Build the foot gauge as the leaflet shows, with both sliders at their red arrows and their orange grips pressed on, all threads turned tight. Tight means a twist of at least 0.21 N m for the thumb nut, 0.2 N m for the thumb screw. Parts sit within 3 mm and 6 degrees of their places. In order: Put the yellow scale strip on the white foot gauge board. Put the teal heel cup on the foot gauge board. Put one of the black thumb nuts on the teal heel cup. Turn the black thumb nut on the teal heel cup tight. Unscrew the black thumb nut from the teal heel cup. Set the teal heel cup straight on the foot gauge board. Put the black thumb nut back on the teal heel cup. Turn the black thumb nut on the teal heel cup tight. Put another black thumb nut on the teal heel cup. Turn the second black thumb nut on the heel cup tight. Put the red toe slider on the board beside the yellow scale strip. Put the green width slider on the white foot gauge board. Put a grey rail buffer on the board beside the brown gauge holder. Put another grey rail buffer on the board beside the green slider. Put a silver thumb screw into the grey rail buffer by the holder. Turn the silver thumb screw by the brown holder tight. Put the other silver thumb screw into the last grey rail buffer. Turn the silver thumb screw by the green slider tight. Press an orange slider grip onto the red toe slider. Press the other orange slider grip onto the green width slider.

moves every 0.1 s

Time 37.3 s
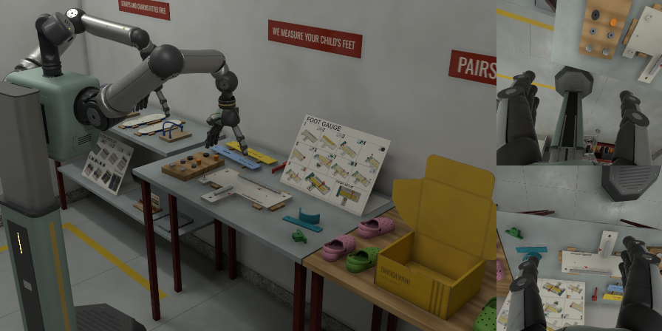C524 R482690715500600500419500559126t500425645i523574647m500574647r477574647e440600656 L402686810499600500581500441126t500576645i523426647m500426647r477426647e329598822

R498499500 L498499500
R498496500 L498496500
R499489499e501491502 L498489500e502491499
R499481499e502483501 L498482499e502483500
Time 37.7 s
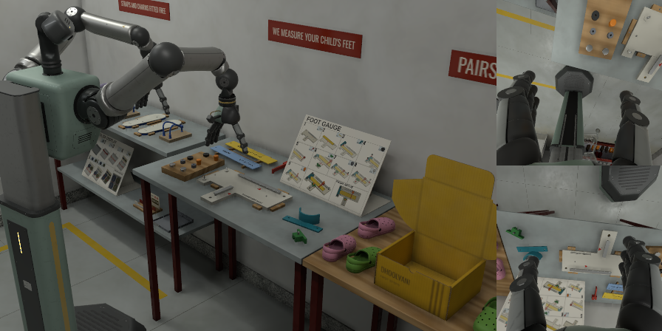C524 R482687715500600500419500559126t500425645i523574647m500574647r477574647e440599656 L402683810499600500581501441126t500576645i523426647m500426647r477426647e329597822

R498479499e502479501 L498480499e503480500
R497483500e502483502 L498484499e503484500
R498490500e502490502 L499490500e502491499
hold
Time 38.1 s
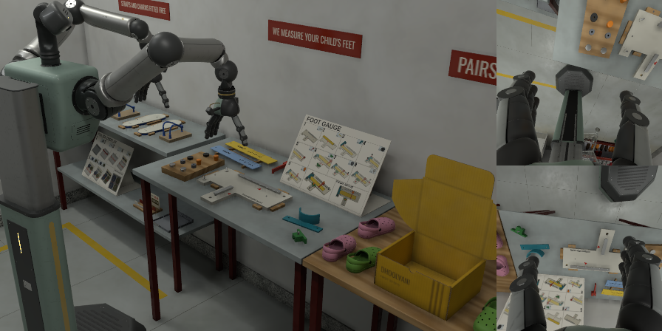C524 R482681715500600500419500559126t500425645i523574647m500574647r477574647e440592656 L402677810499600500581500441126t500576645i523426647m500426647r477426647e329589822

hold
hold
hold
hold
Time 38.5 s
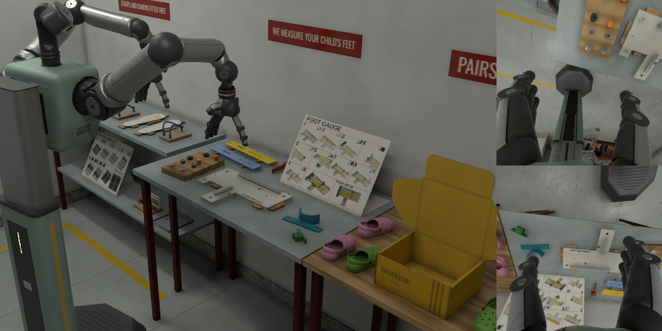C524 R482681715500600500419500559126t500425645i523574647m500574647r477574647e440592655 L402678810499600500581500441126t500576645i523426647m500426647r477426647e329589822

B502497499
B508491496
B516483493
B523475489
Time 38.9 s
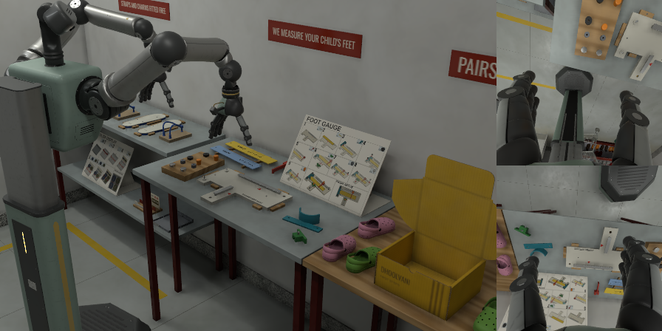C524 R487680714500600500420500560126t500425645i523574647m500574647r477574647e444592655 L409677809500600500580500440126t500576645i523426647m500426647r477426647e335590822

B530468486
B535462484
B539457482
B542454480
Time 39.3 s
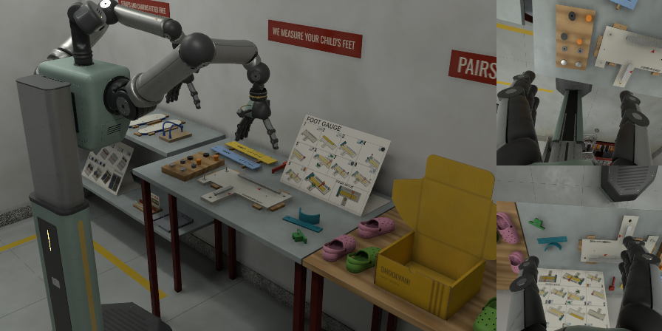C524 R512681708500600500423500564126t500425645i523574647m500574647r477574647e463592652 L438678808499600500577500436126t500576645i523426647m500426647r477426647e362590824

B543452479
B544451479
B544452479
B542454479
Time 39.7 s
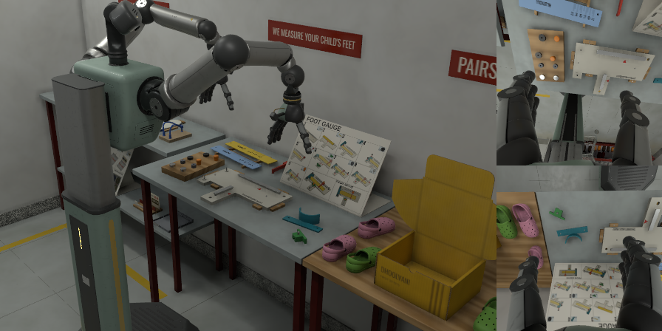C524 R539681699500600500428500569126t500425645i523574647m500574647r477574647e487592645 L473678803499600500573501431126t500576645i523426647m500426647r477426647e397589824

B538457481
B535461484
B530468486
B523475489
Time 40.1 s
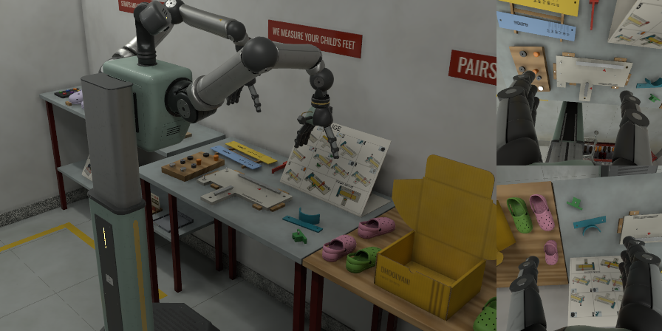C524 R560682690500600500431500573126t500425645i523574647m500574647r477574647e505592639 L498678797499600500569501428126t500576645i523426647m500426647r477426647e425589823

B516482492
B509491496
hold
hold
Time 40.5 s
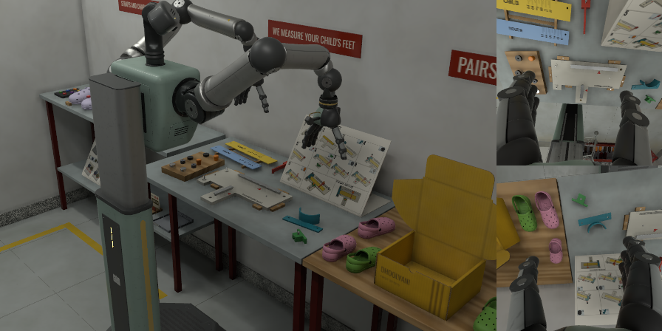C524 R564681689500600500432500573126t500425645i523574647m500574647r477574647e511591637 L503677796499600500568501427126t500576645i523426647m500426647r477426647e433589822

hold
hold
hold
hold
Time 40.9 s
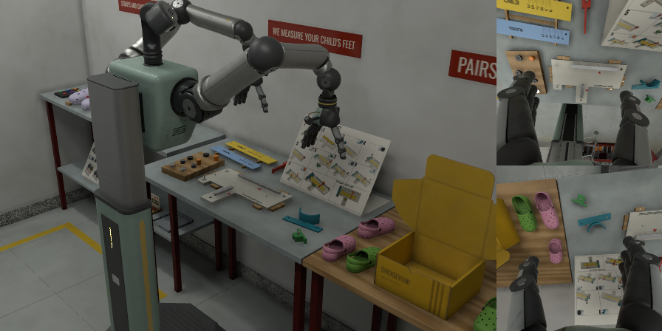C524 R564681689500600500432500573126t500425645i523574647m500574647r477574647e511592638 L503678796499600500568501427126t500576645i523426647m500426647r477426647e433589822

hold
hold
R497498500 L497507509500494500500t500498500i500501500m500502500r500502500
L499517518500488500500t500495500i500505500m500505500r500505500
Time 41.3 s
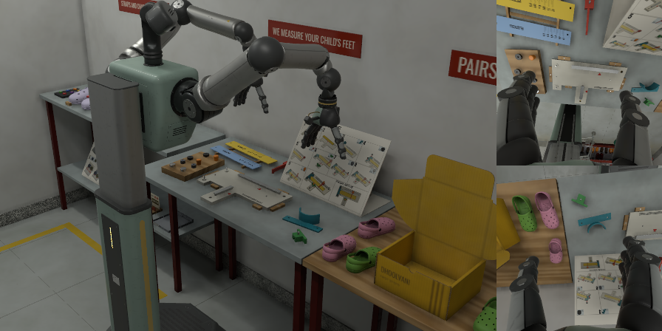C524 R563681688500600500432500573126t500425645i523574647m500574647r477574647e511592638 L503680799499600500573501431126t500575645i523427647m500427647r477427647e434590823

L502525527500483500500t500492500i500508500m500508500r500508500
L502530534500478499500t500490500i500510500m500510500r500510500
L501534538500476499500t500490500i500510500m500510500r500510500
L501535538500475499500t500491500i500511500m500511500r500511500
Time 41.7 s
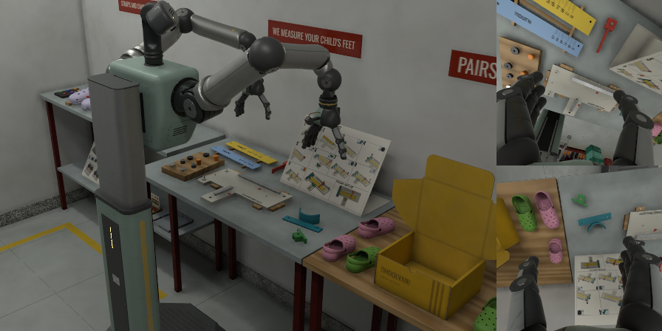C524 R564681689500600500432500573126t500425645i523574647m500574647r477574647e511592638 L505694814499600499591500459106t500564645i523439647m500439647r477439647e434600831

L500535537500475500500t500493500i500511500m500511500r500511500
L501534537500475500500t500494500i500511500m500511500r500511500
L502535538501475499500t500494500i500511500m500511500r500511500
L501536538501475499500t500493500i500511500m500510500r500510500
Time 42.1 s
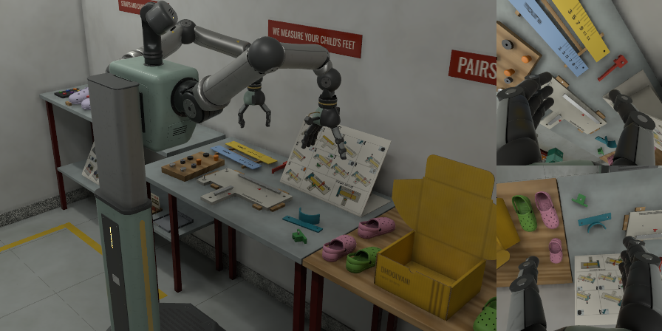C524 R564681688500600500432500573126t500425645i523574647m500574647r477574647e511592638 L506710830500600499600500496086t500557646i523452647m500452647r477452647e435612838

L500535538501475499500t500492499i500504500m500504500r500504500
L501535538501475499500t500491499i500504500m500504500r500504500
L501535538501475500500t500490500
L501536536500475500500t500499500i500503500
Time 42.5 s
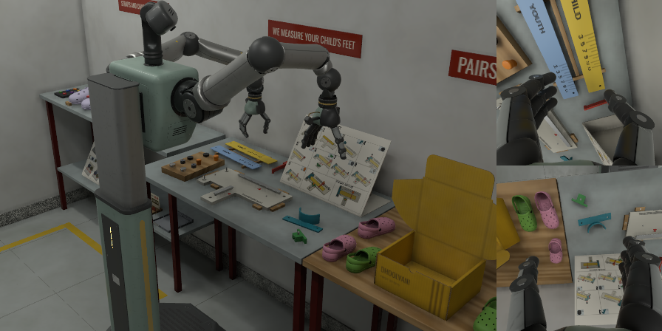C524 R564681689500600500432500573126t500425645i523574647m500574647r477574647e511592638 L507726847499600500594501535073t500548645i523457647m500457647r477457647e437625841

L501536530500475499500t500489500i500509499m500509499r500509499
L500535523501477499500t500500499i500501500m500501500r500501500
L499530514501482499500t500497500
L499522506501489499500
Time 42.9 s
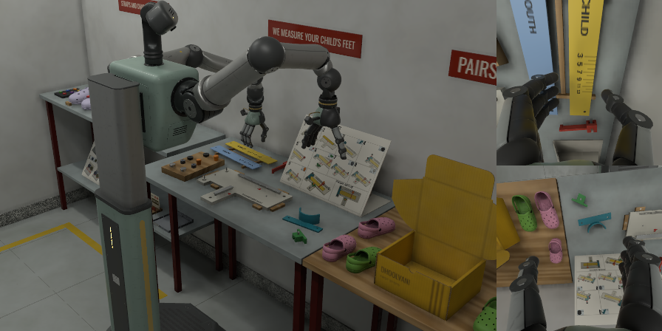C524 R564681689500600500432500573126t500425645i523574647m500574647r477574647e511592638 L507740856500600500579500561067t500545645i523459647m500459647r477459647e439638840

L499510501501495500500t500499500
hold
hold
L498499500
hold
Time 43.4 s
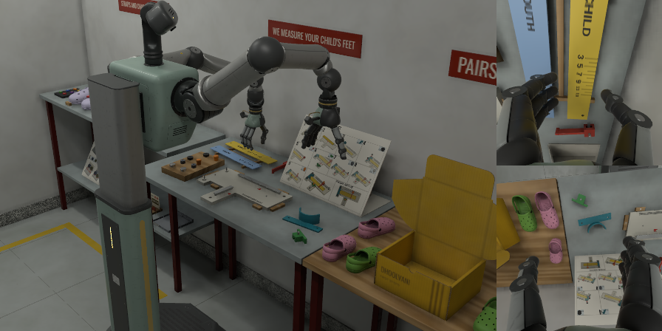C524 R564681688500600500432500573126t500425645i523574647m500574647r477574647e511592638 L507742856500600501577500563067t500544645i523459647m500458647r477458647e440640840

hold
L498499500
L497498500
hold
L498499499
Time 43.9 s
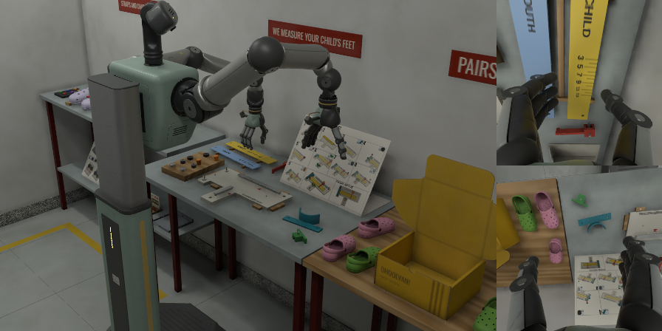C524 R564681688500600500432500573126t500425645i523574647m500574647r477574647e511592638 L507742856500600501577500563067t500544645i523459647m500458647r477458647e440640840

hold
hold
L501510500t500499500i500501500m500501500r500501500
L504520500499500499500t500494500i500503500m500503500r500503500
L503522500t500499500i500501500m500501500r500501500
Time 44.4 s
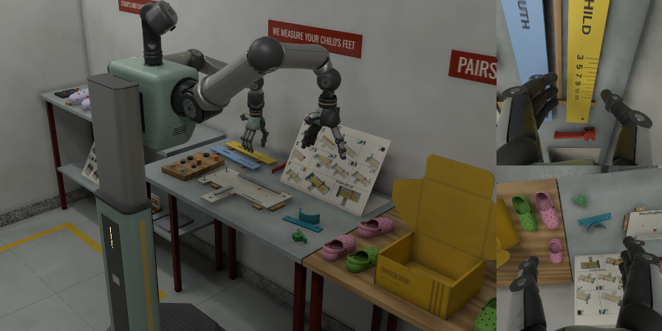C524 R564681688500600500432500573126t500425645i523574647m500574647r477574647e511592638 L508746856500600500577500563066t500543645i523459647m500459647r477459647e442643838

L501518500t500495500i500503500m500503500r500503500
L499517499t500501500i500500499m500500499r500500499
L498515500
L498509500t500501500i500499500m500499500r500499500
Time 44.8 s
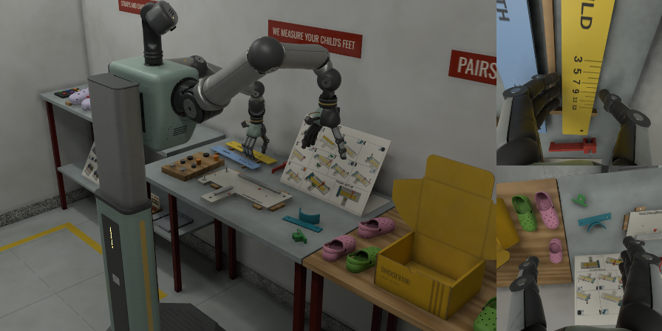C524 R564681689500600500432500573126t500425645i523574647m500574647r477574647e511592638 L509754856500600500577500563062t500541645i523461646m500461646r477461646e443649836

hold
hold
Lt500498500i500502501m500502501r500502501
Lt500495500i500505500m500505500r500505500
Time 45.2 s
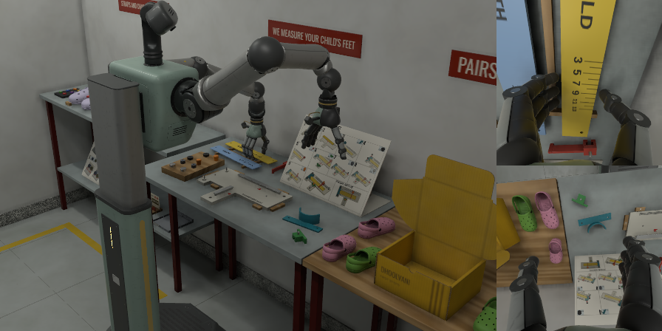C524 R564681688500600500432500573126t500425645i523574647m500574647r477574647e511592638 L509754856500600499577500563062t500541645i523461647m500461647r477461647e444650836

Lt500491500i500508500m500508500r500508500
Lt500490500i500511500m500511500r500511500
Lt500492499i500504500m500504500r500504500
Lt500482495i500508498m500508498r500508498
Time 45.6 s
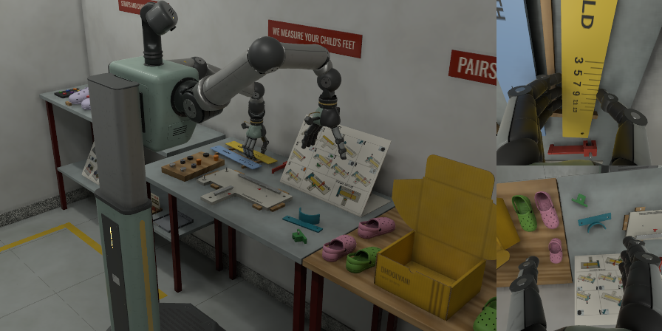C524 R564681689500600500432500573126t500425645i523574647m500574647r477574647e511592638 L509755856500600500577500563051t500536645i523466647m500466647r477466647e444650836

Lt500470490i500514497m500514497r500514497
Lt500468488i500516496m500516496r500516496
Lt500468488i500518496m500518496r500518496
Lt500468489
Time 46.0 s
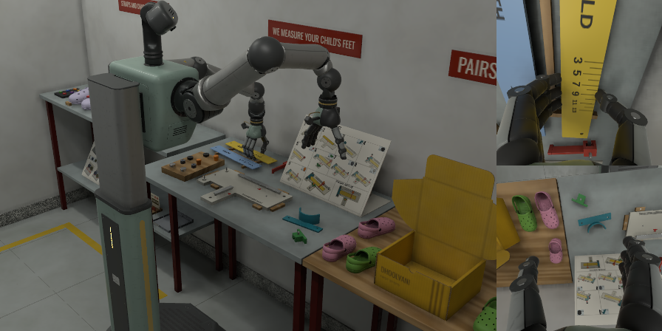C524 R564681689500600500432500573126t500425645i523574647m500574647r477574647e511592638 L509755856500600500577500563048t500533644i523467646m500467646r477467646e444650836

Lr500519496
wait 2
L498489500
L498477499
L498462498
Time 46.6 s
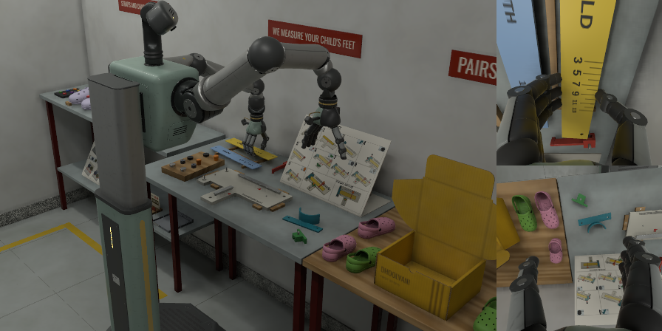C524 R564681689500600500432500573126t500425645i523574647m500574647r477574647e511592638 L509749855500600500578500563048t500533644i523467646m500467646r477467646e442646837

L497454493
L495460474e492471506
L492475453500499501500e493478505
L490488442e496488502
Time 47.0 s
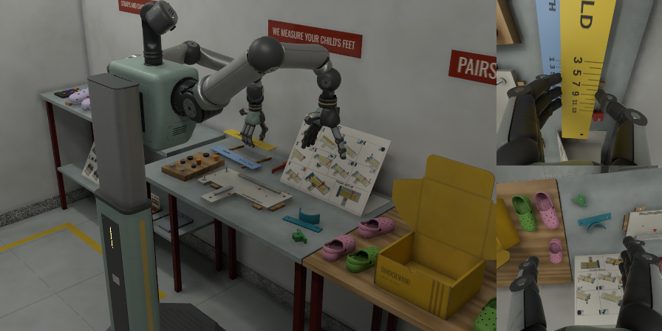C524 R564681689500600500432500573126t500425645i523574647m500574647r477574647e511592637 L507734841500600500577499564048t500533644i523467646m500467646r477467646e438634842

L491495439499498500500
L491499437
L490500437499499500500
L490500437500499500500e514499487
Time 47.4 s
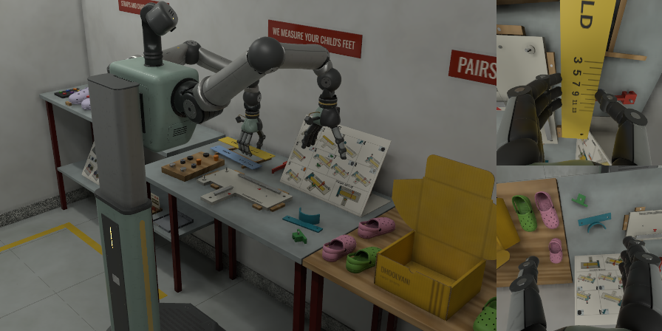C524 R564681689500600500432500573126t500425645i523574647m500574647r477574647e511592638 L503734814501600500576500565048t500533644i523467646m500467646r477467646e439634841

L490499437500499500500e518493482
L490499437499498500500e520496479
L490499438e521501477
L490500438499499500500e523505473
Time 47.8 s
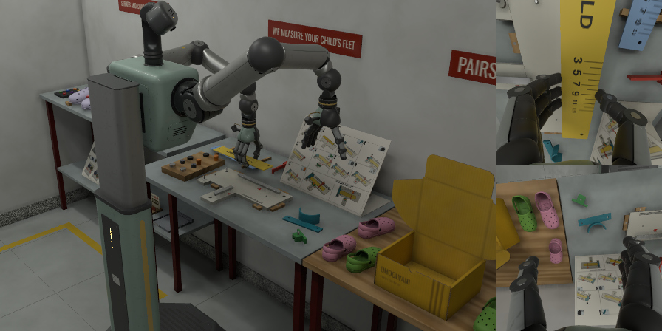C524 R564681688500600500432500573126t500425645i523574647m500574647r477574647e511592638 L500734786501600500574499567048t500533644i523467646m500467646r477467646e447632832

L490502440e524498468
L491514446500499500500e523504468
R498499500 L493525457500498500500e520517471
L495530474
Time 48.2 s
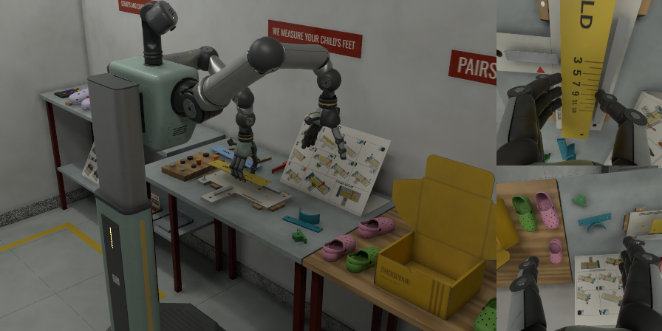C524 R564681688500600500432500573126t500425645i523574647m500574647r477574647e511592638 L497742765501600500573500569048t500533644i523467646m500467646r477467646e456635819

L497526492e505523493
L498515500e502516499
hold
hold
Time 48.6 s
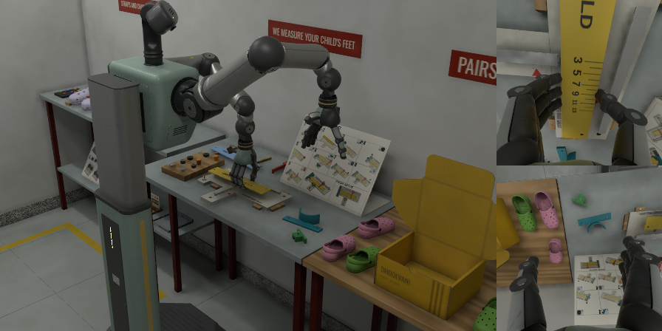C524 R564681689500600500432500573126t500425645i523574647m500574647r477574647e511591638 L497747764501600499572500569048t500533644i523467646m500467646r477467646e458642818

hold
hold
hold
L499504501
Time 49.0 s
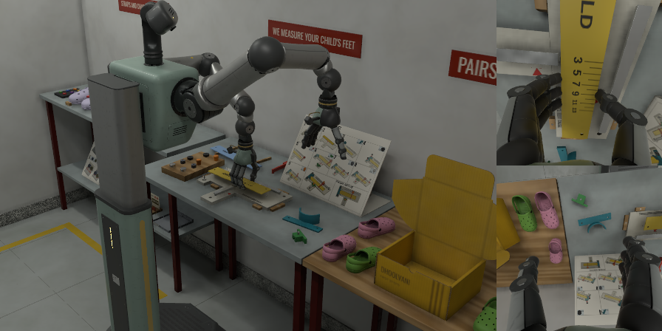C524 R564681689500600500432500573126t500425645i523574647m500574647r477574647e511592638 L497748764501600499573500569048t500533644i523467646m500467646r477467646e458642818

L499508501499499499500
L499508500
L498506500
L498503500
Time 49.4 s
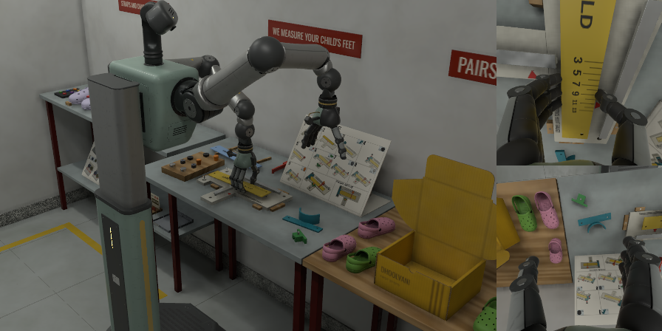C524 R564681689500600500432500573126t500425645i523574647m500574647r477574647e511591638 L497751764501600498572500569048t500533644i523467646m500467646r477467646e457644818

hold
hold
L499499500500501500500
L499500501
hold
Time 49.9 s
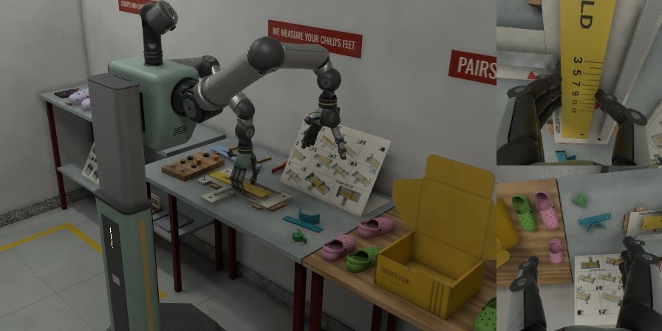C524 R564681689500600500432500573126t500425645i523574647m500574647r477574647e511591638 L497751764501600498573500569048t500533644i523467646m500467646r477467646e457644818

L498499500
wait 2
Lt500476493i500514497m500514497r500514497
Lt500492498i500505499m500505499r500505499
Lt500501500i500499500m500499500r500499500
hold
Li500499500m500499500r500499500
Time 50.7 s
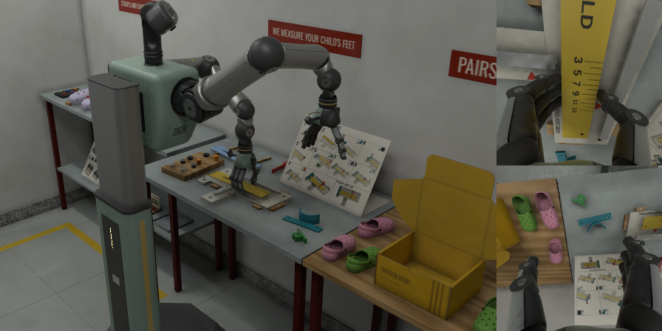C524 R564681689500600500432500573126t500425645i523574647m500574647r477574647e511591638 L497751764501600498573500569052t500536644i523465646m500465646r477465646e457644818

Lt500500499i500499500m500499500r500499500
Lt500502500i500497500m500497500r500498500
Lr500497500
Lr500498500
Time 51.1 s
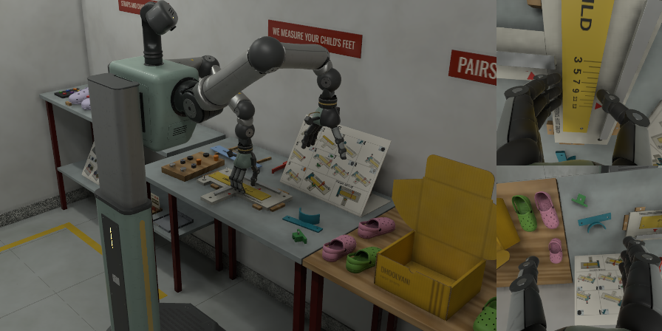C524 R564681689500600500432500573126t500425645i523574647m500574647r477574647e511591638 L497751764501600498573500569056t500537644i523463646m500463646r477463646e457644818

Li500499500m500500501r500499500
Lm500501500
Lt500501500m500501500
hold
R497499501t500501500i500499500m500499500r500499500 L499497500
R491500508t500505500i500495500m500495500r500495500e499495505 L499483500
R483501515t500508500i500492500m500492500r500492500e497489509 L496467502
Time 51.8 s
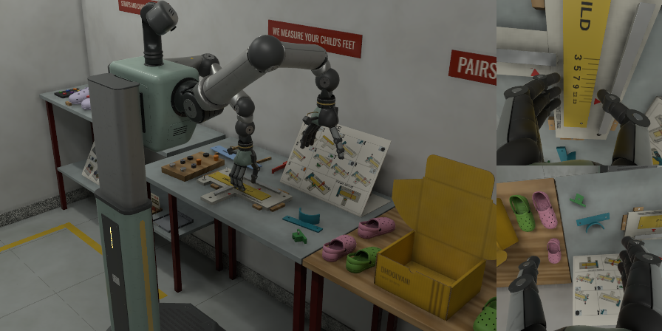C524 R562682691500600500432500573125t500428645i523570647m500570647r477570647e511591638 L497746764501600499573500569056t500538644i523463646m500463647r477463646e457643819

R475501522t500510500i500490500m500490500r500490500e499492508 L486460512
R470501527t500510500i500490500m500490500r500490500e503498506 L475462523
R467503531t500508500i500489500m500489500r500489500e507500507 L463476534
R466504533t500507499i500489499m500489499r500489499e509498510 L455491542
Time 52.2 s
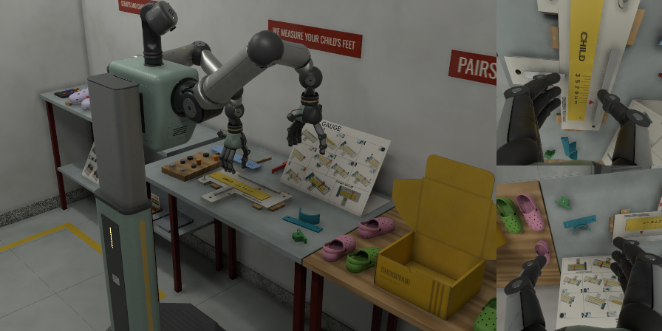C524 R549683703500600500432500573101t500438646i523557647m500557647r477557647e511588641 L485733776502600499573499569056t500538644i523463646m500463647r477463646e448633830

R465504534t500506499i500489499m500489499r500489499e511498513 L451498546
R465503534t500506500i500490500m500490500r500490500e513500515 L450499546
R465503533t500507499i500495500m500495500r500495500e513497519 L450499546
R465504533t500508499i500494500m500494500r500494500 L450499546
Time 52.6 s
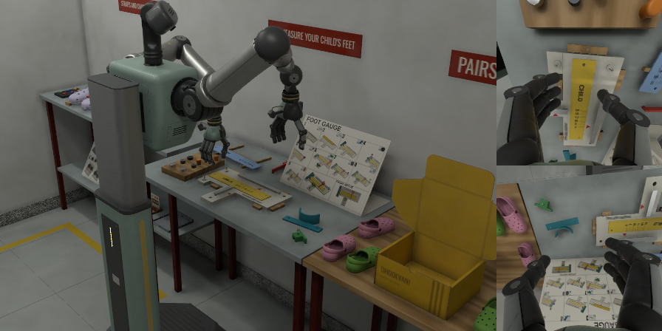C524 R534685718500600500432501573084t500445645i523547647m500547647r477547647e516587648 L463733796502600498573500569056t500538644i523463646m500463647r477463646e427630849

R465504533t500510500 L451498545
R464504533t500501500i500499500m500499500r500499500 L451498545501500501500e434496525
R465503533t500507500i500494500m500494500r500494500e514497533 L450499546e430497519
R467503532t500499500i500499500m500499500r500499500e518502533 L451499545e425500513
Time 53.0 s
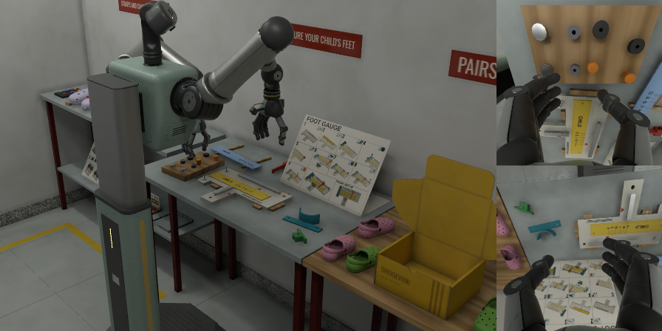C524 R519687733500600499432501573074t500451645i523543646m500543646r477543646e520582662 L442733816501600499573500569056t500538644i523463646m500463647r477463646e396629860

R471503529501499500500t500503500i500499500m500499500r500499500e518504534 L452499545
R474503524t500503500i500499500m500499500r500499500e516507531 L451499545501500501500
R478502519t500515499i500493500m500493500r500493500e514508526 L450498545
R484501515t500501500i500501500m500501500r500501500e511508521 L451498544
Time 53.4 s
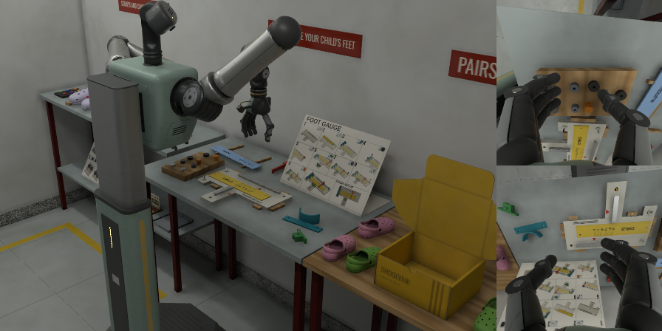C524 R509688743501600500431501573064t500458645i523540646m500540646r477540646e526584676 L421732836501600499573500569056t500538644i523463646m500463647r477463646e361632860

R491500508t500502500i500501500m500501500r500501500e507505513 L454498542
Rt500496500i500504500m500504500r500504500 L458499538501500501500
Rt500498500 L465499532
L473499524
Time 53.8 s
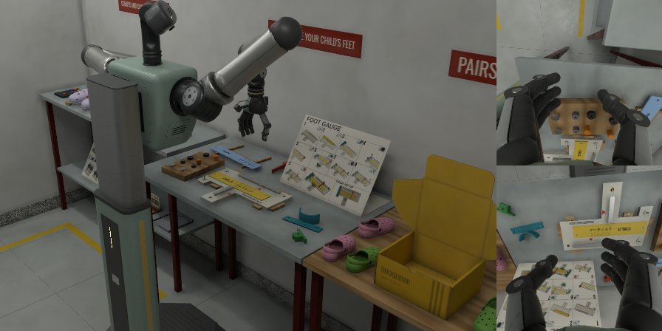C524 R507689745500600500431500573069t500456645i523543646m500543646r477543646e528585679 L404732851501600499573500569056t500538644i523463646m500463647r477463646e335639849

L486498513
L496499504
L500499500
hold
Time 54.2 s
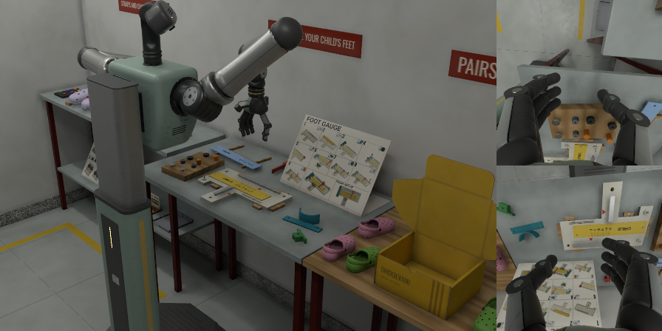C524 R507689745500600500431500573069t500456645i523543646m500543646r477543646e528585678 L401732854501600499573500569056t500538644i523463646m500463647r477463646e331641847

hold
hold
R499499498 L501499499
R500499497 L502499498
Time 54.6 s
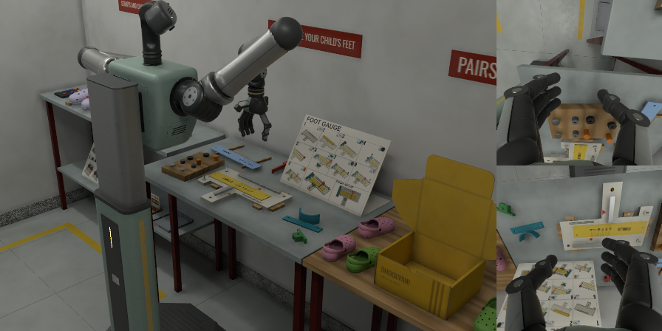C524 R507688744500600500431500573069t500456645i523543646m500543646r477543646e528585678 L401732854501600500573500569056t500538644i523463646m500463647r477463646e332641847

hold
hold
hold
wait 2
R501499498500501500500
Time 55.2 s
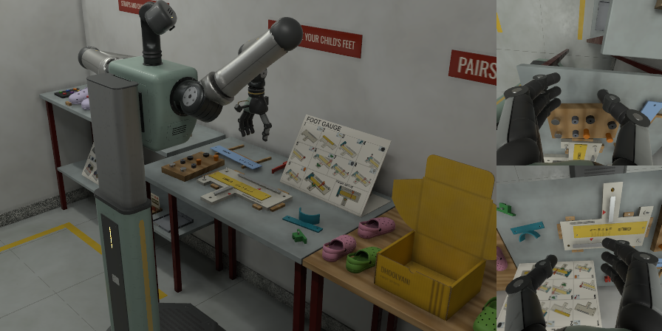C524 R507688744500600500431500573069t500456645i523543646m500543646r477543646e528585678 L402732853501600500573500569056t500538644i523463646m500463647r477463646e332641847

R504499497500502499500
R508498496501504498500e497498495
R511497495501505498500e495497492
R514496493501506498500e495498490
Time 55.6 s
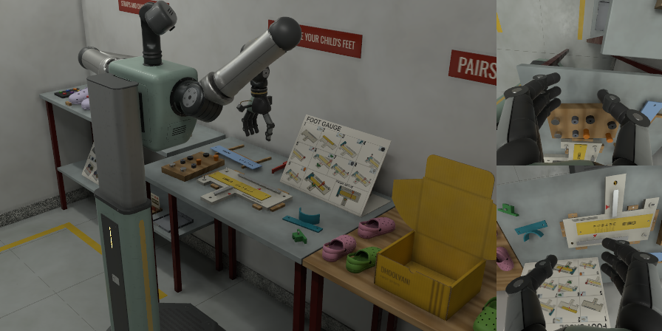C524 R511688743503600501436501577069t500456645i523543646m500543646r477543646e527585675 L402732853501600500573500569056t500538644i523463646m500463647r477463646e332641847

R517496492502507497500e495498488
R520495490502509497500e494497485
R522494488502511496500e493498484 L500499499
R524494486502512496500e492498482
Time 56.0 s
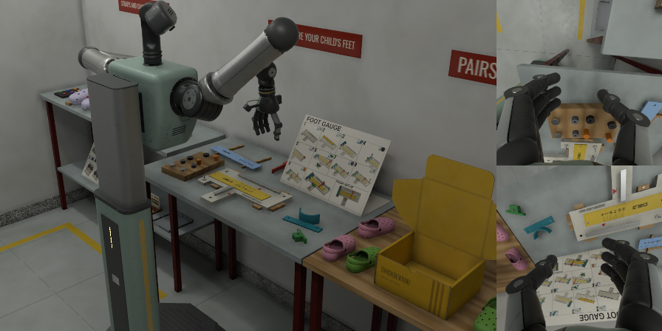C524 R521685739508600503448502585069t500456645i523543646m500543646r477543646e524584669 L402732853501600500573500569056t500538644i523463646m500463647r477463646e332641847

R526493484503512496500e491499479
R527493482503513496500e490500477
R527494479503514496500e489501477
R528494477504515496500e489503475
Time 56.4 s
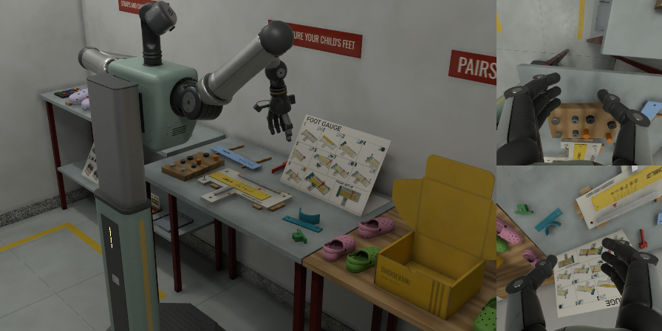C524 R533683731514599506467499594069t500456645i523543646m500543646r477543646e520585658 L402732853501600500573500569056t500538644i523463646m500463647r477463646e332641847

R527494475504516496500e489505474
R526496473504517497500e489507474
R524497472505517498500e488509473
R523499471505517498500e488511473
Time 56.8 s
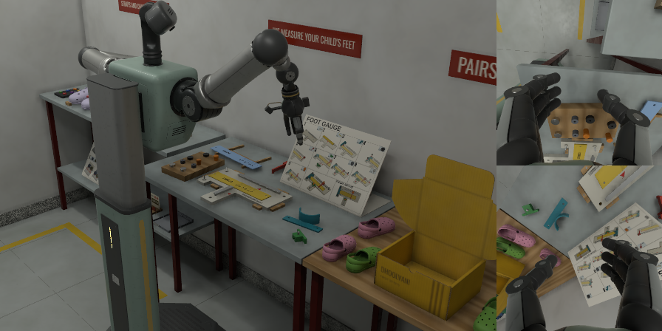C524 R545681720519598509492492599069t500456645i523543646m500543646r477543646e515588645 L402732853501600500573500569056t500538644i523463646m500463647r477463646e332641847

R521502470505517498500e489514474 L499499499
R518505470505517499500e491517474
R515508471506516500500e491519475
R513511473506516501500e492521477
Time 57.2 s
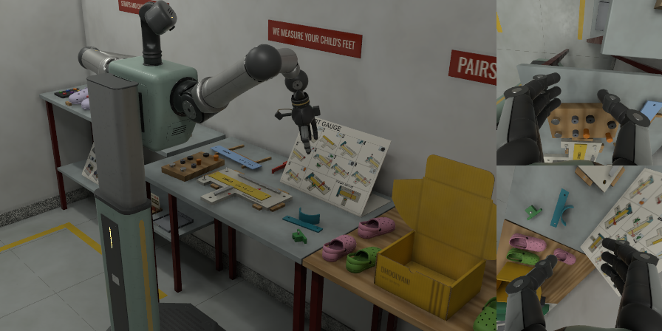C524 R553684707522597513516484597069t500456645i523543646m500543646r477543646e510596633 L402732853501600500573500569056t500538644i523463646m500463647r477463646e332641847

R510514475505515502500e494523479
R508517477505514503500e496526481
R505520481505513503500e498528483
R503522484504512503500e500529485
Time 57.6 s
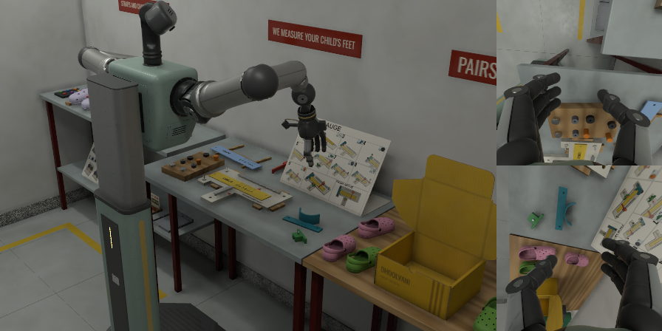C524 R556693698520597516537477590069t500456645i523543646m500543646r477543646e508607624 L402732853501600500573500569056t500538644i523463646m500463647r477463646e332641847

R501524487504511504500e502530488
R499525491504510505500e503530490
R497525495503508505500e505529493
R496526498502507505500e507528495
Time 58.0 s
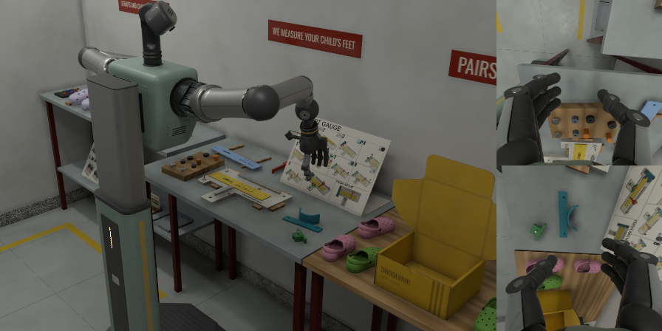C524 R556704695515597519551476583069t500456645i523543646m500543646r477543646e508620619 L402732853501600500573500569056t500538644i523463646m500463647r477463646e332641847

R495525500502506505500e508526499
R495524503502505504500e508526500
R494524505501504504500e510524503
R494522505500503504500e511522505
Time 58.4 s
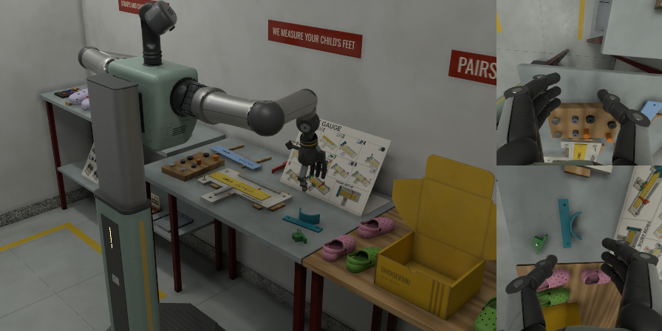C524 R554715697509598520559479578069t500456645i523543646m500543646r477543646e512631619 L402732853500600500573500569056t500538644i523463646m500463647r477463646e332641847

R494521505499502504500e512520507
R495518507499501503500e512518506
R495517506498501502500e512514508
R496515506498501501500e512511509
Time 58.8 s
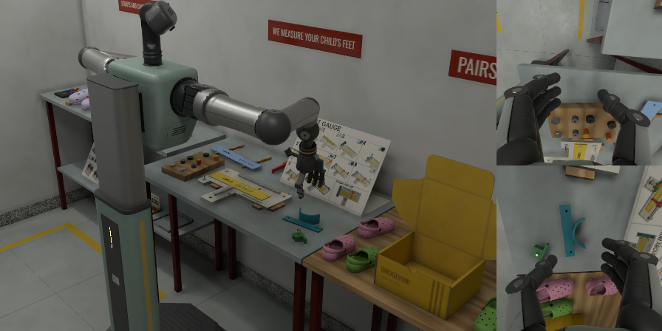C524 R552724699506598517561483577069t500456645i523543646m500543646r477543646e517639622 L402732853500600500573500569056t500538644i523463646m500463647r477463646e332641847

R496514505498500501500e512510509
R497512504498499501500e511508509
R498510503497500501500e510505510
R498509503497500501500e510504510
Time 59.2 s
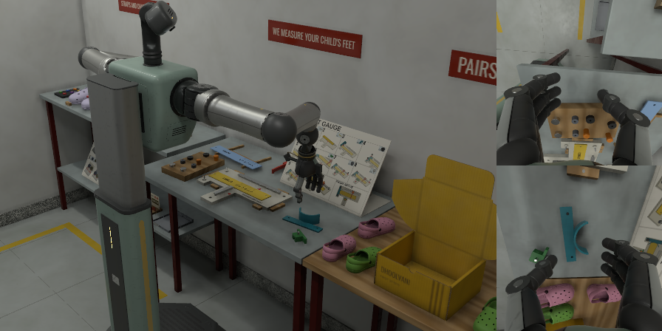C524 R551729701504599513561487578069t500456645i523543646m500543646r477543646e521642625 L402732853500600500573500569056t500538644i523463646m500463647r477463646e332641847

R499508502497499500500e508503509
R500506500497499499500e507502508
R500505499497500500500e506501507
R500504500498500500500e506501506
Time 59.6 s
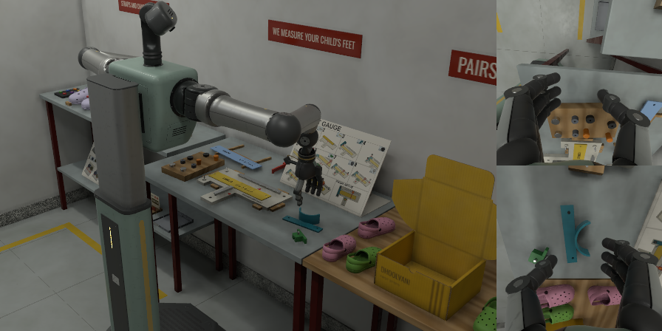C524 R551732702504600509560491579069t500456645i523543646m500543646r477543646e524643629 L402732853501600500573500569056t500538644i523463646m500463647r477463646e332641847

R500503500498500499500
R500502500
R500501499499499500500
R500501499499499500500
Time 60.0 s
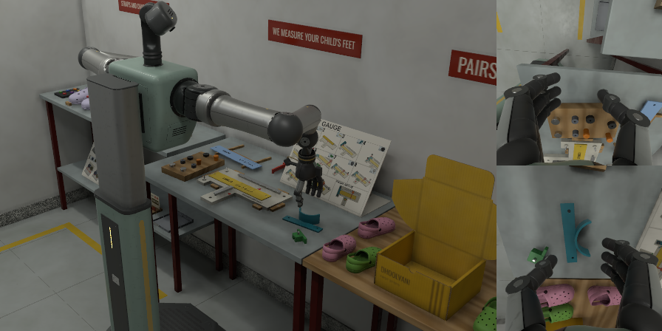C524 R552733702504600507560492580069t500456645i523543646m500543646r477543646e526643630 L402732853500600500573500569056t500538644i523463646m500463647r477463646e332641847

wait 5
R499499500
hold
R499499500
hold
hold
R499502500t500503500i500497500m500497500r500497500
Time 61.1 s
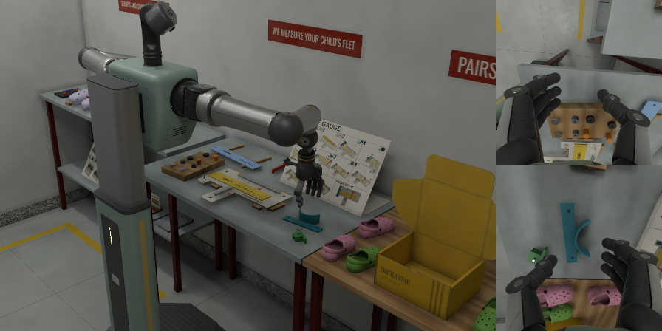C524 R552733702504600507560492580069t500456645i523543646m500543646r477543646e526643631 L402732853500600500573500569056t500538644i523463646m500463647r477463646e332641847

R499505500t500507500i500493500m500493500r500493500
R499506499t500510500i500490500m500490500r500490500
R499507499t500512500i500488500m500488500r500488500
R499508499t500512500i500488500m500488500r500488500
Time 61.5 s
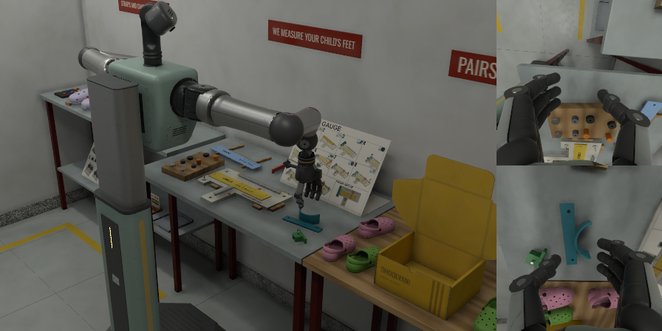C524 R551736702504600507560492580053t500463645i523534646m500534646r477534646e527644631 L402732853500600500573500569056t500538644i523463646m500463647r477463646e332641847

R499508499t500505500i500497500m500497500r500497500
R499507500t500509498i500496499m500496499r500496499
R499506500t500501500i500499500m500499500r500499500
R499505500t500504500i500495500m500495500r500495500
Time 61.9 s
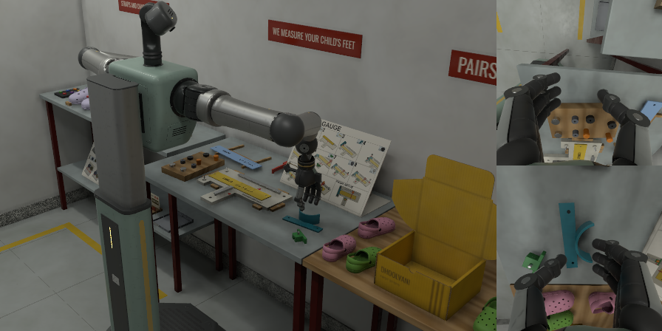C524 R551740702504600506560492580038t500472644i523528646m500528646r477528646e527644632 L402732853500600500573500569056t500538644i523463646m500463647r477463646e332641847

R500503499
R500501499t500512497i500495499m500495499r500495499
Rt500501500i500499500m500499500r500499500
Rt500504499i500498500m500498500r500498500
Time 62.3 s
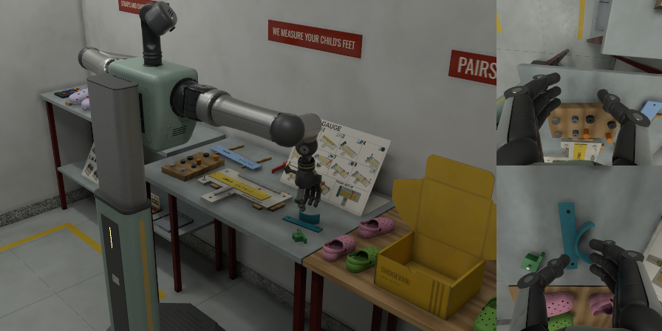C524 R552741702504600506560492580028t500478644i523524646m500524646r477524646e527644632 L402732853500600500573500569056t500538644i523463646m500463647r477463646e332641847

Rt500497502i500500501m500500501r500500501
R499501500t500498501
R497509500500502500500
R495517500500504500500
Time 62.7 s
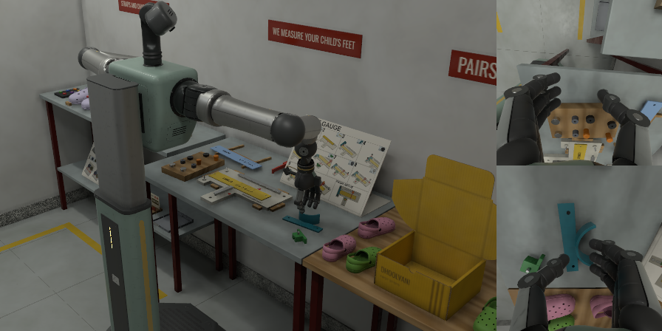C524 R551743702505600506561492579031t500475645i523524647m500524647r477524647e528645632 L402732853500600500573500569056t500538644i523463646m500463647r477463646e332641847

R496519500t500499500
R498517499500502499500
R498516499
R499513500
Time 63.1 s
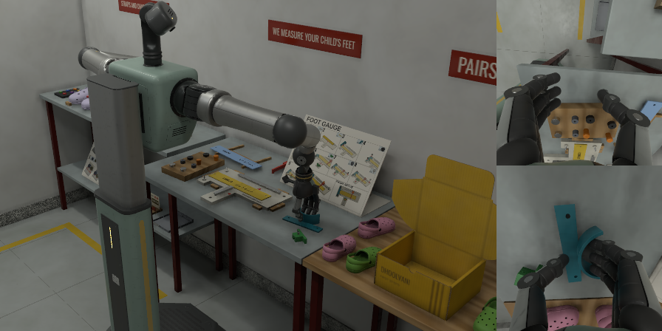C524 R550751702505600506563492577031t500475645i523524647m500524647r477524647e529646634 L402732853500600500573500569056t500538644i523463646m500463647r477463646e332641847

R499508500
hold
hold
Rt500501500i500498500m500498500r500498500
Rt500505500i500495500m500495500r500495500
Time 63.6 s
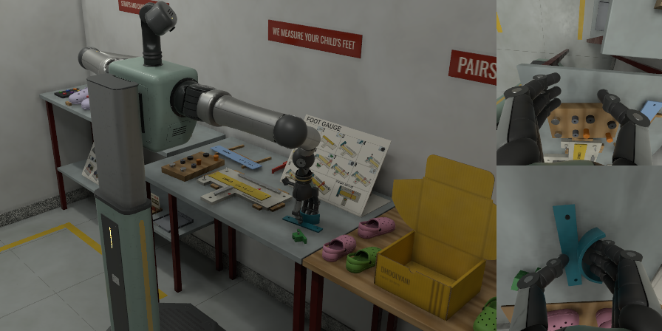C524 R550753702505600506563492577030t500475645i523523647m500523647r477523647e529647635 L402732853500600500573500569056t500538644i523463646m500463647r477463646e332641847

Ri500495500m500495500r500495500
Ri500495500m500495500r500495500
Rt500505500i500494500m500494500r500494500
Rt500505500i500494500m500495500r500494500
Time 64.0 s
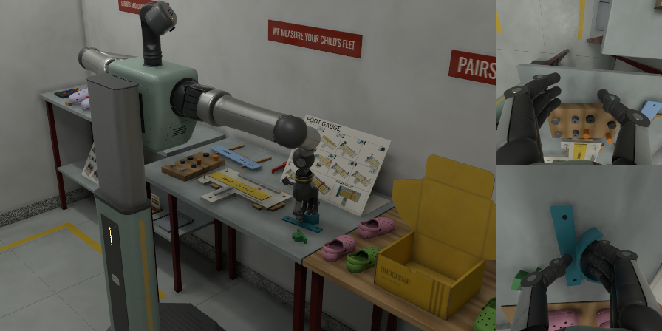C524 R550753702505600506563492577019t500480645i523517647m500517647r477517647e529647635 L402732853500600500573500569056t500538644i523463646m500463647r477463646e332641847

Ri500494500m500494500r500494500
Rt500505500i500494500m500494500r500494500
Rt500505500i500494500m500494500r500494500
Rt500499500i500499500m500494500r500499500
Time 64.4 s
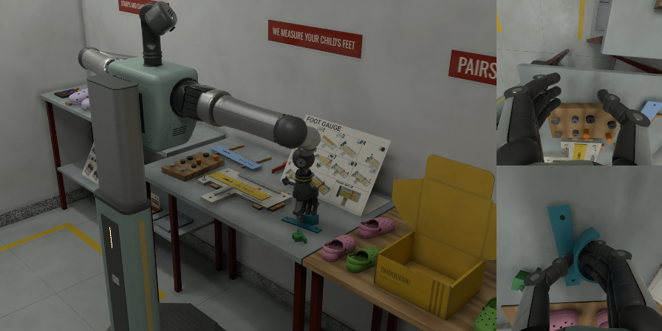C524 R550753702505600506563492577009t500483645i523512648m500510647r477512648e529647635 L402732853500600500573500569056t500538644i523463646m500463647r477463646e332641847

Rt500499500i500500499m500494500r500500499
Rt500504498i500496498m500498499r500496498
Rt500511497i500493498m500497498r500493498
Rt500516494i500490497m500495497r500490497
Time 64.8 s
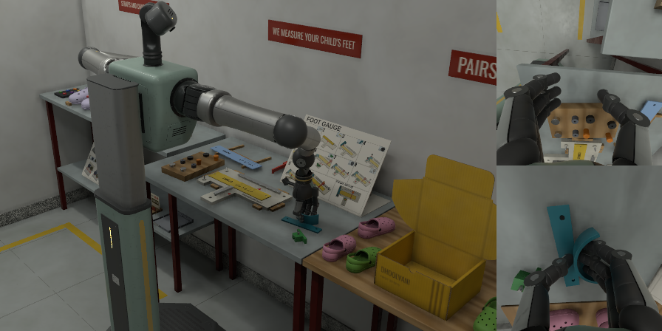C524 R550753702505600506563492577004t500484645i523512647m500506646r477512647e529647635 L402732853500600500573500569056t500538644i523463646m500463647r477463646e332641847

Rt500518493i500489496m500495497r500489496
Rt500516493
hold
hold
R500489499
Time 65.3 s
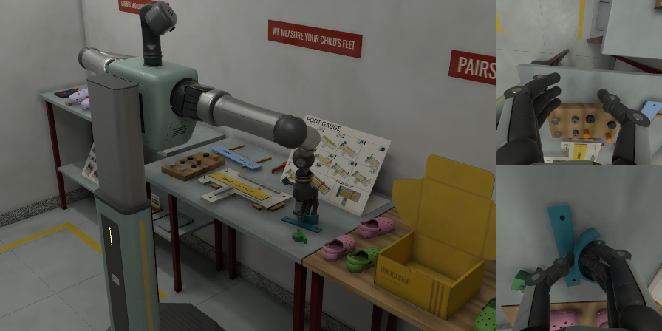C524 R550752702505600506563492577001t500485645i523512647m500504644r477512647e529647634 L402732853500600500573500569056t500538644i523463646m500463647r477463646e332641847

R499477500
R497463503500496500500
R492456507500489500500
R481466520500473500500
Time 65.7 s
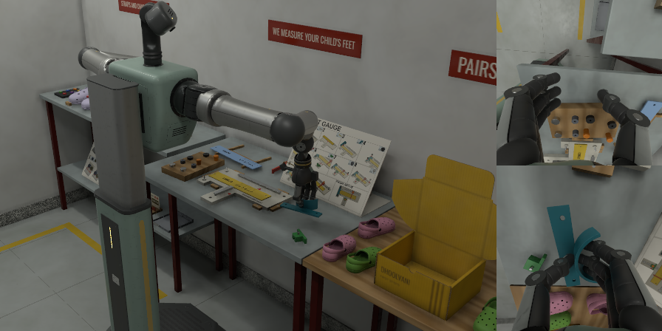C524 R548736705505600507553491584000t500485645i523512647m500504644r477512647e527644632 L402732853500600500573500569056t500538644i523463646m500463647r477463646e332641847

R471482533499457500500
R467493539499449500500
R465497540500447500500e525504535
R465499539500448500500e525503540
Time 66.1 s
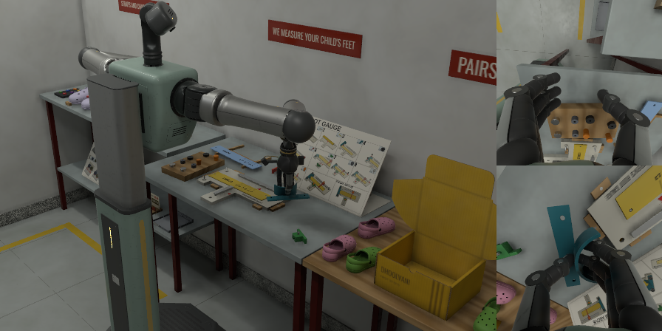C524 R533734722499600508479492598000t500485645i523512647m500504644r477512647e536646643 L402732853500600500573500569056t500538644i523463646m500463647r477463646e332641847

R465499539500448500500e526501549
R465500539500448501500e525493555
R465499539500448501500e522481562 Le501500501
R465499539500448500500e519480566
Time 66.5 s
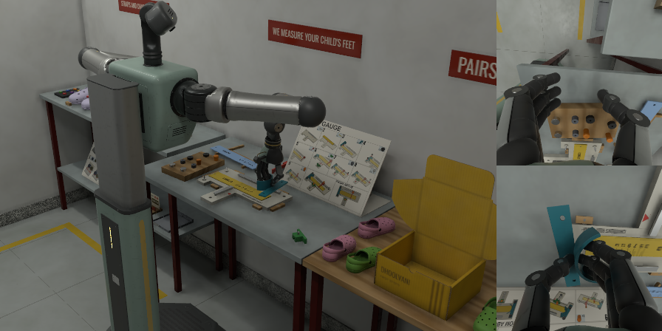C524 R518734739493600504416492553000t500485645i523512647m500504644r477512647e546642667 L402732853500600500573500569056t500538644i523463646m500463647r477463646e332641847

R465499538501449500500e510482570
R465499538500449500500e505484572
R466499538500449500500e499490571
R465499539501448501500e491495570
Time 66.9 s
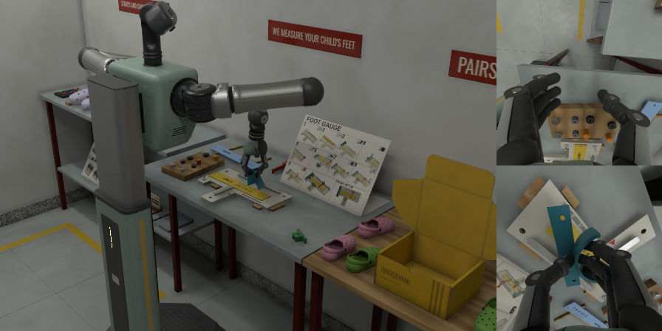C524 R503734756492600498403492478000t500485645i523512647m500504644r477512647e549636699 L402732853500600500573500569056t500538644i523463646m500463647r477463646e332641847

R465499539501448501500e484486570
R466499538501448500500e477481569
R465499538501448500500e472486565
R464499538501448500500e468491560
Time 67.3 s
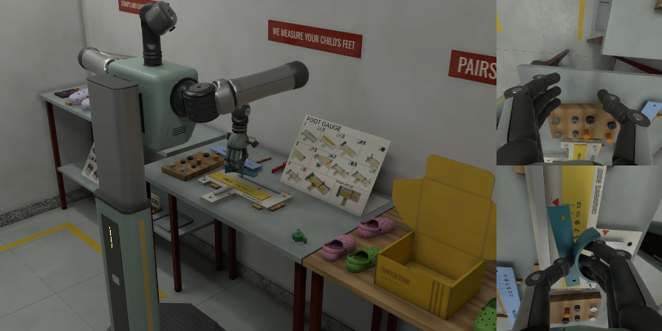C524 R487734774495600493447492415000t500485645i523512647m500504644r477512647e539630729 L402732854500600500573500569056t500538644i523463646m500463647r477463646e332641847

R465499538501448500500e463492556
R466499538500448500500e459493552
R467500536500448501500e458493545
R469504533501449501500e459494538
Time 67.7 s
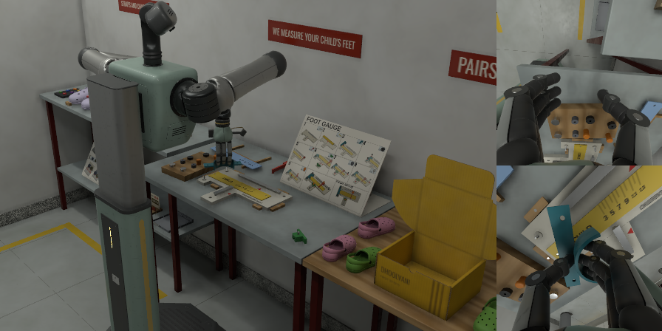C524 R473734791501600491523491403000t500485645i523512647m500504644r477512647e521626752 L402732854500600500573500569056t500538644i523463646m500463647r477463646e332641847

R475510526501452500500e466503530
R485514515501462500500
R494515506501474501500
R499509501501487501500
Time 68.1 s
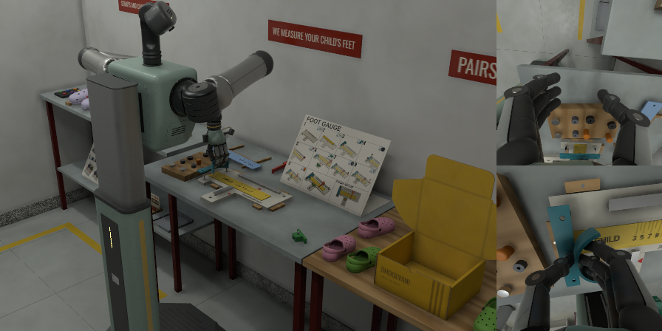C524 R467740797505600493567492427000t500485645i523512647m500504644r477512647e510628761 L402732854501600500573500569056t500538644i523463646m500463647r477463646e332641847

R500502499501496500500
hold
hold
hold
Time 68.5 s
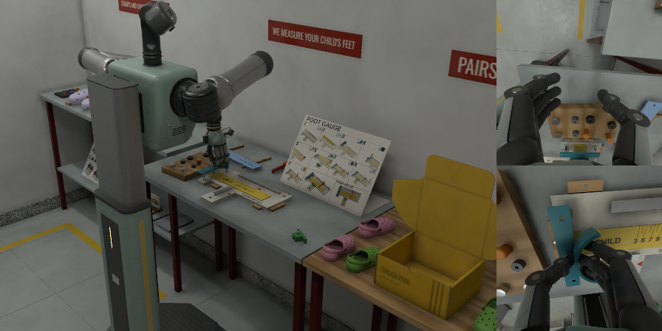C524 R467741797505600494568492427000t500485645i523512647m500504644r477512647e510628761 L402732853501600500573500569056t500538644i523463646m500463647r477463646e332641847

hold
R501499498
hold
hold
hold
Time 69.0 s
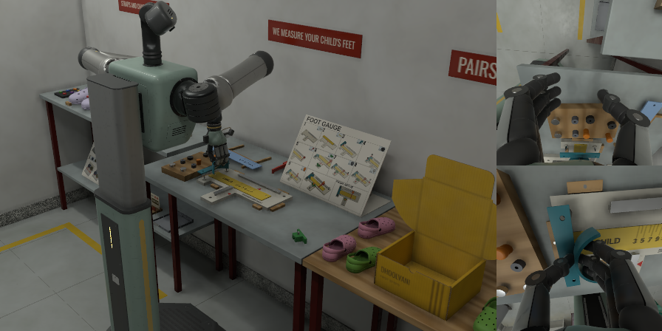C524 R467741797505600494568492427000t500485645i523512647m500504644r477512647e510628761 L402732853501600500573500569056t500538644i523463646m500463647r477463646e332641847

R502505498499501498500
R504509498498503497500
R503507498499502498500
hold
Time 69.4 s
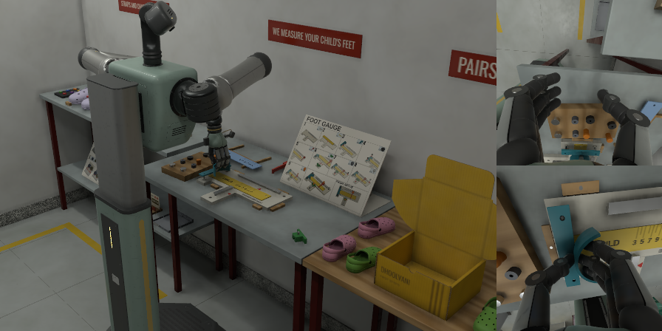C524 R468743797508599492566489426000t500485645i523512647m500504644r477512647e509630762 L402732854501600500573500569056t500538644i523463646m500463647r477463646e332641847

hold
hold
R499499499
R499500500500501499500
hold
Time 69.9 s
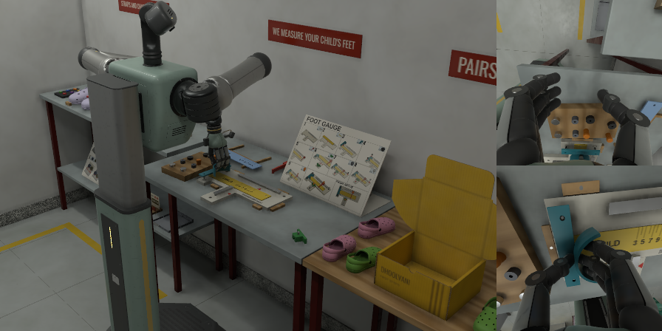C524 R468744797508599492566488425000t500485645i523512647m500504644r477512647e508630763 L402732853501600500573500569056t500538644i523463646m500463647r477463646e332641847

R500501498
R500501498
R500502498
R500502499
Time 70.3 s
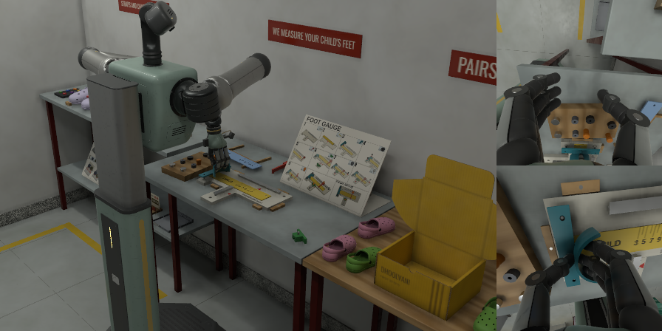C524 R468744797508599492565488425000t500485645i523512647m500504644r477512647e508631763 L402732853501600500573500569056t500538644i523463646m500463647r477463646e332641847

R500503499
R500504499
R500505499
R500505499
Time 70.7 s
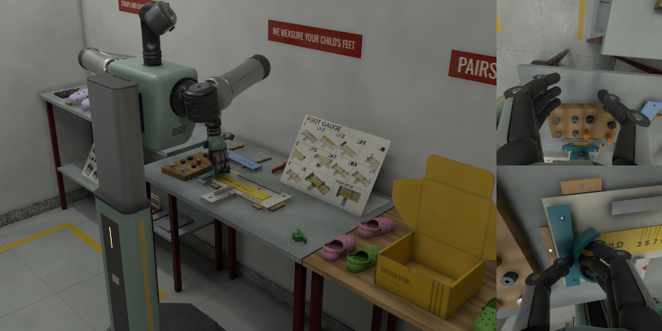C524 R468747797508599492565488425000t500485645i523512647m500504644r477512647e508632763 L402732853501600500573500569056t500538644i523463646m500463647r477463646e332641847

R500504498
R500503498
hold
R500499498t500514494r500488495
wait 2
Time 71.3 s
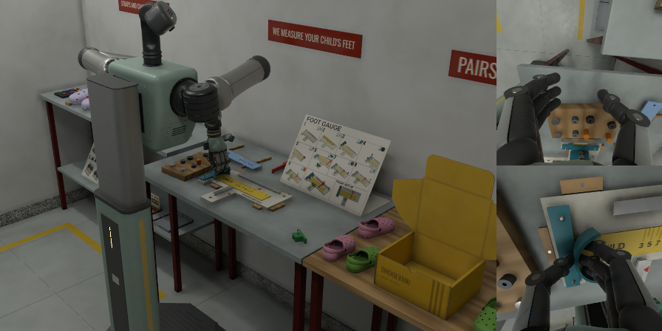C524 R468748797508599492565488425000t500486645i523512647m500504644r477512647e508633763 L402732853501600500573500569056t500538644i523463646m500463647r477463646e332641847

R500499499
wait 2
Lt500503501i500497501m500498500r500497501
Lt500512503i500483502m500489502r500483502
Lt500525504i500462499m500476503r500462499
Lt500530501i500443485m500468500r500443485
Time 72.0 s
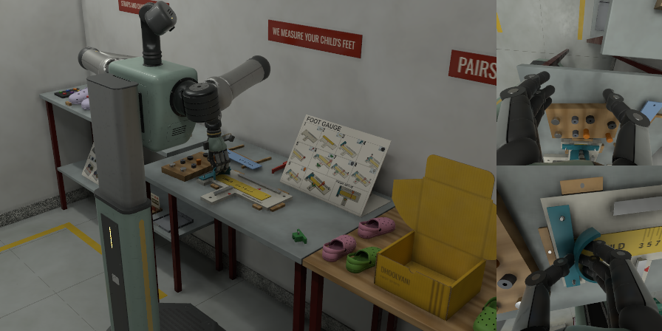C524 R468748797508599492565488425000t500486645i523512647m500504644r477512647e508633764 L402732853501600500573500569087t500553648i523438648m500448650r477438649e332641847

Lt500526499i500457486m500473498r500457485
Li500471484r500472484
Lt500510497i500487490r500487490
hold
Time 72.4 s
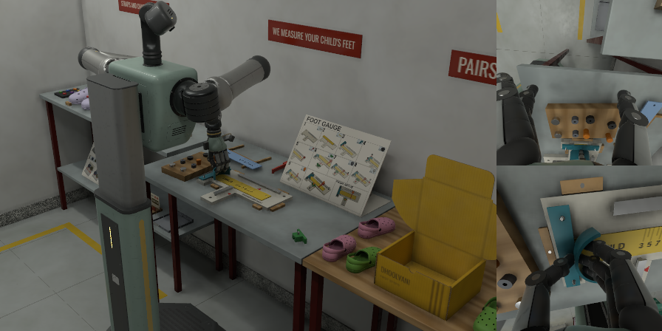C524 R468748797508599492565488425000t500486645i523512647m500504644r477512647e508633764 L402732853501600500573500569126t500573646i523401632m500427647r477400631e332641847

hold
Rt500507497i500494498m500499499r500494498 L504499498500497500500t500499499m500503499
Rt500501500i500499500m500499500r500499500 L508500497500495500500t500494500m500506500
Rt500499500i500501500m500501500r500501500 L509500497500494500500t500491500m500509500
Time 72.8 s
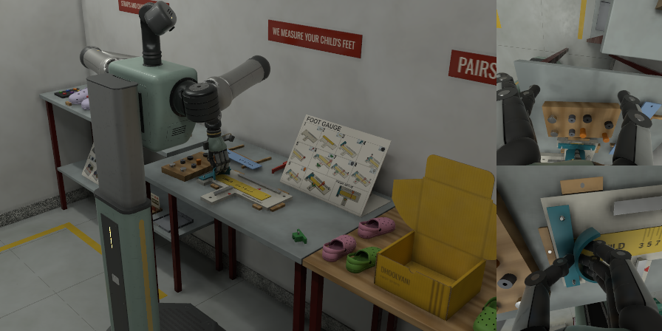C524 R468748797508599492565488425002t500484645i523512648m500504645r477512648e508633764 L404732853500600500569500572121t500571645i523401632m500431647r477398629e334640848

R500498499 L510500497500494500500t500489500m500510500
R500493498t500499500i500501500m500502500r500501500 L512501496500492500500t500490500m500511500
R501485498i500501500r500501500 L514501496500491500500t500492500m500511500
R504472495t500495499i500505499m500506500r500505499 L515500495500490500500t500494500m500511500
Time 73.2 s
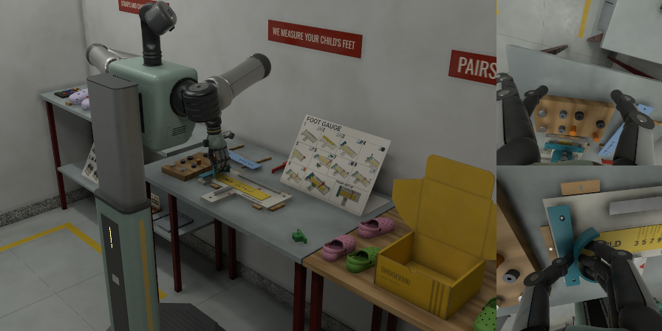C524 R469743797508599492565488425005t500483645i523514648m500506645r477514648e508631763 L409733852500600500560500580097t500560646i523401632m500444647r477398629e339639852

R509463488500501501500t500499499i500503499m500504501r500503499 L517501495499489500500t500495499m500511499
R521473472501504501500t500496499i500506499m500508501r500505499 L518501494499488500500t500494499m500511499
R533487457501506501500t500496500m500510501r500505500 L519501495500487500500t500493500m500511500
R538496450501506501500t500497500m500509501r500504500 L520501495500487500500t500492500m500511501
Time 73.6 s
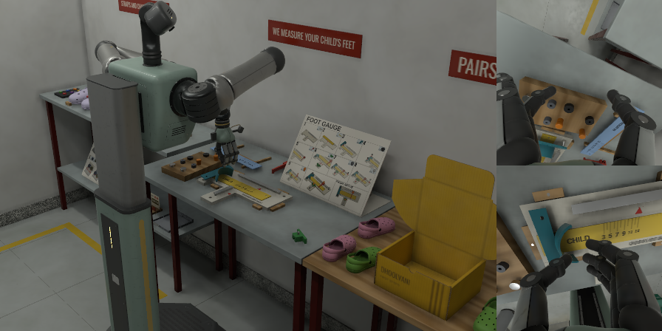C524 R479733783507600493561490421018t500479644i523519647m500515645r477519647e520623752 L417734851500600499543501590078t500554645i523401632m500457646r477398629e348636856

R539498449501506501500t500499501m500507501r500502500 L520501495499488500500t500491500m500512501
R539499449501507501500e537494448 L519501495499487500500t500491500m500512500
R538498450501507501500e533494443 L519502495500487500500t500491500m500511500
R537498450501506501500e530497438 L519502495500487500500t500491500m500505500e525495506
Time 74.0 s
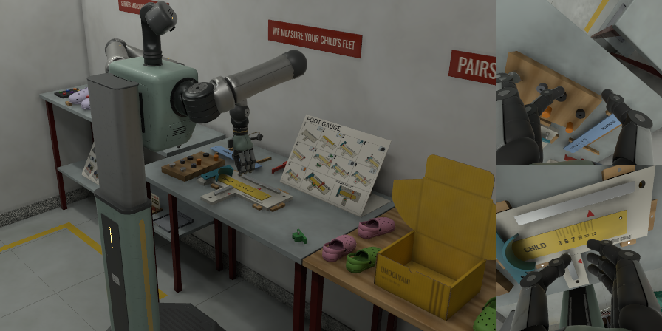C524 R496733762504600495553493415023t500478645i523520647m500519646r477520647e537620729 L426735849500600498525502597056t500544645i523401632m500470647r477398629e358635859

R539499449501506501500e526499432 L519501495500487500500t500491500m500504500
R539499450501507501500e524510422 L520501495500488500500t500490500
R539499450501507501500e516516418 L519502494499488500500t500489500
R539499449501506501500 L519501495499487500500t500497499m500506498
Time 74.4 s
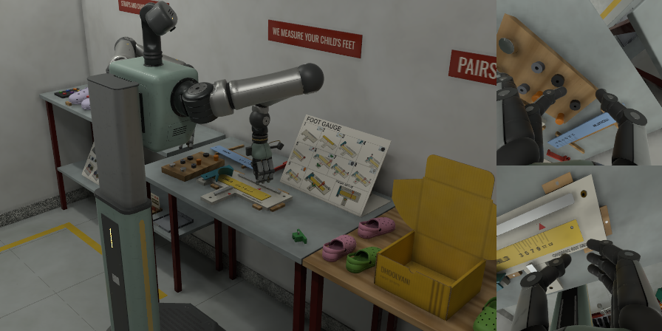C524 R514733740501600496544496411023t500478645i523520647m500519646r477520647e547624695 L435736847500600497506503600043t500534645i523401632m500473647r477398629e368634861

R538498451501506500500 L518501495499487500500t500488497i500499499m500520494r500503503
R538498450501507500500 L518502496500487499500t500498500i500497497m500499500r500499500
R537498452502506500500 L517501496500488499500t500497500m500499501
R535499454501506500500 L516501497500489500500t500500501m500489503
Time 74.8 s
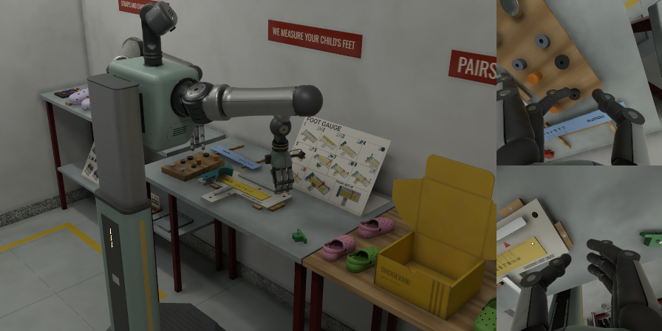C524 R530732719500600499536499407023t500478645i523520647m500520646r477520647e542631657 L443737846501600496486504599034t500530645i523401633m500478646r477397629e376634862

R532499458500506500500 L514501497500490500500i500497498
R527499466500505500500 L512502497499492499500
R520498475501503500500 L510501498499493499500i500496496
R510498486 L508501499500494500500i500498498
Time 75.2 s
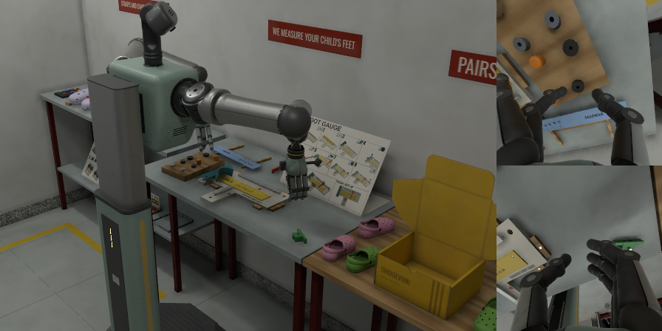C524 R541732705499600501530501405023t500478645i523520647m500520646r477520647e532640637 L448738844502600496474505597038t500529645i523399630m500473647r477397629e381635862

R502499495499501499500 L506501499500495500500
L506500498500495500500
L506500498500495499500
L503500499
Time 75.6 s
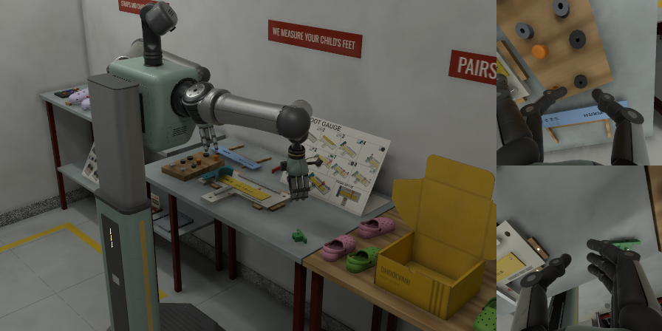C524 R542732705500600500530500405023t500478645i523520647m500520646r477520647e531640637 L451738844502600496467505594038t500529645i523398629m500473647r477397629e384636862

hold
hold
hold
hold
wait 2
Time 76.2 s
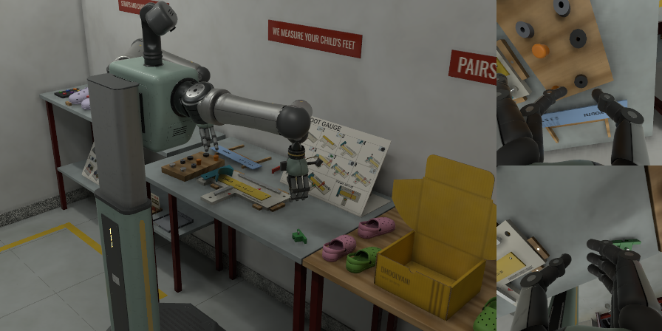C524 R541732705500600500530500405023t500478645i523520647m500520646r477520647e531640637 L451738844502600496467505594038t500529645i523398629m500473647r477397629e384636862

R498499501 L498500501
hold
hold
hold
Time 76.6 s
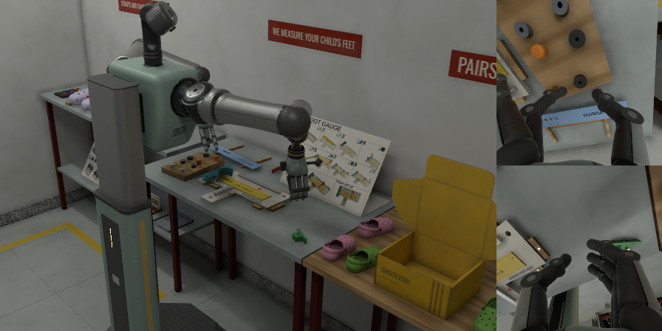C524 R541732705500600500530500404023t500478645i523520647m500520646r477520647e531640637 L451738844502600496467505594038t500529645i523398629m500473647r477397629e384636862

L499511499499500501500t500499500
L499521498e510508500
L499523498
L500519499
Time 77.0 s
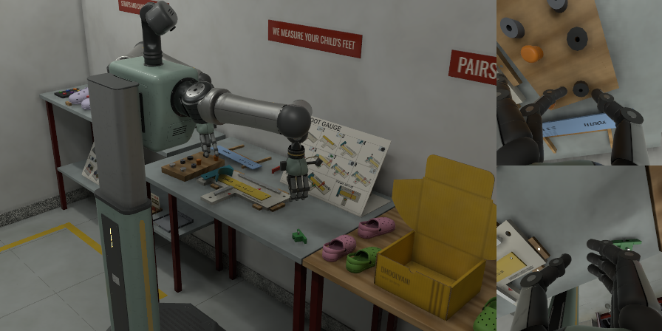C524 R541732706500600500530500405023t500478645i523520647m500520646r477520647e532640637 L451747844501600495467505594037t500528645i523398629m500473647r477397629e387639862

L499511500
L499503500
hold
Lt500498500m500502500
Lt500495500m500505500
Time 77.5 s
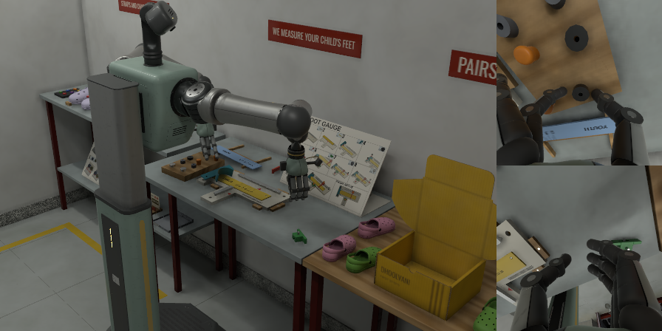C524 R541732705500600500530500405023t500478645i523520647m500520646r477520647e532640637 L451749844501600495467505594037t500528645i523398629m500473647r477397629e387641862

Lm500505500
Lt500495500m500505500
Lt500495500m500506500
Lt500495500
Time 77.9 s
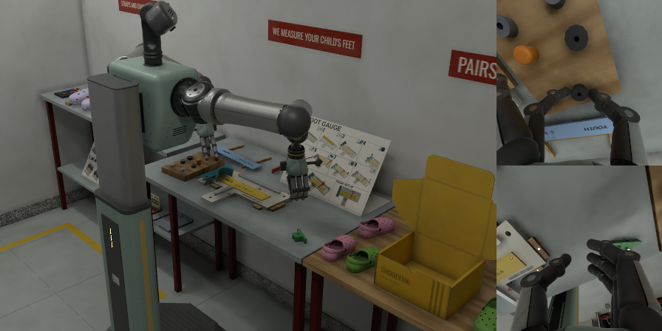C524 R541732705500600500530500405023t500478645i523520647m500520646r477520647e532640637 L451749844501600495467505594026t500523645i523398629m500479647r477397629e387641862

Lt500498500m500504499r500501501
Lt500494498i500504503m500510496r500503503
Lt500490496i500506505m500516493r500506505
Li500506505r500507506
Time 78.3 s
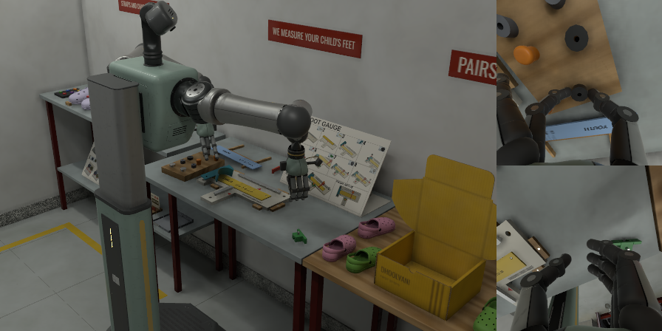C524 R541732705500600500530500405023t500478645i523520647m500520646r477520647e532640637 L451749844501600495467505594022t500522645i523401632m500482646r477400631e387641862

Lt500489496i500506505m500516494r500507505
Li500506505m500515495r500506505
Li500507505r500507505
Li500507504r500507504
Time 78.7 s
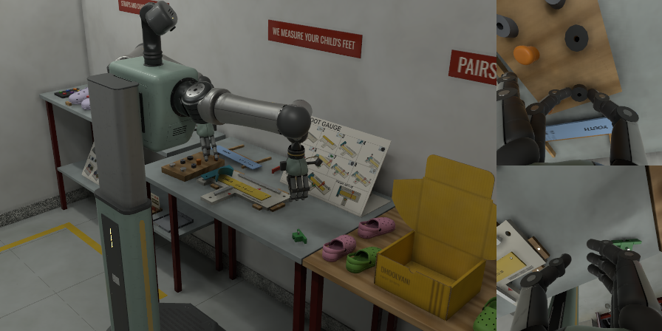C524 R541732705500600500530500405023t500478645i523520647m500520646r477520647e532640637 L451749844501600495467505594021t500521644i523407637m500482646r477407637e387641862

Li500507504
L499497500i500507504r500505503
L499485500i500507504r500507504
L499473497
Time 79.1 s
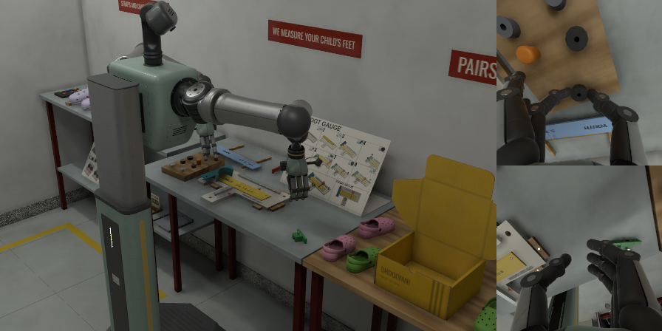C524 R541732706500600500530500405023t500478645i523520647m500520646r477520647e532640637 L451746844501600495467505594021t500521644i523416642m500482646r477415642e387639862

L499469481500495500500i500505502
L499473463500489500500
L500485448500485500500i500503501r500502501e518494498
L500497440500483500500e529500497
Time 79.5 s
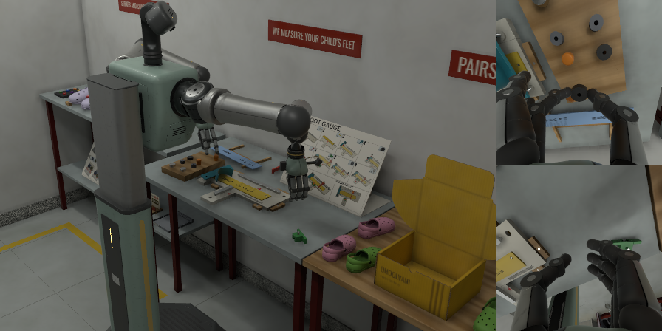C524 R541732705500600500530500405023t500478645i523520647m500520646r477520647e532640637 L451736830502600495455505589021t500521644i523421645m500482646r477419644e389635862

L500503437500482500500e539506494
L500504437500482500500e544509492
L500504438499482499500e550509486
L500503442499483499500e552507482
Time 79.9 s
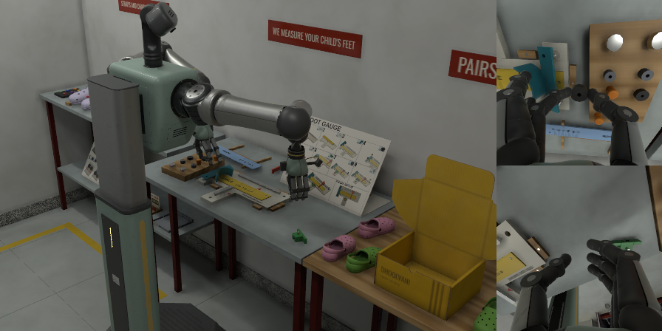C524 R541732705500600500530500404023t500478645i523520647m500520646r477520647e531640637 L452737803504600497433505574021t500521644i523422645m500482646r477420645e408638858

Re501500501 L500502454499486500500e545500483
L499502468499490500500e534494483
L498500484
hold
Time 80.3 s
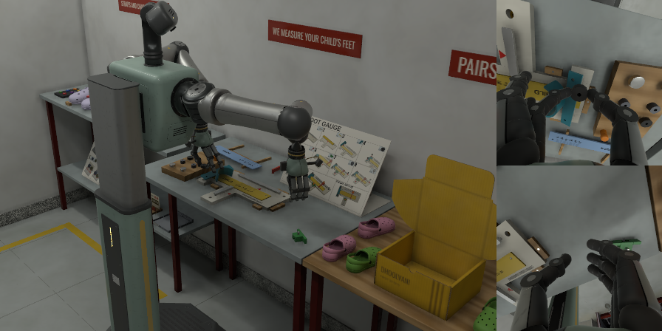C524 R541732705500600500530500405023t500478645i523520647m500520646r477520647e532640637 L453738788504600497422505563021t500521644i523422645m500482646r477420645e424637851

hold
hold
L499508500
L499516500
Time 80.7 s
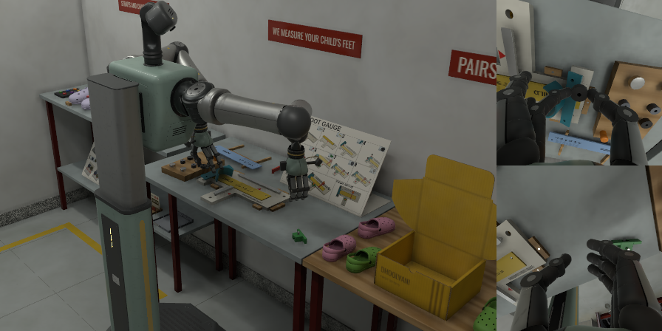C524 R541732705500600500530500405023t500478645i523520647m500520646r477520647e532640637 L452739788504600497422505563021t500521644i523422645m500482646r477420645e423638852

L499518501
L499516501
L499509500
L498503500
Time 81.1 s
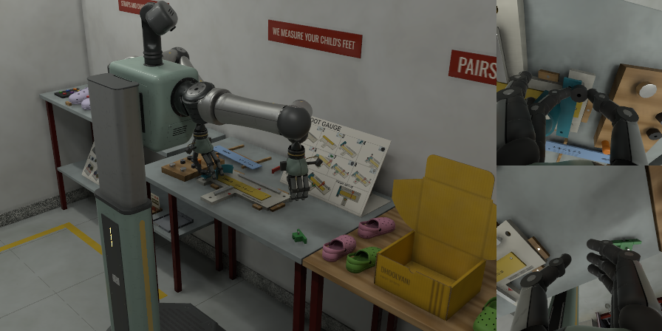C524 R541732705500600500530500404023t500478645i523520647m500520646r477520647e532640637 L453745788504600497422505563021t500520644i523422645m500482646r477420645e424643852

hold
hold
hold
L498503501
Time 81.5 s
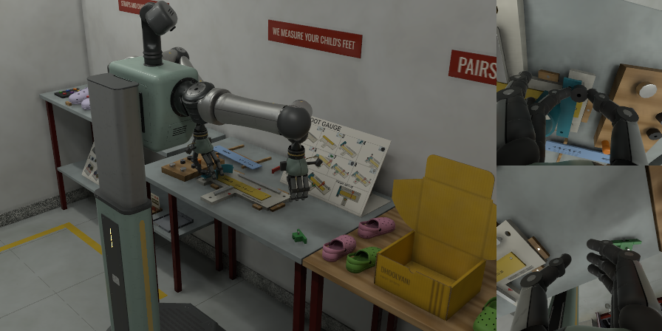C524 R541732705500600500530500405023t500478645i523520647m500520646r477520647e532640637 L453745788504600497422505563021t500520644i523422645m500481646r477420645e424643852

L498505501
hold
L499499500
hold
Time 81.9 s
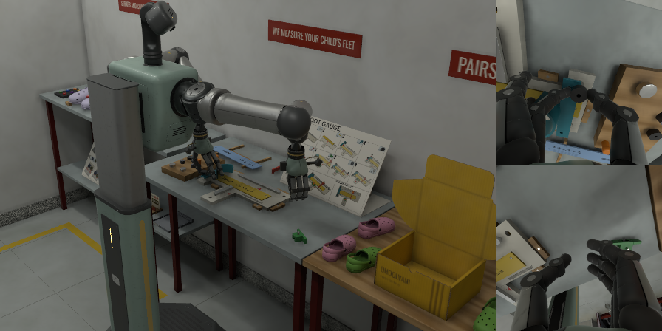C524 R541732705500600500530500405023t500478645i523520647m500520646r477520647e532640637 L452745788504600497422505563021t500520644i523422645m500481646r477420645e423643852

hold
L498501501
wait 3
L498500501
L498499501
hold
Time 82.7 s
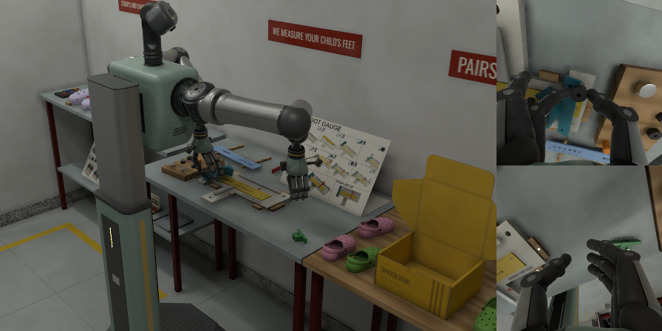C524 R541732705500600500530500405023t500478645i523520647m500520646r477520647e532640637 L453745788504600497422505563021t500520644i523422645m500481646r477420645e423643852

L498500501
L498500501
L498501501
L498502501
hold
L499499500
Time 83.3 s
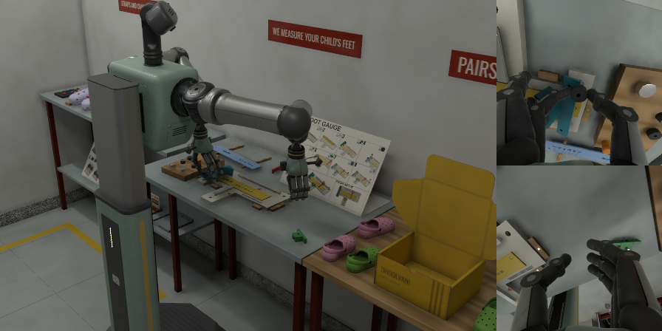C524 R541732705500600500530500405023t500478645i523520647m500520646r477520647e532640637 L452745788504600497422505563021t500520644i523422645m500481646r477420645e423643852

hold
hold
L498500500
hold
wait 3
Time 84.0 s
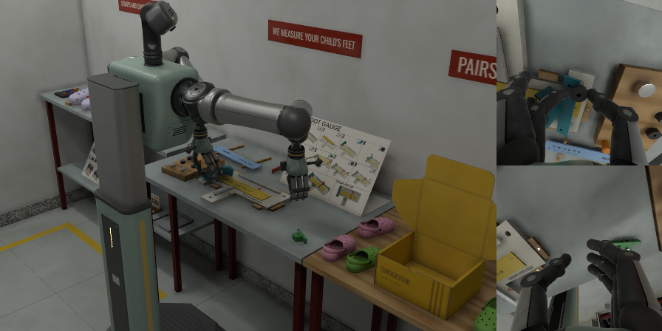C524 R541732705500600500530500405023t500478645i523520647m500520646r477520647e532640637 L452745788504600497422505563021t500520644i523422645m500481646r477420645e423643852

L499499501
hold
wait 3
L499500500
L499501500
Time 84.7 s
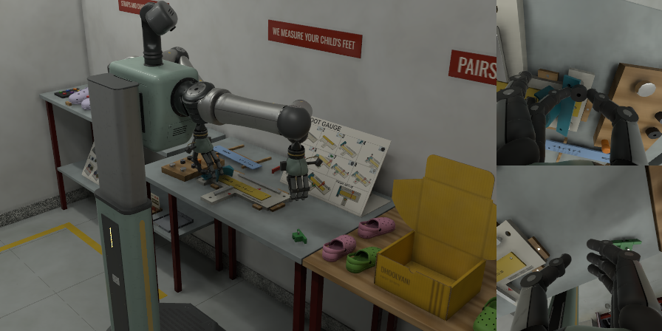C524 R541732705500600500530500405023t500478645i523520647m500520646r477520647e532640637 L452745788504600497422505563021t500520644i523422645m500481646r477420645e423643852

L499502500
L499503500
L499499500
L498499500
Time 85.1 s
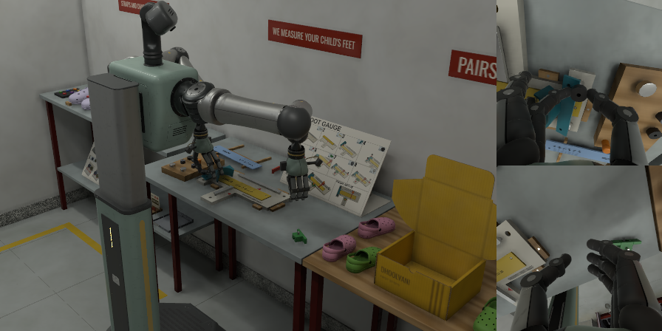C524 R541732705500600500530500405023t500478645i523520647m500520646r477520647e532640637 L453745788504600497422505563021t500520644i523422645m500481646r477420645e423643852

hold
hold
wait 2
Lm500517494
L499499500501501500500
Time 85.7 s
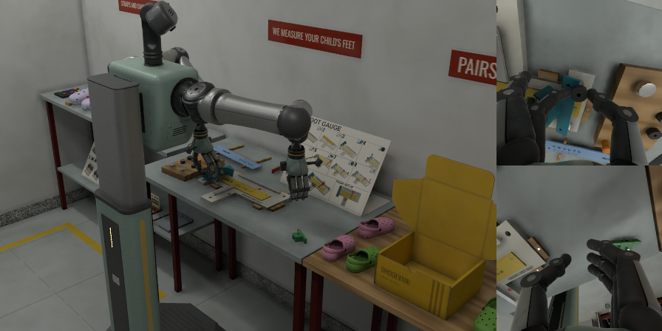C524 R541732705500600500530500405023t500478645i523520647m500520646r477520647e532640637 L453745788504600497422505563021t500520644i523422645m500481646r477420645e423643852

hold
L498499500
L498499499
L498499499
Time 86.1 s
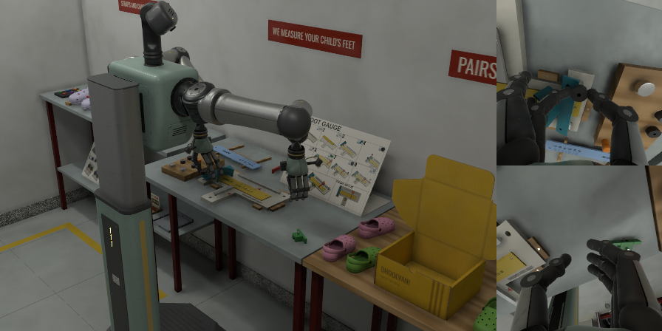C524 R541732705500600500530500405023t500478645i523520647m500520646r477520647e532640637 L452745788504600498423505564021t500520644i523422645m500481646r477420645e424643851

hold
L499501500
hold
L499502500
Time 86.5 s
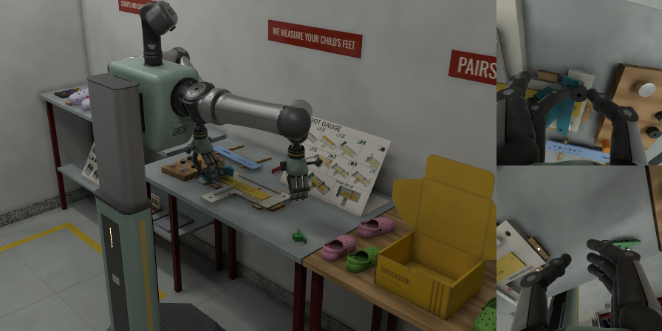C524 R541732705500600500530500405023t500478645i523520647m500520646r477520647e532640637 L452745788504600498423505564021t500520644i523422645m500481646r477420645e424643851

hold
L498504500
L498500500
hold
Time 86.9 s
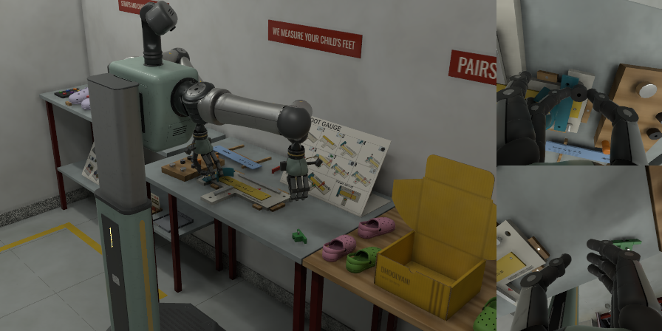C524 R541732705500600500530500405023t500478645i523520647m500520646r477520647e532640637 L452746788504600498423505564021t500520644i523422645m500481646r477420645e424644851

hold
L499499500
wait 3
L498501500499499500500
L498503500
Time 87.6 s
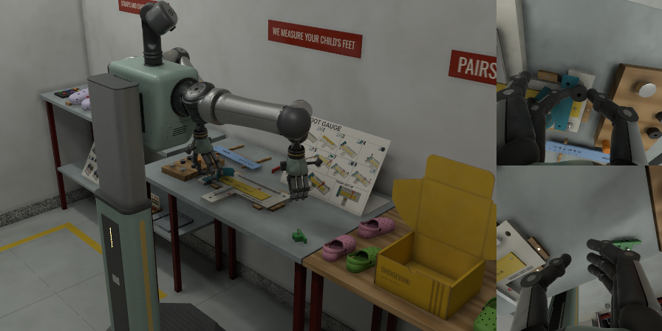C524 R541732705500600500530500405023t500478645i523520647m500520646r477520647e532640637 L452746788504600497423505563021t500520644i523422645m500481646r477420645e424644852

L498504500
L499504500
L499505500
L498504500
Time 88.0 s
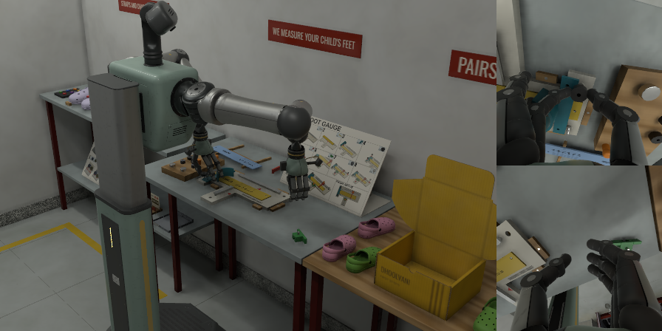C524 R541732705500600500530500405023t500478645i523520647m500520646r477520647e532640637 L452748788504600497422505563021t500520644i523422645m500481646r477420645e423645852

L498502500
L499499500
hold
L498500500
hold
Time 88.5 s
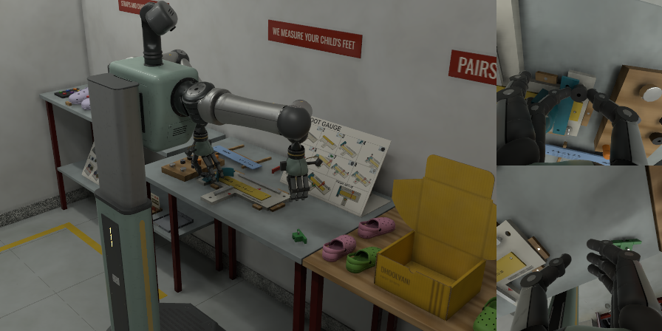C524 R541732705500600500530500405023t500478645i523520647m500520646r477520647e532640637 L453748788504600497422505563021t500520644i523422645m500481646r477420645e423646852

hold
hold
L500500500502524502500m500518493
L501501499504549503500t500489497m500520493
L501501499504558502500m500520492e517490491
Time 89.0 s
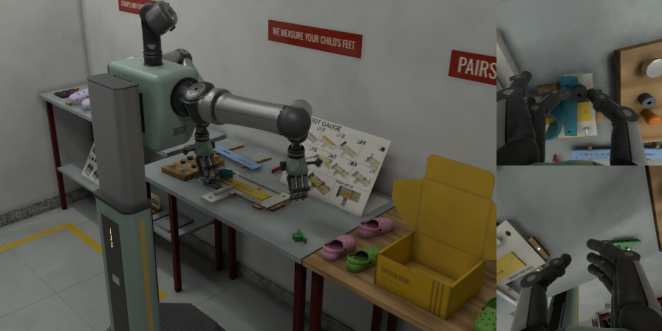C524 R541732705500600500530500405023t500478645i523520647m500520646r477520647e532640637 L453748788500600499459501591020t500521644i523422645m500482646r477420645e427644850

L500500499502557500500m500519493
L499500500500557500500
L499500500500558500500t500490497m500513496e505492497
L499501500500559500500t500497499m500505499
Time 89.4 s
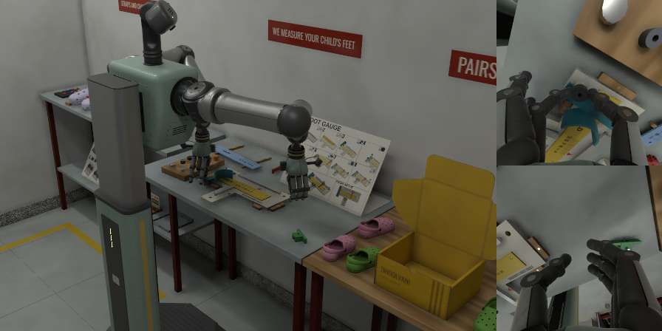C524 R541732705500600500530500405023t500478645i523520647m500520646r477520647e532640637 L453748788500600500544500590021t500521645i523422645m500483646r477420645e430640848

L499500500500550500500t500501500m500499500
L499500499500508500500e501499499
L499501500500465499500t500501500
L499500500500445499500t500501500m500499500e497509503
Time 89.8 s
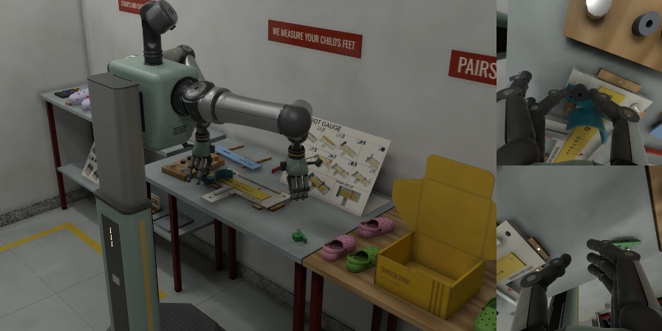C524 R541732705500600500530500404023t500478645i523520647m500520646r477520647e532639637 L453748788500600500537500593025t500523645i523422645m500480646r477420645e430640848

L499500500500441500500t500503500m500498500
Re500501501 L500499500500441500500t500503500m500497500e497507502
L500499500500441499500t500498500i500476484m500501500r500477484
L499500500500441499500t500495500m500503500e497507502
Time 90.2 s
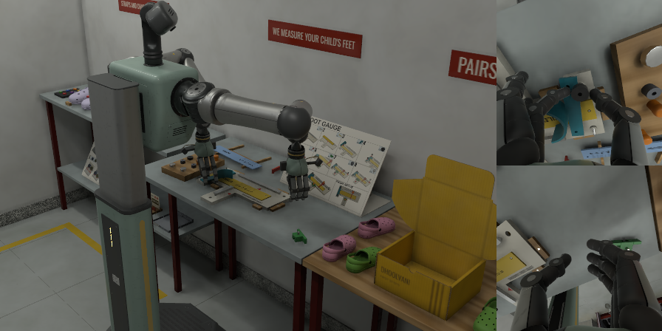C524 R541732705500600500530500405023t500478645i523520647m500520646r477520647e532640637 L453748788500600500451500587028t500525645i523411639m500479646r477411639e429644849

L499500500499449500500
L499499500499490500500t500499500m500501500r500492494
L498500500500535500500t500495498i500499500m500507498r500499500
Re500499501 L498500499501556500500t500491496i500502502m500514495r500506505e505491497
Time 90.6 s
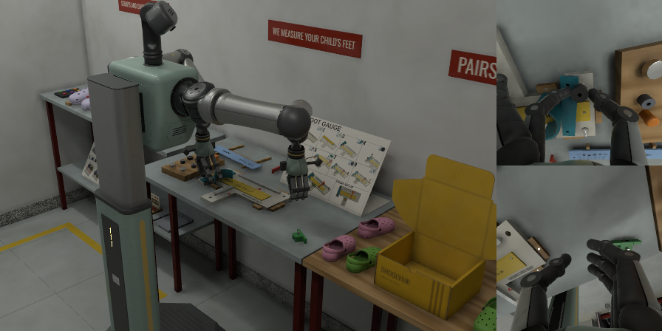C524 R541732705500600500530500405023t500478645i523520647m500520646r477520647e532640637 L453749788500600500456500590023t500522645i523398630m500481646r477398629e428645849

L498499499501559500500t500488495i500506505m500518492r500506505
L498499500500559500500i500506505m500517493r500508507
L498499500500558500500t500490497i500504503m500514495r500503502e503490498
L498499500500559500500t500497499i500499499m500504499r500498498
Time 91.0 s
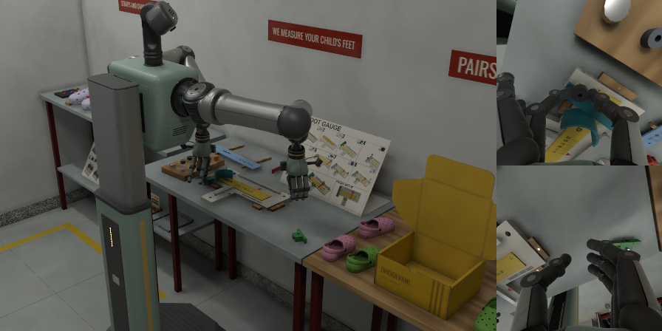C524 R541732705500600500530500405023t500478645i523520647m500520646r477520647e532640637 L453749788500600500542500591021t500522644i523404634m500482646r477408638e430641848

L498499500500552500500t500501500i500496497m500499500r500495496
L499499500500510500500t500501500m500499500
L499499500500465500500t500501500m500499500e500503500
L499499500500445500500t500501500m500499500
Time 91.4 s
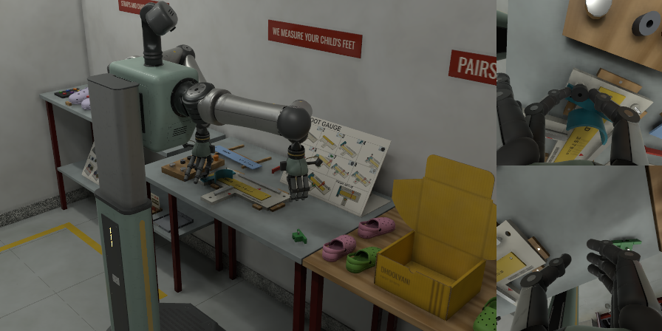C524 R541732705500600500530500405023t500478645i523520647m500520646r477520647e531641637 L453748788500600500538500593025t500523645i523400631m500480646r477403634e430640848

L499499500500441500500t500503500m500497500
L499500500500440499500t500503500e496510503
L500500500500441499500t500501500i500498498m500501500r500495495
L500500500500441500500t500499500m500501500e498507502
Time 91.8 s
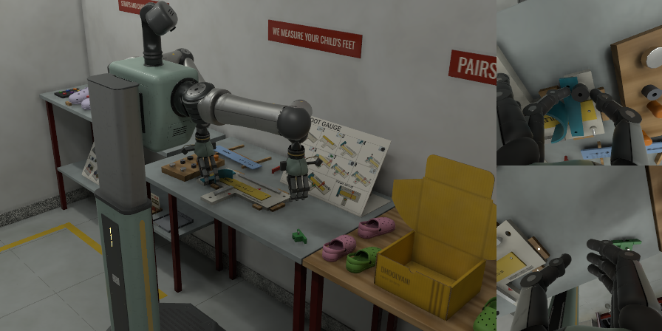C524 R541732705500600500530500405023t500478645i523520647m500520646r477520647e531640637 L453748788500600500451500587029t500526645i523399630m500479646r477401632e428644849

L499500500500450500500t500494499i500501500m500508498r500498498
L499499500500491500500t500499500i500499499m500500501r500497498
L498499500500535500500t500497500m500502501
L498499500500555500500t500497499i500499499m500504499r500499500e503491499
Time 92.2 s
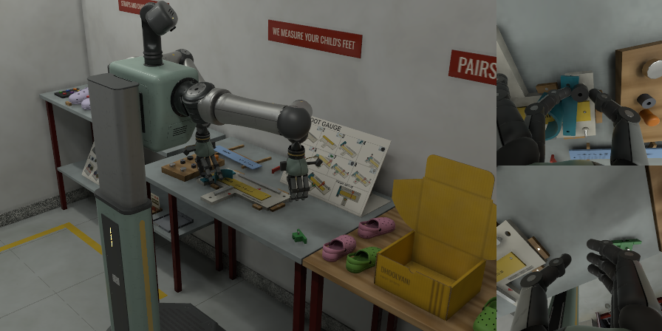C524 R541732705500600500530500405023t500478645i523520647m500520646r477520647e532640637 L453748788500600500456500590025t500524645i523398629m500480647r477397629e428645849

L498500500500558500500t500492498i500503503m500513495r500504503
L498500500500559500500t500488496i500506505m500519492r500507506e505489497
L498499500500559500500t500492497i500504503m500513495r500504503
L498499500500559500500t500498499i500500499m500504499r500499499
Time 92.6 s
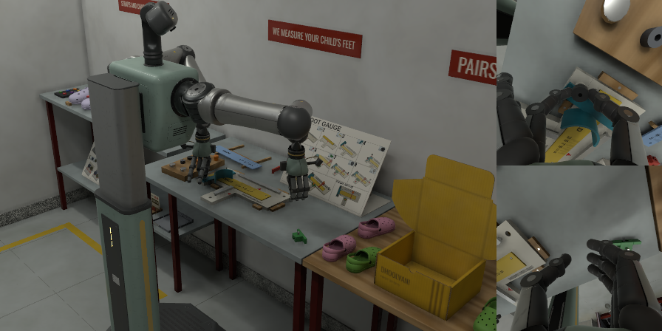C524 R541732705500600500530500405023t500478645i523520647m500520646r477520647e532640637 L453749788500600500543501590021t500522644i523403633m500483646r477402633e430640848

L498499501500551500500t500501501i500496496m500498501r500496496
L498499501500509500500t500502500
L499499500500466500500t500502500i500497498m500498500r500497498e499504501
L499500500500446499500t500502500m500498500
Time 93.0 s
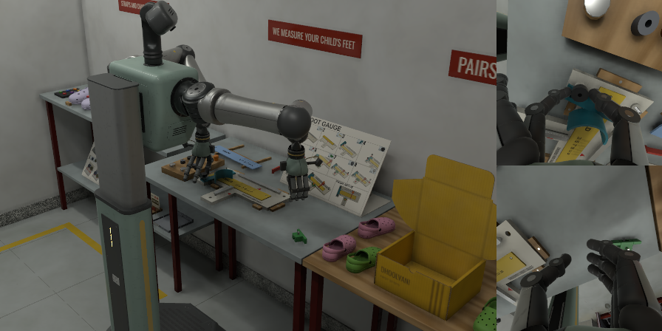C524 R541732705500600500530500405023t500478645i523520647m500520646r477520647e532640637 L453748788500600500538501592026t500524644i523398629m500480647r477397629e430640848

L500500499500442499500t500503500m500497500
L500500500500443500500e498508502
L499499500500443500500t500499500i500499500m500502500
L499499500500442500500t500496500m500504500e497506503
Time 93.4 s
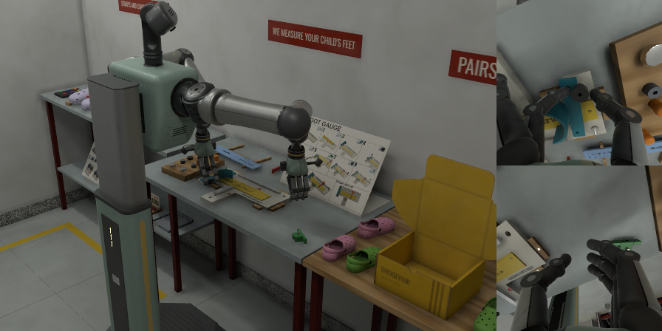C524 R541732705500600500530500405023t500478645i523520647m500520646r477520647e531640637 L453748788500600500454500589028t500525645i523397629m500479647r477398629e429644849

L499500500500446500500
L499500501500466500500t500496500
L499499500500489499500t500501500m500501500
L499499500t500496499i500502502m500508497r500501501
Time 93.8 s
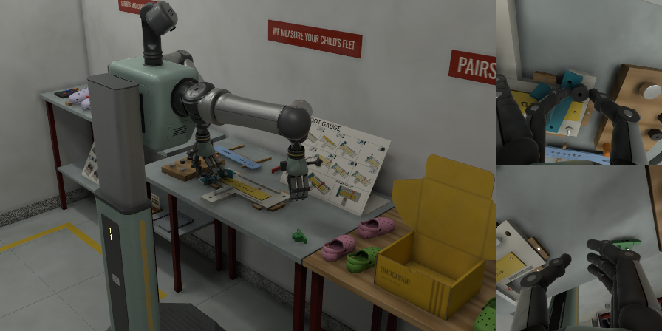C524 R541732705500600500530500405023t500478645i523520647m500520646r477520647e532640637 L453748788500600500422500563024t500523645i523397629m500481647r477398629e428646849

L499500500500500500500t500492497i500505504m500515494r500504503
Lt500487496i500506505m500519492r500507506
L498499500500504500500i500506505r500507505
L498499499500524500500i500506505r500506505
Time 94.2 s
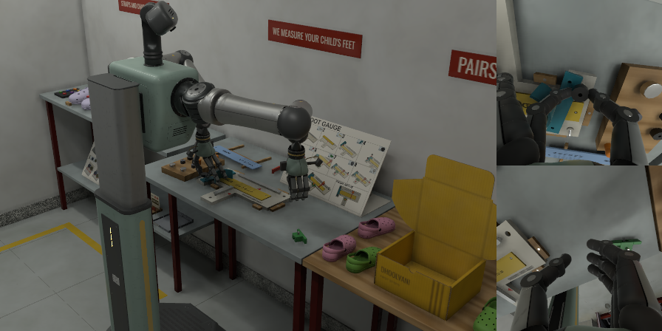C524 R541732705500600500530500404023t500478645i523520647m500520646r477520647e532640637 L453749788500600500427500568020t500521644i523403634m500483646r477405635e428646849

L499499499500546500500i500506505m500518493r500506505e504492497
L499499499500556500500i500507505r500507504
L498499499500557500500r500505504
L498499499500558500500r500505503e505490497
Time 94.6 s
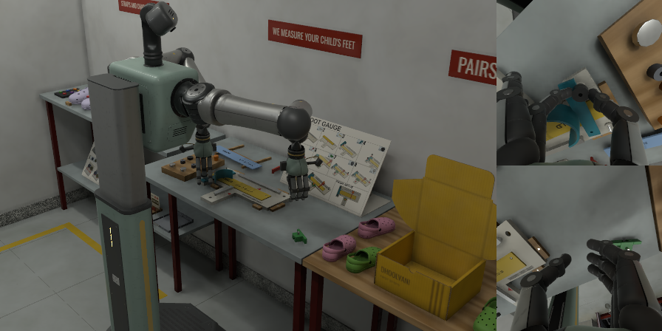C524 R541732705500600500530500405023t500478645i523520647m500520646r477520647e531641637 L453749788500600500501500600020t500522644i523411640m500484646r477411640e429643848

L498499500500558500500t500491497i500501501m500513495r500504502
L498499500500558500500t500497499i500499500m500505499r500501500
L498499500500549500500t500501500i500499499m500499500r500498498
L499499500500508500500e501497499
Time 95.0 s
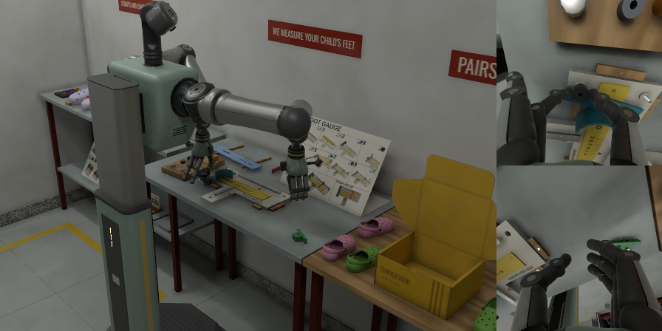C524 R541732705500600500530500405023t500478645i523520647m500520646r477520647e531640637 L453749788499600500567501574023t500523645i523412640m500482646r477413640e431639847

L499499500500466500500t500501500
L499499500500446499500t500501500i500496497m500500499
L499500500500440499500t500503500i500495497m500498500r500499500e497508503
L499500500500441500500i500495497
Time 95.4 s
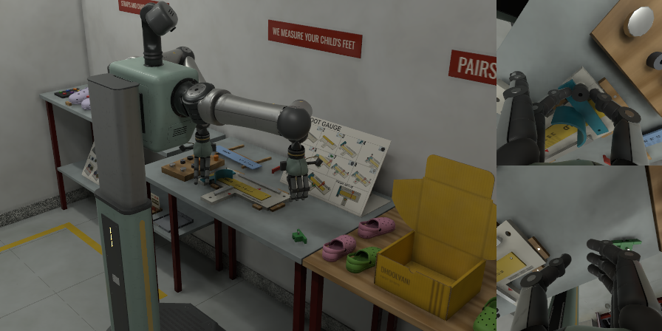C524 R541732705500600500530500405023t500478645i523520647m500520646r477520647e531641637 L453748788500600500493500600027t500525645i523413641m500480646r477411639e430642848

L500500500500441500500t500501500i500484487m500500501r500486490
L500500500500441500500t500497499i500486489m500503499r500487490
L499499501500449500500t500492498i500491493m500511497r500494495e496507503
L498499500500491500500t500497500i500493494m500502500r500496496
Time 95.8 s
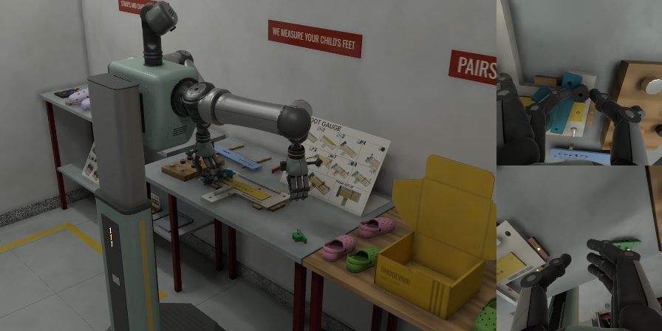C524 R541732705500600500530500404023t500478645i523520647m500520646r477520647e532640637 L453748788500600500427500569023t500523644i523400632m500483646r477400632e428646849

Re501499500 L498500499500535499500t500498500i500497497m500505499r500499499e502493499
L498500499500555500500t500494498i500501501m500512496r500503503
L498499500500559500500t500489496i500506505m500518492r500506505
L499500500500559500500m500517493e504491498
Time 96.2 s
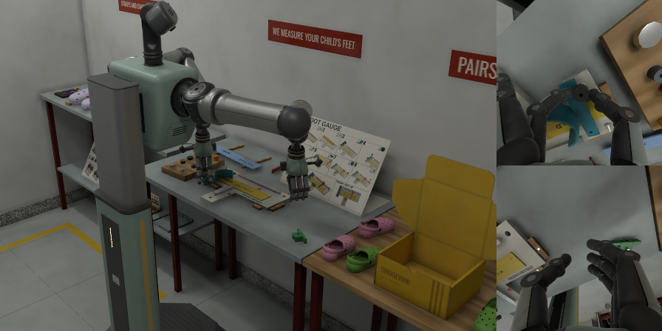C524 R541732705500600500530500405023t500478645i523520647m500520646r477520647e532640637 L453749788500600500499500600021t500523644i523401633m500484646r477403634e429643848

L499500501500559500500t500491497i500504503m500513495
L499499501500559500500t500497500i500498498m500504499r500498498
L499499501500551500500t500501500i500495496m500499500r500495496e505491496
L499499500500509500500t500502500
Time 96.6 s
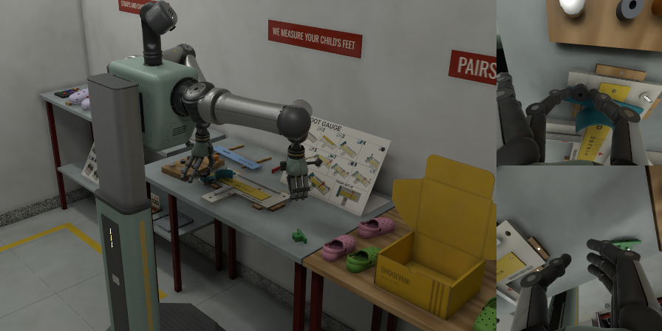C524 R541732705500600500530500405023t500478645i523520647m500520646r477520647e532640637 L453749788499600500568501574024t500523644i523400632m500482646r477402633e431639847

L500500499500465499500t500502500m500500499r500497498
L500500500500445499500t500502500m500499500
L499499500500441500500t500503500m500498500e497509503
L499499501500440500500
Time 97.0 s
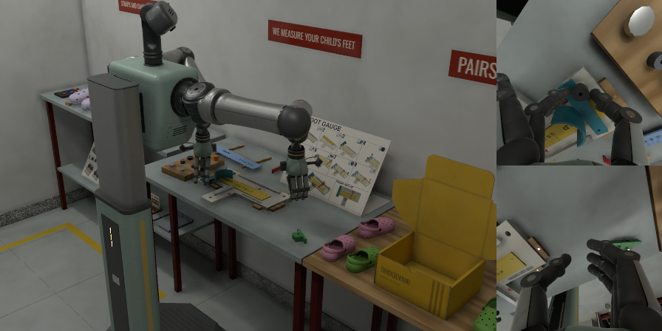C524 R541732705500600500530500405023t500478645i523520647m500520646r477520647e532640637 L453749788500600500493500600028t500526644i523399631m500480646r477400631e429642848

L499500500500441500500t500499501i500499499m500500501r500498498e498507501
L499500500500441500500t500496501m500502501
L499499500500449499500
L498499500500491500500t500495500
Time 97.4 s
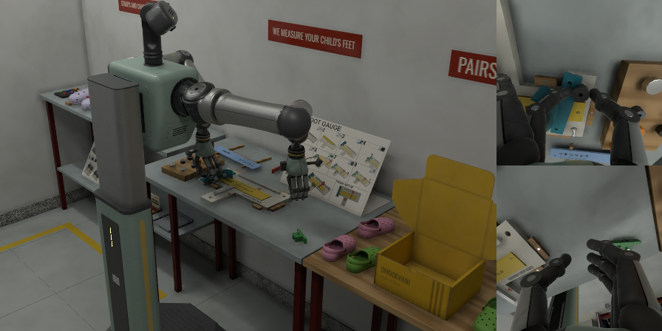C524 R541732705500600500530500405023t500478645i523520647m500520646r477520647e532640637 L453749788500600500427500569025t500524645i523399631m500481647r477400632e428646849

L498500500500535500500t500496499m500506498r500498498e502494499
L499500499500555500500t500492497i500502501m500514495r500501501
L499499499500559500500t500488495i500505504m500520491r500504503
L498499500500559500500i500507506m500519492r500507505e505490498
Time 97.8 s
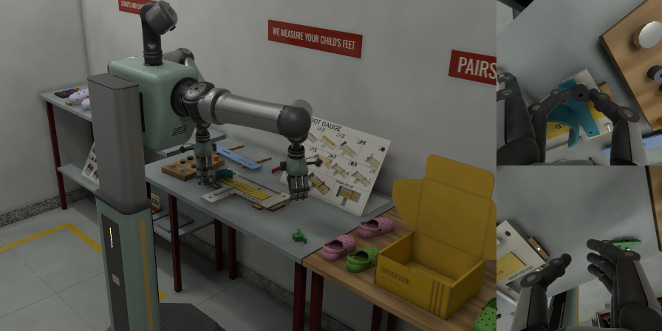C524 R541732705500600500530500405023t500478645i523520647m500520646r477520647e532640637 L453749788500600500499500600021t500523645i523405636m500484646r477403634e429643848

L498499500500559500500t500490497i500503502m500514495r500505504
L499499500500559500500t500497500i500497498m500505499r500499499
L499499500500551500500t500501500i500495496m500499500r500497498e504492497
L499499500500510500500t500501500i500497498r500496497
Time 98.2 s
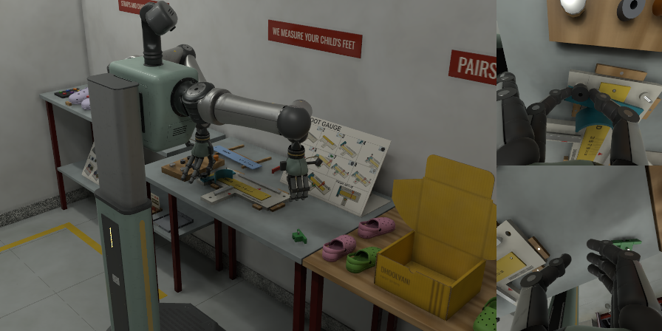C524 R541732705500600500530500405023t500478645i523520647m500520646r477520647e532640637 L453749788499600500567501574024t500524645i523404635m500482647r477405636e431639847

L499499500500466499500t500501500i500498498m500499500
L499500500500446499500t500502500i500499499e497508503
L499500500500443500500t500504500i500499499m500497500
L500499500500443500500t500504500m500497500
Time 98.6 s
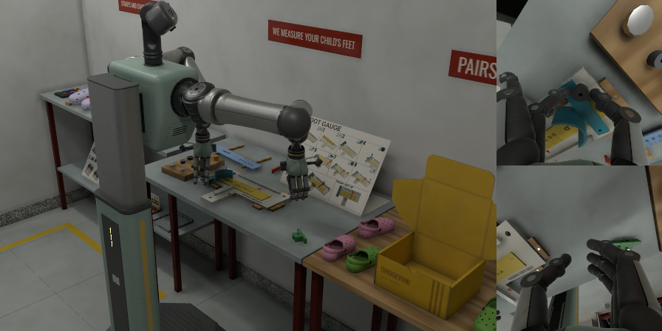C524 R541732705500600500530500405023t500478645i523520647m500520646r477520647e532640637 L453749788500600500496500600028t500526645i523405636m500480647r477402633e430642848

L499500500500442500500t500499500i500492493m500502500r500495496e497509502
L499500501500442500500t500494499i500493494m500509498r500496497
L499499501500447499500t500498500m500501500r500496496e496506503
L499499500500466499500t500496500i500496496m500499500r500498498
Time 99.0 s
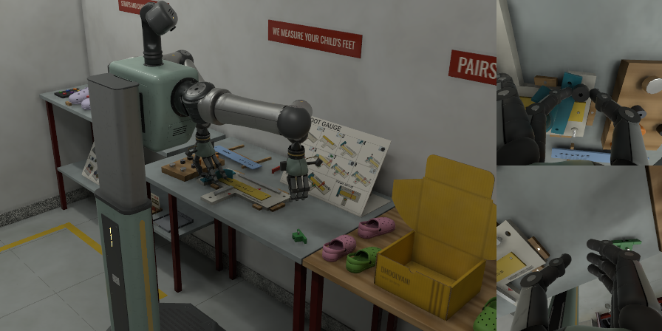C524 R541732705500600500530500405023t500478645i523520647m500520646r477520647e532640637 L453749788500600500425500566025t500525645i523400632m500481647r477399631e428646849

Lt500496499i500497498m500506498r500499499
Lt500492497i500501500m500514495r500501501
Lt500492497i500504503m500514495r500505504
L499500500500504500500t500495499i500506505m500508498r500507505
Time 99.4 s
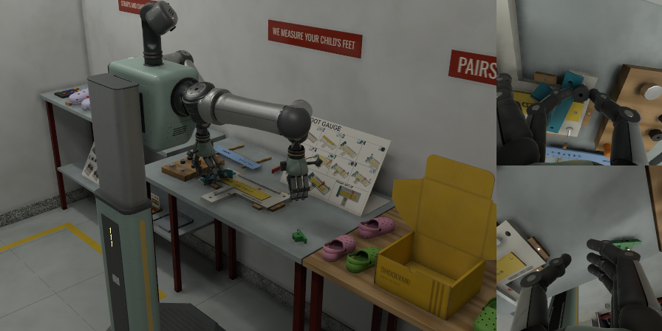C524 R541732705500600500530500405023t500478645i523520647m500520646r477520647e532640637 L453749788500600500423500564021t500523644i523402633m500484646r477403634e428646849

L498500500500524500500i500506505m500507498r500507505
L498499500500546500500i500506505r500507505e502493498
L498499500500556500500t500495498i500507505m500508497r500507504
Re502500501 L498500500500557500500t500493498m500511496r500507504e504491497
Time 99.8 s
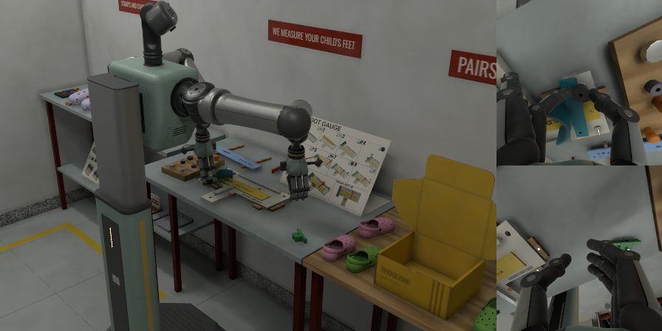C524 R541732705500600500530500405023t500478645i523520647m500520646r477520647e532640637 L453749788500600500479500598022t500523645i523409639m500483646r477412640e429644849

L498500500500558500500t500492497i500503502m500513495r500505503
L499499500500558500500t500494498m500510496r500503502
L499499500501558500500t500498499i500499499m500503499r500499500e506492496
L499499500501551500500t500501500m500499500r500497498
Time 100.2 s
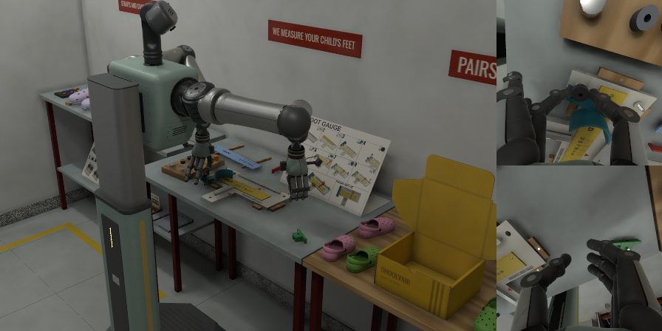C524 R541732705500600500530500405023t500478645i523520647m500520646r477520647e532640637 L453749788500600500561500579023t500523645i523411640m500482646r477414642e431640847

L499499500500509500500
Re500500501 L499500500500464500500t500501500m500499500e497504502
L499500500500445500500t500502500
L500499500500442499500t500504500m500497500
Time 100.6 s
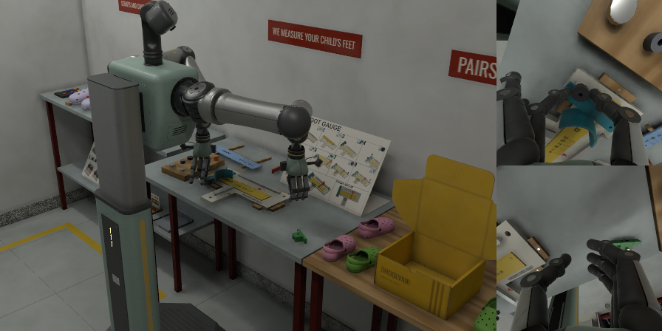C524 R541732705500600500530500404023t500478645i523520647m500520646r477520647e532640637 L453749788500600500516500599026t500525645i523410639m500481646r477412640e430641848

L500499500500441499500e496509503
L499500500499440500500t500499500i500487490m500501500r500485489
L499500500499441500500t500496500m500503500e496507502
L499499500500449500500
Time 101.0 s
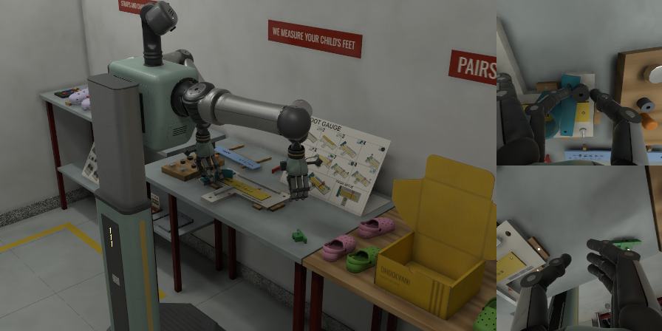C524 R541732705500600500530500405023t500478645i523520647m500520646r477520647e531640637 L453749788500600500434500575026t500525645i523399631m500481646r477400631e428645849

L498499500500490500500t500496500
L498500500500535500500t500497499i500500499m500506498r500500499
L498500500500556500500t500492497i500503503m500513495r500503503e504490498
L498499499501559500500t500488496i500506505m500519492r500506505
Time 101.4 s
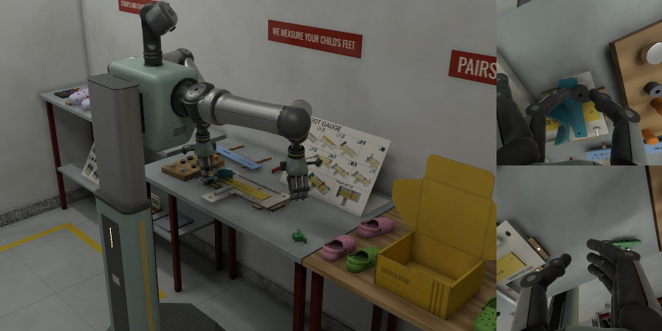C524 R541732705500600500530500405023t500478645i523520647m500520646r477520647e531641637 L453749788500600500477500597023t500523644i523399631m500483646r477399631e429644849

L499499500501559500500t500489496i500506505r500506505
L499499500500559500500t500491497i500504503m500514495r500504503
L499499501500560500500t500497499i500498499m500504499r500498499e503489498
L499499501500551500500t500501500i500495496m500499500r500495496
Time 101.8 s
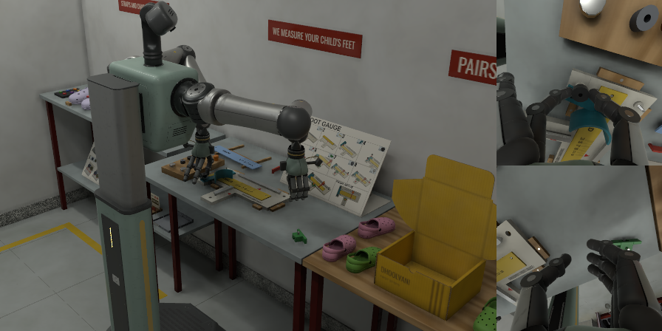C524 R541732705500600500530500405023t500478645i523520647m500520646r477520647e531641637 L453749788499600500561500579023t500523644i523403634m500482646r477403634e431640847

L499499500500509500500m500499500
L499499499500465499500t500502500m500499500r500498498
L499499500500445499500e497507503
L499500500499441500500t500502500m500498500
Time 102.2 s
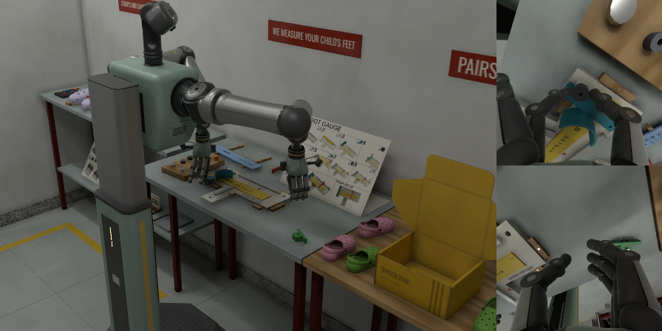C524 R541732705500600500530500405023t500478645i523520647m500520646r477520647e532640637 L453749788500600500516500599026t500525644i523399631m500481646r477400631e430641848

L499500500499441500500
L499500500500440500500t500499500i500498498m500501500r500498498e497508503
L500499500500440500500t500496500m500503500
L500499500500449500500
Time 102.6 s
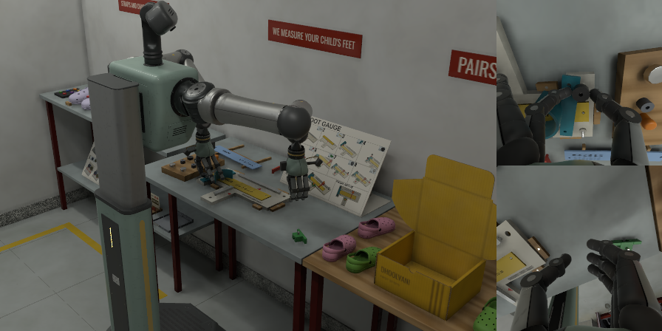C524 R541732705500600500530500405023t500478645i523520647m500520646r477520647e532640637 L453749788500600500434500575026t500525645i523398629m500481646r477398630e428645849

L499500500500491500500t500501500m500500501r500499499
L498500499500535500500t500496499i500501501m500506498r500501501e504492498
L498499499500555500500t500492498i500506505m500514495r500504503
L498499500500559500500t500488496m500519492r500506505
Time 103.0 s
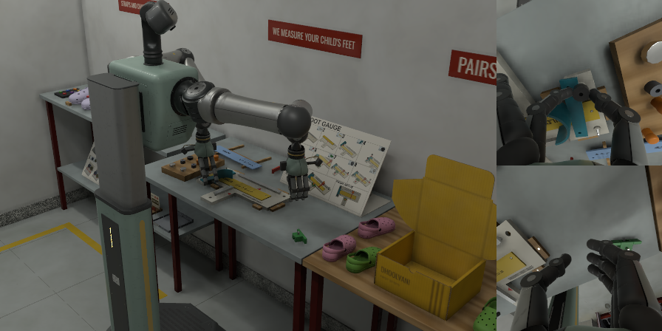C524 R541732705500600500530500405023t500478645i523520647m500520646r477520647e532640637 L453749788500600500478500597021t500523644i523400631m500484646r477400631e429643848

L498500500500559500500i500506505m500516493r500506505
L498499501500559499500t500491497m500513495r500504503e505490497
L498499501500558499500t500497500i500499499m500504499r500499499
L499499501501550500500t500501500i500497497m500499500r500496497
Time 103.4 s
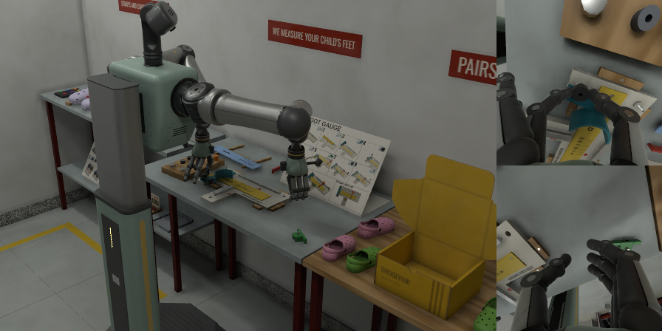C524 R541732705500600500530500405023t500478645i523520647m500520646r477520647e532640637 L453749788500600500560500580022t500523644i523403634m500483646r477404634e430640848

L499499500500511500500t500502500
L499500500500466500500t500502500m500500499e499505501
L499500500500446500500t500502500m500500499
L500499500500443499500t500503500m500499500
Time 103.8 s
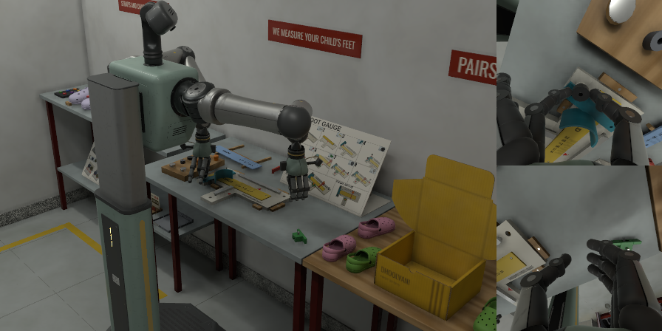C524 R541732705500600500530500405023t500478645i523520647m500520646r477520647e532640637 L453749788500600500517500599026t500525644i523401632m500481646r477400631e430641848

L500499500500442499500t500503500m500499500e496509503
L499500500500442500500t500500501i500497497m500500501r500497498
L499500500500442500500t500496501m500501501e497508503
L499500500499447500500i500497498
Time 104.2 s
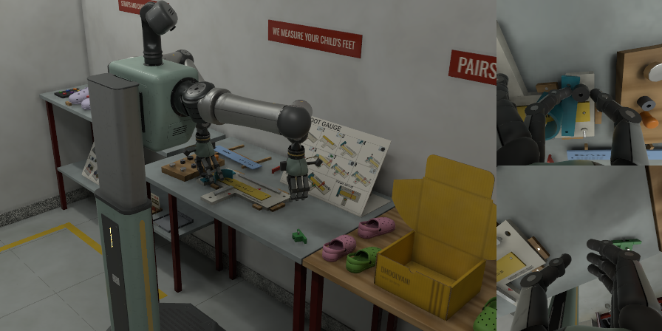C524 R541732705500600500530500405023t500478645i523520647m500520646r477520647e532640637 L453749788500600500436500577026t500525645i523399629m500481647r477397629e428645849

L499499500500467500500t500495500m500502500
L499499500500488500500t500499500
Lt500496498i500502502m500507497r500501501
Lt500491497i500506505m500514495r500504504
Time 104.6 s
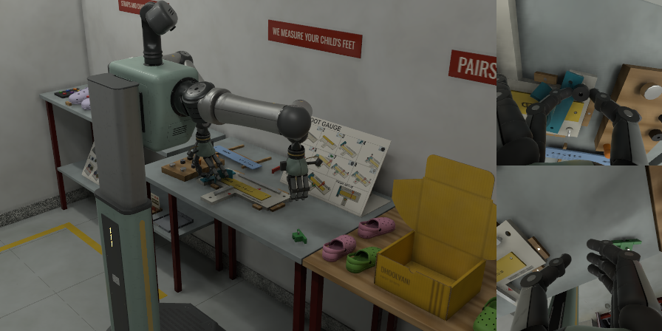C524 R541732705500600500530500405023t500478645i523520647m500520646r477520647e532640637 L453749788500600500422500563022t500523645i523398630m500483646r477397629e428647849

Lt500487495i500506505m500519492r500506505
Li500506505r500507506
L498499500500513499500t500486495i500506505m500517493r500506505e501495499
L498499499500536500500i500506505r500506505
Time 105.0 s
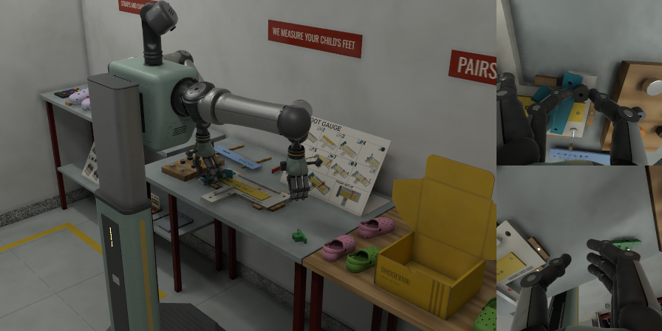C524 R541732705500600500530500405023t500478645i523520647m500520646r477520647e532640637 L453749788500600500433500574020t500522644i523405636m500484646r477404635e428646849

L498499499500552500500t500487496i500507505r500507505
Re501498501 L498499500500557500500i500506504e504491498
L498499500500558500500
L498499500501557500500i500504502r500503502
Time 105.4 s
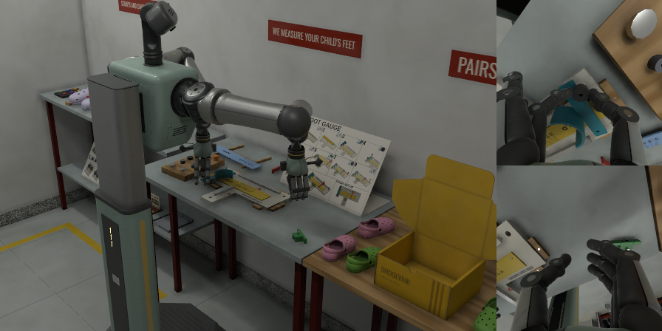C524 R541732705500600500530500405023t500478645i523520647m500520646r477520647e532640637 L453749788500600500513501599020t500522645i523412640m500484646r477410639e429642848

L499499500501557500500t500494498i500501501m500509497r500501501e506490496
L499499500500557500500t500500499i500498499m500501500r500499499
L499499500500531500500t500501500m500499500
L499499500500485499500t500501500
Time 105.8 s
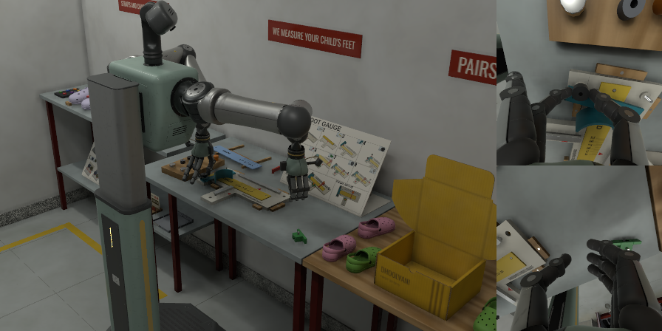C524 R541732705500600500530500405023t500478645i523520647m500520646r477520647e532640637 L453749788500600500563500577023t500524645i523411640m500482646r477413641e431639847

L499499500500452499500t500501500i500499499m500500499r500496497e497506502
L499500500500442500500t500501500i500498498m500500499r500497498
L500500500499441500500t500503500i500497498m500498500
L499500500499440500500t500503500m500498500r500495497e495510502
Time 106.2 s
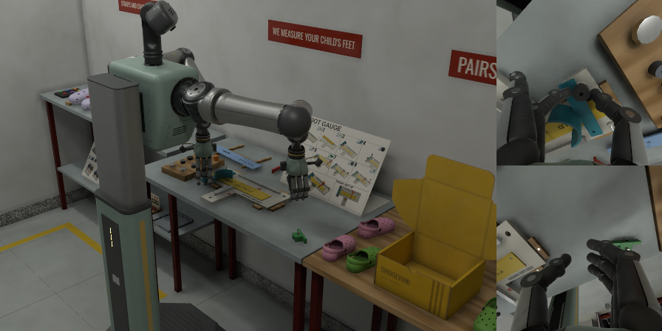C524 R541732705500600500530500405023t500478645i523520647m500520646r477520647e532640637 L453749787500600499482501598027t500526645i523412641m500481646r477414642e429643848

L499499501500441500500t500501500i500484488m500498501r500484487
L499499501500442500500t500494499i500487490m500506499r500485488
L499499500500468500500t500499500i500489491m500500501r500487490
L498500500500515500500t500496500m500502500e502496498
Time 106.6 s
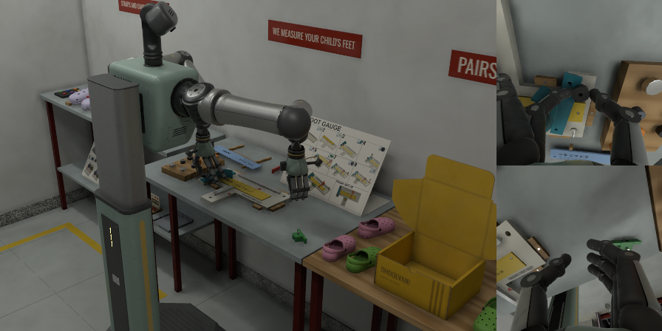C524 R541732705500600500530500405023t500478645i523520647m500520646r477520647e531640637 L453749788500600500431500572025t500525645i523399631m500482646r477402633e428646849

L499500499500548500500t500499500m500501500
L498499499500559500500t500494499i500501500m500509497r500498498
L498499500500559500500t500489497i500505504m500516494r500502502e505489498
L498499500500559499500t500487496i500506505m500518493r500506505
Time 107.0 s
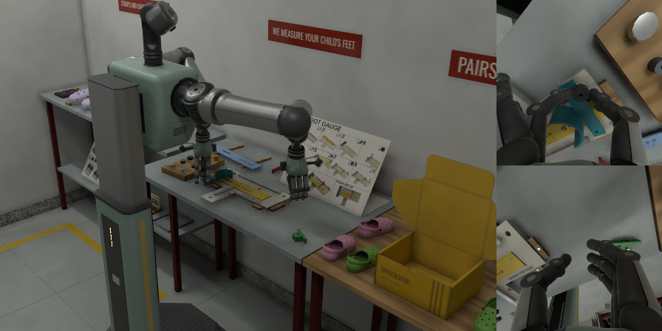C524 R541732705500600500530500405023t500478645i523520647m500520646r477520647e532640637 L453749788499600500511501599021t500523645i523401632m500484646r477402633e430642848

L499499500500559499500t500495498i500501501m500508497r500502501
L499499501501558500500t500501500i500497497m500499500r500498498
L499499500501532500500t500502500m500498500
Re501499502 L500499500500485500500t500503500e500500500
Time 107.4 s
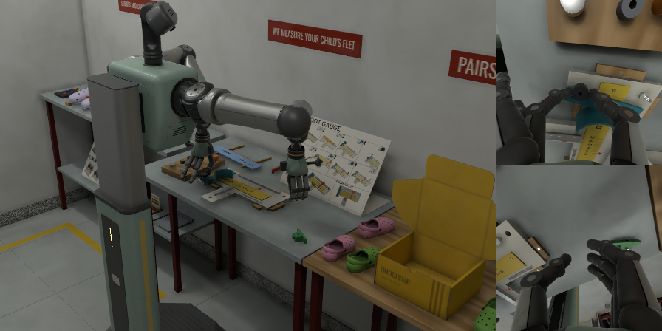C524 R541732705500600500530500405023t500478645i523520647m500520646r477520647e532640637 L453749788500600500563500577024t500524645i523400631m500482646r477404635e431640847

L499500500499452500500i500499500m500499500r500495496
L499500500499442499500t500503500i500499500m500499500e495508504
L499500500500441499500m500498500
L499499500500441500500
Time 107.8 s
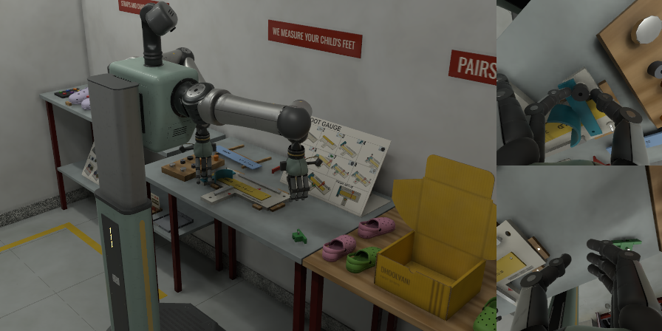C524 R541732705500600500530500405023t500478645i523520647m500520646r477520647e532640637 L453749788500600500482500598029t500527645i523398630m500480646r477400632e429643848

L499499500500441500500t500496500i500499499m500502500r500497497e497509502
L499500501500441500500i500499499
L499500500500468500500
L499500500500516500500t500495500e502496499
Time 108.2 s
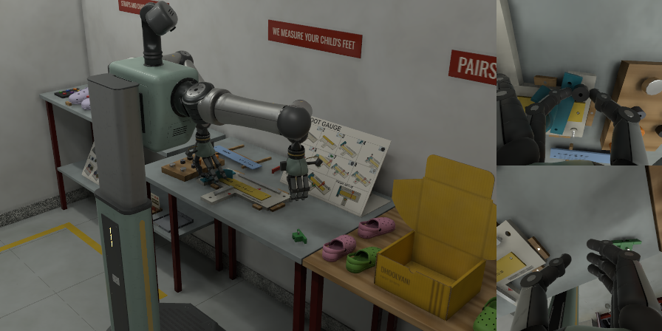C524 R541732705500600500530500405023t500478645i523520647m500520646r477520647e532640637 L453749788500600500432500573024t500524645i523398630m500482646r477401632e428646849

L499499499500548500500t500498499i500499499m500504499
L498499499500557500500t500493498i500502501m500511496r500500499
L498499499500559500500t500488496i500505504m500518493r500503502e504490498
L498499500500559500500i500507506r500505504
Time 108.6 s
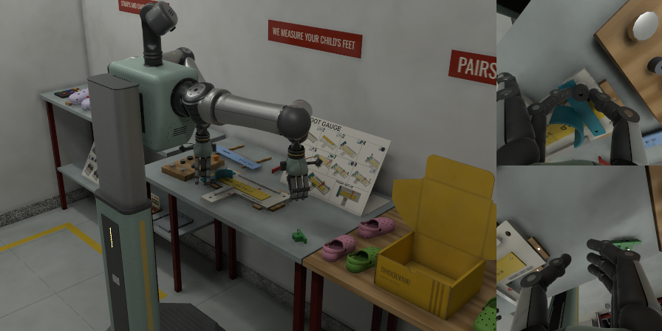C524 R541732705500600500530500405023t500478645i523520647m500520646r477520647e532640637 L453749788500600500510500600021t500523645i523404635m500484646r477405636e430643848

L499499500500559500500t500494498i500500501m500508497r500500501
L499499500500560500500t500501500i500494495m500499500r500495496e503490498
L499499500500533500500
L499499500500485500500t500502500m500499500r500497498
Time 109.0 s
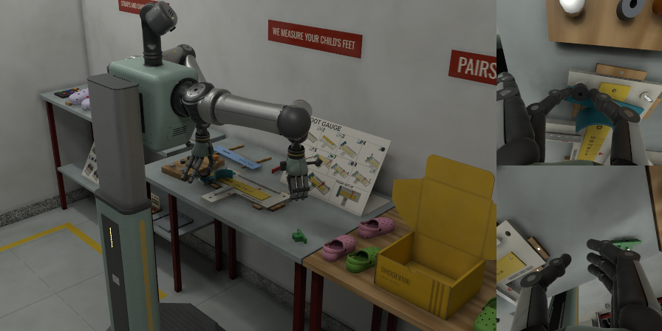C524 R541732705500600500530500405023t500478645i523520647m500520646r477520647e532640637 L453749788499600500564501577024t500524645i523402633m500482646r477403634e431639847

L499499500500453500500t500502500m500499500r500498498
L499500500500444500500t500502500m500498500r500499500e497508503
L499500500500442499500t500502500m500497500
L499500500500442499500t500502500m500498500
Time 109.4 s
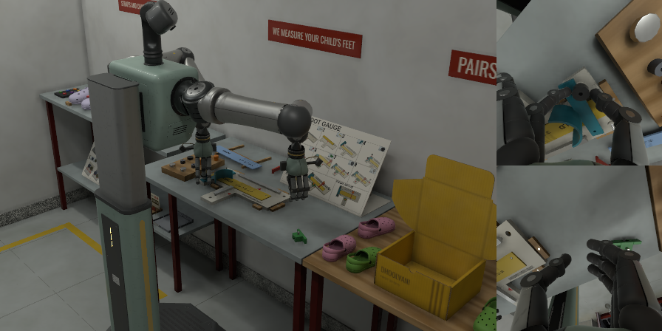C524 R541732705500600500530500405023t500478645i523520647m500520646r477520647e532639637 L453749787500600500485500599029t500526645i523401633m500480646r477401633e429643848

L499500500500442500500t500496500i500496496m500503501r500496497e498507502
L500499501500442500500t500495500
L500499500500455500500m500503500
L499499500500478500500t500498500m500503499
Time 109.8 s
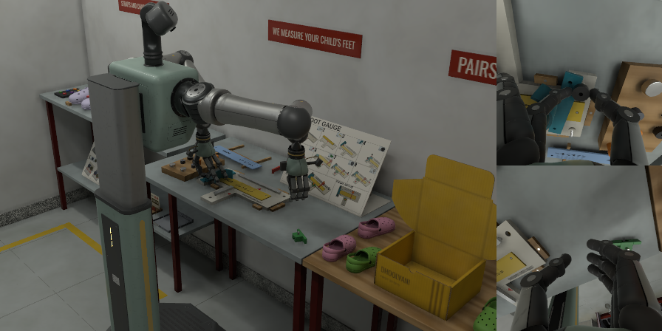C524 R541732705500600500530500405023t500478645i523520647m500520646r477520647e531640637 L453749788500600500423500564024t500524645i523401633m500482647r477398630e428646849

Lt500493498i500498498m500510496r500503502
Lt500489496i500501501m500516493r500506505
Lt500487495i500504503m500518492r500506505
L498499499500513500500t500486495i500506504m500518493r500506505
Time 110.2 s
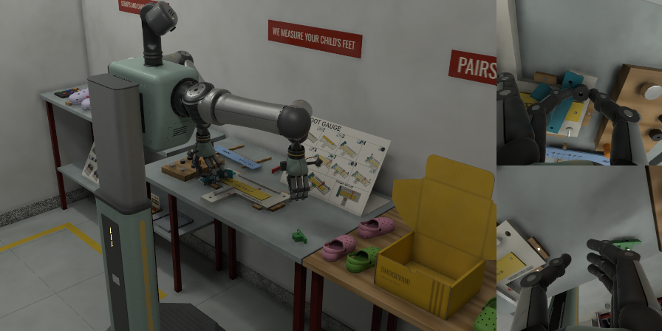C524 R541732705500600500530500405023t500478645i523520647m500520646r477520647e532640637 L453749788500600500424500565021t500523645i523405635m500484646r477403634e428646849

L498499499500536500500i500506504r500506505e503492499
L498499499500552500500t500487496i500507504r500507505
L498499499500557500500i500507504r500507504
L498499499500558500500i500507504r500506504
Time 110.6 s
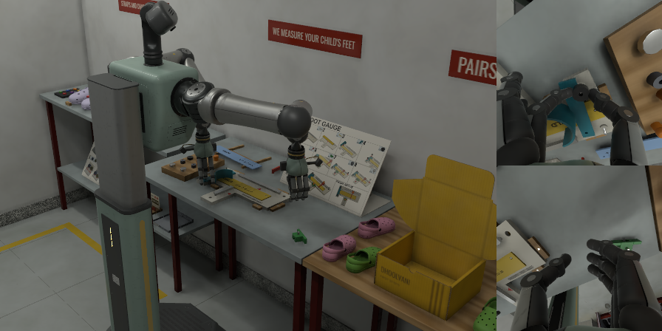C524 R541732705500600500530500405023t500478645i523520647m500520646r477520647e532640637 L453749788500600500490500600021t500523645i523413640m500484646r477411640e429644848

L498499500500558500500i500507504r500507504e505490498
L498499500500558500500t500493498i500502501m500509497r500502501
L498499500500558500500t500501500i500497498m500501500r500497498
L499499500500531500500i500495497m500499500
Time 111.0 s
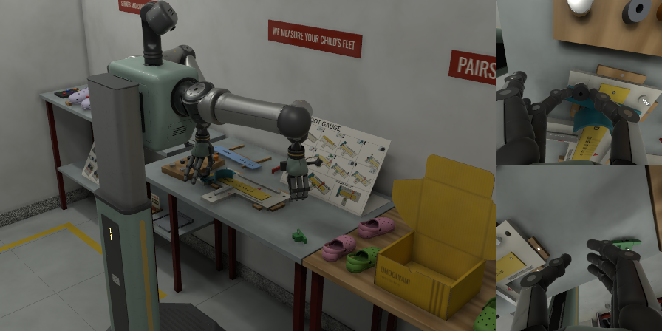C524 R541732705500600500530500405023t500478645i523520647m500520646r477520647e532640637 L453749788499600500567501575023t500524645i523415641m500483646r477413640e431640847

L500499500500484500500t500501500e501500499
L500499500500452500500r500499499
L499499500500442499500t500501500m500499500
L499500500500441499500t500503500m500497500e496509503
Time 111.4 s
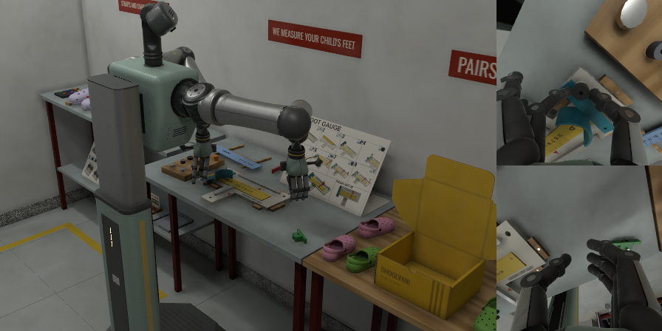C524 R541732705500600500530500404023t500478645i523520647m500520646r477520647e531640637 L453749788500600500505500600026t500525645i523412640m500481646r477411639e430642848

L499500501500441500500t500503499m500497499
L499500500500441500500t500497499i500485490m500503499r500487490
L499500500500441500500t500491498i500489492m500512497r500490493e497509502
Lt500500501i500488491m500499501r500489491
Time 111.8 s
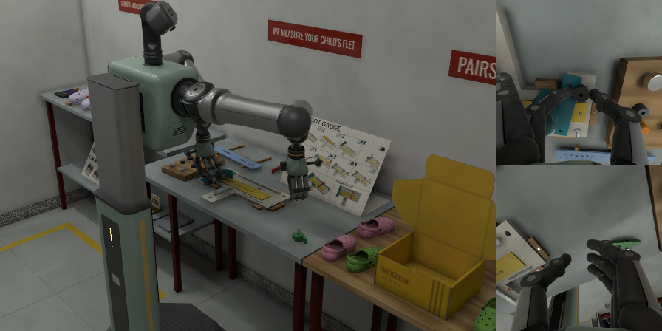C524 R541732705500600500530500405023t500478645i523520647m500520646r477520647e532640637 L453749788500600500429500570023t500524644i523401633m500483646r477402632e428646849

L499499500500515500500t500499500m500500501r500495496
Re501498501 L498499500500548500500t500495499i500498498m500507498r500500501e503492499
L498499500500558500500t500489497i500503502m500515494r500504503
L498499499500559500500t500488496i500507506m500517493r500506505
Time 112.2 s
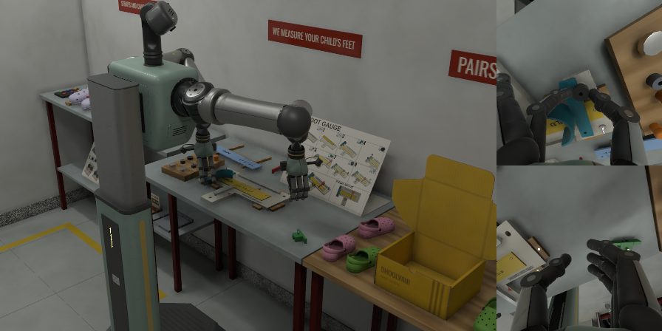C524 R541732705500600500530500405023t500478645i523520647m500520646r477520647e532640637 L453749788500600500488500599021t500523645i523401632m500484646r477401632e429644848

L498500500500559500500t500487496i500506505m500518493r500506505e505491498
L498499500500559500500t500494498i500501501m500509497r500501501
L498499500500558500500t500501500i500497497m500499500r500497497
Lm500499500
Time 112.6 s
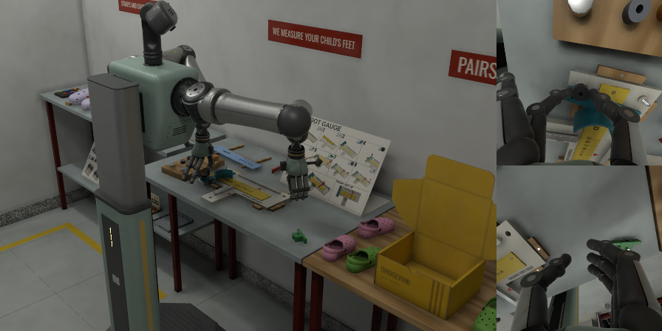C524 R541732705500600500530500405023t500478645i523520647m500520646r477520647e532639637 L453749788499600500566501575023t500523644i523403634m500483646r477403634e431640847

L500499500500485499500t500502500m500499500e500500500
L500500500500452499500m500499500r500498499
L499500500500442500500t500502500
L499499500500440500500t500503500m500498500e497509503
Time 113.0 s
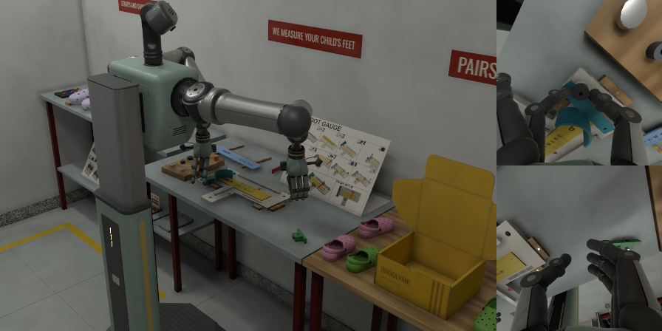C524 R541732705500600500530500405023t500478645i523520647m500520646r477520647e532639637 L453749788500600500504500600026t500525645i523401632m500481646r477400631e430642848

L499499500500441500500
L499500500500442500500t500497500i500496497m500502500r500498498e497507503
L499500500500441499500
L499499500500467499500
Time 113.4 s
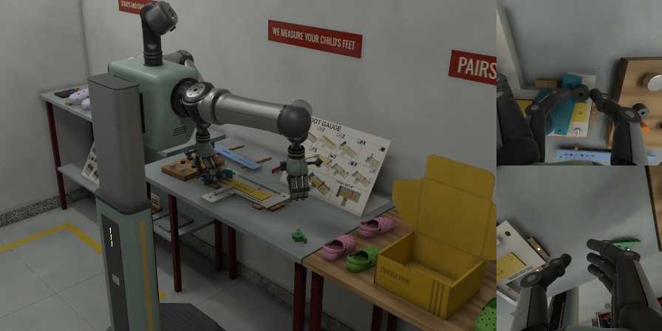C524 R541732705500600500530500405023t500478645i523520647m500520646r477520647e532640637 L453749788500600500429500570024t500525645i523397629m500482646r477399630e428646849

L499499500500515500500t500499500
L499500500500548500500t500497500i500501501m500504499e503491499
L498500500500558500500t500493498i500504503m500512496r500505504
L498499500500559500500t500488496i500507506m500518493r500506505
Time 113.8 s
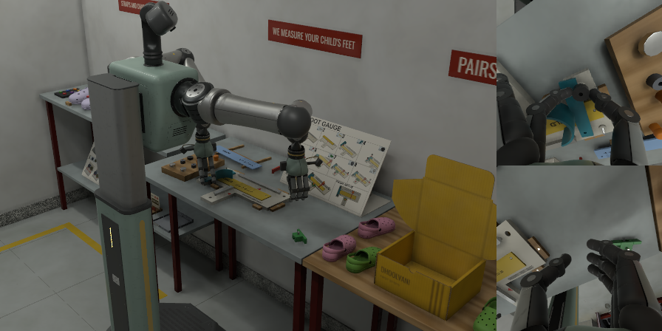C524 R541732705500600500530500405023t500478645i523520647m500520646r477520647e532640637 L453749788500600500488500599022t500524645i523400631m500483646r477400631e429643848

L498499500500559500500t500488496r500506505e505491498
L498499500500559500500t500494498i500501501m500508497r500501501
L499499500500559500500t500501500i500496497m500499500r500496497
L499499500
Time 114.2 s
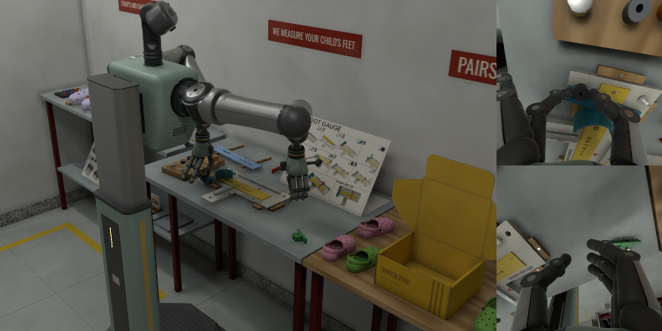C524 R541732705500600500530500405023t500478645i523520647m500520646r477520647e532640637 L453749788500600499566501575024t500524645i523400632m500482646r477400632e430640847

L499499500500485500500t500502500m500499500e500501500
L499499500500453500500t500502500m500499500
L499500500500443500500t500502500r500499499
L499500500500443500500t500502500m500497500e498507502
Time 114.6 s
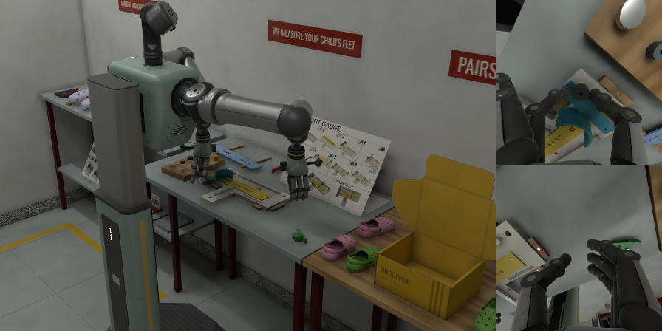C524 R541732705500600500530500405023t500478645i523520647m500520646r477520647e532640637 L453749788499600499506501600027t500526645i523400631m500481646r477399630e429642848

L499500500500443499500m500497500
L500499500500443499500t500497500i500498498m500502500r500499499
L499499500500442500500t500496500
L499500500500455500500t500496500e499506500
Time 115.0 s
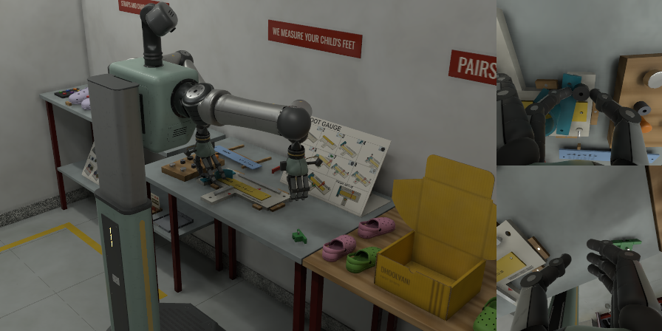C524 R541732705500600500530500404023t500478645i523520647m500520646r477520647e531640637 L453749788500600500429500571026t500525645i523400631m500481646r477398629e428646849

L499500500500478500500t500499500
Lt500494498i500500499m500509497r500503503
Lt500490497i500503503m500515494r500506505
Lt500492498i500506505m500511496
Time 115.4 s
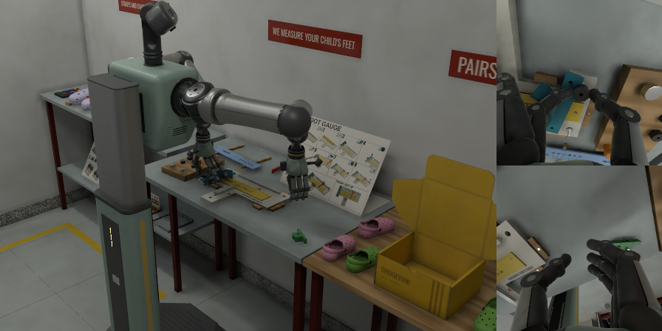C524 R541732705500600500530500405023t500478645i523520647m500520646r477520647e532640637 L453749788500600500422500563022t500524644i523403634m500484646r477401632e428646849

L498499500500513500500t500491498i500506505m500512496r500506505
L498499500500536500500t500490497i500506504r500506505
L498499499500552500500i500505503m500513495r500506505e504490498
L498499499500557500500t500490497i500504503m500515495r500506504
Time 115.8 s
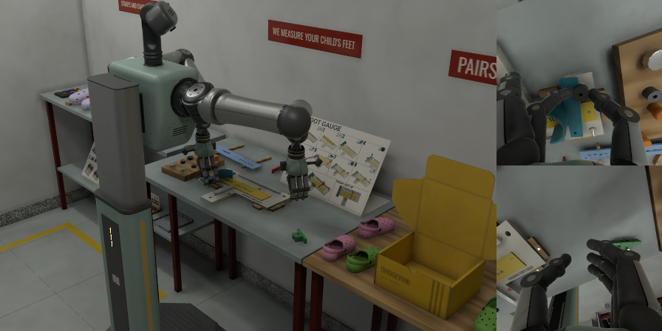C524 R541732705500600500530500405023t500478645i523520647m500520646r477520647e532640637 L453749788500600500469500595021t500523645i523410639m500483646r477408638e429644848

L498499500500558500500t500488496i500506504m500517493r500504503
L499499500500558500500t500487496m500518493r500503502
L499499500500557500500t500494498i500502501m500509497r500501500e506490496
L499499500500557500500t500501500i500496497m500501500r500499499
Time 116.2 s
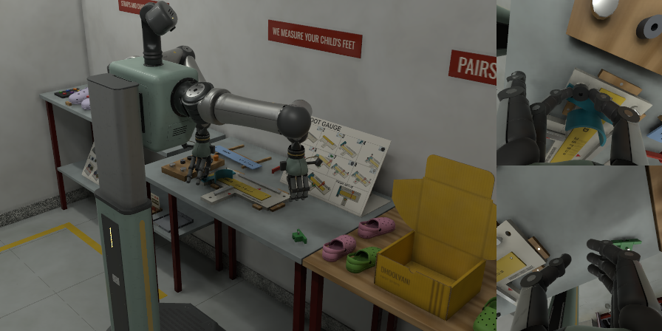C524 R541732705500600500530500405023t500478645i523520647m500520646r477520647e532640637 L453749788499600500553501585022t500523645i523414642m500483646r477412640e430641848

L499499500500532500500m500499500
L500499500500485499500t500501500
L500499500500452499500t500501500m500500499
L499500500500441500500t500502500m500499500e498508503
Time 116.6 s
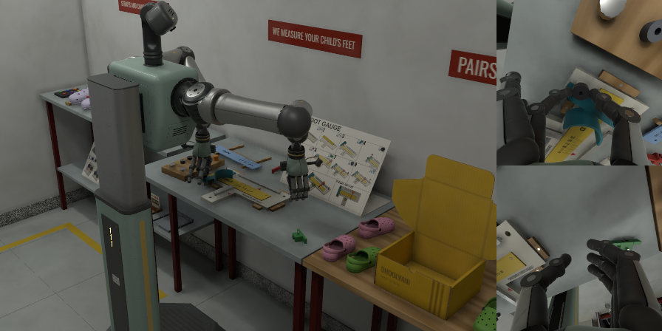C524 R541732705500600500530500404023t500478645i523520647m500520646r477520647e532640637 L453749787500600500527500596025t500525645i523410639m500482646r477410639e430641848

L499500500500441500500t500503500m500497500
L499500500500441500500t500503500
L499499500500442500500t500495499i500489491m500506498r500489491e497508502
L499499500500441500500t500490497i500494496m500514495r500494496
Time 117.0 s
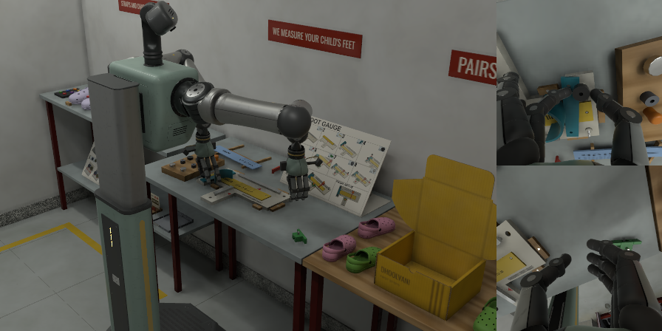C524 R541732705500600500530500405023t500478645i523520647m500520646r477520647e532640637 L453749788500600500442500581025t500525645i523405635m500482646r477405635e429645849

L499500500500467500500t500499500i500489492m500500501r500490492
L498500500500515500500t500498500m500501500e501495501
L498499500500548500500t500494499i500499499m500508498r500499499
L498499499500558500500t500489497i500504504m500517493r500503503
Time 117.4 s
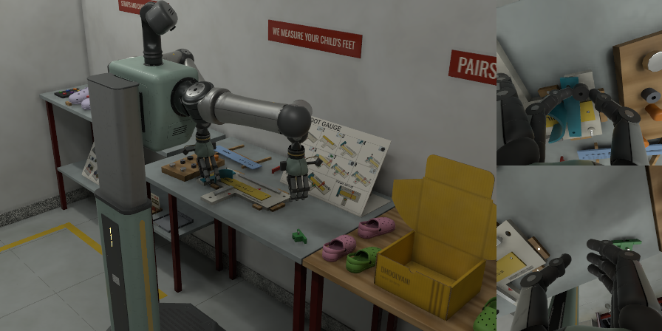C524 R541732705500600500530500405023t500478645i523520647m500520646r477520647e532639637 L453749788500600500466500594022t500523644i523400632m500483646r477401633e429644848

L498500499500559500500t500489496i500507506m500517493r500506505
L498500500500560500500t500487496i500507505m500517493r500507505e505489497
L498499501500560500500t500494498i500502501m500508497r500502502
L499499500500558500500t500501500i500496497m500500501r500496497
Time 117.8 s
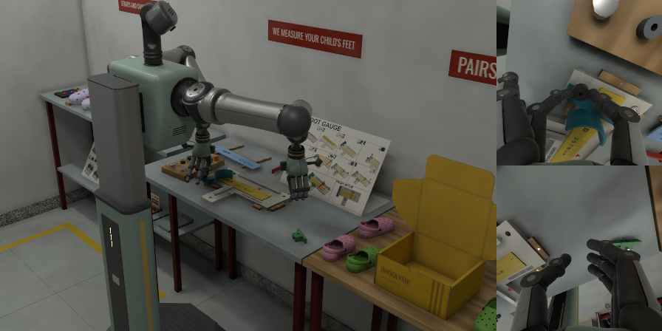C524 R541732705500600500530500405023t500478645i523520647m500520646r477520647e532639637 L453749788499600500553501585021t500523644i523407637m500484645r477407637e431640847

L499499500m500499500r500495496
L499499500500485499500t500502500r500496497
L499500500500452499500m500499499e497507502
L500500500500442500500t500502500
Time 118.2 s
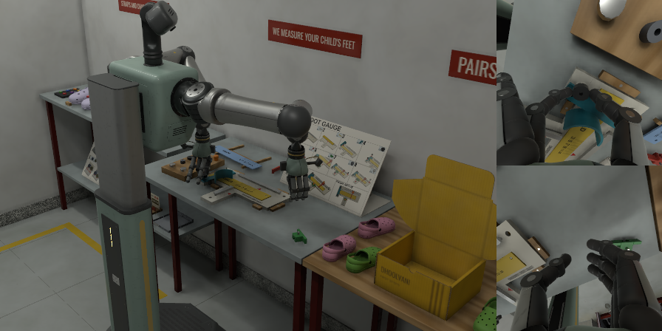C524 R541732705500600500530500405023t500478645i523520647m500520646r477520647e532639637 L453749787500600500527500596026t500525644i523401633m500481646r477402633e430641848

L500499500500441500500t500503500m500498500
L499500500500441500500e496509504
L499500500500441499500t500498500i500496496m500501501r500496496
L499500500500441499500t500496501e497507502
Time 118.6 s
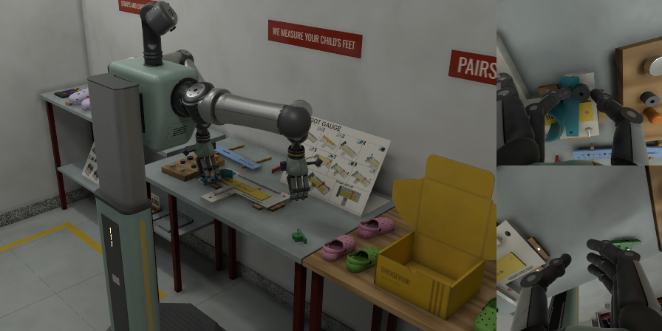C524 R541732705500600500530500405023t500478645i523520647m500520646r477520647e532640637 L453749787500600500441500581027t500526644i523401632m500481646r477401632e429645849

L499499500500468500500
L499499500500515500500t500496500
L498499500500548500500t500499500m500501500
L498499500500559500500t500495498i500498498m500508497r500497498e503490499
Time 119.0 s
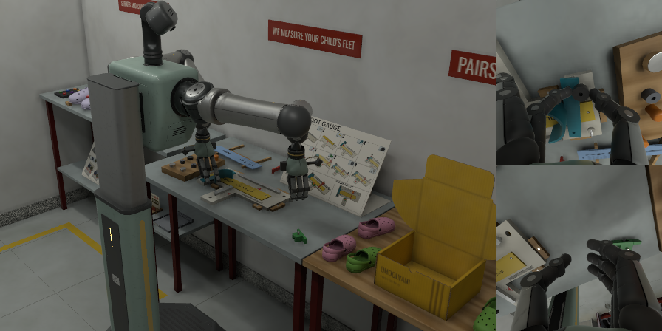C524 R541732705500600500530500405023t500478645i523520647m500520646r477520647e532639637 L453749788500600500467500594025t500524645i523401633m500482647r477401633e429645849

L499500500500559500500t500490496i500501501m500515494r500501500
L499500500500559500500t500487495i500504503m500520492r500504503
L499499500500559500500t500494498i500501501m500509497r500502502e505490497
Re502500501 L498499500500559500500t500501501i500498498m500499501r500501502
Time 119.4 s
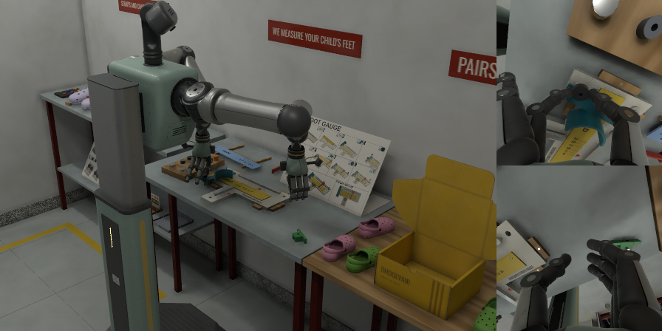C524 R541732706500600500530500405023t500478645i523520647m500520646r477520647e532639637 L453749788499600500553501585022t500523644i523404635m500483646r477403634e430641848

L499499500t500502501i500497498m500498501r500499500
L499499499500486500500m500498500r500498499
L499499500500453500500t500502500
L499500500500442500500t500502500m500498500e497509503
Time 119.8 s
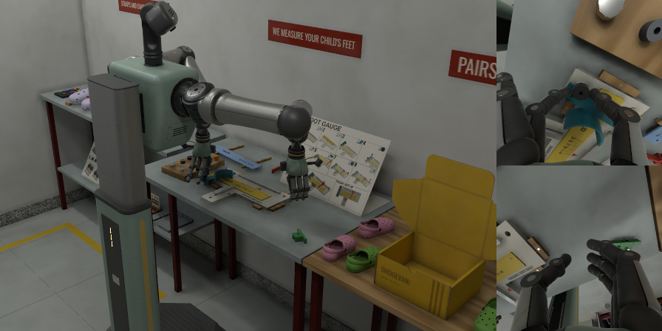C524 R541732705500600500530500404023t500478645i523520647m500520646r477520647e532640637 L453749787499600500528501596027t500525645i523402633m500481646r477402633e430641848

L499500500500442499500t500503500m500497500
L499500500500443499500t500502500i500498498m500496500r500497498
L499499500500442500500t500495500i500496496m500503500r500495496e497507503
L500499500500442500500i500496496
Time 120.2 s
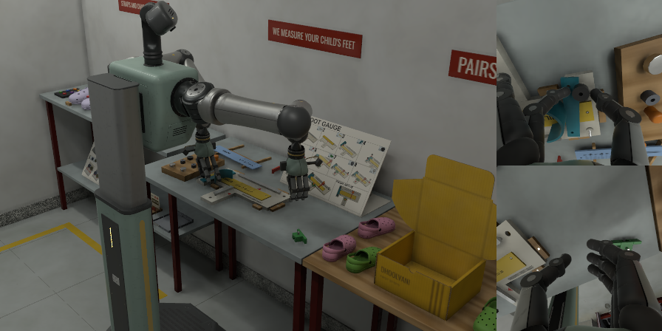C524 R541732705500600500530500405023t500478645i523520647m500520646r477520647e532640637 L453749788500600500444500583028t500525645i523400631m500479647r477399631e428645849

L500500500500456500500t500494499
L499500500499479500500t500498499m500502499
Lt500493497i500502502m500508497r500501500
Lt500489496i500505504m500514494r500504503
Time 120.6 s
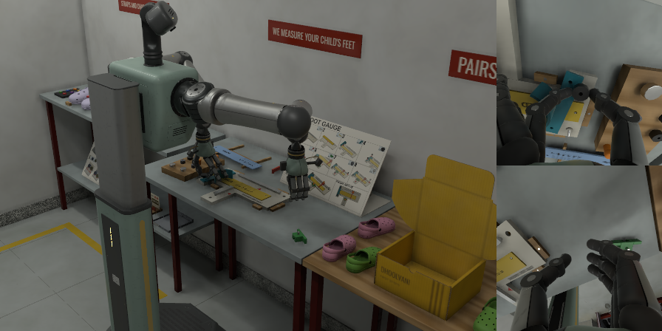C524 R541732705500600500530500405023t500478645i523520647m500520646r477520647e532640637 L453749788500600499422500563023t500524645i523399630m500483646r477401632e427647849

Lt500490497i500506505m500511496r500507505
L498499499500513500500t500490497i500506505m500512496r500506505
L498499499501536500500t500489497i500506505m500512496r500504503e506491497
L498499499501552500500t500488497i500507505m500514495
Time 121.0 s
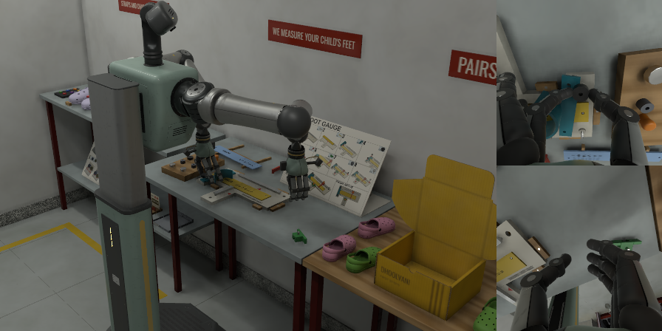C524 R541732705500600500530500405023t500478645i523520647m500520646r477520647e532640637 L453749788500600500449500586022t500523645i523406636m500483646r477409639e428645849

L498499499500557500500t500487496i500507504m500516494r500501501
L498499499500558500500i500507504m500517493r500501501
L498499500500557500500i500507504e504490498
L498499500500558500500t500493498i500501501m500508497
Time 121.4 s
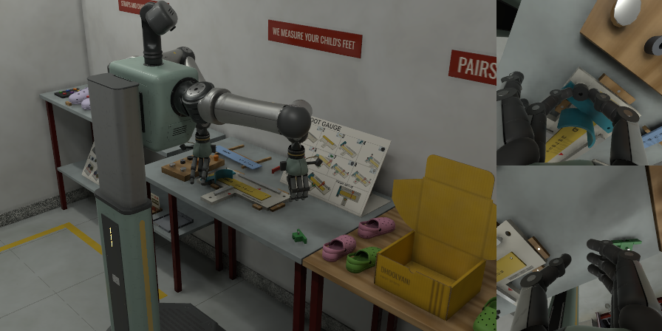C524 R541732705500600500530500405023t500478645i523520647m500520646r477520647e532640637 L453749788500600500533500594021t500523645i523414641m500484646r477411640e430642848

L499499500500557500500t500501500i500497498m500501500r500499499
L499499500500532500500m500499500
L499499500500485500500t500501500e501499499
L499499500500452500500t500501500m500500499
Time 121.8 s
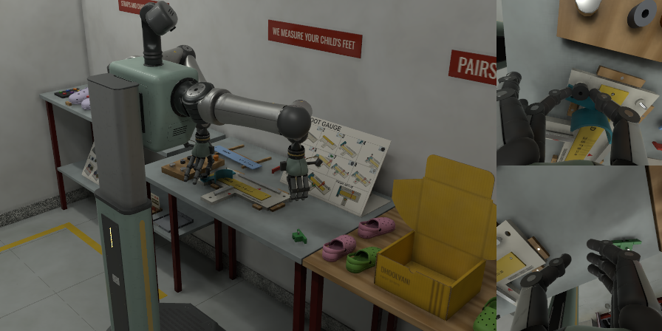C524 R541732705500600500530500405023t500478645i523520647m500520646r477520647e532640637 L453749788499600500548500588025t500524645i523410638m500482646r477410639e431640847

L499499500500442499500t500501500m500499500
L499499500500440499500t500503500m500497500r500500501
L499500500500441500500e498507502
L499500500500442500500t500494499i500488492m500505499r500489491
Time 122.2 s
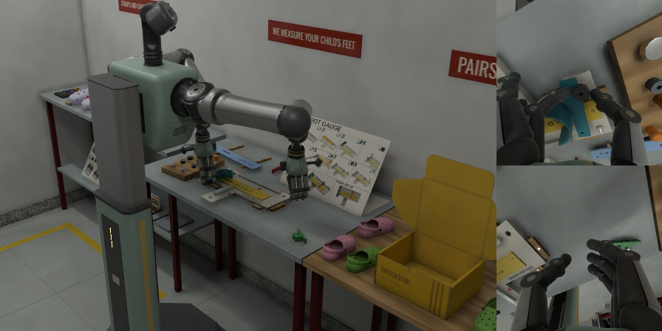C524 R541732705500600500530500405023t500478645i523520647m500520646r477520647e532640637 L453749788500600500461500592029t500527645i523410638m500480646r477410639e429644848

L500500500500441500500t500489497i500494496m500513496r500492494
Lt500498500i500490492m500499501r500489490
L499499500500515500500t500498499m500501500
Re500499501 L498499499500548500500t500493498i500496497m500507498r500497497e503491499
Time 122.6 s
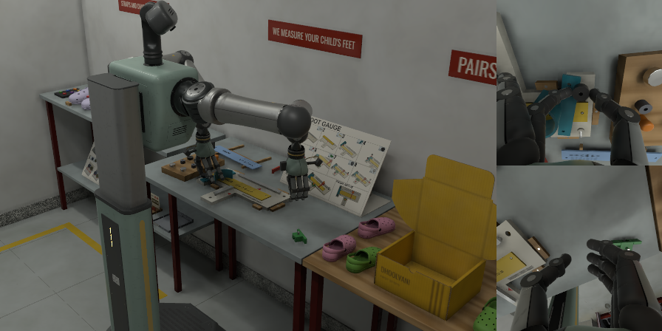C524 R541732705500600500530500405023t500478645i523520647m500520646r477520647e532640637 L453749788500600500447500585024t500524645i523402634m500482646r477402633e428646849

L498500499500557500500t500488496i500501500m500516494r500501501
L499499500500559500500t500487496i500504503m500517494r500504503
L499499500500560500500t500487496i500506505m500516494r500505504e504490498
L499499500500559500500t500493498i500501501m500508497r500502501
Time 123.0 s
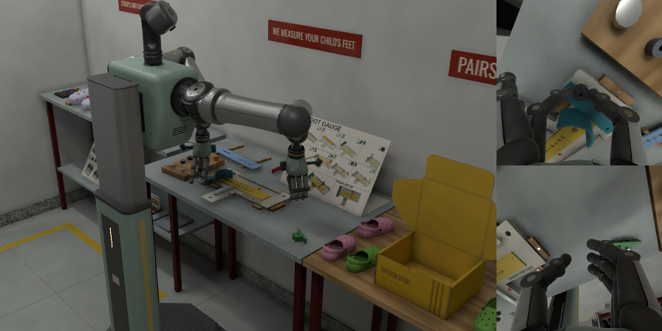C524 R541732705500600500530500405023t500478645i523520647m500520646r477520647e532639637 L453749788499600500532500595020t500523644i523406636m500484646r477406637e430642848

L499499500500559500500t500501500i500497498m500499500r500498498e504490497
L500499500500533499500r500497498
L499499500500486500500t500501500
L498499500500453500500t500501500m500500499
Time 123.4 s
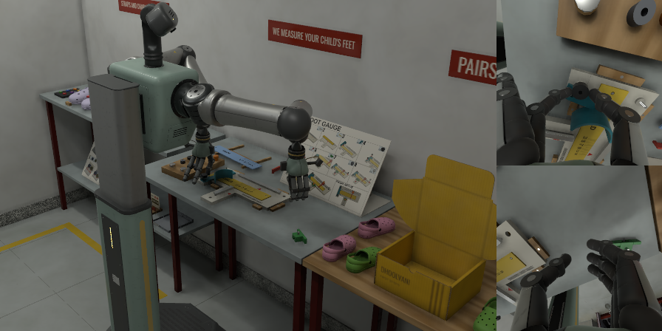C524 R541732705500600500530500404023t500478645i523520647m500520646r477520647e531641637 L453749787499600500547500588025t500524645i523402634m500482646r477406636e431640847

L498500500500442500500t500502500e498508504
L499500501500441500500t500503500m500498500
L500500500500441499500e497507502
L500500500500441499500t500496500i500495496m500497501r500492493
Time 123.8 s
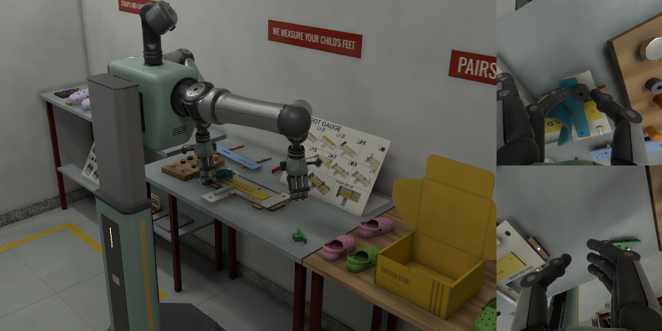C524 R541732705500600500530500405023t500478645i523520647m500520646r477520647e532640637 L453749788500600500461500592028t500527645i523402633m500481645r477405636e429644848

L499499500500441500500
L499500500500467500500m500498501
L499499500500515500500t500499500m500502500e501496501
L498499499500548500500t500494498i500500499m500510497r500499499
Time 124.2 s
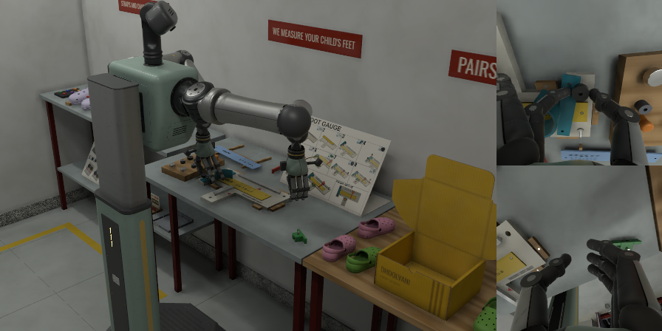C524 R541732705500600500530500405023t500478645i523520647m500520646r477520647e532640637 L453749788500600500447500585027t500524645i523399631m500479646r477400631e428646849

L498499499500558500500t500489496i500504503m500517494r500503503e503491498
Re502500501 L498500499500559500500t500488496i500507505m500517494r500506505
L499500500500560500500t500487496i500506505m500516494r500507506
L499499500500559500500t500494498i500499500m500508497r500502502e505490497
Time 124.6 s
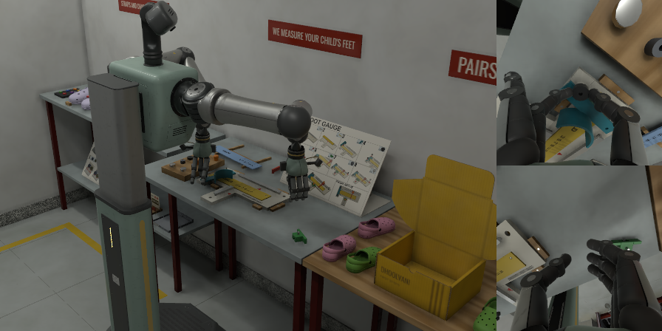C524 R541732705500600500530500405023t500478645i523520647m500520646r477520647e532640637 L453749787500600500532500595021t500523644i523409639m500483645r477406636e430642848

R499499500 L499500500500495500500t500501500i500494495m500501500r500496497
Lm500499500
L496500501i500495496
Lt500501500m500499500
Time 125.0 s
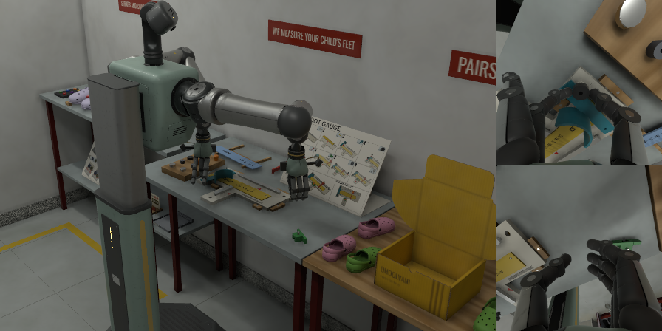C524 R541732705500600500530500404023t500478645i523520647m500520646r477520647e532640637 L453749788500600500517500599025t500525645i523406637m500482646r477402633e430642848

Lt500501500m500499500
Lt500501500m500499500
L499499500500499500500t500501500
L499499500500498500500t500501500
L499500500500497500500
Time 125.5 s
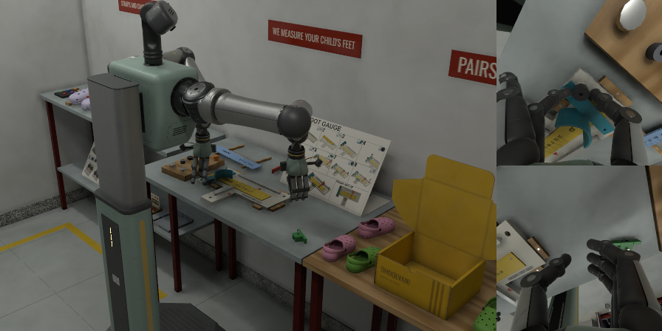C524 R541732705500600500530500405023t500478645i523520647m500520646r477520647e532640637 L453749788499600500516500599027t500526645i523405636m500481646r477402633e430642848

L499500500500497500500m500499500
L499499500499487499500t500499500i500495496m500497500r500497498
L499499500499474499500m500496501r500496497
L499500501499465499500
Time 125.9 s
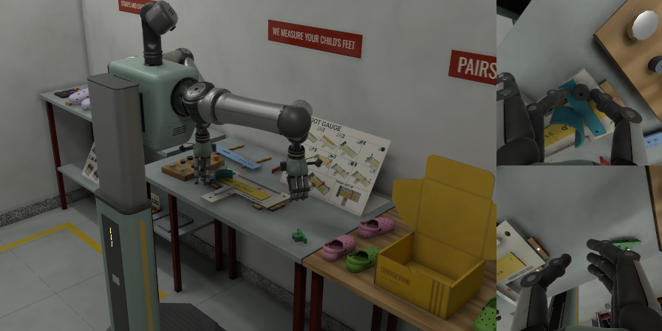C524 R541732705500600500530500405023t500478645i523520647m500520646r477520647e532640637 L453749787500600499495501600029t500526645i523402633m500478646r477400632e428644849

L499500501499462500500i500496496
L499499500499461500500i500497497r500498498e497504501
L500499499500462500500i500497497m500499500
L499499500500475500500
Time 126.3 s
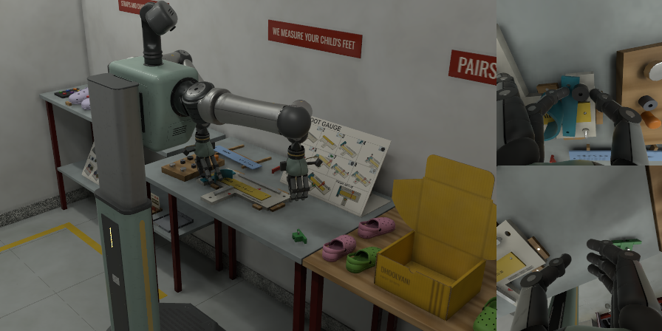C524 R541732705500600500530500405023t500478645i523520647m500520646r477520647e532640637 L453749788501600499441502581031t500526645i523401632m500477647r477399631e427646850

L499500500500490499500
hold
L498499500500500500500
L498499500
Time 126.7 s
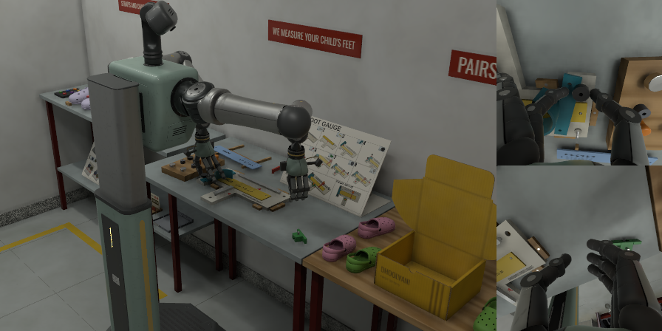C524 R541732705500600500530500405023t500478645i523520647m500520646r477520647e532640637 L453749788501600499434502575031t500526645i523401632m500476647r477399631e426647850

Lm500501500r500498498
Lt500496500m500504500
Lt500495500m500505500
Lm500505500
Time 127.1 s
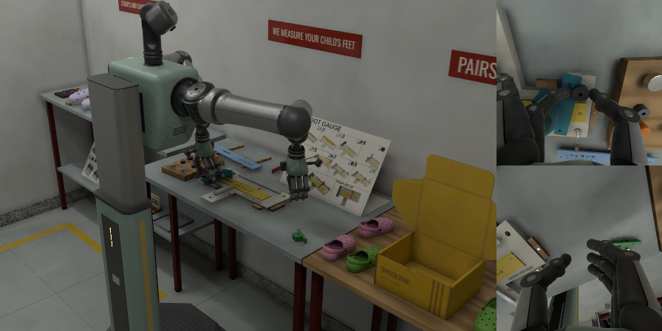C524 R541732705500600500530500405023t500478645i523520647m500520646r477520647e532640637 L453749788501600499434502575026t500524645i523401632m500480647r477400632e426647850

Lt500501500m500505500
Lt500499500m500502500
Lt500492498i500498498m500510497r500498499
Lt500483494i500501501m500520491r500501501
Lt500477491i500504503m500529485r500505504
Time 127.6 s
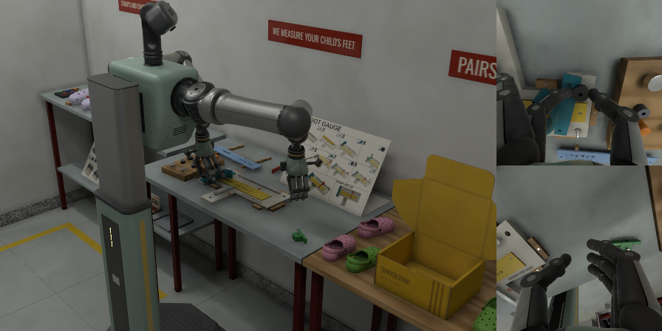C524 R541732705500600500530500405023t500478645i523520647m500520646r477520647e532640637 L453749788501600499434502575022t500523645i523402633m500483646r477400631e426647850

Lt500480492i500506505m500526487r500506505
Lt500479491i500506505m500528486r500506505
Li500507505r500506505
Li500505503r500506504
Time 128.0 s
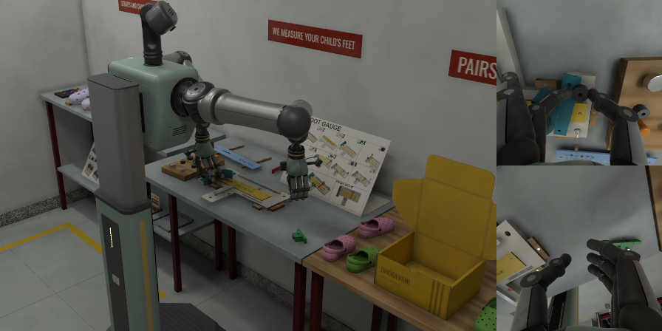C524 R541732705500600500530500405023t500478645i523520647m500520646r477520647e532640637 L453749788501600499434502575020t500521645i523408638m500483646r477406637e426647850

L499499499500501500500
L499499499500507500500r500504502
L499499499500514500500i500497498r500505503
L499499499500518500500r500506503
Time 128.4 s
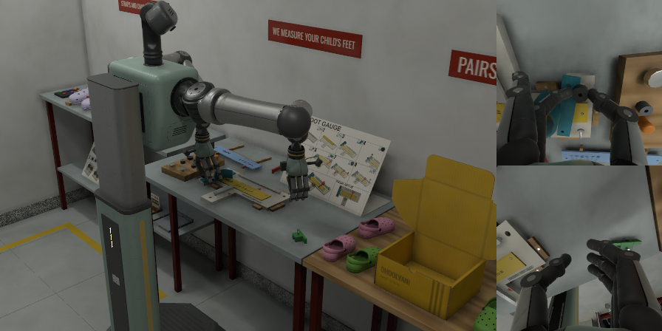C524 R541732705500600500530500405023t500478645i523520647m500520646r477520647e532640637 L453749788501600498441502581021t500522645i523415643m500483646r477412640e427647850

L500499500500519500500r500506503
L501499500500519499500
L501499500500519499500r500504502e502494499
L502499500500519499500m500526487r500504502
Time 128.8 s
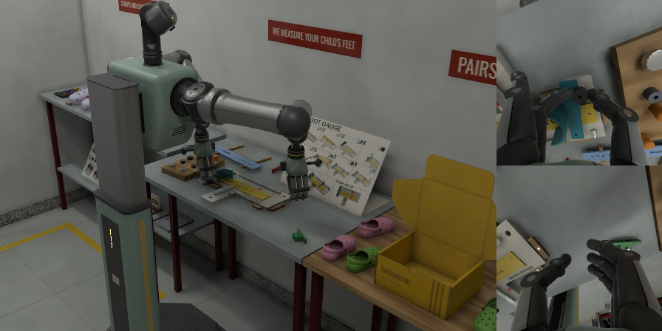C524 R541732705500600500530500405023t500478645i523520647m500520646r477520647e532640637 L452749788500600498465502594019t500521644i523414642m500484645r477418643e427645850

L502499500500519500500
L502499500500515500500
L501499499500510499500
L501499499500508499500
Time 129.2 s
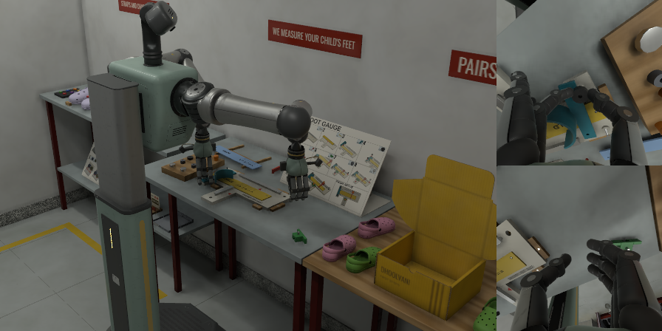C524 R541732705500600500530500405023t500478645i523520647m500520646r477520647e531640637 L453749788500600498486502599019t500521644i523414642m500484645r477421645e427644849

L500499499500507500500
L500499499500507500500
L500499499500508499500
L500499499500511499500
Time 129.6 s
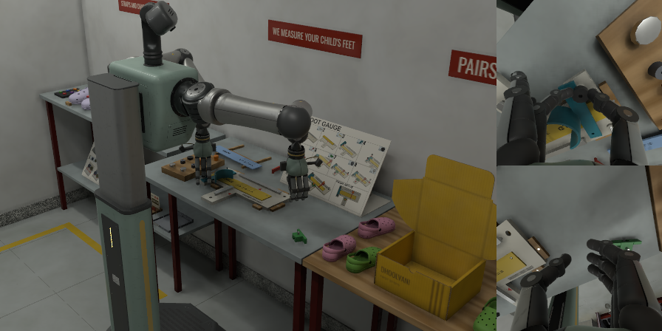C524 R541732705500600500530500405023t500478645i523520647m500520646r477520647e531640637 L453749788500600498496502600019t500521644i523414642m500484645r477421645e428644849

L499499499500515500500
L499499499500515500500
L499499499500511500500
L499499500500495500500
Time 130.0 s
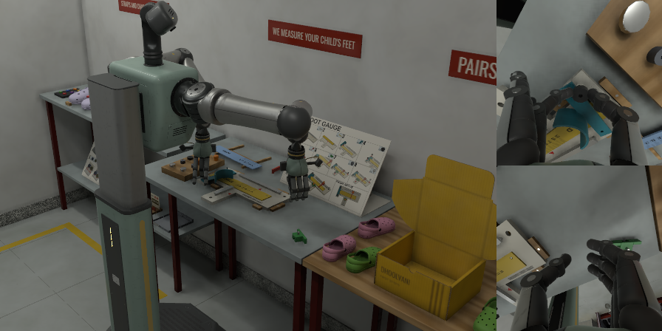C524 R541732705500600500530500405023t500478645i523520647m500520646r477520647e531640637 L453749788500600498514502599019t500522644i523414642m500484645r477421645e428643849

hold
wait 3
Lt500489496i500499499m500514494
Lt500501500i500499500m500501500
Lm500499500
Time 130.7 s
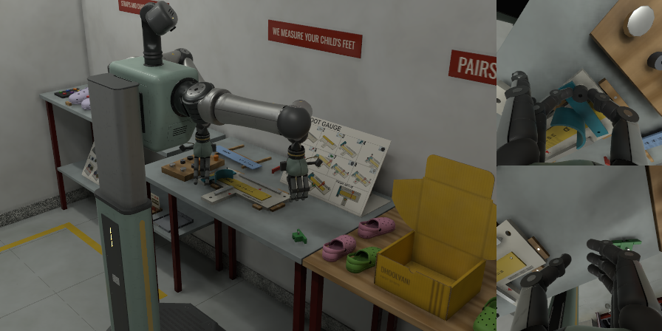C524 R541732705500600500530500405023t500478645i523520647m500520646r477520647e531640637 L453749788500600498506502600021t500522644i523416643m500483646r477421645e428644849

Lt500501500
hold
Lt500501500m500499500r500498499
Lt500505500m500495500r500497499
Lt500506500i500491494m500492500r500487493
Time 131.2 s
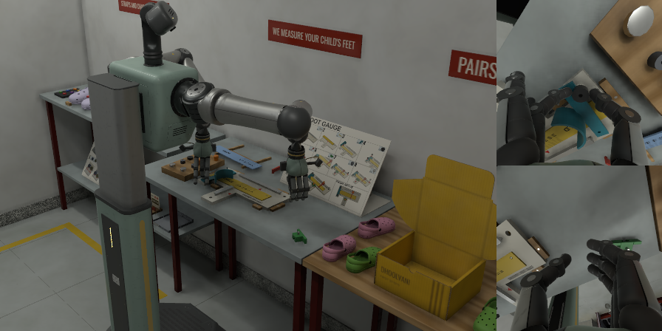C524 R541732705500600500530500405023t500478645i523520647m500520646r477520647e531640637 L453749788500600498506502600028t500526645i523413641m500480646r477419644e428644849

Li500489492r500486492
Lt500502500i500487490r500484489
Lt500499500r500488491
Li500493494m500500501r500491493
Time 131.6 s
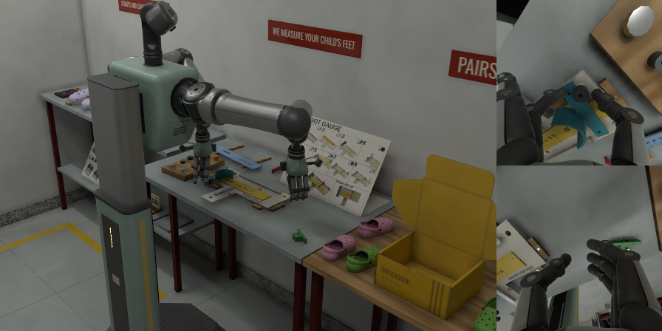C524 R541732705500600500530500405023t500478645i523520647m500520646r477520647e532640637 L453749788500600498506502600037t500529645i523403634m500474646r477402633e428644849

L498495500i500494494
L498486500i500496496r500497497
L497475504500496500500i500496496
L494464512500488500500i500498498
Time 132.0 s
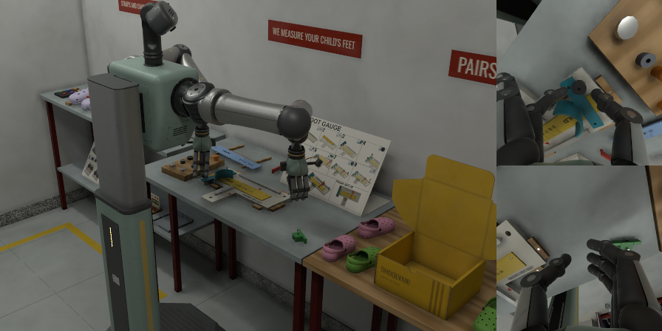C524 R541732705500600500530500405023t500478645i523520647m500520646r477520647e532640637 L452741789500600498501502600035t500528645i523402633m500474647r477400631e426640850

L488468528499474499500t500501500m500499500r500497497e460475519
L481486545499459499500e440490526
L477500555498450500500i500498498e429500525
L476504559498446500500
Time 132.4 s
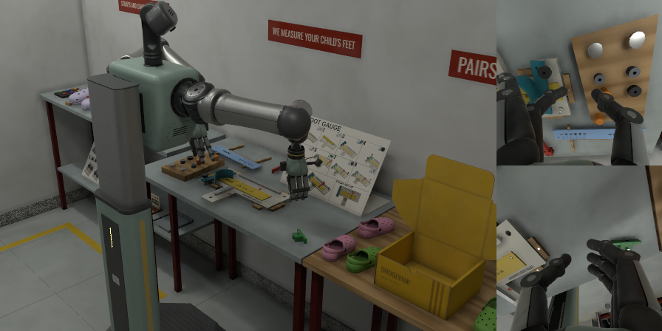C524 R541732706500600500530500405023t500478645i523520647m500520646r477520647e532640637 L445735809502600497442504581037t500528645i523403634m500473647r477400631e402634860

L477504557499447499500
L476505555500448499500
L480504547500455499500
L485503536500466499500e467502497
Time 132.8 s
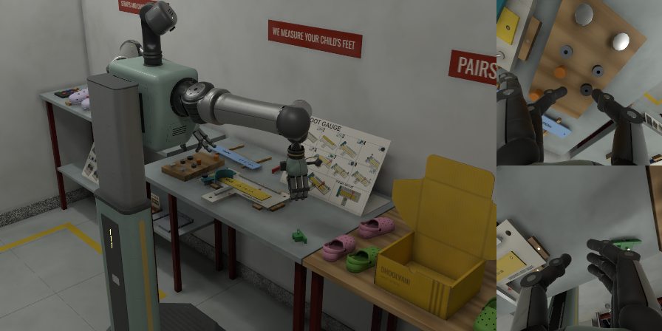C524 R541732705500600500530500404023t500478645i523520647m500520646r477520647e531640637 L436738831505600498403505522037t500528645i523404635m500473647r477400631e373637862

L491501522501479500500
L496500510501491500500
hold
hold
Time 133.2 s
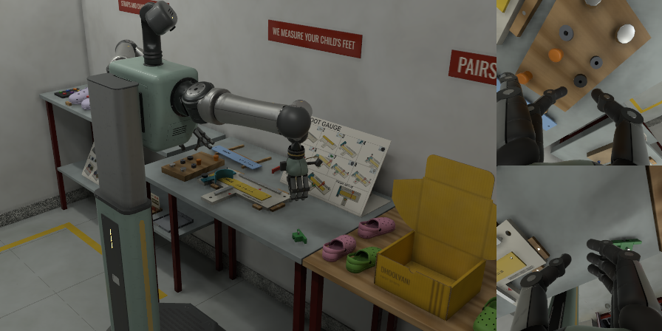C524 R541732705500600500530500405023t500478645i523520647m500520646r477520647e532640637 L434738835505600500401505509037t500528645i523404635m500473647r477400631e368637861

hold
hold
L500511499500500500500
L501522499
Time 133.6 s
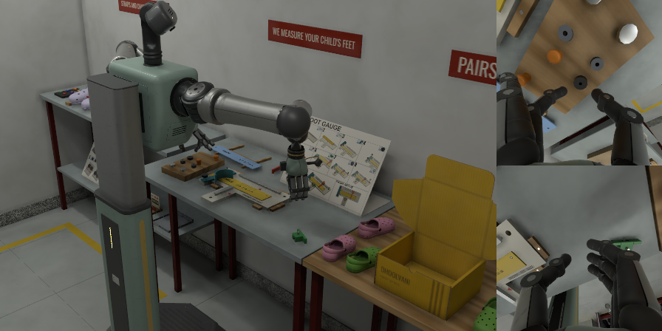C524 R541732705500600500530500405023t500478645i523520647m500520646r477520647e532640637 L434741835505600500401505509037t500529645i523404635m500473647r477400631e369638862

L501524499
L500520499
L498511499
hold
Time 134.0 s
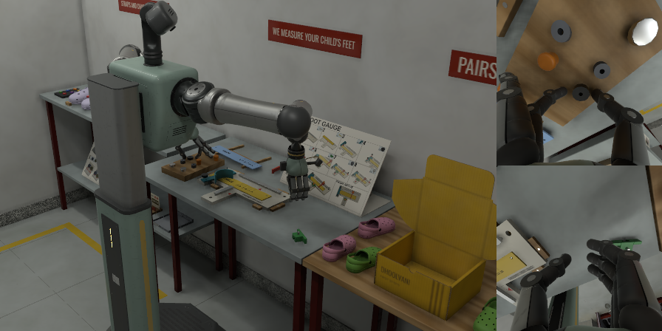C524 R541732705500600500530500405023t500478645i523520647m500520646r477520647e532640637 L435748835505600500401505509037t500529645i523404635m500473647r477400631e372642862

L499499500
Lt500498500i500493494m500503500r500498498
Lt500495500m500506500
hold
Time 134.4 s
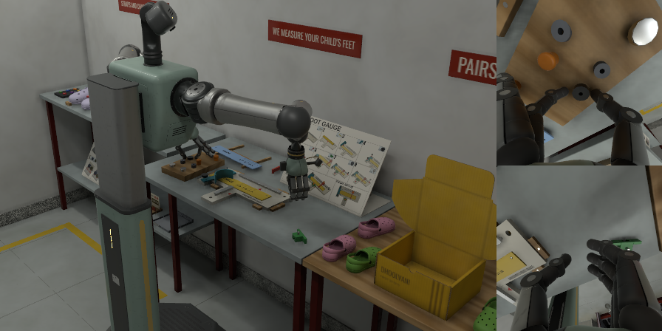C524 R541732705500600500530500405023t500478645i523520647m500520646r477520647e531640637 L435748835505600500401505509031t500526645i523401632m500477647r477400632e371642862

Lt500495500m500506500
Lt500495500m500505500r500497497
Lt500495500
Lt500498499m500505498
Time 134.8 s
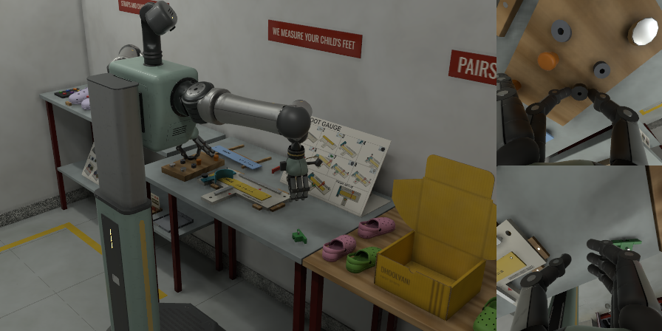C524 R541732705500600500530500405023t500478645i523520647m500520646r477520647e532640637 L435748835505600500401505509023t500522645i523400631m500481647r477401632e371642862

Lt500495498i500501500m500511496r500499499
Lt500491497i500504503m500517493r500502502
Lt500490497i500506505r500505504
Lt500489496i500505504r500506505
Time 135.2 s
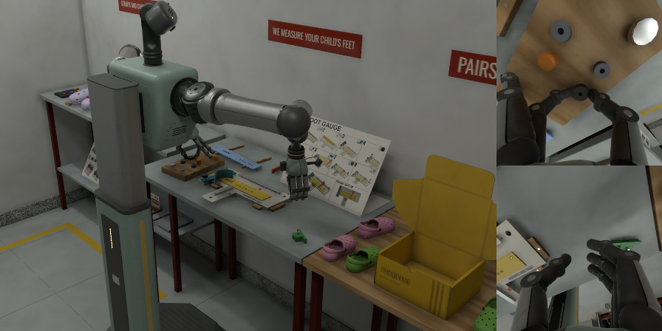C524 R541732705500600500530500405023t500478645i523520647m500520646r477520647e532640637 L435748835505600500401505509021t500522645i523407637m500483646r477405635e371642862

Li500504503r500506504
Lr500505503
Lt500490497i500503502r500503502
hold
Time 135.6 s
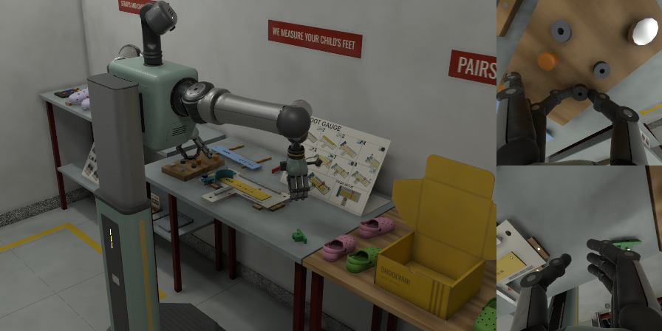C524 R541732705500600500530500405023t500478645i523520647m500520646r477520647e531640637 L435748835505600500401505509020t500521644i523410640m500483646r477414642e371642862

L499498499
L499488499i500501501r500497498
L501477498500499500500
L510470492500498500500
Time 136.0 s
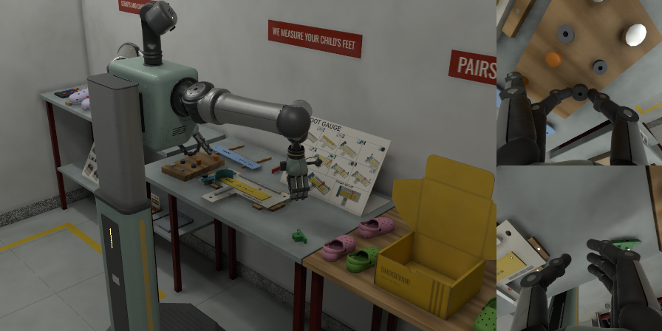C524 R541732705500600500530500405023t500478645i523520647m500520646r477520647e532640637 L436742834505600500400505508020t500522644i523411640m500483646r477413642e371640862

L522470485500496500500e529481501
L535482477500494500500
L544496471500493500500
L547503469500492500500
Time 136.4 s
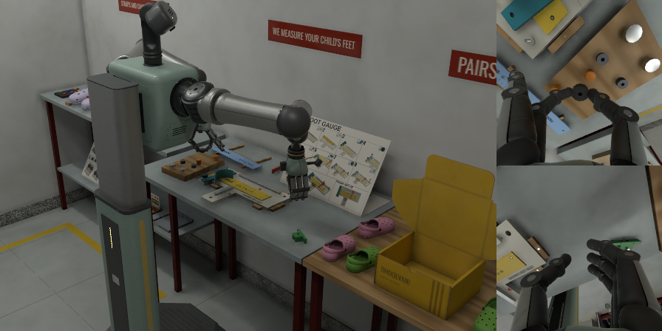C524 R541732705500600500530500404023t500478645i523520647m500520646r477520647e532640637 L452736824505600500400505499020t500522644i523413641m500483646r477413641e389635862

L547503469500492500500
L544503469500492500500e558502485
L540502472500493499500e551501482
L531501478500495499500
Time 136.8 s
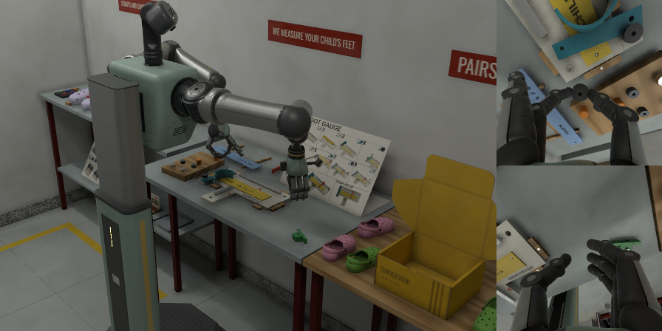C524 R541732705500600500530500405023t500478645i523520647m500520646r477520647e531640637 L471737812504600501401505487020t500522644i523413641m500483646r477413641e415637856

L521501485500496499500
L510501493
hold
hold
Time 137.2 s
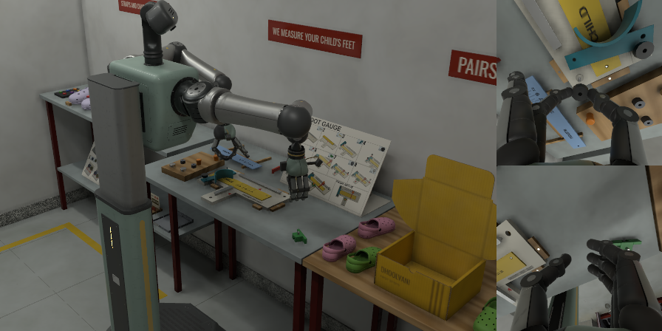C524 R541732705500600500530500405023t500478645i523520647m500520646r477520647e532640637 L476738809505600501401505484020t500522644i523413641m500483646r477413641e422638853

L498499500
L499500500
L501507499
L502515499
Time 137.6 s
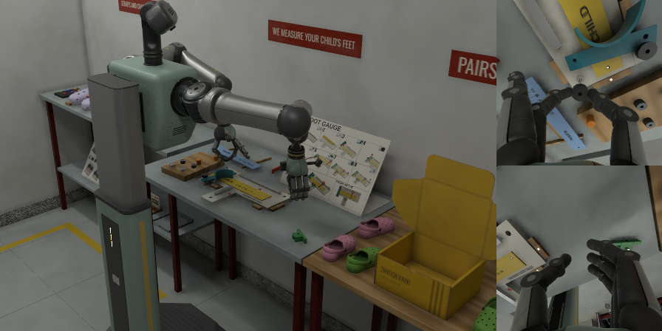C524 R541732705500600500530500405023t500478645i523520647m500520646r477520647e532640637 L476740809505600501401505485020t500522644i523413641m500483646r477413641e422639852

L501518499499500500500
L501515499
L500508499500499499500
hold
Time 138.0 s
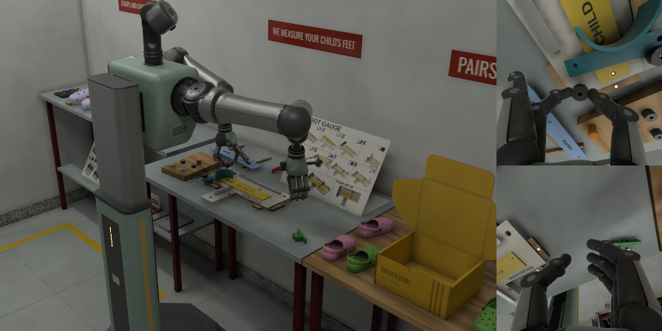C524 R541732705500600500530500405023t500478645i523520647m500520646r477520647e532640637 L477745808505600501401505484020t500522644i523413641m500483646r477413641e423643852

hold
hold
L499500500
L499501500
L499502500
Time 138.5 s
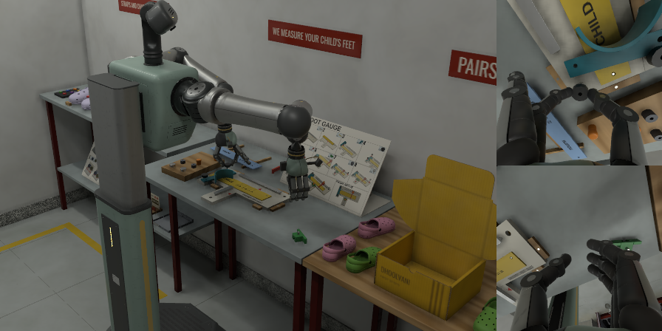C524 R541732705500600500530500405023t500478645i523520647m500520646r477520647e532640637 L477746808505600501402506484020t500522644i523413641m500483646r477413641e423643852

hold
L499501500
L499502500
L498503500
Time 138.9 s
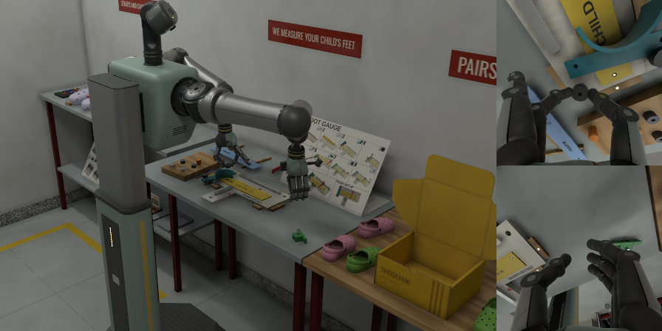C524 R541732705500600500530500405023t500478645i523520647m500520646r477520647e532640637 L477747808506600501402506484020t500522644i523413641m500483646r477413641e423644852

L498504500t500489496m500514495
L499499501
hold
hold
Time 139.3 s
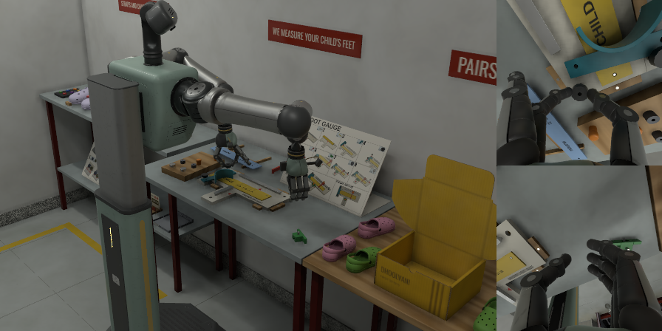C524 R541732705500600500530500405023t500478645i523520647m500520646r477520647e532640637 L477746808505600501402506484020t500521644i523413641m500482646r477413641e423644852

hold
hold
hold
L498499500500500501500
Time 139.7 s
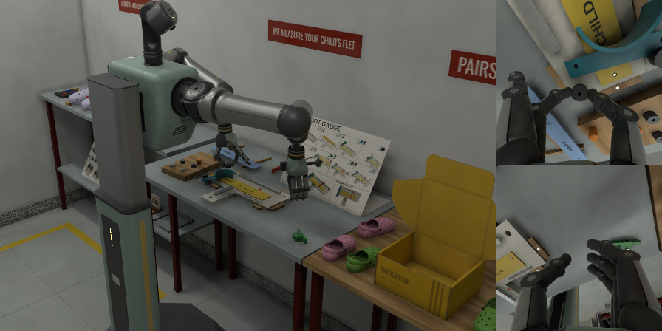C524 R541732705500600500530500405023t500478645i523520647m500520646r477520647e532640637 L477746808505600501402505484020t500521644i523413641m500482646r477413641e423644852

hold
L498498500
hold
hold
L498500500
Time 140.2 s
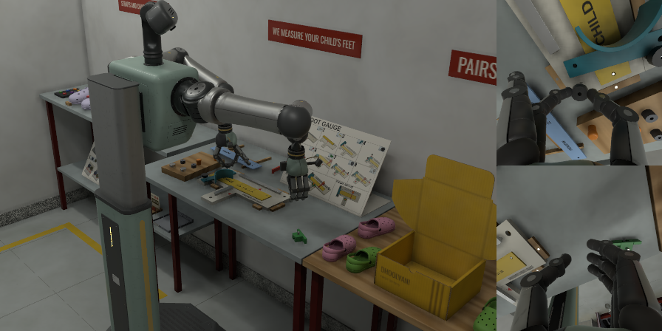C524 R541732705500600500530500405023t500478645i523520647m500520646r477520647e532640637 L477746808505600501401505484020t500521644i523413641m500482646r477413641e424644852

L499501500
L499501500
L499501500
L498502500
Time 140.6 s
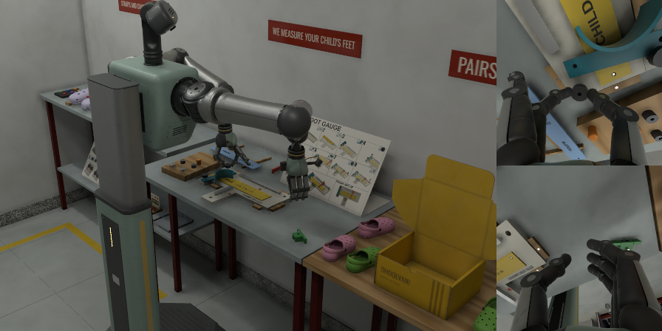C524 R541732705500600500530500405023t500478645i523520647m500520646r477520647e532640637 L477747808504600501401505484020t500521644i523413641m500482646r477413641e424644852

L498503500
L499499500
hold
hold
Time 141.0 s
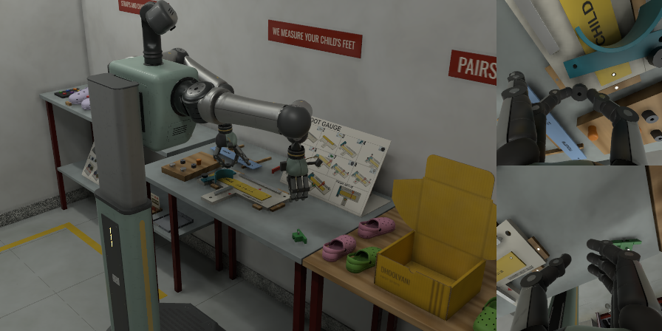C524 R541732705500600500530500405023t500478645i523520647m500520646r477520647e532640637 L477747808504600501401505484020t500520644i523413641m500482646r477413641e424644852

L498500500
hold
hold
hold
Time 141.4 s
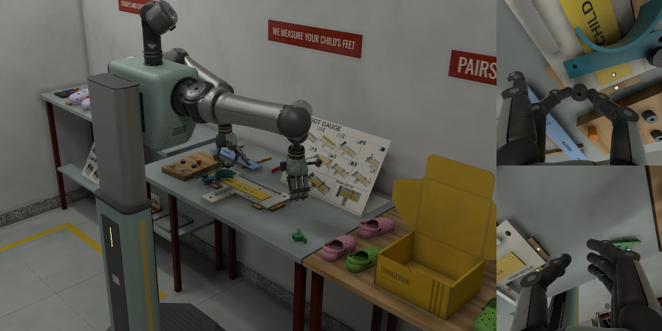C524 R541732705500600500530500405023t500478645i523520647m500520646r477520647e532640637 L477747808505600501401505484020t500520644i523413641m500482646r477413641e424644852

hold
L498499500500499499500
L498498501
hold
L500499501
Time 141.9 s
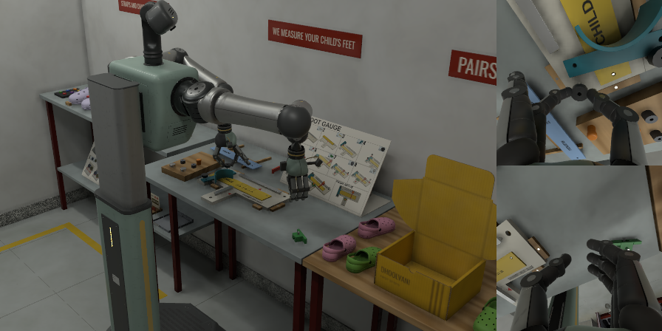C524 R541732705500600500530500405023t500478645i523520647m500520646r477520647e532640637 L477746808505600501402505483020t500520644i523413641m500482646r477413641e423644852

L500500500
L499501500
L498501500
L498502500
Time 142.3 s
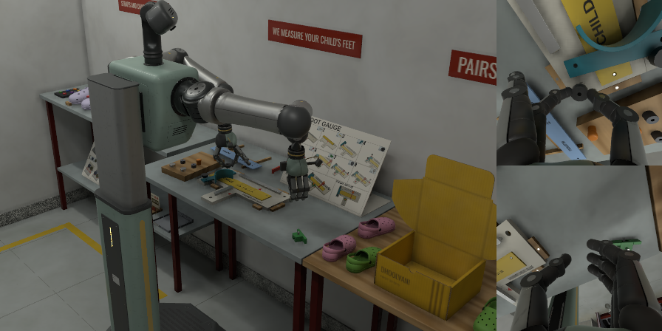C524 R541732705500600500530500405023t500478645i523520647m500520646r477520647e532640637 L477747808505600501402505483020t500520644i523413641m500482646r477413641e423644852

L499503500
L499499500
hold
hold
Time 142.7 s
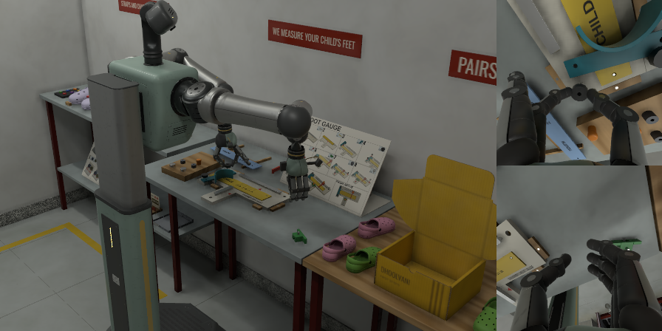C524 R541732705500600500530500405023t500478645i523520647m500520646r477520647e532640637 L477747808505600501402505483020t500520644i523413641m500482646r477413641e423644852

hold
hold
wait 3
L498499500
L499498500
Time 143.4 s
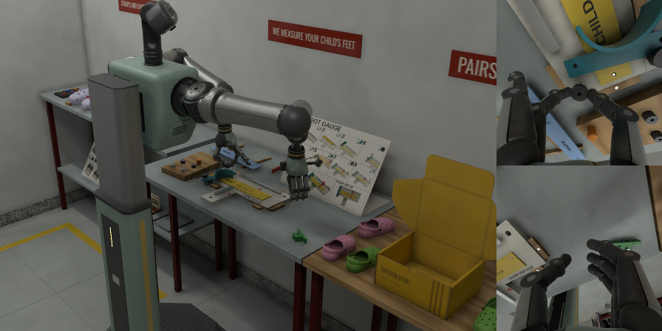C524 R541732705500600500530500405023t500478645i523520647m500520646r477520647e532640637 L477746808505600501402505483020t500520644i523413641m500482646r477413641e423644852

L499498499
L499499499
L499500499
L499501500
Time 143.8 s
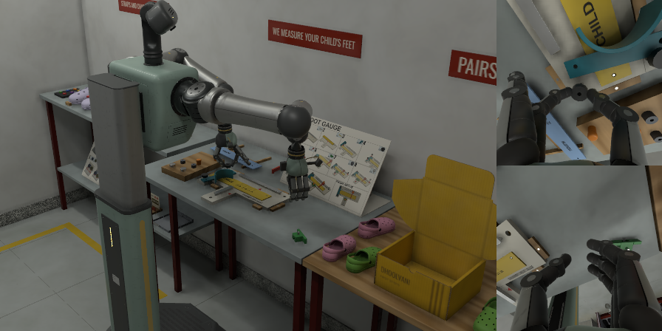C524 R541732705500600500530500405023t500478645i523520647m500520646r477520647e532640637 L477746808505600501402505483020t500520644i523413641m500482646r477413641e423644852

L499502500
L499502500
L498502500
L499499500
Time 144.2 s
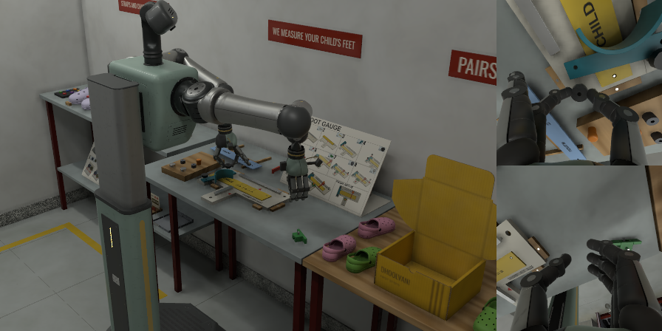C524 R541732705500600500530500405023t500478645i523520647m500520646r477520647e532640637 L477747808505600501402505483020t500520644i523413641m500482646r477413641e423645852

Lt500491497m500516494
hold
L498500500
hold
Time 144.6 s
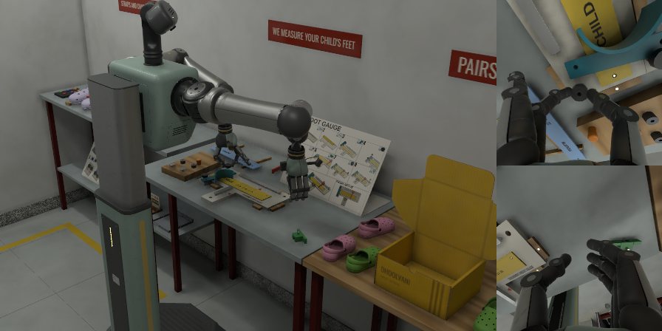C524 R541732705500600500530500405023t500478645i523520647m500520646r477520647e532640637 L477747808505600501402505483020t500520644i523413641m500482646r477413641e424644852

hold
hold
L498499501500500501500
hold
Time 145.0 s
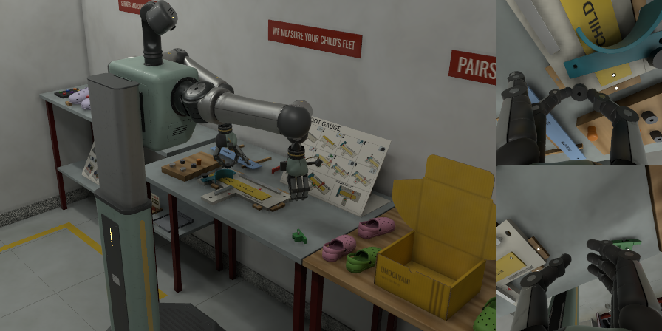C524 R541732705500600500530500405023t500478645i523520647m500520646r477520647e532640637 L477746808504600501402504483020t500520644i523413641m500482646r477413641e424644852

L498499501500501500500
L498499502
hold
hold
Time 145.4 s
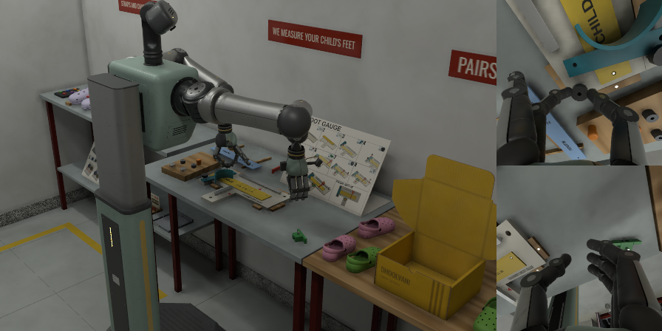C524 R541732705500600500530500405023t500478645i523520647m500520646r477520647e532640637 L477746809504600501401505484020t500520644i523413641m500482646r477413641e423644852

L499501500
L499502500
L498502500
L498503500
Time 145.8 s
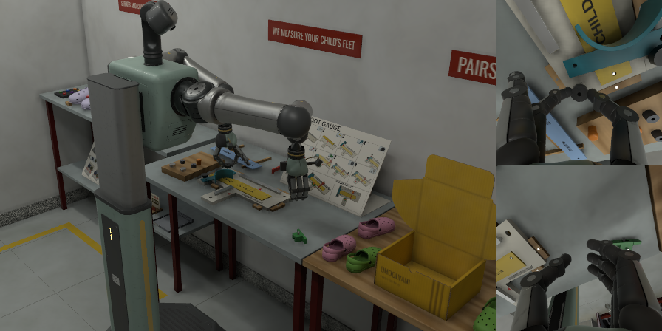C524 R541732705500600500530500405023t500478645i523520647m500520646r477520647e532640637 L477747809505600501401505484020t500520644i523413641m500482646r477413641e423644852

L499499500
hold
hold
hold
hold
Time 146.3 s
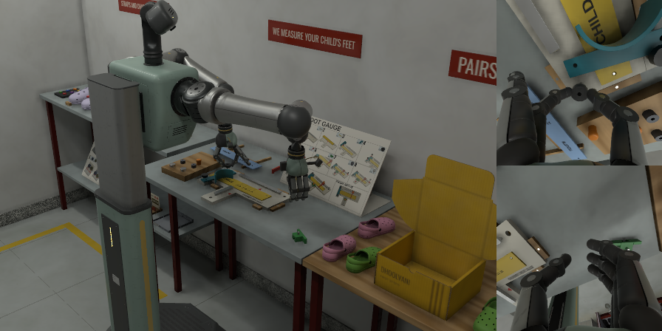C524 R541732705500600500530500405023t500478645i523520647m500520646r477520647e532640637 L477747809504600501401505484020t500520644i523413641m500482646r477413641e423644852

hold
hold
L498499500499499499500
hold
L498499500
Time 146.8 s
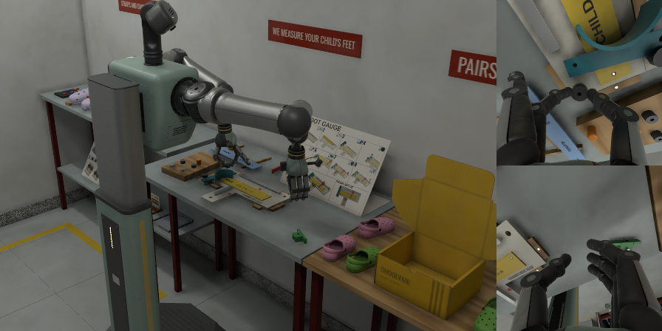C524 R541732705500600500530500405023t500478645i523520647m500520646r477520647e532640637 L477746809505600500402505483020t500520644i523413641m500482646r477413641e422645852

L498499499
hold
L499500500
L499501500
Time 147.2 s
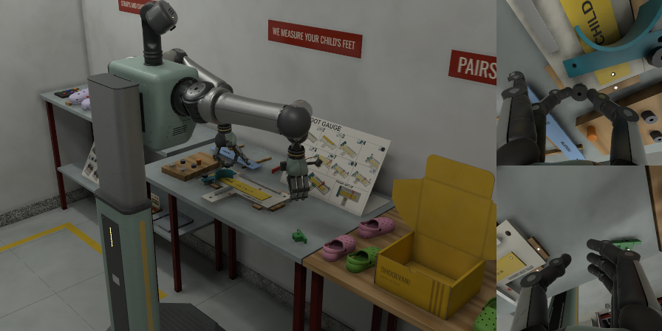C524 R541732705500600500530500405023t500478645i523520647m500520646r477520647e532640637 L477746808505600500402505483020t500520644i523413641m500482646r477413641e422645852

L498502500
L498502500
L498503501
L499499500
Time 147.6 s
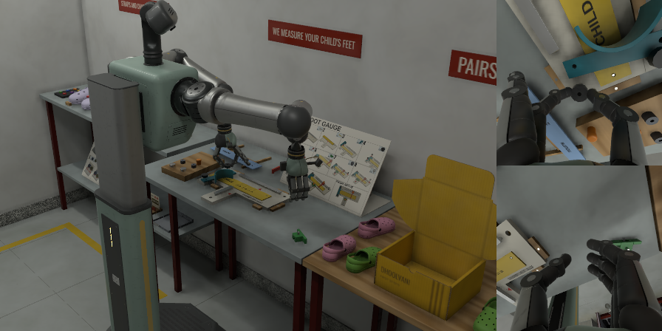C524 R541732705500600500530500405023t500478645i523520647m500520646r477520647e532640637 L477747808505600500402505483020t500520644i523413641m500482646r477413641e422645852

hold
hold
L498500501
hold
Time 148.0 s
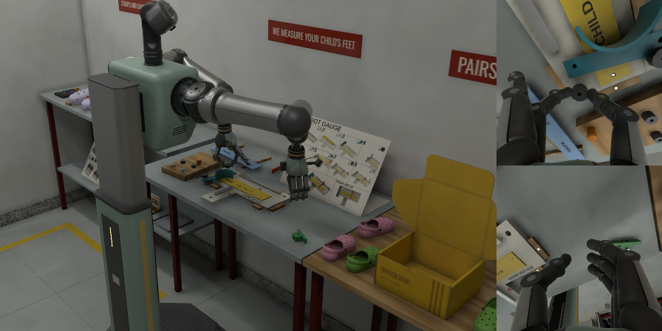C524 R541732705500600500530500405023t500478645i523520647m500520646r477520647e532640637 L477747808505600500402505483020t500520644i523413641m500482646r477413641e422645852

hold
hold
L499499500501500500500
hold
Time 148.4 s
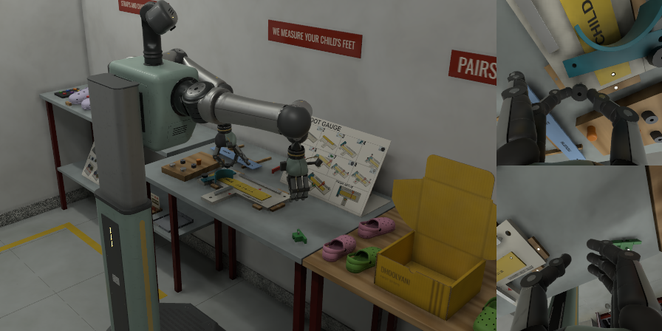C524 R541732705500600500530500405023t500478645i523520647m500520646r477520647e532640637 L477746808505600501402505483020t500521644i523413641m500482646r477413641e423645852

L499499499
L499499499
L499499499
L499500499
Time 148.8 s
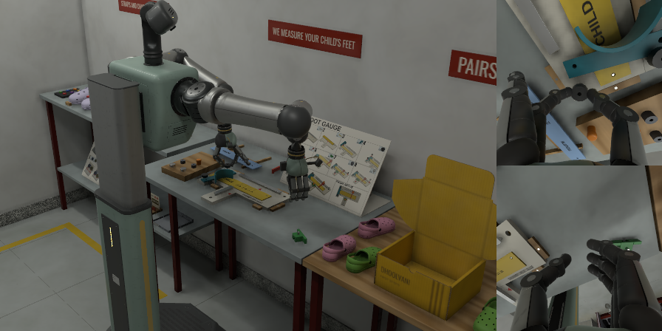C524 R541732705500600500530500405023t500478645i523520647m500520646r477520647e532640637 L477746808505600501402505483020t500521644i523413641m500482646r477413641e423645852

L499501500
L499502500
L498502500
L498503501
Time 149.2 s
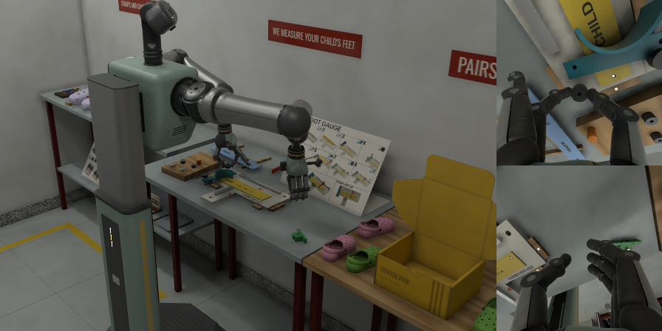C524 R541732705500600500530500405023t500478645i523520647m500520646r477520647e532640637 L477747808505600501402505483020t500520644i523413641m500482646r477413641e423645852

L499499501
hold
hold
L498500500
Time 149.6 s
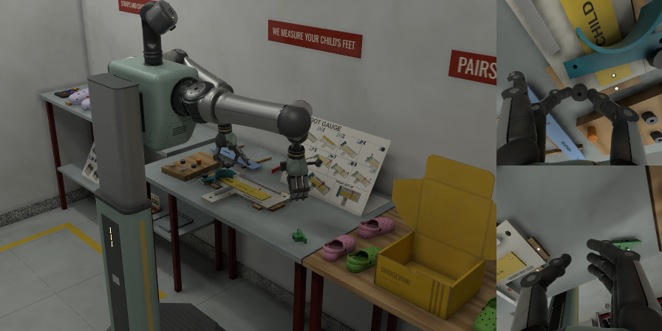C524 R541732705500600500530500405023t500478645i523520647m500520646r477520647e532640637 L477747808505600501402505483020t500521644i523413641m500482646r477413641e423645852

hold
hold
hold
L498499500
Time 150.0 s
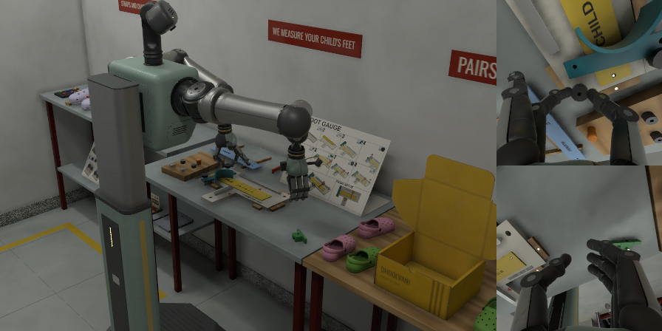C524 R541732705500600500530500405023t500478645i523520647m500520646r477520647e532640637 L477747808505600501402505483020t500521644i523413641m500482646r477413641e423645852

L499499501
L500499502
L500499502
hold
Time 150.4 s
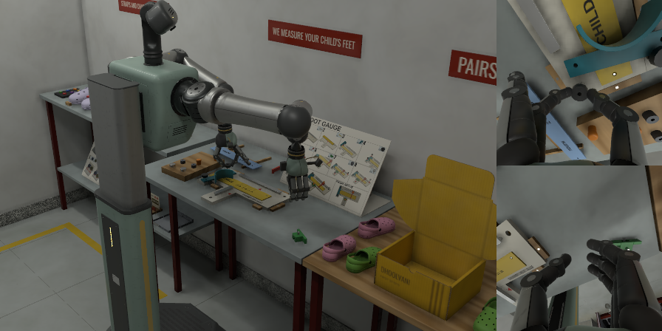C524 R541732705500600500530500405023t500478645i523520647m500520646r477520647e532640637 L477746809505600501402505483020t500521644i523413641m500482646r477413641e423645852

L499500500
L499501500
L499502500
L499503500
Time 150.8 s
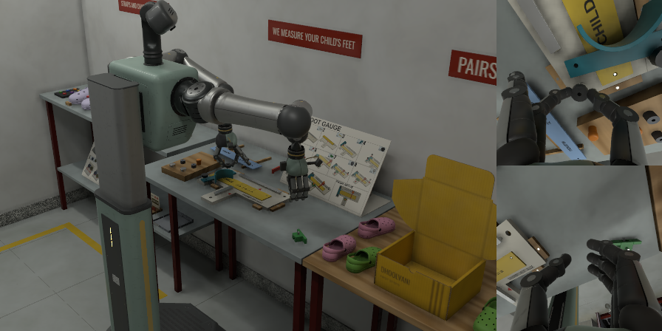C524 R541732705500600500530500405023t500478645i523520647m500520646r477520647e532640637 L477747809505600501402505483020t500521644i523413641m500482646r477413641e423645852

L499499500
hold
hold
hold
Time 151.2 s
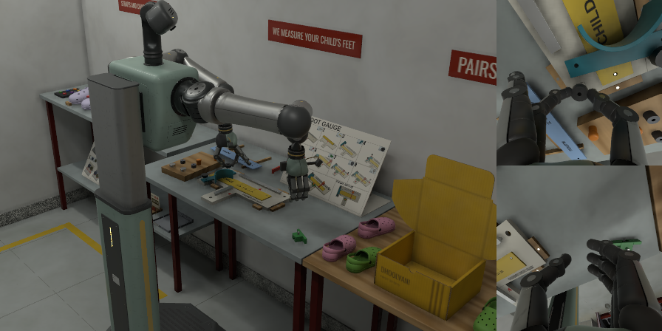C524 R541732705500600500530500405023t500478645i523520647m500520646r477520647e532640637 L477747809505600501402505483020t500521644i523413641m500482646r477413641e423645852

L498500500
hold
hold
L498499500500501500500
hold
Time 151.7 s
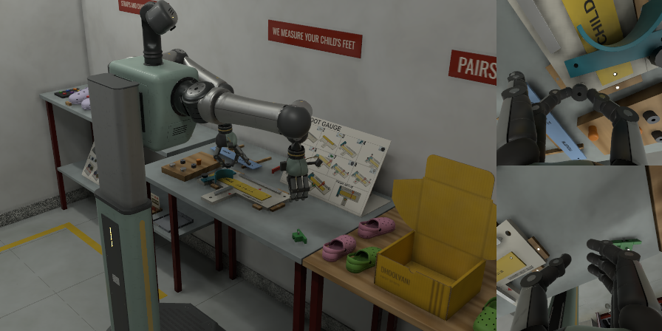C524 R541732705500600500530500405023t500478645i523520647m500520646r477520647e532640637 L477747809505600501402505483020t500521644i523413641m500482646r477413641e423645852

L499499499
hold
L499499499
hold
L499500499
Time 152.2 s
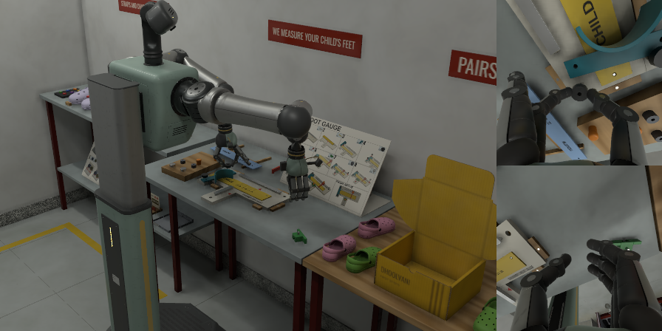C524 R541732705500600500530500405023t500478645i523520647m500520646r477520647e532640637 L477746808505600501401505484020t500521644i523413641m500482646r477413641e423645852

L499501500
L499502500
L498503500
L499499500
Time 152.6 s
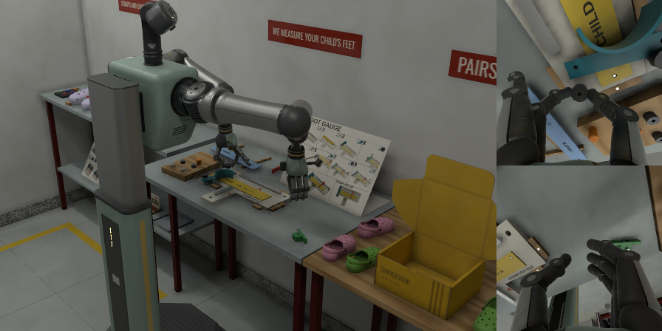C524 R541732705500600500530500405023t500478645i523520647m500520646r477520647e532640637 L477747808505600501401505484020t500520644i523413641m500482646r477413641e423645852

L498499501
hold
hold
hold
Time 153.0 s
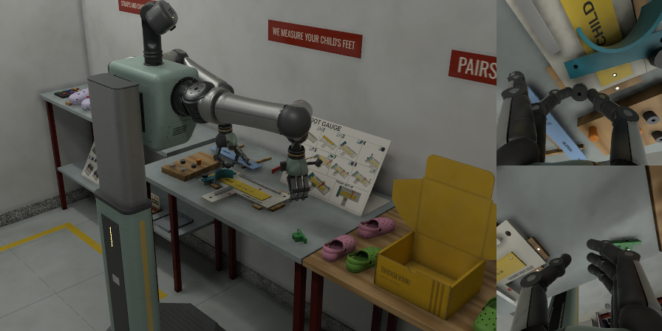C524 R541732705500600500530500405023t500478645i523520647m500520646r477520647e532640637 L477747808505600501401505484020t500521644i523413641m500482646r477413641e423645852

hold
hold
L499499500
L498498500500499500500
hold
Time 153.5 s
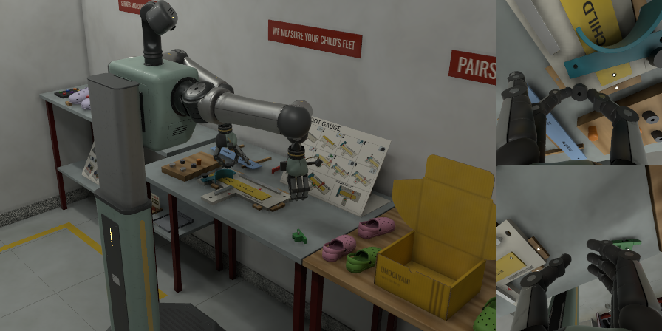C524 R541732705500600500530500405023t500478645i523520647m500520646r477520647e532640637 L477746808505600501402505483020t500521644i523413641m500482646r477413641e423645852

L497499500
hold
L498500500
L498501500
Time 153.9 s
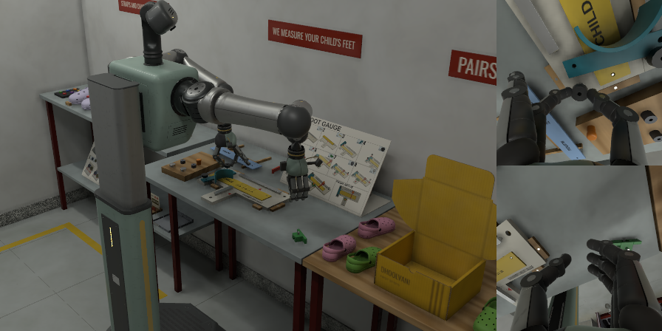C524 R541732705500600500530500405023t500478645i523520647m500520646r477520647e532640637 L477746808505600501402505483020t500521644i523413641m500482646r477413641e423645852

L498501500
L498502500
L499503500
L499499500t500492498m500517494
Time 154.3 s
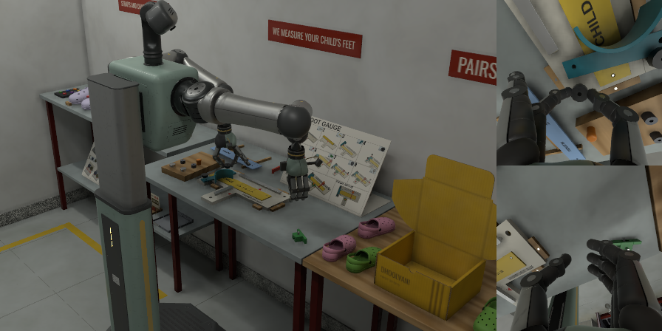C524 R541732705500600500530500405023t500478645i523520647m500520646r477520647e532640637 L477747808505600501402505483020t500521644i523413641m500482646r477413641e423646852

hold
hold
hold
L498500500
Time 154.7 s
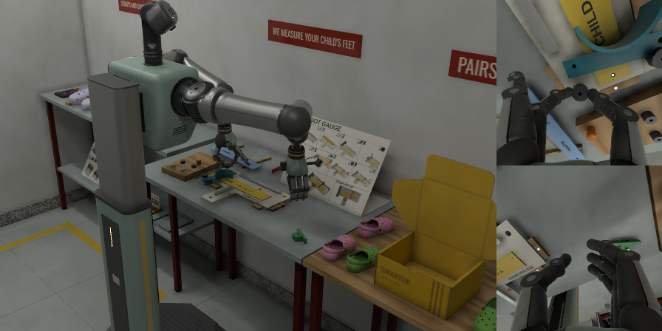C524 R541732705500600500530500405023t500478645i523520647m500520646r477520647e532640637 L477747808505600501402505483020t500522644i523413641m500483646r477413641e423645852

hold
hold
L498493500
L498484500
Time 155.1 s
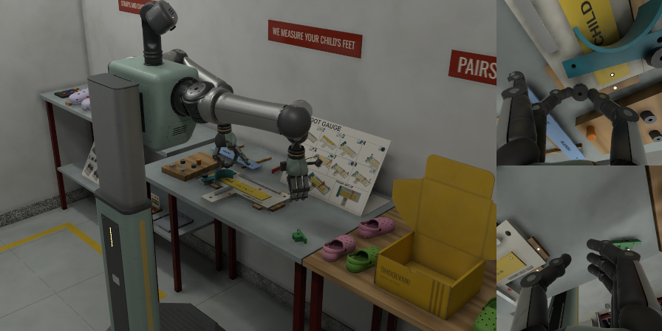C524 R541732705500600500530500405023t500478645i523520647m500520646r477520647e532640637 L476746808505600501402505483020t500522645i523413641m500483646r477413641e423645852

L491476506500501500500
L479474513500503500500t500489496m500515494e478477511
L465481522500505500500e466473514
L455492529500507500500e452484517
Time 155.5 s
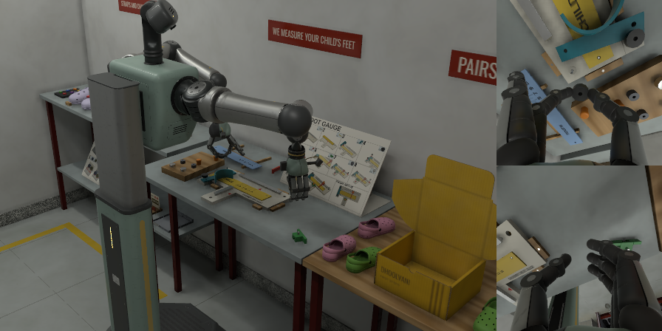C524 R541732705500600500530500405023t500478645i523520647m500520646r477520647e532639637 L468736813505600501401505487020t500522644i523413641m500483646r477413641e413636856

L450499533499508501500e441494518
L449500533499507501500e439499513
L450501532500507501500e438499509
L451502531500508500500
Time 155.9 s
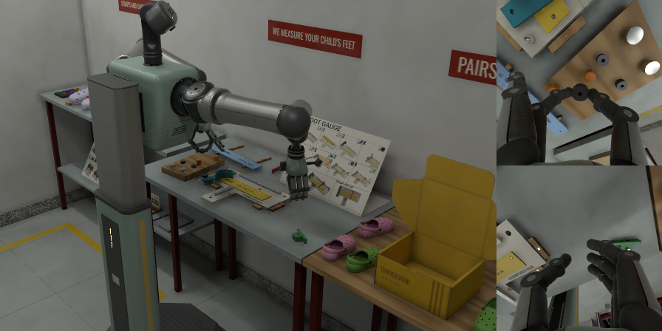C524 R541732705500600500530500405023t500478645i523520647m500520646r477520647e531640637 L446736828505600500400505498020t500522644i523413641m500483646r477413641e386634862

L461511525501507500500
L475523515501506501500
L489526508500504501500
L497522503
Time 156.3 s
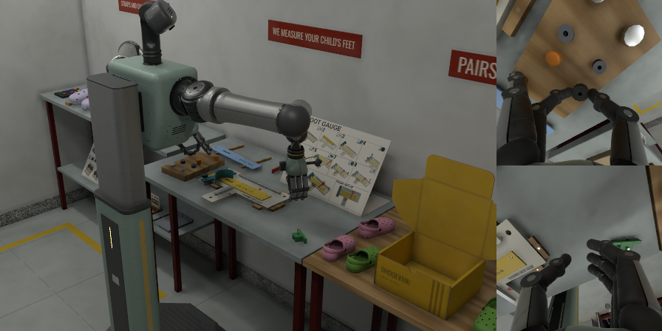C524 R541732705500600500530500405023t500478645i523520647m500520646r477520647e532639637 L435744835504600499400504507020t500522644i523413641m500483646r477413641e372639862

L499514500
hold
hold
hold
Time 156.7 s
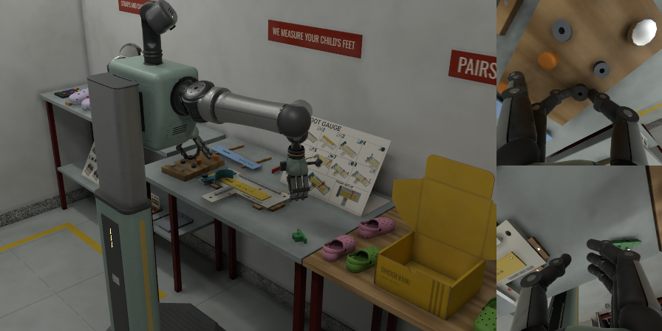C524 R541732705500600500530500405023t500478645i523520647m500520646r477520647e532639637 L435748835504600499400504507020t500522644i523413641m500483646r477413641e372641862

hold
L500500500
L500501500
L499502499
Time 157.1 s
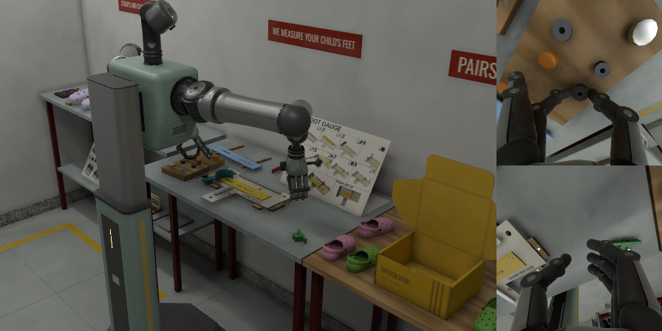C524 R541732705500600500530500405023t500478645i523520647m500520646r477520647e532639637 L435748835504600499400504507020t500522644i523413641m500483646r477413641e372641862

hold
hold
L499500500t500491497m500513495
Lt500496499m500506498r500499500
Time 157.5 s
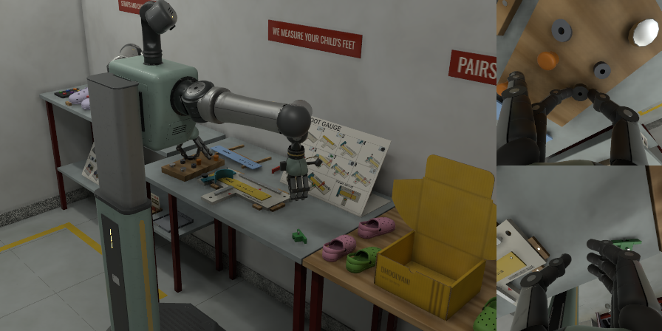C524 R541732705500600500530500405023t500478645i523520647m500520646r477520647e532639637 L435749835504600499400504507020t500522644i523413641m500483646r477413641e372641862

Lt500501500i500499500m500500501
Lm500499500
Lt500501500
Lt500501500m500500499r500502501
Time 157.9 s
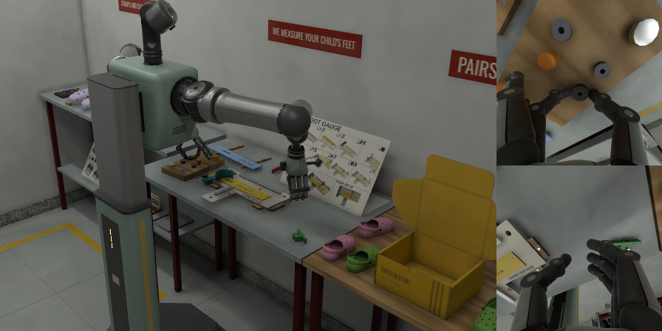C524 R541732705500600500530500405023t500478645i523520647m500520646r477520647e532639637 L435749835504600499400504507024t500523645i523412641m500481646r477413641e372641862

Lt500502500i500501501m500499500
Lt500506500i500498499m500493500r500499499
Lt500508500i500492494m500492500r500490494
Lt500508500i500489492r500487491
Lt500507500m500497500r500487491
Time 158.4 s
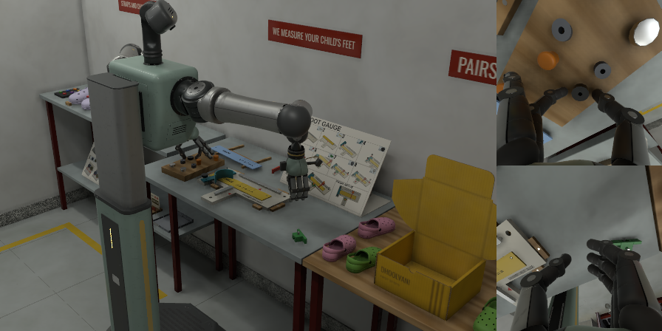C524 R541732705500600500530500405023t500478645i523520647m500520646r477520647e532639637 L435749835504600499400504507038t500530644i523406637m500474646r477404635e372641862

Li500494495r500492493
Li500496496r500495496
Li500496497r500496496
Lt500501501r500497497
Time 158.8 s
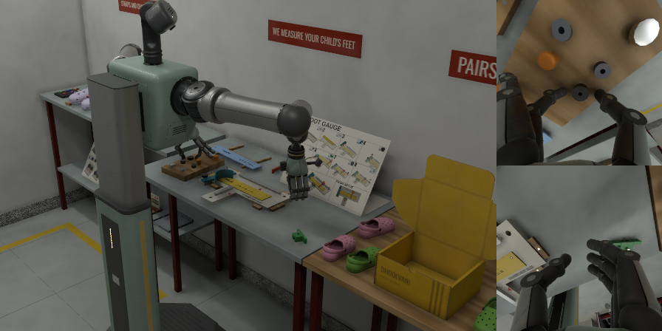C524 R541732705500600500530500405023t500478645i523520647m500520646r477520647e532639637 L435749835504600499400504507041t500533644i523404635m500474646r477400632e373641862

Lt500500501i500496497r500496496
L499488500t500499501i500496496
L499473499500501499500i500496496r500496496
L503466490500513500500t500497500
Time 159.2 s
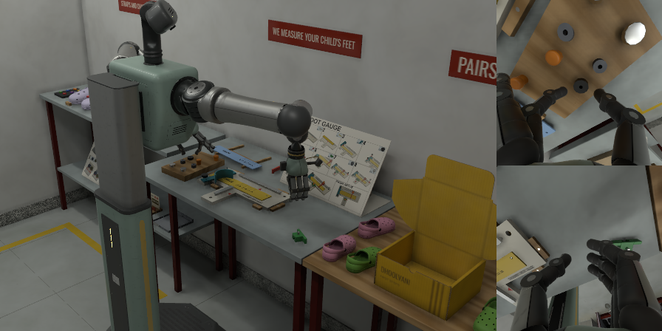C524 R541732705500600500530500405023t500478645i523520647m500520646r477520647e532639637 L435741835505600499401505510041t500532645i523399631m500474646r477401632e370639862

L507469478500529501500t500499500
L512479469501543501500t500496499
L514491463501550501500i500500501m500504499r500496497e540490501
L515498461500553501500t500499500i500499500m500500501r500496496e547493498
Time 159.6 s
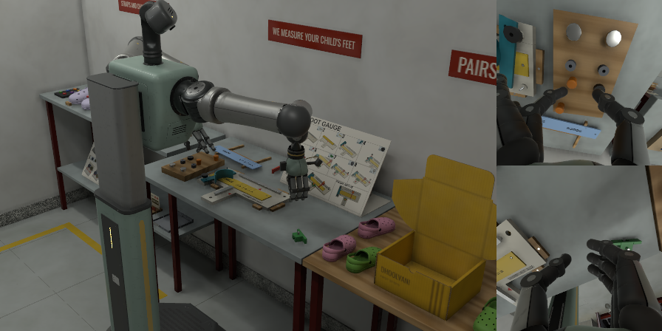C524 R541732705500600500530500404023t500478645i523520647m500520646r477520647e532639637 L440734821502600498428503570036t500529645i523398629m500475646r477400632e382634862

L515500461500553501500t500499500m500501500e550497495
L514499461501553500500t500499500m500498500e549497493
L514499461501553500500t500498500m500499500e550496490
L513500461500553500500e550498485
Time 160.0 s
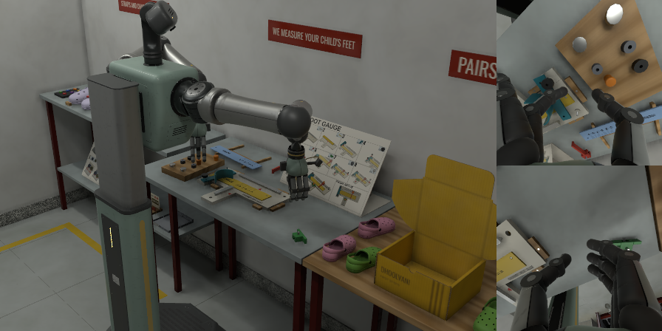C524 R541732705500600500530500405023t500478645i523520647m500520646r477520647e532640637 L447734804500600498501502600037t500529645i523399630m500474646r477398629e404632859

L513501461500553500500e550499481
L512503465501552500500e546498481
L511506470501551499500e539501481
L507510479500543499500e527506485
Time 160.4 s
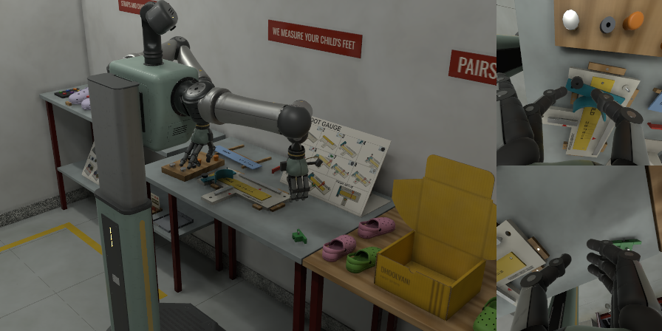C524 R541732705500600500530500404023t500478645i523520647m500520646r477520647e532640637 L453736789499600499571501570036t500528645i523399630m500474647r477398629e425632850

L502513490500531500500e515508492
L500509497500518500500
hold
hold
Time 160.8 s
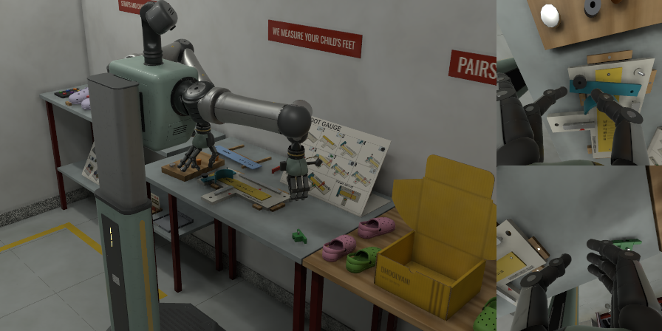C524 R541732705500600500530500405023t500478645i523520647m500520646r477520647e532639637 L453739788498600500585502552036t500528645i523399630m500474647r477398629e429634848

L498499500500500499500
hold
L499500500m500501500
L498507500
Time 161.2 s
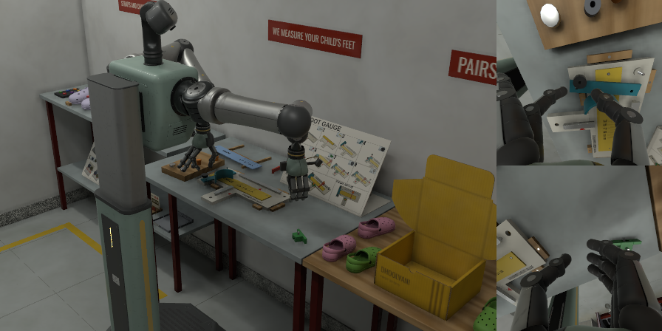C524 R541732705500600500530500405023t500478645i523520647m500520646r477520647e532639637 L453740788499600500585501552036t500528645i523399630m500474647r477398629e429634848

L497516500
L497519500
L498518500
L499511500499499500500
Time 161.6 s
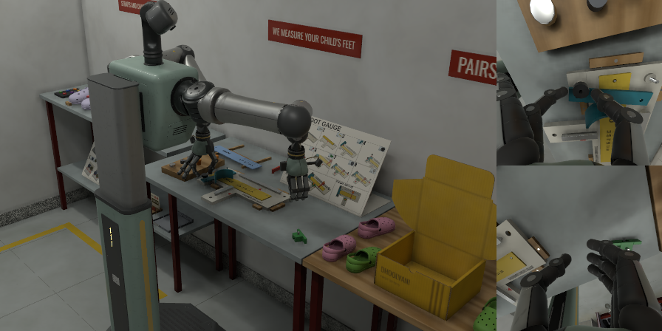C524 R541732705500600500530500405023t500478645i523520647m500520646r477520647e532639637 L453748788499600499585501552035t500528645i523399630m500474647r477398629e430640848

L498504500
L498500501500500500500
hold
hold
Lt500496500m500504500
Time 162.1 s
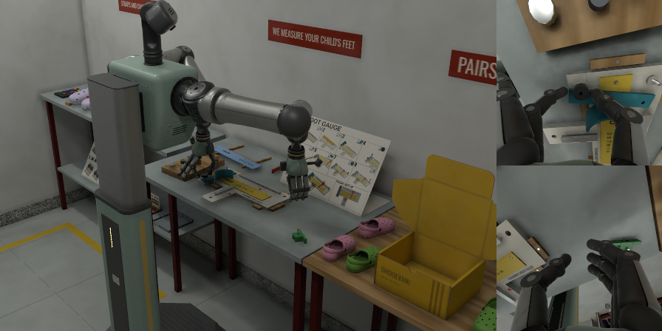C524 R541732705500600500530500405023t500478645i523520647m500520646r477520647e532639637 L453748788499600499585502553035t500528645i523399630m500475647r477398629e429641848

Lt500493500m500508500
Lt500490500m500507500
Lt500498500m500505500
L498500499t500499500
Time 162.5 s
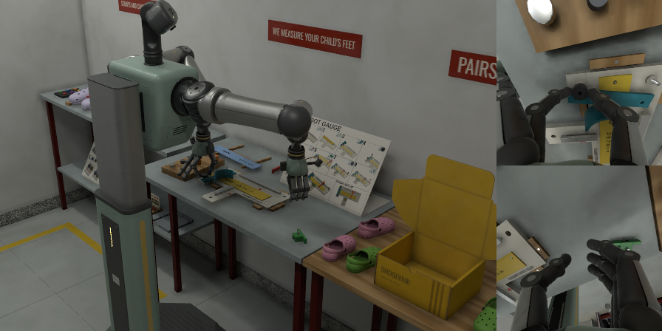C524 R541732705500600500530500405023t500478645i523520647m500520646r477520647e532639637 L453748788499600499585502553025t500524645i523399630m500481647r477398629e429641848

Lt500492497i500500499m500512496r500502502
Lt500482493i500503502m500525489r500504503
L498500500500495500500t500474489i500506505m500533482r500506505
L499499499500488500500i500506505r500506505
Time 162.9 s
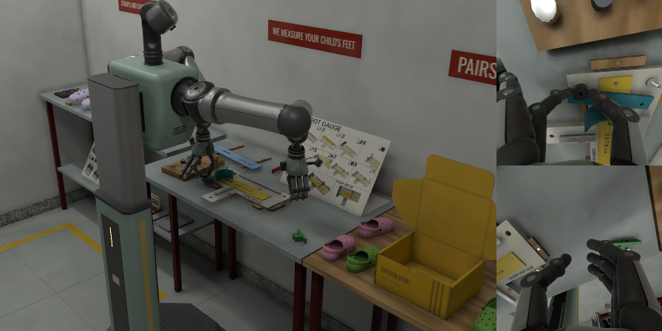C524 R541732705500600500530500405023t500478645i523520647m500520646r477520647e532640637 L453748788499600499582502557020t500522645i523406636m500484646r477402632e429641848

L499499499500484500500t500474489i500505503m500532483r500506505
L498499499500483500500t500475489i500504502r500507505
L498499500500482499500i500503502r500507504
L498499499500482499500i500507504r500507504
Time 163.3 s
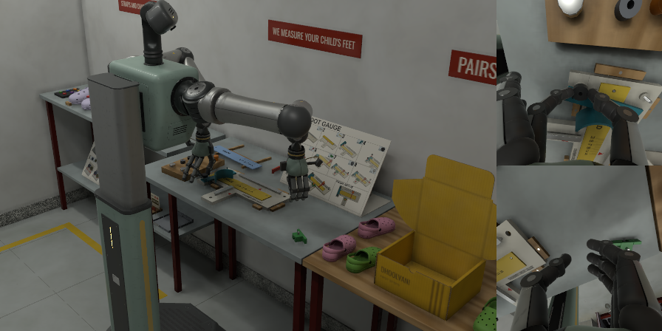C524 R541732705500600500530500405023t500478645i523520647m500520646r477520647e532640637 L453748788499600499564501576019t500521645i523410639m500484646r477410638e428643849

L499499499500482500500r500507504e501499500
L499499500500482500500
L499499500500482500500i500504502r500505503
L499499500500482500500i500504502r500505503
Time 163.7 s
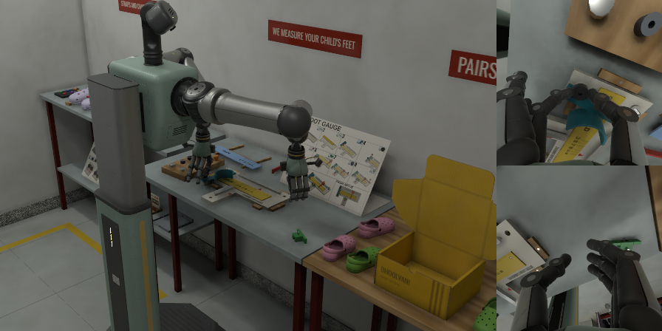C524 R541732705500600500530500405023t500478645i523520647m500520646r477520647e532640637 L453748788499600499543502590019t500521644i523417643m500484646r477416642e428643849

L499499501500482500500i500504502r500505503
L499499501500482499500r500505503
L499499500500482499500
L499499500500482500500
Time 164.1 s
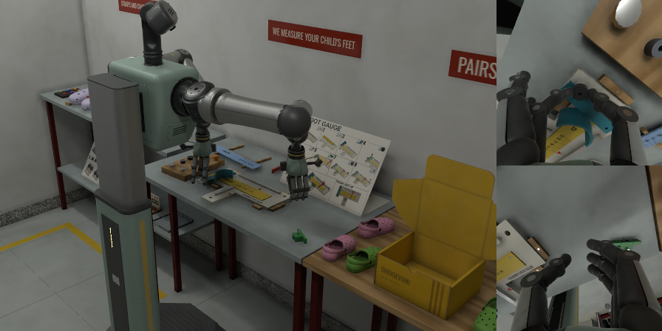C524 R541732705500600500530500405023t500478645i523520647m500520646r477520647e532640637 L453748788500600498517502599019t500521644i523420644m500484646r477421645e427645849

L499499500500482500500
L499499500500482500500
L499499500500482500500
L499499500500483500500
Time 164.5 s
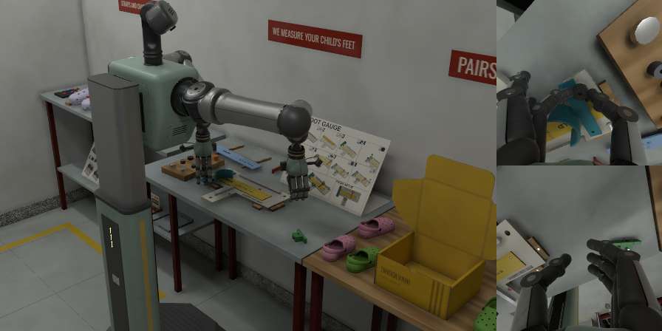C524 R541732705500600500530500405023t500478645i523520647m500520646r477520647e532640637 L453748788500600498490502599019t500521644i523420645m500484646r477422645e426646850

L499499500501488500500e502499500
Lt500480492i500502501m500528486r500501500
L499499500500499500500t500482493m500526488
Lt500479491m500529485
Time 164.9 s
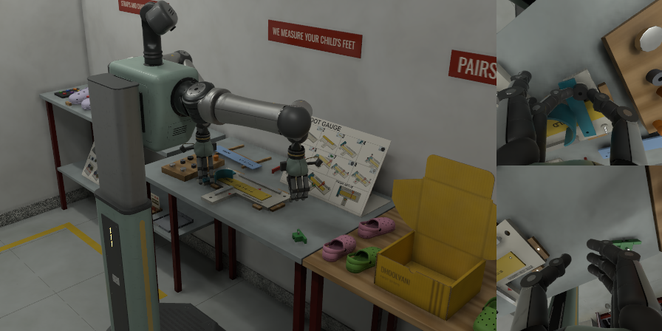C524 R541732705500600500530500405023t500478645i523520647m500520646r477520647e532640637 L453748788499600499482501598019t500521644i523421645m500484646r477423645e427646850

Lt500480492i500501500m500528486
Lt500491497m500514495
L499499500500499499500t500501500i500499500m500501500
Lm500499500
L498499500500498500500t500501500i500499500
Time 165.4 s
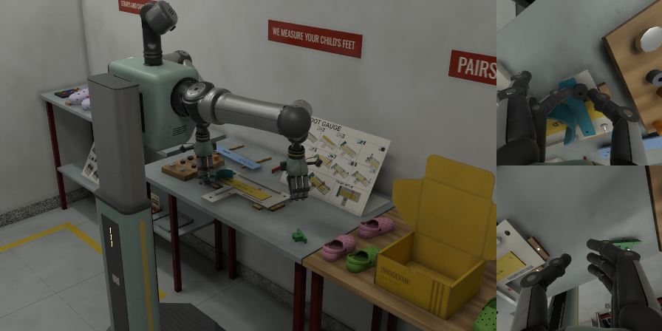C524 R541732705500600500530500405023t500478645i523520647m500520646r477520647e532640637 L453748788500600498482502598023t500523645i523421645m500482647r477423645e426646850

Lm500500499
L499500500500499500500t500501500m500499500
L499500500501514500500t500504500m500497500
L498500500502535500500m500496500
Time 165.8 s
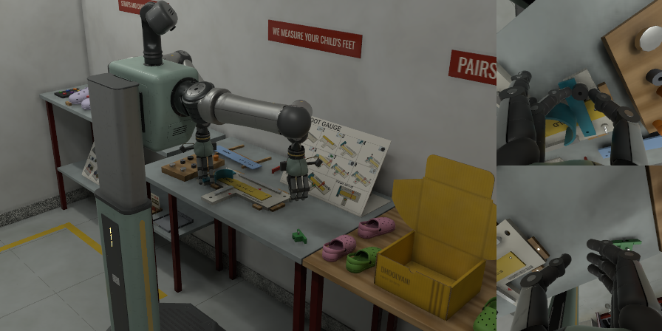C524 R541732705500600500530500405023t500478645i523520647m500520646r477520647e532640637 L453748788500600499489501599025t500524645i523421645m500481646r477423645e427646850

L498499500502546500500m500497500e508490496
L499499500501547500500t500501500i500489494m500497500r500489494
L499499500500546500500t500499500i500487492r500483491
L498500501500546500500t500499500i500487492m500498500
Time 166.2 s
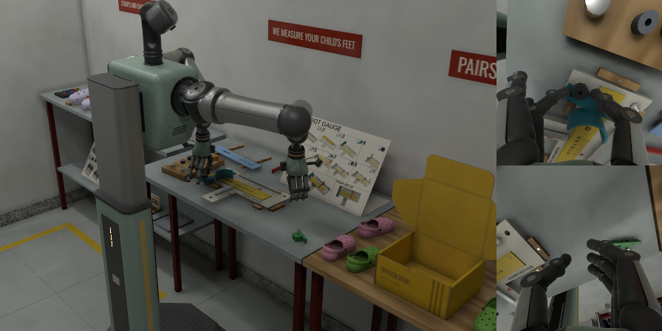C524 R541732705500600500530500405023t500478645i523520647m500520646r477520647e532639637 L453748788500600500555500583032t500527645i523414641m500477646r477414641e429643848

L498499501500547500500i500489492r500487491e502492499
L498499500500547500500i500488491r500490492
L498500500500546500500
L498500501500546499500i500494495r500494495
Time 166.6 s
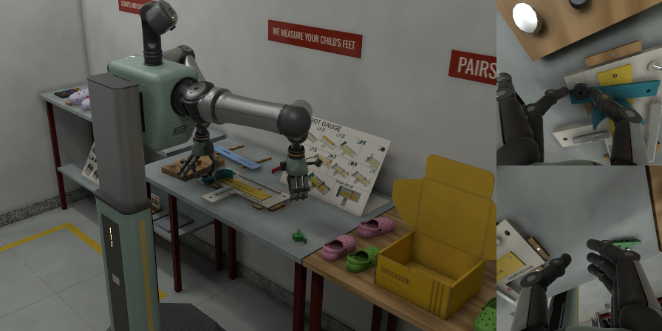C524 R541732705500600500530500405023t500478645i523520647m500520646r477520647e532640637 L453748788500600500596500528032t500526645i523400631m500476646r477400631e430640848

L499499500500533499500t500496500m500504500r500497498e501494499
L499499500500514500500t500495500
Li500499499m500505500
Lt500499500m500502500
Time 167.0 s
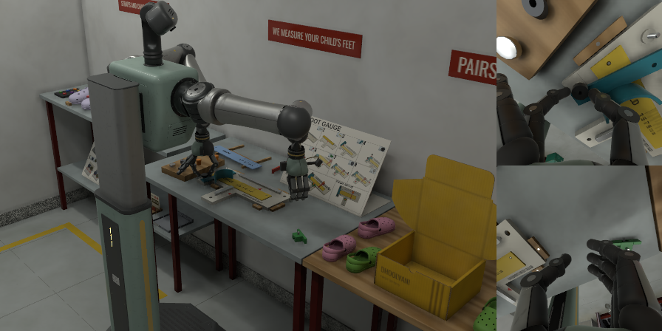C524 R541732705500600500530500405023t500478645i523520647m500520646r477520647e532640637 L453748788500600500600500498026t500523645i523398630m500479646r477398630e430638847

Lt500497499i500501501m500505499r500501500
Lt500493497i500505504m500510496r500503502
Lt500494498i500506505m500508497r500506505
Lt500493498i500506505m500507498r500506504
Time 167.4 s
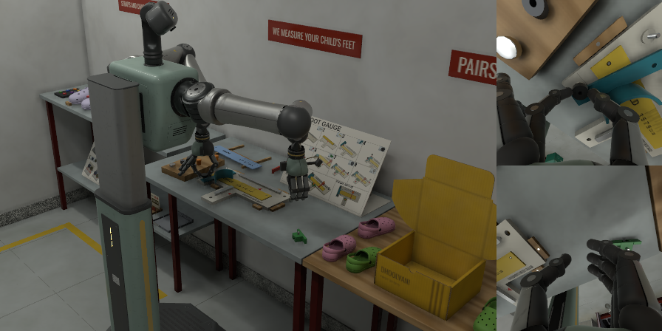C524 R541732705500600500530500404023t500478645i523520647m500520646r477520647e532640637 L453748788500600500600500498022t500522645i523401632m500482646r477404635e430639847

Li500506505r500504503
L498499500t500493498i500506505m500507498r500503502
Li500507505m500508497
Lt500492498i500506504m500509497r500500499
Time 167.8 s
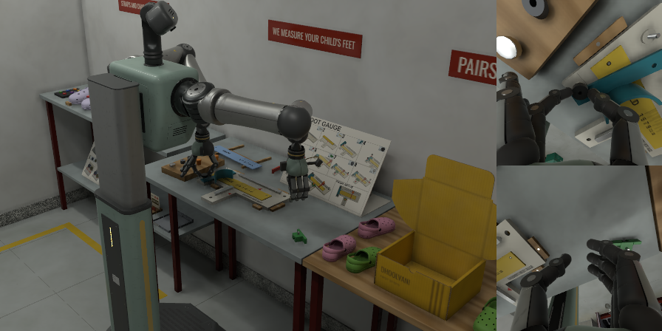C524 R541732705500600500530500405023t500478645i523520647m500520646r477520647e532640637 L453748788500600500600500498022t500522645i523408638m500482646r477412641e430639847

L498499500500499500500t500491497i500503502m500511496r500499499
L498499500500484500500t500489497i500504502m500512496
L498499500500464500500t500488496i500504502m500514495r500497498
Re502499501 L499499499500452499500t500487496m500515494e499506501
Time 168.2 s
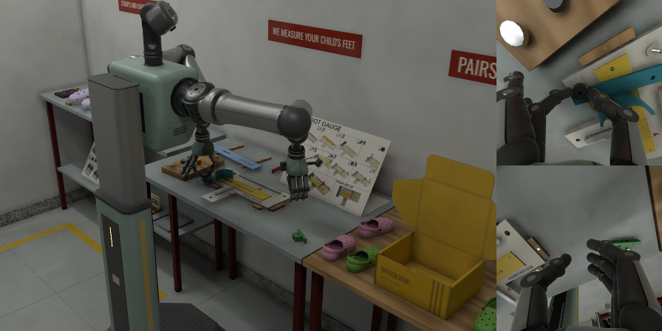C524 R541732705500600500530500405023t500478645i523520647m500520646r477520647e532640637 L453748788500600500597500524021t500522645i523414641m500483646r477415643e430640848

L499499499500449499500i500504502m500516494
L498499499500448500500i500505502
L498499500499449500500
L499499500500449500500i500504502e499505501
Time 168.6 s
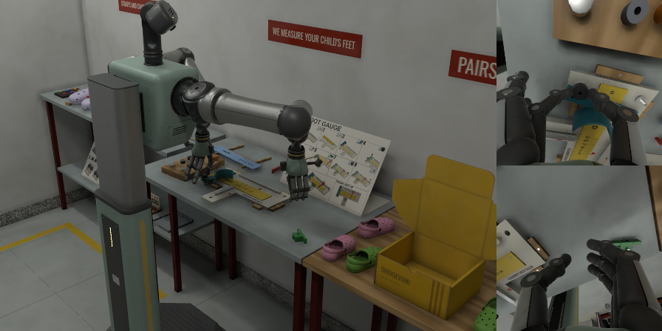C524 R541732705500600500530500405023t500478645i523520647m500520646r477520647e532640637 L453748788500600500552500585021t500522645i523419644m500483646r477414642e429643849

L499499499500448500500i500503502
L499499499500449500500
L499500500499448500500t500489496i500502501m500515494e497505501
L498499500499449500500t500495499i500500499m500507498r500499499
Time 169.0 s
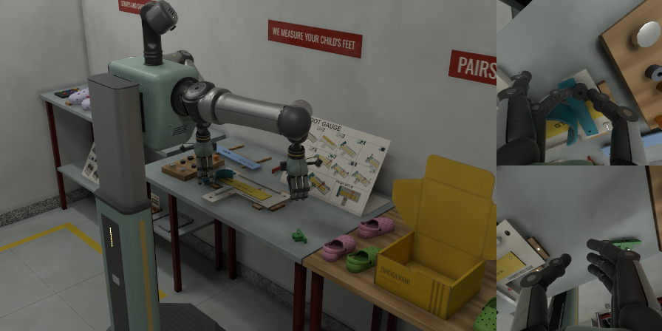C524 R541732705500600500530500405023t500478645i523520647m500520646r477520647e532640637 L453748788499600500477500597021t500521645i523422645m500483646r477414642e428646849

L498499500500450500500t500501500i500499499m500500501r500499500e503493498
L498500499500480500500i500498499m500499500
L499499499500523499500t500501500
L499499500500547500500t500501500m500500499e503492498
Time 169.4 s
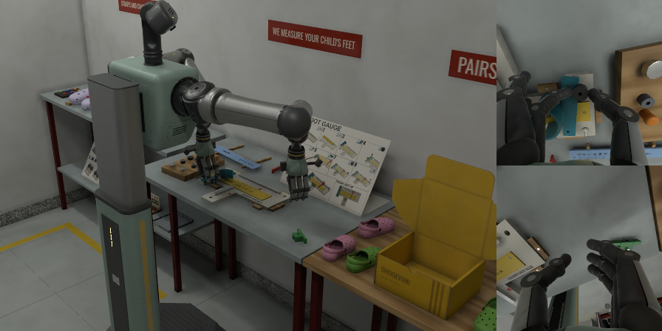C524 R541732705500600500530500405023t500478645i523520647m500520646r477520647e532640637 L453748788499600500455500589024t500523645i523420644m500481646r477414642e429643848

L499500501500553500500t500502500i500498499m500498500
L499500500500554500500t500503500m500497500e501498500
L498499500500553500500r500499500
L498499500500554500500t500501500i500490494m500497500r500492495
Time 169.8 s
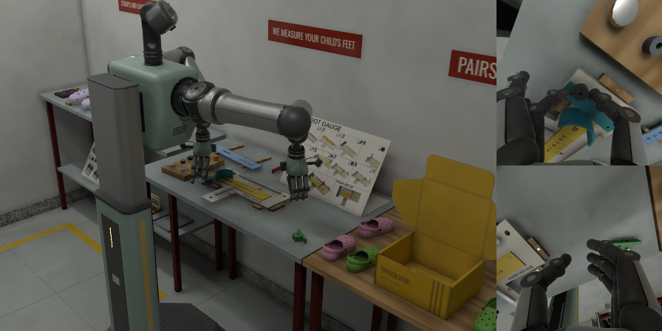C524 R541732705500600500530500405023t500478645i523520647m500520646r477520647e532640637 L453748788499600500533500595029t500526645i523419644m500478646r477413641e430641848

L498499500500554499500i500486492r500490493
L498500500500553499500i500487492r500490493e504492497
L498500501501553500500t500499500i500486489r500489491
L499499501501554500500t500495500m500504500r500492493
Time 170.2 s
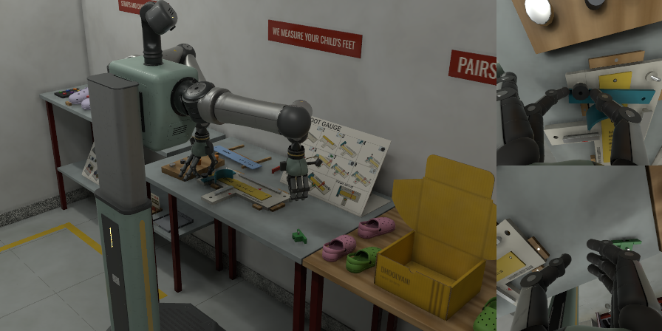C524 R541732705500600500530500405023t500478645i523520647m500520646r477520647e532640637 L453748788500600500591500541031t500526645i523404635m500477646r477404635e431638847

L499499501500552500500i500493494
L499499500500522500500t500495500e501496499
L498500500500478500500t500498500m500501500
L498500499500453500500t500495498i500502502m500506498r500498498
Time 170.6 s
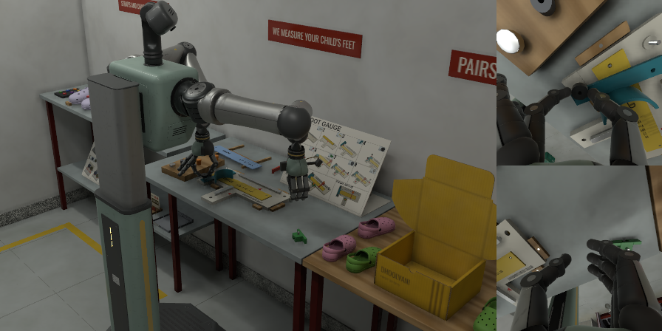C524 R541732705500600500530500405023t500478645i523520647m500520646r477520647e532640637 L453748788500600500599500515025t500523645i523397629m500480646r477401632e431637847

L498499500500446500500t500491496i500504504m500513495r500501501e497507502
L498499500500446499500t500487495i500506505m500517493r500504503
L498500500500446499500i500506505m500516494r500506505
L498499499499446500500t500487496i500506505m500517494r500507505e498506502
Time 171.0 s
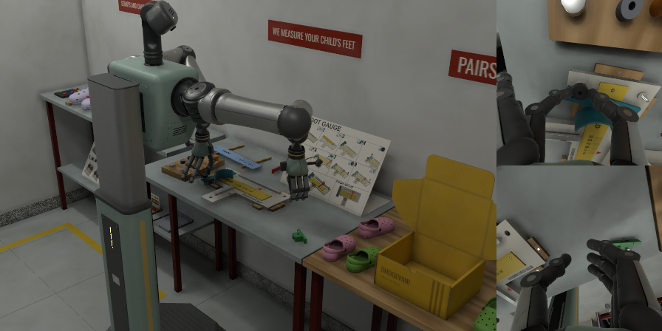C524 R541732705500600500530500404023t500478645i523520647m500520646r477520647e532640637 L453748788500600501557499582021t500522645i523403633m500482645r477404635e430641848

L499499500499446500500i500506505m500516494r500507505
L499499500500446500500i500507505
L498499500500446500500t500488496m500515495r500504503
L498499499500447500500t500495499i500501500m500507498r500501500e497507503
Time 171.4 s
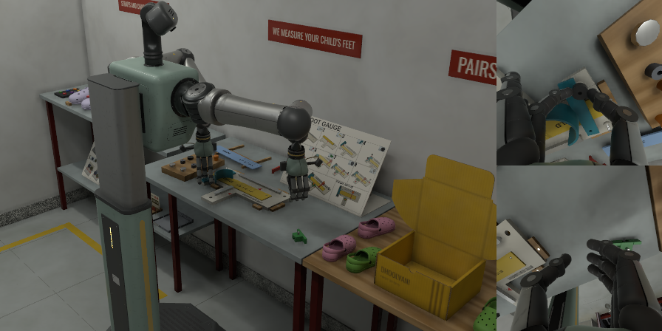C524 R541732705500600500530500405023t500478645i523520647m500520646r477520647e531641637 L453748788500600501479499598021t500521645i523410639m500482646r477411640e429644848

L499499500500448500500t500501500i500495496m500501500r500498498
L498500499500478500500m500500499
L498500499500521500500t500501500i500497498m500500499r500498498e502497499
L498500499500545500500t500501500m500500499r500498498
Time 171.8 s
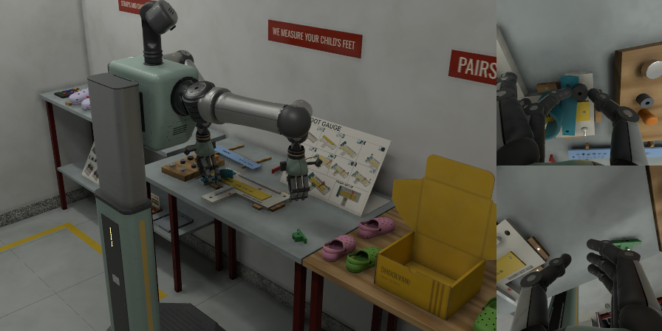C524 R541732705500600500530500405023t500478645i523520647m500520646r477520647e532640637 L453748788499600501453499588024t500523645i523406636m500481646r477414642e429645849

L498499500500551500500t500502500m500498500e503491499
L499499500500551500500t500503499i500499500m500497500r500497498
L499499500500552500500r500496497
L498499500500551500500m500499500e503492499
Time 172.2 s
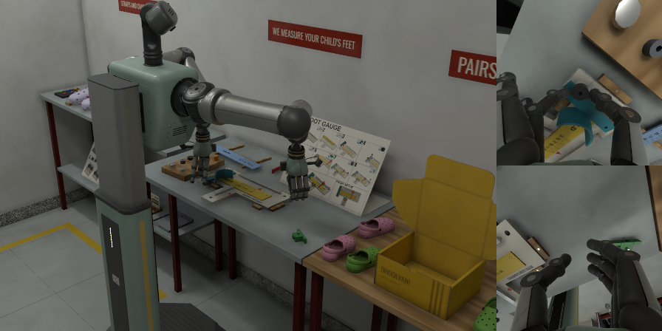C524 R541732705500600500530500405023t500478645i523520647m500520646r477520647e531640637 L453748788500600501529499596029t500525645i523405635m500479645r477416643e430642848

L498500501500551500500i500497498m500499500r500487491
L499500501500551500500t500500501i500495496m500498501r500488492
L498500500500551500500t500501501i500493494r500483487e503492498
L498499500500551500500t500497501m500502501r500488490
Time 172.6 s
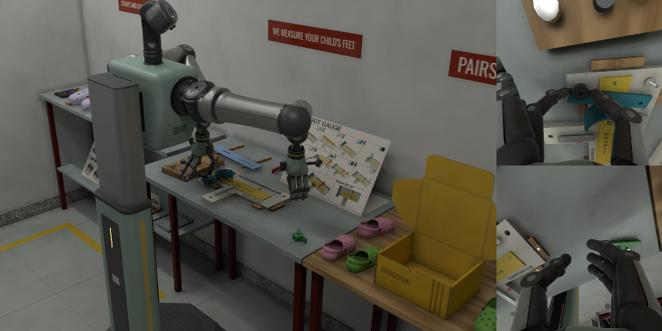C524 R541732705500600500530500405023t500478645i523520647m500520646r477520647e532639637 L453748788500600500587500548031t500526645i523401632m500477646r477406636e431639847

L499499501500551500500t500495500m500504500
L499499501500536500500m500504500
Lt500499500m500501500
L498500500500503499500t500496498i500501501m500505498r500498498
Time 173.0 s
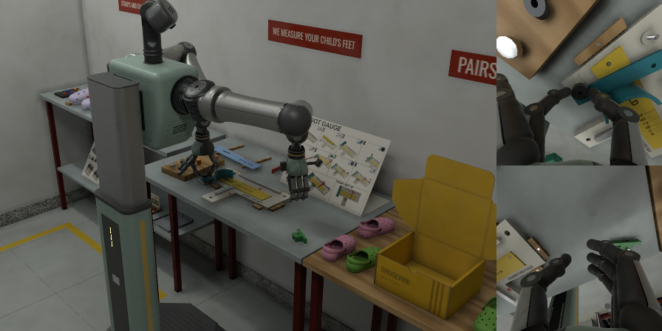C524 R541732705500600500530500405023t500478645i523520647m500520646r477520647e532639637 L453748788500600500600500499026t500524645i523397629m500480646r477401632e432636847

Lt500491497i500504503m500513496r500501500
Lt500487495i500507506m500518493r500504503
L498499500500499500500i500507505m500516494r500505504
L498499499500484500500t500486496i500506505m500517494r500504503
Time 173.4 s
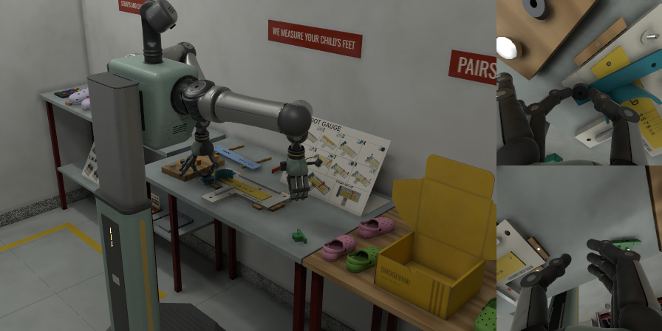C524 R541732705500600500530500405023t500478645i523520647m500520646r477520647e532639637 L453748788501600500600499499022t500523644i523403634m500482646r477407637e431637847

L498499499500463500500t500487496i500506505r500503502
L498499499499452500500i500507504m500516494
L498499499499449500500i500506504e498506503
L498499499500448500500i500505503r500499499
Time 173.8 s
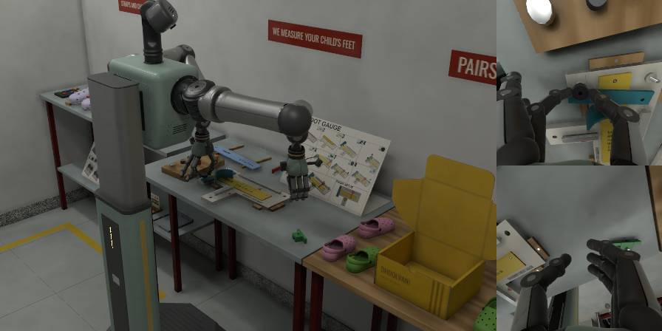C524 R541732705500600500530500405023t500478645i523520647m500520646r477520647e532639637 L453748788500600500580500559022t500523645i523411640m500483646r477413641e430640848

L498499499500449500500i500507504
L499499499500449500500
L499499499500448500500e499507500
L499499499500448499500i500503502
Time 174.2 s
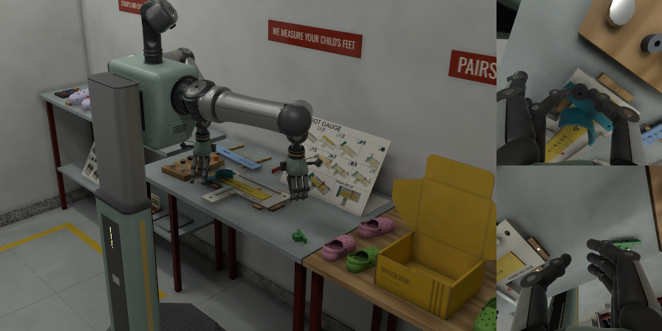C524 R541732705500600500530500405023t500478645i523520647m500520646r477520647e532639637 L453748788499600501515499599022t500523645i523417643m500483646r477415643e429643848

L499499500500449499500t500488496i500503501m500515494
L499499500500449500500t500495499i500501500m500507498r500498499e497507502
L498499500499450500500t500501500i500499499m500501500r500499500
L498499500500480500500m500499500
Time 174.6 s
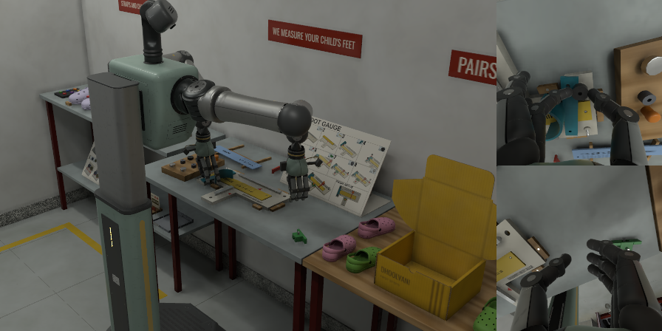C524 R541732705500600500530500405023t500478645i523520647m500520646r477520647e532639637 L453748788499600500442499582023t500523645i523419644m500481646r477415643e428647849

L498500500500523500500t500501500e502496499
L498500500500547500500t500501500
L499499500500553499500t500502500i500497498m500498500r500498499
L498499500500554500500m500497500r500499499e504489498
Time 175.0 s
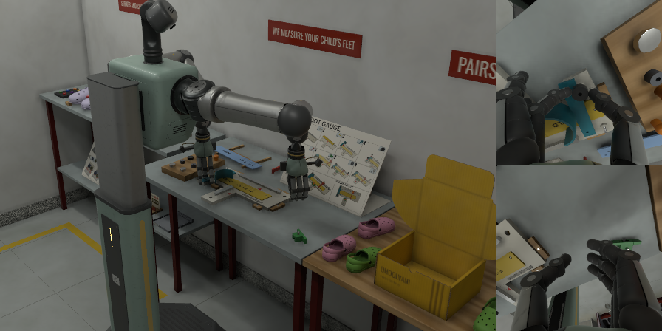C524 R541732705500600500530500405023t500478645i523520647m500520646r477520647e532639637 L453748788500600500492500600026t500524645i523418643m500480646r477414642e428645849

L498499500500554500500i500497499r500499499
L499499500500554500500
L498500500500553500500i500493496m500498500r500494496
L498500501500554500500i500491494r500491494
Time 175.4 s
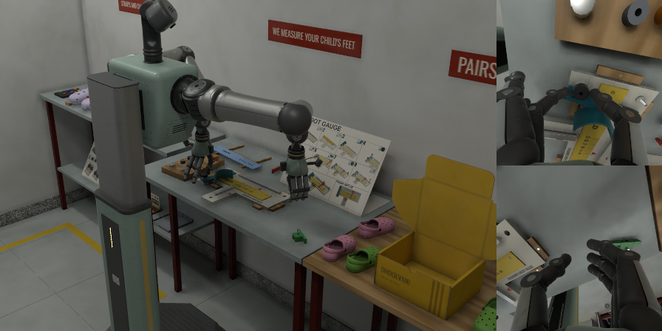C524 R541732705500600500530500405023t500478645i523520647m500520646r477520647e532638637 L453748788500600500568500574030t500526645i523413641m500478646r477413641e430641848

L498499501500554499500i500484488m500500501r500485488e504490498
L499499500500553499500m500504500r500488490
L499499500500552500500m500504500
L499499500500522500500m500502500
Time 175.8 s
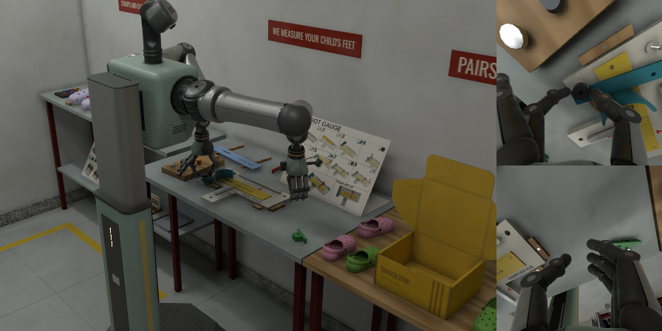C524 R541732705500600500530500405023t500478645i523520647m500520646r477520647e532639637 L453748788500600500600500502028t500526645i523399630m500479646r477399630e431637847

L499500500500478500500t500495499i500501500m500505498r500499500
L498500500500453500500t500490498i500505504m500512496r500503503e499507501
L499499500500446500500t500499500i500501501m500499500r500502502
L499499500500445500500t500499500i500498498m500499501r500499500
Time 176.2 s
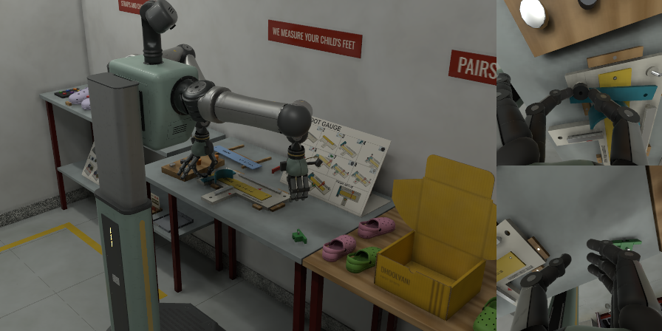C524 R541732705500600500530500405023t500478645i523520647m500520646r477520647e532639637 L453748788500600500585500553022t500523645i523401632m500483645r477399631e430640848

L499500500500447500500t500495498i500499500m500506498r500501501e498507502
L498500499500446500500t500490497i500506505m500516495r500505504
L499500499500446499500t500488496i500506505m500519493r500508507
L499499500500446499500t500488496i500506505m500517493r500507506e497508501
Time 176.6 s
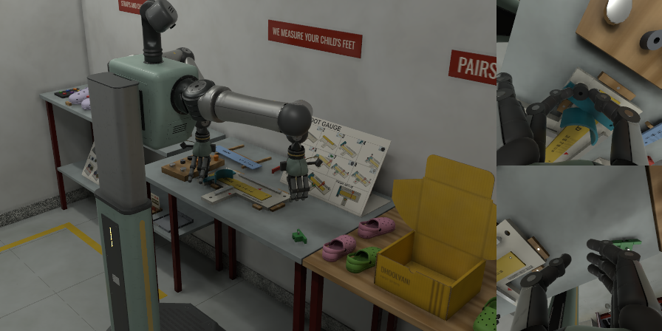C524 R541732705500600500530500405023t500478645i523520647m500520646r477520647e532638637 L453748788500600501519499598021t500523644i523403634m500484646r477405635e429643848

L499499500500447500500i500505504m500515494
L499500501500447500500t500495499i500501501m500507498r500501500
L498500501500448500500t500501500i500498498m500500501r500496497e496507503
L498499500500478500500m500499500
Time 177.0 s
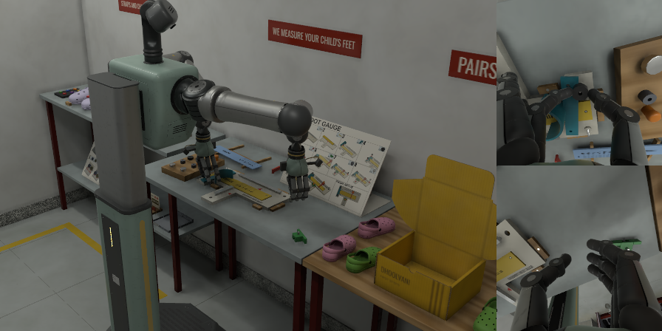C524 R541732705500600500530500405023t500478645i523520647m500520646r477520647e532639637 L453748788499600501443499582023t500523644i523406636m500482646r477410639e428647849

L498499500500520500500t500502500
L498500500500545500500t500502500m500500499e503492499
L498500500500551500500t500503500i500499499m500499499
L498499500500552500500t500502500
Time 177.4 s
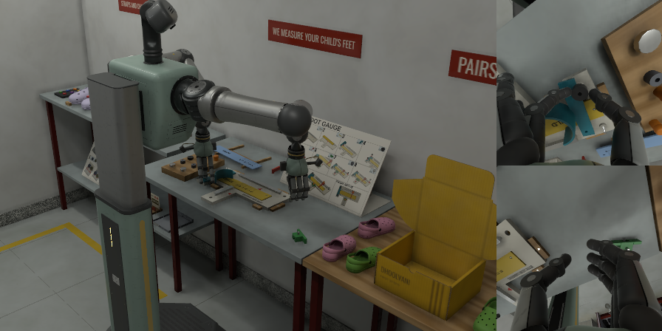C524 R541732705500600500530500405023t500478645i523520647m500520646r477520647e532639637 L453748788499600501490499600027t500525644i523404634m500480646r477404635e429644848

L498499500500551500500t500501500e503491498
L498499500500551500500t500499500i500498499m500497500r500498498
L499500500500551500500t500499500i500496497m500496501r500496496
L499500501500551500500i500496497r500495496
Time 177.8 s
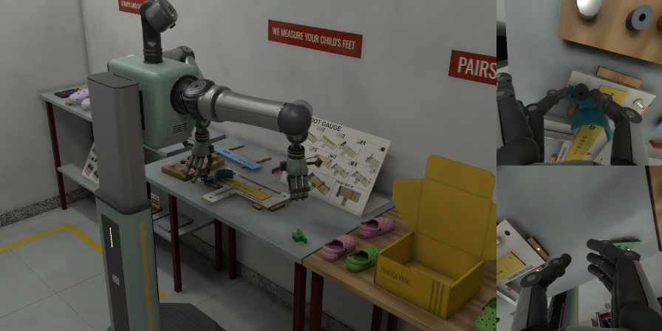C524 R541732705500600500530500405023t500478645i523520647m500520646r477520647e532638637 L453748788500600501563500578029t500526644i523401632m500478646r477405635e430641848

L498499501500551500500t500500501i500496497m500499501r500493494e502492499
L498499500500551500500t500501500m500503500
L499499500500551500500m500504500
L499499500500536500500m500505500e503494498
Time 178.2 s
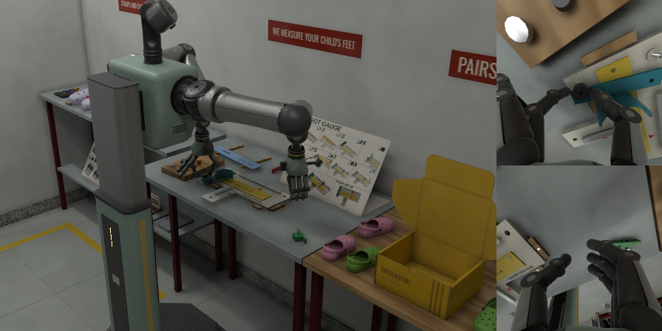C524 R541732705500600500530500405023t500478645i523520647m500520646r477520647e532639637 L453748788500600500599500512029t500526645i523398630m500479646r477400632e431638847

L498500500500515500500t500498500i500499499m500502500
Lt500500501m500500501
Lt500497500m500501500
Lt500497499m500505498
Lt500492497i500501501m500513495r500501500
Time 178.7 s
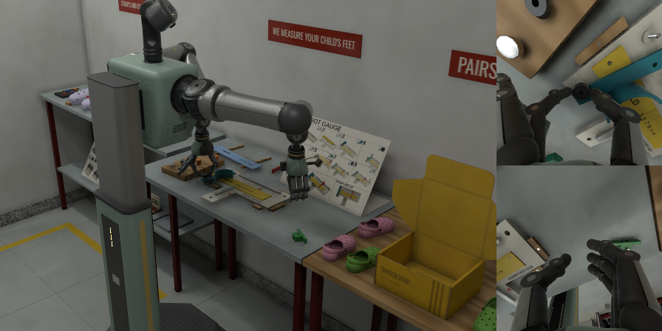C524 R541732705500600500530500405023t500478645i523520647m500520646r477520647e532638637 L452748788500600500600500498026t500525645i523399631m500482646r477400631e431637847

Lt500489496i500505504m500517493r500504503
L499499500500485499500i500507506r500507505
L499499500500463499500t500489497i500507506r500505504
L499499500500452500500i500506505m500516494r500503502e499506501
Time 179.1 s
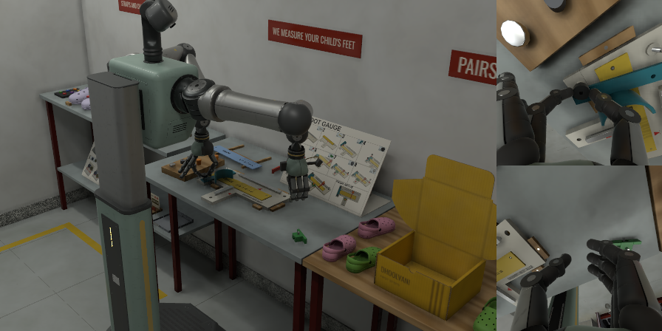C524 R541732705500600500530500405023t500478645i523520647m500520646r477520647e532638637 L453748788500600500597499524022t500524644i523405636m500484645r477409639e431639847

L499499500500449500500t500488496i500505504m500517493r500501501
L499499500500449500500i500504503
L499499501500448500500r500502501e498505502
L498499501500449499500r500501501
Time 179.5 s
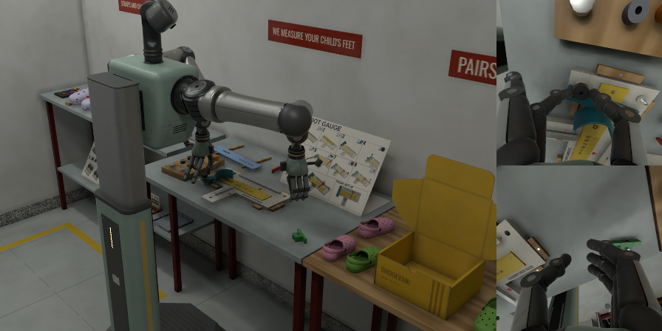C524 R541732705500600500530500404023t500478645i523520647m500520646r477520647e532639637 L453748788500600500552500585022t500524644i523410640m500484646r477411640e430642848

L498499501500448499500
L498499501500448500500r500502501
L498499501500449500500t500490497m500516494r500502501e498506501
L498499501500449500500t500495499m500507498r500501500
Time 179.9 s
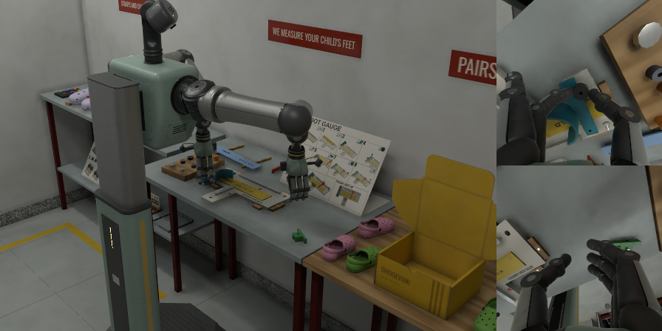C524 R541732705500600500530500404023t500478645i523520647m500520646r477520647e532638637 L453748788500600501477499597022t500523644i523411640m500483646r477413641e429645849

L497499501500450500500t500501500m500501500r500498499
L497499500500480500500m500500499
L497499500500523500500t500502500m500500499e503494498
L498500500500547500500t500502500m500500499
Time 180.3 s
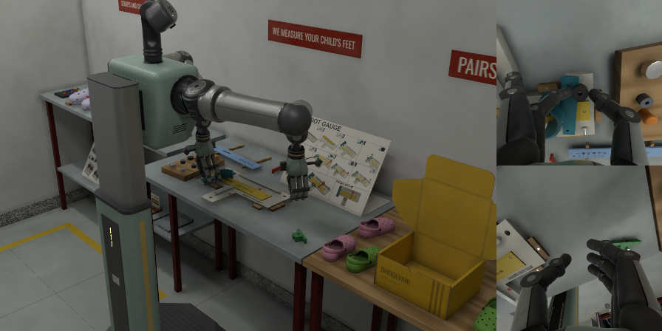C524 R541732705500600500530500405023t500478645i523520647m500520646r477520647e532639637 L453748788500600500454499589026t500524644i523411640m500481646r477411640e428646849

L498499500500554500500t500502500
L498499500500554500500
Re502499501 L498499500500554500500t500499500e504491498
L498500500500554500500
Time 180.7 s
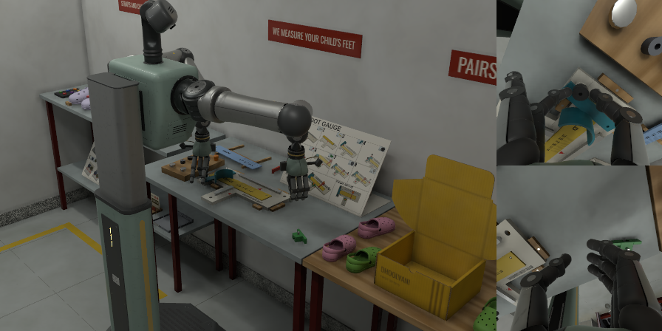C524 R541732705500600500530500405023t500478645i523520647m500520646r477520647e532639637 L453748788500600500533500594027t500526644i523411640m500481646r477411640e429642848

L499500500500553500500
L499499501500554500500i500498499m500499500r500498499e504490498
L498499501500554500500t500501501i500493495m500498501r500492494
L498499500500554500500t500497501i500487489m500502501r500487489
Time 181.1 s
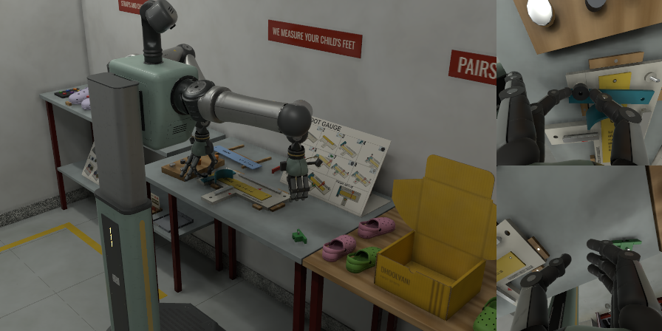C524 R541732705500600500530500405023t500478645i523520647m500520646r477520647e532639637 L453748788500600500591500541027t500525644i523410639m500480646r477410639e430639847

L498500500500553500500t500497499i500488490m500504499r500488490
L499500500500521499500t500491497i500495496m500513496r500494495
L499499500500478499500t500487496i500501501m500518493r500501500e500501500
L498499499500453500500t500488496i500505504r500504503
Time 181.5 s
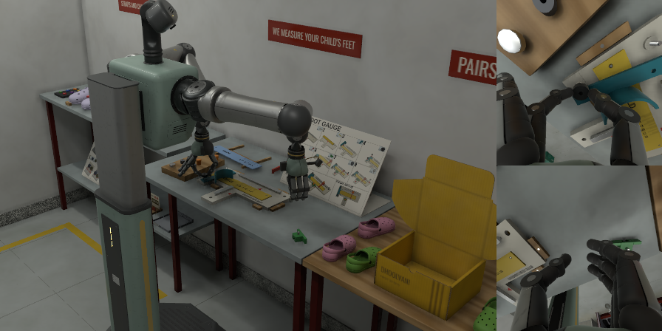C524 R541732705500600500530500405023t500478645i523520647m500520646r477520647e532639637 L453748788501600500599499515021t500523644i523402634m500484645r477404635e431638847

L499499499500446500500t500488496i500506505m500516494r500505504
L499499499500446500500i500506504r500503502
L499499500500447500500t500488496i500505503e498507502
L499499500500446499500i500504502r500501501
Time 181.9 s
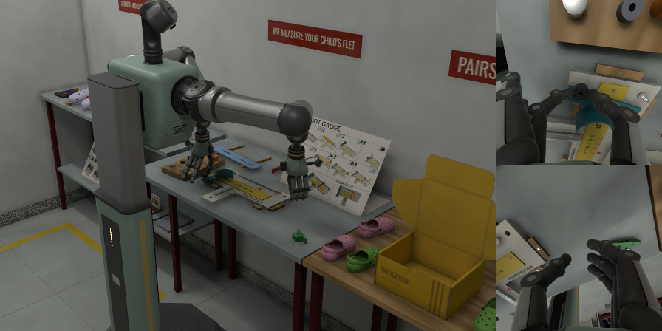C524 R541732705500600500530500405023t500478645i523520647m500520646r477520647e532639637 L453748788500600500557500582020t500523644i523410639m500484645r477410639e430641848

L499499500500446499500i500506503r500503502
L499499500500446500500i500507504e497507503
L499499501500446500500t500489497m500515494r500502501
L498499501500447500500t500495499i500501500m500507498r500499500e497505502
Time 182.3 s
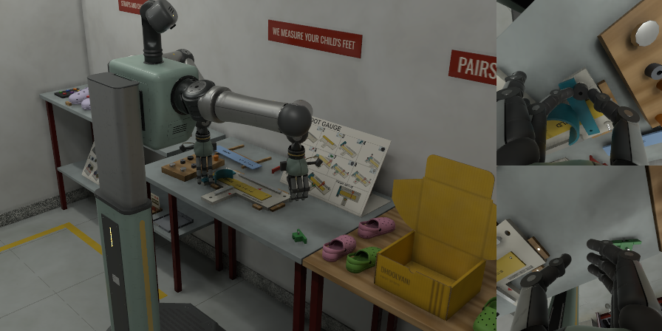C524 R541732705500600500530500405023t500478645i523520647m500520646r477520647e532639637 L453748788500600501479499598020t500522644i523416643m500484646r477413641e429645849

L498499501500448500500t500501500i500496498m500501500r500498498
L498500500500478500500i500495497m500500499
L498500500500520500500t500502500m500500499
L498500500500545500500t500502500r500496498e503491500
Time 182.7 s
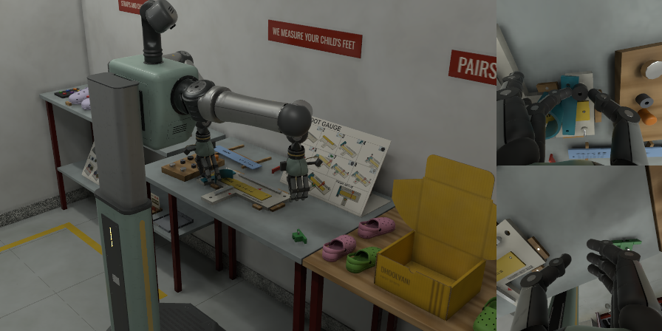C524 R541732705500600500530500405023t500478645i523520647m500520646r477520647e532639637 L453748788499600501453499588024t500523644i523413640m500481646r477415642e428646849

L498499500500551500500t500503500m500499500
L498499500500552500500t500503500r500496497
L498499500500551500500
L498500500500551500500t500501500i500494496m500497500r500494496e503492499
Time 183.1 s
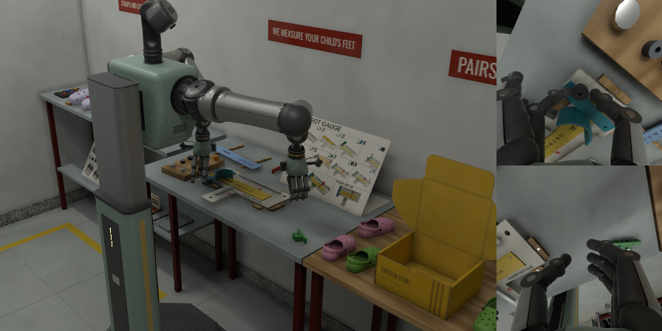C524 R541732705500600500530500405023t500478645i523520647m500520646r477520647e532639637 L453748788500600501528500596028t500526645i523412640m500480646r477411640e429643848

L498500500500552500500i500490493m500496500r500490493
L499499500500552500500t500499500i500489492r500490492
L498499500500551500500t500500501i500490492m500499501r500492493e503491498
L498499501500551500500t500497501m500503501
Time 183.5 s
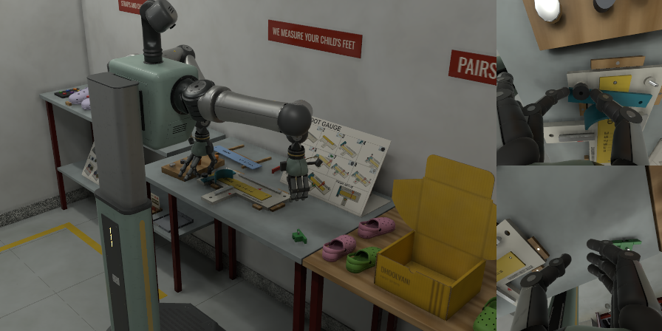C524 R541732705500600500530500405023t500478645i523520647m500520646r477520647e532639637 L452748788500600500587500548031t500526645i523402632m500477646r477403634e431639847

L499499501500551499500t500496500
L499500500500536500500t500494500m500505500
L498500500500515500500t500497499m500503499
Lt500494498i500502502m500508497r500498498
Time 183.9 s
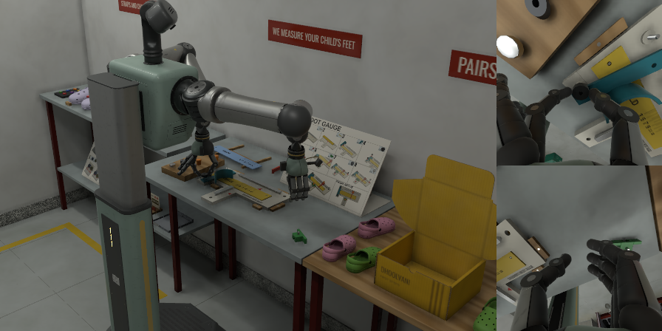C524 R541732705500600500530500404023t500478645i523520647m500520646r477520647e532639637 L453748788500600500600500499024t500524645i523398629m500481647r477401633e431637847

Lt500490496i500505504m500514494r500501501
Lt500488495i500506505m500517493r500504503
L498499500500485500500t500488496i500506505m500515494r500506504
L498499499500464500500t500487496i500506505m500516494r500506504e500503500
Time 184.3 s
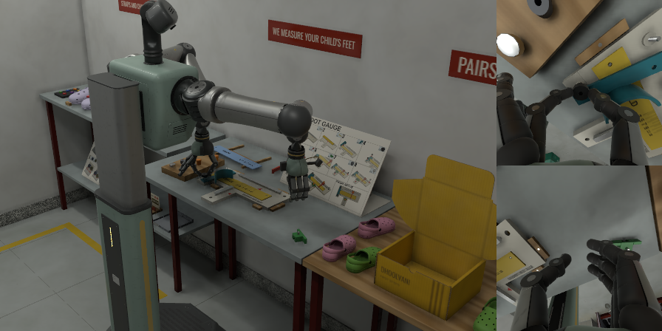C524 R541732705500600500530500405023t500478645i523520647m500520646r477520647e532639637 L453748788500600500600500507021t500523644i523403634m500484645r477406636e431638847

L499499499500451500500i500507505r500507504
L499499500500448500500i500507504r500507504
L498499500500448499500i500507504r500507504
L498499500500449499500i500507504r500507504e498505501
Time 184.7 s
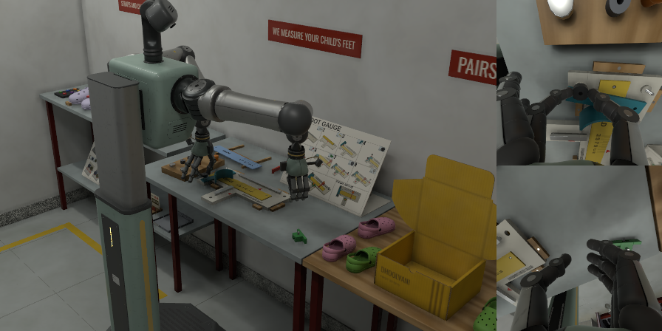C524 R541732705500600500530500405023t500478645i523520647m500520646r477520647e532638637 L453748788500600500567500574021t500522645i523412639m500484645r477414641e430641848

L499499500500449500500i500507504r500507504
L499499500500449500500i500507504r500507503
L498499500500449500500i500507503
L498499500500449500500t500488496m500515494e497506503
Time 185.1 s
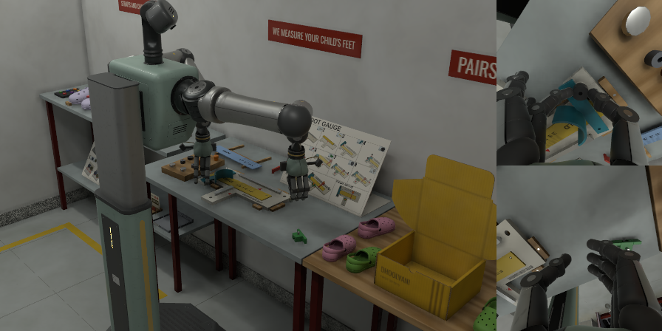C524 R541732705500600500530500405023t500478645i523520647m500520646r477520647e532639637 L453748788500600501496499600021t500522645i523419644m500484646r477422645e429644848

L498499500500449500500t500495499i500499500m500507498r500499500
L498499500500450500500t500501500i500496498m500501500r500497499
L498499500500480500500m500499500
L497499500500522500500t500501500e502494499
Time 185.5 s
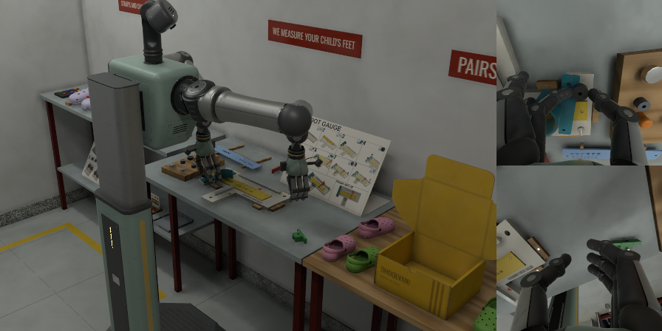C524 R541732705500600500530500405023t500478645i523520647m500520646r477520647e532639637 L453748788499600500441499581024t500523645i523418643m500482646r477420644e428647849

L497499500500547500500t500501500
L498499500500554500500t500502500m500499499
L498500500500554500500t500503500m500499499
L499500500500554499500t500503500e503490499
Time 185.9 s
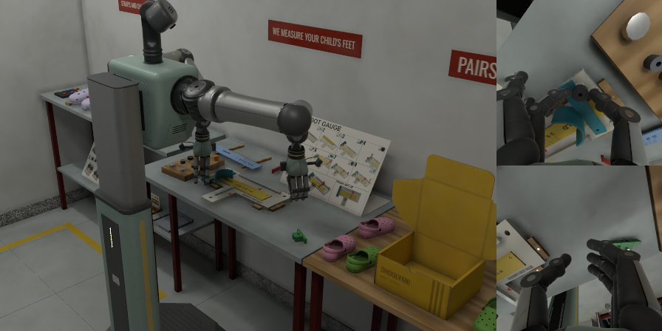C524 R541732705500600500530500405023t500478645i523520647m500520646r477520647e532639637 L453748788499600500513500599026t500525645i523418643m500481646r477420644e429644848

L499499500500554500500m500499500
L499499500500553500500t500501500i500492496m500497501r500491495
L499499501500553500500t500499500i500489494m500497501r500485491
L498500501500553500500t500499500i500481487m500498501r500479486e503490498
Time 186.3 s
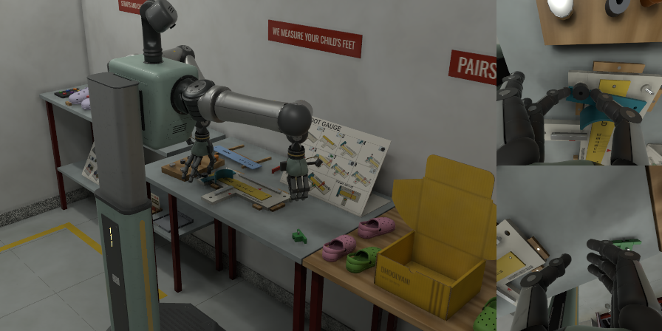C524 R541732705500600500530500405023t500478645i523520647m500520646r477520647e532638637 L453747788500600500581500559030t500527645i523412640m500478646r477413640e430640848

L498500501500554500500t500496500m500503501
L499499501500552500500t500495500m500504500
L499499500500522500500t500495500m500505500
L498499499500478499500t500497499i500499500m500503499
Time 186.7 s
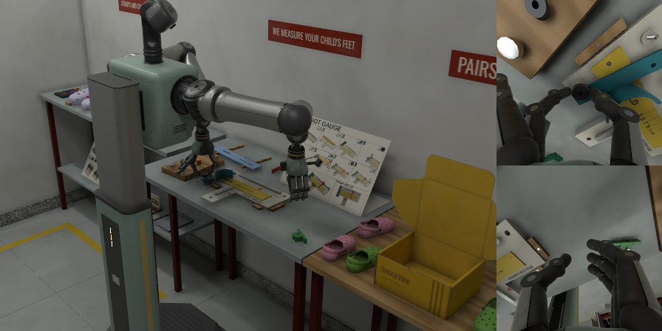C524 R541732705500600500530500405023t500478645i523520647m500520646r477520647e532638637 L453748788500600500600500501025t500524645i523398630m500481647r477398630e431637847

L498500499500453499500t500494498i500504503m500509497r500502502
Re500499501 L498500499500447500500t500489496i500506505m500516494r500506505e498507501
L498499500500446500500t500488495i500508507m500516493r500508506
L499499500500446500500t500486495i500506504m500516493r500507506
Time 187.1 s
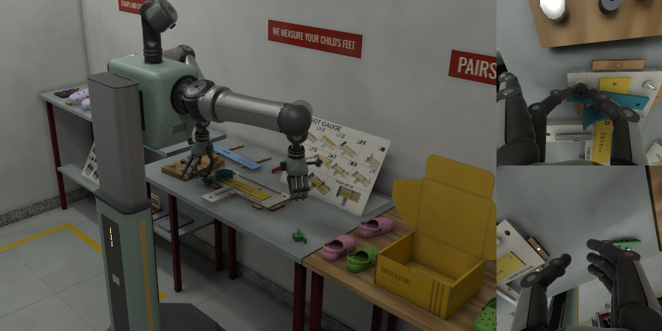C524 R541732705500600500530500405023t500478645i523520647m500520646r477520647e532638637 L453748788500600500572500569021t500523645i523405636m500484646r477403634e430640848

L499499500500446500500i500504503r500506505e498507502
L498499500500447500500i500503502m500516494r500507504
L498499500500446500500t500487496i500506504
L498499500500446500500t500488496i500503502m500515494r500503502e497505503
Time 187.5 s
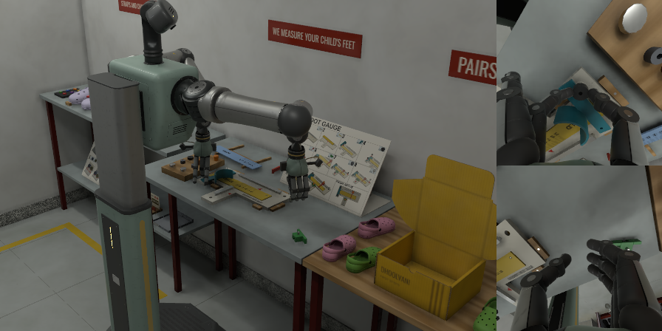C524 R541732705500600500530500404023t500478645i523520647m500520646r477520647e532639637 L453748788500600501500499600020t500522644i523410639m500484646r477412641e429644848

L498499500500446499500t500495499i500499500m500507498r500496498
L498499500500447499500t500501500i500497498m500501500r500493495
L498499500500478500500m500500499
L498500500500520500500t500501500i500499499
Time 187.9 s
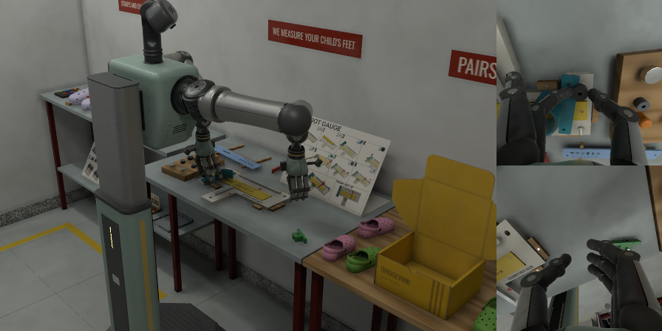C524 R541732705500600500530500405023t500478645i523520647m500520646r477520647e532638637 L453747788500600500441499581023t500523645i523411640m500482646r477409638e428646849

L498500500500545500500t500502500m500500499r500499500e503493498
L498499500500551500500t500503500m500499500r500501501
L498499500500551500500t500503500m500499500
L499499500500551500500t500503500r500499500e503492498
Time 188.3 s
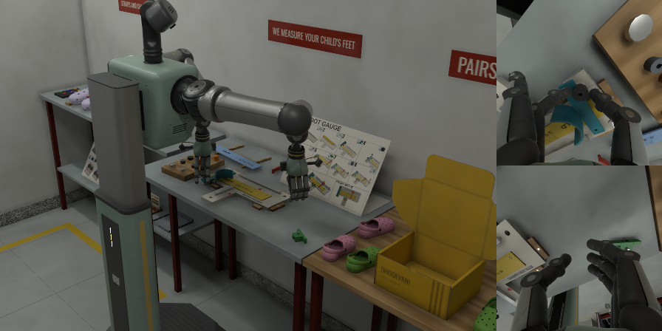C524 R541732705500600500530500405023t500478645i523520647m500520646r477520647e532638637 L453747788500600500509500600027t500525645i523412641m500480646r477408638e428644849

L499499500501552500500t500501500i500496497m500498500r500498498
L498500500500552500500i500492494m500497500r500494495
L498500500500551500500t500499500m500497501r500495496e503492499
L498499501500551500500i500485488m500499501r500489491
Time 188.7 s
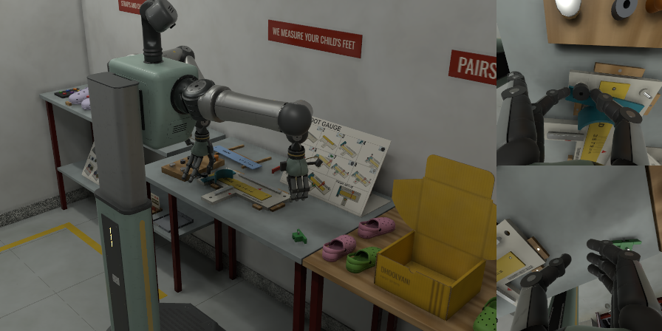C524 R541732705500600500530500405023t500478645i523520647m500520646r477520647e532638637 L453748788500600500576500564030t500526645i523410640m500478646r477407637e430640848

L498499501500552500500t500496500m500504501
L499499501500550500500t500495500
L499500500500535500500t500498500e503494498
Re501500501 L498500500500515500500t500498499i500496497m500504498
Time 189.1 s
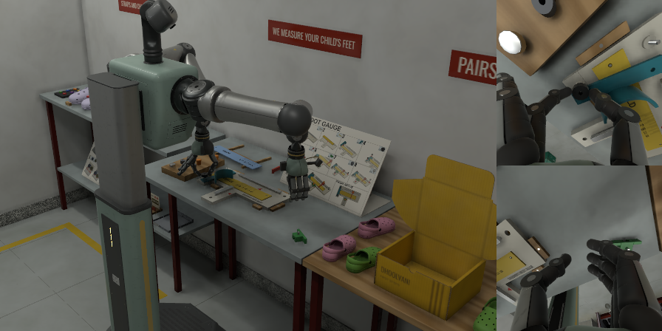C524 R541732705500600500530500405023t500478645i523520647m500520646r477520647e532638637 L453747788500600500600500501025t500524645i523401632m500481647r477400632e431637847

Lt500494498i500500499m500509496r500501500
Lt500493497i500504503m500511495r500504504
Lt500492498i500506505m500508497r500507505
Lt500492498i500506505r500506504
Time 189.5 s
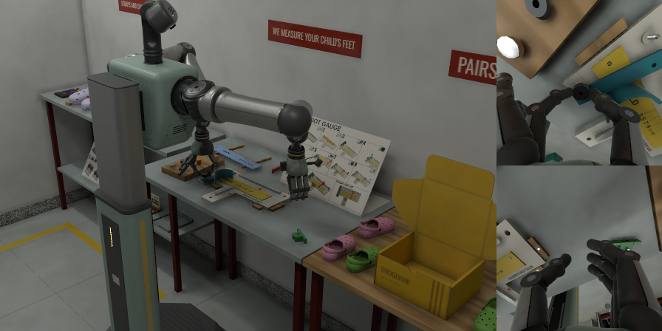C524 R541732705500600500530500404023t500478645i523520647m500520646r477520647e532639637 L453748788500600500600500499022t500524644i523403634m500483645r477405635e431637847

L499499500500494500500i500506505m500508498r500506504
L499499499500475500500i500507505r500507504
L498499499500457499500i500506504m500509497r500507504e499505501
L498499500500449499500t500492498i500503502m500511496r500507504
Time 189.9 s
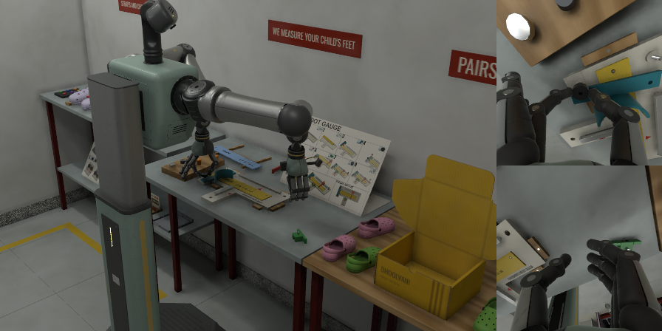C524 R541732705500600500530500405023t500478645i523520647m500520646r477520647e532639637 L453748788500600500594499534022t500523644i523410639m500483646r477413640e431639847

L498499500500449500500t500490497i500503502m500513495r500507504
L499499500500448500500t500488496i500503502m500515494r500507503
L499499500500449500500t500487496m500516494e499505501
L499499500500449500500i500501500r500504501
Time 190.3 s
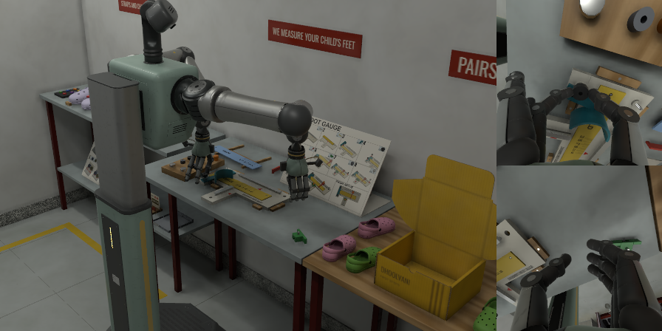C524 R541732705500600500530500405023t500478645i523520647m500520646r477520647e532638637 L453748788500600501544500590021t500522644i523413642m500483646r477421644e430642848

L499499500500448500500t500487496m500517494
L498499500500449499500i500501500m500518493
L498499500500449499500t500492498m500512496e497505502
L498499500500449500500t500498500m500503499
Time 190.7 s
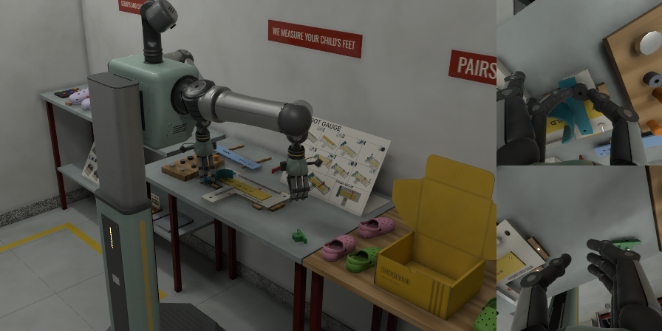C524 R541732705500600500530500405023t500478645i523520647m500520646r477520647e532638637 L453747788500600501468499595021t500522645i523415642m500483646r477423645e428645849

L498499500500461500500t500501500i500499500m500500499r500499500e503493499
L498500500500501500500t500501500m500500499e507484497
L498500499500538500500t500501500m500500499e506487497
L498499499500552500500t500502500e501496499
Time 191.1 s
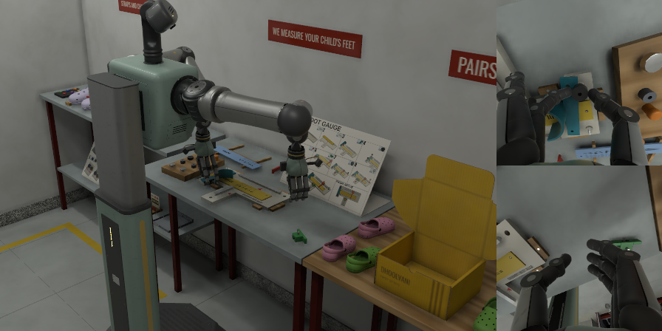C524 R541732705500600500530500405023t500478645i523520647m500520646r477520647e532639637 L453748788499600501463499593024t500523645i523413641m500481646r477422645e430641848

L498499501500553500500t500504499m500497500r500499499
L498500501500553500500
L499499500500554500500
L499499500500554500500t500501500i500492494m500497500r500488494
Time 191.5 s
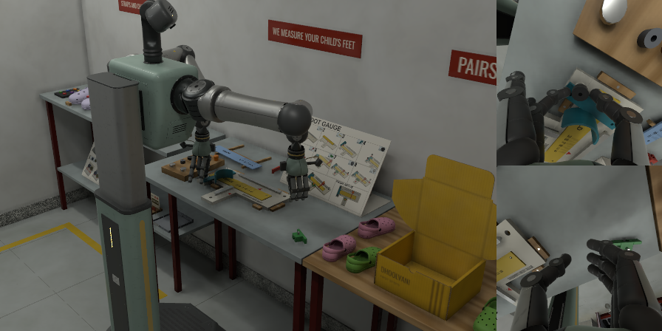C524 R541732705500600500530500405023t500478645i523520647m500520646r477520647e532638637 L453747788500600500542500591030t500527644i523414642m500479646r477421644e430640848

L498499500500554500500t500499501m500498501r500486492e504491497
L498499500500554500500i500491493m500498501r500482489
L498500501500553500500i500488491m500501501r500485489
L499500501500553499500t500496500m500505500r500489492
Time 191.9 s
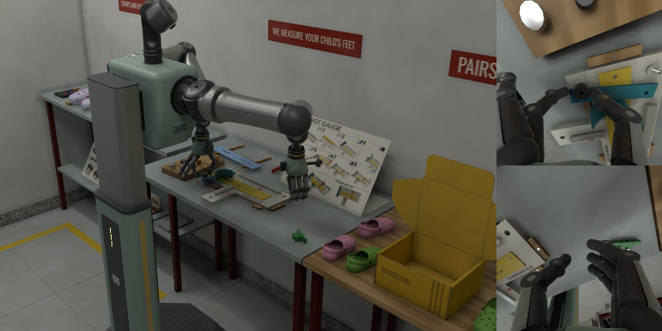C524 R541732705500600500530500405023t500478645i523520647m500520646r477520647e532639637 L452747788500600500595500532032t500526645i523404634m500476647r477403633e431636847

L499499501500541499500t500495500e503491497
L498499500500500500500t500495500m500505500
L498499499500463500500t500497499i500501500m500503499r500501501
L498500499500448500500t500493497i500503503m500509496r500504504
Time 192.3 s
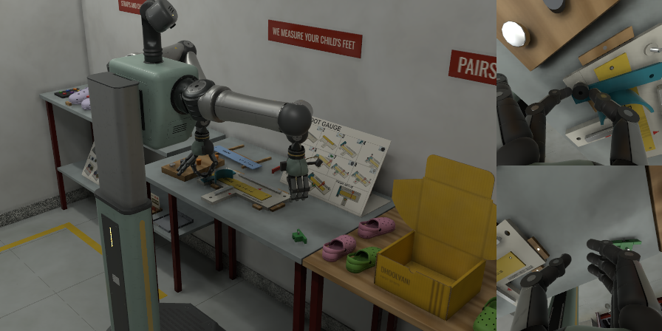C524 R541732705500600500530500405023t500478645i523520647m500520646r477520647e532638637 L453747788500600500597500525025t500524645i523398630m500481647r477397629e432636847

L498500499500446500500t500489495i500506505m500516493r500506505
L499500500500446500500t500488496i500506505m500516494r500506505e499508501
L499499500500446500500t500487496i500507506m500516494r500506505
L498499500500446500500i500506504r500506505
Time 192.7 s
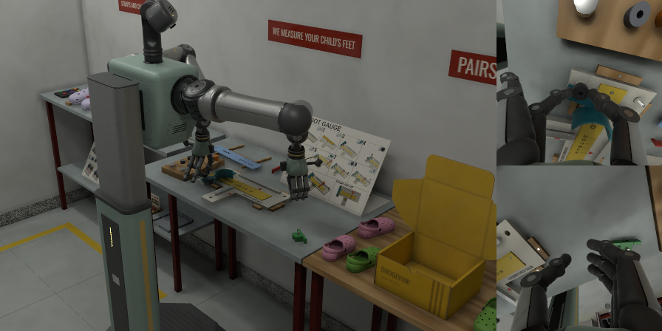C524 R541732705500600500530500405023t500478645i523520647m500520646r477520647e532638637 L453747788500600501548500588020t500522644i523407637m500484645r477403634e431640847

L498499500500446500500i500504503r500507505e497507503
L498499500500447500500
L498499500500447500500t500492498m500511497r500502501e498506501
L498499500500446499500t500499499i500499500m500503499r500497498
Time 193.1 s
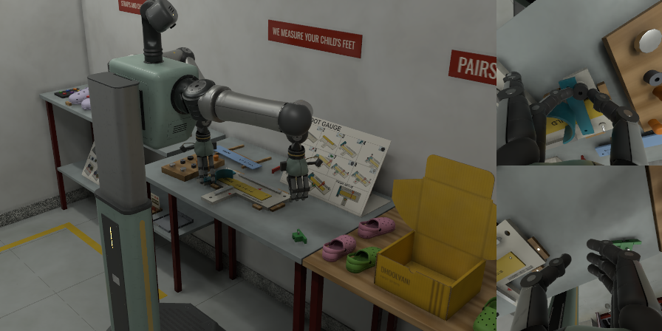C524 R541732705500600500530500405023t500478645i523520647m500520646r477520647e532638637 L453747788499600501469499595020t500522644i523410639m500483646r477410639e429643848

L498499500500460500500t500501500m500500499
L497500500500499500500t500501500m500500499r500497498
L498500500500535500500t500501500m500500499e502494500
L498499500500549500500t500502500r500499499
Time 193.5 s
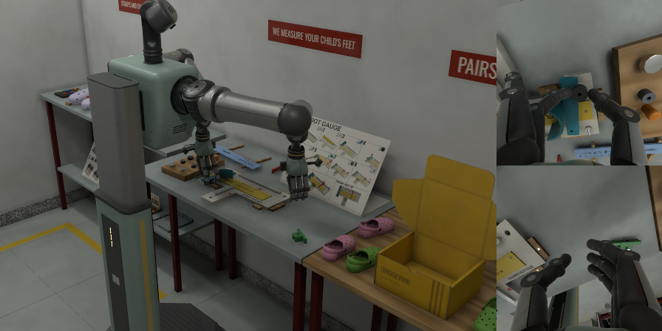C524 R541732705500600500530500405023t500478645i523520647m500520646r477520647e532639637 L453747788500600500462499592024t500523644i523410639m500481646r477407637e429643848

L498499500500551500500t500503500m500499500
L498500500500551500500t500503500e504491498
L499500500500552500500
L499499500500551500500t500501500i500496497m500497500r500497498
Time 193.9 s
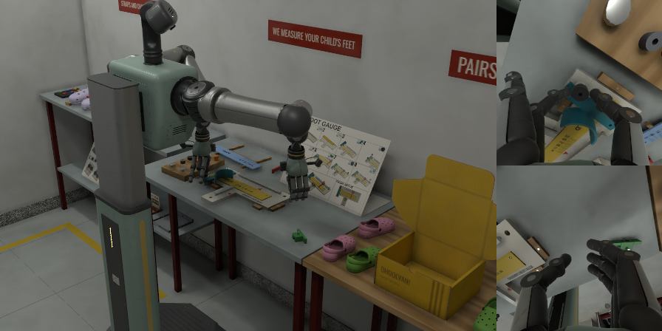C524 R541732705500600500530500405023t500478645i523520647m500520646r477520647e532639637 L453748788500600500538500592028t500526645i523410639m500480645r477406636e430640847

L498499500500551500500t500499500m500497501r500495496
L498499501500551500500t500499500i500490492m500497501r500494495e504491497
L498499501500551500500i500488490m500501501r500495495
L499500501500552499500t500496500m500504500
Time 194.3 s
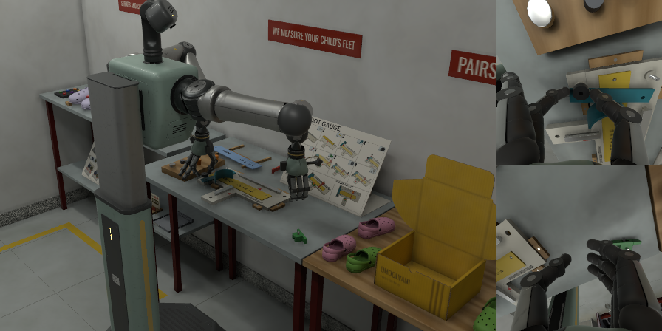C524 R541732705500600500530500405023t500478645i523520647m500520646r477520647e532638637 L452747788500600500592500540030t500526644i523405635m500478646r477402634e431636847

L499500500500545499500
L499499500500525500500t500499500m500502499
Lt500496499i500498498m500507498r500497498
L498499500500501500500t500493498i500502502m500511496r500501501
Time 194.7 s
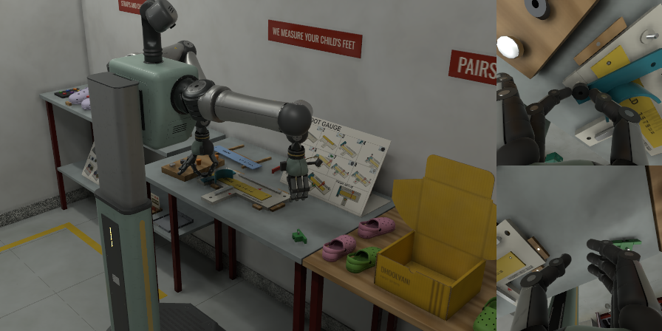C524 R541732705500600500530500405023t500478645i523520647m500520646r477520647e532638637 L453747788500600500600500498025t500524645i523401632m500481646r477402633e432635846

Lt500495498i500506504m500508497r500504503
L498499500500493500500t500492498i500507505m500509497r500507506
L499499500500474500500i500506504r500507505e501502499
L499499499500456500500i500507504r500506504
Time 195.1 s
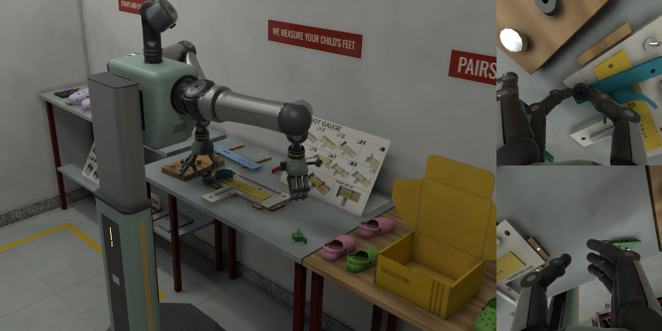C524 R541732705500600500530500405023t500478645i523520647m500520646r477520647e532638637 L453747788500600500599500515022t500523644i523408637m500483645r477407637e432635846

L498499499500449499500t500491498i500507504m500511497
L498500500500449499500t500490497i500507504m500513495e498508502
L498499500500449500500t500488496i500507504m500515494
L499499500500448500500t500487496i500507504m500516494
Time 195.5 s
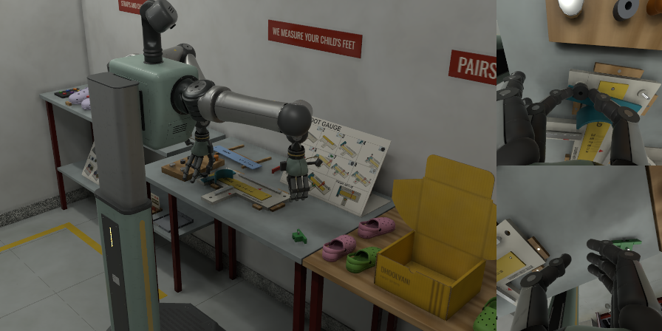C524 R541732705500600500530500405023t500478645i523520647m500520646r477520647e532638637 L453747788500600501560499580021t500523645i523416642m500483646r477415643e431639847

Re500499501 L499500500500448500500i500506503e498507502
L498500500500448500500r500496497
L498499500499449500500t500488496i500503501m500517493
L498499500499449500500t500492498i500501500m500511496r500497498e495506504
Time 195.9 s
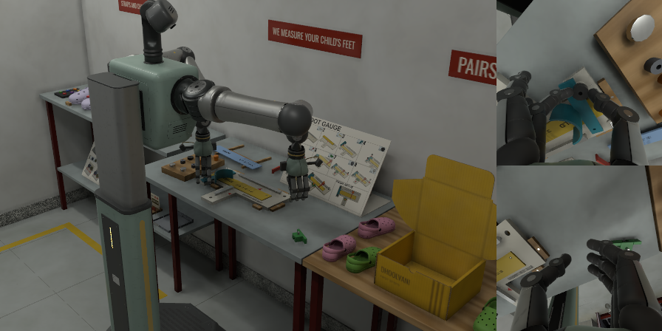C524 R541732705500600500530500405023t500478645i523520647m500520646r477520647e532638637 L453747788500600500487500599021t500522645i523421645m500483646r477416643e429642848

L498500500500448500500t500498499i500499500m500503499r500499499
L498500500500462500500t500501500m500499500
L497499500500502500500r500499499
L497499500500537500500t500501500r500497498e502493499
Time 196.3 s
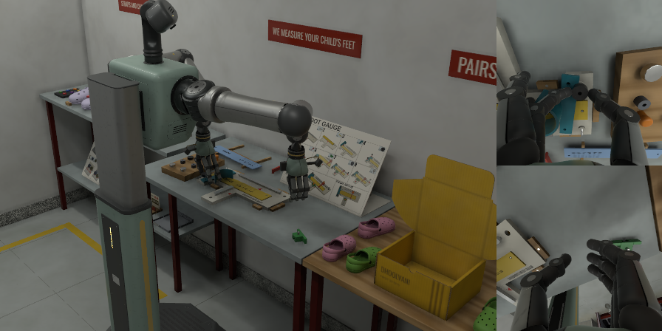C524 R541732705500600500530500405023t500478645i523520647m500520646r477520647e532639637 L453747788499600500446500584024t500523645i523420645m500481646r477419645e428644849

L498500499500552500500t500502500m500500499
L499500500500554500500t500503500i500496498m500497500r500492495
L498500500500554500500m500496500e504491498
L498499500500554500500t500502500i500496498m500497500
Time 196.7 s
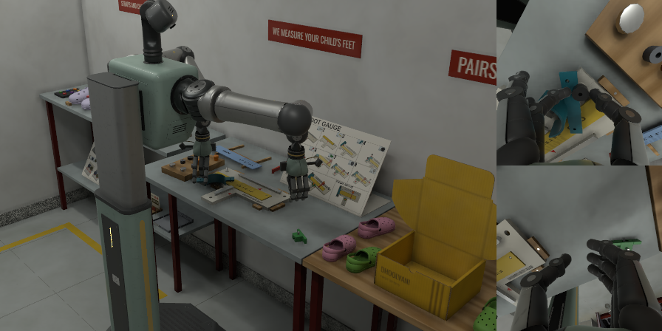C524 R541732705500600500530500405023t500478645i523520647m500520646r477520647e532639637 L453747788500600500523500597029t500525645i523418644m500479646r477418644e430640848

L498499500501554500500t500501500i500494496m500498500r500491494
L499499501501554499500t500499500i500489493r500486491
L499499501500554500500t500499500i500488492m500499500r500488492e503492498
Re501498502 L498499500500554500500t500498500i500485489m500501501r500484487
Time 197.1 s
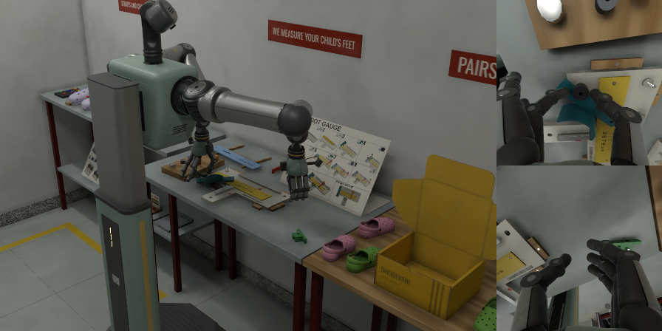C524 R541732705500600500530500405023t500478645i523520647m500520646r477520647e532638637 L453747788500600501587500550031t500526645i523408638m500477646r477409639e431637847

L499500500500553500500t500496500m500503501
L498500500500540500500t500496500i500493494e502493498
L498499500500499500500t500501500m500505500
L498499499500463500500t500497499i500499500m500504498r500495496
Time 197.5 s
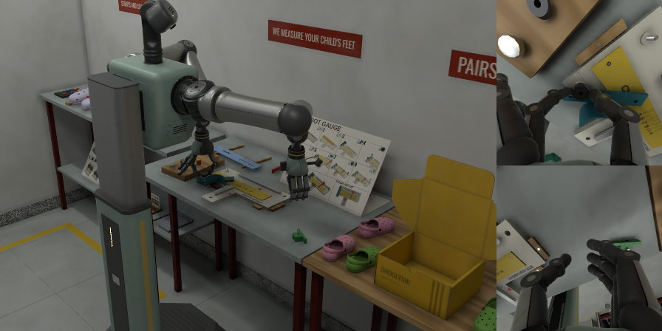C524 R541732705500600500530500405023t500478645i523520647m500520646r477520647e532639637 L453747788500600500600500507027t500525645i523398630m500480647r477402634e432635846

L498499500500448500500t500493497i500505504m500509496r500498498
Re501499500 L499500500500446499500t500488496i500506505m500515494r500502501e497507503
L499500500500446499500t500488496i500509507m500514494r500506504
L499500500500446500500t500488497i500505504m500515495r500505504
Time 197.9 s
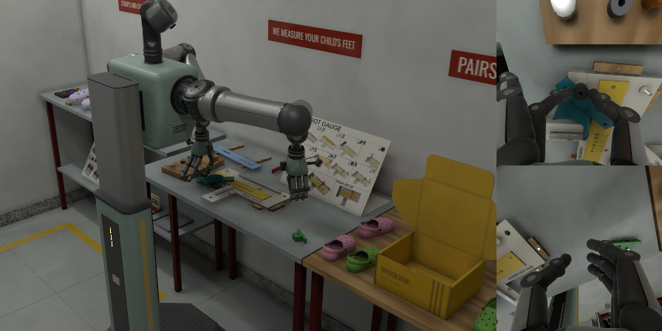C524 R541732705500600500530500405023t500478645i523520647m500520646r477520647e532638637 L453747788500600501565499576021t500523644i523407637m500484645r477407637e431639847

L499500500499446500500i500503502r500503502e496508503
L499499500499447500500i500501501r500501501
L498499500500446500500i500501501m500516494
L498500500500447500500t500493498m500511496e498507501
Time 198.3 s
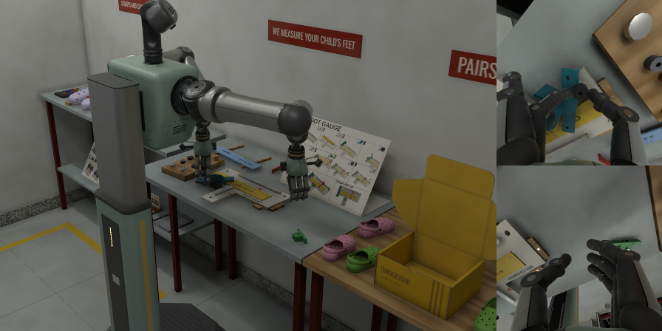C524 R541732705500600500530500405023t500478645i523520647m500520646r477520647e532639637 L453747788500600500489500599020t500522644i523410639m500483645r477410639e429642848

L498500500500446500500t500498499m500503499
L498500500500459500500t500501500i500499500m500500499
L498500500500500500500m500499500
L498500500500536500500t500501500e503493499
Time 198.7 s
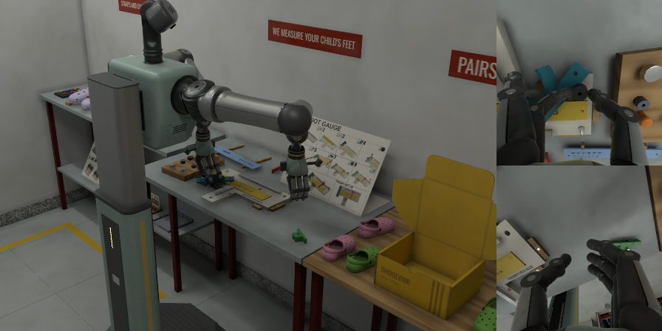C524 R541732705500600500530500405023t500478645i523520647m500520646r477520647e532638637 L453747788499600500446499584023t500523644i523411640m500481645r477410640e428644849

L498500500500549500500t500502500
L498499500500551500500t500503500m500499500
L498499500500551500500t500503500
L499499500500551499500e504490498
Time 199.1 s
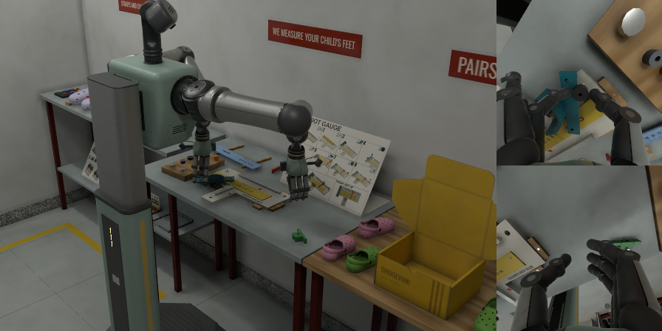C524 R541732705500600500530500405023t500478645i523520647m500520646r477520647e532639637 L453747788499600500518500598027t500525644i523410639m500480646r477410640e430641848

L499500500500552500500t500501500i500496498m500498500r500496497
L498500500500551500500t500499500i500492494m500497500r500494495
L499499500500551500500t500499500i500491493r500494495
L498499501500552500500i500491493m500501501r500489491e503492497
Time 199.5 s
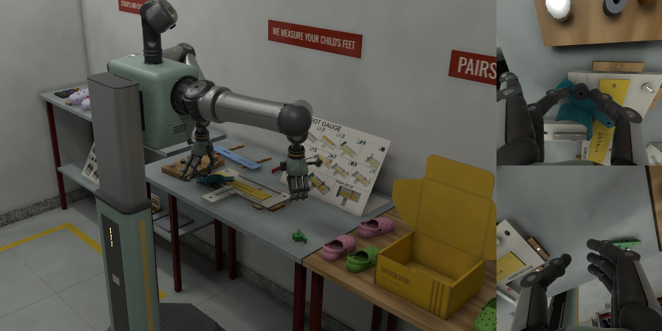C524 R541732705500600500530500405023t500478645i523520647m500520646r477520647e532639637 L453747788500600500582500557030t500526644i523405636m500478646r477406636e431638847

L498499501500552500500t500496501m500503501
L499499500500545499500r500494495
L498500500500525499500t500499500m500501500
L498500500500507500500t500497498i500501501m500505498r500501501
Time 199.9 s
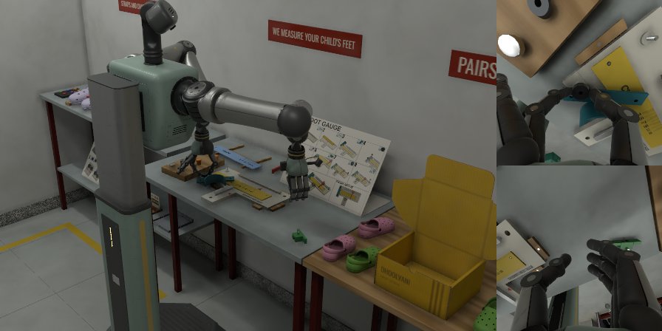C524 R541732705500600500530500404023t500478645i523520647m500520646r477520647e532639637 L453747788501600500600499499026t500524646i523398629m500480647r477398630e431635847

Lt500492497i500506505m500512496r500505504
Lt500488496m500517493r500506505
L498499500500494500500t500490497i500506505m500512495r500506505
L499499500500474500500t500488496i500506505m500513495r500506505e500501500
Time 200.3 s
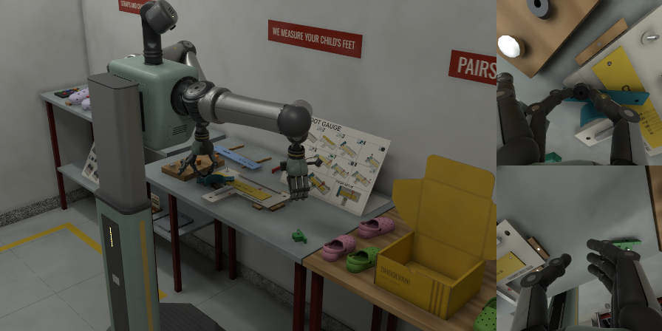C524 R541732705500600500530500405023t500478645i523520647m500520646r477520647e532639637 L452747788500600500600500502022t500523645i523403634m500484645r477403634e431635847

L499499499500456500500i500507505r500506505
L499499499500450499500t500488496i500507505m500514495r500507505
L498499500500449499500t500487496m500516494
L498499500500449500500i500506503e499506501
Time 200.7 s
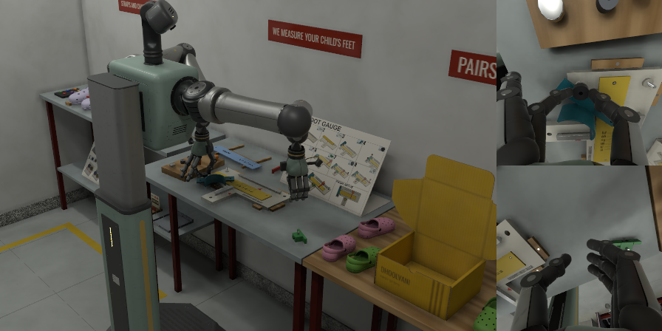C524 R541732705500600500530500405023t500478645i523520647m500520646r477520647e532639637 L453747788501600500574499567021t500523644i523410639m500484645r477410639e430638847

L499499500500449500500i500505503r500503502
L498499500500449500500i500504503r500503502
L498499500500448500500i500505503e497508503
L498499500500448500500i500502501
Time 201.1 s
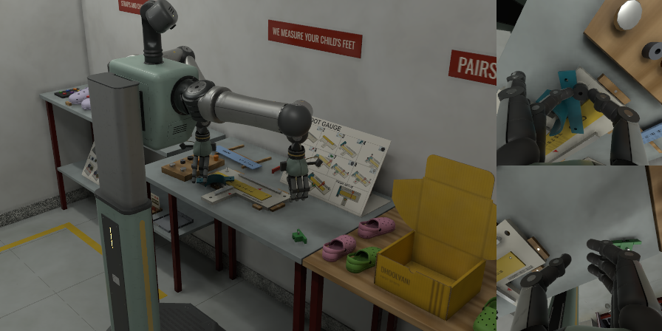C524 R541732705500600500530500405023t500478645i523520647m500520646r477520647e532638637 L453747788500600501506499600021t500522644i523415643m500483646r477413641e430642848

L498499500500449500500t500492498i500499499m500511496r500500499e498505502
L498500500499449500500t500498499m500503499r500499499
L498500500500462500500t500501500m500500499
L498499500500501500500t500501500m500500499r500499500
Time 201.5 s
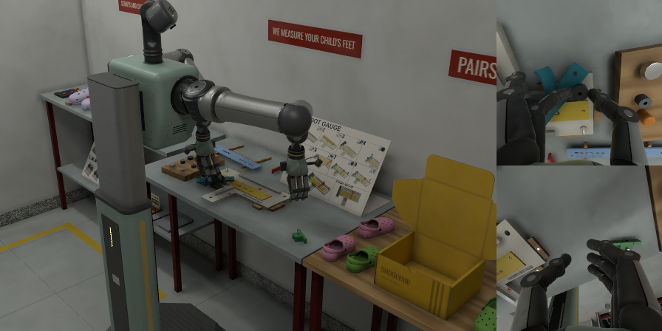C524 R541732705500600500530500405023t500478645i523520647m500520646r477520647e532639637 L453747788499600500440499580023t500523644i523415642m500481646r477413641e428644849

L498500500500537500500t500502500m500500499e503492499
L498500500500552500500
L498499500500554500500t500503500m500498500
L498499500500554500500
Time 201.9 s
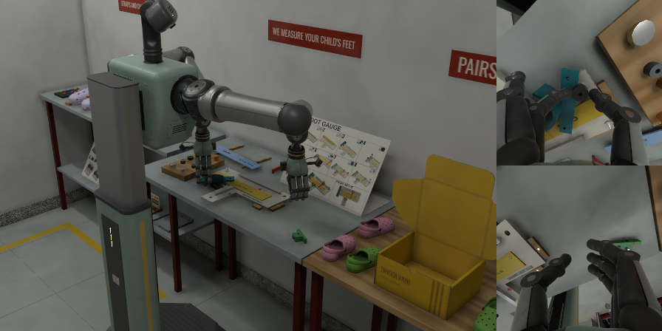C524 R541732705500600500530500405023t500478645i523520647m500520646r477520647e532638637 L453747788499600500503500600026t500525645i523414642m500481645r477413641e429641848

L499499500500554499500i500497498m500497501r500497498e504490498
L499499500500554500500t500500501i500490493m500497501r500491494
L498499501501553500500i500488491m500497501r500492495
L498500501500553500500i500488491r500489491
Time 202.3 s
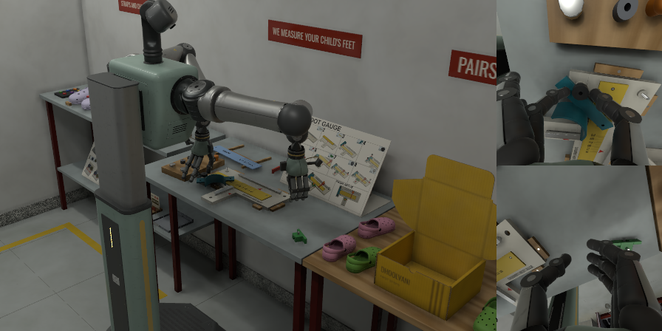C524 R541732705500600500530500405023t500478645i523520647m500520646r477520647e532638637 L453747788500600501575500567030t500526645i523407637m500478646r477407637e431638847

L498500500500554500500t500498500i500490492m500501501r500490492
L499499501500553500500t500495499m500504500e503491497
L499499500500540500500t500494499
L498499500500499500500t500498499i500499499m500502499
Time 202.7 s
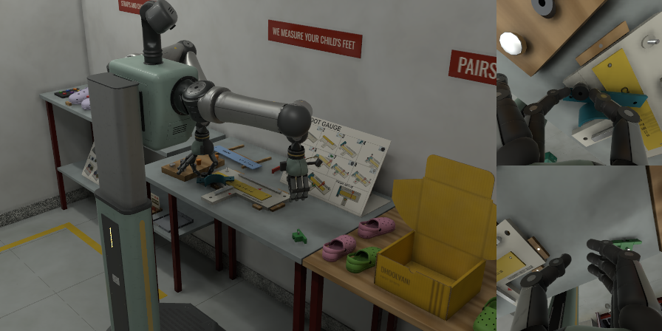C524 R541732705500600500530500405023t500478645i523520647m500520646r477520647e532639637 L453747788500600500600500499026t500524645i523398629m500480646r477398630e432635846

L498499499500463499500t500495498i500502502m500506498r500501501
L498500499500448499500t500490497i500506505m500512496r500504503e498508502
L498500500500446500500t500487496i500506505m500517494r500506505
L498500500500446500500t500487496i500506505r500506505
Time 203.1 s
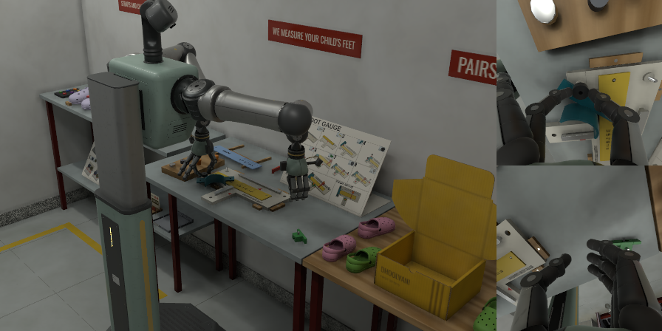C524 R541732705500600500530500405023t500478645i523520647m500520646r477520647e532638637 L453747788500600500579499561022t500523645i523402633m500483645r477401633e431638847

Re500500501 L498500500500446500500i500506505r500506505e497507502
L499500500499445500500i500507505r500506505
L499500500499446500500i500507505r500507505
L499500500500446500500i500506504e498507502
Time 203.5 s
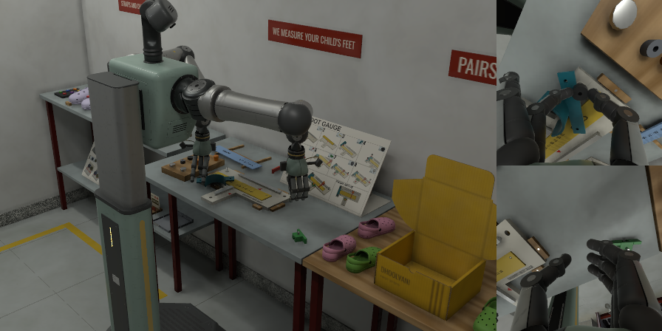C524 R541732705500600500530500405023t500478645i523520647m500520646r477520647e532638637 L452747788499600500510500600020t500522644i523409638m500483645r477408638e429641848

L501499500500514499500i500506504
Lr500503502
hold
hold
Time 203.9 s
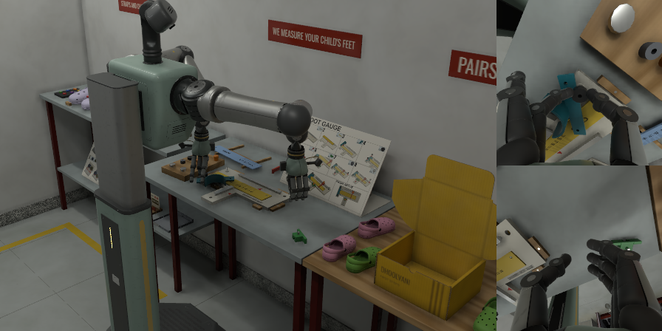C524 R541732705500600500530500405023t500478645i523520647m500520646r477520647e532639637 L452747788499600500521500598019t500520644i523415642m500484645r477412641e429641848

hold
L499499500500500500500
hold
Lt500488496m500517493
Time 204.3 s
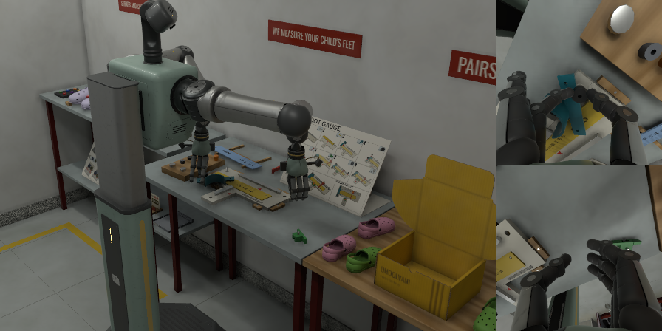C524 R541732705500600500530500404023t500478645i523520647m500520646r477520647e532639637 L452747788499600500521500598018t500520644i523415642m500484645r477413641e429641848

hold
L499499500500500500500
hold
L499500500
hold
Lt500490497m500514495
L501499499500500499500t500496499m500506498
L503499499500499499500t500501500m500499500
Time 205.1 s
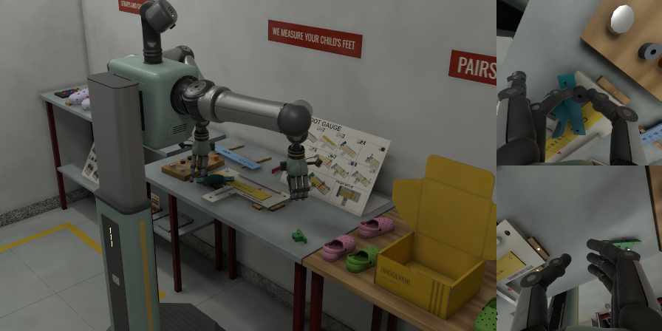C524 R541732705500600500530500405023t500478645i523520647m500520646r477520647e532639637 L452747788499600500521500598019t500521645i523415642m500483646r477413641e429641848

L503499499
L503500499500500499500t500501500
L502500499500518499500m500500499
L501499499500543499500t500502500m500499500
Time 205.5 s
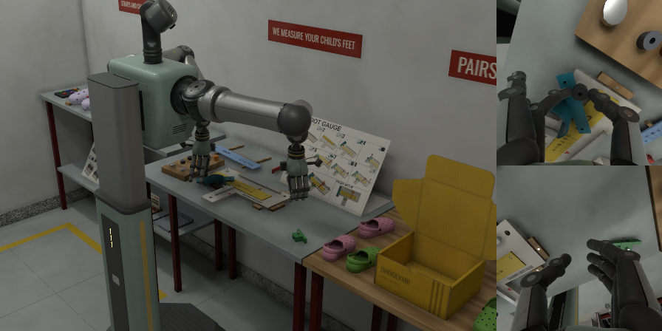C524 R541732705500600500530500405023t500478645i523520647m500520646r477520647e532639637 L453747788500600500539500592024t500523645i523415642m500481646r477413641e430641848

L501499499499555499500t500503499m500498499e502492499
L500500500500556500500m500498500
L500499501500555500500i500499499r500499499
L500499500500554500500t500501500i500492494m500497501r500492495e504490497
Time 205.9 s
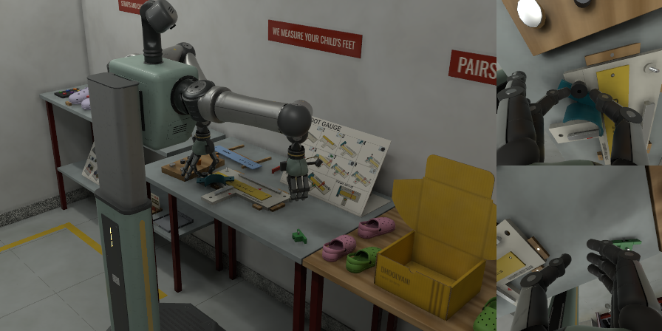C524 R541732705500600500530500404023t500478645i523520647m500520646r477520647e532639637 L454747788500600499595500532029t500525644i523415642m500478646r477413641e431637847

L499499500500536500500
L499499500500514500500i500493495
Li500496498
Li500494496r500495496
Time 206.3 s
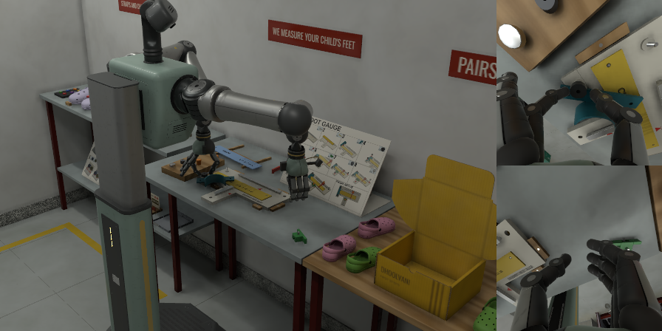C524 R541732705500600500530500405023t500478645i523520647m500520646r477520647e532638637 L454747788500600499599500510031t500526644i523406636m500477646r477406636e432635847

Lt500501501i500491493r500491493
L498500500t500497501m500503501
L497500501501500500500m500504501
L497500501t500496500i500497497m500504500
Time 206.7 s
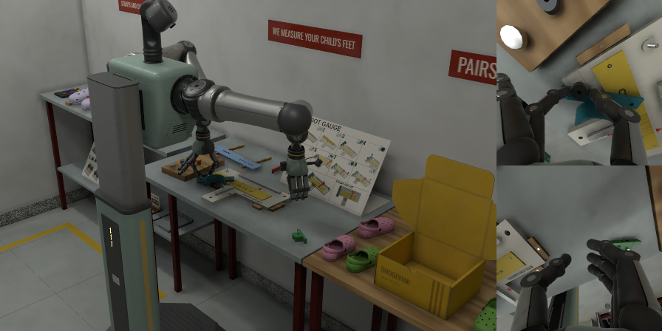C524 R541732705500600500530500405023t500478645i523520647m500520646r477520647e532638637 L453747788500600500599500510027t500524645i523399631m500479647r477399631e432635846

L498500500t500495500m500504500
Lt500497499i500499499m500505498r500499499
Lt500494498i500501500m500510497r500501501
L498499500500498499500t500491497i500503502m500516494r500504503
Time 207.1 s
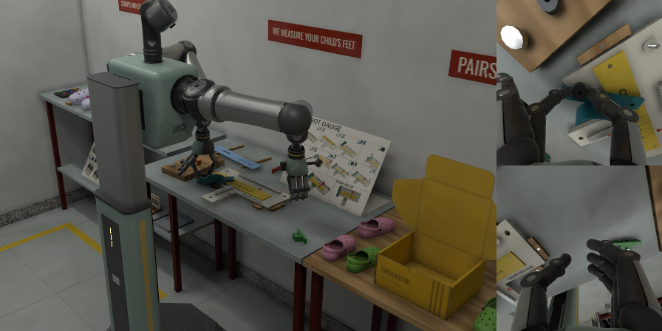C524 R541732705500600500530500405023t500478645i523520647m500520646r477520647e532638637 L453747788500600500599500511022t500522645i523402633m500482646r477400631e432635846

L498499500500487499500t500490497i500506505m500516494r500507506
L499499500500473500500t500489497i500505504m500516494r500507506
L499499500500464500500i500504503r500506505
L499499499500460500500r500506504
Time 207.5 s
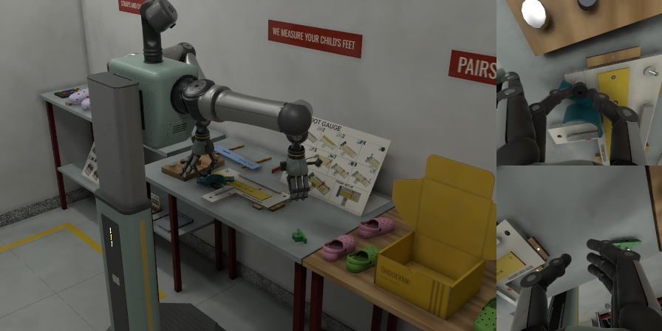C524 R541732705500600500530500405023t500478645i523520647m500520646r477520647e532638637 L453747788500600500586500551020t500521645i523408638m500483646r477408638e431637847

Re500499501 L499500499500459500500i500503502e499505501
L499500500500459500500
L499499500500460499500r500504502
L499500500500463499500i500501500r500505503
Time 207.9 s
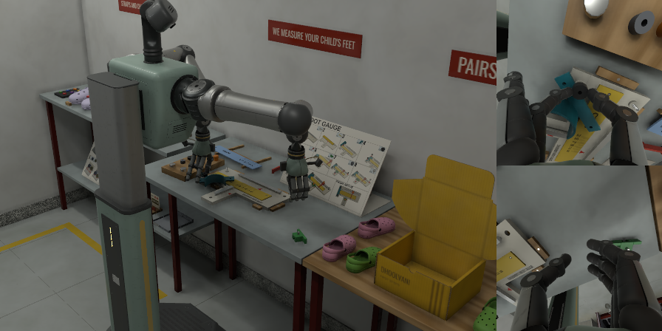C524 R541732705500600500530500405023t500478645i523520647m500520646r477520647e532638637 L453747788500600501541499591020t500521645i523411640m500483646r477413640e430640848

L499500499500475500500i500501501r500506503
Li500502501r500505503
Li500504502r500504502
Li500502501r500504502
Li500503501r500502501
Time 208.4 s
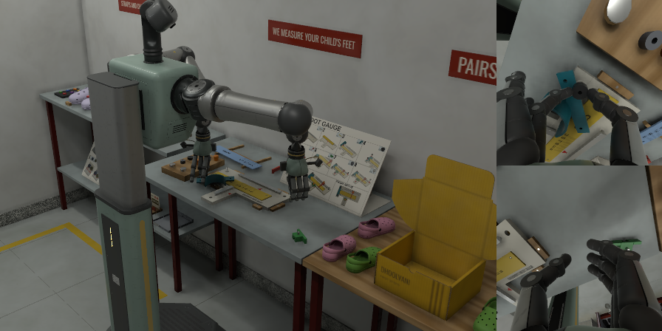C524 R541732705500600500530500405023t500478645i523520647m500520646r477520647e532638637 L453747788500600501527499596020t500521645i523415642m500483646r477419644e430641848

L498499500t500489496i500503502r500502501
L498498500
L499497500i500504502e501496500
L499497500i500501500r500501500e501496500
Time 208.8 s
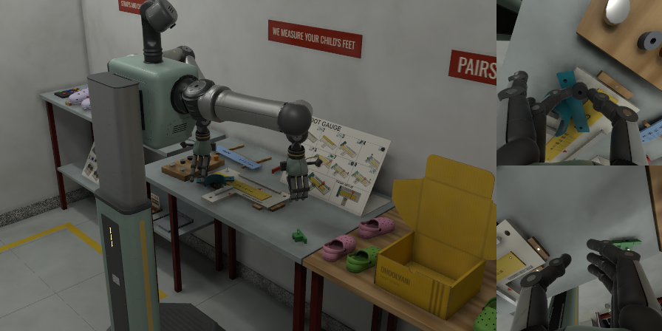C524 R541732705500600500530500405023t500478645i523520647m500520646r477520647e532639637 L453746788500600501527499596020t500521645i523418644m500483646r477420645e430641848

L499496500e500496500
L499495500i500501500r500501500
L498497500
Li500503501r500501500
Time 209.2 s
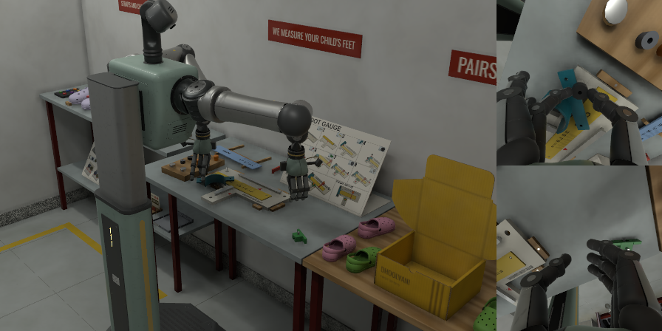C524 R541732705500600500530500405023t500478645i523520647m500520646r477520647e532639637 L453745788500600501528499596020t500521645i523420644m500483646r477422645e430639848

L499499500
hold
R498499501t500499500m500501500 L499498500
R490499508500501500500t500496500i500504500m500504500r500504500 L498490500
R479500519500502500500 L498480501
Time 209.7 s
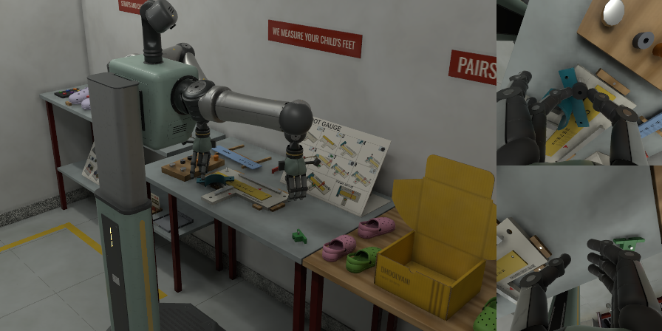C524 R539732708500600500529500404027t500477645i523522647m500521646r477522647e533638639 L453742788500600501528499596020t500521645i523422645m500483646r477422645e430638848

R468500529501503499500i500503500r500503500 L492475509
R460500536501504499500m500502500 L484475519
R456500540501504500500 L472482534
R454501542501504500500e524487564 L463491546e433490529
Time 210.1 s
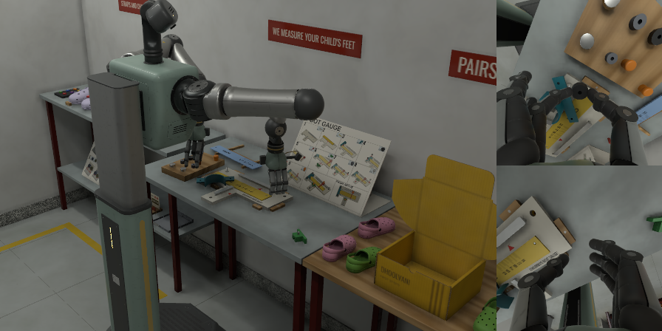C524 R522733724501600501523500403031t500475645i523524647m500524646r477524647e543633657 L445733799500600501528499596020t500521645i523422645m500483646r477422645e417630854

R454501542502504500500e520488572 L459497551e420494525
R454501541502504500500 L459497551e415498518
R455501541501505500500 L459497551e414500508
R456501541501505500500 L458497551
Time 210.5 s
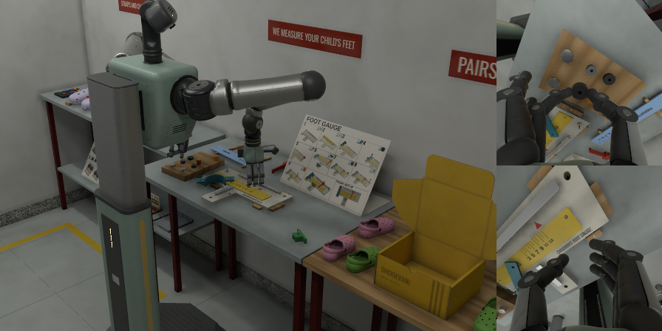C524 R502734742502600502517502401032t500474645i523524647m500524646r477524647e549629691 L427732821500600500528500596020t500521645i523422645m500483646r477422645e380629862

R456501541501505500500 L459497551
R455501540502505500500 L459497550
R455501540502504500500 L460497549
R456502540501504500500e471503566 L461497547
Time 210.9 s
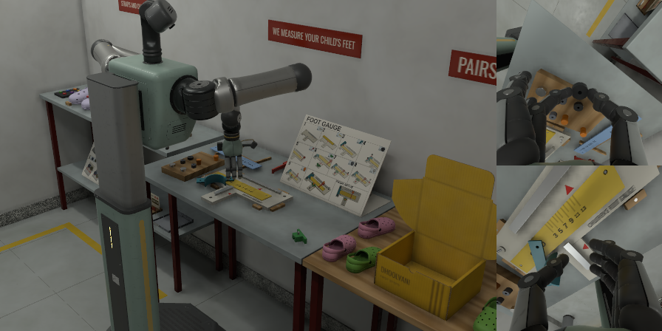C524 R483735761502600504510503401032t500474645i523524647m500524646r477524647e541631725 L409731843501600500528500596020t500521645i523422645m500483646r477422645e344635854

R459502538501504500500 L469497539
R463501535502504499500 L478497528
R470501528501503500500 L488498514
R476500522501502500500
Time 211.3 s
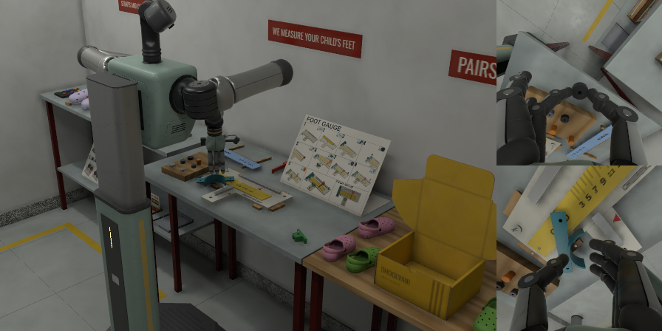C524 R467736775503600504505504400032t500474645i523524647m500524646r477524647e527632747 L401731854501600500528500596020t500521645i523422645m500483646r477422645e332639847

R486500512 L500498499
R495500503501501500500
hold
hold
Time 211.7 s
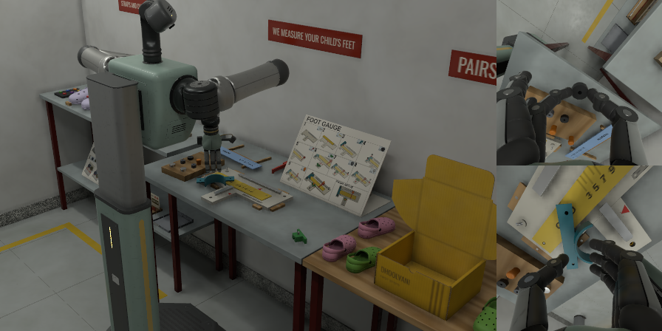C524 R465736778504600505504505400032t500474645i523524647m500524646r477524647e524633751 L401731854500600500528500596020t500521645i523422645m500483646r477422645e332639847

hold
hold
R500499498 L501499498
R501499497
L501499498
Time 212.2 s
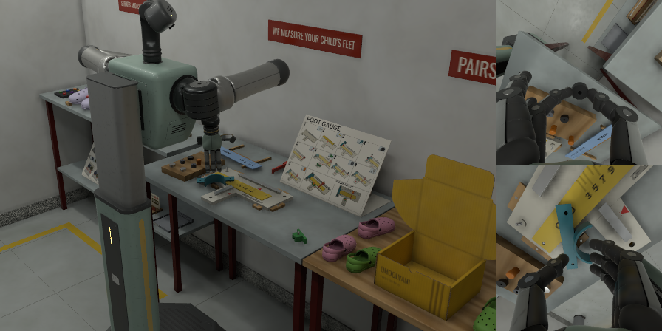C524 R465735777504600505504505400032t500474645i523524647m500524646r477524647e524633751 L401731854500600500528499596020t500521645i523422645m500483646r477422645e332639847

hold
hold
R501510501
R501520502501500499500
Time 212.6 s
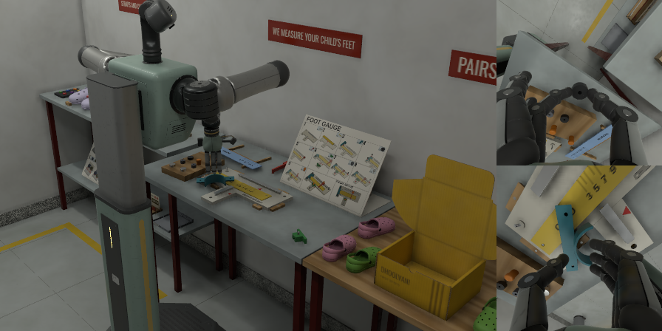C524 R466739778504600505504505400032t500474645i523524647m500524646r477524647e524634751 L401731854500600500528499596020t500521645i523422645m500483646r477422645e332639847

R501521502
R501518502
R500516501
R501514500
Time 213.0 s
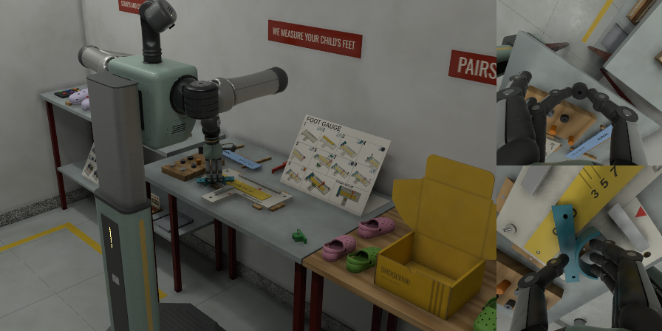C524 R466747779505600506504506400032t500474645i523524647m500524646r477524647e523641752 L401731854500600500528500596020t500521645i523422645m500483646r477422645e332639847

R500508499501500500500
hold
hold
Rt500503500i500498500m500499500r500498500
Rt500506500i500495500m500496500r500495500
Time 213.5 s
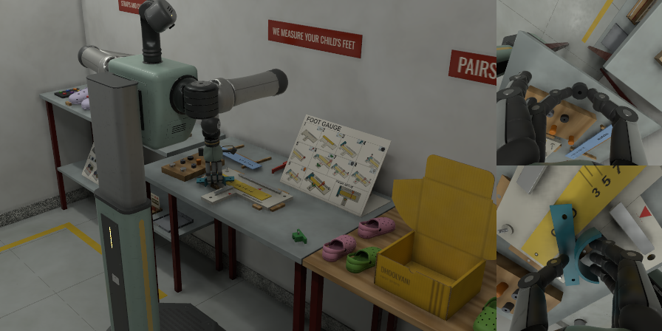C524 R466748779505600507504506400031t500475645i523523647m500524646r477523647e523642752 L401731854500600500528499596020t500521645i523422645m500483646r477422645e332639847

Rr500495500
Rt500506500i500495500m500496500r500495500
Rt500506500i500495500m500496500r500495500 Li500501500m500515495
Rt500506500i500495500m500496500r500495500
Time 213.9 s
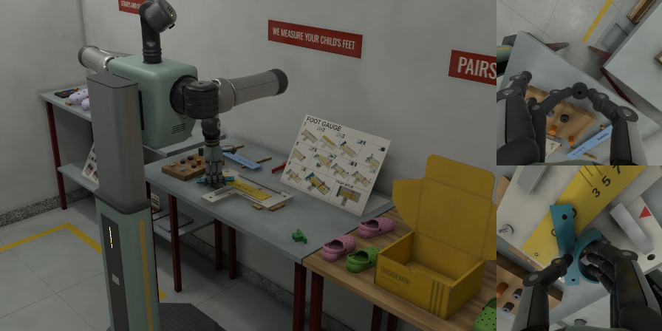C524 R466748779505600507504506400019t500482645i523517647m500519646r477517647e523642752 L401731854500600500528500596020t500521645i523422645m500482646r477422645e332639847

Rt500506500i500495500m500496500r500495500
Rt500506500i500495500m500496500r500495500
Rt500501500i500498500m500496501r500498500
Rt500500499i500500499m500496500r500500499
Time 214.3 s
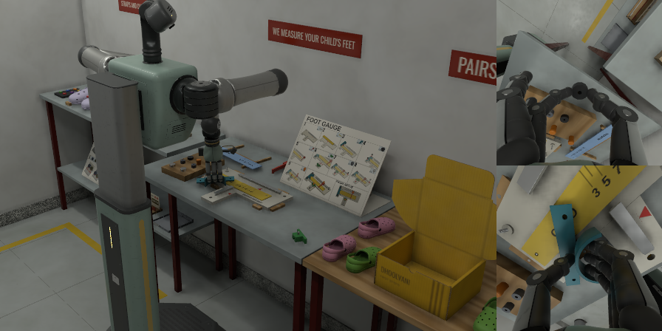C524 R466748779505600507504506400012t500485646i523515647m500515647r477515647e523642752 L401731854500600500528499596020t500521645i523423645m500482647r477422645e332639847

Ri500500499m500495500r500500499
R500500499m500494499
Rm500495500
Rm500495500
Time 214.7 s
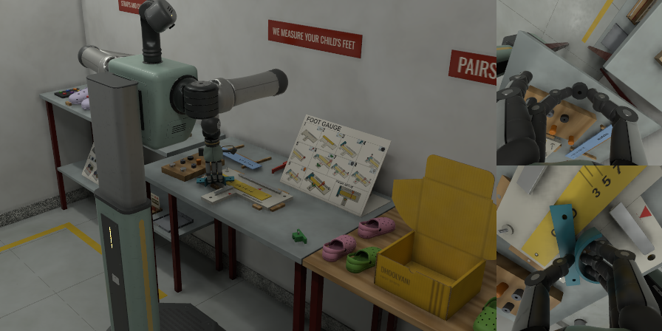C524 R466748779505600507504506400007t500484645i523515647m500509647r477515647e523642752 L401731854500600500528500596020t500521645i523423645m500482647r477422645e332639847

Rm500496500
Rt500503499i500499500m500499500r500499500
Rt500509497i500496499m500498499r500495499
Rt500515494i500493497m500495497r500492497
Rt500515493i500491497m500494497r500491497
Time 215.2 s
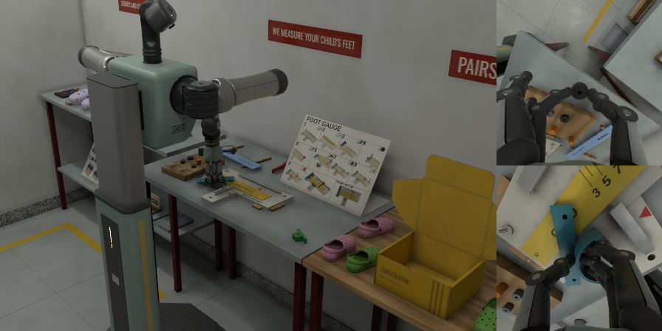C524 R466748779505600507504506400001t500487644i523515646m500506646r477514647e523642752 L401731854500600500528500596020t500521645i523423645m500482647r477422645e332639847

Rt500514493i500490496m500494497r500490496
Rt500514494i500490497
hold
Ri500491497
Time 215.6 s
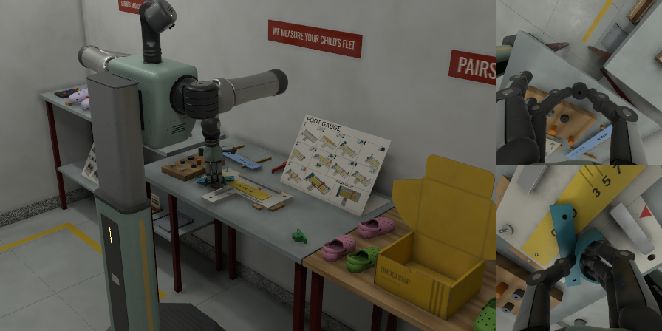C524 R466748779505600507504506400000t500487644i523514646m500505645r477514646e523642752 L401731854500600500528500596020t500521645i523423645m500482647r477422645e332639847

R500497499
R500489499
R501479500500499500500e500482500
R502469510498491500500
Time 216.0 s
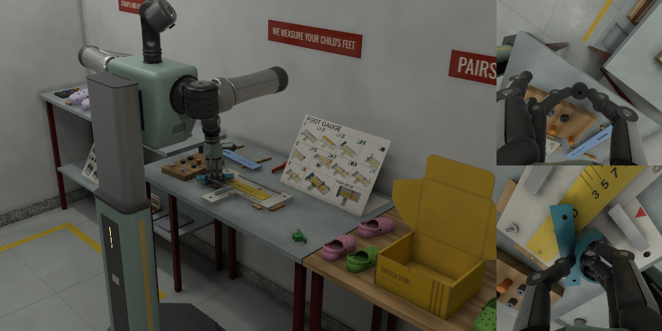C524 R466744780505600507504506400000t500487644i523514646m500505645r477514646e523638752 L401731854500600500528500596020t500521645i523423645m500482647r477422645e332639847

R502466522495480501500
R503481535492467500500
R504500541490458500500
R503513530491463499500
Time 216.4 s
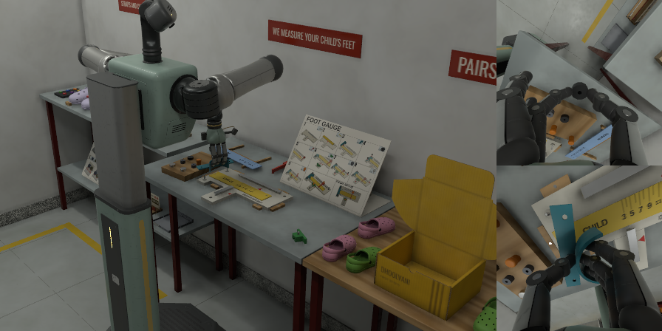C524 R467736793503600497548495412000t500487644i523514646m500505645r477514646e517630757 L401731854500600501528499596020t500521645i523423645m500482647r477422645e332639847

R501516514494474499500
R500511502497486499500
hold
hold
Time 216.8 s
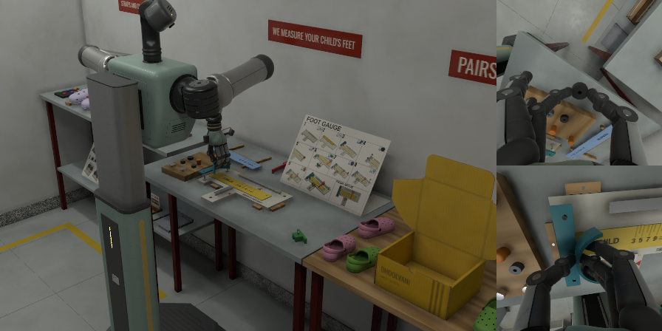C524 R468741797506599491568489427000t500487644i523514646m500505645r477514646e511631762 L401731854500600500528499596020t500521645i523423645m500482647r477422645e332639847

R500499498501500500500
hold
hold
R500505500501500500500
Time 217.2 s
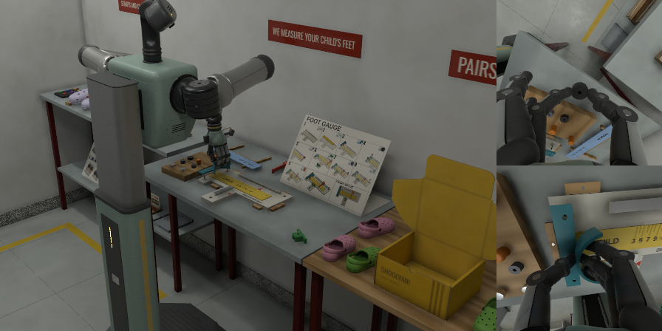C524 R468741797506599492568490427000t500487644i523514646m500505645r477514646e511631761 L401731854500600500528500596020t500521645i523423645m500482647r477422645e332639847

R500509500502500499500
R500506499
hold
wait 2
R501500498
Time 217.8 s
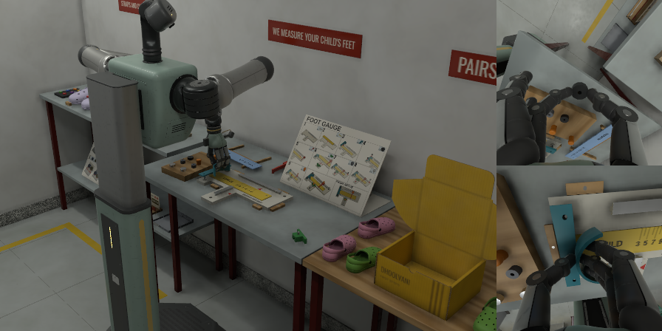C524 R468744797507600494568490427000t500487644i523514646m500505645r477514646e511633762 L401731854500600500528500596020t500521645i523423645m500482647r477422645e332639847

R501501498
hold
R500501499
R500502499
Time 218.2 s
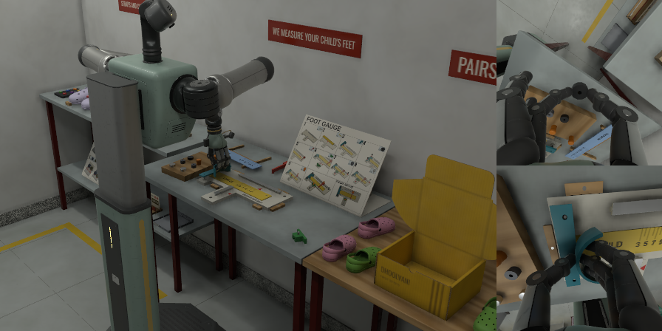C524 R468744797507600494568490427000t500487644i523514646m500505645r477514646e511634762 L401731854500600500528500596020t500521645i523423645m500482647r477422645e332639847

R500502499
R500502499t500513494i500490496m500496498
R500504498
R499505498
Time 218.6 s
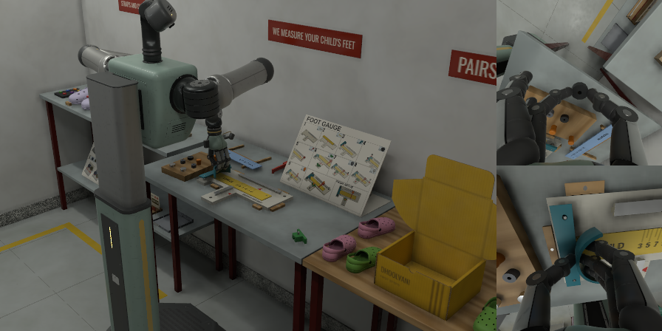C524 R468746797507600494568490427000t500487644i523514646m500505645r477514646e511635762 L401731854500600500528499596020t500521645i523423645m500482647r477422645e332639847

R499505499
R500504499
R500504498
hold
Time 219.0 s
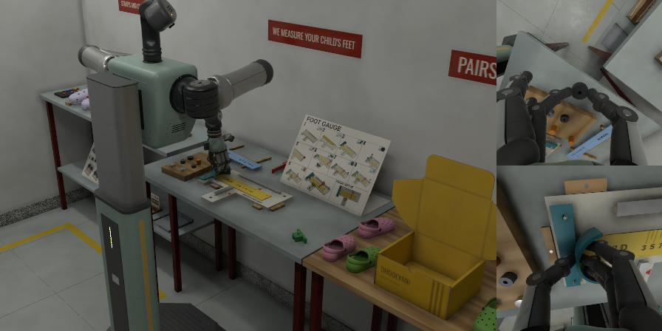C524 R468748797507600494568490427000t500487644i523514646m500505645r477514646e510636762 L401731854500600500528499596020t500521645i523423645m500482647r477422645e332639847

R500499499
hold
hold
R500499498
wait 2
Rt500508497i500494498m500497499r500494498
Rt500502500i500498500m500499500r500498500
Rt500499500i500501500m500501500r500501500
hold
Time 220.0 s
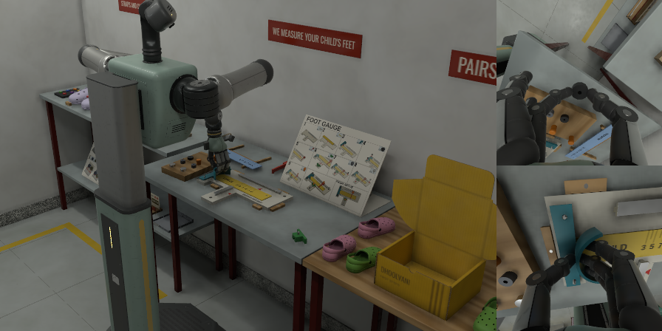C524 R468748797507600494568490427002t500486645i523515647m500506646r477515647e510636762 L401731854500600500528499596020t500521645i523423645m500482647r477422645e332639847

Rt500499499i500501499m500501499r500501499
R500500499499500500500i500501500m500501500r500501500
Rt500496500i500504500m500504500r500504500
Rt500491500i500509500m500511501r500509500
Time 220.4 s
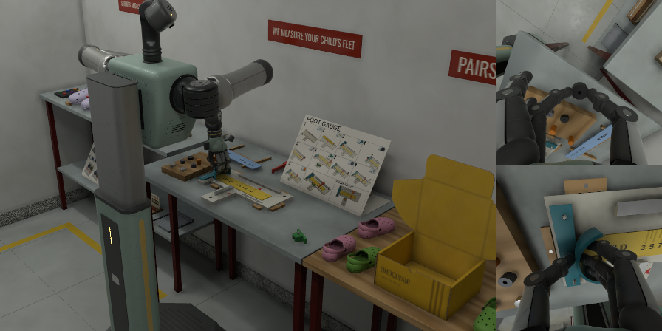C524 R468748797507599493568490427007t500484644i523517646m500508645r477517646e510636762 L401731854500600500528500596020t500521645i523423645m500482647r477422645e332639847

Rt500488501i500513500m500517501r500513500
Rt500489500i500510500m500516501r500510500
Rt500493500i500504500r500504500
hold
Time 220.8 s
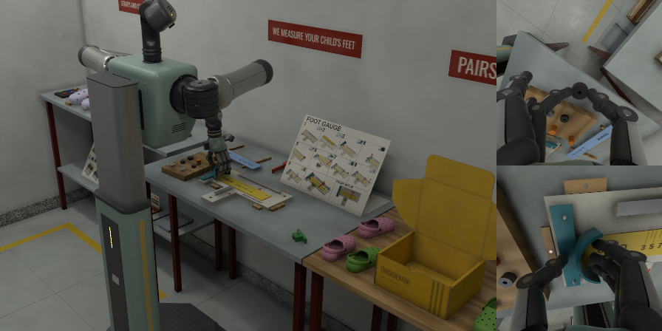C524 R468748797507599493568490427034t500473645i523528646m500525646r477528646e510636762 L401731854500600500528500596020t500521645i523423645m500482647r477422645e332639847

hold
Rm500501500
Rm500501500
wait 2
R500483498
R502467496t500501500i500499500m500498500r500499500 L502499496500499500500
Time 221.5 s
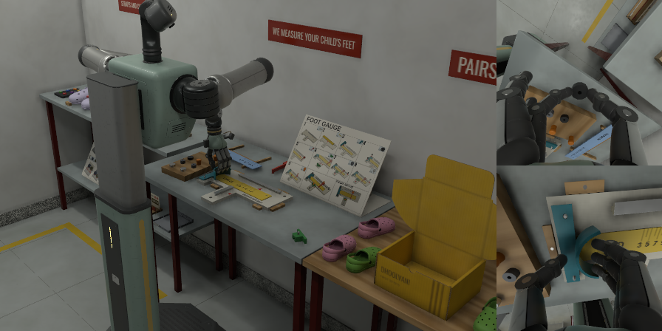C524 R468743797507599493568490427037t500472644i523527646m500526647r477527646e510634762 L401731854500600500527500596020t500521645i523423645m500482647r477422645e332639847

R513465482501502500500t500504500i500495500m500495500r500496500 L510500486500494500500
R526472466501505501500 L520501473500488500500
R536483455501506501500t500504500i500495500m500495500r500496500 L530502461500482500500
R541493449501507501500t500504500i500496500r500496500 L537503453500477500500
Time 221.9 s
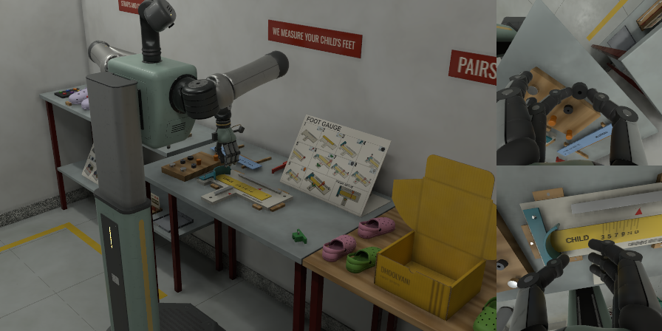C524 R480733782506600494562492422028t500476644i523522646m500521647r477523646e524626750 L411732841500600500506500600020t500521645i523423645m500482647r477422645e342636853

R542497447501507501500i500498500r500498500 L540504449499475500500e566487524
R540498447500507501500t500500501 L539504449499475500500e573488520
R539497447500507501500t500501500 L538504449499475499500e578495512
R539497448501507501500t500507498i500496499m500496499r500496499 L538504448499475499500e580501505
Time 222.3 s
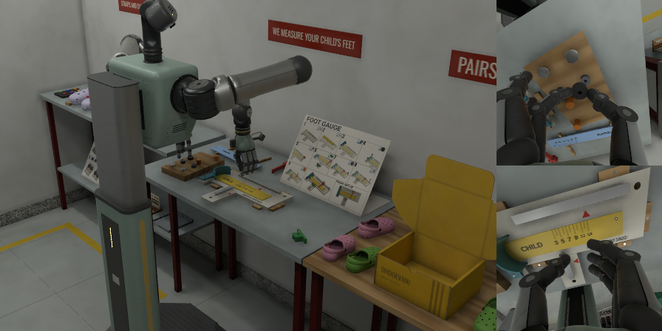C524 R498732760503600495554494416025t500477645i523521646m500520646r477522646e541624724 L429734819500600500469500595020t500521645i523423645m500482647r477422645e374631862

R540497447501507501500t500501500i500499500m500500501r500499500 L539504447499474499500e583503497
R540497447501507501500t500503500i500499500m500499500r500499500 L539504448499474499500e581504488
R541498447501508501500t500498501i500501501m500502500 L538504450499475499500e575507481
R541498447501508500500m500501500 L535503453499477499500e565509477
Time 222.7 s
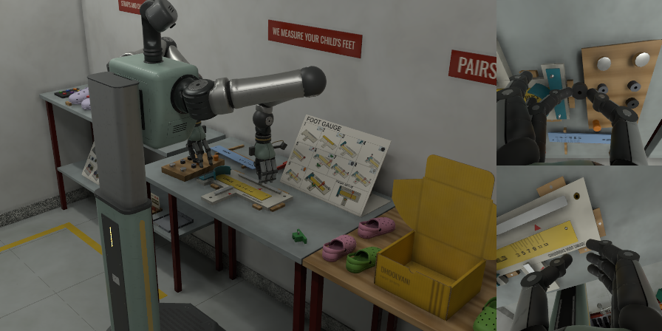C524 R517731737501600497544497410021t500480645i523520647m500519646r477520646e548624688 L446736798500600499436501577020t500521645i523423645m500482647r477422645e410633857

R540497448501507500500 L527503462499482499500e549509478
R539496450501507500500e481512421 L518502474499487499500e530506483
R537496452500507500500 L508501487499493499500
R534497456500506500500
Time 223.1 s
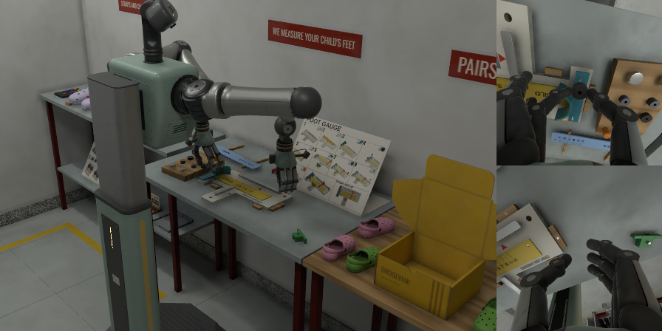C524 R534730715500600499534499406023t500479645i523520647m500520647r477520646e540630652 L453737788501600499425502566020t500521645i523423645m500482647r477422645e426636850

R527498463500505500500 L498500501
R520498472500504500500
R511499485
hold
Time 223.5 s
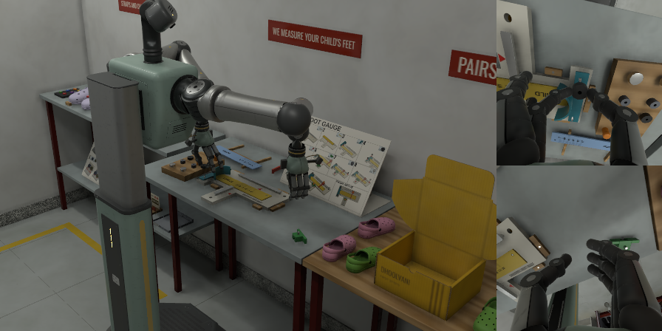C524 R541730705499600500530500405023t500479645i523520647m500520647r477520646e531637637 L453737788501600498425502566020t500521645i523423645m500482647r477422645e426636850

R500499500
R499499500500501499500
hold
R498498500
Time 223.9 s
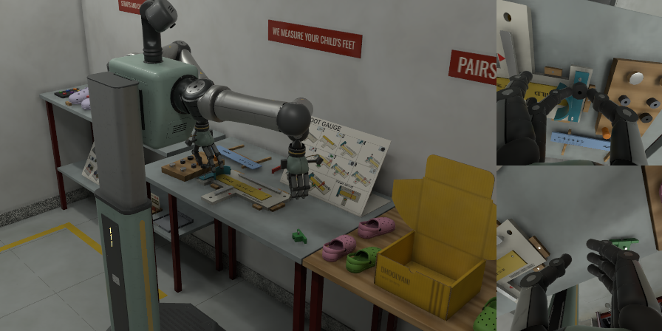C524 R542730705499600500529500404023t500479645i523520647m500520647r477520646e531638637 L453737788501600498425502566020t500521645i523423645m500482647r477422645e426636850

hold
hold
R498499501
R498498502 L498500502
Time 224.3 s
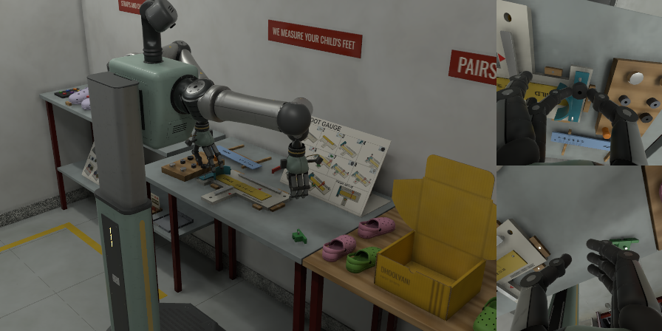C524 R541730705500600500529500404023t500479645i523520647m500520647r477520646e531638637 L453737788501600498425502566020t500521645i523423645m500482647r477422645e426636850

R498498502
hold
hold
L499508499500499500500
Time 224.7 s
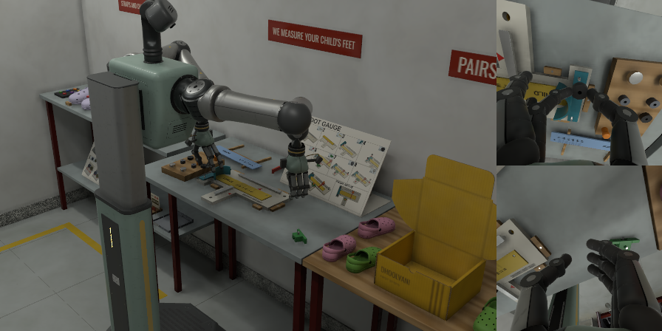C524 R541730706500600500529500404023t500479645i523520647m500520647r477520646e532637637 L453738788502600498425502566020t500521645i523423645m500482647r477422645e425636851

L499516499
L499518499
L499515500
L499508500
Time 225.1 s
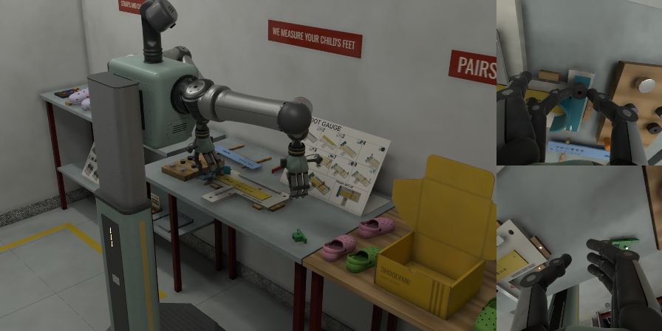C524 R541730706499600500529500404023t500479645i523520647m500520647r477520646e532637637 L453745788501600498424502565020t500521645i523423645m500482647r477422645e426642850

hold
hold
L498500500
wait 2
L499500500
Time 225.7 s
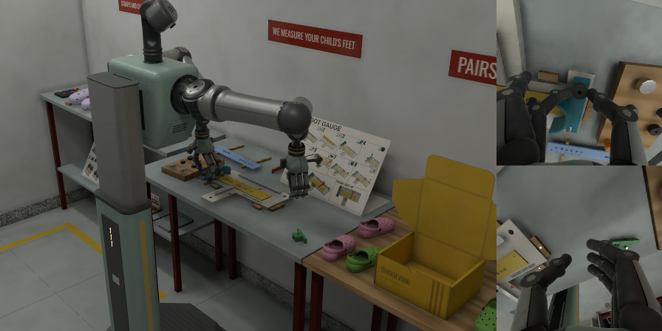C524 R541730706500600500529500404023t500479645i523520647m500520647r477520646e532637637 L453745788501600498424502565020t500521645i523423645m500482647r477422645e426642850

L499501500500500499500
L499502500
L499502500
L499502500
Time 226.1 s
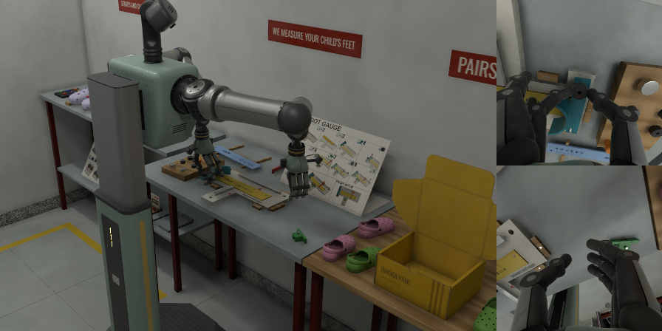C524 R541730706500600500529500404023t500479645i523520647m500520647r477520646e532637637 L453746788502600498424503565020t500521645i523423645m500482647r477422645e426643850

L499502500
L499503500
L498503499
L499499500
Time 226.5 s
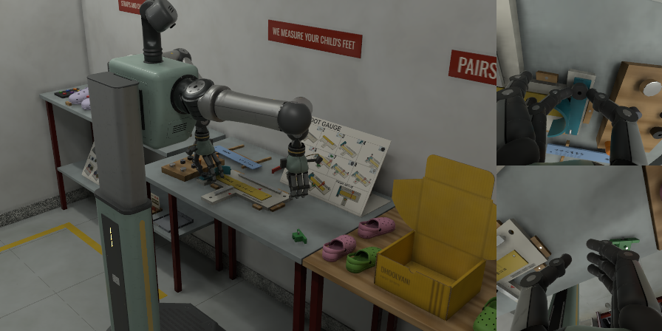C524 R541730706500600500529500404023t500479645i523520647m500520647r477520646e532637637 L453747788502600499424503565020t500520644i523423645m500482647r477422645e426644850

L499499500
hold
hold
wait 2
L499499498501523501500
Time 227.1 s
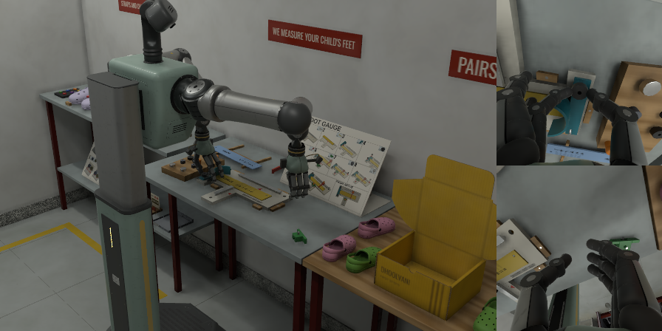C524 R541730706500600500529500404023t500479645i523520647m500520647r477520646e532637637 L453747788502600498427502568020t500520644i523423645m500482647r477422645e426644850

L499499496502548502500m500518493
L499499496502557501500t500489496e512491492
Re502501501 L498499497501557500500e508490495
L498499498500557500500m500515494
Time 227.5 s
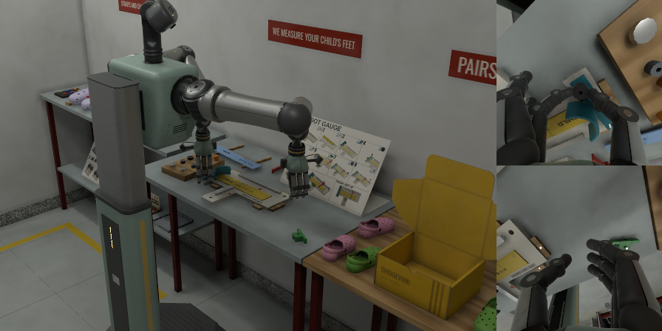C524 R541730706499600500529500404023t500479645i523520647m500520647r477520646e532638637 L453747788500600500503500600020t500522645i523423645m500484646r477422645e430641848

L498500498500558500500t500491497m500511496
L498500499500558500500t500497499m500504499e506490496
L498499499500550500500t500501500m500499500
L499499499500508500500
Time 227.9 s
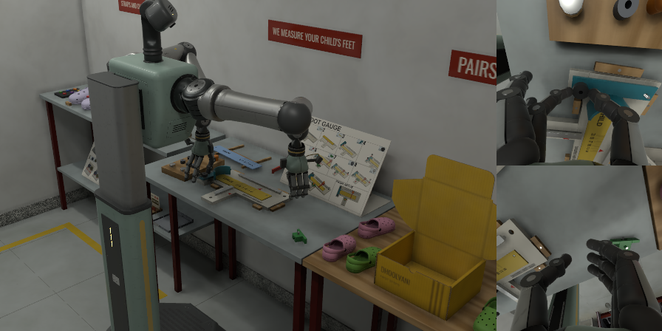C524 R541730706499600500529500404023t500479645i523520647m500520647r477520646e532637637 L453747787500600500568500573023t500524645i523423645m500483647r477422645e432637847

L499500499500465500500t500501500m500499500
L499500500500445500500m500499500e497510503
L498500500500441500500t500502500i500497499m500496500r500497499
L498500500500441499500t500503500e496509504
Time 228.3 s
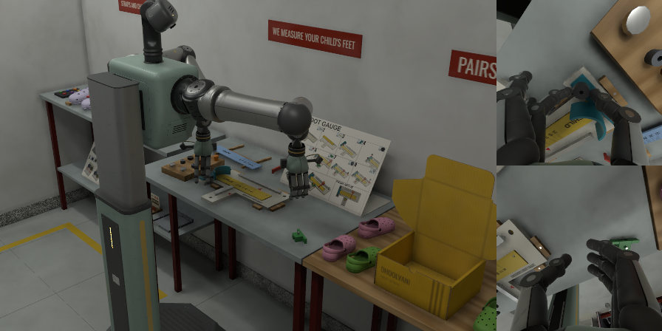C524 R541730706500600500529500404023t500479645i523520647m500520647r477520646e532638637 L453747787500600500495500600028t500526645i523422644m500480647r477421644e431640847

L499499500499441499500t500499500i500475484m500502500r500475484
L499499500500441500500t500495499i500478486m500509498r500479486e497508502
L499500500500450500500t500490497i500487492m500515495r500488492
L499500500500491500500t500486496i500505503m500519492r500505503
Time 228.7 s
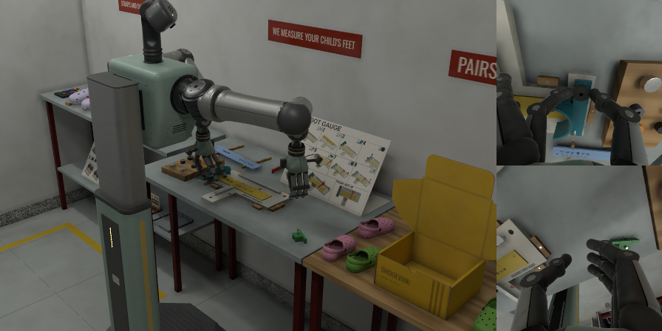C524 R541730706500600500529500404023t500479645i523520647m500520647r477520646e532638637 L453747787500600500428500570022t500524645i523402633m500484646r477402633e429644848

L499499500500535500500t500487496i500506505r500506505e502493500
L499499500500555500500i500507505m500518493r500507505
Re501498501 L499499500500560499500i500507504r500507504e504489497
L500499500500560499500i500507504r500507504
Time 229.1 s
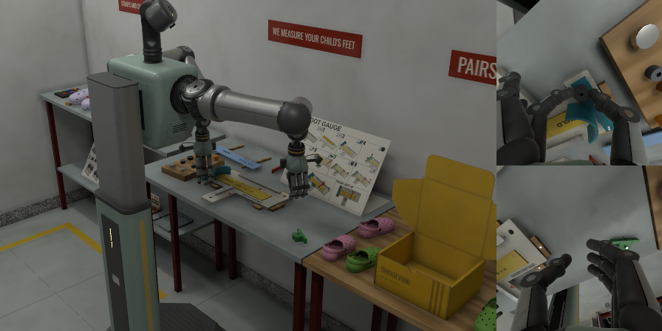C524 R541730706500600500529500404023t500479645i523520647m500520647r477520646e532637637 L453747787500600500500500600021t500523645i523411639m500484646r477412639e430641848

L500499500500560500500t500491497i500504502m500513495r500504502
L500499500500559500500t500497499i500498499m500505498r500498499e506490496
L501499499500551500500t500501500i500495497m500499500r500495498
L501499499500511499500
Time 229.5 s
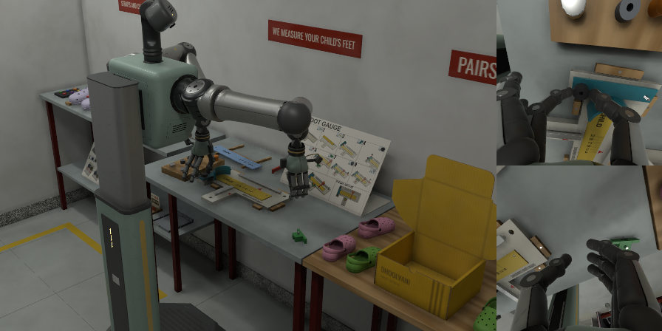C524 R541730706500600500529500404023t500479645i523520647m500520647r477520646e532637637 L453747788499600500568500574023t500525645i523410639m500483646r477409638e432637847

L501499498500466499500t500501500m500499500r500498499
Re500499501 L499500499500445500500t500501500r500500499e497508503
L499500500499442500500t500503500m500498500r500501500
L499499500500441499500
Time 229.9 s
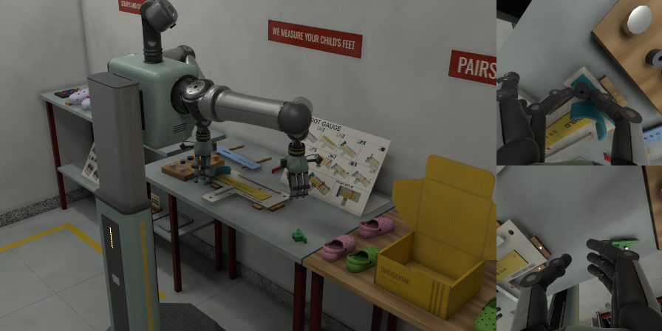C524 R541730706500600500529500404023t500479645i523520647m500520647r477520646e532637637 L454747787500600500495500600027t500527645i523409638m500482646r477409638e430640848

L498500500500441500500t500501500i500489491m500500501r500488491e497509502
L499499501500441500500t500496499i500490492m500505499r500489492
L499499500500449500500t500491498i500496497m500512496r500496497
L499500500500491500500t500498500i500495497m500501500r500496497e500499501
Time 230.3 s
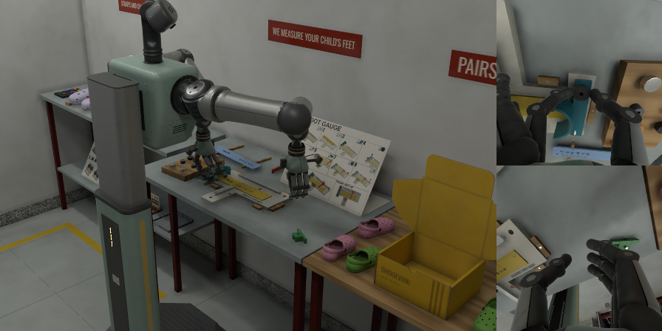C524 R541730706499600500529500404023t500479645i523520647m500520647r477520646e532637637 L453747787500600500428500569022t500524644i523401631m500484646r477401632e429644848

L499500500500535500500
L499499500500555499500t500497500i500499500m500507498r500499499
L498500500500559500500t500491497i500506505m500516494r500505504
L498500500500560500500t500487496i500506505m500519492r500506505e504490498
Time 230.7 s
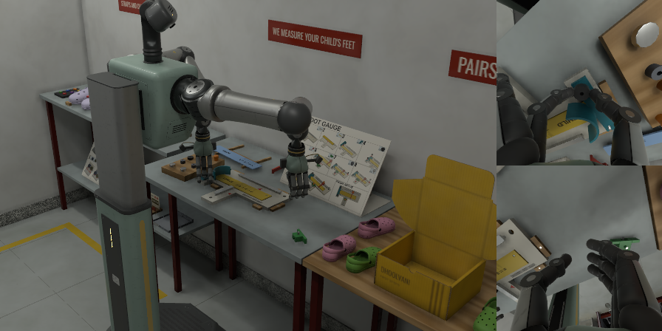C524 R541730706500600500529500404023t500479645i523520647m500520647r477520646e532637637 L453747787500600500500500600022t500525644i523401632m500485646r477401632e430642848

L499500500500559500500t500491497i500503503m500513495r500504503
L500500500500559500500t500498500i500497498m500504499r500499499
L500499500500551499500t500501500i500495496m500499500r500496497e504491497
L501499499500510499500t500502500m500498500
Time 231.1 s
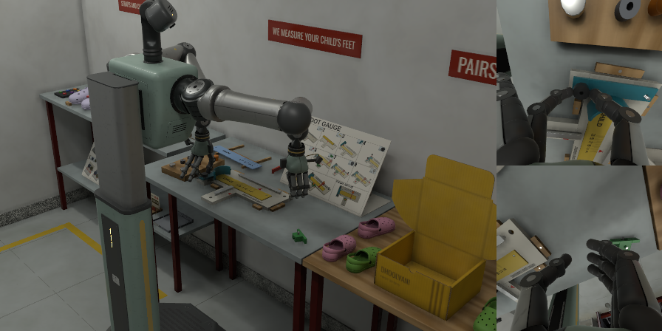C524 R541730706500600500529500404023t500479645i523520647m500520647r477520646e532637637 L453747788500600500568500573024t500525645i523399631m500483646r477401632e431637847

L500500499500467500500t500502500
L499500500500447500500t500502500m500499500
L499500500500443499500t500503500m500497500e497508503
L499499500500443499500t500502500m500496500r500500499
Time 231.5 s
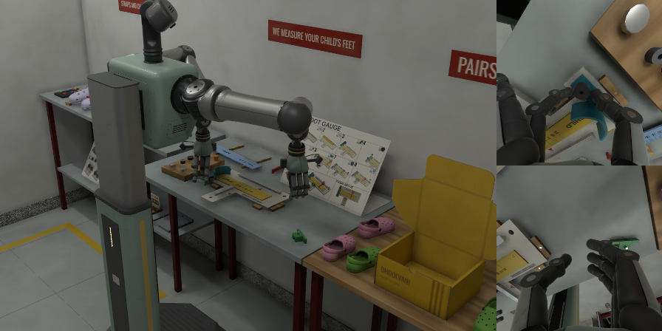C524 R541730706500600500529500404023t500479645i523520647m500520647r477520646e532637637 L453747787500600500497500600028t500528645i523398630m500481646r477399631e431640847

L499499500499443500500t500499500i500499499m500501500r500498498
L500500500499443500500t500496500e496508502
L499500500500446500500
L499499500500468500500t500496500
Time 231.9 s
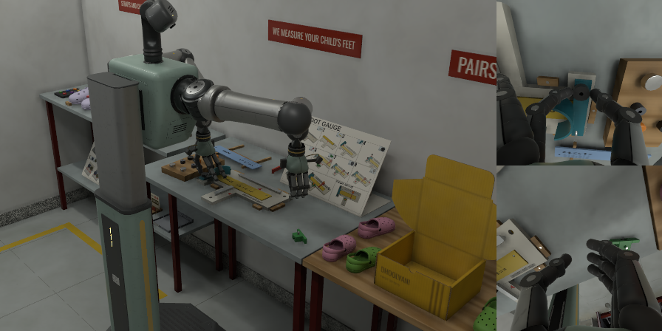C524 R541730706500600500529500404023t500479645i523520647m500520647r477520646e532637637 L454747787500600500427500568026t500526645i523398630m500482646r477400632e429644848

L499499500500489500500t500498500i500499499m500503499
Lt500494498i500502501m500510496r500500499
L498500500500500499500i500506505r500504503
Li500508506m500509497r500507505
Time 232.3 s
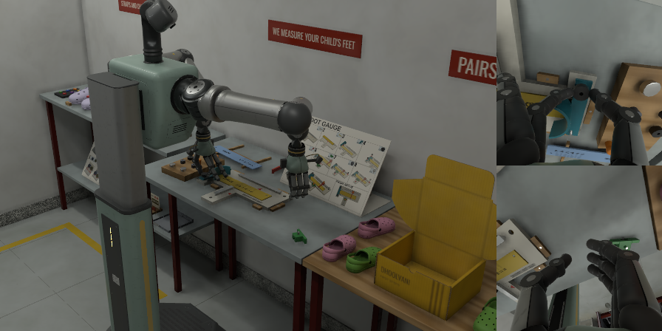C524 R541730706500600500529500404023t500479645i523520647m500520647r477520646e532637637 L454747787500600500424500565022t500524644i523404635m500484645r477405636e428644849

L498499500500500500500t500494498i500506505m500510497r500506504
Li500504503r500503502
Li500502501m500511497
L499499500500504500500t500493498r500498499
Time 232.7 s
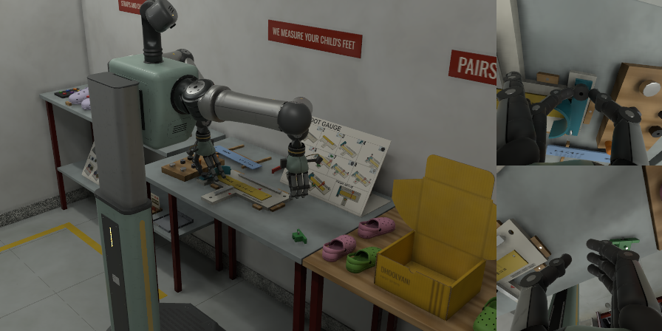C524 R541730706500600500529500404023t500479645i523520647m500520647r477520646e532637637 L454747787500600500424500565022t500524644i523411640m500484646r477413641e428644849

L498499500500524500500m500512496
L498500500500546500500t500492498i500503502e503493498
L498500500500555500500t500491498i500505503m500514495r500499499
L499499500500557500500t500490497m500515494
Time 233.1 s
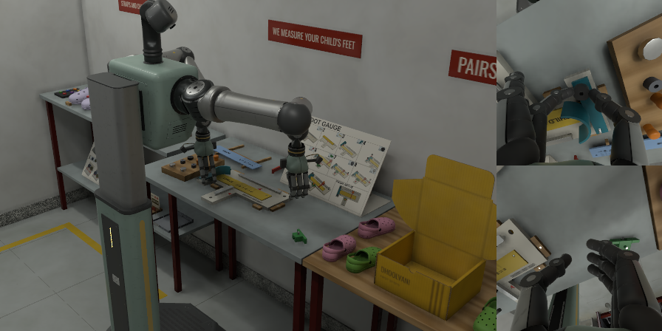C524 R541730706500600500529500404023t500479645i523520647m500520647r477520646e532638637 L453747787500600500481500598021t500524644i523414642m500485646r477412640e429642848

Re502499501 L499499501500558500500t500489497i500502501m500517493e505489497
L499499501501558499500t500491497i500501500m500513495r500501500
L499500500500557499500t500497499i500499500m500505498r500500501
L500499500500549500500t500501500m500499500
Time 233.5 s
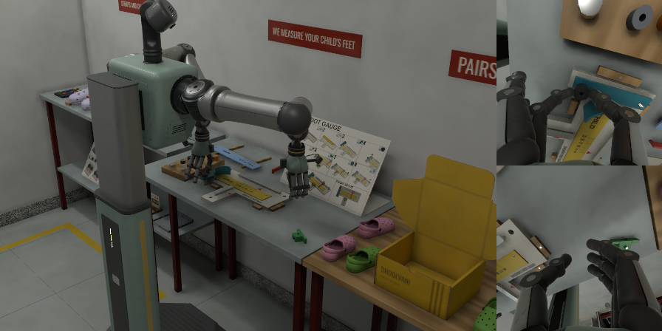C524 R541730706500600500529500404023t500479645i523520647m500520647r477520646e532637637 L453747788500600500562500578022t500524644i523414642m500484646r477412640e431638847

L501499500500508500500t500501500e503497498
L501500499500464499500t500501500
L500500499500444499500t500502500i500499499m500500499
L499500500500441500500t500503500i500498499m500498500e497509503
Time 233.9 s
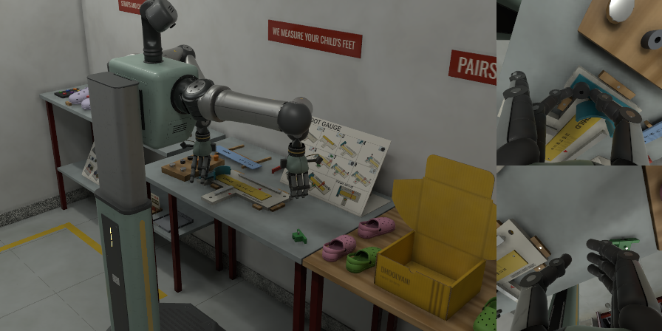C524 R541730705499600500529500404023t500479645i523520647m500520647r477520646e532637637 L453747787500600500517500599026t500526644i523415643m500482646r477412640e430640847

L499499501500441500500t500503500i500497498
L499499500500441500500t500501501i500482486m500500501r500485489e497507503
L499500500499441500500t500496500i500483487m500505499r500487490
L499500500500450499500t500499500m500501500r500488490
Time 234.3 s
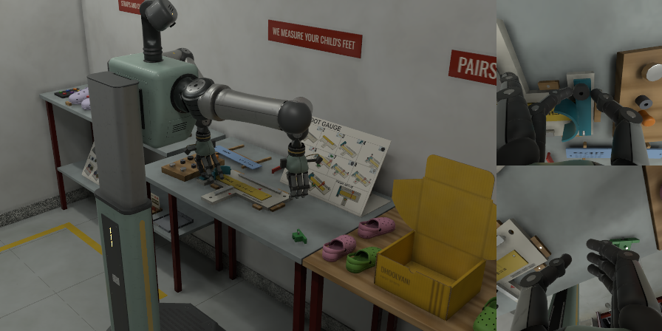C524 R541730706500600500529500404023t500479645i523520647m500520647r477520646e532637637 L454747787500600500435500576026t500526645i523403634m500482646r477401632e429643848

L499500500500491499500t500496500i500492493e500500500
L498499500500535500500t500495500
L498499500500555500500t500500501
Re502499502 L499499500500559500500t500496499i500498498m500508498r500501501e505491497
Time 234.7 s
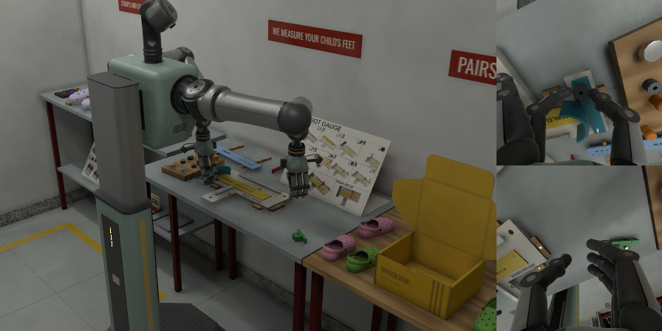C524 R541730706500600500529500404023t500479645i523520647m500520647r477520646e532637637 L453747787500600500478500598025t500525645i523401632m500482646r477398629e429642848

L498500500501559500500t500491497i500501501m500515495r500503503
L498499500501558500500t500489496i500501501m500517493r500504504
L498499500500559500500t500492497i500499500m500511495r500502502e503490498
L498499500500552500500t500498499i500497497m500500499r500499499
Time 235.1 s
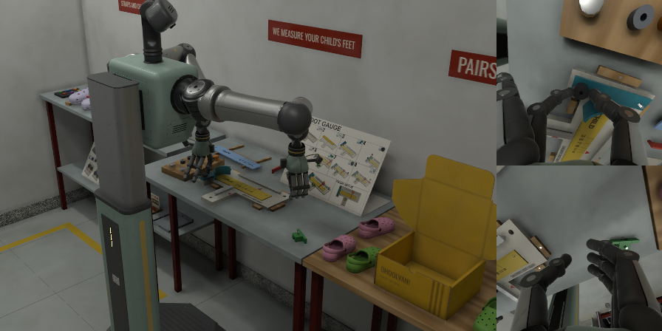C524 R541730706500600500529500404023t500479645i523520647m500520647r477520646e532637637 L453747788500600500561500579021t500523645i523402633m500484646r477401632e431638847

L499499500500509500500t500502500i500496496m500492501r500497497
L500499499500465500500m500492501
L499499500500445500500t500502500i500497498m500492501e497508503
L499500500500441500500t500502500m500496500
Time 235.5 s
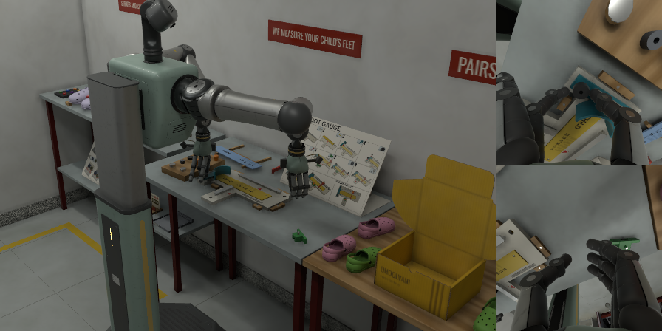C524 R541730706499600500529500404023t500479645i523520647m500520647r477520646e532637637 L453747788500600500517500599032t500526645i523401633m500476647r477398629e431640847

L499500500500441499500i500496496m500499500e497509502
L499500500500441499500t500499500i500497497m500502500
L499499500500441500500t500496500m500505500e497508502
L499499500499449500500
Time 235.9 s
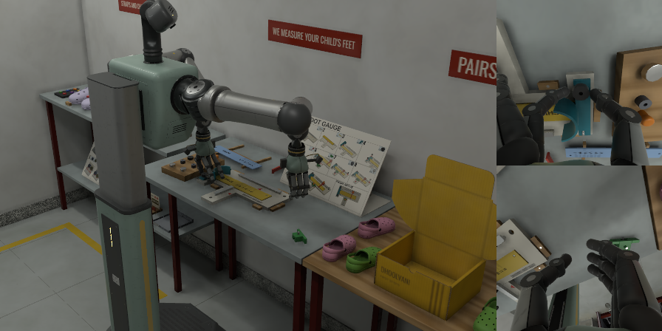C524 R541730706500600500529500404023t500479645i523520647m500520647r477520646e532638637 L453747787500600500435500576029t500525645i523398630m500478647r477398629e429643848

L499500500500491500500t500501500m500505500
L499500500500535500500t500499499m500502499e503493499
L499499499500556500500t500495498i500503503m500507497r500502502
L498499499500559500500t500489497i500506505m500514495r500505504
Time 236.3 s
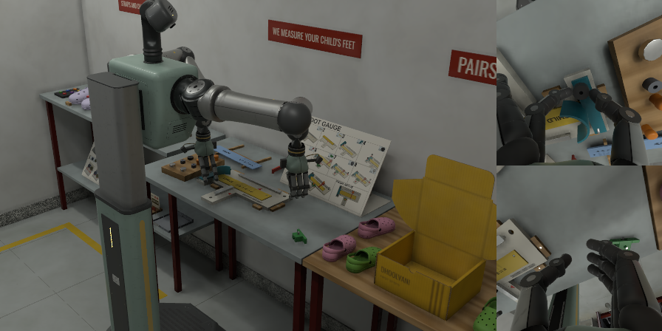C524 R541730706500600500529500404023t500479645i523520647m500520647r477520646e532637637 L453747787500600500478500598023t500524644i523399630m500483645r477399630e430642848

L497500500500558500500t500488497m500516494r500506505e504490498
L498499500500559500500t500491498i500503503m500510497r500504503
L499499500500560500500t500498499i500498498m500503499r500499499
L499500500500551500500t500501500i500496497m500499500r500496497
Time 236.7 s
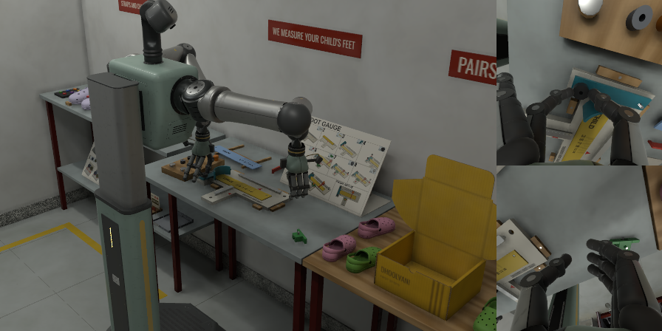C524 R541730706500600500529500404023t500479645i523520647m500520647r477520646e532638637 L453747788500600500561500579022t500523644i523402633m500484645r477402633e431638847

L499500500500510499500t500502500m500498500
Re502499501 L500500499500467499500t500502500e498504501
L500500500500447500500t500502500m500499500
L499500500500443500500
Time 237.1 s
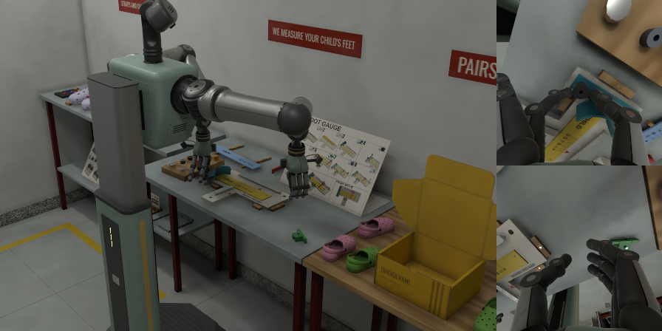C524 R541730706499600500529500404023t500479645i523520647m500520647r477520646e532638637 L453747787500600500519500598026t500526644i523399631m500482645r477399630e431639847

L499500500499443500500e496507502
L499499500499442499500i500498498m500499501r500499499
L499499501500443499500t500496500m500501501
L499500500500447500500
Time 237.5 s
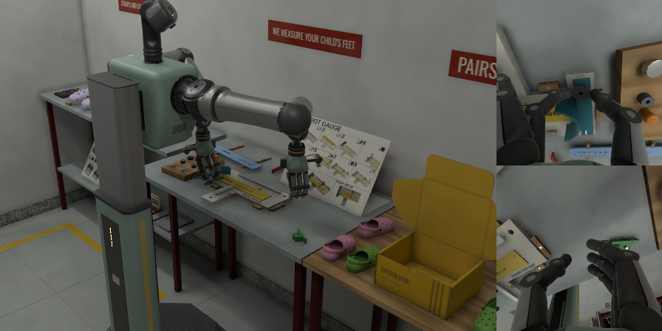C524 R541730706500600500529500404023t500479645i523520647m500520647r477520646e532638637 L453747787500600500438500578026t500525644i523399631m500481646r477398630e429643849

L499500500500467500500
L499499500500489500500t500499500m500502500
Lt500495499i500501500m500509497r500503503
L499499500500500500500t500490497i500504503m500516494r500506505
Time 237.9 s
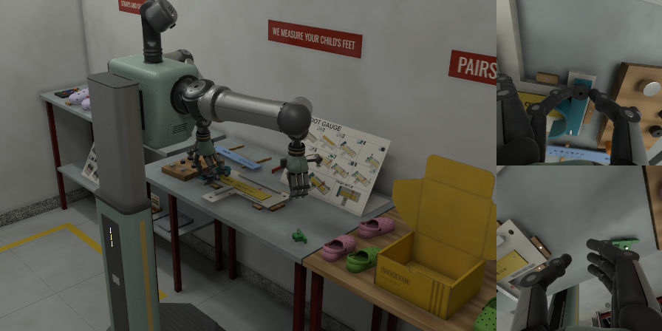C524 R541730706500600500529500404023t500479645i523520647m500520647r477520646e532638637 L454747788500600500424500565022t500524645i523401632m500484646r477399630e428645849

L499500500500504500500t500488496i500506505m500517493
L498500500500524500500t500487496i500506504m500518493r500506505e503493498
L498499499500546500500i500504503r500506505
L498499499500555500500i500503502r500507505
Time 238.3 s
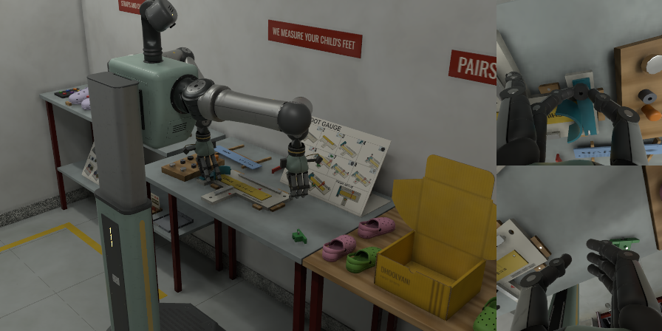C524 R541730706500600500529500404023t500479645i523520647m500520647r477520646e532637637 L453747787500600500461500592020t500523644i523410640m500485646r477406636e429643848

L498499500500557500500r500507505
L498499500500558500500e503490498
L499500500500557500500t500491497i500499500m500513495r500503502
L499499500500557500500t500497499m500505498r500499500
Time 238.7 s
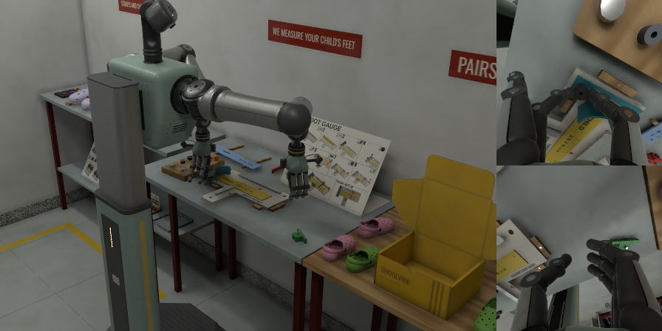C524 R541730706500600500529500404023t500479645i523520647m500520647r477520646e532638637 L453747788499600500545500590020t500523644i523412641m500484646r477412640e431639847

L499499500500549500500t500501500m500499500r500498498e504491497
L500500499500508499500
L500499499500465499500t500501500i500501501r500498498
L500499500500445500500t500501500m500500499
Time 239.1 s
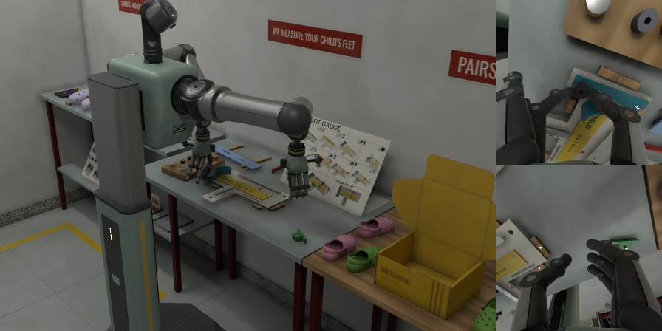C524 R541730706499600500529500404023t500479645i523520647m500520647r477520646e532638637 L453747787500600500539500592024t500525645i523411640m500482646r477413641e431639847

L499500500500441500500t500503500i500501501m500498500r500495497e498508502
L499500500500441500500t500503500i500499500m500497500
L499500500500441499500t500501500i500486489m500500501r500485488
L499500501500440499500t500497499m500504499e496507503
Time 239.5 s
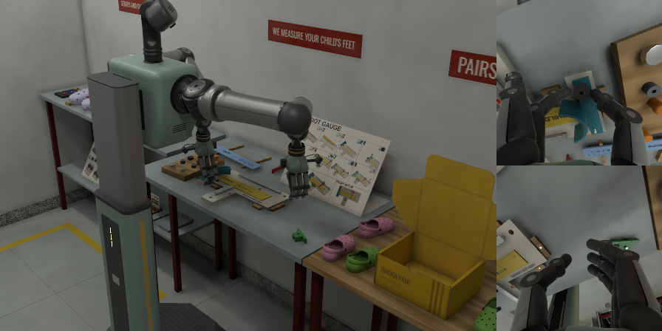C524 R541730706500600500529500404023t500479645i523520647m500520647r477520646e532637637 L454747787500600500452500588028t500527645i523407637m500481646r477406637e429643848

L499499500499449500500t500491498i500490492m500512496r500492493
L499499500500491500500t500498500i500493494m500501500r500493494
L498500500500535500500t500501501
L498499500500556500500t500497499i500497497m500506498r500495496
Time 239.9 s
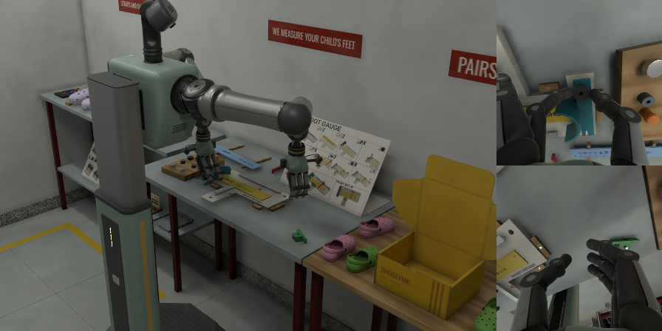C524 R541730706500600500529500404023t500479645i523520647m500520647r477520646e532637637 L453747787500600500456500590025t500525645i523399631m500482646r477401632e429643848

L498499500500559500500t500491497i500502502m500515494r500501500e504489498
L498500500500560500500t500488496i500507505m500519492r500505504
L498500500500560500500t500492497i500504504m500513495
L498499500500559500500t500498500i500499499m500503499r500499500e505491497
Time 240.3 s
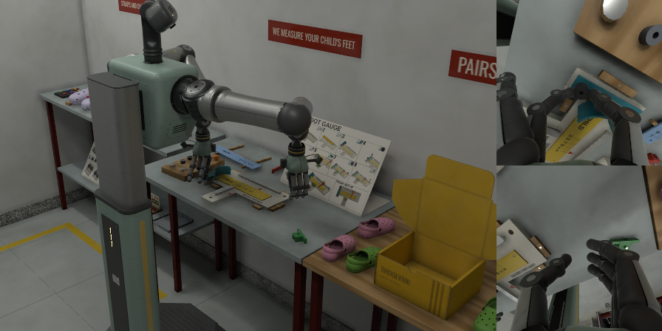C524 R541730706500600500529500404023t500479645i523520647m500520647r477520646e532638637 L453747787500600500544500590021t500523644i523405635m500485645r477404635e430640847

L499499501500550500500t500502501i500495496m500498501r500496497
L500500500500509499500
L499500500500466499500t500502500m500498500e499505502
L499500500500445500500t500503500
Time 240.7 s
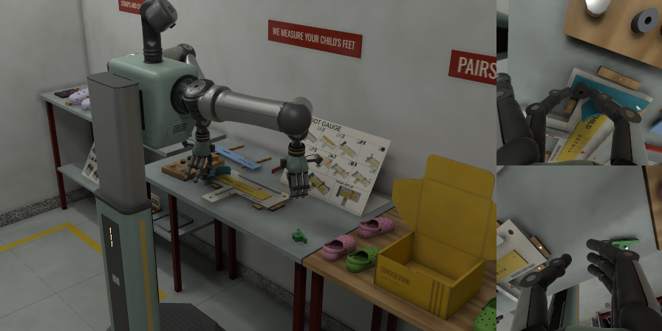C524 R541730706500600500529500404023t500479645i523520647m500520647r477520646e532638637 L453747787500600500539500592026t500526645i523400632m500481646r477400632e431639847

L499499500500441500500t500503500m500498500
L499499500500440500500m500499500e497509502
L499500500500441500500t500499500i500497497m500500501r500497497
L500500500500441499500t500496500m500502500
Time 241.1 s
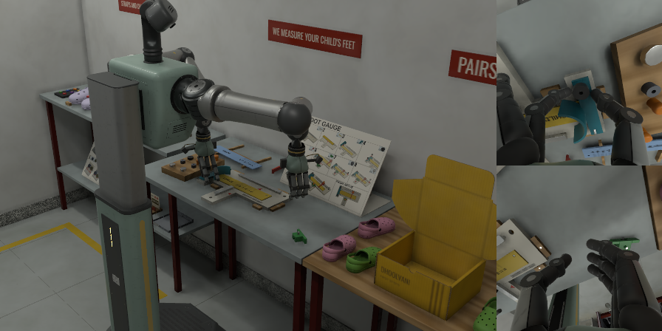C524 R541730706500600500529500404023t500479645i523520647m500520647r477520646e532638637 L454747787500600500452500588028t500527645i523399631m500481647r477400631e429643848

L499500500500449499500m500502500e497507502
L498499500500490500500t500496500
L498499499500535500500t500496500
L499499499500555500500t500501500e504490498
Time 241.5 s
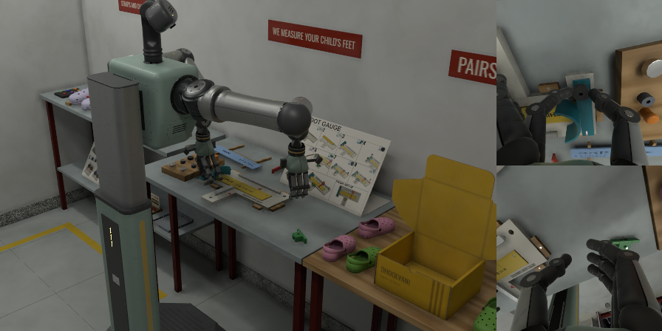C524 R541730706500600500529500404023t500479645i523520647m500520647r477520646e532638637 L453747787500600500457500590024t500524645i523397629m500482646r477400632e429644848

L499499500500559500500t500496499i500502502m500507498r500498498
L499500500500559500500t500491497i500504504m500514495r500501501
L499500500500559500500i500504503m500513495r500502502e504491498
L499499500500559500500t500497499i500500499m500503499r500499500
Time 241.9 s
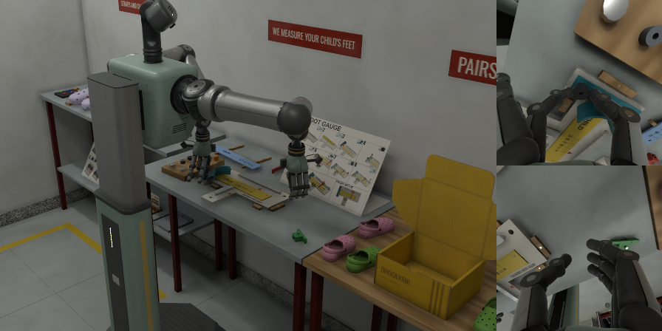C524 R541730706500600500529500404023t500479645i523520647m500520647r477520646e532638637 L453748788500600500544500590022t500524645i523401632m500484646r477402633e431639847

L499499500500551500500t500501500i500497497m500498500
L499499500500510500500t500502500m500497500
Re501500501 L500500499500467500500t500502500m500498500e499504501
L499500500500447500500t500502500m500498500
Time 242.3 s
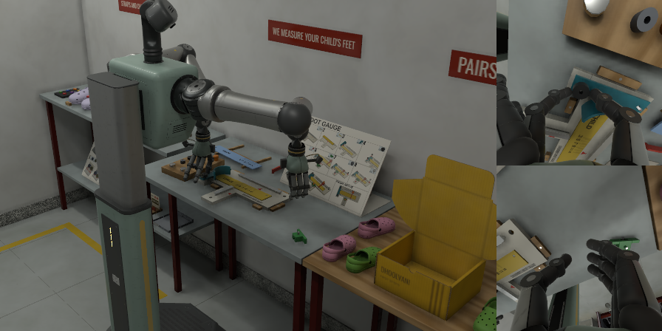C524 R541730706499600500529500404023t500479645i523520647m500520647r477520646e532638637 L453748787500600500540500592027t500526645i523397629m500481646r477401633e431639847

L499499500500443499500t500503500m500497500
L499499500500443499500t500501500m500495500r500497498e497508501
L499500500500443500500t500498500m500501500r500496496
L500500500500443500500t500495500i500500501m500504500
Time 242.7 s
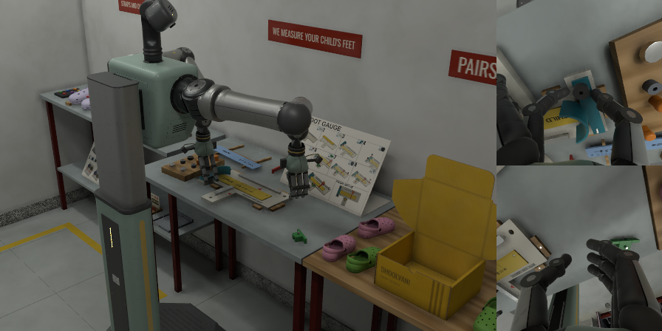C524 R541730706500600500529500404023t500479645i523520647m500520647r477520646e532637637 L454747787500600500455500590030t500526645i523397628m500478646r477399631e430643848

L499500500499447500500m500504500e496506502
L499499501500467499500t500500501m500501500
Lt500497499i500502502m500503499r500501501
Lt500493497i500505504m500511496r500504504
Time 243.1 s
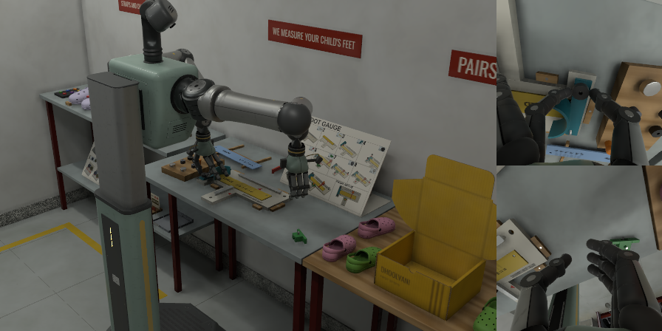C524 R541730706500600500529500404023t500479645i523520647m500520647r477520646e532638637 L454747788500600500424500565025t500525645i523398629m500481646r477398629e429644849

L499500499500500500500t500486495i500506505m500519492r500506505
Li500506505m500518493r500506505
Li500506505m500516494r500506505
Li500506505r500506505
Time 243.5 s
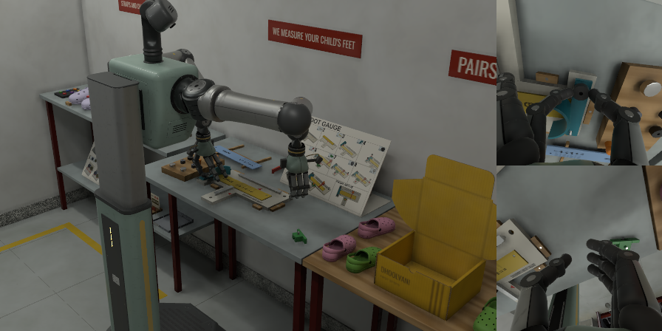C524 R541730706500600500529500404023t500479645i523520647m500520647r477520646e532638637 L454748788500600500424500565021t500523644i523405635m500484645r477404635e429644848

Li500507505r500507505
L498499499i500506504
hold
Li500504502r500504503
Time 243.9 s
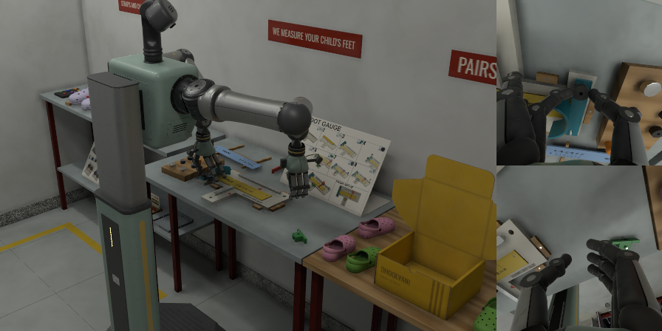C524 R541730706500600500529500404023t500479645i523520647m500520647r477520646e532638637 L454748788500600500424500565021t500523644i523412640m500484645r477411640e429644848

Li500504502r500505503
Li500504502r500504502
Li500505503r500501500
L498499499500513500500i500505502r500501500
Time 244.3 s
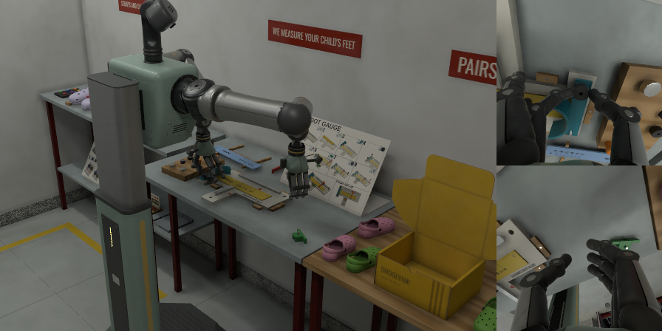C524 R541730706500600500529500404023t500479645i523520647m500520647r477520646e532638637 L454748788500600500425500567021t500523644i523417643m500484645r477415642e429644848

L498499499500536500500i500504502r500503502
L498499499500552500500
L498499499500557500500i500503501r500504502e503491498
L498499499500557500500r500501500
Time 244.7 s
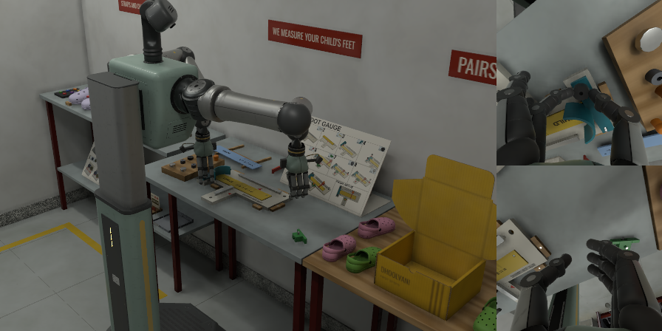C524 R541730706500600500529500404023t500479645i523520647m500520647r477520646e532638637 L453748787500600500492500600021t500523644i523421645m500484645r477419644e430642848

L499499499500557500500
L499499499500557500500t500494498i500499500m500508497e505489497
L499499499500557500500t500499500i500498499m500500501r500499500
L499499499500531500500t500501500m500499500
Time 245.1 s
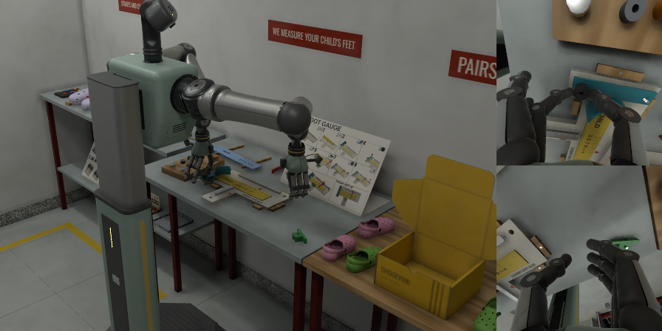C524 R541730706500600500529500404023t500479645i523520647m500520647r477520646e532638637 L453748787500600500567500574023t500525645i523421645m500483646r477417643e431638847

L500499499500484500500
L500499499500452500500t500501499m500499499
L499500500500441500500t500501500m500498500e497509503
L499500501500440499500
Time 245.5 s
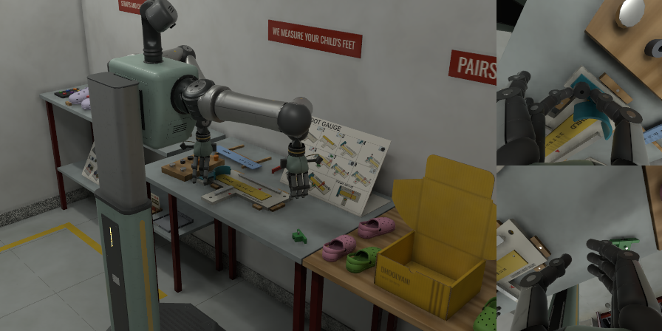C524 R541730706500600500529500404023t500479645i523520647m500520647r477520646e532638637 L453748787500600500506500600026t500527644i523421644m500482645r477417644e431640847

L499499501500441500500t500501500
L499499500500441500500t500501500i500477485m500501501r500480485e497508502
L499500500500440500500t500497500i500478486m500503500r500481486
L499500500500468499500t500499500i500481487m500499501r500483487
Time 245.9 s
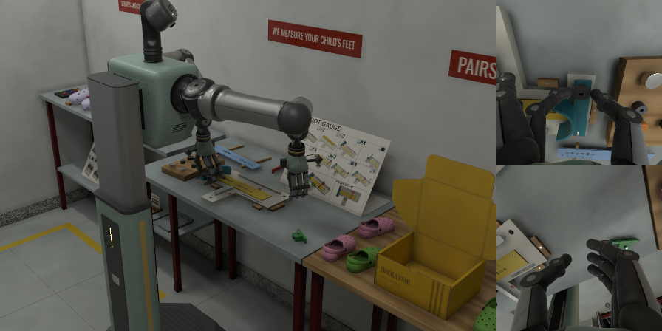C524 R541730706499600500529500404023t500479645i523520647m500520647r477520646e532637637 L454747787500600500429500570026t500526645i523402633m500482646r477402633e429644848

L499500500500515499500t500496500m500500501
L498499500500548500500t500496500m500499500e503491499
L498499499500558500500t500497500m500505499r500499500
Re501500500 L499499499500559500500t500493498i500504503m500512496r500503503e505489497
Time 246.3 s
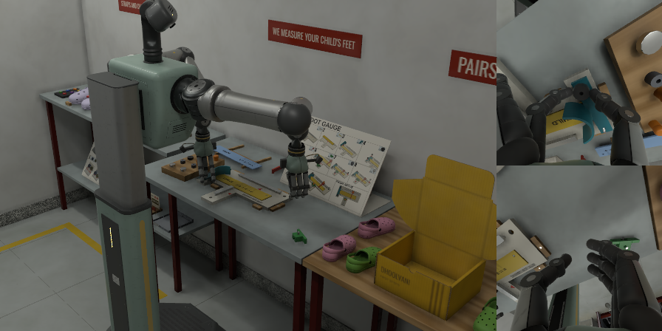C524 R541730706500600500529500404023t500479645i523520647m500520647r477520646e532638637 L453747787500600500489500599023t500525645i523398630m500483646r477397629e429642848

L499500500500559500500t500489496i500506505m500518493r500506505
L499500500500560500500t500490496i500505504m500514494r500505504
L499499500500559500500t500495499i500500501m500504498r500501500e506490496
L500499500500532500500t500501500i500496497m500494500r500496497
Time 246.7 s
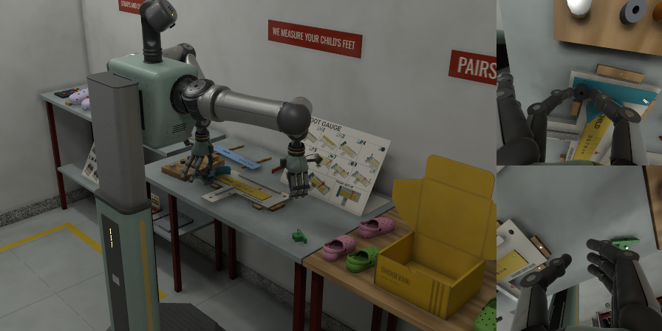C524 R541730706500600500529500404023t500479645i523520647m500520647r477520646e532638637 L453748788499600500567500574022t500524644i523402633m500484646r477402633e431638847

L501499499500484499500t500502501i500495496m500491501r500495496
L501499498500452499500m500491501
L499500499500441500500m500494501
L499500500500440500500t500501500m500498500r500498498e497509503
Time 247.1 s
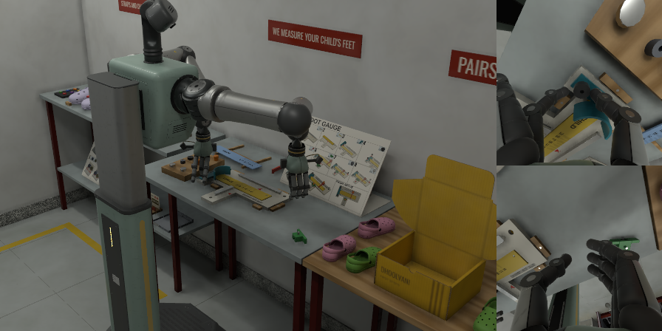C524 R541730705499600500529500404023t500479645i523520647m500520647r477520646e532638637 L454748787500600500506500600033t500527645i523398630m500476647r477400631e430641847

L498500501500441500500
L499499501500441499500t500499500m500504500r500498498e496508502
L499500500500442499500t500499500m500505500
L499499500500468500500
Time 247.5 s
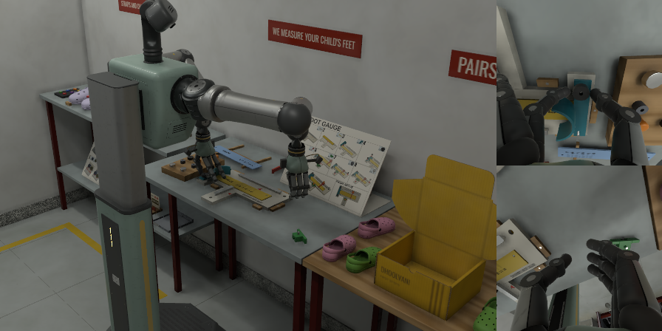C524 R541730706500600500529500404023t500479645i523520647m500520647r477520646e532638637 L454748787500600500429500571029t500526645i523398630m500479646r477400632e429645848

L499499500500515500500m500502500e501496500
L498500500500548500500t500495499m500505499r500498498
L498500499500558500500t500490497i500503503m500511496r500501500e504491497
L499499499500558500500t500485495i500506505m500518493r500504503
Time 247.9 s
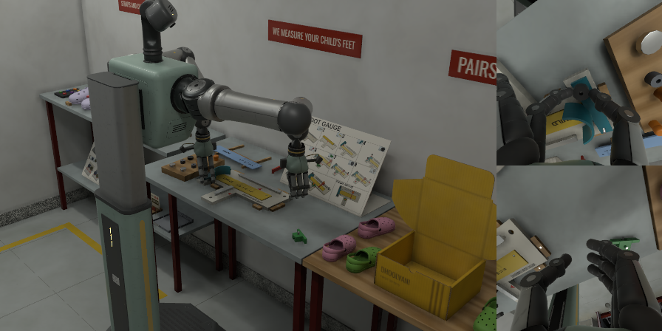C524 R541730706500600500529500404023t500479645i523520647m500520647r477520646e532637637 L453748787500600500489500599022t500524645i523399631m500484645r477403634e430642848

L499499499500559500500i500508506r500505504
L499499500500559500500t500494498i500502502m500507497r500500501e504490498
L499499499500558500500t500501500i500495496m500499500r500495496
Lt500502500i500495496m500498500
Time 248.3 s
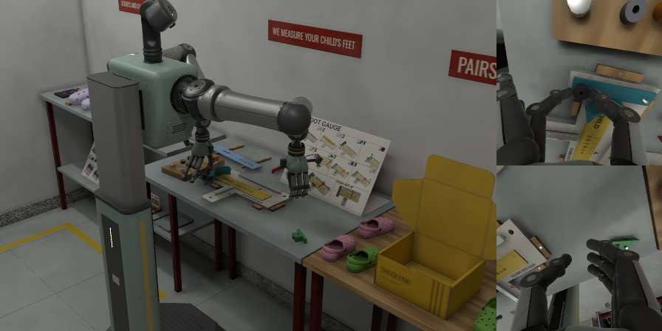C524 R541730706500600500529500404023t500479645i523520647m500520647r477520646e532638637 L453748787500600500567500574023t500524645i523401632m500483645r477405635e431638847

L500499499500486500500i500496497r500497497
Re500499502 L500499500500454500500t500501500m500498500e497506502
L499499500499444499500t500502500r500501501
L499500500500443499500t500503500m500498500e496509504
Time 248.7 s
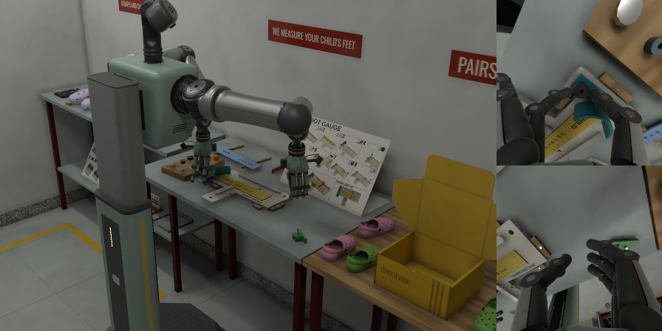C524 R541730706500600500529500404023t500479645i523520647m500520647r477520646e532638637 L453747787500600500509500600027t500526645i523399631m500481645r477403634e430641848

L498500500500442500500
L499499500500443500500t500501500i500498498m500501501r500495495e497508502
L499500500500443500500t500497499m500501500r500495495
L500500500500456500500t500493498i500500499m500508498r500498498e498505502
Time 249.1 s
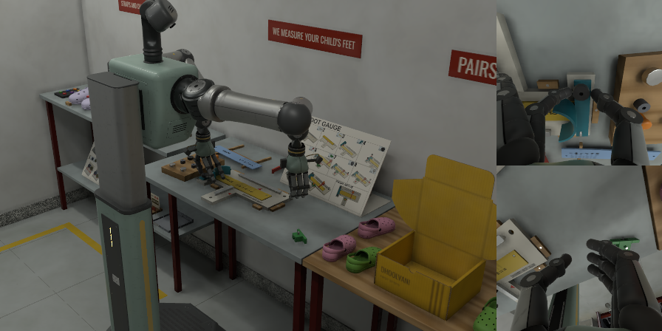C524 R541730706500600500529500404023t500479645i523520647m500520647r477520646e532638637 L454748787500600500431499573027t500527644i523400632m500481646r477400631e429645848

L499499500500479499500t500498501i500497498m500500501r500497497
L499499500500495499500t500497501m500500501
Lt500498500i500497497m500503499r500499499
Lt500493498i500502502m500511496r500503503
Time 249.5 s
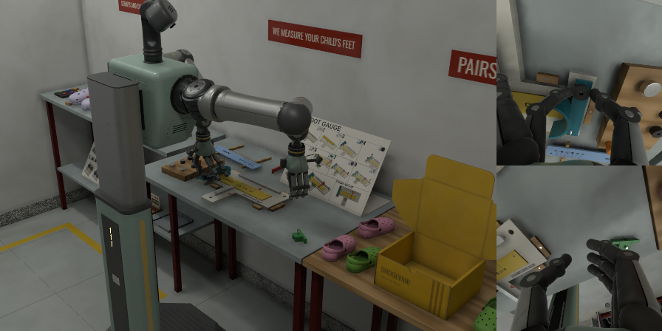C524 R541730706500600500529500404023t500479645i523520647m500520647r477520646e532638637 L454747787500600500424500565023t500525645i523399630m500483646r477398629e429645848

Lt500489496i500506505m500517493r500505504
L498500500500513500500r500506505
L498500500500536500500t500488496i500506505m500516494r500506505
L498499500500552500500i500506505r500506505e503492497
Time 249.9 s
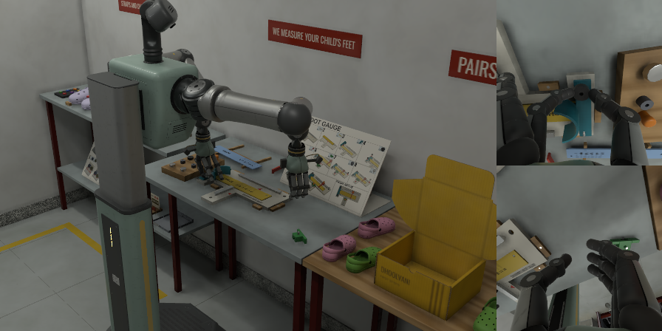C524 R541730706500600500529500404023t500479645i523520647m500520647r477520646e532638637 L453748787500600500452500588020t500523644i523404635m500485645r477405635e429644848

L499499501500556500500i500507505r500507505
Re502500501 L499500501500556500500r500507504e504490497
L499500501500558500500r500507504
L500499500500557500500t500494498i500499500m500508497r500501501
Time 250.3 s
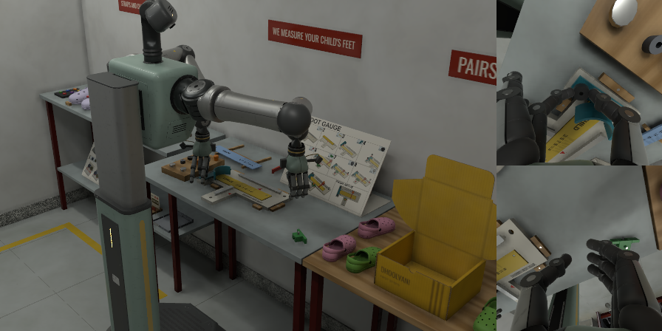C524 R541730706500600500529500404023t500479645i523520647m500520647r477520646e532638637 L453748787500600500535500594020t500523644i523411640m500485645r477413640e430640848

L500499500500557500500t500501500i500497498m500501500r500496498
L500499500500531499500m500499500r500495497
L501499499500484499500t500501500e500501500
L500500499500452500500t500501500
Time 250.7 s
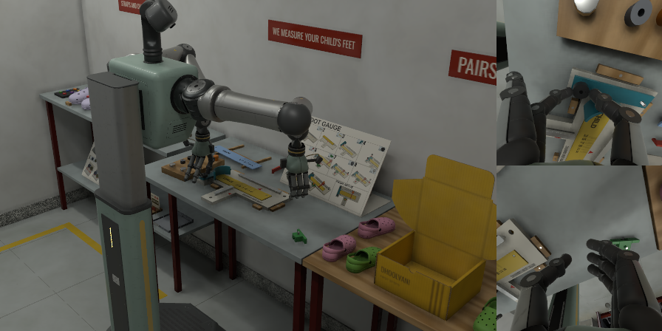C524 R541730706499600500529500404023t500479645i523520647m500520647r477520646e532638637 L453747787500600500548500588024t500525644i523411640m500483646r477408638e431639847

L499500500500442500500t500502500m500500499e497509502
L499500501500441500500t500503500m500499499
L499500501500441500500e497508502
L499500500500442499500t500497499i500487490m500504499r500491493
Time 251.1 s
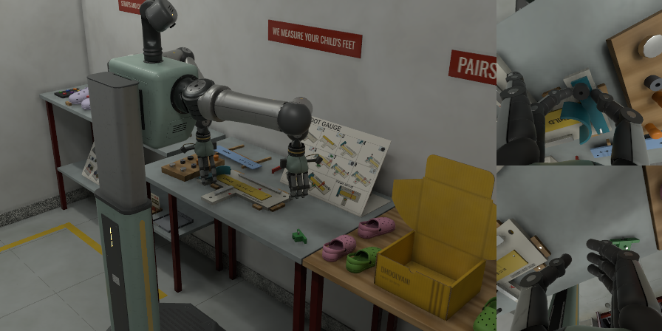C524 R541730706500600500529500404023t500479645i523520647m500520647r477520646e532638637 L454748788500600500462500593027t500527644i523410640m500482645r477408637e429643848

L499499500500441499500t500491498i500490493m500512497r500496497
L499499500500467500500t500487497i500496497m500518494r500504502
L499500500500516500500i500504503r500506505e503494498
L498500500500548500500t500489497i500506505m500516494r500507504
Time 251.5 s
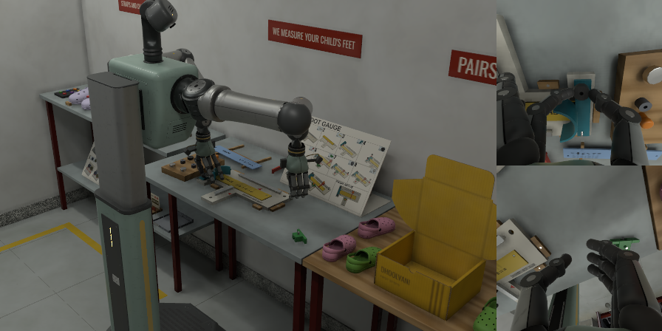C524 R541730706500600500529500404023t500479645i523520647m500520647r477520646e532638637 L454748787500600500447500585021t500524644i523405636m500485645r477407637e429644848

L498500500500557500500i500507505m500516494r500507504
L498500500500559500500r500506504
L499500500500559500500r500507504e504490497
L499500500500560500500t500495499i500498499m500509497r500502501
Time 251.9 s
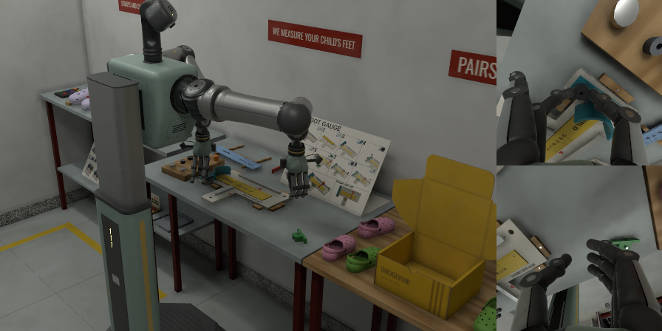C524 R541730706500600500529500404023t500479645i523520647m500520647r477520646e532638637 L453748787500600500534500594021t500523644i523413642m500485645r477415642e430640848

L499500500500559500500t500501500i500495497m500501500r500498498
L500500500500532500500m500499500
L501500500500485499500e500501500
L501500499500452499500t500501500
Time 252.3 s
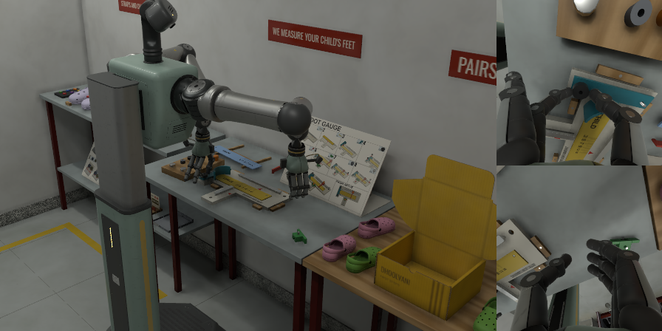C524 R541730706500600500529500404023t500479645i523520647m500520647r477520646e532638637 L453748788500600500548500588024t500525644i523410639m500482646r477412640e431639847

L499499499500442500500m500500499
L499499500500441500500t500502500e497508503
L499500501500441500500
L499500500500441499500t500497500i500488490m500504500r500487491
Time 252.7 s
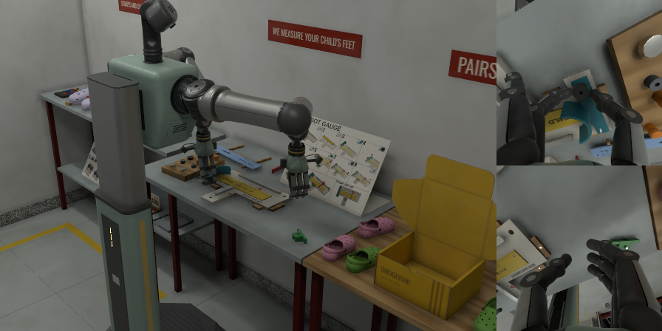C524 R541730706500600500529500404023t500479645i523520647m500520647r477520646e532638637 L454748788500600500462500593026t500526644i523410639m500482645r477412639e430643848

L499500500500441499500t500492498i500491493m500511497r500492495e496508503
L499499500500467500500t500488497i500496497m500517494r500500501
L499499500500516500500i500502502r500507505
L499500500500548500500t500491498i500505503m500514495
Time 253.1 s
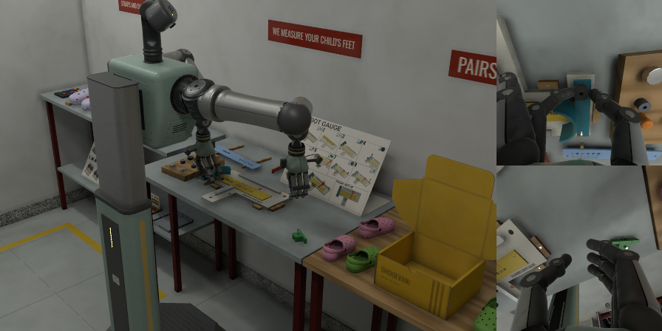C524 R541730706500600500529500404023t500479645i523520647m500520647r477520646e532638637 L453748787500600500448500585022t500524644i523406637m500484645r477409638e429644848

L498500500500558500500t500492498i500505503m500512496r500507504e504490498
L499499500500559500500t500490497i500504503m500513495r500507504
L499499500500560500500t500489497i500507504m500515494r500507504
L499500500500560500500t500495499i500503502m500508498r500501501e503490498
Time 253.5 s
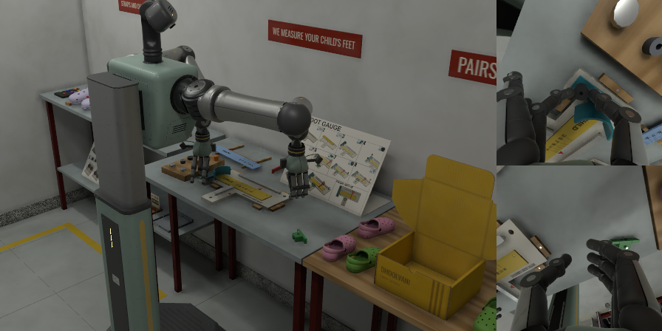C524 R541730706500600500529500404023t500479645i523520647m500520647r477520646e532638637 L453748788500600500532500595022t500524644i523413641m500484645r477416642e430641848

L500500500500559500500t500501500i500499499m500501500r500496498
Lm500499500r500495497
L500500500500486500500
Re501499500 L499500501500454499500t500502500i500498499m500499499e496506503
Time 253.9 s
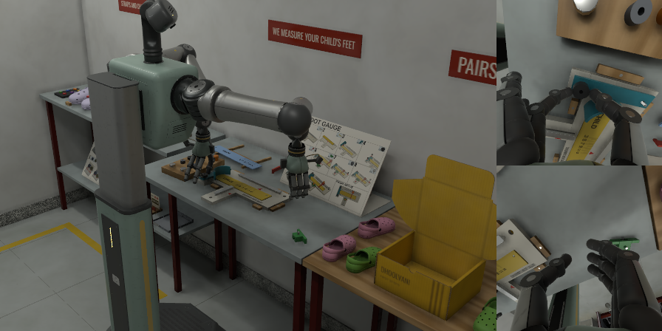C524 R541730705499600500529500404023t500479645i523520647m500520647r477520646e532638637 L453748787500600500549500587025t500525644i523410639m500482646r477412640e431639847

L499500500500444499500t500502500
L499499500499443500500t500502500
L499499500499443500500t500501500i500499499m500499500r500498499e495508503
L499499500500443500500t500498501i500488490m500500502r500486489
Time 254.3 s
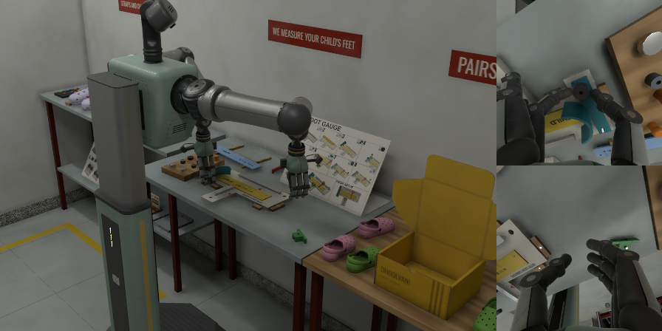C524 R541730706500600500529500404023t500479645i523520647m500520647r477520646e532638637 L454748788500600500466500594027t500527644i523409638m500481645r477410639e429642848

L499500500500443500500t500496501m500497502
L499500500500455500500i500490492m500497501
L499499500500479500500t500495500
Lt500498499i500499499m500503499r500499499
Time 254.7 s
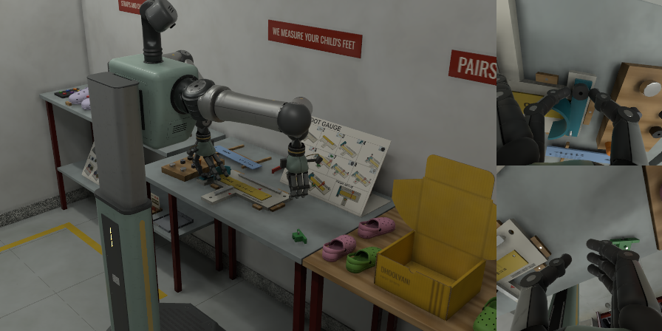C524 R541730706500600500529500404023t500479645i523520647m500520647r477520646e532638637 L454748788499600500424500565027t500524645i523397629m500479647r477398629e428646849

Lt500495498i500502502m500510497r500501502
Lt500490497i500505504m500517495r500504503
Lt500487496i500506505m500518493r500506505
L499500500500513499500i500506505r500506505e502495498
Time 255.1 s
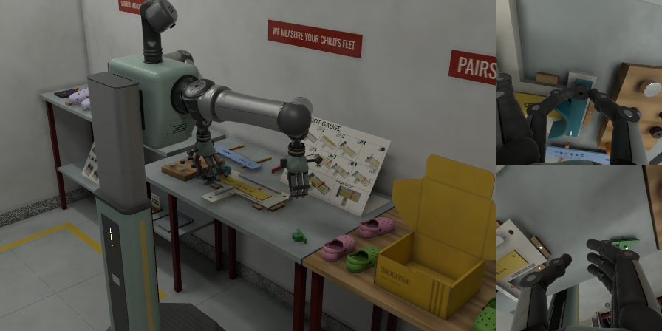C524 R541730706500600500529500404023t500479645i523520647m500520647r477520646e532638637 L454748788500600500425500567020t500523645i523402633m500484645r477402633e428646849

L498500500500536499500t500486496i500506505m500516494r500506505
L498499499500552500500t500487495i500506505r500507505
L498499499501556500500i500507505r500507505
Re501498501 L499500500500557500500r500507504e505490497
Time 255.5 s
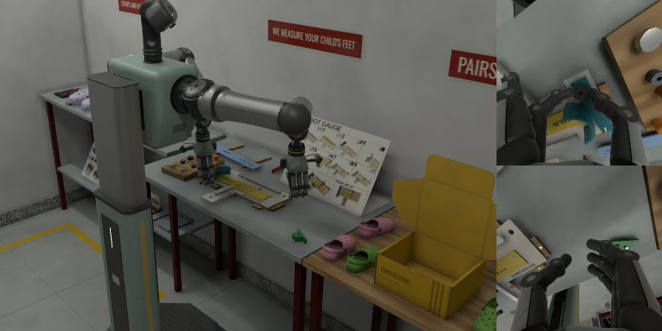C524 R541730706500600500529500404023t500479645i523520647m500520647r477520646e532638637 L453748788500600500492500600020t500523645i523409639m500484645r477409638e429643848

L499500500500557500500r500507504
L499499500500557500500t500493498i500499500m500509497r500502501
L499499500500558500500t500500501i500497498m500501500r500496498
L500499499500531500500t500501500m500499500e505494497
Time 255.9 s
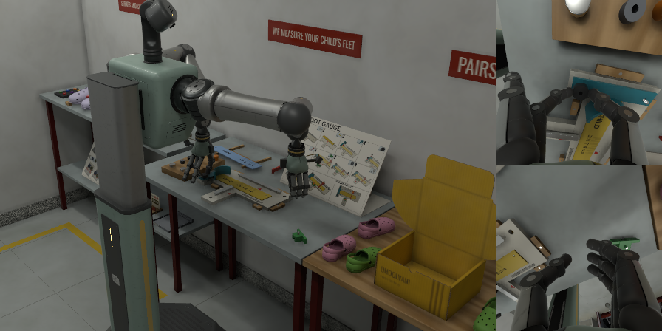C524 R541730706500600500529500404023t500479645i523520647m500520647r477520646e532637637 L453748788500600500567500574022t500523645i523409639m500483646r477411639e431639847

L500499499500484500500t500501500
L500500499500452500500m500499500
L499500500500442499500t500501500e496509504
L498500501500441499500t500503499m500498499
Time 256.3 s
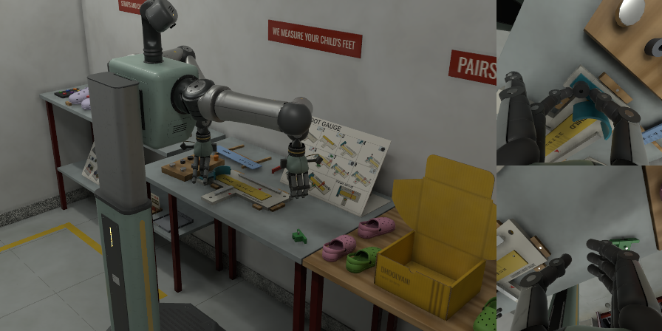C524 R541730706499600500529500404023t500479645i523520647m500520647r477520646e532638637 L454748787500600500506500600025t500525645i523410639m500482646r477409638e430641848

L497500500500441500500
L499499500500440500500t500498499i500488490m500501500r500489491e497509502
L500499500500441500500t500493499i500489491m500508499r500491493
L500500500500468500500t500500501i500489491m500498501r500490492
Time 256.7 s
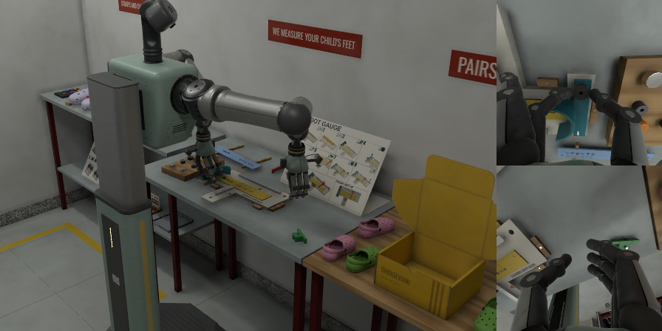C524 R541730706500600500529500404023t500479645i523520647m500520647r477520646e532638637 L454748787500600500429499570022t500524644i523404635m500484645r477401632e429645848

L498500500500515500500m500500501e501495501
L498500500500548500500t500497499m500503499r500499499
L498500499500558500500t500491498i500500499m500513496r500505504
L498499500500559500500t500487496i500504503m500519493r500506505e503490499
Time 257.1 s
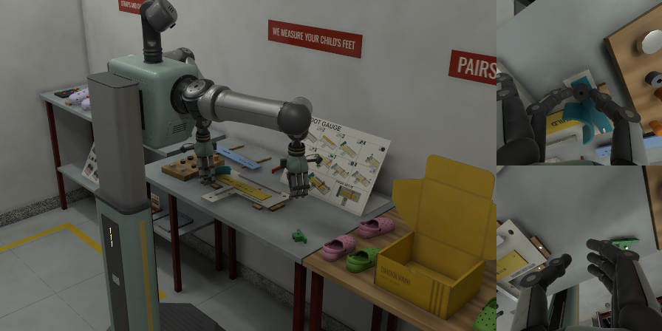C524 R541730706500600500529500404023t500479645i523520647m500520647r477520646e532638637 L453748787500600500489500599022t500524645i523402633m500484646r477400632e430643848

L498499500500559500500i500507505m500517493r500506505
L499499500500559500500t500494498i500500501m500508497r500501501
Re500500501 L499499500500559500500t500501500i500494495m500499500r500496497e504490497
L499499500500532500500t500502500m500499500
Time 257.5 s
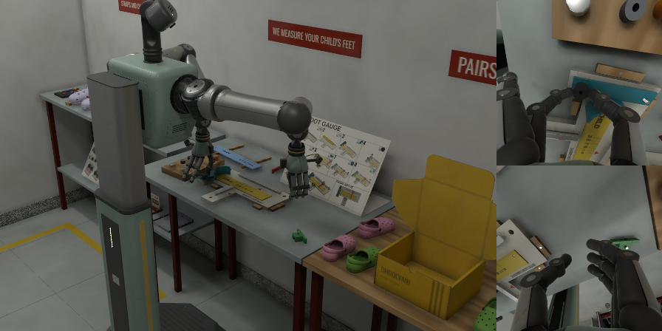C524 R541730706500600500529500404023t500479645i523520647m500520647r477520646e532637637 L453748788500600500567500574023t500524645i523405635m500483646r477401632e431639847

L499499500500484500500i500496497m500499500
L500500500500452499500t500502500i500497498m500499500
L499500500500442499500t500502500m500499500e497508503
L499500500499441500500t500503500m500498500
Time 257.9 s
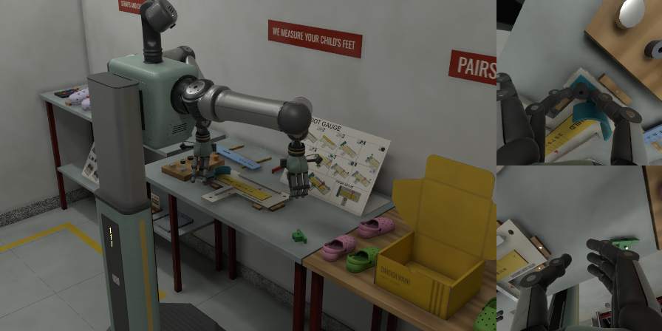C524 R541730706500600500529500404023t500479645i523520647m500520647r477520646e532637637 L453748787500600500506500600027t500526645i523400632m500482646r477399631e430641848

L499499500499441500500r500500499
L499499500500441500500t500497500i500497497m500501500r500499498e497509501
L499500500500441500500
L500500500500468500500t500495500
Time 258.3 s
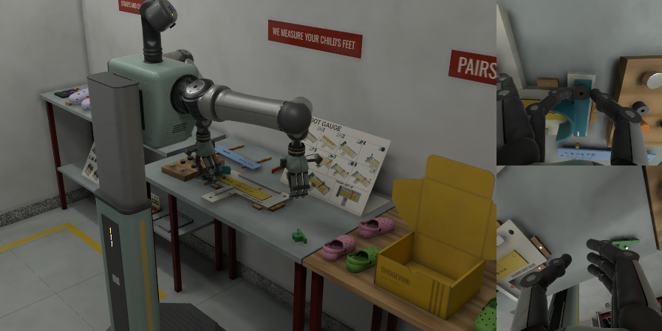C524 R541730706500600500529500404023t500479645i523520647m500520647r477520646e532637637 L454748787500600500429500570025t500525645i523400632m500482646r477402633e428645849

L498500500500515500500t500496500e502496499
L498499500500548499500t500499500m500501500
L499499499500559500500t500495499i500499499m500508498r500497498
L499499500501560500500t500490497i500502501m500515495r500501500e506489497
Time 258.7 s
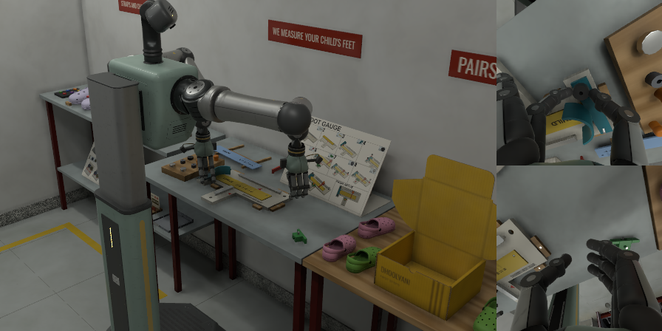C524 R541730706500600500529500404023t500479645i523520647m500520647r477520646e532638637 L453748787500600500489500599023t500524645i523401633m500483646r477401633e429643848

L499500500500559500500t500488496i500505504m500518493r500504503
L499499500500559500500t500494498i500501501m500508497r500502502
L499499500500559500500t500501500i500496497m500499500r500501502e503490498
Lt500502500m500498500r500499500
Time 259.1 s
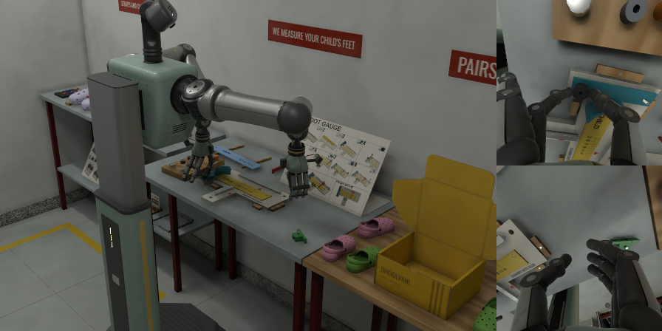C524 R541730706500600500529500404023t500479645i523520647m500520647r477520646e532637637 L453748788500600500567500574024t500524645i523404635m500482646r477403634e431639847

L500499499500486500500t500502500m500498500r500498499
L500499499500454499500t500502500m500499500
L499500500500443499500t500502500i500499499m500498500e497507503
L498500500500442500500i500498499m500495500r500498498
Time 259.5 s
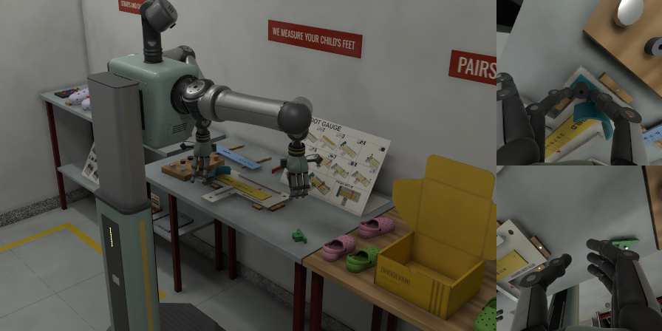C524 R541730706500600500529500404023t500479645i523520647m500520647r477520646e532637637 L454748787500600500508500600028t500526645i523402633m500481646r477403634e430641847

L499500501500443500500i500498498
L499500500499443500500t500496500i500496496m500503501r500495495
L499499500499443500500t500495500m500504501e495509502
L499499500500456500500r500494495
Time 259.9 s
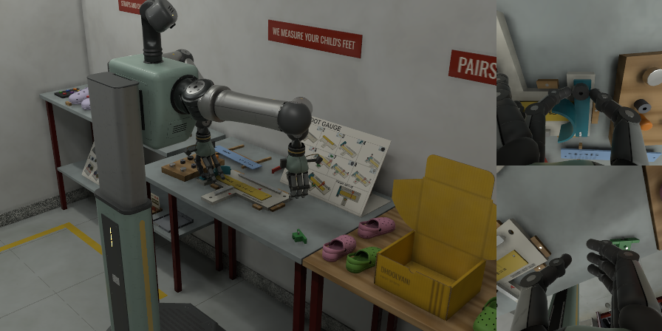C524 R541730706500600500529500404023t500479645i523520647m500520647r477520646e532637637 L454748788500600500431500572026t500525645i523398630m500481647r477403634e428645849

L499499500500479500500t500498499i500499500m500502498r500495496
Lt500495498i500503503m500508496r500498498
Lt500490496i500506505m500514494r500503503
Lt500492497i500506505m500510496r500507506
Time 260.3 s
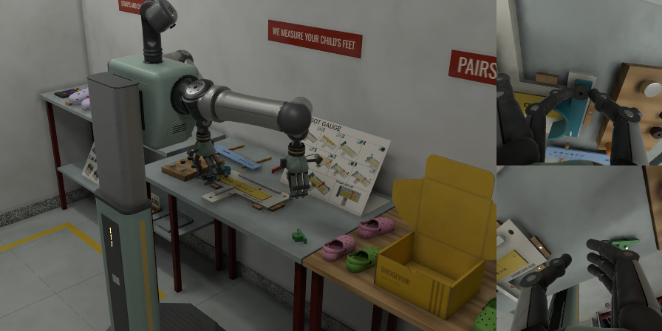C524 R541730706500600500529500404023t500479645i523520647m500520647r477520646e532637637 L454748788499600500424500565022t500523644i523401633m500483645r477401632e428646849

L499500500500513499500t500491498i500506505m500511497
L498499499500536499500t500491498i500506505r500506505e503492498
L498499499501552500500i500507505m500511496r500506504
L499500499501557500500t500490497i500507505m500513496
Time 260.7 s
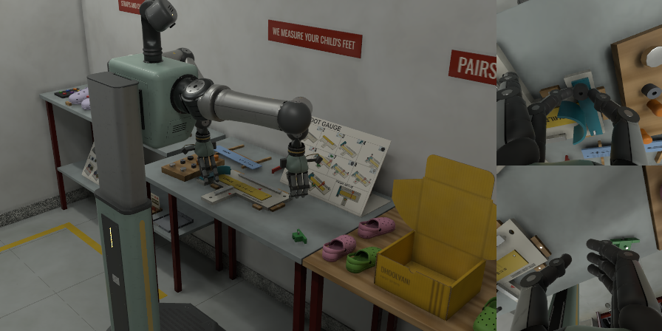C524 R541730706500600500529500404023t500479645i523520647m500520647r477520646e532637637 L453748787500600500471500596021t500523645i523409638m500484645r477409639e429643848

L499500500500557500500t500488496m500515494r500504502
L499499500500557500500t500487496i500504503m500515494r500505503e503491499
L499499500500557500500t500494498i500501501m500508497r500502501
L499499500500558500500t500501500i500498499m500501500r500498499e505489497
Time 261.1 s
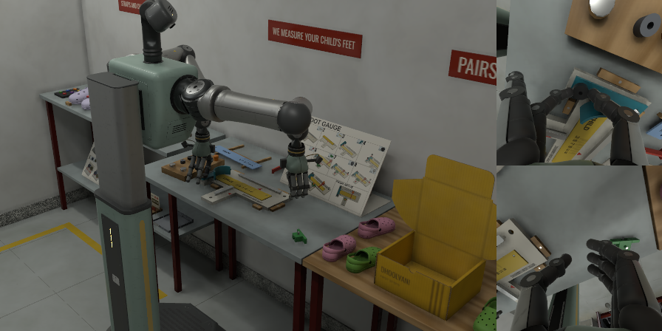C524 R541730706500600500529500404023t500479645i523520647m500520647r477520646e532637637 L453748788500600500554500584021t500523645i523412641m500483646r477413641e431640847

L500499499500531500500m500499500
L500500499500484500500t500501500
L500500499500452500500t500501500
L499500500500442500500t500502500m500499500e496510504
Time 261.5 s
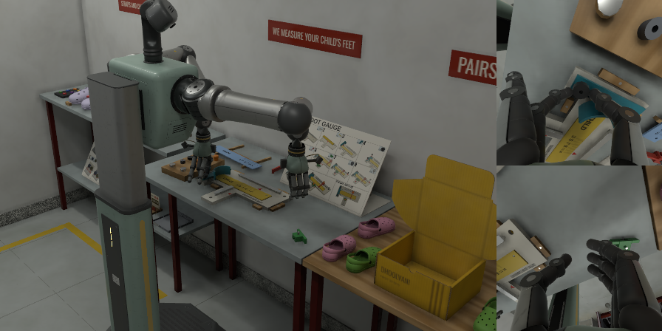C524 R541730705499600500529500404023t500479645i523520647m500520647r477520646e532637637 L454748787500600500528500596025t500525645i523411640m500482646r477410639e431640847

L499499500500441499500t500503500m500498500
L498499501500441499500e496507502
L499499500500440500500t500499500i500486489r500488490
L499500500499441500500t500494499i500488490m500507499r500490492
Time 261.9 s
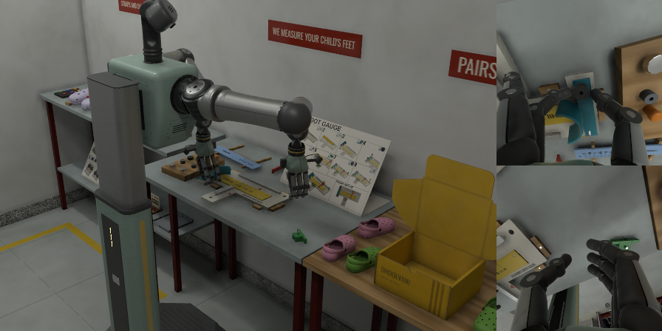C524 R541730706500600500529500404023t500479645i523520647m500520647r477520646e532637637 L454748787500600500442500582028t500527645i523405636m500480646r477405635e429644848

Lt500499500i500489491m500500501r500489491
L499500500500515500500i500495495r500495496e502495500
L499499500501548500500t500496499i500499499m500506498r500499500
L499499500501559500500t500490497i500506505m500514494r500506505
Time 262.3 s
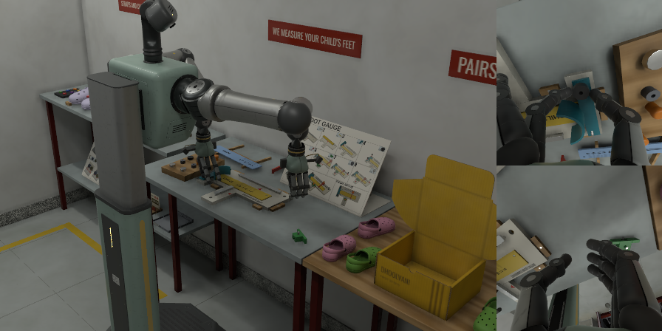C524 R541730706500600500529500404023t500479645i523520647m500520647r477520646e532637637 L454748788500600500467500594023t500525645i523399630m500483646r477398630e429643848

L498500499500560500500t500486496m500519492r500506505e504491497
L498500500500559500500i500506505m500516494r500508507
L498499500500559500500t500494499i500501500m500508498r500499500
L498499500500559500500t500501500i500496496m500499500r500494495e503490498
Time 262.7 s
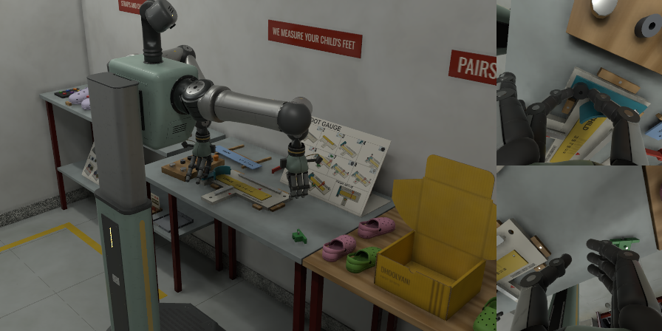C524 R541730706500600500529500404023t500479645i523520647m500520647r477520646e532637637 L453748788500600500553500585021t500523644i523405635m500484646r477406636e431640847

L499499500500533500500t500502500i500495496
L499500500500485500500t500502500m500499500r500495496
L499500500500452500500t500502500
L499500500500442499500t500502500m500499500e497508503
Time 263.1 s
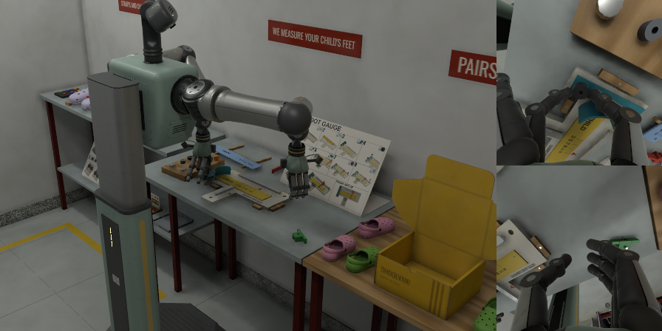C524 R541730706499600500529500404023t500479645i523520647m500520647r477520646e532637637 L453748787500600500528500596026t500525645i523400631m500482646r477401632e431640847

L499500500500441499500t500502500
L499499500499441500500t500502500
L500499500499441500500t500497500i500498498m500501501r500497497e495508503
L499500500500441500500t500496500
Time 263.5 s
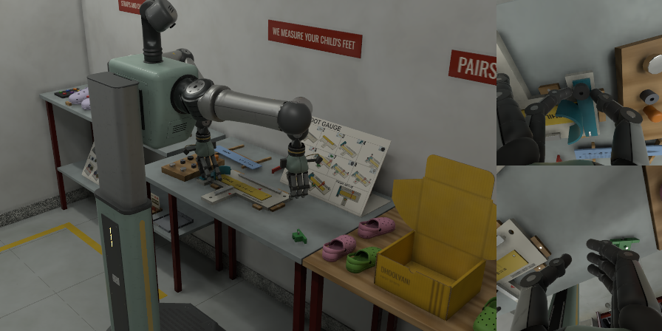C524 R541730706500600500529500404023t500479645i523520647m500520647r477520646e532637637 L454748787500600500443500582026t500526645i523399631m500482646r477400631e429644848

L499500500
L499500500500514500500t500496500
L499499500500548500500t500498500m500504499r500498498e504491498
L499499500500559499500t500493498i500503503m500512496r500500499
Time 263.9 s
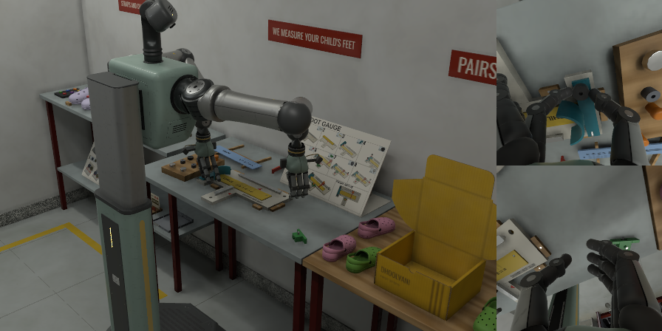C524 R541730706500600500529500404023t500479645i523520647m500520647r477520646e532637637 L453748788500600500467500594024t500524645i523398629m500482647r477400632e429644848

L499499500500560499500t500489496i500506505m500519492r500503503
Re502499502 L498499500500559500500t500487496i500506505m500519492r500506504e505490497
L499499500501559500500t500494498i500501501m500509497r500501501
L499499500500559500500t500501500i500496496m500499500r500497497
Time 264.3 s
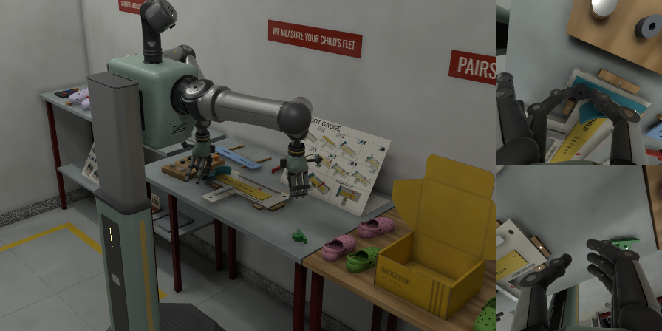C524 R541730706500600500529500404023t500479645i523520647m500520647r477520646e532637637 L453748788500600500553500585022t500524645i523402633m500483647r477405635e431640847

L499499500500533500500m500499500
L498499500500487500500t500502500i500497497m500499500
L499500500500454500500m500499500e499505502
L499500500500444500500t500502500
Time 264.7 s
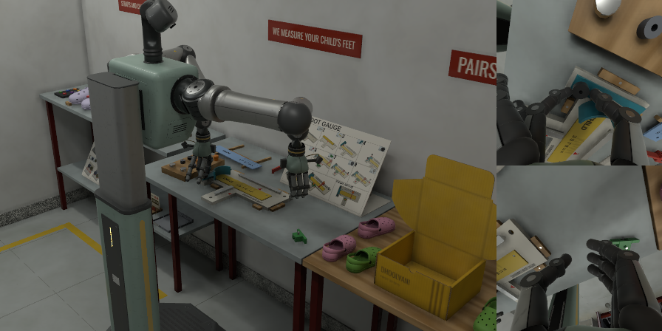C524 R541730706500600500529500404023t500479645i523520647m500520647r477520646e532637637 L453748787500600500530500595026t500526645i523399630m500481647r477406636e431640847

L499500500500442500500t500504500m500497500
L499499500500442500500t500502500m500495500r500494495e496509503
L499499500500442499500t500496500i500499500m500502500r500492493
L499500500500443499500t500495500
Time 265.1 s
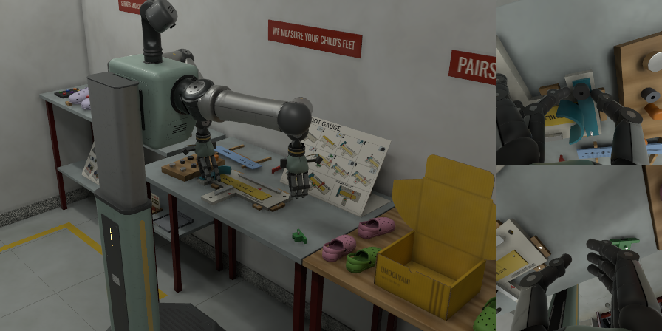C524 R541730706500600500529500404023t500479645i523520647m500520647r477520646e532637637 L454748787500600500446500584029t500526645i523397629m500479647r477403634e429644848

L499500501500457500500e498505501
L499499500500479500500t500498500
Lt500497499i500501501m500506498
Lt500492498i500503503m500513495r500499499
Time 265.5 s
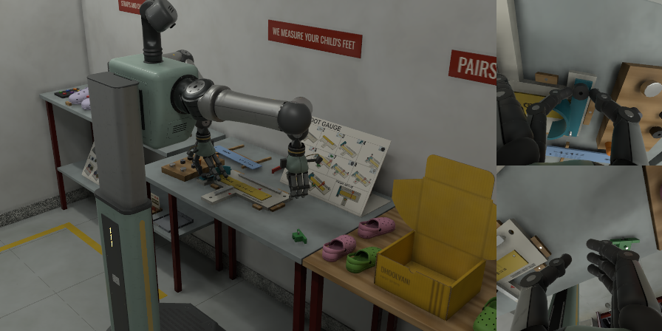C524 R541730706500600500529500404023t500479645i523520647m500520647r477520646e532637637 L454748788500600500424500565024t500524645i523398629m500483647r477402633e428645849

Lt500487496i500507506m500519492r500502502
L499500500500513500500i500508506r500505504
L498500500500536500500t500486495i500507506m500518492r500506504
L498499499500552500500i500506505m500518493r500506504e503492499
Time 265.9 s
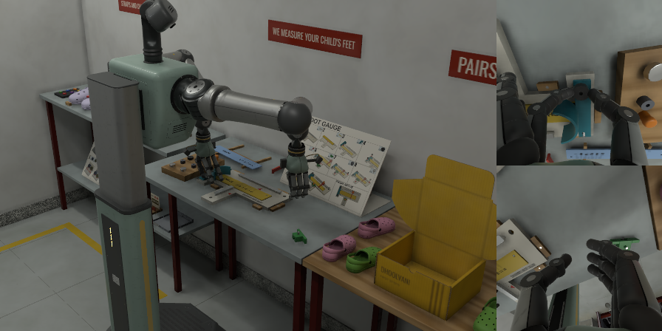C524 R541730706500600500529500404023t500479645i523520647m500520647r477520646e532637637 L453748787500600500452500588020t500523645i523406636m500485646r477408638e429645848

L498499499500556500500i500507504r500505503
L499499500500557500500r500506504
L499499500500557500500i500503502r500507504e504489498
L499500500500483500500t500493498i500497498m500509497r500502501
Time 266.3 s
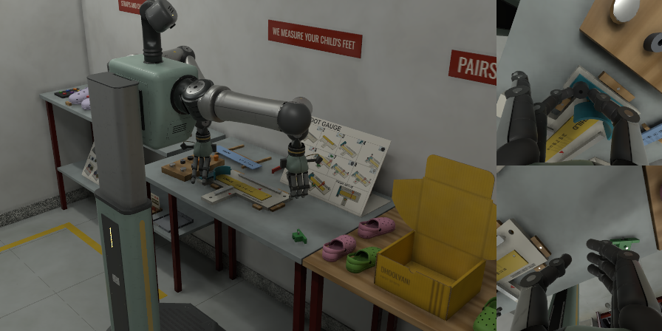C524 R541730706500600500529500404023t500479645i523520647m500520647r477520646e532637637 L454748787501600500523500597020t500522644i523415643m500484646r477415642e430641848

L497500500t500499500i500494496m500501500r500497498
Lt500501500i500494496m500499500r500495497
Lt500501500
Lt500501500m500499500
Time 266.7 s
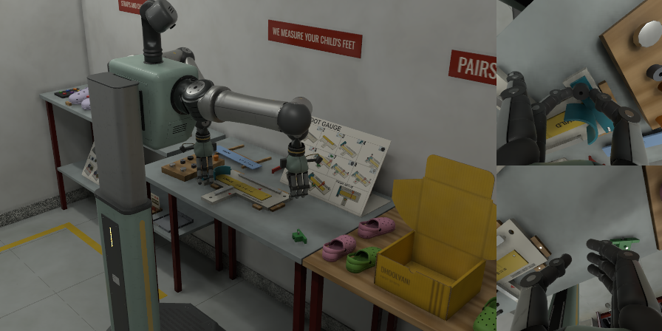C524 R541730706500600500529500404023t500479645i523520647m500520647r477520646e532638637 L453748787500600500488500599024t500525645i523411640m500483646r477411639e430643848

Lt500501500
Lt500503500m500497500
Lt500504500
Lt500502500i500497498r500499499
L499499500500499500500i500494495m500496500r500493495
L499499500500498500500t500499500i500491493r500490493
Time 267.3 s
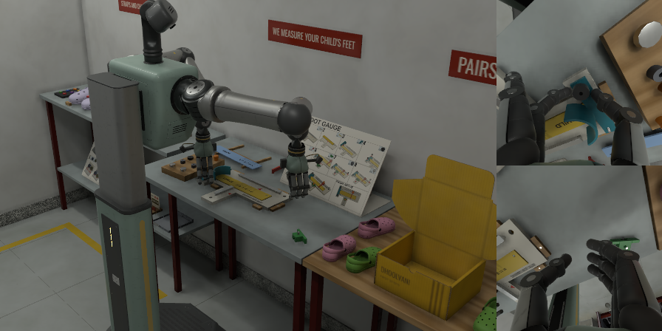C524 R541730706500600500529500404023t500479645i523520647m500520647r477520646e532638637 L453748787500600500487500599030t500528645i523409639m500479647r477409638e430643848

L499500500500497499500t500498500m500497500r500490492
L499500500500495499500m500498500r500493494
L499500500499484500500
L499499501498471500500i500496497
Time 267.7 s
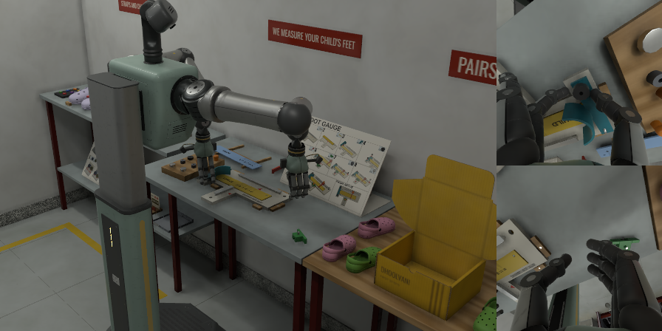C524 R541730706500600500529500404023t500479645i523520647m500520647r477520646e532638637 L453748787500600500475500597032t500526645i523404635m500476647r477399630e429644848

L499500502499464499500i500496497
L499500501500464499500r500499499
L499500500500477500500i500496496
Li500496496
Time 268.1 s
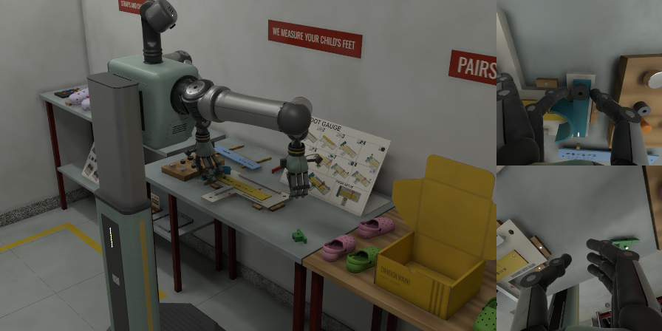C524 R541730706500600500529500404023t500479645i523520647m500520647r477520646e532638637 L454748788501600499434501575032t500526645i523401633m500476647r477398629e427646850

L499499500500499500500
Li500498498
hold
Lt500498500i500495496m500502500
Lt500495500m500505500
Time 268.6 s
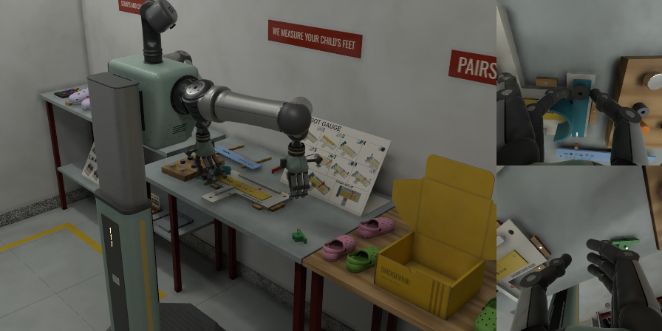C524 R541730706500600500529500404023t500479645i523520647m500520647r477520646e532638637 L454748788501600499433501574031t500526645i523403634m500476647r477398629e427646850

hold
Lt500495500m500505500
L499500499t500501500m500505500
Lt500496498i500499499m500506498
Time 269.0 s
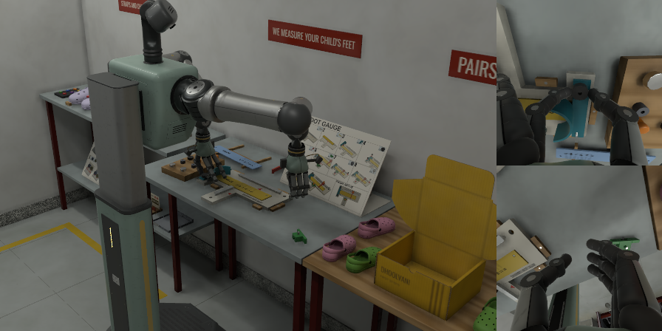C524 R541730706500600500529500404023t500479645i523520647m500520647r477520646e532638637 L454748788501600499433501574024t500523645i523399630m500481647r477398629e427646850

Lt500488495i500502501m500517493r500504503
Lt500479492i500505504m500526487r500506505
Lt500478491i500507505m500528486r500506505
Lt500478491i500506504r500506505
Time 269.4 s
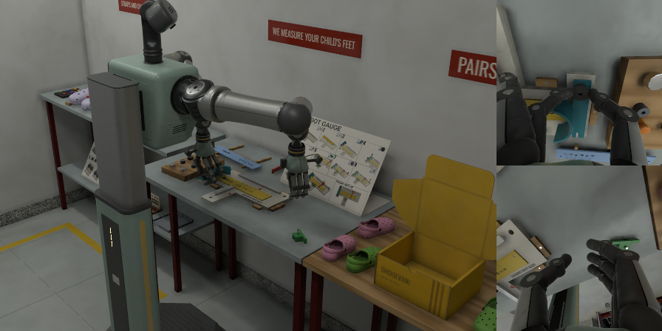C524 R541730706500600500529500404023t500479645i523520647m500520647r477520646e532638637 L454749788501600499433501574020t500522644i523406636m500484646r477402633e427647850

Li500504503r500506505
Lr500507505
Li500499499r500507504
L499499499500502499500r500507504
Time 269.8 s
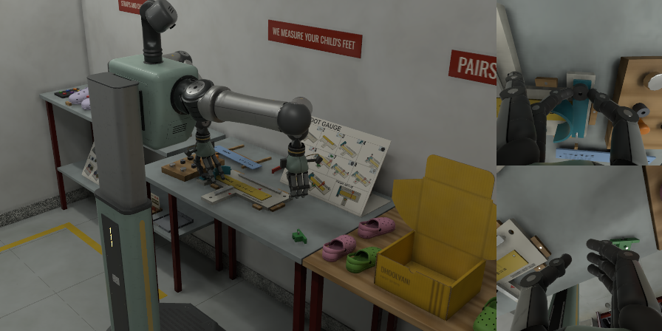C524 R541730706500600500529500404023t500479645i523520647m500520647r477520646e532638637 L454749788501600499433501574020t500521644i523411640m500483646r477410639e427647850

L499499499500508499500r500507504e501495500
L499499499500515500500i500498499r500507504
L499499499500518500500t500479492r500507504
L499499499500518500500r500507503
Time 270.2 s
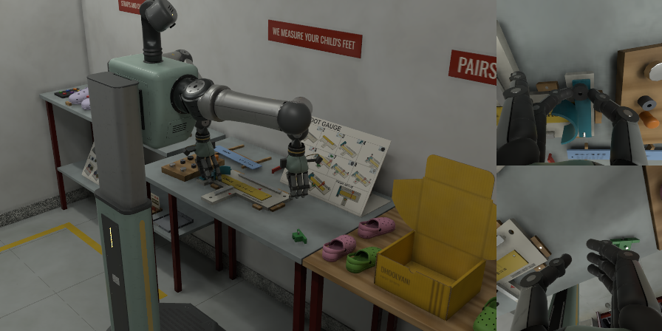C524 R541730706500600500529500404023t500479645i523520647m500520647r477520646e532637637 L454749788501600499447501585021t500522644i523413642m500483646r477418643e427645849

L499500500500497500500
hold
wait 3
Lt500484494m500522490
L499499500500500500500t500494498m500508497
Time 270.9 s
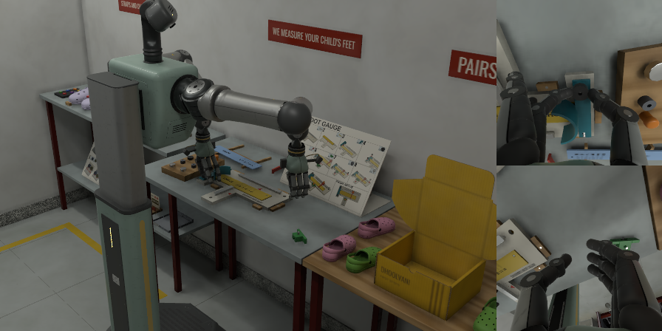C524 R541730706500600500529500404023t500479645i523520647m500520647r477520646e532637637 L454749788501600499444501583021t500522645i523412640m500483646r477423645e427646849

L499499500500499500500t500501500m500500501
Lm500499500
L499500500500499500500t500501500
L499500500500498500500m500499500
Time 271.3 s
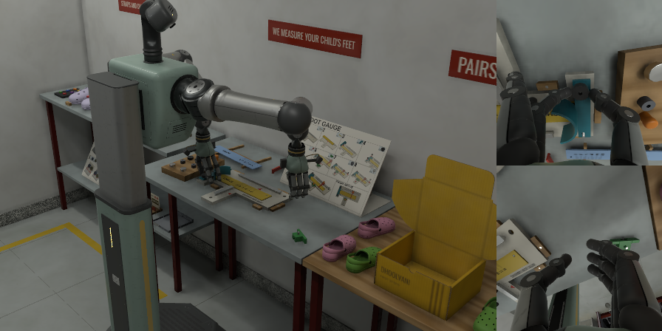C524 R541730706500600500529500404023t500479645i523520647m500520647r477520646e532637637 L454749788501600499442501582025t500524645i523412640m500481646r477423645e427646849

L499499500500494500500t500503500m500497500r500498499
L499498500499490499500m500496500
L499499500499493499500t500503500m500497500
L499500500500497500500t500501500i500497498m500498500r500495498
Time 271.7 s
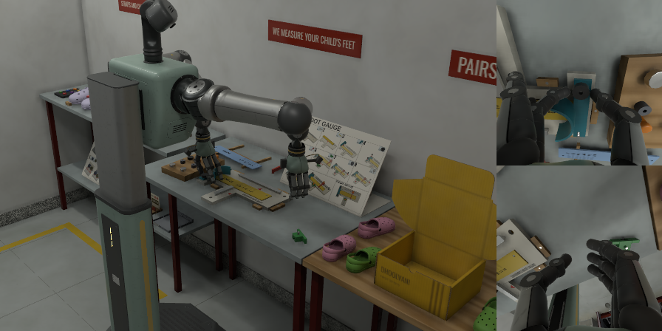C524 R541730706500600500529500404023t500479645i523520647m500520647r477520646e532637637 L454748788501600498434502575030t500526645i523412640m500478646r477421644e426646850

Li500494496m500498500r500486493
Lt500499500r500483490
Lt500498500i500488490m500501500r500481487
L498499500t500495500m500504500
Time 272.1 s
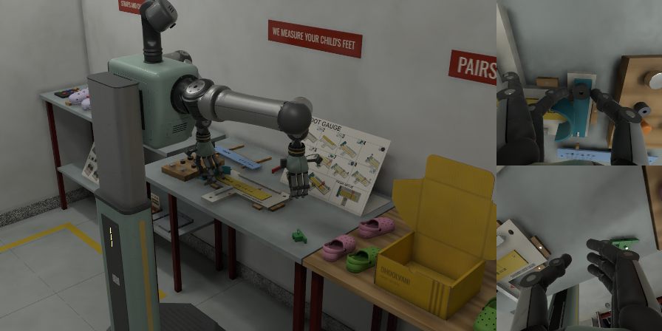C524 R541730706500600500529500404023t500479645i523520647m500520647r477520646e532637637 L454748788501600499434502575032t500526645i523406637m500477646r477405635e426646850

Lt500495500
Lt500495500m500504500
Lt500501500m500504500
Lt500501500m500504500
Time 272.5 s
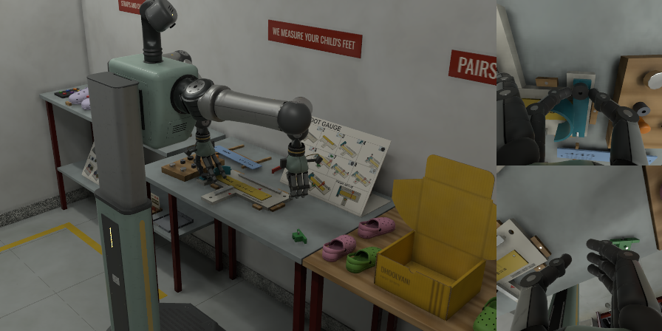C524 R541730706500600500529500404023t500479645i523520647m500520647r477520646e532637637 L454748788501600499434502575024t500523645i523401633m500481646r477398630e426646850

Lt500495498m500505498
Lt500486495i500499499m500516493r500502502
Lt500478492i500502502m500526487r500506505
Lt500477491i500505504m500528486
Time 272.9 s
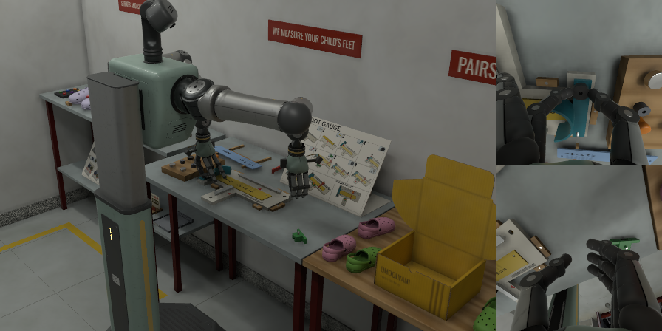C524 R541730706500600500529500404023t500479645i523520647m500520647r477520646e532637637 L454748788501600499434502575020t500522645i523403634m500484645r477400631e426646850

L499499499i500506504r500507505
Li500506504r500506505
Li500506504r500507505
Li500507504r500507504
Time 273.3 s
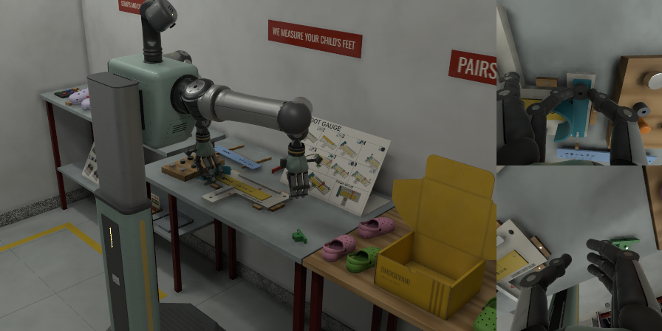C524 R541730706500600500529500404023t500479645i523520647m500520647r477520646e532637637 L454748788501600499434502575020t500521645i523409639m500484645r477407637e426646850

Li500507504r500506504
L499499499500502500500r500506504
L499499499500508500500i500505503r500507504
L499499499500515500500i500505502r500504502
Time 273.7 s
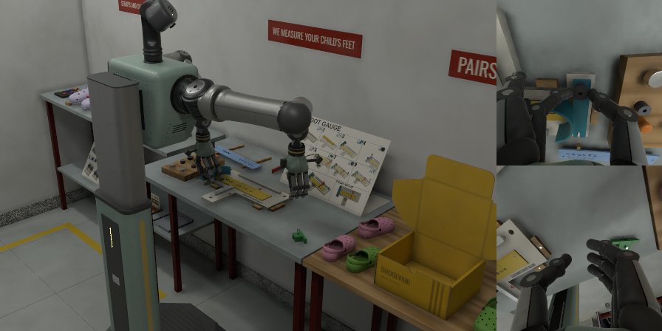C524 R541730706500600500529500404023t500479645i523520647m500520647r477520646e532637637 L454748788501600499437501578020t500521645i523416643m500484645r477415642e427646850

L499499499500519500500e502495500
L499499499500519500500i500503501r500501500
L499499500500496500500i500502501r500503501
hold
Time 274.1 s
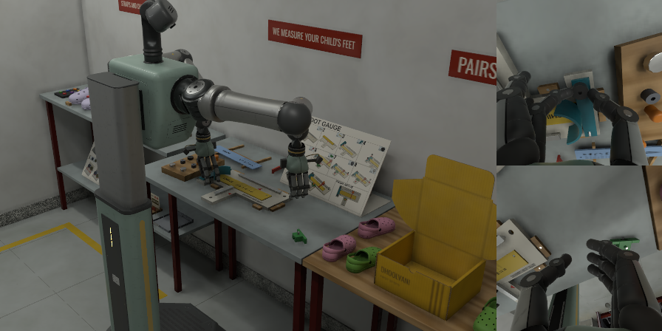C524 R541730706499600500529500404023t500479645i523520647m500520647r477520646e532637637 L454748788500600499448501586020t500522645i523421644m500483646r477419644e427645850

Lr500504501
hold
hold
L499500499500500500500t500485494m500521491
Lt500496499m500506498r500499500
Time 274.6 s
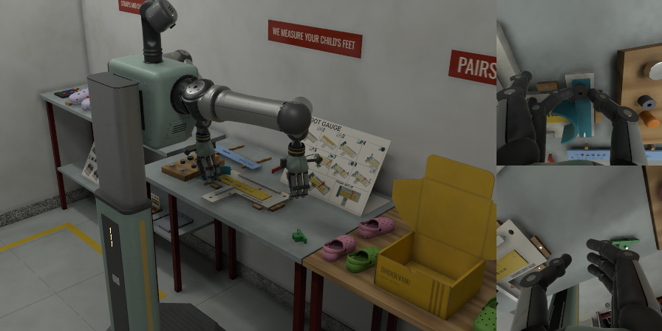C524 R541730706500600500529500404023t500479645i523520647m500520647r477520646e532637637 L454748788500600499444501583020t500522645i523422645m500483646r477423645e427646850

L499499500500499500500t500501500m500499500
hold
L498500500500499500500m500499500
L498500500500498499500t500501500
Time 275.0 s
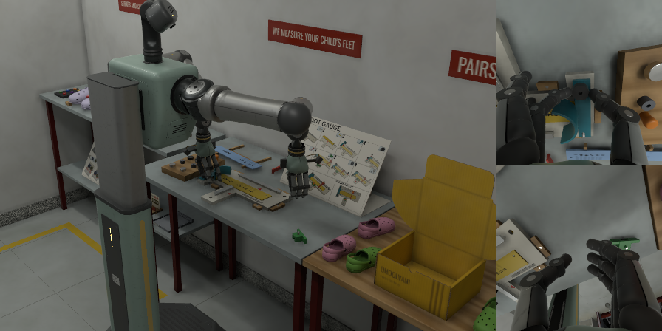C524 R541730706500600500529500404023t500479645i523520647m500520647r477520646e532637637 L454748788500600499443501582024t500524645i523422645m500481646r477422645e427646850

L499500499500498499500t500503500m500497500
L499499499500498500500m500497500
L499499499t500503500
Lt500501500i500497499m500498500r500497499
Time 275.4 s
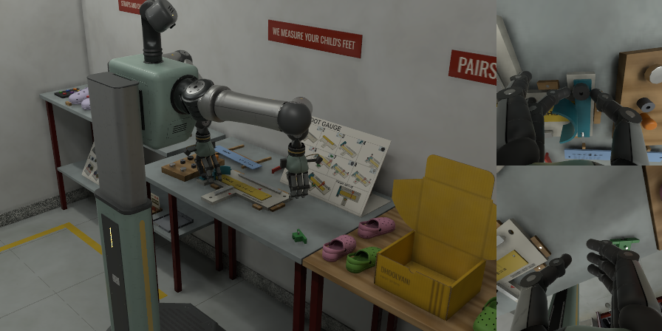C524 R541730706500600500529500404023t500479645i523520647m500520647r477520646e532637637 L454748788501600499441501580030t500527645i523422645m500479646r477421645e427646849

Li500487493m500498500r500488493
Lt500499500i500484491m500498500r500486492
Li500486492r500486492
Li500488491m500498501r500489492
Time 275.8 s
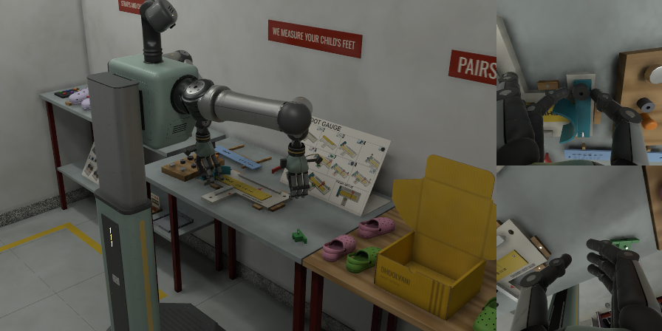C524 R541730706500600500529500404023t500479645i523520647m500520647r477520646e532637637 L454748788501600499441501581032t500526645i523405636m500477646r477406636e427646849

Lt500497500i500490492m500503501r500489492
Lt500495500m500504500
Lt500495500i500494495m500505500
Lt500500499m500506500
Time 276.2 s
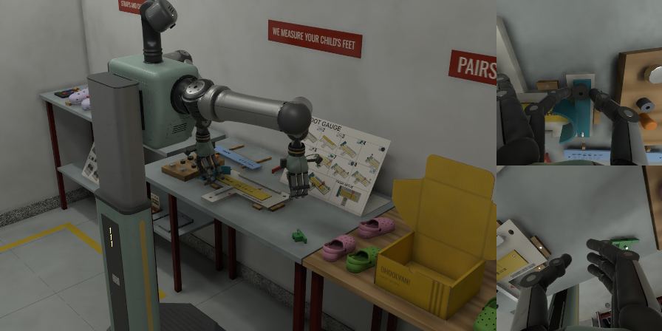C524 R541730706500600500529500404023t500479645i523520647m500520647r477520646e532637637 L454748788501600499441501580026t500524645i523398630m500480647r477400631e427646849

Lt500501500m500505500
Lt500496499m500504499
Lt500488497i500502502m500512495r500501500
Lt500481494i500505505m500521490r500504503
Lt500479492i500508507m500525487r500506505
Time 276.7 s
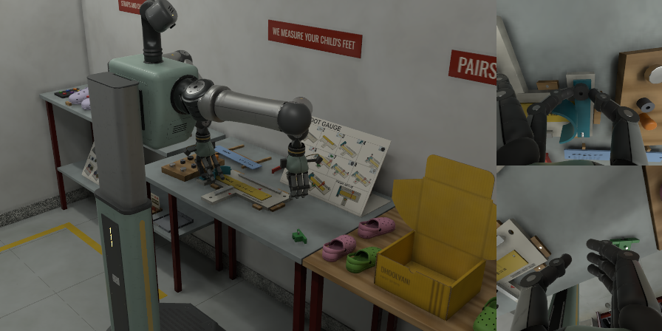C524 R541730706500600500529500404023t500479645i523520647m500520647r477520646e532637637 L454748788501600499441501580021t500523645i523399631m500484646r477403634e427646849

Lt500479492i500507506m500526487r500506504
Lt500478491i500506505m500529485r500504503
Li500506504r500503502
Lt500478491i500505504r500501501
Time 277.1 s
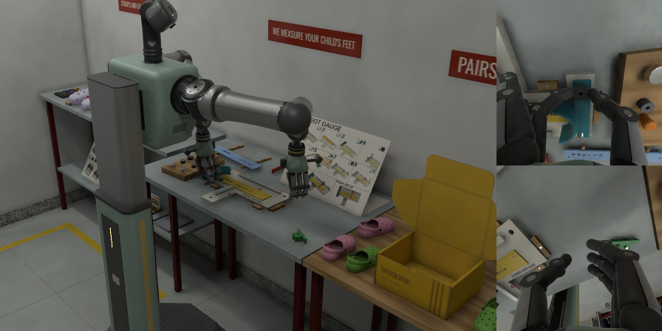C524 R541730706500600500529500404023t500479645i523520647m500520647r477520646e532637637 L454748788501600499440501580020t500522645i523408638m500484646r477411640e427646849

hold
Li500504503
L499499500500504499500
L499499500500511499500i500501501m500528486
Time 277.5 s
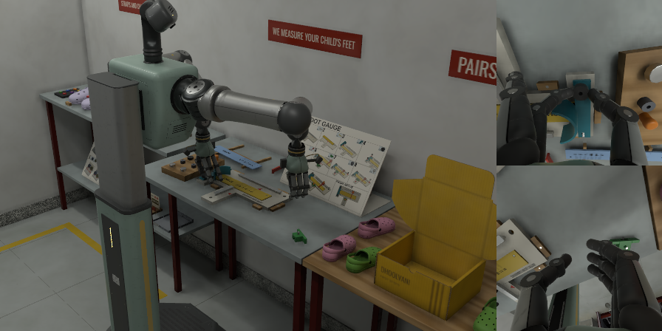C524 R541730706500600500529500404023t500479645i523520647m500520647r477520646e532637637 L454748788501600499444502583020t500522645i523412641m500484646r477411640e427646850

L499499499500516500500
L499499499500518500500
L499499500500499500500
hold
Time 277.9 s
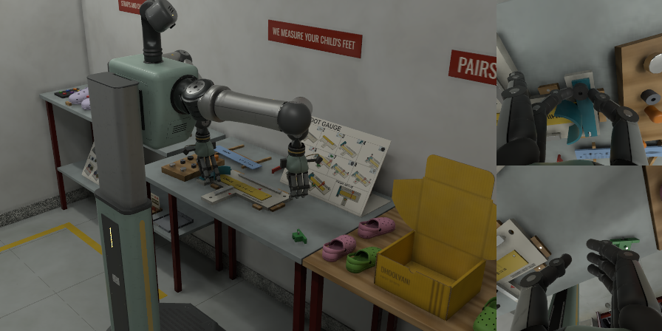C524 R541730706500600500529500404023t500479645i523520647m500520647r477520646e532637637 L454748788501600499451502587021t500522645i523413641m500483646r477411640e427646850

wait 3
Lt500481493m500525488
Lt500492497m500511496
Lt500501500i500499500m500500501
Lm500499500
hold
Lt500500499m500499500
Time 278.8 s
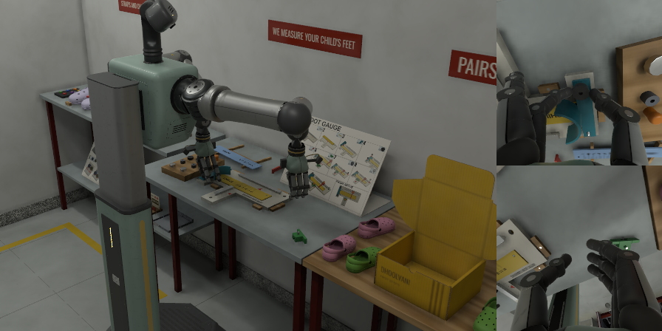C524 R541730706500600500529500404023t500479645i523520647m500520647r477520646e532637637 L454748788501600499451502587025t500524645i523413641m500481647r477411640e427646850

Lt500502500i500501501m500498500
Lt500505500i500497498m500493500r500497498
Lt500506500i500491494m500492500r500493495
Lt500504500i500493495m500494500r500490493
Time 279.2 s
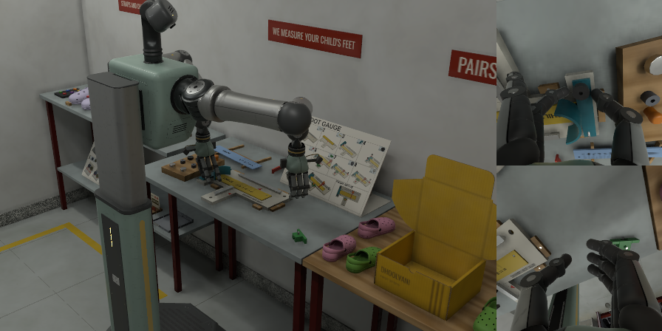C524 R541730706500600500529500404023t500479645i523520647m500520647r477520646e532637637 L454748788501600499451502587036t500529645i523409639m500475647r477407637e427646850

Lt500501500i500488491r500492493
Lt500498500i500492493r500493494
Lt500498500i500493494r500493494
L498493500r500494495
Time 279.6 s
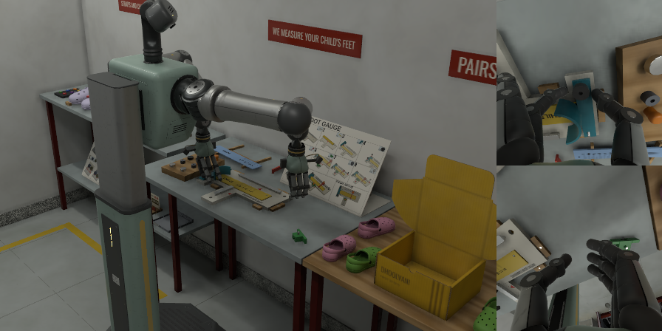C524 R541730706500600500529500404023t500479645i523520647m500520647r477520646e532637637 L454748788501600499451501587037t500528645i523402633m500474647r477401632e427646850

L498485500500499500500i500494494
L497473505500496500500i500496496r500498498
L494464513500492499500t500501500i500496496e483467510
L487472531499482499500i500498498e462470518
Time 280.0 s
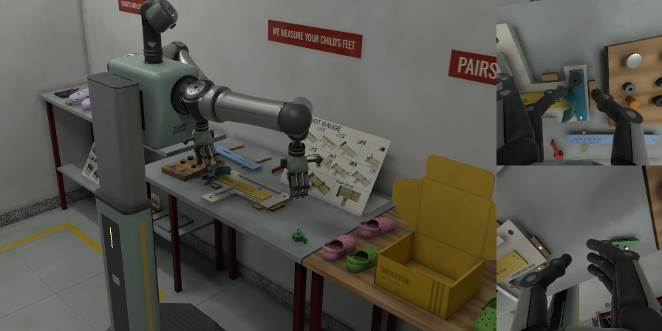C524 R541730705499600500529500404023t500479645i523520647m500520647r477520646e532638637 L452736792502600499443502582036t500528645i523401633m500474647r477399631e423637852

L479490549499472499500r500498498e439486526
L475501559499466499500e427499525
L474504561499465499500i500498498e425503518
L475505558499466499500e431504509
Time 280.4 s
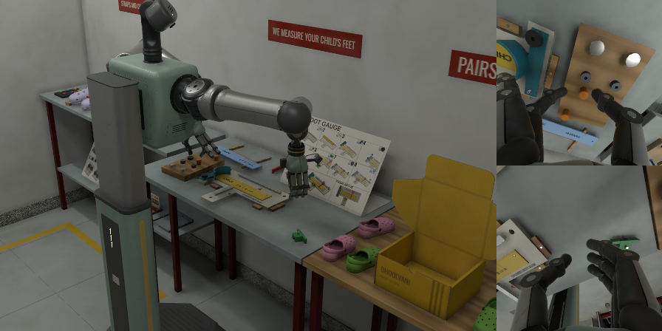C524 R541730706500600500530500404023t500479645i523520647m500520647r477520646e532637637 L442736817504600498410504544037t500529645i523403634m500474647r477400631e392634862

L477504554500468499500
L481503544500474499500i500498498
L487502532500481499500
L492502518500489500500
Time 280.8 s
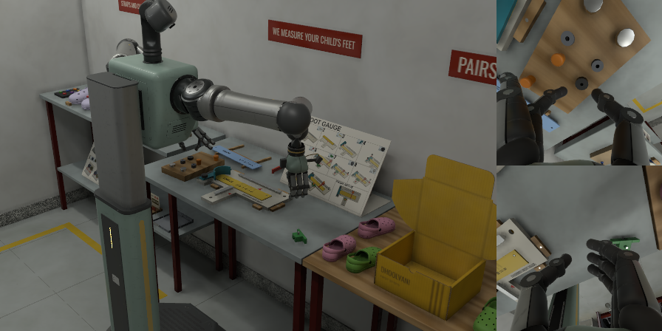C524 R541730706500600500529500404023t500479645i523520647m500520647r477520646e532637637 L435738835506600499401506509037t500529645i523405635m500474647r477400631e370636862

L497500506i500496497
L499499500501499500500
L500499499
Li500496496
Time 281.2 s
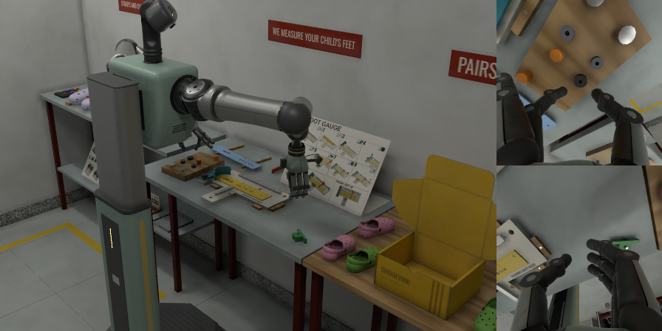C524 R541730706500600500529500404023t500479645i523520647m500520647r477520646e532637637 L434738835505600500400505507037t500529645i523401633m500474647r477400631e369636862

Li500496496
hold
L499504499t500499500
L501515499
L502522499500500501500
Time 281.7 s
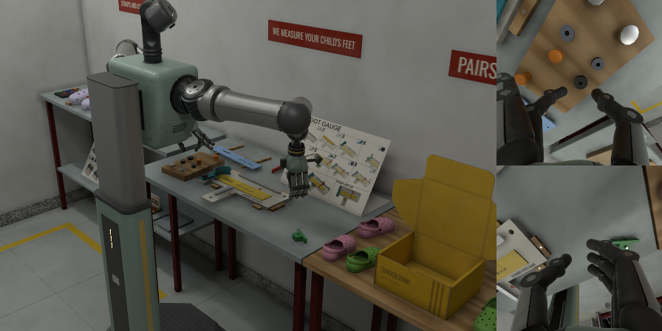C524 R541730706500600500529500404023t500479645i523520647m500520647r477520646e532637637 L435741835505600500400505507037t500528645i523402633m500474647r477399631e370638862

L501523499
L499518500e506507501
L498509500e502502501
Le500500501
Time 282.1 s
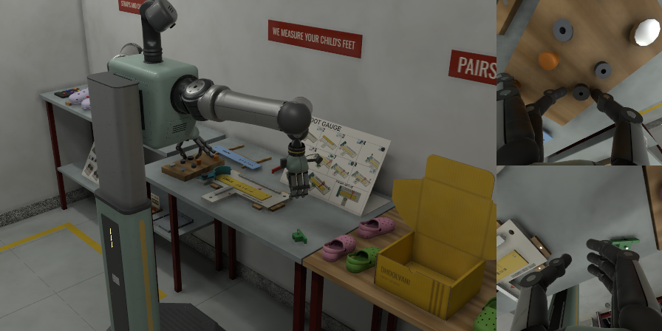C524 R541730706500600500529500404023t500479645i523520647m500520647r477520646e532637637 L435748835504600500400504507036t500528645i523402633m500474647r477399631e373641862

hold
Lt500497500m500503500r500498498
Lt500495500m500506500
Lt500495500
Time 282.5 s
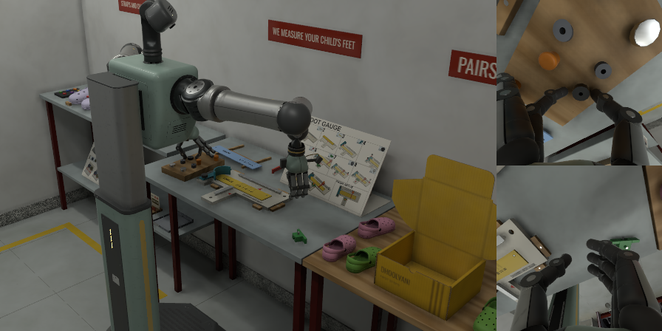C524 R541730706500600500529500404023t500479645i523520647m500520647r477520646e532637637 L435748835505600500400505507032t500526645i523402633m500476647r477400631e373641862

Lt500495500m500506500
Lt500495500m500505500
Lt500497499i500496497m500505498
Lt500494498i500498498m500510496r500500499
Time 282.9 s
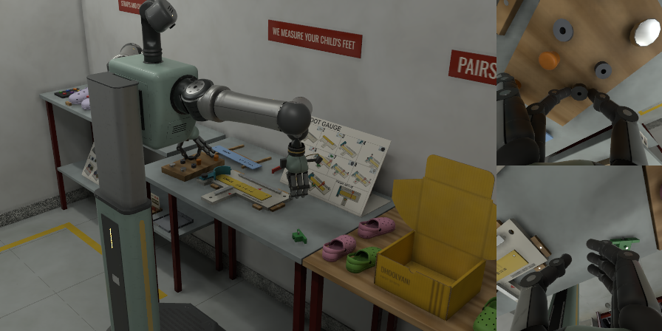C524 R541730706500600500529500404023t500479645i523520647m500520647r477520646e532637637 L435748835505600500400505507023t500522645i523401633m500481647r477400632e373641862

Lt500490497i500502502m500516494r500503503
Lt500489496i500506505r500506505
Li500506505r500506505
Li500506505r500506504
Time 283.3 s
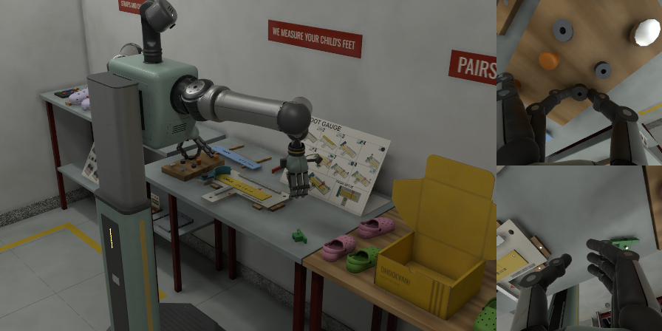C524 R541730706500600500529500404023t500479645i523520647m500520647r477520646e532637637 L435748835505600500400505507020t500521644i523404635m500482646r477405636e373641862

Li500506504m500515495r500505503
Lt500490497i500505504r500504502
L499495500r500506503
L499484499r500507504
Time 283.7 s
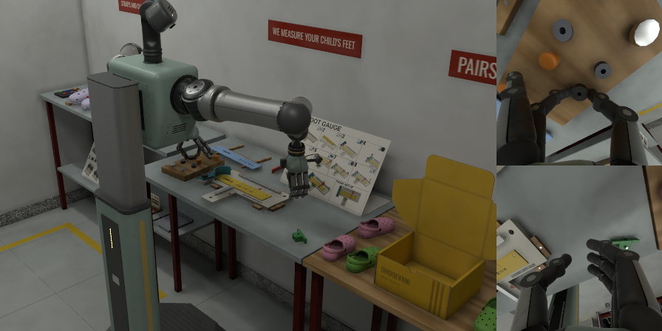C524 R541730706500600500529500404023t500479645i523520647m500520647r477520646e532637637 L435748835505600500400505507020t500520644i523411640m500482646r477412640e373640862

L503474496r500507504
L514470490500498500500r500507503
L526473483500495500500i500501500e533484501
L538487475500493500500e551490500
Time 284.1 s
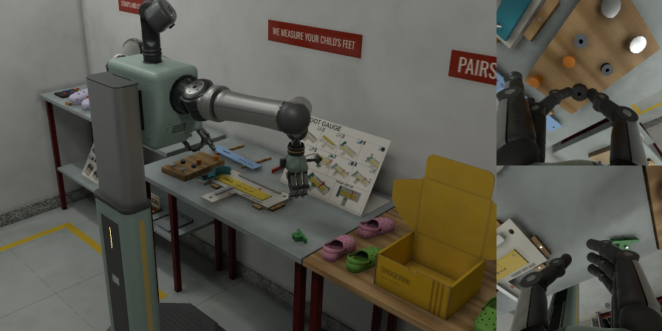C524 R541729706500600500529500404023t500479645i523520647m500520647r477520646e532637637 L441736831505600500400505504020t500520644i523411640m500482646r477421644e379635862

L545499470500493500500i500502501r500502501e564499495
L548503468500492500500i500505503e565504491
L546504468500492500500e562506486
L543503470500493499500e555505483
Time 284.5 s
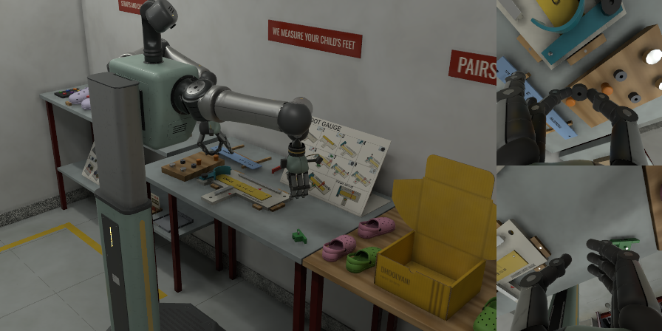C524 R542730706499600500529500404023t500479645i523520647m500520647r477520646e532637637 L462737818504600501400504492020t500520644i523416642m500482646r477422645e406635859

L538502474500493499500e544505484
Re501500502 L528502481500495499500e533504486
L517501488500497499500
L507499495
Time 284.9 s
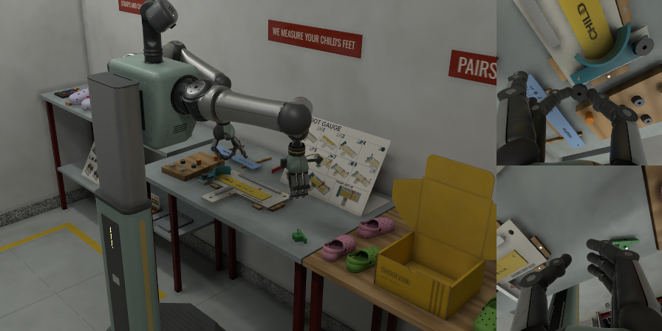C524 R542730706500600500529500404023t500479645i523520647m500520647r477520646e532637637 L476738809505600502401505484020t500520644i523417643m500482646r477423645e422637853

L500500499
hold
hold
L499507500499500500500
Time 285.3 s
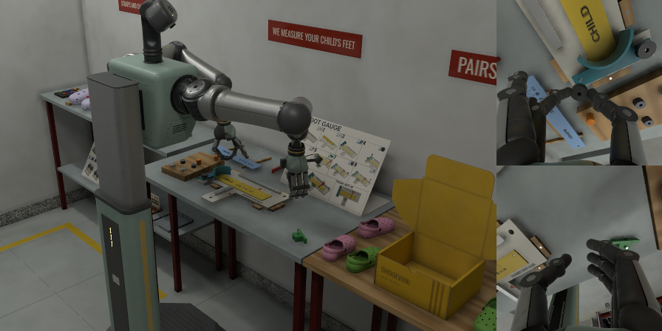C524 R541730706500600500529500404023t500479645i523520647m500520647r477520646e532637637 L476738809505600502401505484020t500520644i523417643m500482646r477423645e422637852

L499515500
L499518501
L499515500
L498508500
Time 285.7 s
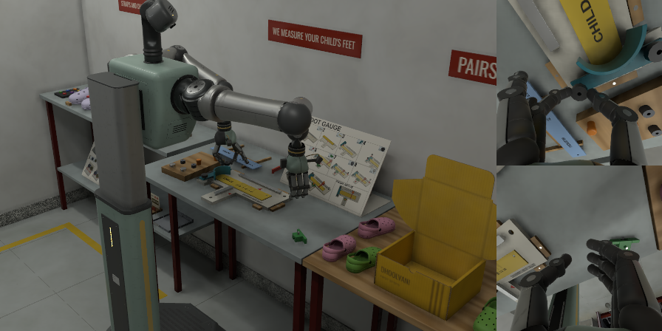C524 R541730706499600500529500404023t500479645i523520647m500520647r477520646e532637637 L476745809505600501401505484020t500520644i523417643m500482646r477423645e423642852

L498502500
hold
hold
L499500500
L499500500500499500500
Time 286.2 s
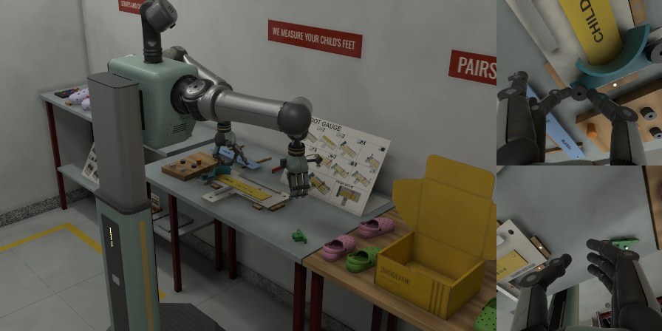C524 R541730706500600500529500404023t500479645i523520647m500520647r477520646e532637637 L476746809505600501401505484020t500520644i523417643m500482646r477423645e423642852

L499501500
L499501500
L498502500
L498502500
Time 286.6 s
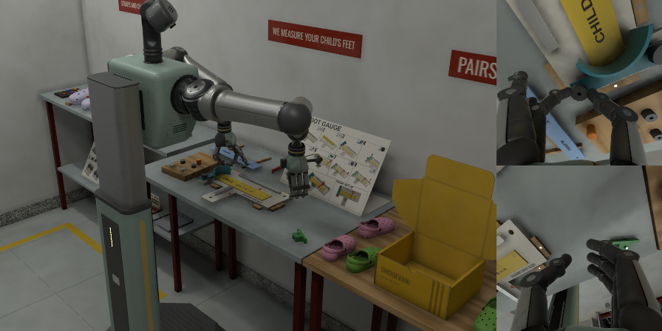C524 R541730706500600500529500404023t500479645i523520647m500520647r477520646e532637637 L476747809505600501402505483020t500520644i523417643m500482646r477423645e423643852

L499502500
L499503500
L499503500
hold
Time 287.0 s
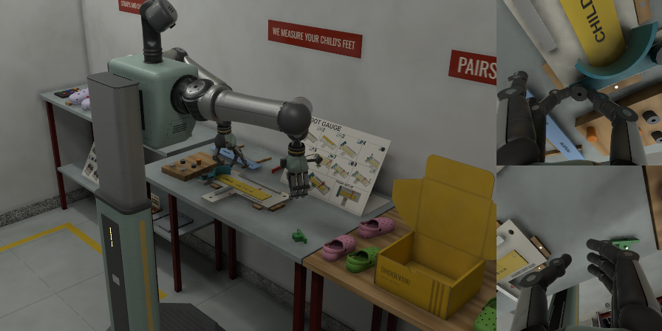C524 R541730706500600500529500404023t500479645i523520647m500520647r477520646e532637637 L476748809505600501402505483020t500521644i523417643m500482646r477423645e423644852

L499499500
hold
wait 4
L500500500501517502500t500489496m500517494
L501500500501535504500t500488496m500518493
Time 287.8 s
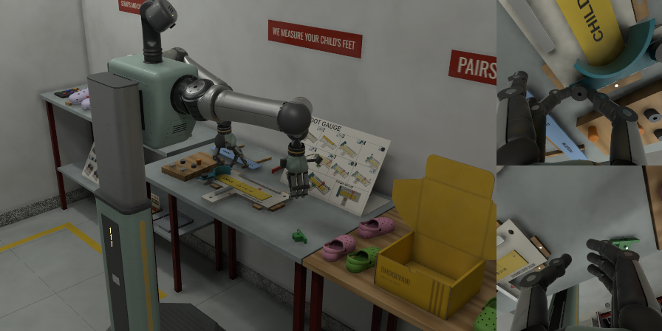C524 R541730706500600500529500404023t500479645i523520647m500520647r477520646e532637637 L476748809503600501400503493020t500521645i523417643m500482646r477423645e424643852

L501500500501541503500
L501500500500541501500e508489496
L500500500500542501500
L500500500500542500500t500490497m500512496
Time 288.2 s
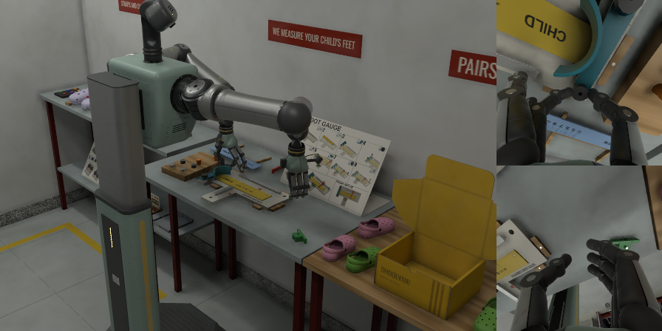C524 R541730706500600500529500404023t500479645i523520647m500520647r477520646e532637637 L476748809500600500415500553020t500521645i523417643m500483646r477423645e427639850

L500499500500541500500t500497499m500504499
L500499500500535500500t500501500m500499500
L500500500500506499500e502498498
L500500500500473499500m500499500
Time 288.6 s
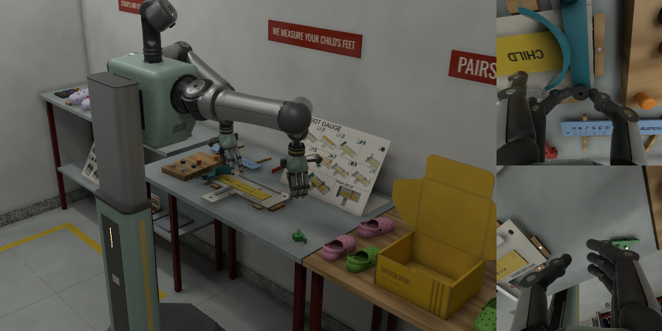C524 R541730706500600500529500404023t500479645i523520647m500520647r477520646e532637637 L476748809500600500442500582023t500524645i523417643m500482646r477423645e428636849

L499499501500458500500t500500499m500499500
L499500500500455500500t500502500m500497500e497511502
L499500500500455500500t500503500m500496500
L499499499500455499500t500500499i500480486m500501500r500475484
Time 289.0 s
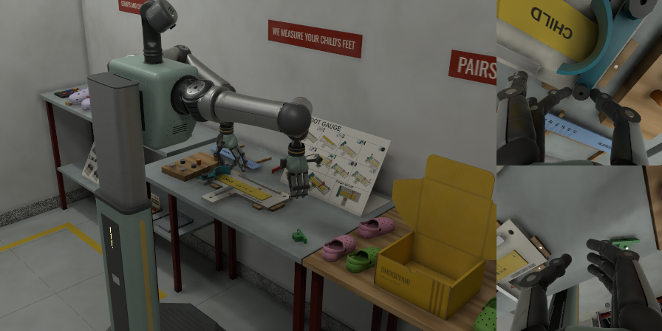C524 R541730706500600500529500404023t500479645i523520647m500520647r477520646e531638637 L477748809500600500404500529028t500526645i523417643m500480646r477423645e426641850

L499499500500455499500t500496499i500481486m500504499e498507501
L498500501500461500500t500491498i500488491m500512497r500484490
L499500501500493500500t500487496i500502501m500518493r500502502
L499500499500527500500t500487496i500506505m500517494r500506505
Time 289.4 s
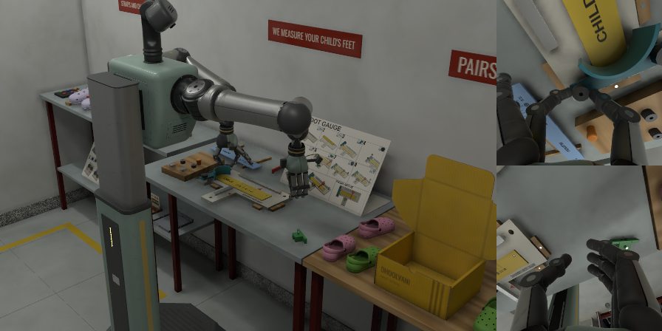C524 R541730706500600500529500404023t500479645i523520647m500520647r477520646e532637637 L477748809500600501401500486022t500524644i523402633m500484645r477402633e425643850

L499499499500542500500t500487496i500506505m500516494r500506505
L499499499500545500500i500507504r500507505e505489498
L498499500500545500500i500507504
L499499500500545500500t500490497i500504503m500512495r500502502
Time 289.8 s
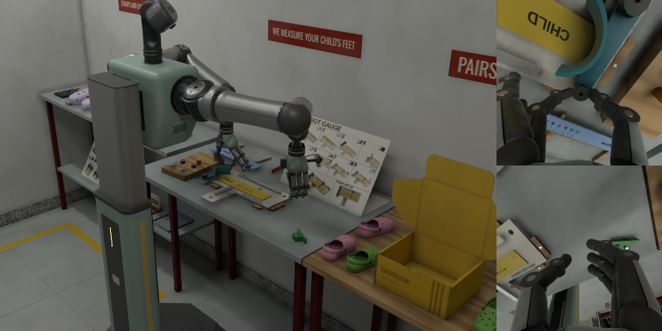C524 R541730706500600500529500404023t500479645i523520647m500520647r477520646e532638637 L476748809500600500413500549021t500523644i523411639m500484645r477410639e427639850

L499499500500545500500t500497499i500498499m500504498r500498498e505488497
Re502497502 L499499500500539500500t500501500i500495497m500500499r500496497
L499500500500507500500m500500499
L499499500500473500500t500502500m500499500
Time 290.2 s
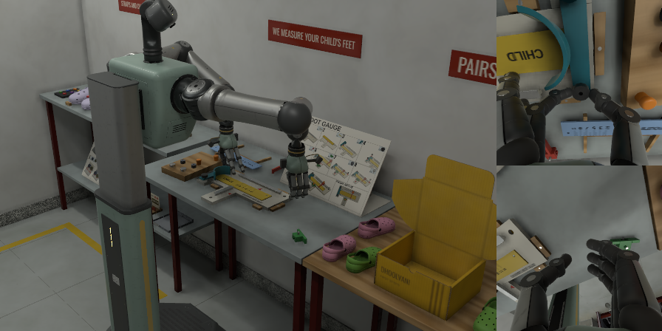C524 R541730705499600500529500404023t500479645i523520647m500520647r477520646e532637637 L477748809500600500443500582023t500524644i523408637m500483645r477411640e428636849

L499499500500457499500
L498500500500455499500t500502500m500499500e498510502
L498500500500455500500t500502500m500499500
L499499500500456500500t500499500i500490492m500499501r500487490
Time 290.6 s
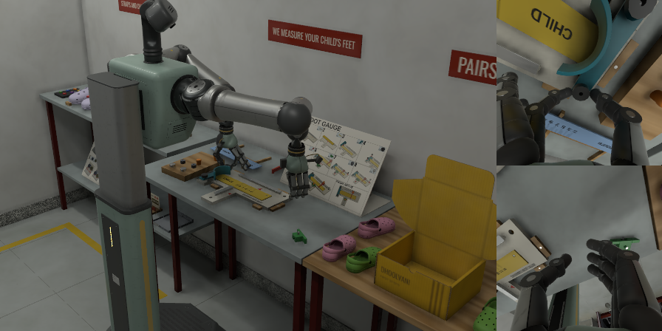C524 R541730706500600500529500404023t500479645i523520647m500520647r477520646e532638637 L477748809501600501404500530027t500526645i523407637m500481645r477410639e426641850

L499499501500455500500t500496500m500501501e498508501
L498500501500462500500
L499500500500493500500t500499500
L499499500500526500500t500497499i500501500m500506498r500498498
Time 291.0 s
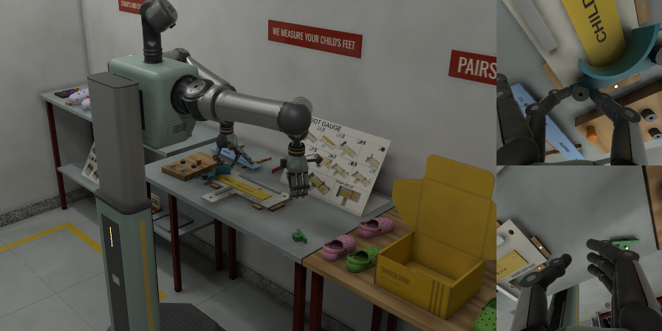C524 R541730706500600500529500404023t500479645i523520647m500520647r477520646e532638637 L477748809500600501401500486025t500525645i523397629m500481646r477399631e426644850

L499499500500542500500t500492497i500504503m500513495r500502501
L499499499500546500500t500488496i500506505m500518493r500505504e505489498
L498499499500545500500t500488496i500506505r500507505
L498499499500544500500t500491498i500504503m500512496r500503502
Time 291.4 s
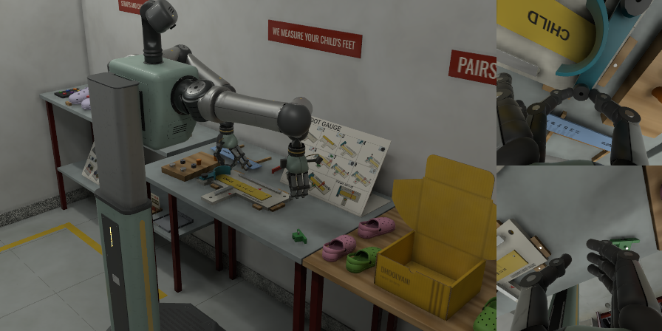C524 R541730706499600500529500404023t500479645i523520647m500520647r477520646e531638637 L477748809500600501413500549021t500523644i523403633m500485645r477407637e427640850

L498499500500545500500t500497500i500499499m500504499r500497498e504490497
Re502496502 L498499500500539500500t500501500i500496497m500499500r500493494
L499499500500508500500t500502500
L499500501500476500500m500499500
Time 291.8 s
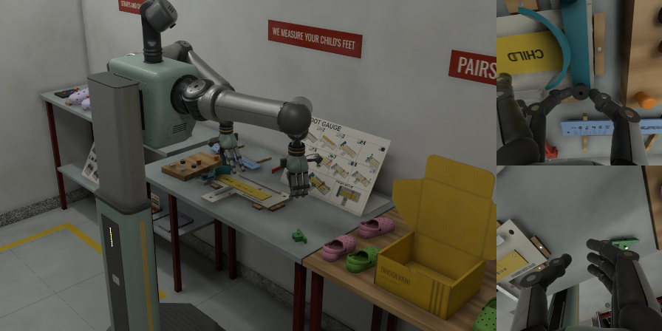C524 R541730706500600500529500404023t500479645i523520647m500520647r477520646e532637637 L476748809500600500443500582024t500524645i523401632m500483646r477407637e428636849

L499500501500461499500t500502500
L499499501500459499500t500502500m500499500
Re501500501 L499499500500459500500m500499499e498508501
L499500500500459500500t500499500i500497498m500500501r500490492
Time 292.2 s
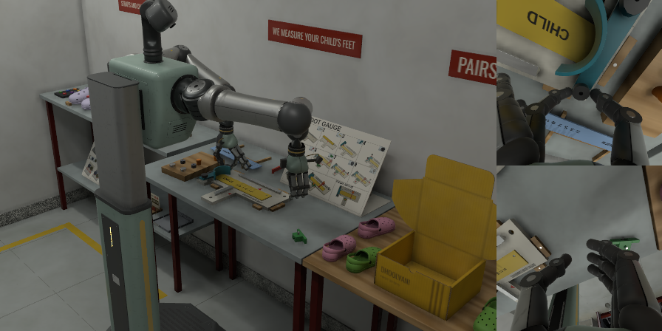C524 R541730706500600500529500404023t500479645i523520647m500520647r477520646e532637637 L477748809500600501406500535027t500527645i523400631m500482646r477407637e426641850

L499500500500458500500t500496500m500501501
L498499500500461500500e498507501
L499499500500477499500t500496500
L499499500500492499500t500497499m500507498r500499499
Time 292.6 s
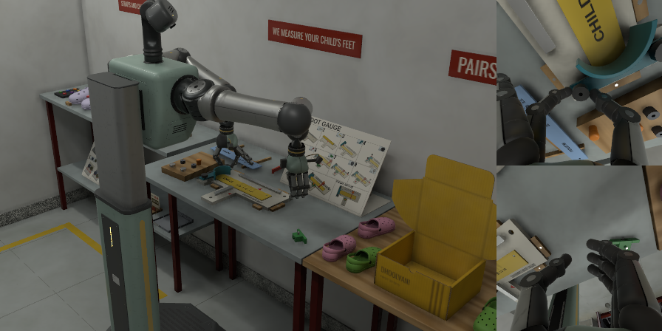C524 R541730706500600500529500404023t500479645i523520647m500520647r477520646e532638637 L477748809500600501401500484025t500525645i523399631m500481647r477398630e426644850

Lt500492497i500502502m500514494r500503502
Lt500488496i500505504m500520492r500507506
L499499500500504500500i500508506m500518492
L499499500500518500500t500487496i500507506m500519493r500506505
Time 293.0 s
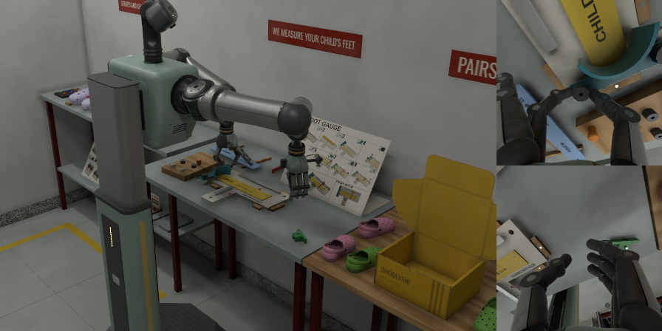C524 R541730706500600500529500404023t500479645i523520647m500520647r477520646e532638637 L477748809500600501401500485022t500524644i523404635m500484646r477402634e425644851

L498499500500533500500i500507505m500518493r500506505
L498499500500540500500i500507504r500506505e504490498
L499499500500541500500t500488496i500506504
L499499500500542500500i500506503
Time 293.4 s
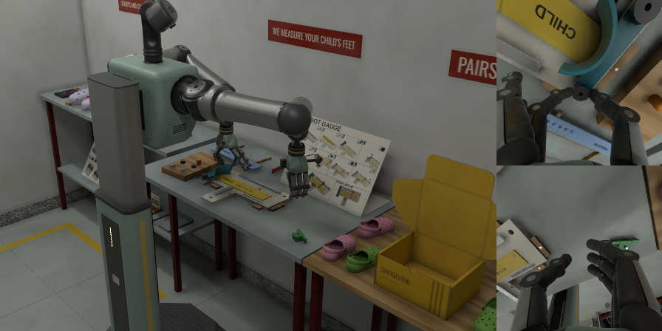C524 R541730706500600500529500404023t500479645i523520647m500520647r477520646e532638637 L477748809501600500408500539022t500523644i523412640m500484646r477410639e426640850

L499499500500541500500t500491497i500504502m500514495
L499499500500541500500t500497499i500501500m500505498r500499499e505488497
L499499500500535500500t500501500i500496498m500499500
L499499500500506500500i500496498
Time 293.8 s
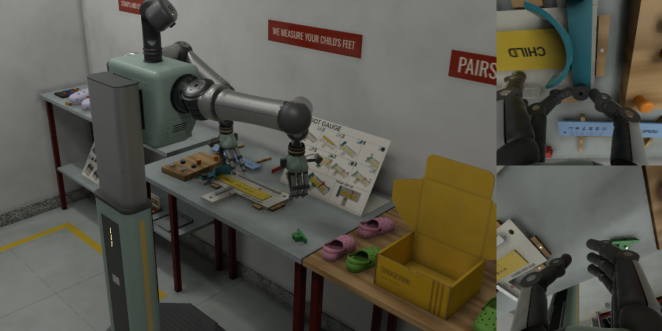C524 R541730706500600500529500404023t500479645i523520647m500520647r477520646e532637637 L476748809500600500446501584024t500524645i523414641m500482646r477410639e428636849

L499499500500473500500t500501500
L499499501500457500500t500501500m500499500
L499500500500455500500t500503500m500497500e497510502
L499500500500455499500t500502500r500500501
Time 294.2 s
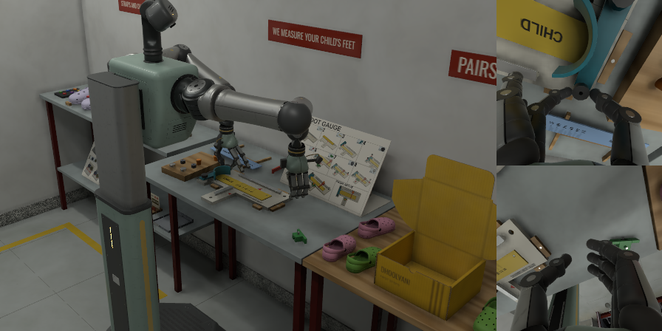C524 R541730706500600500529500404023t500479645i523520647m500520647r477520646e532638637 L477748809500600500411500545027t500526645i523412640m500481646r477410639e427640850

L499499500500455500500t500498500i500485489m500501500r500488490
L498499501500456500500t500495500e498507501
L498500501500462500500m500503500
L499500500500493500500t500495500r500495496
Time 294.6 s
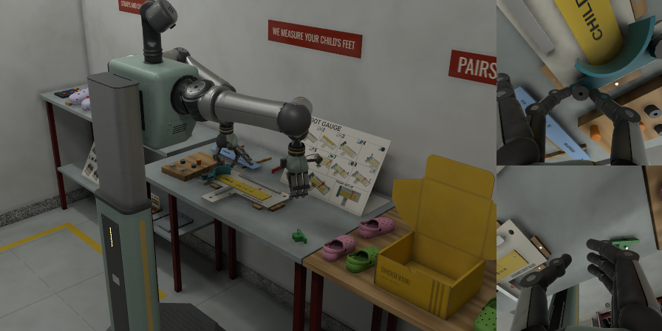C524 R541730706500600500529500404023t500479645i523520647m500520647r477520646e532638637 L477748809500600501401500483024t500524645i523399630m500482646r477399630e425644851

L499499499500526500500t500499500
L499499499500542500500t500495498i500501501m500508497r500502502
L499499500500545500500t500490497i500505504m500516494r500506505e505489498
L499500500500545500500t500487495i500507506m500519492r500506505
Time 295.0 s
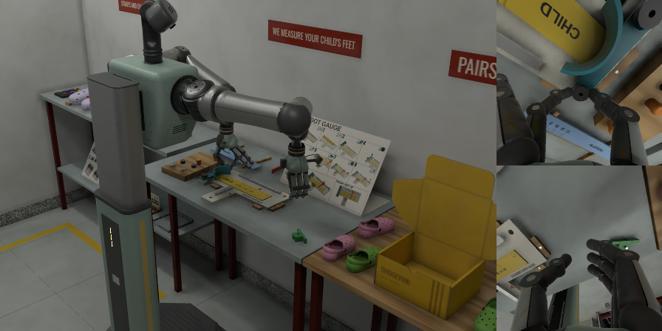C524 R541730706500600500529500404023t500479645i523520647m500520647r477520646e532638637 L476748809500600500406500534022t500523645i523399630m500483646r477399631e426641850

L499499500500545499500t500491497i500504504m500513495
L499499500500545499500t500497499i500498499m500504499r500498499e504489497
L499499500500538500500t500501500i500495496m500499500r500496497
L499499500500507500500t500502500m500499500
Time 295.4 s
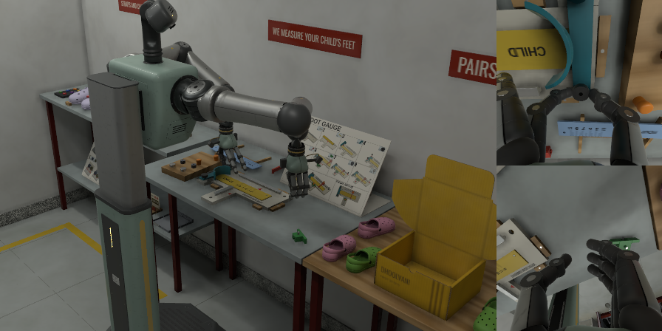C524 R541730706500600500529500404023t500479645i523520647m500520647r477520646e532638637 L476748809501600500445501583023t500524645i523401632m500483646r477400632e428636849

L500499501500474500500m500498500
L499499501500458500500t500501500e498508502
L498500500500455500500t500503500m500497500r500500499
L499500500500455500500t500503500
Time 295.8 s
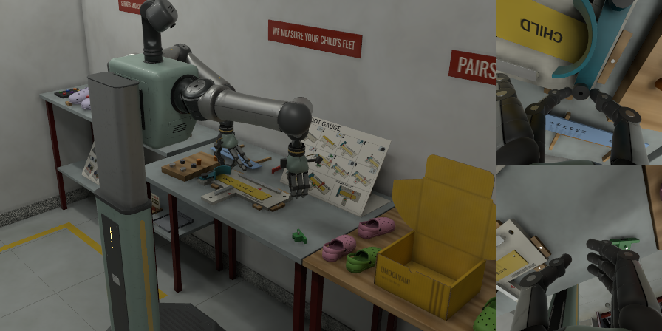C524 R541730706499600500529500404023t500479645i523520647m500520647r477520646e532637637 L477748809500600500411500545027t500526645i523399631m500481646r477399630e427640850

L499500500500455499500t500499500m500501500r500499499
L499499501500455499500t500495500m500503500r500497497e498507501
L498499501500462500500t500495500
L499499500500494500500t500495500
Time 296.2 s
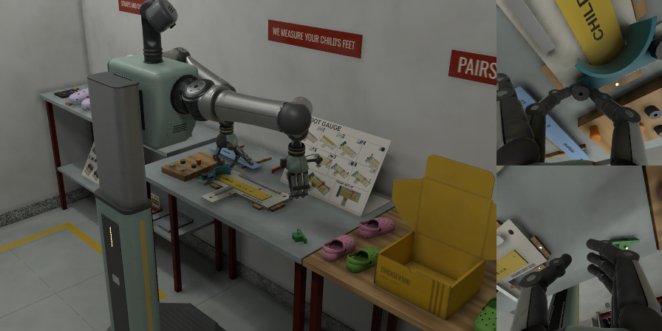C524 R541730706500600500529500404023t500479645i523520647m500520647r477520646e532638637 L477748810500600501402500482025t500524645i523399631m500482646r477401632e425644851

L499499499500527500500t500498499m500503499
L499499499500542500500t500493498i500501501m500510497r500499499
L499499499500545500500t500489496i500504504m500517493r500502502
L499499500500545500500t500488496i500507506m500517493r500505504e505488497
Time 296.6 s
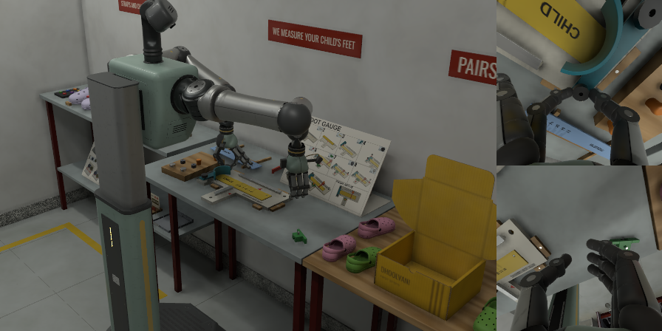C524 R541730706500600500529500404023t500479645i523520647m500520647r477520646e532638637 L477748809500600500406500534021t500523645i523400632m500484646r477403634e426641850

L499499500500544500500t500491497i500505504m500512495
L499499500500544500500t500497499i500499499m500504499r500499500
L499499500500539500500t500501500i500495496m500499500r500496497
L499499501500509499500m500499500e501496499
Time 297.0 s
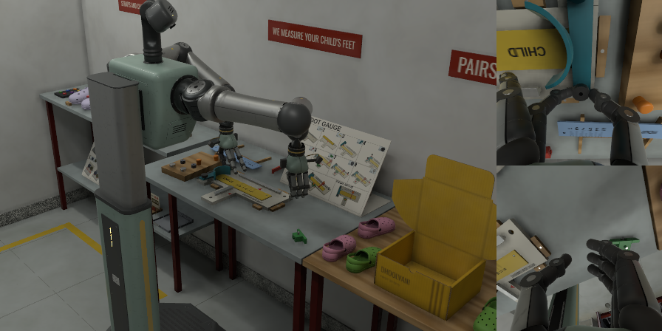C524 R541730706500600500529500404023t500479645i523520647m500520647r477520646e532638637 L476748809500600500445500584022t500524645i523404635m500483646r477404635e428637849

L499499501500476499500t500502500m500499500
L499499501500462500500m500499500
L499500500500458500500t500504500i500499499m500497500
Re501499502 L499500500500458500500t500503500m500497500e499509501
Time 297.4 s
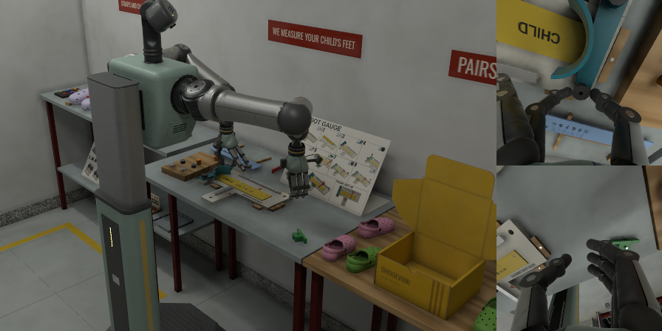C524 R541730706499600500529500404023t500479645i523520647m500520647r477520646e532638637 L477748809501600500413500549027t500526645i523400631m500481646r477402633e426640850

L498500500500459500500t500501500i500498498m500499500r500496496
L499499501500459500500t500494499i500498498m500507498r500497497
L499499500500462500500t500488497i500501500m500515495r500501500
L498500500500476500500t500498500i500497497m500501501r500496496
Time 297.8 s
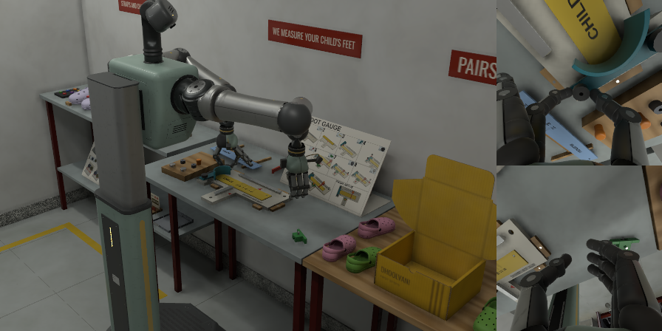C524 R541730706500600500529500404023t500479645i523520647m500520647r477520646e532638637 L477748809500600501400500490023t500524644i523402633m500484645r477403634e425644851

L498500500500492499500t500499500m500500501
Lt500495499i500496497m500508498r500496496
L499499500500500500500t500490497i500501500m500517493r500500499
Lt500488496i500505503m500518492r500503503
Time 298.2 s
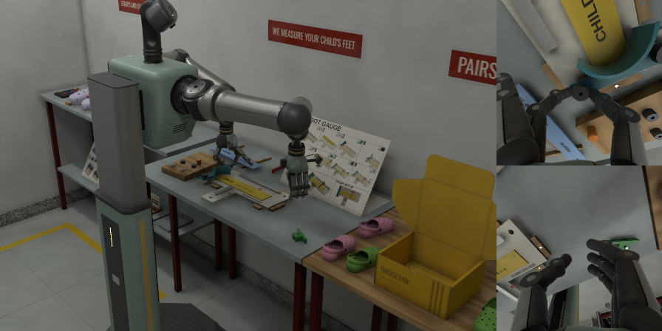C524 R541730706500600500529500404023t500479645i523520647m500520647r477520646e532638637 L477748809500600501401500483022t500523644i523401633m500483646r477404635e425645851

Lt500488496i500506505m500519492r500504503
L499499500500503500500i500507505m500518493r500504503
L498499499500518500500i500507504e504493498
L498499499500533500500t500488496i500505503r500504502
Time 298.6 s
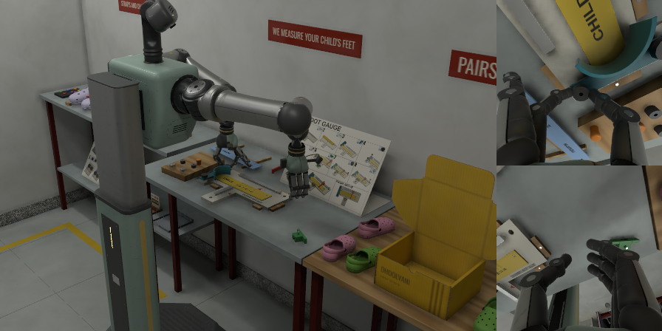C524 R541730706500600500529500404023t500479645i523520647m500520647r477520646e532638637 L477748809500600501400500494021t500523644i523411640m500484646r477409638e426644850

L498499499500540500500
L498499499500541500500
L498499500500541500500i500496497r500505503e504489498
L498499500500541500500t500491498i500496498m500514495
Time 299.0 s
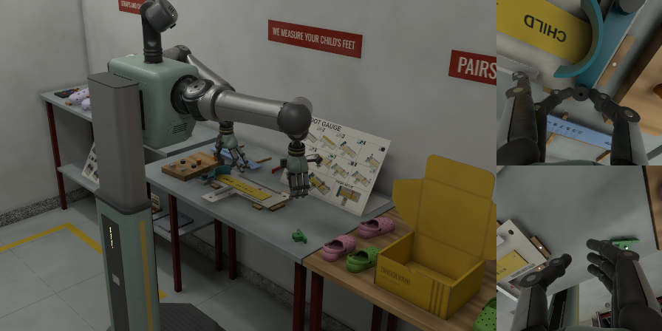C524 R541730706500600500529500404023t500479645i523520647m500520647r477520646e532638637 L476748809500600500415500553021t500523644i523416643m500484646r477413640e427640850

L498499500500541500500t500497499i500498499m500505498r500501501
L499499500500536500500t500501500i500499500m500499500r500497498
L499499500500505500500e502496499
L499499501500472500500t500501500
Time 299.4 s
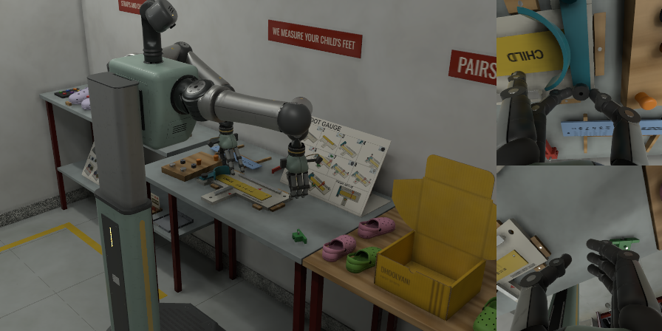C524 R541730706500600500529500404023t500479645i523520647m500520647r477520646e532638637 L476748809501600500442500582024t500524645i523415643m500482646r477413641e428637849

L499500501500458500500t500501500i500502501m500499500
L499500500500455499500t500503500i500498499m500497500r500497498
L499499500500455499500t500503500i500498499m500497500e499509501
L499499501500455500500t500501500i500484488m500501500r500486489
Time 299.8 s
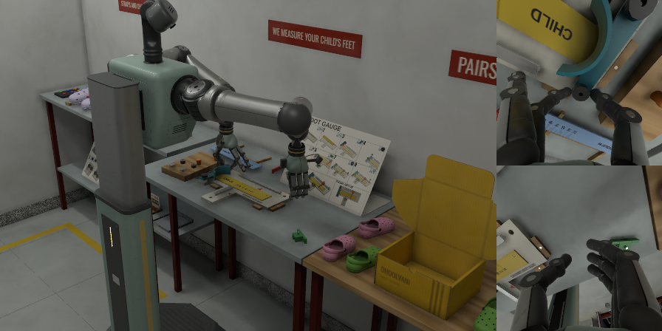C524 R541730706500600500529500404023t500479645i523520647m500520647r477520646e532638637 L476748809501600501404500529029t500527645i523414642m500480646r477411639e426641850

L499499501500455500500t500497500i500484488m500505499r500488491
L498500501500461500500t500491498i500489491m500513496r500494496
L498500500500493500500t500498500i500491493m500501500r500495496
L498499499500527500500m500501500r500498498e502492499
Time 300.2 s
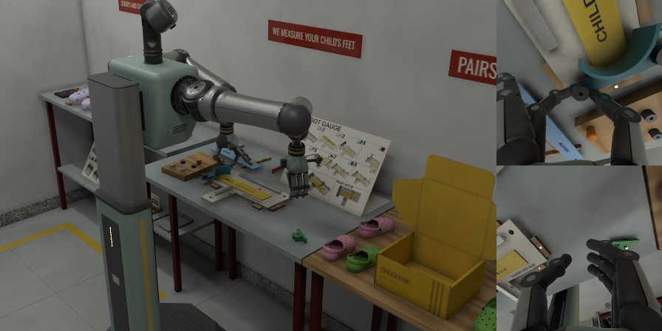C524 R541730706499600500529500404023t500479645i523520647m500520647r477520646e531638637 L477748809500600501401500486024t500524644i523402634m500482646r477400631e425645851

L499499499500542500500t500495499i500497497m500509498r500501500
L499500500500545500500t500490497i500502501m500516494r500506505
L498500500500546500500t500488496i500506505m500518493r500506505e504490498
L498499500500545500500t500492497i500503502m500512495r500504503
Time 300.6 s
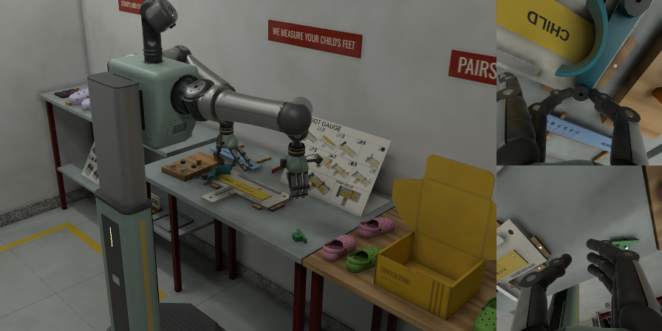C524 R541730706499600500529500404023t500479645i523520647m500520647r477520646e532638637 L477748809500600500413500549021t500523644i523405636m500484646r477403634e427640850

L498499500500545500500t500498500i500497498m500504499r500499499
L498499500500538500500t500502500i500494496m500499500r500496496e504491497
Re501498502 L499499500500507500500
L499499500500473500500t500502500m500499500
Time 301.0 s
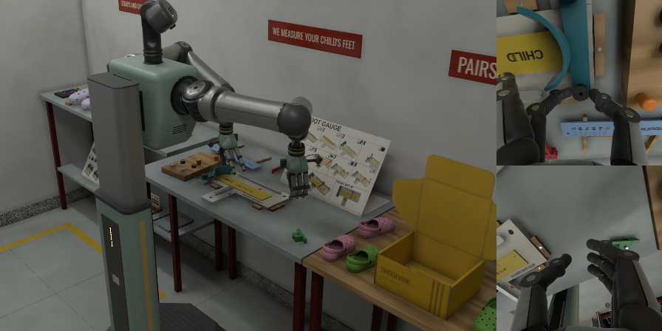C524 R541730705499600500529500404023t500479645i523520647m500520647r477520646e532638637 L476748809500600500443500582024t500524644i523403634m500483646r477402632e428637849

L499500501500457499500t500502500m500499500
L499501501500455499500t500503500m500498500
L499499501500455500500t500503500m500498500e500509500
L499499500500456500500t500499500i500496497r500497498
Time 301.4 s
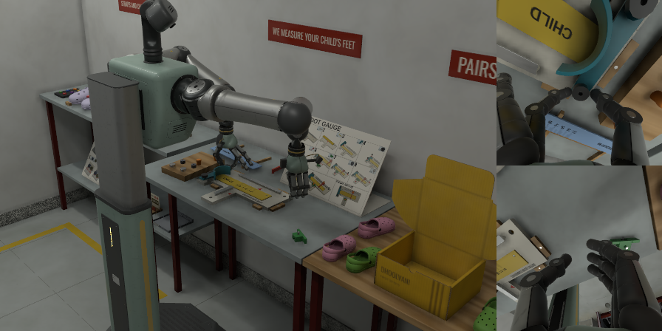C524 R541730706500600500529500404023t500479645i523520647m500520647r477520646e532637637 L476748809500600501404500529028t500527644i523401632m500481646r477400631e426641850

L499499500500456500500t500496500
L498500500500461500500
L499499500500492499500t500496500i500499499e500500500
L499499499500527499500t500499500m500503499
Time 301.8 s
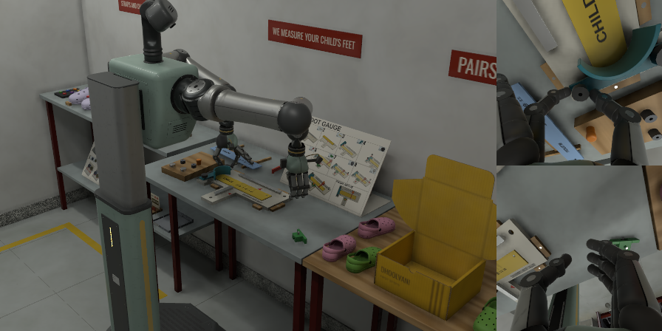C524 R541730706500600500529500404023t500479645i523520647m500520647r477520646e532637637 L476748809500600501401500485027t500524645i523397629m500480646r477397629e425644851

L499499499500543500500t500495499i500502502m500511497r500504503
L499500500500545500500t500490497i500505504m500517494r500506505
L499499500500545500500t500488496i500508506m500517494r500506505e505487497
L498499500500545500500t500491497i500505504m500511496
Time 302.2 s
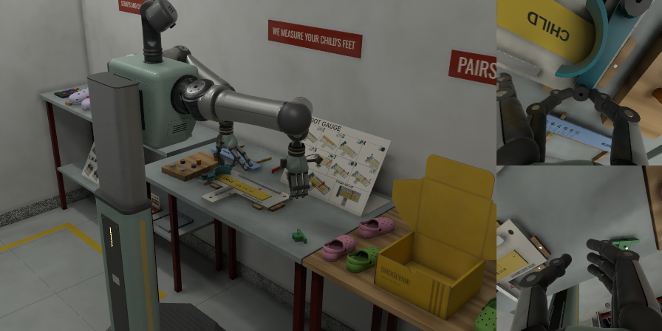C524 R541730706499600500529500404023t500479645i523520647m500520647r477520646e532637637 L476748809501600500413500550021t500523644i523403634m500484645r477402633e427640850

L498499500500544500500t500498499i500498499m500503499r500499499
L499499501500539500500t500501500m500499500r500496497
L499499501500509500500t500502500i500495496m500499500
Re501499501 L499499500500476500500t500502500m500499500e500504500
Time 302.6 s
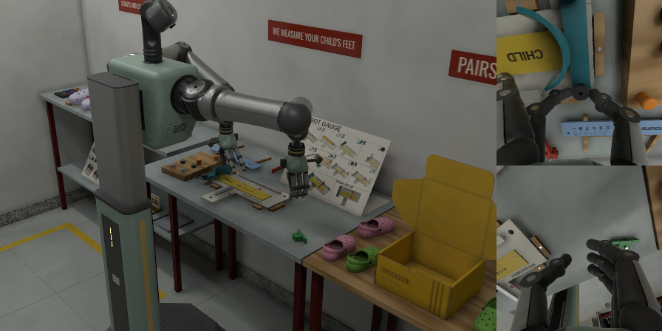C524 R541730706500600500529500404023t500479645i523520647m500520647r477520646e532637637 L476748809501600500443501582024t500524644i523402633m500482646r477400631e427637849

L499500500500461500500t500502500m500499500
L499500500500458500500t500502500
L498500501500458500500m500499500
L499499501500459500500t500499501i500498498m500498501r500498499e498509501
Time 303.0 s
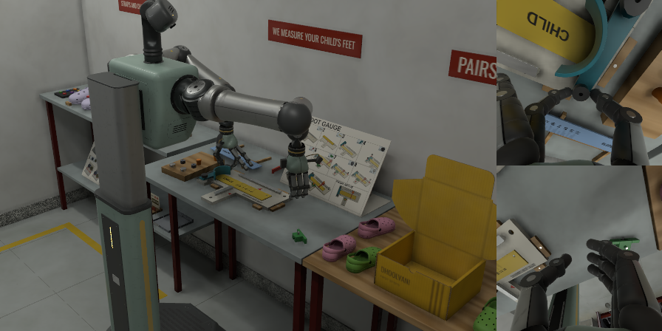C524 R541730706500600500529500404023t500479645i523520647m500520647r477520646e532637637 L476748809500600500406500535027t500526644i523399631m500481646r477399630e426642850

L499499500500459499500t500496501
L498500500500461500500
L499500500500476500500t500495500e500502500
L499499500t500497499m500503499
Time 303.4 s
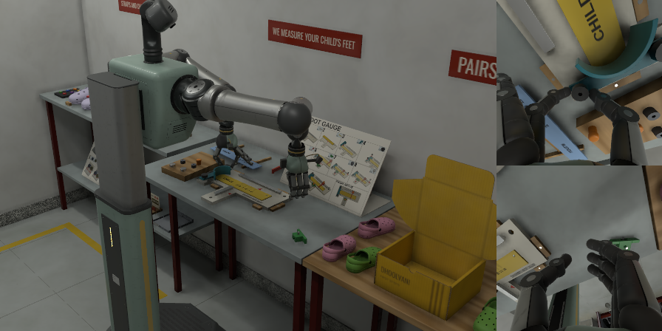C524 R541730706500600500529500404023t500479645i523520647m500520647r477520646e532637637 L476748809500600500401500484026t500524645i523400631m500480647r477399630e425644851

Lt500493497i500500499m500511496r500501501
Lt500488496i500503503m500518494r500504503
L499499500500503500500t500487495i500506505m500518493r500507506
L499499500500517500500t500491497i500507505m500511496r500507506
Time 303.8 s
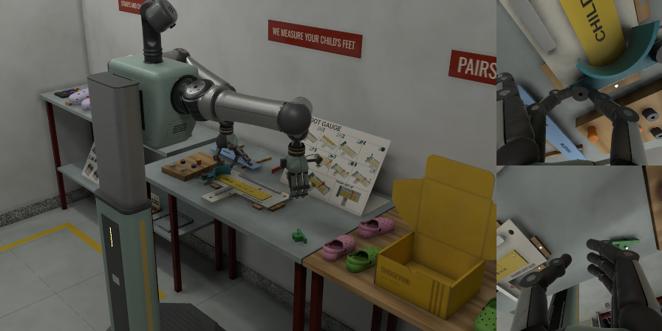C524 R541730706500600500529500404023t500479645i523520647m500520647r477520646e532637637 L476748809500600501401500485021t500523645i523403634m500483646r477403634e425644851

L499499499500533500500t500495498i500506505m500505498r500506505
L499499499500540500500t500494498i500505503m500506498r500506504
L499499499500541500500t500493498i500505503m500508498
L499499500500541500500t500491497i500505503m500510497e505489499
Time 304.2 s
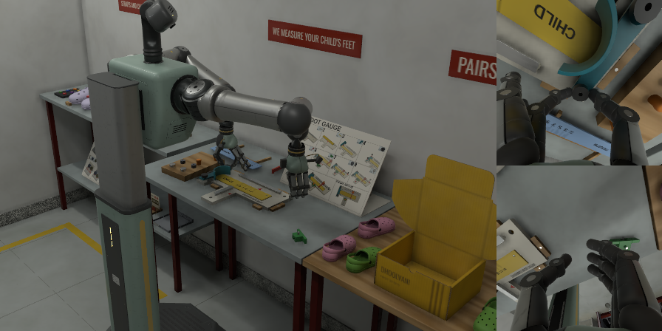C524 R541730706500600500529500404023t500479645i523520647m500520647r477520646e532637637 L476748809500600501408500539022t500523645i523411639m500483646r477412641e426641850

L499499500500541500500t500493498m500508497
L499499500500541500500t500498499i500499500m500503499
L498499500500536500500t500501500i500497498m500499500
L499499500500505500500t500501500e501497500
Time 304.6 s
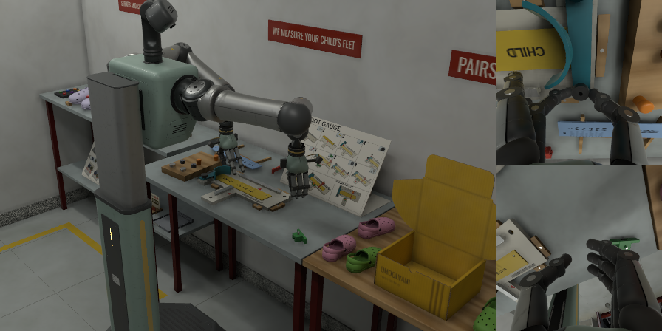C524 R541730706500600500529500404023t500479645i523520647m500520647r477520646e532637637 L476748809500600500446500584023t500523645i523410640m500482646r477415643e428637849

L499499500500473500500t500501500i500498499m500499500e499505501
L499499500500458500500t500502500i500500499m500499500
L498500500500455499500t500502500i500500499m500498500e497511502
L499500500500454499500t500502500i500499499m500498500
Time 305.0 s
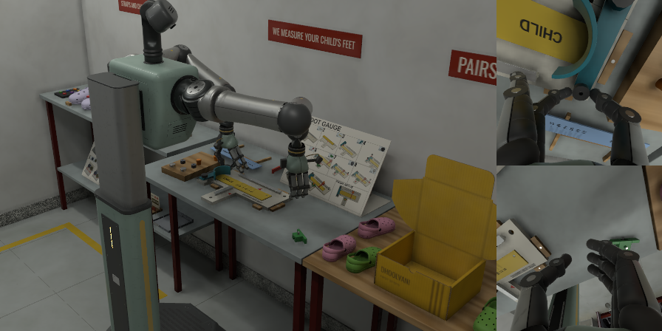C524 R541730706500600500529500404023t500479645i523520647m500520647r477520646e532637637 L477748809501600500411500545027t500526645i523415642m500481646r477415643e426640850

L499500501500455500500t500501500i500483487m500500501r500483487
L499499501500456500500t500498500m500501500r500482487e498508501
L498499501500462500500t500494499i500485489m500508498r500486489
L498499500500493500500t500497500i500491492m500502500r500491492
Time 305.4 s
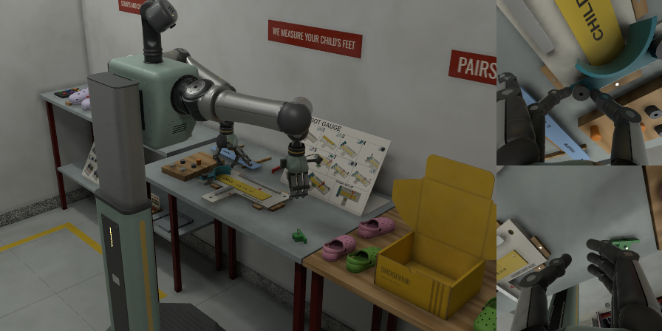C524 R541730706500600500529500404023t500479645i523520647m500520647r477520646e532638637 L477748809500600501402500483026t500525645i523403634m500481646r477401633e425644851

L498499499500527500500t500498499m500503499r500496497
L499499499500542500500t500494498i500499499m500510497r500502501e504491498
L499500499500545500500t500489496i500503502m500517493r500506505
Re502500502 L499499499500545500500t500489496i500505504m500517493e504489498
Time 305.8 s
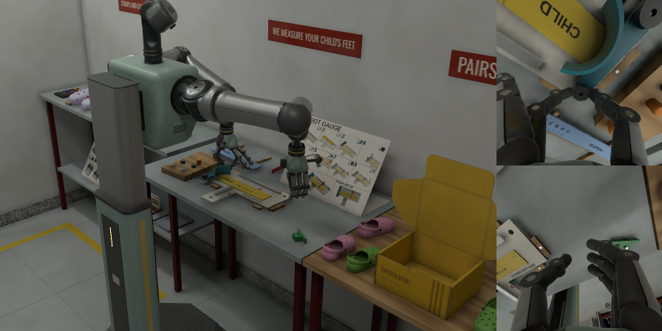C524 R541730706500600500529500404023t500479645i523520647m500520647r477520646e532638637 L477748809500600501406500534021t500523644i523403634m500484645r477401632e426642850

L498499500500545500500t500492498m500512496
L498499500500545500500t500498500i500497498m500504499r500499499
L498499500500538500500t500501500i500494495m500499500r500496497e504490497
Re501497502 L499499500500507500500t500501500m500499500
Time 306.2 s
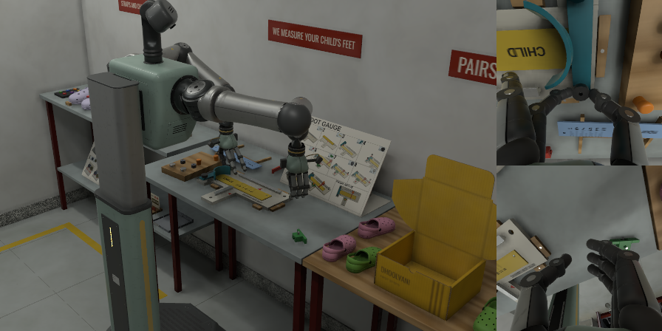C524 R541730706500600500529500404023t500479645i523520647m500520647r477520646e532638637 L476748809500600500445500584022t500523644i523406636m500483646r477403633e428637849

L499499500500473500500t500502500i500496497m500499500
L499499501500457499500m500499500
L498500501500455499500t500502500m500498500
L499500501500456500500
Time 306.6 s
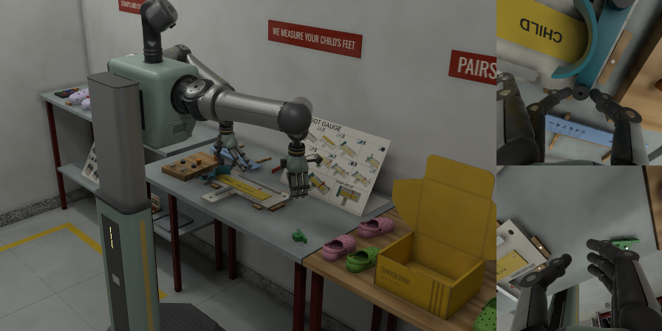C524 R541730706500600500529500404023t500479645i523520647m500520647r477520646e532637637 L476748809501600501411500545027t500526644i523403634m500481646r477400631e426641850

L499500500500456500500t500499501i500495495m500500501r500498498e498509501
L499499500500455500500t500496501m500502501
L499499500500462500500t500496500r500498498
L498500500500494499500t500498500e500500500
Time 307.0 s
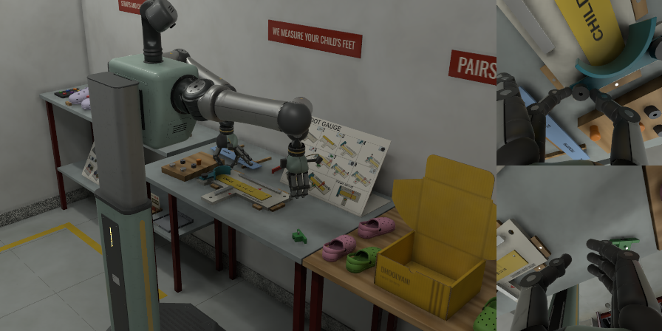C524 R541730706500600500529500404023t500479645i523520647m500520647r477520646e532637637 L476748809500600501402500482026t500525645i523402633m500481647r477398630e425645851

L499499500500527499500t500496498i500496497m500507497r500501501
L499499499500542500500t500491497i500499499m500515494r500506505
L499499499500545500500t500487496i500503502m500520492
L499499500500545500500t500488496i500507505m500517493r500506505e505489498
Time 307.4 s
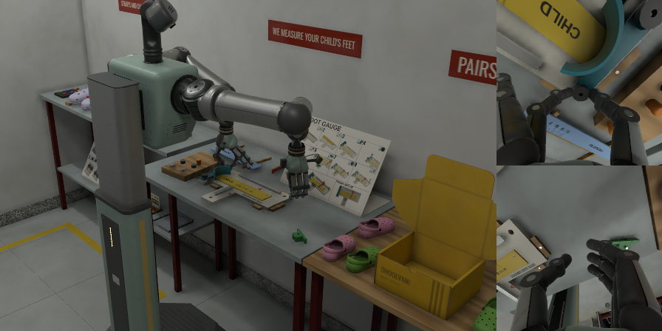C524 R541730706499600500529500404023t500479645i523520647m500520647r477520646e532637637 L477748809501600500406500533021t500523645i523402633m500484646r477402633e426642850

L498499500500545500500t500490497i500504503m500513495
L498499500500545500500t500497499i500498499m500504499r500499499
L499499500500539500500t500501500i500495497m500499500r500497497e505489497
Re501499502 L499499500500509500500
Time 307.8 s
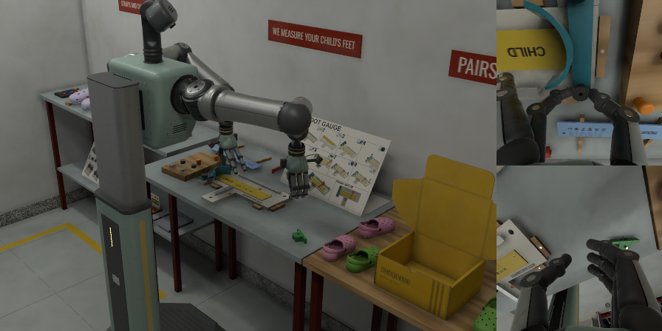C524 R541730706500600500529500404023t500479645i523520647m500520647r477520646e532637637 L476748809501600500445501583022t500523645i523402633m500483646r477403634e427637849

L499499500500476500500t500502500m500499500
L498500500500461500500
L499499501500458500500t500503500m500498500e499508501
L499500501500459500500
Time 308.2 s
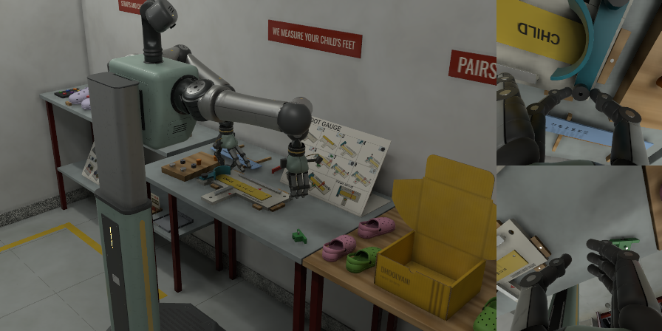C524 R541730706500600500529500404023t500479645i523520647m500520647r477520646e532637637 L476748809500600500413500549027t500526645i523403634m500481646r477401632e426640850

L499499500500459499500t500499500i500495495m500499500r500496497
L499499500500459499500t500495500
L498500501500462500500t500495500e498507501
L499500501500476500500t500495500
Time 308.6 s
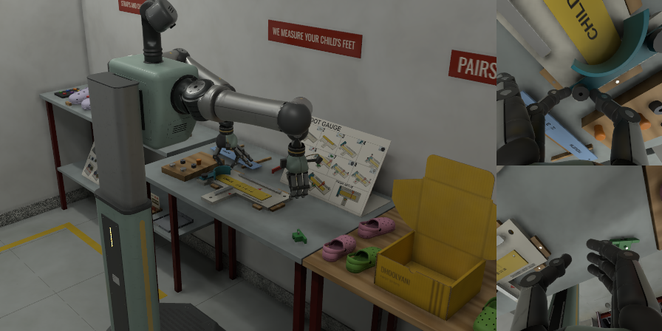C524 R541730706500600500529500404023t500479645i523520647m500520647r477520646e532638637 L476748809500600501400500491026t500524645i523402633m500480646r477397629e425644851

Lt500498499i500496496m500504499r500501501
Lt500493497i500498499m500512496r500505504
Lt500489496i500502501m500518493r500506505
L499499499500503500500t500488496i500505504r500506505
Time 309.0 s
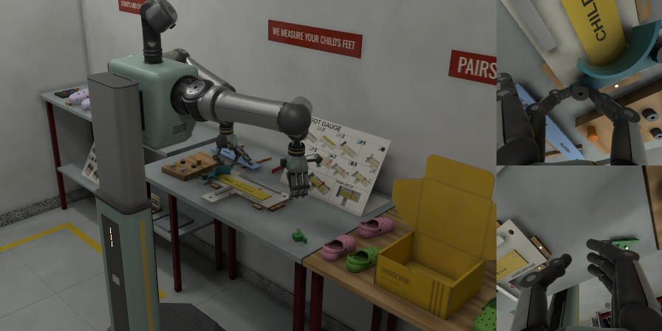C524 R541730706500600500529500404023t500479645i523520647m500520647r477520646e532638637 L476748810500600501401500483023t500523644i523402633m500483645r477401632e425644851

L499499499500518500500t500487496i500506505m500517494r500506505
L499499498500533500500i500507505r500506505
L499499498500540500500m500516494r500507505
L499499498500542500500r500507504e505489497
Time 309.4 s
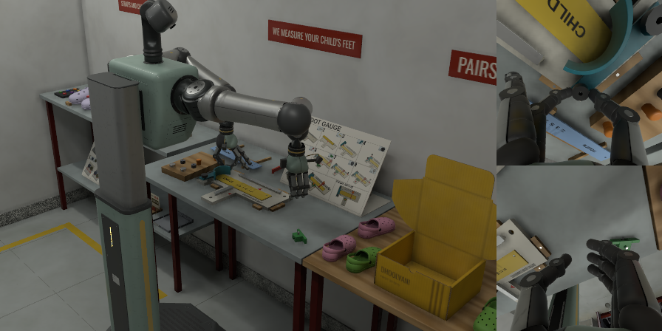C524 R541730706500600500529500404023t500479645i523520647m500520647r477520646e532638637 L477748809500600501403500524022t500523645i523411640m500483646r477408637e426643850

L498499499500542500500r500506504
L498499499500541500500t500490497i500497498m500513496
L498499499500541500500t500497499i500498499m500504499r500499499
L498499499500536500500t500501500m500499500r500497498e504489498
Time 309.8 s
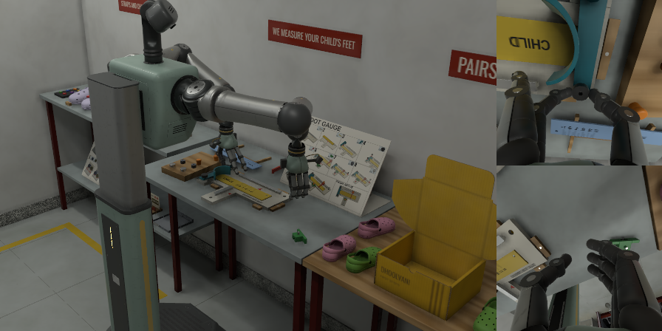C524 R541730706499600500529500404023t500479645i523520647m500520647r477520646e532638637 L476748809501600500436500577023t500523645i523415643m500483646r477413641e427638850

Re502498502 L499499499500505500500
L499499500500472500500t500501500
L498499501500458500500m500499500
L499498501500455500500t500502500i500499499m500497500r500499499e497509502
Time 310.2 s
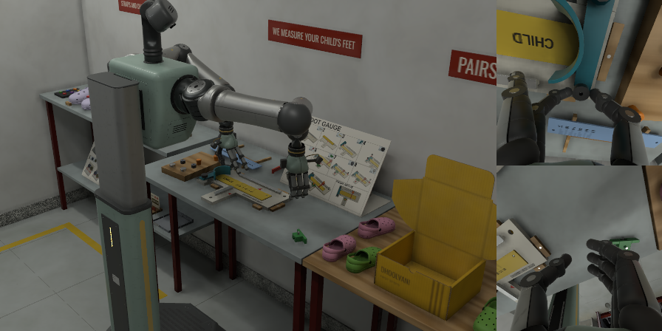C524 R541730706500600500529500404023t500479645i523520647m500520647r477520646e532638637 L476748809500600500420500560025t500525645i523413642m500482646r477410639e427640850

L499500500500455500500
L499500501500455499500t500498500i500484487m500501501r500488490
L499499501500455499500t500495500m500503501e496509502
L499500501500462500500r500490492
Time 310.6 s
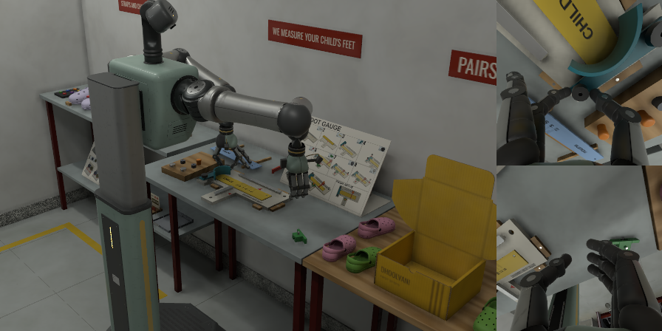C524 R541730706500600500529500404023t500479645i523520647m500520647r477520646e532638637 L476748809500600501400500496026t500525645i523407637m500481647r477402632e425644851

L499500500500493500500t500495500m500502500
L499500499500527500500t500497499i500494495m500505498r500499500e504493498
L499499499500542500500t500493497i500498498m500512495r500503503
L499499500500545500500t500489496i500502502m500519492r500506505
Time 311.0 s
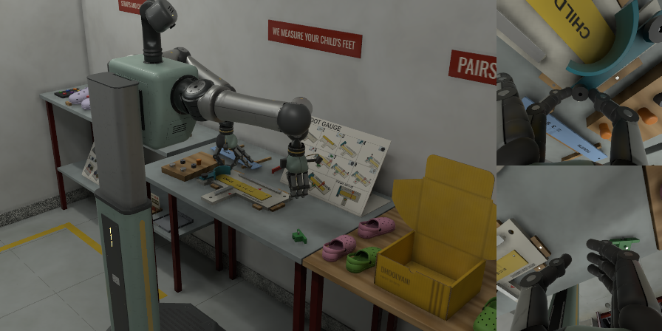C524 R541730706500600500529500404023t500479645i523520647m500520647r477520646e532638637 L476748809500600501402500517022t500523645i523400632m500483646r477398629e426642850

L499499500500545500500t500488495i500506505r500506505
L499498500500544500500t500491497i500504503m500513495e505488497
L499498500500544500500t500497500i500500499m500504499r500498499
L499499500500539500500t500501500i500496497m500499500r500496497
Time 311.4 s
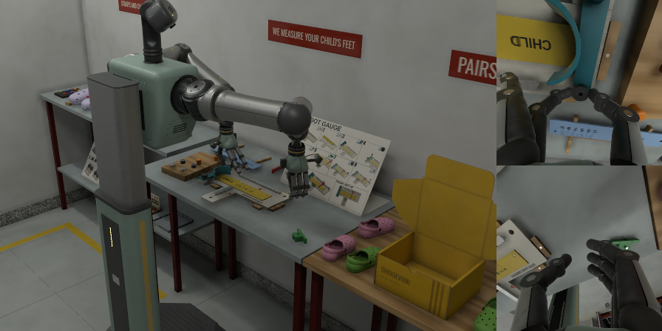C524 R541730706500600500529500404023t500479645i523520647m500520647r477520646e532638637 L476748809500600500434500575021t500523645i523406637m500483646r477403634e427638849

L499499500500507499500t500501500i500496497m500499500
L499499500500473499500t500501500m500499500e498504502
L499499500500458500500t500501500i500496497m500499500
L499499501500455500500t500503500m500497500
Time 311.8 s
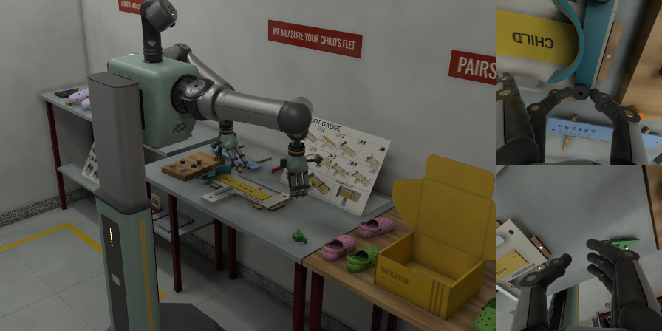C524 R541730706500600500529500404023t500479645i523520647m500520647r477520646e532637637 L477748809501600501420500560025t500525645i523403634m500482646r477399631e427639850

L499500500500455500500t500503500m500496500
L499499500500456500500t500500499i500495496m500501500r500498498e498509501
L498500501500455500500t500494499i500496497m500507498r500499499
L498499501500461499500t500498500i500496497m500501500r500499499
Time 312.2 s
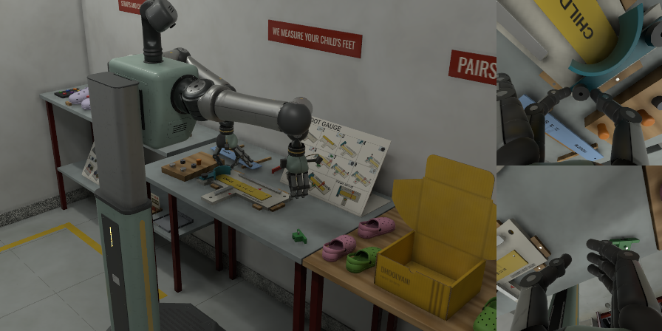C524 R541730706500600500529500404023t500479645i523520647m500520647r477520646e532638637 L477748809500600501400500496026t500526645i523399631m500481646r477399630e426644850

L498499500500493499500t500496500m500501500
L499499499500527500500m500505499e504492498
L499500499500543500500t500493498i500503503m500513496r500501501
L499500500500545500500t500489496i500506505m500519493r500505504
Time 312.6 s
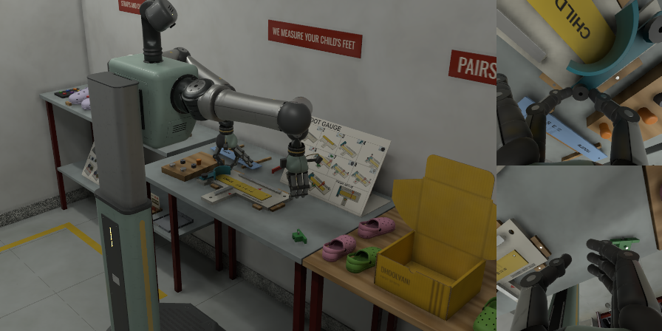C524 R541730706500600500529500404023t500479645i523520647m500520647r477520646e532637637 L477748809501600501402500518022t500523645i523398630m500483646r477399631e426643850

L499499500500545500500t500488496m500517493r500508506e505489498
L498499500500545500500t500490497m500513495r500505504
L498499500500545500500t500497500i500498499m500504499r500498499
L499499500500538500500t500501500i500496497m500499500r500495496
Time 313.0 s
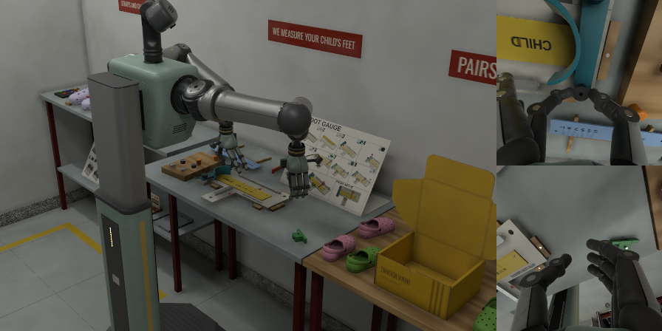C524 R541730706500600500529500404023t500479645i523520647m500520647r477520646e532638637 L476748809501600500435501576021t500523645i523403634m500484646r477405635e427638850

L499499500500508500500t500501500r500495496
L499499500500476500500t500502500m500499500e500503500
L499500501500461500500m500499500
L499500501500459500500t500503500m500497500
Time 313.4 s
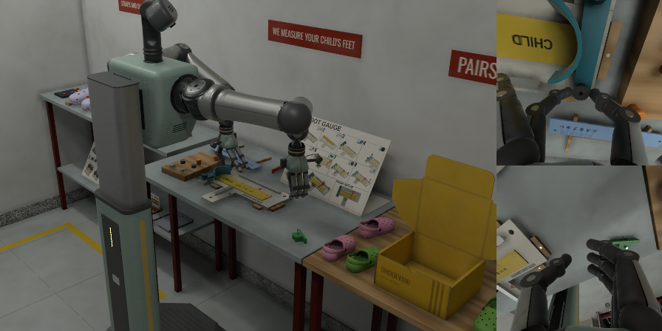C524 R541730706499600500529500404023t500479645i523520647m500520647r477520646e532637637 L477748809500600500422500563025t500525645i523399631m500482646r477400632e427639850

L499500500500458500500t500503500
L499499501500458499500t500498500i500498498m500499500r500497497e498508501
L498499500500459499500t500495500
L498499500500462500500m500499500r500498498
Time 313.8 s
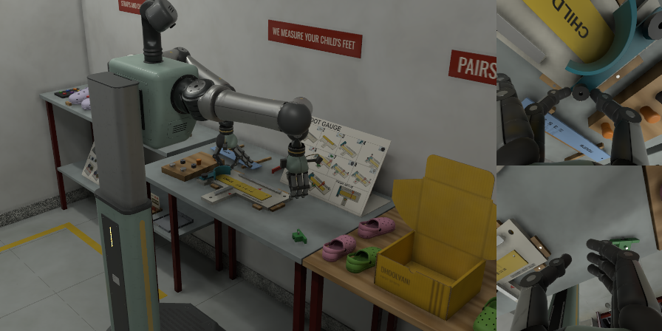C524 R541730706500600500529500404023t500479645i523520647m500520647r477520646e532637637 L476748809501600501400501504027t500525645i523399631m500480646r477399631e425643851

L499499500500476500500t500495500
Lt500498499m500503499
Lt500493498i500501500m500511497r500500499
Lt500489496i500503503m500517494r500503502
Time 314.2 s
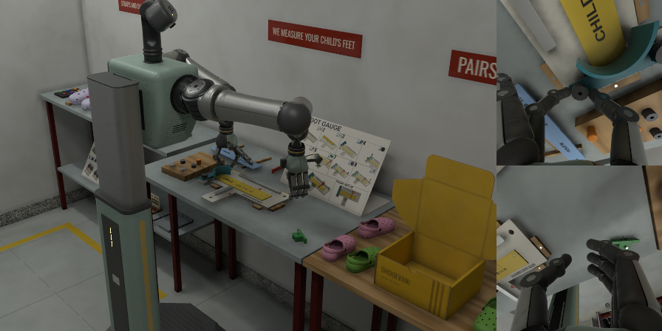C524 R541730706500600500529500404023t500479645i523520647m500520647r477520646e532637637 L476748809500600501401500483024t500523645i523400632m500481646r477400632e425645851

L500500500500503500500t500487495i500506505m500518493r500506505
L499499499500517500500t500488496i500506505m500514495r500506504
L499499499500533500500t500490497i500506505m500512497r500504503e504491498
L499499499500540500500t500489496i500505504m500513495r500503502
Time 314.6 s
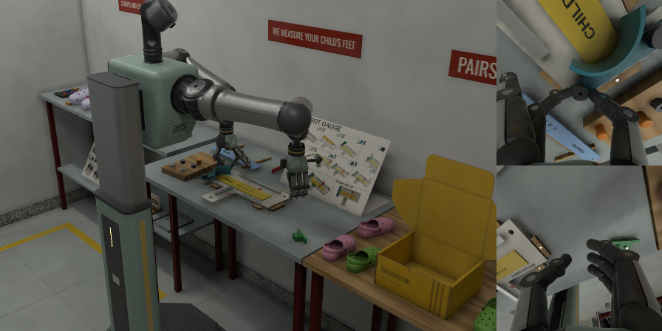C524 R541730706500600500529500404023t500479645i523520647m500520647r477520646e532637637 L476748809500600501400500509021t500522645i523407637m500483645r477409638e426643850

L499499499500541500500t500487496m500515495r500505503
L499499499500541500500i500502501m500516494r500503502e505490498
L499499499500541500500t500490497m500512496
L499499500500541500500t500497499i500499500m500504499r500498499
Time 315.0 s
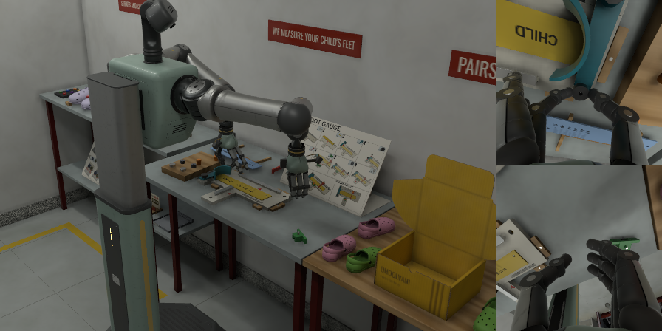C524 R541730706500600500529500404023t500479645i523520647m500520647r477520646e532638637 L476748809500600500424500565021t500523645i523411640m500483646r477412640e427639850

L499499500500536500500t500501500m500499500r500498499
L499499500500506500500
L499500500500473500500t500501500m500499500e500504501
L499500500500457500500t500501500m500499500
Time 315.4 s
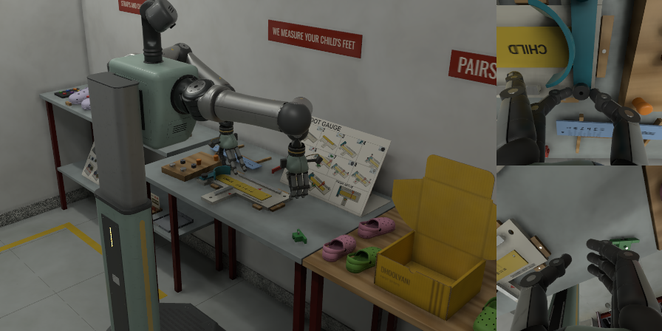C524 R541730706499600500529500404023t500479645i523520647m500520647r477520646e532637637 L477748809501600500432500573025t500525645i523411640m500482646r477410639e427639850

L498499500500454500500t500502500m500497500
L498499500500455499500
L499499501500455499500t500499500i500486489m500501501r500488490e498508501
L498500501500455500500t500497499m500502500
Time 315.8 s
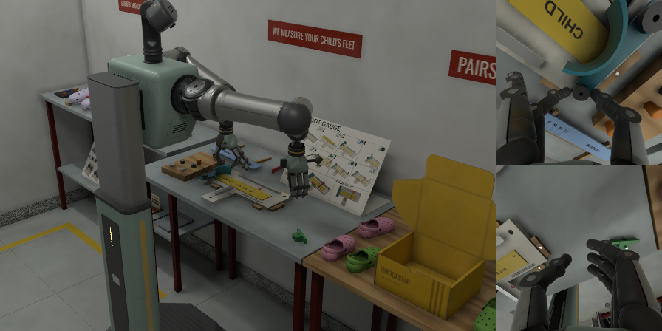C524 R541730706500600500529500404023t500479645i523520647m500520647r477520646e532638637 L477748809501600501401500512029t500526645i523409639m500480646r477408638e426643850

L499500501500462500500t500493498i500490492m500509498r500491493
L499500500500493500500t500497500i500495495m500501500r500493494
L499499499500527500500t500497499i500498498m500505499r500496496
L499499499500542500500t500492498i500502502m500511496r500500499e504490498
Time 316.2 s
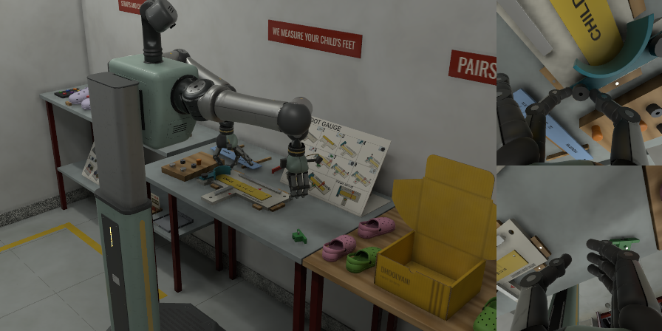C524 R541730706500600500529500404023t500479645i523520647m500520647r477520646e532638637 L477748809500600501400500500025t500525645i523399630m500482646r477399631e425644850

L499500500500545500500t500487496i500506505m500518493r500505504
L499499500500545500500r500506505
L498499500500546500500t500491497i500503503m500512495r500503502e504489498
L498499500500545500500t500497499i500498498m500504499r500498498
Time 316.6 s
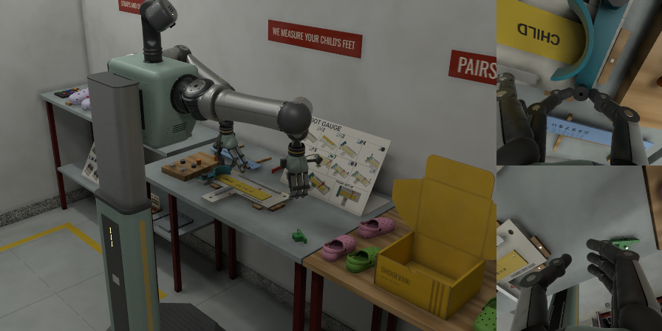C524 R541730706500600500529500404023t500479645i523520647m500520647r477520646e532637637 L476748809500600500423500564021t500523644i523404635m500484645r477407637e427640850

L499499500500538500500t500501500i500495496m500499500r500495496
L499499501500507500500t500502500
Re501500502 L499499501500473499500m500499500e499504501
L499499500500458499500t500502500m500499500
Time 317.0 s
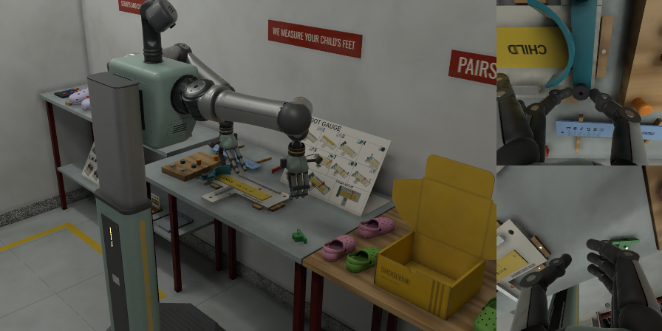C524 R541730706500600500529500404023t500479645i523520647m500520647r477520646e532638637 L476748809501600500431500573025t500525645i523399631m500482646r477405636e427639850

L499499500500455500500t500503500m500498500
L499500500499455500500
L499500501500455500500t500501500i500499499m500500501r500493494e498509501
L498500501500455500500t500498500m500502500
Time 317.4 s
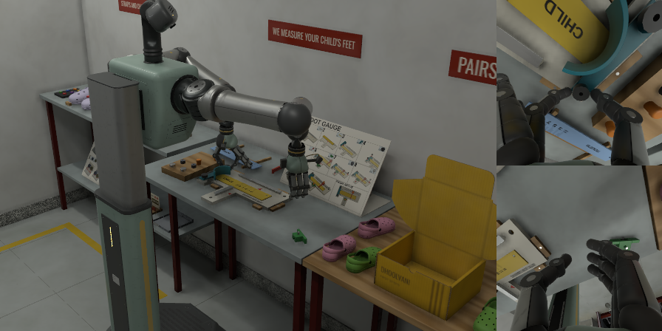C524 R541730706500600500529500404023t500479645i523520647m500520647r477520646e532638637 L477748809500600501401500513029t500527645i523399630m500480646r477404635e426643850

L499499500500462499500t500493499i500501500m500509498r500496496
L498499500500493500500t500498500i500499499m500502500r500496496
L498499499500527500500t500501500e504492498
L499499499500542500500t500496499i500500501m500507498r500497497
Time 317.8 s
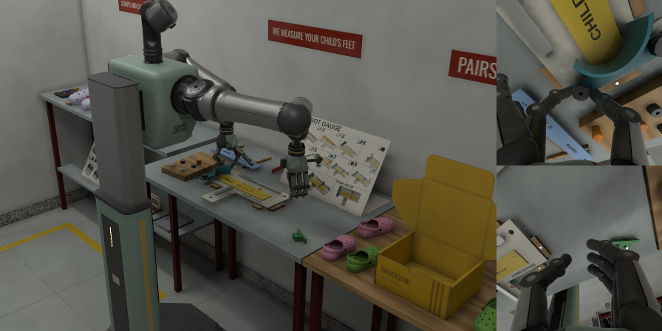C524 R541730706500600500529500404023t500479645i523520647m500520647r477520646e532638637 L477748809500600501400500500025t500525645i523398629m500482647r477402633e425644851

L499499499500545500500t500491497i500506505m500515494r500500499
L498500500500545500500t500488496i500506505m500519492r500503503
L498499500500545500500t500491498m500513495e505487497
L498499500500545500500t500498500i500495496m500504499r500499499
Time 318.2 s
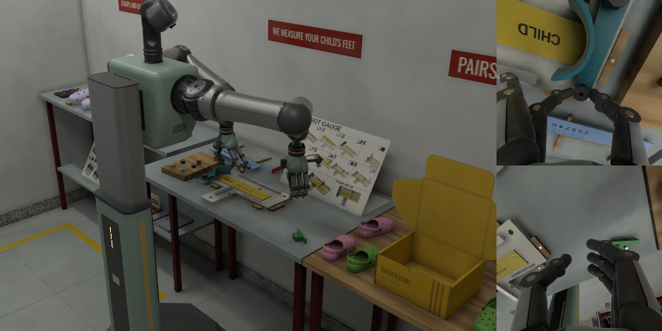C524 R541730706500600500529500404023t500479645i523520647m500520647r477520646e532638637 L476748809500600500422500563020t500523644i523406636m500485646r477405636e427639850

L498499500500539500500t500502500m500499500r500497497
L499499501500509500500t500502500m500498500r500497498
L499500501500476500500t500502500i500495496r500500501
L499500501500461500500t500502500m500499500
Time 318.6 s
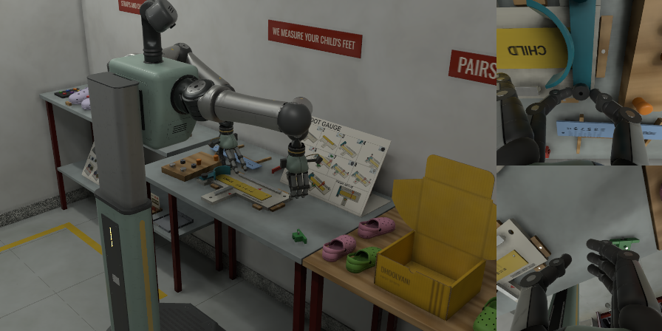C524 R541730706500600500529500404023t500479645i523520647m500520647r477520646e532638637 L476748809500600500433500574025t500525644i523400631m500482646r477402634e427639850

L499499501500458499500t500503500m500498500r500500501e499507501
L499499500500458499500t500502500r500499499
L499499500500459500500t500499500r500493494
L499500500500459500500t500496501i500498498
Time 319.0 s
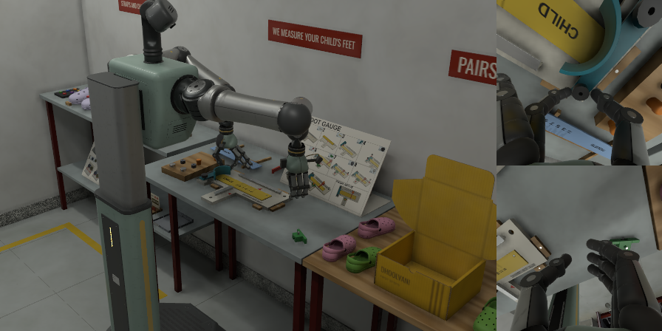C524 R541730706500600500529500404023t500479645i523520647m500520647r477520646e532638637 L477748809501600500402500520029t500527644i523399631m500481646r477402633e426643850

L498500501500461500500
L499499501500476500500t500496500m500499500
L499499500t500499500m500502500
L499499499t500494498i500500499m500510497r500501501
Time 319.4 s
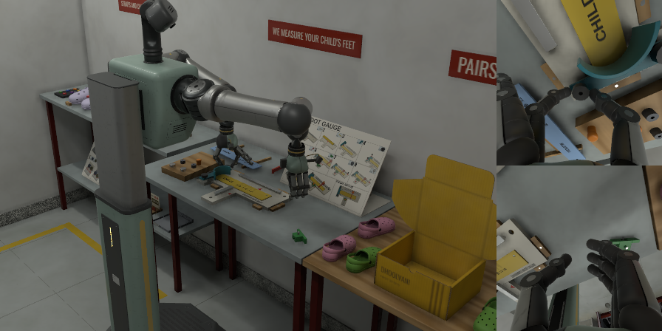C524 R541730706500600500529500404023t500479645i523520647m500520647r477520646e532638637 L476748810500600501401500483026t500525645i523400631m500480646r477398630e425646851

Lt500489496i500503503m500517494r500505504
L499499499500503500500i500506505m500515494r500508506
L499499499500517500500t500488496i500506505m500515494e504493498
L499499499500533499500i500506505m500516494r500506505
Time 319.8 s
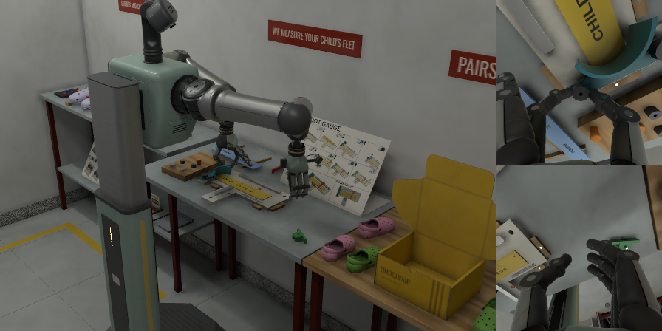C524 R541730706500600500529500404023t500479645i523520647m500520647r477520646e532638637 L477748809500600501400500494022t500523644i523405636m500483645r477405635e425644850

L499499499500541499500t500488496i500505504m500517494r500507504
L498499499500541500500t500487496i500504503r500507504
L498499500500541500500r500507504e505490498
L499499500500541500500t500490497m500512495
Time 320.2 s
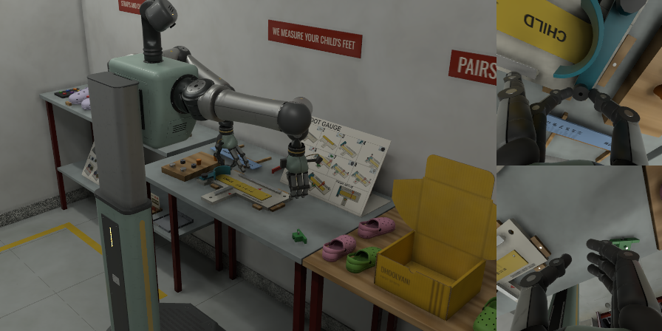C524 R541730706500600500529500404023t500479645i523520647m500520647r477520646e532638637 L476748809501600500415501553021t500523644i523410639m500484646r477412640e426641850

L499498500500542500500t500497499i500499500m500504498r500499500
L499499500500535500500t500501500m500500499r500497498
L499499500500505500500t500501500m500499500e503497497
L499499500500473500500t500501500e500504501
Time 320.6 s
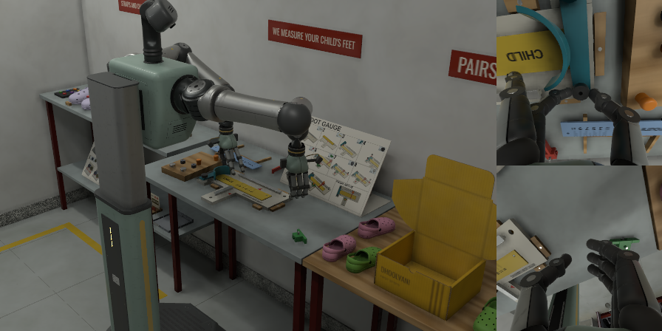C524 R541730706500600500529500404023t500479645i523520647m500520647r477520646e532638637 L476748809501600500442501582024t500524645i523411640m500482646r477411639e427638849

L499499500500458500500t500501500m500499500
L498499500500455500500t500502500m500498500r500499500
L498500500500455500500e498510501
L499500501500455500500i500487489m500500501r500487491
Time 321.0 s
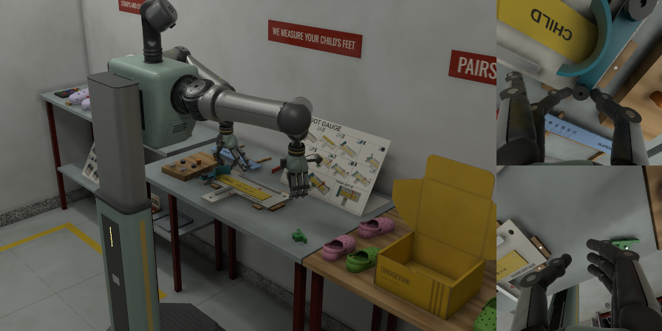C524 R541730706500600500529500404023t500479645i523520647m500520647r477520646e532638637 L477748809500600500404500529028t500526645i523411640m500480646r477409638e426642850

L499500501500456500500t500498500m500501500
L499499500500462499500t500494498i500490492m500507498r500493494e498506501
L498499500500493500500t500497500i500492493m500501500r500496497
L499499500500527500500m500499501
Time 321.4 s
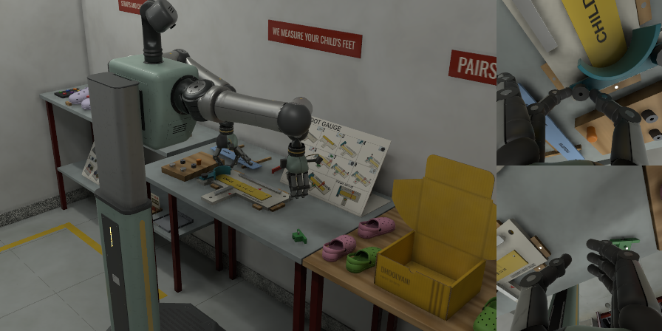C524 R541730706499600500529500404023t500479645i523520647m500520647r477520646e532638637 L477748809500600500401500486025t500524644i523402633m500482646r477402633e425645851

L499499499500542500500t500497500i500496497m500506499r500497497
L498499500500545500500t500491497i500501500m500513495r500501500
L499499500500545500500t500487496i500505504m500518493r500505504e505488497
L498500500500545500500t500491497m500512495r500503502
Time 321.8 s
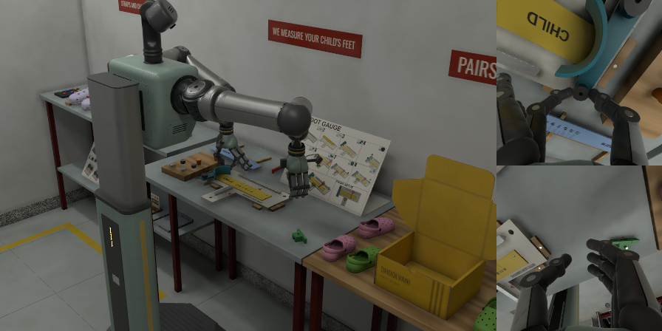C524 R541730706500600500529500404023t500479645i523520647m500520647r477520646e532638637 L476748809500600500413500549021t500523644i523402633m500484645r477404635e426641850

L499499500500545500500t500498500i500499500m500503499r500498498
L499499500500538500500t500502501i500496497m500499501r500494495
L499499500500507499500m500498500
L499499500500474499500t500502500m500498500e499504501
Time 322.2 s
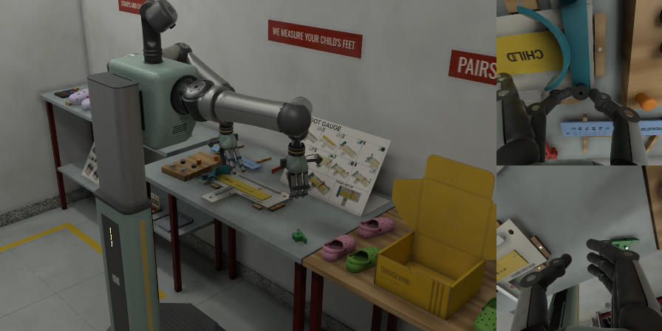C524 R541730706500600500529500404023t500479645i523520647m500520647r477520646e532638637 L476748809501600500443500582024t500524645i523401632m500482646r477405636e427638850

L499500500500458500500t500502500m500498500
L499500501500455500500t500503499m500497500
L498500500500454500500t500503499e498512501
L499499500500455500500t500498500i500498498m500501501r500493494
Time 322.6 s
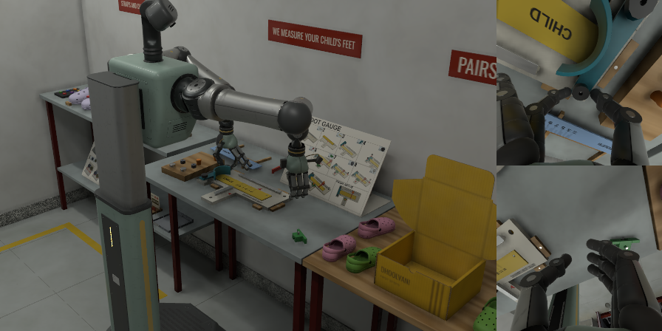C524 R541730706500600500529500404023t500479645i523520647m500520647r477520646e532637637 L477748809500600500404500529029t500527645i523400631m500480646r477404635e426642850

L499499501500456500500t500496500m500503500
L499499501500462499500i500498498m500503500e498505501
L498500500500493499500t500495500m500502500
L499499499500526500500t500498500m500504499
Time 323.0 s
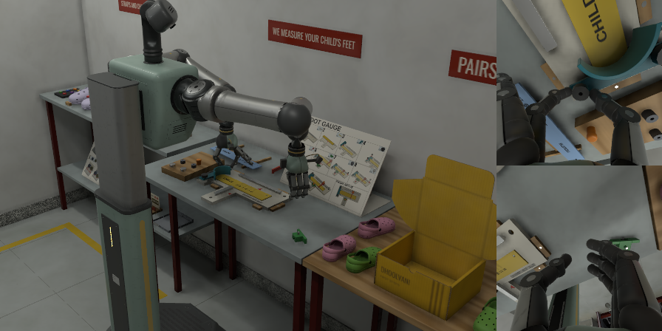C524 R541730706500600500529500404023t500479645i523520647m500520647r477520646e532638637 L476748809500600501401501486025t500524645i523400632m500481647r477399630e425645851

L499499499500542500500t500493498i500500499m500512496r500501501
L499499500500545500500t500489496i500503503m500518493r500505504
L499499500500545500500t500488496i500506505m500517493r500508507e506488497
L498499500500545500500t500491497i500504503m500512495r500505504
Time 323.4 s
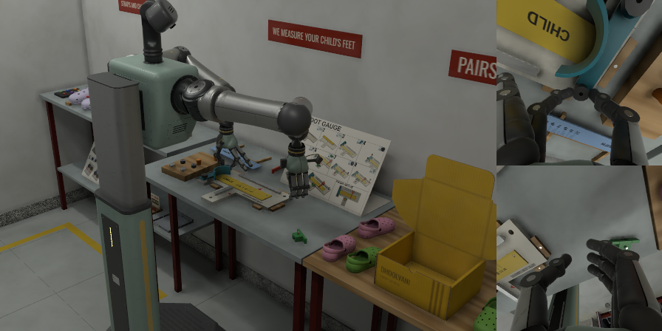C524 R541730706499600500529500404023t500479645i523520647m500520647r477520646e532638637 L476748809500600500413500549020t500523645i523404635m500484646r477403634e426641850

L498499500500545500500t500497500i500499500m500504499r500498499
L499499500500539500500t500501500i500496497m500499500r500494495
L499499500500509500500t500501500m500499500r500495496
L499499500500476500500t500502500i500497498m500499500e500503501
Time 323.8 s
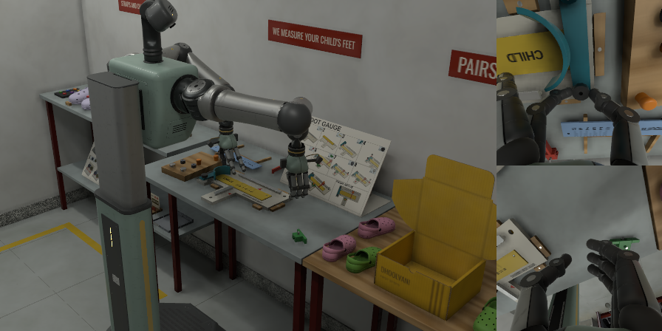C524 R541730706500600500529500404023t500479645i523520647m500520647r477520646e532637637 L476748809500600500443500582024t500524645i523402634m500483646r477400632e427638850

L499499501500461500500i500499499m500499500
L499499501500459500500t500503500m500497500
L499500500500458499500t500503500m500497500
L498500500500458499500t500500499i500494495m500501500r500498498e498508501
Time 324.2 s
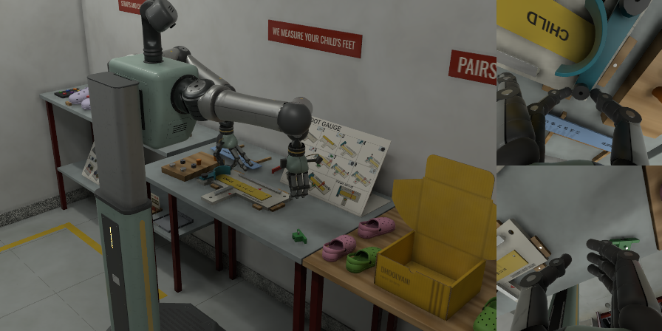C524 R541730706500600500529500404023t500479645i523520647m500520647r477520646e532638637 L477748809501600500406501535029t500527645i523404635m500480646r477399631e426642850

L498499500500459500500t500495499i500494495m500507499r500499499
L499499501500462500500t500498500i500494495m500501500r500498498
L499500500500476500500t500496500r500498498
L498500500500492500500t500499500m500503499r500498498
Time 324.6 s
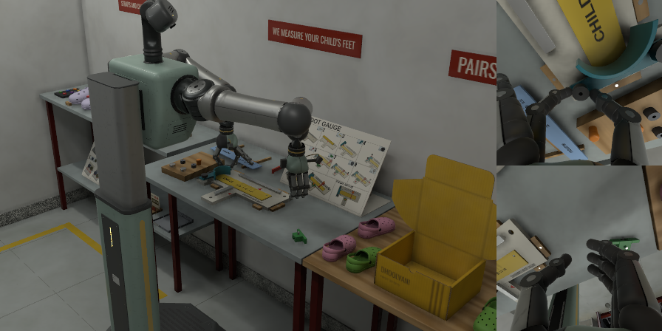C524 R541730706500600500529500404023t500479645i523520647m500520647r477520646e532638637 L476748809500600501401500484026t500525645i523398630m500481646r477399631e425645851

Lt500494498i500502501m500512496r500501500
L499499500t500491497i500506505m500518493r500504503
L499499500500503500500t500493498i500506505m500514495r500506505
L498499500500518500500t500496499i500506505m500508498r500505504
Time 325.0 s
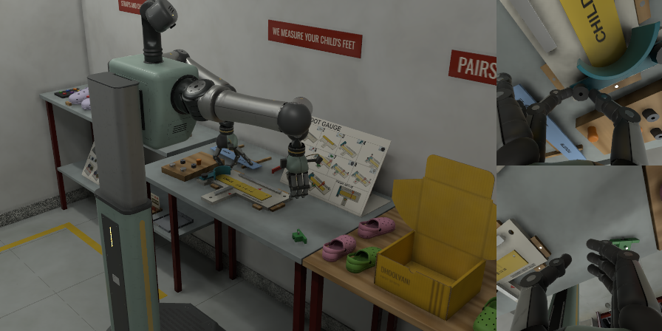C524 R541730706499600500529500404023t500479645i523520647m500520647r477520646e532638637 L477748809500600501401500485022t500524644i523402633m500483646r477406636e425645851

L498499500500533500500i500506505r500503502
L498499499500540500500i500507505m500509497r500502502e504490498
L498499499500542500500t500494498i500507505m500511496r500502501
L498499499500541500500t500493498i500504503m500513495r500502502
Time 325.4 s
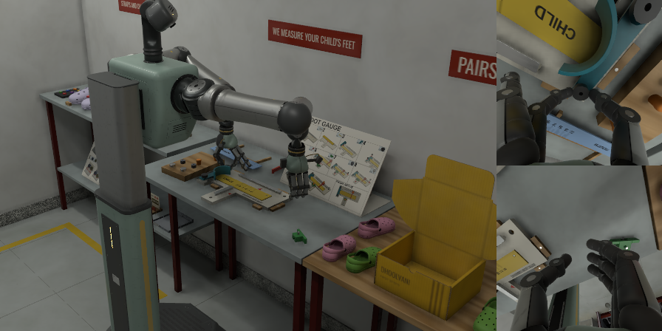C524 R541730706500600500529500404023t500479645i523520647m500520647r477520646e532637637 L477748809500600500408500540022t500524644i523410639m500484646r477409639e426642850

L498499500500541500500t500494498m500510496r500501501e504489498
L498499500500542500500t500498500i500499499m500503499r500497498
L499499500500535500500t500501500i500498499m500499500
L499499500500505500500
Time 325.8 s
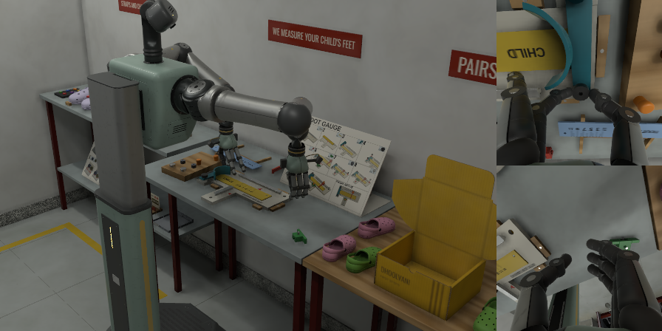C524 R541730706500600500529500404023t500479645i523520647m500520647r477520646e532638637 L476748809500600500446500584023t500524644i523412641m500483646r477409639e427638849

L499499501500473500500t500502500i500496497m500499500
L499499501500457499500i500497498m500499500e498509502
L499500501500455499500t500503500i500497498m500498500
L499500500500455500500t500502500
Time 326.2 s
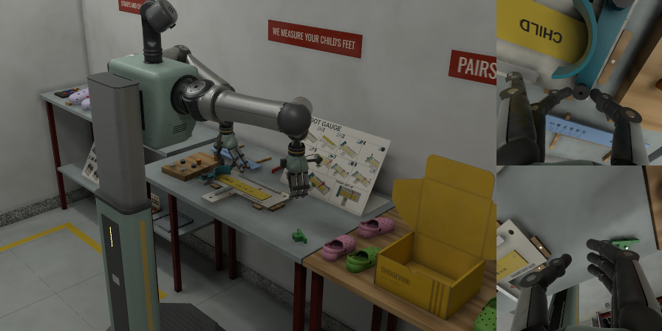C524 R541730706500600500529500404023t500479645i523520647m500520647r477520646e532638637 L477748809501600500411501545027t500526645i523410639m500481646r477409639e426641850

L499499500500455500500t500499500i500487490m500501500r500488490
L498499501500455500500t500496500e499508500
L498499501500461500500r500490492
L499500500500493500500t500496500m500499500
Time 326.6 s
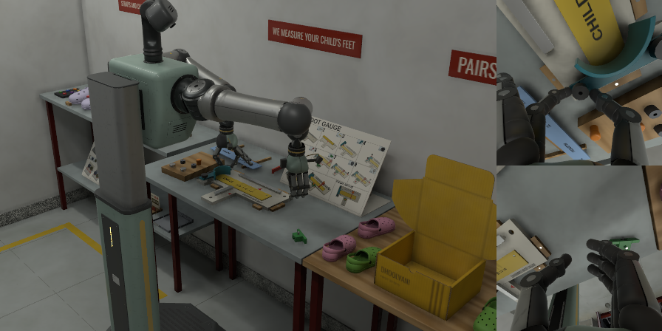C524 R541730706500600500529500404023t500479645i523520647m500520647r477520646e532637637 L476748809500600501402500482026t500525645i523400632m500481646r477400632e425645851

L499500499500527500500t500500501m500501500
L499499499500542499500t500496499i500499499m500509497r500501500e503490499
L499499499500545499500t500491497i500502502m500516494r500504503
L499499500500545500500t500488496i500506505m500519493r500506505
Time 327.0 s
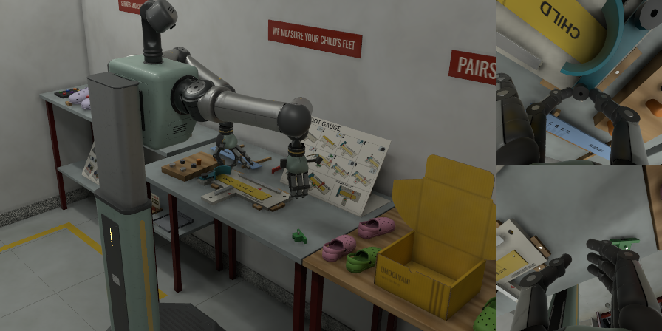C524 R541730706499600500529500404023t500479645i523520647m500520647r477520646e531638637 L477748809501600500406501534022t500524645i523400632m500484646r477400631e426642850

L498499500500545501500t500491497i500505504m500512495r500504503e506488497
L498499500500545500500t500498500i500499500m500503499r500499500
L498499500500538500500t500501500i500496497m500499500r500497497
L499498500500507500500t500502500m500498500r500496497
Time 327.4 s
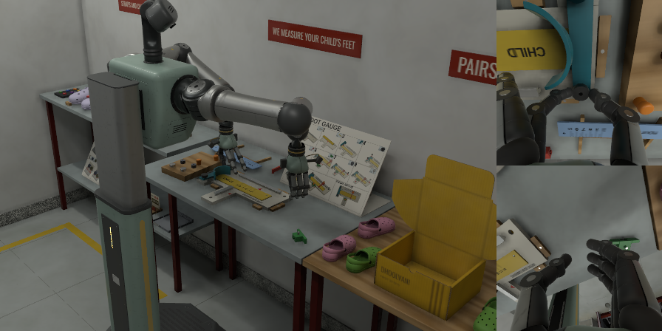C524 R541730705500600500529500404023t500479645i523520647m500520647r477520646e532638637 L476748809500600500445500584023t500524645i523402634m500483646r477401632e427638850

L499499500500474500500t500502500
L499500501500458500500t500502500m500499500e497509502
Re501498502 L499500501500455499500t500503500m500497500
L499499500500455499500t500502500
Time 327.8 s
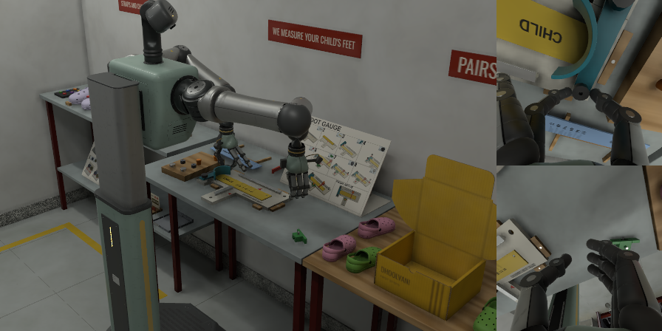C524 R541730706499600500529500404023t500479645i523520647m500520647r477520646e532638637 L476748809501600500411500545027t500526645i523400632m500481646r477399631e426641850

L499499500500455500500t500498500i500497497m500500501r500499499
L498500501500455500500t500495500m500502501
L499499501500462500500m500503501
L498500500500493500500t500495500i500499499r500499499e502499499
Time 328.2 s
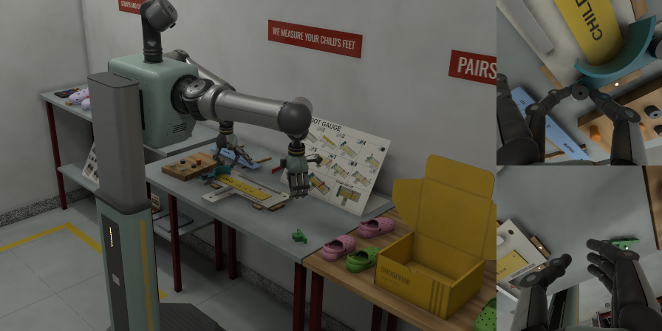C524 R541730706499600500529500404023t500479645i523520647m500520647r477520646e532637637 L476748809500600501402500483026t500524645i523398629m500481647r477398630e424646851

L499499499500527500500t500498499m500504498
L499499499500542500500t500493498i500504504m500512496r500503503
L499499499500545500500t500489496i500506505m500518492r500506505
L499499500500545500500t500488496i500506505m500518493e504488497
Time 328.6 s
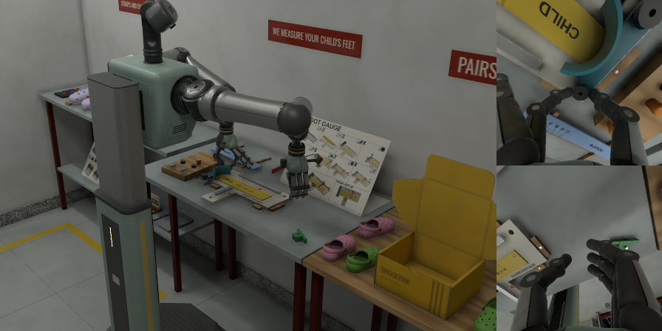C524 R541730706500600500529500404023t500479645i523520647m500520647r477520646e532638637 L476748809500600500406500534021t500523645i523400631m500484646r477400631e426643850

L498499500500544500500t500491497m500513495
L498499500500545500500t500497499i500498498m500504499r500498498
L499499500500539500500t500501500i500496497m500499500r500496496
L499499500500508500500t500501500m500499500
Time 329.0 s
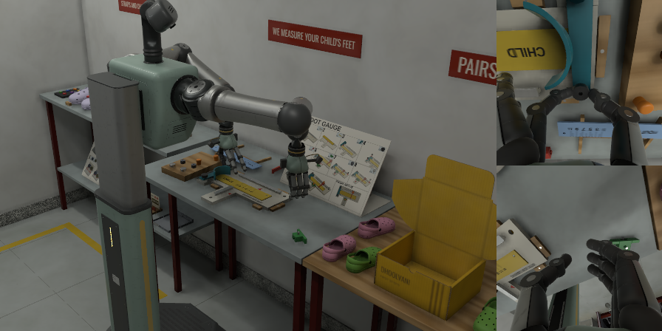C524 R541730706500600500529500404023t500479645i523520647m500520647r477520646e532638637 L476748809500600500445500584022t500523645i523401632m500483646r477402633e427638850

L499499500500476499500t500501500m500499500r500498498e499503501
L499499500500462499500t500501500m500499500r500498499
L499499500500459500500t500503500m500497500r500499500
L499500500500458500500t500503500m500497500
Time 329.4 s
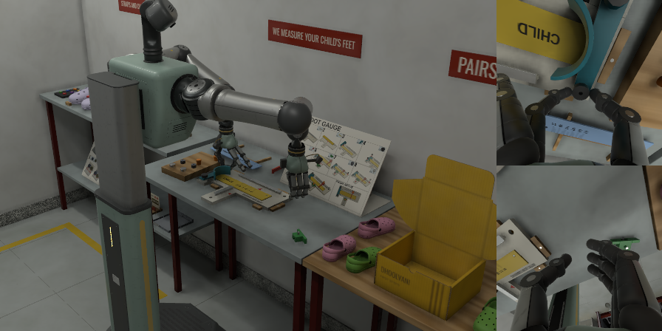C524 R541730706499600500529500404023t500479645i523520647m500520647r477520646e532637637 L476748809501600500413500550027t500525645i523399631m500481646r477398630e426641850

L499500501500459500500t500501500i500498498m500501500r500499499e498509501
L498500501500459500500t500496499i500499499m500505499r500500499
L499499501500462499500t500491498i500501501m500513496r500502502
L498499500500476499500t500498500i500498498m500501500r500499499
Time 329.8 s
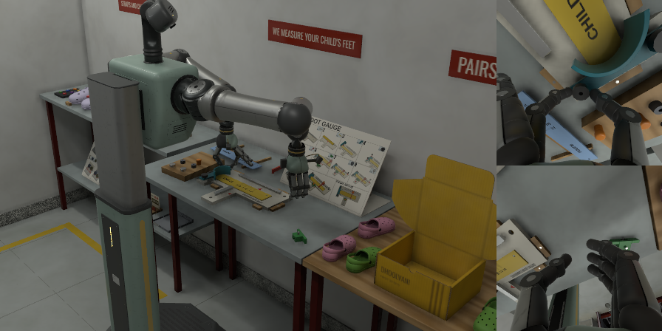C524 R541730706500600500529500404023t500479645i523520647m500520647r477520646e532638637 L477748809500600501400500491024t500525644i523400631m500483646r477401632e425645851

Lt500499500i500498498m500502500
Lt500495498i500500499m500509497r500499499
Lt500490497i500504503m500517494r500503502
L499500500500503500500t500488496i500506505m500519492r500506505
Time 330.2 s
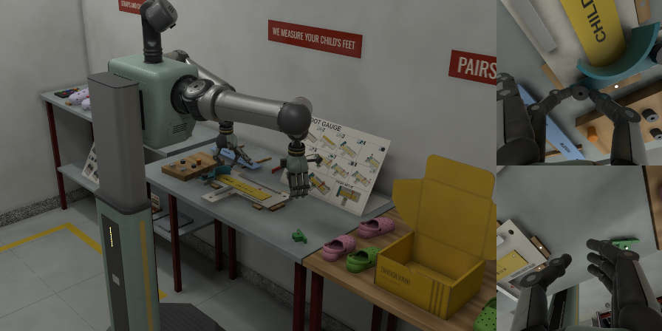C524 R541730706500600500529500404023t500479645i523520647m500520647r477520646e532638637 L477748809501600501401501483023t500524644i523403634m500483646r477402633e424646851

L499499500500518500500i500505504r500506505e504494498
L498499500500533500500t500488497i500504503m500518493r500504503
L498499499500540500500i500503502r500503502
L498499500500541500500i500503502r500503502e504490498
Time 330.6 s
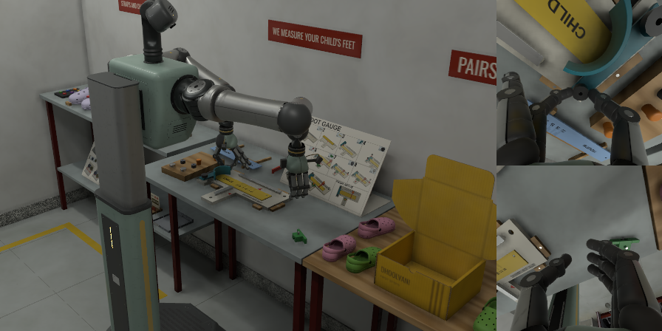C524 R541730706500600500529500404023t500479645i523520647m500520647r477520646e532638637 L476748809501600501403501524021t500523644i523409639m500484646r477409638e425643851

L499499500500541500500
L498499500500541500500t500492498m500514495
L498499500500541500500t500497499m500505498r500499500
L499499500501535500500t500501500i500499499m500500499e505492497
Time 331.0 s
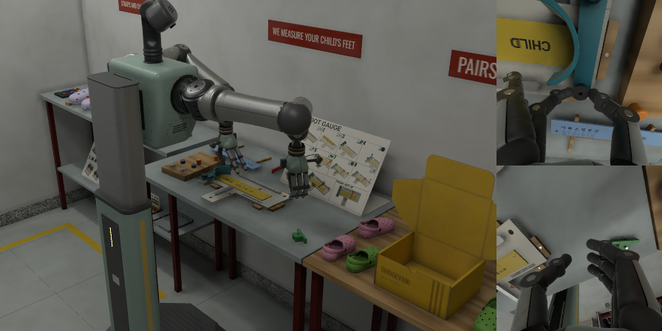C524 R541730706500600500529500404023t500479645i523520647m500520647r477520646e532637637 L476748809501600500436501576022t500523645i523411640m500483646r477410639e426639850

L499499500500506500500m500499500
L499499500500473500500t500501500
Re501500501 L499500500500457500500t500501500i500499500m500499500e498509501
L499500500500455500500t500503500m500498500
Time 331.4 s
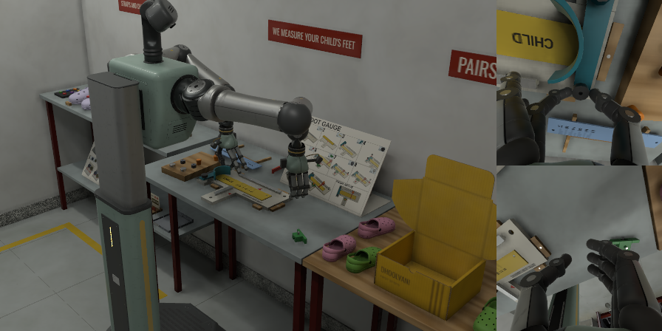C524 R541730706500600500529500404023t500479645i523520647m500520647r477520646e532638637 L476748809501600500420500560026t500525645i523410639m500481646r477411640e426640850

L499499501500455500500
L499499501500455499500t500499500i500488490m500501500r500486489e496509502
L498500501500456499500t500495500m500502500
L499500500500462500500t500495500
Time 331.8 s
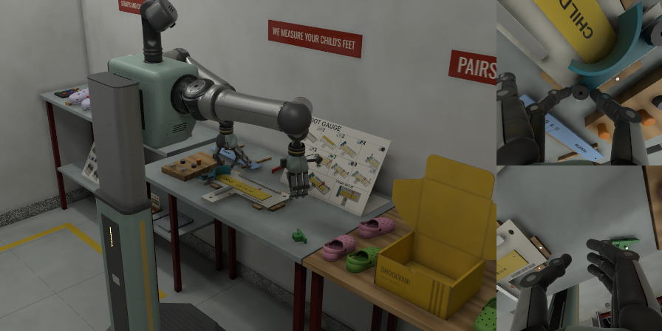C524 R541730706499600500529500404023t500479645i523520647m500520647r477520646e532637637 L477748809501600501400501496026t500525645i523402633m500481646r477402634e425645851

L498500500500492500500t500500501m500499500
L499499499500527500500t500497499i500500501m500508498r500499499e503492499
L499499499500542500500t500492497i500506505m500515495r500504503
L499499499500545500500t500487495m500519492r500507506
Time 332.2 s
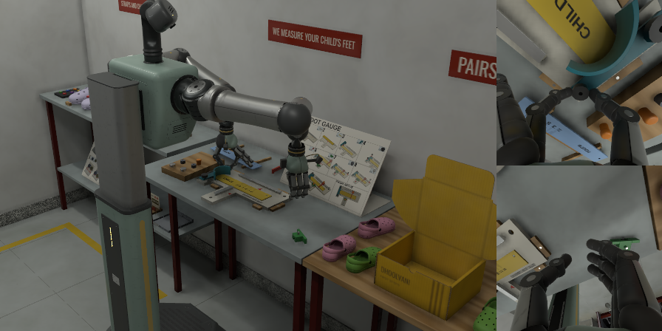C524 R541730706500600500529500404023t500479645i523520647m500520647r477520646e532638637 L477748809500600501402500517022t500524645i523398630m500483646r477399631e426643850

L498499500500545500500i500509507m500516493e504490498
L498499500500545500500t500490497i500503502m500513495
L498498500500544500500t500497499i500496497m500504499r500499499
L498498500500539500500t500501500i500492494m500499500r500497497e504491497
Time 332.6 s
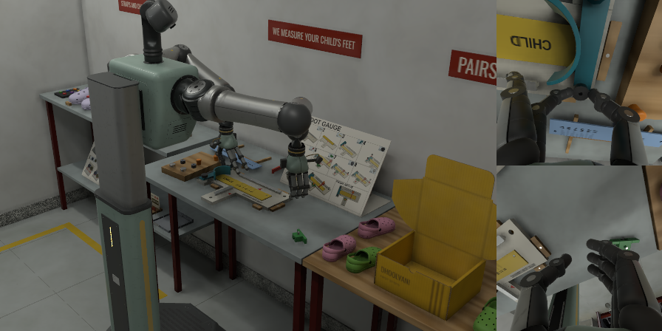C524 R541730706500600500529500404023t500479645i523520647m500520647r477520646e532638637 L476748809501600500434500575021t500523644i523410639m500483646r477404635e427639850

L499499500500508500500t500502500r500496497
L499499500500474500500m500499500
L499499500500458500500t500502500e499509501
L499499501500455500500t500503500m500498500r500496497
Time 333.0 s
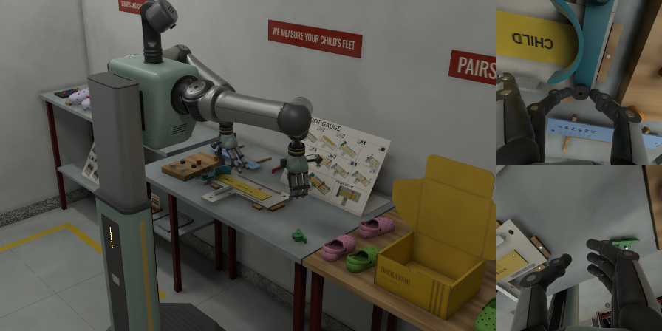C524 R541730706500600500529500404023t500479645i523520647m500520647r477520646e532638637 L476748809500600500420500560026t500525644i523403634m500481646r477402633e426640850

L499500501500455499500t500503500m500498500
L499500501500455499500t500499500i500494495m500501500r500496496e496510502
L498500500500455500500t500496500
L499499500500461500500
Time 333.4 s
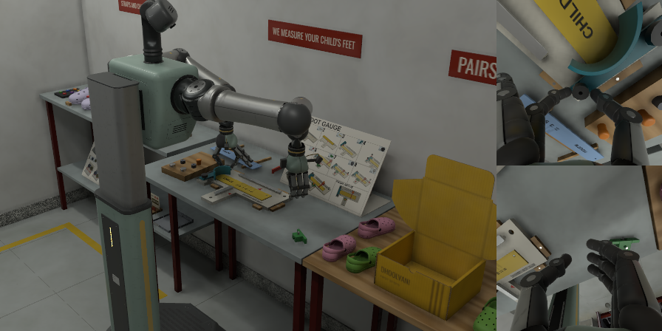C524 R541730706500600500529500404023t500479645i523520647m500520647r477520646e532638637 L477748809500600501400500496027t500526645i523400631m500481646r477399630e425645851

L498500500500493500500t500496500
L499499500500527500500t500500501e503491499
L499499499500542500500t500496499i500501500m500508498r500502502
L499499499500545500500t500491497i500504503m500516494r500505504
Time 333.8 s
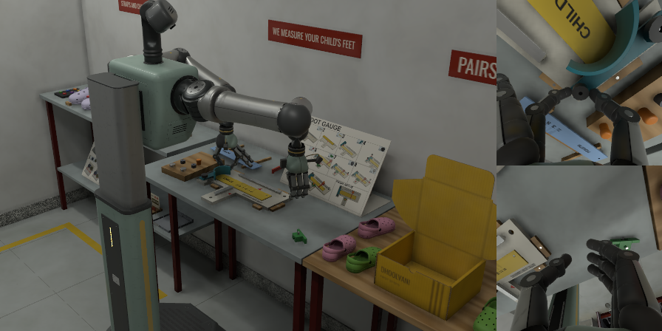C524 R541730706500600500529500404023t500479645i523520647m500520647r477520646e531638637 L476748809500600501401500517024t500524645i523398630m500482646r477398629e426643851

L499499500500545500500t500488496i500507506m500518493r500506505
L498499500500545500500t500491497i500503503m500512495r500504503e505489498
L498499500500545500500t500498499i500497498m500503499r500498499
L498499500500539500500t500501500i500494495m500499500r500496497
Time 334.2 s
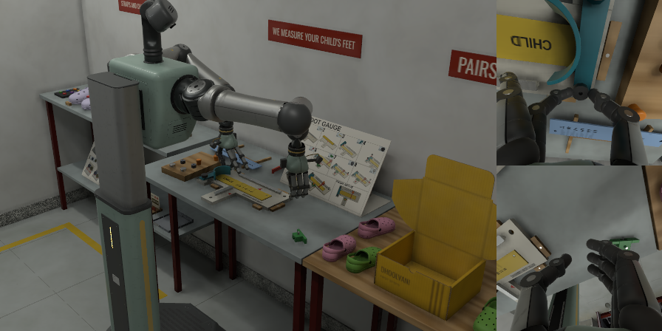C524 R541730706500600500529500404023t500479645i523520647m500520647r477520646e532637637 L476748809500600500434500575021t500523644i523405636m500484646r477402633e427639850

L499499500500509500500t500502500m500498500
L499499500500476500500t500502500e500504501
L499499501500461499500t500502500m500499500r500497497
L499499500500459499500t500503500m500497500
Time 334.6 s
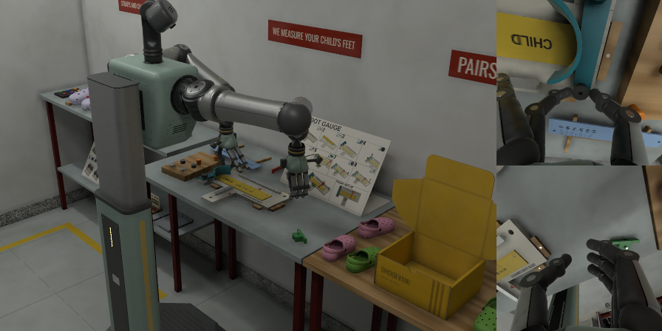C524 R541730706500600500529500404023t500479645i523520647m500520647r477520646e532638637 L476748809501600500422500562026t500525645i523400631m500481646r477400632e426640850

L499499500500459500500
L499500501500459500500t500501501i500498498m500500501r500498498e498508501
L498500501500459500500t500498500m500502500
L499499500500461500500t500493498i500501501m500510497r500500499
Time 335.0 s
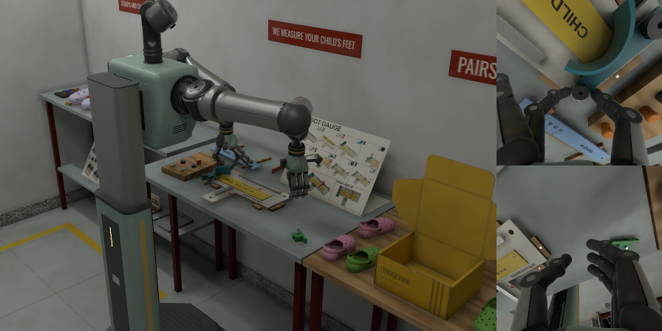C524 R541730706500600500529500404023t500479645i523520647m500520647r477520646e532638637 L476748809500600501400500505029t500527645i523399630m500480646r477400632e425644851

L498500500500476500500t500497500i500499499m500501500r500497497
Lt500496500i500499499m500499500
L498499500t500497500m500505499r500496497
Lt500493498i500502501m500514496r500499499
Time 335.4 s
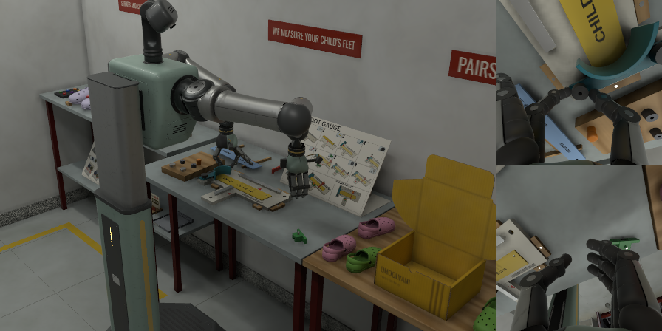C524 R541730706500600500529500404023t500479645i523520647m500520647r477520646e532638637 L476748809500600501401500483025t500524645i523400631m500481646r477401632e425646851

L499499500500503500500t500489496i500505504m500520492r500504503
L499499500500517500500i500507505r500507505e504494498
L498499500500533500500t500488496i500505504m500519492r500506505
L498499500500540500500i500503502m500518493r500507505
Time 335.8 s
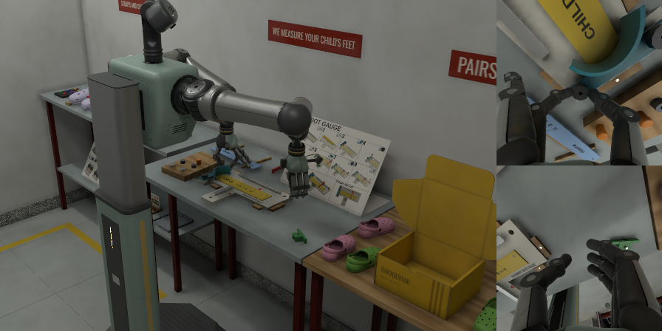C524 R541730706499600500529500404023t500479645i523520647m500520647r477520646e532638637 L476748809500600501400500509021t500523644i523410639m500483646r477405636e425644851

L498499500500541500500i500501501r500507504e504491498
L499499500500541500500r500506504
L499499500500541500500t500491497m500514495
L499499500500541500500t500497499m500505498r500498499e504491498
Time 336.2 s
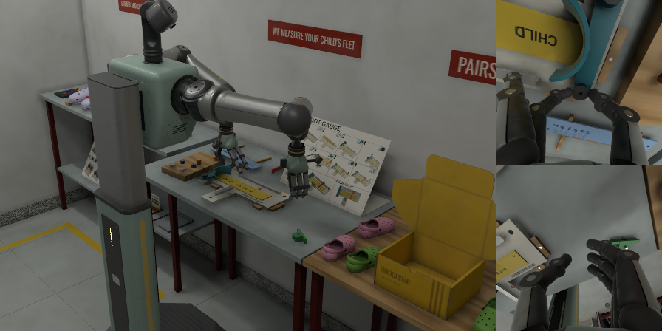C524 R541730706500600500529500404023t500479645i523520647m500520647r477520646e532638637 L476748809500600500425500566021t500523644i523410640m500483646r477412640e426640850

L499499500500535500500t500501500m500499500r500497498
L499499500500505499500
L499499500500472499500t500501500m500499500e499504502
L498499500500458500500t500501500
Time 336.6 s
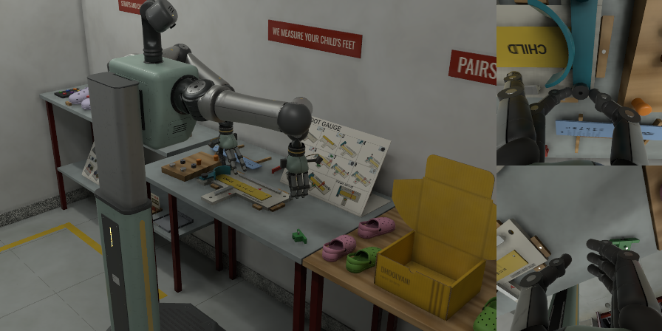C524 R541730706499600500529500404023t500479645i523520647m500520647r477520646e532638637 L476748809501600500431500572025t500524644i523411640m500481646r477409638e427639850

L499500500500456500500t500502500m500498500
L499500500500455500500t500502500
L499499501499454500500t500499500i500487489m500500501r500488491e496509502
L498499501500455499500t500496500m500503500
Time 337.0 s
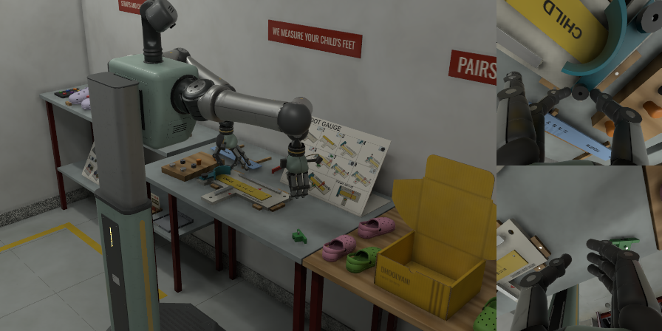C524 R541730706499600500529500404023t500479645i523520647m500520647r477520646e532637637 L476748809500600500401500513028t500526645i523409639m500480646r477407637e425644851

L498500501500462499500m500503500
L499500499500493500500t500500501m500501500
L499499499500527500500t500496499i500500501m500508497r500499499e506493497
L499499499500542500500t500491497i500504503m500515494r500503502
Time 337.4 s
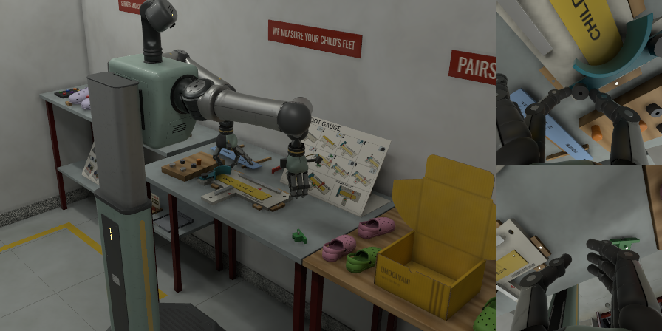C524 R541730706500600500529500404023t500479645i523520647m500520647r477520646e532638637 L476748809500600501400500500025t500524645i523398629m500481646r477399631e425645851

L499499499500545500500t500488495i500506505m500519492r500506505
L498499500500545500500t500489496i500506505m500516494r500507506
L498499500500545500500t500491497m500513496r500503502e505488497
L498499500500545500500t500497500i500499499m500504499r500498499
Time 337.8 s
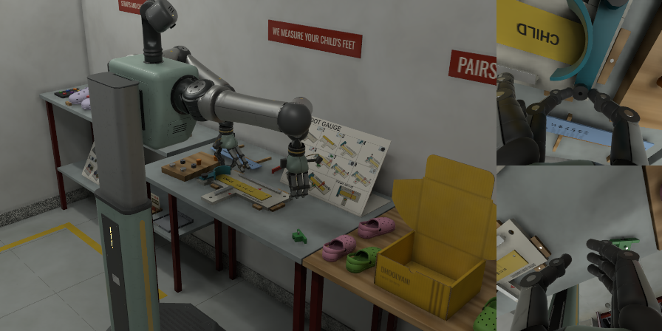C524 R541730706500600500529500404023t500479645i523520647m500520647r477520646e532638637 L476748809501600500423500563021t500522644i523404635m500484645r477407637e426640850

L499499500500538500500t500501500i500497497m500499500r500495496
L499499500500507500500t500501500r500496497
L499499501500473500500t500501500m500499500
L499499501500458500500t500501500m500499500e499508501
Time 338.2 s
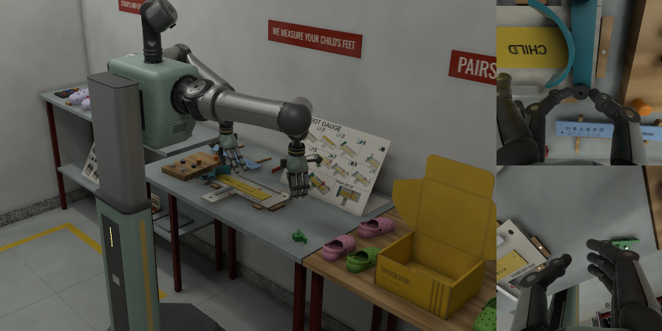C524 R541730706499600500529500404023t500479645i523520647m500520647r477520646e532638637 L476748809500600500431500572025t500524645i523401632m500481646r477404635e426640850

L499499500500455499500t500502500m500498500
L499499500500455500500t500502500
L499500500500456500500t500499500i500496497m500500501r500494495
L498500501500455500500t500495500m500502501e499508500
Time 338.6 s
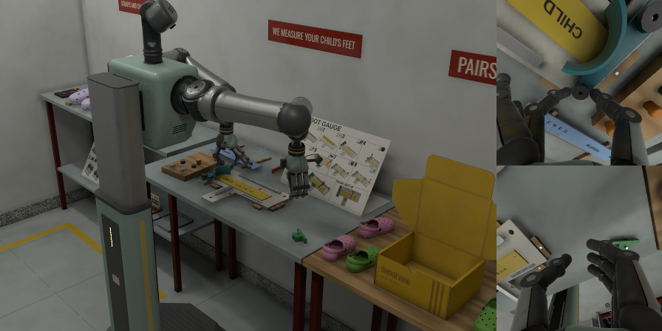C524 R541730706500600500529500404023t500479645i523520647m500520647r477520646e532638637 L477748809500600500401500513028t500526645i523400631m500480646r477402634e425644851

L498499501500461500500t500495500i500497498
L499499500500493499500t500495500
L499500499500527499500t500497499i500501501m500507498r500499499
L499499499500542500500t500492497i500506505m500514494r500503502
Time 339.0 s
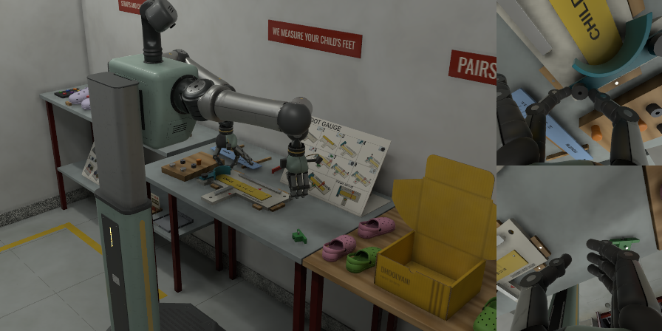C524 R541730706500600500529500404023t500479645i523520647m500520647r477520646e532638637 L476748809501600500400501500024t500523645i523397629m500481647r477398630e424645851

L499499499500545500500t500488495i500506505m500521491r500506505e506489497
L499500499500545500500i500506505m500519492r500508506
L499499499500546500500t500490497m500515495r500503503
L498499500500545500500t500497500i500499499m500505499r500497498e504489498
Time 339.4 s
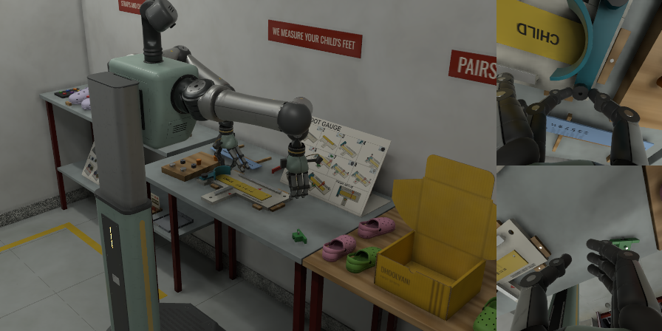C524 R541730706499600500529500404023t500479645i523520647m500520647r477520646e532637637 L476748809500600500423500564022t500523645i523404634m500483646r477409638e426641850

L499499500500539500500t500500501i500497497m500499500r500493494
L499499500500509500500t500501500m500499500
L499499500500476500500t500501500m500498500r500497497
L499499500500461500500t500501500m500498500r500501501
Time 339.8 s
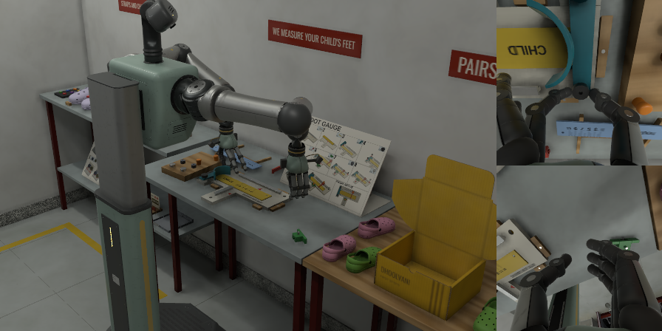C524 R541730706500600500529500404023t500479645i523520647m500520647r477520646e532638637 L476748809500600500433500574026t500525645i523401632m500481647r477402633e427640850

L499500500500459499500t500503500m500497500e498509501
L499500501500459499500t500503499
L499499501500458500500t500497500i500497498m500502500r500494495
L498500501500458500500t500494500m500504500e498508501
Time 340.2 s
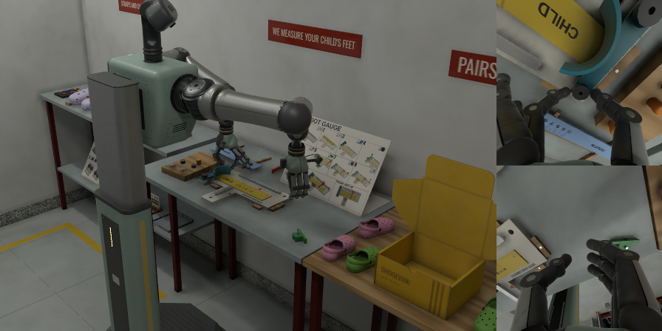C524 R541730706499600500529500404023t500479645i523520647m500520647r477520646e532637637 L476748809500600500402500520030t500527645i523400631m500479647r477403634e425644851

L498499500500462500500t500495500
L498499500500477500500t500499499m500502499r500498498
Lt500495498i500503502m500509497r500501501
L499499500500499500500t500490496i500506505m500516493r500505504
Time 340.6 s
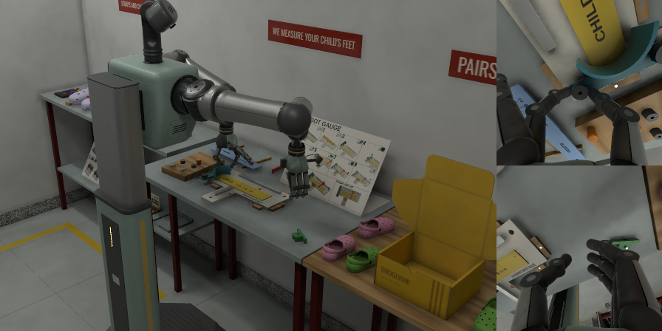C524 R541730706500600500529500404023t500479645i523520647m500520647r477520646e532638637 L476748809500600501401500483024t500524645i523398630m500481646r477398630e424646851

Lt500488496i500506505m500518493r500506505
L499499500500503500500t500487496i500506505m500518493r500506505
L499499499500518500500i500506505r500506505
L499499499500531500500i500507505r500506505
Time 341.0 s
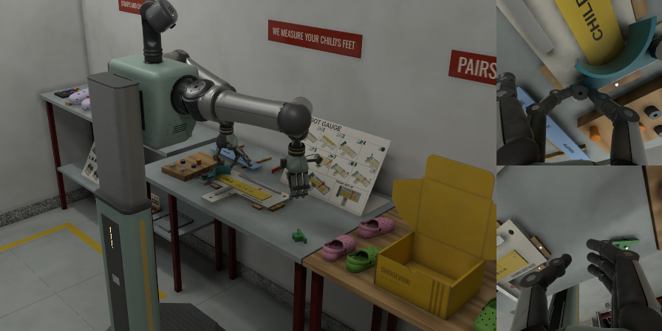C524 R541730706500600500529500404023t500479645i523520647m500520647r477520646e532638637 L476748809500600501400500494021t500522644i523405636m500483646r477404635e425645851

L499499499500529499500i500507504r500507505
L499499499500520499500i500506504e502493499
L498499500500515500500i500507504
L499499500500497500500i500507504r500503502
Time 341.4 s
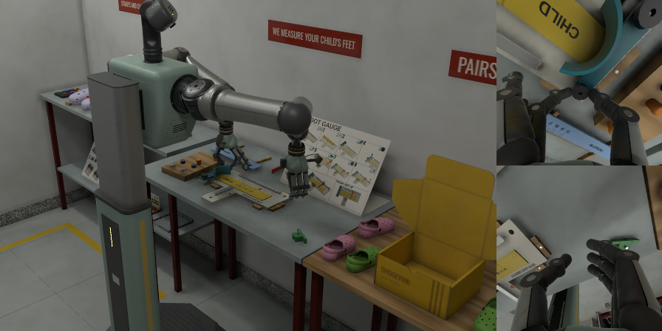C524 R541730706499600500529500404023t500479645i523520647m500520647r477520646e532637637 L476748809501600500404500528022t500523645i523413641m500483646r477411640e426643850

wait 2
Li500503501
hold
Lt500491497m500513495
L499499500500499500500t500497499i500499500m500504499
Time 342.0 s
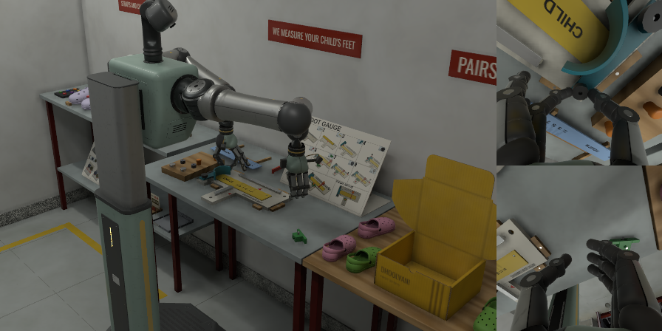C524 R541730706500600500529500404023t500479645i523520647m500520647r477520646e532637637 L476748809501600501402500520022t500523645i523421644m500483646r477413641e425643851

L499499500500498500500t500501500i500498499m500499500
L499500500500498500500
L499500500500503499500t500501500m500499500
L498499500499523499500t500501500m500499500
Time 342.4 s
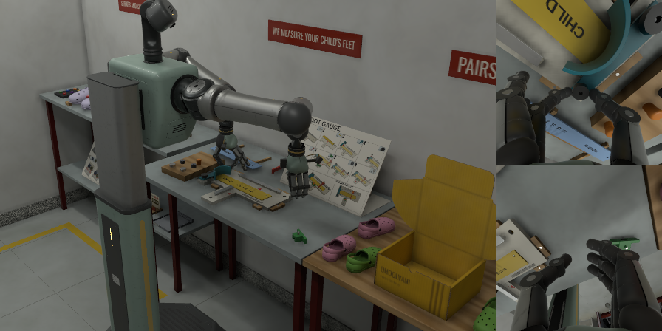C524 R541730706500600500529500404023t500479645i523520647m500520647r477520646e532637637 L477748809501600501402501520025t500525645i523419644m500481646r477413641e425644851

L498499500499543499500t500503500m500497500
L498499500499550499500m500497500
L498500500500550500500t500502500i500495498m500496500r500496497
L498499500500549500500t500500499i500487492r500492494e506488496
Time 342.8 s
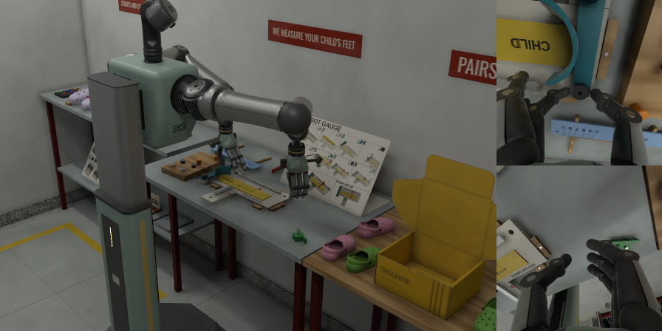C524 R541730706500600500529500404023t500479645i523520647m500520647r477520646e532637637 L476748809501600498438502578031t500527645i523418643m500478646r477413641e425641851

L499499500500548500500t500499500i500485490r500488491
L498499500500548500500i500487491r500490492
L496500498500549501500i500491493m500497501r500492494e509487494
L494500497501550501500m500495501
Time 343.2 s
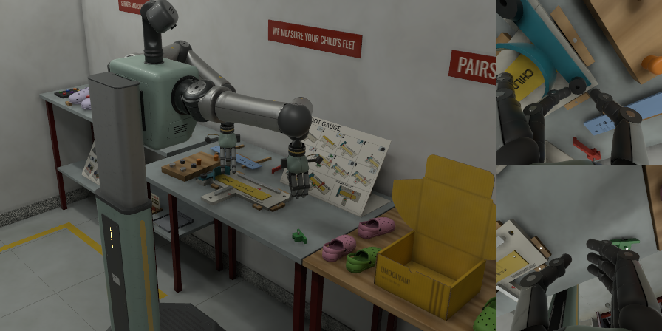C524 R542730706499600500529500404023t500479645i523520647m500520647r477520646e531638637 L478748810500600497505503600028t500526645i523402633m500480646r477401632e428634849

L492501497501550501500
L489503497501550501500m500492500
L484504498502552501500m500491501e509489492
L476505502503557502500i500492494m500489501e508487492
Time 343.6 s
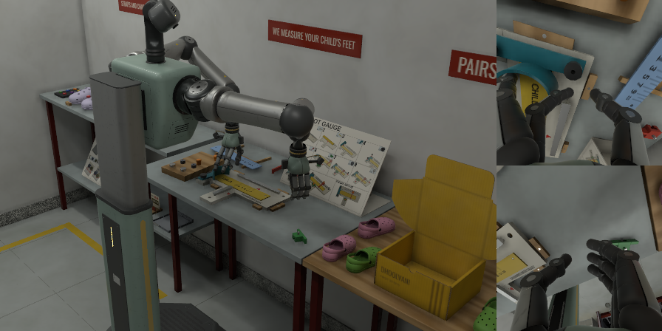C524 R543731705499600500529500404023t500479645i523520647m500520647r477520646e531638636 L484746806502600496564501577023t500526645i523407636m500485644r477399630e433629845

R494496502 L494498502500500499500t500498500i500491493m500486503e503501498 B500500500
L491501507500489499500i500486490m500485503e501504500
Li500486489m500487503
Li500497498m500489503
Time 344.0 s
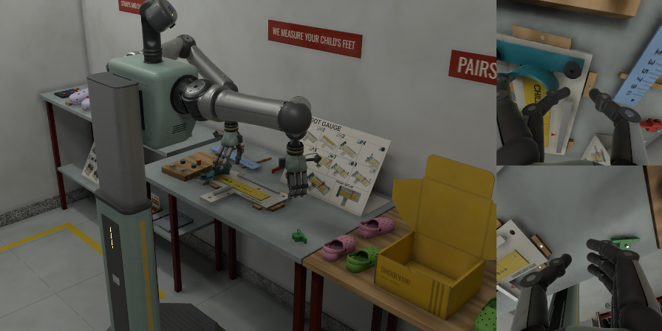C524 R540729707500600499530499405023t500479645i523520647m500520647r477520646e532637638 L482745807504600496564501577029t500525645i523399630m500477646r477399630e432629845

hold
Lt500501500i500502502m500491502
L501497496t500503500m500489501
L498489499
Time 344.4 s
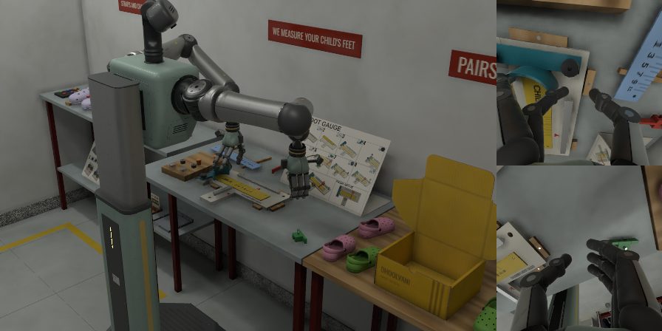C524 R542730705499600500529500404023t500479645i523520647m500520647r477520646e531638637 L484745806503600497568501573032t500525645i523399631m500475647r477399630e433628845

L496484501500493500500
L495483501500481500500m500496500
L495487501500467500500t500501500i500499499m500505499
L495493501500456501500m500508499r500499499
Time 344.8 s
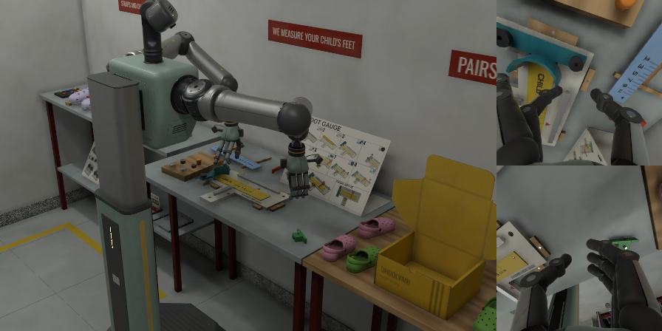C524 R541730705500600500529500404023t500479645i523520647m500520647r477520646e532638637 L483738807504600497545501589043t500527645i523399631m500466648r477399630e430626847

L494498501500451501500i500498499e498509503
L493500501500448501500e498510503
L493500501499448501500e496511504
L492501501499448501500e496511504
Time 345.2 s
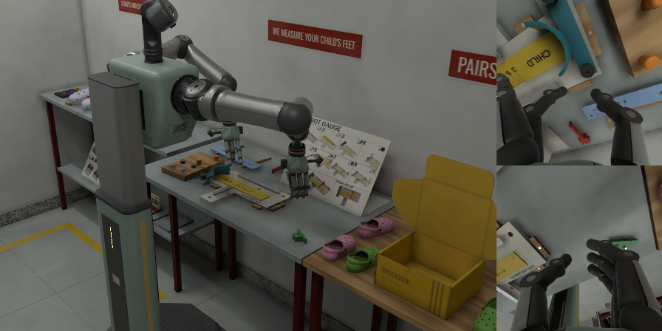C524 R542730705499600500529500404023t500479645i523520647m500520647r477520646e532638637 L481738807503600500471501596036t500527645i523399630m500473647r477398630e428630848

L492501501499448501500i500498498e496511504
L493501501499449500500e495513504
L493501501499449500500e494512505
Re501499501 L493501501499451500500e494511504
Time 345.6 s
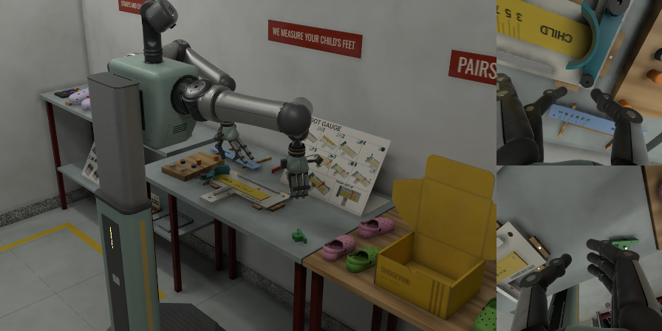C524 R542730705499600500529500404023t500479645i523520647m500520647r477520646e532637637 L478739808502600500412501547036t500527645i523399631m500473647r477398629e426635851

L495501501499458500500e495509504
L495501500499469500500
L497498500499482500500
L497500500500493500500
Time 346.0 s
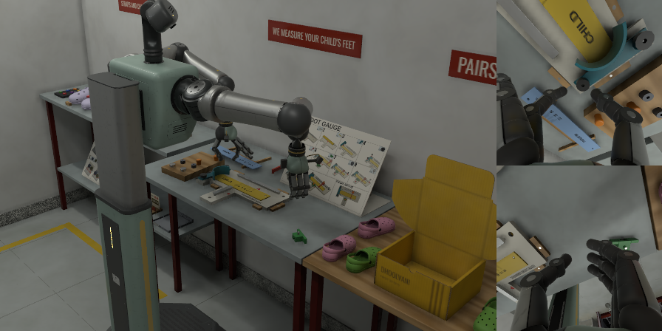C524 R542730705500600500529500404023t500479645i523520647m500520647r477520646e532638637 L476739808501600499400501501036t500527645i523399631m500473647r477398629e424638852

hold
L499500500500500500500
hold
Li500498498m500501500
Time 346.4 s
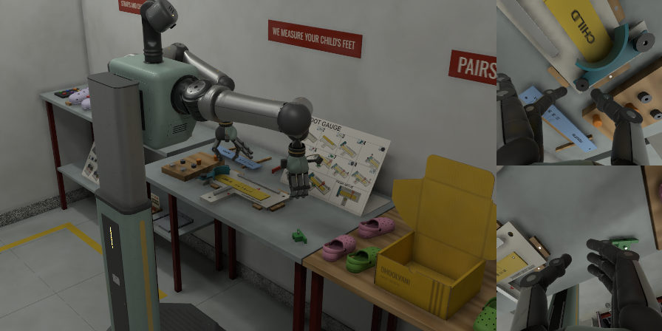C524 R542730705500600500529500404023t500479645i523520647m500520647r477520646e532638637 L476739808501600500400501499036t500527645i523399631m500473647r477398629e424639852

L497505501500499500500t500499500m500502500
L495515504500498500500
L495520504500498499500
L497519502500498499500i500497497
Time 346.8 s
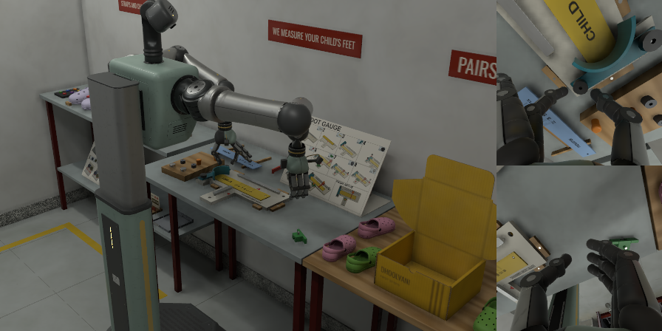C524 R542730705500600500529500404023t500479645i523520647m500520647r477520646e532638637 L475745809502600500400502497034t500527645i523399631m500475647r477398629e423642852

L499512500
L499504500
hold
hold
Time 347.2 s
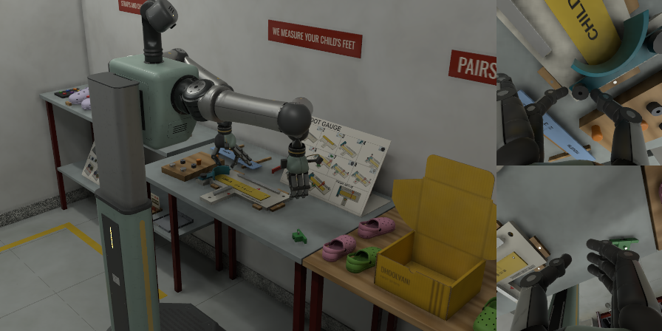C524 R542730705500600500529500404023t500479645i523520647m500520647r477520646e532638637 L475748809502600500400502496034t500527645i523399631m500475647r477398629e423644852

Li500498498m500501500
Lt500496500m500505500
L499500500t500493500m500506500
Lt500495500m500506500
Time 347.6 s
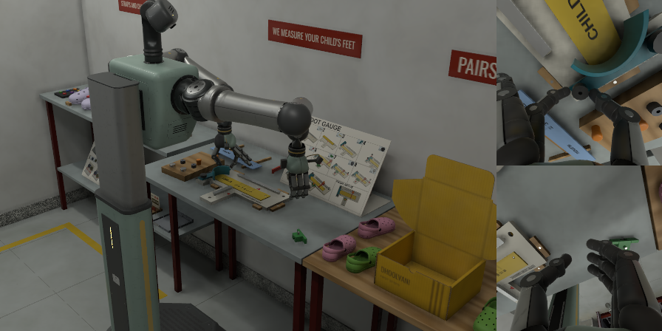C524 R542730705500600500529500404023t500479645i523520647m500520647r477520646e532638637 L475748809502600500400502496026t500523645i523400632m500479647r477398629e423644852

Lt500495500m500506500
Lt500498499m500504498
Lt500491497i500500499m500514494r500503502
Lt500483493i500503502m500525488r500506505
Lt500479491i500505504m500529485r500506505
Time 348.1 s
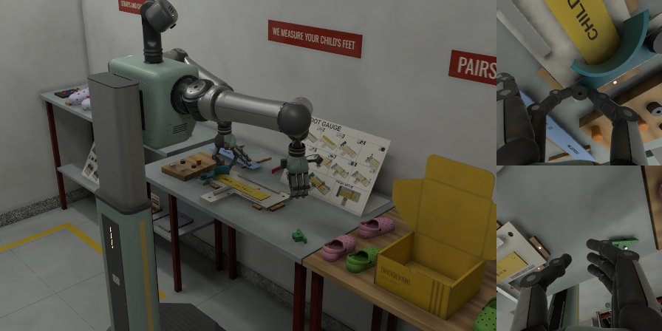C524 R542730705500600500529500404023t500479645i523520647m500520647r477520646e532638637 L475748809502600500400502496020t500522645i523403634m500483646r477400632e423645852

Li500505504m500528486r500506505
Lt500479492i500504503m500529486r500506505
Lr500507505
Li500502501r500507504
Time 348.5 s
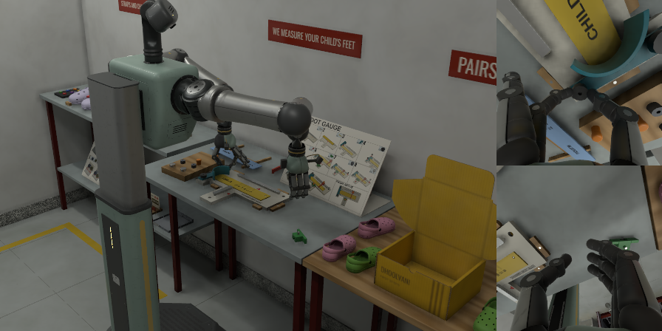C524 R542730705500600500529500404023t500479645i523520647m500520647r477520646e532638637 L475748809502600500400502496019t500521644i523409639m500483646r477407637e423645852

hold
Li500501501r500506503
Li500504502r500507504
L500498500
Li500503502r500507503
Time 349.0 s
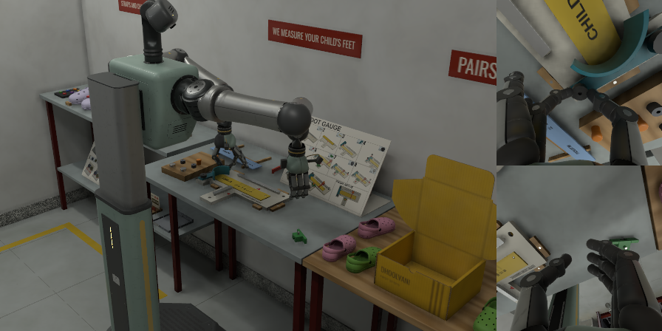C524 R542730705500600500529500404023t500479645i523520647m500520647r477520646e532638637 L475748809502600500400502496019t500521644i523414641m500484646r477417643e423645852

Li500504502
hold
Lt500479491i500502501r500501501
L500498500500502500500i500502501m500528486
L500498500500508500500
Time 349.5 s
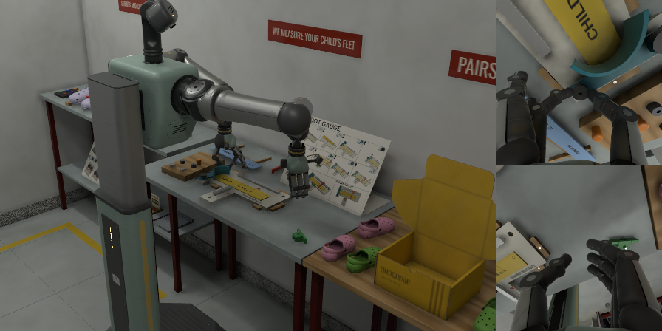C524 R542730705500600500529500404023t500479645i523520647m500520647r477520646e532638637 L475748809501600500400501497019t500521645i523417643m500484646r477422645e423645852

L500498500500514500500
L499498500500517500500e504493498
L499498500500518499500
L499498500500518499500
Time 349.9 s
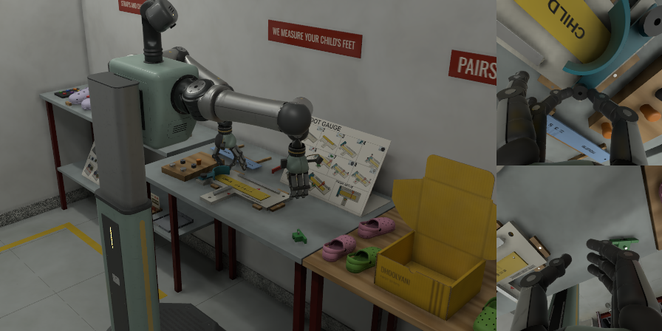C524 R542730705500600500529500404023t500479645i523520647m500520647r477520646e532637637 L475748809502600499402502520019t500521645i523419644m500484646r477422645e424642852

L499499500500517500500
L499499500500513500500
L499498500500508500500
L499498500500506500500
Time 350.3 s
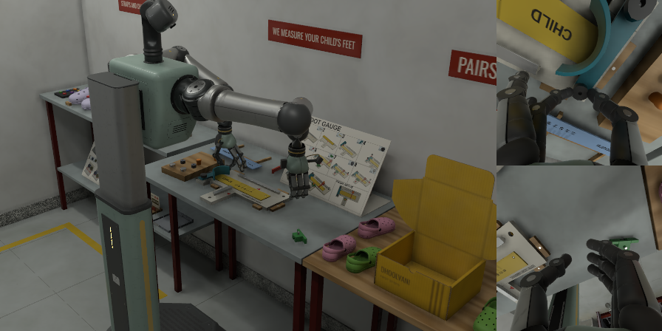C524 R542730705500600500529500404023t500479645i523520647m500520647r477520646e532637637 L475748809502600499408502538019t500521645i523419644m500483646r477422645e424642852

L499499500500507500500
L499498500500507500500
L499499500500498500500
hold
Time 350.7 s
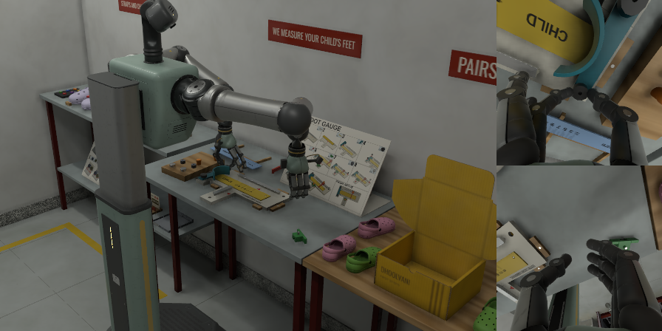C524 R542730705500600500529500404023t500479645i523520647m500520647r477520646e532637637 L475748809501600499409502542019t500521645i523419644m500484646r477422645e424642851

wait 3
Lt500487495m500518493
Lt500498499m500503499
Lt500501500m500499500
hold
Lt500501500
Lm500499500
Lt500504500m500496500
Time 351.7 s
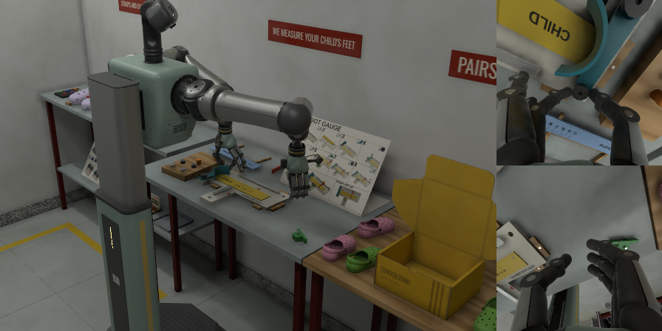C524 R542730705500600500529500404023t500479645i523520647m500520647r477520646e532637637 L476748809501600499409502541025t500524645i523419644m500481646r477422645e424642851

Lt500506500i500490494m500492500r500489494
Lt500506500i500487492m500493500r500484490
Lt500503500i500484489m500496500r500483489
R497499506500499500500 L498499500t500499500i500489492r500487491
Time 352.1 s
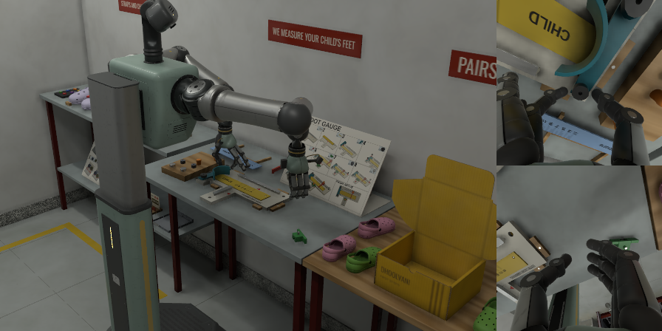C524 R542730705499600500529500404023t500479645i523520647m500520647r477520646e532637637 L476748809501600499409502541037t500529645i523405636m500474646r477407636e424642851

R493500521500498500500 Lt500499500i500491493r500491494
R489501537499496500500 L499497500i500494495r500494496
R486501551499494499500 L499493501r500496496
R483502560499493499500e530479572 L498484502
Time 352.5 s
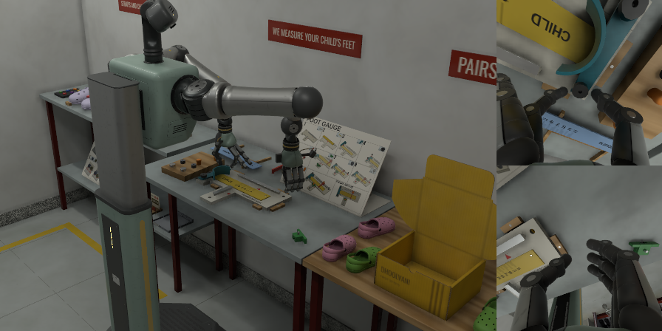C524 R537731723500600498536498407023t500479645i523520647m500520647r477520646e541631654 L475746809501600499409502541036t500528645i523399631m500474646r477400631e424641852

R482502562499493500500e523483578 L496469502i500498498r500498498
R482502562500492500500e514488577 L487463506r500496496
R481502562500492500500 L468473517r500496496
R481501564500493499500 L453485528r500496496
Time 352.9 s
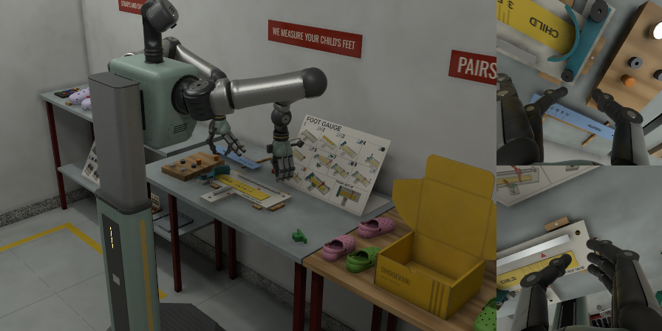C524 R530732751501600497547497412023t500479645i523520647m500520647r477520646e548625688 L467734815502600499409502541036t500528645i523399631m500474646r477401632e415633856

R481501564500493499500 L447493532e442493518
R482502564499492499500 L446497533r500496496e439494514
R484503563499492499500 L447497532501500501500
R486503562500493500500 L448497531
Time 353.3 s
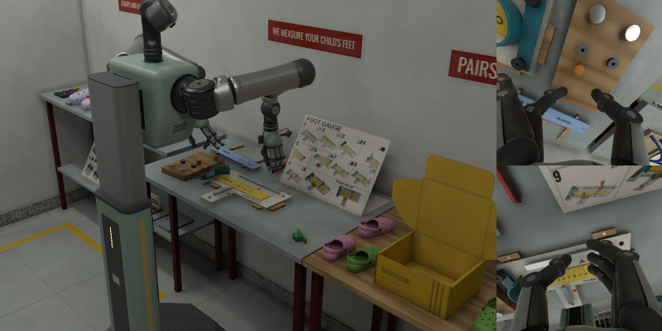C524 R522734779502600495556495418023t500479645i523520647m500520647r477520646e543625719 L443732829501600499409502541036t500528645i523399631m500474646r477401632e388631862

R490502562500492500500 L448497530
R499501562500492499500 L447496530
R511501560500492499500 L447496531
R523503555500492499500 L449497530
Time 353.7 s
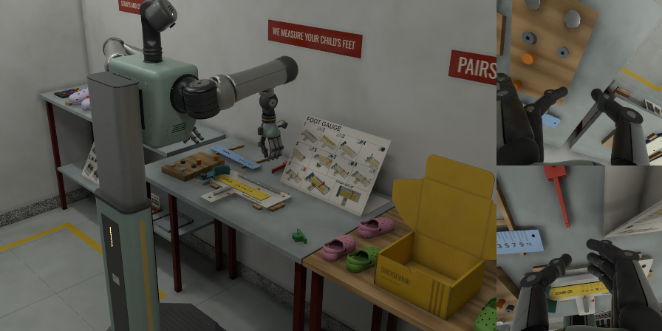C524 R524735807503600494566493425023t500479645i523520647m500520647r477520646e531629742 L420731843502600499409502541036t500528645i523399631m500474646r477401632e356634859

R534509545500492499500 L453497527501500501500
R536514533500493498500 L460497524
R525520519501494498500 L468497519
R512522507501495499500 L476497513
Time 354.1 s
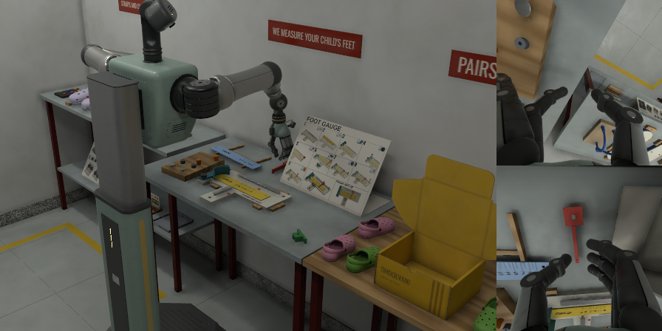C524 R535742820505600494573492432023t500479645i523520647m500520647r477520646e518637757 L404730853501600500409501541036t500528645i523399631m500474646r477401632e335639849

R505514499 L488498505
L497499500
R501500497
L500499499
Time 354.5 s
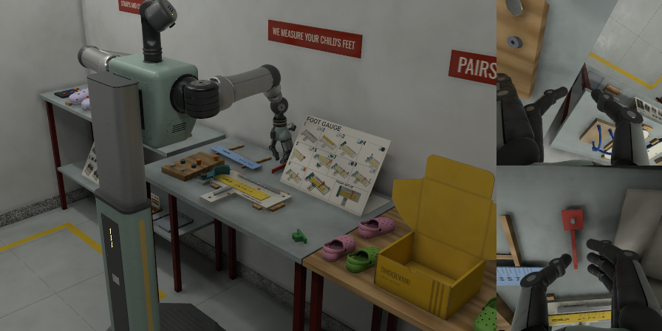C524 R536744820505600494574492433023t500479645i523520647m500520647r477520646e517640758 L402730854501600500409501541036t500528645i523399631m500474646r477401632e332639847

hold
hold
R500499497
R501499496
hold
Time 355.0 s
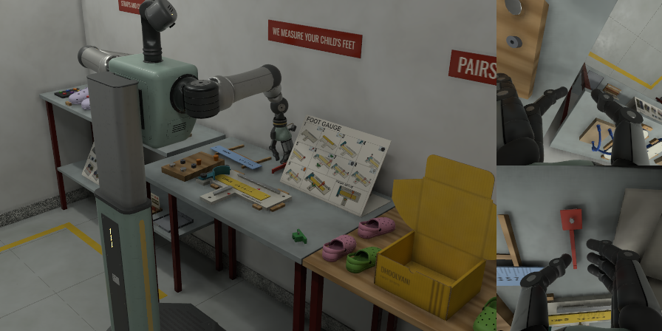C524 R536744819506600494574492433023t500479645i523520647m500520647r477520646e517640757 L402730854501600500409501541036t500528645i523399631m500474646r477401632e332639847

hold
hold
R497509502500501500500
R496518506501502499500
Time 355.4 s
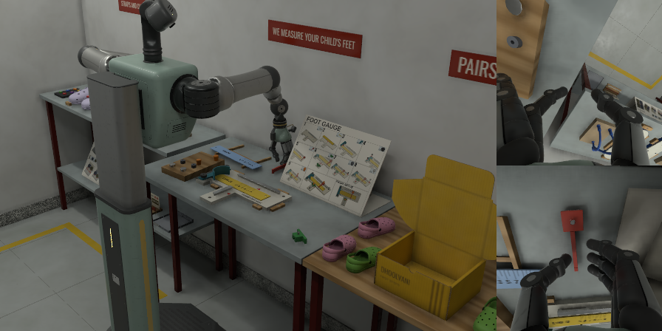C524 R535747820506600494573492432023t500479645i523520647m500520647r477520646e516641758 L402730854501600500409501541036t500528645i523399631m500474646r477401632e332639847

R497521505e487527509
R499518501500501500500
R500511497
hold
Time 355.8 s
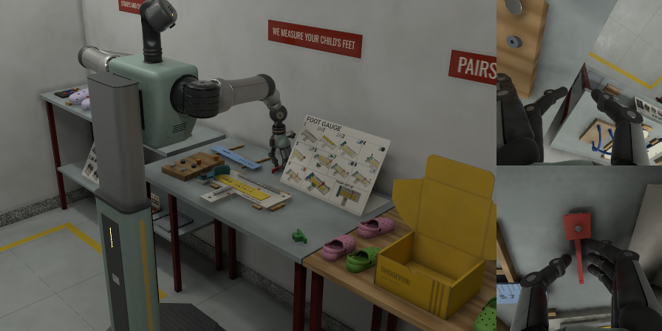C524 R535754822506600494572492431023t500479645i523520647m500520647r477520646e512649760 L402730854501600500409501541036t500528645i523399631m500474646r477401632e332640847

hold
Rt500501500i500498500m500498500r500499501
Rt500505500i500494500m500495500r500496501
Rm500495500
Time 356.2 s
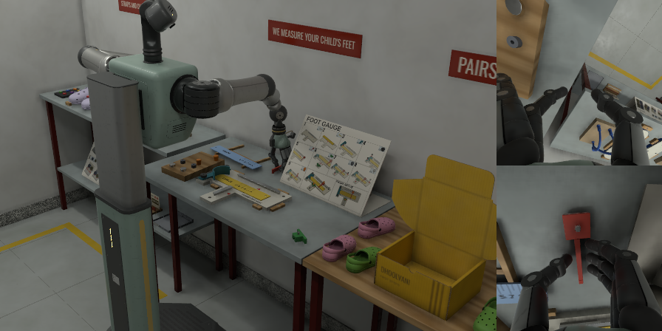C524 R535754822506600494572492431019t500481645i523517647m500517647r477518647e512649760 L402730854501600500409501541036t500528645i523399631m500474646r477401632e332640847

Ri500494500m500495500r500494500
Rt500505500i500494500m500495500r500494500
Rt500505500i500494500m500495500r500494500
Ri500494500m500495500r500494500
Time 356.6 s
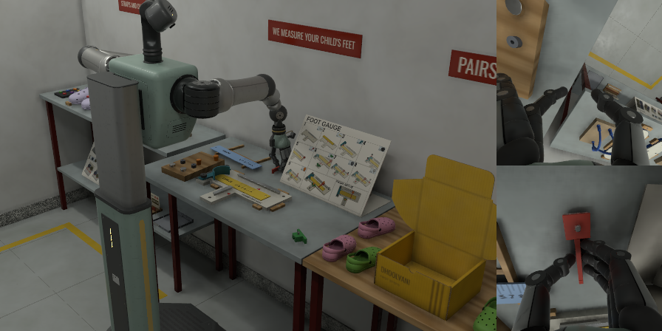C524 R535754822506600494572492431008t500486645i523510647m500512647r477512647e512649760 L402730854501600500409501541036t500528645i523399631m500474646r477401632e332640847

Rt500505500i500494499m500494499r500494499
Rt500499500i500497499m500494500r500493499
Rt500501500m500499500r500498499
Rt500507497i500496498m500498499r500497498
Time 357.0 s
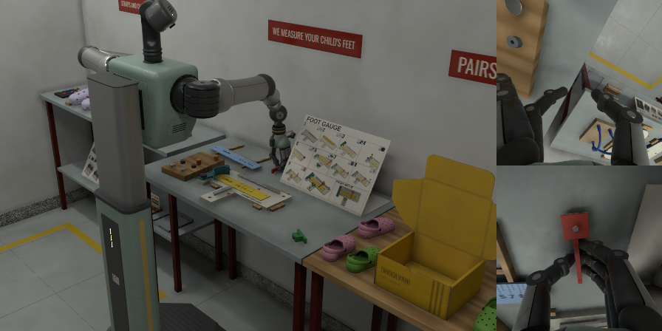C524 R535753822506600494572492431005t500485645i523508647m500508647r477508647e512649760 L402730854501600500409501541036t500528645i523399631m500474646r477401632e332640847

Rt500514494i500493497m500496497r500495497
Rt500518492i500491497m500493497r500492497
Rm500493497r500492497
Rt500515493
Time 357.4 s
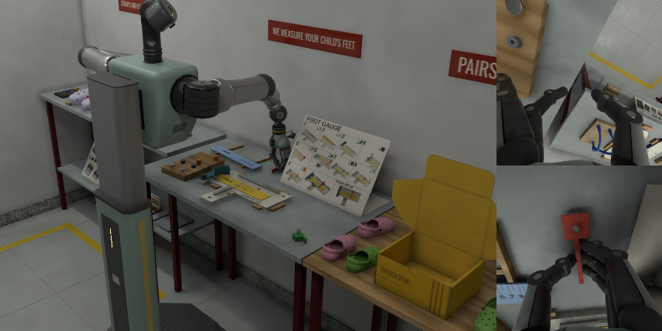C524 R535754822506600494572492431003t500488645i523508647m500509646r477509647e512649760 L402730854501600500409501541036t500528645i523399631m500474646r477401632e332640847

Ri500491496m500492497
hold
R499498498
R500490498
R500478498
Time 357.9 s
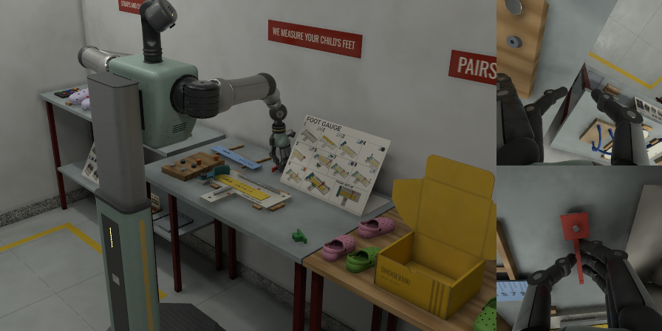C524 R535751822506600494572492431003t500488645i523508647m500508647r477509647e513648760 L402730854501600500409501541036t500528645i523399631m500474646r477401632e332640847

R498463497
R494456492
R482464480e525474479
R469477468500501500500
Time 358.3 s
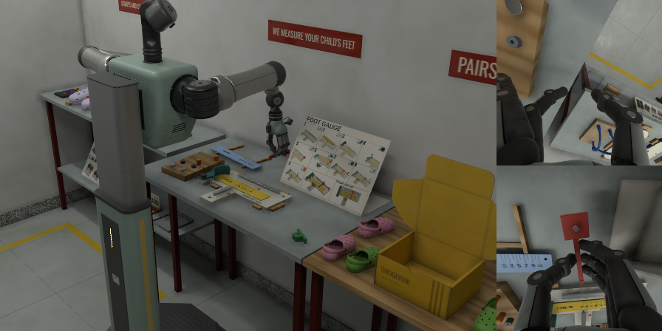C524 R529736816506600495572492431003t500488645i523508647m500508647r477509647e521636754 L402730854501600500409501541036t500528645i523399631m500474646r477401632e332640847

R462488460e526484471
R460495455500501500500e520484474 Le503499502
R466499448e518483474
R477499443499501501500e520487469
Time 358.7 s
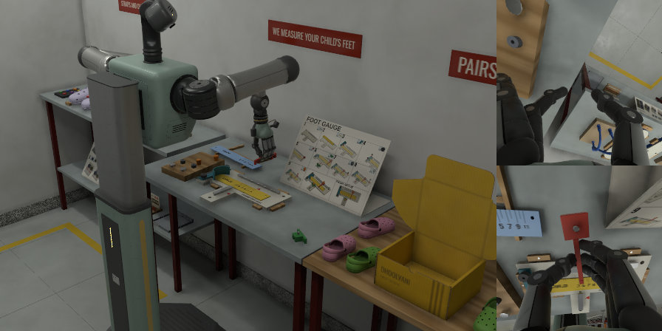C524 R514734796507600495571492430003t500488645i523508647m500508647r477509647e532628741 L402730854501600500409501541036t500528645i523399631m500474646r477401632e332640847

R491500439499502501500
R502500437
R511501437
R516500438499501501500
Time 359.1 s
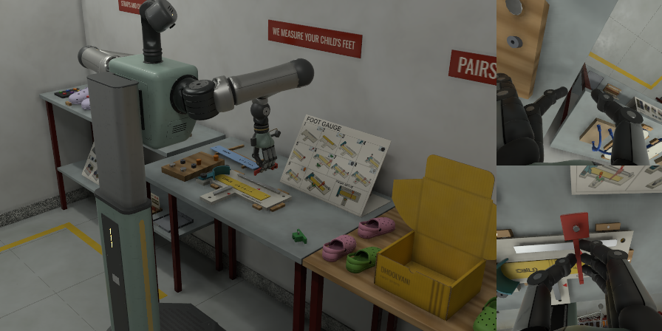C524 R516734769506600495570492429003t500488645i523508647m500508647r477509647e542626721 L402730854501600500409501541036t500528645i523399631m500474646r477401632e332640847

R518499441
R518501440500501500500
R516511446500502500500
R514523454
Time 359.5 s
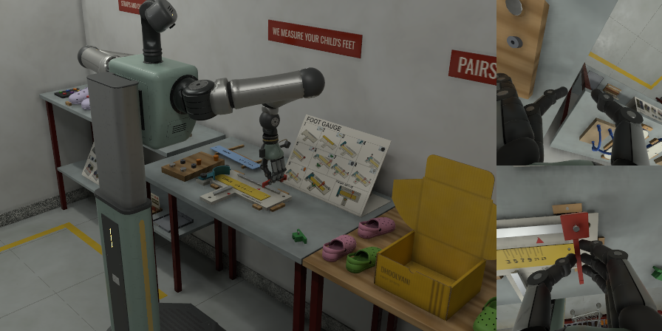C524 R524737745506600495568492427003t500488645i523508647m500508647r477509647e548627695 L402730854501600500409501541036t500528645i523399631m500474646r477401632e332640847

R509529471499501500500
R503527489
R501517498
hold
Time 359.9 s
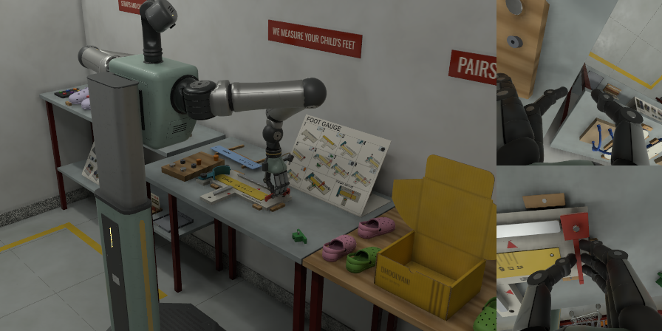C524 R526747740506600494568492427003t500488645i523508647m500508647r477509647e549634690 L402730854501600500409501541036t500528645i523399631m500474646r477401632e332640847

R499500499
hold
hold
hold
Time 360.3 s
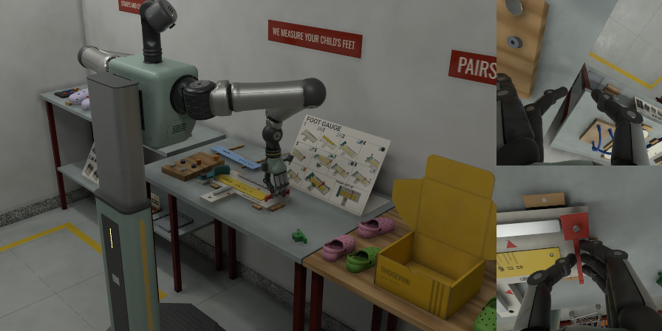C524 R526747740506600494568492427003t500488645i523508647m500508647r477509647e549634690 L402730854501600500409501541036t500528645i523399631m500474646r477401632e332640847

hold
R500500500
hold
R500499500
hold
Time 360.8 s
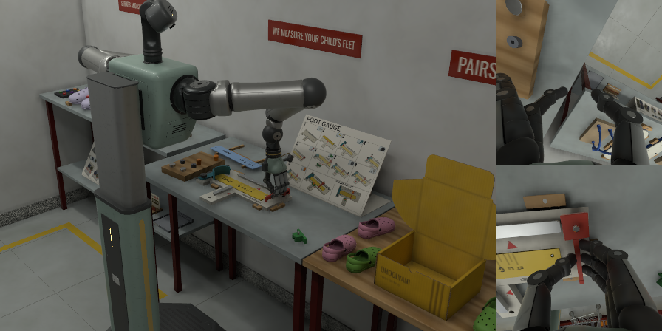C524 R526747741506600494568492427003t500488645i523508647m500508647r477509647e549635691 L402730854501600500409501541036t500528645i523399631m500474646r477401632e332640847

hold
R498504500500502500500
R496507501500503499500
R496506500500503499500
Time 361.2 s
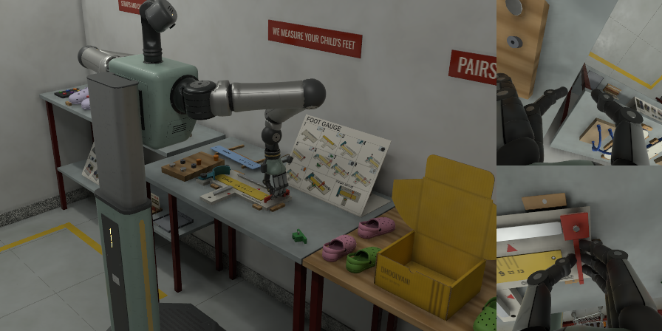C524 R525749741506600493566491425003t500488645i523508647m500508647r477509647e549636692 L402730854501600500409501541036t500528645i523399631m500474646r477401632e332640847

R498504499
R499502499
hold
hold
R500500499
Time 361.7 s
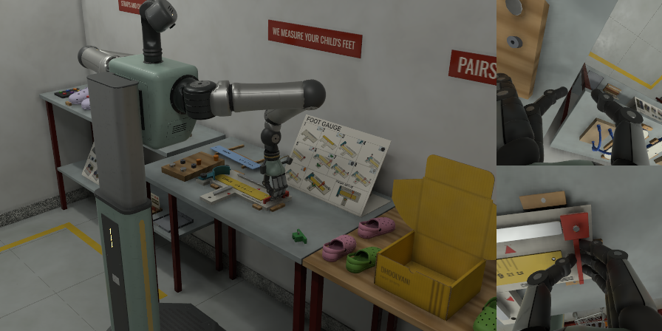C524 R525750741506600493565491425003t500488645i523508647m500508647r477509647e549637693 L402730854501600500409501541036t500528645i523399631m500474646r477401632e332640847

R500501500
hold
R498500501
R497500502
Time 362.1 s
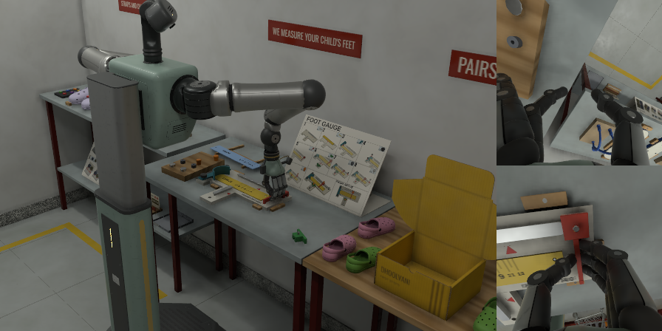C524 R524750742506600493565491425003t500488645i523508647m500508647r477509647e549637694 L402730854501600500409501541036t500528645i523399631m500474646r477401632e332640847

R497500502
R496500503
R495500503
R495500503
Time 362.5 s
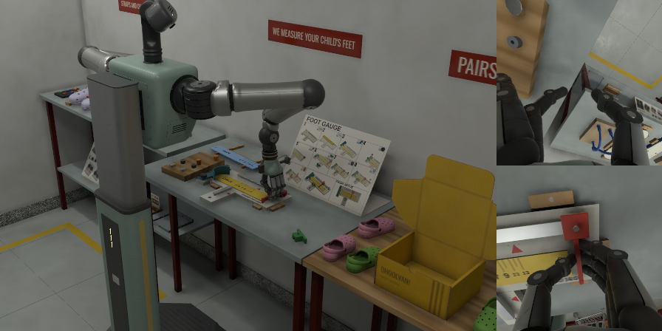C524 R523750743506600493565491425003t500488645i523508647m500508647r477509647e549637696 L402730854501600500409501541036t500528645i523399631m500474646r477401632e332640847

R496500503
R496500503
R496500503
R495500503
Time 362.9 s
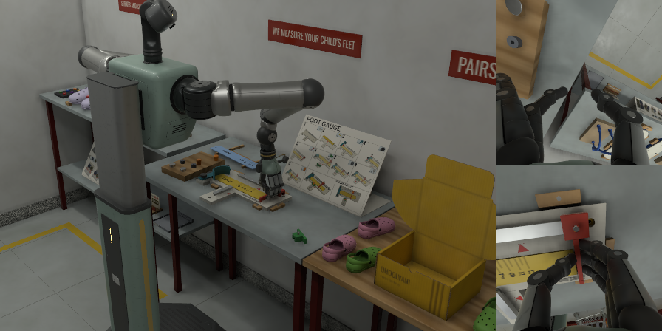C524 R521750745506600493565491425003t500488645i523508647m500508647r477509647e549637698 L402730854501600500409501541036t500528645i523399631m500474646r477401632e332640847

R496500503
R496500503
R496500503
R497500502
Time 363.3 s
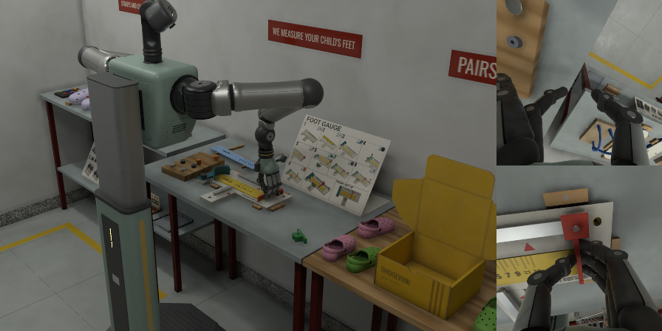C524 R519750747506600493565491425003t500488645i523508647m500508647r477509647e549638701 L402730854501600500409501541036t500528645i523399631m500474646r477401632e332640847

hold
hold
hold
R495500504
R489500510
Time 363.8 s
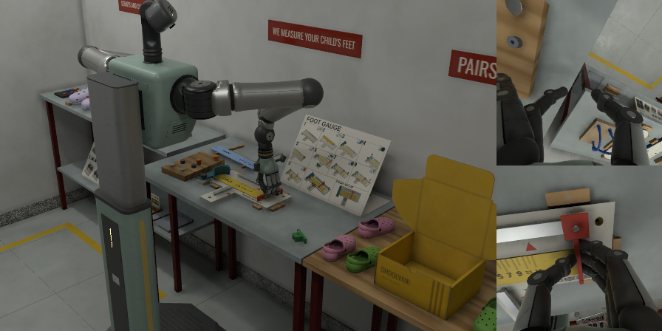C524 R518750748506600493565491425003t500488645i523508647m500508647r477509647e548638703 L402730854501600500409501541036t500528645i523399631m500474646r477401632e332640847

R487500513500499500500
R487500513
R487500512
R487500512
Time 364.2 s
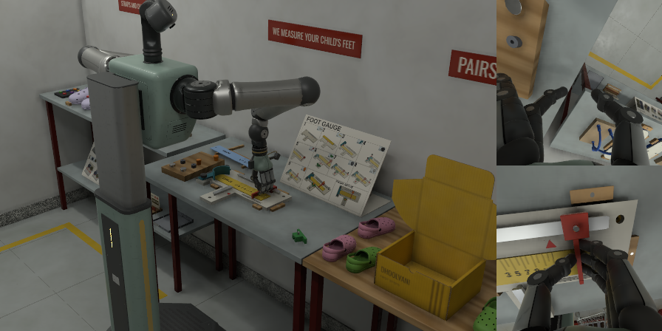C524 R513750754506600493566491425003t500488645i523508647m500508647r477509647e547639711 L402730854501600500409501541036t500528645i523399631m500474646r477401632e332640847

R487500512
R488500512e494500519
R489501511e495501517
R490501510e496501514
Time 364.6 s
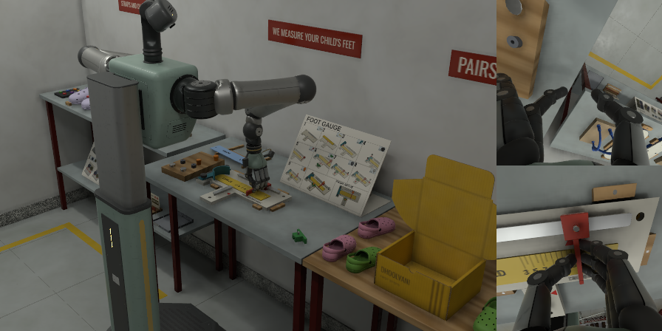C524 R507750760506600493566491425003t500488645i523508647m500508647r477509647e544639719 L402730854501600500409501541036t500528645i523399631m500474646r477401632e332639847

R494500505
hold
hold
R500500498501500501500
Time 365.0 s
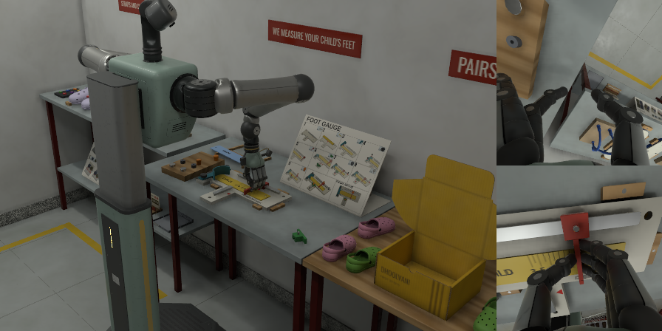C524 R506750761506600493566491425003t500488645i523508647m500508647r477509647e543639721 L402730854501600500409501541036t500528645i523399631m500474646r477401632e332639847

hold
R500500499500500500500
hold
hold
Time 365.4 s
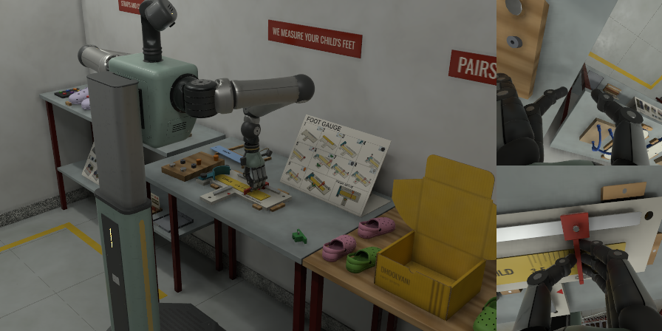C524 R506750761506600493566491425003t500488645i523508647m500508647r477509647e544639721 L402730854501600500409501541036t500528645i523399631m500474646r477401632e332639847

Rt500511495i500494498m500494497r500494498
Rt500504498i500498499m500498499r500498499
Rt500499500i500501500m500501500r500501500
hold
Rt500499500i500501500m500501500r500501500
Ri500501500m500501500r500501500
Rt500497500i500503500m500503500r500503500
Rt500492500i500508500m500508500r500507500
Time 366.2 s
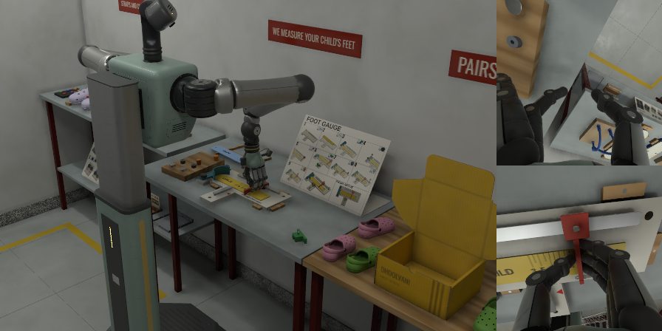C524 R506750761506600493566491425007t500486645i523510647m500511647r477512647e544639721 L402730854501600500409501541036t500528645i523399631m500474646r477401632e332639847

Rt500490500i500508500
Rt500490501
Rt500492501
Rt500493501
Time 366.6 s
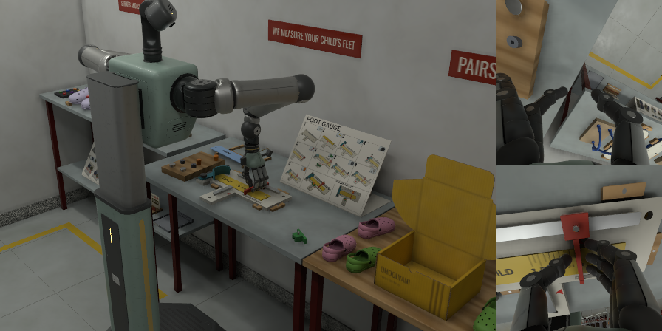C524 R506750761506600494566491425021t500479644i523518647m500518647r477518647e544639721 L402730854501600500409501541036t500528645i523399631m500474646r477401632e332639847

hold
hold
R500499499
R500492499t500497501
R500481498t500499501
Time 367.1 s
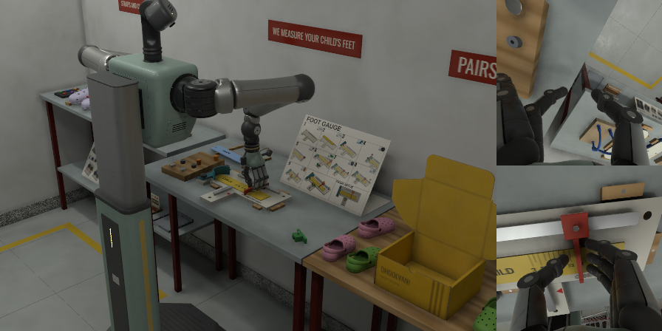C524 R506749761506600494566491425026t500474645i523518647m500518647r477518647e544639720 L402730854501600500409501541036t500528645i523399631m500474646r477401632e332639847

R503466492500501500500t500504500
R509457484501503500500t500506500
R520467467501507501500
R530484451501510502500
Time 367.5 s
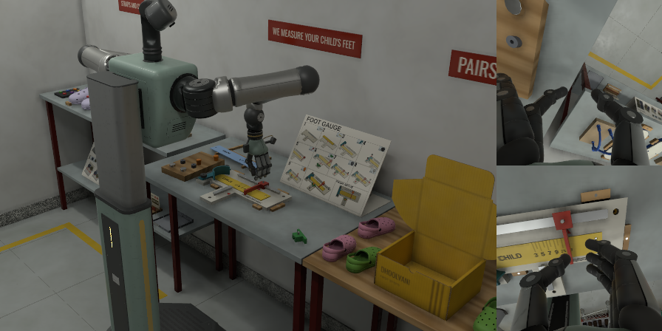C524 R510734754505600494562492422022t500478645i523518647m500518647r477518647e547629707 L402730854501600500409501541036t500528645i523399631m500474646r477401632e332639847

R535493443502512502500e506497417
R536495442502512501500e498500413
R534495443502512501500e488506415
R533495444502512501500e479510419
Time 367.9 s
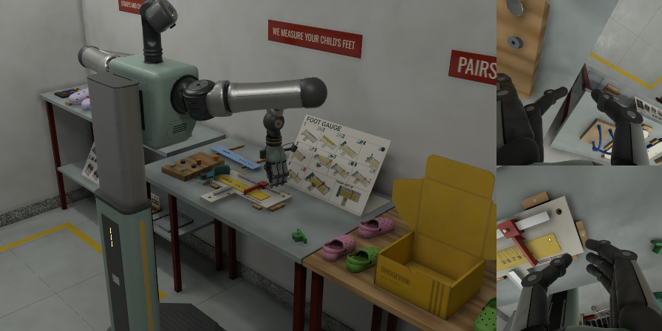C524 R526731730502600497547497412021t500480645i523518647m500518647r477518647e546630669 L402730854501600500409501541036t500528645i523399631m500474646r477401632e332640847

R533495445501512501500
R532495449501511500500
R525496458501509500500
R517497470501506500500
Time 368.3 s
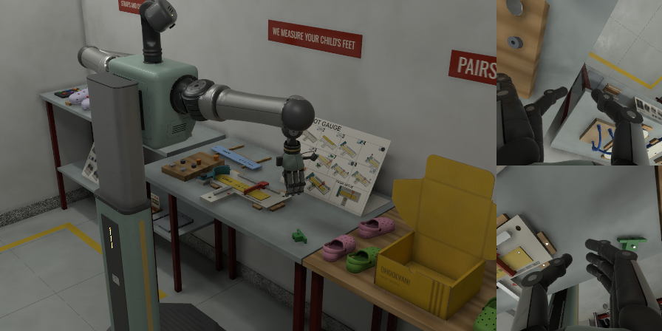C524 R539729708500600500532500405021t500480645i523518647m500518647r477518647e534637639 L402730854501600500409501541036t500528645i523399631m500474646r477401632e332640847

R509499484500503500500
R503499496
hold
hold
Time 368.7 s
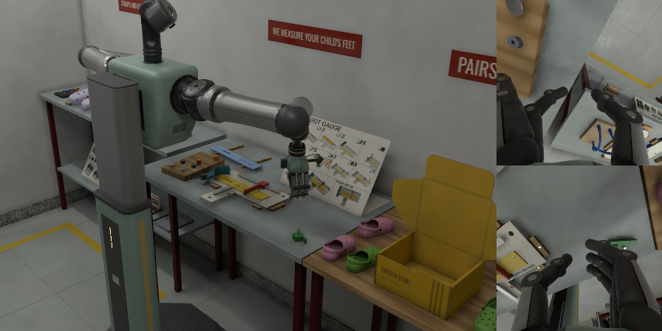C524 R542729705500600500530500404021t500480645i523518647m500518647r477518647e531639635 L402730854501600500409501541036t500528645i523399631m500474646r477401632e332640847

R499499499
R499494499e501493501 L499494499e502493502
R499487499e501485502 L499486499e503485502
R499482499e501480502 L499481499e503480502
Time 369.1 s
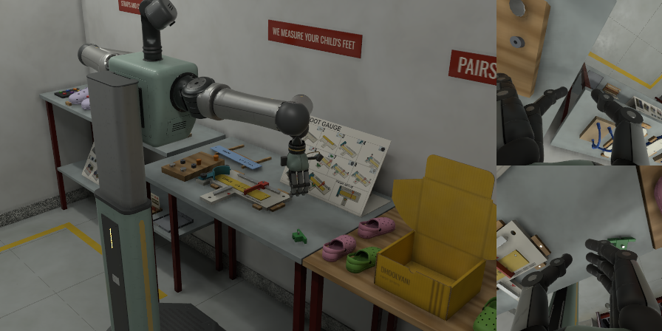C524 R542726704500600500529500404021t500480645i523518647m500518647r477518647e531636635 L402727854501600500409500541036t500528645i523399631m500474646r477401632e332636847

R499483499e501482502 L499483499e502482502
R500487500e501488501 L499488499e502488501
Re500496501 L499495499
hold
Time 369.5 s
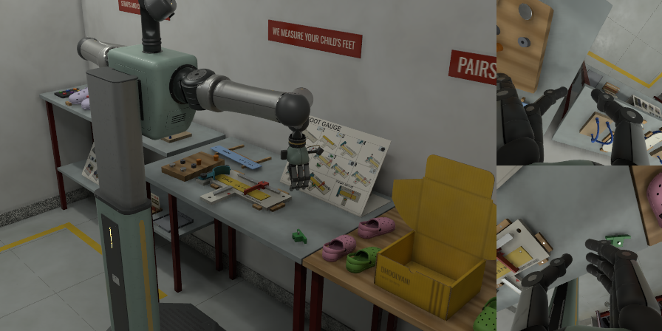C524 R542721704500600500529500404021t500480645i523518647m500518647r477518647e531631636 L402722854501600500409501541036t500528645i523399631m500474646r477401632e332631847

R499499499
hold
hold
B499498500
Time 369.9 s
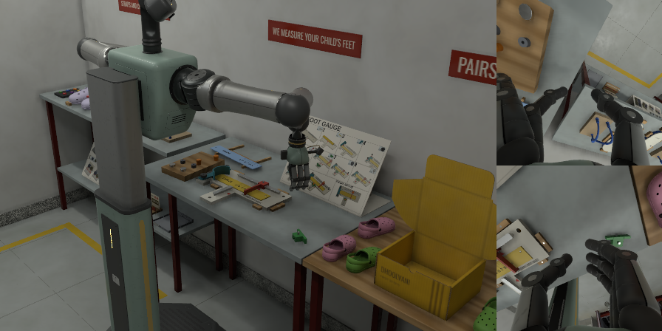C524 R542721704500600500529500404021t500480645i523518647m500518647r477518647e531631635 L402722854501600500409501541036t500528645i523399631m500474646r477401632e332631847

B494490500
B487477501
B479465501
B474456501
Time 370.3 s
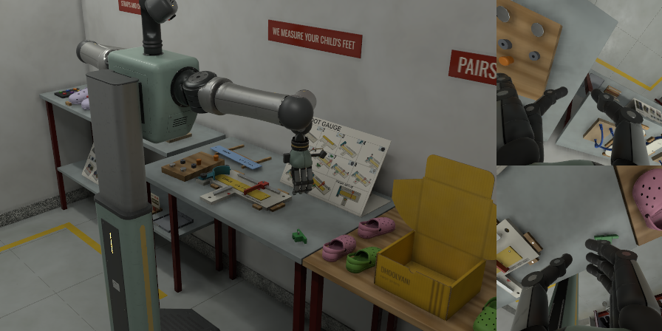C524 R544721693500600500530500405021t500480645i523518647m500518647r477518647e533631625 L404722842501600500409501541036t500528645i523399631m500474646r477401632e334631837

B471451500
B471450501
B474455501
R499499504 L499502504 B478462501
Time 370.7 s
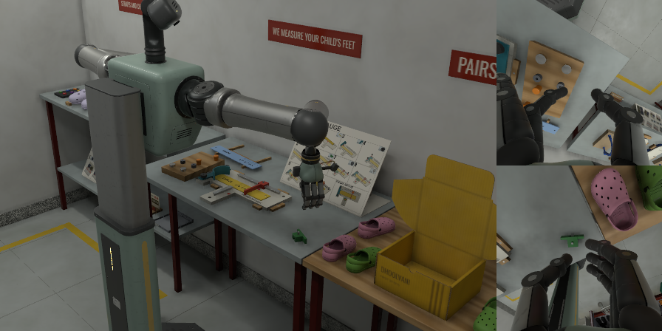C524 R550721668500600501530501405021t500480645i523518647m500518647r477518647e539631602 L410721816501600501409500540036t500528645i523399631m500474646r477401632e339631813

B484473500
B491485500
hold
hold
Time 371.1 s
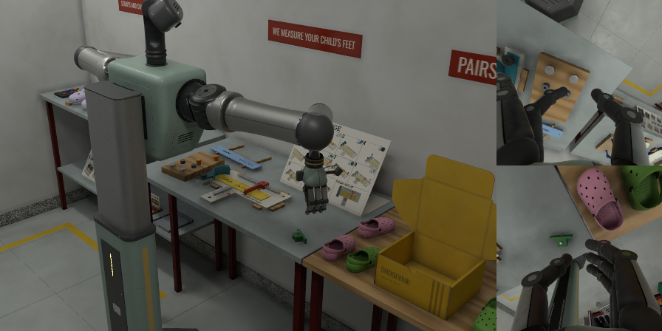C524 R552721662500600500530500405021t500480645i523518647m500518647r477518647e541631594 L411722811501600500409500540036t500528645i523399631m500474646r477401632e341631804

hold
hold
hold
hold
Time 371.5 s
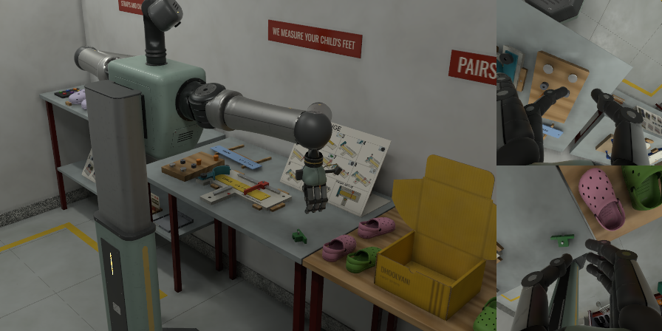C524 R551721663500600500530500405021t500480645i523518647m500518647r477518647e541631594 L411722811501600500409501540036t500528645i523399631m500474646r477401632e341631804

hold
hold
hold
Rt500498501i500504501m500503501r500504501
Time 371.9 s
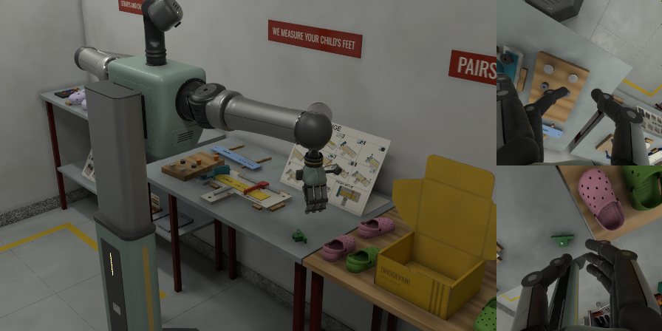C524 R551721663500600500530500405021t500480645i523518647m500518647r477518647e541631594 L411722811501600500409501540036t500528645i523399631m500474646r477401632e341631804

Rt500484505i500520505m500516504r500520505
Rt500467505i500555499m500536504r500555499
Rt500452500i500566490m500547500r500566490
Rt500455496i500562480m500541496r500562480
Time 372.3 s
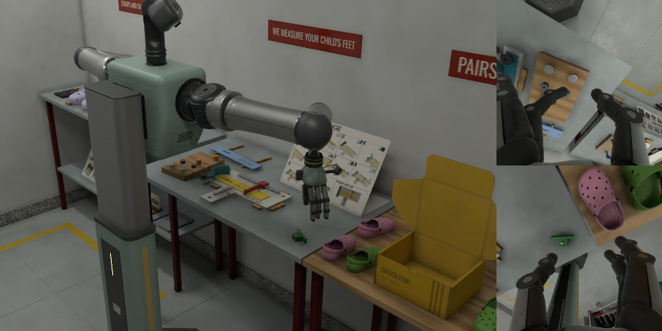C524 R551721662500600500530500405092t500447650i523574647m500557651r477573647e541631594 L411722811501600500409501540036t500528645i523399631m500474646r477401632e341631804

Rt500470494i500531486r500532486
Rt500484495i500513491r500513491
Rt500494497i500505496r500506495
Ri500507494r500508493
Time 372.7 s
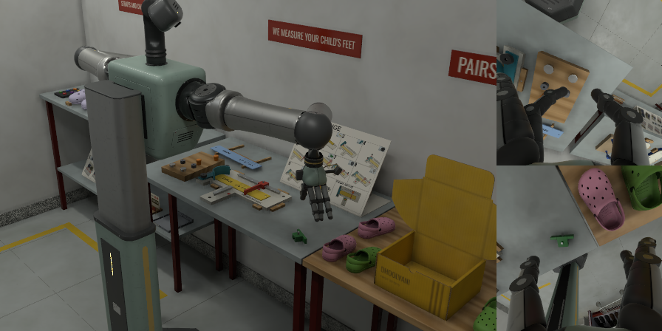C524 R551721663500600500530500405126t500425645i523594636m500573647r477595636e541631594 L411722811501600500409501540036t500528645i523399631m500474646r477401632e341631804

R499500500500504500500t500502499i500510492m500497499
R497501501500510500500t500506500m500494500
R496503503500517500500t500509500m500491500
R495505504500523500500t500511500m500490500
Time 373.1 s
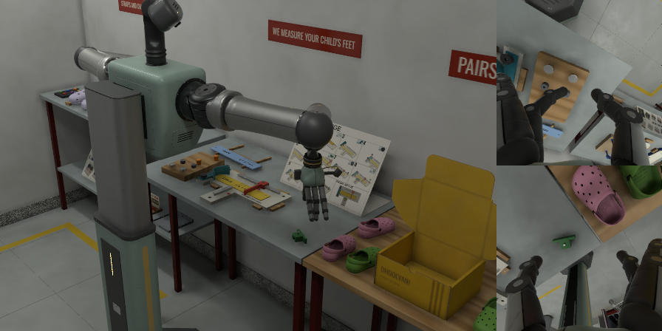C524 R550722664500600500511500401116t500432645i523601630m500566647r477600631e542631594 L411722811501600500409501540036t500528645i523399631m500474646r477401632e341631804

R495506505500528500500t500510500m500489500
R494506505500531500500t500508500m500489500
R494506505499532500500t500506500m500489500
R494506506499533500500t500506499m500489499
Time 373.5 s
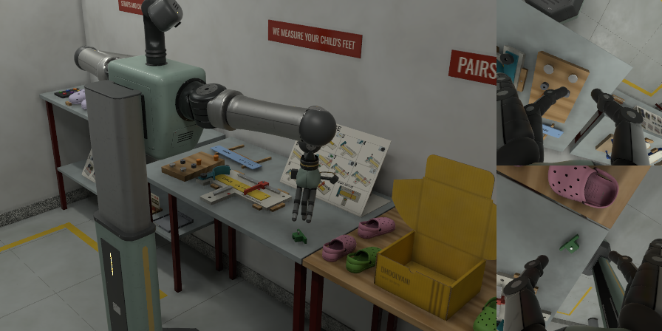C524 R548725666500600499465499406093t500441646i523602630m500552647r477600631e544630598 L411722811501600500409501540036t500528645i523399631m500474646r477401632e341631804

R494507506500533500500t500506499m500489499
R494507505500533500500t500507500m500489500e505498509
R494507505500533501500t500508500m500489501r500502498e505498510
R494507505500534501500t500509500m500489500e505499509
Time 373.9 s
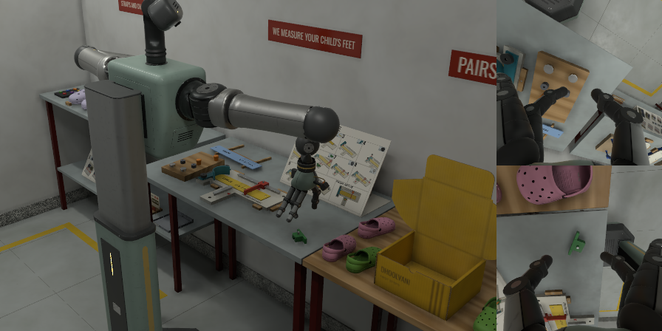C524 R546729669499600499424498435073t500449645i523602630m500539647r477600631e546630602 L411722811501600500409501540036t500528645i523399631m500474646r477401632e341631804

R494507504500533500500t500509500m500489500e504500508
R495507505500533500500t500509500m500495500
R496507504500533501500t500509500m500495500
R496507504500533501500t500509500
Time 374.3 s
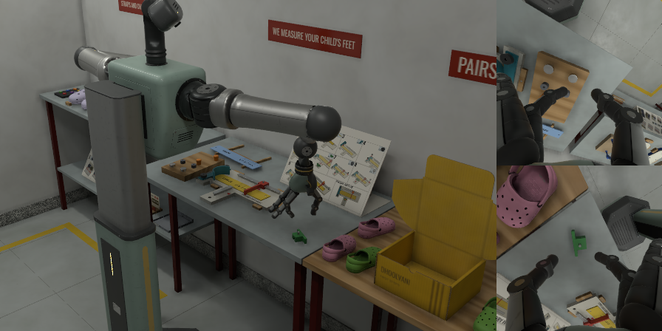C524 R544732671498600499402498481055t500458645i523602630m500532647r477600632e548630605 L411722811501600500409501540036t500528645i523399631m500474646r477401632e341631804

R496508503500533501500t500510500m500498500
R496508503500533500500t500501500m500497500
R496508503500533500500t500505499i500499501m500489498r500501499
R496508502500533501500t500502500i500501499m500500499r500503497
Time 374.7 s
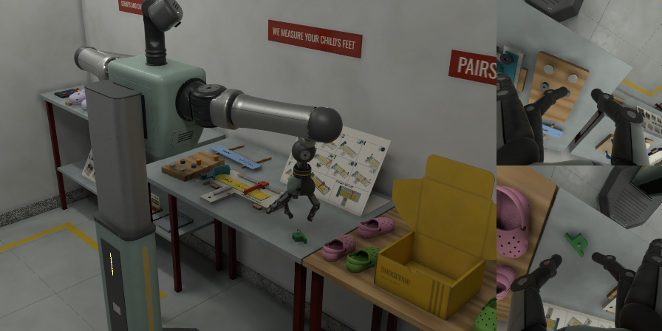C524 R543736673497600500405497530044t500464645i523602630m500525646r477599632e549632607 L411722811501600500409501540036t500528645i523399631m500474646r477401632e341631804

R497509501501533501500m500501500r500503497e502500502
R497509501501533500500t500504500m500506501
R498509501500532500500m500503501r500503498
R498509500500532501500
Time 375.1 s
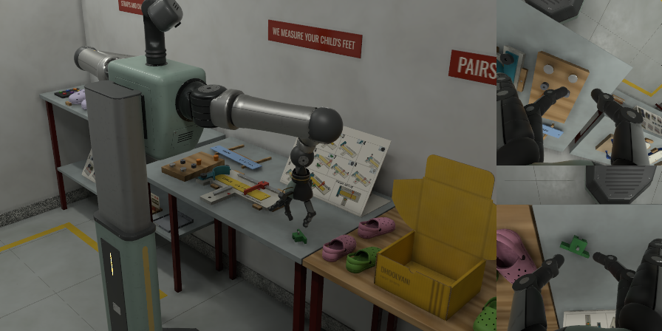C524 R542740673497600502431497572044t500467645i523601630m500529647r477600631e550633608 L411722811501600500409501540036t500528645i523399631m500474646r477401632e341632804

R499509500501530500500r500504497
R499508499501527500500r500502498
R499506499501522500500
R500504499500515500500
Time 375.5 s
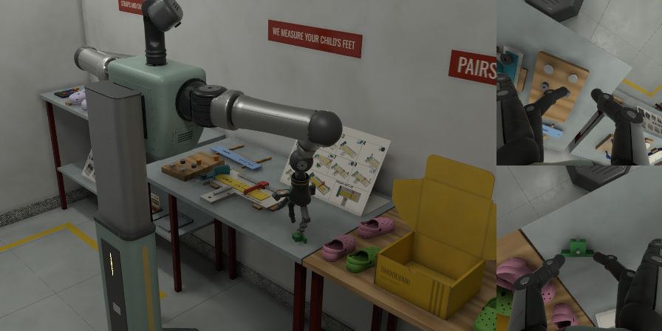C524 R542744673498600504463496593044t500468645i523601630m500530647r477601631e550635607 L411722811501600500409501540036t500528645i523399631m500474646r477401632e341632804

R499503500500509500500r500502498
Rr500503497
hold
hold
Rr500504497
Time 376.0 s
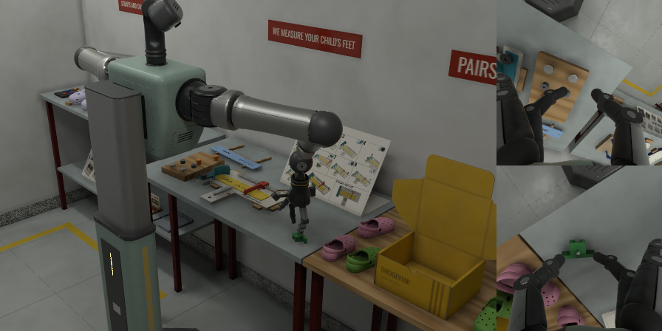C524 R542744674499600504468496595044t500468645i523601630m500530647r477600631e550635608 L411722811501600500409501540036t500528645i523399631m500474646r477401632e341632804

R500501499
R500510499501502500500r500502498
R500520499501504500500
R500523499500504500500
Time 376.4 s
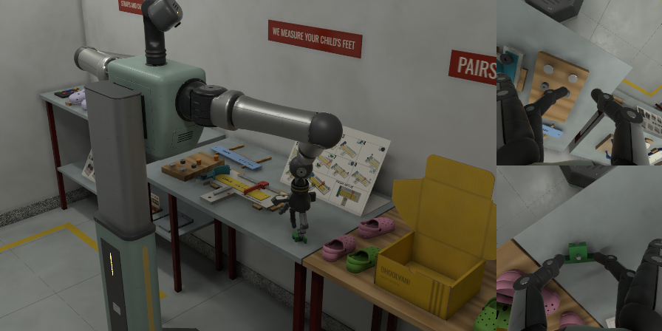C524 R542750674499600504471495596044t500468645i523601630m500530647r477603629e550637609 L411722811501600500409501540036t500528645i523399631m500474646r477401632e341632804

R499519499
R499511499
hold
hold
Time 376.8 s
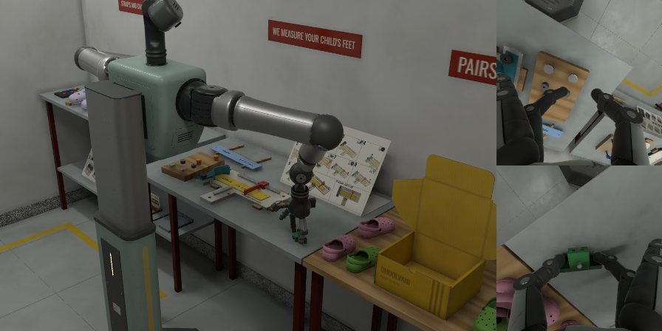C524 R542755674499600504472496596044t500468645i523601630m500530647r477603629e551639611 L411722811501600500409501540036t500528645i523399631m500474646r477401632e341632804

Rt500502500m500498500
Rt500505500m500495500
Rt500505500m500495500
Rt500505500m500495500
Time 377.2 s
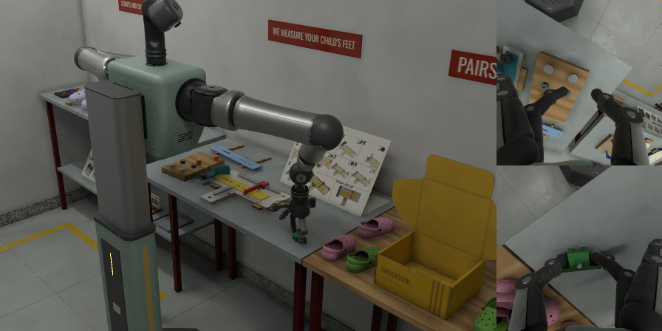C524 R542755674499600504472495596036t500472645i523601630m500526647r477603629e551639611 L411722811501600500409501540036t500528645i523399631m500474646r477401632e341632804

Rt500505500m500495500
Rt500505500m500495500
Rt500502500m500498500
Rt500505499i500499500m500493498r500498502
Rt500507498i500497503m500488496r500494505
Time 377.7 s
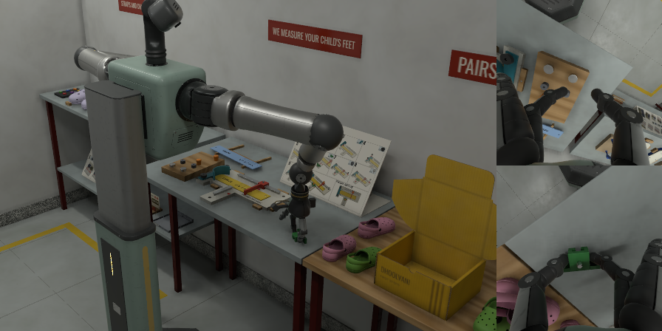C524 R542754674499600504472495596029t500475645i523601631m500522647r477602629e551639611 L411722811501600500409501540036t500528645i523399631m500474646r477401632e341632804

Rt500509497i500494505m500486495
Rt500510497i500493505r500494505
Ri500493505m500487496r500494505
Ri500494504r500494505
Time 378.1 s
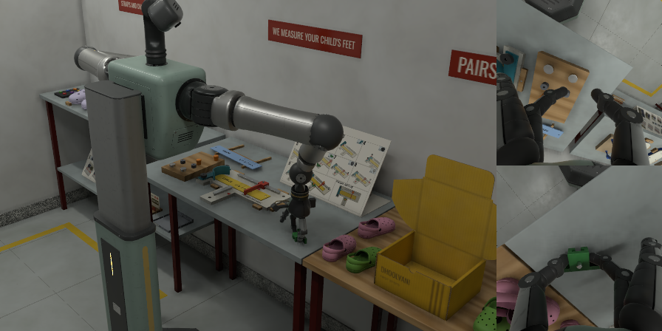C524 R542755674499600504472495596027t500476645i523593637m500521646r477596635e551639611 L411722811501600500409501540036t500528645i523399631m500474646r477401632e341632804

Ri500493504r500493505
Ri500493504
R499498499i500493504
R499489499i500494503r500497502
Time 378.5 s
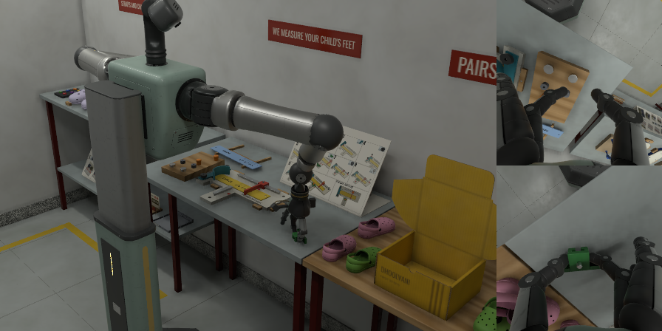C524 R542754674499600504472495596027t500476645i523585642m500521646r477589640e551639611 L411722811501600500409501540036t500528645i523399631m500474646r477401632e341632804

R499477500
R498463501i500496502r500497502
R493454505500499500500i500496502r500499501
R478462518500496500500
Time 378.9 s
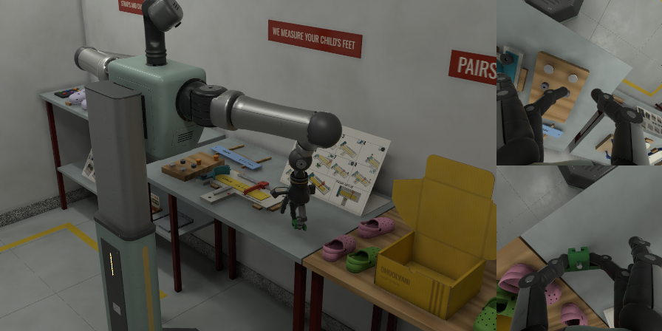C524 R541740675499600505471495596027t500476645i523580644m500521646r477587642e549635606 L411722811501600500409501540036t500528645i523399631m500474646r477401632e341632804

R463478532499494501500e520493543
R455490541499494501500r500502499e526494563
R453496543500493500500e521498573
R451499543500493500500e516501580
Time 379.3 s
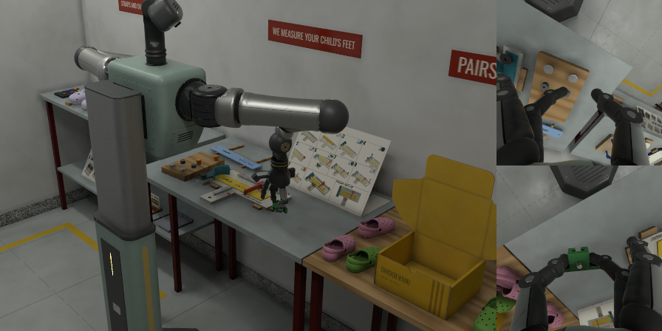C524 R523734691498600504462495593027t500476645i523578645m500521646r477587641e558633630 L411722811501600500408500540036t500528645i523399631m500474646r477401632e341631804

R451499541500493500500
R451499542500493500500
R452499541500493501500
R451500542501493501500e481505577
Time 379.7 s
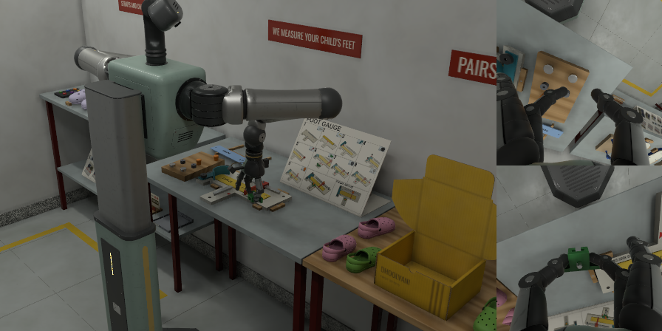C524 R501734710498600503453496588027t500476645i523578645m500521646r477587641e557635667 L411722811501600500409501540036t500528645i523399631m500474646r477401632e341631804

R452500542501493500500e475494576
R453499542500493500500e468490572
R453499542500493500500e463497563
R453499541500493500500e461503554
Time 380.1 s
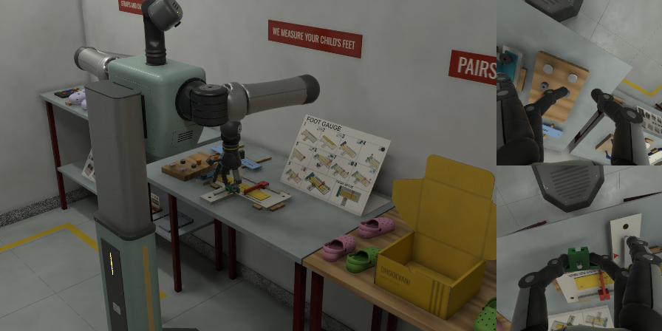C524 R481734729498600503444496583027t500476645i523578645m500521646r477587641e543633698 L411722812501600500409501540036t500528645i523399631m500474646r477401632e341631804

R453502540501493501500e459506547
R458514535501492501500e461513538
R467527528501492500500e465521529
R482531516501494500500e477522516
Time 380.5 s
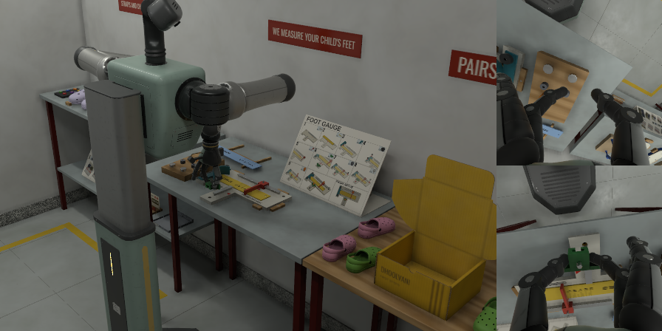C524 R462740745497600503435496576027t500476645i523578645m500521646r477587641e525639716 L411722811501600500409501540036t500528645i523399631m500474646r477401632e341631804

R494527505501496500500e490519505
R500516499e498510500
hold
hold
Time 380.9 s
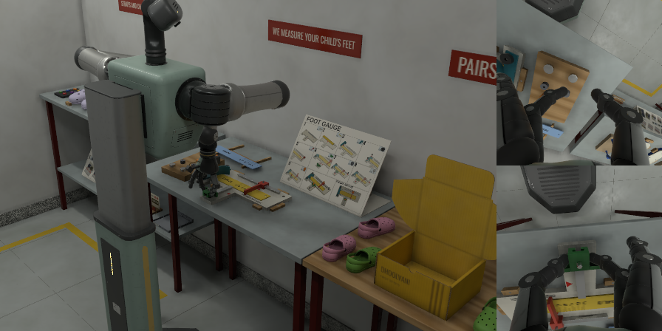C524 R461748747497600503432496573027t500476645i523578645m500521646r477587641e522644717 L411722811501600500409501540036t500528645i523399631m500474646r477401632e341631804

hold
R503503500
R505506502500499500500
R504506501
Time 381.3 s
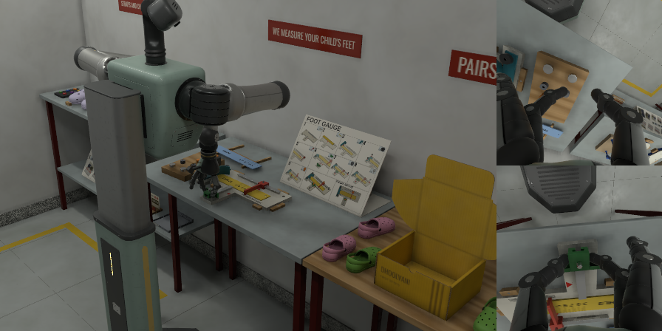C524 R462750747497600503432496573027t500476645i523578645m500521646r477587641e523644717 L411722811501600500408501540036t500528645i523399631m500474646r477401632e341631804

R502504499500500500500
hold
hold
hold
hold
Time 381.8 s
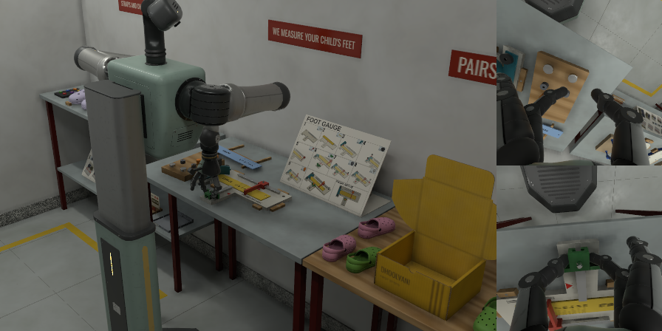C524 R462751747497600503432496573027t500476645i523578645m500521646r477587641e523645717 L411722811501600500409501540036t500528645i523399631m500474646r477401632e341631804

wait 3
R500500498
R500501498
R500501499
R501501500
R502501501
R504501502
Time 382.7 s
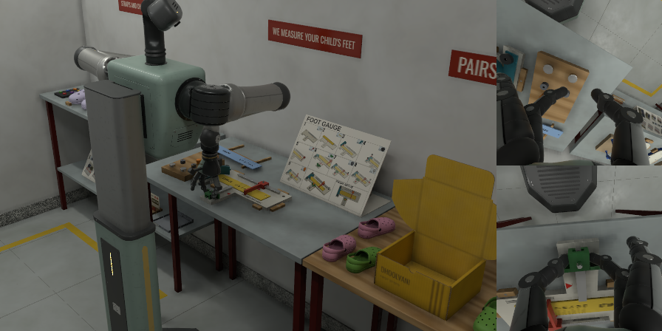C524 R463751748497600503432496573027t500477645i523578645m500521646r477587641e523645717 L411722811501600500409501540036t500528645i523399631m500474646r477401632e341631804

R505501503
R505501503
R504500502
hold
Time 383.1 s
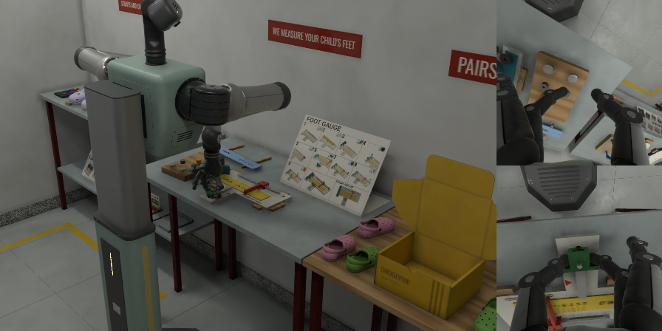C524 R464751749497600503432496573027t500477645i523578645m500521646r477587641e524645716 L411722811501600500409501540036t500528645i523399631m500474646r477401632e341631804

hold
hold
R506501504
R511501509
R514501511
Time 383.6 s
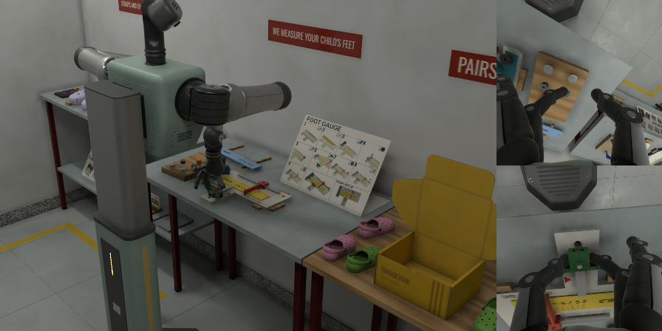C524 R466751751497600503432496573027t500477645i523578645m500521646r477587641e524644716 L411722811501600500409501540036t500528645i523399631m500474646r477401632e341631804

R515501512
R515501512500501499500
R515501511
R514500511e500496501
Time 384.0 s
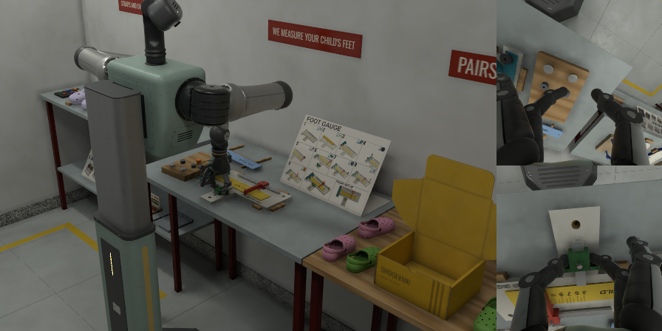C524 R472751757498600503432496573027t500477645i523578645m500521646r477587641e525644715 L411722811501600500409501540036t500528645i523399631m500474646r477401632e341631804

R513501510e500495501
R508501506e500499500
Re500500500
hold
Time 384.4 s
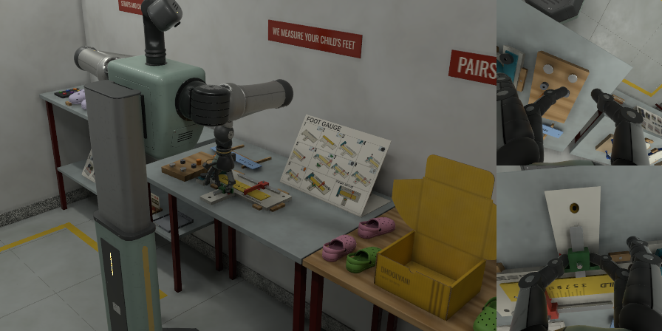C524 R476751760498600503432496573027t500477645i523578645m500521646r477587641e525642715 L411722811501600500409501540036t500528645i523399631m500474646r477401632e341632804

hold
R500499499
hold
hold
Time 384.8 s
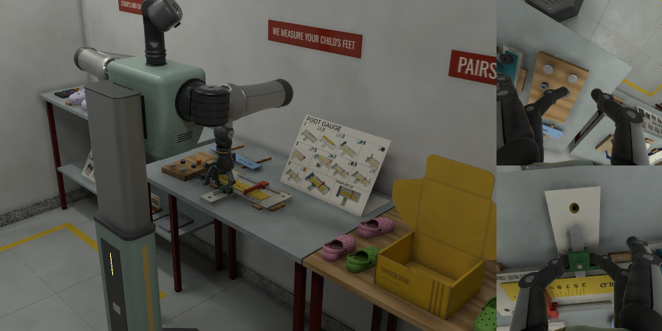C524 R476751760498600503432496573027t500477645i523578645m500521646r477587641e525642716 L411722811501600500409501540036t500528645i523399631m500474646r477401632e341632804

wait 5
Rt500508498m500488497 L502500499500501500500i500498498r500496497
Rt500504499m500494499r500501500 L511505500500507500500t500499500m500501500
R501501498t500499500m500499500 L522511501500514499500t500494499i500499499m500509498r500498498
Rm500501500 L534517502499521499500t500499500i500498498m500501500r500499498
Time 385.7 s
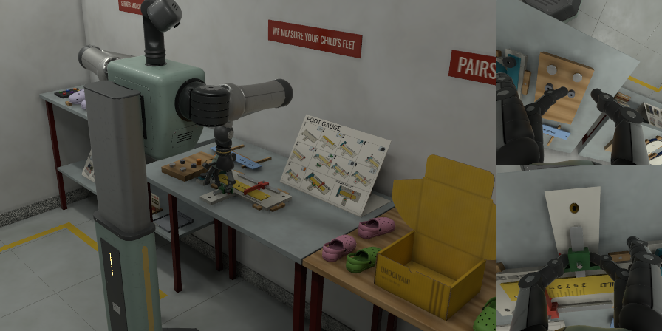C524 R476751760498600503432496573028t500476645i523578645m500522647r477587641e525642715 L416725812501600500413501550033t500527645i523400632m500476646r477398630e346631807

R501499498t500499500 L542522503499526499500t500495499m500506499r500500499
R500492499t500499500m500501500r500499501 L544523503499528498500t500500501i500496496m500497501r500499499
R500481498t500498500r500498501 L541521503498526498500
R503464494t500494500i500503499m500505499r500501499 L532516502499521498500
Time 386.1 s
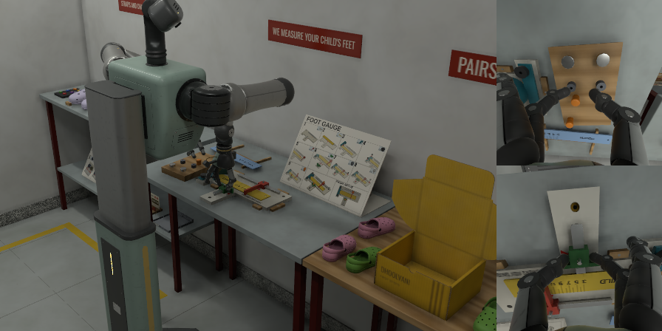C524 R476747760498600503432496574031t500475645i523578645m500524647r477587641e526640715 L434735814502600496440504580029t500525645i523400632m500478646r477398629e367631816

R508454488i500513493m500506500r500508494 L521510500500514499500t500501500i500497498e526499507
R520464472i500514492r500512492 L510504499500507499500
R532480455i500514492r500512491e535483463 Li500497497
R539490448499500500500i500512492r500509493e538486455 Li500499499
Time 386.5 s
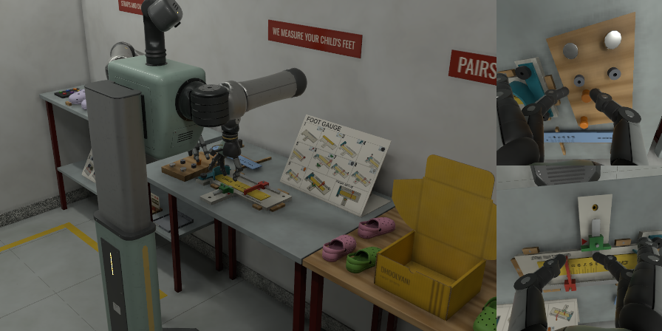C524 R484733749498600503432496573042t500470645i523591638m500529647r477597634e538630704 L440738815503600495451506587031t500526645i523398630m500476647r477398629e373630818

R540493447i500510492e534490451
R540494447i500507494r500503497e531493446
R539493448499500499500e527491444
R539493448i500503498r500501499e524491438
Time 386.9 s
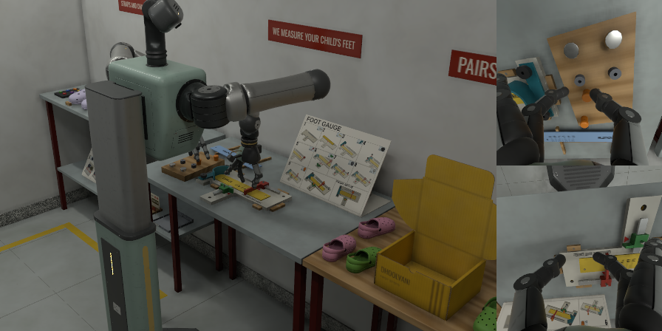C524 R502729726498600503432497573042t500469645i523598633m500529647r477600631e552625680 L440738815503600495451506587032t500526645i523398629m500476647r477398629e373631818

R540494447r500504497e519493432
R540494447499500500500i500504496r500504496e513495428
R539493448i500503497r500502498e506496426
R539494448499500499500i500502498e499498426
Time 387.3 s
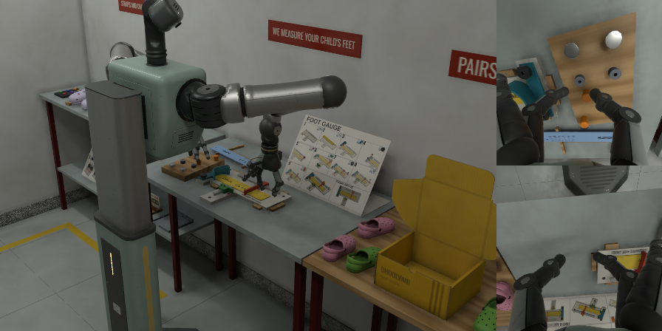C524 R520727703498600502432497573042t500469645i523602630m500529647r477602629e559622648 L440738814503600495451506587032t500526645i523398629m500476647r477398629e373631818

R540494447
R539493448498500499500
R539493448
R537494451
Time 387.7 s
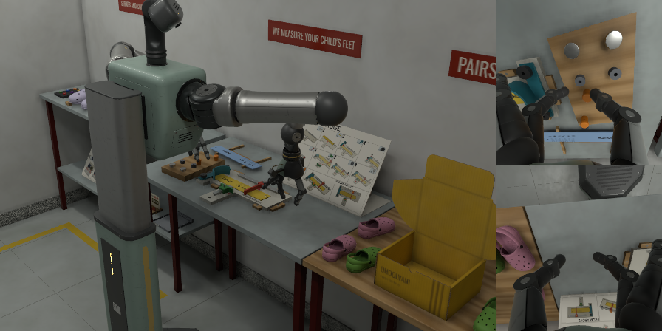C524 R537724681499600501432499573042t500469645i523602629m500529647r477603629e552625614 L440738814503600495451506587032t500526645i523398629m500476647r477398629e373631818

R534495455
R528495463
R522496472
R512498485499500499500
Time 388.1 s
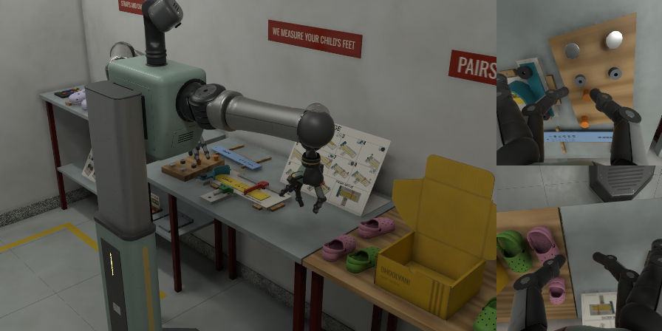C524 R550722664499600501432499573042t500469645i523602629m500529647r477603629e542631595 L440738814503600495451506587032t500526645i523398629m500476647r477398629e373631818

R503499495
hold
hold
hold
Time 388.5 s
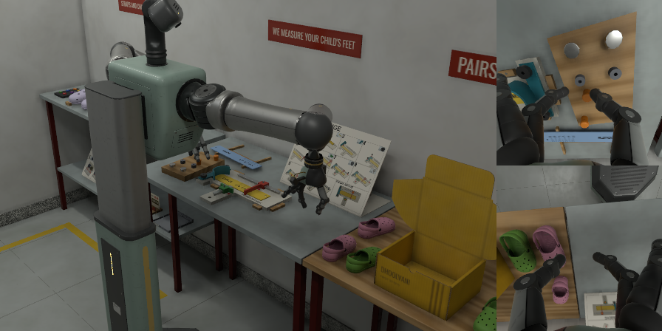C524 R551722663499600500432499573042t500469645i523602629m500529647r477603629e541631594 L440738814503600495451506587032t500526645i523398629m500476647r477398629e373631818

hold
R499499500
hold
R499499501
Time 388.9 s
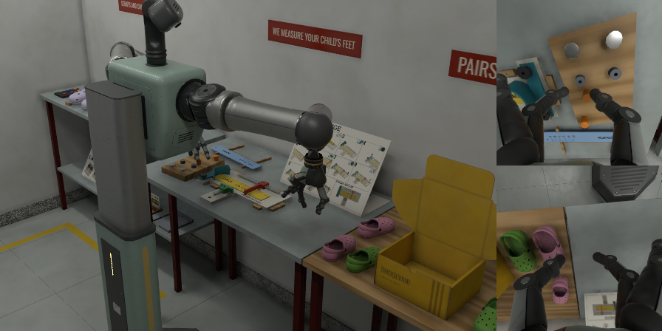C524 R551722663499600500432500573042t500469645i523602629m500529647r477603629e541631594 L440738814503600495451506587032t500526645i523398629m500476647r477398629e373631818

hold
hold
R499499499
L500504498t500499500
L500512497
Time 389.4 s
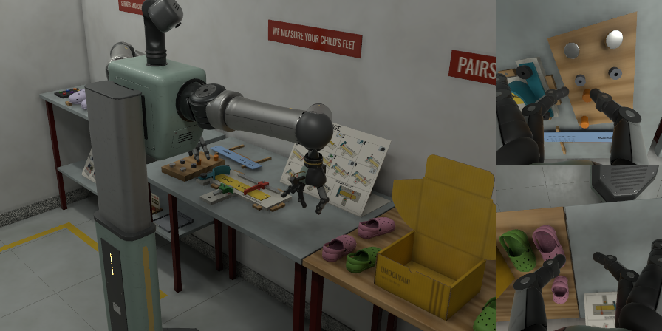C524 R551722663499600500432500573042t500469645i523602629m500529647r477603629e541631594 L440739814503600495451506587032t500526645i523398629m500476647r477398629e373631818

L500517497
L500516499501500500500
L499515499
L499514499
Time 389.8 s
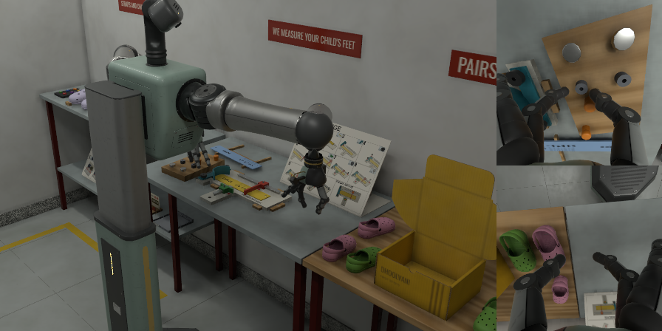C524 R551722663499600500432500573042t500469645i523602629m500529647r477603629e541631594 L441746814502600496451505587031t500525645i523398629m500476647r477398629e376634819

L498510499
L499504500
hold
hold
Lt500496500m500503500
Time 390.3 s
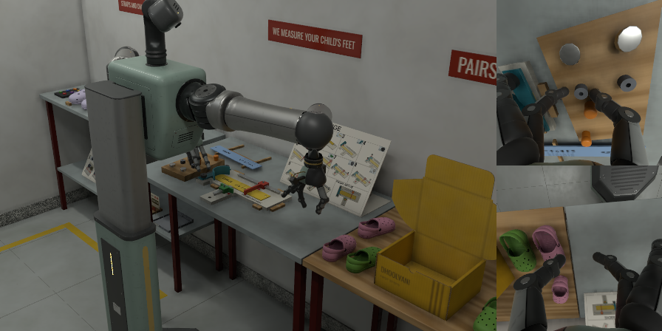C524 R551722663499600500432500573042t500469645i523602629m500529647r477603629e541631594 L441749814502600496451505587031t500525645i523398629m500476647r477398629e377635819

Lt500495500m500505500
Lt500495500
Lt500495500m500505500
Lt500495500m500505500
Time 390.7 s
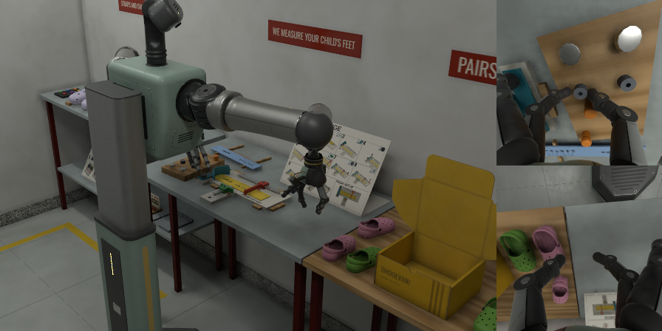C524 R551722663499600500432500573042t500469645i523602629m500529647r477603629e541631594 L441749814502600496451505587022t500521645i523398629m500481647r477398629e377635819

Lt500499500m500501500
Lt500496498i500501501m500506498r500501501
Lt500491496i500505504m500513494r500505504
Lt500485493i500506505m500521490r500506505
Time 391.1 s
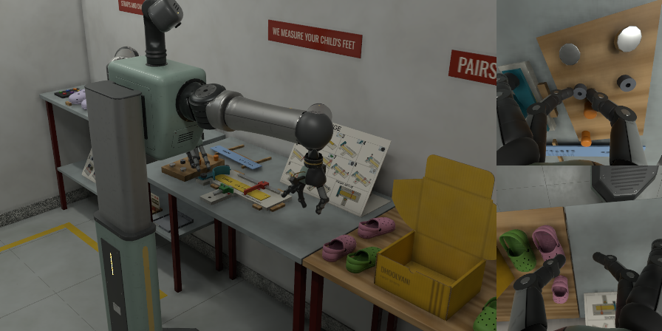C524 R551722663499600500432500573042t500469645i523602629m500529647r477603629e541631594 L441749814502600496451505587016t500519645i523399630m500485646r477399630e377635819

Lt500485494i500506505r500506505
L499499499t500485494i500506505m500520491r500506505
Li500506505r500507505
Li500507505r500507505
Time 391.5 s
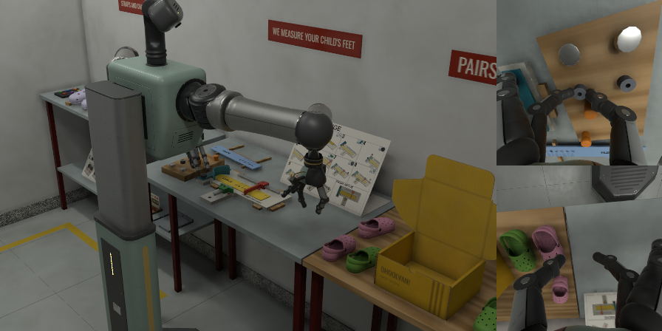C524 R551722663499600500432500573042t500469645i523602629m500529647r477603629e541631594 L440749814503600496451505587014t500518644i523406636m500485645r477406636e377635819

Li500506504r500507504
Lr500507504
L500493499i500504502r500507504
L500482499i500504502r500507504
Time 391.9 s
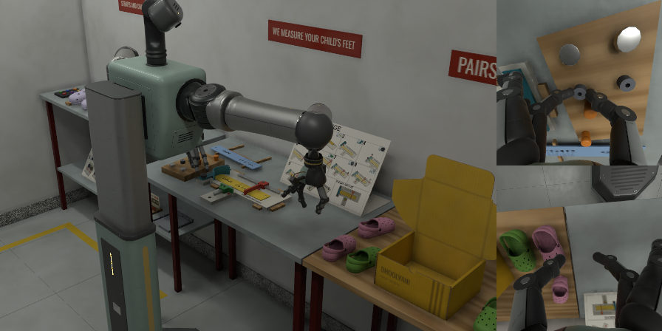C524 R551722663499600500432500573042t500469645i523602629m500529647r477603629e541631594 L440748814502600496451505587014t500518644i523412641m500485645r477415641e376635819

L503471496500501500500i500504502r500507504
L510463492500502500500i500505502e504483500
L523468483500506500500e520484503
L538482473500510501500i500505502e542492505
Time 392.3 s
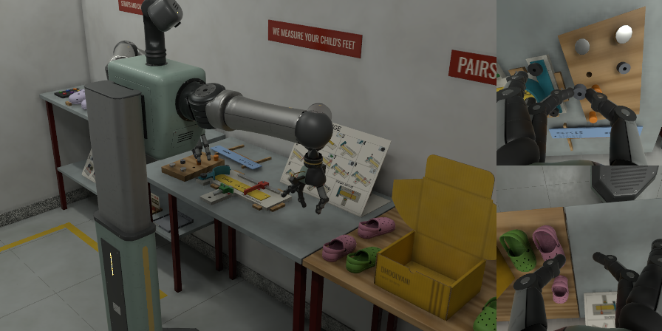C524 R551722663500600500432500573042t500469645i523602629m500529647r477603629e541631594 L446734810503600496455505589014t500518644i523418643m500485645r477421645e378629819

L547495466500512501500e558496503
L551499464500512500500
L550499464500512500500
L550499463499513500500
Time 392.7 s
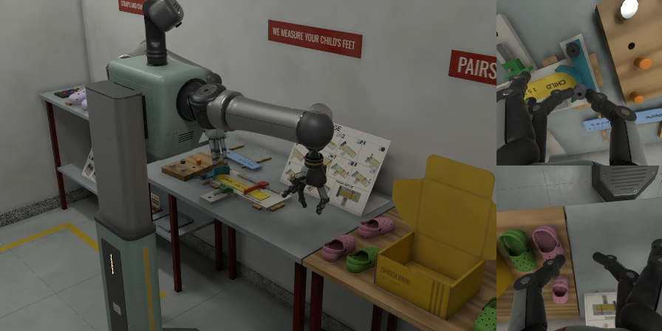C524 R551722663499600500432500573042t500469645i523602629m500529647r477603629e541631594 L468733795501600496472504596014t500518644i523421644m500485645r477421645e404628819

L549499463499513499500
L549499464500512499500e557501481
L549499465500512500500e558498476
L549499465500513500500
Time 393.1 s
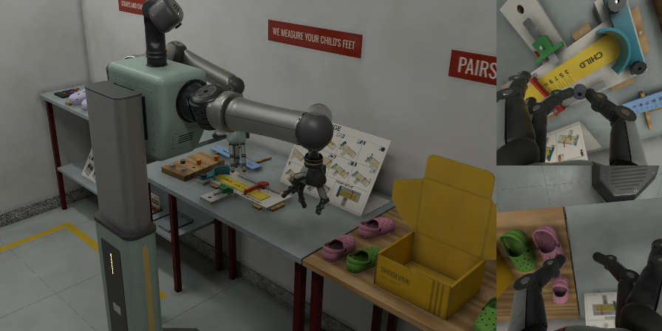C524 R551722663499600500432500573042t500469645i523602629m500529647r477603629e541631594 L490733779500600495491505599014t500518644i523421644m500485645r477421645e430629811

L549499464500513499500
L548500465500512499500
L549499465500512499500
L549499465500513499500
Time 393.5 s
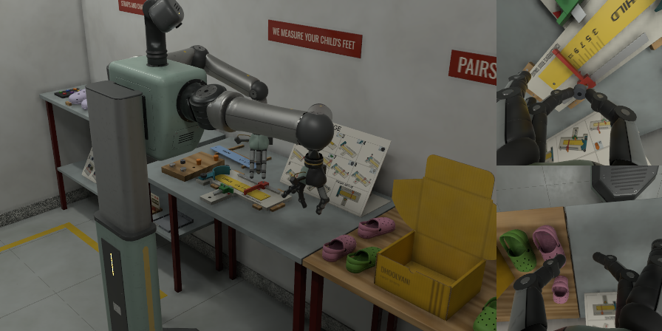C524 R551722663499600500432500573042t500469645i523602629m500529647r477603629e541631594 L512733764499600495510505599014t500518644i523421644m500485645r477421645e452630796

L548501465500513499500e543503450
L544507467500513500500e540505444
Re501498502 L534513474500512499500
L518519487500509499500
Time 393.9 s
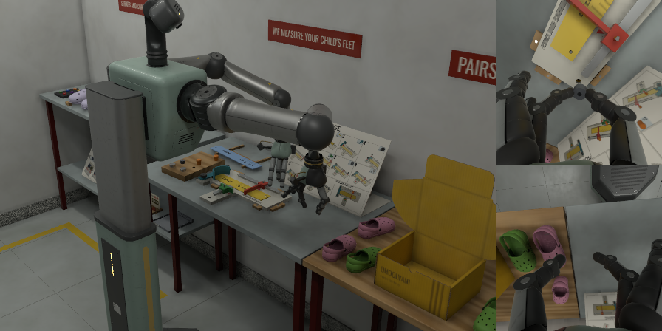C524 R551722663499600500432499573042t500469645i523602629m500529647r477603629e541631594 L532737750497600495529506595014t500518644i523421644m500485645r477421645e468633774

L505517497500505499500
hold
hold
hold
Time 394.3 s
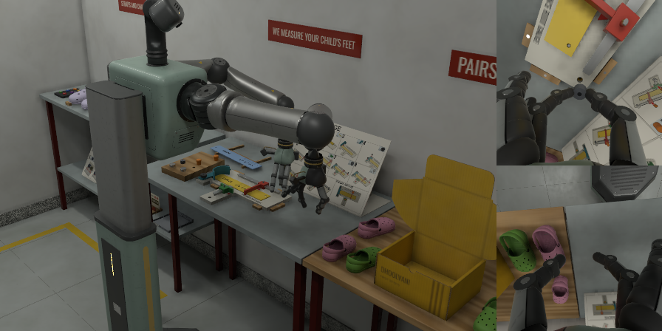C524 R551722663499600500432500573042t500469645i523602629m500529647r477603629e542631594 L533741749498600495534506594014t500518644i523421644m500485645r477421645e470636770

L499499499
hold
hold
hold
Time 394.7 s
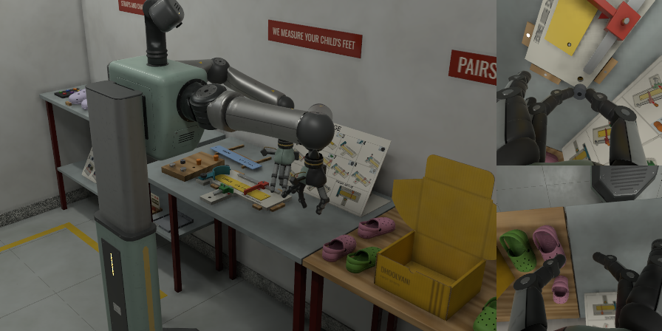C524 R551722663499600500432499573042t500469645i523602629m500529647r477603629e541631594 L534741749498600495534506594014t500518644i523421644m500485645r477421645e470636770

hold
L497500501
L497500501
L497499501
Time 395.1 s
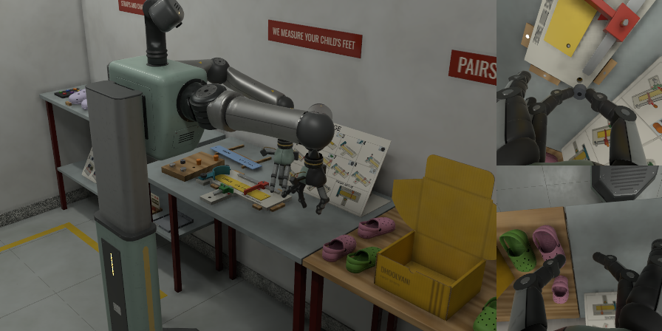C524 R551722663499600500432500573042t500469645i523602629m500529647r477603629e541631594 L533741749498600495533506594014t500518644i523421644m500485645r477421645e470636771

hold
hold
L498507499500501500500
L499515498
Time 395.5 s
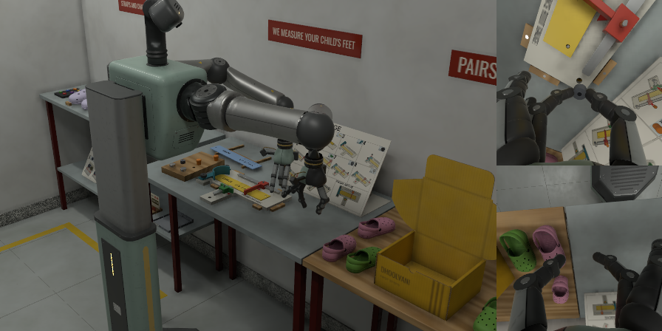C524 R551722663499600500432500573042t500469645i523602629m500529647r477603629e541631594 L533743749498600495534506594014t500518644i523421644m500485645r477421645e470637770

L499518498499500501500
L499515498
L498508499
hold
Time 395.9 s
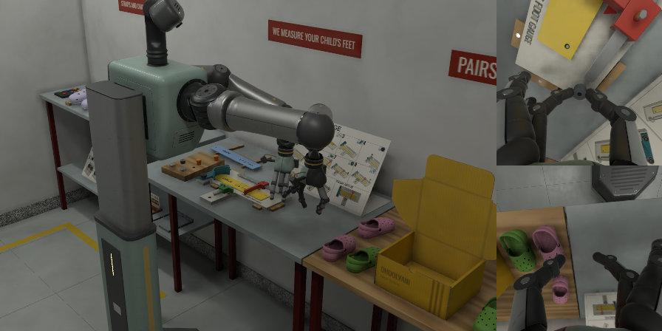C524 R551722663499600500432499573042t500469645i523602629m500529647r477603629e541631594 L533749748497600494534507594014t500518644i523421644m500485645r477421645e471642767

L498499500
hold
hold
hold
L499500500
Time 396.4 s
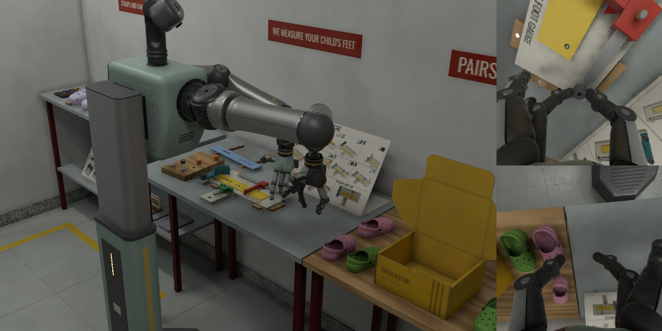C524 R551722663499600500432500573042t500469645i523602629m500529647r477603629e541631594 L533749748497600494534507594014t500518644i523421644m500485645r477421645e471642767

hold
L498501500
L498501500
L498502500
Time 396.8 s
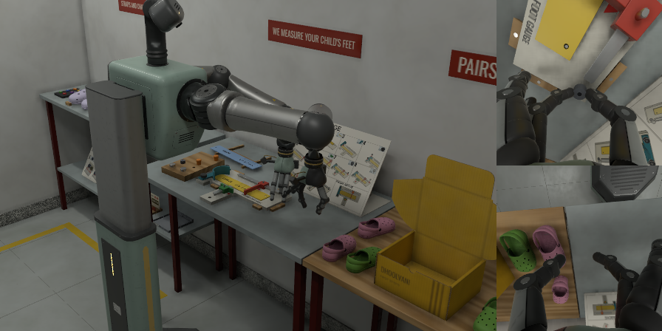C524 R551722663499600500432500573042t500469645i523602629m500529647r477603629e541631594 L533750748497600494534507594014t500518644i523421644m500485645r477421645e471642767

L498503500
L498505500
L498498500
hold
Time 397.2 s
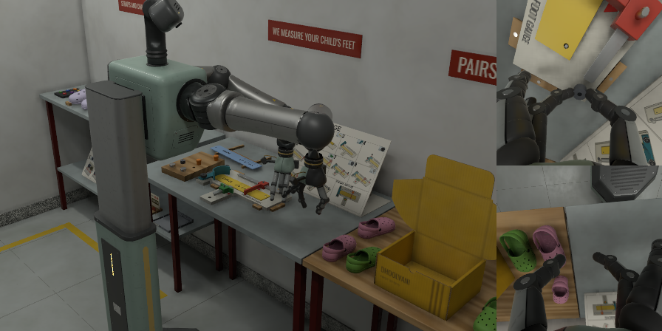C524 R551722663499600500432500573042t500469645i523602629m500529647r477603629e541631594 L534750748497600494534507594014t500518644i523421644m500485645r477421645e471642767

L498500500
hold
hold
hold
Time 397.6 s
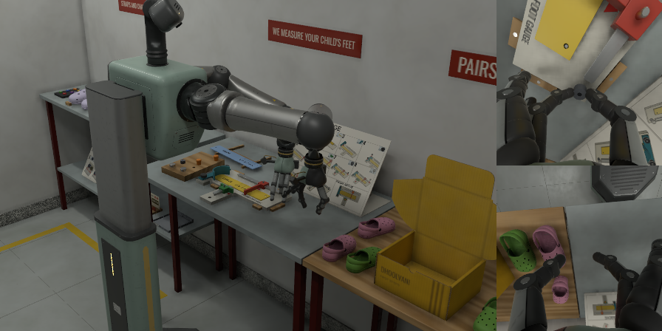C524 R551722663499600500432500573042t500469645i523602629m500529647r477603629e541631594 L533750748497600494534507594014t500518644i523421644m500485645r477421645e471642767

hold
hold
L497500500
hold
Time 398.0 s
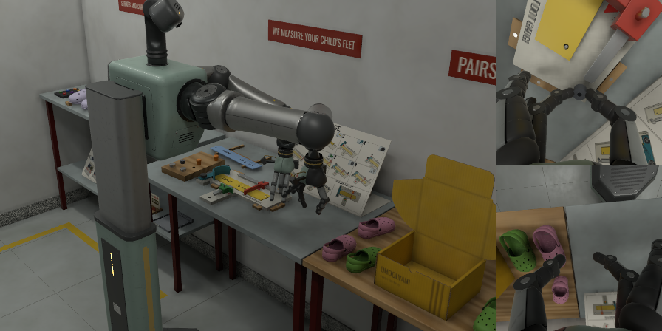C524 R551722663499600500432500573042t500469645i523602629m500529647r477603629e541631594 L533750748497600494534507594014t500518644i523421644m500485645r477421645e471642767

hold
L497500499
hold
hold
hold
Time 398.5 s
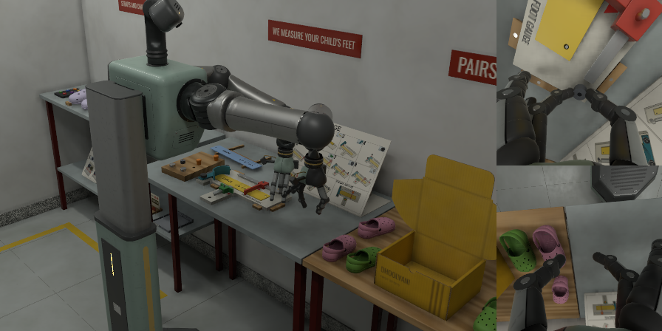C524 R551722663499600500432500573042t500469645i523602629m500529647r477603629e541631594 L533750748497600494534507594014t500518644i523421644m500485645r477421645e471642767

L497502500
L497503500
L498499500500500500500
hold
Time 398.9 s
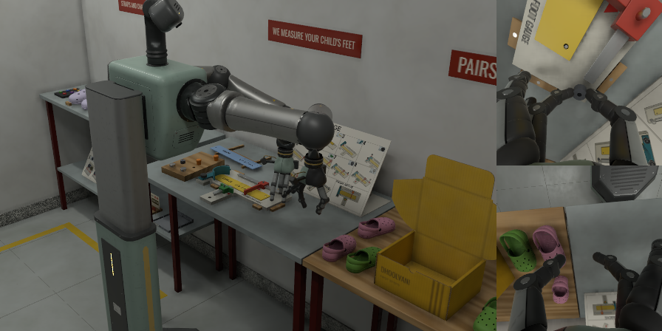C524 R551722663499600500432500573042t500469645i523602629m500529647r477603629e541631594 L533750748497600494534506594014t500518644i523421644m500485645r477421645e471642767

hold
hold
hold
hold
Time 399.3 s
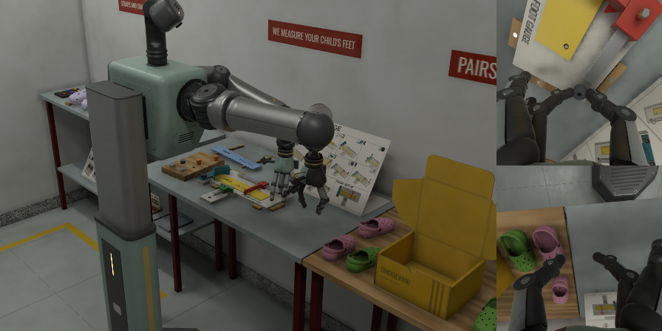C524 R551722663499600500432500573042t500469645i523602629m500529647r477603629e541631594 L533750748497600494534507594014t500518644i523421644m500485645r477421645e471642767

hold
L497500499500500501500
hold
L498500499
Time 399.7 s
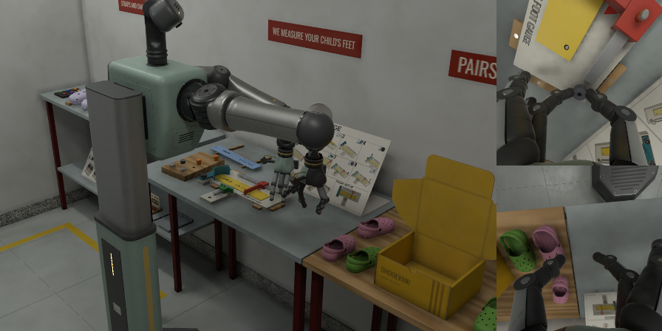C524 R551722663499600500432500573042t500469645i523602629m500529647r477603629e541631594 L533750748496600494534507594014t500518644i523421644m500485645r477421645e471642767

L498500498
L498500498
hold
hold
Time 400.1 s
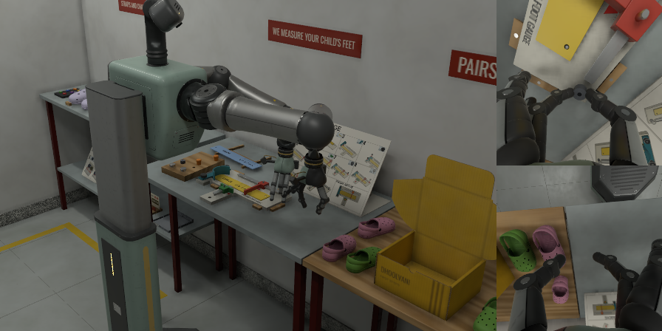C524 R551722663499600500432500573042t500469645i523602629m500529647r477603629e541631594 L533750748496600494534507594014t500518644i523421644m500485645r477421645e471642766

hold
L498501498
L498502498
L498504498
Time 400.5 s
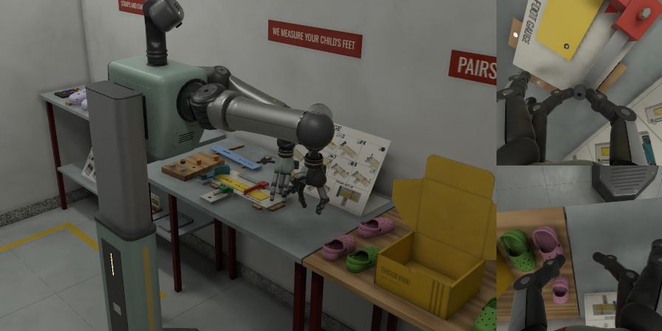C524 R551722663499600500432500573042t500469645i523602629m500529647r477603629e541631594 L533750748496600494534506594014t500518644i523421644m500485645r477421645e471643766

L498499499
hold
hold
hold
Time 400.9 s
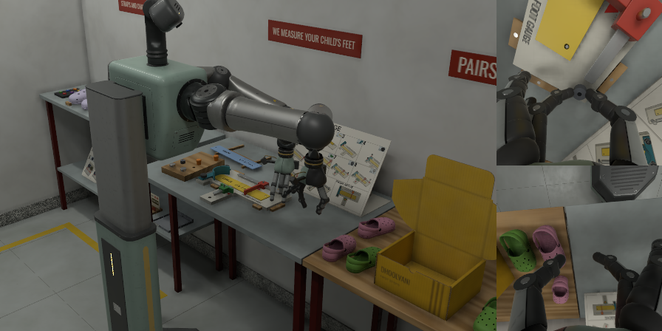C524 R551722663499600500432500573042t500469645i523602629m500529647r477603629e541631594 L533750748496600494534507594014t500518644i523421644m500485645r477421645e471643766

hold
hold
hold
L497500499
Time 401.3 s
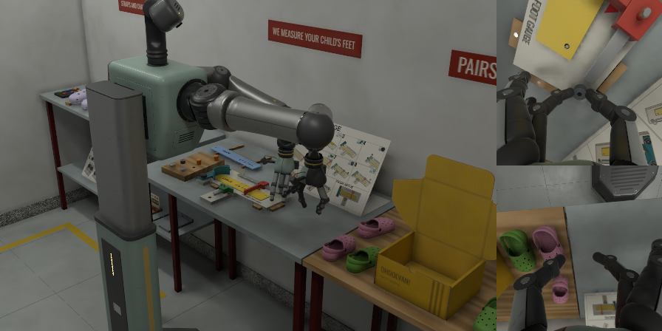C524 R551722663499600500432500573042t500469645i523602629m500529647r477603629e541631594 L533750748496600494534507594014t500518644i523421644m500485645r477421645e471643766

L497501499499501499500
L498503499
L498504499500500500500
hold
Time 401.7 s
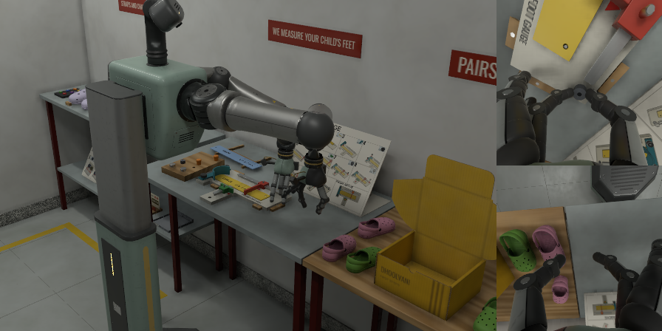C524 R551722663499600500432500573042t500469645i523602629m500529647r477603629e541631594 L533751748497600494534507594014t500518644i523421644m500485645r477421645e471643766

L498499500
L498499499
hold
hold
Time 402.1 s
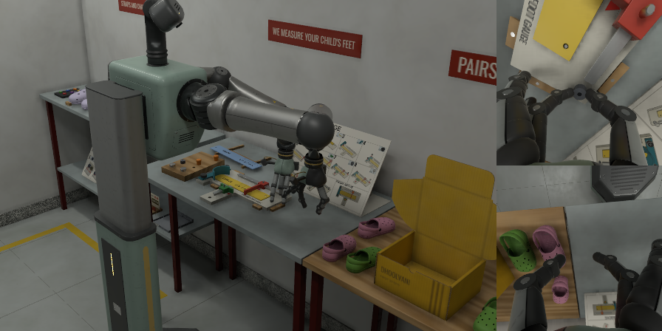C524 R551722663499600500432500573042t500469645i523602629m500529647r477603629e541631594 L533751748497600494534507594014t500518644i523421644m500485645r477421645e471643766

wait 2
Lt500486495i500501501m500518493r500501500
L497499499t500494498i500501500m500508497
Lt500501500i500500499m500501500r500499500
Li500499500m500499500r500499500
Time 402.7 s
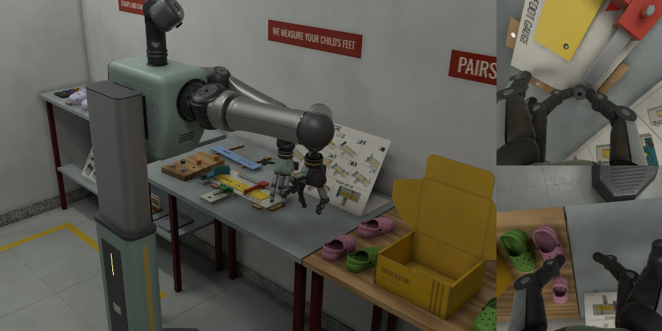C524 R551722663499600500432500573042t500469645i523602629m500529647r477603629e541631594 L533751748497600494534507594016t500519644i523422645m500485645r477422645e471643766

Li500499500
Lt500500499m500499500
Lt500501500m500498500
Lt500504500m500496500
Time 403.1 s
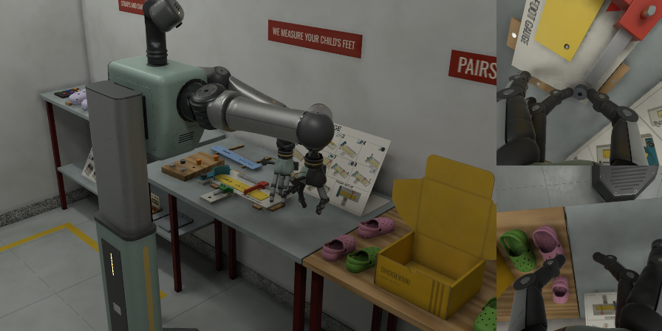C524 R551722663499600500432500573042t500469645i523602629m500529647r477603629e541631594 L533751748497600494534507594019t500520644i523421644m500483646r477421645e471643766

hold
Lt500504500
hold
hold
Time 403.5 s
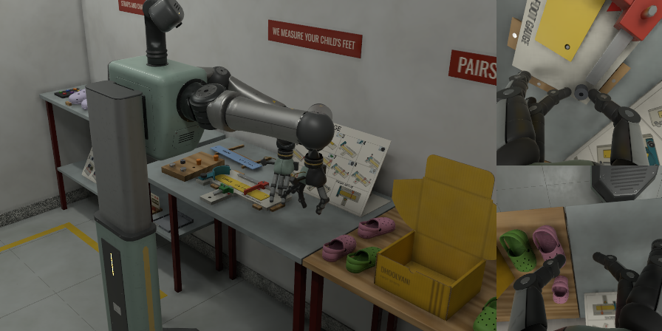C524 R551722663499600500432500573042t500469645i523602629m500529647r477603629e541631594 L533751748497600494534507594025t500523644i523421644m500480646r477421645e471643766

Lt500502500
L498494500
L498486500
L497472502t500500501i500490495m500499500r500490495
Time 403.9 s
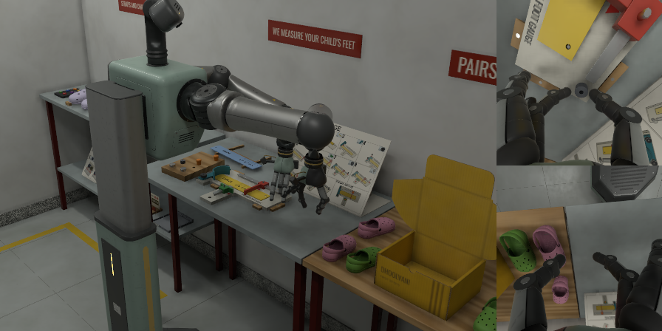C524 R551722663499600500432500573042t500469645i523602629m500529647r477603629e541631594 L533749748497600494534507594027t500525644i523421644m500480646r477421645e471642767

L495458503500501500500t500500501i500485491m500497501r500487492
L481462513500505500500t500500501i500482488r500488492
L462477527500510500500i500487491r500486490
L450492537500513500500t500501500i500491493r500488491
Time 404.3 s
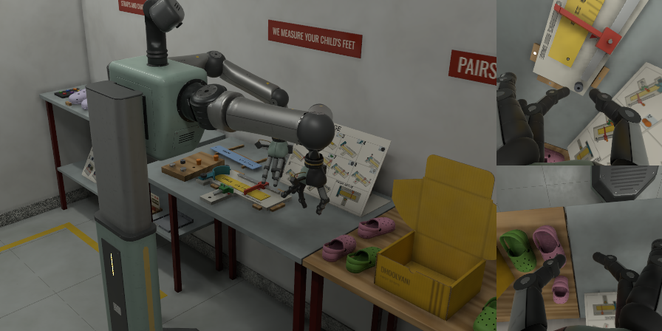C524 R551722663499600500432499573042t500469645i523602629m500529647r477603629e541631594 L525735754497600495541506591030t500525645i523404634m500477647r477407637e464630781

L447499539499514500500i500494495m500499500r500491493e465486543
L447501538499514501500
L448501536500514500500r500497497
L448501537500514500500
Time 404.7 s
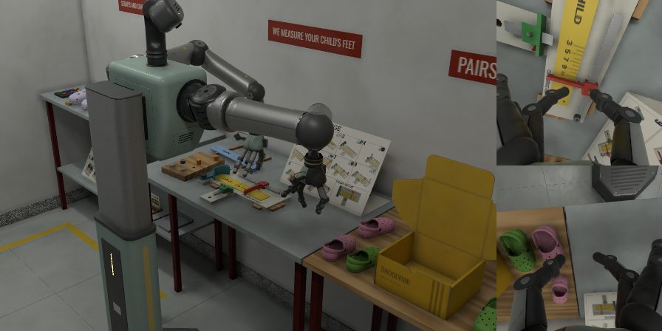C524 R551722663499600500432499573042t500469645i523602629m500529647r477603629e541631594 L502735770496600495560506580031t500526645i523398629m500477647r477400632e446624800

L448501538500514501500r500497497
L448502538500514500500r500496497
L448502538500514500500e455490523
L448502538500513500500r500497497e455495519
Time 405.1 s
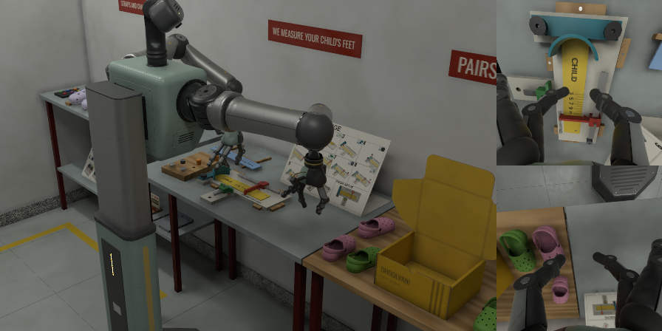C524 R551722663499600500432499573042t500469645i523602629m500529647r477603629e541631594 L480736787495600496576506565031t500526645i523398629m500476647r477398630e426621812

L449501537500513500500r500499499e448505519
L447502537500514501500e443514517
L447501538500514500500e438515513
L447502538500514500500e439511508
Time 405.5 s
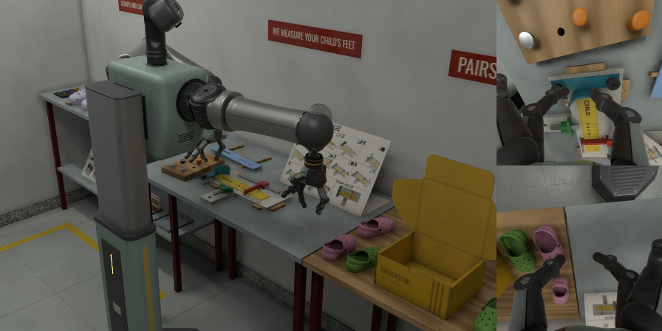C524 R551722663499600500432499573042t500469645i523602629m500529647r477603629e541631594 L457737803495600497588506548031t500526645i523398629m500476647r477397629e400624819

L448501538501514500500e444511502
L450502536501513501500e448509499
L454502532500512500500
L462501527500511500500
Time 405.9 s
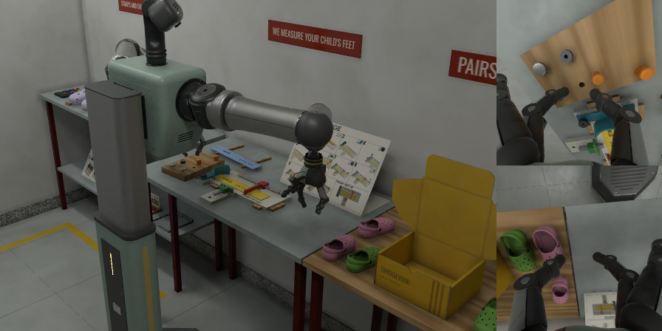C524 R551722663499600500432500573042t500469645i523602629m500529647r477603629e541631594 L436738819495600498595506530031t500526645i523398629m500476647r477397629e376628819

Re501499503 L469501522501509500500e472506494
L480500514501505500500e481506496
Le495504498
hold
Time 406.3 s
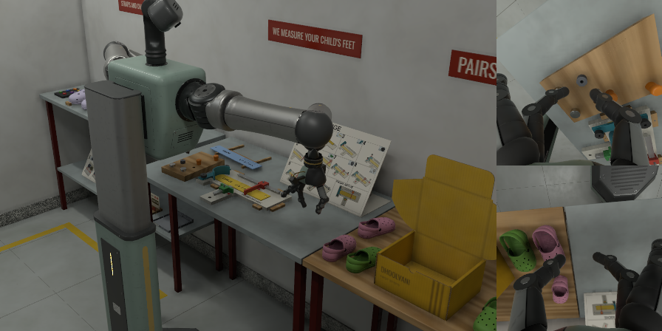C524 R551722663500600500432500573042t500469645i523602629m500529647r477603629e541631594 L427738826495600499598505522031t500526645i523398629m500476647r477397629e367630816

L500499499
hold
L499508500t500499500
L499519500
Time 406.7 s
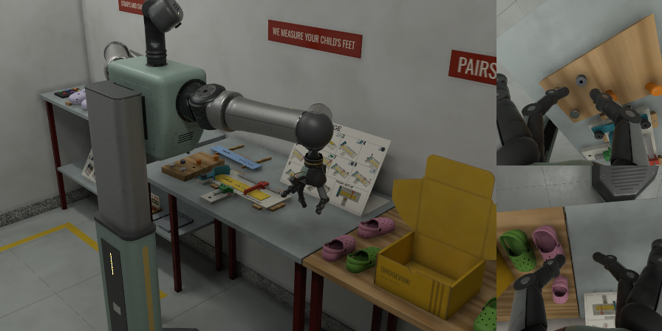C524 R551722663499600500432500573042t500469645i523602629m500529647r477603629e541631594 L427739826495600499597505522031t500526645i523398629m500476647r477397629e368630817

L499523500
L500522500
L500514499
L499505499
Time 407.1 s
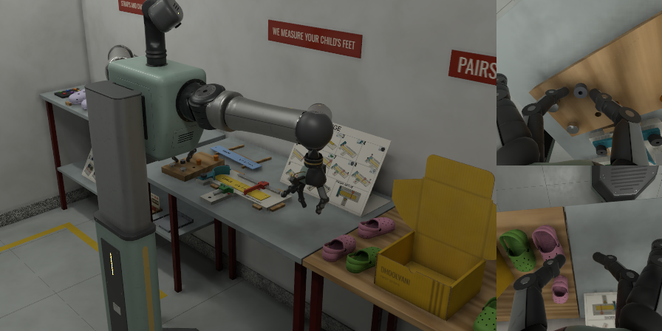C524 R551722663499600500432500573042t500469645i523602629m500529647r477603629e541631594 L427748826494600499597506522031t500525645i523398629m500476647r477397629e371634817

hold
Lm500501500
Lt500496500m500504500
Lm500505500
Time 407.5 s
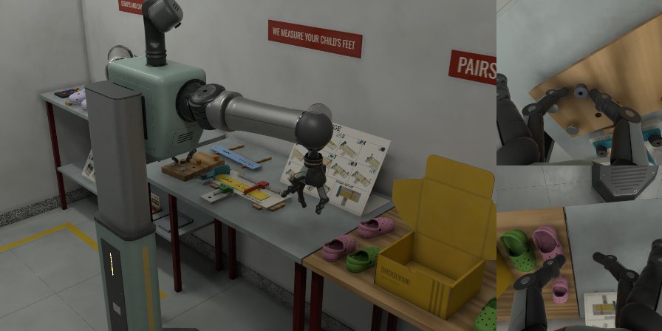C524 R551722663499600500432500573042t500469645i523602629m500529647r477603629e541631594 L427748826495600499597505522029t500524645i523398629m500477647r477397629e371634817

Lt500495500m500505500
Lt500496500m500505500
Lt500496500m500505500
Lt500498500m500501500
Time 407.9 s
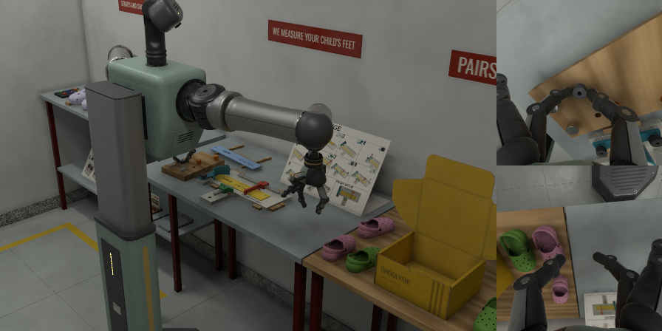C524 R551722663499600500432500573042t500469645i523602629m500529647r477603629e541631594 L427748826495600499597505522019t500520645i523398629m500483647r477397629e371634817

Lt500496498i500501501m500507497r500502502
Lt500490496i500504504m500516493r500506505
Lt500485494i500506505m500523489
Li500506505m500521490r500506505
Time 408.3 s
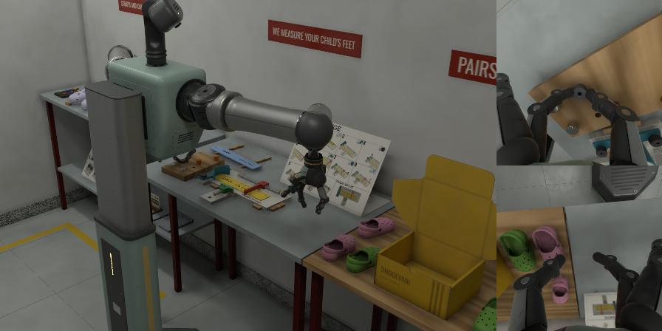C524 R551722663499600500432500573042t500469645i523602629m500529647r477603629e541631594 L427748826495600499597505522015t500518644i523400632m500485645r477401633e371634817

Li500506505m500521491r500506505
Lt500485494i500506505r500506505
Li500507505r500507505
hold
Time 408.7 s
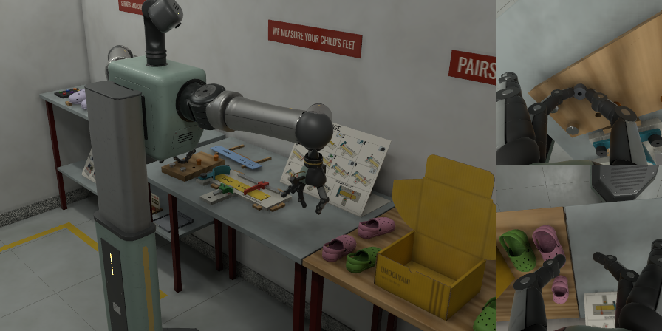C524 R551722663499600500432500573042t500469645i523602629m500529647r477603629e541631594 L427748826495600499597505522014t500518644i523408638m500485646r477408638e371634817

hold
Li500504503r500504502
Li500505503r500504502
L500500498i500504502r500504503
Li500501500r500505503
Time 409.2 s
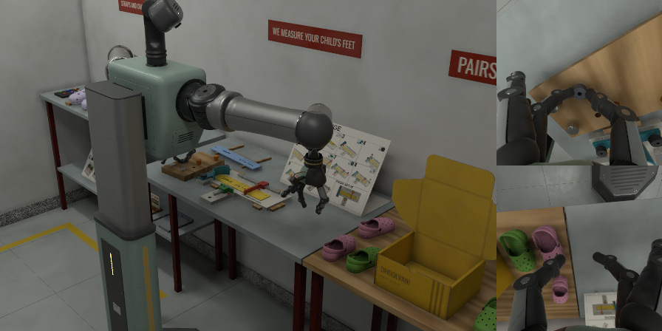C524 R551722663499600500432500573042t500469645i523602629m500529647r477603629e541631594 L427748826495600499597505522014t500518644i523415642m500485646r477414642e371634817

L500499499i500501500r500503502
Li500503502r500499499
Li500505502r500499499
L499496499
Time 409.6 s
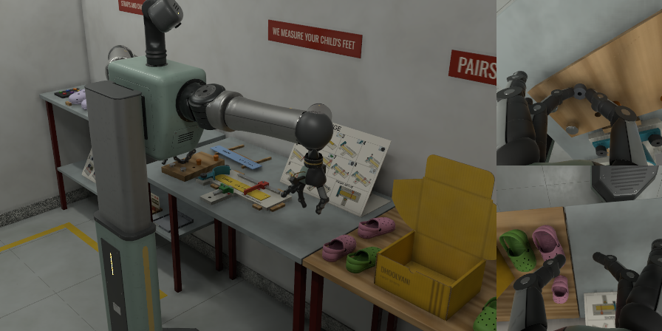C524 R551722663499600500432500573042t500469645i523602629m500529647r477603629e541631594 L427748825495600499597505522014t500518644i523417643m500485646r477416643e371634817

L499486499i500502501r500502501
L500475497500501500500i500503501r500503501
L504464489500502500500
L509464478500504500500
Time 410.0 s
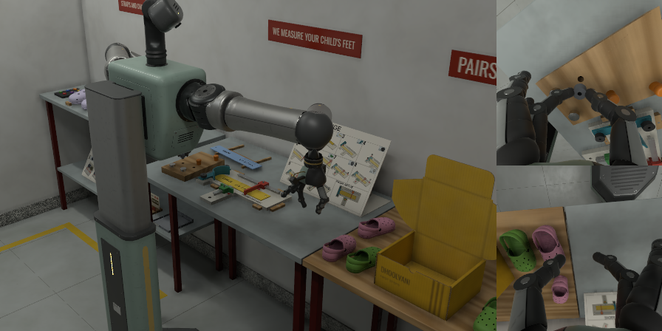C524 R551722663499600500432500573042t500469645i523602629m500529647r477603629e541631594 L428739823495600499598505520014t500518644i523422645m500485646r477419644e368631817

L516477461500508501500r500503501e513490504
L522492448500510501500e530495506
L525498442500511500500e537497507
L525499442500511500500e543500506
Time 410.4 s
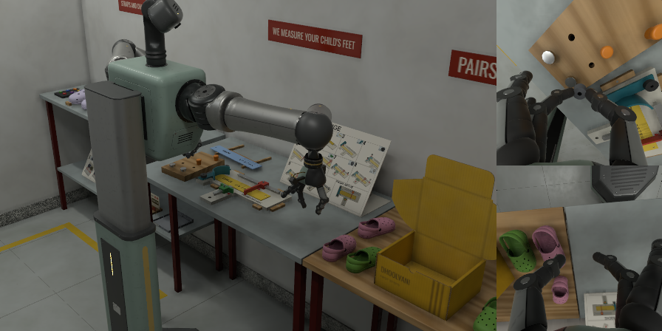C524 R551722663499600500432500573042t500469645i523602629m500529647r477603629e541631594 L437733804494600500600506507014t500518644i523423645m500485646r477421644e377628819

L524499441499512500500e551499504
L523501442499512500500
L524500442499511500500
L524499442499511500500
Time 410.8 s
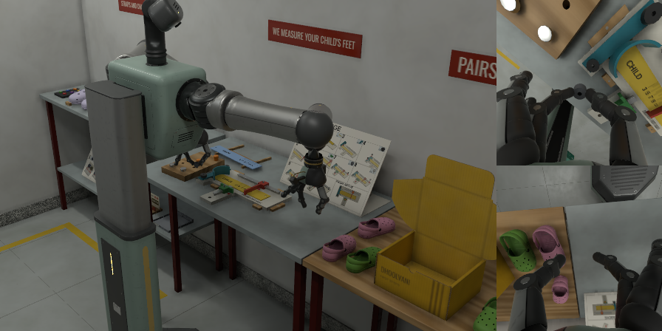C524 R551722663500600500432500573042t500469645i523602629m500529647r477603629e541630594 L448733778494600501599506489014t500518644i523423645m500485646r477421645e402629819

L524499442499511500500
L523501442499512499500e571497475
L522506445500512499500e569495470
L518512455500511500500e555506471
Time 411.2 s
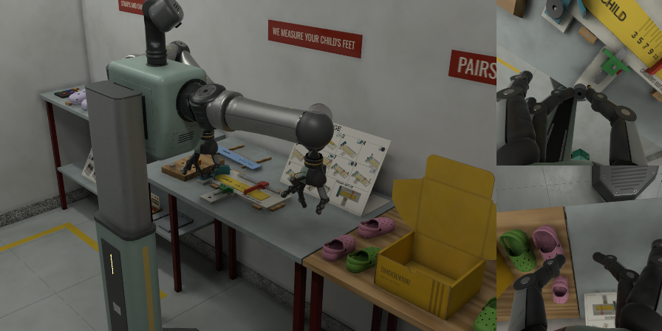C524 R551722663499600500432500573042t500469645i523602629m500529647r477603629e541631594 L459734753495600502596506472014t500518644i523423645m500485646r477421645e432629810

Re502497502 L510519472499509500500e532515480
L503520489499506499500
L499512498
L499503501500501499500
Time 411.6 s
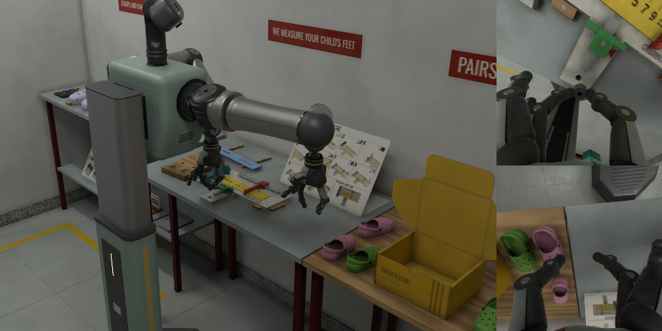C524 R551722663499600500432500573042t500469645i523602629m500529647r477603629e542630594 L462741746495600502593506463014t500518644i523423645m500485646r477421645e441634804

hold
hold
L498507500
L496515502
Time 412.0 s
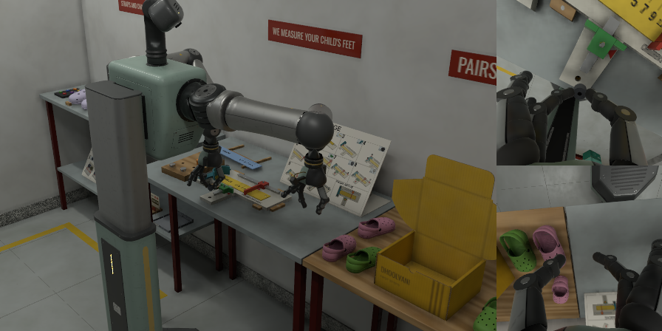C524 R551722663499600500432499573042t500469645i523602629m500529647r477603629e541630594 L462742746495600502592505462014t500518644i523423645m500485646r477421645e442635804

L495518504
L496516504
L497509501500500500500
hold
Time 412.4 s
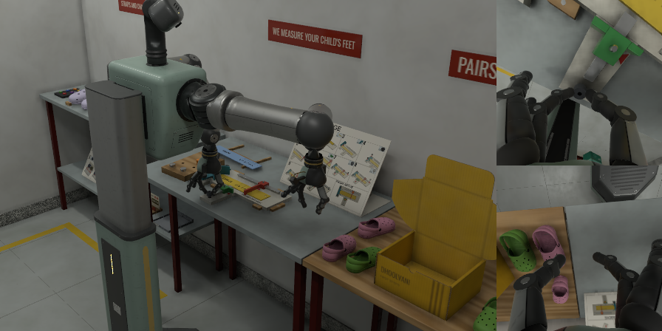C524 R551722663499600500432500573042t500469645i523602629m500529647r477603629e541630594 L461749747495600502593506462014t500518644i523423645m500485646r477421645e440640804

hold
hold
hold
L499500500
hold
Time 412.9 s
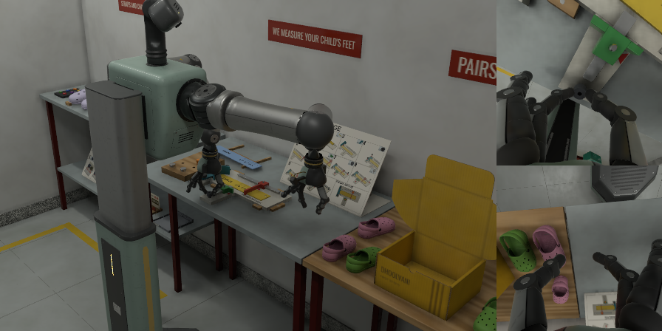C524 R551722663499600500432500573042t500469645i523602629m500529647r477603629e541630594 L461749747495600502593506462014t500518644i523423645m500485646r477421645e441640804

L499501500
L499502500
L499502499
L499502500
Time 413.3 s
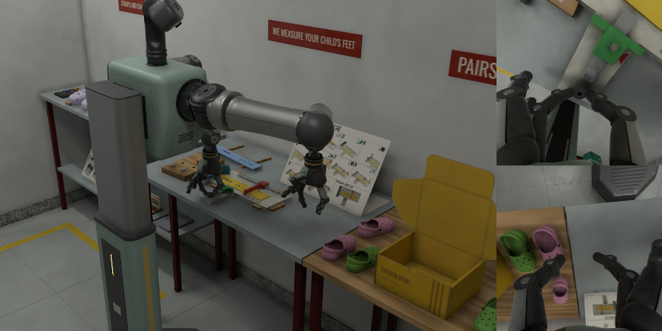C524 R551722663499600500432500573042t500469645i523602629m500529647r477603629e541630594 L461750747495600502592506462014t500518644i523423645m500485646r477421645e441641804

L499503500
L499504500
L499503500
L499502500
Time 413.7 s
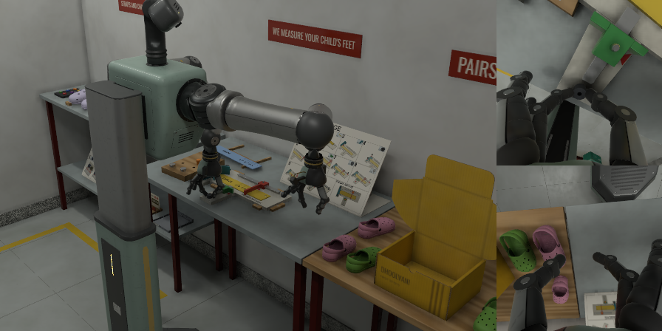C524 R551722663499600500432500573042t500469645i523602629m500529647r477603629e541630594 L461751747495600502592506462014t500518644i523423645m500485646r477421645e441642804

L499499500
hold
L499500500
hold
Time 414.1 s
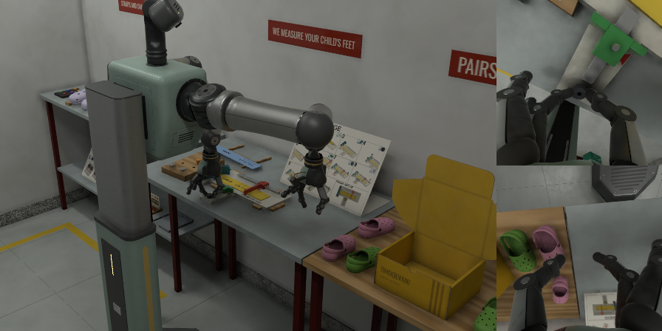C524 R551722663499600500432500573042t500469645i523602629m500529647r477603629e541631594 L461751747495600502593506462014t500517644i523423645m500485646r477421645e441642804

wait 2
Lt500491497m500514495
Lt500498499m500503499
Lt500501500m500499500
hold
Lt500501500
Lt500501500m500500499
Lt500504500m500497500
Lt500506500i500490495m500494500r500490495
Lt500508501i500486492m500494501r500484491
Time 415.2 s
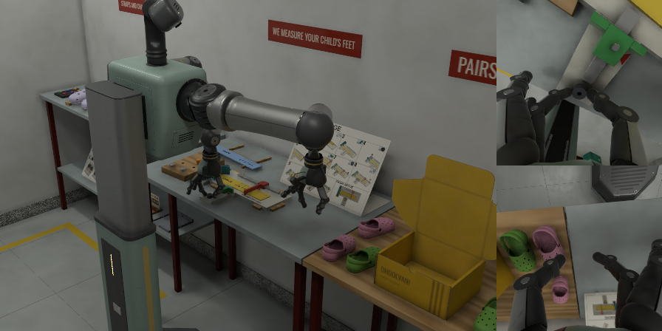C524 R551722663499600500432500573042t500469645i523602629m500529647r477603629e541630594 L461751746495600502592506462023t500521644i523421644m500481646r477420644e441642804

Lt500508501i500486492r500484490
Lt500507501i500487491r500486490
L499500501501500500500i500490493r500490493
Li500492494
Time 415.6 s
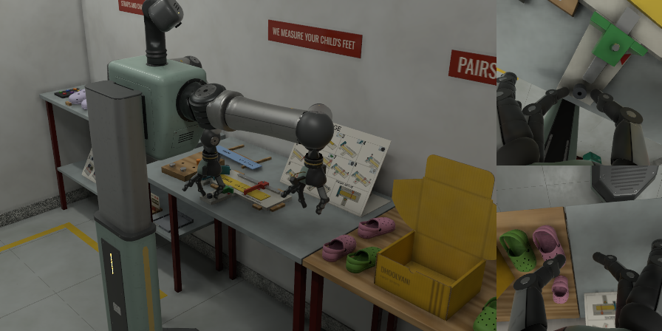C524 R551722663499600500432500573042t500469645i523602629m500529647r477603629e541630594 L461751747495600502592506462033t500527644i523405634m500477647r477401632e441642804

L499499500i500495496r500496497
L499496500i500496497
L498488500t500500501i500497498
L498477501500498500500t500497500i500497498
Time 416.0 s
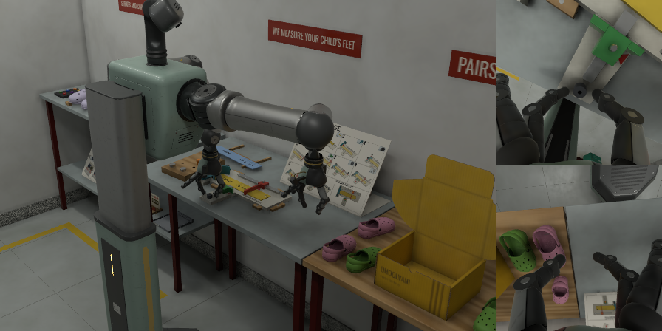C524 R551722663499600500432500573042t500469645i523602629m500529647r477603629e541630594 L461749747495600503592506462035t500530645i523398630m500477647r477397629e441640804

L496464504500490500500t500496500i500499499
L493461510500480500500t500499500m500497500
L488474519500465500500
L485490525499453500500e463494520
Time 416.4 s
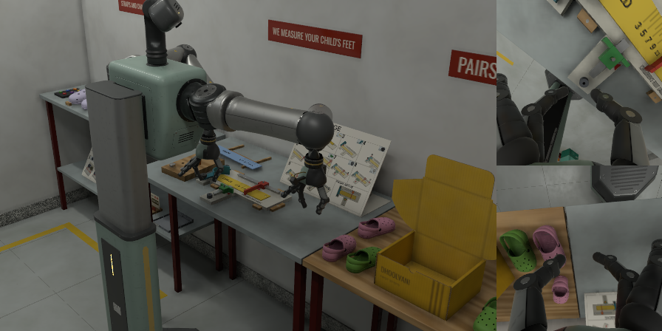C524 R551722663499600500432499573042t500469645i523602629m500529647r477603629e541630594 L459735751494600501600506493034t500527645i523398629m500475647r477397629e433631809

L484499527499449500500
L484501528500449500500
L484501527500449500500
L485501526500449500500e457502512
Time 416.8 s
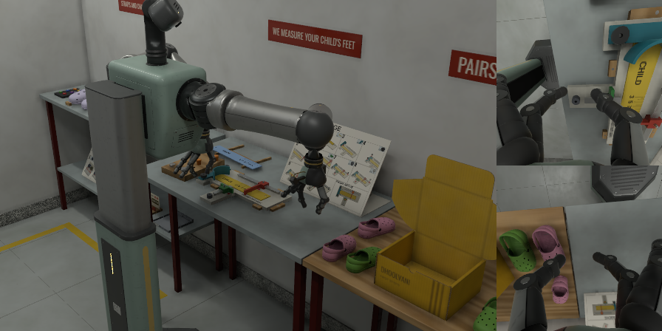C524 R551722663499600500432500573042t500469645i523602629m500529647r477603629e541630594 L452735763495600496576506565036t500527645i523398629m500474647r477397629e414632817

L484502526500449500500e458502508
L484502526501449500500e458503507
L484501526500449500500e459503503
L484501527500449500500e458502502
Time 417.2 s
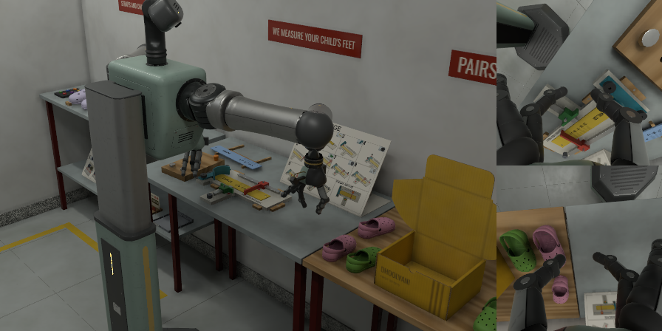C524 R551722663499600500432499573042t500469645i523602629m500529647r477603629e541630594 L446736774499600494508506600036t500527645i523398629m500474647r477397629e395633820

L484501527500448500500e458503500
L484501526500448500500e462501498
L484502526501449500500e465502497
L485502526501449500500e467503496
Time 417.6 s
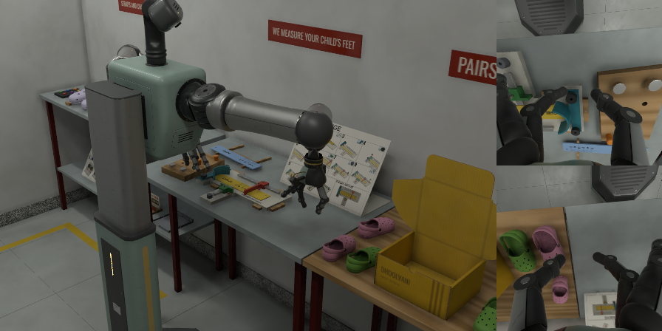C524 R551722663499600500432500573042t500469645i523602629m500529647r477603629e541631594 L439737786503600495435505576036t500527645i523398629m500474647r477397629e377634819

L485501526500449500500e471502494
L485501525500451500500e474501494
L485501524500453500500e477500494
L487501520500459499500e482499494
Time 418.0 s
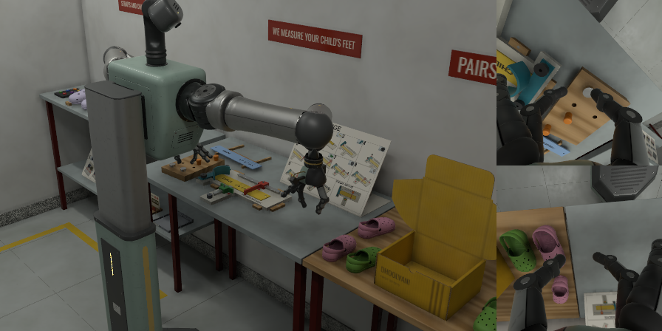C524 R551722663499600500432500573042t500469645i523602629m500529647r477603629e541631594 L433737797505600498401505511036t500527645i523398629m500474647r477397629e365635816

L490501517500465499500
L492500512500474500500
L496499506501487500500
hold
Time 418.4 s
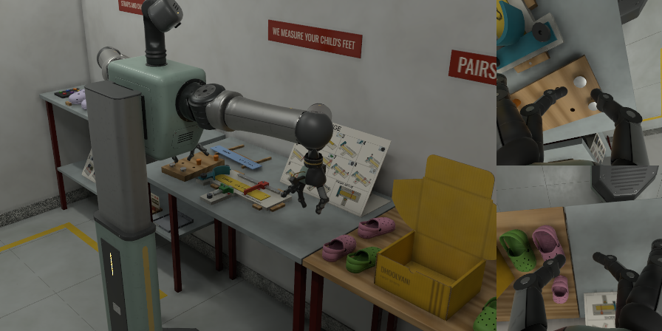C524 R551722663499600500432500573042t500469645i523602629m500529647r477603629e541631594 L430738803506600501404506472036t500528645i523398629m500474647r477397629e360635814

L499500499500500500500
L499500499
hold
L500502500
L501509500501501500500
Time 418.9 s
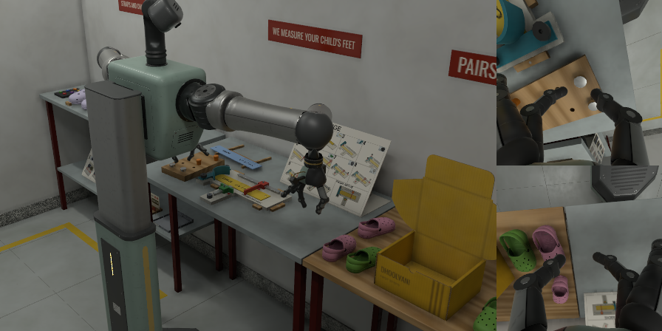C524 R551722663499600500432500573042t500469645i523602629m500529647r477603629e541631594 L430738803505600501404505472036t500528645i523398629m500474647r477397629e361635814

L501516499
L500517499501500501500
L500516499
L500514500
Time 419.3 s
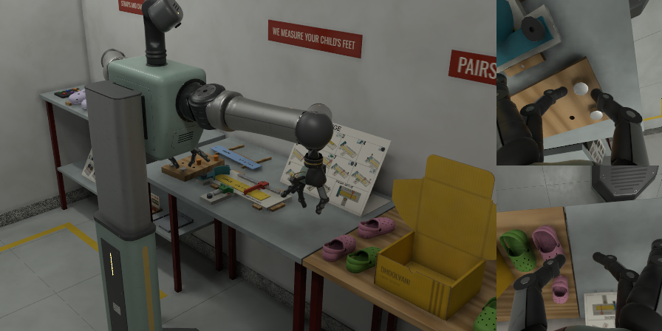C524 R551722663499600500432500573042t500469645i523602629m500529647r477603629e541631594 L431745803504600502404505473036t500528645i523398629m500474647r477397629e364637815

L499511499
L499505500
hold
hold
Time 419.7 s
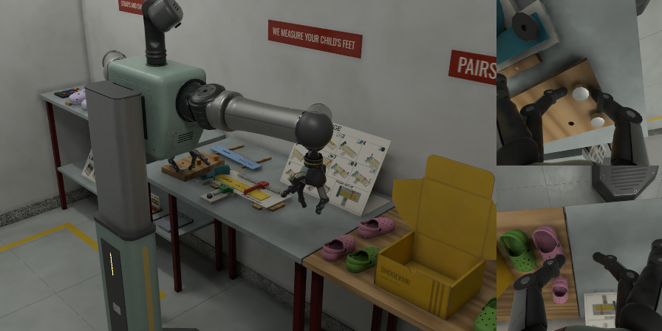C524 R551722663499600500432500573042t500469645i523602629m500529647r477603629e541631594 L431748803504600502404505473036t500528645i523398629m500474647r477397629e365639816

L499500499t500497500m500503500
Lt500494500m500505500
Lm500505500
Lt500494500m500505500
Lt500495500m500505500
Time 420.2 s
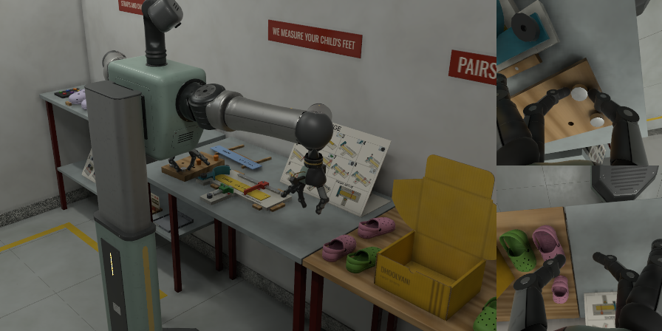C524 R551722663499600500432500573042t500469645i523602629m500529647r477603629e541631594 L431748803504600502404505473026t500523645i523398629m500479647r477397629e365639816

Lt500496499i500501501m500506499
Lt500491497i500503503m500513495r500503502
Lt500486494i500506505m500521491r500506505
Lt500484494i500506505m500523490r500506505
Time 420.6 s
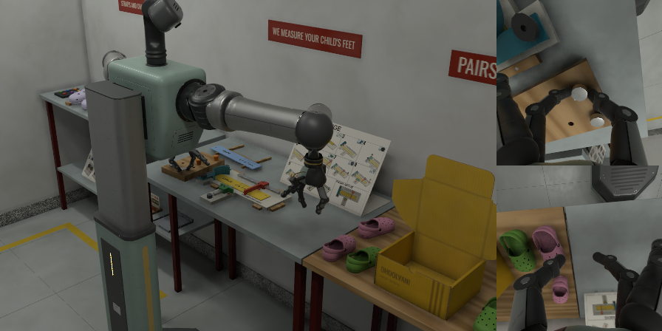C524 R551722663499600500432500573042t500469645i523602629m500529647r477603629e541631594 L431749803504600502404505473021t500521645i523400631m500482646r477400632e365639816

Lt500483493i500506505m500523490r500506505
Lt500484494i500506505r500506505
Li500507505r500507505
Li500507505r500507505
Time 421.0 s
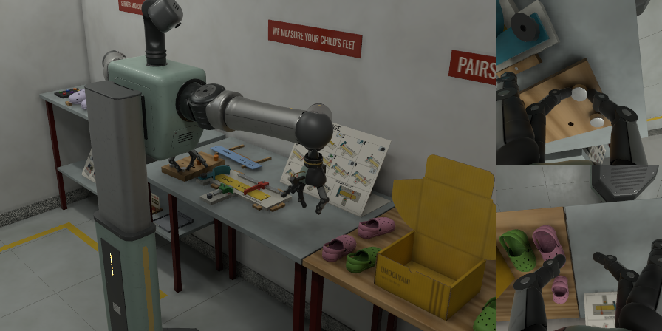C524 R551722663499600500432500573042t500469645i523602629m500529647r477603629e541631594 L431749803504600502404505473020t500520645i523407637m500482646r477407637e365639816

L500496500i500507504r500504503
L500487500i500507504r500504503
L500477500r500502501
L499472499i500505503r500501500
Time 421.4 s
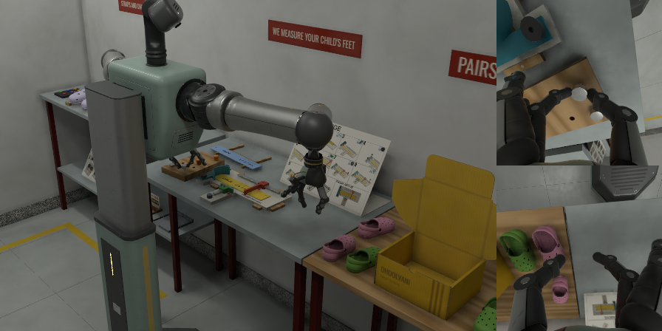C524 R551722663499600500432500573042t500469645i523602629m500529647r477603629e541631594 L431743803505600502404505473020t500520645i523415642m500482646r477412641e363637815

L502469497
L513465493i500504502r500502501e510485505
L525467486i500502501r500505503
L540480478500500500500
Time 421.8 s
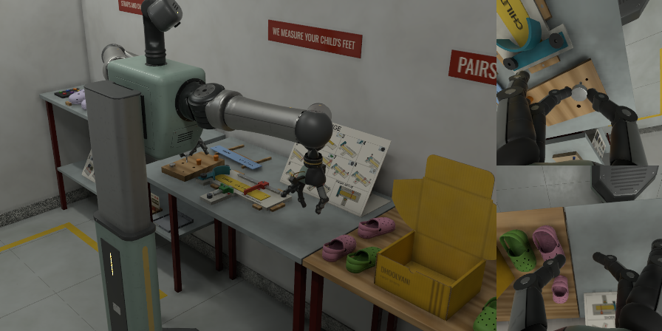C524 R551722663500600500432500573042t500469645i523602629m500529647r477603629e541630594 L436729800505600502404505473020t500520644i523419644m500482646r477415642e367631817

L551493471
L554499470500499500500e569497507
L554499470500499499500e568498501
L553499469e566502496
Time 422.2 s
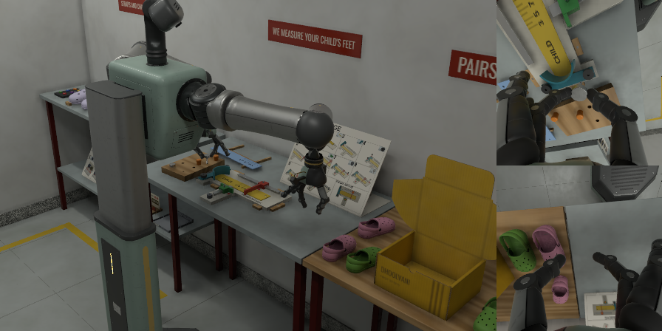C524 R551722663499600500432500573042t500469645i523602629m500529647r477603629e542630594 L460728788505600502404505472020t500520644i523419644m500482646r477418644e396630820

L552499469499499499500e563502490
L553499470e563493484
L554499470e562490479
L553499471501500499500e558494475
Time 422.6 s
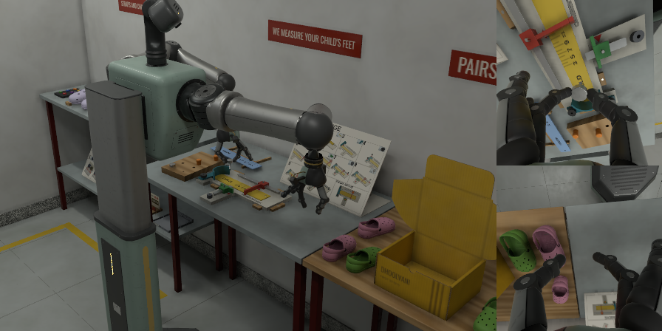C524 R551722663500600500432500573042t500469645i523602629m500529647r477603629e541631594 L484728775505600502405505471020t500520644i523419644m500482646r477418644e425629813

L553499471e553501473
L553499471500499498500e548504470
L552500471e545505467
L553498471e545503461
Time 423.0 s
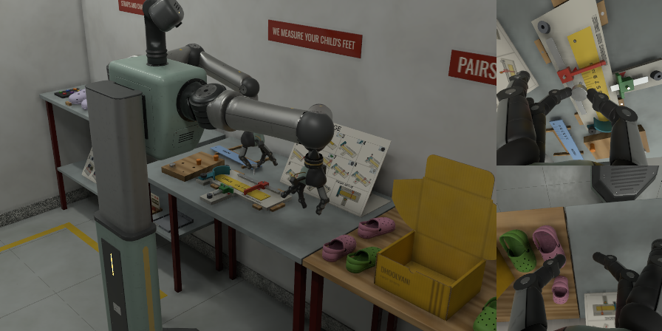C524 R551722663499600500432500573042t500469645i523602629m500529647r477603629e541631594 L508728762506600502405507470020t500520644i523419644m500482646r477418644e447630800

L552499470500499499500e543503458
L550504471
L542509476
L526514486
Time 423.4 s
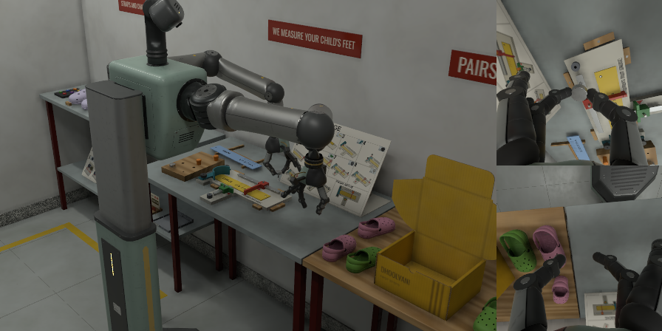C524 R551722663499600500432500573042t500469645i523602629m500529647r477603629e541630594 L530730750506600502405506469020t500520644i523419644m500482646r477418644e464632780

L510517494500500498500
L501511500
hold
hold
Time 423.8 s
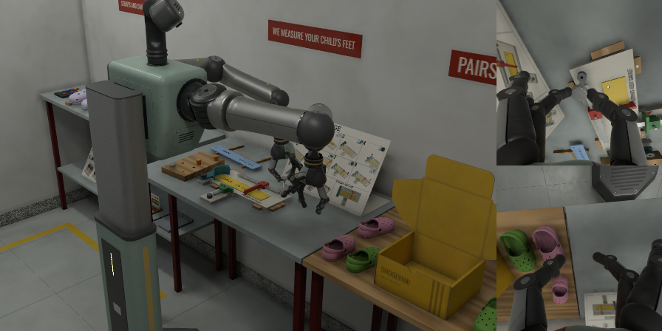C524 R551722663500600500432500573042t500469645i523602629m500529647r477603629e542630594 L533735749507600502405508469020t500520644i523419644m500482646r477418644e466636777

hold
L499505499501499500500
L500511499
L499513500501500500500
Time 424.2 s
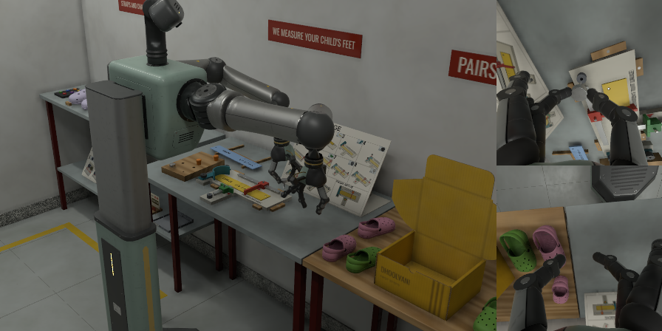C524 R551722663499600500432499573042t500469645i523602629m500529647r477603629e541630594 L534738748507600503406508468020t500520644i523419644m500482646r477418644e467638776

L499510500
hold
hold
L498499500
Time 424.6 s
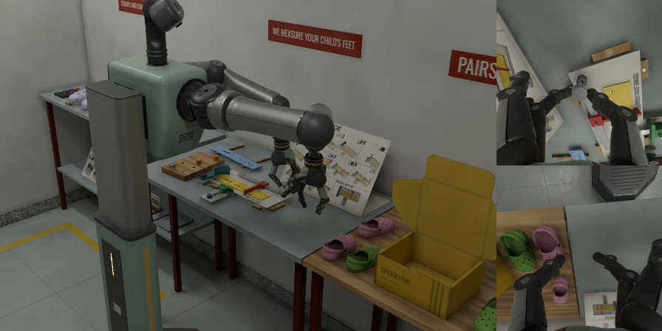C524 R551722663499600500432500573042t500469645i523602629m500529647r477603629e541630594 L534741748507600503405508468020t500520644i523419644m500482646r477418644e467639775

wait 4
L498499501
hold
hold
hold
L498498499
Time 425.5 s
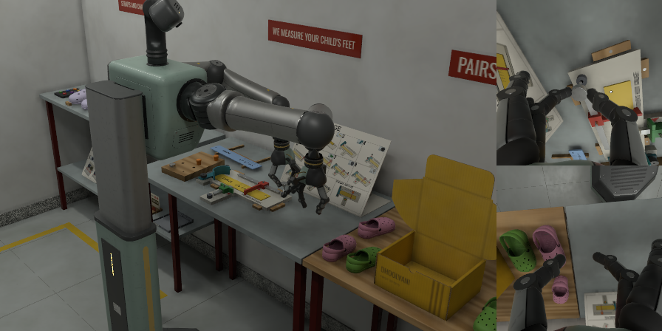C524 R551722663499600500432500573042t500469645i523602629m500529647r477603629e541630594 L534741748507600503405508468020t500520644i523419644m500482646r477418644e467639775

L497498499
hold
L498500500
hold
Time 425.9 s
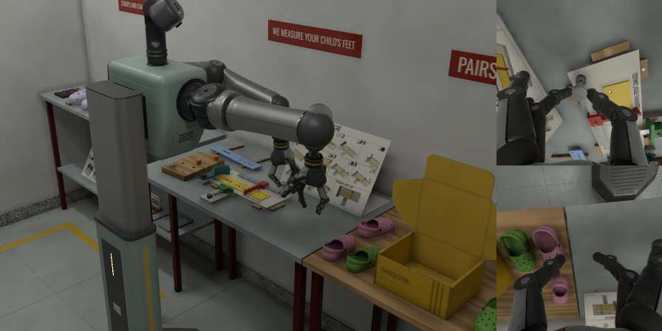C524 R551722663499600500432500573042t500469645i523602629m500529647r477603629e541630594 L533741748507600503405508468020t500520644i523419644m500482646r477418644e467639776

L498501500
L498501500
L498501500
L499502500
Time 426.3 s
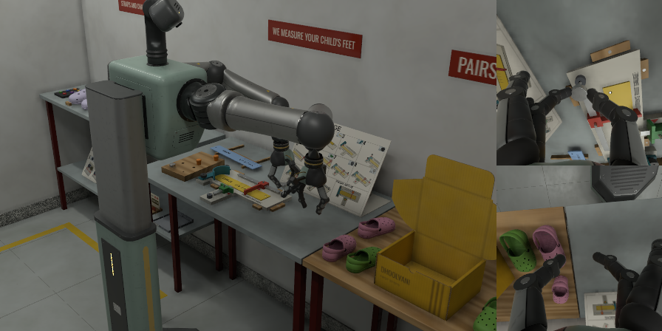C524 R551722663499600500432500573042t500469645i523602629m500529647r477603629e541630594 L533742748507600503405508468020t500520644i523419644m500482646r477418644e467640776

L499503500
L498504500
L498505500
L498505500
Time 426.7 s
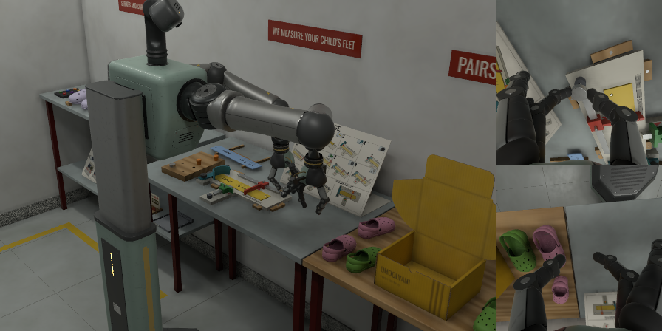C524 R551722663499600500432500573042t500469645i523602629m500529647r477603629e541630594 L533744748507600503405508468020t500520644i523419644m500482646r477418644e467641775

L499504500
L499504500
L498504500
L498504500
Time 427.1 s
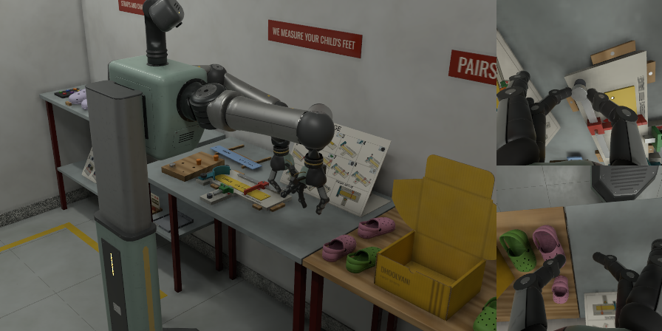C524 R551722663499600500432500573042t500469645i523602629m500529647r477603629e541630594 L533746748507600503405508468020t500520644i523419644m500482646r477418644e467643774

L499504501
L499503500
hold
L498499500
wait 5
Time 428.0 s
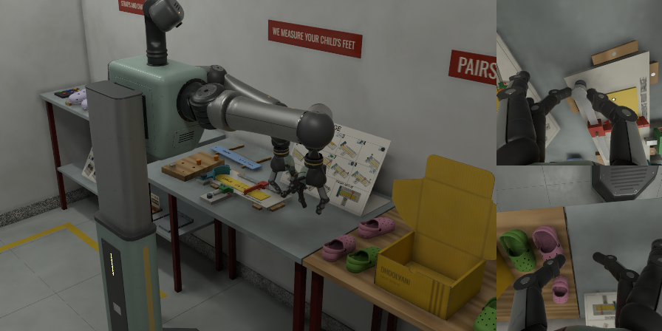C524 R551722663499600500432500573042t500469645i523602629m500529647r477603629e541630594 L533747748507600503405508468020t500520644i523419644m500482646r477418644e467644774

L499499500499524505500
L501498500499549509500t500486495i500501500m500521492
L501498500500557506500
L501498499500558502500t500486495i500501500m500519493e508483485
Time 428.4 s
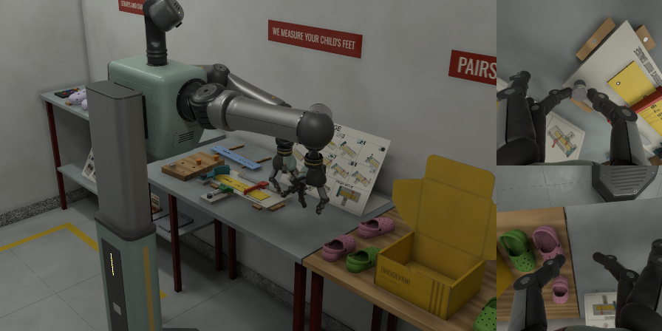C524 R551722663499600500432500573042t500469645i523602629m500529647r477603629e541630594 L534747748500600500403500524020t500520645i523420645m500482646r477418644e470641768

L499498499500558500500i500502501e506487492
L499498500500558500500m500517494e502498496
L499498500500557500500e501502498
L499498499500558500500e501500497
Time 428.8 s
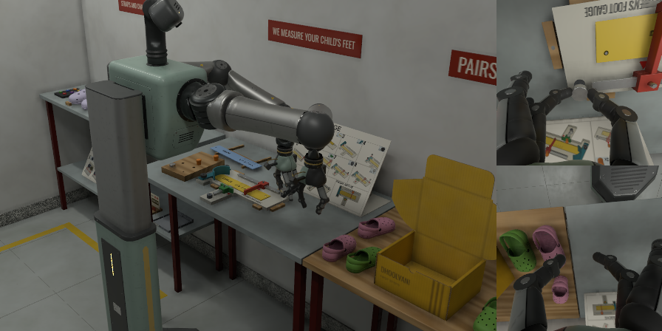C524 R551722663499600500432500573042t500469645i523602629m500529647r477603629e541630594 L533747748500600500457500590020t500521645i523422645m500483646r477418644e471637767

L499498499501558500500e501499496
L498498499501558500500e500499497
L498498499500556500500e501500498
L499498499500556500500e500499497
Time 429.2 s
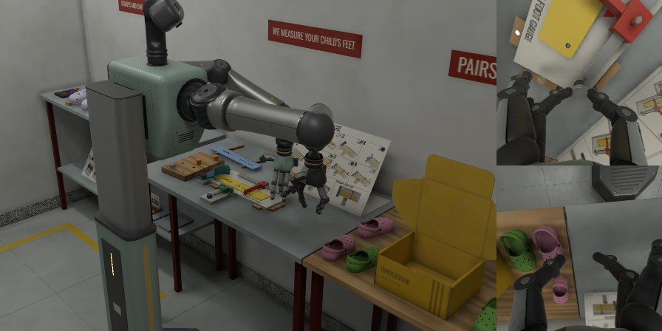C524 R551722663499600500432500573042t500469645i523602629m500529647r477603629e541630594 L533747748500600500540500592020t500521645i523422645m500483646r477418644e471637767

L499498500500556500500e501501497
L498498500501555499500e502500499
L498498499501555499500e501496498
L499499500500555500500t500487495m500515494e502498496
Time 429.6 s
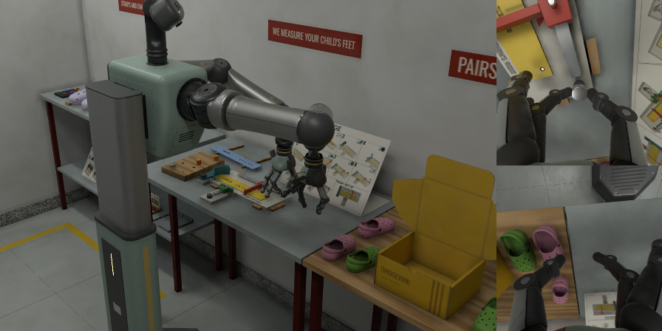C524 R551722663499600500432500573042t500469645i523602629m500529647r477603629e541630594 L533747748500600500595500531020t500521645i523422645m500482646r477418644e471636767

L499499500500555500500t500494498m500507498e501500497
L498498500500555500500t500501500m500501500e500500498
L498499500500526500500m500499500
L498499499500482499500t500501500
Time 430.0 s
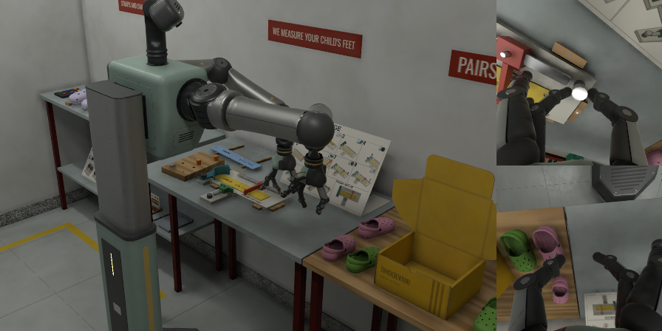C524 R551722663499600500432500573042t500469645i523602629m500529647r477603629e541630594 L533747749500600500594500466023t500522645i523422645m500481646r477418644e471635767

L498499499500453499500t500501500
L498499500500444500500t500502500m500499500
L498500501500442500500t500504500m500497500
L498500500500442500500t500504500
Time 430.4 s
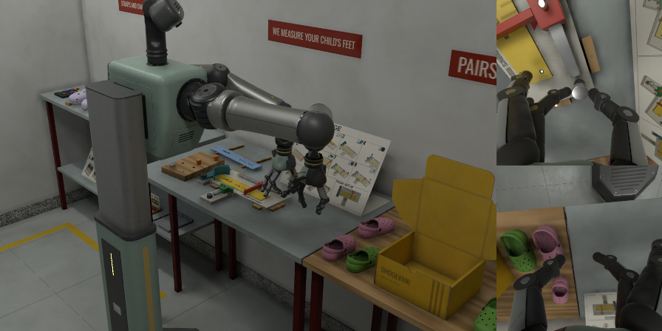C524 R551722663499600500432500573042t500469645i523602629m500529647r477603629e541630594 L533747748500600500591500542027t500524645i523422645m500479646r477418644e470642769

L498499500500443500500t500502500i500494497r500495497
L499499500500443500500i500486492r500489493
L499499499500442499500i500481488m500499500r500485490
L499499499500443499500i500483488r500486490
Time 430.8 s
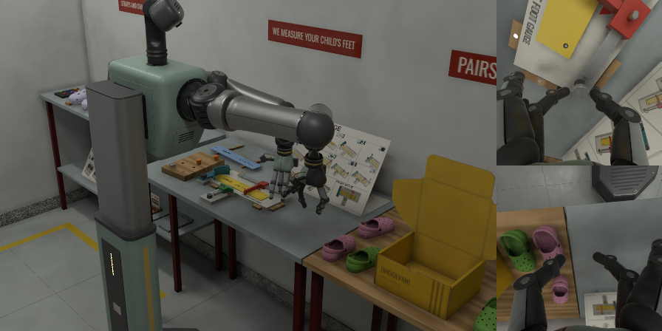C524 R551722663499600500432500573042t500469645i523602629m500529647r477603629e541630594 L534747748500600500525500597031t500526645i523411639m500477646r477409638e468649770

L499500500500443500500i500489492r500490492
L499500501500443500500i500493495r500494495
L499499500500443500500i500496497r500496497e500507495
L498499500500443500500t500499499i500498498
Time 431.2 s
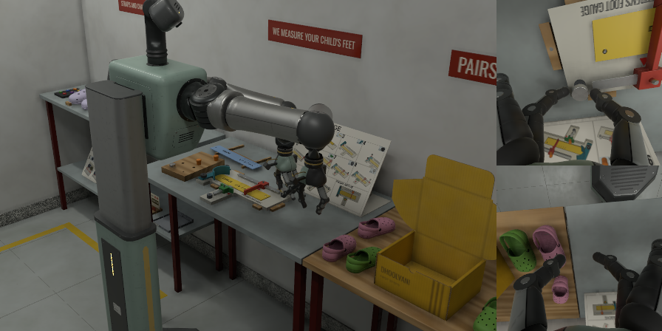C524 R551722663499600500432500573042t500469645i523602629m500529647r477603629e541630594 L534747748500600500443500582031t500526645i523398630m500477647r477399630e467654769

L499498500500443500500i500499499r500499499e501502495
L498499500500442499500i500497497
L498499501500443499500t500496500i500497497m500503500e501500499
L498500501500442500500t500495500m500505500e501497497
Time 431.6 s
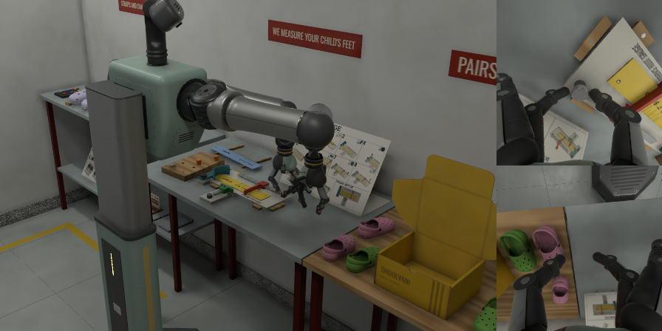C524 R551722663499600500432500573042t500469645i523602629m500529647r477603629e541630594 L534747748500600500400500509030t500525645i523400631m500477647r477400631e467655769

L499498501500455500500e502495497
L498499499500479500500t500500501m500502500
L499499499500495499500t500497499i500497497m500505498
Lt500492497i500500499m500512495r500501501
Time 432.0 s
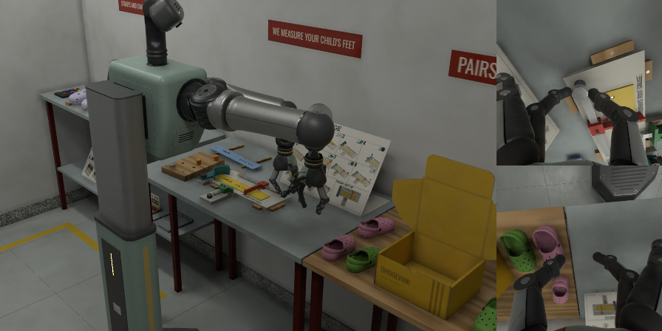C524 R551722663499600500432500573042t500469645i523602629m500529647r477603629e541630594 L534747748500600500405500468024t500523645i523401633m500481646r477400631e467654769

L498499500t500487495i500503502m500518493r500505504
Li500505504r500507506
L498498500500513500500t500487496i500504503m500517494r500508506
L499498500500536500500i500503502r500507505
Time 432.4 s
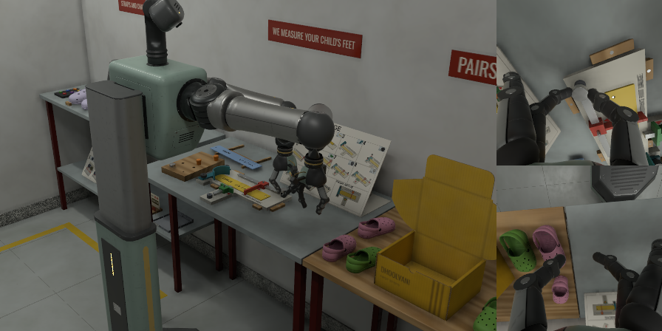C524 R551722663499600500432500573042t500469645i523602629m500529647r477603629e541630594 L534747748500600500403500476021t500521644i523408638m500483646r477406636e467654769

L499498500500552500500r500506504
L499498499500557500500i500501500r500505503
L499498499500558500500r500504503e506485496
L499498499500558500500r500504502
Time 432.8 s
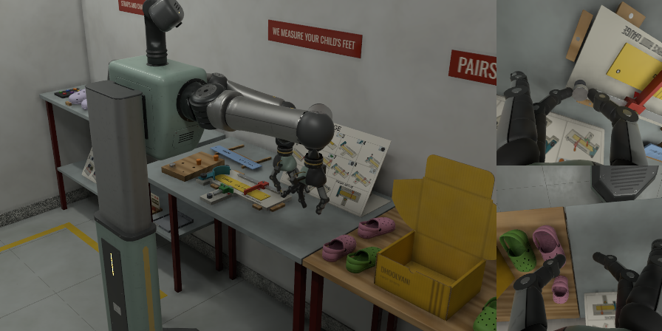C524 R551722663499600500432500573042t500469645i523602629m500529647r477603629e541630594 L534747748500600500417500555020t500522645i523415642m500483646r477412641e469649769

L498498499500557500500
L498498500500557500500t500487495r500501500
L498499500500557500500r500503501
L498498500501557500500r500504502
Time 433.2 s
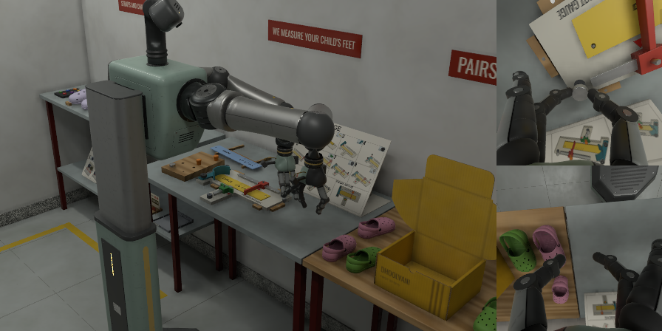C524 R551722663499600500432500573042t500469645i523602629m500529647r477603629e541630594 L534747748500600500488500599020t500521645i523416643m500483646r477415642e470643769

L498498500501558500500e505483493
L499498500500558500500r500505502
L499498500500557500500e504489494
L498498500500555500500e502497497
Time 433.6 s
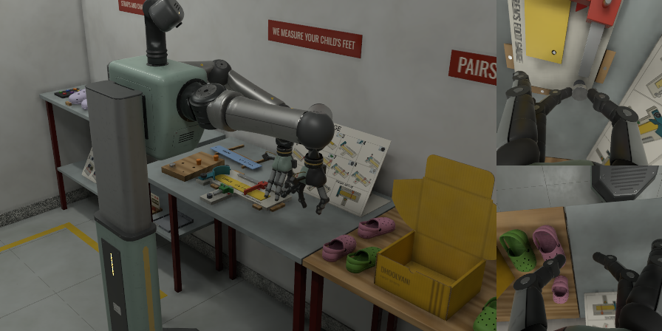C524 R551722663499600500432500573042t500469645i523602629m500529647r477603629e541630594 L533747748500600500569500572020t500521645i523416643m500483646r477421645e471637767

L499498500500554500500e501499497
L499498500500554500500e501501498
L499498500500555499500t500493497i500497498m500511496
L499498500500555499500t500499500i500499500m500502500e502499499
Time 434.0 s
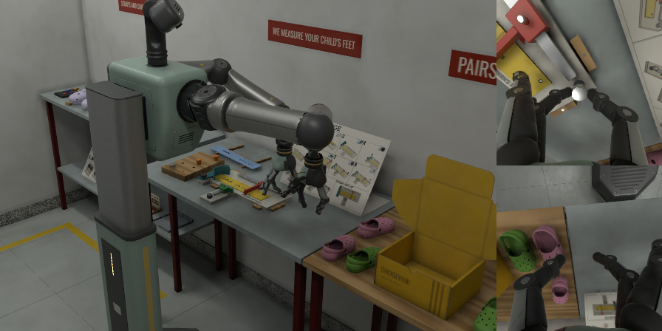C524 R551722663499600500432500573042t500469645i523602629m500529647r477603629e541631594 L533747749500600500600500499021t500521644i523416643m500482646r477422645e471635767

L499498500501541500500t500501500m500501500e500505498
L498499500500497500500t500501500m500500499
L498500500500460500500t500502500m500500499
L498500500500445499500t500502500i500501501
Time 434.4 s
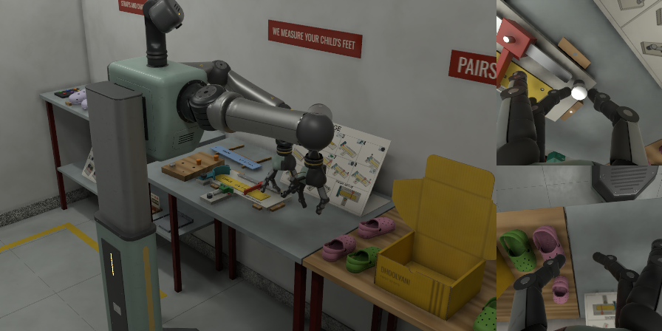C524 R551722663499600500432499573042t500469645i523602629m500529647r477603629e541631594 L533747748500600500600500492025t500522645i523416643m500480646r477422645e471639768

L498500500500442499500t500504500i500497498m500497500r500495498
L498499500500442500500t500502500m500497500
L498499500500442500500i500496498r500495498
L498499499500442500500i500494496r500488493
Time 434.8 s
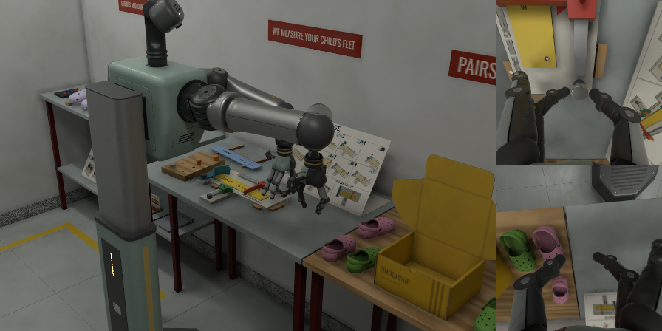C524 R551722663499600500432500573042t500469645i523602629m500529647r477603629e541631594 L533747748500600500569500572030t500525645i523415643m500477646r477418643e469646770

L498500499500443500500i500488492r500487492
L499500500500443500500i500492494r500487491
L499499500500442499500i500489491r500489492e499510495
L499499500500442499500i500492493r500492493
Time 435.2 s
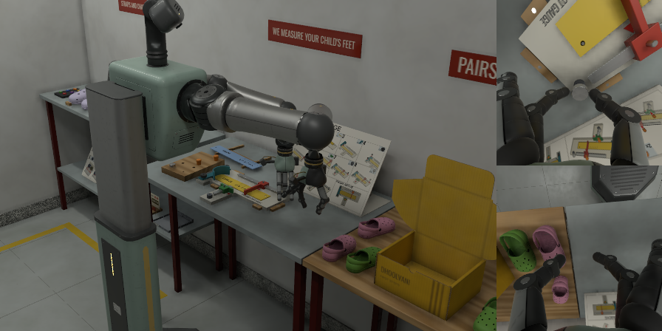C524 R551722663499600500432500573042t500469645i523602629m500529647r477603629e541631594 L534747748500600500489500599030t500525645i523405635m500477646r477403634e468652769

L499499500500443500500i500493494
L498500500500443500500r500498498e500506495
L499499500500443499500i500498498r500496496
L499499501500443499500r500496496e502502497
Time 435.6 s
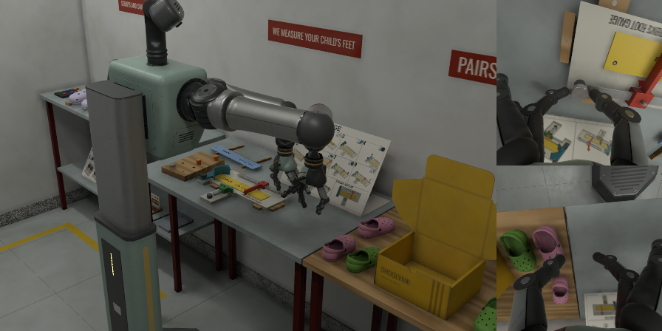C524 R551722663499600500432500573042t500469645i523602629m500529647r477603629e541630594 L534747748500600500417500555030t500525645i523398630m500477646r477401632e467655768

L498499501500443500500t500498500i500499499m500502500e501498497
L499498501500443500500t500495500m500504500e501499497
L498499500500450499500m500504500e502500498
L498499500500472499500t500501500m500504500
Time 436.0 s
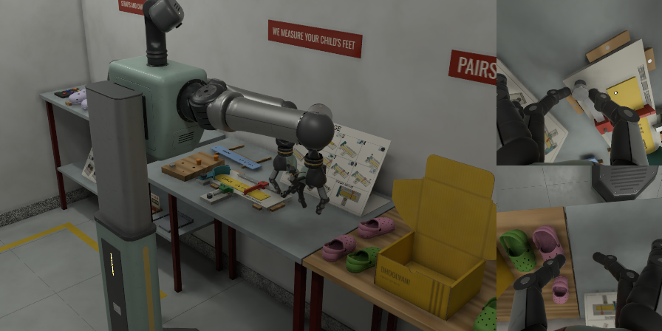C524 R551722663499600500432500573042t500469645i523602629m500529647r477603629e541631594 L534747748499600500403499476025t500523645i523398629m500480646r477402633e467655768

L498499500500491500500t500498499i500500501m500502499r500496496
Lt500494498i500502502m500508497r500498498
Lt500488496i500506505m500515494r500501501
L499499500500508500500t500488496i500506505m500517494r500504503
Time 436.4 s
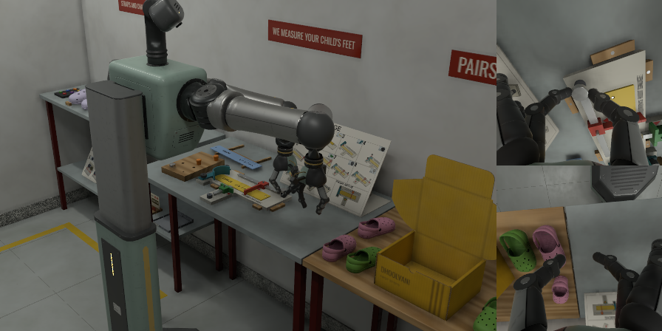C524 R551722663499600500432500573042t500469645i523602629m500529647r477603629e541630594 L534747749499600500405499468022t500522644i523399631m500482645r477403634e467655768

L499498499500529500500t500487496i500506505m500517494r500505504
L499498499500548499500i500506505r500506504
L499498499500557500500i500507505r500506504
L499498499500557500500i500507505e505486497
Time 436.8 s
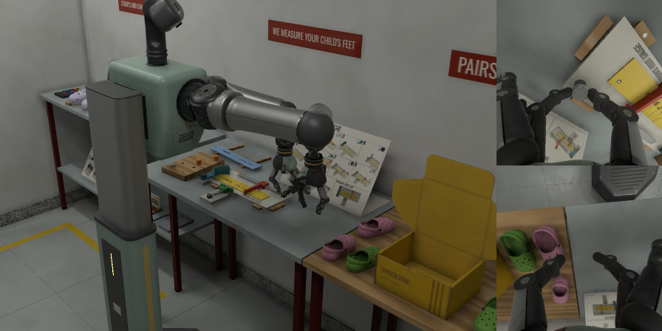C524 R551722663499600500432500573042t500469645i523602629m500529647r477603629e541630594 L534747748500600500404499530020t500521645i523407637m500483646r477410639e468652768

L499498499500557500500i500507504r500505503
L498498499500557500500i500507504r500505503
L498498499500558500500i500507504r500505503
L498498499500558500500i500507504r500504502
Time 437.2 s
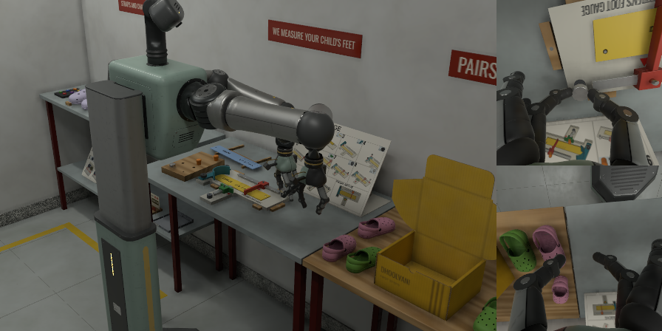C524 R551722663499600500432500573042t500469645i523602629m500529647r477603629e541630594 L534747748500600500461500592020t500522645i523415642m500483646r477415642e469646769

L498498500500558500500e505484496
L498498500500557500500
L498498500500557500500i500502501r500503501
L498498500500558500500
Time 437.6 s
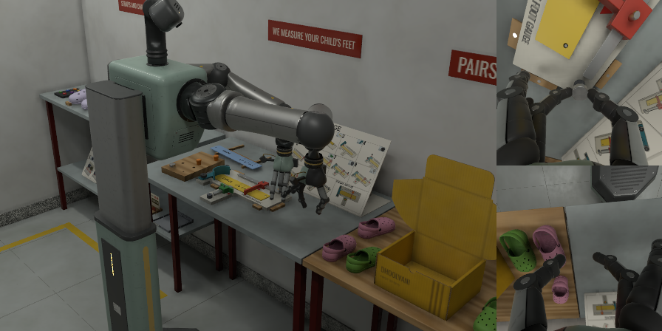C524 R551722663499600500432500573042t500469645i523602629m500529647r477603629e541630594 L533747748500600500545500589020t500521645i523420644m500483646r477418643e471639768

L498498500501557500500e504491494
L498498500501554500500i500501500r500503501e502497496
L499498500500554500500e500498497
L499498501500555500500t500491497m500513495r500501501e501498497
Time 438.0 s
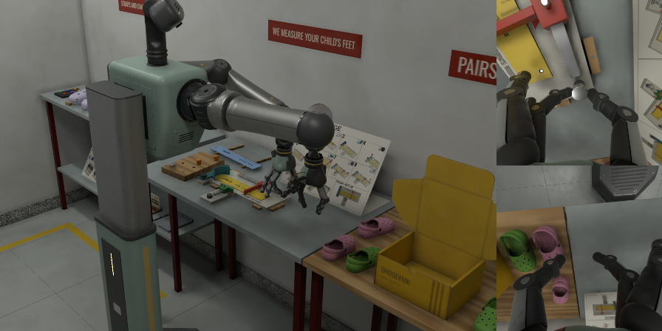C524 R551722663499600500432500573042t500469645i523602629m500529647r477603629e541630594 L533748748500600500597500525020t500521645i523421645m500483646r477422645e471636767

L499498501500555500500t500497499m500505499r500499500e501499497
L499499501500550500500t500501500i500499500m500501500r500498499e500500497
L499499500500514500500m500500499
L498499500500471499500t500501500m500500499
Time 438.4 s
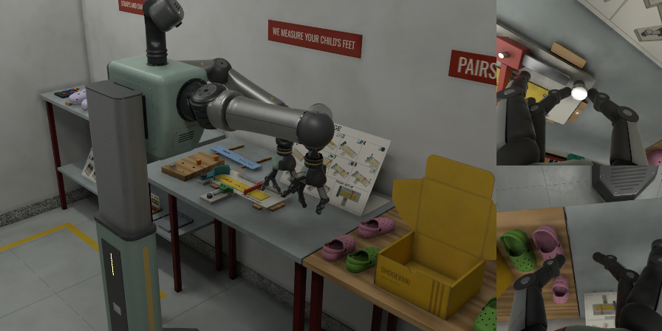C524 R551722663499600500432500573042t500469645i523602629m500529647r477603629e541630594 L533747748500600500595500468024t500522645i523420644m500480647r477421644e471636767

L498499500500448499500t500502500m500500499
L498499499500443500500t500504500m500499500
L498500499500443500500m500498500
L498500499500443500500t500501500
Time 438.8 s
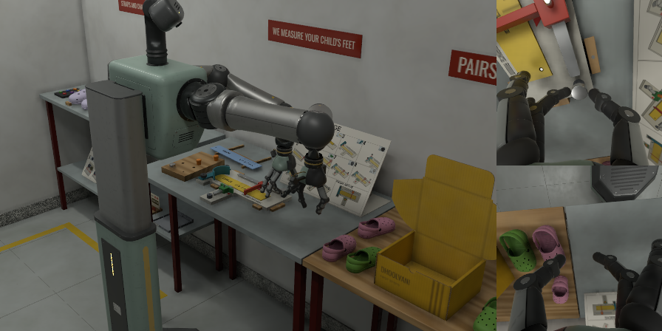C524 R551722663499600500432500573042t500469645i523602629m500529647r477603629e542630594 L533747748500600500588500548028t500525645i523420645m500479646r477420644e470643769

L498499500500443500500i500495497r500495498
L498499500500442500500t500499500i500487492m500498500r500488493
L499500500500443500500t500501500i500483489r500486492
L499500500500443500500t500501500i500485490r500487491
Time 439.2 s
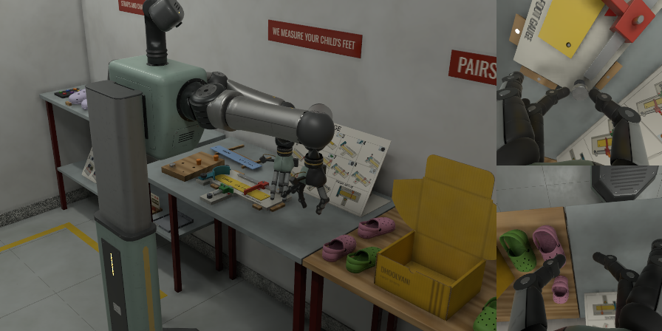C524 R551722663499600500432500573042t500469645i523602629m500529647r477603629e541630594 L534747748500600500519500598030t500525645i523410638m500477646r477410639e468650769

L499499500500443500500i500489492r500488491
L499499500500443499500i500493495e500508497
L498499500500443499500r500494495
L498499501500443500500i500498498e500505496
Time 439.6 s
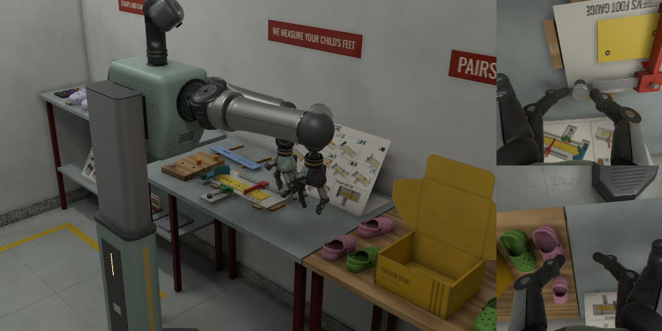C524 R551722663499600500432500573042t500469645i523602629m500529647r477603629e541630594 L534747748500600500438500578031t500526645i523399630m500477646r477399631e467654769

L498499501500442500500
L499499500500442500500t500499500e501502495
L498499500500443500500t500496500m500504500e501498497
L499498500500445499500t500495500e503496498
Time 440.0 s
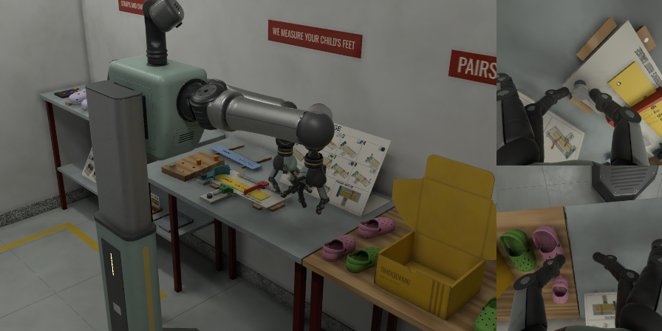C524 R551722663499600500432500573042t500469645i523602629m500529647r477603629e541630594 L534747748499600500400499502030t500525645i523400631m500477646r477398629e467655768

L498499501500462499500t500495500
L498499500500485500500t500501500m500504500
Lt500497499i500498498m500503499
Lt500493498i500501500m500509497r500504504
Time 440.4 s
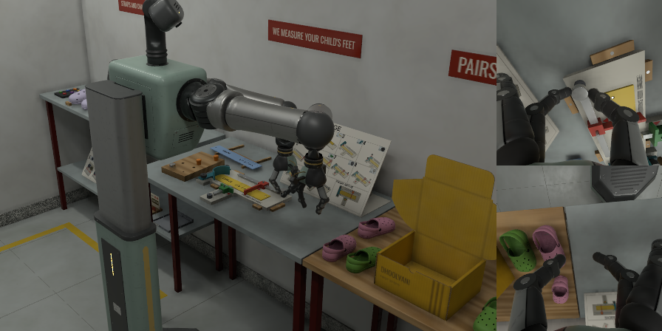C524 R551722663499600500432500573042t500469645i523602629m500529647r477603629e541630594 L534747748499600500405499469024t500523645i523400632m500481646r477398629e467655768

L499499500500502499500t500488496i500503503m500516494r500506505
L499499500500519499500t500487496i500506504m500516494
L499499499500542500500t500486495i500505504m500517494r500506505
L500498499500555500500i500506504m500516494r500506505e507486495
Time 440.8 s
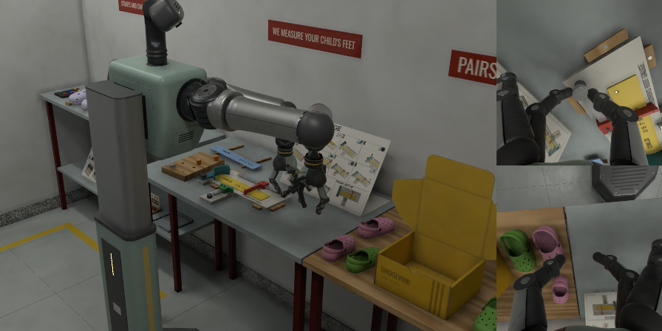C524 R551722663499600500432500573042t500469645i523602629m500529647r477603629e541630594 L534748748500600500400500499020t500521645i523406636m500483645r477404634e468654768

L500498499500557500500i500507504r500507505
L499499499500558500500i500505503
L499498499500558500500i500506503
L499498499500558500500i500507504r500505503
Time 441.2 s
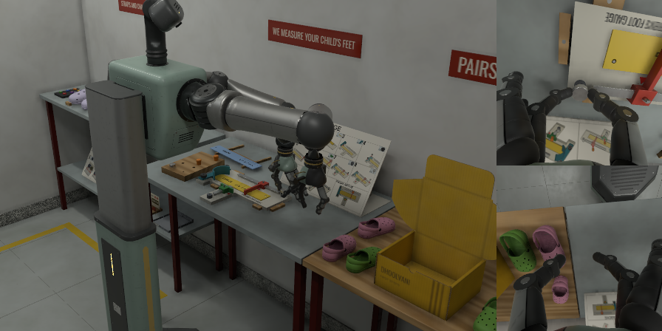C524 R551722663499600500432500573042t500469645i523602629m500529647r477603629e541630594 L534748748499600500435499576020t500521645i523413640m500483646r477411639e469648768

L499498499500557500500e504484496
L499498499500558500500i500506503r500505503
L499498499500558500500
L500498499500558500500
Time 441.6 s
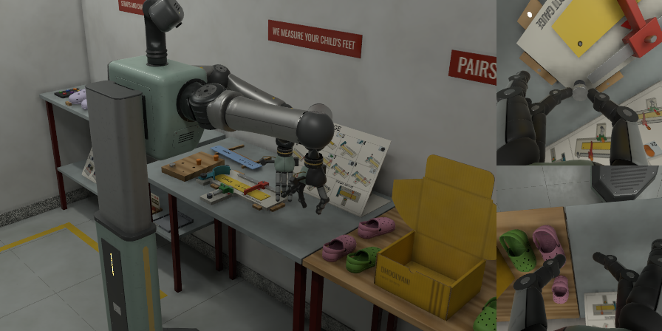C524 R551722663499600500432500573042t500469645i523602629m500529647r477603629e541630594 L533748748499600501517499599020t500521645i523420644m500483646r477415642e471641767

L500498500500558500500i500502501r500502501
L499498500500557499500e503491498
L499498499500555499500e501497500
L500498499500554500500r500502501e501500497
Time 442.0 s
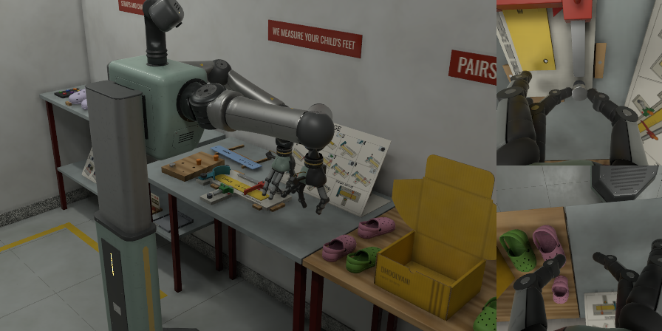C524 R551722663499600500432500573042t500469645i523602629m500529647r477603629e541630594 L533748748500600501585500552020t500521645i523422645m500482646r477417643e471637767

L500498500500555500500t500488496e502501497
L500498500500555500500t500494498m500508497r500501500e501501497
L499498500500555500500t500501500m500501500r500499500e500500498
L499498499500530499500m500501500
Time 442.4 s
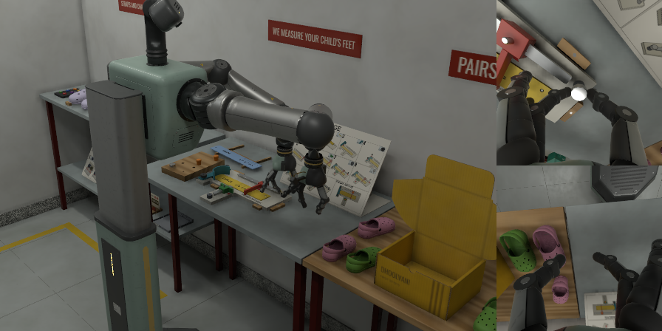C524 R551722663499600500432500573042t500469645i523602629m500529647r477603629e541630594 L533748748500600500596500472022t500521645i523422645m500481646r477418644e471636767

L499499499500484499500t500502500m500501500
L499499500500453500500m500500499
L498500499499443500500t500502500m500500499
L498500499500441500500t500503500m500499499
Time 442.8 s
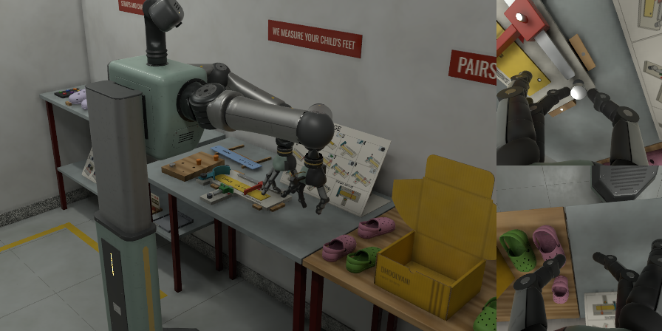C524 R551722663499600500432500573042t500469645i523602629m500529647r477603629e541630594 L534747748500600500598500521026t500522645i523422645m500479646r477417643e470641768

L498500500500442500500t500502500
L498499500500442500500
L498499500500442500500t500501500i500488493m500498500r500491494
L498500500500442500500i500482489m500498501r500489492
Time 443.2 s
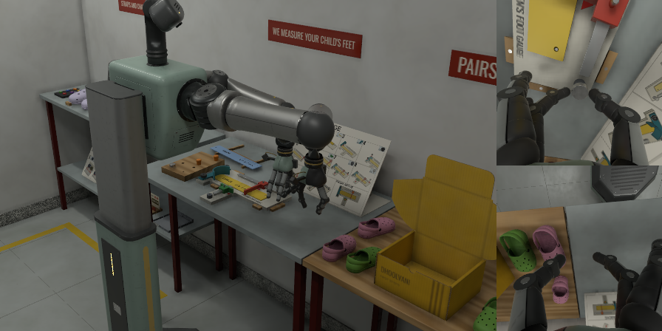C524 R551722663499600500432500573042t500469645i523602629m500529647r477603629e541630594 L534747748500600500546500589028t500524645i523420644m500478646r477415643e469648769

L499500500500443499500t500501500i500481488r500490493
L499499500500443499500i500486490r500490493
L499499500500443500500i500491494r500490492
L498499500500443500500i500495496
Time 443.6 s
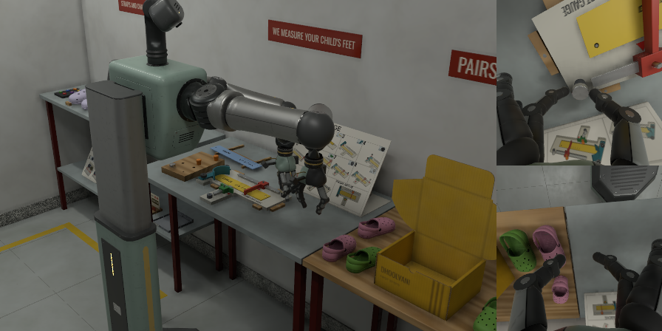C524 R551722663499600500432500573042t500469645i523602629m500529647r477603629e541630594 L534748748500600500462500592031t500525645i523401632m500476647r477402633e468654768

L498499500500442500500e502502495
L498499501500442500500
L499498501500443499500i500499499r500499499e503500497
L498500500500443499500t500497500m500504500e501501498
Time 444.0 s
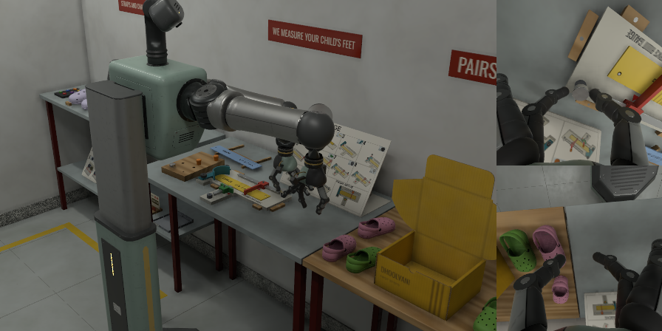C524 R551722663499600500432500573042t500469645i523602629m500529647r477603629e541630594 L534748748499600500405499530031t500525645i523398630m500476647r477398630e467655768

L499499501500443499500t500495500m500505500e503499497
L498499500500455500500m500505500
L499498500500479500500t500499500m500502500
Lt500495498i500502502m500507497r500502502
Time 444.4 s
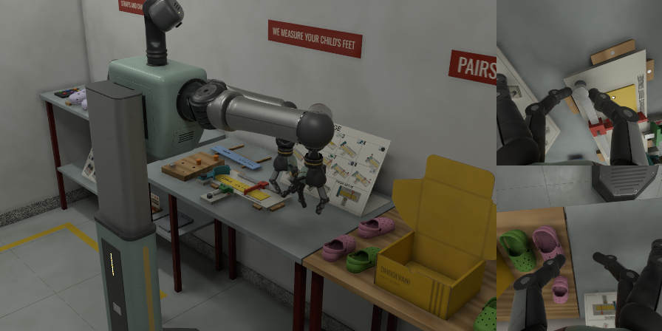C524 R551722663499600500432500573042t500469645i523602629m500529647r477603629e541630594 L534748748499600500405499469024t500523645i523398629m500481647r477398629e467656767

Lt500491497i500506505m500513495r500505504
Lt500487496m500517493r500506505
L498499499500513500500t500488496i500506505m500515494r500506505
L498498499500536500500t500486495i500506505m500516494r500506505
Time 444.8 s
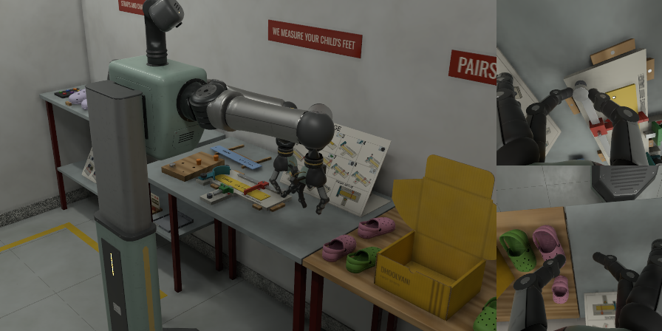C524 R551722663499600500432500573042t500469645i523602629m500529647r477603629e541630594 L534748748499600500403499476021t500522645i523403634m500484645r477403634e468655767

L499498499500552500500i500507505r500507505e504487498
L499498499500557500500i500507505r500507505
L499498499500558500500i500507504r500507504
L499498499499558500500i500507504r500507504
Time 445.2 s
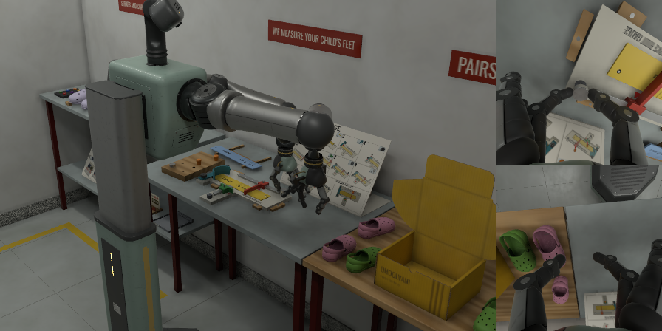C524 R551722663499600500432500573042t500469645i523602629m500529647r477603629e541630594 L534748748499600501416499555020t500522645i523411639m500484646r477411639e469650768

L499498500500558500500i500506504r500507504
L499498500500557500500i500506503r500507504e503485497
L499498500500557500500
L499498500500558500500i500502501r500504502
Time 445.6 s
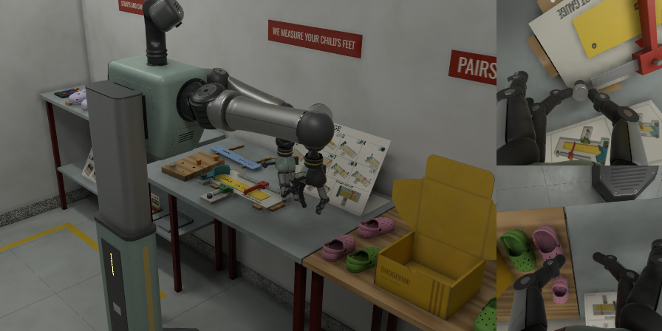C524 R551722663499600500432500573042t500469645i523602629m500529647r477603629e541630594 L534748748499600500488500599020t500522645i523418644m500484646r477419644e470644768

L499498500500558500500i500503501
L500498500500558499500e506482494
L500498500500557499500
L499498500500555500500e501494496
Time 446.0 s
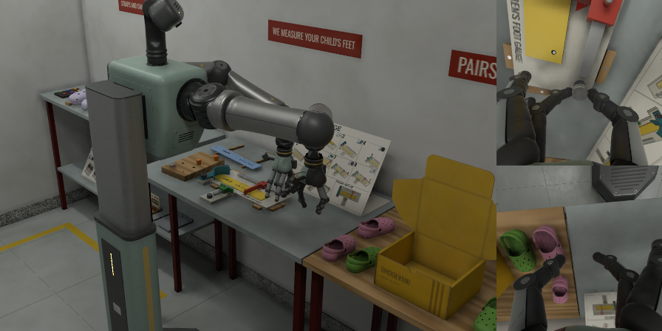C524 R551722663499600500432500573042t500469645i523602629m500529647r477603629e542630594 L533748748500600500569500573020t500521644i523421645m500483646r477421645e471637767

L500498500500555500500e501500497
L500498500500555499500e501499499
L500498500500554499500t500493498m500511496r500501500e500498498
L500498500500555499500t500499500m500502500r500501500e501499498
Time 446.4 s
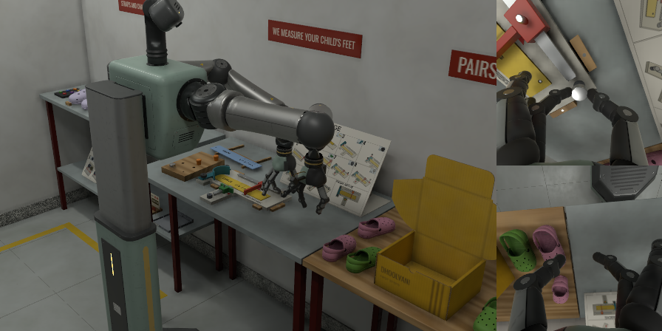C524 R551722663499600500432500573042t500469645i523602629m500529647r477603629e541630594 L533748748500600500600500499021t500521644i523422645m500482646r477421645e471636767

L500498500501542499500t500501500m500501500r500499500
L499498499501498500500t500501500m500501500r500499500
L499499499500459500500t500502500m500501499
L499500500499444499500t500502500m500501499
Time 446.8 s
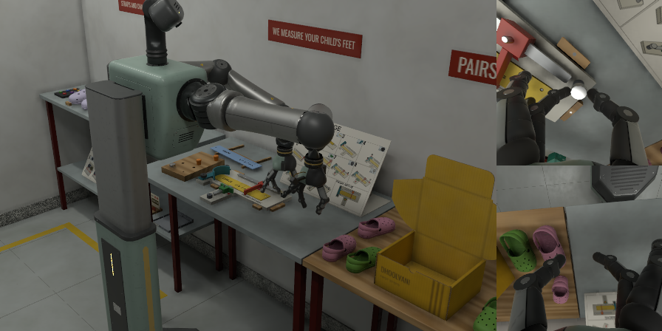C524 R551722663499600500432499573042t500469645i523602629m500529647r477603629e541630594 L534747748500600500600500492025t500522645i523422645m500479647r477420645e471638767

L498499500500441499500t500503500m500499499
L498499500500441500500t500502500
L499499499500443500500t500501500
L498500499500443500500i500497499m500499500r500497499
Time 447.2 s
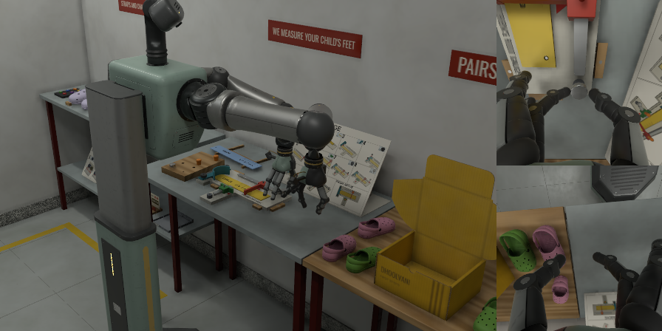C524 R551722663499600500432500573042t500469645i523602629m500529647r477603629e541630594 L534747748500600500569500572028t500524645i523422645m500479646r477420645e470645769

L498500500500442500500i500488494m500498500r500489494
L498499500500443500500t500501500i500486492r500484490e499511496
L498499500500443500500i500487492r500486491
L499499500500442499500i500489492r500489491
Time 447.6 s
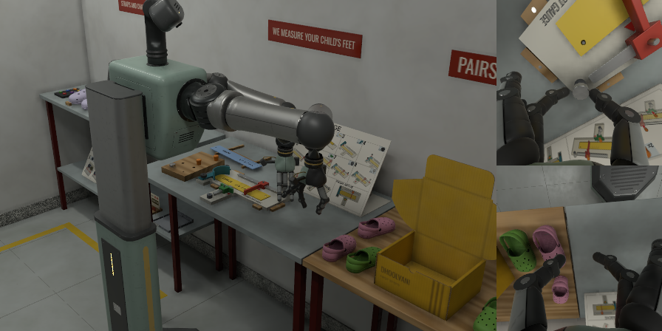C524 R551722663499600500432500573042t500469645i523602629m500529647r477603629e541630594 L534747748500600500490500599030t500525645i523409638m500477646r477406637e469651768

L499500501500442499500i500491493
L499499501500443500500r500496497
L498499500500443500500i500496496r500495496e501506494
L498499499500442500500i500497498r500494495e500501496
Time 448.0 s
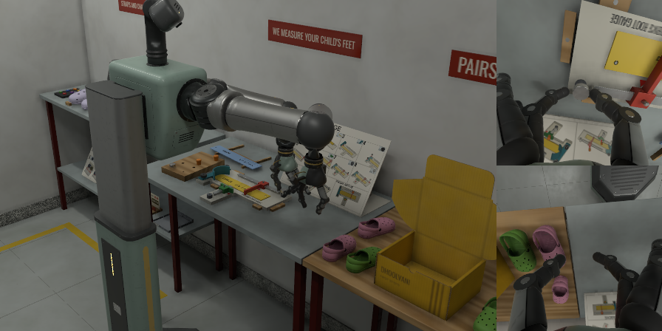C524 R551722663499600500432500573042t500469645i523602629m500529647r477603629e541630594 L534748748499600500417499556030t500525645i523400631m500477646r477402634e468655767

L498499501500442499500t500498500i500497498m500501500r500495495
L499499501500443499500t500495500m500504500r500497497e501500498
L498499501500450500500
L499498500500472500500t500501500m500504500
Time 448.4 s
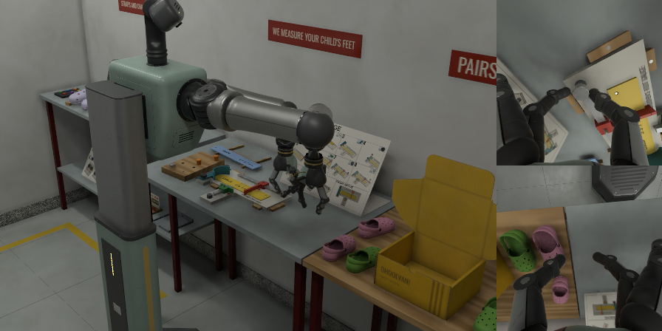C524 R551722663499600500432500573042t500469645i523602629m500529647r477603629e541630594 L534748749499600500403499476026t500524645i523397629m500479646r477400632e467656767

Lt500499499m500499500
Lt500495499i500501501m500504499r500498498
Lt500490497i500504503m500511496r500501501
L498499500t500486495i500507506m500518493r500504503
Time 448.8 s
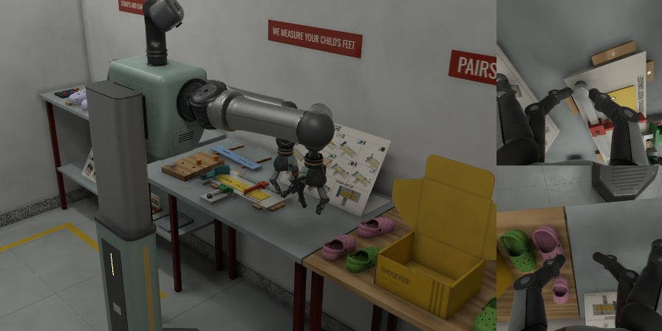C524 R551722663499600500432500573042t500469645i523602629m500529647r477603629e541630594 L534748748499600500405499468022t500523645i523399630m500483645r477401633e467656767

Lm500515494r500506505
L499499500500506499500t500486495i500506505m500515494r500507505e502494500
L499499500500527500500t500487496i500506505r500507505
L499498500500547500500i500507505e505485498
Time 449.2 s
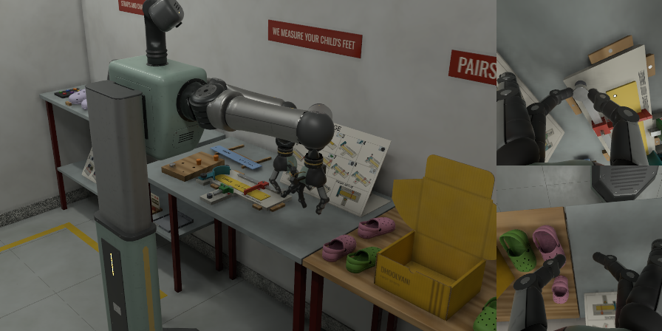C524 R551722663499600500432500573042t500469645i523602629m500529647r477603629e541630594 L534748748499600500401499485020t500522644i523406636m500484645r477408638e468654768

L499498499500556500500r500505503
L499498500500558500500
L499498500500559500500i500503502r500504502
L499498500500559500500i500503502r500504502
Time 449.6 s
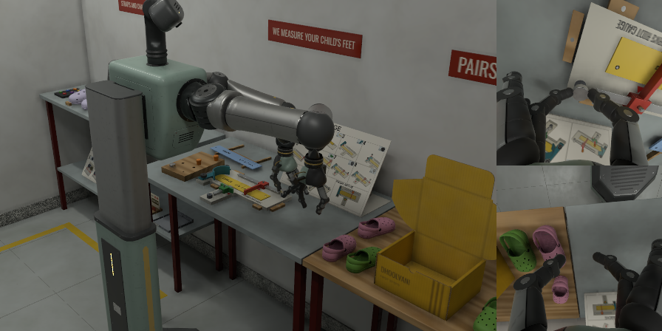C524 R551722663499600500432500573042t500469645i523602629m500529647r477603629e541630594 L534748748499600500424499565020t500522645i523411640m500484645r477414641e469648768

L499498500500559500500r500504502e506484495
L499498500500558500500r500504502
L499498500500559500500
L500498500500558499500r500504502
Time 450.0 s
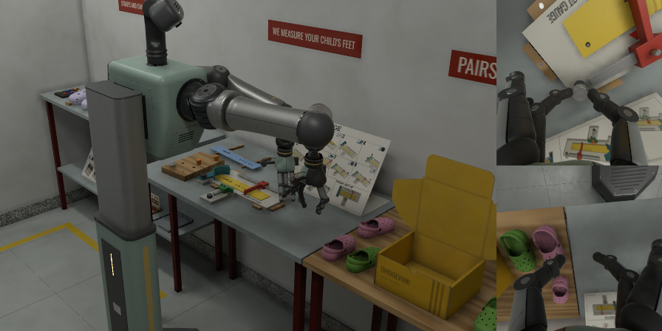C524 R551722663499600500432500573042t500469645i523602629m500529647r477603629e542630594 L533748748499600500501500600020t500522645i523413641m500483645r477418643e470642767

L500498500500558499500
L500498500500558500500
L500498500500558500500e503494495
L500498499500556500500e501502498
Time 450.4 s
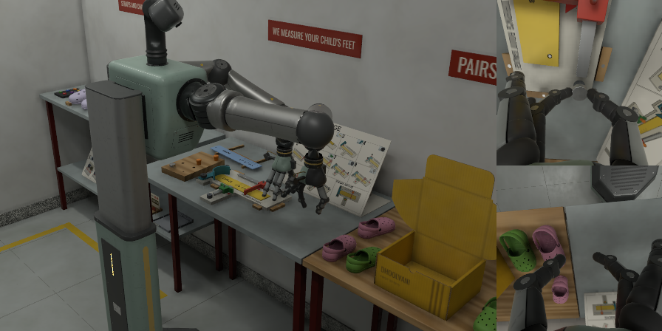C524 R551722663499600500432500573042t500469645i523602629m500529647r477603629e541630594 L533748748500600500577500564020t500521644i523413641m500482645r477421645e471637767

L499498499500556500500e501501498
L499498499500555499500t500491497m500514495r500501500e501498499
L500498499500556499500t500497499m500505499e502499498
L500498500500553500500t500501500m500499500r500499500e501500496
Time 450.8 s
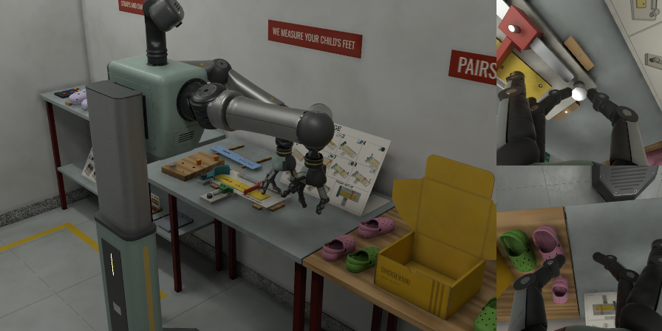C524 R551722663499600500432500573042t500469645i523602629m500529647r477603629e541630594 L533748749500600500599500486021t500521645i523413641m500482646r477422645e471636767

L499498499500518500500r500499500
L499499499500474499500t500501500
L498499500500450499500t500502500m500501499
L498499500500444500500t500503500m500500499
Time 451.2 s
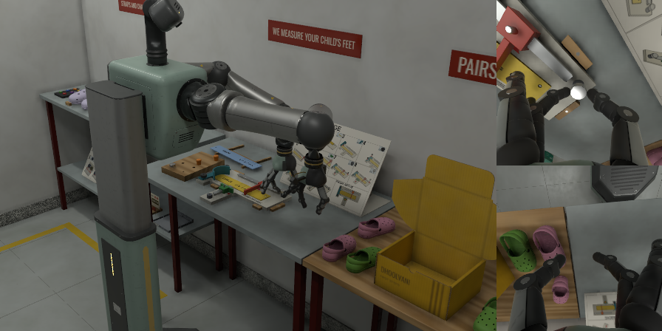C524 R551722663499600500432500573042t500469645i523602629m500529647r477603629e542630594 L534747748501600500600499504025t500522645i523413641m500479646r477420645e470640768

L498499500500443500500
L499500499500443500500
L499500499500442500500
L498499499500442500500i500496497m500499501r500494496
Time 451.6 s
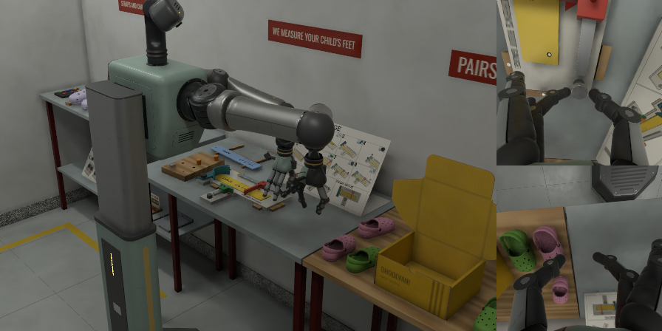C524 R551722663499600500432500573042t500469645i523602629m500529647r477603629e541630594 L534748748500600500561500579027t500524645i523413641m500479645r477420645e469647768

L498499500500442500500i500492494r500488493
L498499501500442499500t500501500i500491494m500498501r500486492
L498499500500443499500i500490492r500485490
L499499500500443500500i500492494r500490492
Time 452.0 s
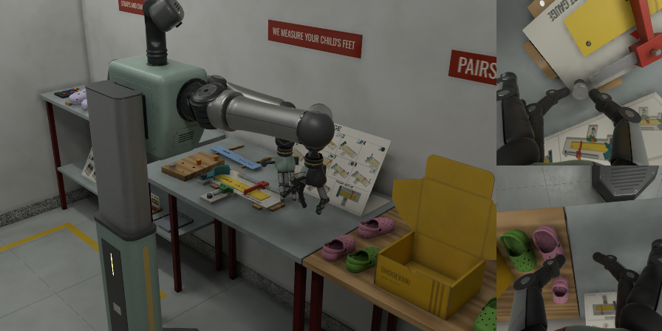C524 R551722663499600500432500573042t500469645i523602629m500529647r477603629e541630594 L534747748500600500478500598029t500525645i523405635m500478646r477406636e468653769

L499500500500443500500i500494495r500495496
L499499500500443500500i500496496m500499500r500493494e500502496
L498499501500442500500i500498498
L499498501500443499500e501501498
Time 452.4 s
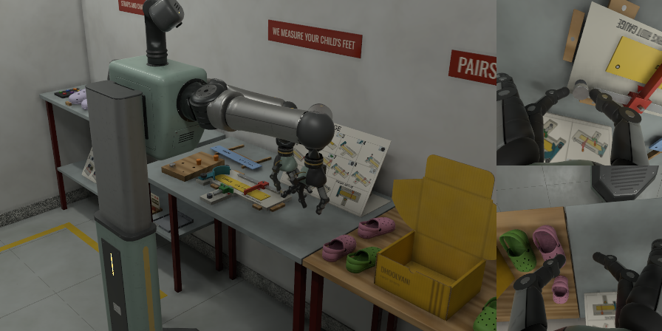C524 R551722663499600500432500573042t500469645i523602629m500529647r477603629e541630594 L534747748499600500411499546030t500525645i523401632m500477646r477399631e468655767

L498500500500442499500t500496500m500504500r500498498e501499498
L498499501500443500500e502498497
L498499500500460500500t500496500
L499499500500484499500t500501500m500504500r500499499
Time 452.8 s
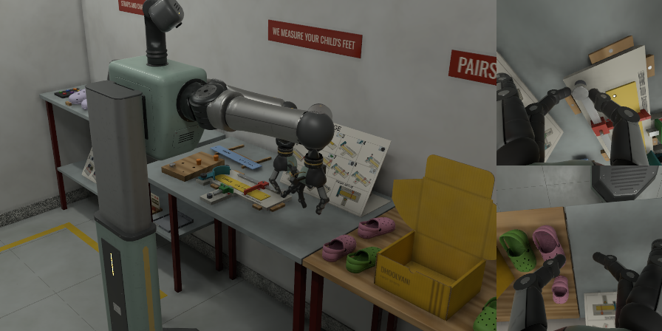C524 R551722663499600500432500573042t500469645i523602629m500529647r477603629e541631594 L534748749499600500404499471025t500523645i523400632m500480646r477399631e467656768

Lt500497499i500498498m500503499r500499499
L499499500500500500500t500493498i500501500m500509497r500501501
Lt500488496i500503503m500515494r500504504
Lt500487496i500505504m500516494r500507506
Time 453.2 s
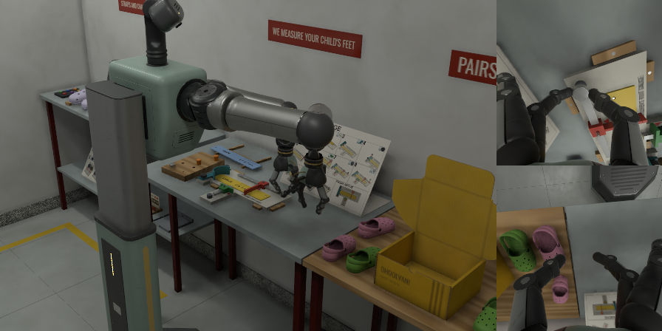C524 R551722663499600500432500573042t500469645i523602629m500529647r477603629e541631594 L534748748499600500405499468021t500523645i523403634m500483645r477401632e467656768

L498498500500501500500t500486496i500505504m500516494r500508506
L499498499500518500500i500505504e502490498
L499498499500541500500i500505503r500506504
L499498499500554500500r500506504
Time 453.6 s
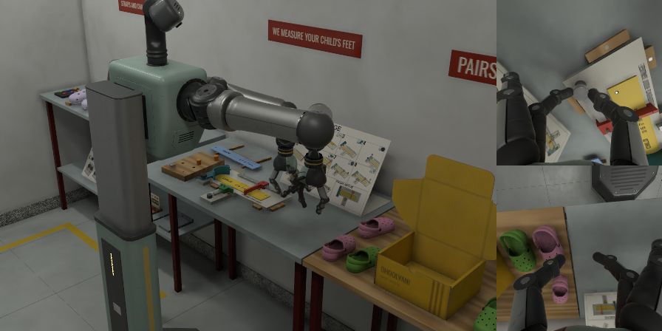C524 R551722663499600500432500573042t500469645i523602629m500529647r477603629e541630594 L534748748499600500400499497020t500522645i523409639m500484645r477409638e468653768

L499498499500557500500i500503502r500506504e503487498
L499498499500557500500i500505503r500505503
L499498499500558500500
L499498500500558500500e505485496
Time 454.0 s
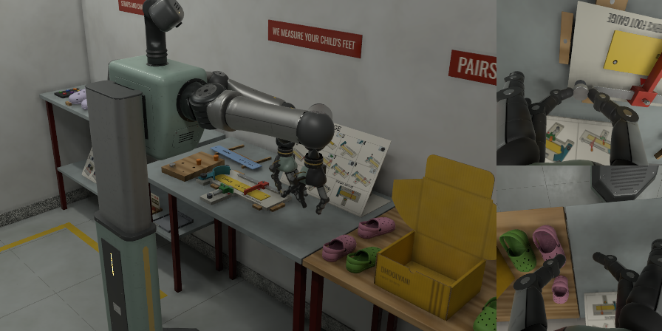C524 R551722663499600500432500573042t500469645i523602629m500529647r477603629e541630594 L534748748499600500434499575020t500522645i523414642m500484645r477415642e469647768

L499498500500557500500i500503501r500502501
L499498500500557500500
L499498500500558500500i500503501r500502501
L499498500500558500500i500504502r500502501
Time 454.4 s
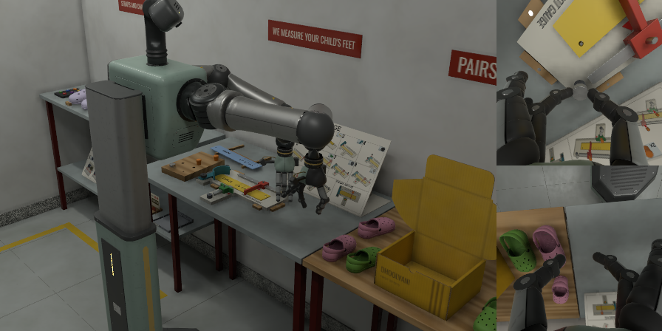C524 R551722663499600500432500573042t500469645i523602629m500529647r477603629e542630594 L533748748499600501515499599020t500522645i523418643m500483646r477417643e471641767

L500498500500557500500i500505502
L499498500500556500500e501492496
L499498500500555499500e501497500
L500498500500556499500e502498499
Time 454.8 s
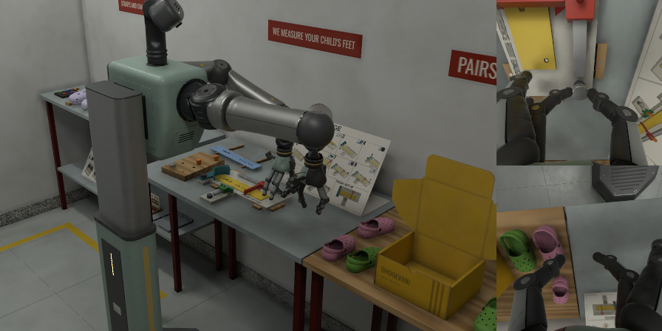C524 R551722663499600500432500573042t500469645i523602629m500529647r477603629e541630594 L533748748500600500584500554020t500521645i523422645m500483646r477418644e471637767

L500498500500555500500e501501497
L500498500500555500500t500494498m500509497e501501497
L499498500500555500500t500501500m500501500e501501498
L499498502500534499500m500501500
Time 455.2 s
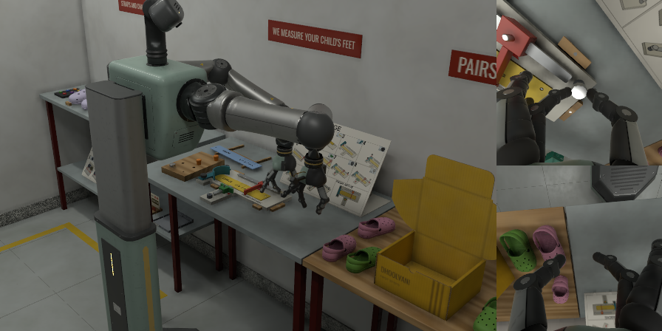C524 R551722663499600500432499573042t500469645i523602629m500529647r477603629e541630594 L533748748500600500596500473022t500520645i523423645m500481646r477418644e471636767

L499499501500491499500t500502500m500501499
L499500500500458500500t500502500m500501499
L499500499500444500500t500502500m500500499
L498499499500442500500t500503500m500499499
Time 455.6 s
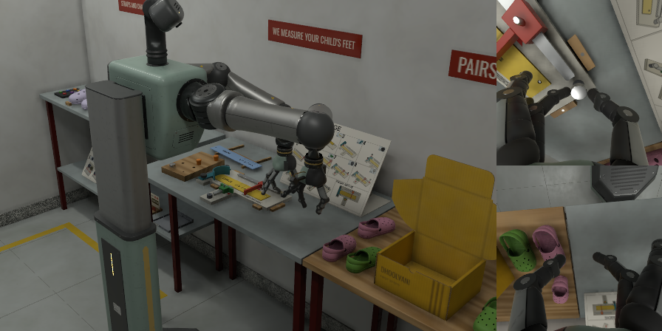C524 R551722663499600500432500573042t500469645i523602629m500529647r477603629e542630594 L534748748500600500599500517025t500523645i523423645m500479646r477418644e470641768

L498499499500442500500m500499499
L498500500500443500500m500499500
L498500500500443500500i500489494m500498501r500491494
L499499500500442500500i500483491r500488492
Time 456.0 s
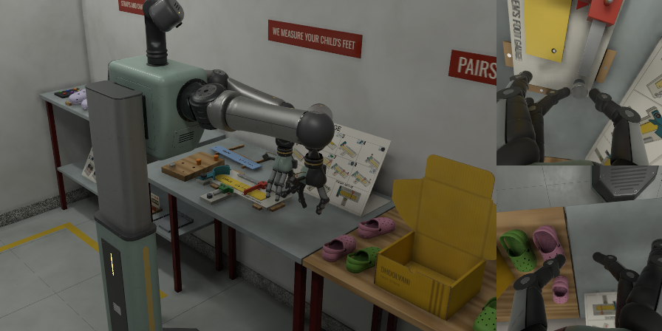C524 R551722663499600500432500573042t500469645i523602629m500529647r477603629e541630594 L534748748500600500551500586029t500525645i523421644m500478646r477417643e469648769

L499499500500442500500r500484489
L498499500500442500500i500488492m500499500r500488491
L498499500500443500500i500490492r500491493
L499499500500443499500
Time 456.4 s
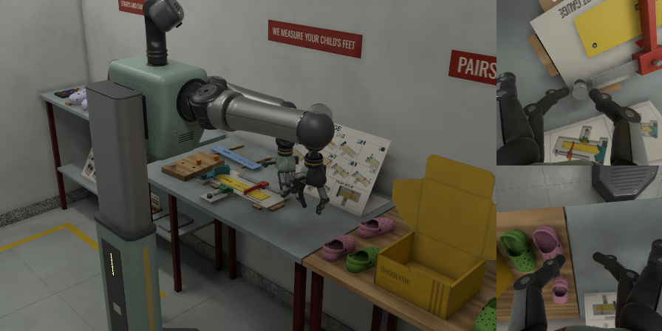C524 R551722663499600500432500573042t500469645i523602629m500529647r477603629e541630594 L534747748499600500465500594030t500525645i523403634m500477646r477401632e468653768

L499500500501443499500i500494495r500497497e500506495
L498500500500442500500e502500495
L499499500500443500500r500499499
L499498501500443500500t500497500m500502500e501501496
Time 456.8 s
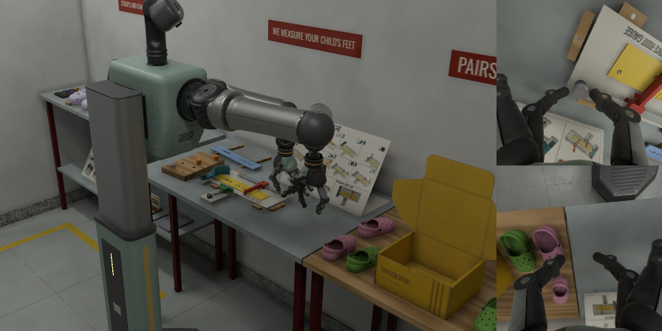C524 R551722663499600500432500573042t500469645i523602629m500529647r477603629e542630594 L534748748499600500406499534031t500525645i523398629m500476646r477398629e467655767

L498499500500443499500t500495500m500505500e501498499
L498499501500452499500
L498499501500474500500t500501500m500505500
L499499500500492500500t500497499m500503499r500500501
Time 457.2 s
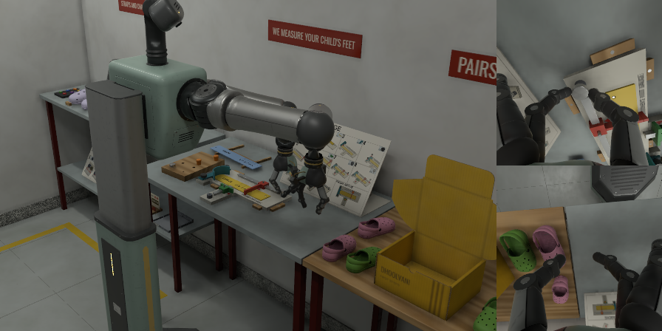C524 R551722663499600500432500573042t500469645i523602629m500529647r477603629e542630594 L534748749499600500405499469024t500523645i523398629m500481646r477398629e467656768

L499499499t500493498i500504503m500508497r500503503
Lt500487496i500506505m500514494r500506505
Lt500486495i500506505m500516493r500506505
L499498500500509500500t500486495i500506505m500516494r500506505
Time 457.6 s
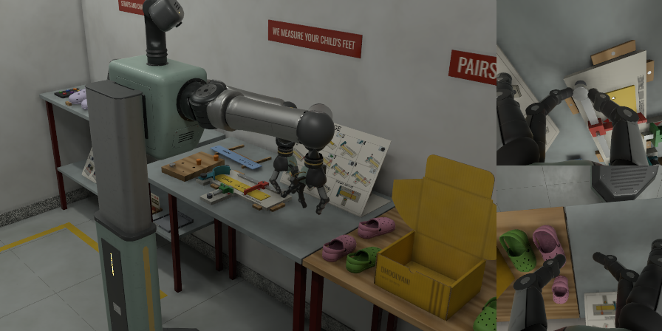C524 R551722663499600500432500573042t500469645i523602629m500529647r477603629e541630594 L534748748499600500405500469021t500522645i523402633m500483645r477402633e467656767

L499498499500531500500i500506505r500506505
L499498499500550500500i500507505m500516494r500507505
L499498500500557500500i500507504r500507505e504486499
L499498502500558500500i500506504r500507504
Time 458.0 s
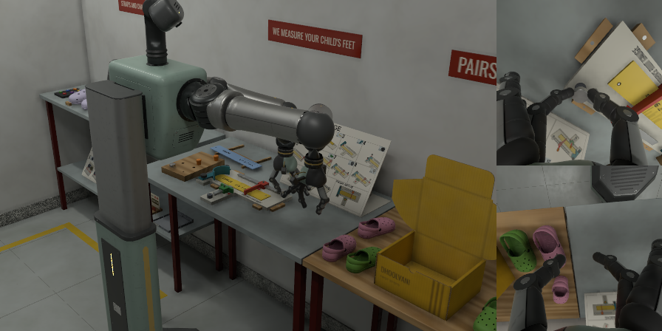C524 R551722663499600500432499573042t500469645i523602629m500529647r477603629e541630594 L534748747499600500405499531018t500521645i523410639m500485645r477409639e468652768

L499498503500559500500i500507504r500506504
L500498504500559499500i500507504m500511496r500505503
L502498506500558499500i500505503m500508497r500505503
L501499500500485500500i500504502m500508496r500503501
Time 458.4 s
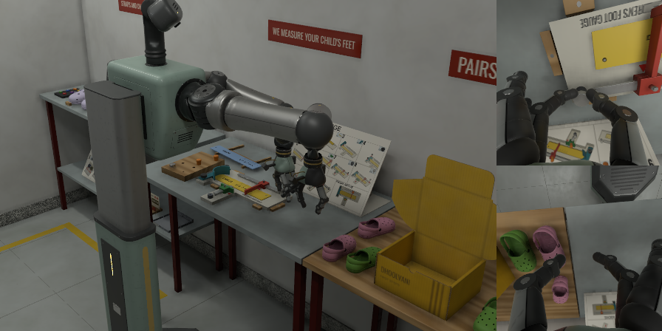C524 R551722663500600500432500573042t500469645i523602629m500529647r477603629e542630595 L532748747498600500463500593010t500519644i523417643m500491643r477416642e469648768

Lr500502501
Lt500488496m500510496r500502501
Li500501500r500503501
Li500501500r500502501
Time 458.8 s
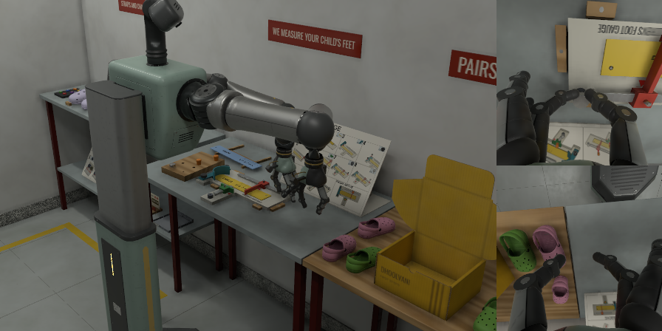C524 R551722663499600500432499573042t500469645i523602629m500529647r477603629e542630595 L532748746498600499433499574007t500517644i523420644m500493642r477419644e469650768

L498499500500500500500t500490497i500502501m500506498r500502501
Li500502501r500502501
Lt500490497m500508497
Lt500491497r500501500
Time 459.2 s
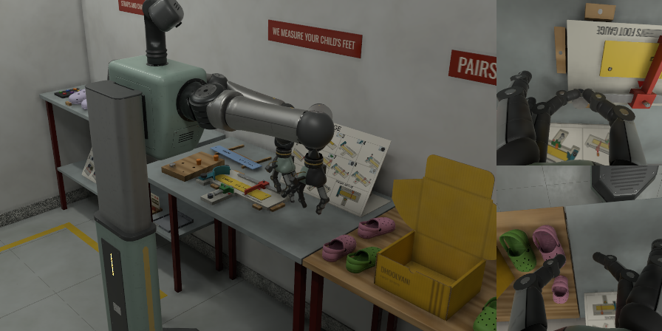C524 R551722663499600500432500573042t500469645i523602629m500529647r477603629e542630594 L532748746497600499433499575002t500514643i523422645m500495642r477421645e469650768

L498499500t500492498m500506498r500501500
Lt500493497
L500499501500500500500
hold
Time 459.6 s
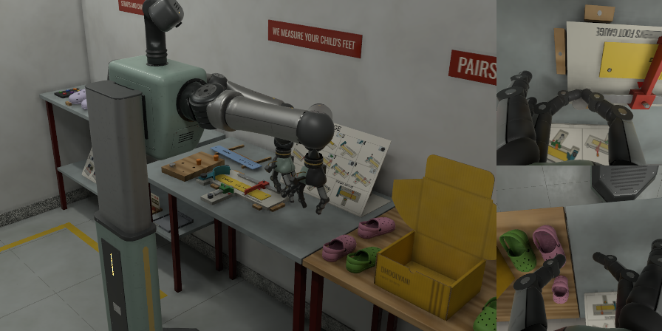C524 R551722663499600500432500573042t500469645i523602629m500529647r477603629e542630594 L531748746497600499433499575000t500512643i523422645m500497642r477422645e468650768

hold
L502499502500499499500t500498499i500496498m500499500r500495498
L504499503500498498500t500506501i500486492m500490503r500485492
L504498503500497498500t500512502i500483490m500481504r500484491
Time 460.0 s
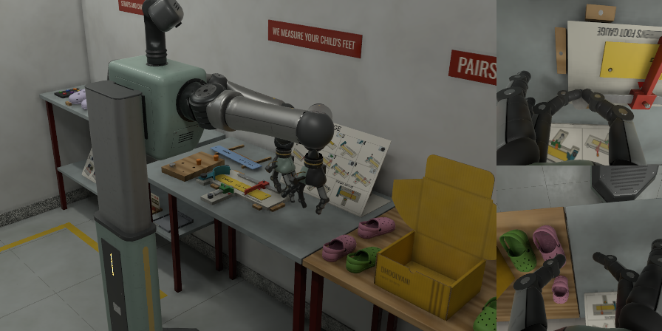C524 R551722663500600500432500573042t500469645i523602629m500529647r477603629e542630594 L532748746498600499433499574001t500513643i523418643m500495642r477417643e468650768

L504499504t500513502i500480486m500480504r500487491
L505499507500500498500t500512502i500487491r500488491
L507497508500502496500t500509501i500491493m500494501r500490492
L504496506500502497500
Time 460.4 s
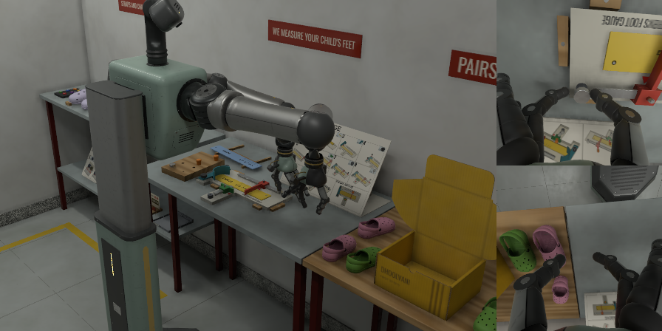C524 R552722663499600500432499573042t500469645i523602629m500529647r477603629e542630595 L535748748501600499432501573033t500527645i523399630m500476646r477401632e468650770

L500498502t500502500
L498499500t500498500
hold
hold
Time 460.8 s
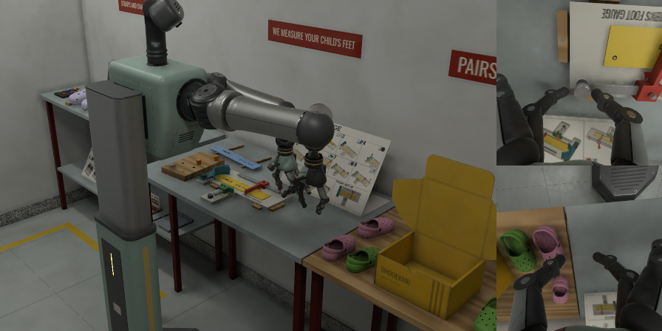C524 R551722663499600500432500573042t500469645i523602629m500529647r477603629e541630594 L535747748502600499433502574034t500528645i523397629m500476646r477398629e468650770

L498499500500501500500t500498499
L497500500499501500500
Lt500499500
L497499500t500499500
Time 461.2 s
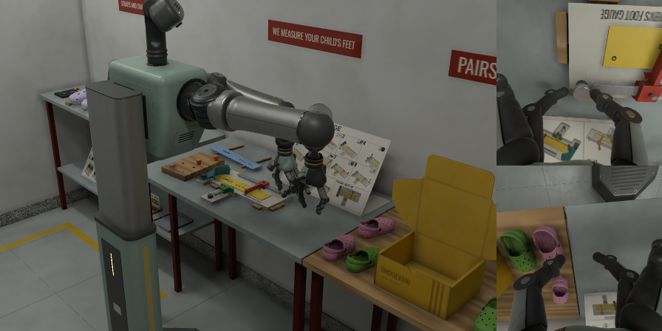C524 R551722663499600500432500573042t500469645i523602629m500529647r477603629e542630594 L535748748502600498434503575032t500526645i523397629m500476646r477398629e468650770

hold
hold
Lt500499500
Lt500496500m500504500
Lt500495500m500507500
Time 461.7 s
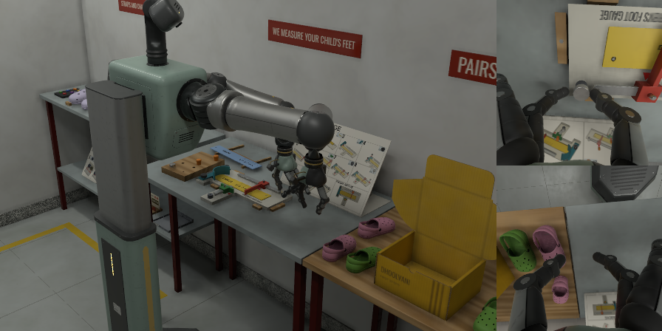C524 R551722663499600500432500573042t500469645i523602629m500529647r477603629e541630594 L535748748502600498434503575029t500525645i523397629m500478646r477398629e467650771

Lt500499500m500504500
Lt500501500m500504500
Lm500504500
Lt500499499m500502500
Lt500491498i500501501m500509497r500501501
Lt500479493i500504503m500525488r500506505
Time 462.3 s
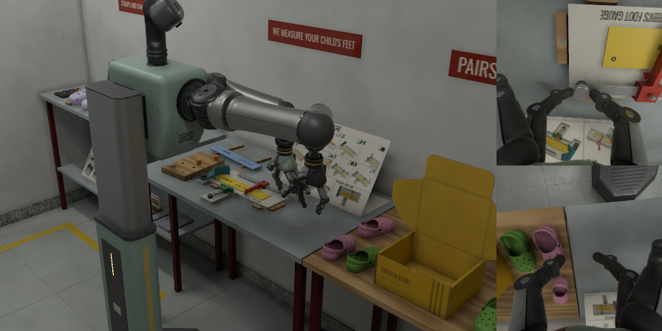C524 R551722663499600500432500573042t500469645i523602629m500529647r477603629e541630594 L535748748502600498434503575022t500524645i523397629m500484646r477398630e467650771

Lt500472488i500507506m500536479
Lt500473487m500535478r500506505
Lt500472487i500506505m500537477r500506505
Lt500470486i500506505m500539475r500506505
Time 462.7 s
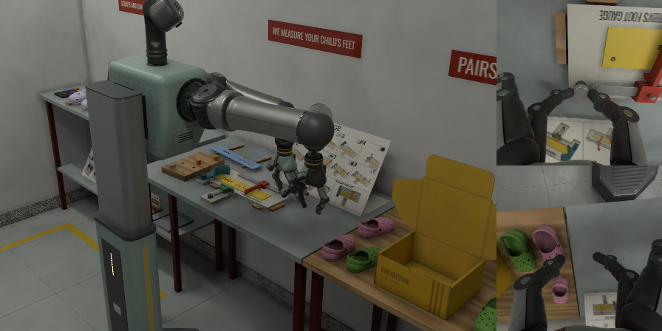C524 R551722663499600500432500573042t500469645i523602629m500529647r477603629e541630594 L534748748502600498434503575019t500522644i523405635m500485645r477405636e467650771

Lt500470485i500507505m500540474r500507505
hold
hold
L499499500500506500500r500503502
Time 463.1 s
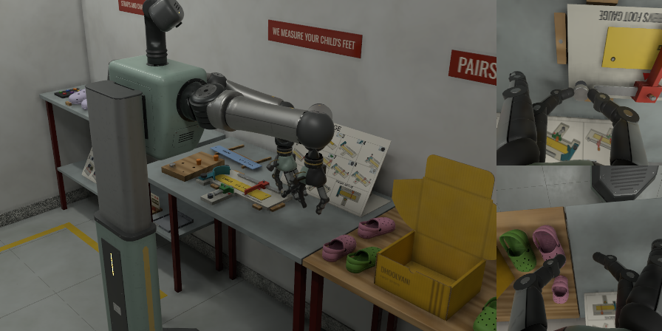C524 R551722663499600500432500573042t500469645i523602629m500529647r477603629e541630594 L534748749502600498434503575019t500522644i523413642m500485645r477411640e467650771

L499499500500514500500r500504502
L499498500500518500500
L499498499500519500500
L499498499500515499500i500497498r500503502
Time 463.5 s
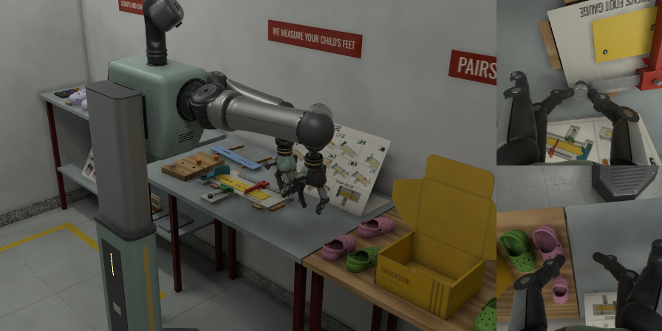C524 R551722663499600500432500573042t500469645i523602629m500529647r477603629e541630594 L534748749501600498455502589019t500522644i523414642m500485645r477415642e468649770

L499498499500510499500r500504502
L499498499500508500500
L498499500500499500500
hold
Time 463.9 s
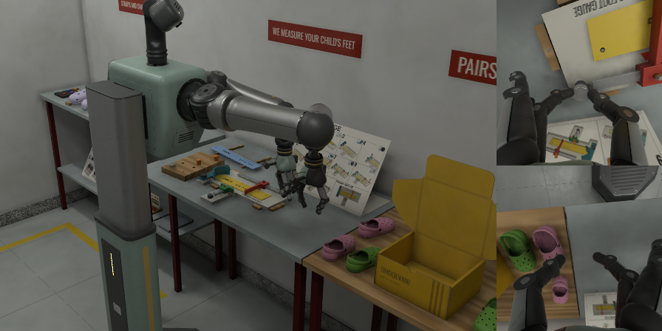C524 R551722663499600500432500573042t500469645i523602629m500529647r477603629e541630594 L534748749501600498458503591019t500522644i523414642m500485645r477419644e468648771

Lr500502501
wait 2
Lt500475489i500498499m500534481r500501500
Lt500490497i500499500m500514495r500500499
Lt500501500m500500501r500499500
Li500501500m500499500
Lt500501500r500499500
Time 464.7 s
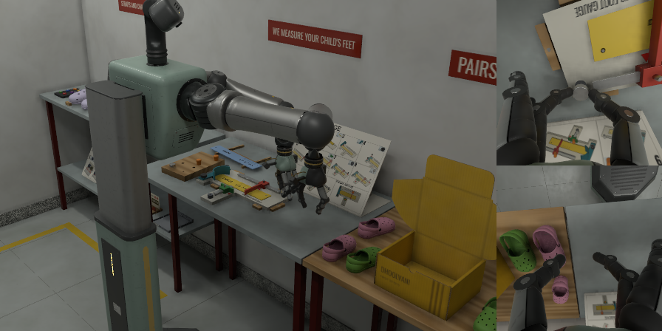C524 R551722663499600500432500573042t500469645i523602629m500529647r477603629e541630594 L534748749501600498458503591023t500524645i523414642m500483647r477420644e468648771

Lm500500499
Lt500502500i500496498m500498500r500499499
Lt500505500i500490494m500493500r500492496
Lt500506500i500485490m500492500r500487492
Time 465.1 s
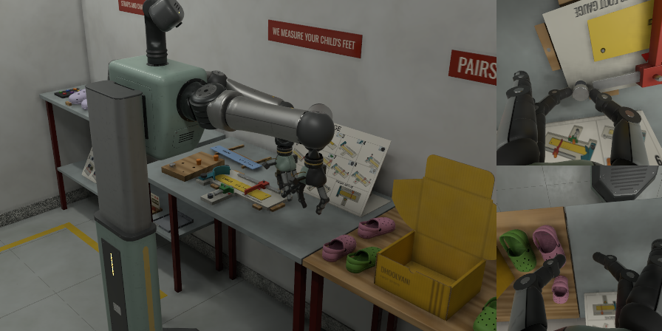C524 R551722663499600500432500573042t500469645i523602629m500529647r477603629e541630594 L534748749501600498458503591027t500525645i523416643m500480646r477418644e468648771

Lt500504500i500489492m500494500r500483489
Lt500501500i500488491r500486490
Lt500499500i500491493r500490492
Lt500498500i500493494r500495495
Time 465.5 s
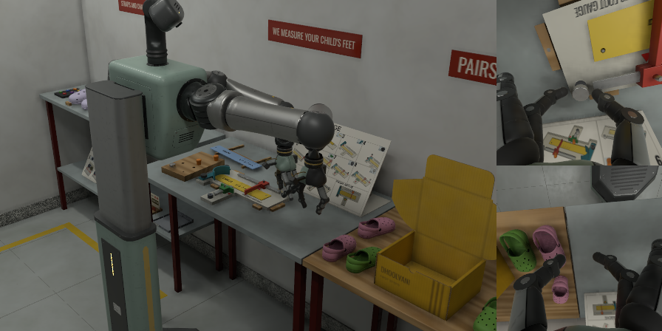C524 R551722663499600500432500573042t500469645i523602629m500529647r477603629e541630594 L534748749501600498458503591036t500529645i523401633m500475646r477401632e468648771

L498498500r500497497
L499497500i500498498r500497498
L499489500i500497497r500498498
L497480500r500496496
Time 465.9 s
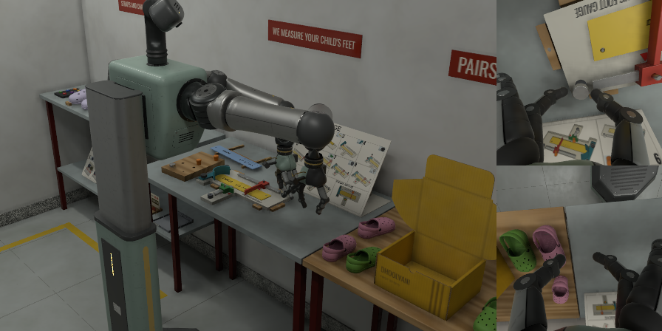C524 R551722663499600500432500573042t500469645i523602629m500529647r477603629e541630594 L534746748501600498458503591035t500527645i523400632m500475646r477400632e468647771

L490471505500498499500e496477517
L479466512500496500500t500501500i500496497m500499500r500498498e490464527
L463476521500493500500e480466538
L450492528499489500500i500498498e468480546
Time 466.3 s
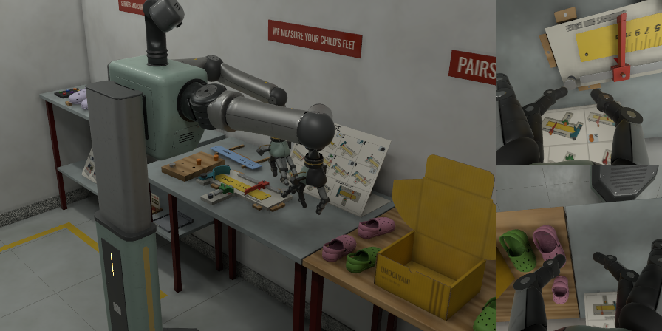C524 R551722663499600500432499573042t500469645i523602629m500529647r477603629e541630594 L526734753502600498453502588036t500528645i523398630m500474646r477398629e462635784

L444501531499488500500
L444501531499488500500
L444501531499488500500
L445501531499489500500
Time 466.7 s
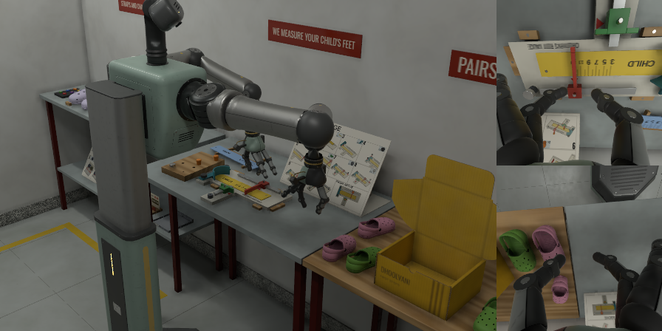C524 R551722663499600500432500573042t500469645i523602629m500529647r477603629e541630594 L502735767503600498437504578036t500528645i523398629m500474646r477398629e442634804

L444502531500489501500e450500530
L444502531500488501500e448498526
Re502500502 L446501531499488500500e445499522
L445501531499488500500e442500518
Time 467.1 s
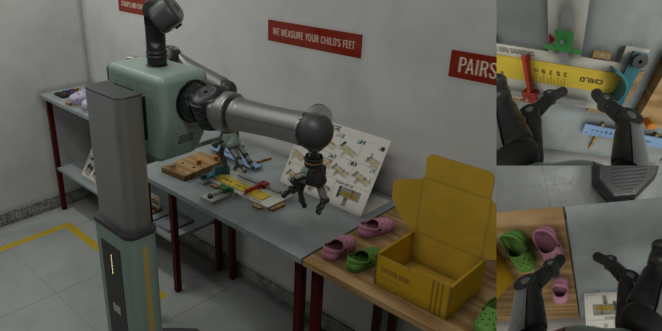C524 R551722663499600500432499573042t500469645i523602629m500529647r477603629e541631594 L478736780504600498425504566036t500528645i523398629m500474646r477398629e417634816

L445501531500488500500e439498514
L444503531500489500500e439501508
L444502531500489500500e436502503
L445501531500489500500e434503498
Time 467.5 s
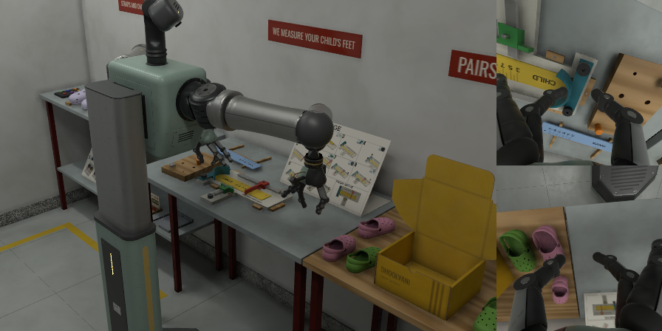C524 R551722663499600500432499573042t500469645i523602629m500529647r477603629e541630594 L454736794505600498414505551036t500528645i523398629m500474646r477398629e388633820

L445502530500488500500
L445502530500488500500
L449501529500489500500
L454501526500490500500
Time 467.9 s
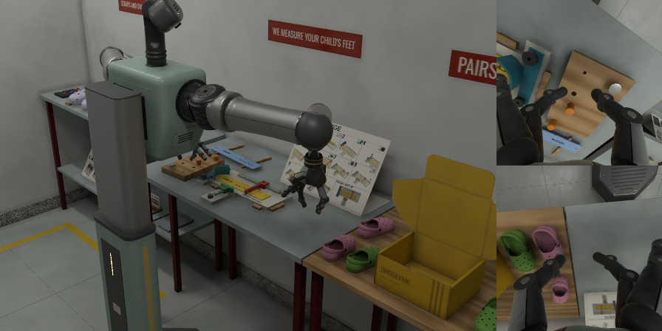C524 R551722663500600500432500573042t500469645i523602629m500529647r477603629e541631594 L430737807505600498407506536036t500528645i523398629m500474646r477398629e360635814

L461501521500492500500
L469501517500494501500
L481500510500496501500
hold
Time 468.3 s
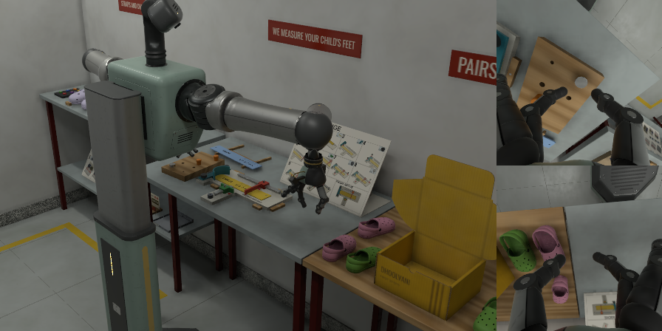C524 R551722663500600500432500573042t500469645i523602629m500529647r477603629e541631594 L417738815505600499404506526036t500528645i523398629m500474646r477398629e347635808

hold
hold
hold
hold
hold
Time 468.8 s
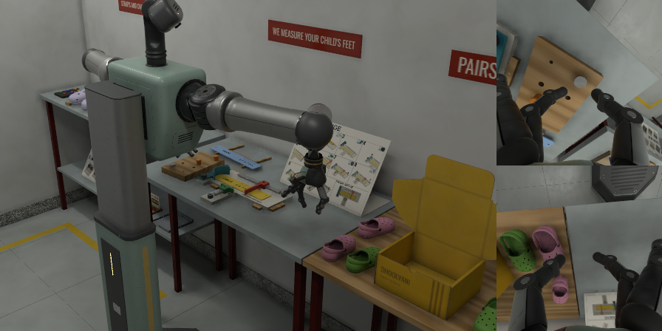C524 R551722663499600500432500573042t500469645i523602629m500529647r477603629e541631594 L417738815505600499404505526036t500528645i523398629m500474646r477398629e347635808

L500500499
hold
hold
hold
L500510499e506500503
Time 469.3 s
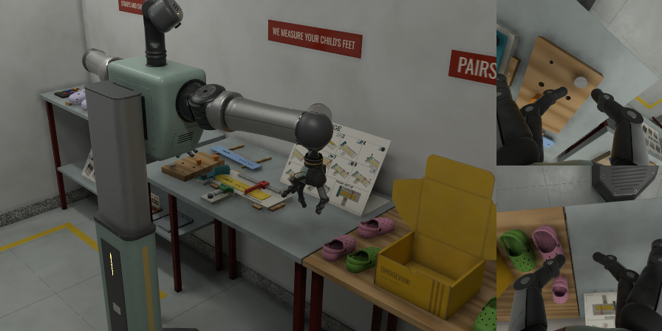C524 R551722663499600500432500573042t500469645i523602629m500529647r477603629e541631594 L417738815505600499404505526036t500528645i523398629m500474646r477398629e347635808

L501522499500499500500e511502506
L501524499e512504506
L500520500
L500511500
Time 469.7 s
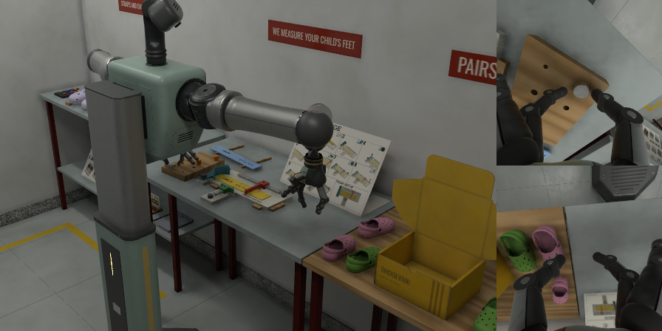C524 R551722663499600500432500573042t500469645i523602629m500529647r477603629e541631594 L418747815505600499403505525036t500528645i523398629m500474646r477398629e352636810

hold
hold
Lt500499500m500501500
Lt500495500m500504500
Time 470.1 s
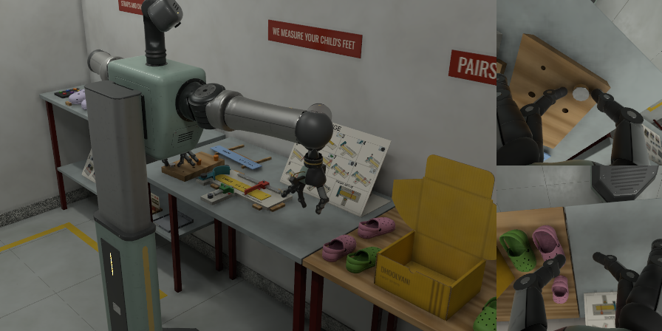C524 R551722663500600500432500573042t500469645i523602629m500529647r477603629e541631594 L418748814505600499403505525036t500528645i523398629m500474646r477398629e352637810

Lm500508500
Lm500504500
Lt500496500m500504500
Lt500496500m500504500
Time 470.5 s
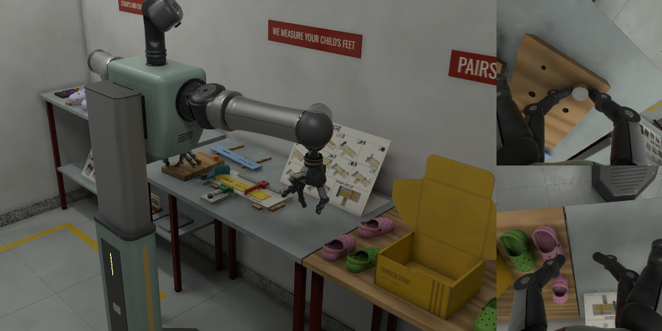C524 R551722663499600500432500573042t500469645i523602629m500529647r477603629e541631594 L418748815505600499403505525026t500524645i523398629m500479646r477398629e352637810

Lt500498500
Lt500497499i500501501m500505498r500501501
Lt500491497i500506505m500514495r500504504
Lt500485494m500522490r500506505
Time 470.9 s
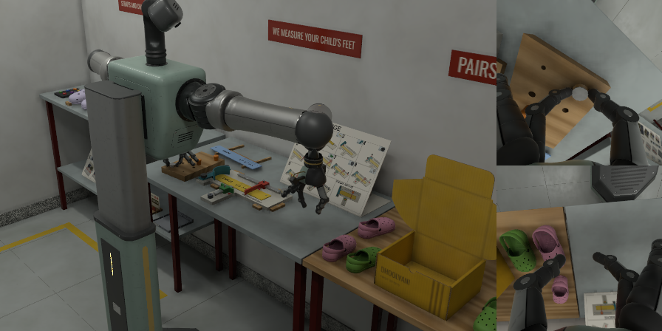C524 R551722663499600500432500573042t500469645i523602629m500529647r477603629e541631594 L418748815505600499403505525022t500522645i523399630m500482646r477398630e352637810

Lt500485494i500506505r500506505
Lt500484494i500506505m500521491r500506505
Li500506505r500506505
Li500507505r500507505
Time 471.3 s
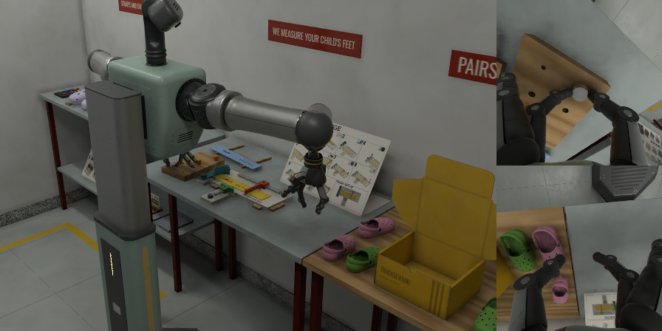C524 R551722663499600500432500573042t500469645i523602629m500529647r477603629e541631594 L418748815505600499403505525020t500521644i523406636m500483645r477405636e352637810

hold
L499497499
L499488499i500504502r500504503
L500478499i500504502r500505503
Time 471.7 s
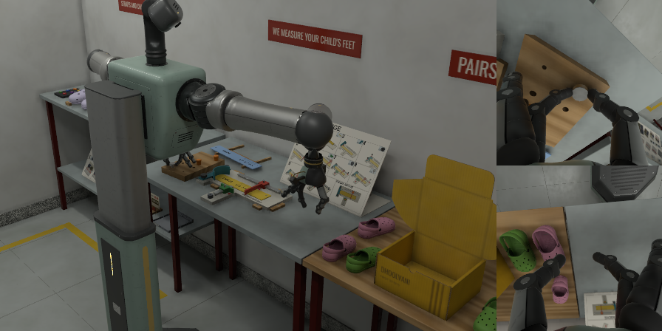C524 R551722663499600500432500573042t500469645i523602629m500529647r477603629e541631594 L418746814505600499403505525020t500521644i523412640m500483645r477411640e351636810

L499471499i500504502r500504502
L501467497i500505502r500500499
L508466486500499500500i500505502r500501500
L518467472i500505502r500504502
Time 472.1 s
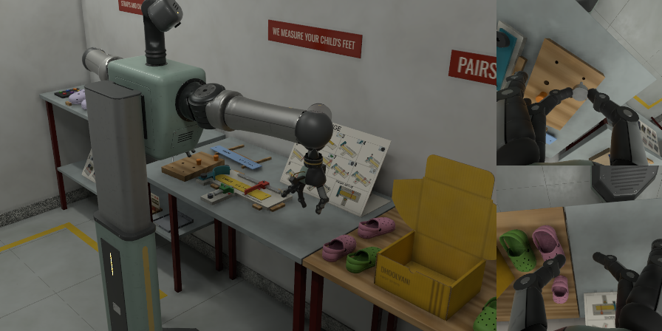C524 R551722663500600500432500573042t500469645i523602629m500529647r477603629e541631594 L419733812506600499403506525020t500521644i523418643m500483645r477415641e348634808

L527479458500499500500i500504502r500506503
Re501500502 L533493449500498500500e543495519
L535500445500498500500e555497522
L535499445499498499500r500503501e563498518
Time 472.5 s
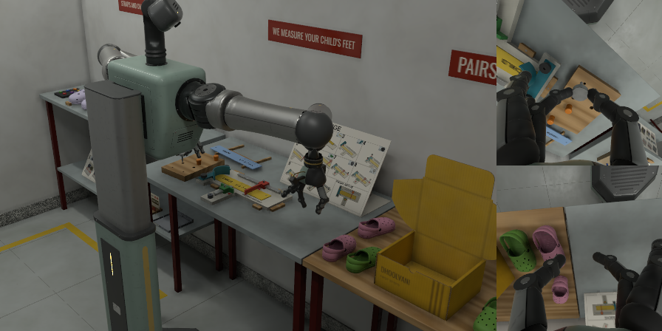C524 R551722663499600500432500573042t500469645i523602629m500529647r477603629e542630594 L433728792506600500403505523020t500521644i523422645m500483645r477420644e365632816

L534499444499498499500
L534499444500498499500e580500509
L535499443499498499500e588494500
L535500444499498499500e589494490
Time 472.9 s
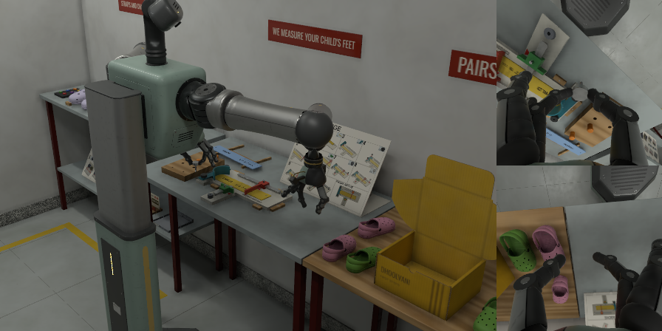C524 R551722663500600500432500573042t500469645i523602629m500529647r477603629e541631594 L449728767507600499402507520020t500521644i523422645m500483645r477423645e400631819

L533503446500498499500e586497480
L530507450499498499500e577495473
L520515466499498499500e551503479
L508519484
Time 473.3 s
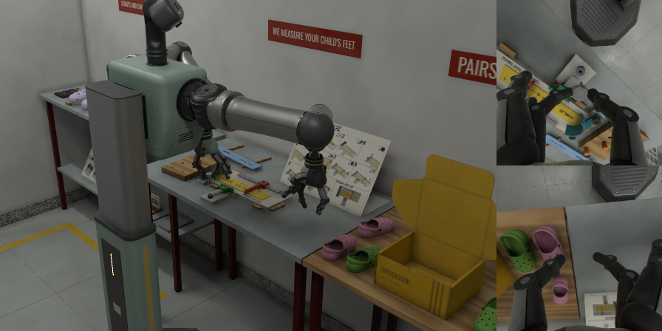C524 R552723663499600500432499573042t500469645i523602629m500529647r477603629e541631594 L462732747507600500402507517020t500521644i523422645m500483645r477423645e432630810

L501512495
L498504500
hold
hold
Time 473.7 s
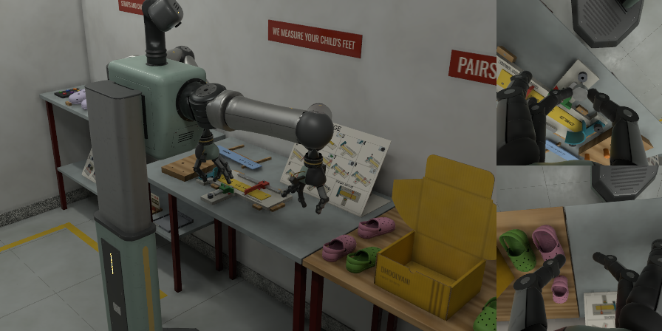C524 R551722663500600500432500573042t500469645i523602629m500529647r477603629e541631594 L462735746507600499402507516020t500521644i523422645m500483645r477423645e433633809

L499506500500499500500
L499512501
L498513501
L497510501
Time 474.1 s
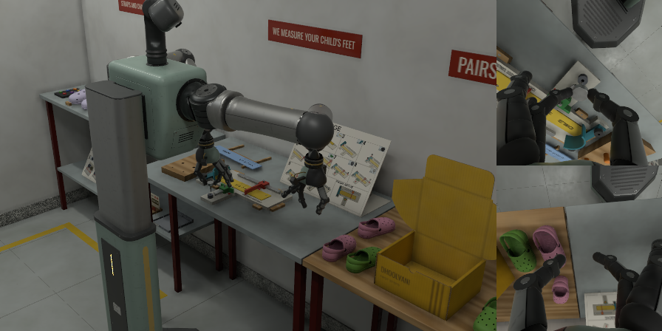C524 R551722663499600500432499573042t500469645i523602629m500529647r477603629e541631594 L462739746507600499401507516020t500521644i523422645m500483645r477423645e433636809

L497506501
hold
hold
L499499499500499500500
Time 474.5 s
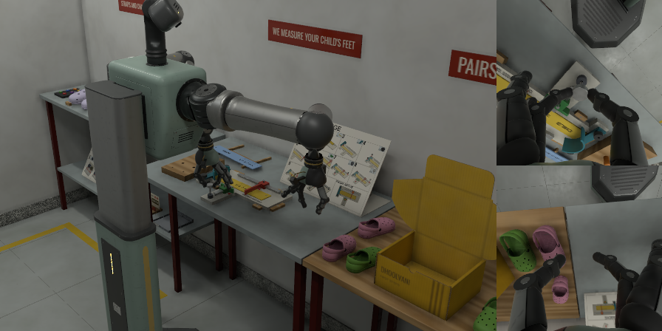C524 R551722663499600500432500573042t500469645i523602629m500529647r477603629e541631594 L462741746507600499401507516020t500521644i523422645m500483645r477423645e433638809

L499499500
hold
hold
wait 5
L498500501501501500500
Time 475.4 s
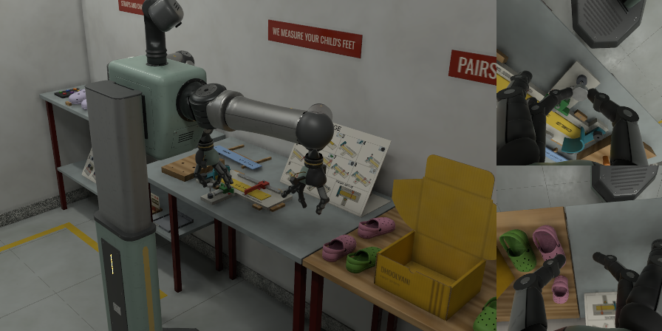C524 R551722663499600500432500573042t500469645i523602629m500529647r477603629e541631594 L462741746507600499401507515020t500521644i523422645m500483645r477423645e433638809

L498501501
L498501500
L499501500
L499502500
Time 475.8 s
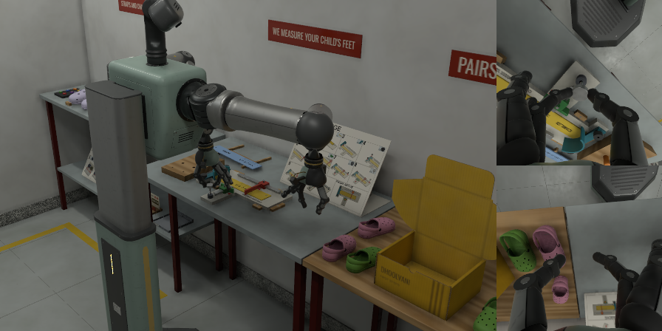C524 R551722663499600500432500573042t500469645i523602629m500529647r477603629e541631594 L462741747507600500401507516020t500521644i523422645m500483645r477423645e433638809

L499503500
L499499500
hold
hold
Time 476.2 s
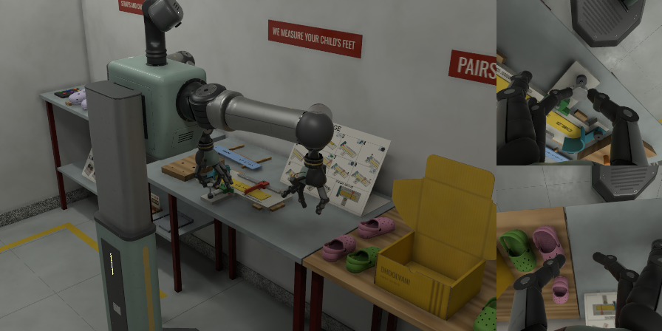C524 R551722663499600500432500573042t500469645i523602629m500529647r477603629e541631594 L462741747507600500401507516020t500521644i523422645m500483646r477423645e433638809

hold
L498499500
hold
hold
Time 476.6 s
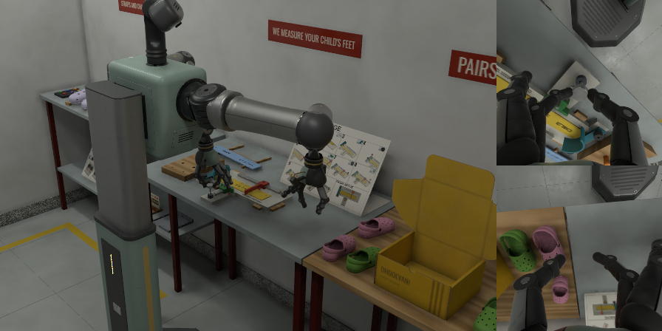C524 R551722663499600500432500573042t500469645i523602629m500529647r477603629e541631594 L462741747507600500401507516020t500521644i523422645m500483646r477423645e433638809

L499498500499500500500
hold
L498498500
L498499499
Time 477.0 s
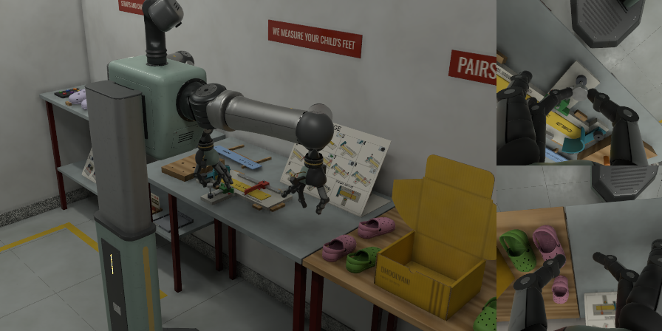C524 R551722663499600500432500573042t500469645i523602629m500529647r477603629e541631594 L462741747507600499401507516020t500521644i523422645m500483646r477423645e433638809

L498500499
L498501500
L499501500
L499502500
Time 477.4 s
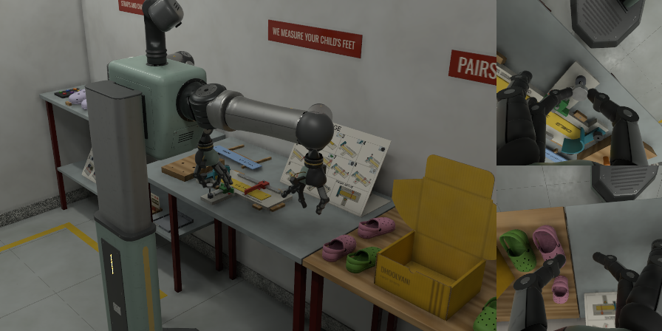C524 R551722663499600500432500573042t500469645i523602629m500529647r477603629e541631594 L462741747507600499401507516020t500521644i523422645m500483645r477423645e433638809

hold
L498502500
L499503500
L499505500
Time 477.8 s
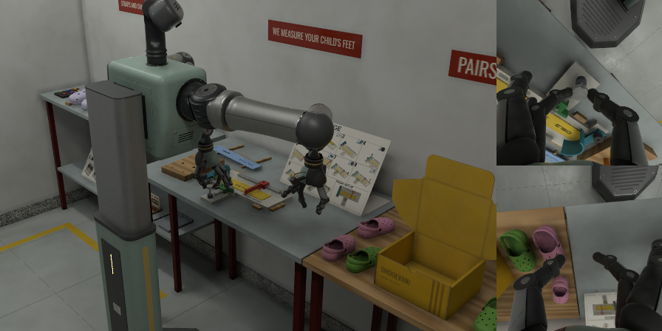C524 R551722663499600500432500573042t500469645i523602629m500529647r477603629e541631594 L462742747507600499401507516020t500521644i523422645m500483646r477423645e433639809

L499505500
L498505500
L498505500
L499505500
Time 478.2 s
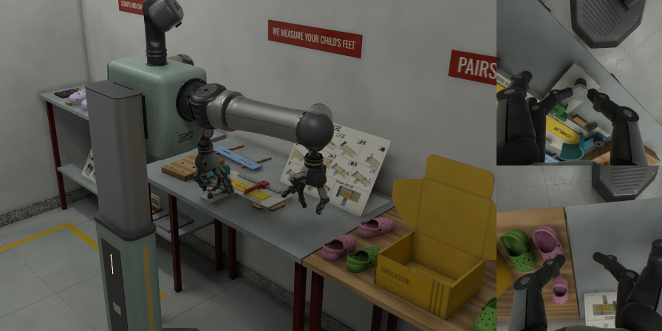C524 R551722663499600500432500573042t500469645i523602629m500529647r477603629e541631594 L462745747507600499401507516020t500521644i523422645m500483646r477423645e432641809

L499504500
L499504500
L498504500
L498503500
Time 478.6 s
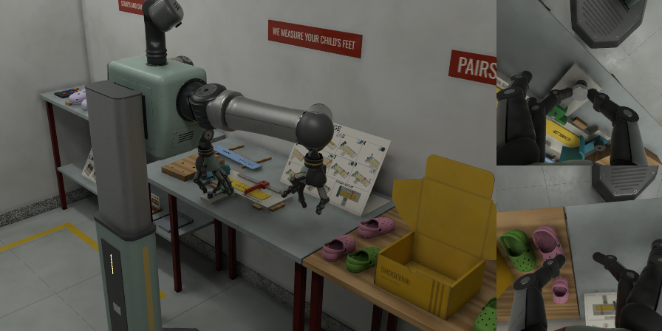C524 R551722663499600500432500573042t500469645i523602629m500529647r477603629e541631594 L462747747507600499401507516020t500521644i523422645m500483645r477423645e432643809

L499499500
L498499500
hold
hold
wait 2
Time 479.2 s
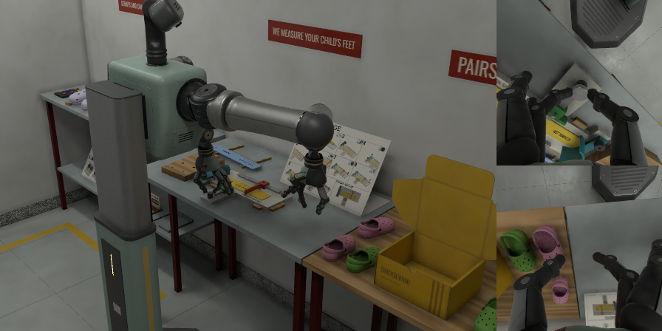C524 R551722663499600500432500573042t500469645i523602629m500529647r477603629e541631594 L462747747507600499401507516020t500521644i523422645m500483645r477423645e432643809

L499500500502523504500
L500500500503547507500m500520492
L499500500502556505500t500486495m500519493e515487492
L499500500501557502500m500518493
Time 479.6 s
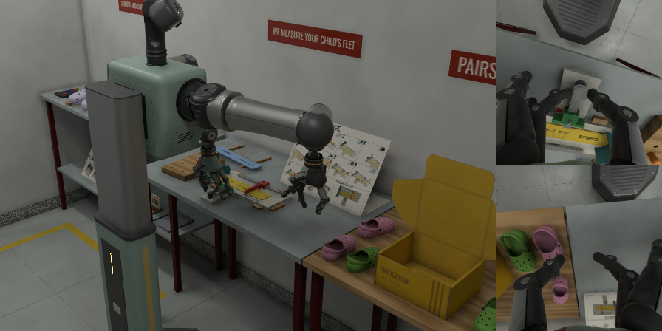C524 R551722663499600500432500573042t500469645i523602629m500529647r477603629e541631594 L462747746500600500425501566020t500521644i523422645m500483645r477423645e437640806

L498500500501556501500t500486495m500517494
L498499501501556500500t500487495
L498500501501557500500e508488496
L498500500501557500500
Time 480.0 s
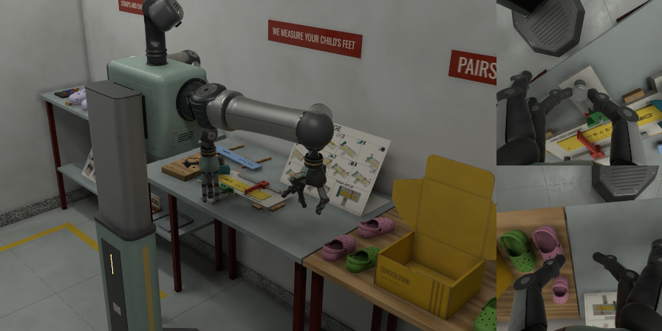C524 R551722663499600500432500573042t500469645i523602629m500529647r477603629e541631594 L462747746500600500501500600020t500521644i523422645m500483645r477423645e440635805

L498500501501556500500
Re501499501 L498500501500556500500e506489496
L498500501500557500500m500516494
L498500501501556500500
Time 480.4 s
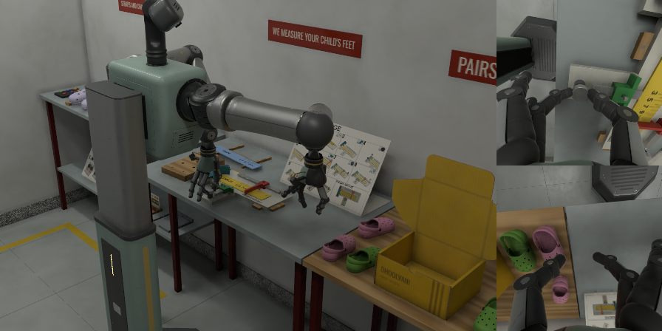C524 R551722663499600500432500573042t500469645i523602629m500529647r477603629e541631594 L461747747500600499575500566020t500521644i523422645m500483645r477423645e442631803

L498500501501557500500e501501500
L499500501501556500500
L499500501500557500500e500501501
L499500501500556499500e497503503
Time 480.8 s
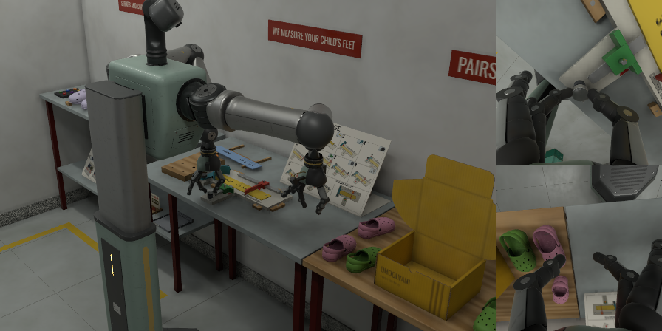C524 R551722663499600500432500573042t500469645i523602629m500529647r477603629e542630594 L461747747499600500599501486020t500522644i523422645m500483645r477423645e443630803

L499500501500557499500m500515495
L499499501500557500500e502497499
L499500500500556500500e499503502
L499500500500556500500t500490497m500511497
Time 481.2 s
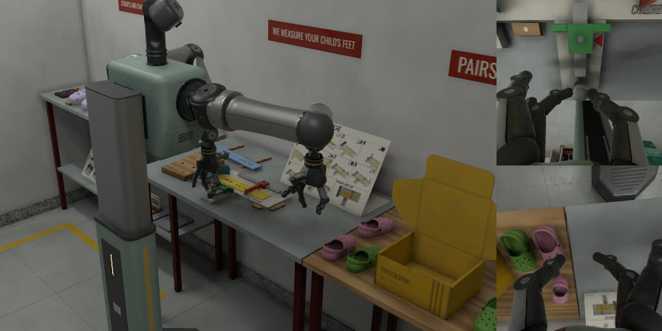C524 R551722663499600500432499573042t500469645i523602629m500529647r477603629e541630594 L462747747499600500554500416020t500522644i523422645m500483645r477423645e442630803

L499500500500557499500t500497499m500504499e500499500
L499500500500549499500t500501500m500500499e496505503
L498500500500509500500m500499500
L498500500500467500500t500501500
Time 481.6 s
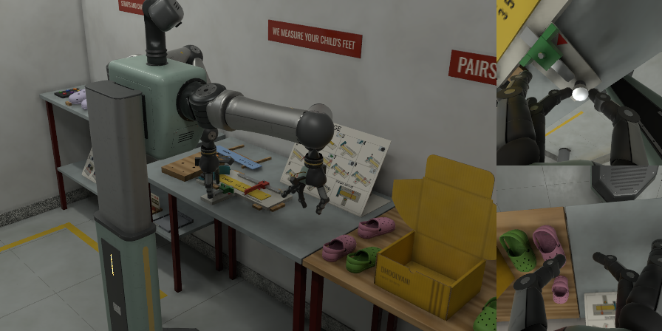C524 R551722663499600500432500573042t500469645i523602629m500529647r477603629e541630594 L462747747500600500502500400023t500523645i523422645m500482645r477423645e442632804

L498500500500447500500m500499500
L498499500500443499500t500502500m500499500
L499499500500443499500
L498500500499443499500e494508502
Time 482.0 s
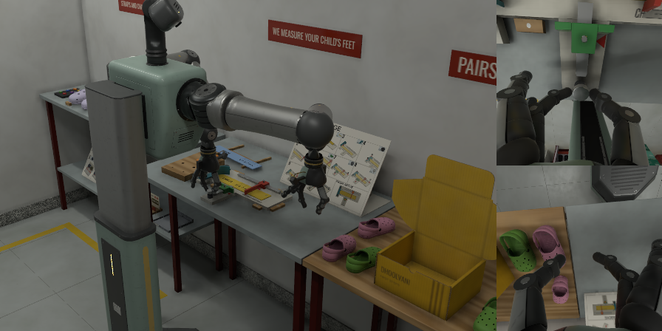C524 R551722663499600500432500573042t500469645i523602629m500529647r477603629e541630594 L461747747500600500574500433026t500525645i523422645m500481645r477423645e438637806

L498500499500443500500i500498499m500499500r500498499
L499499499500444500500i500487493m500497501r500488494
L499499499500444500500i500485491r500486492
L499500500500444499500i500484490m500497501r500486492
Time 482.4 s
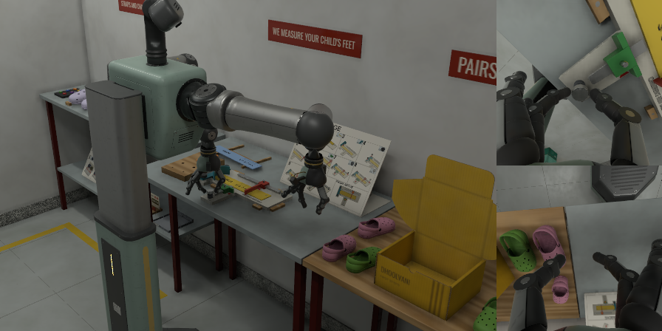C524 R551722663499600500432499573042t500469645i523602629m500529647r477603629e541630594 L461747747500600500599500513029t500526645i523413640m500479646r477414641e436641807

L499500499500444499500i500488492r500487491e499503501
L499500499500443500500i500491494m500498500r500490493
L499499499500444500500i500493495r500492494
L499500500500444500500m500499500r500495496e497507501
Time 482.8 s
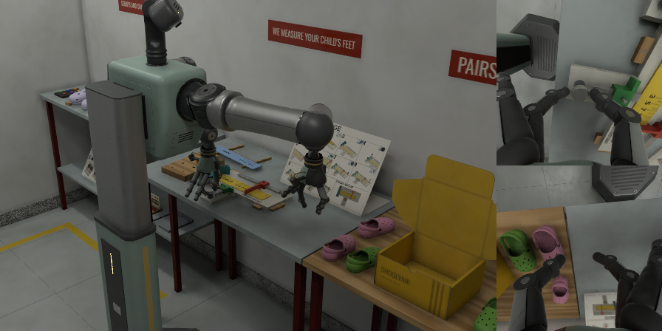C524 R551722663499600500432500573042t500469645i523602629m500529647r477603629e541630594 L461747746500600500556500583031t500526645i523400631m500477646r477401632e435644807

L499499500500443500500i500498498
L499499500500444499500i500498498
L499500500500443499500r500499499e498503501
L500500500500443500500
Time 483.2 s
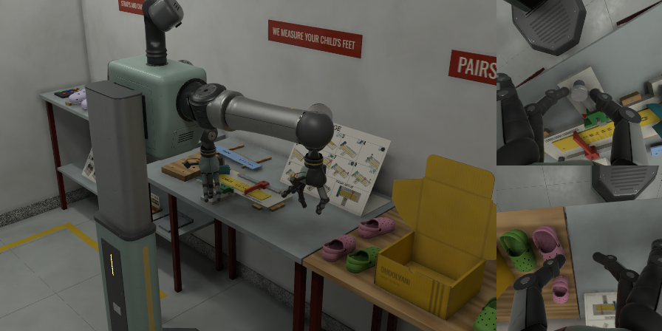C524 R551722663499600500432500573042t500469645i523602629m500529647r477603629e541630594 L462747747500600500473500596031t500526645i523399631m500477646r477398630e434646807

L500499500499444500500e503495498
L499499500499444499500t500498500i500498498m500501500e502492500
L499499501500445499500t500495500m500504500
L499500501500447500500
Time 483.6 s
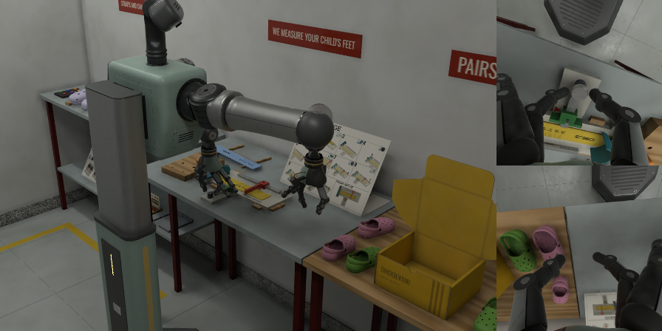C524 R551722663499600500432500573042t500469645i523602629m500529647r477603629e541630594 L462747747500600500410500543029t500524645i523400631m500477646r477398629e434646807

L499500501500467500500t500495500m500504500
Lt500499500m500500501
Lt500495498i500498499m500507498r500502502
L499499499500500500500t500491497i500502502m500513495r500506505
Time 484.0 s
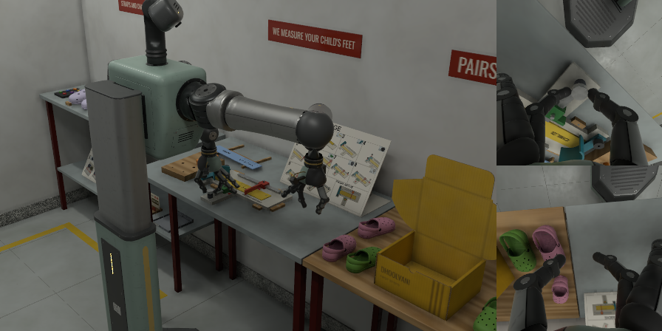C524 R551722663499600500432500573042t500469645i523602629m500529647r477603629e541630594 L462747747500600500401500515024t500522645i523400631m500480647r477398629e433647807

Lt500489496i500506505m500516494
Lr500506505
L499499499500504500500t500487495i500507505m500517493r500506505
L499499498500524500500i500506505r500506505e504495499
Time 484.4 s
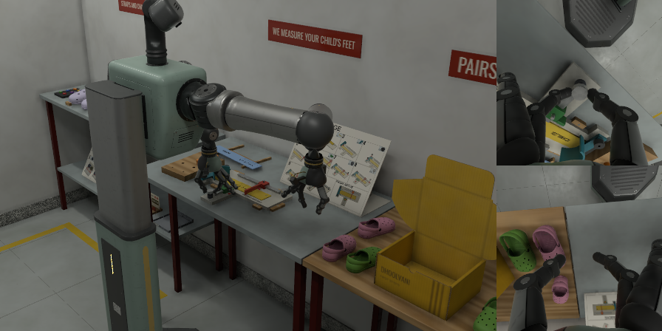C524 R551722663499600500432500573042t500469645i523602629m500529647r477603629e541630594 L462747747499600500401499517021t500521645i523406636m500482646r477404635e433647807

L499499497500545500500r500507505
L499499497500555500500i500506504e507490498
L499499498500557500500
L498499498500557500500m500517494r500502501
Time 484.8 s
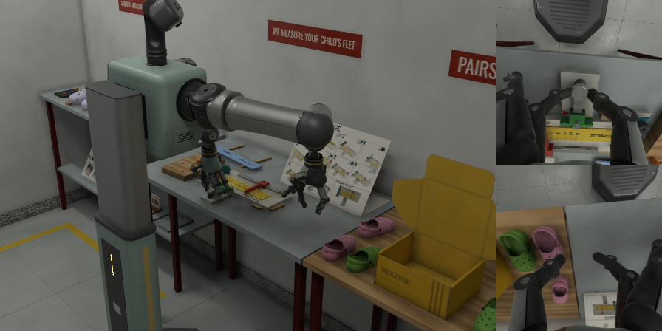C524 R551722663499600500432500573042t500469645i523602629m500529647r477603629e541631594 L462747747500600501440499580020t500521644i523412641m500482646r477411640e436644807

L497499498500557500500r500503502e505490498
L497499498500558500500
L497499499500558501500r500503502
L497499499500557501500i500501500r500501500e506489497
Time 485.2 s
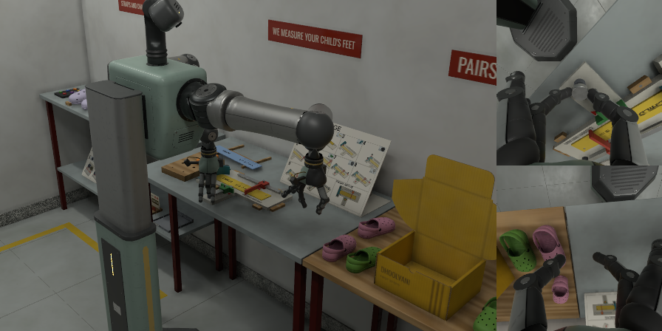C524 R551722663499600500432500573042t500469645i523602629m500529647r477603629e541631594 L462747746500600500522500598020t500521644i523414642m500483646r477414642e438640806

L497499500500556500500
L497499500500557500500i500502501m500516494
L497499500500557500500i500504502r500503502e506487496
L498499501500557500500r500505502
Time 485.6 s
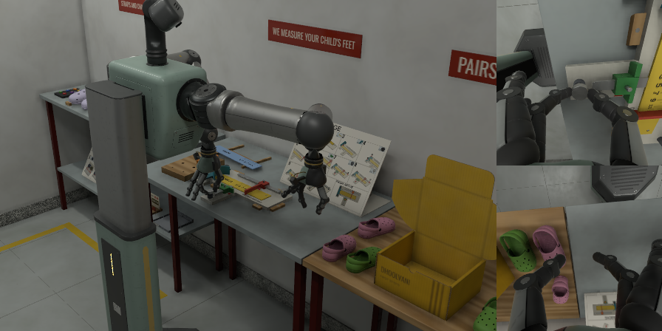C524 R551722663499600500432500573042t500469645i523602629m500529647r477603629e541631594 L462747746500600500588500548020t500521644i523416642m500482646r477415642e440635805

L498499501501556500500
L498499501501556500500i500503501r500502501
L499499501500557500500r500503501
Re501498501 L499499502500556500500e500497500
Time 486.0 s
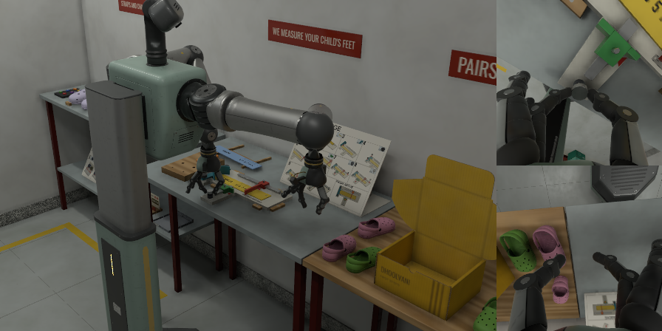C524 R551722663499600500432500573042t500469645i523602629m500529647r477603629e541631594 L461747746500600500593500464020t500521644i523420644m500482646r477419644e443631803

L500499502500556500500i500502501
L500499501500556500500
L501499501501557499500t500490497m500513495e500502501
L501499501500556499500t500497499i500499500m500505499
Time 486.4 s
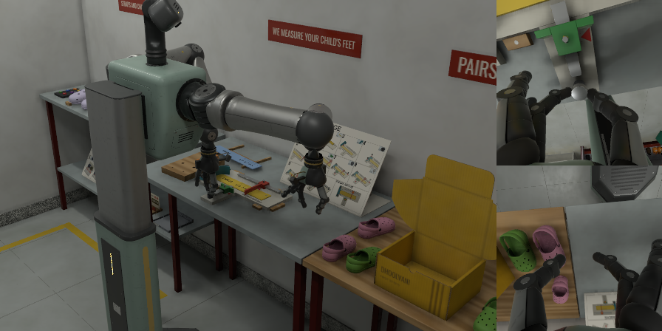C524 R551722663499600500432500573042t500469645i523602629m500529647r477603629e541630594 L461747747500600500534500406021t500521644i523422645m500482646r477422645e443630803

L501499501500548500500t500501500i500499499m500500499
L501499500500509500500m500499500
L500499500500466499500t500501500
L498500500500447499500m500499500
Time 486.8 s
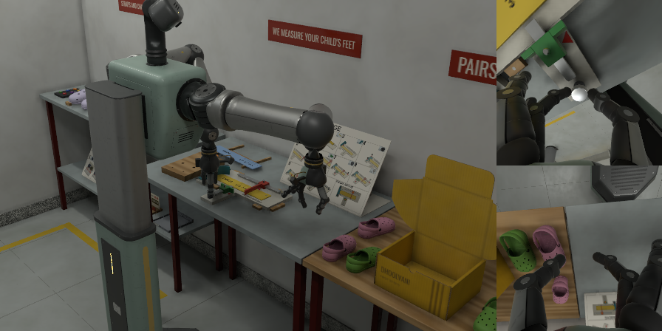C524 R551722663499600500432499573042t500469645i523602629m500529647r477603629e541630594 L462747747500600500520500402024t500522645i523421644m500480646r477422645e442631803

L497500500500444500500t500503500m500498500
L498500500500444500500
L498499499500443499500e494510504
L498499499500444499500t500501500i500492496m500498500r500492496
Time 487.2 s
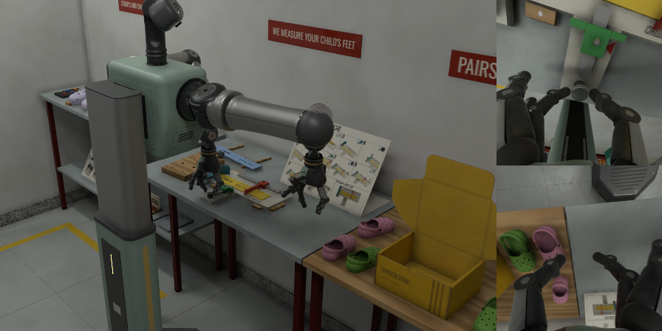C524 R551722663499600500432500573042t500469645i523602629m500529647r477603629e541630594 L462747747500600500587500451028t500525645i523421644m500478646r477422645e439636805

L499500499500443500500i500485492r500486492
L499500499499444500500i500485491r500486492e495510502
L499499500500443499500i500487491m500499500r500487492
L499499499500443500500i500490492r500490493
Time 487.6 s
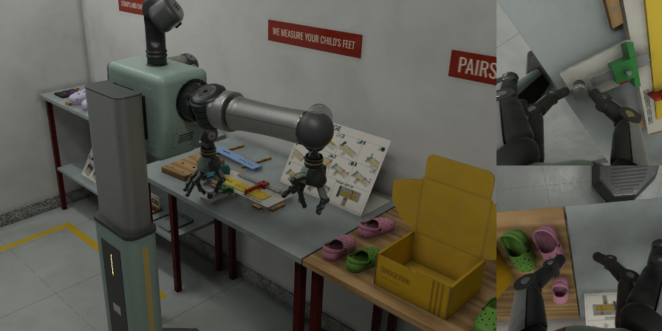C524 R551722663499600500432500573042t500469645i523602629m500529647r477603629e541631594 L462747747500600500594500533030t500525645i523406636m500477646r477408637e437641807

L499500499500443500500i500492494r500491494
L499500500500443500500r500493495e497508500
L499500499500444499500
L499500500500444499500
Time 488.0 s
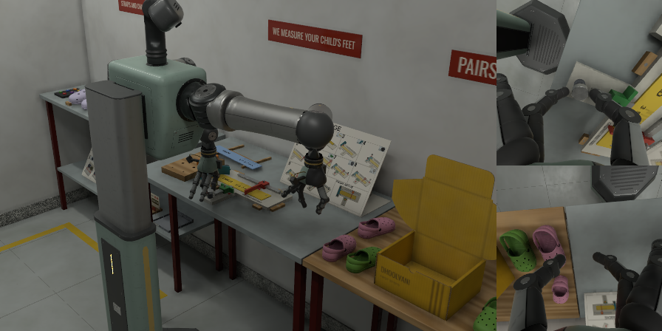C524 R551722663499600500432500573042t500469645i523602629m500529647r477603629e541630594 L462747746500600500536500593030t500525645i523398629m500477646r477398630e435645807

L499500500500444500500r500499499e497507501
L500499500500444500500e503496500
L500499500500444500500e503495500
L499499500500443500500
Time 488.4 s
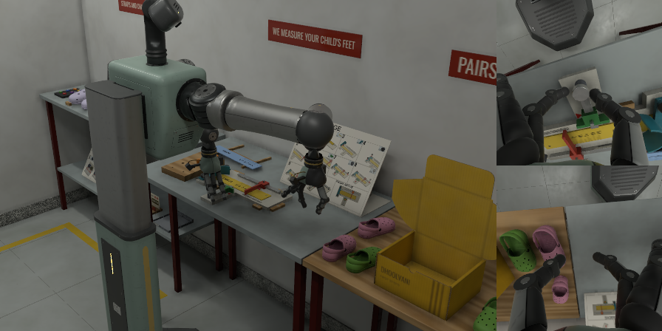C524 R551722663499600500432500573042t500469645i523602629m500529647r477603629e541630594 L462747746500600500453499588030t500525645i523398630m500477646r477399631e435646807

L499499500500444499500t500499500i500500499m500501500e498503501
L499500501500444499500t500495500m500504500e502495500
L499500501499447499500i500499499e501494500
L499499500499468500500t500498500m500504500
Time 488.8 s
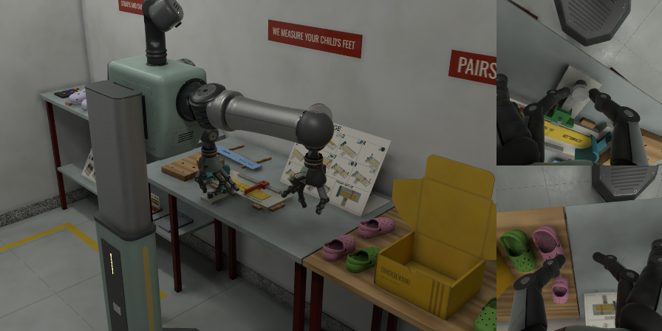C524 R551722663499600500432500573042t500469645i523602629m500529647r477603629e541630594 L462748747500600500403500524026t500523645i523398629m500479646r477399631e435645807

L499499499500489500500m500501500
Lt500495498i500503503m500506498r500500499
Lt500490496i500506505m500513495r500503502
L499499500500504500500t500487495i500506505m500517493r500506505
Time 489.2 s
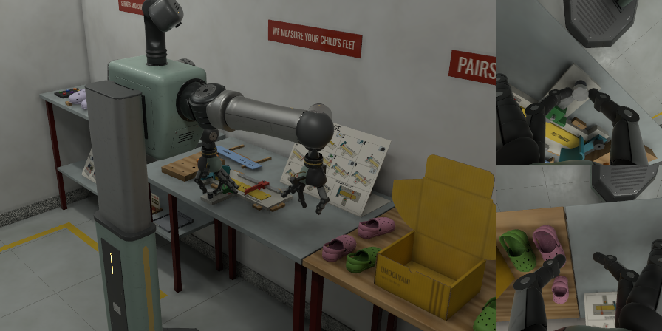C524 R551722663499600500432500573042t500469645i523602629m500529647r477603629e541630594 L462747747500600500401500515022t500522645i523399631m500482646r477402633e435645807

L499499499500524500500i500506505r500506505
L499499499500545500500t500487496i500506505m500516494r500505503
L499499499500555500500i500506505r500504503
L499499499500557500500i500507505e506489498
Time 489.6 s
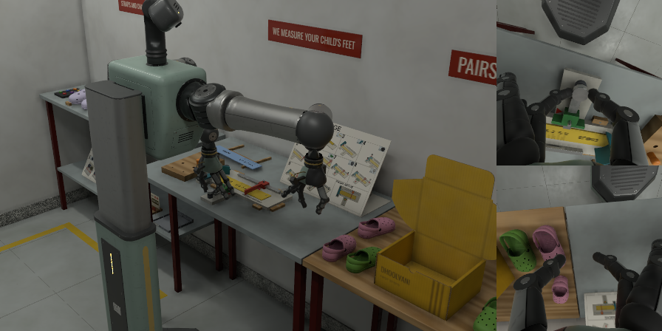C524 R551722663499600500432500573042t500469645i523602629m500529647r477603629e541630594 L462748746500600500425500566020t500522644i523406636m500483645r477409639e436644806

L498499499500556500500r500505503
L498499499500556500500r500502501
L499499500500557500500i500503502e505490497
L499499500500557500500i500504502r500502501
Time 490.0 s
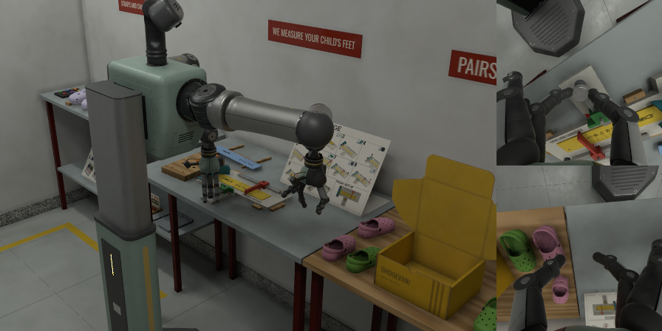C524 R551722663499600500432500573042t500469645i523602629m500529647r477603629e541630594 L462748746500600500500500600020t500522645i523411640m500483645r477412641e438639806

L499499500500556500500r500504502
L499499500500556500500e507487495
L499499500500556500500i500503502r500504502
L499499500500556500500i500504502r500504502
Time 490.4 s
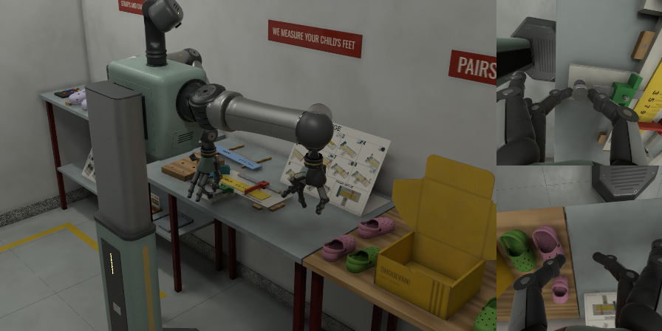C524 R551722663499600500432500573042t500469645i523602629m500529647r477603629e541631594 L462748746500600500576500565020t500521644i523415642m500483645r477416642e441634804

L499499500500556500500
L499499500500557499500e508487495
Re501497502 L499499500500557499500i500502500r500503501e504493497
Re502498502 L499499500501556500500e499502501
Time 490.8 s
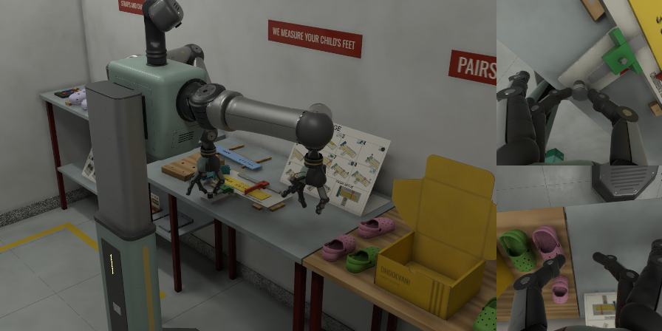C524 R551722663499600500432500573042t500469645i523602629m500529647r477603629e541630594 L462748747500600500599500485020t500521644i523420644m500482646r477419644e443630803

L499499500500556500500i500503501m500517493
L499499500500556500500e499500501
L500499500500556500500e499501501
L500499500500556500500t500491497m500513495r500501500
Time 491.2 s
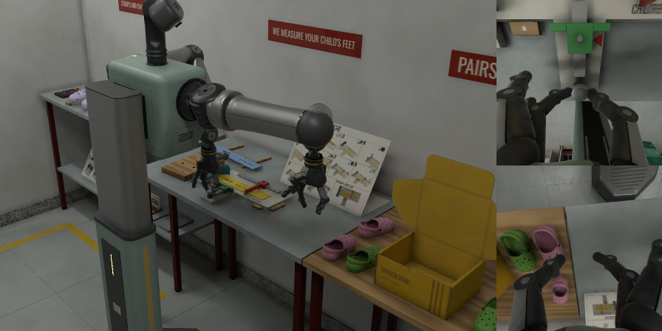C524 R551722663499600500432500573042t500469645i523602629m500529647r477603629e541630594 L462748747500600500554500416020t500521644i523422645m500482646r477421645e443631803

L500499500500557500500t500497499i500499500m500505499e500501501
L500499500500550500500t500501500m500500501r500499500e497505503
L499499500500509499500m500499500r500499500
L498500500500467499500t500501500
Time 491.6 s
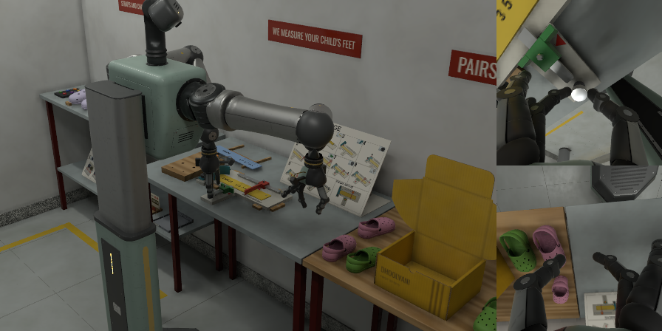C524 R551722663499600500432500573042t500469645i523602629m500529647r477603629e541630594 L462747747500600500502500400024t500522645i523421645m500480647r477421645e442632804

L498500500500447500500t500501500m500500499
L498500500500443500500t500503500m500499499
L498499500500444499500e494510503
L497499500500443499500t500502500
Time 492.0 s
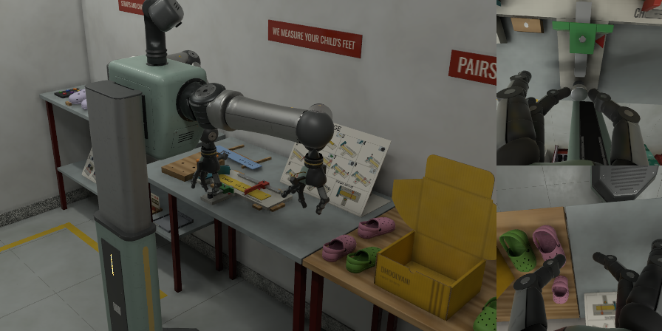C524 R551722663499600500432500573042t500469645i523602629m500529647r477603629e541630594 L462748747500600500574500433027t500524645i523421645m500479646r477421645e439637805

L498499499500443500500
L499500499499444500500i500489494m500498501r500489494e496508501
L499500500500443500500i500486492r500486492
L499500500500443500500i500486492r500484490
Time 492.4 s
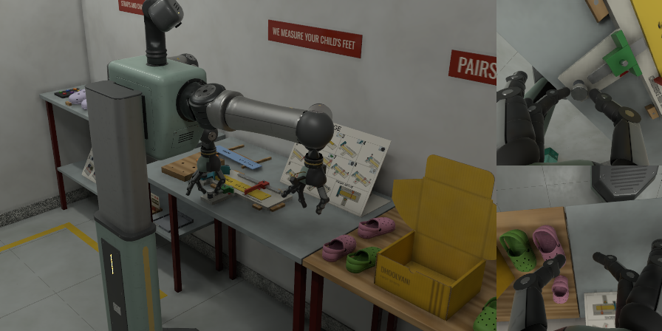C524 R551722663499600500432500573042t500469645i523602629m500529647r477603629e541630594 L462747747500600500599500512029t500525645i523414641m500478646r477413641e437641806

L499500499500443499500t500501500i500487491m500499500r500487491e498505501
L499500499500444499500i500489492m500499500r500489492
L499499499500444500500e499505500
L499499500500444500500i500496496
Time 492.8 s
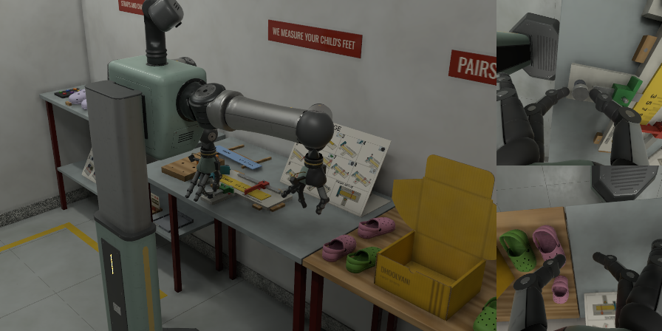C524 R551722663499600500432500573042t500469645i523602629m500529647r477603629e541630594 L462748746500600500555500583031t500525645i523400631m500477646r477399630e436644807

L499499500500444500500i500498498r500499499
L499500500500443500500i500497497
L500500500500443499500i500497498e499502501
L499500500500444499500r500498498
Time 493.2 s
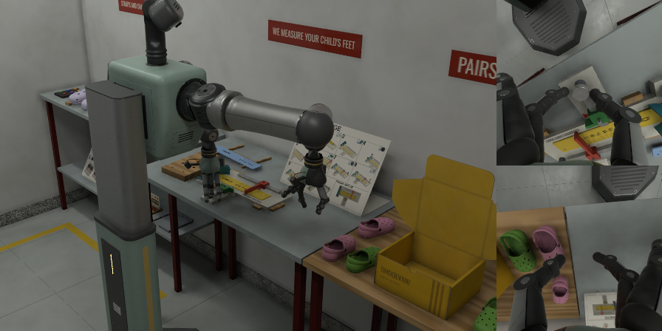C524 R551722663499600500432500573042t500469645i523602629m500529647r477603629e541630594 L462748746500600500474500596031t500526645i523400632m500477646r477399631e434647807

L499499500500443500500i500497497e504494499
L499499500499444500500t500499500m500501500r500498498e504491499
L500499501500444499500t500495500m500505500
L499500500500447499500
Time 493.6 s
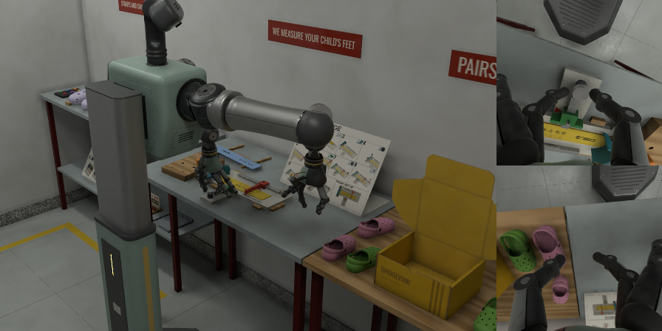C524 R551722663499600500432499573042t500469645i523602629m500529647r477603629e541630594 L462748746500600501410500544029t500525645i523398629m500478646r477400631e435646807

L498500500500466500500t500501500m500505500
Lt500499499m500502499
Lt500495498i500503503m500507497r500499499
Lt500489496i500506505m500514494r500502502
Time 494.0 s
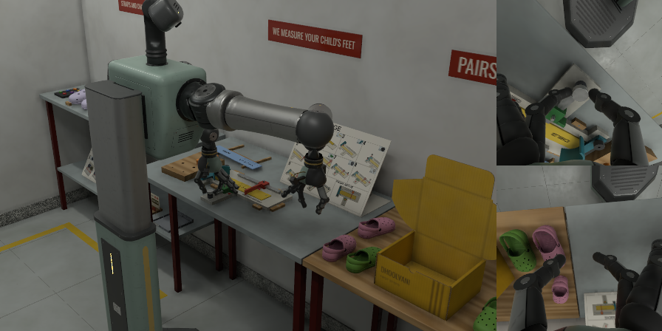C524 R551722663499600500432500573042t500469645i523602629m500529647r477603629e541630594 L462748746499600500401499515024t500523644i523398629m500482646r477400632e434648807

L499499500500504499500t500487496m500517493r500506505
L499499500500524499500i500506505r500507505e502494500
L499499500500545500500i500506505r500507505
L499499500500555501500i500507505m500516494r500505504
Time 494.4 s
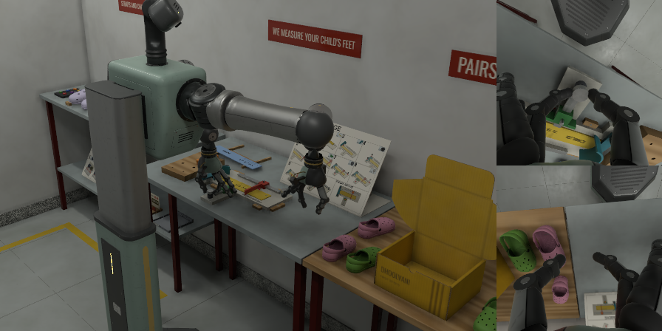C524 R551722663499600500432500573042t500469645i523602629m500529647r477603629e541630594 L462748746500600500412500548021t500522644i523404635m500483645r477408637e435646807

L499499500500556500500t500488496i500507505r500507504e506488498
L499499500500557500500i500505504r500506504
L499499500500557500500i500506504
L499499500500557500500i500503502r500504502
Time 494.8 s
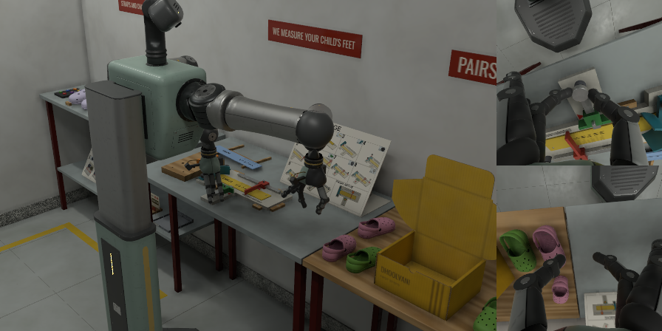C524 R551722663499600500432500573042t500469645i523602629m500529647r477603629e541630594 L462748746500600500479500598021t500522644i523411640m500483645r477414641e437642806

L499499500500557500500i500501500r500502501e506489497
L500499500500556500500
L500499499500557500500i500496497r500502501
L499499499500557500500e506489498
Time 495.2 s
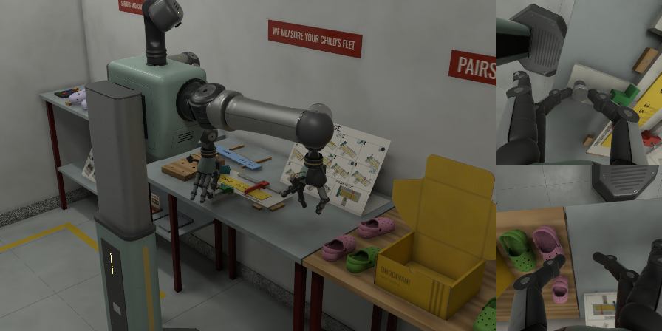C524 R551722663499600500432500573042t500469645i523602629m500529647r477603629e541630594 L461748746500600500560500580021t500522644i523417643m500483645r477416643e439638805

L499499500500556500500
L500499500500556500500e507487496
L500499499500557500500r500502501
L500499499500557499500
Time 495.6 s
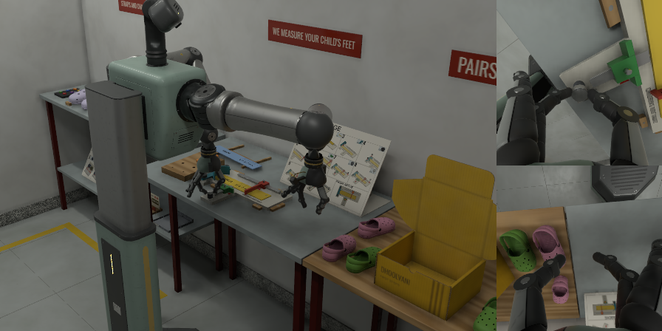C524 R551722663499600500432500573042t500469645i523602629m500529647r477603629e541631594 L461748747500600500600500507021t500521644i523417643m500483646r477418644e442633803

L499499499500556500500
L499499500500557500500e501497500
L499499499500557500500
L499499499500557500500e501496499
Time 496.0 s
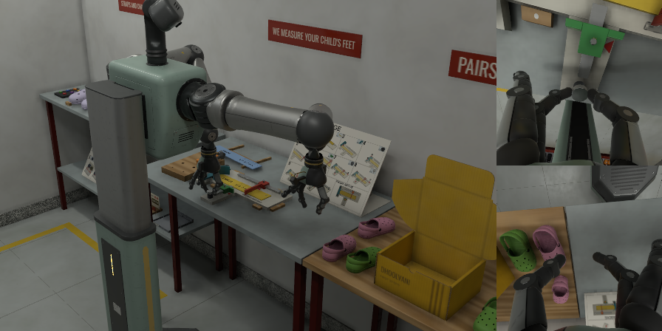C524 R551722663499600500432500573042t500469645i523602629m500529647r477603629e541630594 L462748747500600500571500429021t500521644i523417643m500482646r477419644e443630803

Re502502501 L500499500500557500500t500492497i500496497m500513495r500501500e497502503
L500499500500556500500t500497499i500498499m500505498
L499499500500548500500t500501500i500499500m500499500r500499500
L499499500500510500500r500499500
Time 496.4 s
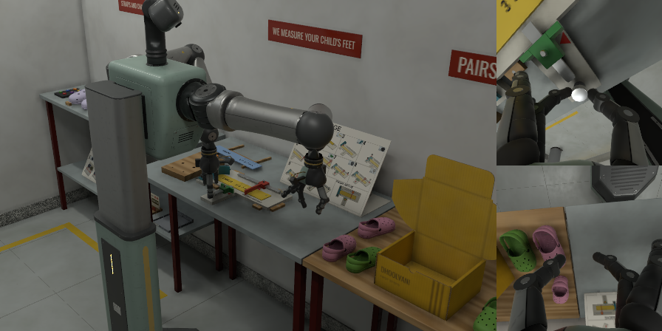C524 R551722663499600500432500573042t500469645i523602629m500529647r477603629e541631594 L462748747500600500497500400023t500522644i523416643m500481646r477420644e444629802

L498499500500466500500t500501500
L498500500500447500500t500501500m500500499
L498500500499444499500t500503500i500497498m500498500r500496498
L498499500500444499500t500502500m500498500
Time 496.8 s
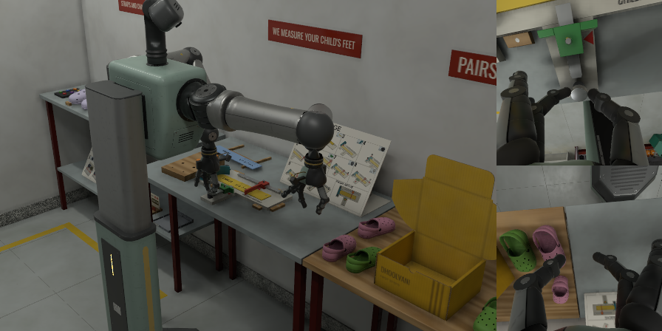C524 R551722663499600500432500573042t500469645i523602629m500529647r477603629e541630594 L462748747500600499559500419026t500523644i523416643m500479646r477418644e440634805

L498499499500444500500t500501500m500498500r500497498e495510503
L498500499500444500500i500492495r500492494
L498500499500443500500t500501500i500489492r500487491
L499500499500443500500m500499501r500487491e496510502
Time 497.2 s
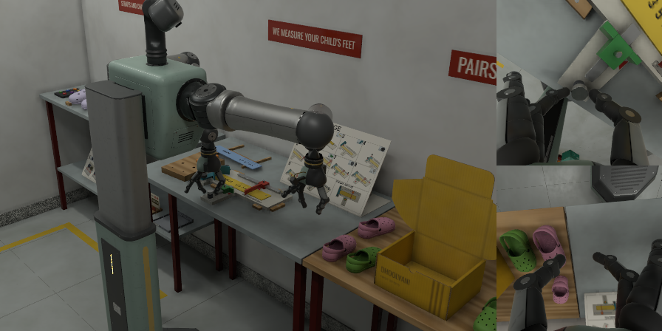C524 R551722663499600500432499573042t500469645i523602629m500529647r477603629e541630594 L462748746500600500600500491029t500524644i523408638m500478646r477410639e438639806

L499500500500444499500t500501501m500499501r500489492
L499499500500444499500i500496496r500493494
L499499499500443500500r500495496e497508501
L499500499500443500500
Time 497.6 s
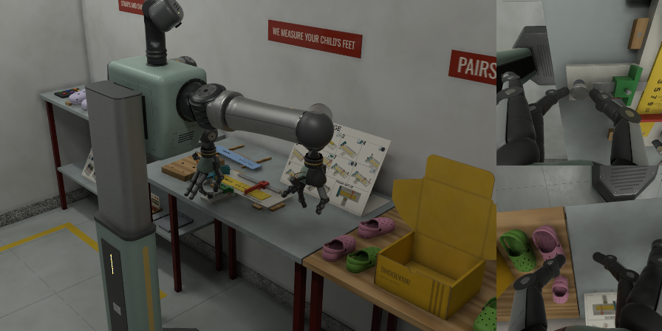C524 R551722663499600500432500573042t500469645i523602629m500529647r477603629e541631594 L462748746500600500572500570031t500525645i523407637m500476647r477399630e436643807

L499500499500444500500i500489491
L499499500500444500500
L499499500500443500500i500491492e496507502
L499500500500444499500i500496496e502498499
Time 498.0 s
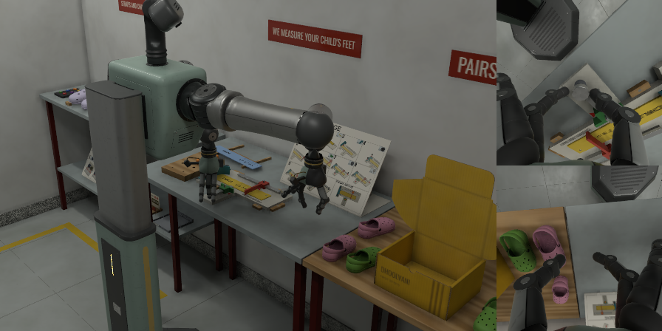C524 R551722663499600500432500573042t500469645i523602629m500529647r477603629e541631594 L462748746500600500494500600031t500525645i523399630m500476647r477398629e434647807

L500500500500444499500e504494499
L500499501500443500500i500498498
L499499501500444500500t500498500m500502500e498502501
L499500501500444500500t500494500m500505500e502494501
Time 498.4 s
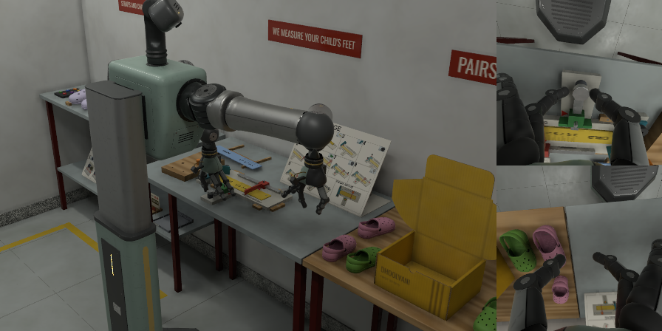C524 R551722663499600500432499573042t500469645i523602629m500529647r477603629e541630594 L462748746499600500421499561030t500525645i523400632m500477647r477398629e434647807

L499500500500447499500m500505500
L499499500500467499500t500499500m500501500
L499499499499489500500t500496498i500498498m500505498
L499499499500498500500t500492497i500501501m500511496r500503503
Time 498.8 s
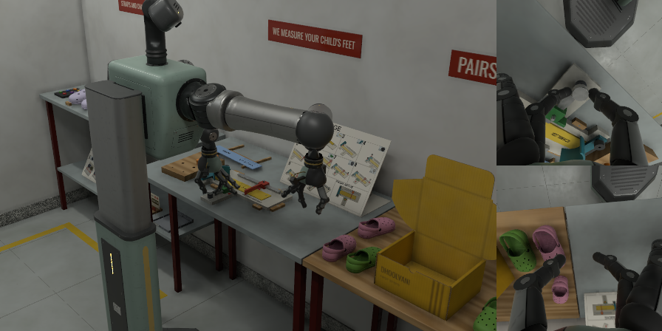C524 R551722663499600500432500573042t500469645i523602629m500529647r477603629e541630594 L462748747500600500401500515024t500523646i523400632m500481646r477398629e434647807

Lt500487495i500504504m500518493r500507506
Li500506505r500508506
L499499500500504500500t500486495i500507505m500517493r500507506
L499499500500524500500i500506505r500506505e503493500
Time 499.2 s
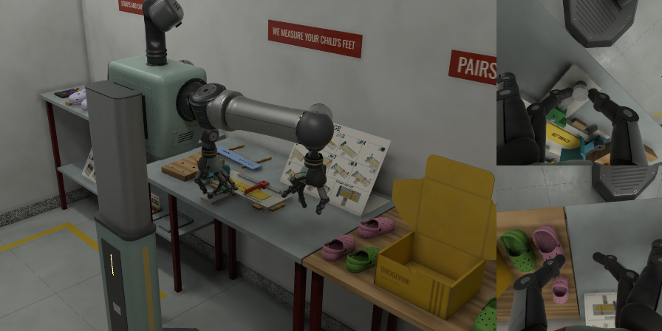C524 R551722663499600500432500573042t500469645i523602629m500529647r477603629e541630594 L462748747500600501401499517021t500522645i523406636m500483646r477405636e435647807

L499499499500545500500i500505503r500507504
L499499499500555500500i500505503r500505504
L499499499500557500500i500505503e506489498
L499499499500556500500i500506503m500516494
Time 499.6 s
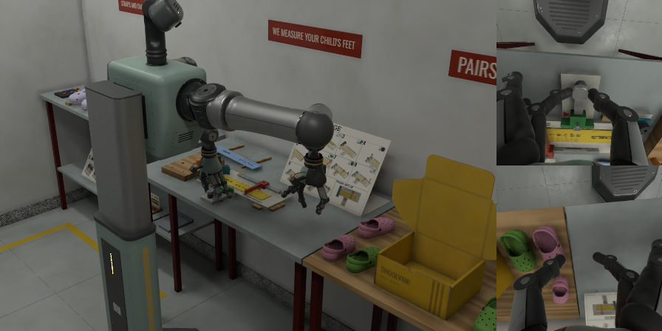C524 R551722663499600500432500573042t500469645i523602629m500529647r477603629e541630594 L462748746500600500440500580020t500522645i523412640m500483646r477414642e437643806

L499499499500556500500
L499499500500557500500i500505502e505489498
L499499500500557500500i500505502
L499499500500556500500i500505502
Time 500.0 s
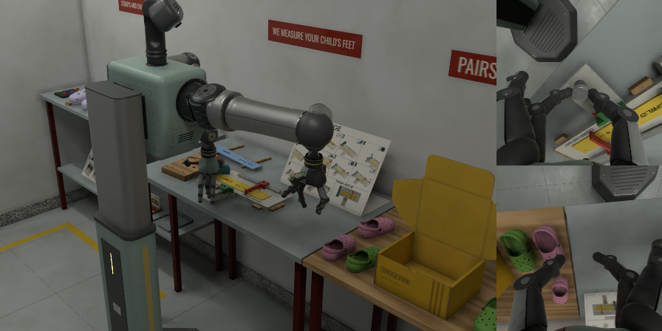C524 R551722663499600500432500573042t500469645i523602629m500529647r477603629e541631594 L462748746500600500522500598020t500522645i523419643m500483646r477413642e439638805

L499499500500556500500e506488496
L499499500500556500500
L500499500500556500500
L499499500500556500500e507488496
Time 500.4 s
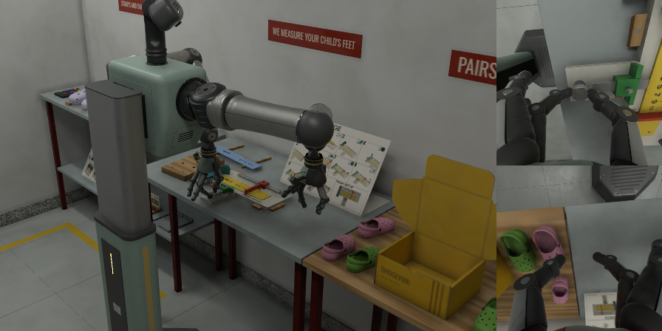C524 R551722663499600500432500573042t500469645i523602629m500529647r477603629e541630594 L461748747500600500588501547020t500521645i523422645m500483646r477413642e441634804

L499499500500556499500
Re502500501 L500499500500556499500e501497499
Re501500502 L500499500501557500500e500501500
L500499500500556500500m500518493
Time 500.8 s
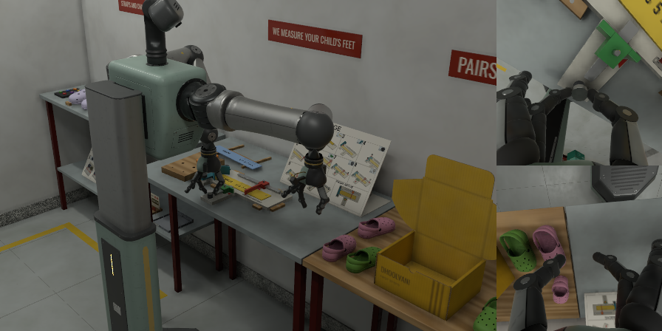C524 R551722663499600500432500573042t500469645i523602629m500529647r477603629e541630594 L462748747500600500594500465020t500521645i523422645m500482646r477413642e443631803

L500499500500557500500e498500501
L500499500500556499500
L500499500500556499500t500491497m500514495
L500499500500557500500t500497499m500505498r500499500e499502502
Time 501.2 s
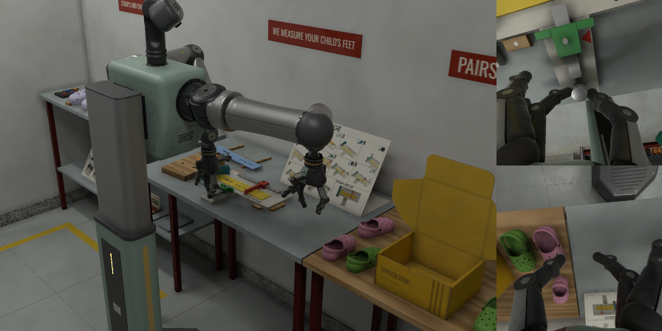C524 R551722663499600500432500573042t500469645i523602629m500529647r477603629e541631594 L462748747500600500535500406020t500521645i523422645m500482646r477413642e444630802

L500499500500549500500t500501500m500500501
L499499500500509500500m500499500
L499499500500466500500t500501500
L498500500500447500500t500501500m500500499
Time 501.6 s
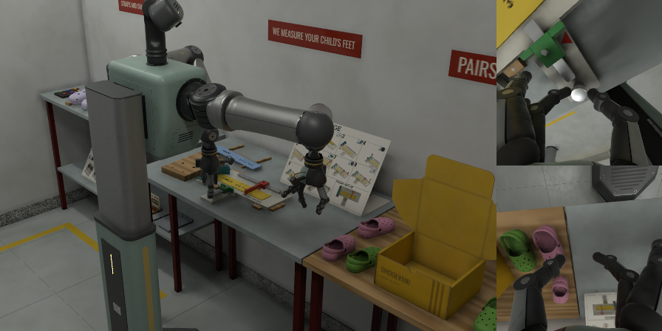C524 R551722663499600500432500573042t500469645i523602629m500529647r477603629e541630594 L462748747500600500520500402024t500522645i523422645m500480647r477413641e442632803

L497500500500443499500t500503500m500498500
L497500500500444499500m500498500
L498500499500444500500t500502500
L498500499500443500500i500494497m500498500r500497499
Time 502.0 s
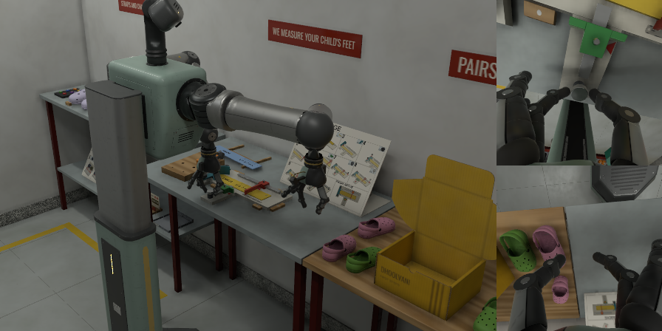C524 R551722663499600500432500573042t500469645i523602629m500529647r477603629e541630594 L462748747500600500587500451028t500525645i523422645m500478647r477413641e438638806

L498499499500443499500i500487493r500491494e495508503
L499499500500443499500i500486492r500490493
L499500499500444500500i500484490r500494496
L499500499500443500500i500487491r500495496e499507500
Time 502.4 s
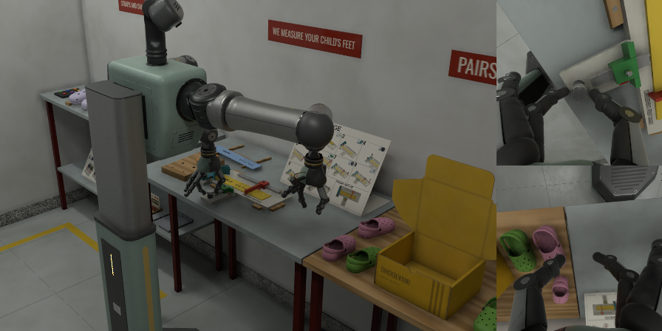C524 R551722663499600500432500573042t500469645i523602629m500529647r477603629e541630594 L462748746500600500594500533030t500525645i523408637m500477647r477404635e436643807

L499500499500443500500i500490493r500495496e500502501
L499499500500444500500r500494495
L499499500500444499500i500498498
L499500500500444499500e496508501
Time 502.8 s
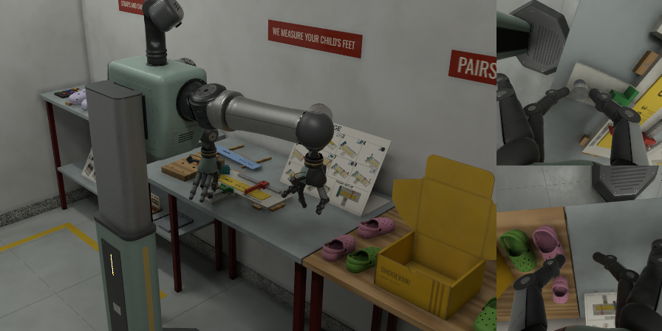C524 R551722663499600500432499573042t500469645i523602629m500529647r477603629e541631594 L462748746500600500537500593030t500525645i523399630m500477647r477399631e435645807

L499500500499443500500i500498498
L500499500499443500500r500499499e497505500
L499499500500443500500e500501500
L500499500500444499500e505494497
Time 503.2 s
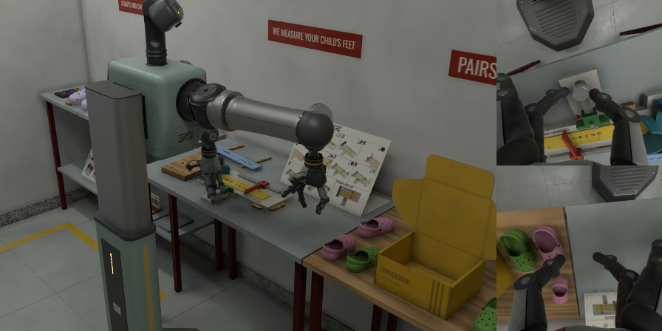C524 R551722663499600500432500573042t500469645i523602629m500529647r477603629e541631594 L462748746500600500454500589030t500525645i523399631m500477647r477398630e434647807

L500500500500443499500t500498500i500498498m500502500e504493499
L499500501500444500500m500505500
L499499501500447500500t500499500
L498499500500467500500t500500499m500505500
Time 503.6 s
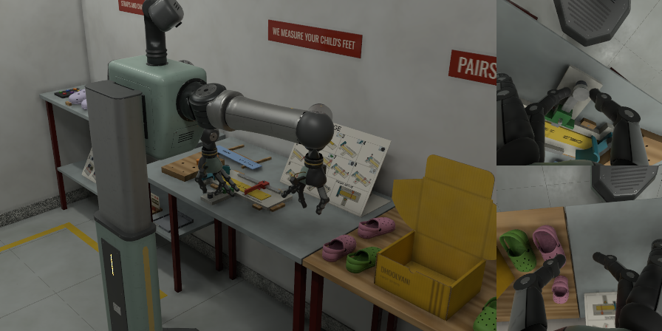C524 R551722663499600500432500573042t500469645i523602629m500529647r477603629e541630594 L462748747499600500403499525026t500524645i523400631m500480647r477399631e434647807

Lt500496499i500498498m500504499r500499499
Lt500490497i500501500m500511496r500502501
Lt500486496i500504503m500517493r500505504
L499500500500504499500t500486496i500506505m500517493r500507505
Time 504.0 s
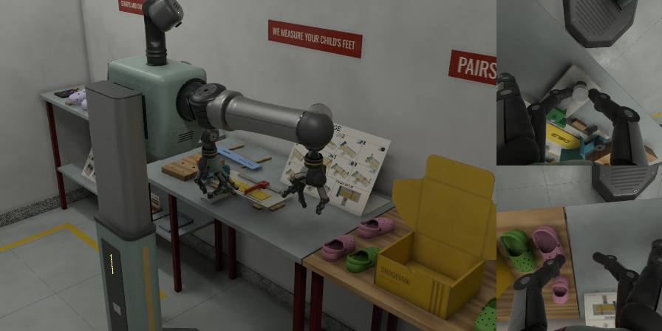C524 R551722663499600500432500573042t500469645i523602629m500529647r477603629e541630594 L462748746499600500401499515021t500522644i523404635m500483646r477403634e434648807

L499499500500524499500i500505504m500517493r500506504e502494500
L499499500500545500500i500503502r500503502
L500500499500554500500i500503502r500501500
L499499499500556500500r500499499e507489497
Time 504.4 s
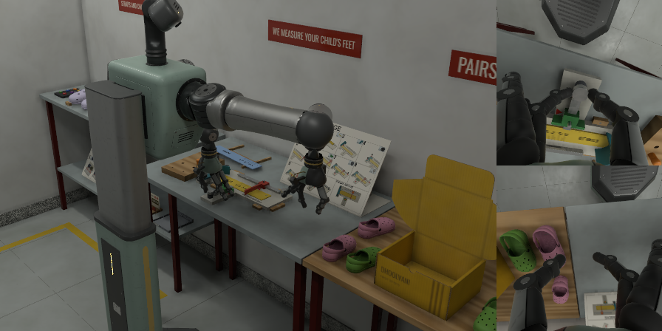C524 R551722663499600500432500573042t500469645i523602629m500529647r477603629e541630594 L462748746500600500424500566020t500522645i523410639m500483646r477413641e435646807

L499499500500557500500i500503502
L499500500500557500500
L499499500500556500500
L499499500500557500500e507488496
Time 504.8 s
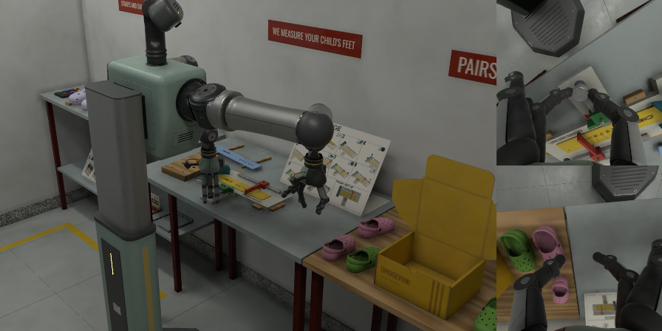C524 R551722663499600500432500573042t500469645i523602629m500529647r477603629e541630594 L462748746500600500500500600020t500522645i523412641m500483646r477416643e437641806

L500499500500557500500
L500499499500556500500
L500499499500556500500
L500499500500556500500e507488495
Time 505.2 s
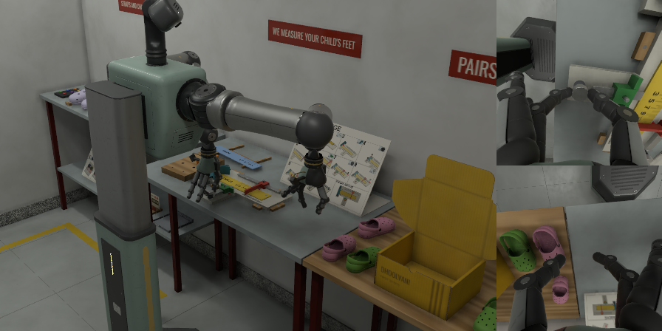C524 R551722663499600500432500573042t500469645i523602629m500529647r477603629e541631594 L462748747500600500575500566020t500521644i523413641m500483646r477416643e440637805

L500499500500557500500
L500499499500556500500
L499499499500556500500e507488495
L499499500500557499500
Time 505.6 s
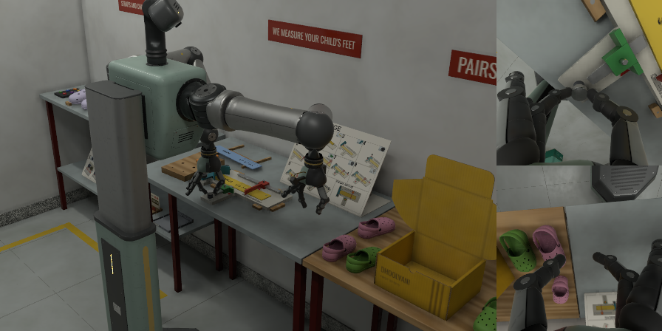C524 R551722663499600500432500573042t500469645i523602629m500529647r477603629e541631594 L462748747500600500599500486020t500521644i523413641m500482646r477416643e443632803

L500499500500557500500e499500501
L500499500500557500500
Re501500502 L500500501500556500500e499499500
L501500501500557500500t500492497m500514495r500496498e499501501
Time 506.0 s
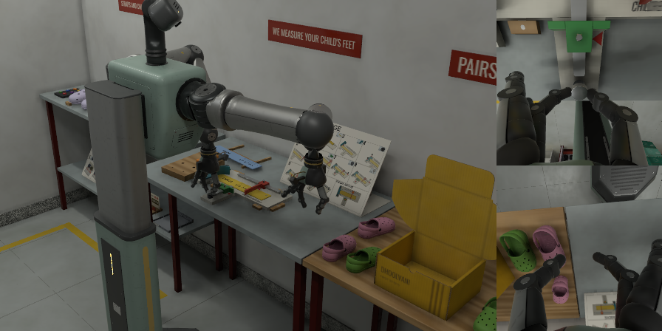C524 R551722663500600500432500573042t500469645i523602629m500529647r477603629e541630594 L461748747500600500554500416020t500520644i523413641m500482646r477416643e443631803

L501499501500557500500t500497499m500505499r500499499
L499500500500551500500t500501500m500499500r500501500e500501501
L497500499500525500500r500501501e494510505
L496499500500497500500t500501500r500503502
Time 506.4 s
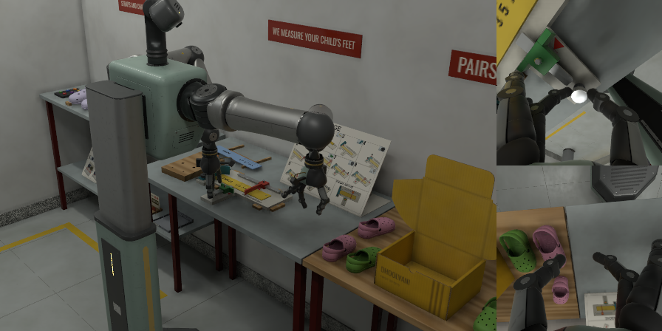C524 R552722663499600500432499573042t500469645i523602629m500529647r477603629e541631594 L463748747500600500492500400023t500522645i523413641m500480646r477416643e442632803

L497500501500484500500t500501500m500499500
L498500501500481500500t500503500i500497498m500497500r500497499
L499500500500481500500t500503500m500496500r500495497
L499500500500478500500t500503500m500498500
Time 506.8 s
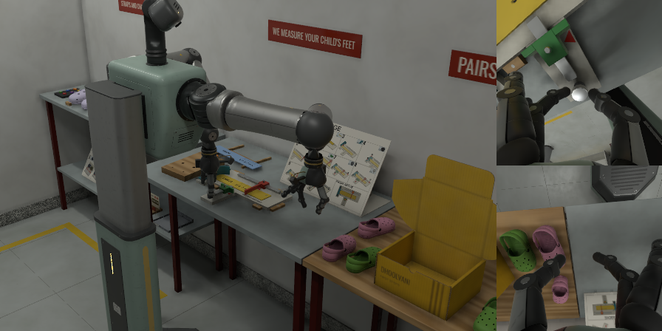C524 R551722663499600500432500573042t500469645i523602629m500529647r477603629e541630594 L462748747500600500518500402028t500524645i523411640m500478646r477415642e441635804

L498499499500465499500t500501500i500495497m500499500r500494496
L498499499500452499500i500492494r500494496
L497500500500445500500i500491493r500489492
L498500500500444500500i500492494r500492494e496509502
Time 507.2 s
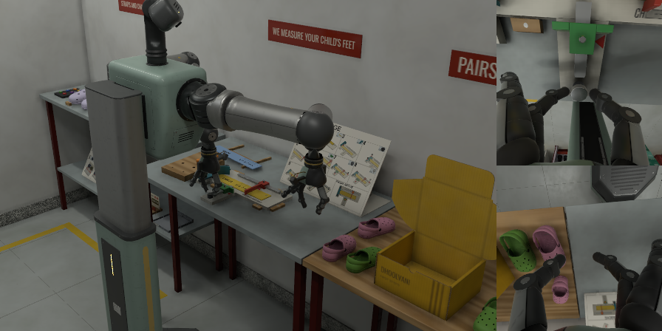C524 R551722663499600500432500573042t500469645i523602629m500529647r477603629e541630594 L462748747500600500575500433030t500525645i523405636m500477647r477408638e438639806

L499499499500444500500i500493494m500499500
L499499499500443500500r500495496
L498500500500444499500i500496496r500494495
L499500500500443499500e498503501
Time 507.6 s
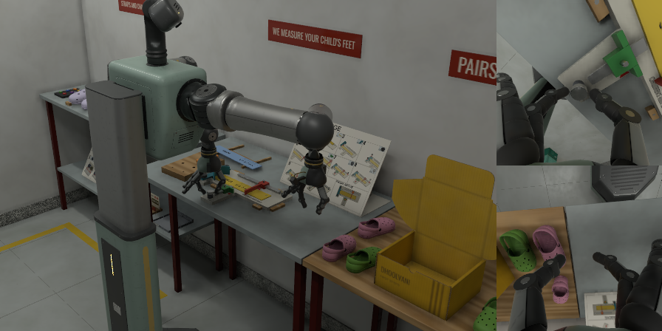C524 R551722663499600500432499573042t500469645i523602629m500529647r477603629e541631594 L462748747500600500599500513031t500525645i523400632m500476647r477401632e435643807

L499500499500444500500i500497497
L500499499500443500500i500497498e499505500
L499499499500443500500r500499499
L499499500500443500500i500497497
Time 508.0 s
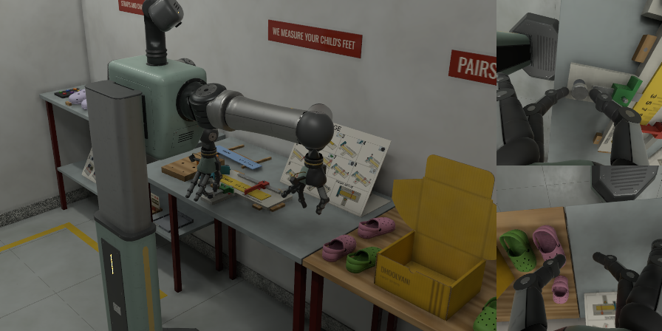C524 R551722663499600500432499573042t500469645i523602629m500529647r477603629e541630594 L462748746500600500555500583031t500525645i523399631m500476647r477398630e435645807

L499500500500444499500e496508501
L499500500500444499500e500501500
L499500499500443500500e502499500
L499499500500444500500e505492499
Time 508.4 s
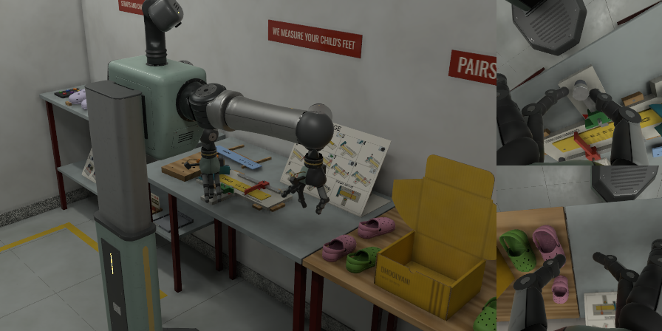C524 R551722663499600500432500573042t500469645i523602629m500529647r477603629e541631594 L462748746500600500473500596031t500525645i523397629m500476647r477399630e434647807

L500499500500444499500
L500499500500444499500t500499500m500502500e497505501
L499500501499444500500m500505500e498501501
L499500501499448500500t500500501e501494501
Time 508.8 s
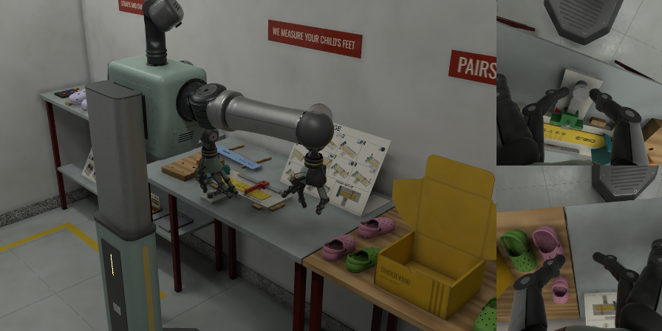C524 R551722663499600500432500573042t500469645i523602629m500529647r477603629e541631594 L462748746500600500410500543030t500525645i523397629m500478647r477399630e434647807

L499499501500467500500t500501500m500505500
L499499500500489500500t500497499i500501501m500503499r500499499
Lt500492498i500504503m500509497r500501500
Lt500487496i500506505m500515494r500504503
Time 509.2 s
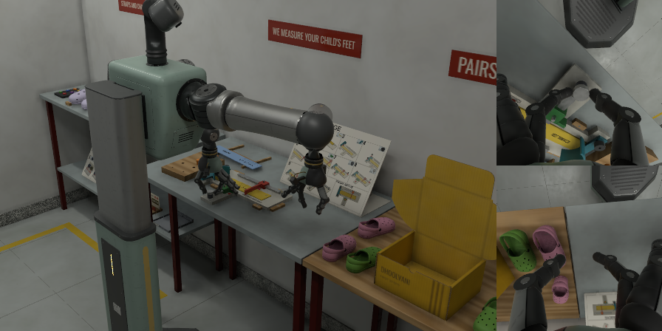C524 R551722663499600500432500573042t500469645i523602629m500529647r477603629e541631594 L463748747499600500401499515024t500524645i523398630m500483646r477400631e435646807

L498500500500504499500t500486496i500506505m500517493r500506505
L499499499500524499500i500506505r500506504
L499499499500545500500t500487496i500506505m500517493r500504503e506490498
L499499500501555500500i500507505r500503502
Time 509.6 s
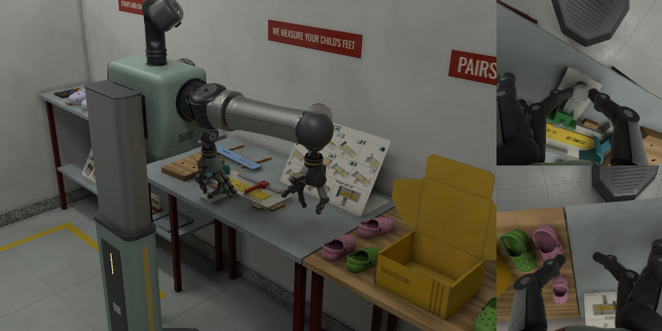C524 R551722663499600500432500573042t500469645i523602629m500529647r477603629e541631594 L462748746500600500412500547020t500522644i523405636m500484645r477410639e436644807

L499499499501557500500i500507504r500501501
L498500499500556500500i500507504m500516494e507488497
L497500499500557501500i500507504
L498499500500558500500i500507504
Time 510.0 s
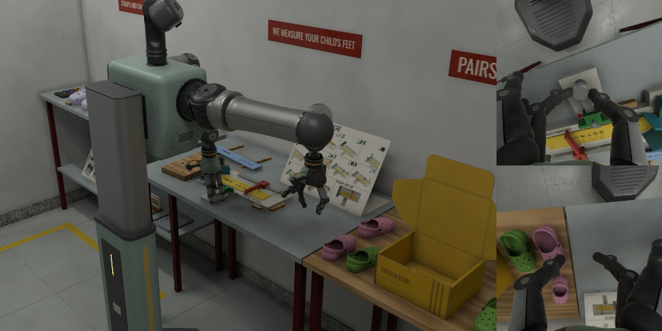C524 R551722663499600500432500573042t500469645i523602629m500529647r477603629e541631594 L462748746500600500478500598020t500522644i523414641m500484645r477411640e439639805

L497500499500555500500i500507504
L497500500500541500500
L495500500500527501500i500504502
L495500501501520501500e504495499
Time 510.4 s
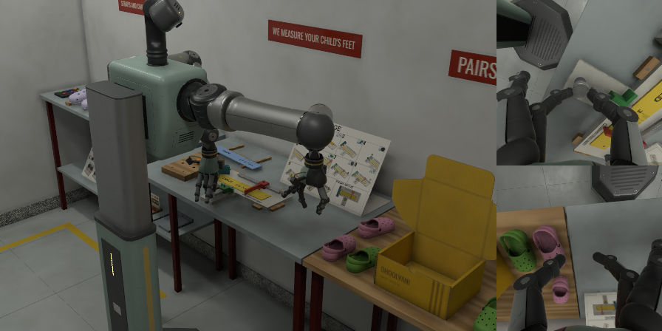C524 R551722663499600500432499573042t500469645i523602629m500529647r477603629e541631594 L463748746501600500540500592018t500521644i523420644m500484645r477411640e440637805

L495500501501519500500e504494499
L498499500500498500500e500501500
hold
L498500501t500488496i500501500m500517493
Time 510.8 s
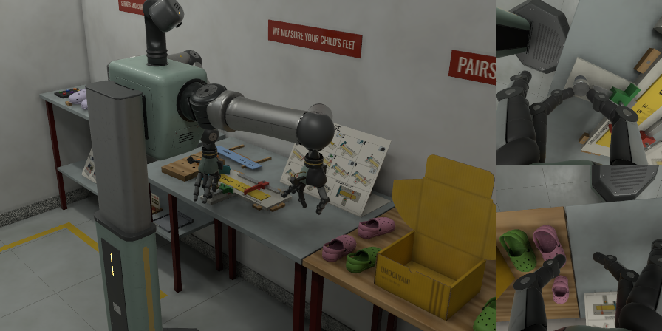C524 R551722663499600500432499573042t500469645i523602629m500529647r477603629e541631594 L463748746501600500545500589017t500520644i523421645m500485645r477411640e441636804

hold
hold
L497499501500499500500t500490497m500514495
L497499501500498500500t500496499m500506498
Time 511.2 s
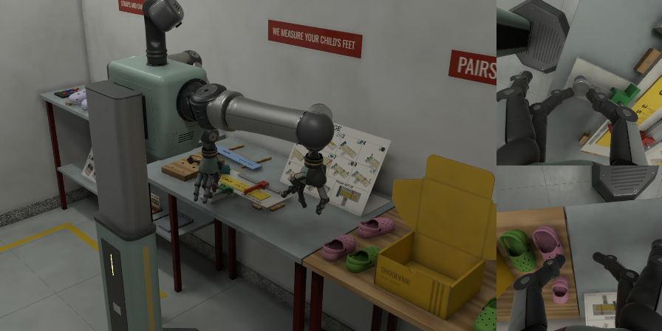C524 R551722663499600500432499573042t500469645i523602629m500529647r477603629e541631594 L463748746501600500545500589016t500520644i523423645m500485645r477411640e440636805

L497500501500497500500t500501500m500500499
L497500501500497500500m500500499
L495500502499499501500t500501500m500499500
L494500502498502502500t500501500
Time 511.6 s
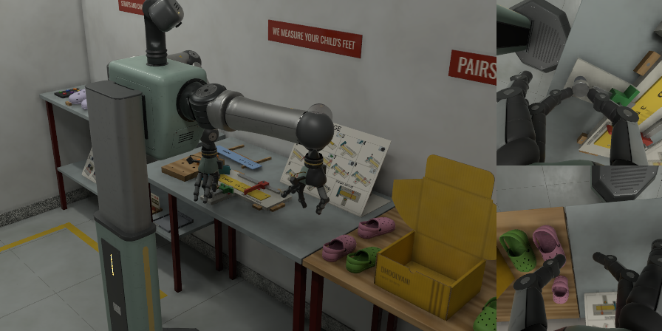C524 R551722663499600500432500573042t500469645i523602629m500529647r477603629e541631594 L462748746500600499543501590021t500522645i523423645m500483645r477411640e440637805

L495500502t500502500m500498500
Lt500503500m500497500
Lt500503499
hold
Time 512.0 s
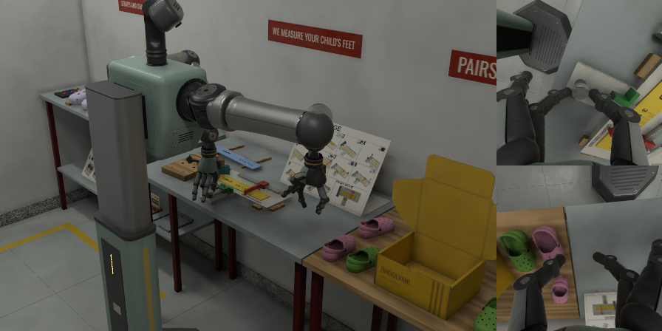C524 R551722663499600500432500573042t500469645i523602629m500529647r477603629e541631594 L461748746499600498545502589027t500525644i523423645m500480646r477411640e439636806

Lt500501500i500494497m500498500r500497498
L498499500t500500501i500485492m500497500r500493495
L496499500i500483491r500490493
Li500484490m500498501r500492493
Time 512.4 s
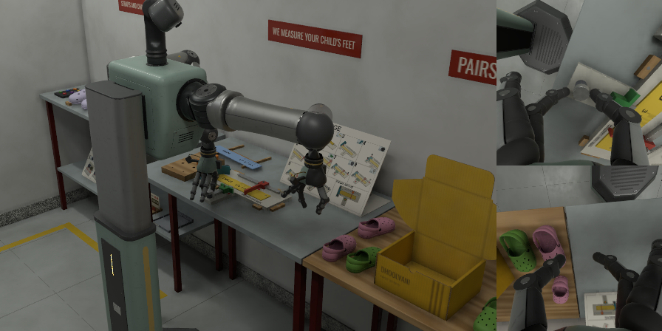C524 R551722663499600500432500573042t500469645i523602629m500529647r477603629e541631594 L461748746499600498544502590030t500526645i523407637m500477646r477404635e438636806

Li500489491r500493494
L499500500i500494495r500496497
hold
Li500496496r500496496
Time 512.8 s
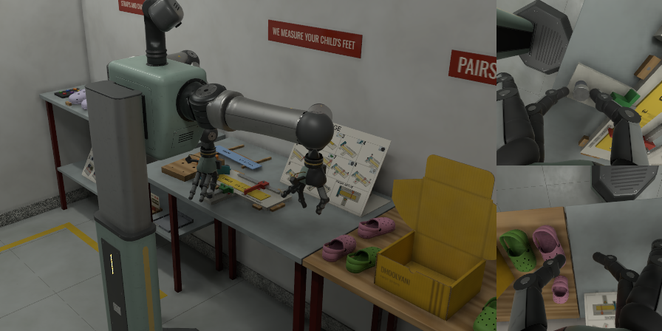C524 R551722663499600500432500573042t500469645i523602629m500529647r477603629e541631594 L461748746499600498544502590031t500526645i523401633m500476647r477401632e438637806

hold
Lt500496500i500496497m500504500r500497497
Lt500494500m500506500
Lt500497500
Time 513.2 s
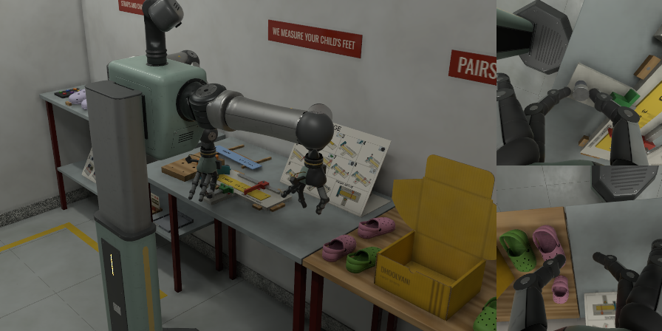C524 R551722663499600500432500573042t500469645i523602629m500529647r477603629e541631594 L461748746499600498544502590025t500524646i523399630m500480647r477398629e438637806

Lt500500499m500506500
Lt500495498m500505498
Lt500483494i500504503m500521491r500504503
Lt500472488i500506505m500535480r500506505
Lt500468484i500506505m500540473r500506505
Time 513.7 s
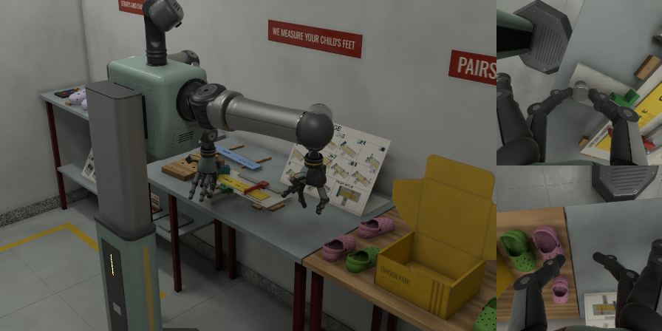C524 R551722663499600500432500573042t500469645i523602629m500529647r477603629e541631594 L461748747499600498544502590019t500522645i523402633m500484646r477402632e438637806

Li500506505m500540474r500506505
Lt500469485i500506505m500541474r500506505
Li500507505r500507505
Li500507504r500507504
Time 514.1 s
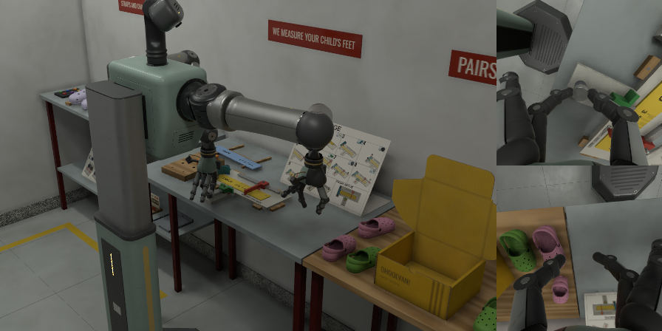C524 R551722663499600500432500573042t500469645i523602629m500529647r477603629e541631594 L461748747499600498544502590019t500521644i523409638m500484646r477409638e438637806

Li500505503r500507504
L498499500500505500500i500506503r500507504
L498499500500512500500i500507504r500507504
L498499499500517500500r500507504
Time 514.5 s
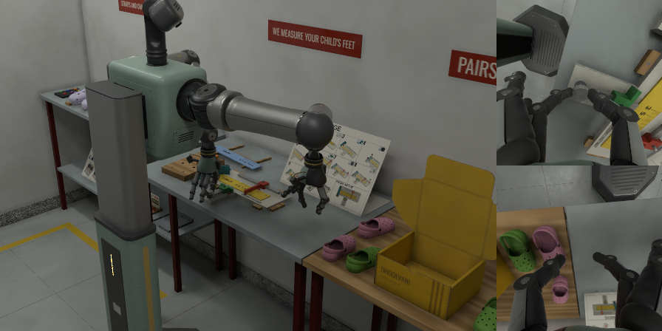C524 R551722663499600500432500573042t500469645i523602629m500529647r477603629e541631594 L461748747499600498554502584019t500521644i523416642m500484646r477417643e438636806

L498499499500519500500i500506503r500506503
L498499499500516500500
L499499499500511500500
L499499499500508500500i500502501
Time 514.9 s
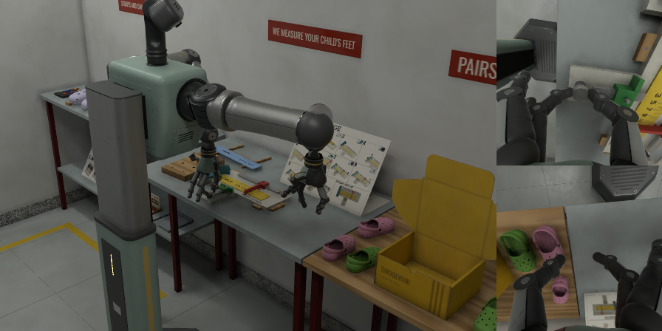C524 R551722663499600500432500573042t500469645i523602629m500529647r477603629e541631594 L461748747498600498570502572019t500521644i523421645m500484646r477421645e439635805

L498499499500507499500
L498499499500507499500e502496499
L498499499500507500500
L499499500500499500500
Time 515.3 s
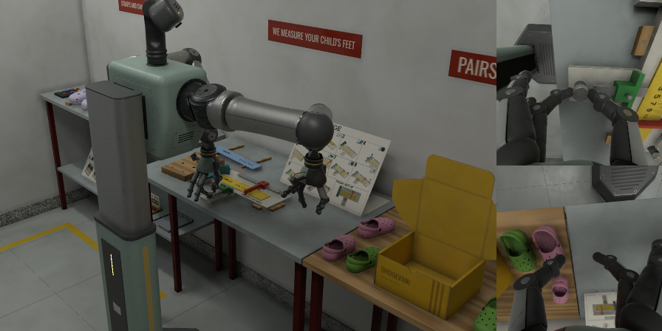C524 R551722663499600500432500573042t500469645i523602629m500529647r477603629e541631594 L461748747498600499575502566019t500521644i523422645m500484646r477421645e440634805

hold
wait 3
Lt500476490m500532483
Lt500492498m500512496
Lt500501500m500500501
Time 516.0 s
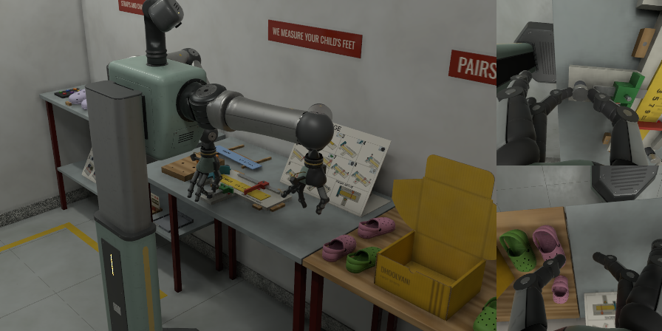C524 R551722663499600500432500573042t500469645i523602629m500529647r477603629e541631594 L461748747499600498573502568020t500522645i523422645m500483646r477421645e440634805

Lm500499500
Lt500501499
Lm500500499
Lt500502499m500498499
Lt500505500i500492496m500493500r500492496
Lt500506500i500486492m500492500r500486492
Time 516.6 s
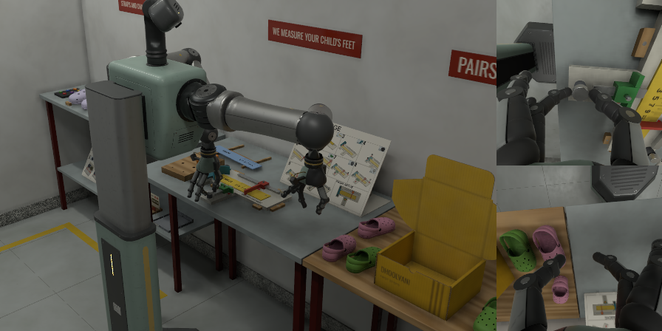C524 R551722663499600500432500573042t500469645i523602629m500529647r477603629e541631594 L461748747499600499573502568027t500525644i523421645m500480646r477420644e440634805

Lt500504501i500481488m500494501r500486492
Lt500501500i500485489m500498500r500487491
Lt500499500i500489491r500488491
Li500493495
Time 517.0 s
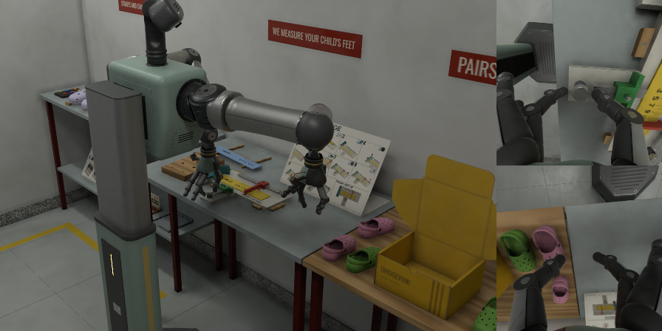C524 R551722663499600500432500573042t500469645i523602629m500529647r477603629e541631594 L461748747499600499573502568036t500528645i523402633m500475646r477404634e440634805

Lt500499500r500494495
L498498500i500498498
L498490500
L499481501i500499499
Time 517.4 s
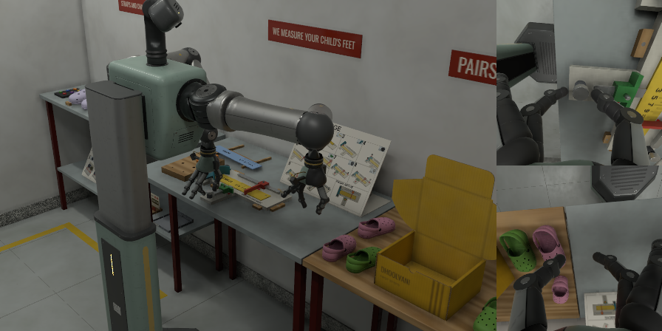C524 R551722663499600500432500573042t500469645i523602629m500529647r477603629e541631594 L461746747499600499573502568035t500528644i523399630m500475646r477398629e440633805

L497471508
L495465520m500501500
L491477538t500498500i500501501m500503499
L488493553t500492498i500505504m500513496r500504503
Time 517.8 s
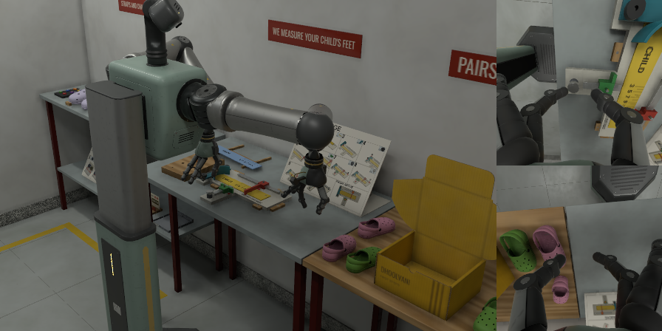C524 R551722663499600500432499573042t500469645i523602629m500529647r477603629e541631594 L459735756499600499573502568034t500527644i523397629m500475646r477398629e429623811

L487501561499499501500t500500501i500500501m500500501r500499500
L487503561t500494499i500502502m500508499r500502502e442505518
L487502560t500502501i500498498m500494502r500498498e447508512
L486502559500500501500r500499499e451512508
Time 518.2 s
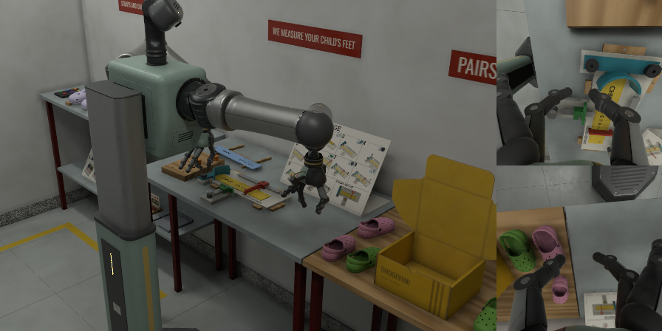C524 R551722663499600500432500573042t500469645i523602629m500529647r477603629e541631594 L454735782498600497573503569023t500523644i523399630m500482645r477399630e403624819

L487502560
L487503560
L488502558500499500500
L488502554500499501500e483506500
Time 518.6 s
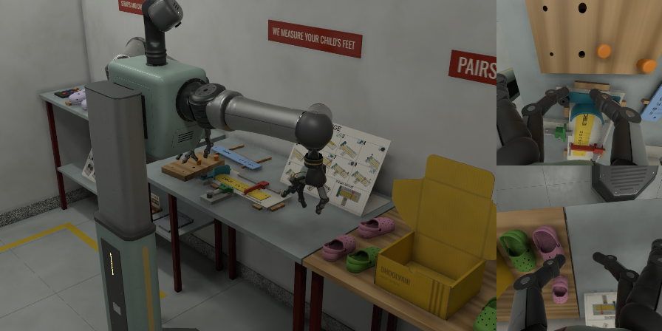C524 R551722663499600500432500573042t500469645i523602629m500529647r477603629e541631594 L448737808497600496572505569031t500525645i523398629m500476646r477398629e388626820

L490501543e489508500
L493501529e495504500
L496500515t500501500
hold
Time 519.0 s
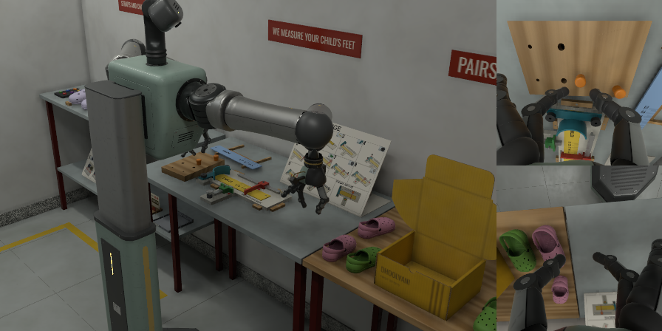C524 R551722663499600500432500573042t500469645i523602629m500529647r477603629e541631594 L445737822497600496572505569031t500525645i523398629m500476646r477398629e384628820

hold
hold
hold
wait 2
L500499499
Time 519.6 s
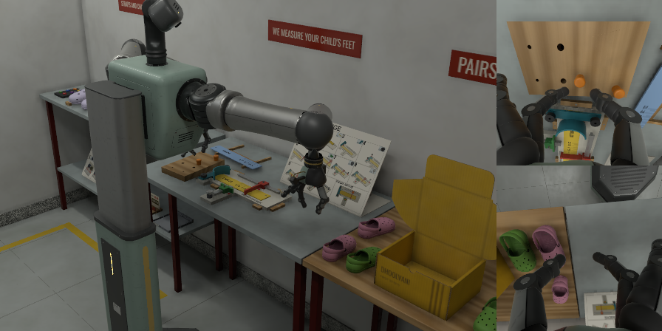C524 R551722663499600500432500573042t500469645i523602629m500529647r477603629e541631594 L445737822497600497572505569032t500526645i523398629m500476646r477398629e384628820

hold
hold
L499500499
L498501499
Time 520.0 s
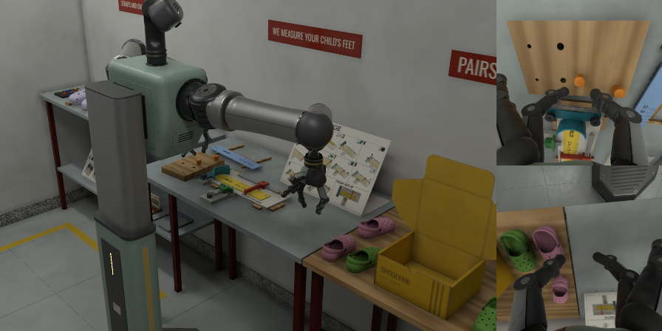C524 R551722663499600500432500573042t500469645i523602629m500529647r477603629e541631594 L446737822497600497572505569032t500526645i523398629m500476646r477398629e384628820

L497509499t500499500
L495518499
L496521499
L498518499500500500500
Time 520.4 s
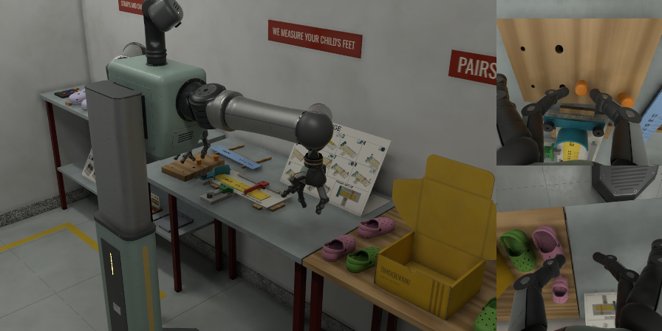C524 R551722663499600500432500573042t500469645i523602629m500529647r477603629e541631594 L444745822496600496572505569031t500525645i523398629m500476646r477398629e385631820

L499510499
hold
hold
Lt500499500m500501500
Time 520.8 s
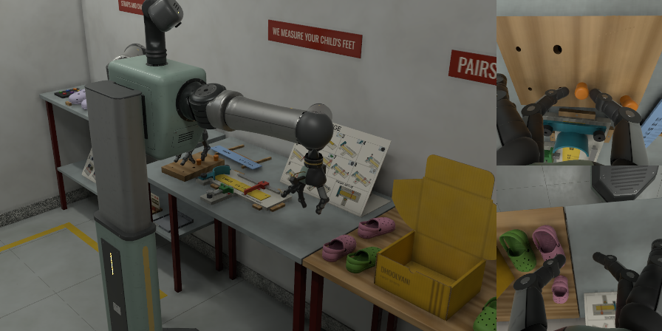C524 R551722663499600500432500573042t500469645i523602629m500529647r477603629e541631594 L444747822496600496572505569031t500525645i523398629m500476646r477398629e386633820

Lt500495500m500504500
hold
Lm500504500
Lt500496500m500504500
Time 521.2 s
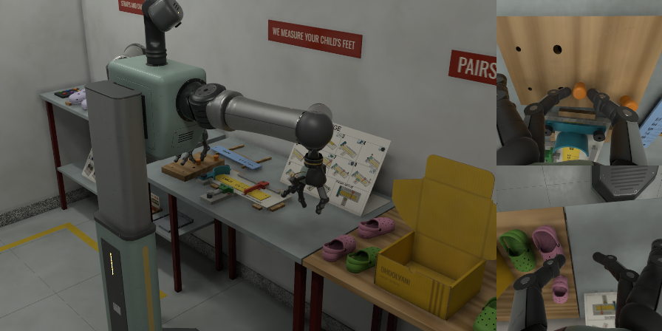C524 R551722663499600500432500573042t500469645i523602629m500529647r477603629e541631594 L444747822496600496572505569023t500521645i523398629m500480646r477398629e386633820

Lt500496500m500504500
Lt500496500m500504500
Lt500496499i500500501m500506498r500500501
Lt500488495i500502502m500519492r500504504
Lt500480491i500505505m500531484r500506505
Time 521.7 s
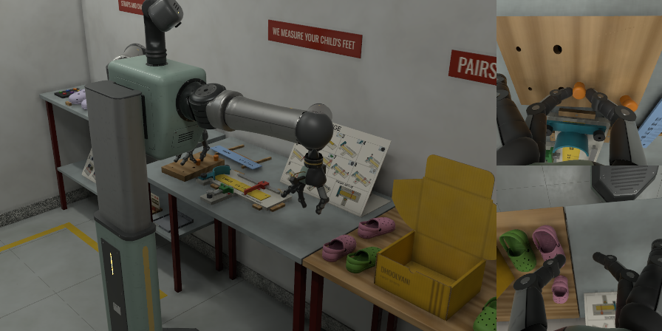C524 R551722663499600500432500573042t500469645i523602629m500529647r477603629e541631594 L444746822496600496572505569017t500518645i523398629m500484646r477397629e386633820

Lt500478489i500506505m500533482r500508506
Lt500477489i500506505r500507505
Li500506505r500506505
Li500506505r500507504
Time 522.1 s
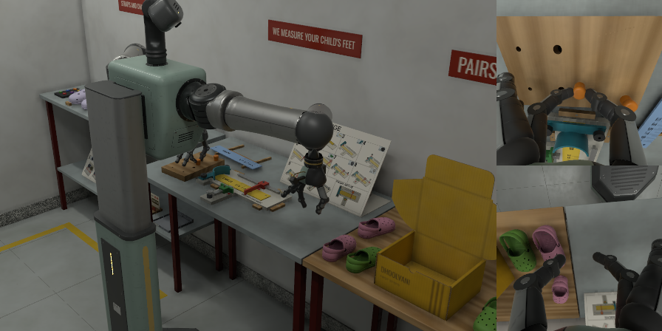C524 R551722663499600500432500573042t500469645i523602629m500529647r477603629e541631594 L444747822496600496572505569014t500517644i523404635m500485645r477406636e386633820

Li500507505r500507504
L499497500r500506504
L499485500r500507504
L502473497i500503502r500507504
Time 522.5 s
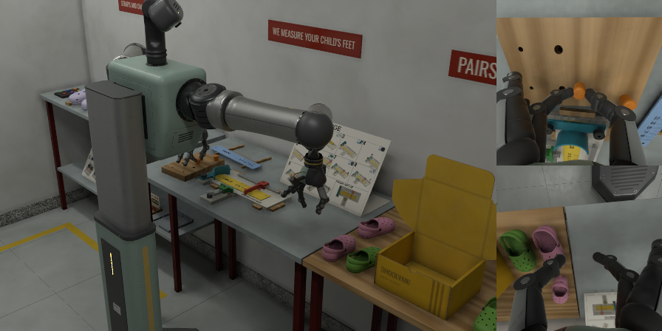C524 R551722663499600500432500573042t500469645i523602629m500529647r477603629e541631594 L444744822496600496572505569014t500517644i523411640m500485645r477414641e385632820

L517472486i500503502r500505503
L534477473500499500500i500503502r500504502e530488501
L545486465
L550494462
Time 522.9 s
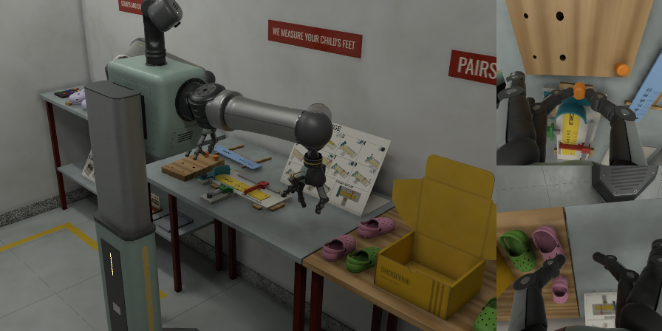C524 R551722663500600500432500573042t500469645i523602629m500529647r477603629e541631594 L457734812497600497571505570014t500517644i523414642m500485645r477420644e395627820

L551499460500499500500
L551499460
L549498460499499499500i500499499r500501500e555504483
L550497460e554503480
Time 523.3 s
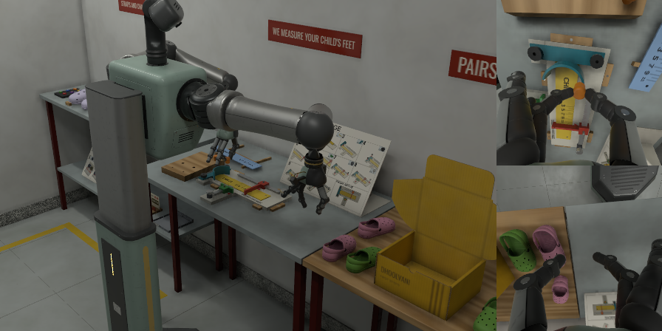C524 R551722663499600500432500573042t500469645i523602629m500529647r477603629e541630594 L480734795496600496570505571014t500517644i523414642m500485645r477421645e419629815

L550498461500499500500e555504476
L550499461500498500500i500502501r500501500e554505473
L548498463
L544499465i500504502
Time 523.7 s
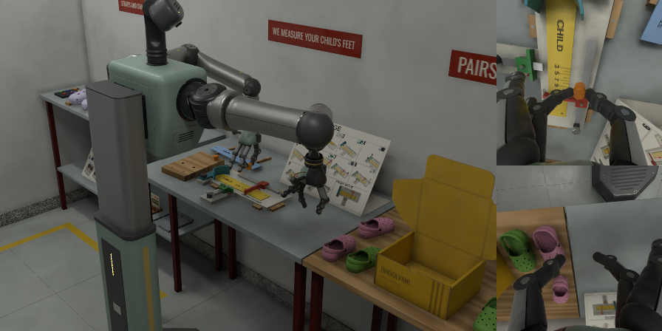C524 R551722663499600500432500573042t500469645i523602629m500529647r477603629e541630594 L503734778496600496569506572014t500517644i523415642m500485645r477423645e442631803

L534499472500499499500
L525498480
L512498490i500503501
hold
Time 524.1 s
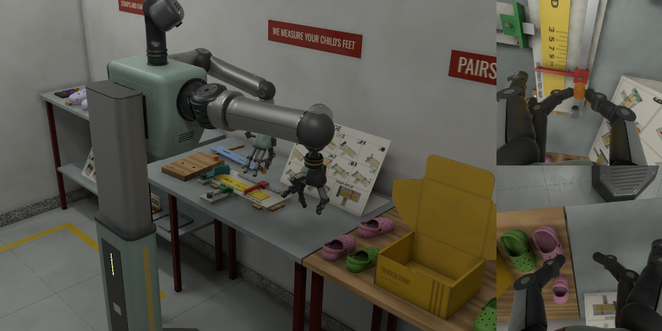C524 R551722663499600500432500573042t500469645i523602629m500529647r477603629e541630594 L515733769496600496568505573014t500517644i523418644m500485645r477423645e453632794

hold
Li500503501
hold
hold
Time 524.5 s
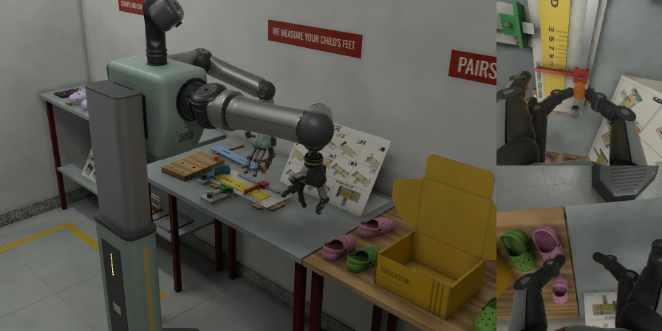C524 R551722663499600500432500573042t500469645i523602629m500529647r477603629e541630594 L515733769497600496568505573014t500517644i523422645m500485645r477423645e453632794

L498499500
L498499501
hold
hold
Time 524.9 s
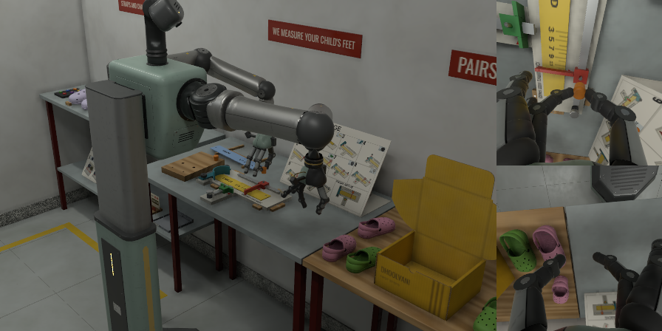C524 R551722663499600500432500573042t500469645i523602629m500529647r477603629e541630594 L514733769497600496568505573014t500517644i523422645m500485645r477423645e453632795

L498499500
hold
L498503500
L498511500501500500500
L498517500
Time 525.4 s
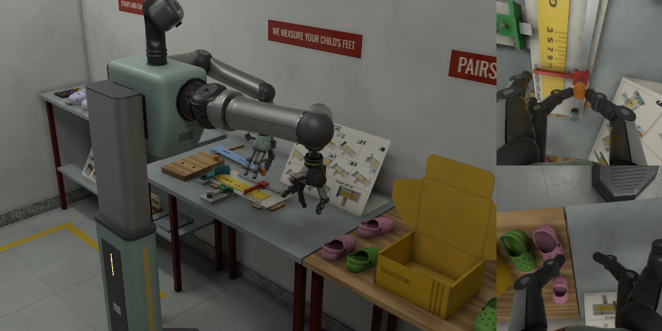C524 R551722663499600500432500573042t500469645i523602629m500529647r477603629e541630594 L514737769496600497568505573014t500517644i523422645m500485645r477423645e453634794

L499517500
L499512500
L498505500
hold
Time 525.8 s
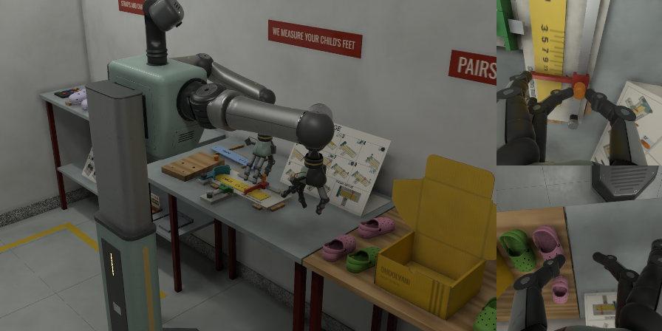C524 R551722663499600500432500573042t500469645i523602629m500529647r477603629e541630594 L514741769496600497568505573014t500517644i523422645m500485645r477423645e454637793

hold
hold
L499500500
L499501500
L498501500
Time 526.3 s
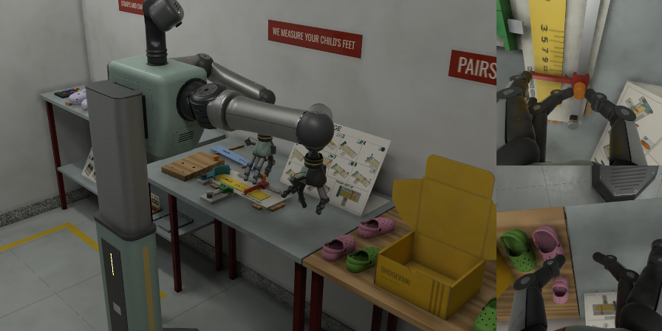C524 R551722663499600500432500573042t500469645i523602629m500529647r477603629e541630594 L514742769497600497568505573014t500517644i523422645m500485645r477423645e454637793

L498501500
L498501500
L499502500
L499504500
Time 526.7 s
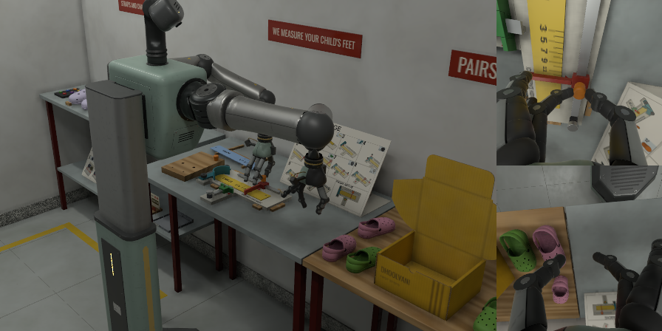C524 R551722663499600500432500573042t500469645i523602629m500529647r477603629e541630594 L514743769497600497568505573014t500517644i523422645m500485645r477423645e454638793

L499504500
L498503500
L498502500
hold
hold
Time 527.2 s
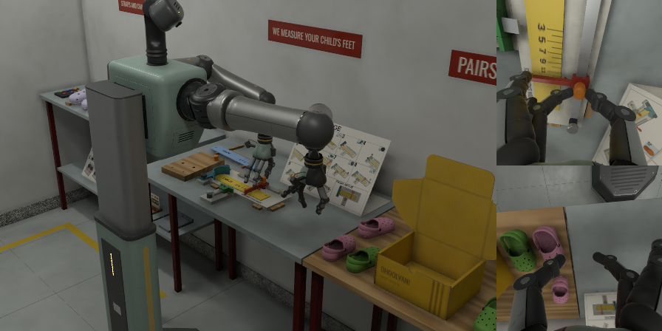C524 R551722663499600500432500573042t500469645i523602629m500529647r477603629e541630594 L514744769497600497568505573014t500517644i523422645m500485645r477423645e454639793

L499502499
L499504499
L499505499
L499507499
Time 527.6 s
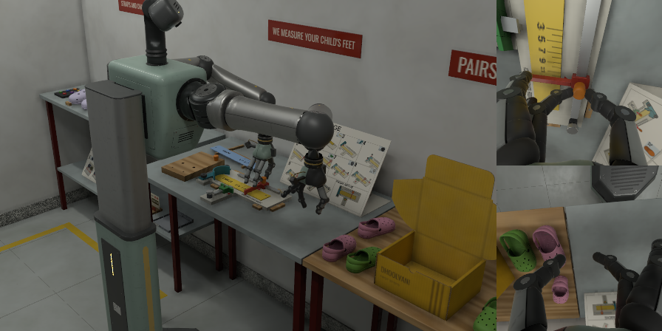C524 R551722663499600500432500573042t500469645i523602629m500529647r477603629e541630594 L514744769497600497568504573014t500517644i523422645m500485645r477423645e454639792

L499507499
L498508499
hold
L498508499500500501500
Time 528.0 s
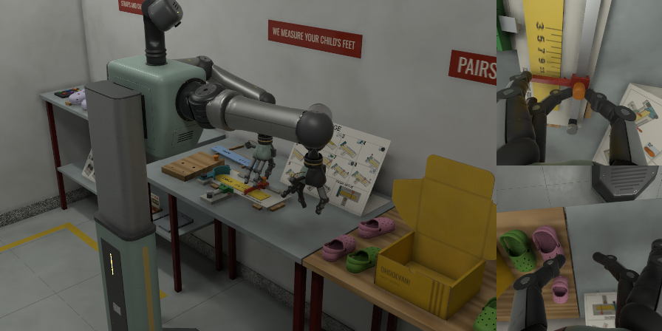C524 R551722663499600500432500573042t500469645i523602629m500529647r477603629e542630594 L515745769497600497568504573014t500516643i523422645m500484645r477423645e454639792

hold
hold
L498503499
L498498499
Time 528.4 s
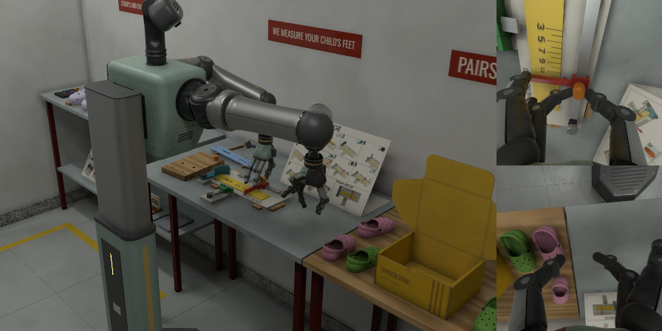C524 R551722663499600500432500573042t500469645i523602629m500529647r477603629e542630594 L515744769496600497568505573014t500516643i523422645m500484645r477423645e455639792

L498497499
L498496499
hold
hold
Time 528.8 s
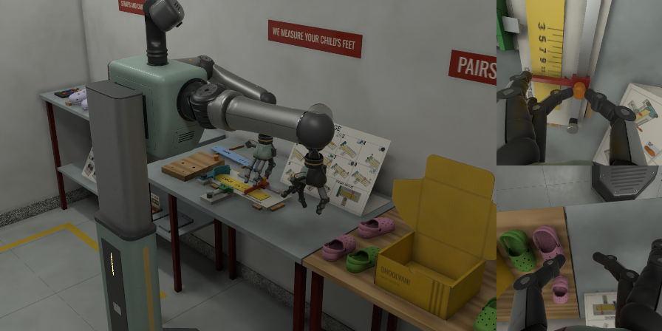C524 R551722663499600500432500573042t500469645i523602629m500529647r477603629e541631594 L515744769496600497568505573014t500517644i523422645m500485645r477423645e454639792

hold
hold
L499498500
L499499500t500483493m500525488
Lt500494498m500509497
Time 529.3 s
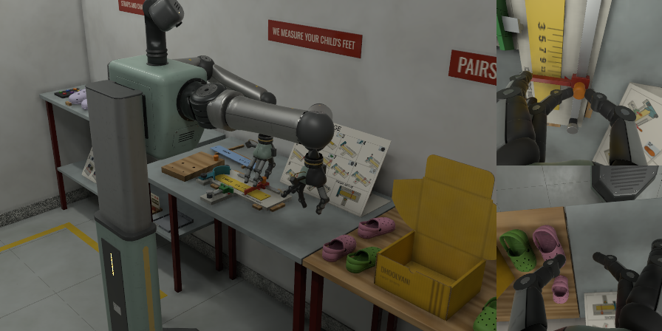C524 R551722663499600500432500573042t500469645i523602629m500529647r477603629e541630594 L515744769496600497568505573015t500517644i523422645m500484645r477423645e455639792

Lt500501500m500500501
Lm500499500
hold
Lt500501500m500500499
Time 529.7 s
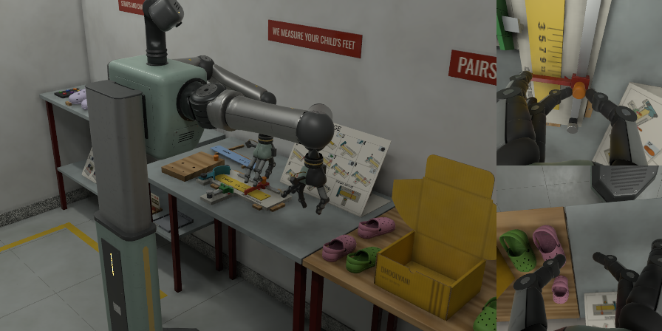C524 R551722663499600500432500573042t500469645i523602629m500529647r477603629e541630594 L515744769496600497568505573019t500519644i523422645m500482646r477423645e455639792

Lt500503499i500498499m500498499r500498499
Lt500507500i500491495m500494500r500491495
Li500483491r500486493
Lt500505501i500483490r500482489
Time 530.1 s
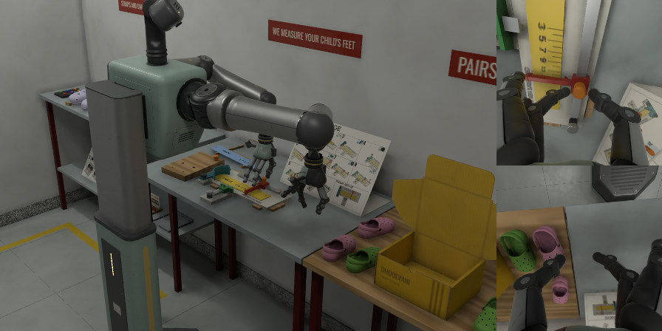C524 R551722663499600500432500573042t500469645i523602629m500529647r477603629e541630594 L515744769496600497568505573029t500524644i523411639m500477646r477413640e455639792

Li500488492r500485491
Li500491493r500489492
L498499500i500493494r500493494
L498495500
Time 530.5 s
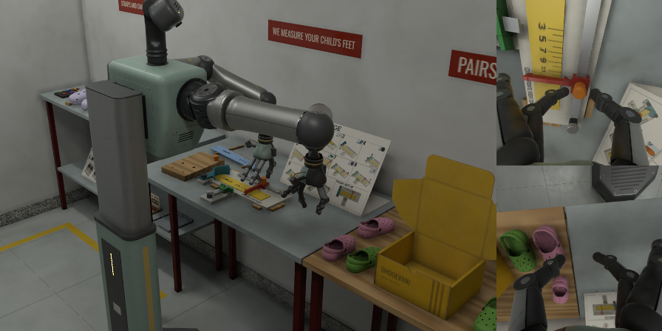C524 R551722663499600500432500573042t500469645i523602629m500529647r477603629e541630594 L514744769496600497568505573031t500526645i523400631m500476646r477400631e454639792

L497489501
L493479507500497500500i500498499r500498499
L486472516500492500500
L474480531500485499500e471487527
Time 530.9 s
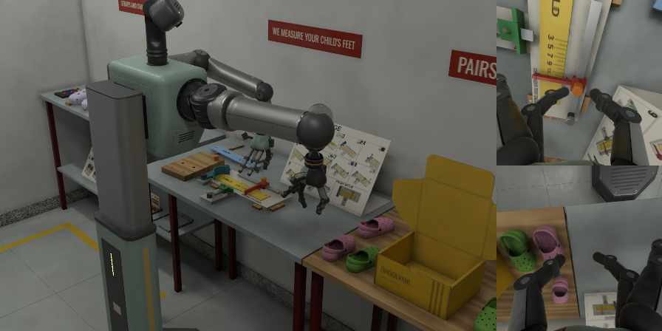C524 R551722663499600500432499573042t500469645i523602629m500529647r477603629e541630594 L511735774497600497562504579031t500526645i523397629m500476646r477397629e450634797

L463494545499479500500e461496532
L458501551499476500500e455503532
L457502552500476500500e454503528
L457503552500475500500e454502524
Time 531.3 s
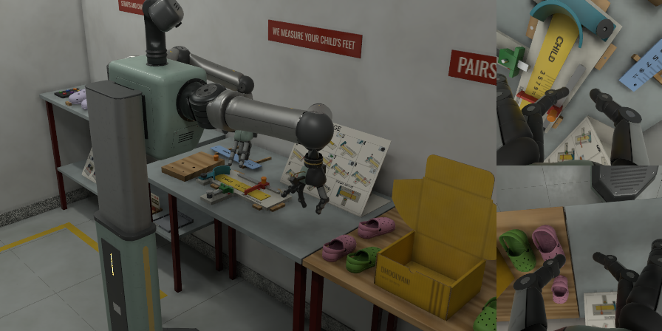C524 R551722663499600500432500573042t500469645i523602629m500529647r477603629e541631594 L493735796498600496530505595031t500526645i523397629m500476646r477397629e430633811

L459502550500475500500
L458502551500476500500
L458502550500476500500
L459502550500476499500
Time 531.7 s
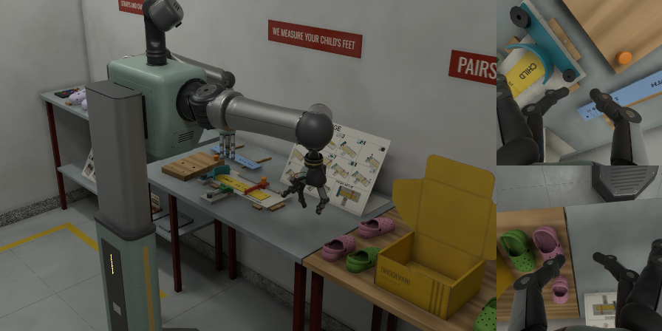C524 R551722663499600500432499573042t500469645i523602629m500529647r477603629e541631594 L475736818500600495493505600031t500526645i523397629m500476646r477397629e410634818

L461501548500478499500
L469501538500483500500
L478501526500488500500e487498502
L489500512501493500500
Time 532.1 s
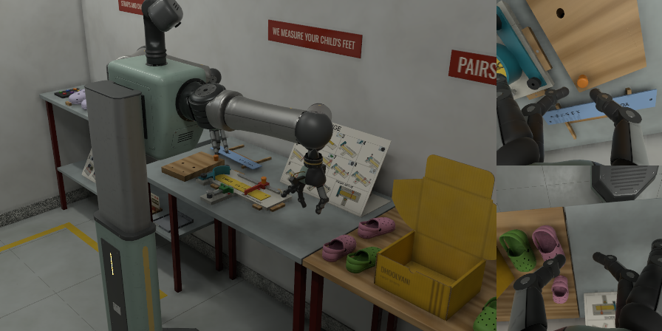C524 R551722663500600500432500573042t500469645i523602629m500529647r477603629e541631594 L463737833502600495469506595031t500526645i523397629m500476646r477397629e397635820

hold
hold
hold
hold
hold
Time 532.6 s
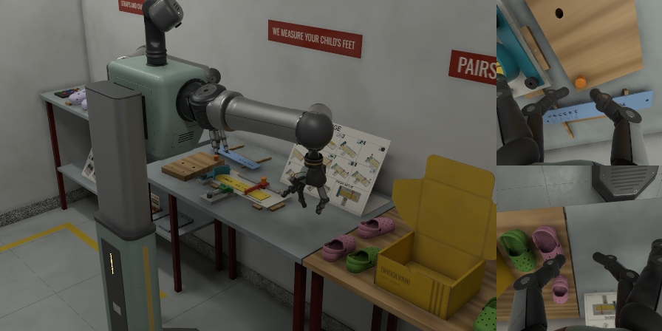C524 R551722663499600500432500573042t500469645i523602629m500529647r477603629e541631594 L463737833502600496469505595031t500526645i523397629m500476646r477397629e396634820

L500510499
L500520498499500501500
L500522498
L500518499
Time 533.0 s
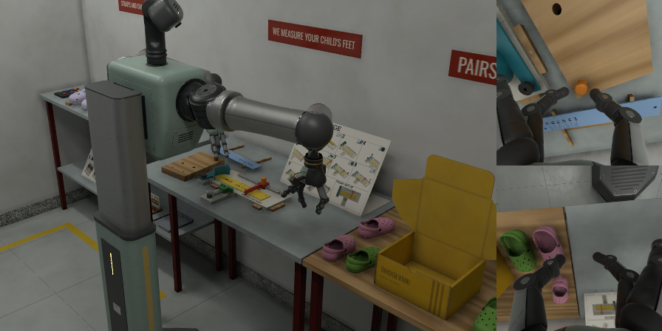C524 R551722663499600500432500573042t500469645i523602629m500529647r477603629e541631594 L463744833501600495469505595031t500526645i523397629m500476646r477397629e399638819

L499510500
hold
hold
Lt500499500m500500501
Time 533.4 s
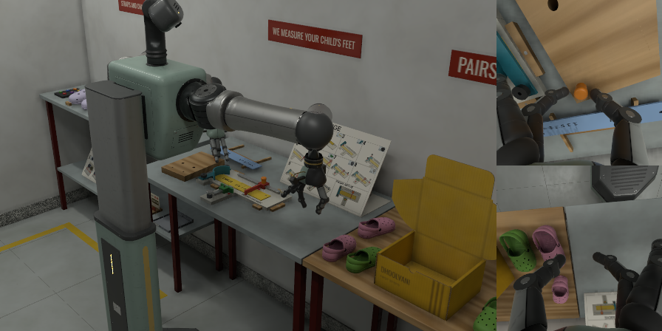C524 R551722663499600500432500573042t500469645i523602629m500529647r477603629e541631594 L463746833501600495469505595031t500526645i523397629m500476646r477397629e400639819

Lt500495500m500504500
Lm500508500
Lt500495500m500505500
Lt500495500m500504500
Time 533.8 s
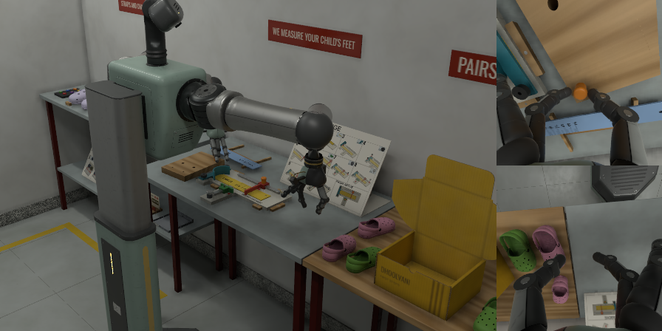C524 R551722663499600500432500573042t500469645i523602629m500529647r477603629e541631594 L463746833501600495469505595022t500522645i523397629m500482646r477397629e400639819

Lt500495500m500504500
Lt500499500m500501500
Lt500492497i500502502m500514495r500502501
Lt500484492i500505505m500526487r500505504
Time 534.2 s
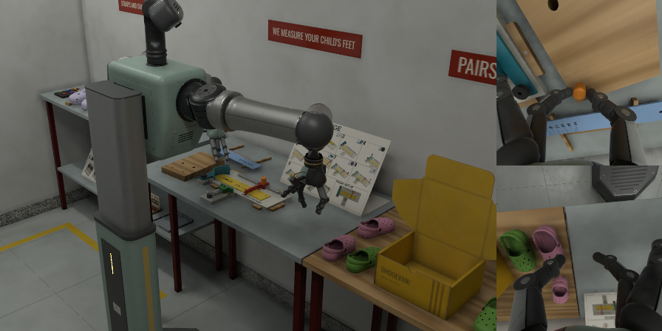C524 R551722663499600500432500573042t500469645i523602629m500529647r477603629e541631594 L463746833501600495469505595016t500519645i523398630m500484646r477399630e400639819

Lt500477489i500506505m500534481r500506505
Li500507505m500532482r500506505
Lt500478490i500506505m500532482r500506505
Li500507505r500507505
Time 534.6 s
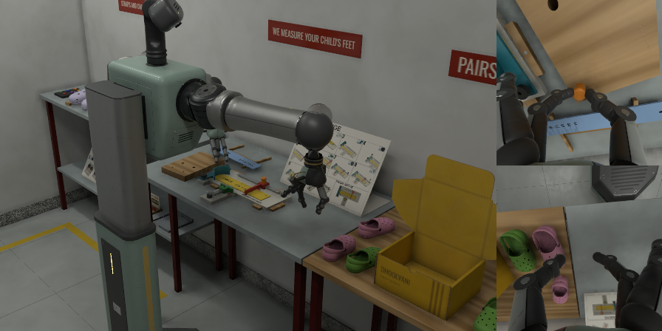C524 R551722663499600500432500573042t500469645i523602629m500529647r477603629e541631594 L463746833501600495469505595014t500517644i523405636m500485645r477406636e400639819

Li500507504r500507505
Li500506504r500507504
L499497499i500507504r500507504
L499485499i500507504r500507504
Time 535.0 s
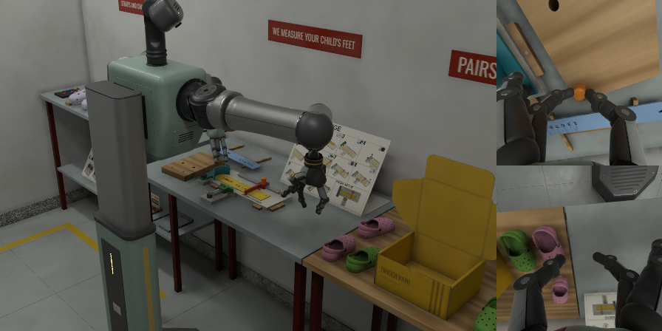C524 R551722663499600500432500573042t500469645i523602629m500529647r477603629e541631594 L463745833501600495469505595014t500517644i523414641m500485645r477414641e400639819

L499473496r500507504
L503471477i500505502r500506503
L506477456
L508486443i500504502
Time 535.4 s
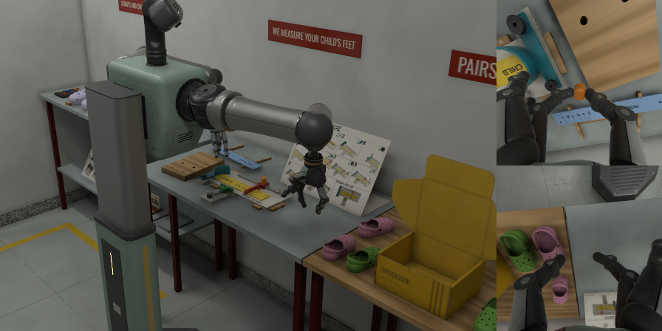C524 R551722663499600500432500573042t500469645i523602629m500529647r477603629e541631594 L465735820501600495469505595014t500517644i523420644m500485645r477421645e397635820

L508494437r500502501e511499499
L509499435500499500500e517501498
L509499435e522505497
L509498436e529505495
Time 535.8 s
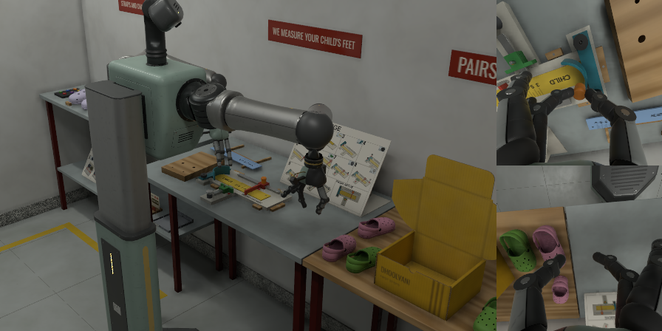C524 R551722663499600500432500573042t500469645i523602629m500529647r477603629e541631594 L470734792501600496468504595014t500517644i523422645m500485645r477422645e403636819

L509498436499500499500e536496493
L509498437e541494490
L507499442
L506498453e534501488
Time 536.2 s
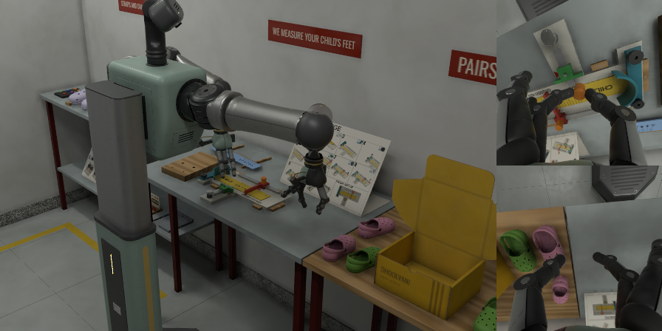C524 R551722663499600500432499573042t500469645i523602629m500529647r477603629e541631594 L474733766502600496468505595014t500517644i523422645m500485645r477422645e420635815

L504499467e530491488
L501499483
hold
hold
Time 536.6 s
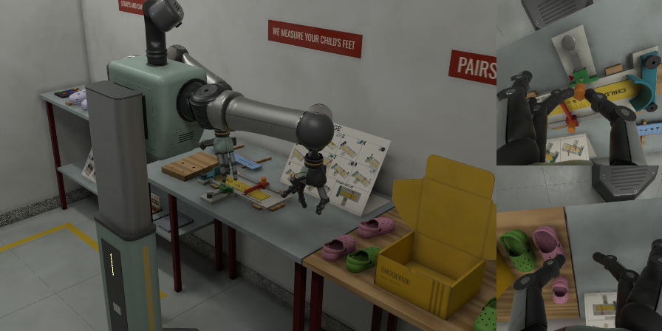C524 R551722663499600500432500573042t500469645i523602629m500529647r477603629e541631594 L475733759502600495468505594014t500517644i523422645m500485645r477422645e427633812

hold
L498508500500499500500
L498516500
L498518501
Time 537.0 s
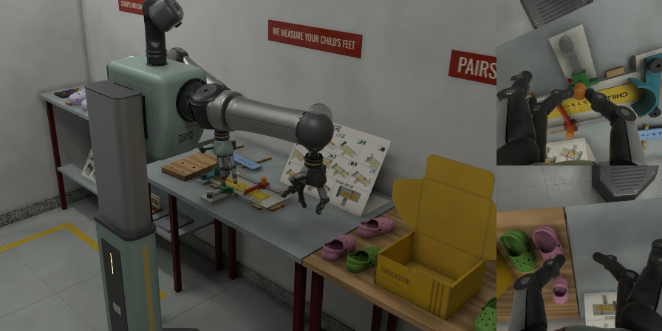C524 R551722663499600500432500573042t500469645i523602629m500529647r477603629e541631594 L475738759502600495467505594014t500517644i523422645m500485645r477422645e428635812

L499515501500500500500
L498509501
L498503500
hold
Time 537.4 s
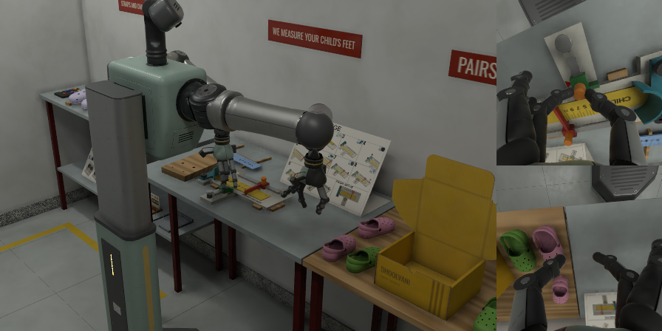C524 R551722663499600500432500573042t500469645i523602629m500529647r477603629e541631594 L475741760501600495467505594014t500517644i523422645m500485645r477422645e428638812

L499499500
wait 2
L499500500
L499501500
L499502500
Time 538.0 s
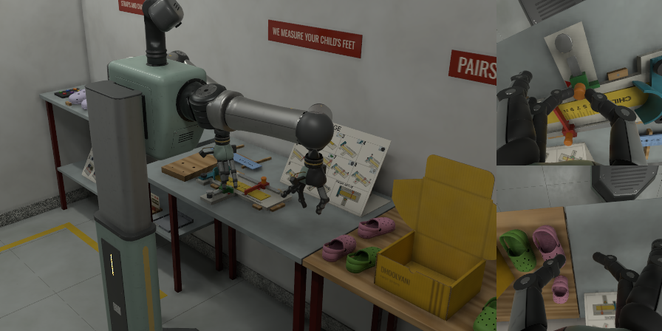C524 R551722663499600500432500573042t500469645i523602629m500529647r477603629e541631594 L475741760501600495467505594014t500517644i523422645m500485645r477422645e428638811

L498502500
L498502500
L499503500
L499504500
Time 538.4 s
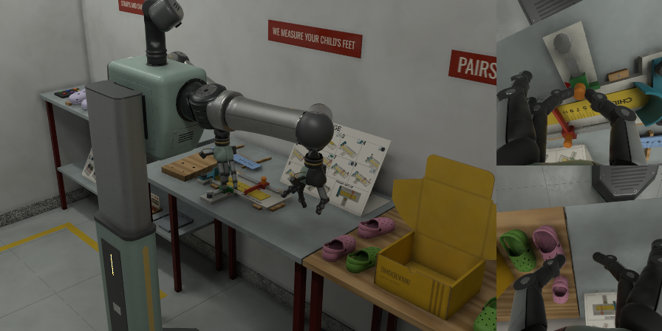C524 R551722663499600500432500573042t500469645i523602629m500529647r477603629e541631594 L475743760501600495467505594014t500517644i523422645m500485645r477422645e428639811

L499504500
L499503500
hold
L498499500
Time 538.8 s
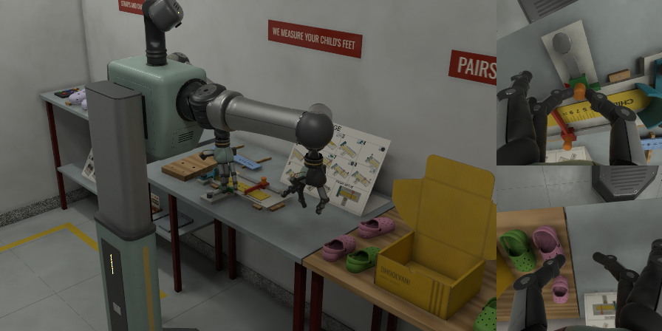C524 R551722663499600500432500573042t500469645i523602629m500529647r477603629e541631594 L475744760501600495467505594014t500517644i523422645m500485645r477422645e428640811

hold
L499500500
hold
hold
hold
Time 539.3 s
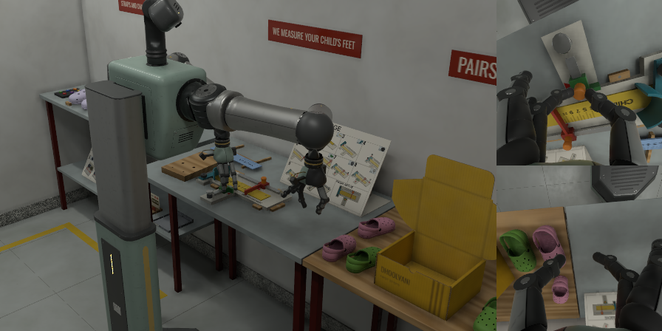C524 R551722663499600500432500573042t500469645i523602629m500529647r477603629e541631594 L475744760501600495467505594014t500517644i523422645m500485645r477422645e428640811

L498501499
L498503499
L498504499
L498506500
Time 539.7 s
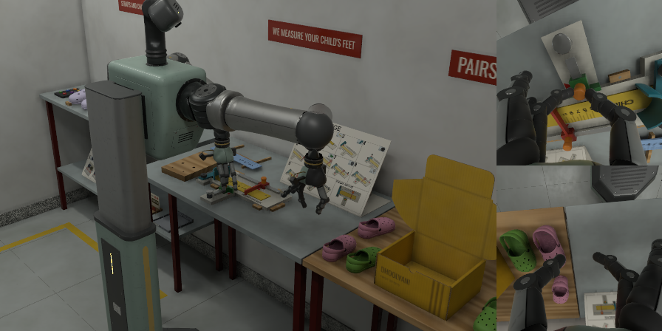C524 R551722663499600500432500573042t500469645i523602629m500529647r477603629e541631594 L475744760502600495467505594014t500517644i523422645m500485645r477422645e428640811

L498507500
L498507500
hold
hold
L498502500
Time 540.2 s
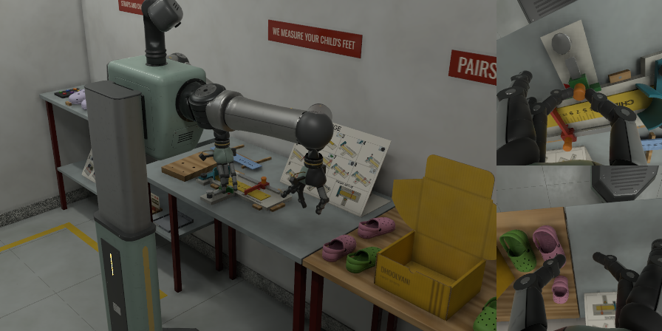C524 R551722663499600500432500573042t500469645i523602629m500529647r477603629e542631594 L475744760502600495467505594014t500517644i523422645m500485645r477422645e428641811

L498499499
L498498499
L498497499
L499497500
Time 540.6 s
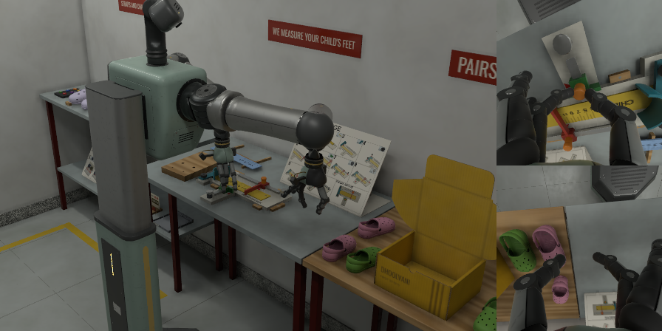C524 R551722663499600500432500573042t500469645i523602629m500529647r477603629e541631594 L475744759501600495467505594014t500517644i523422645m500485645r477422645e428640811

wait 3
L499499500t500483493m500525488
L499499500500500500500t500494498m500509497
L498499500t500501500m500500501
Lm500499500
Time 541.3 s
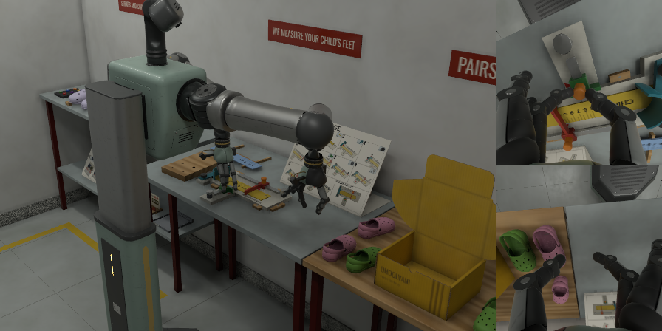C524 R551722663499600500432500573042t500469645i523602629m500529647r477603629e541631594 L475744759501600495467505594016t500518644i523422645m500484646r477422645e428640811

hold
Lt500501500m500500499
Lt500503500m500498499
Lt500507500i500492496m500494500r500492496
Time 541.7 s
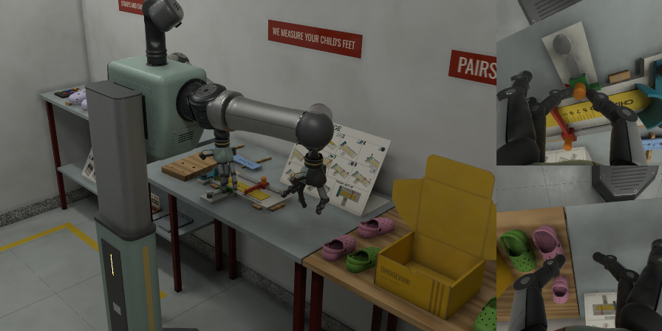C524 R551722663499600500432500573042t500469645i523602629m500529647r477603629e541631594 L475744759501600495467505594020t500520644i523422645m500482646r477422645e428640811

Li500486492m500493500r500486492
Li500481488m500495501r500481488
Li500485489r500484489
Li500488491r500488491
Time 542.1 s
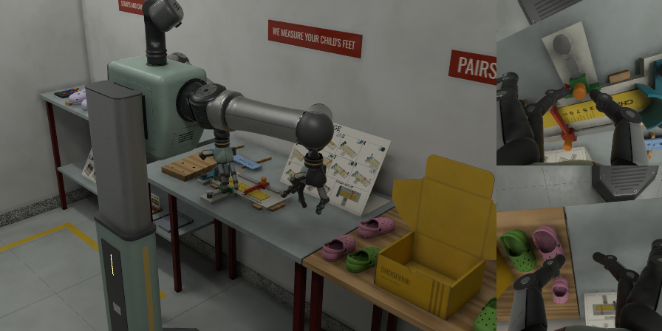C524 R551722663499600500432500573042t500469645i523602629m500529647r477603629e541631594 L475744759501600495467505594032t500526644i523405635m500476646r477405635e428640811

hold
Lt500500501r500496497
L499499500i500498498
L499497500i500499499
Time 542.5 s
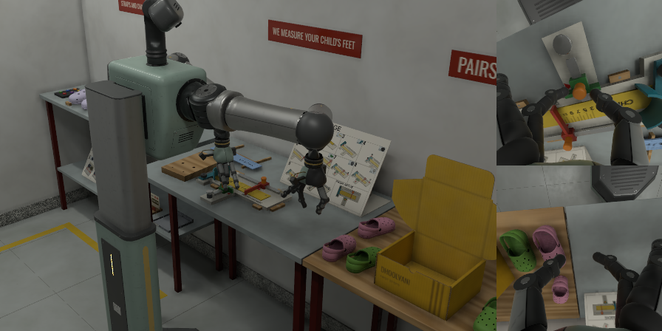C524 R551722663499600500432500573042t500469645i523602629m500529647r477603629e541631594 L475744759501600495467505594032t500526645i523398630m500476647r477397629e428640811

L499492501
L496479502
L494466505t500501500m500498500
L491455508t500505500m500495500e485469508
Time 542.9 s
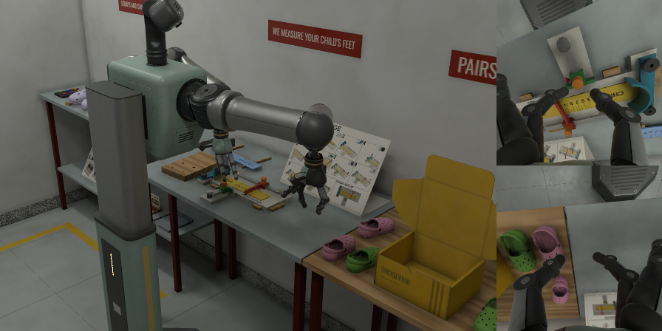C524 R551722663499600500432500573042t500469645i523602629m500529647r477603629e541631594 L473733761502600495467505594033t500526645i523398629m500475647r477398629e426635813

L488449511t500508500m500492500e483453506
L489457510t500511500m500489500e485459503
L492469507t500510500m500490500e487475502
L495485504e493489501
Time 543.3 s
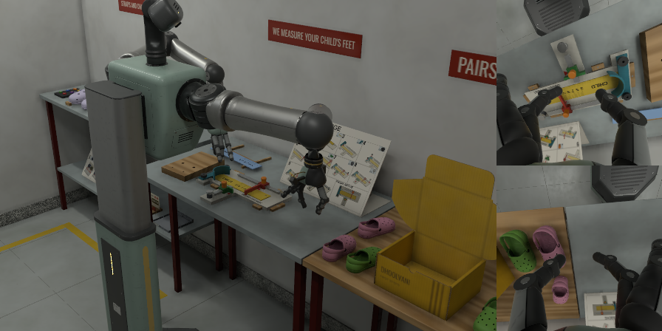C524 R551722663499600500432500573042t500469645i523602629m500529647r477603629e541631594 L469716765502600495467505594054t500536645i523398629m500464647r477398629e418619815

L498495502
hold
hold
hold
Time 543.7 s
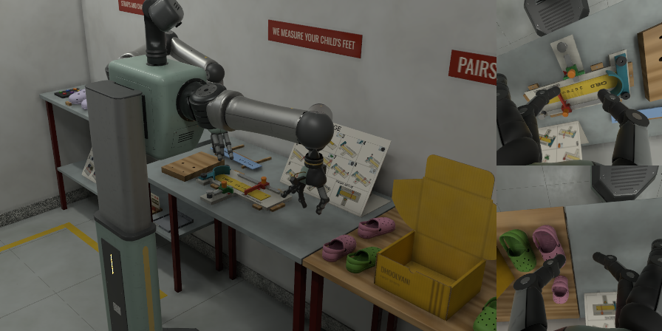C524 R551722663499600500432500573042t500469645i523602629m500529647r477603629e541631594 L469716765501600495467505594058t500539645i523398629m500462647r477398629e418618815

hold
hold
hold
hold
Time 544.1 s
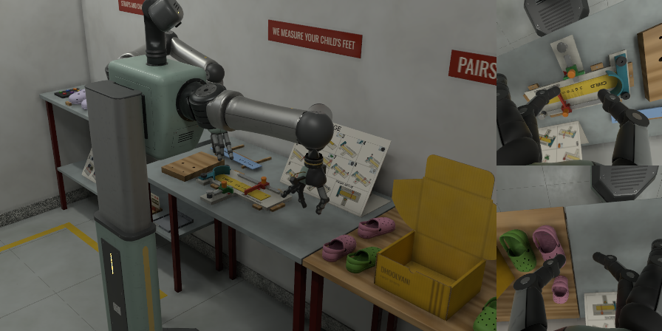C524 R551722663499600500432500573042t500469645i523602629m500529647r477603629e541631594 L469716765501600495467505594059t500539645i523398629m500462647r477398629e418618815

hold
hold
hold
hold
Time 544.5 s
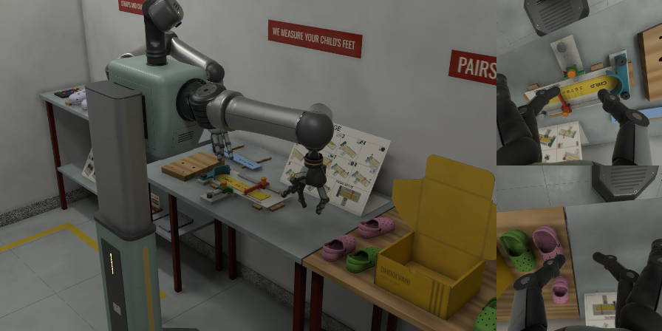C524 R551722663499600500432500573042t500469645i523602629m500529647r477603629e541631594 L469716765501600495467505594059t500539645i523398629m500462647r477398629e418618815

done
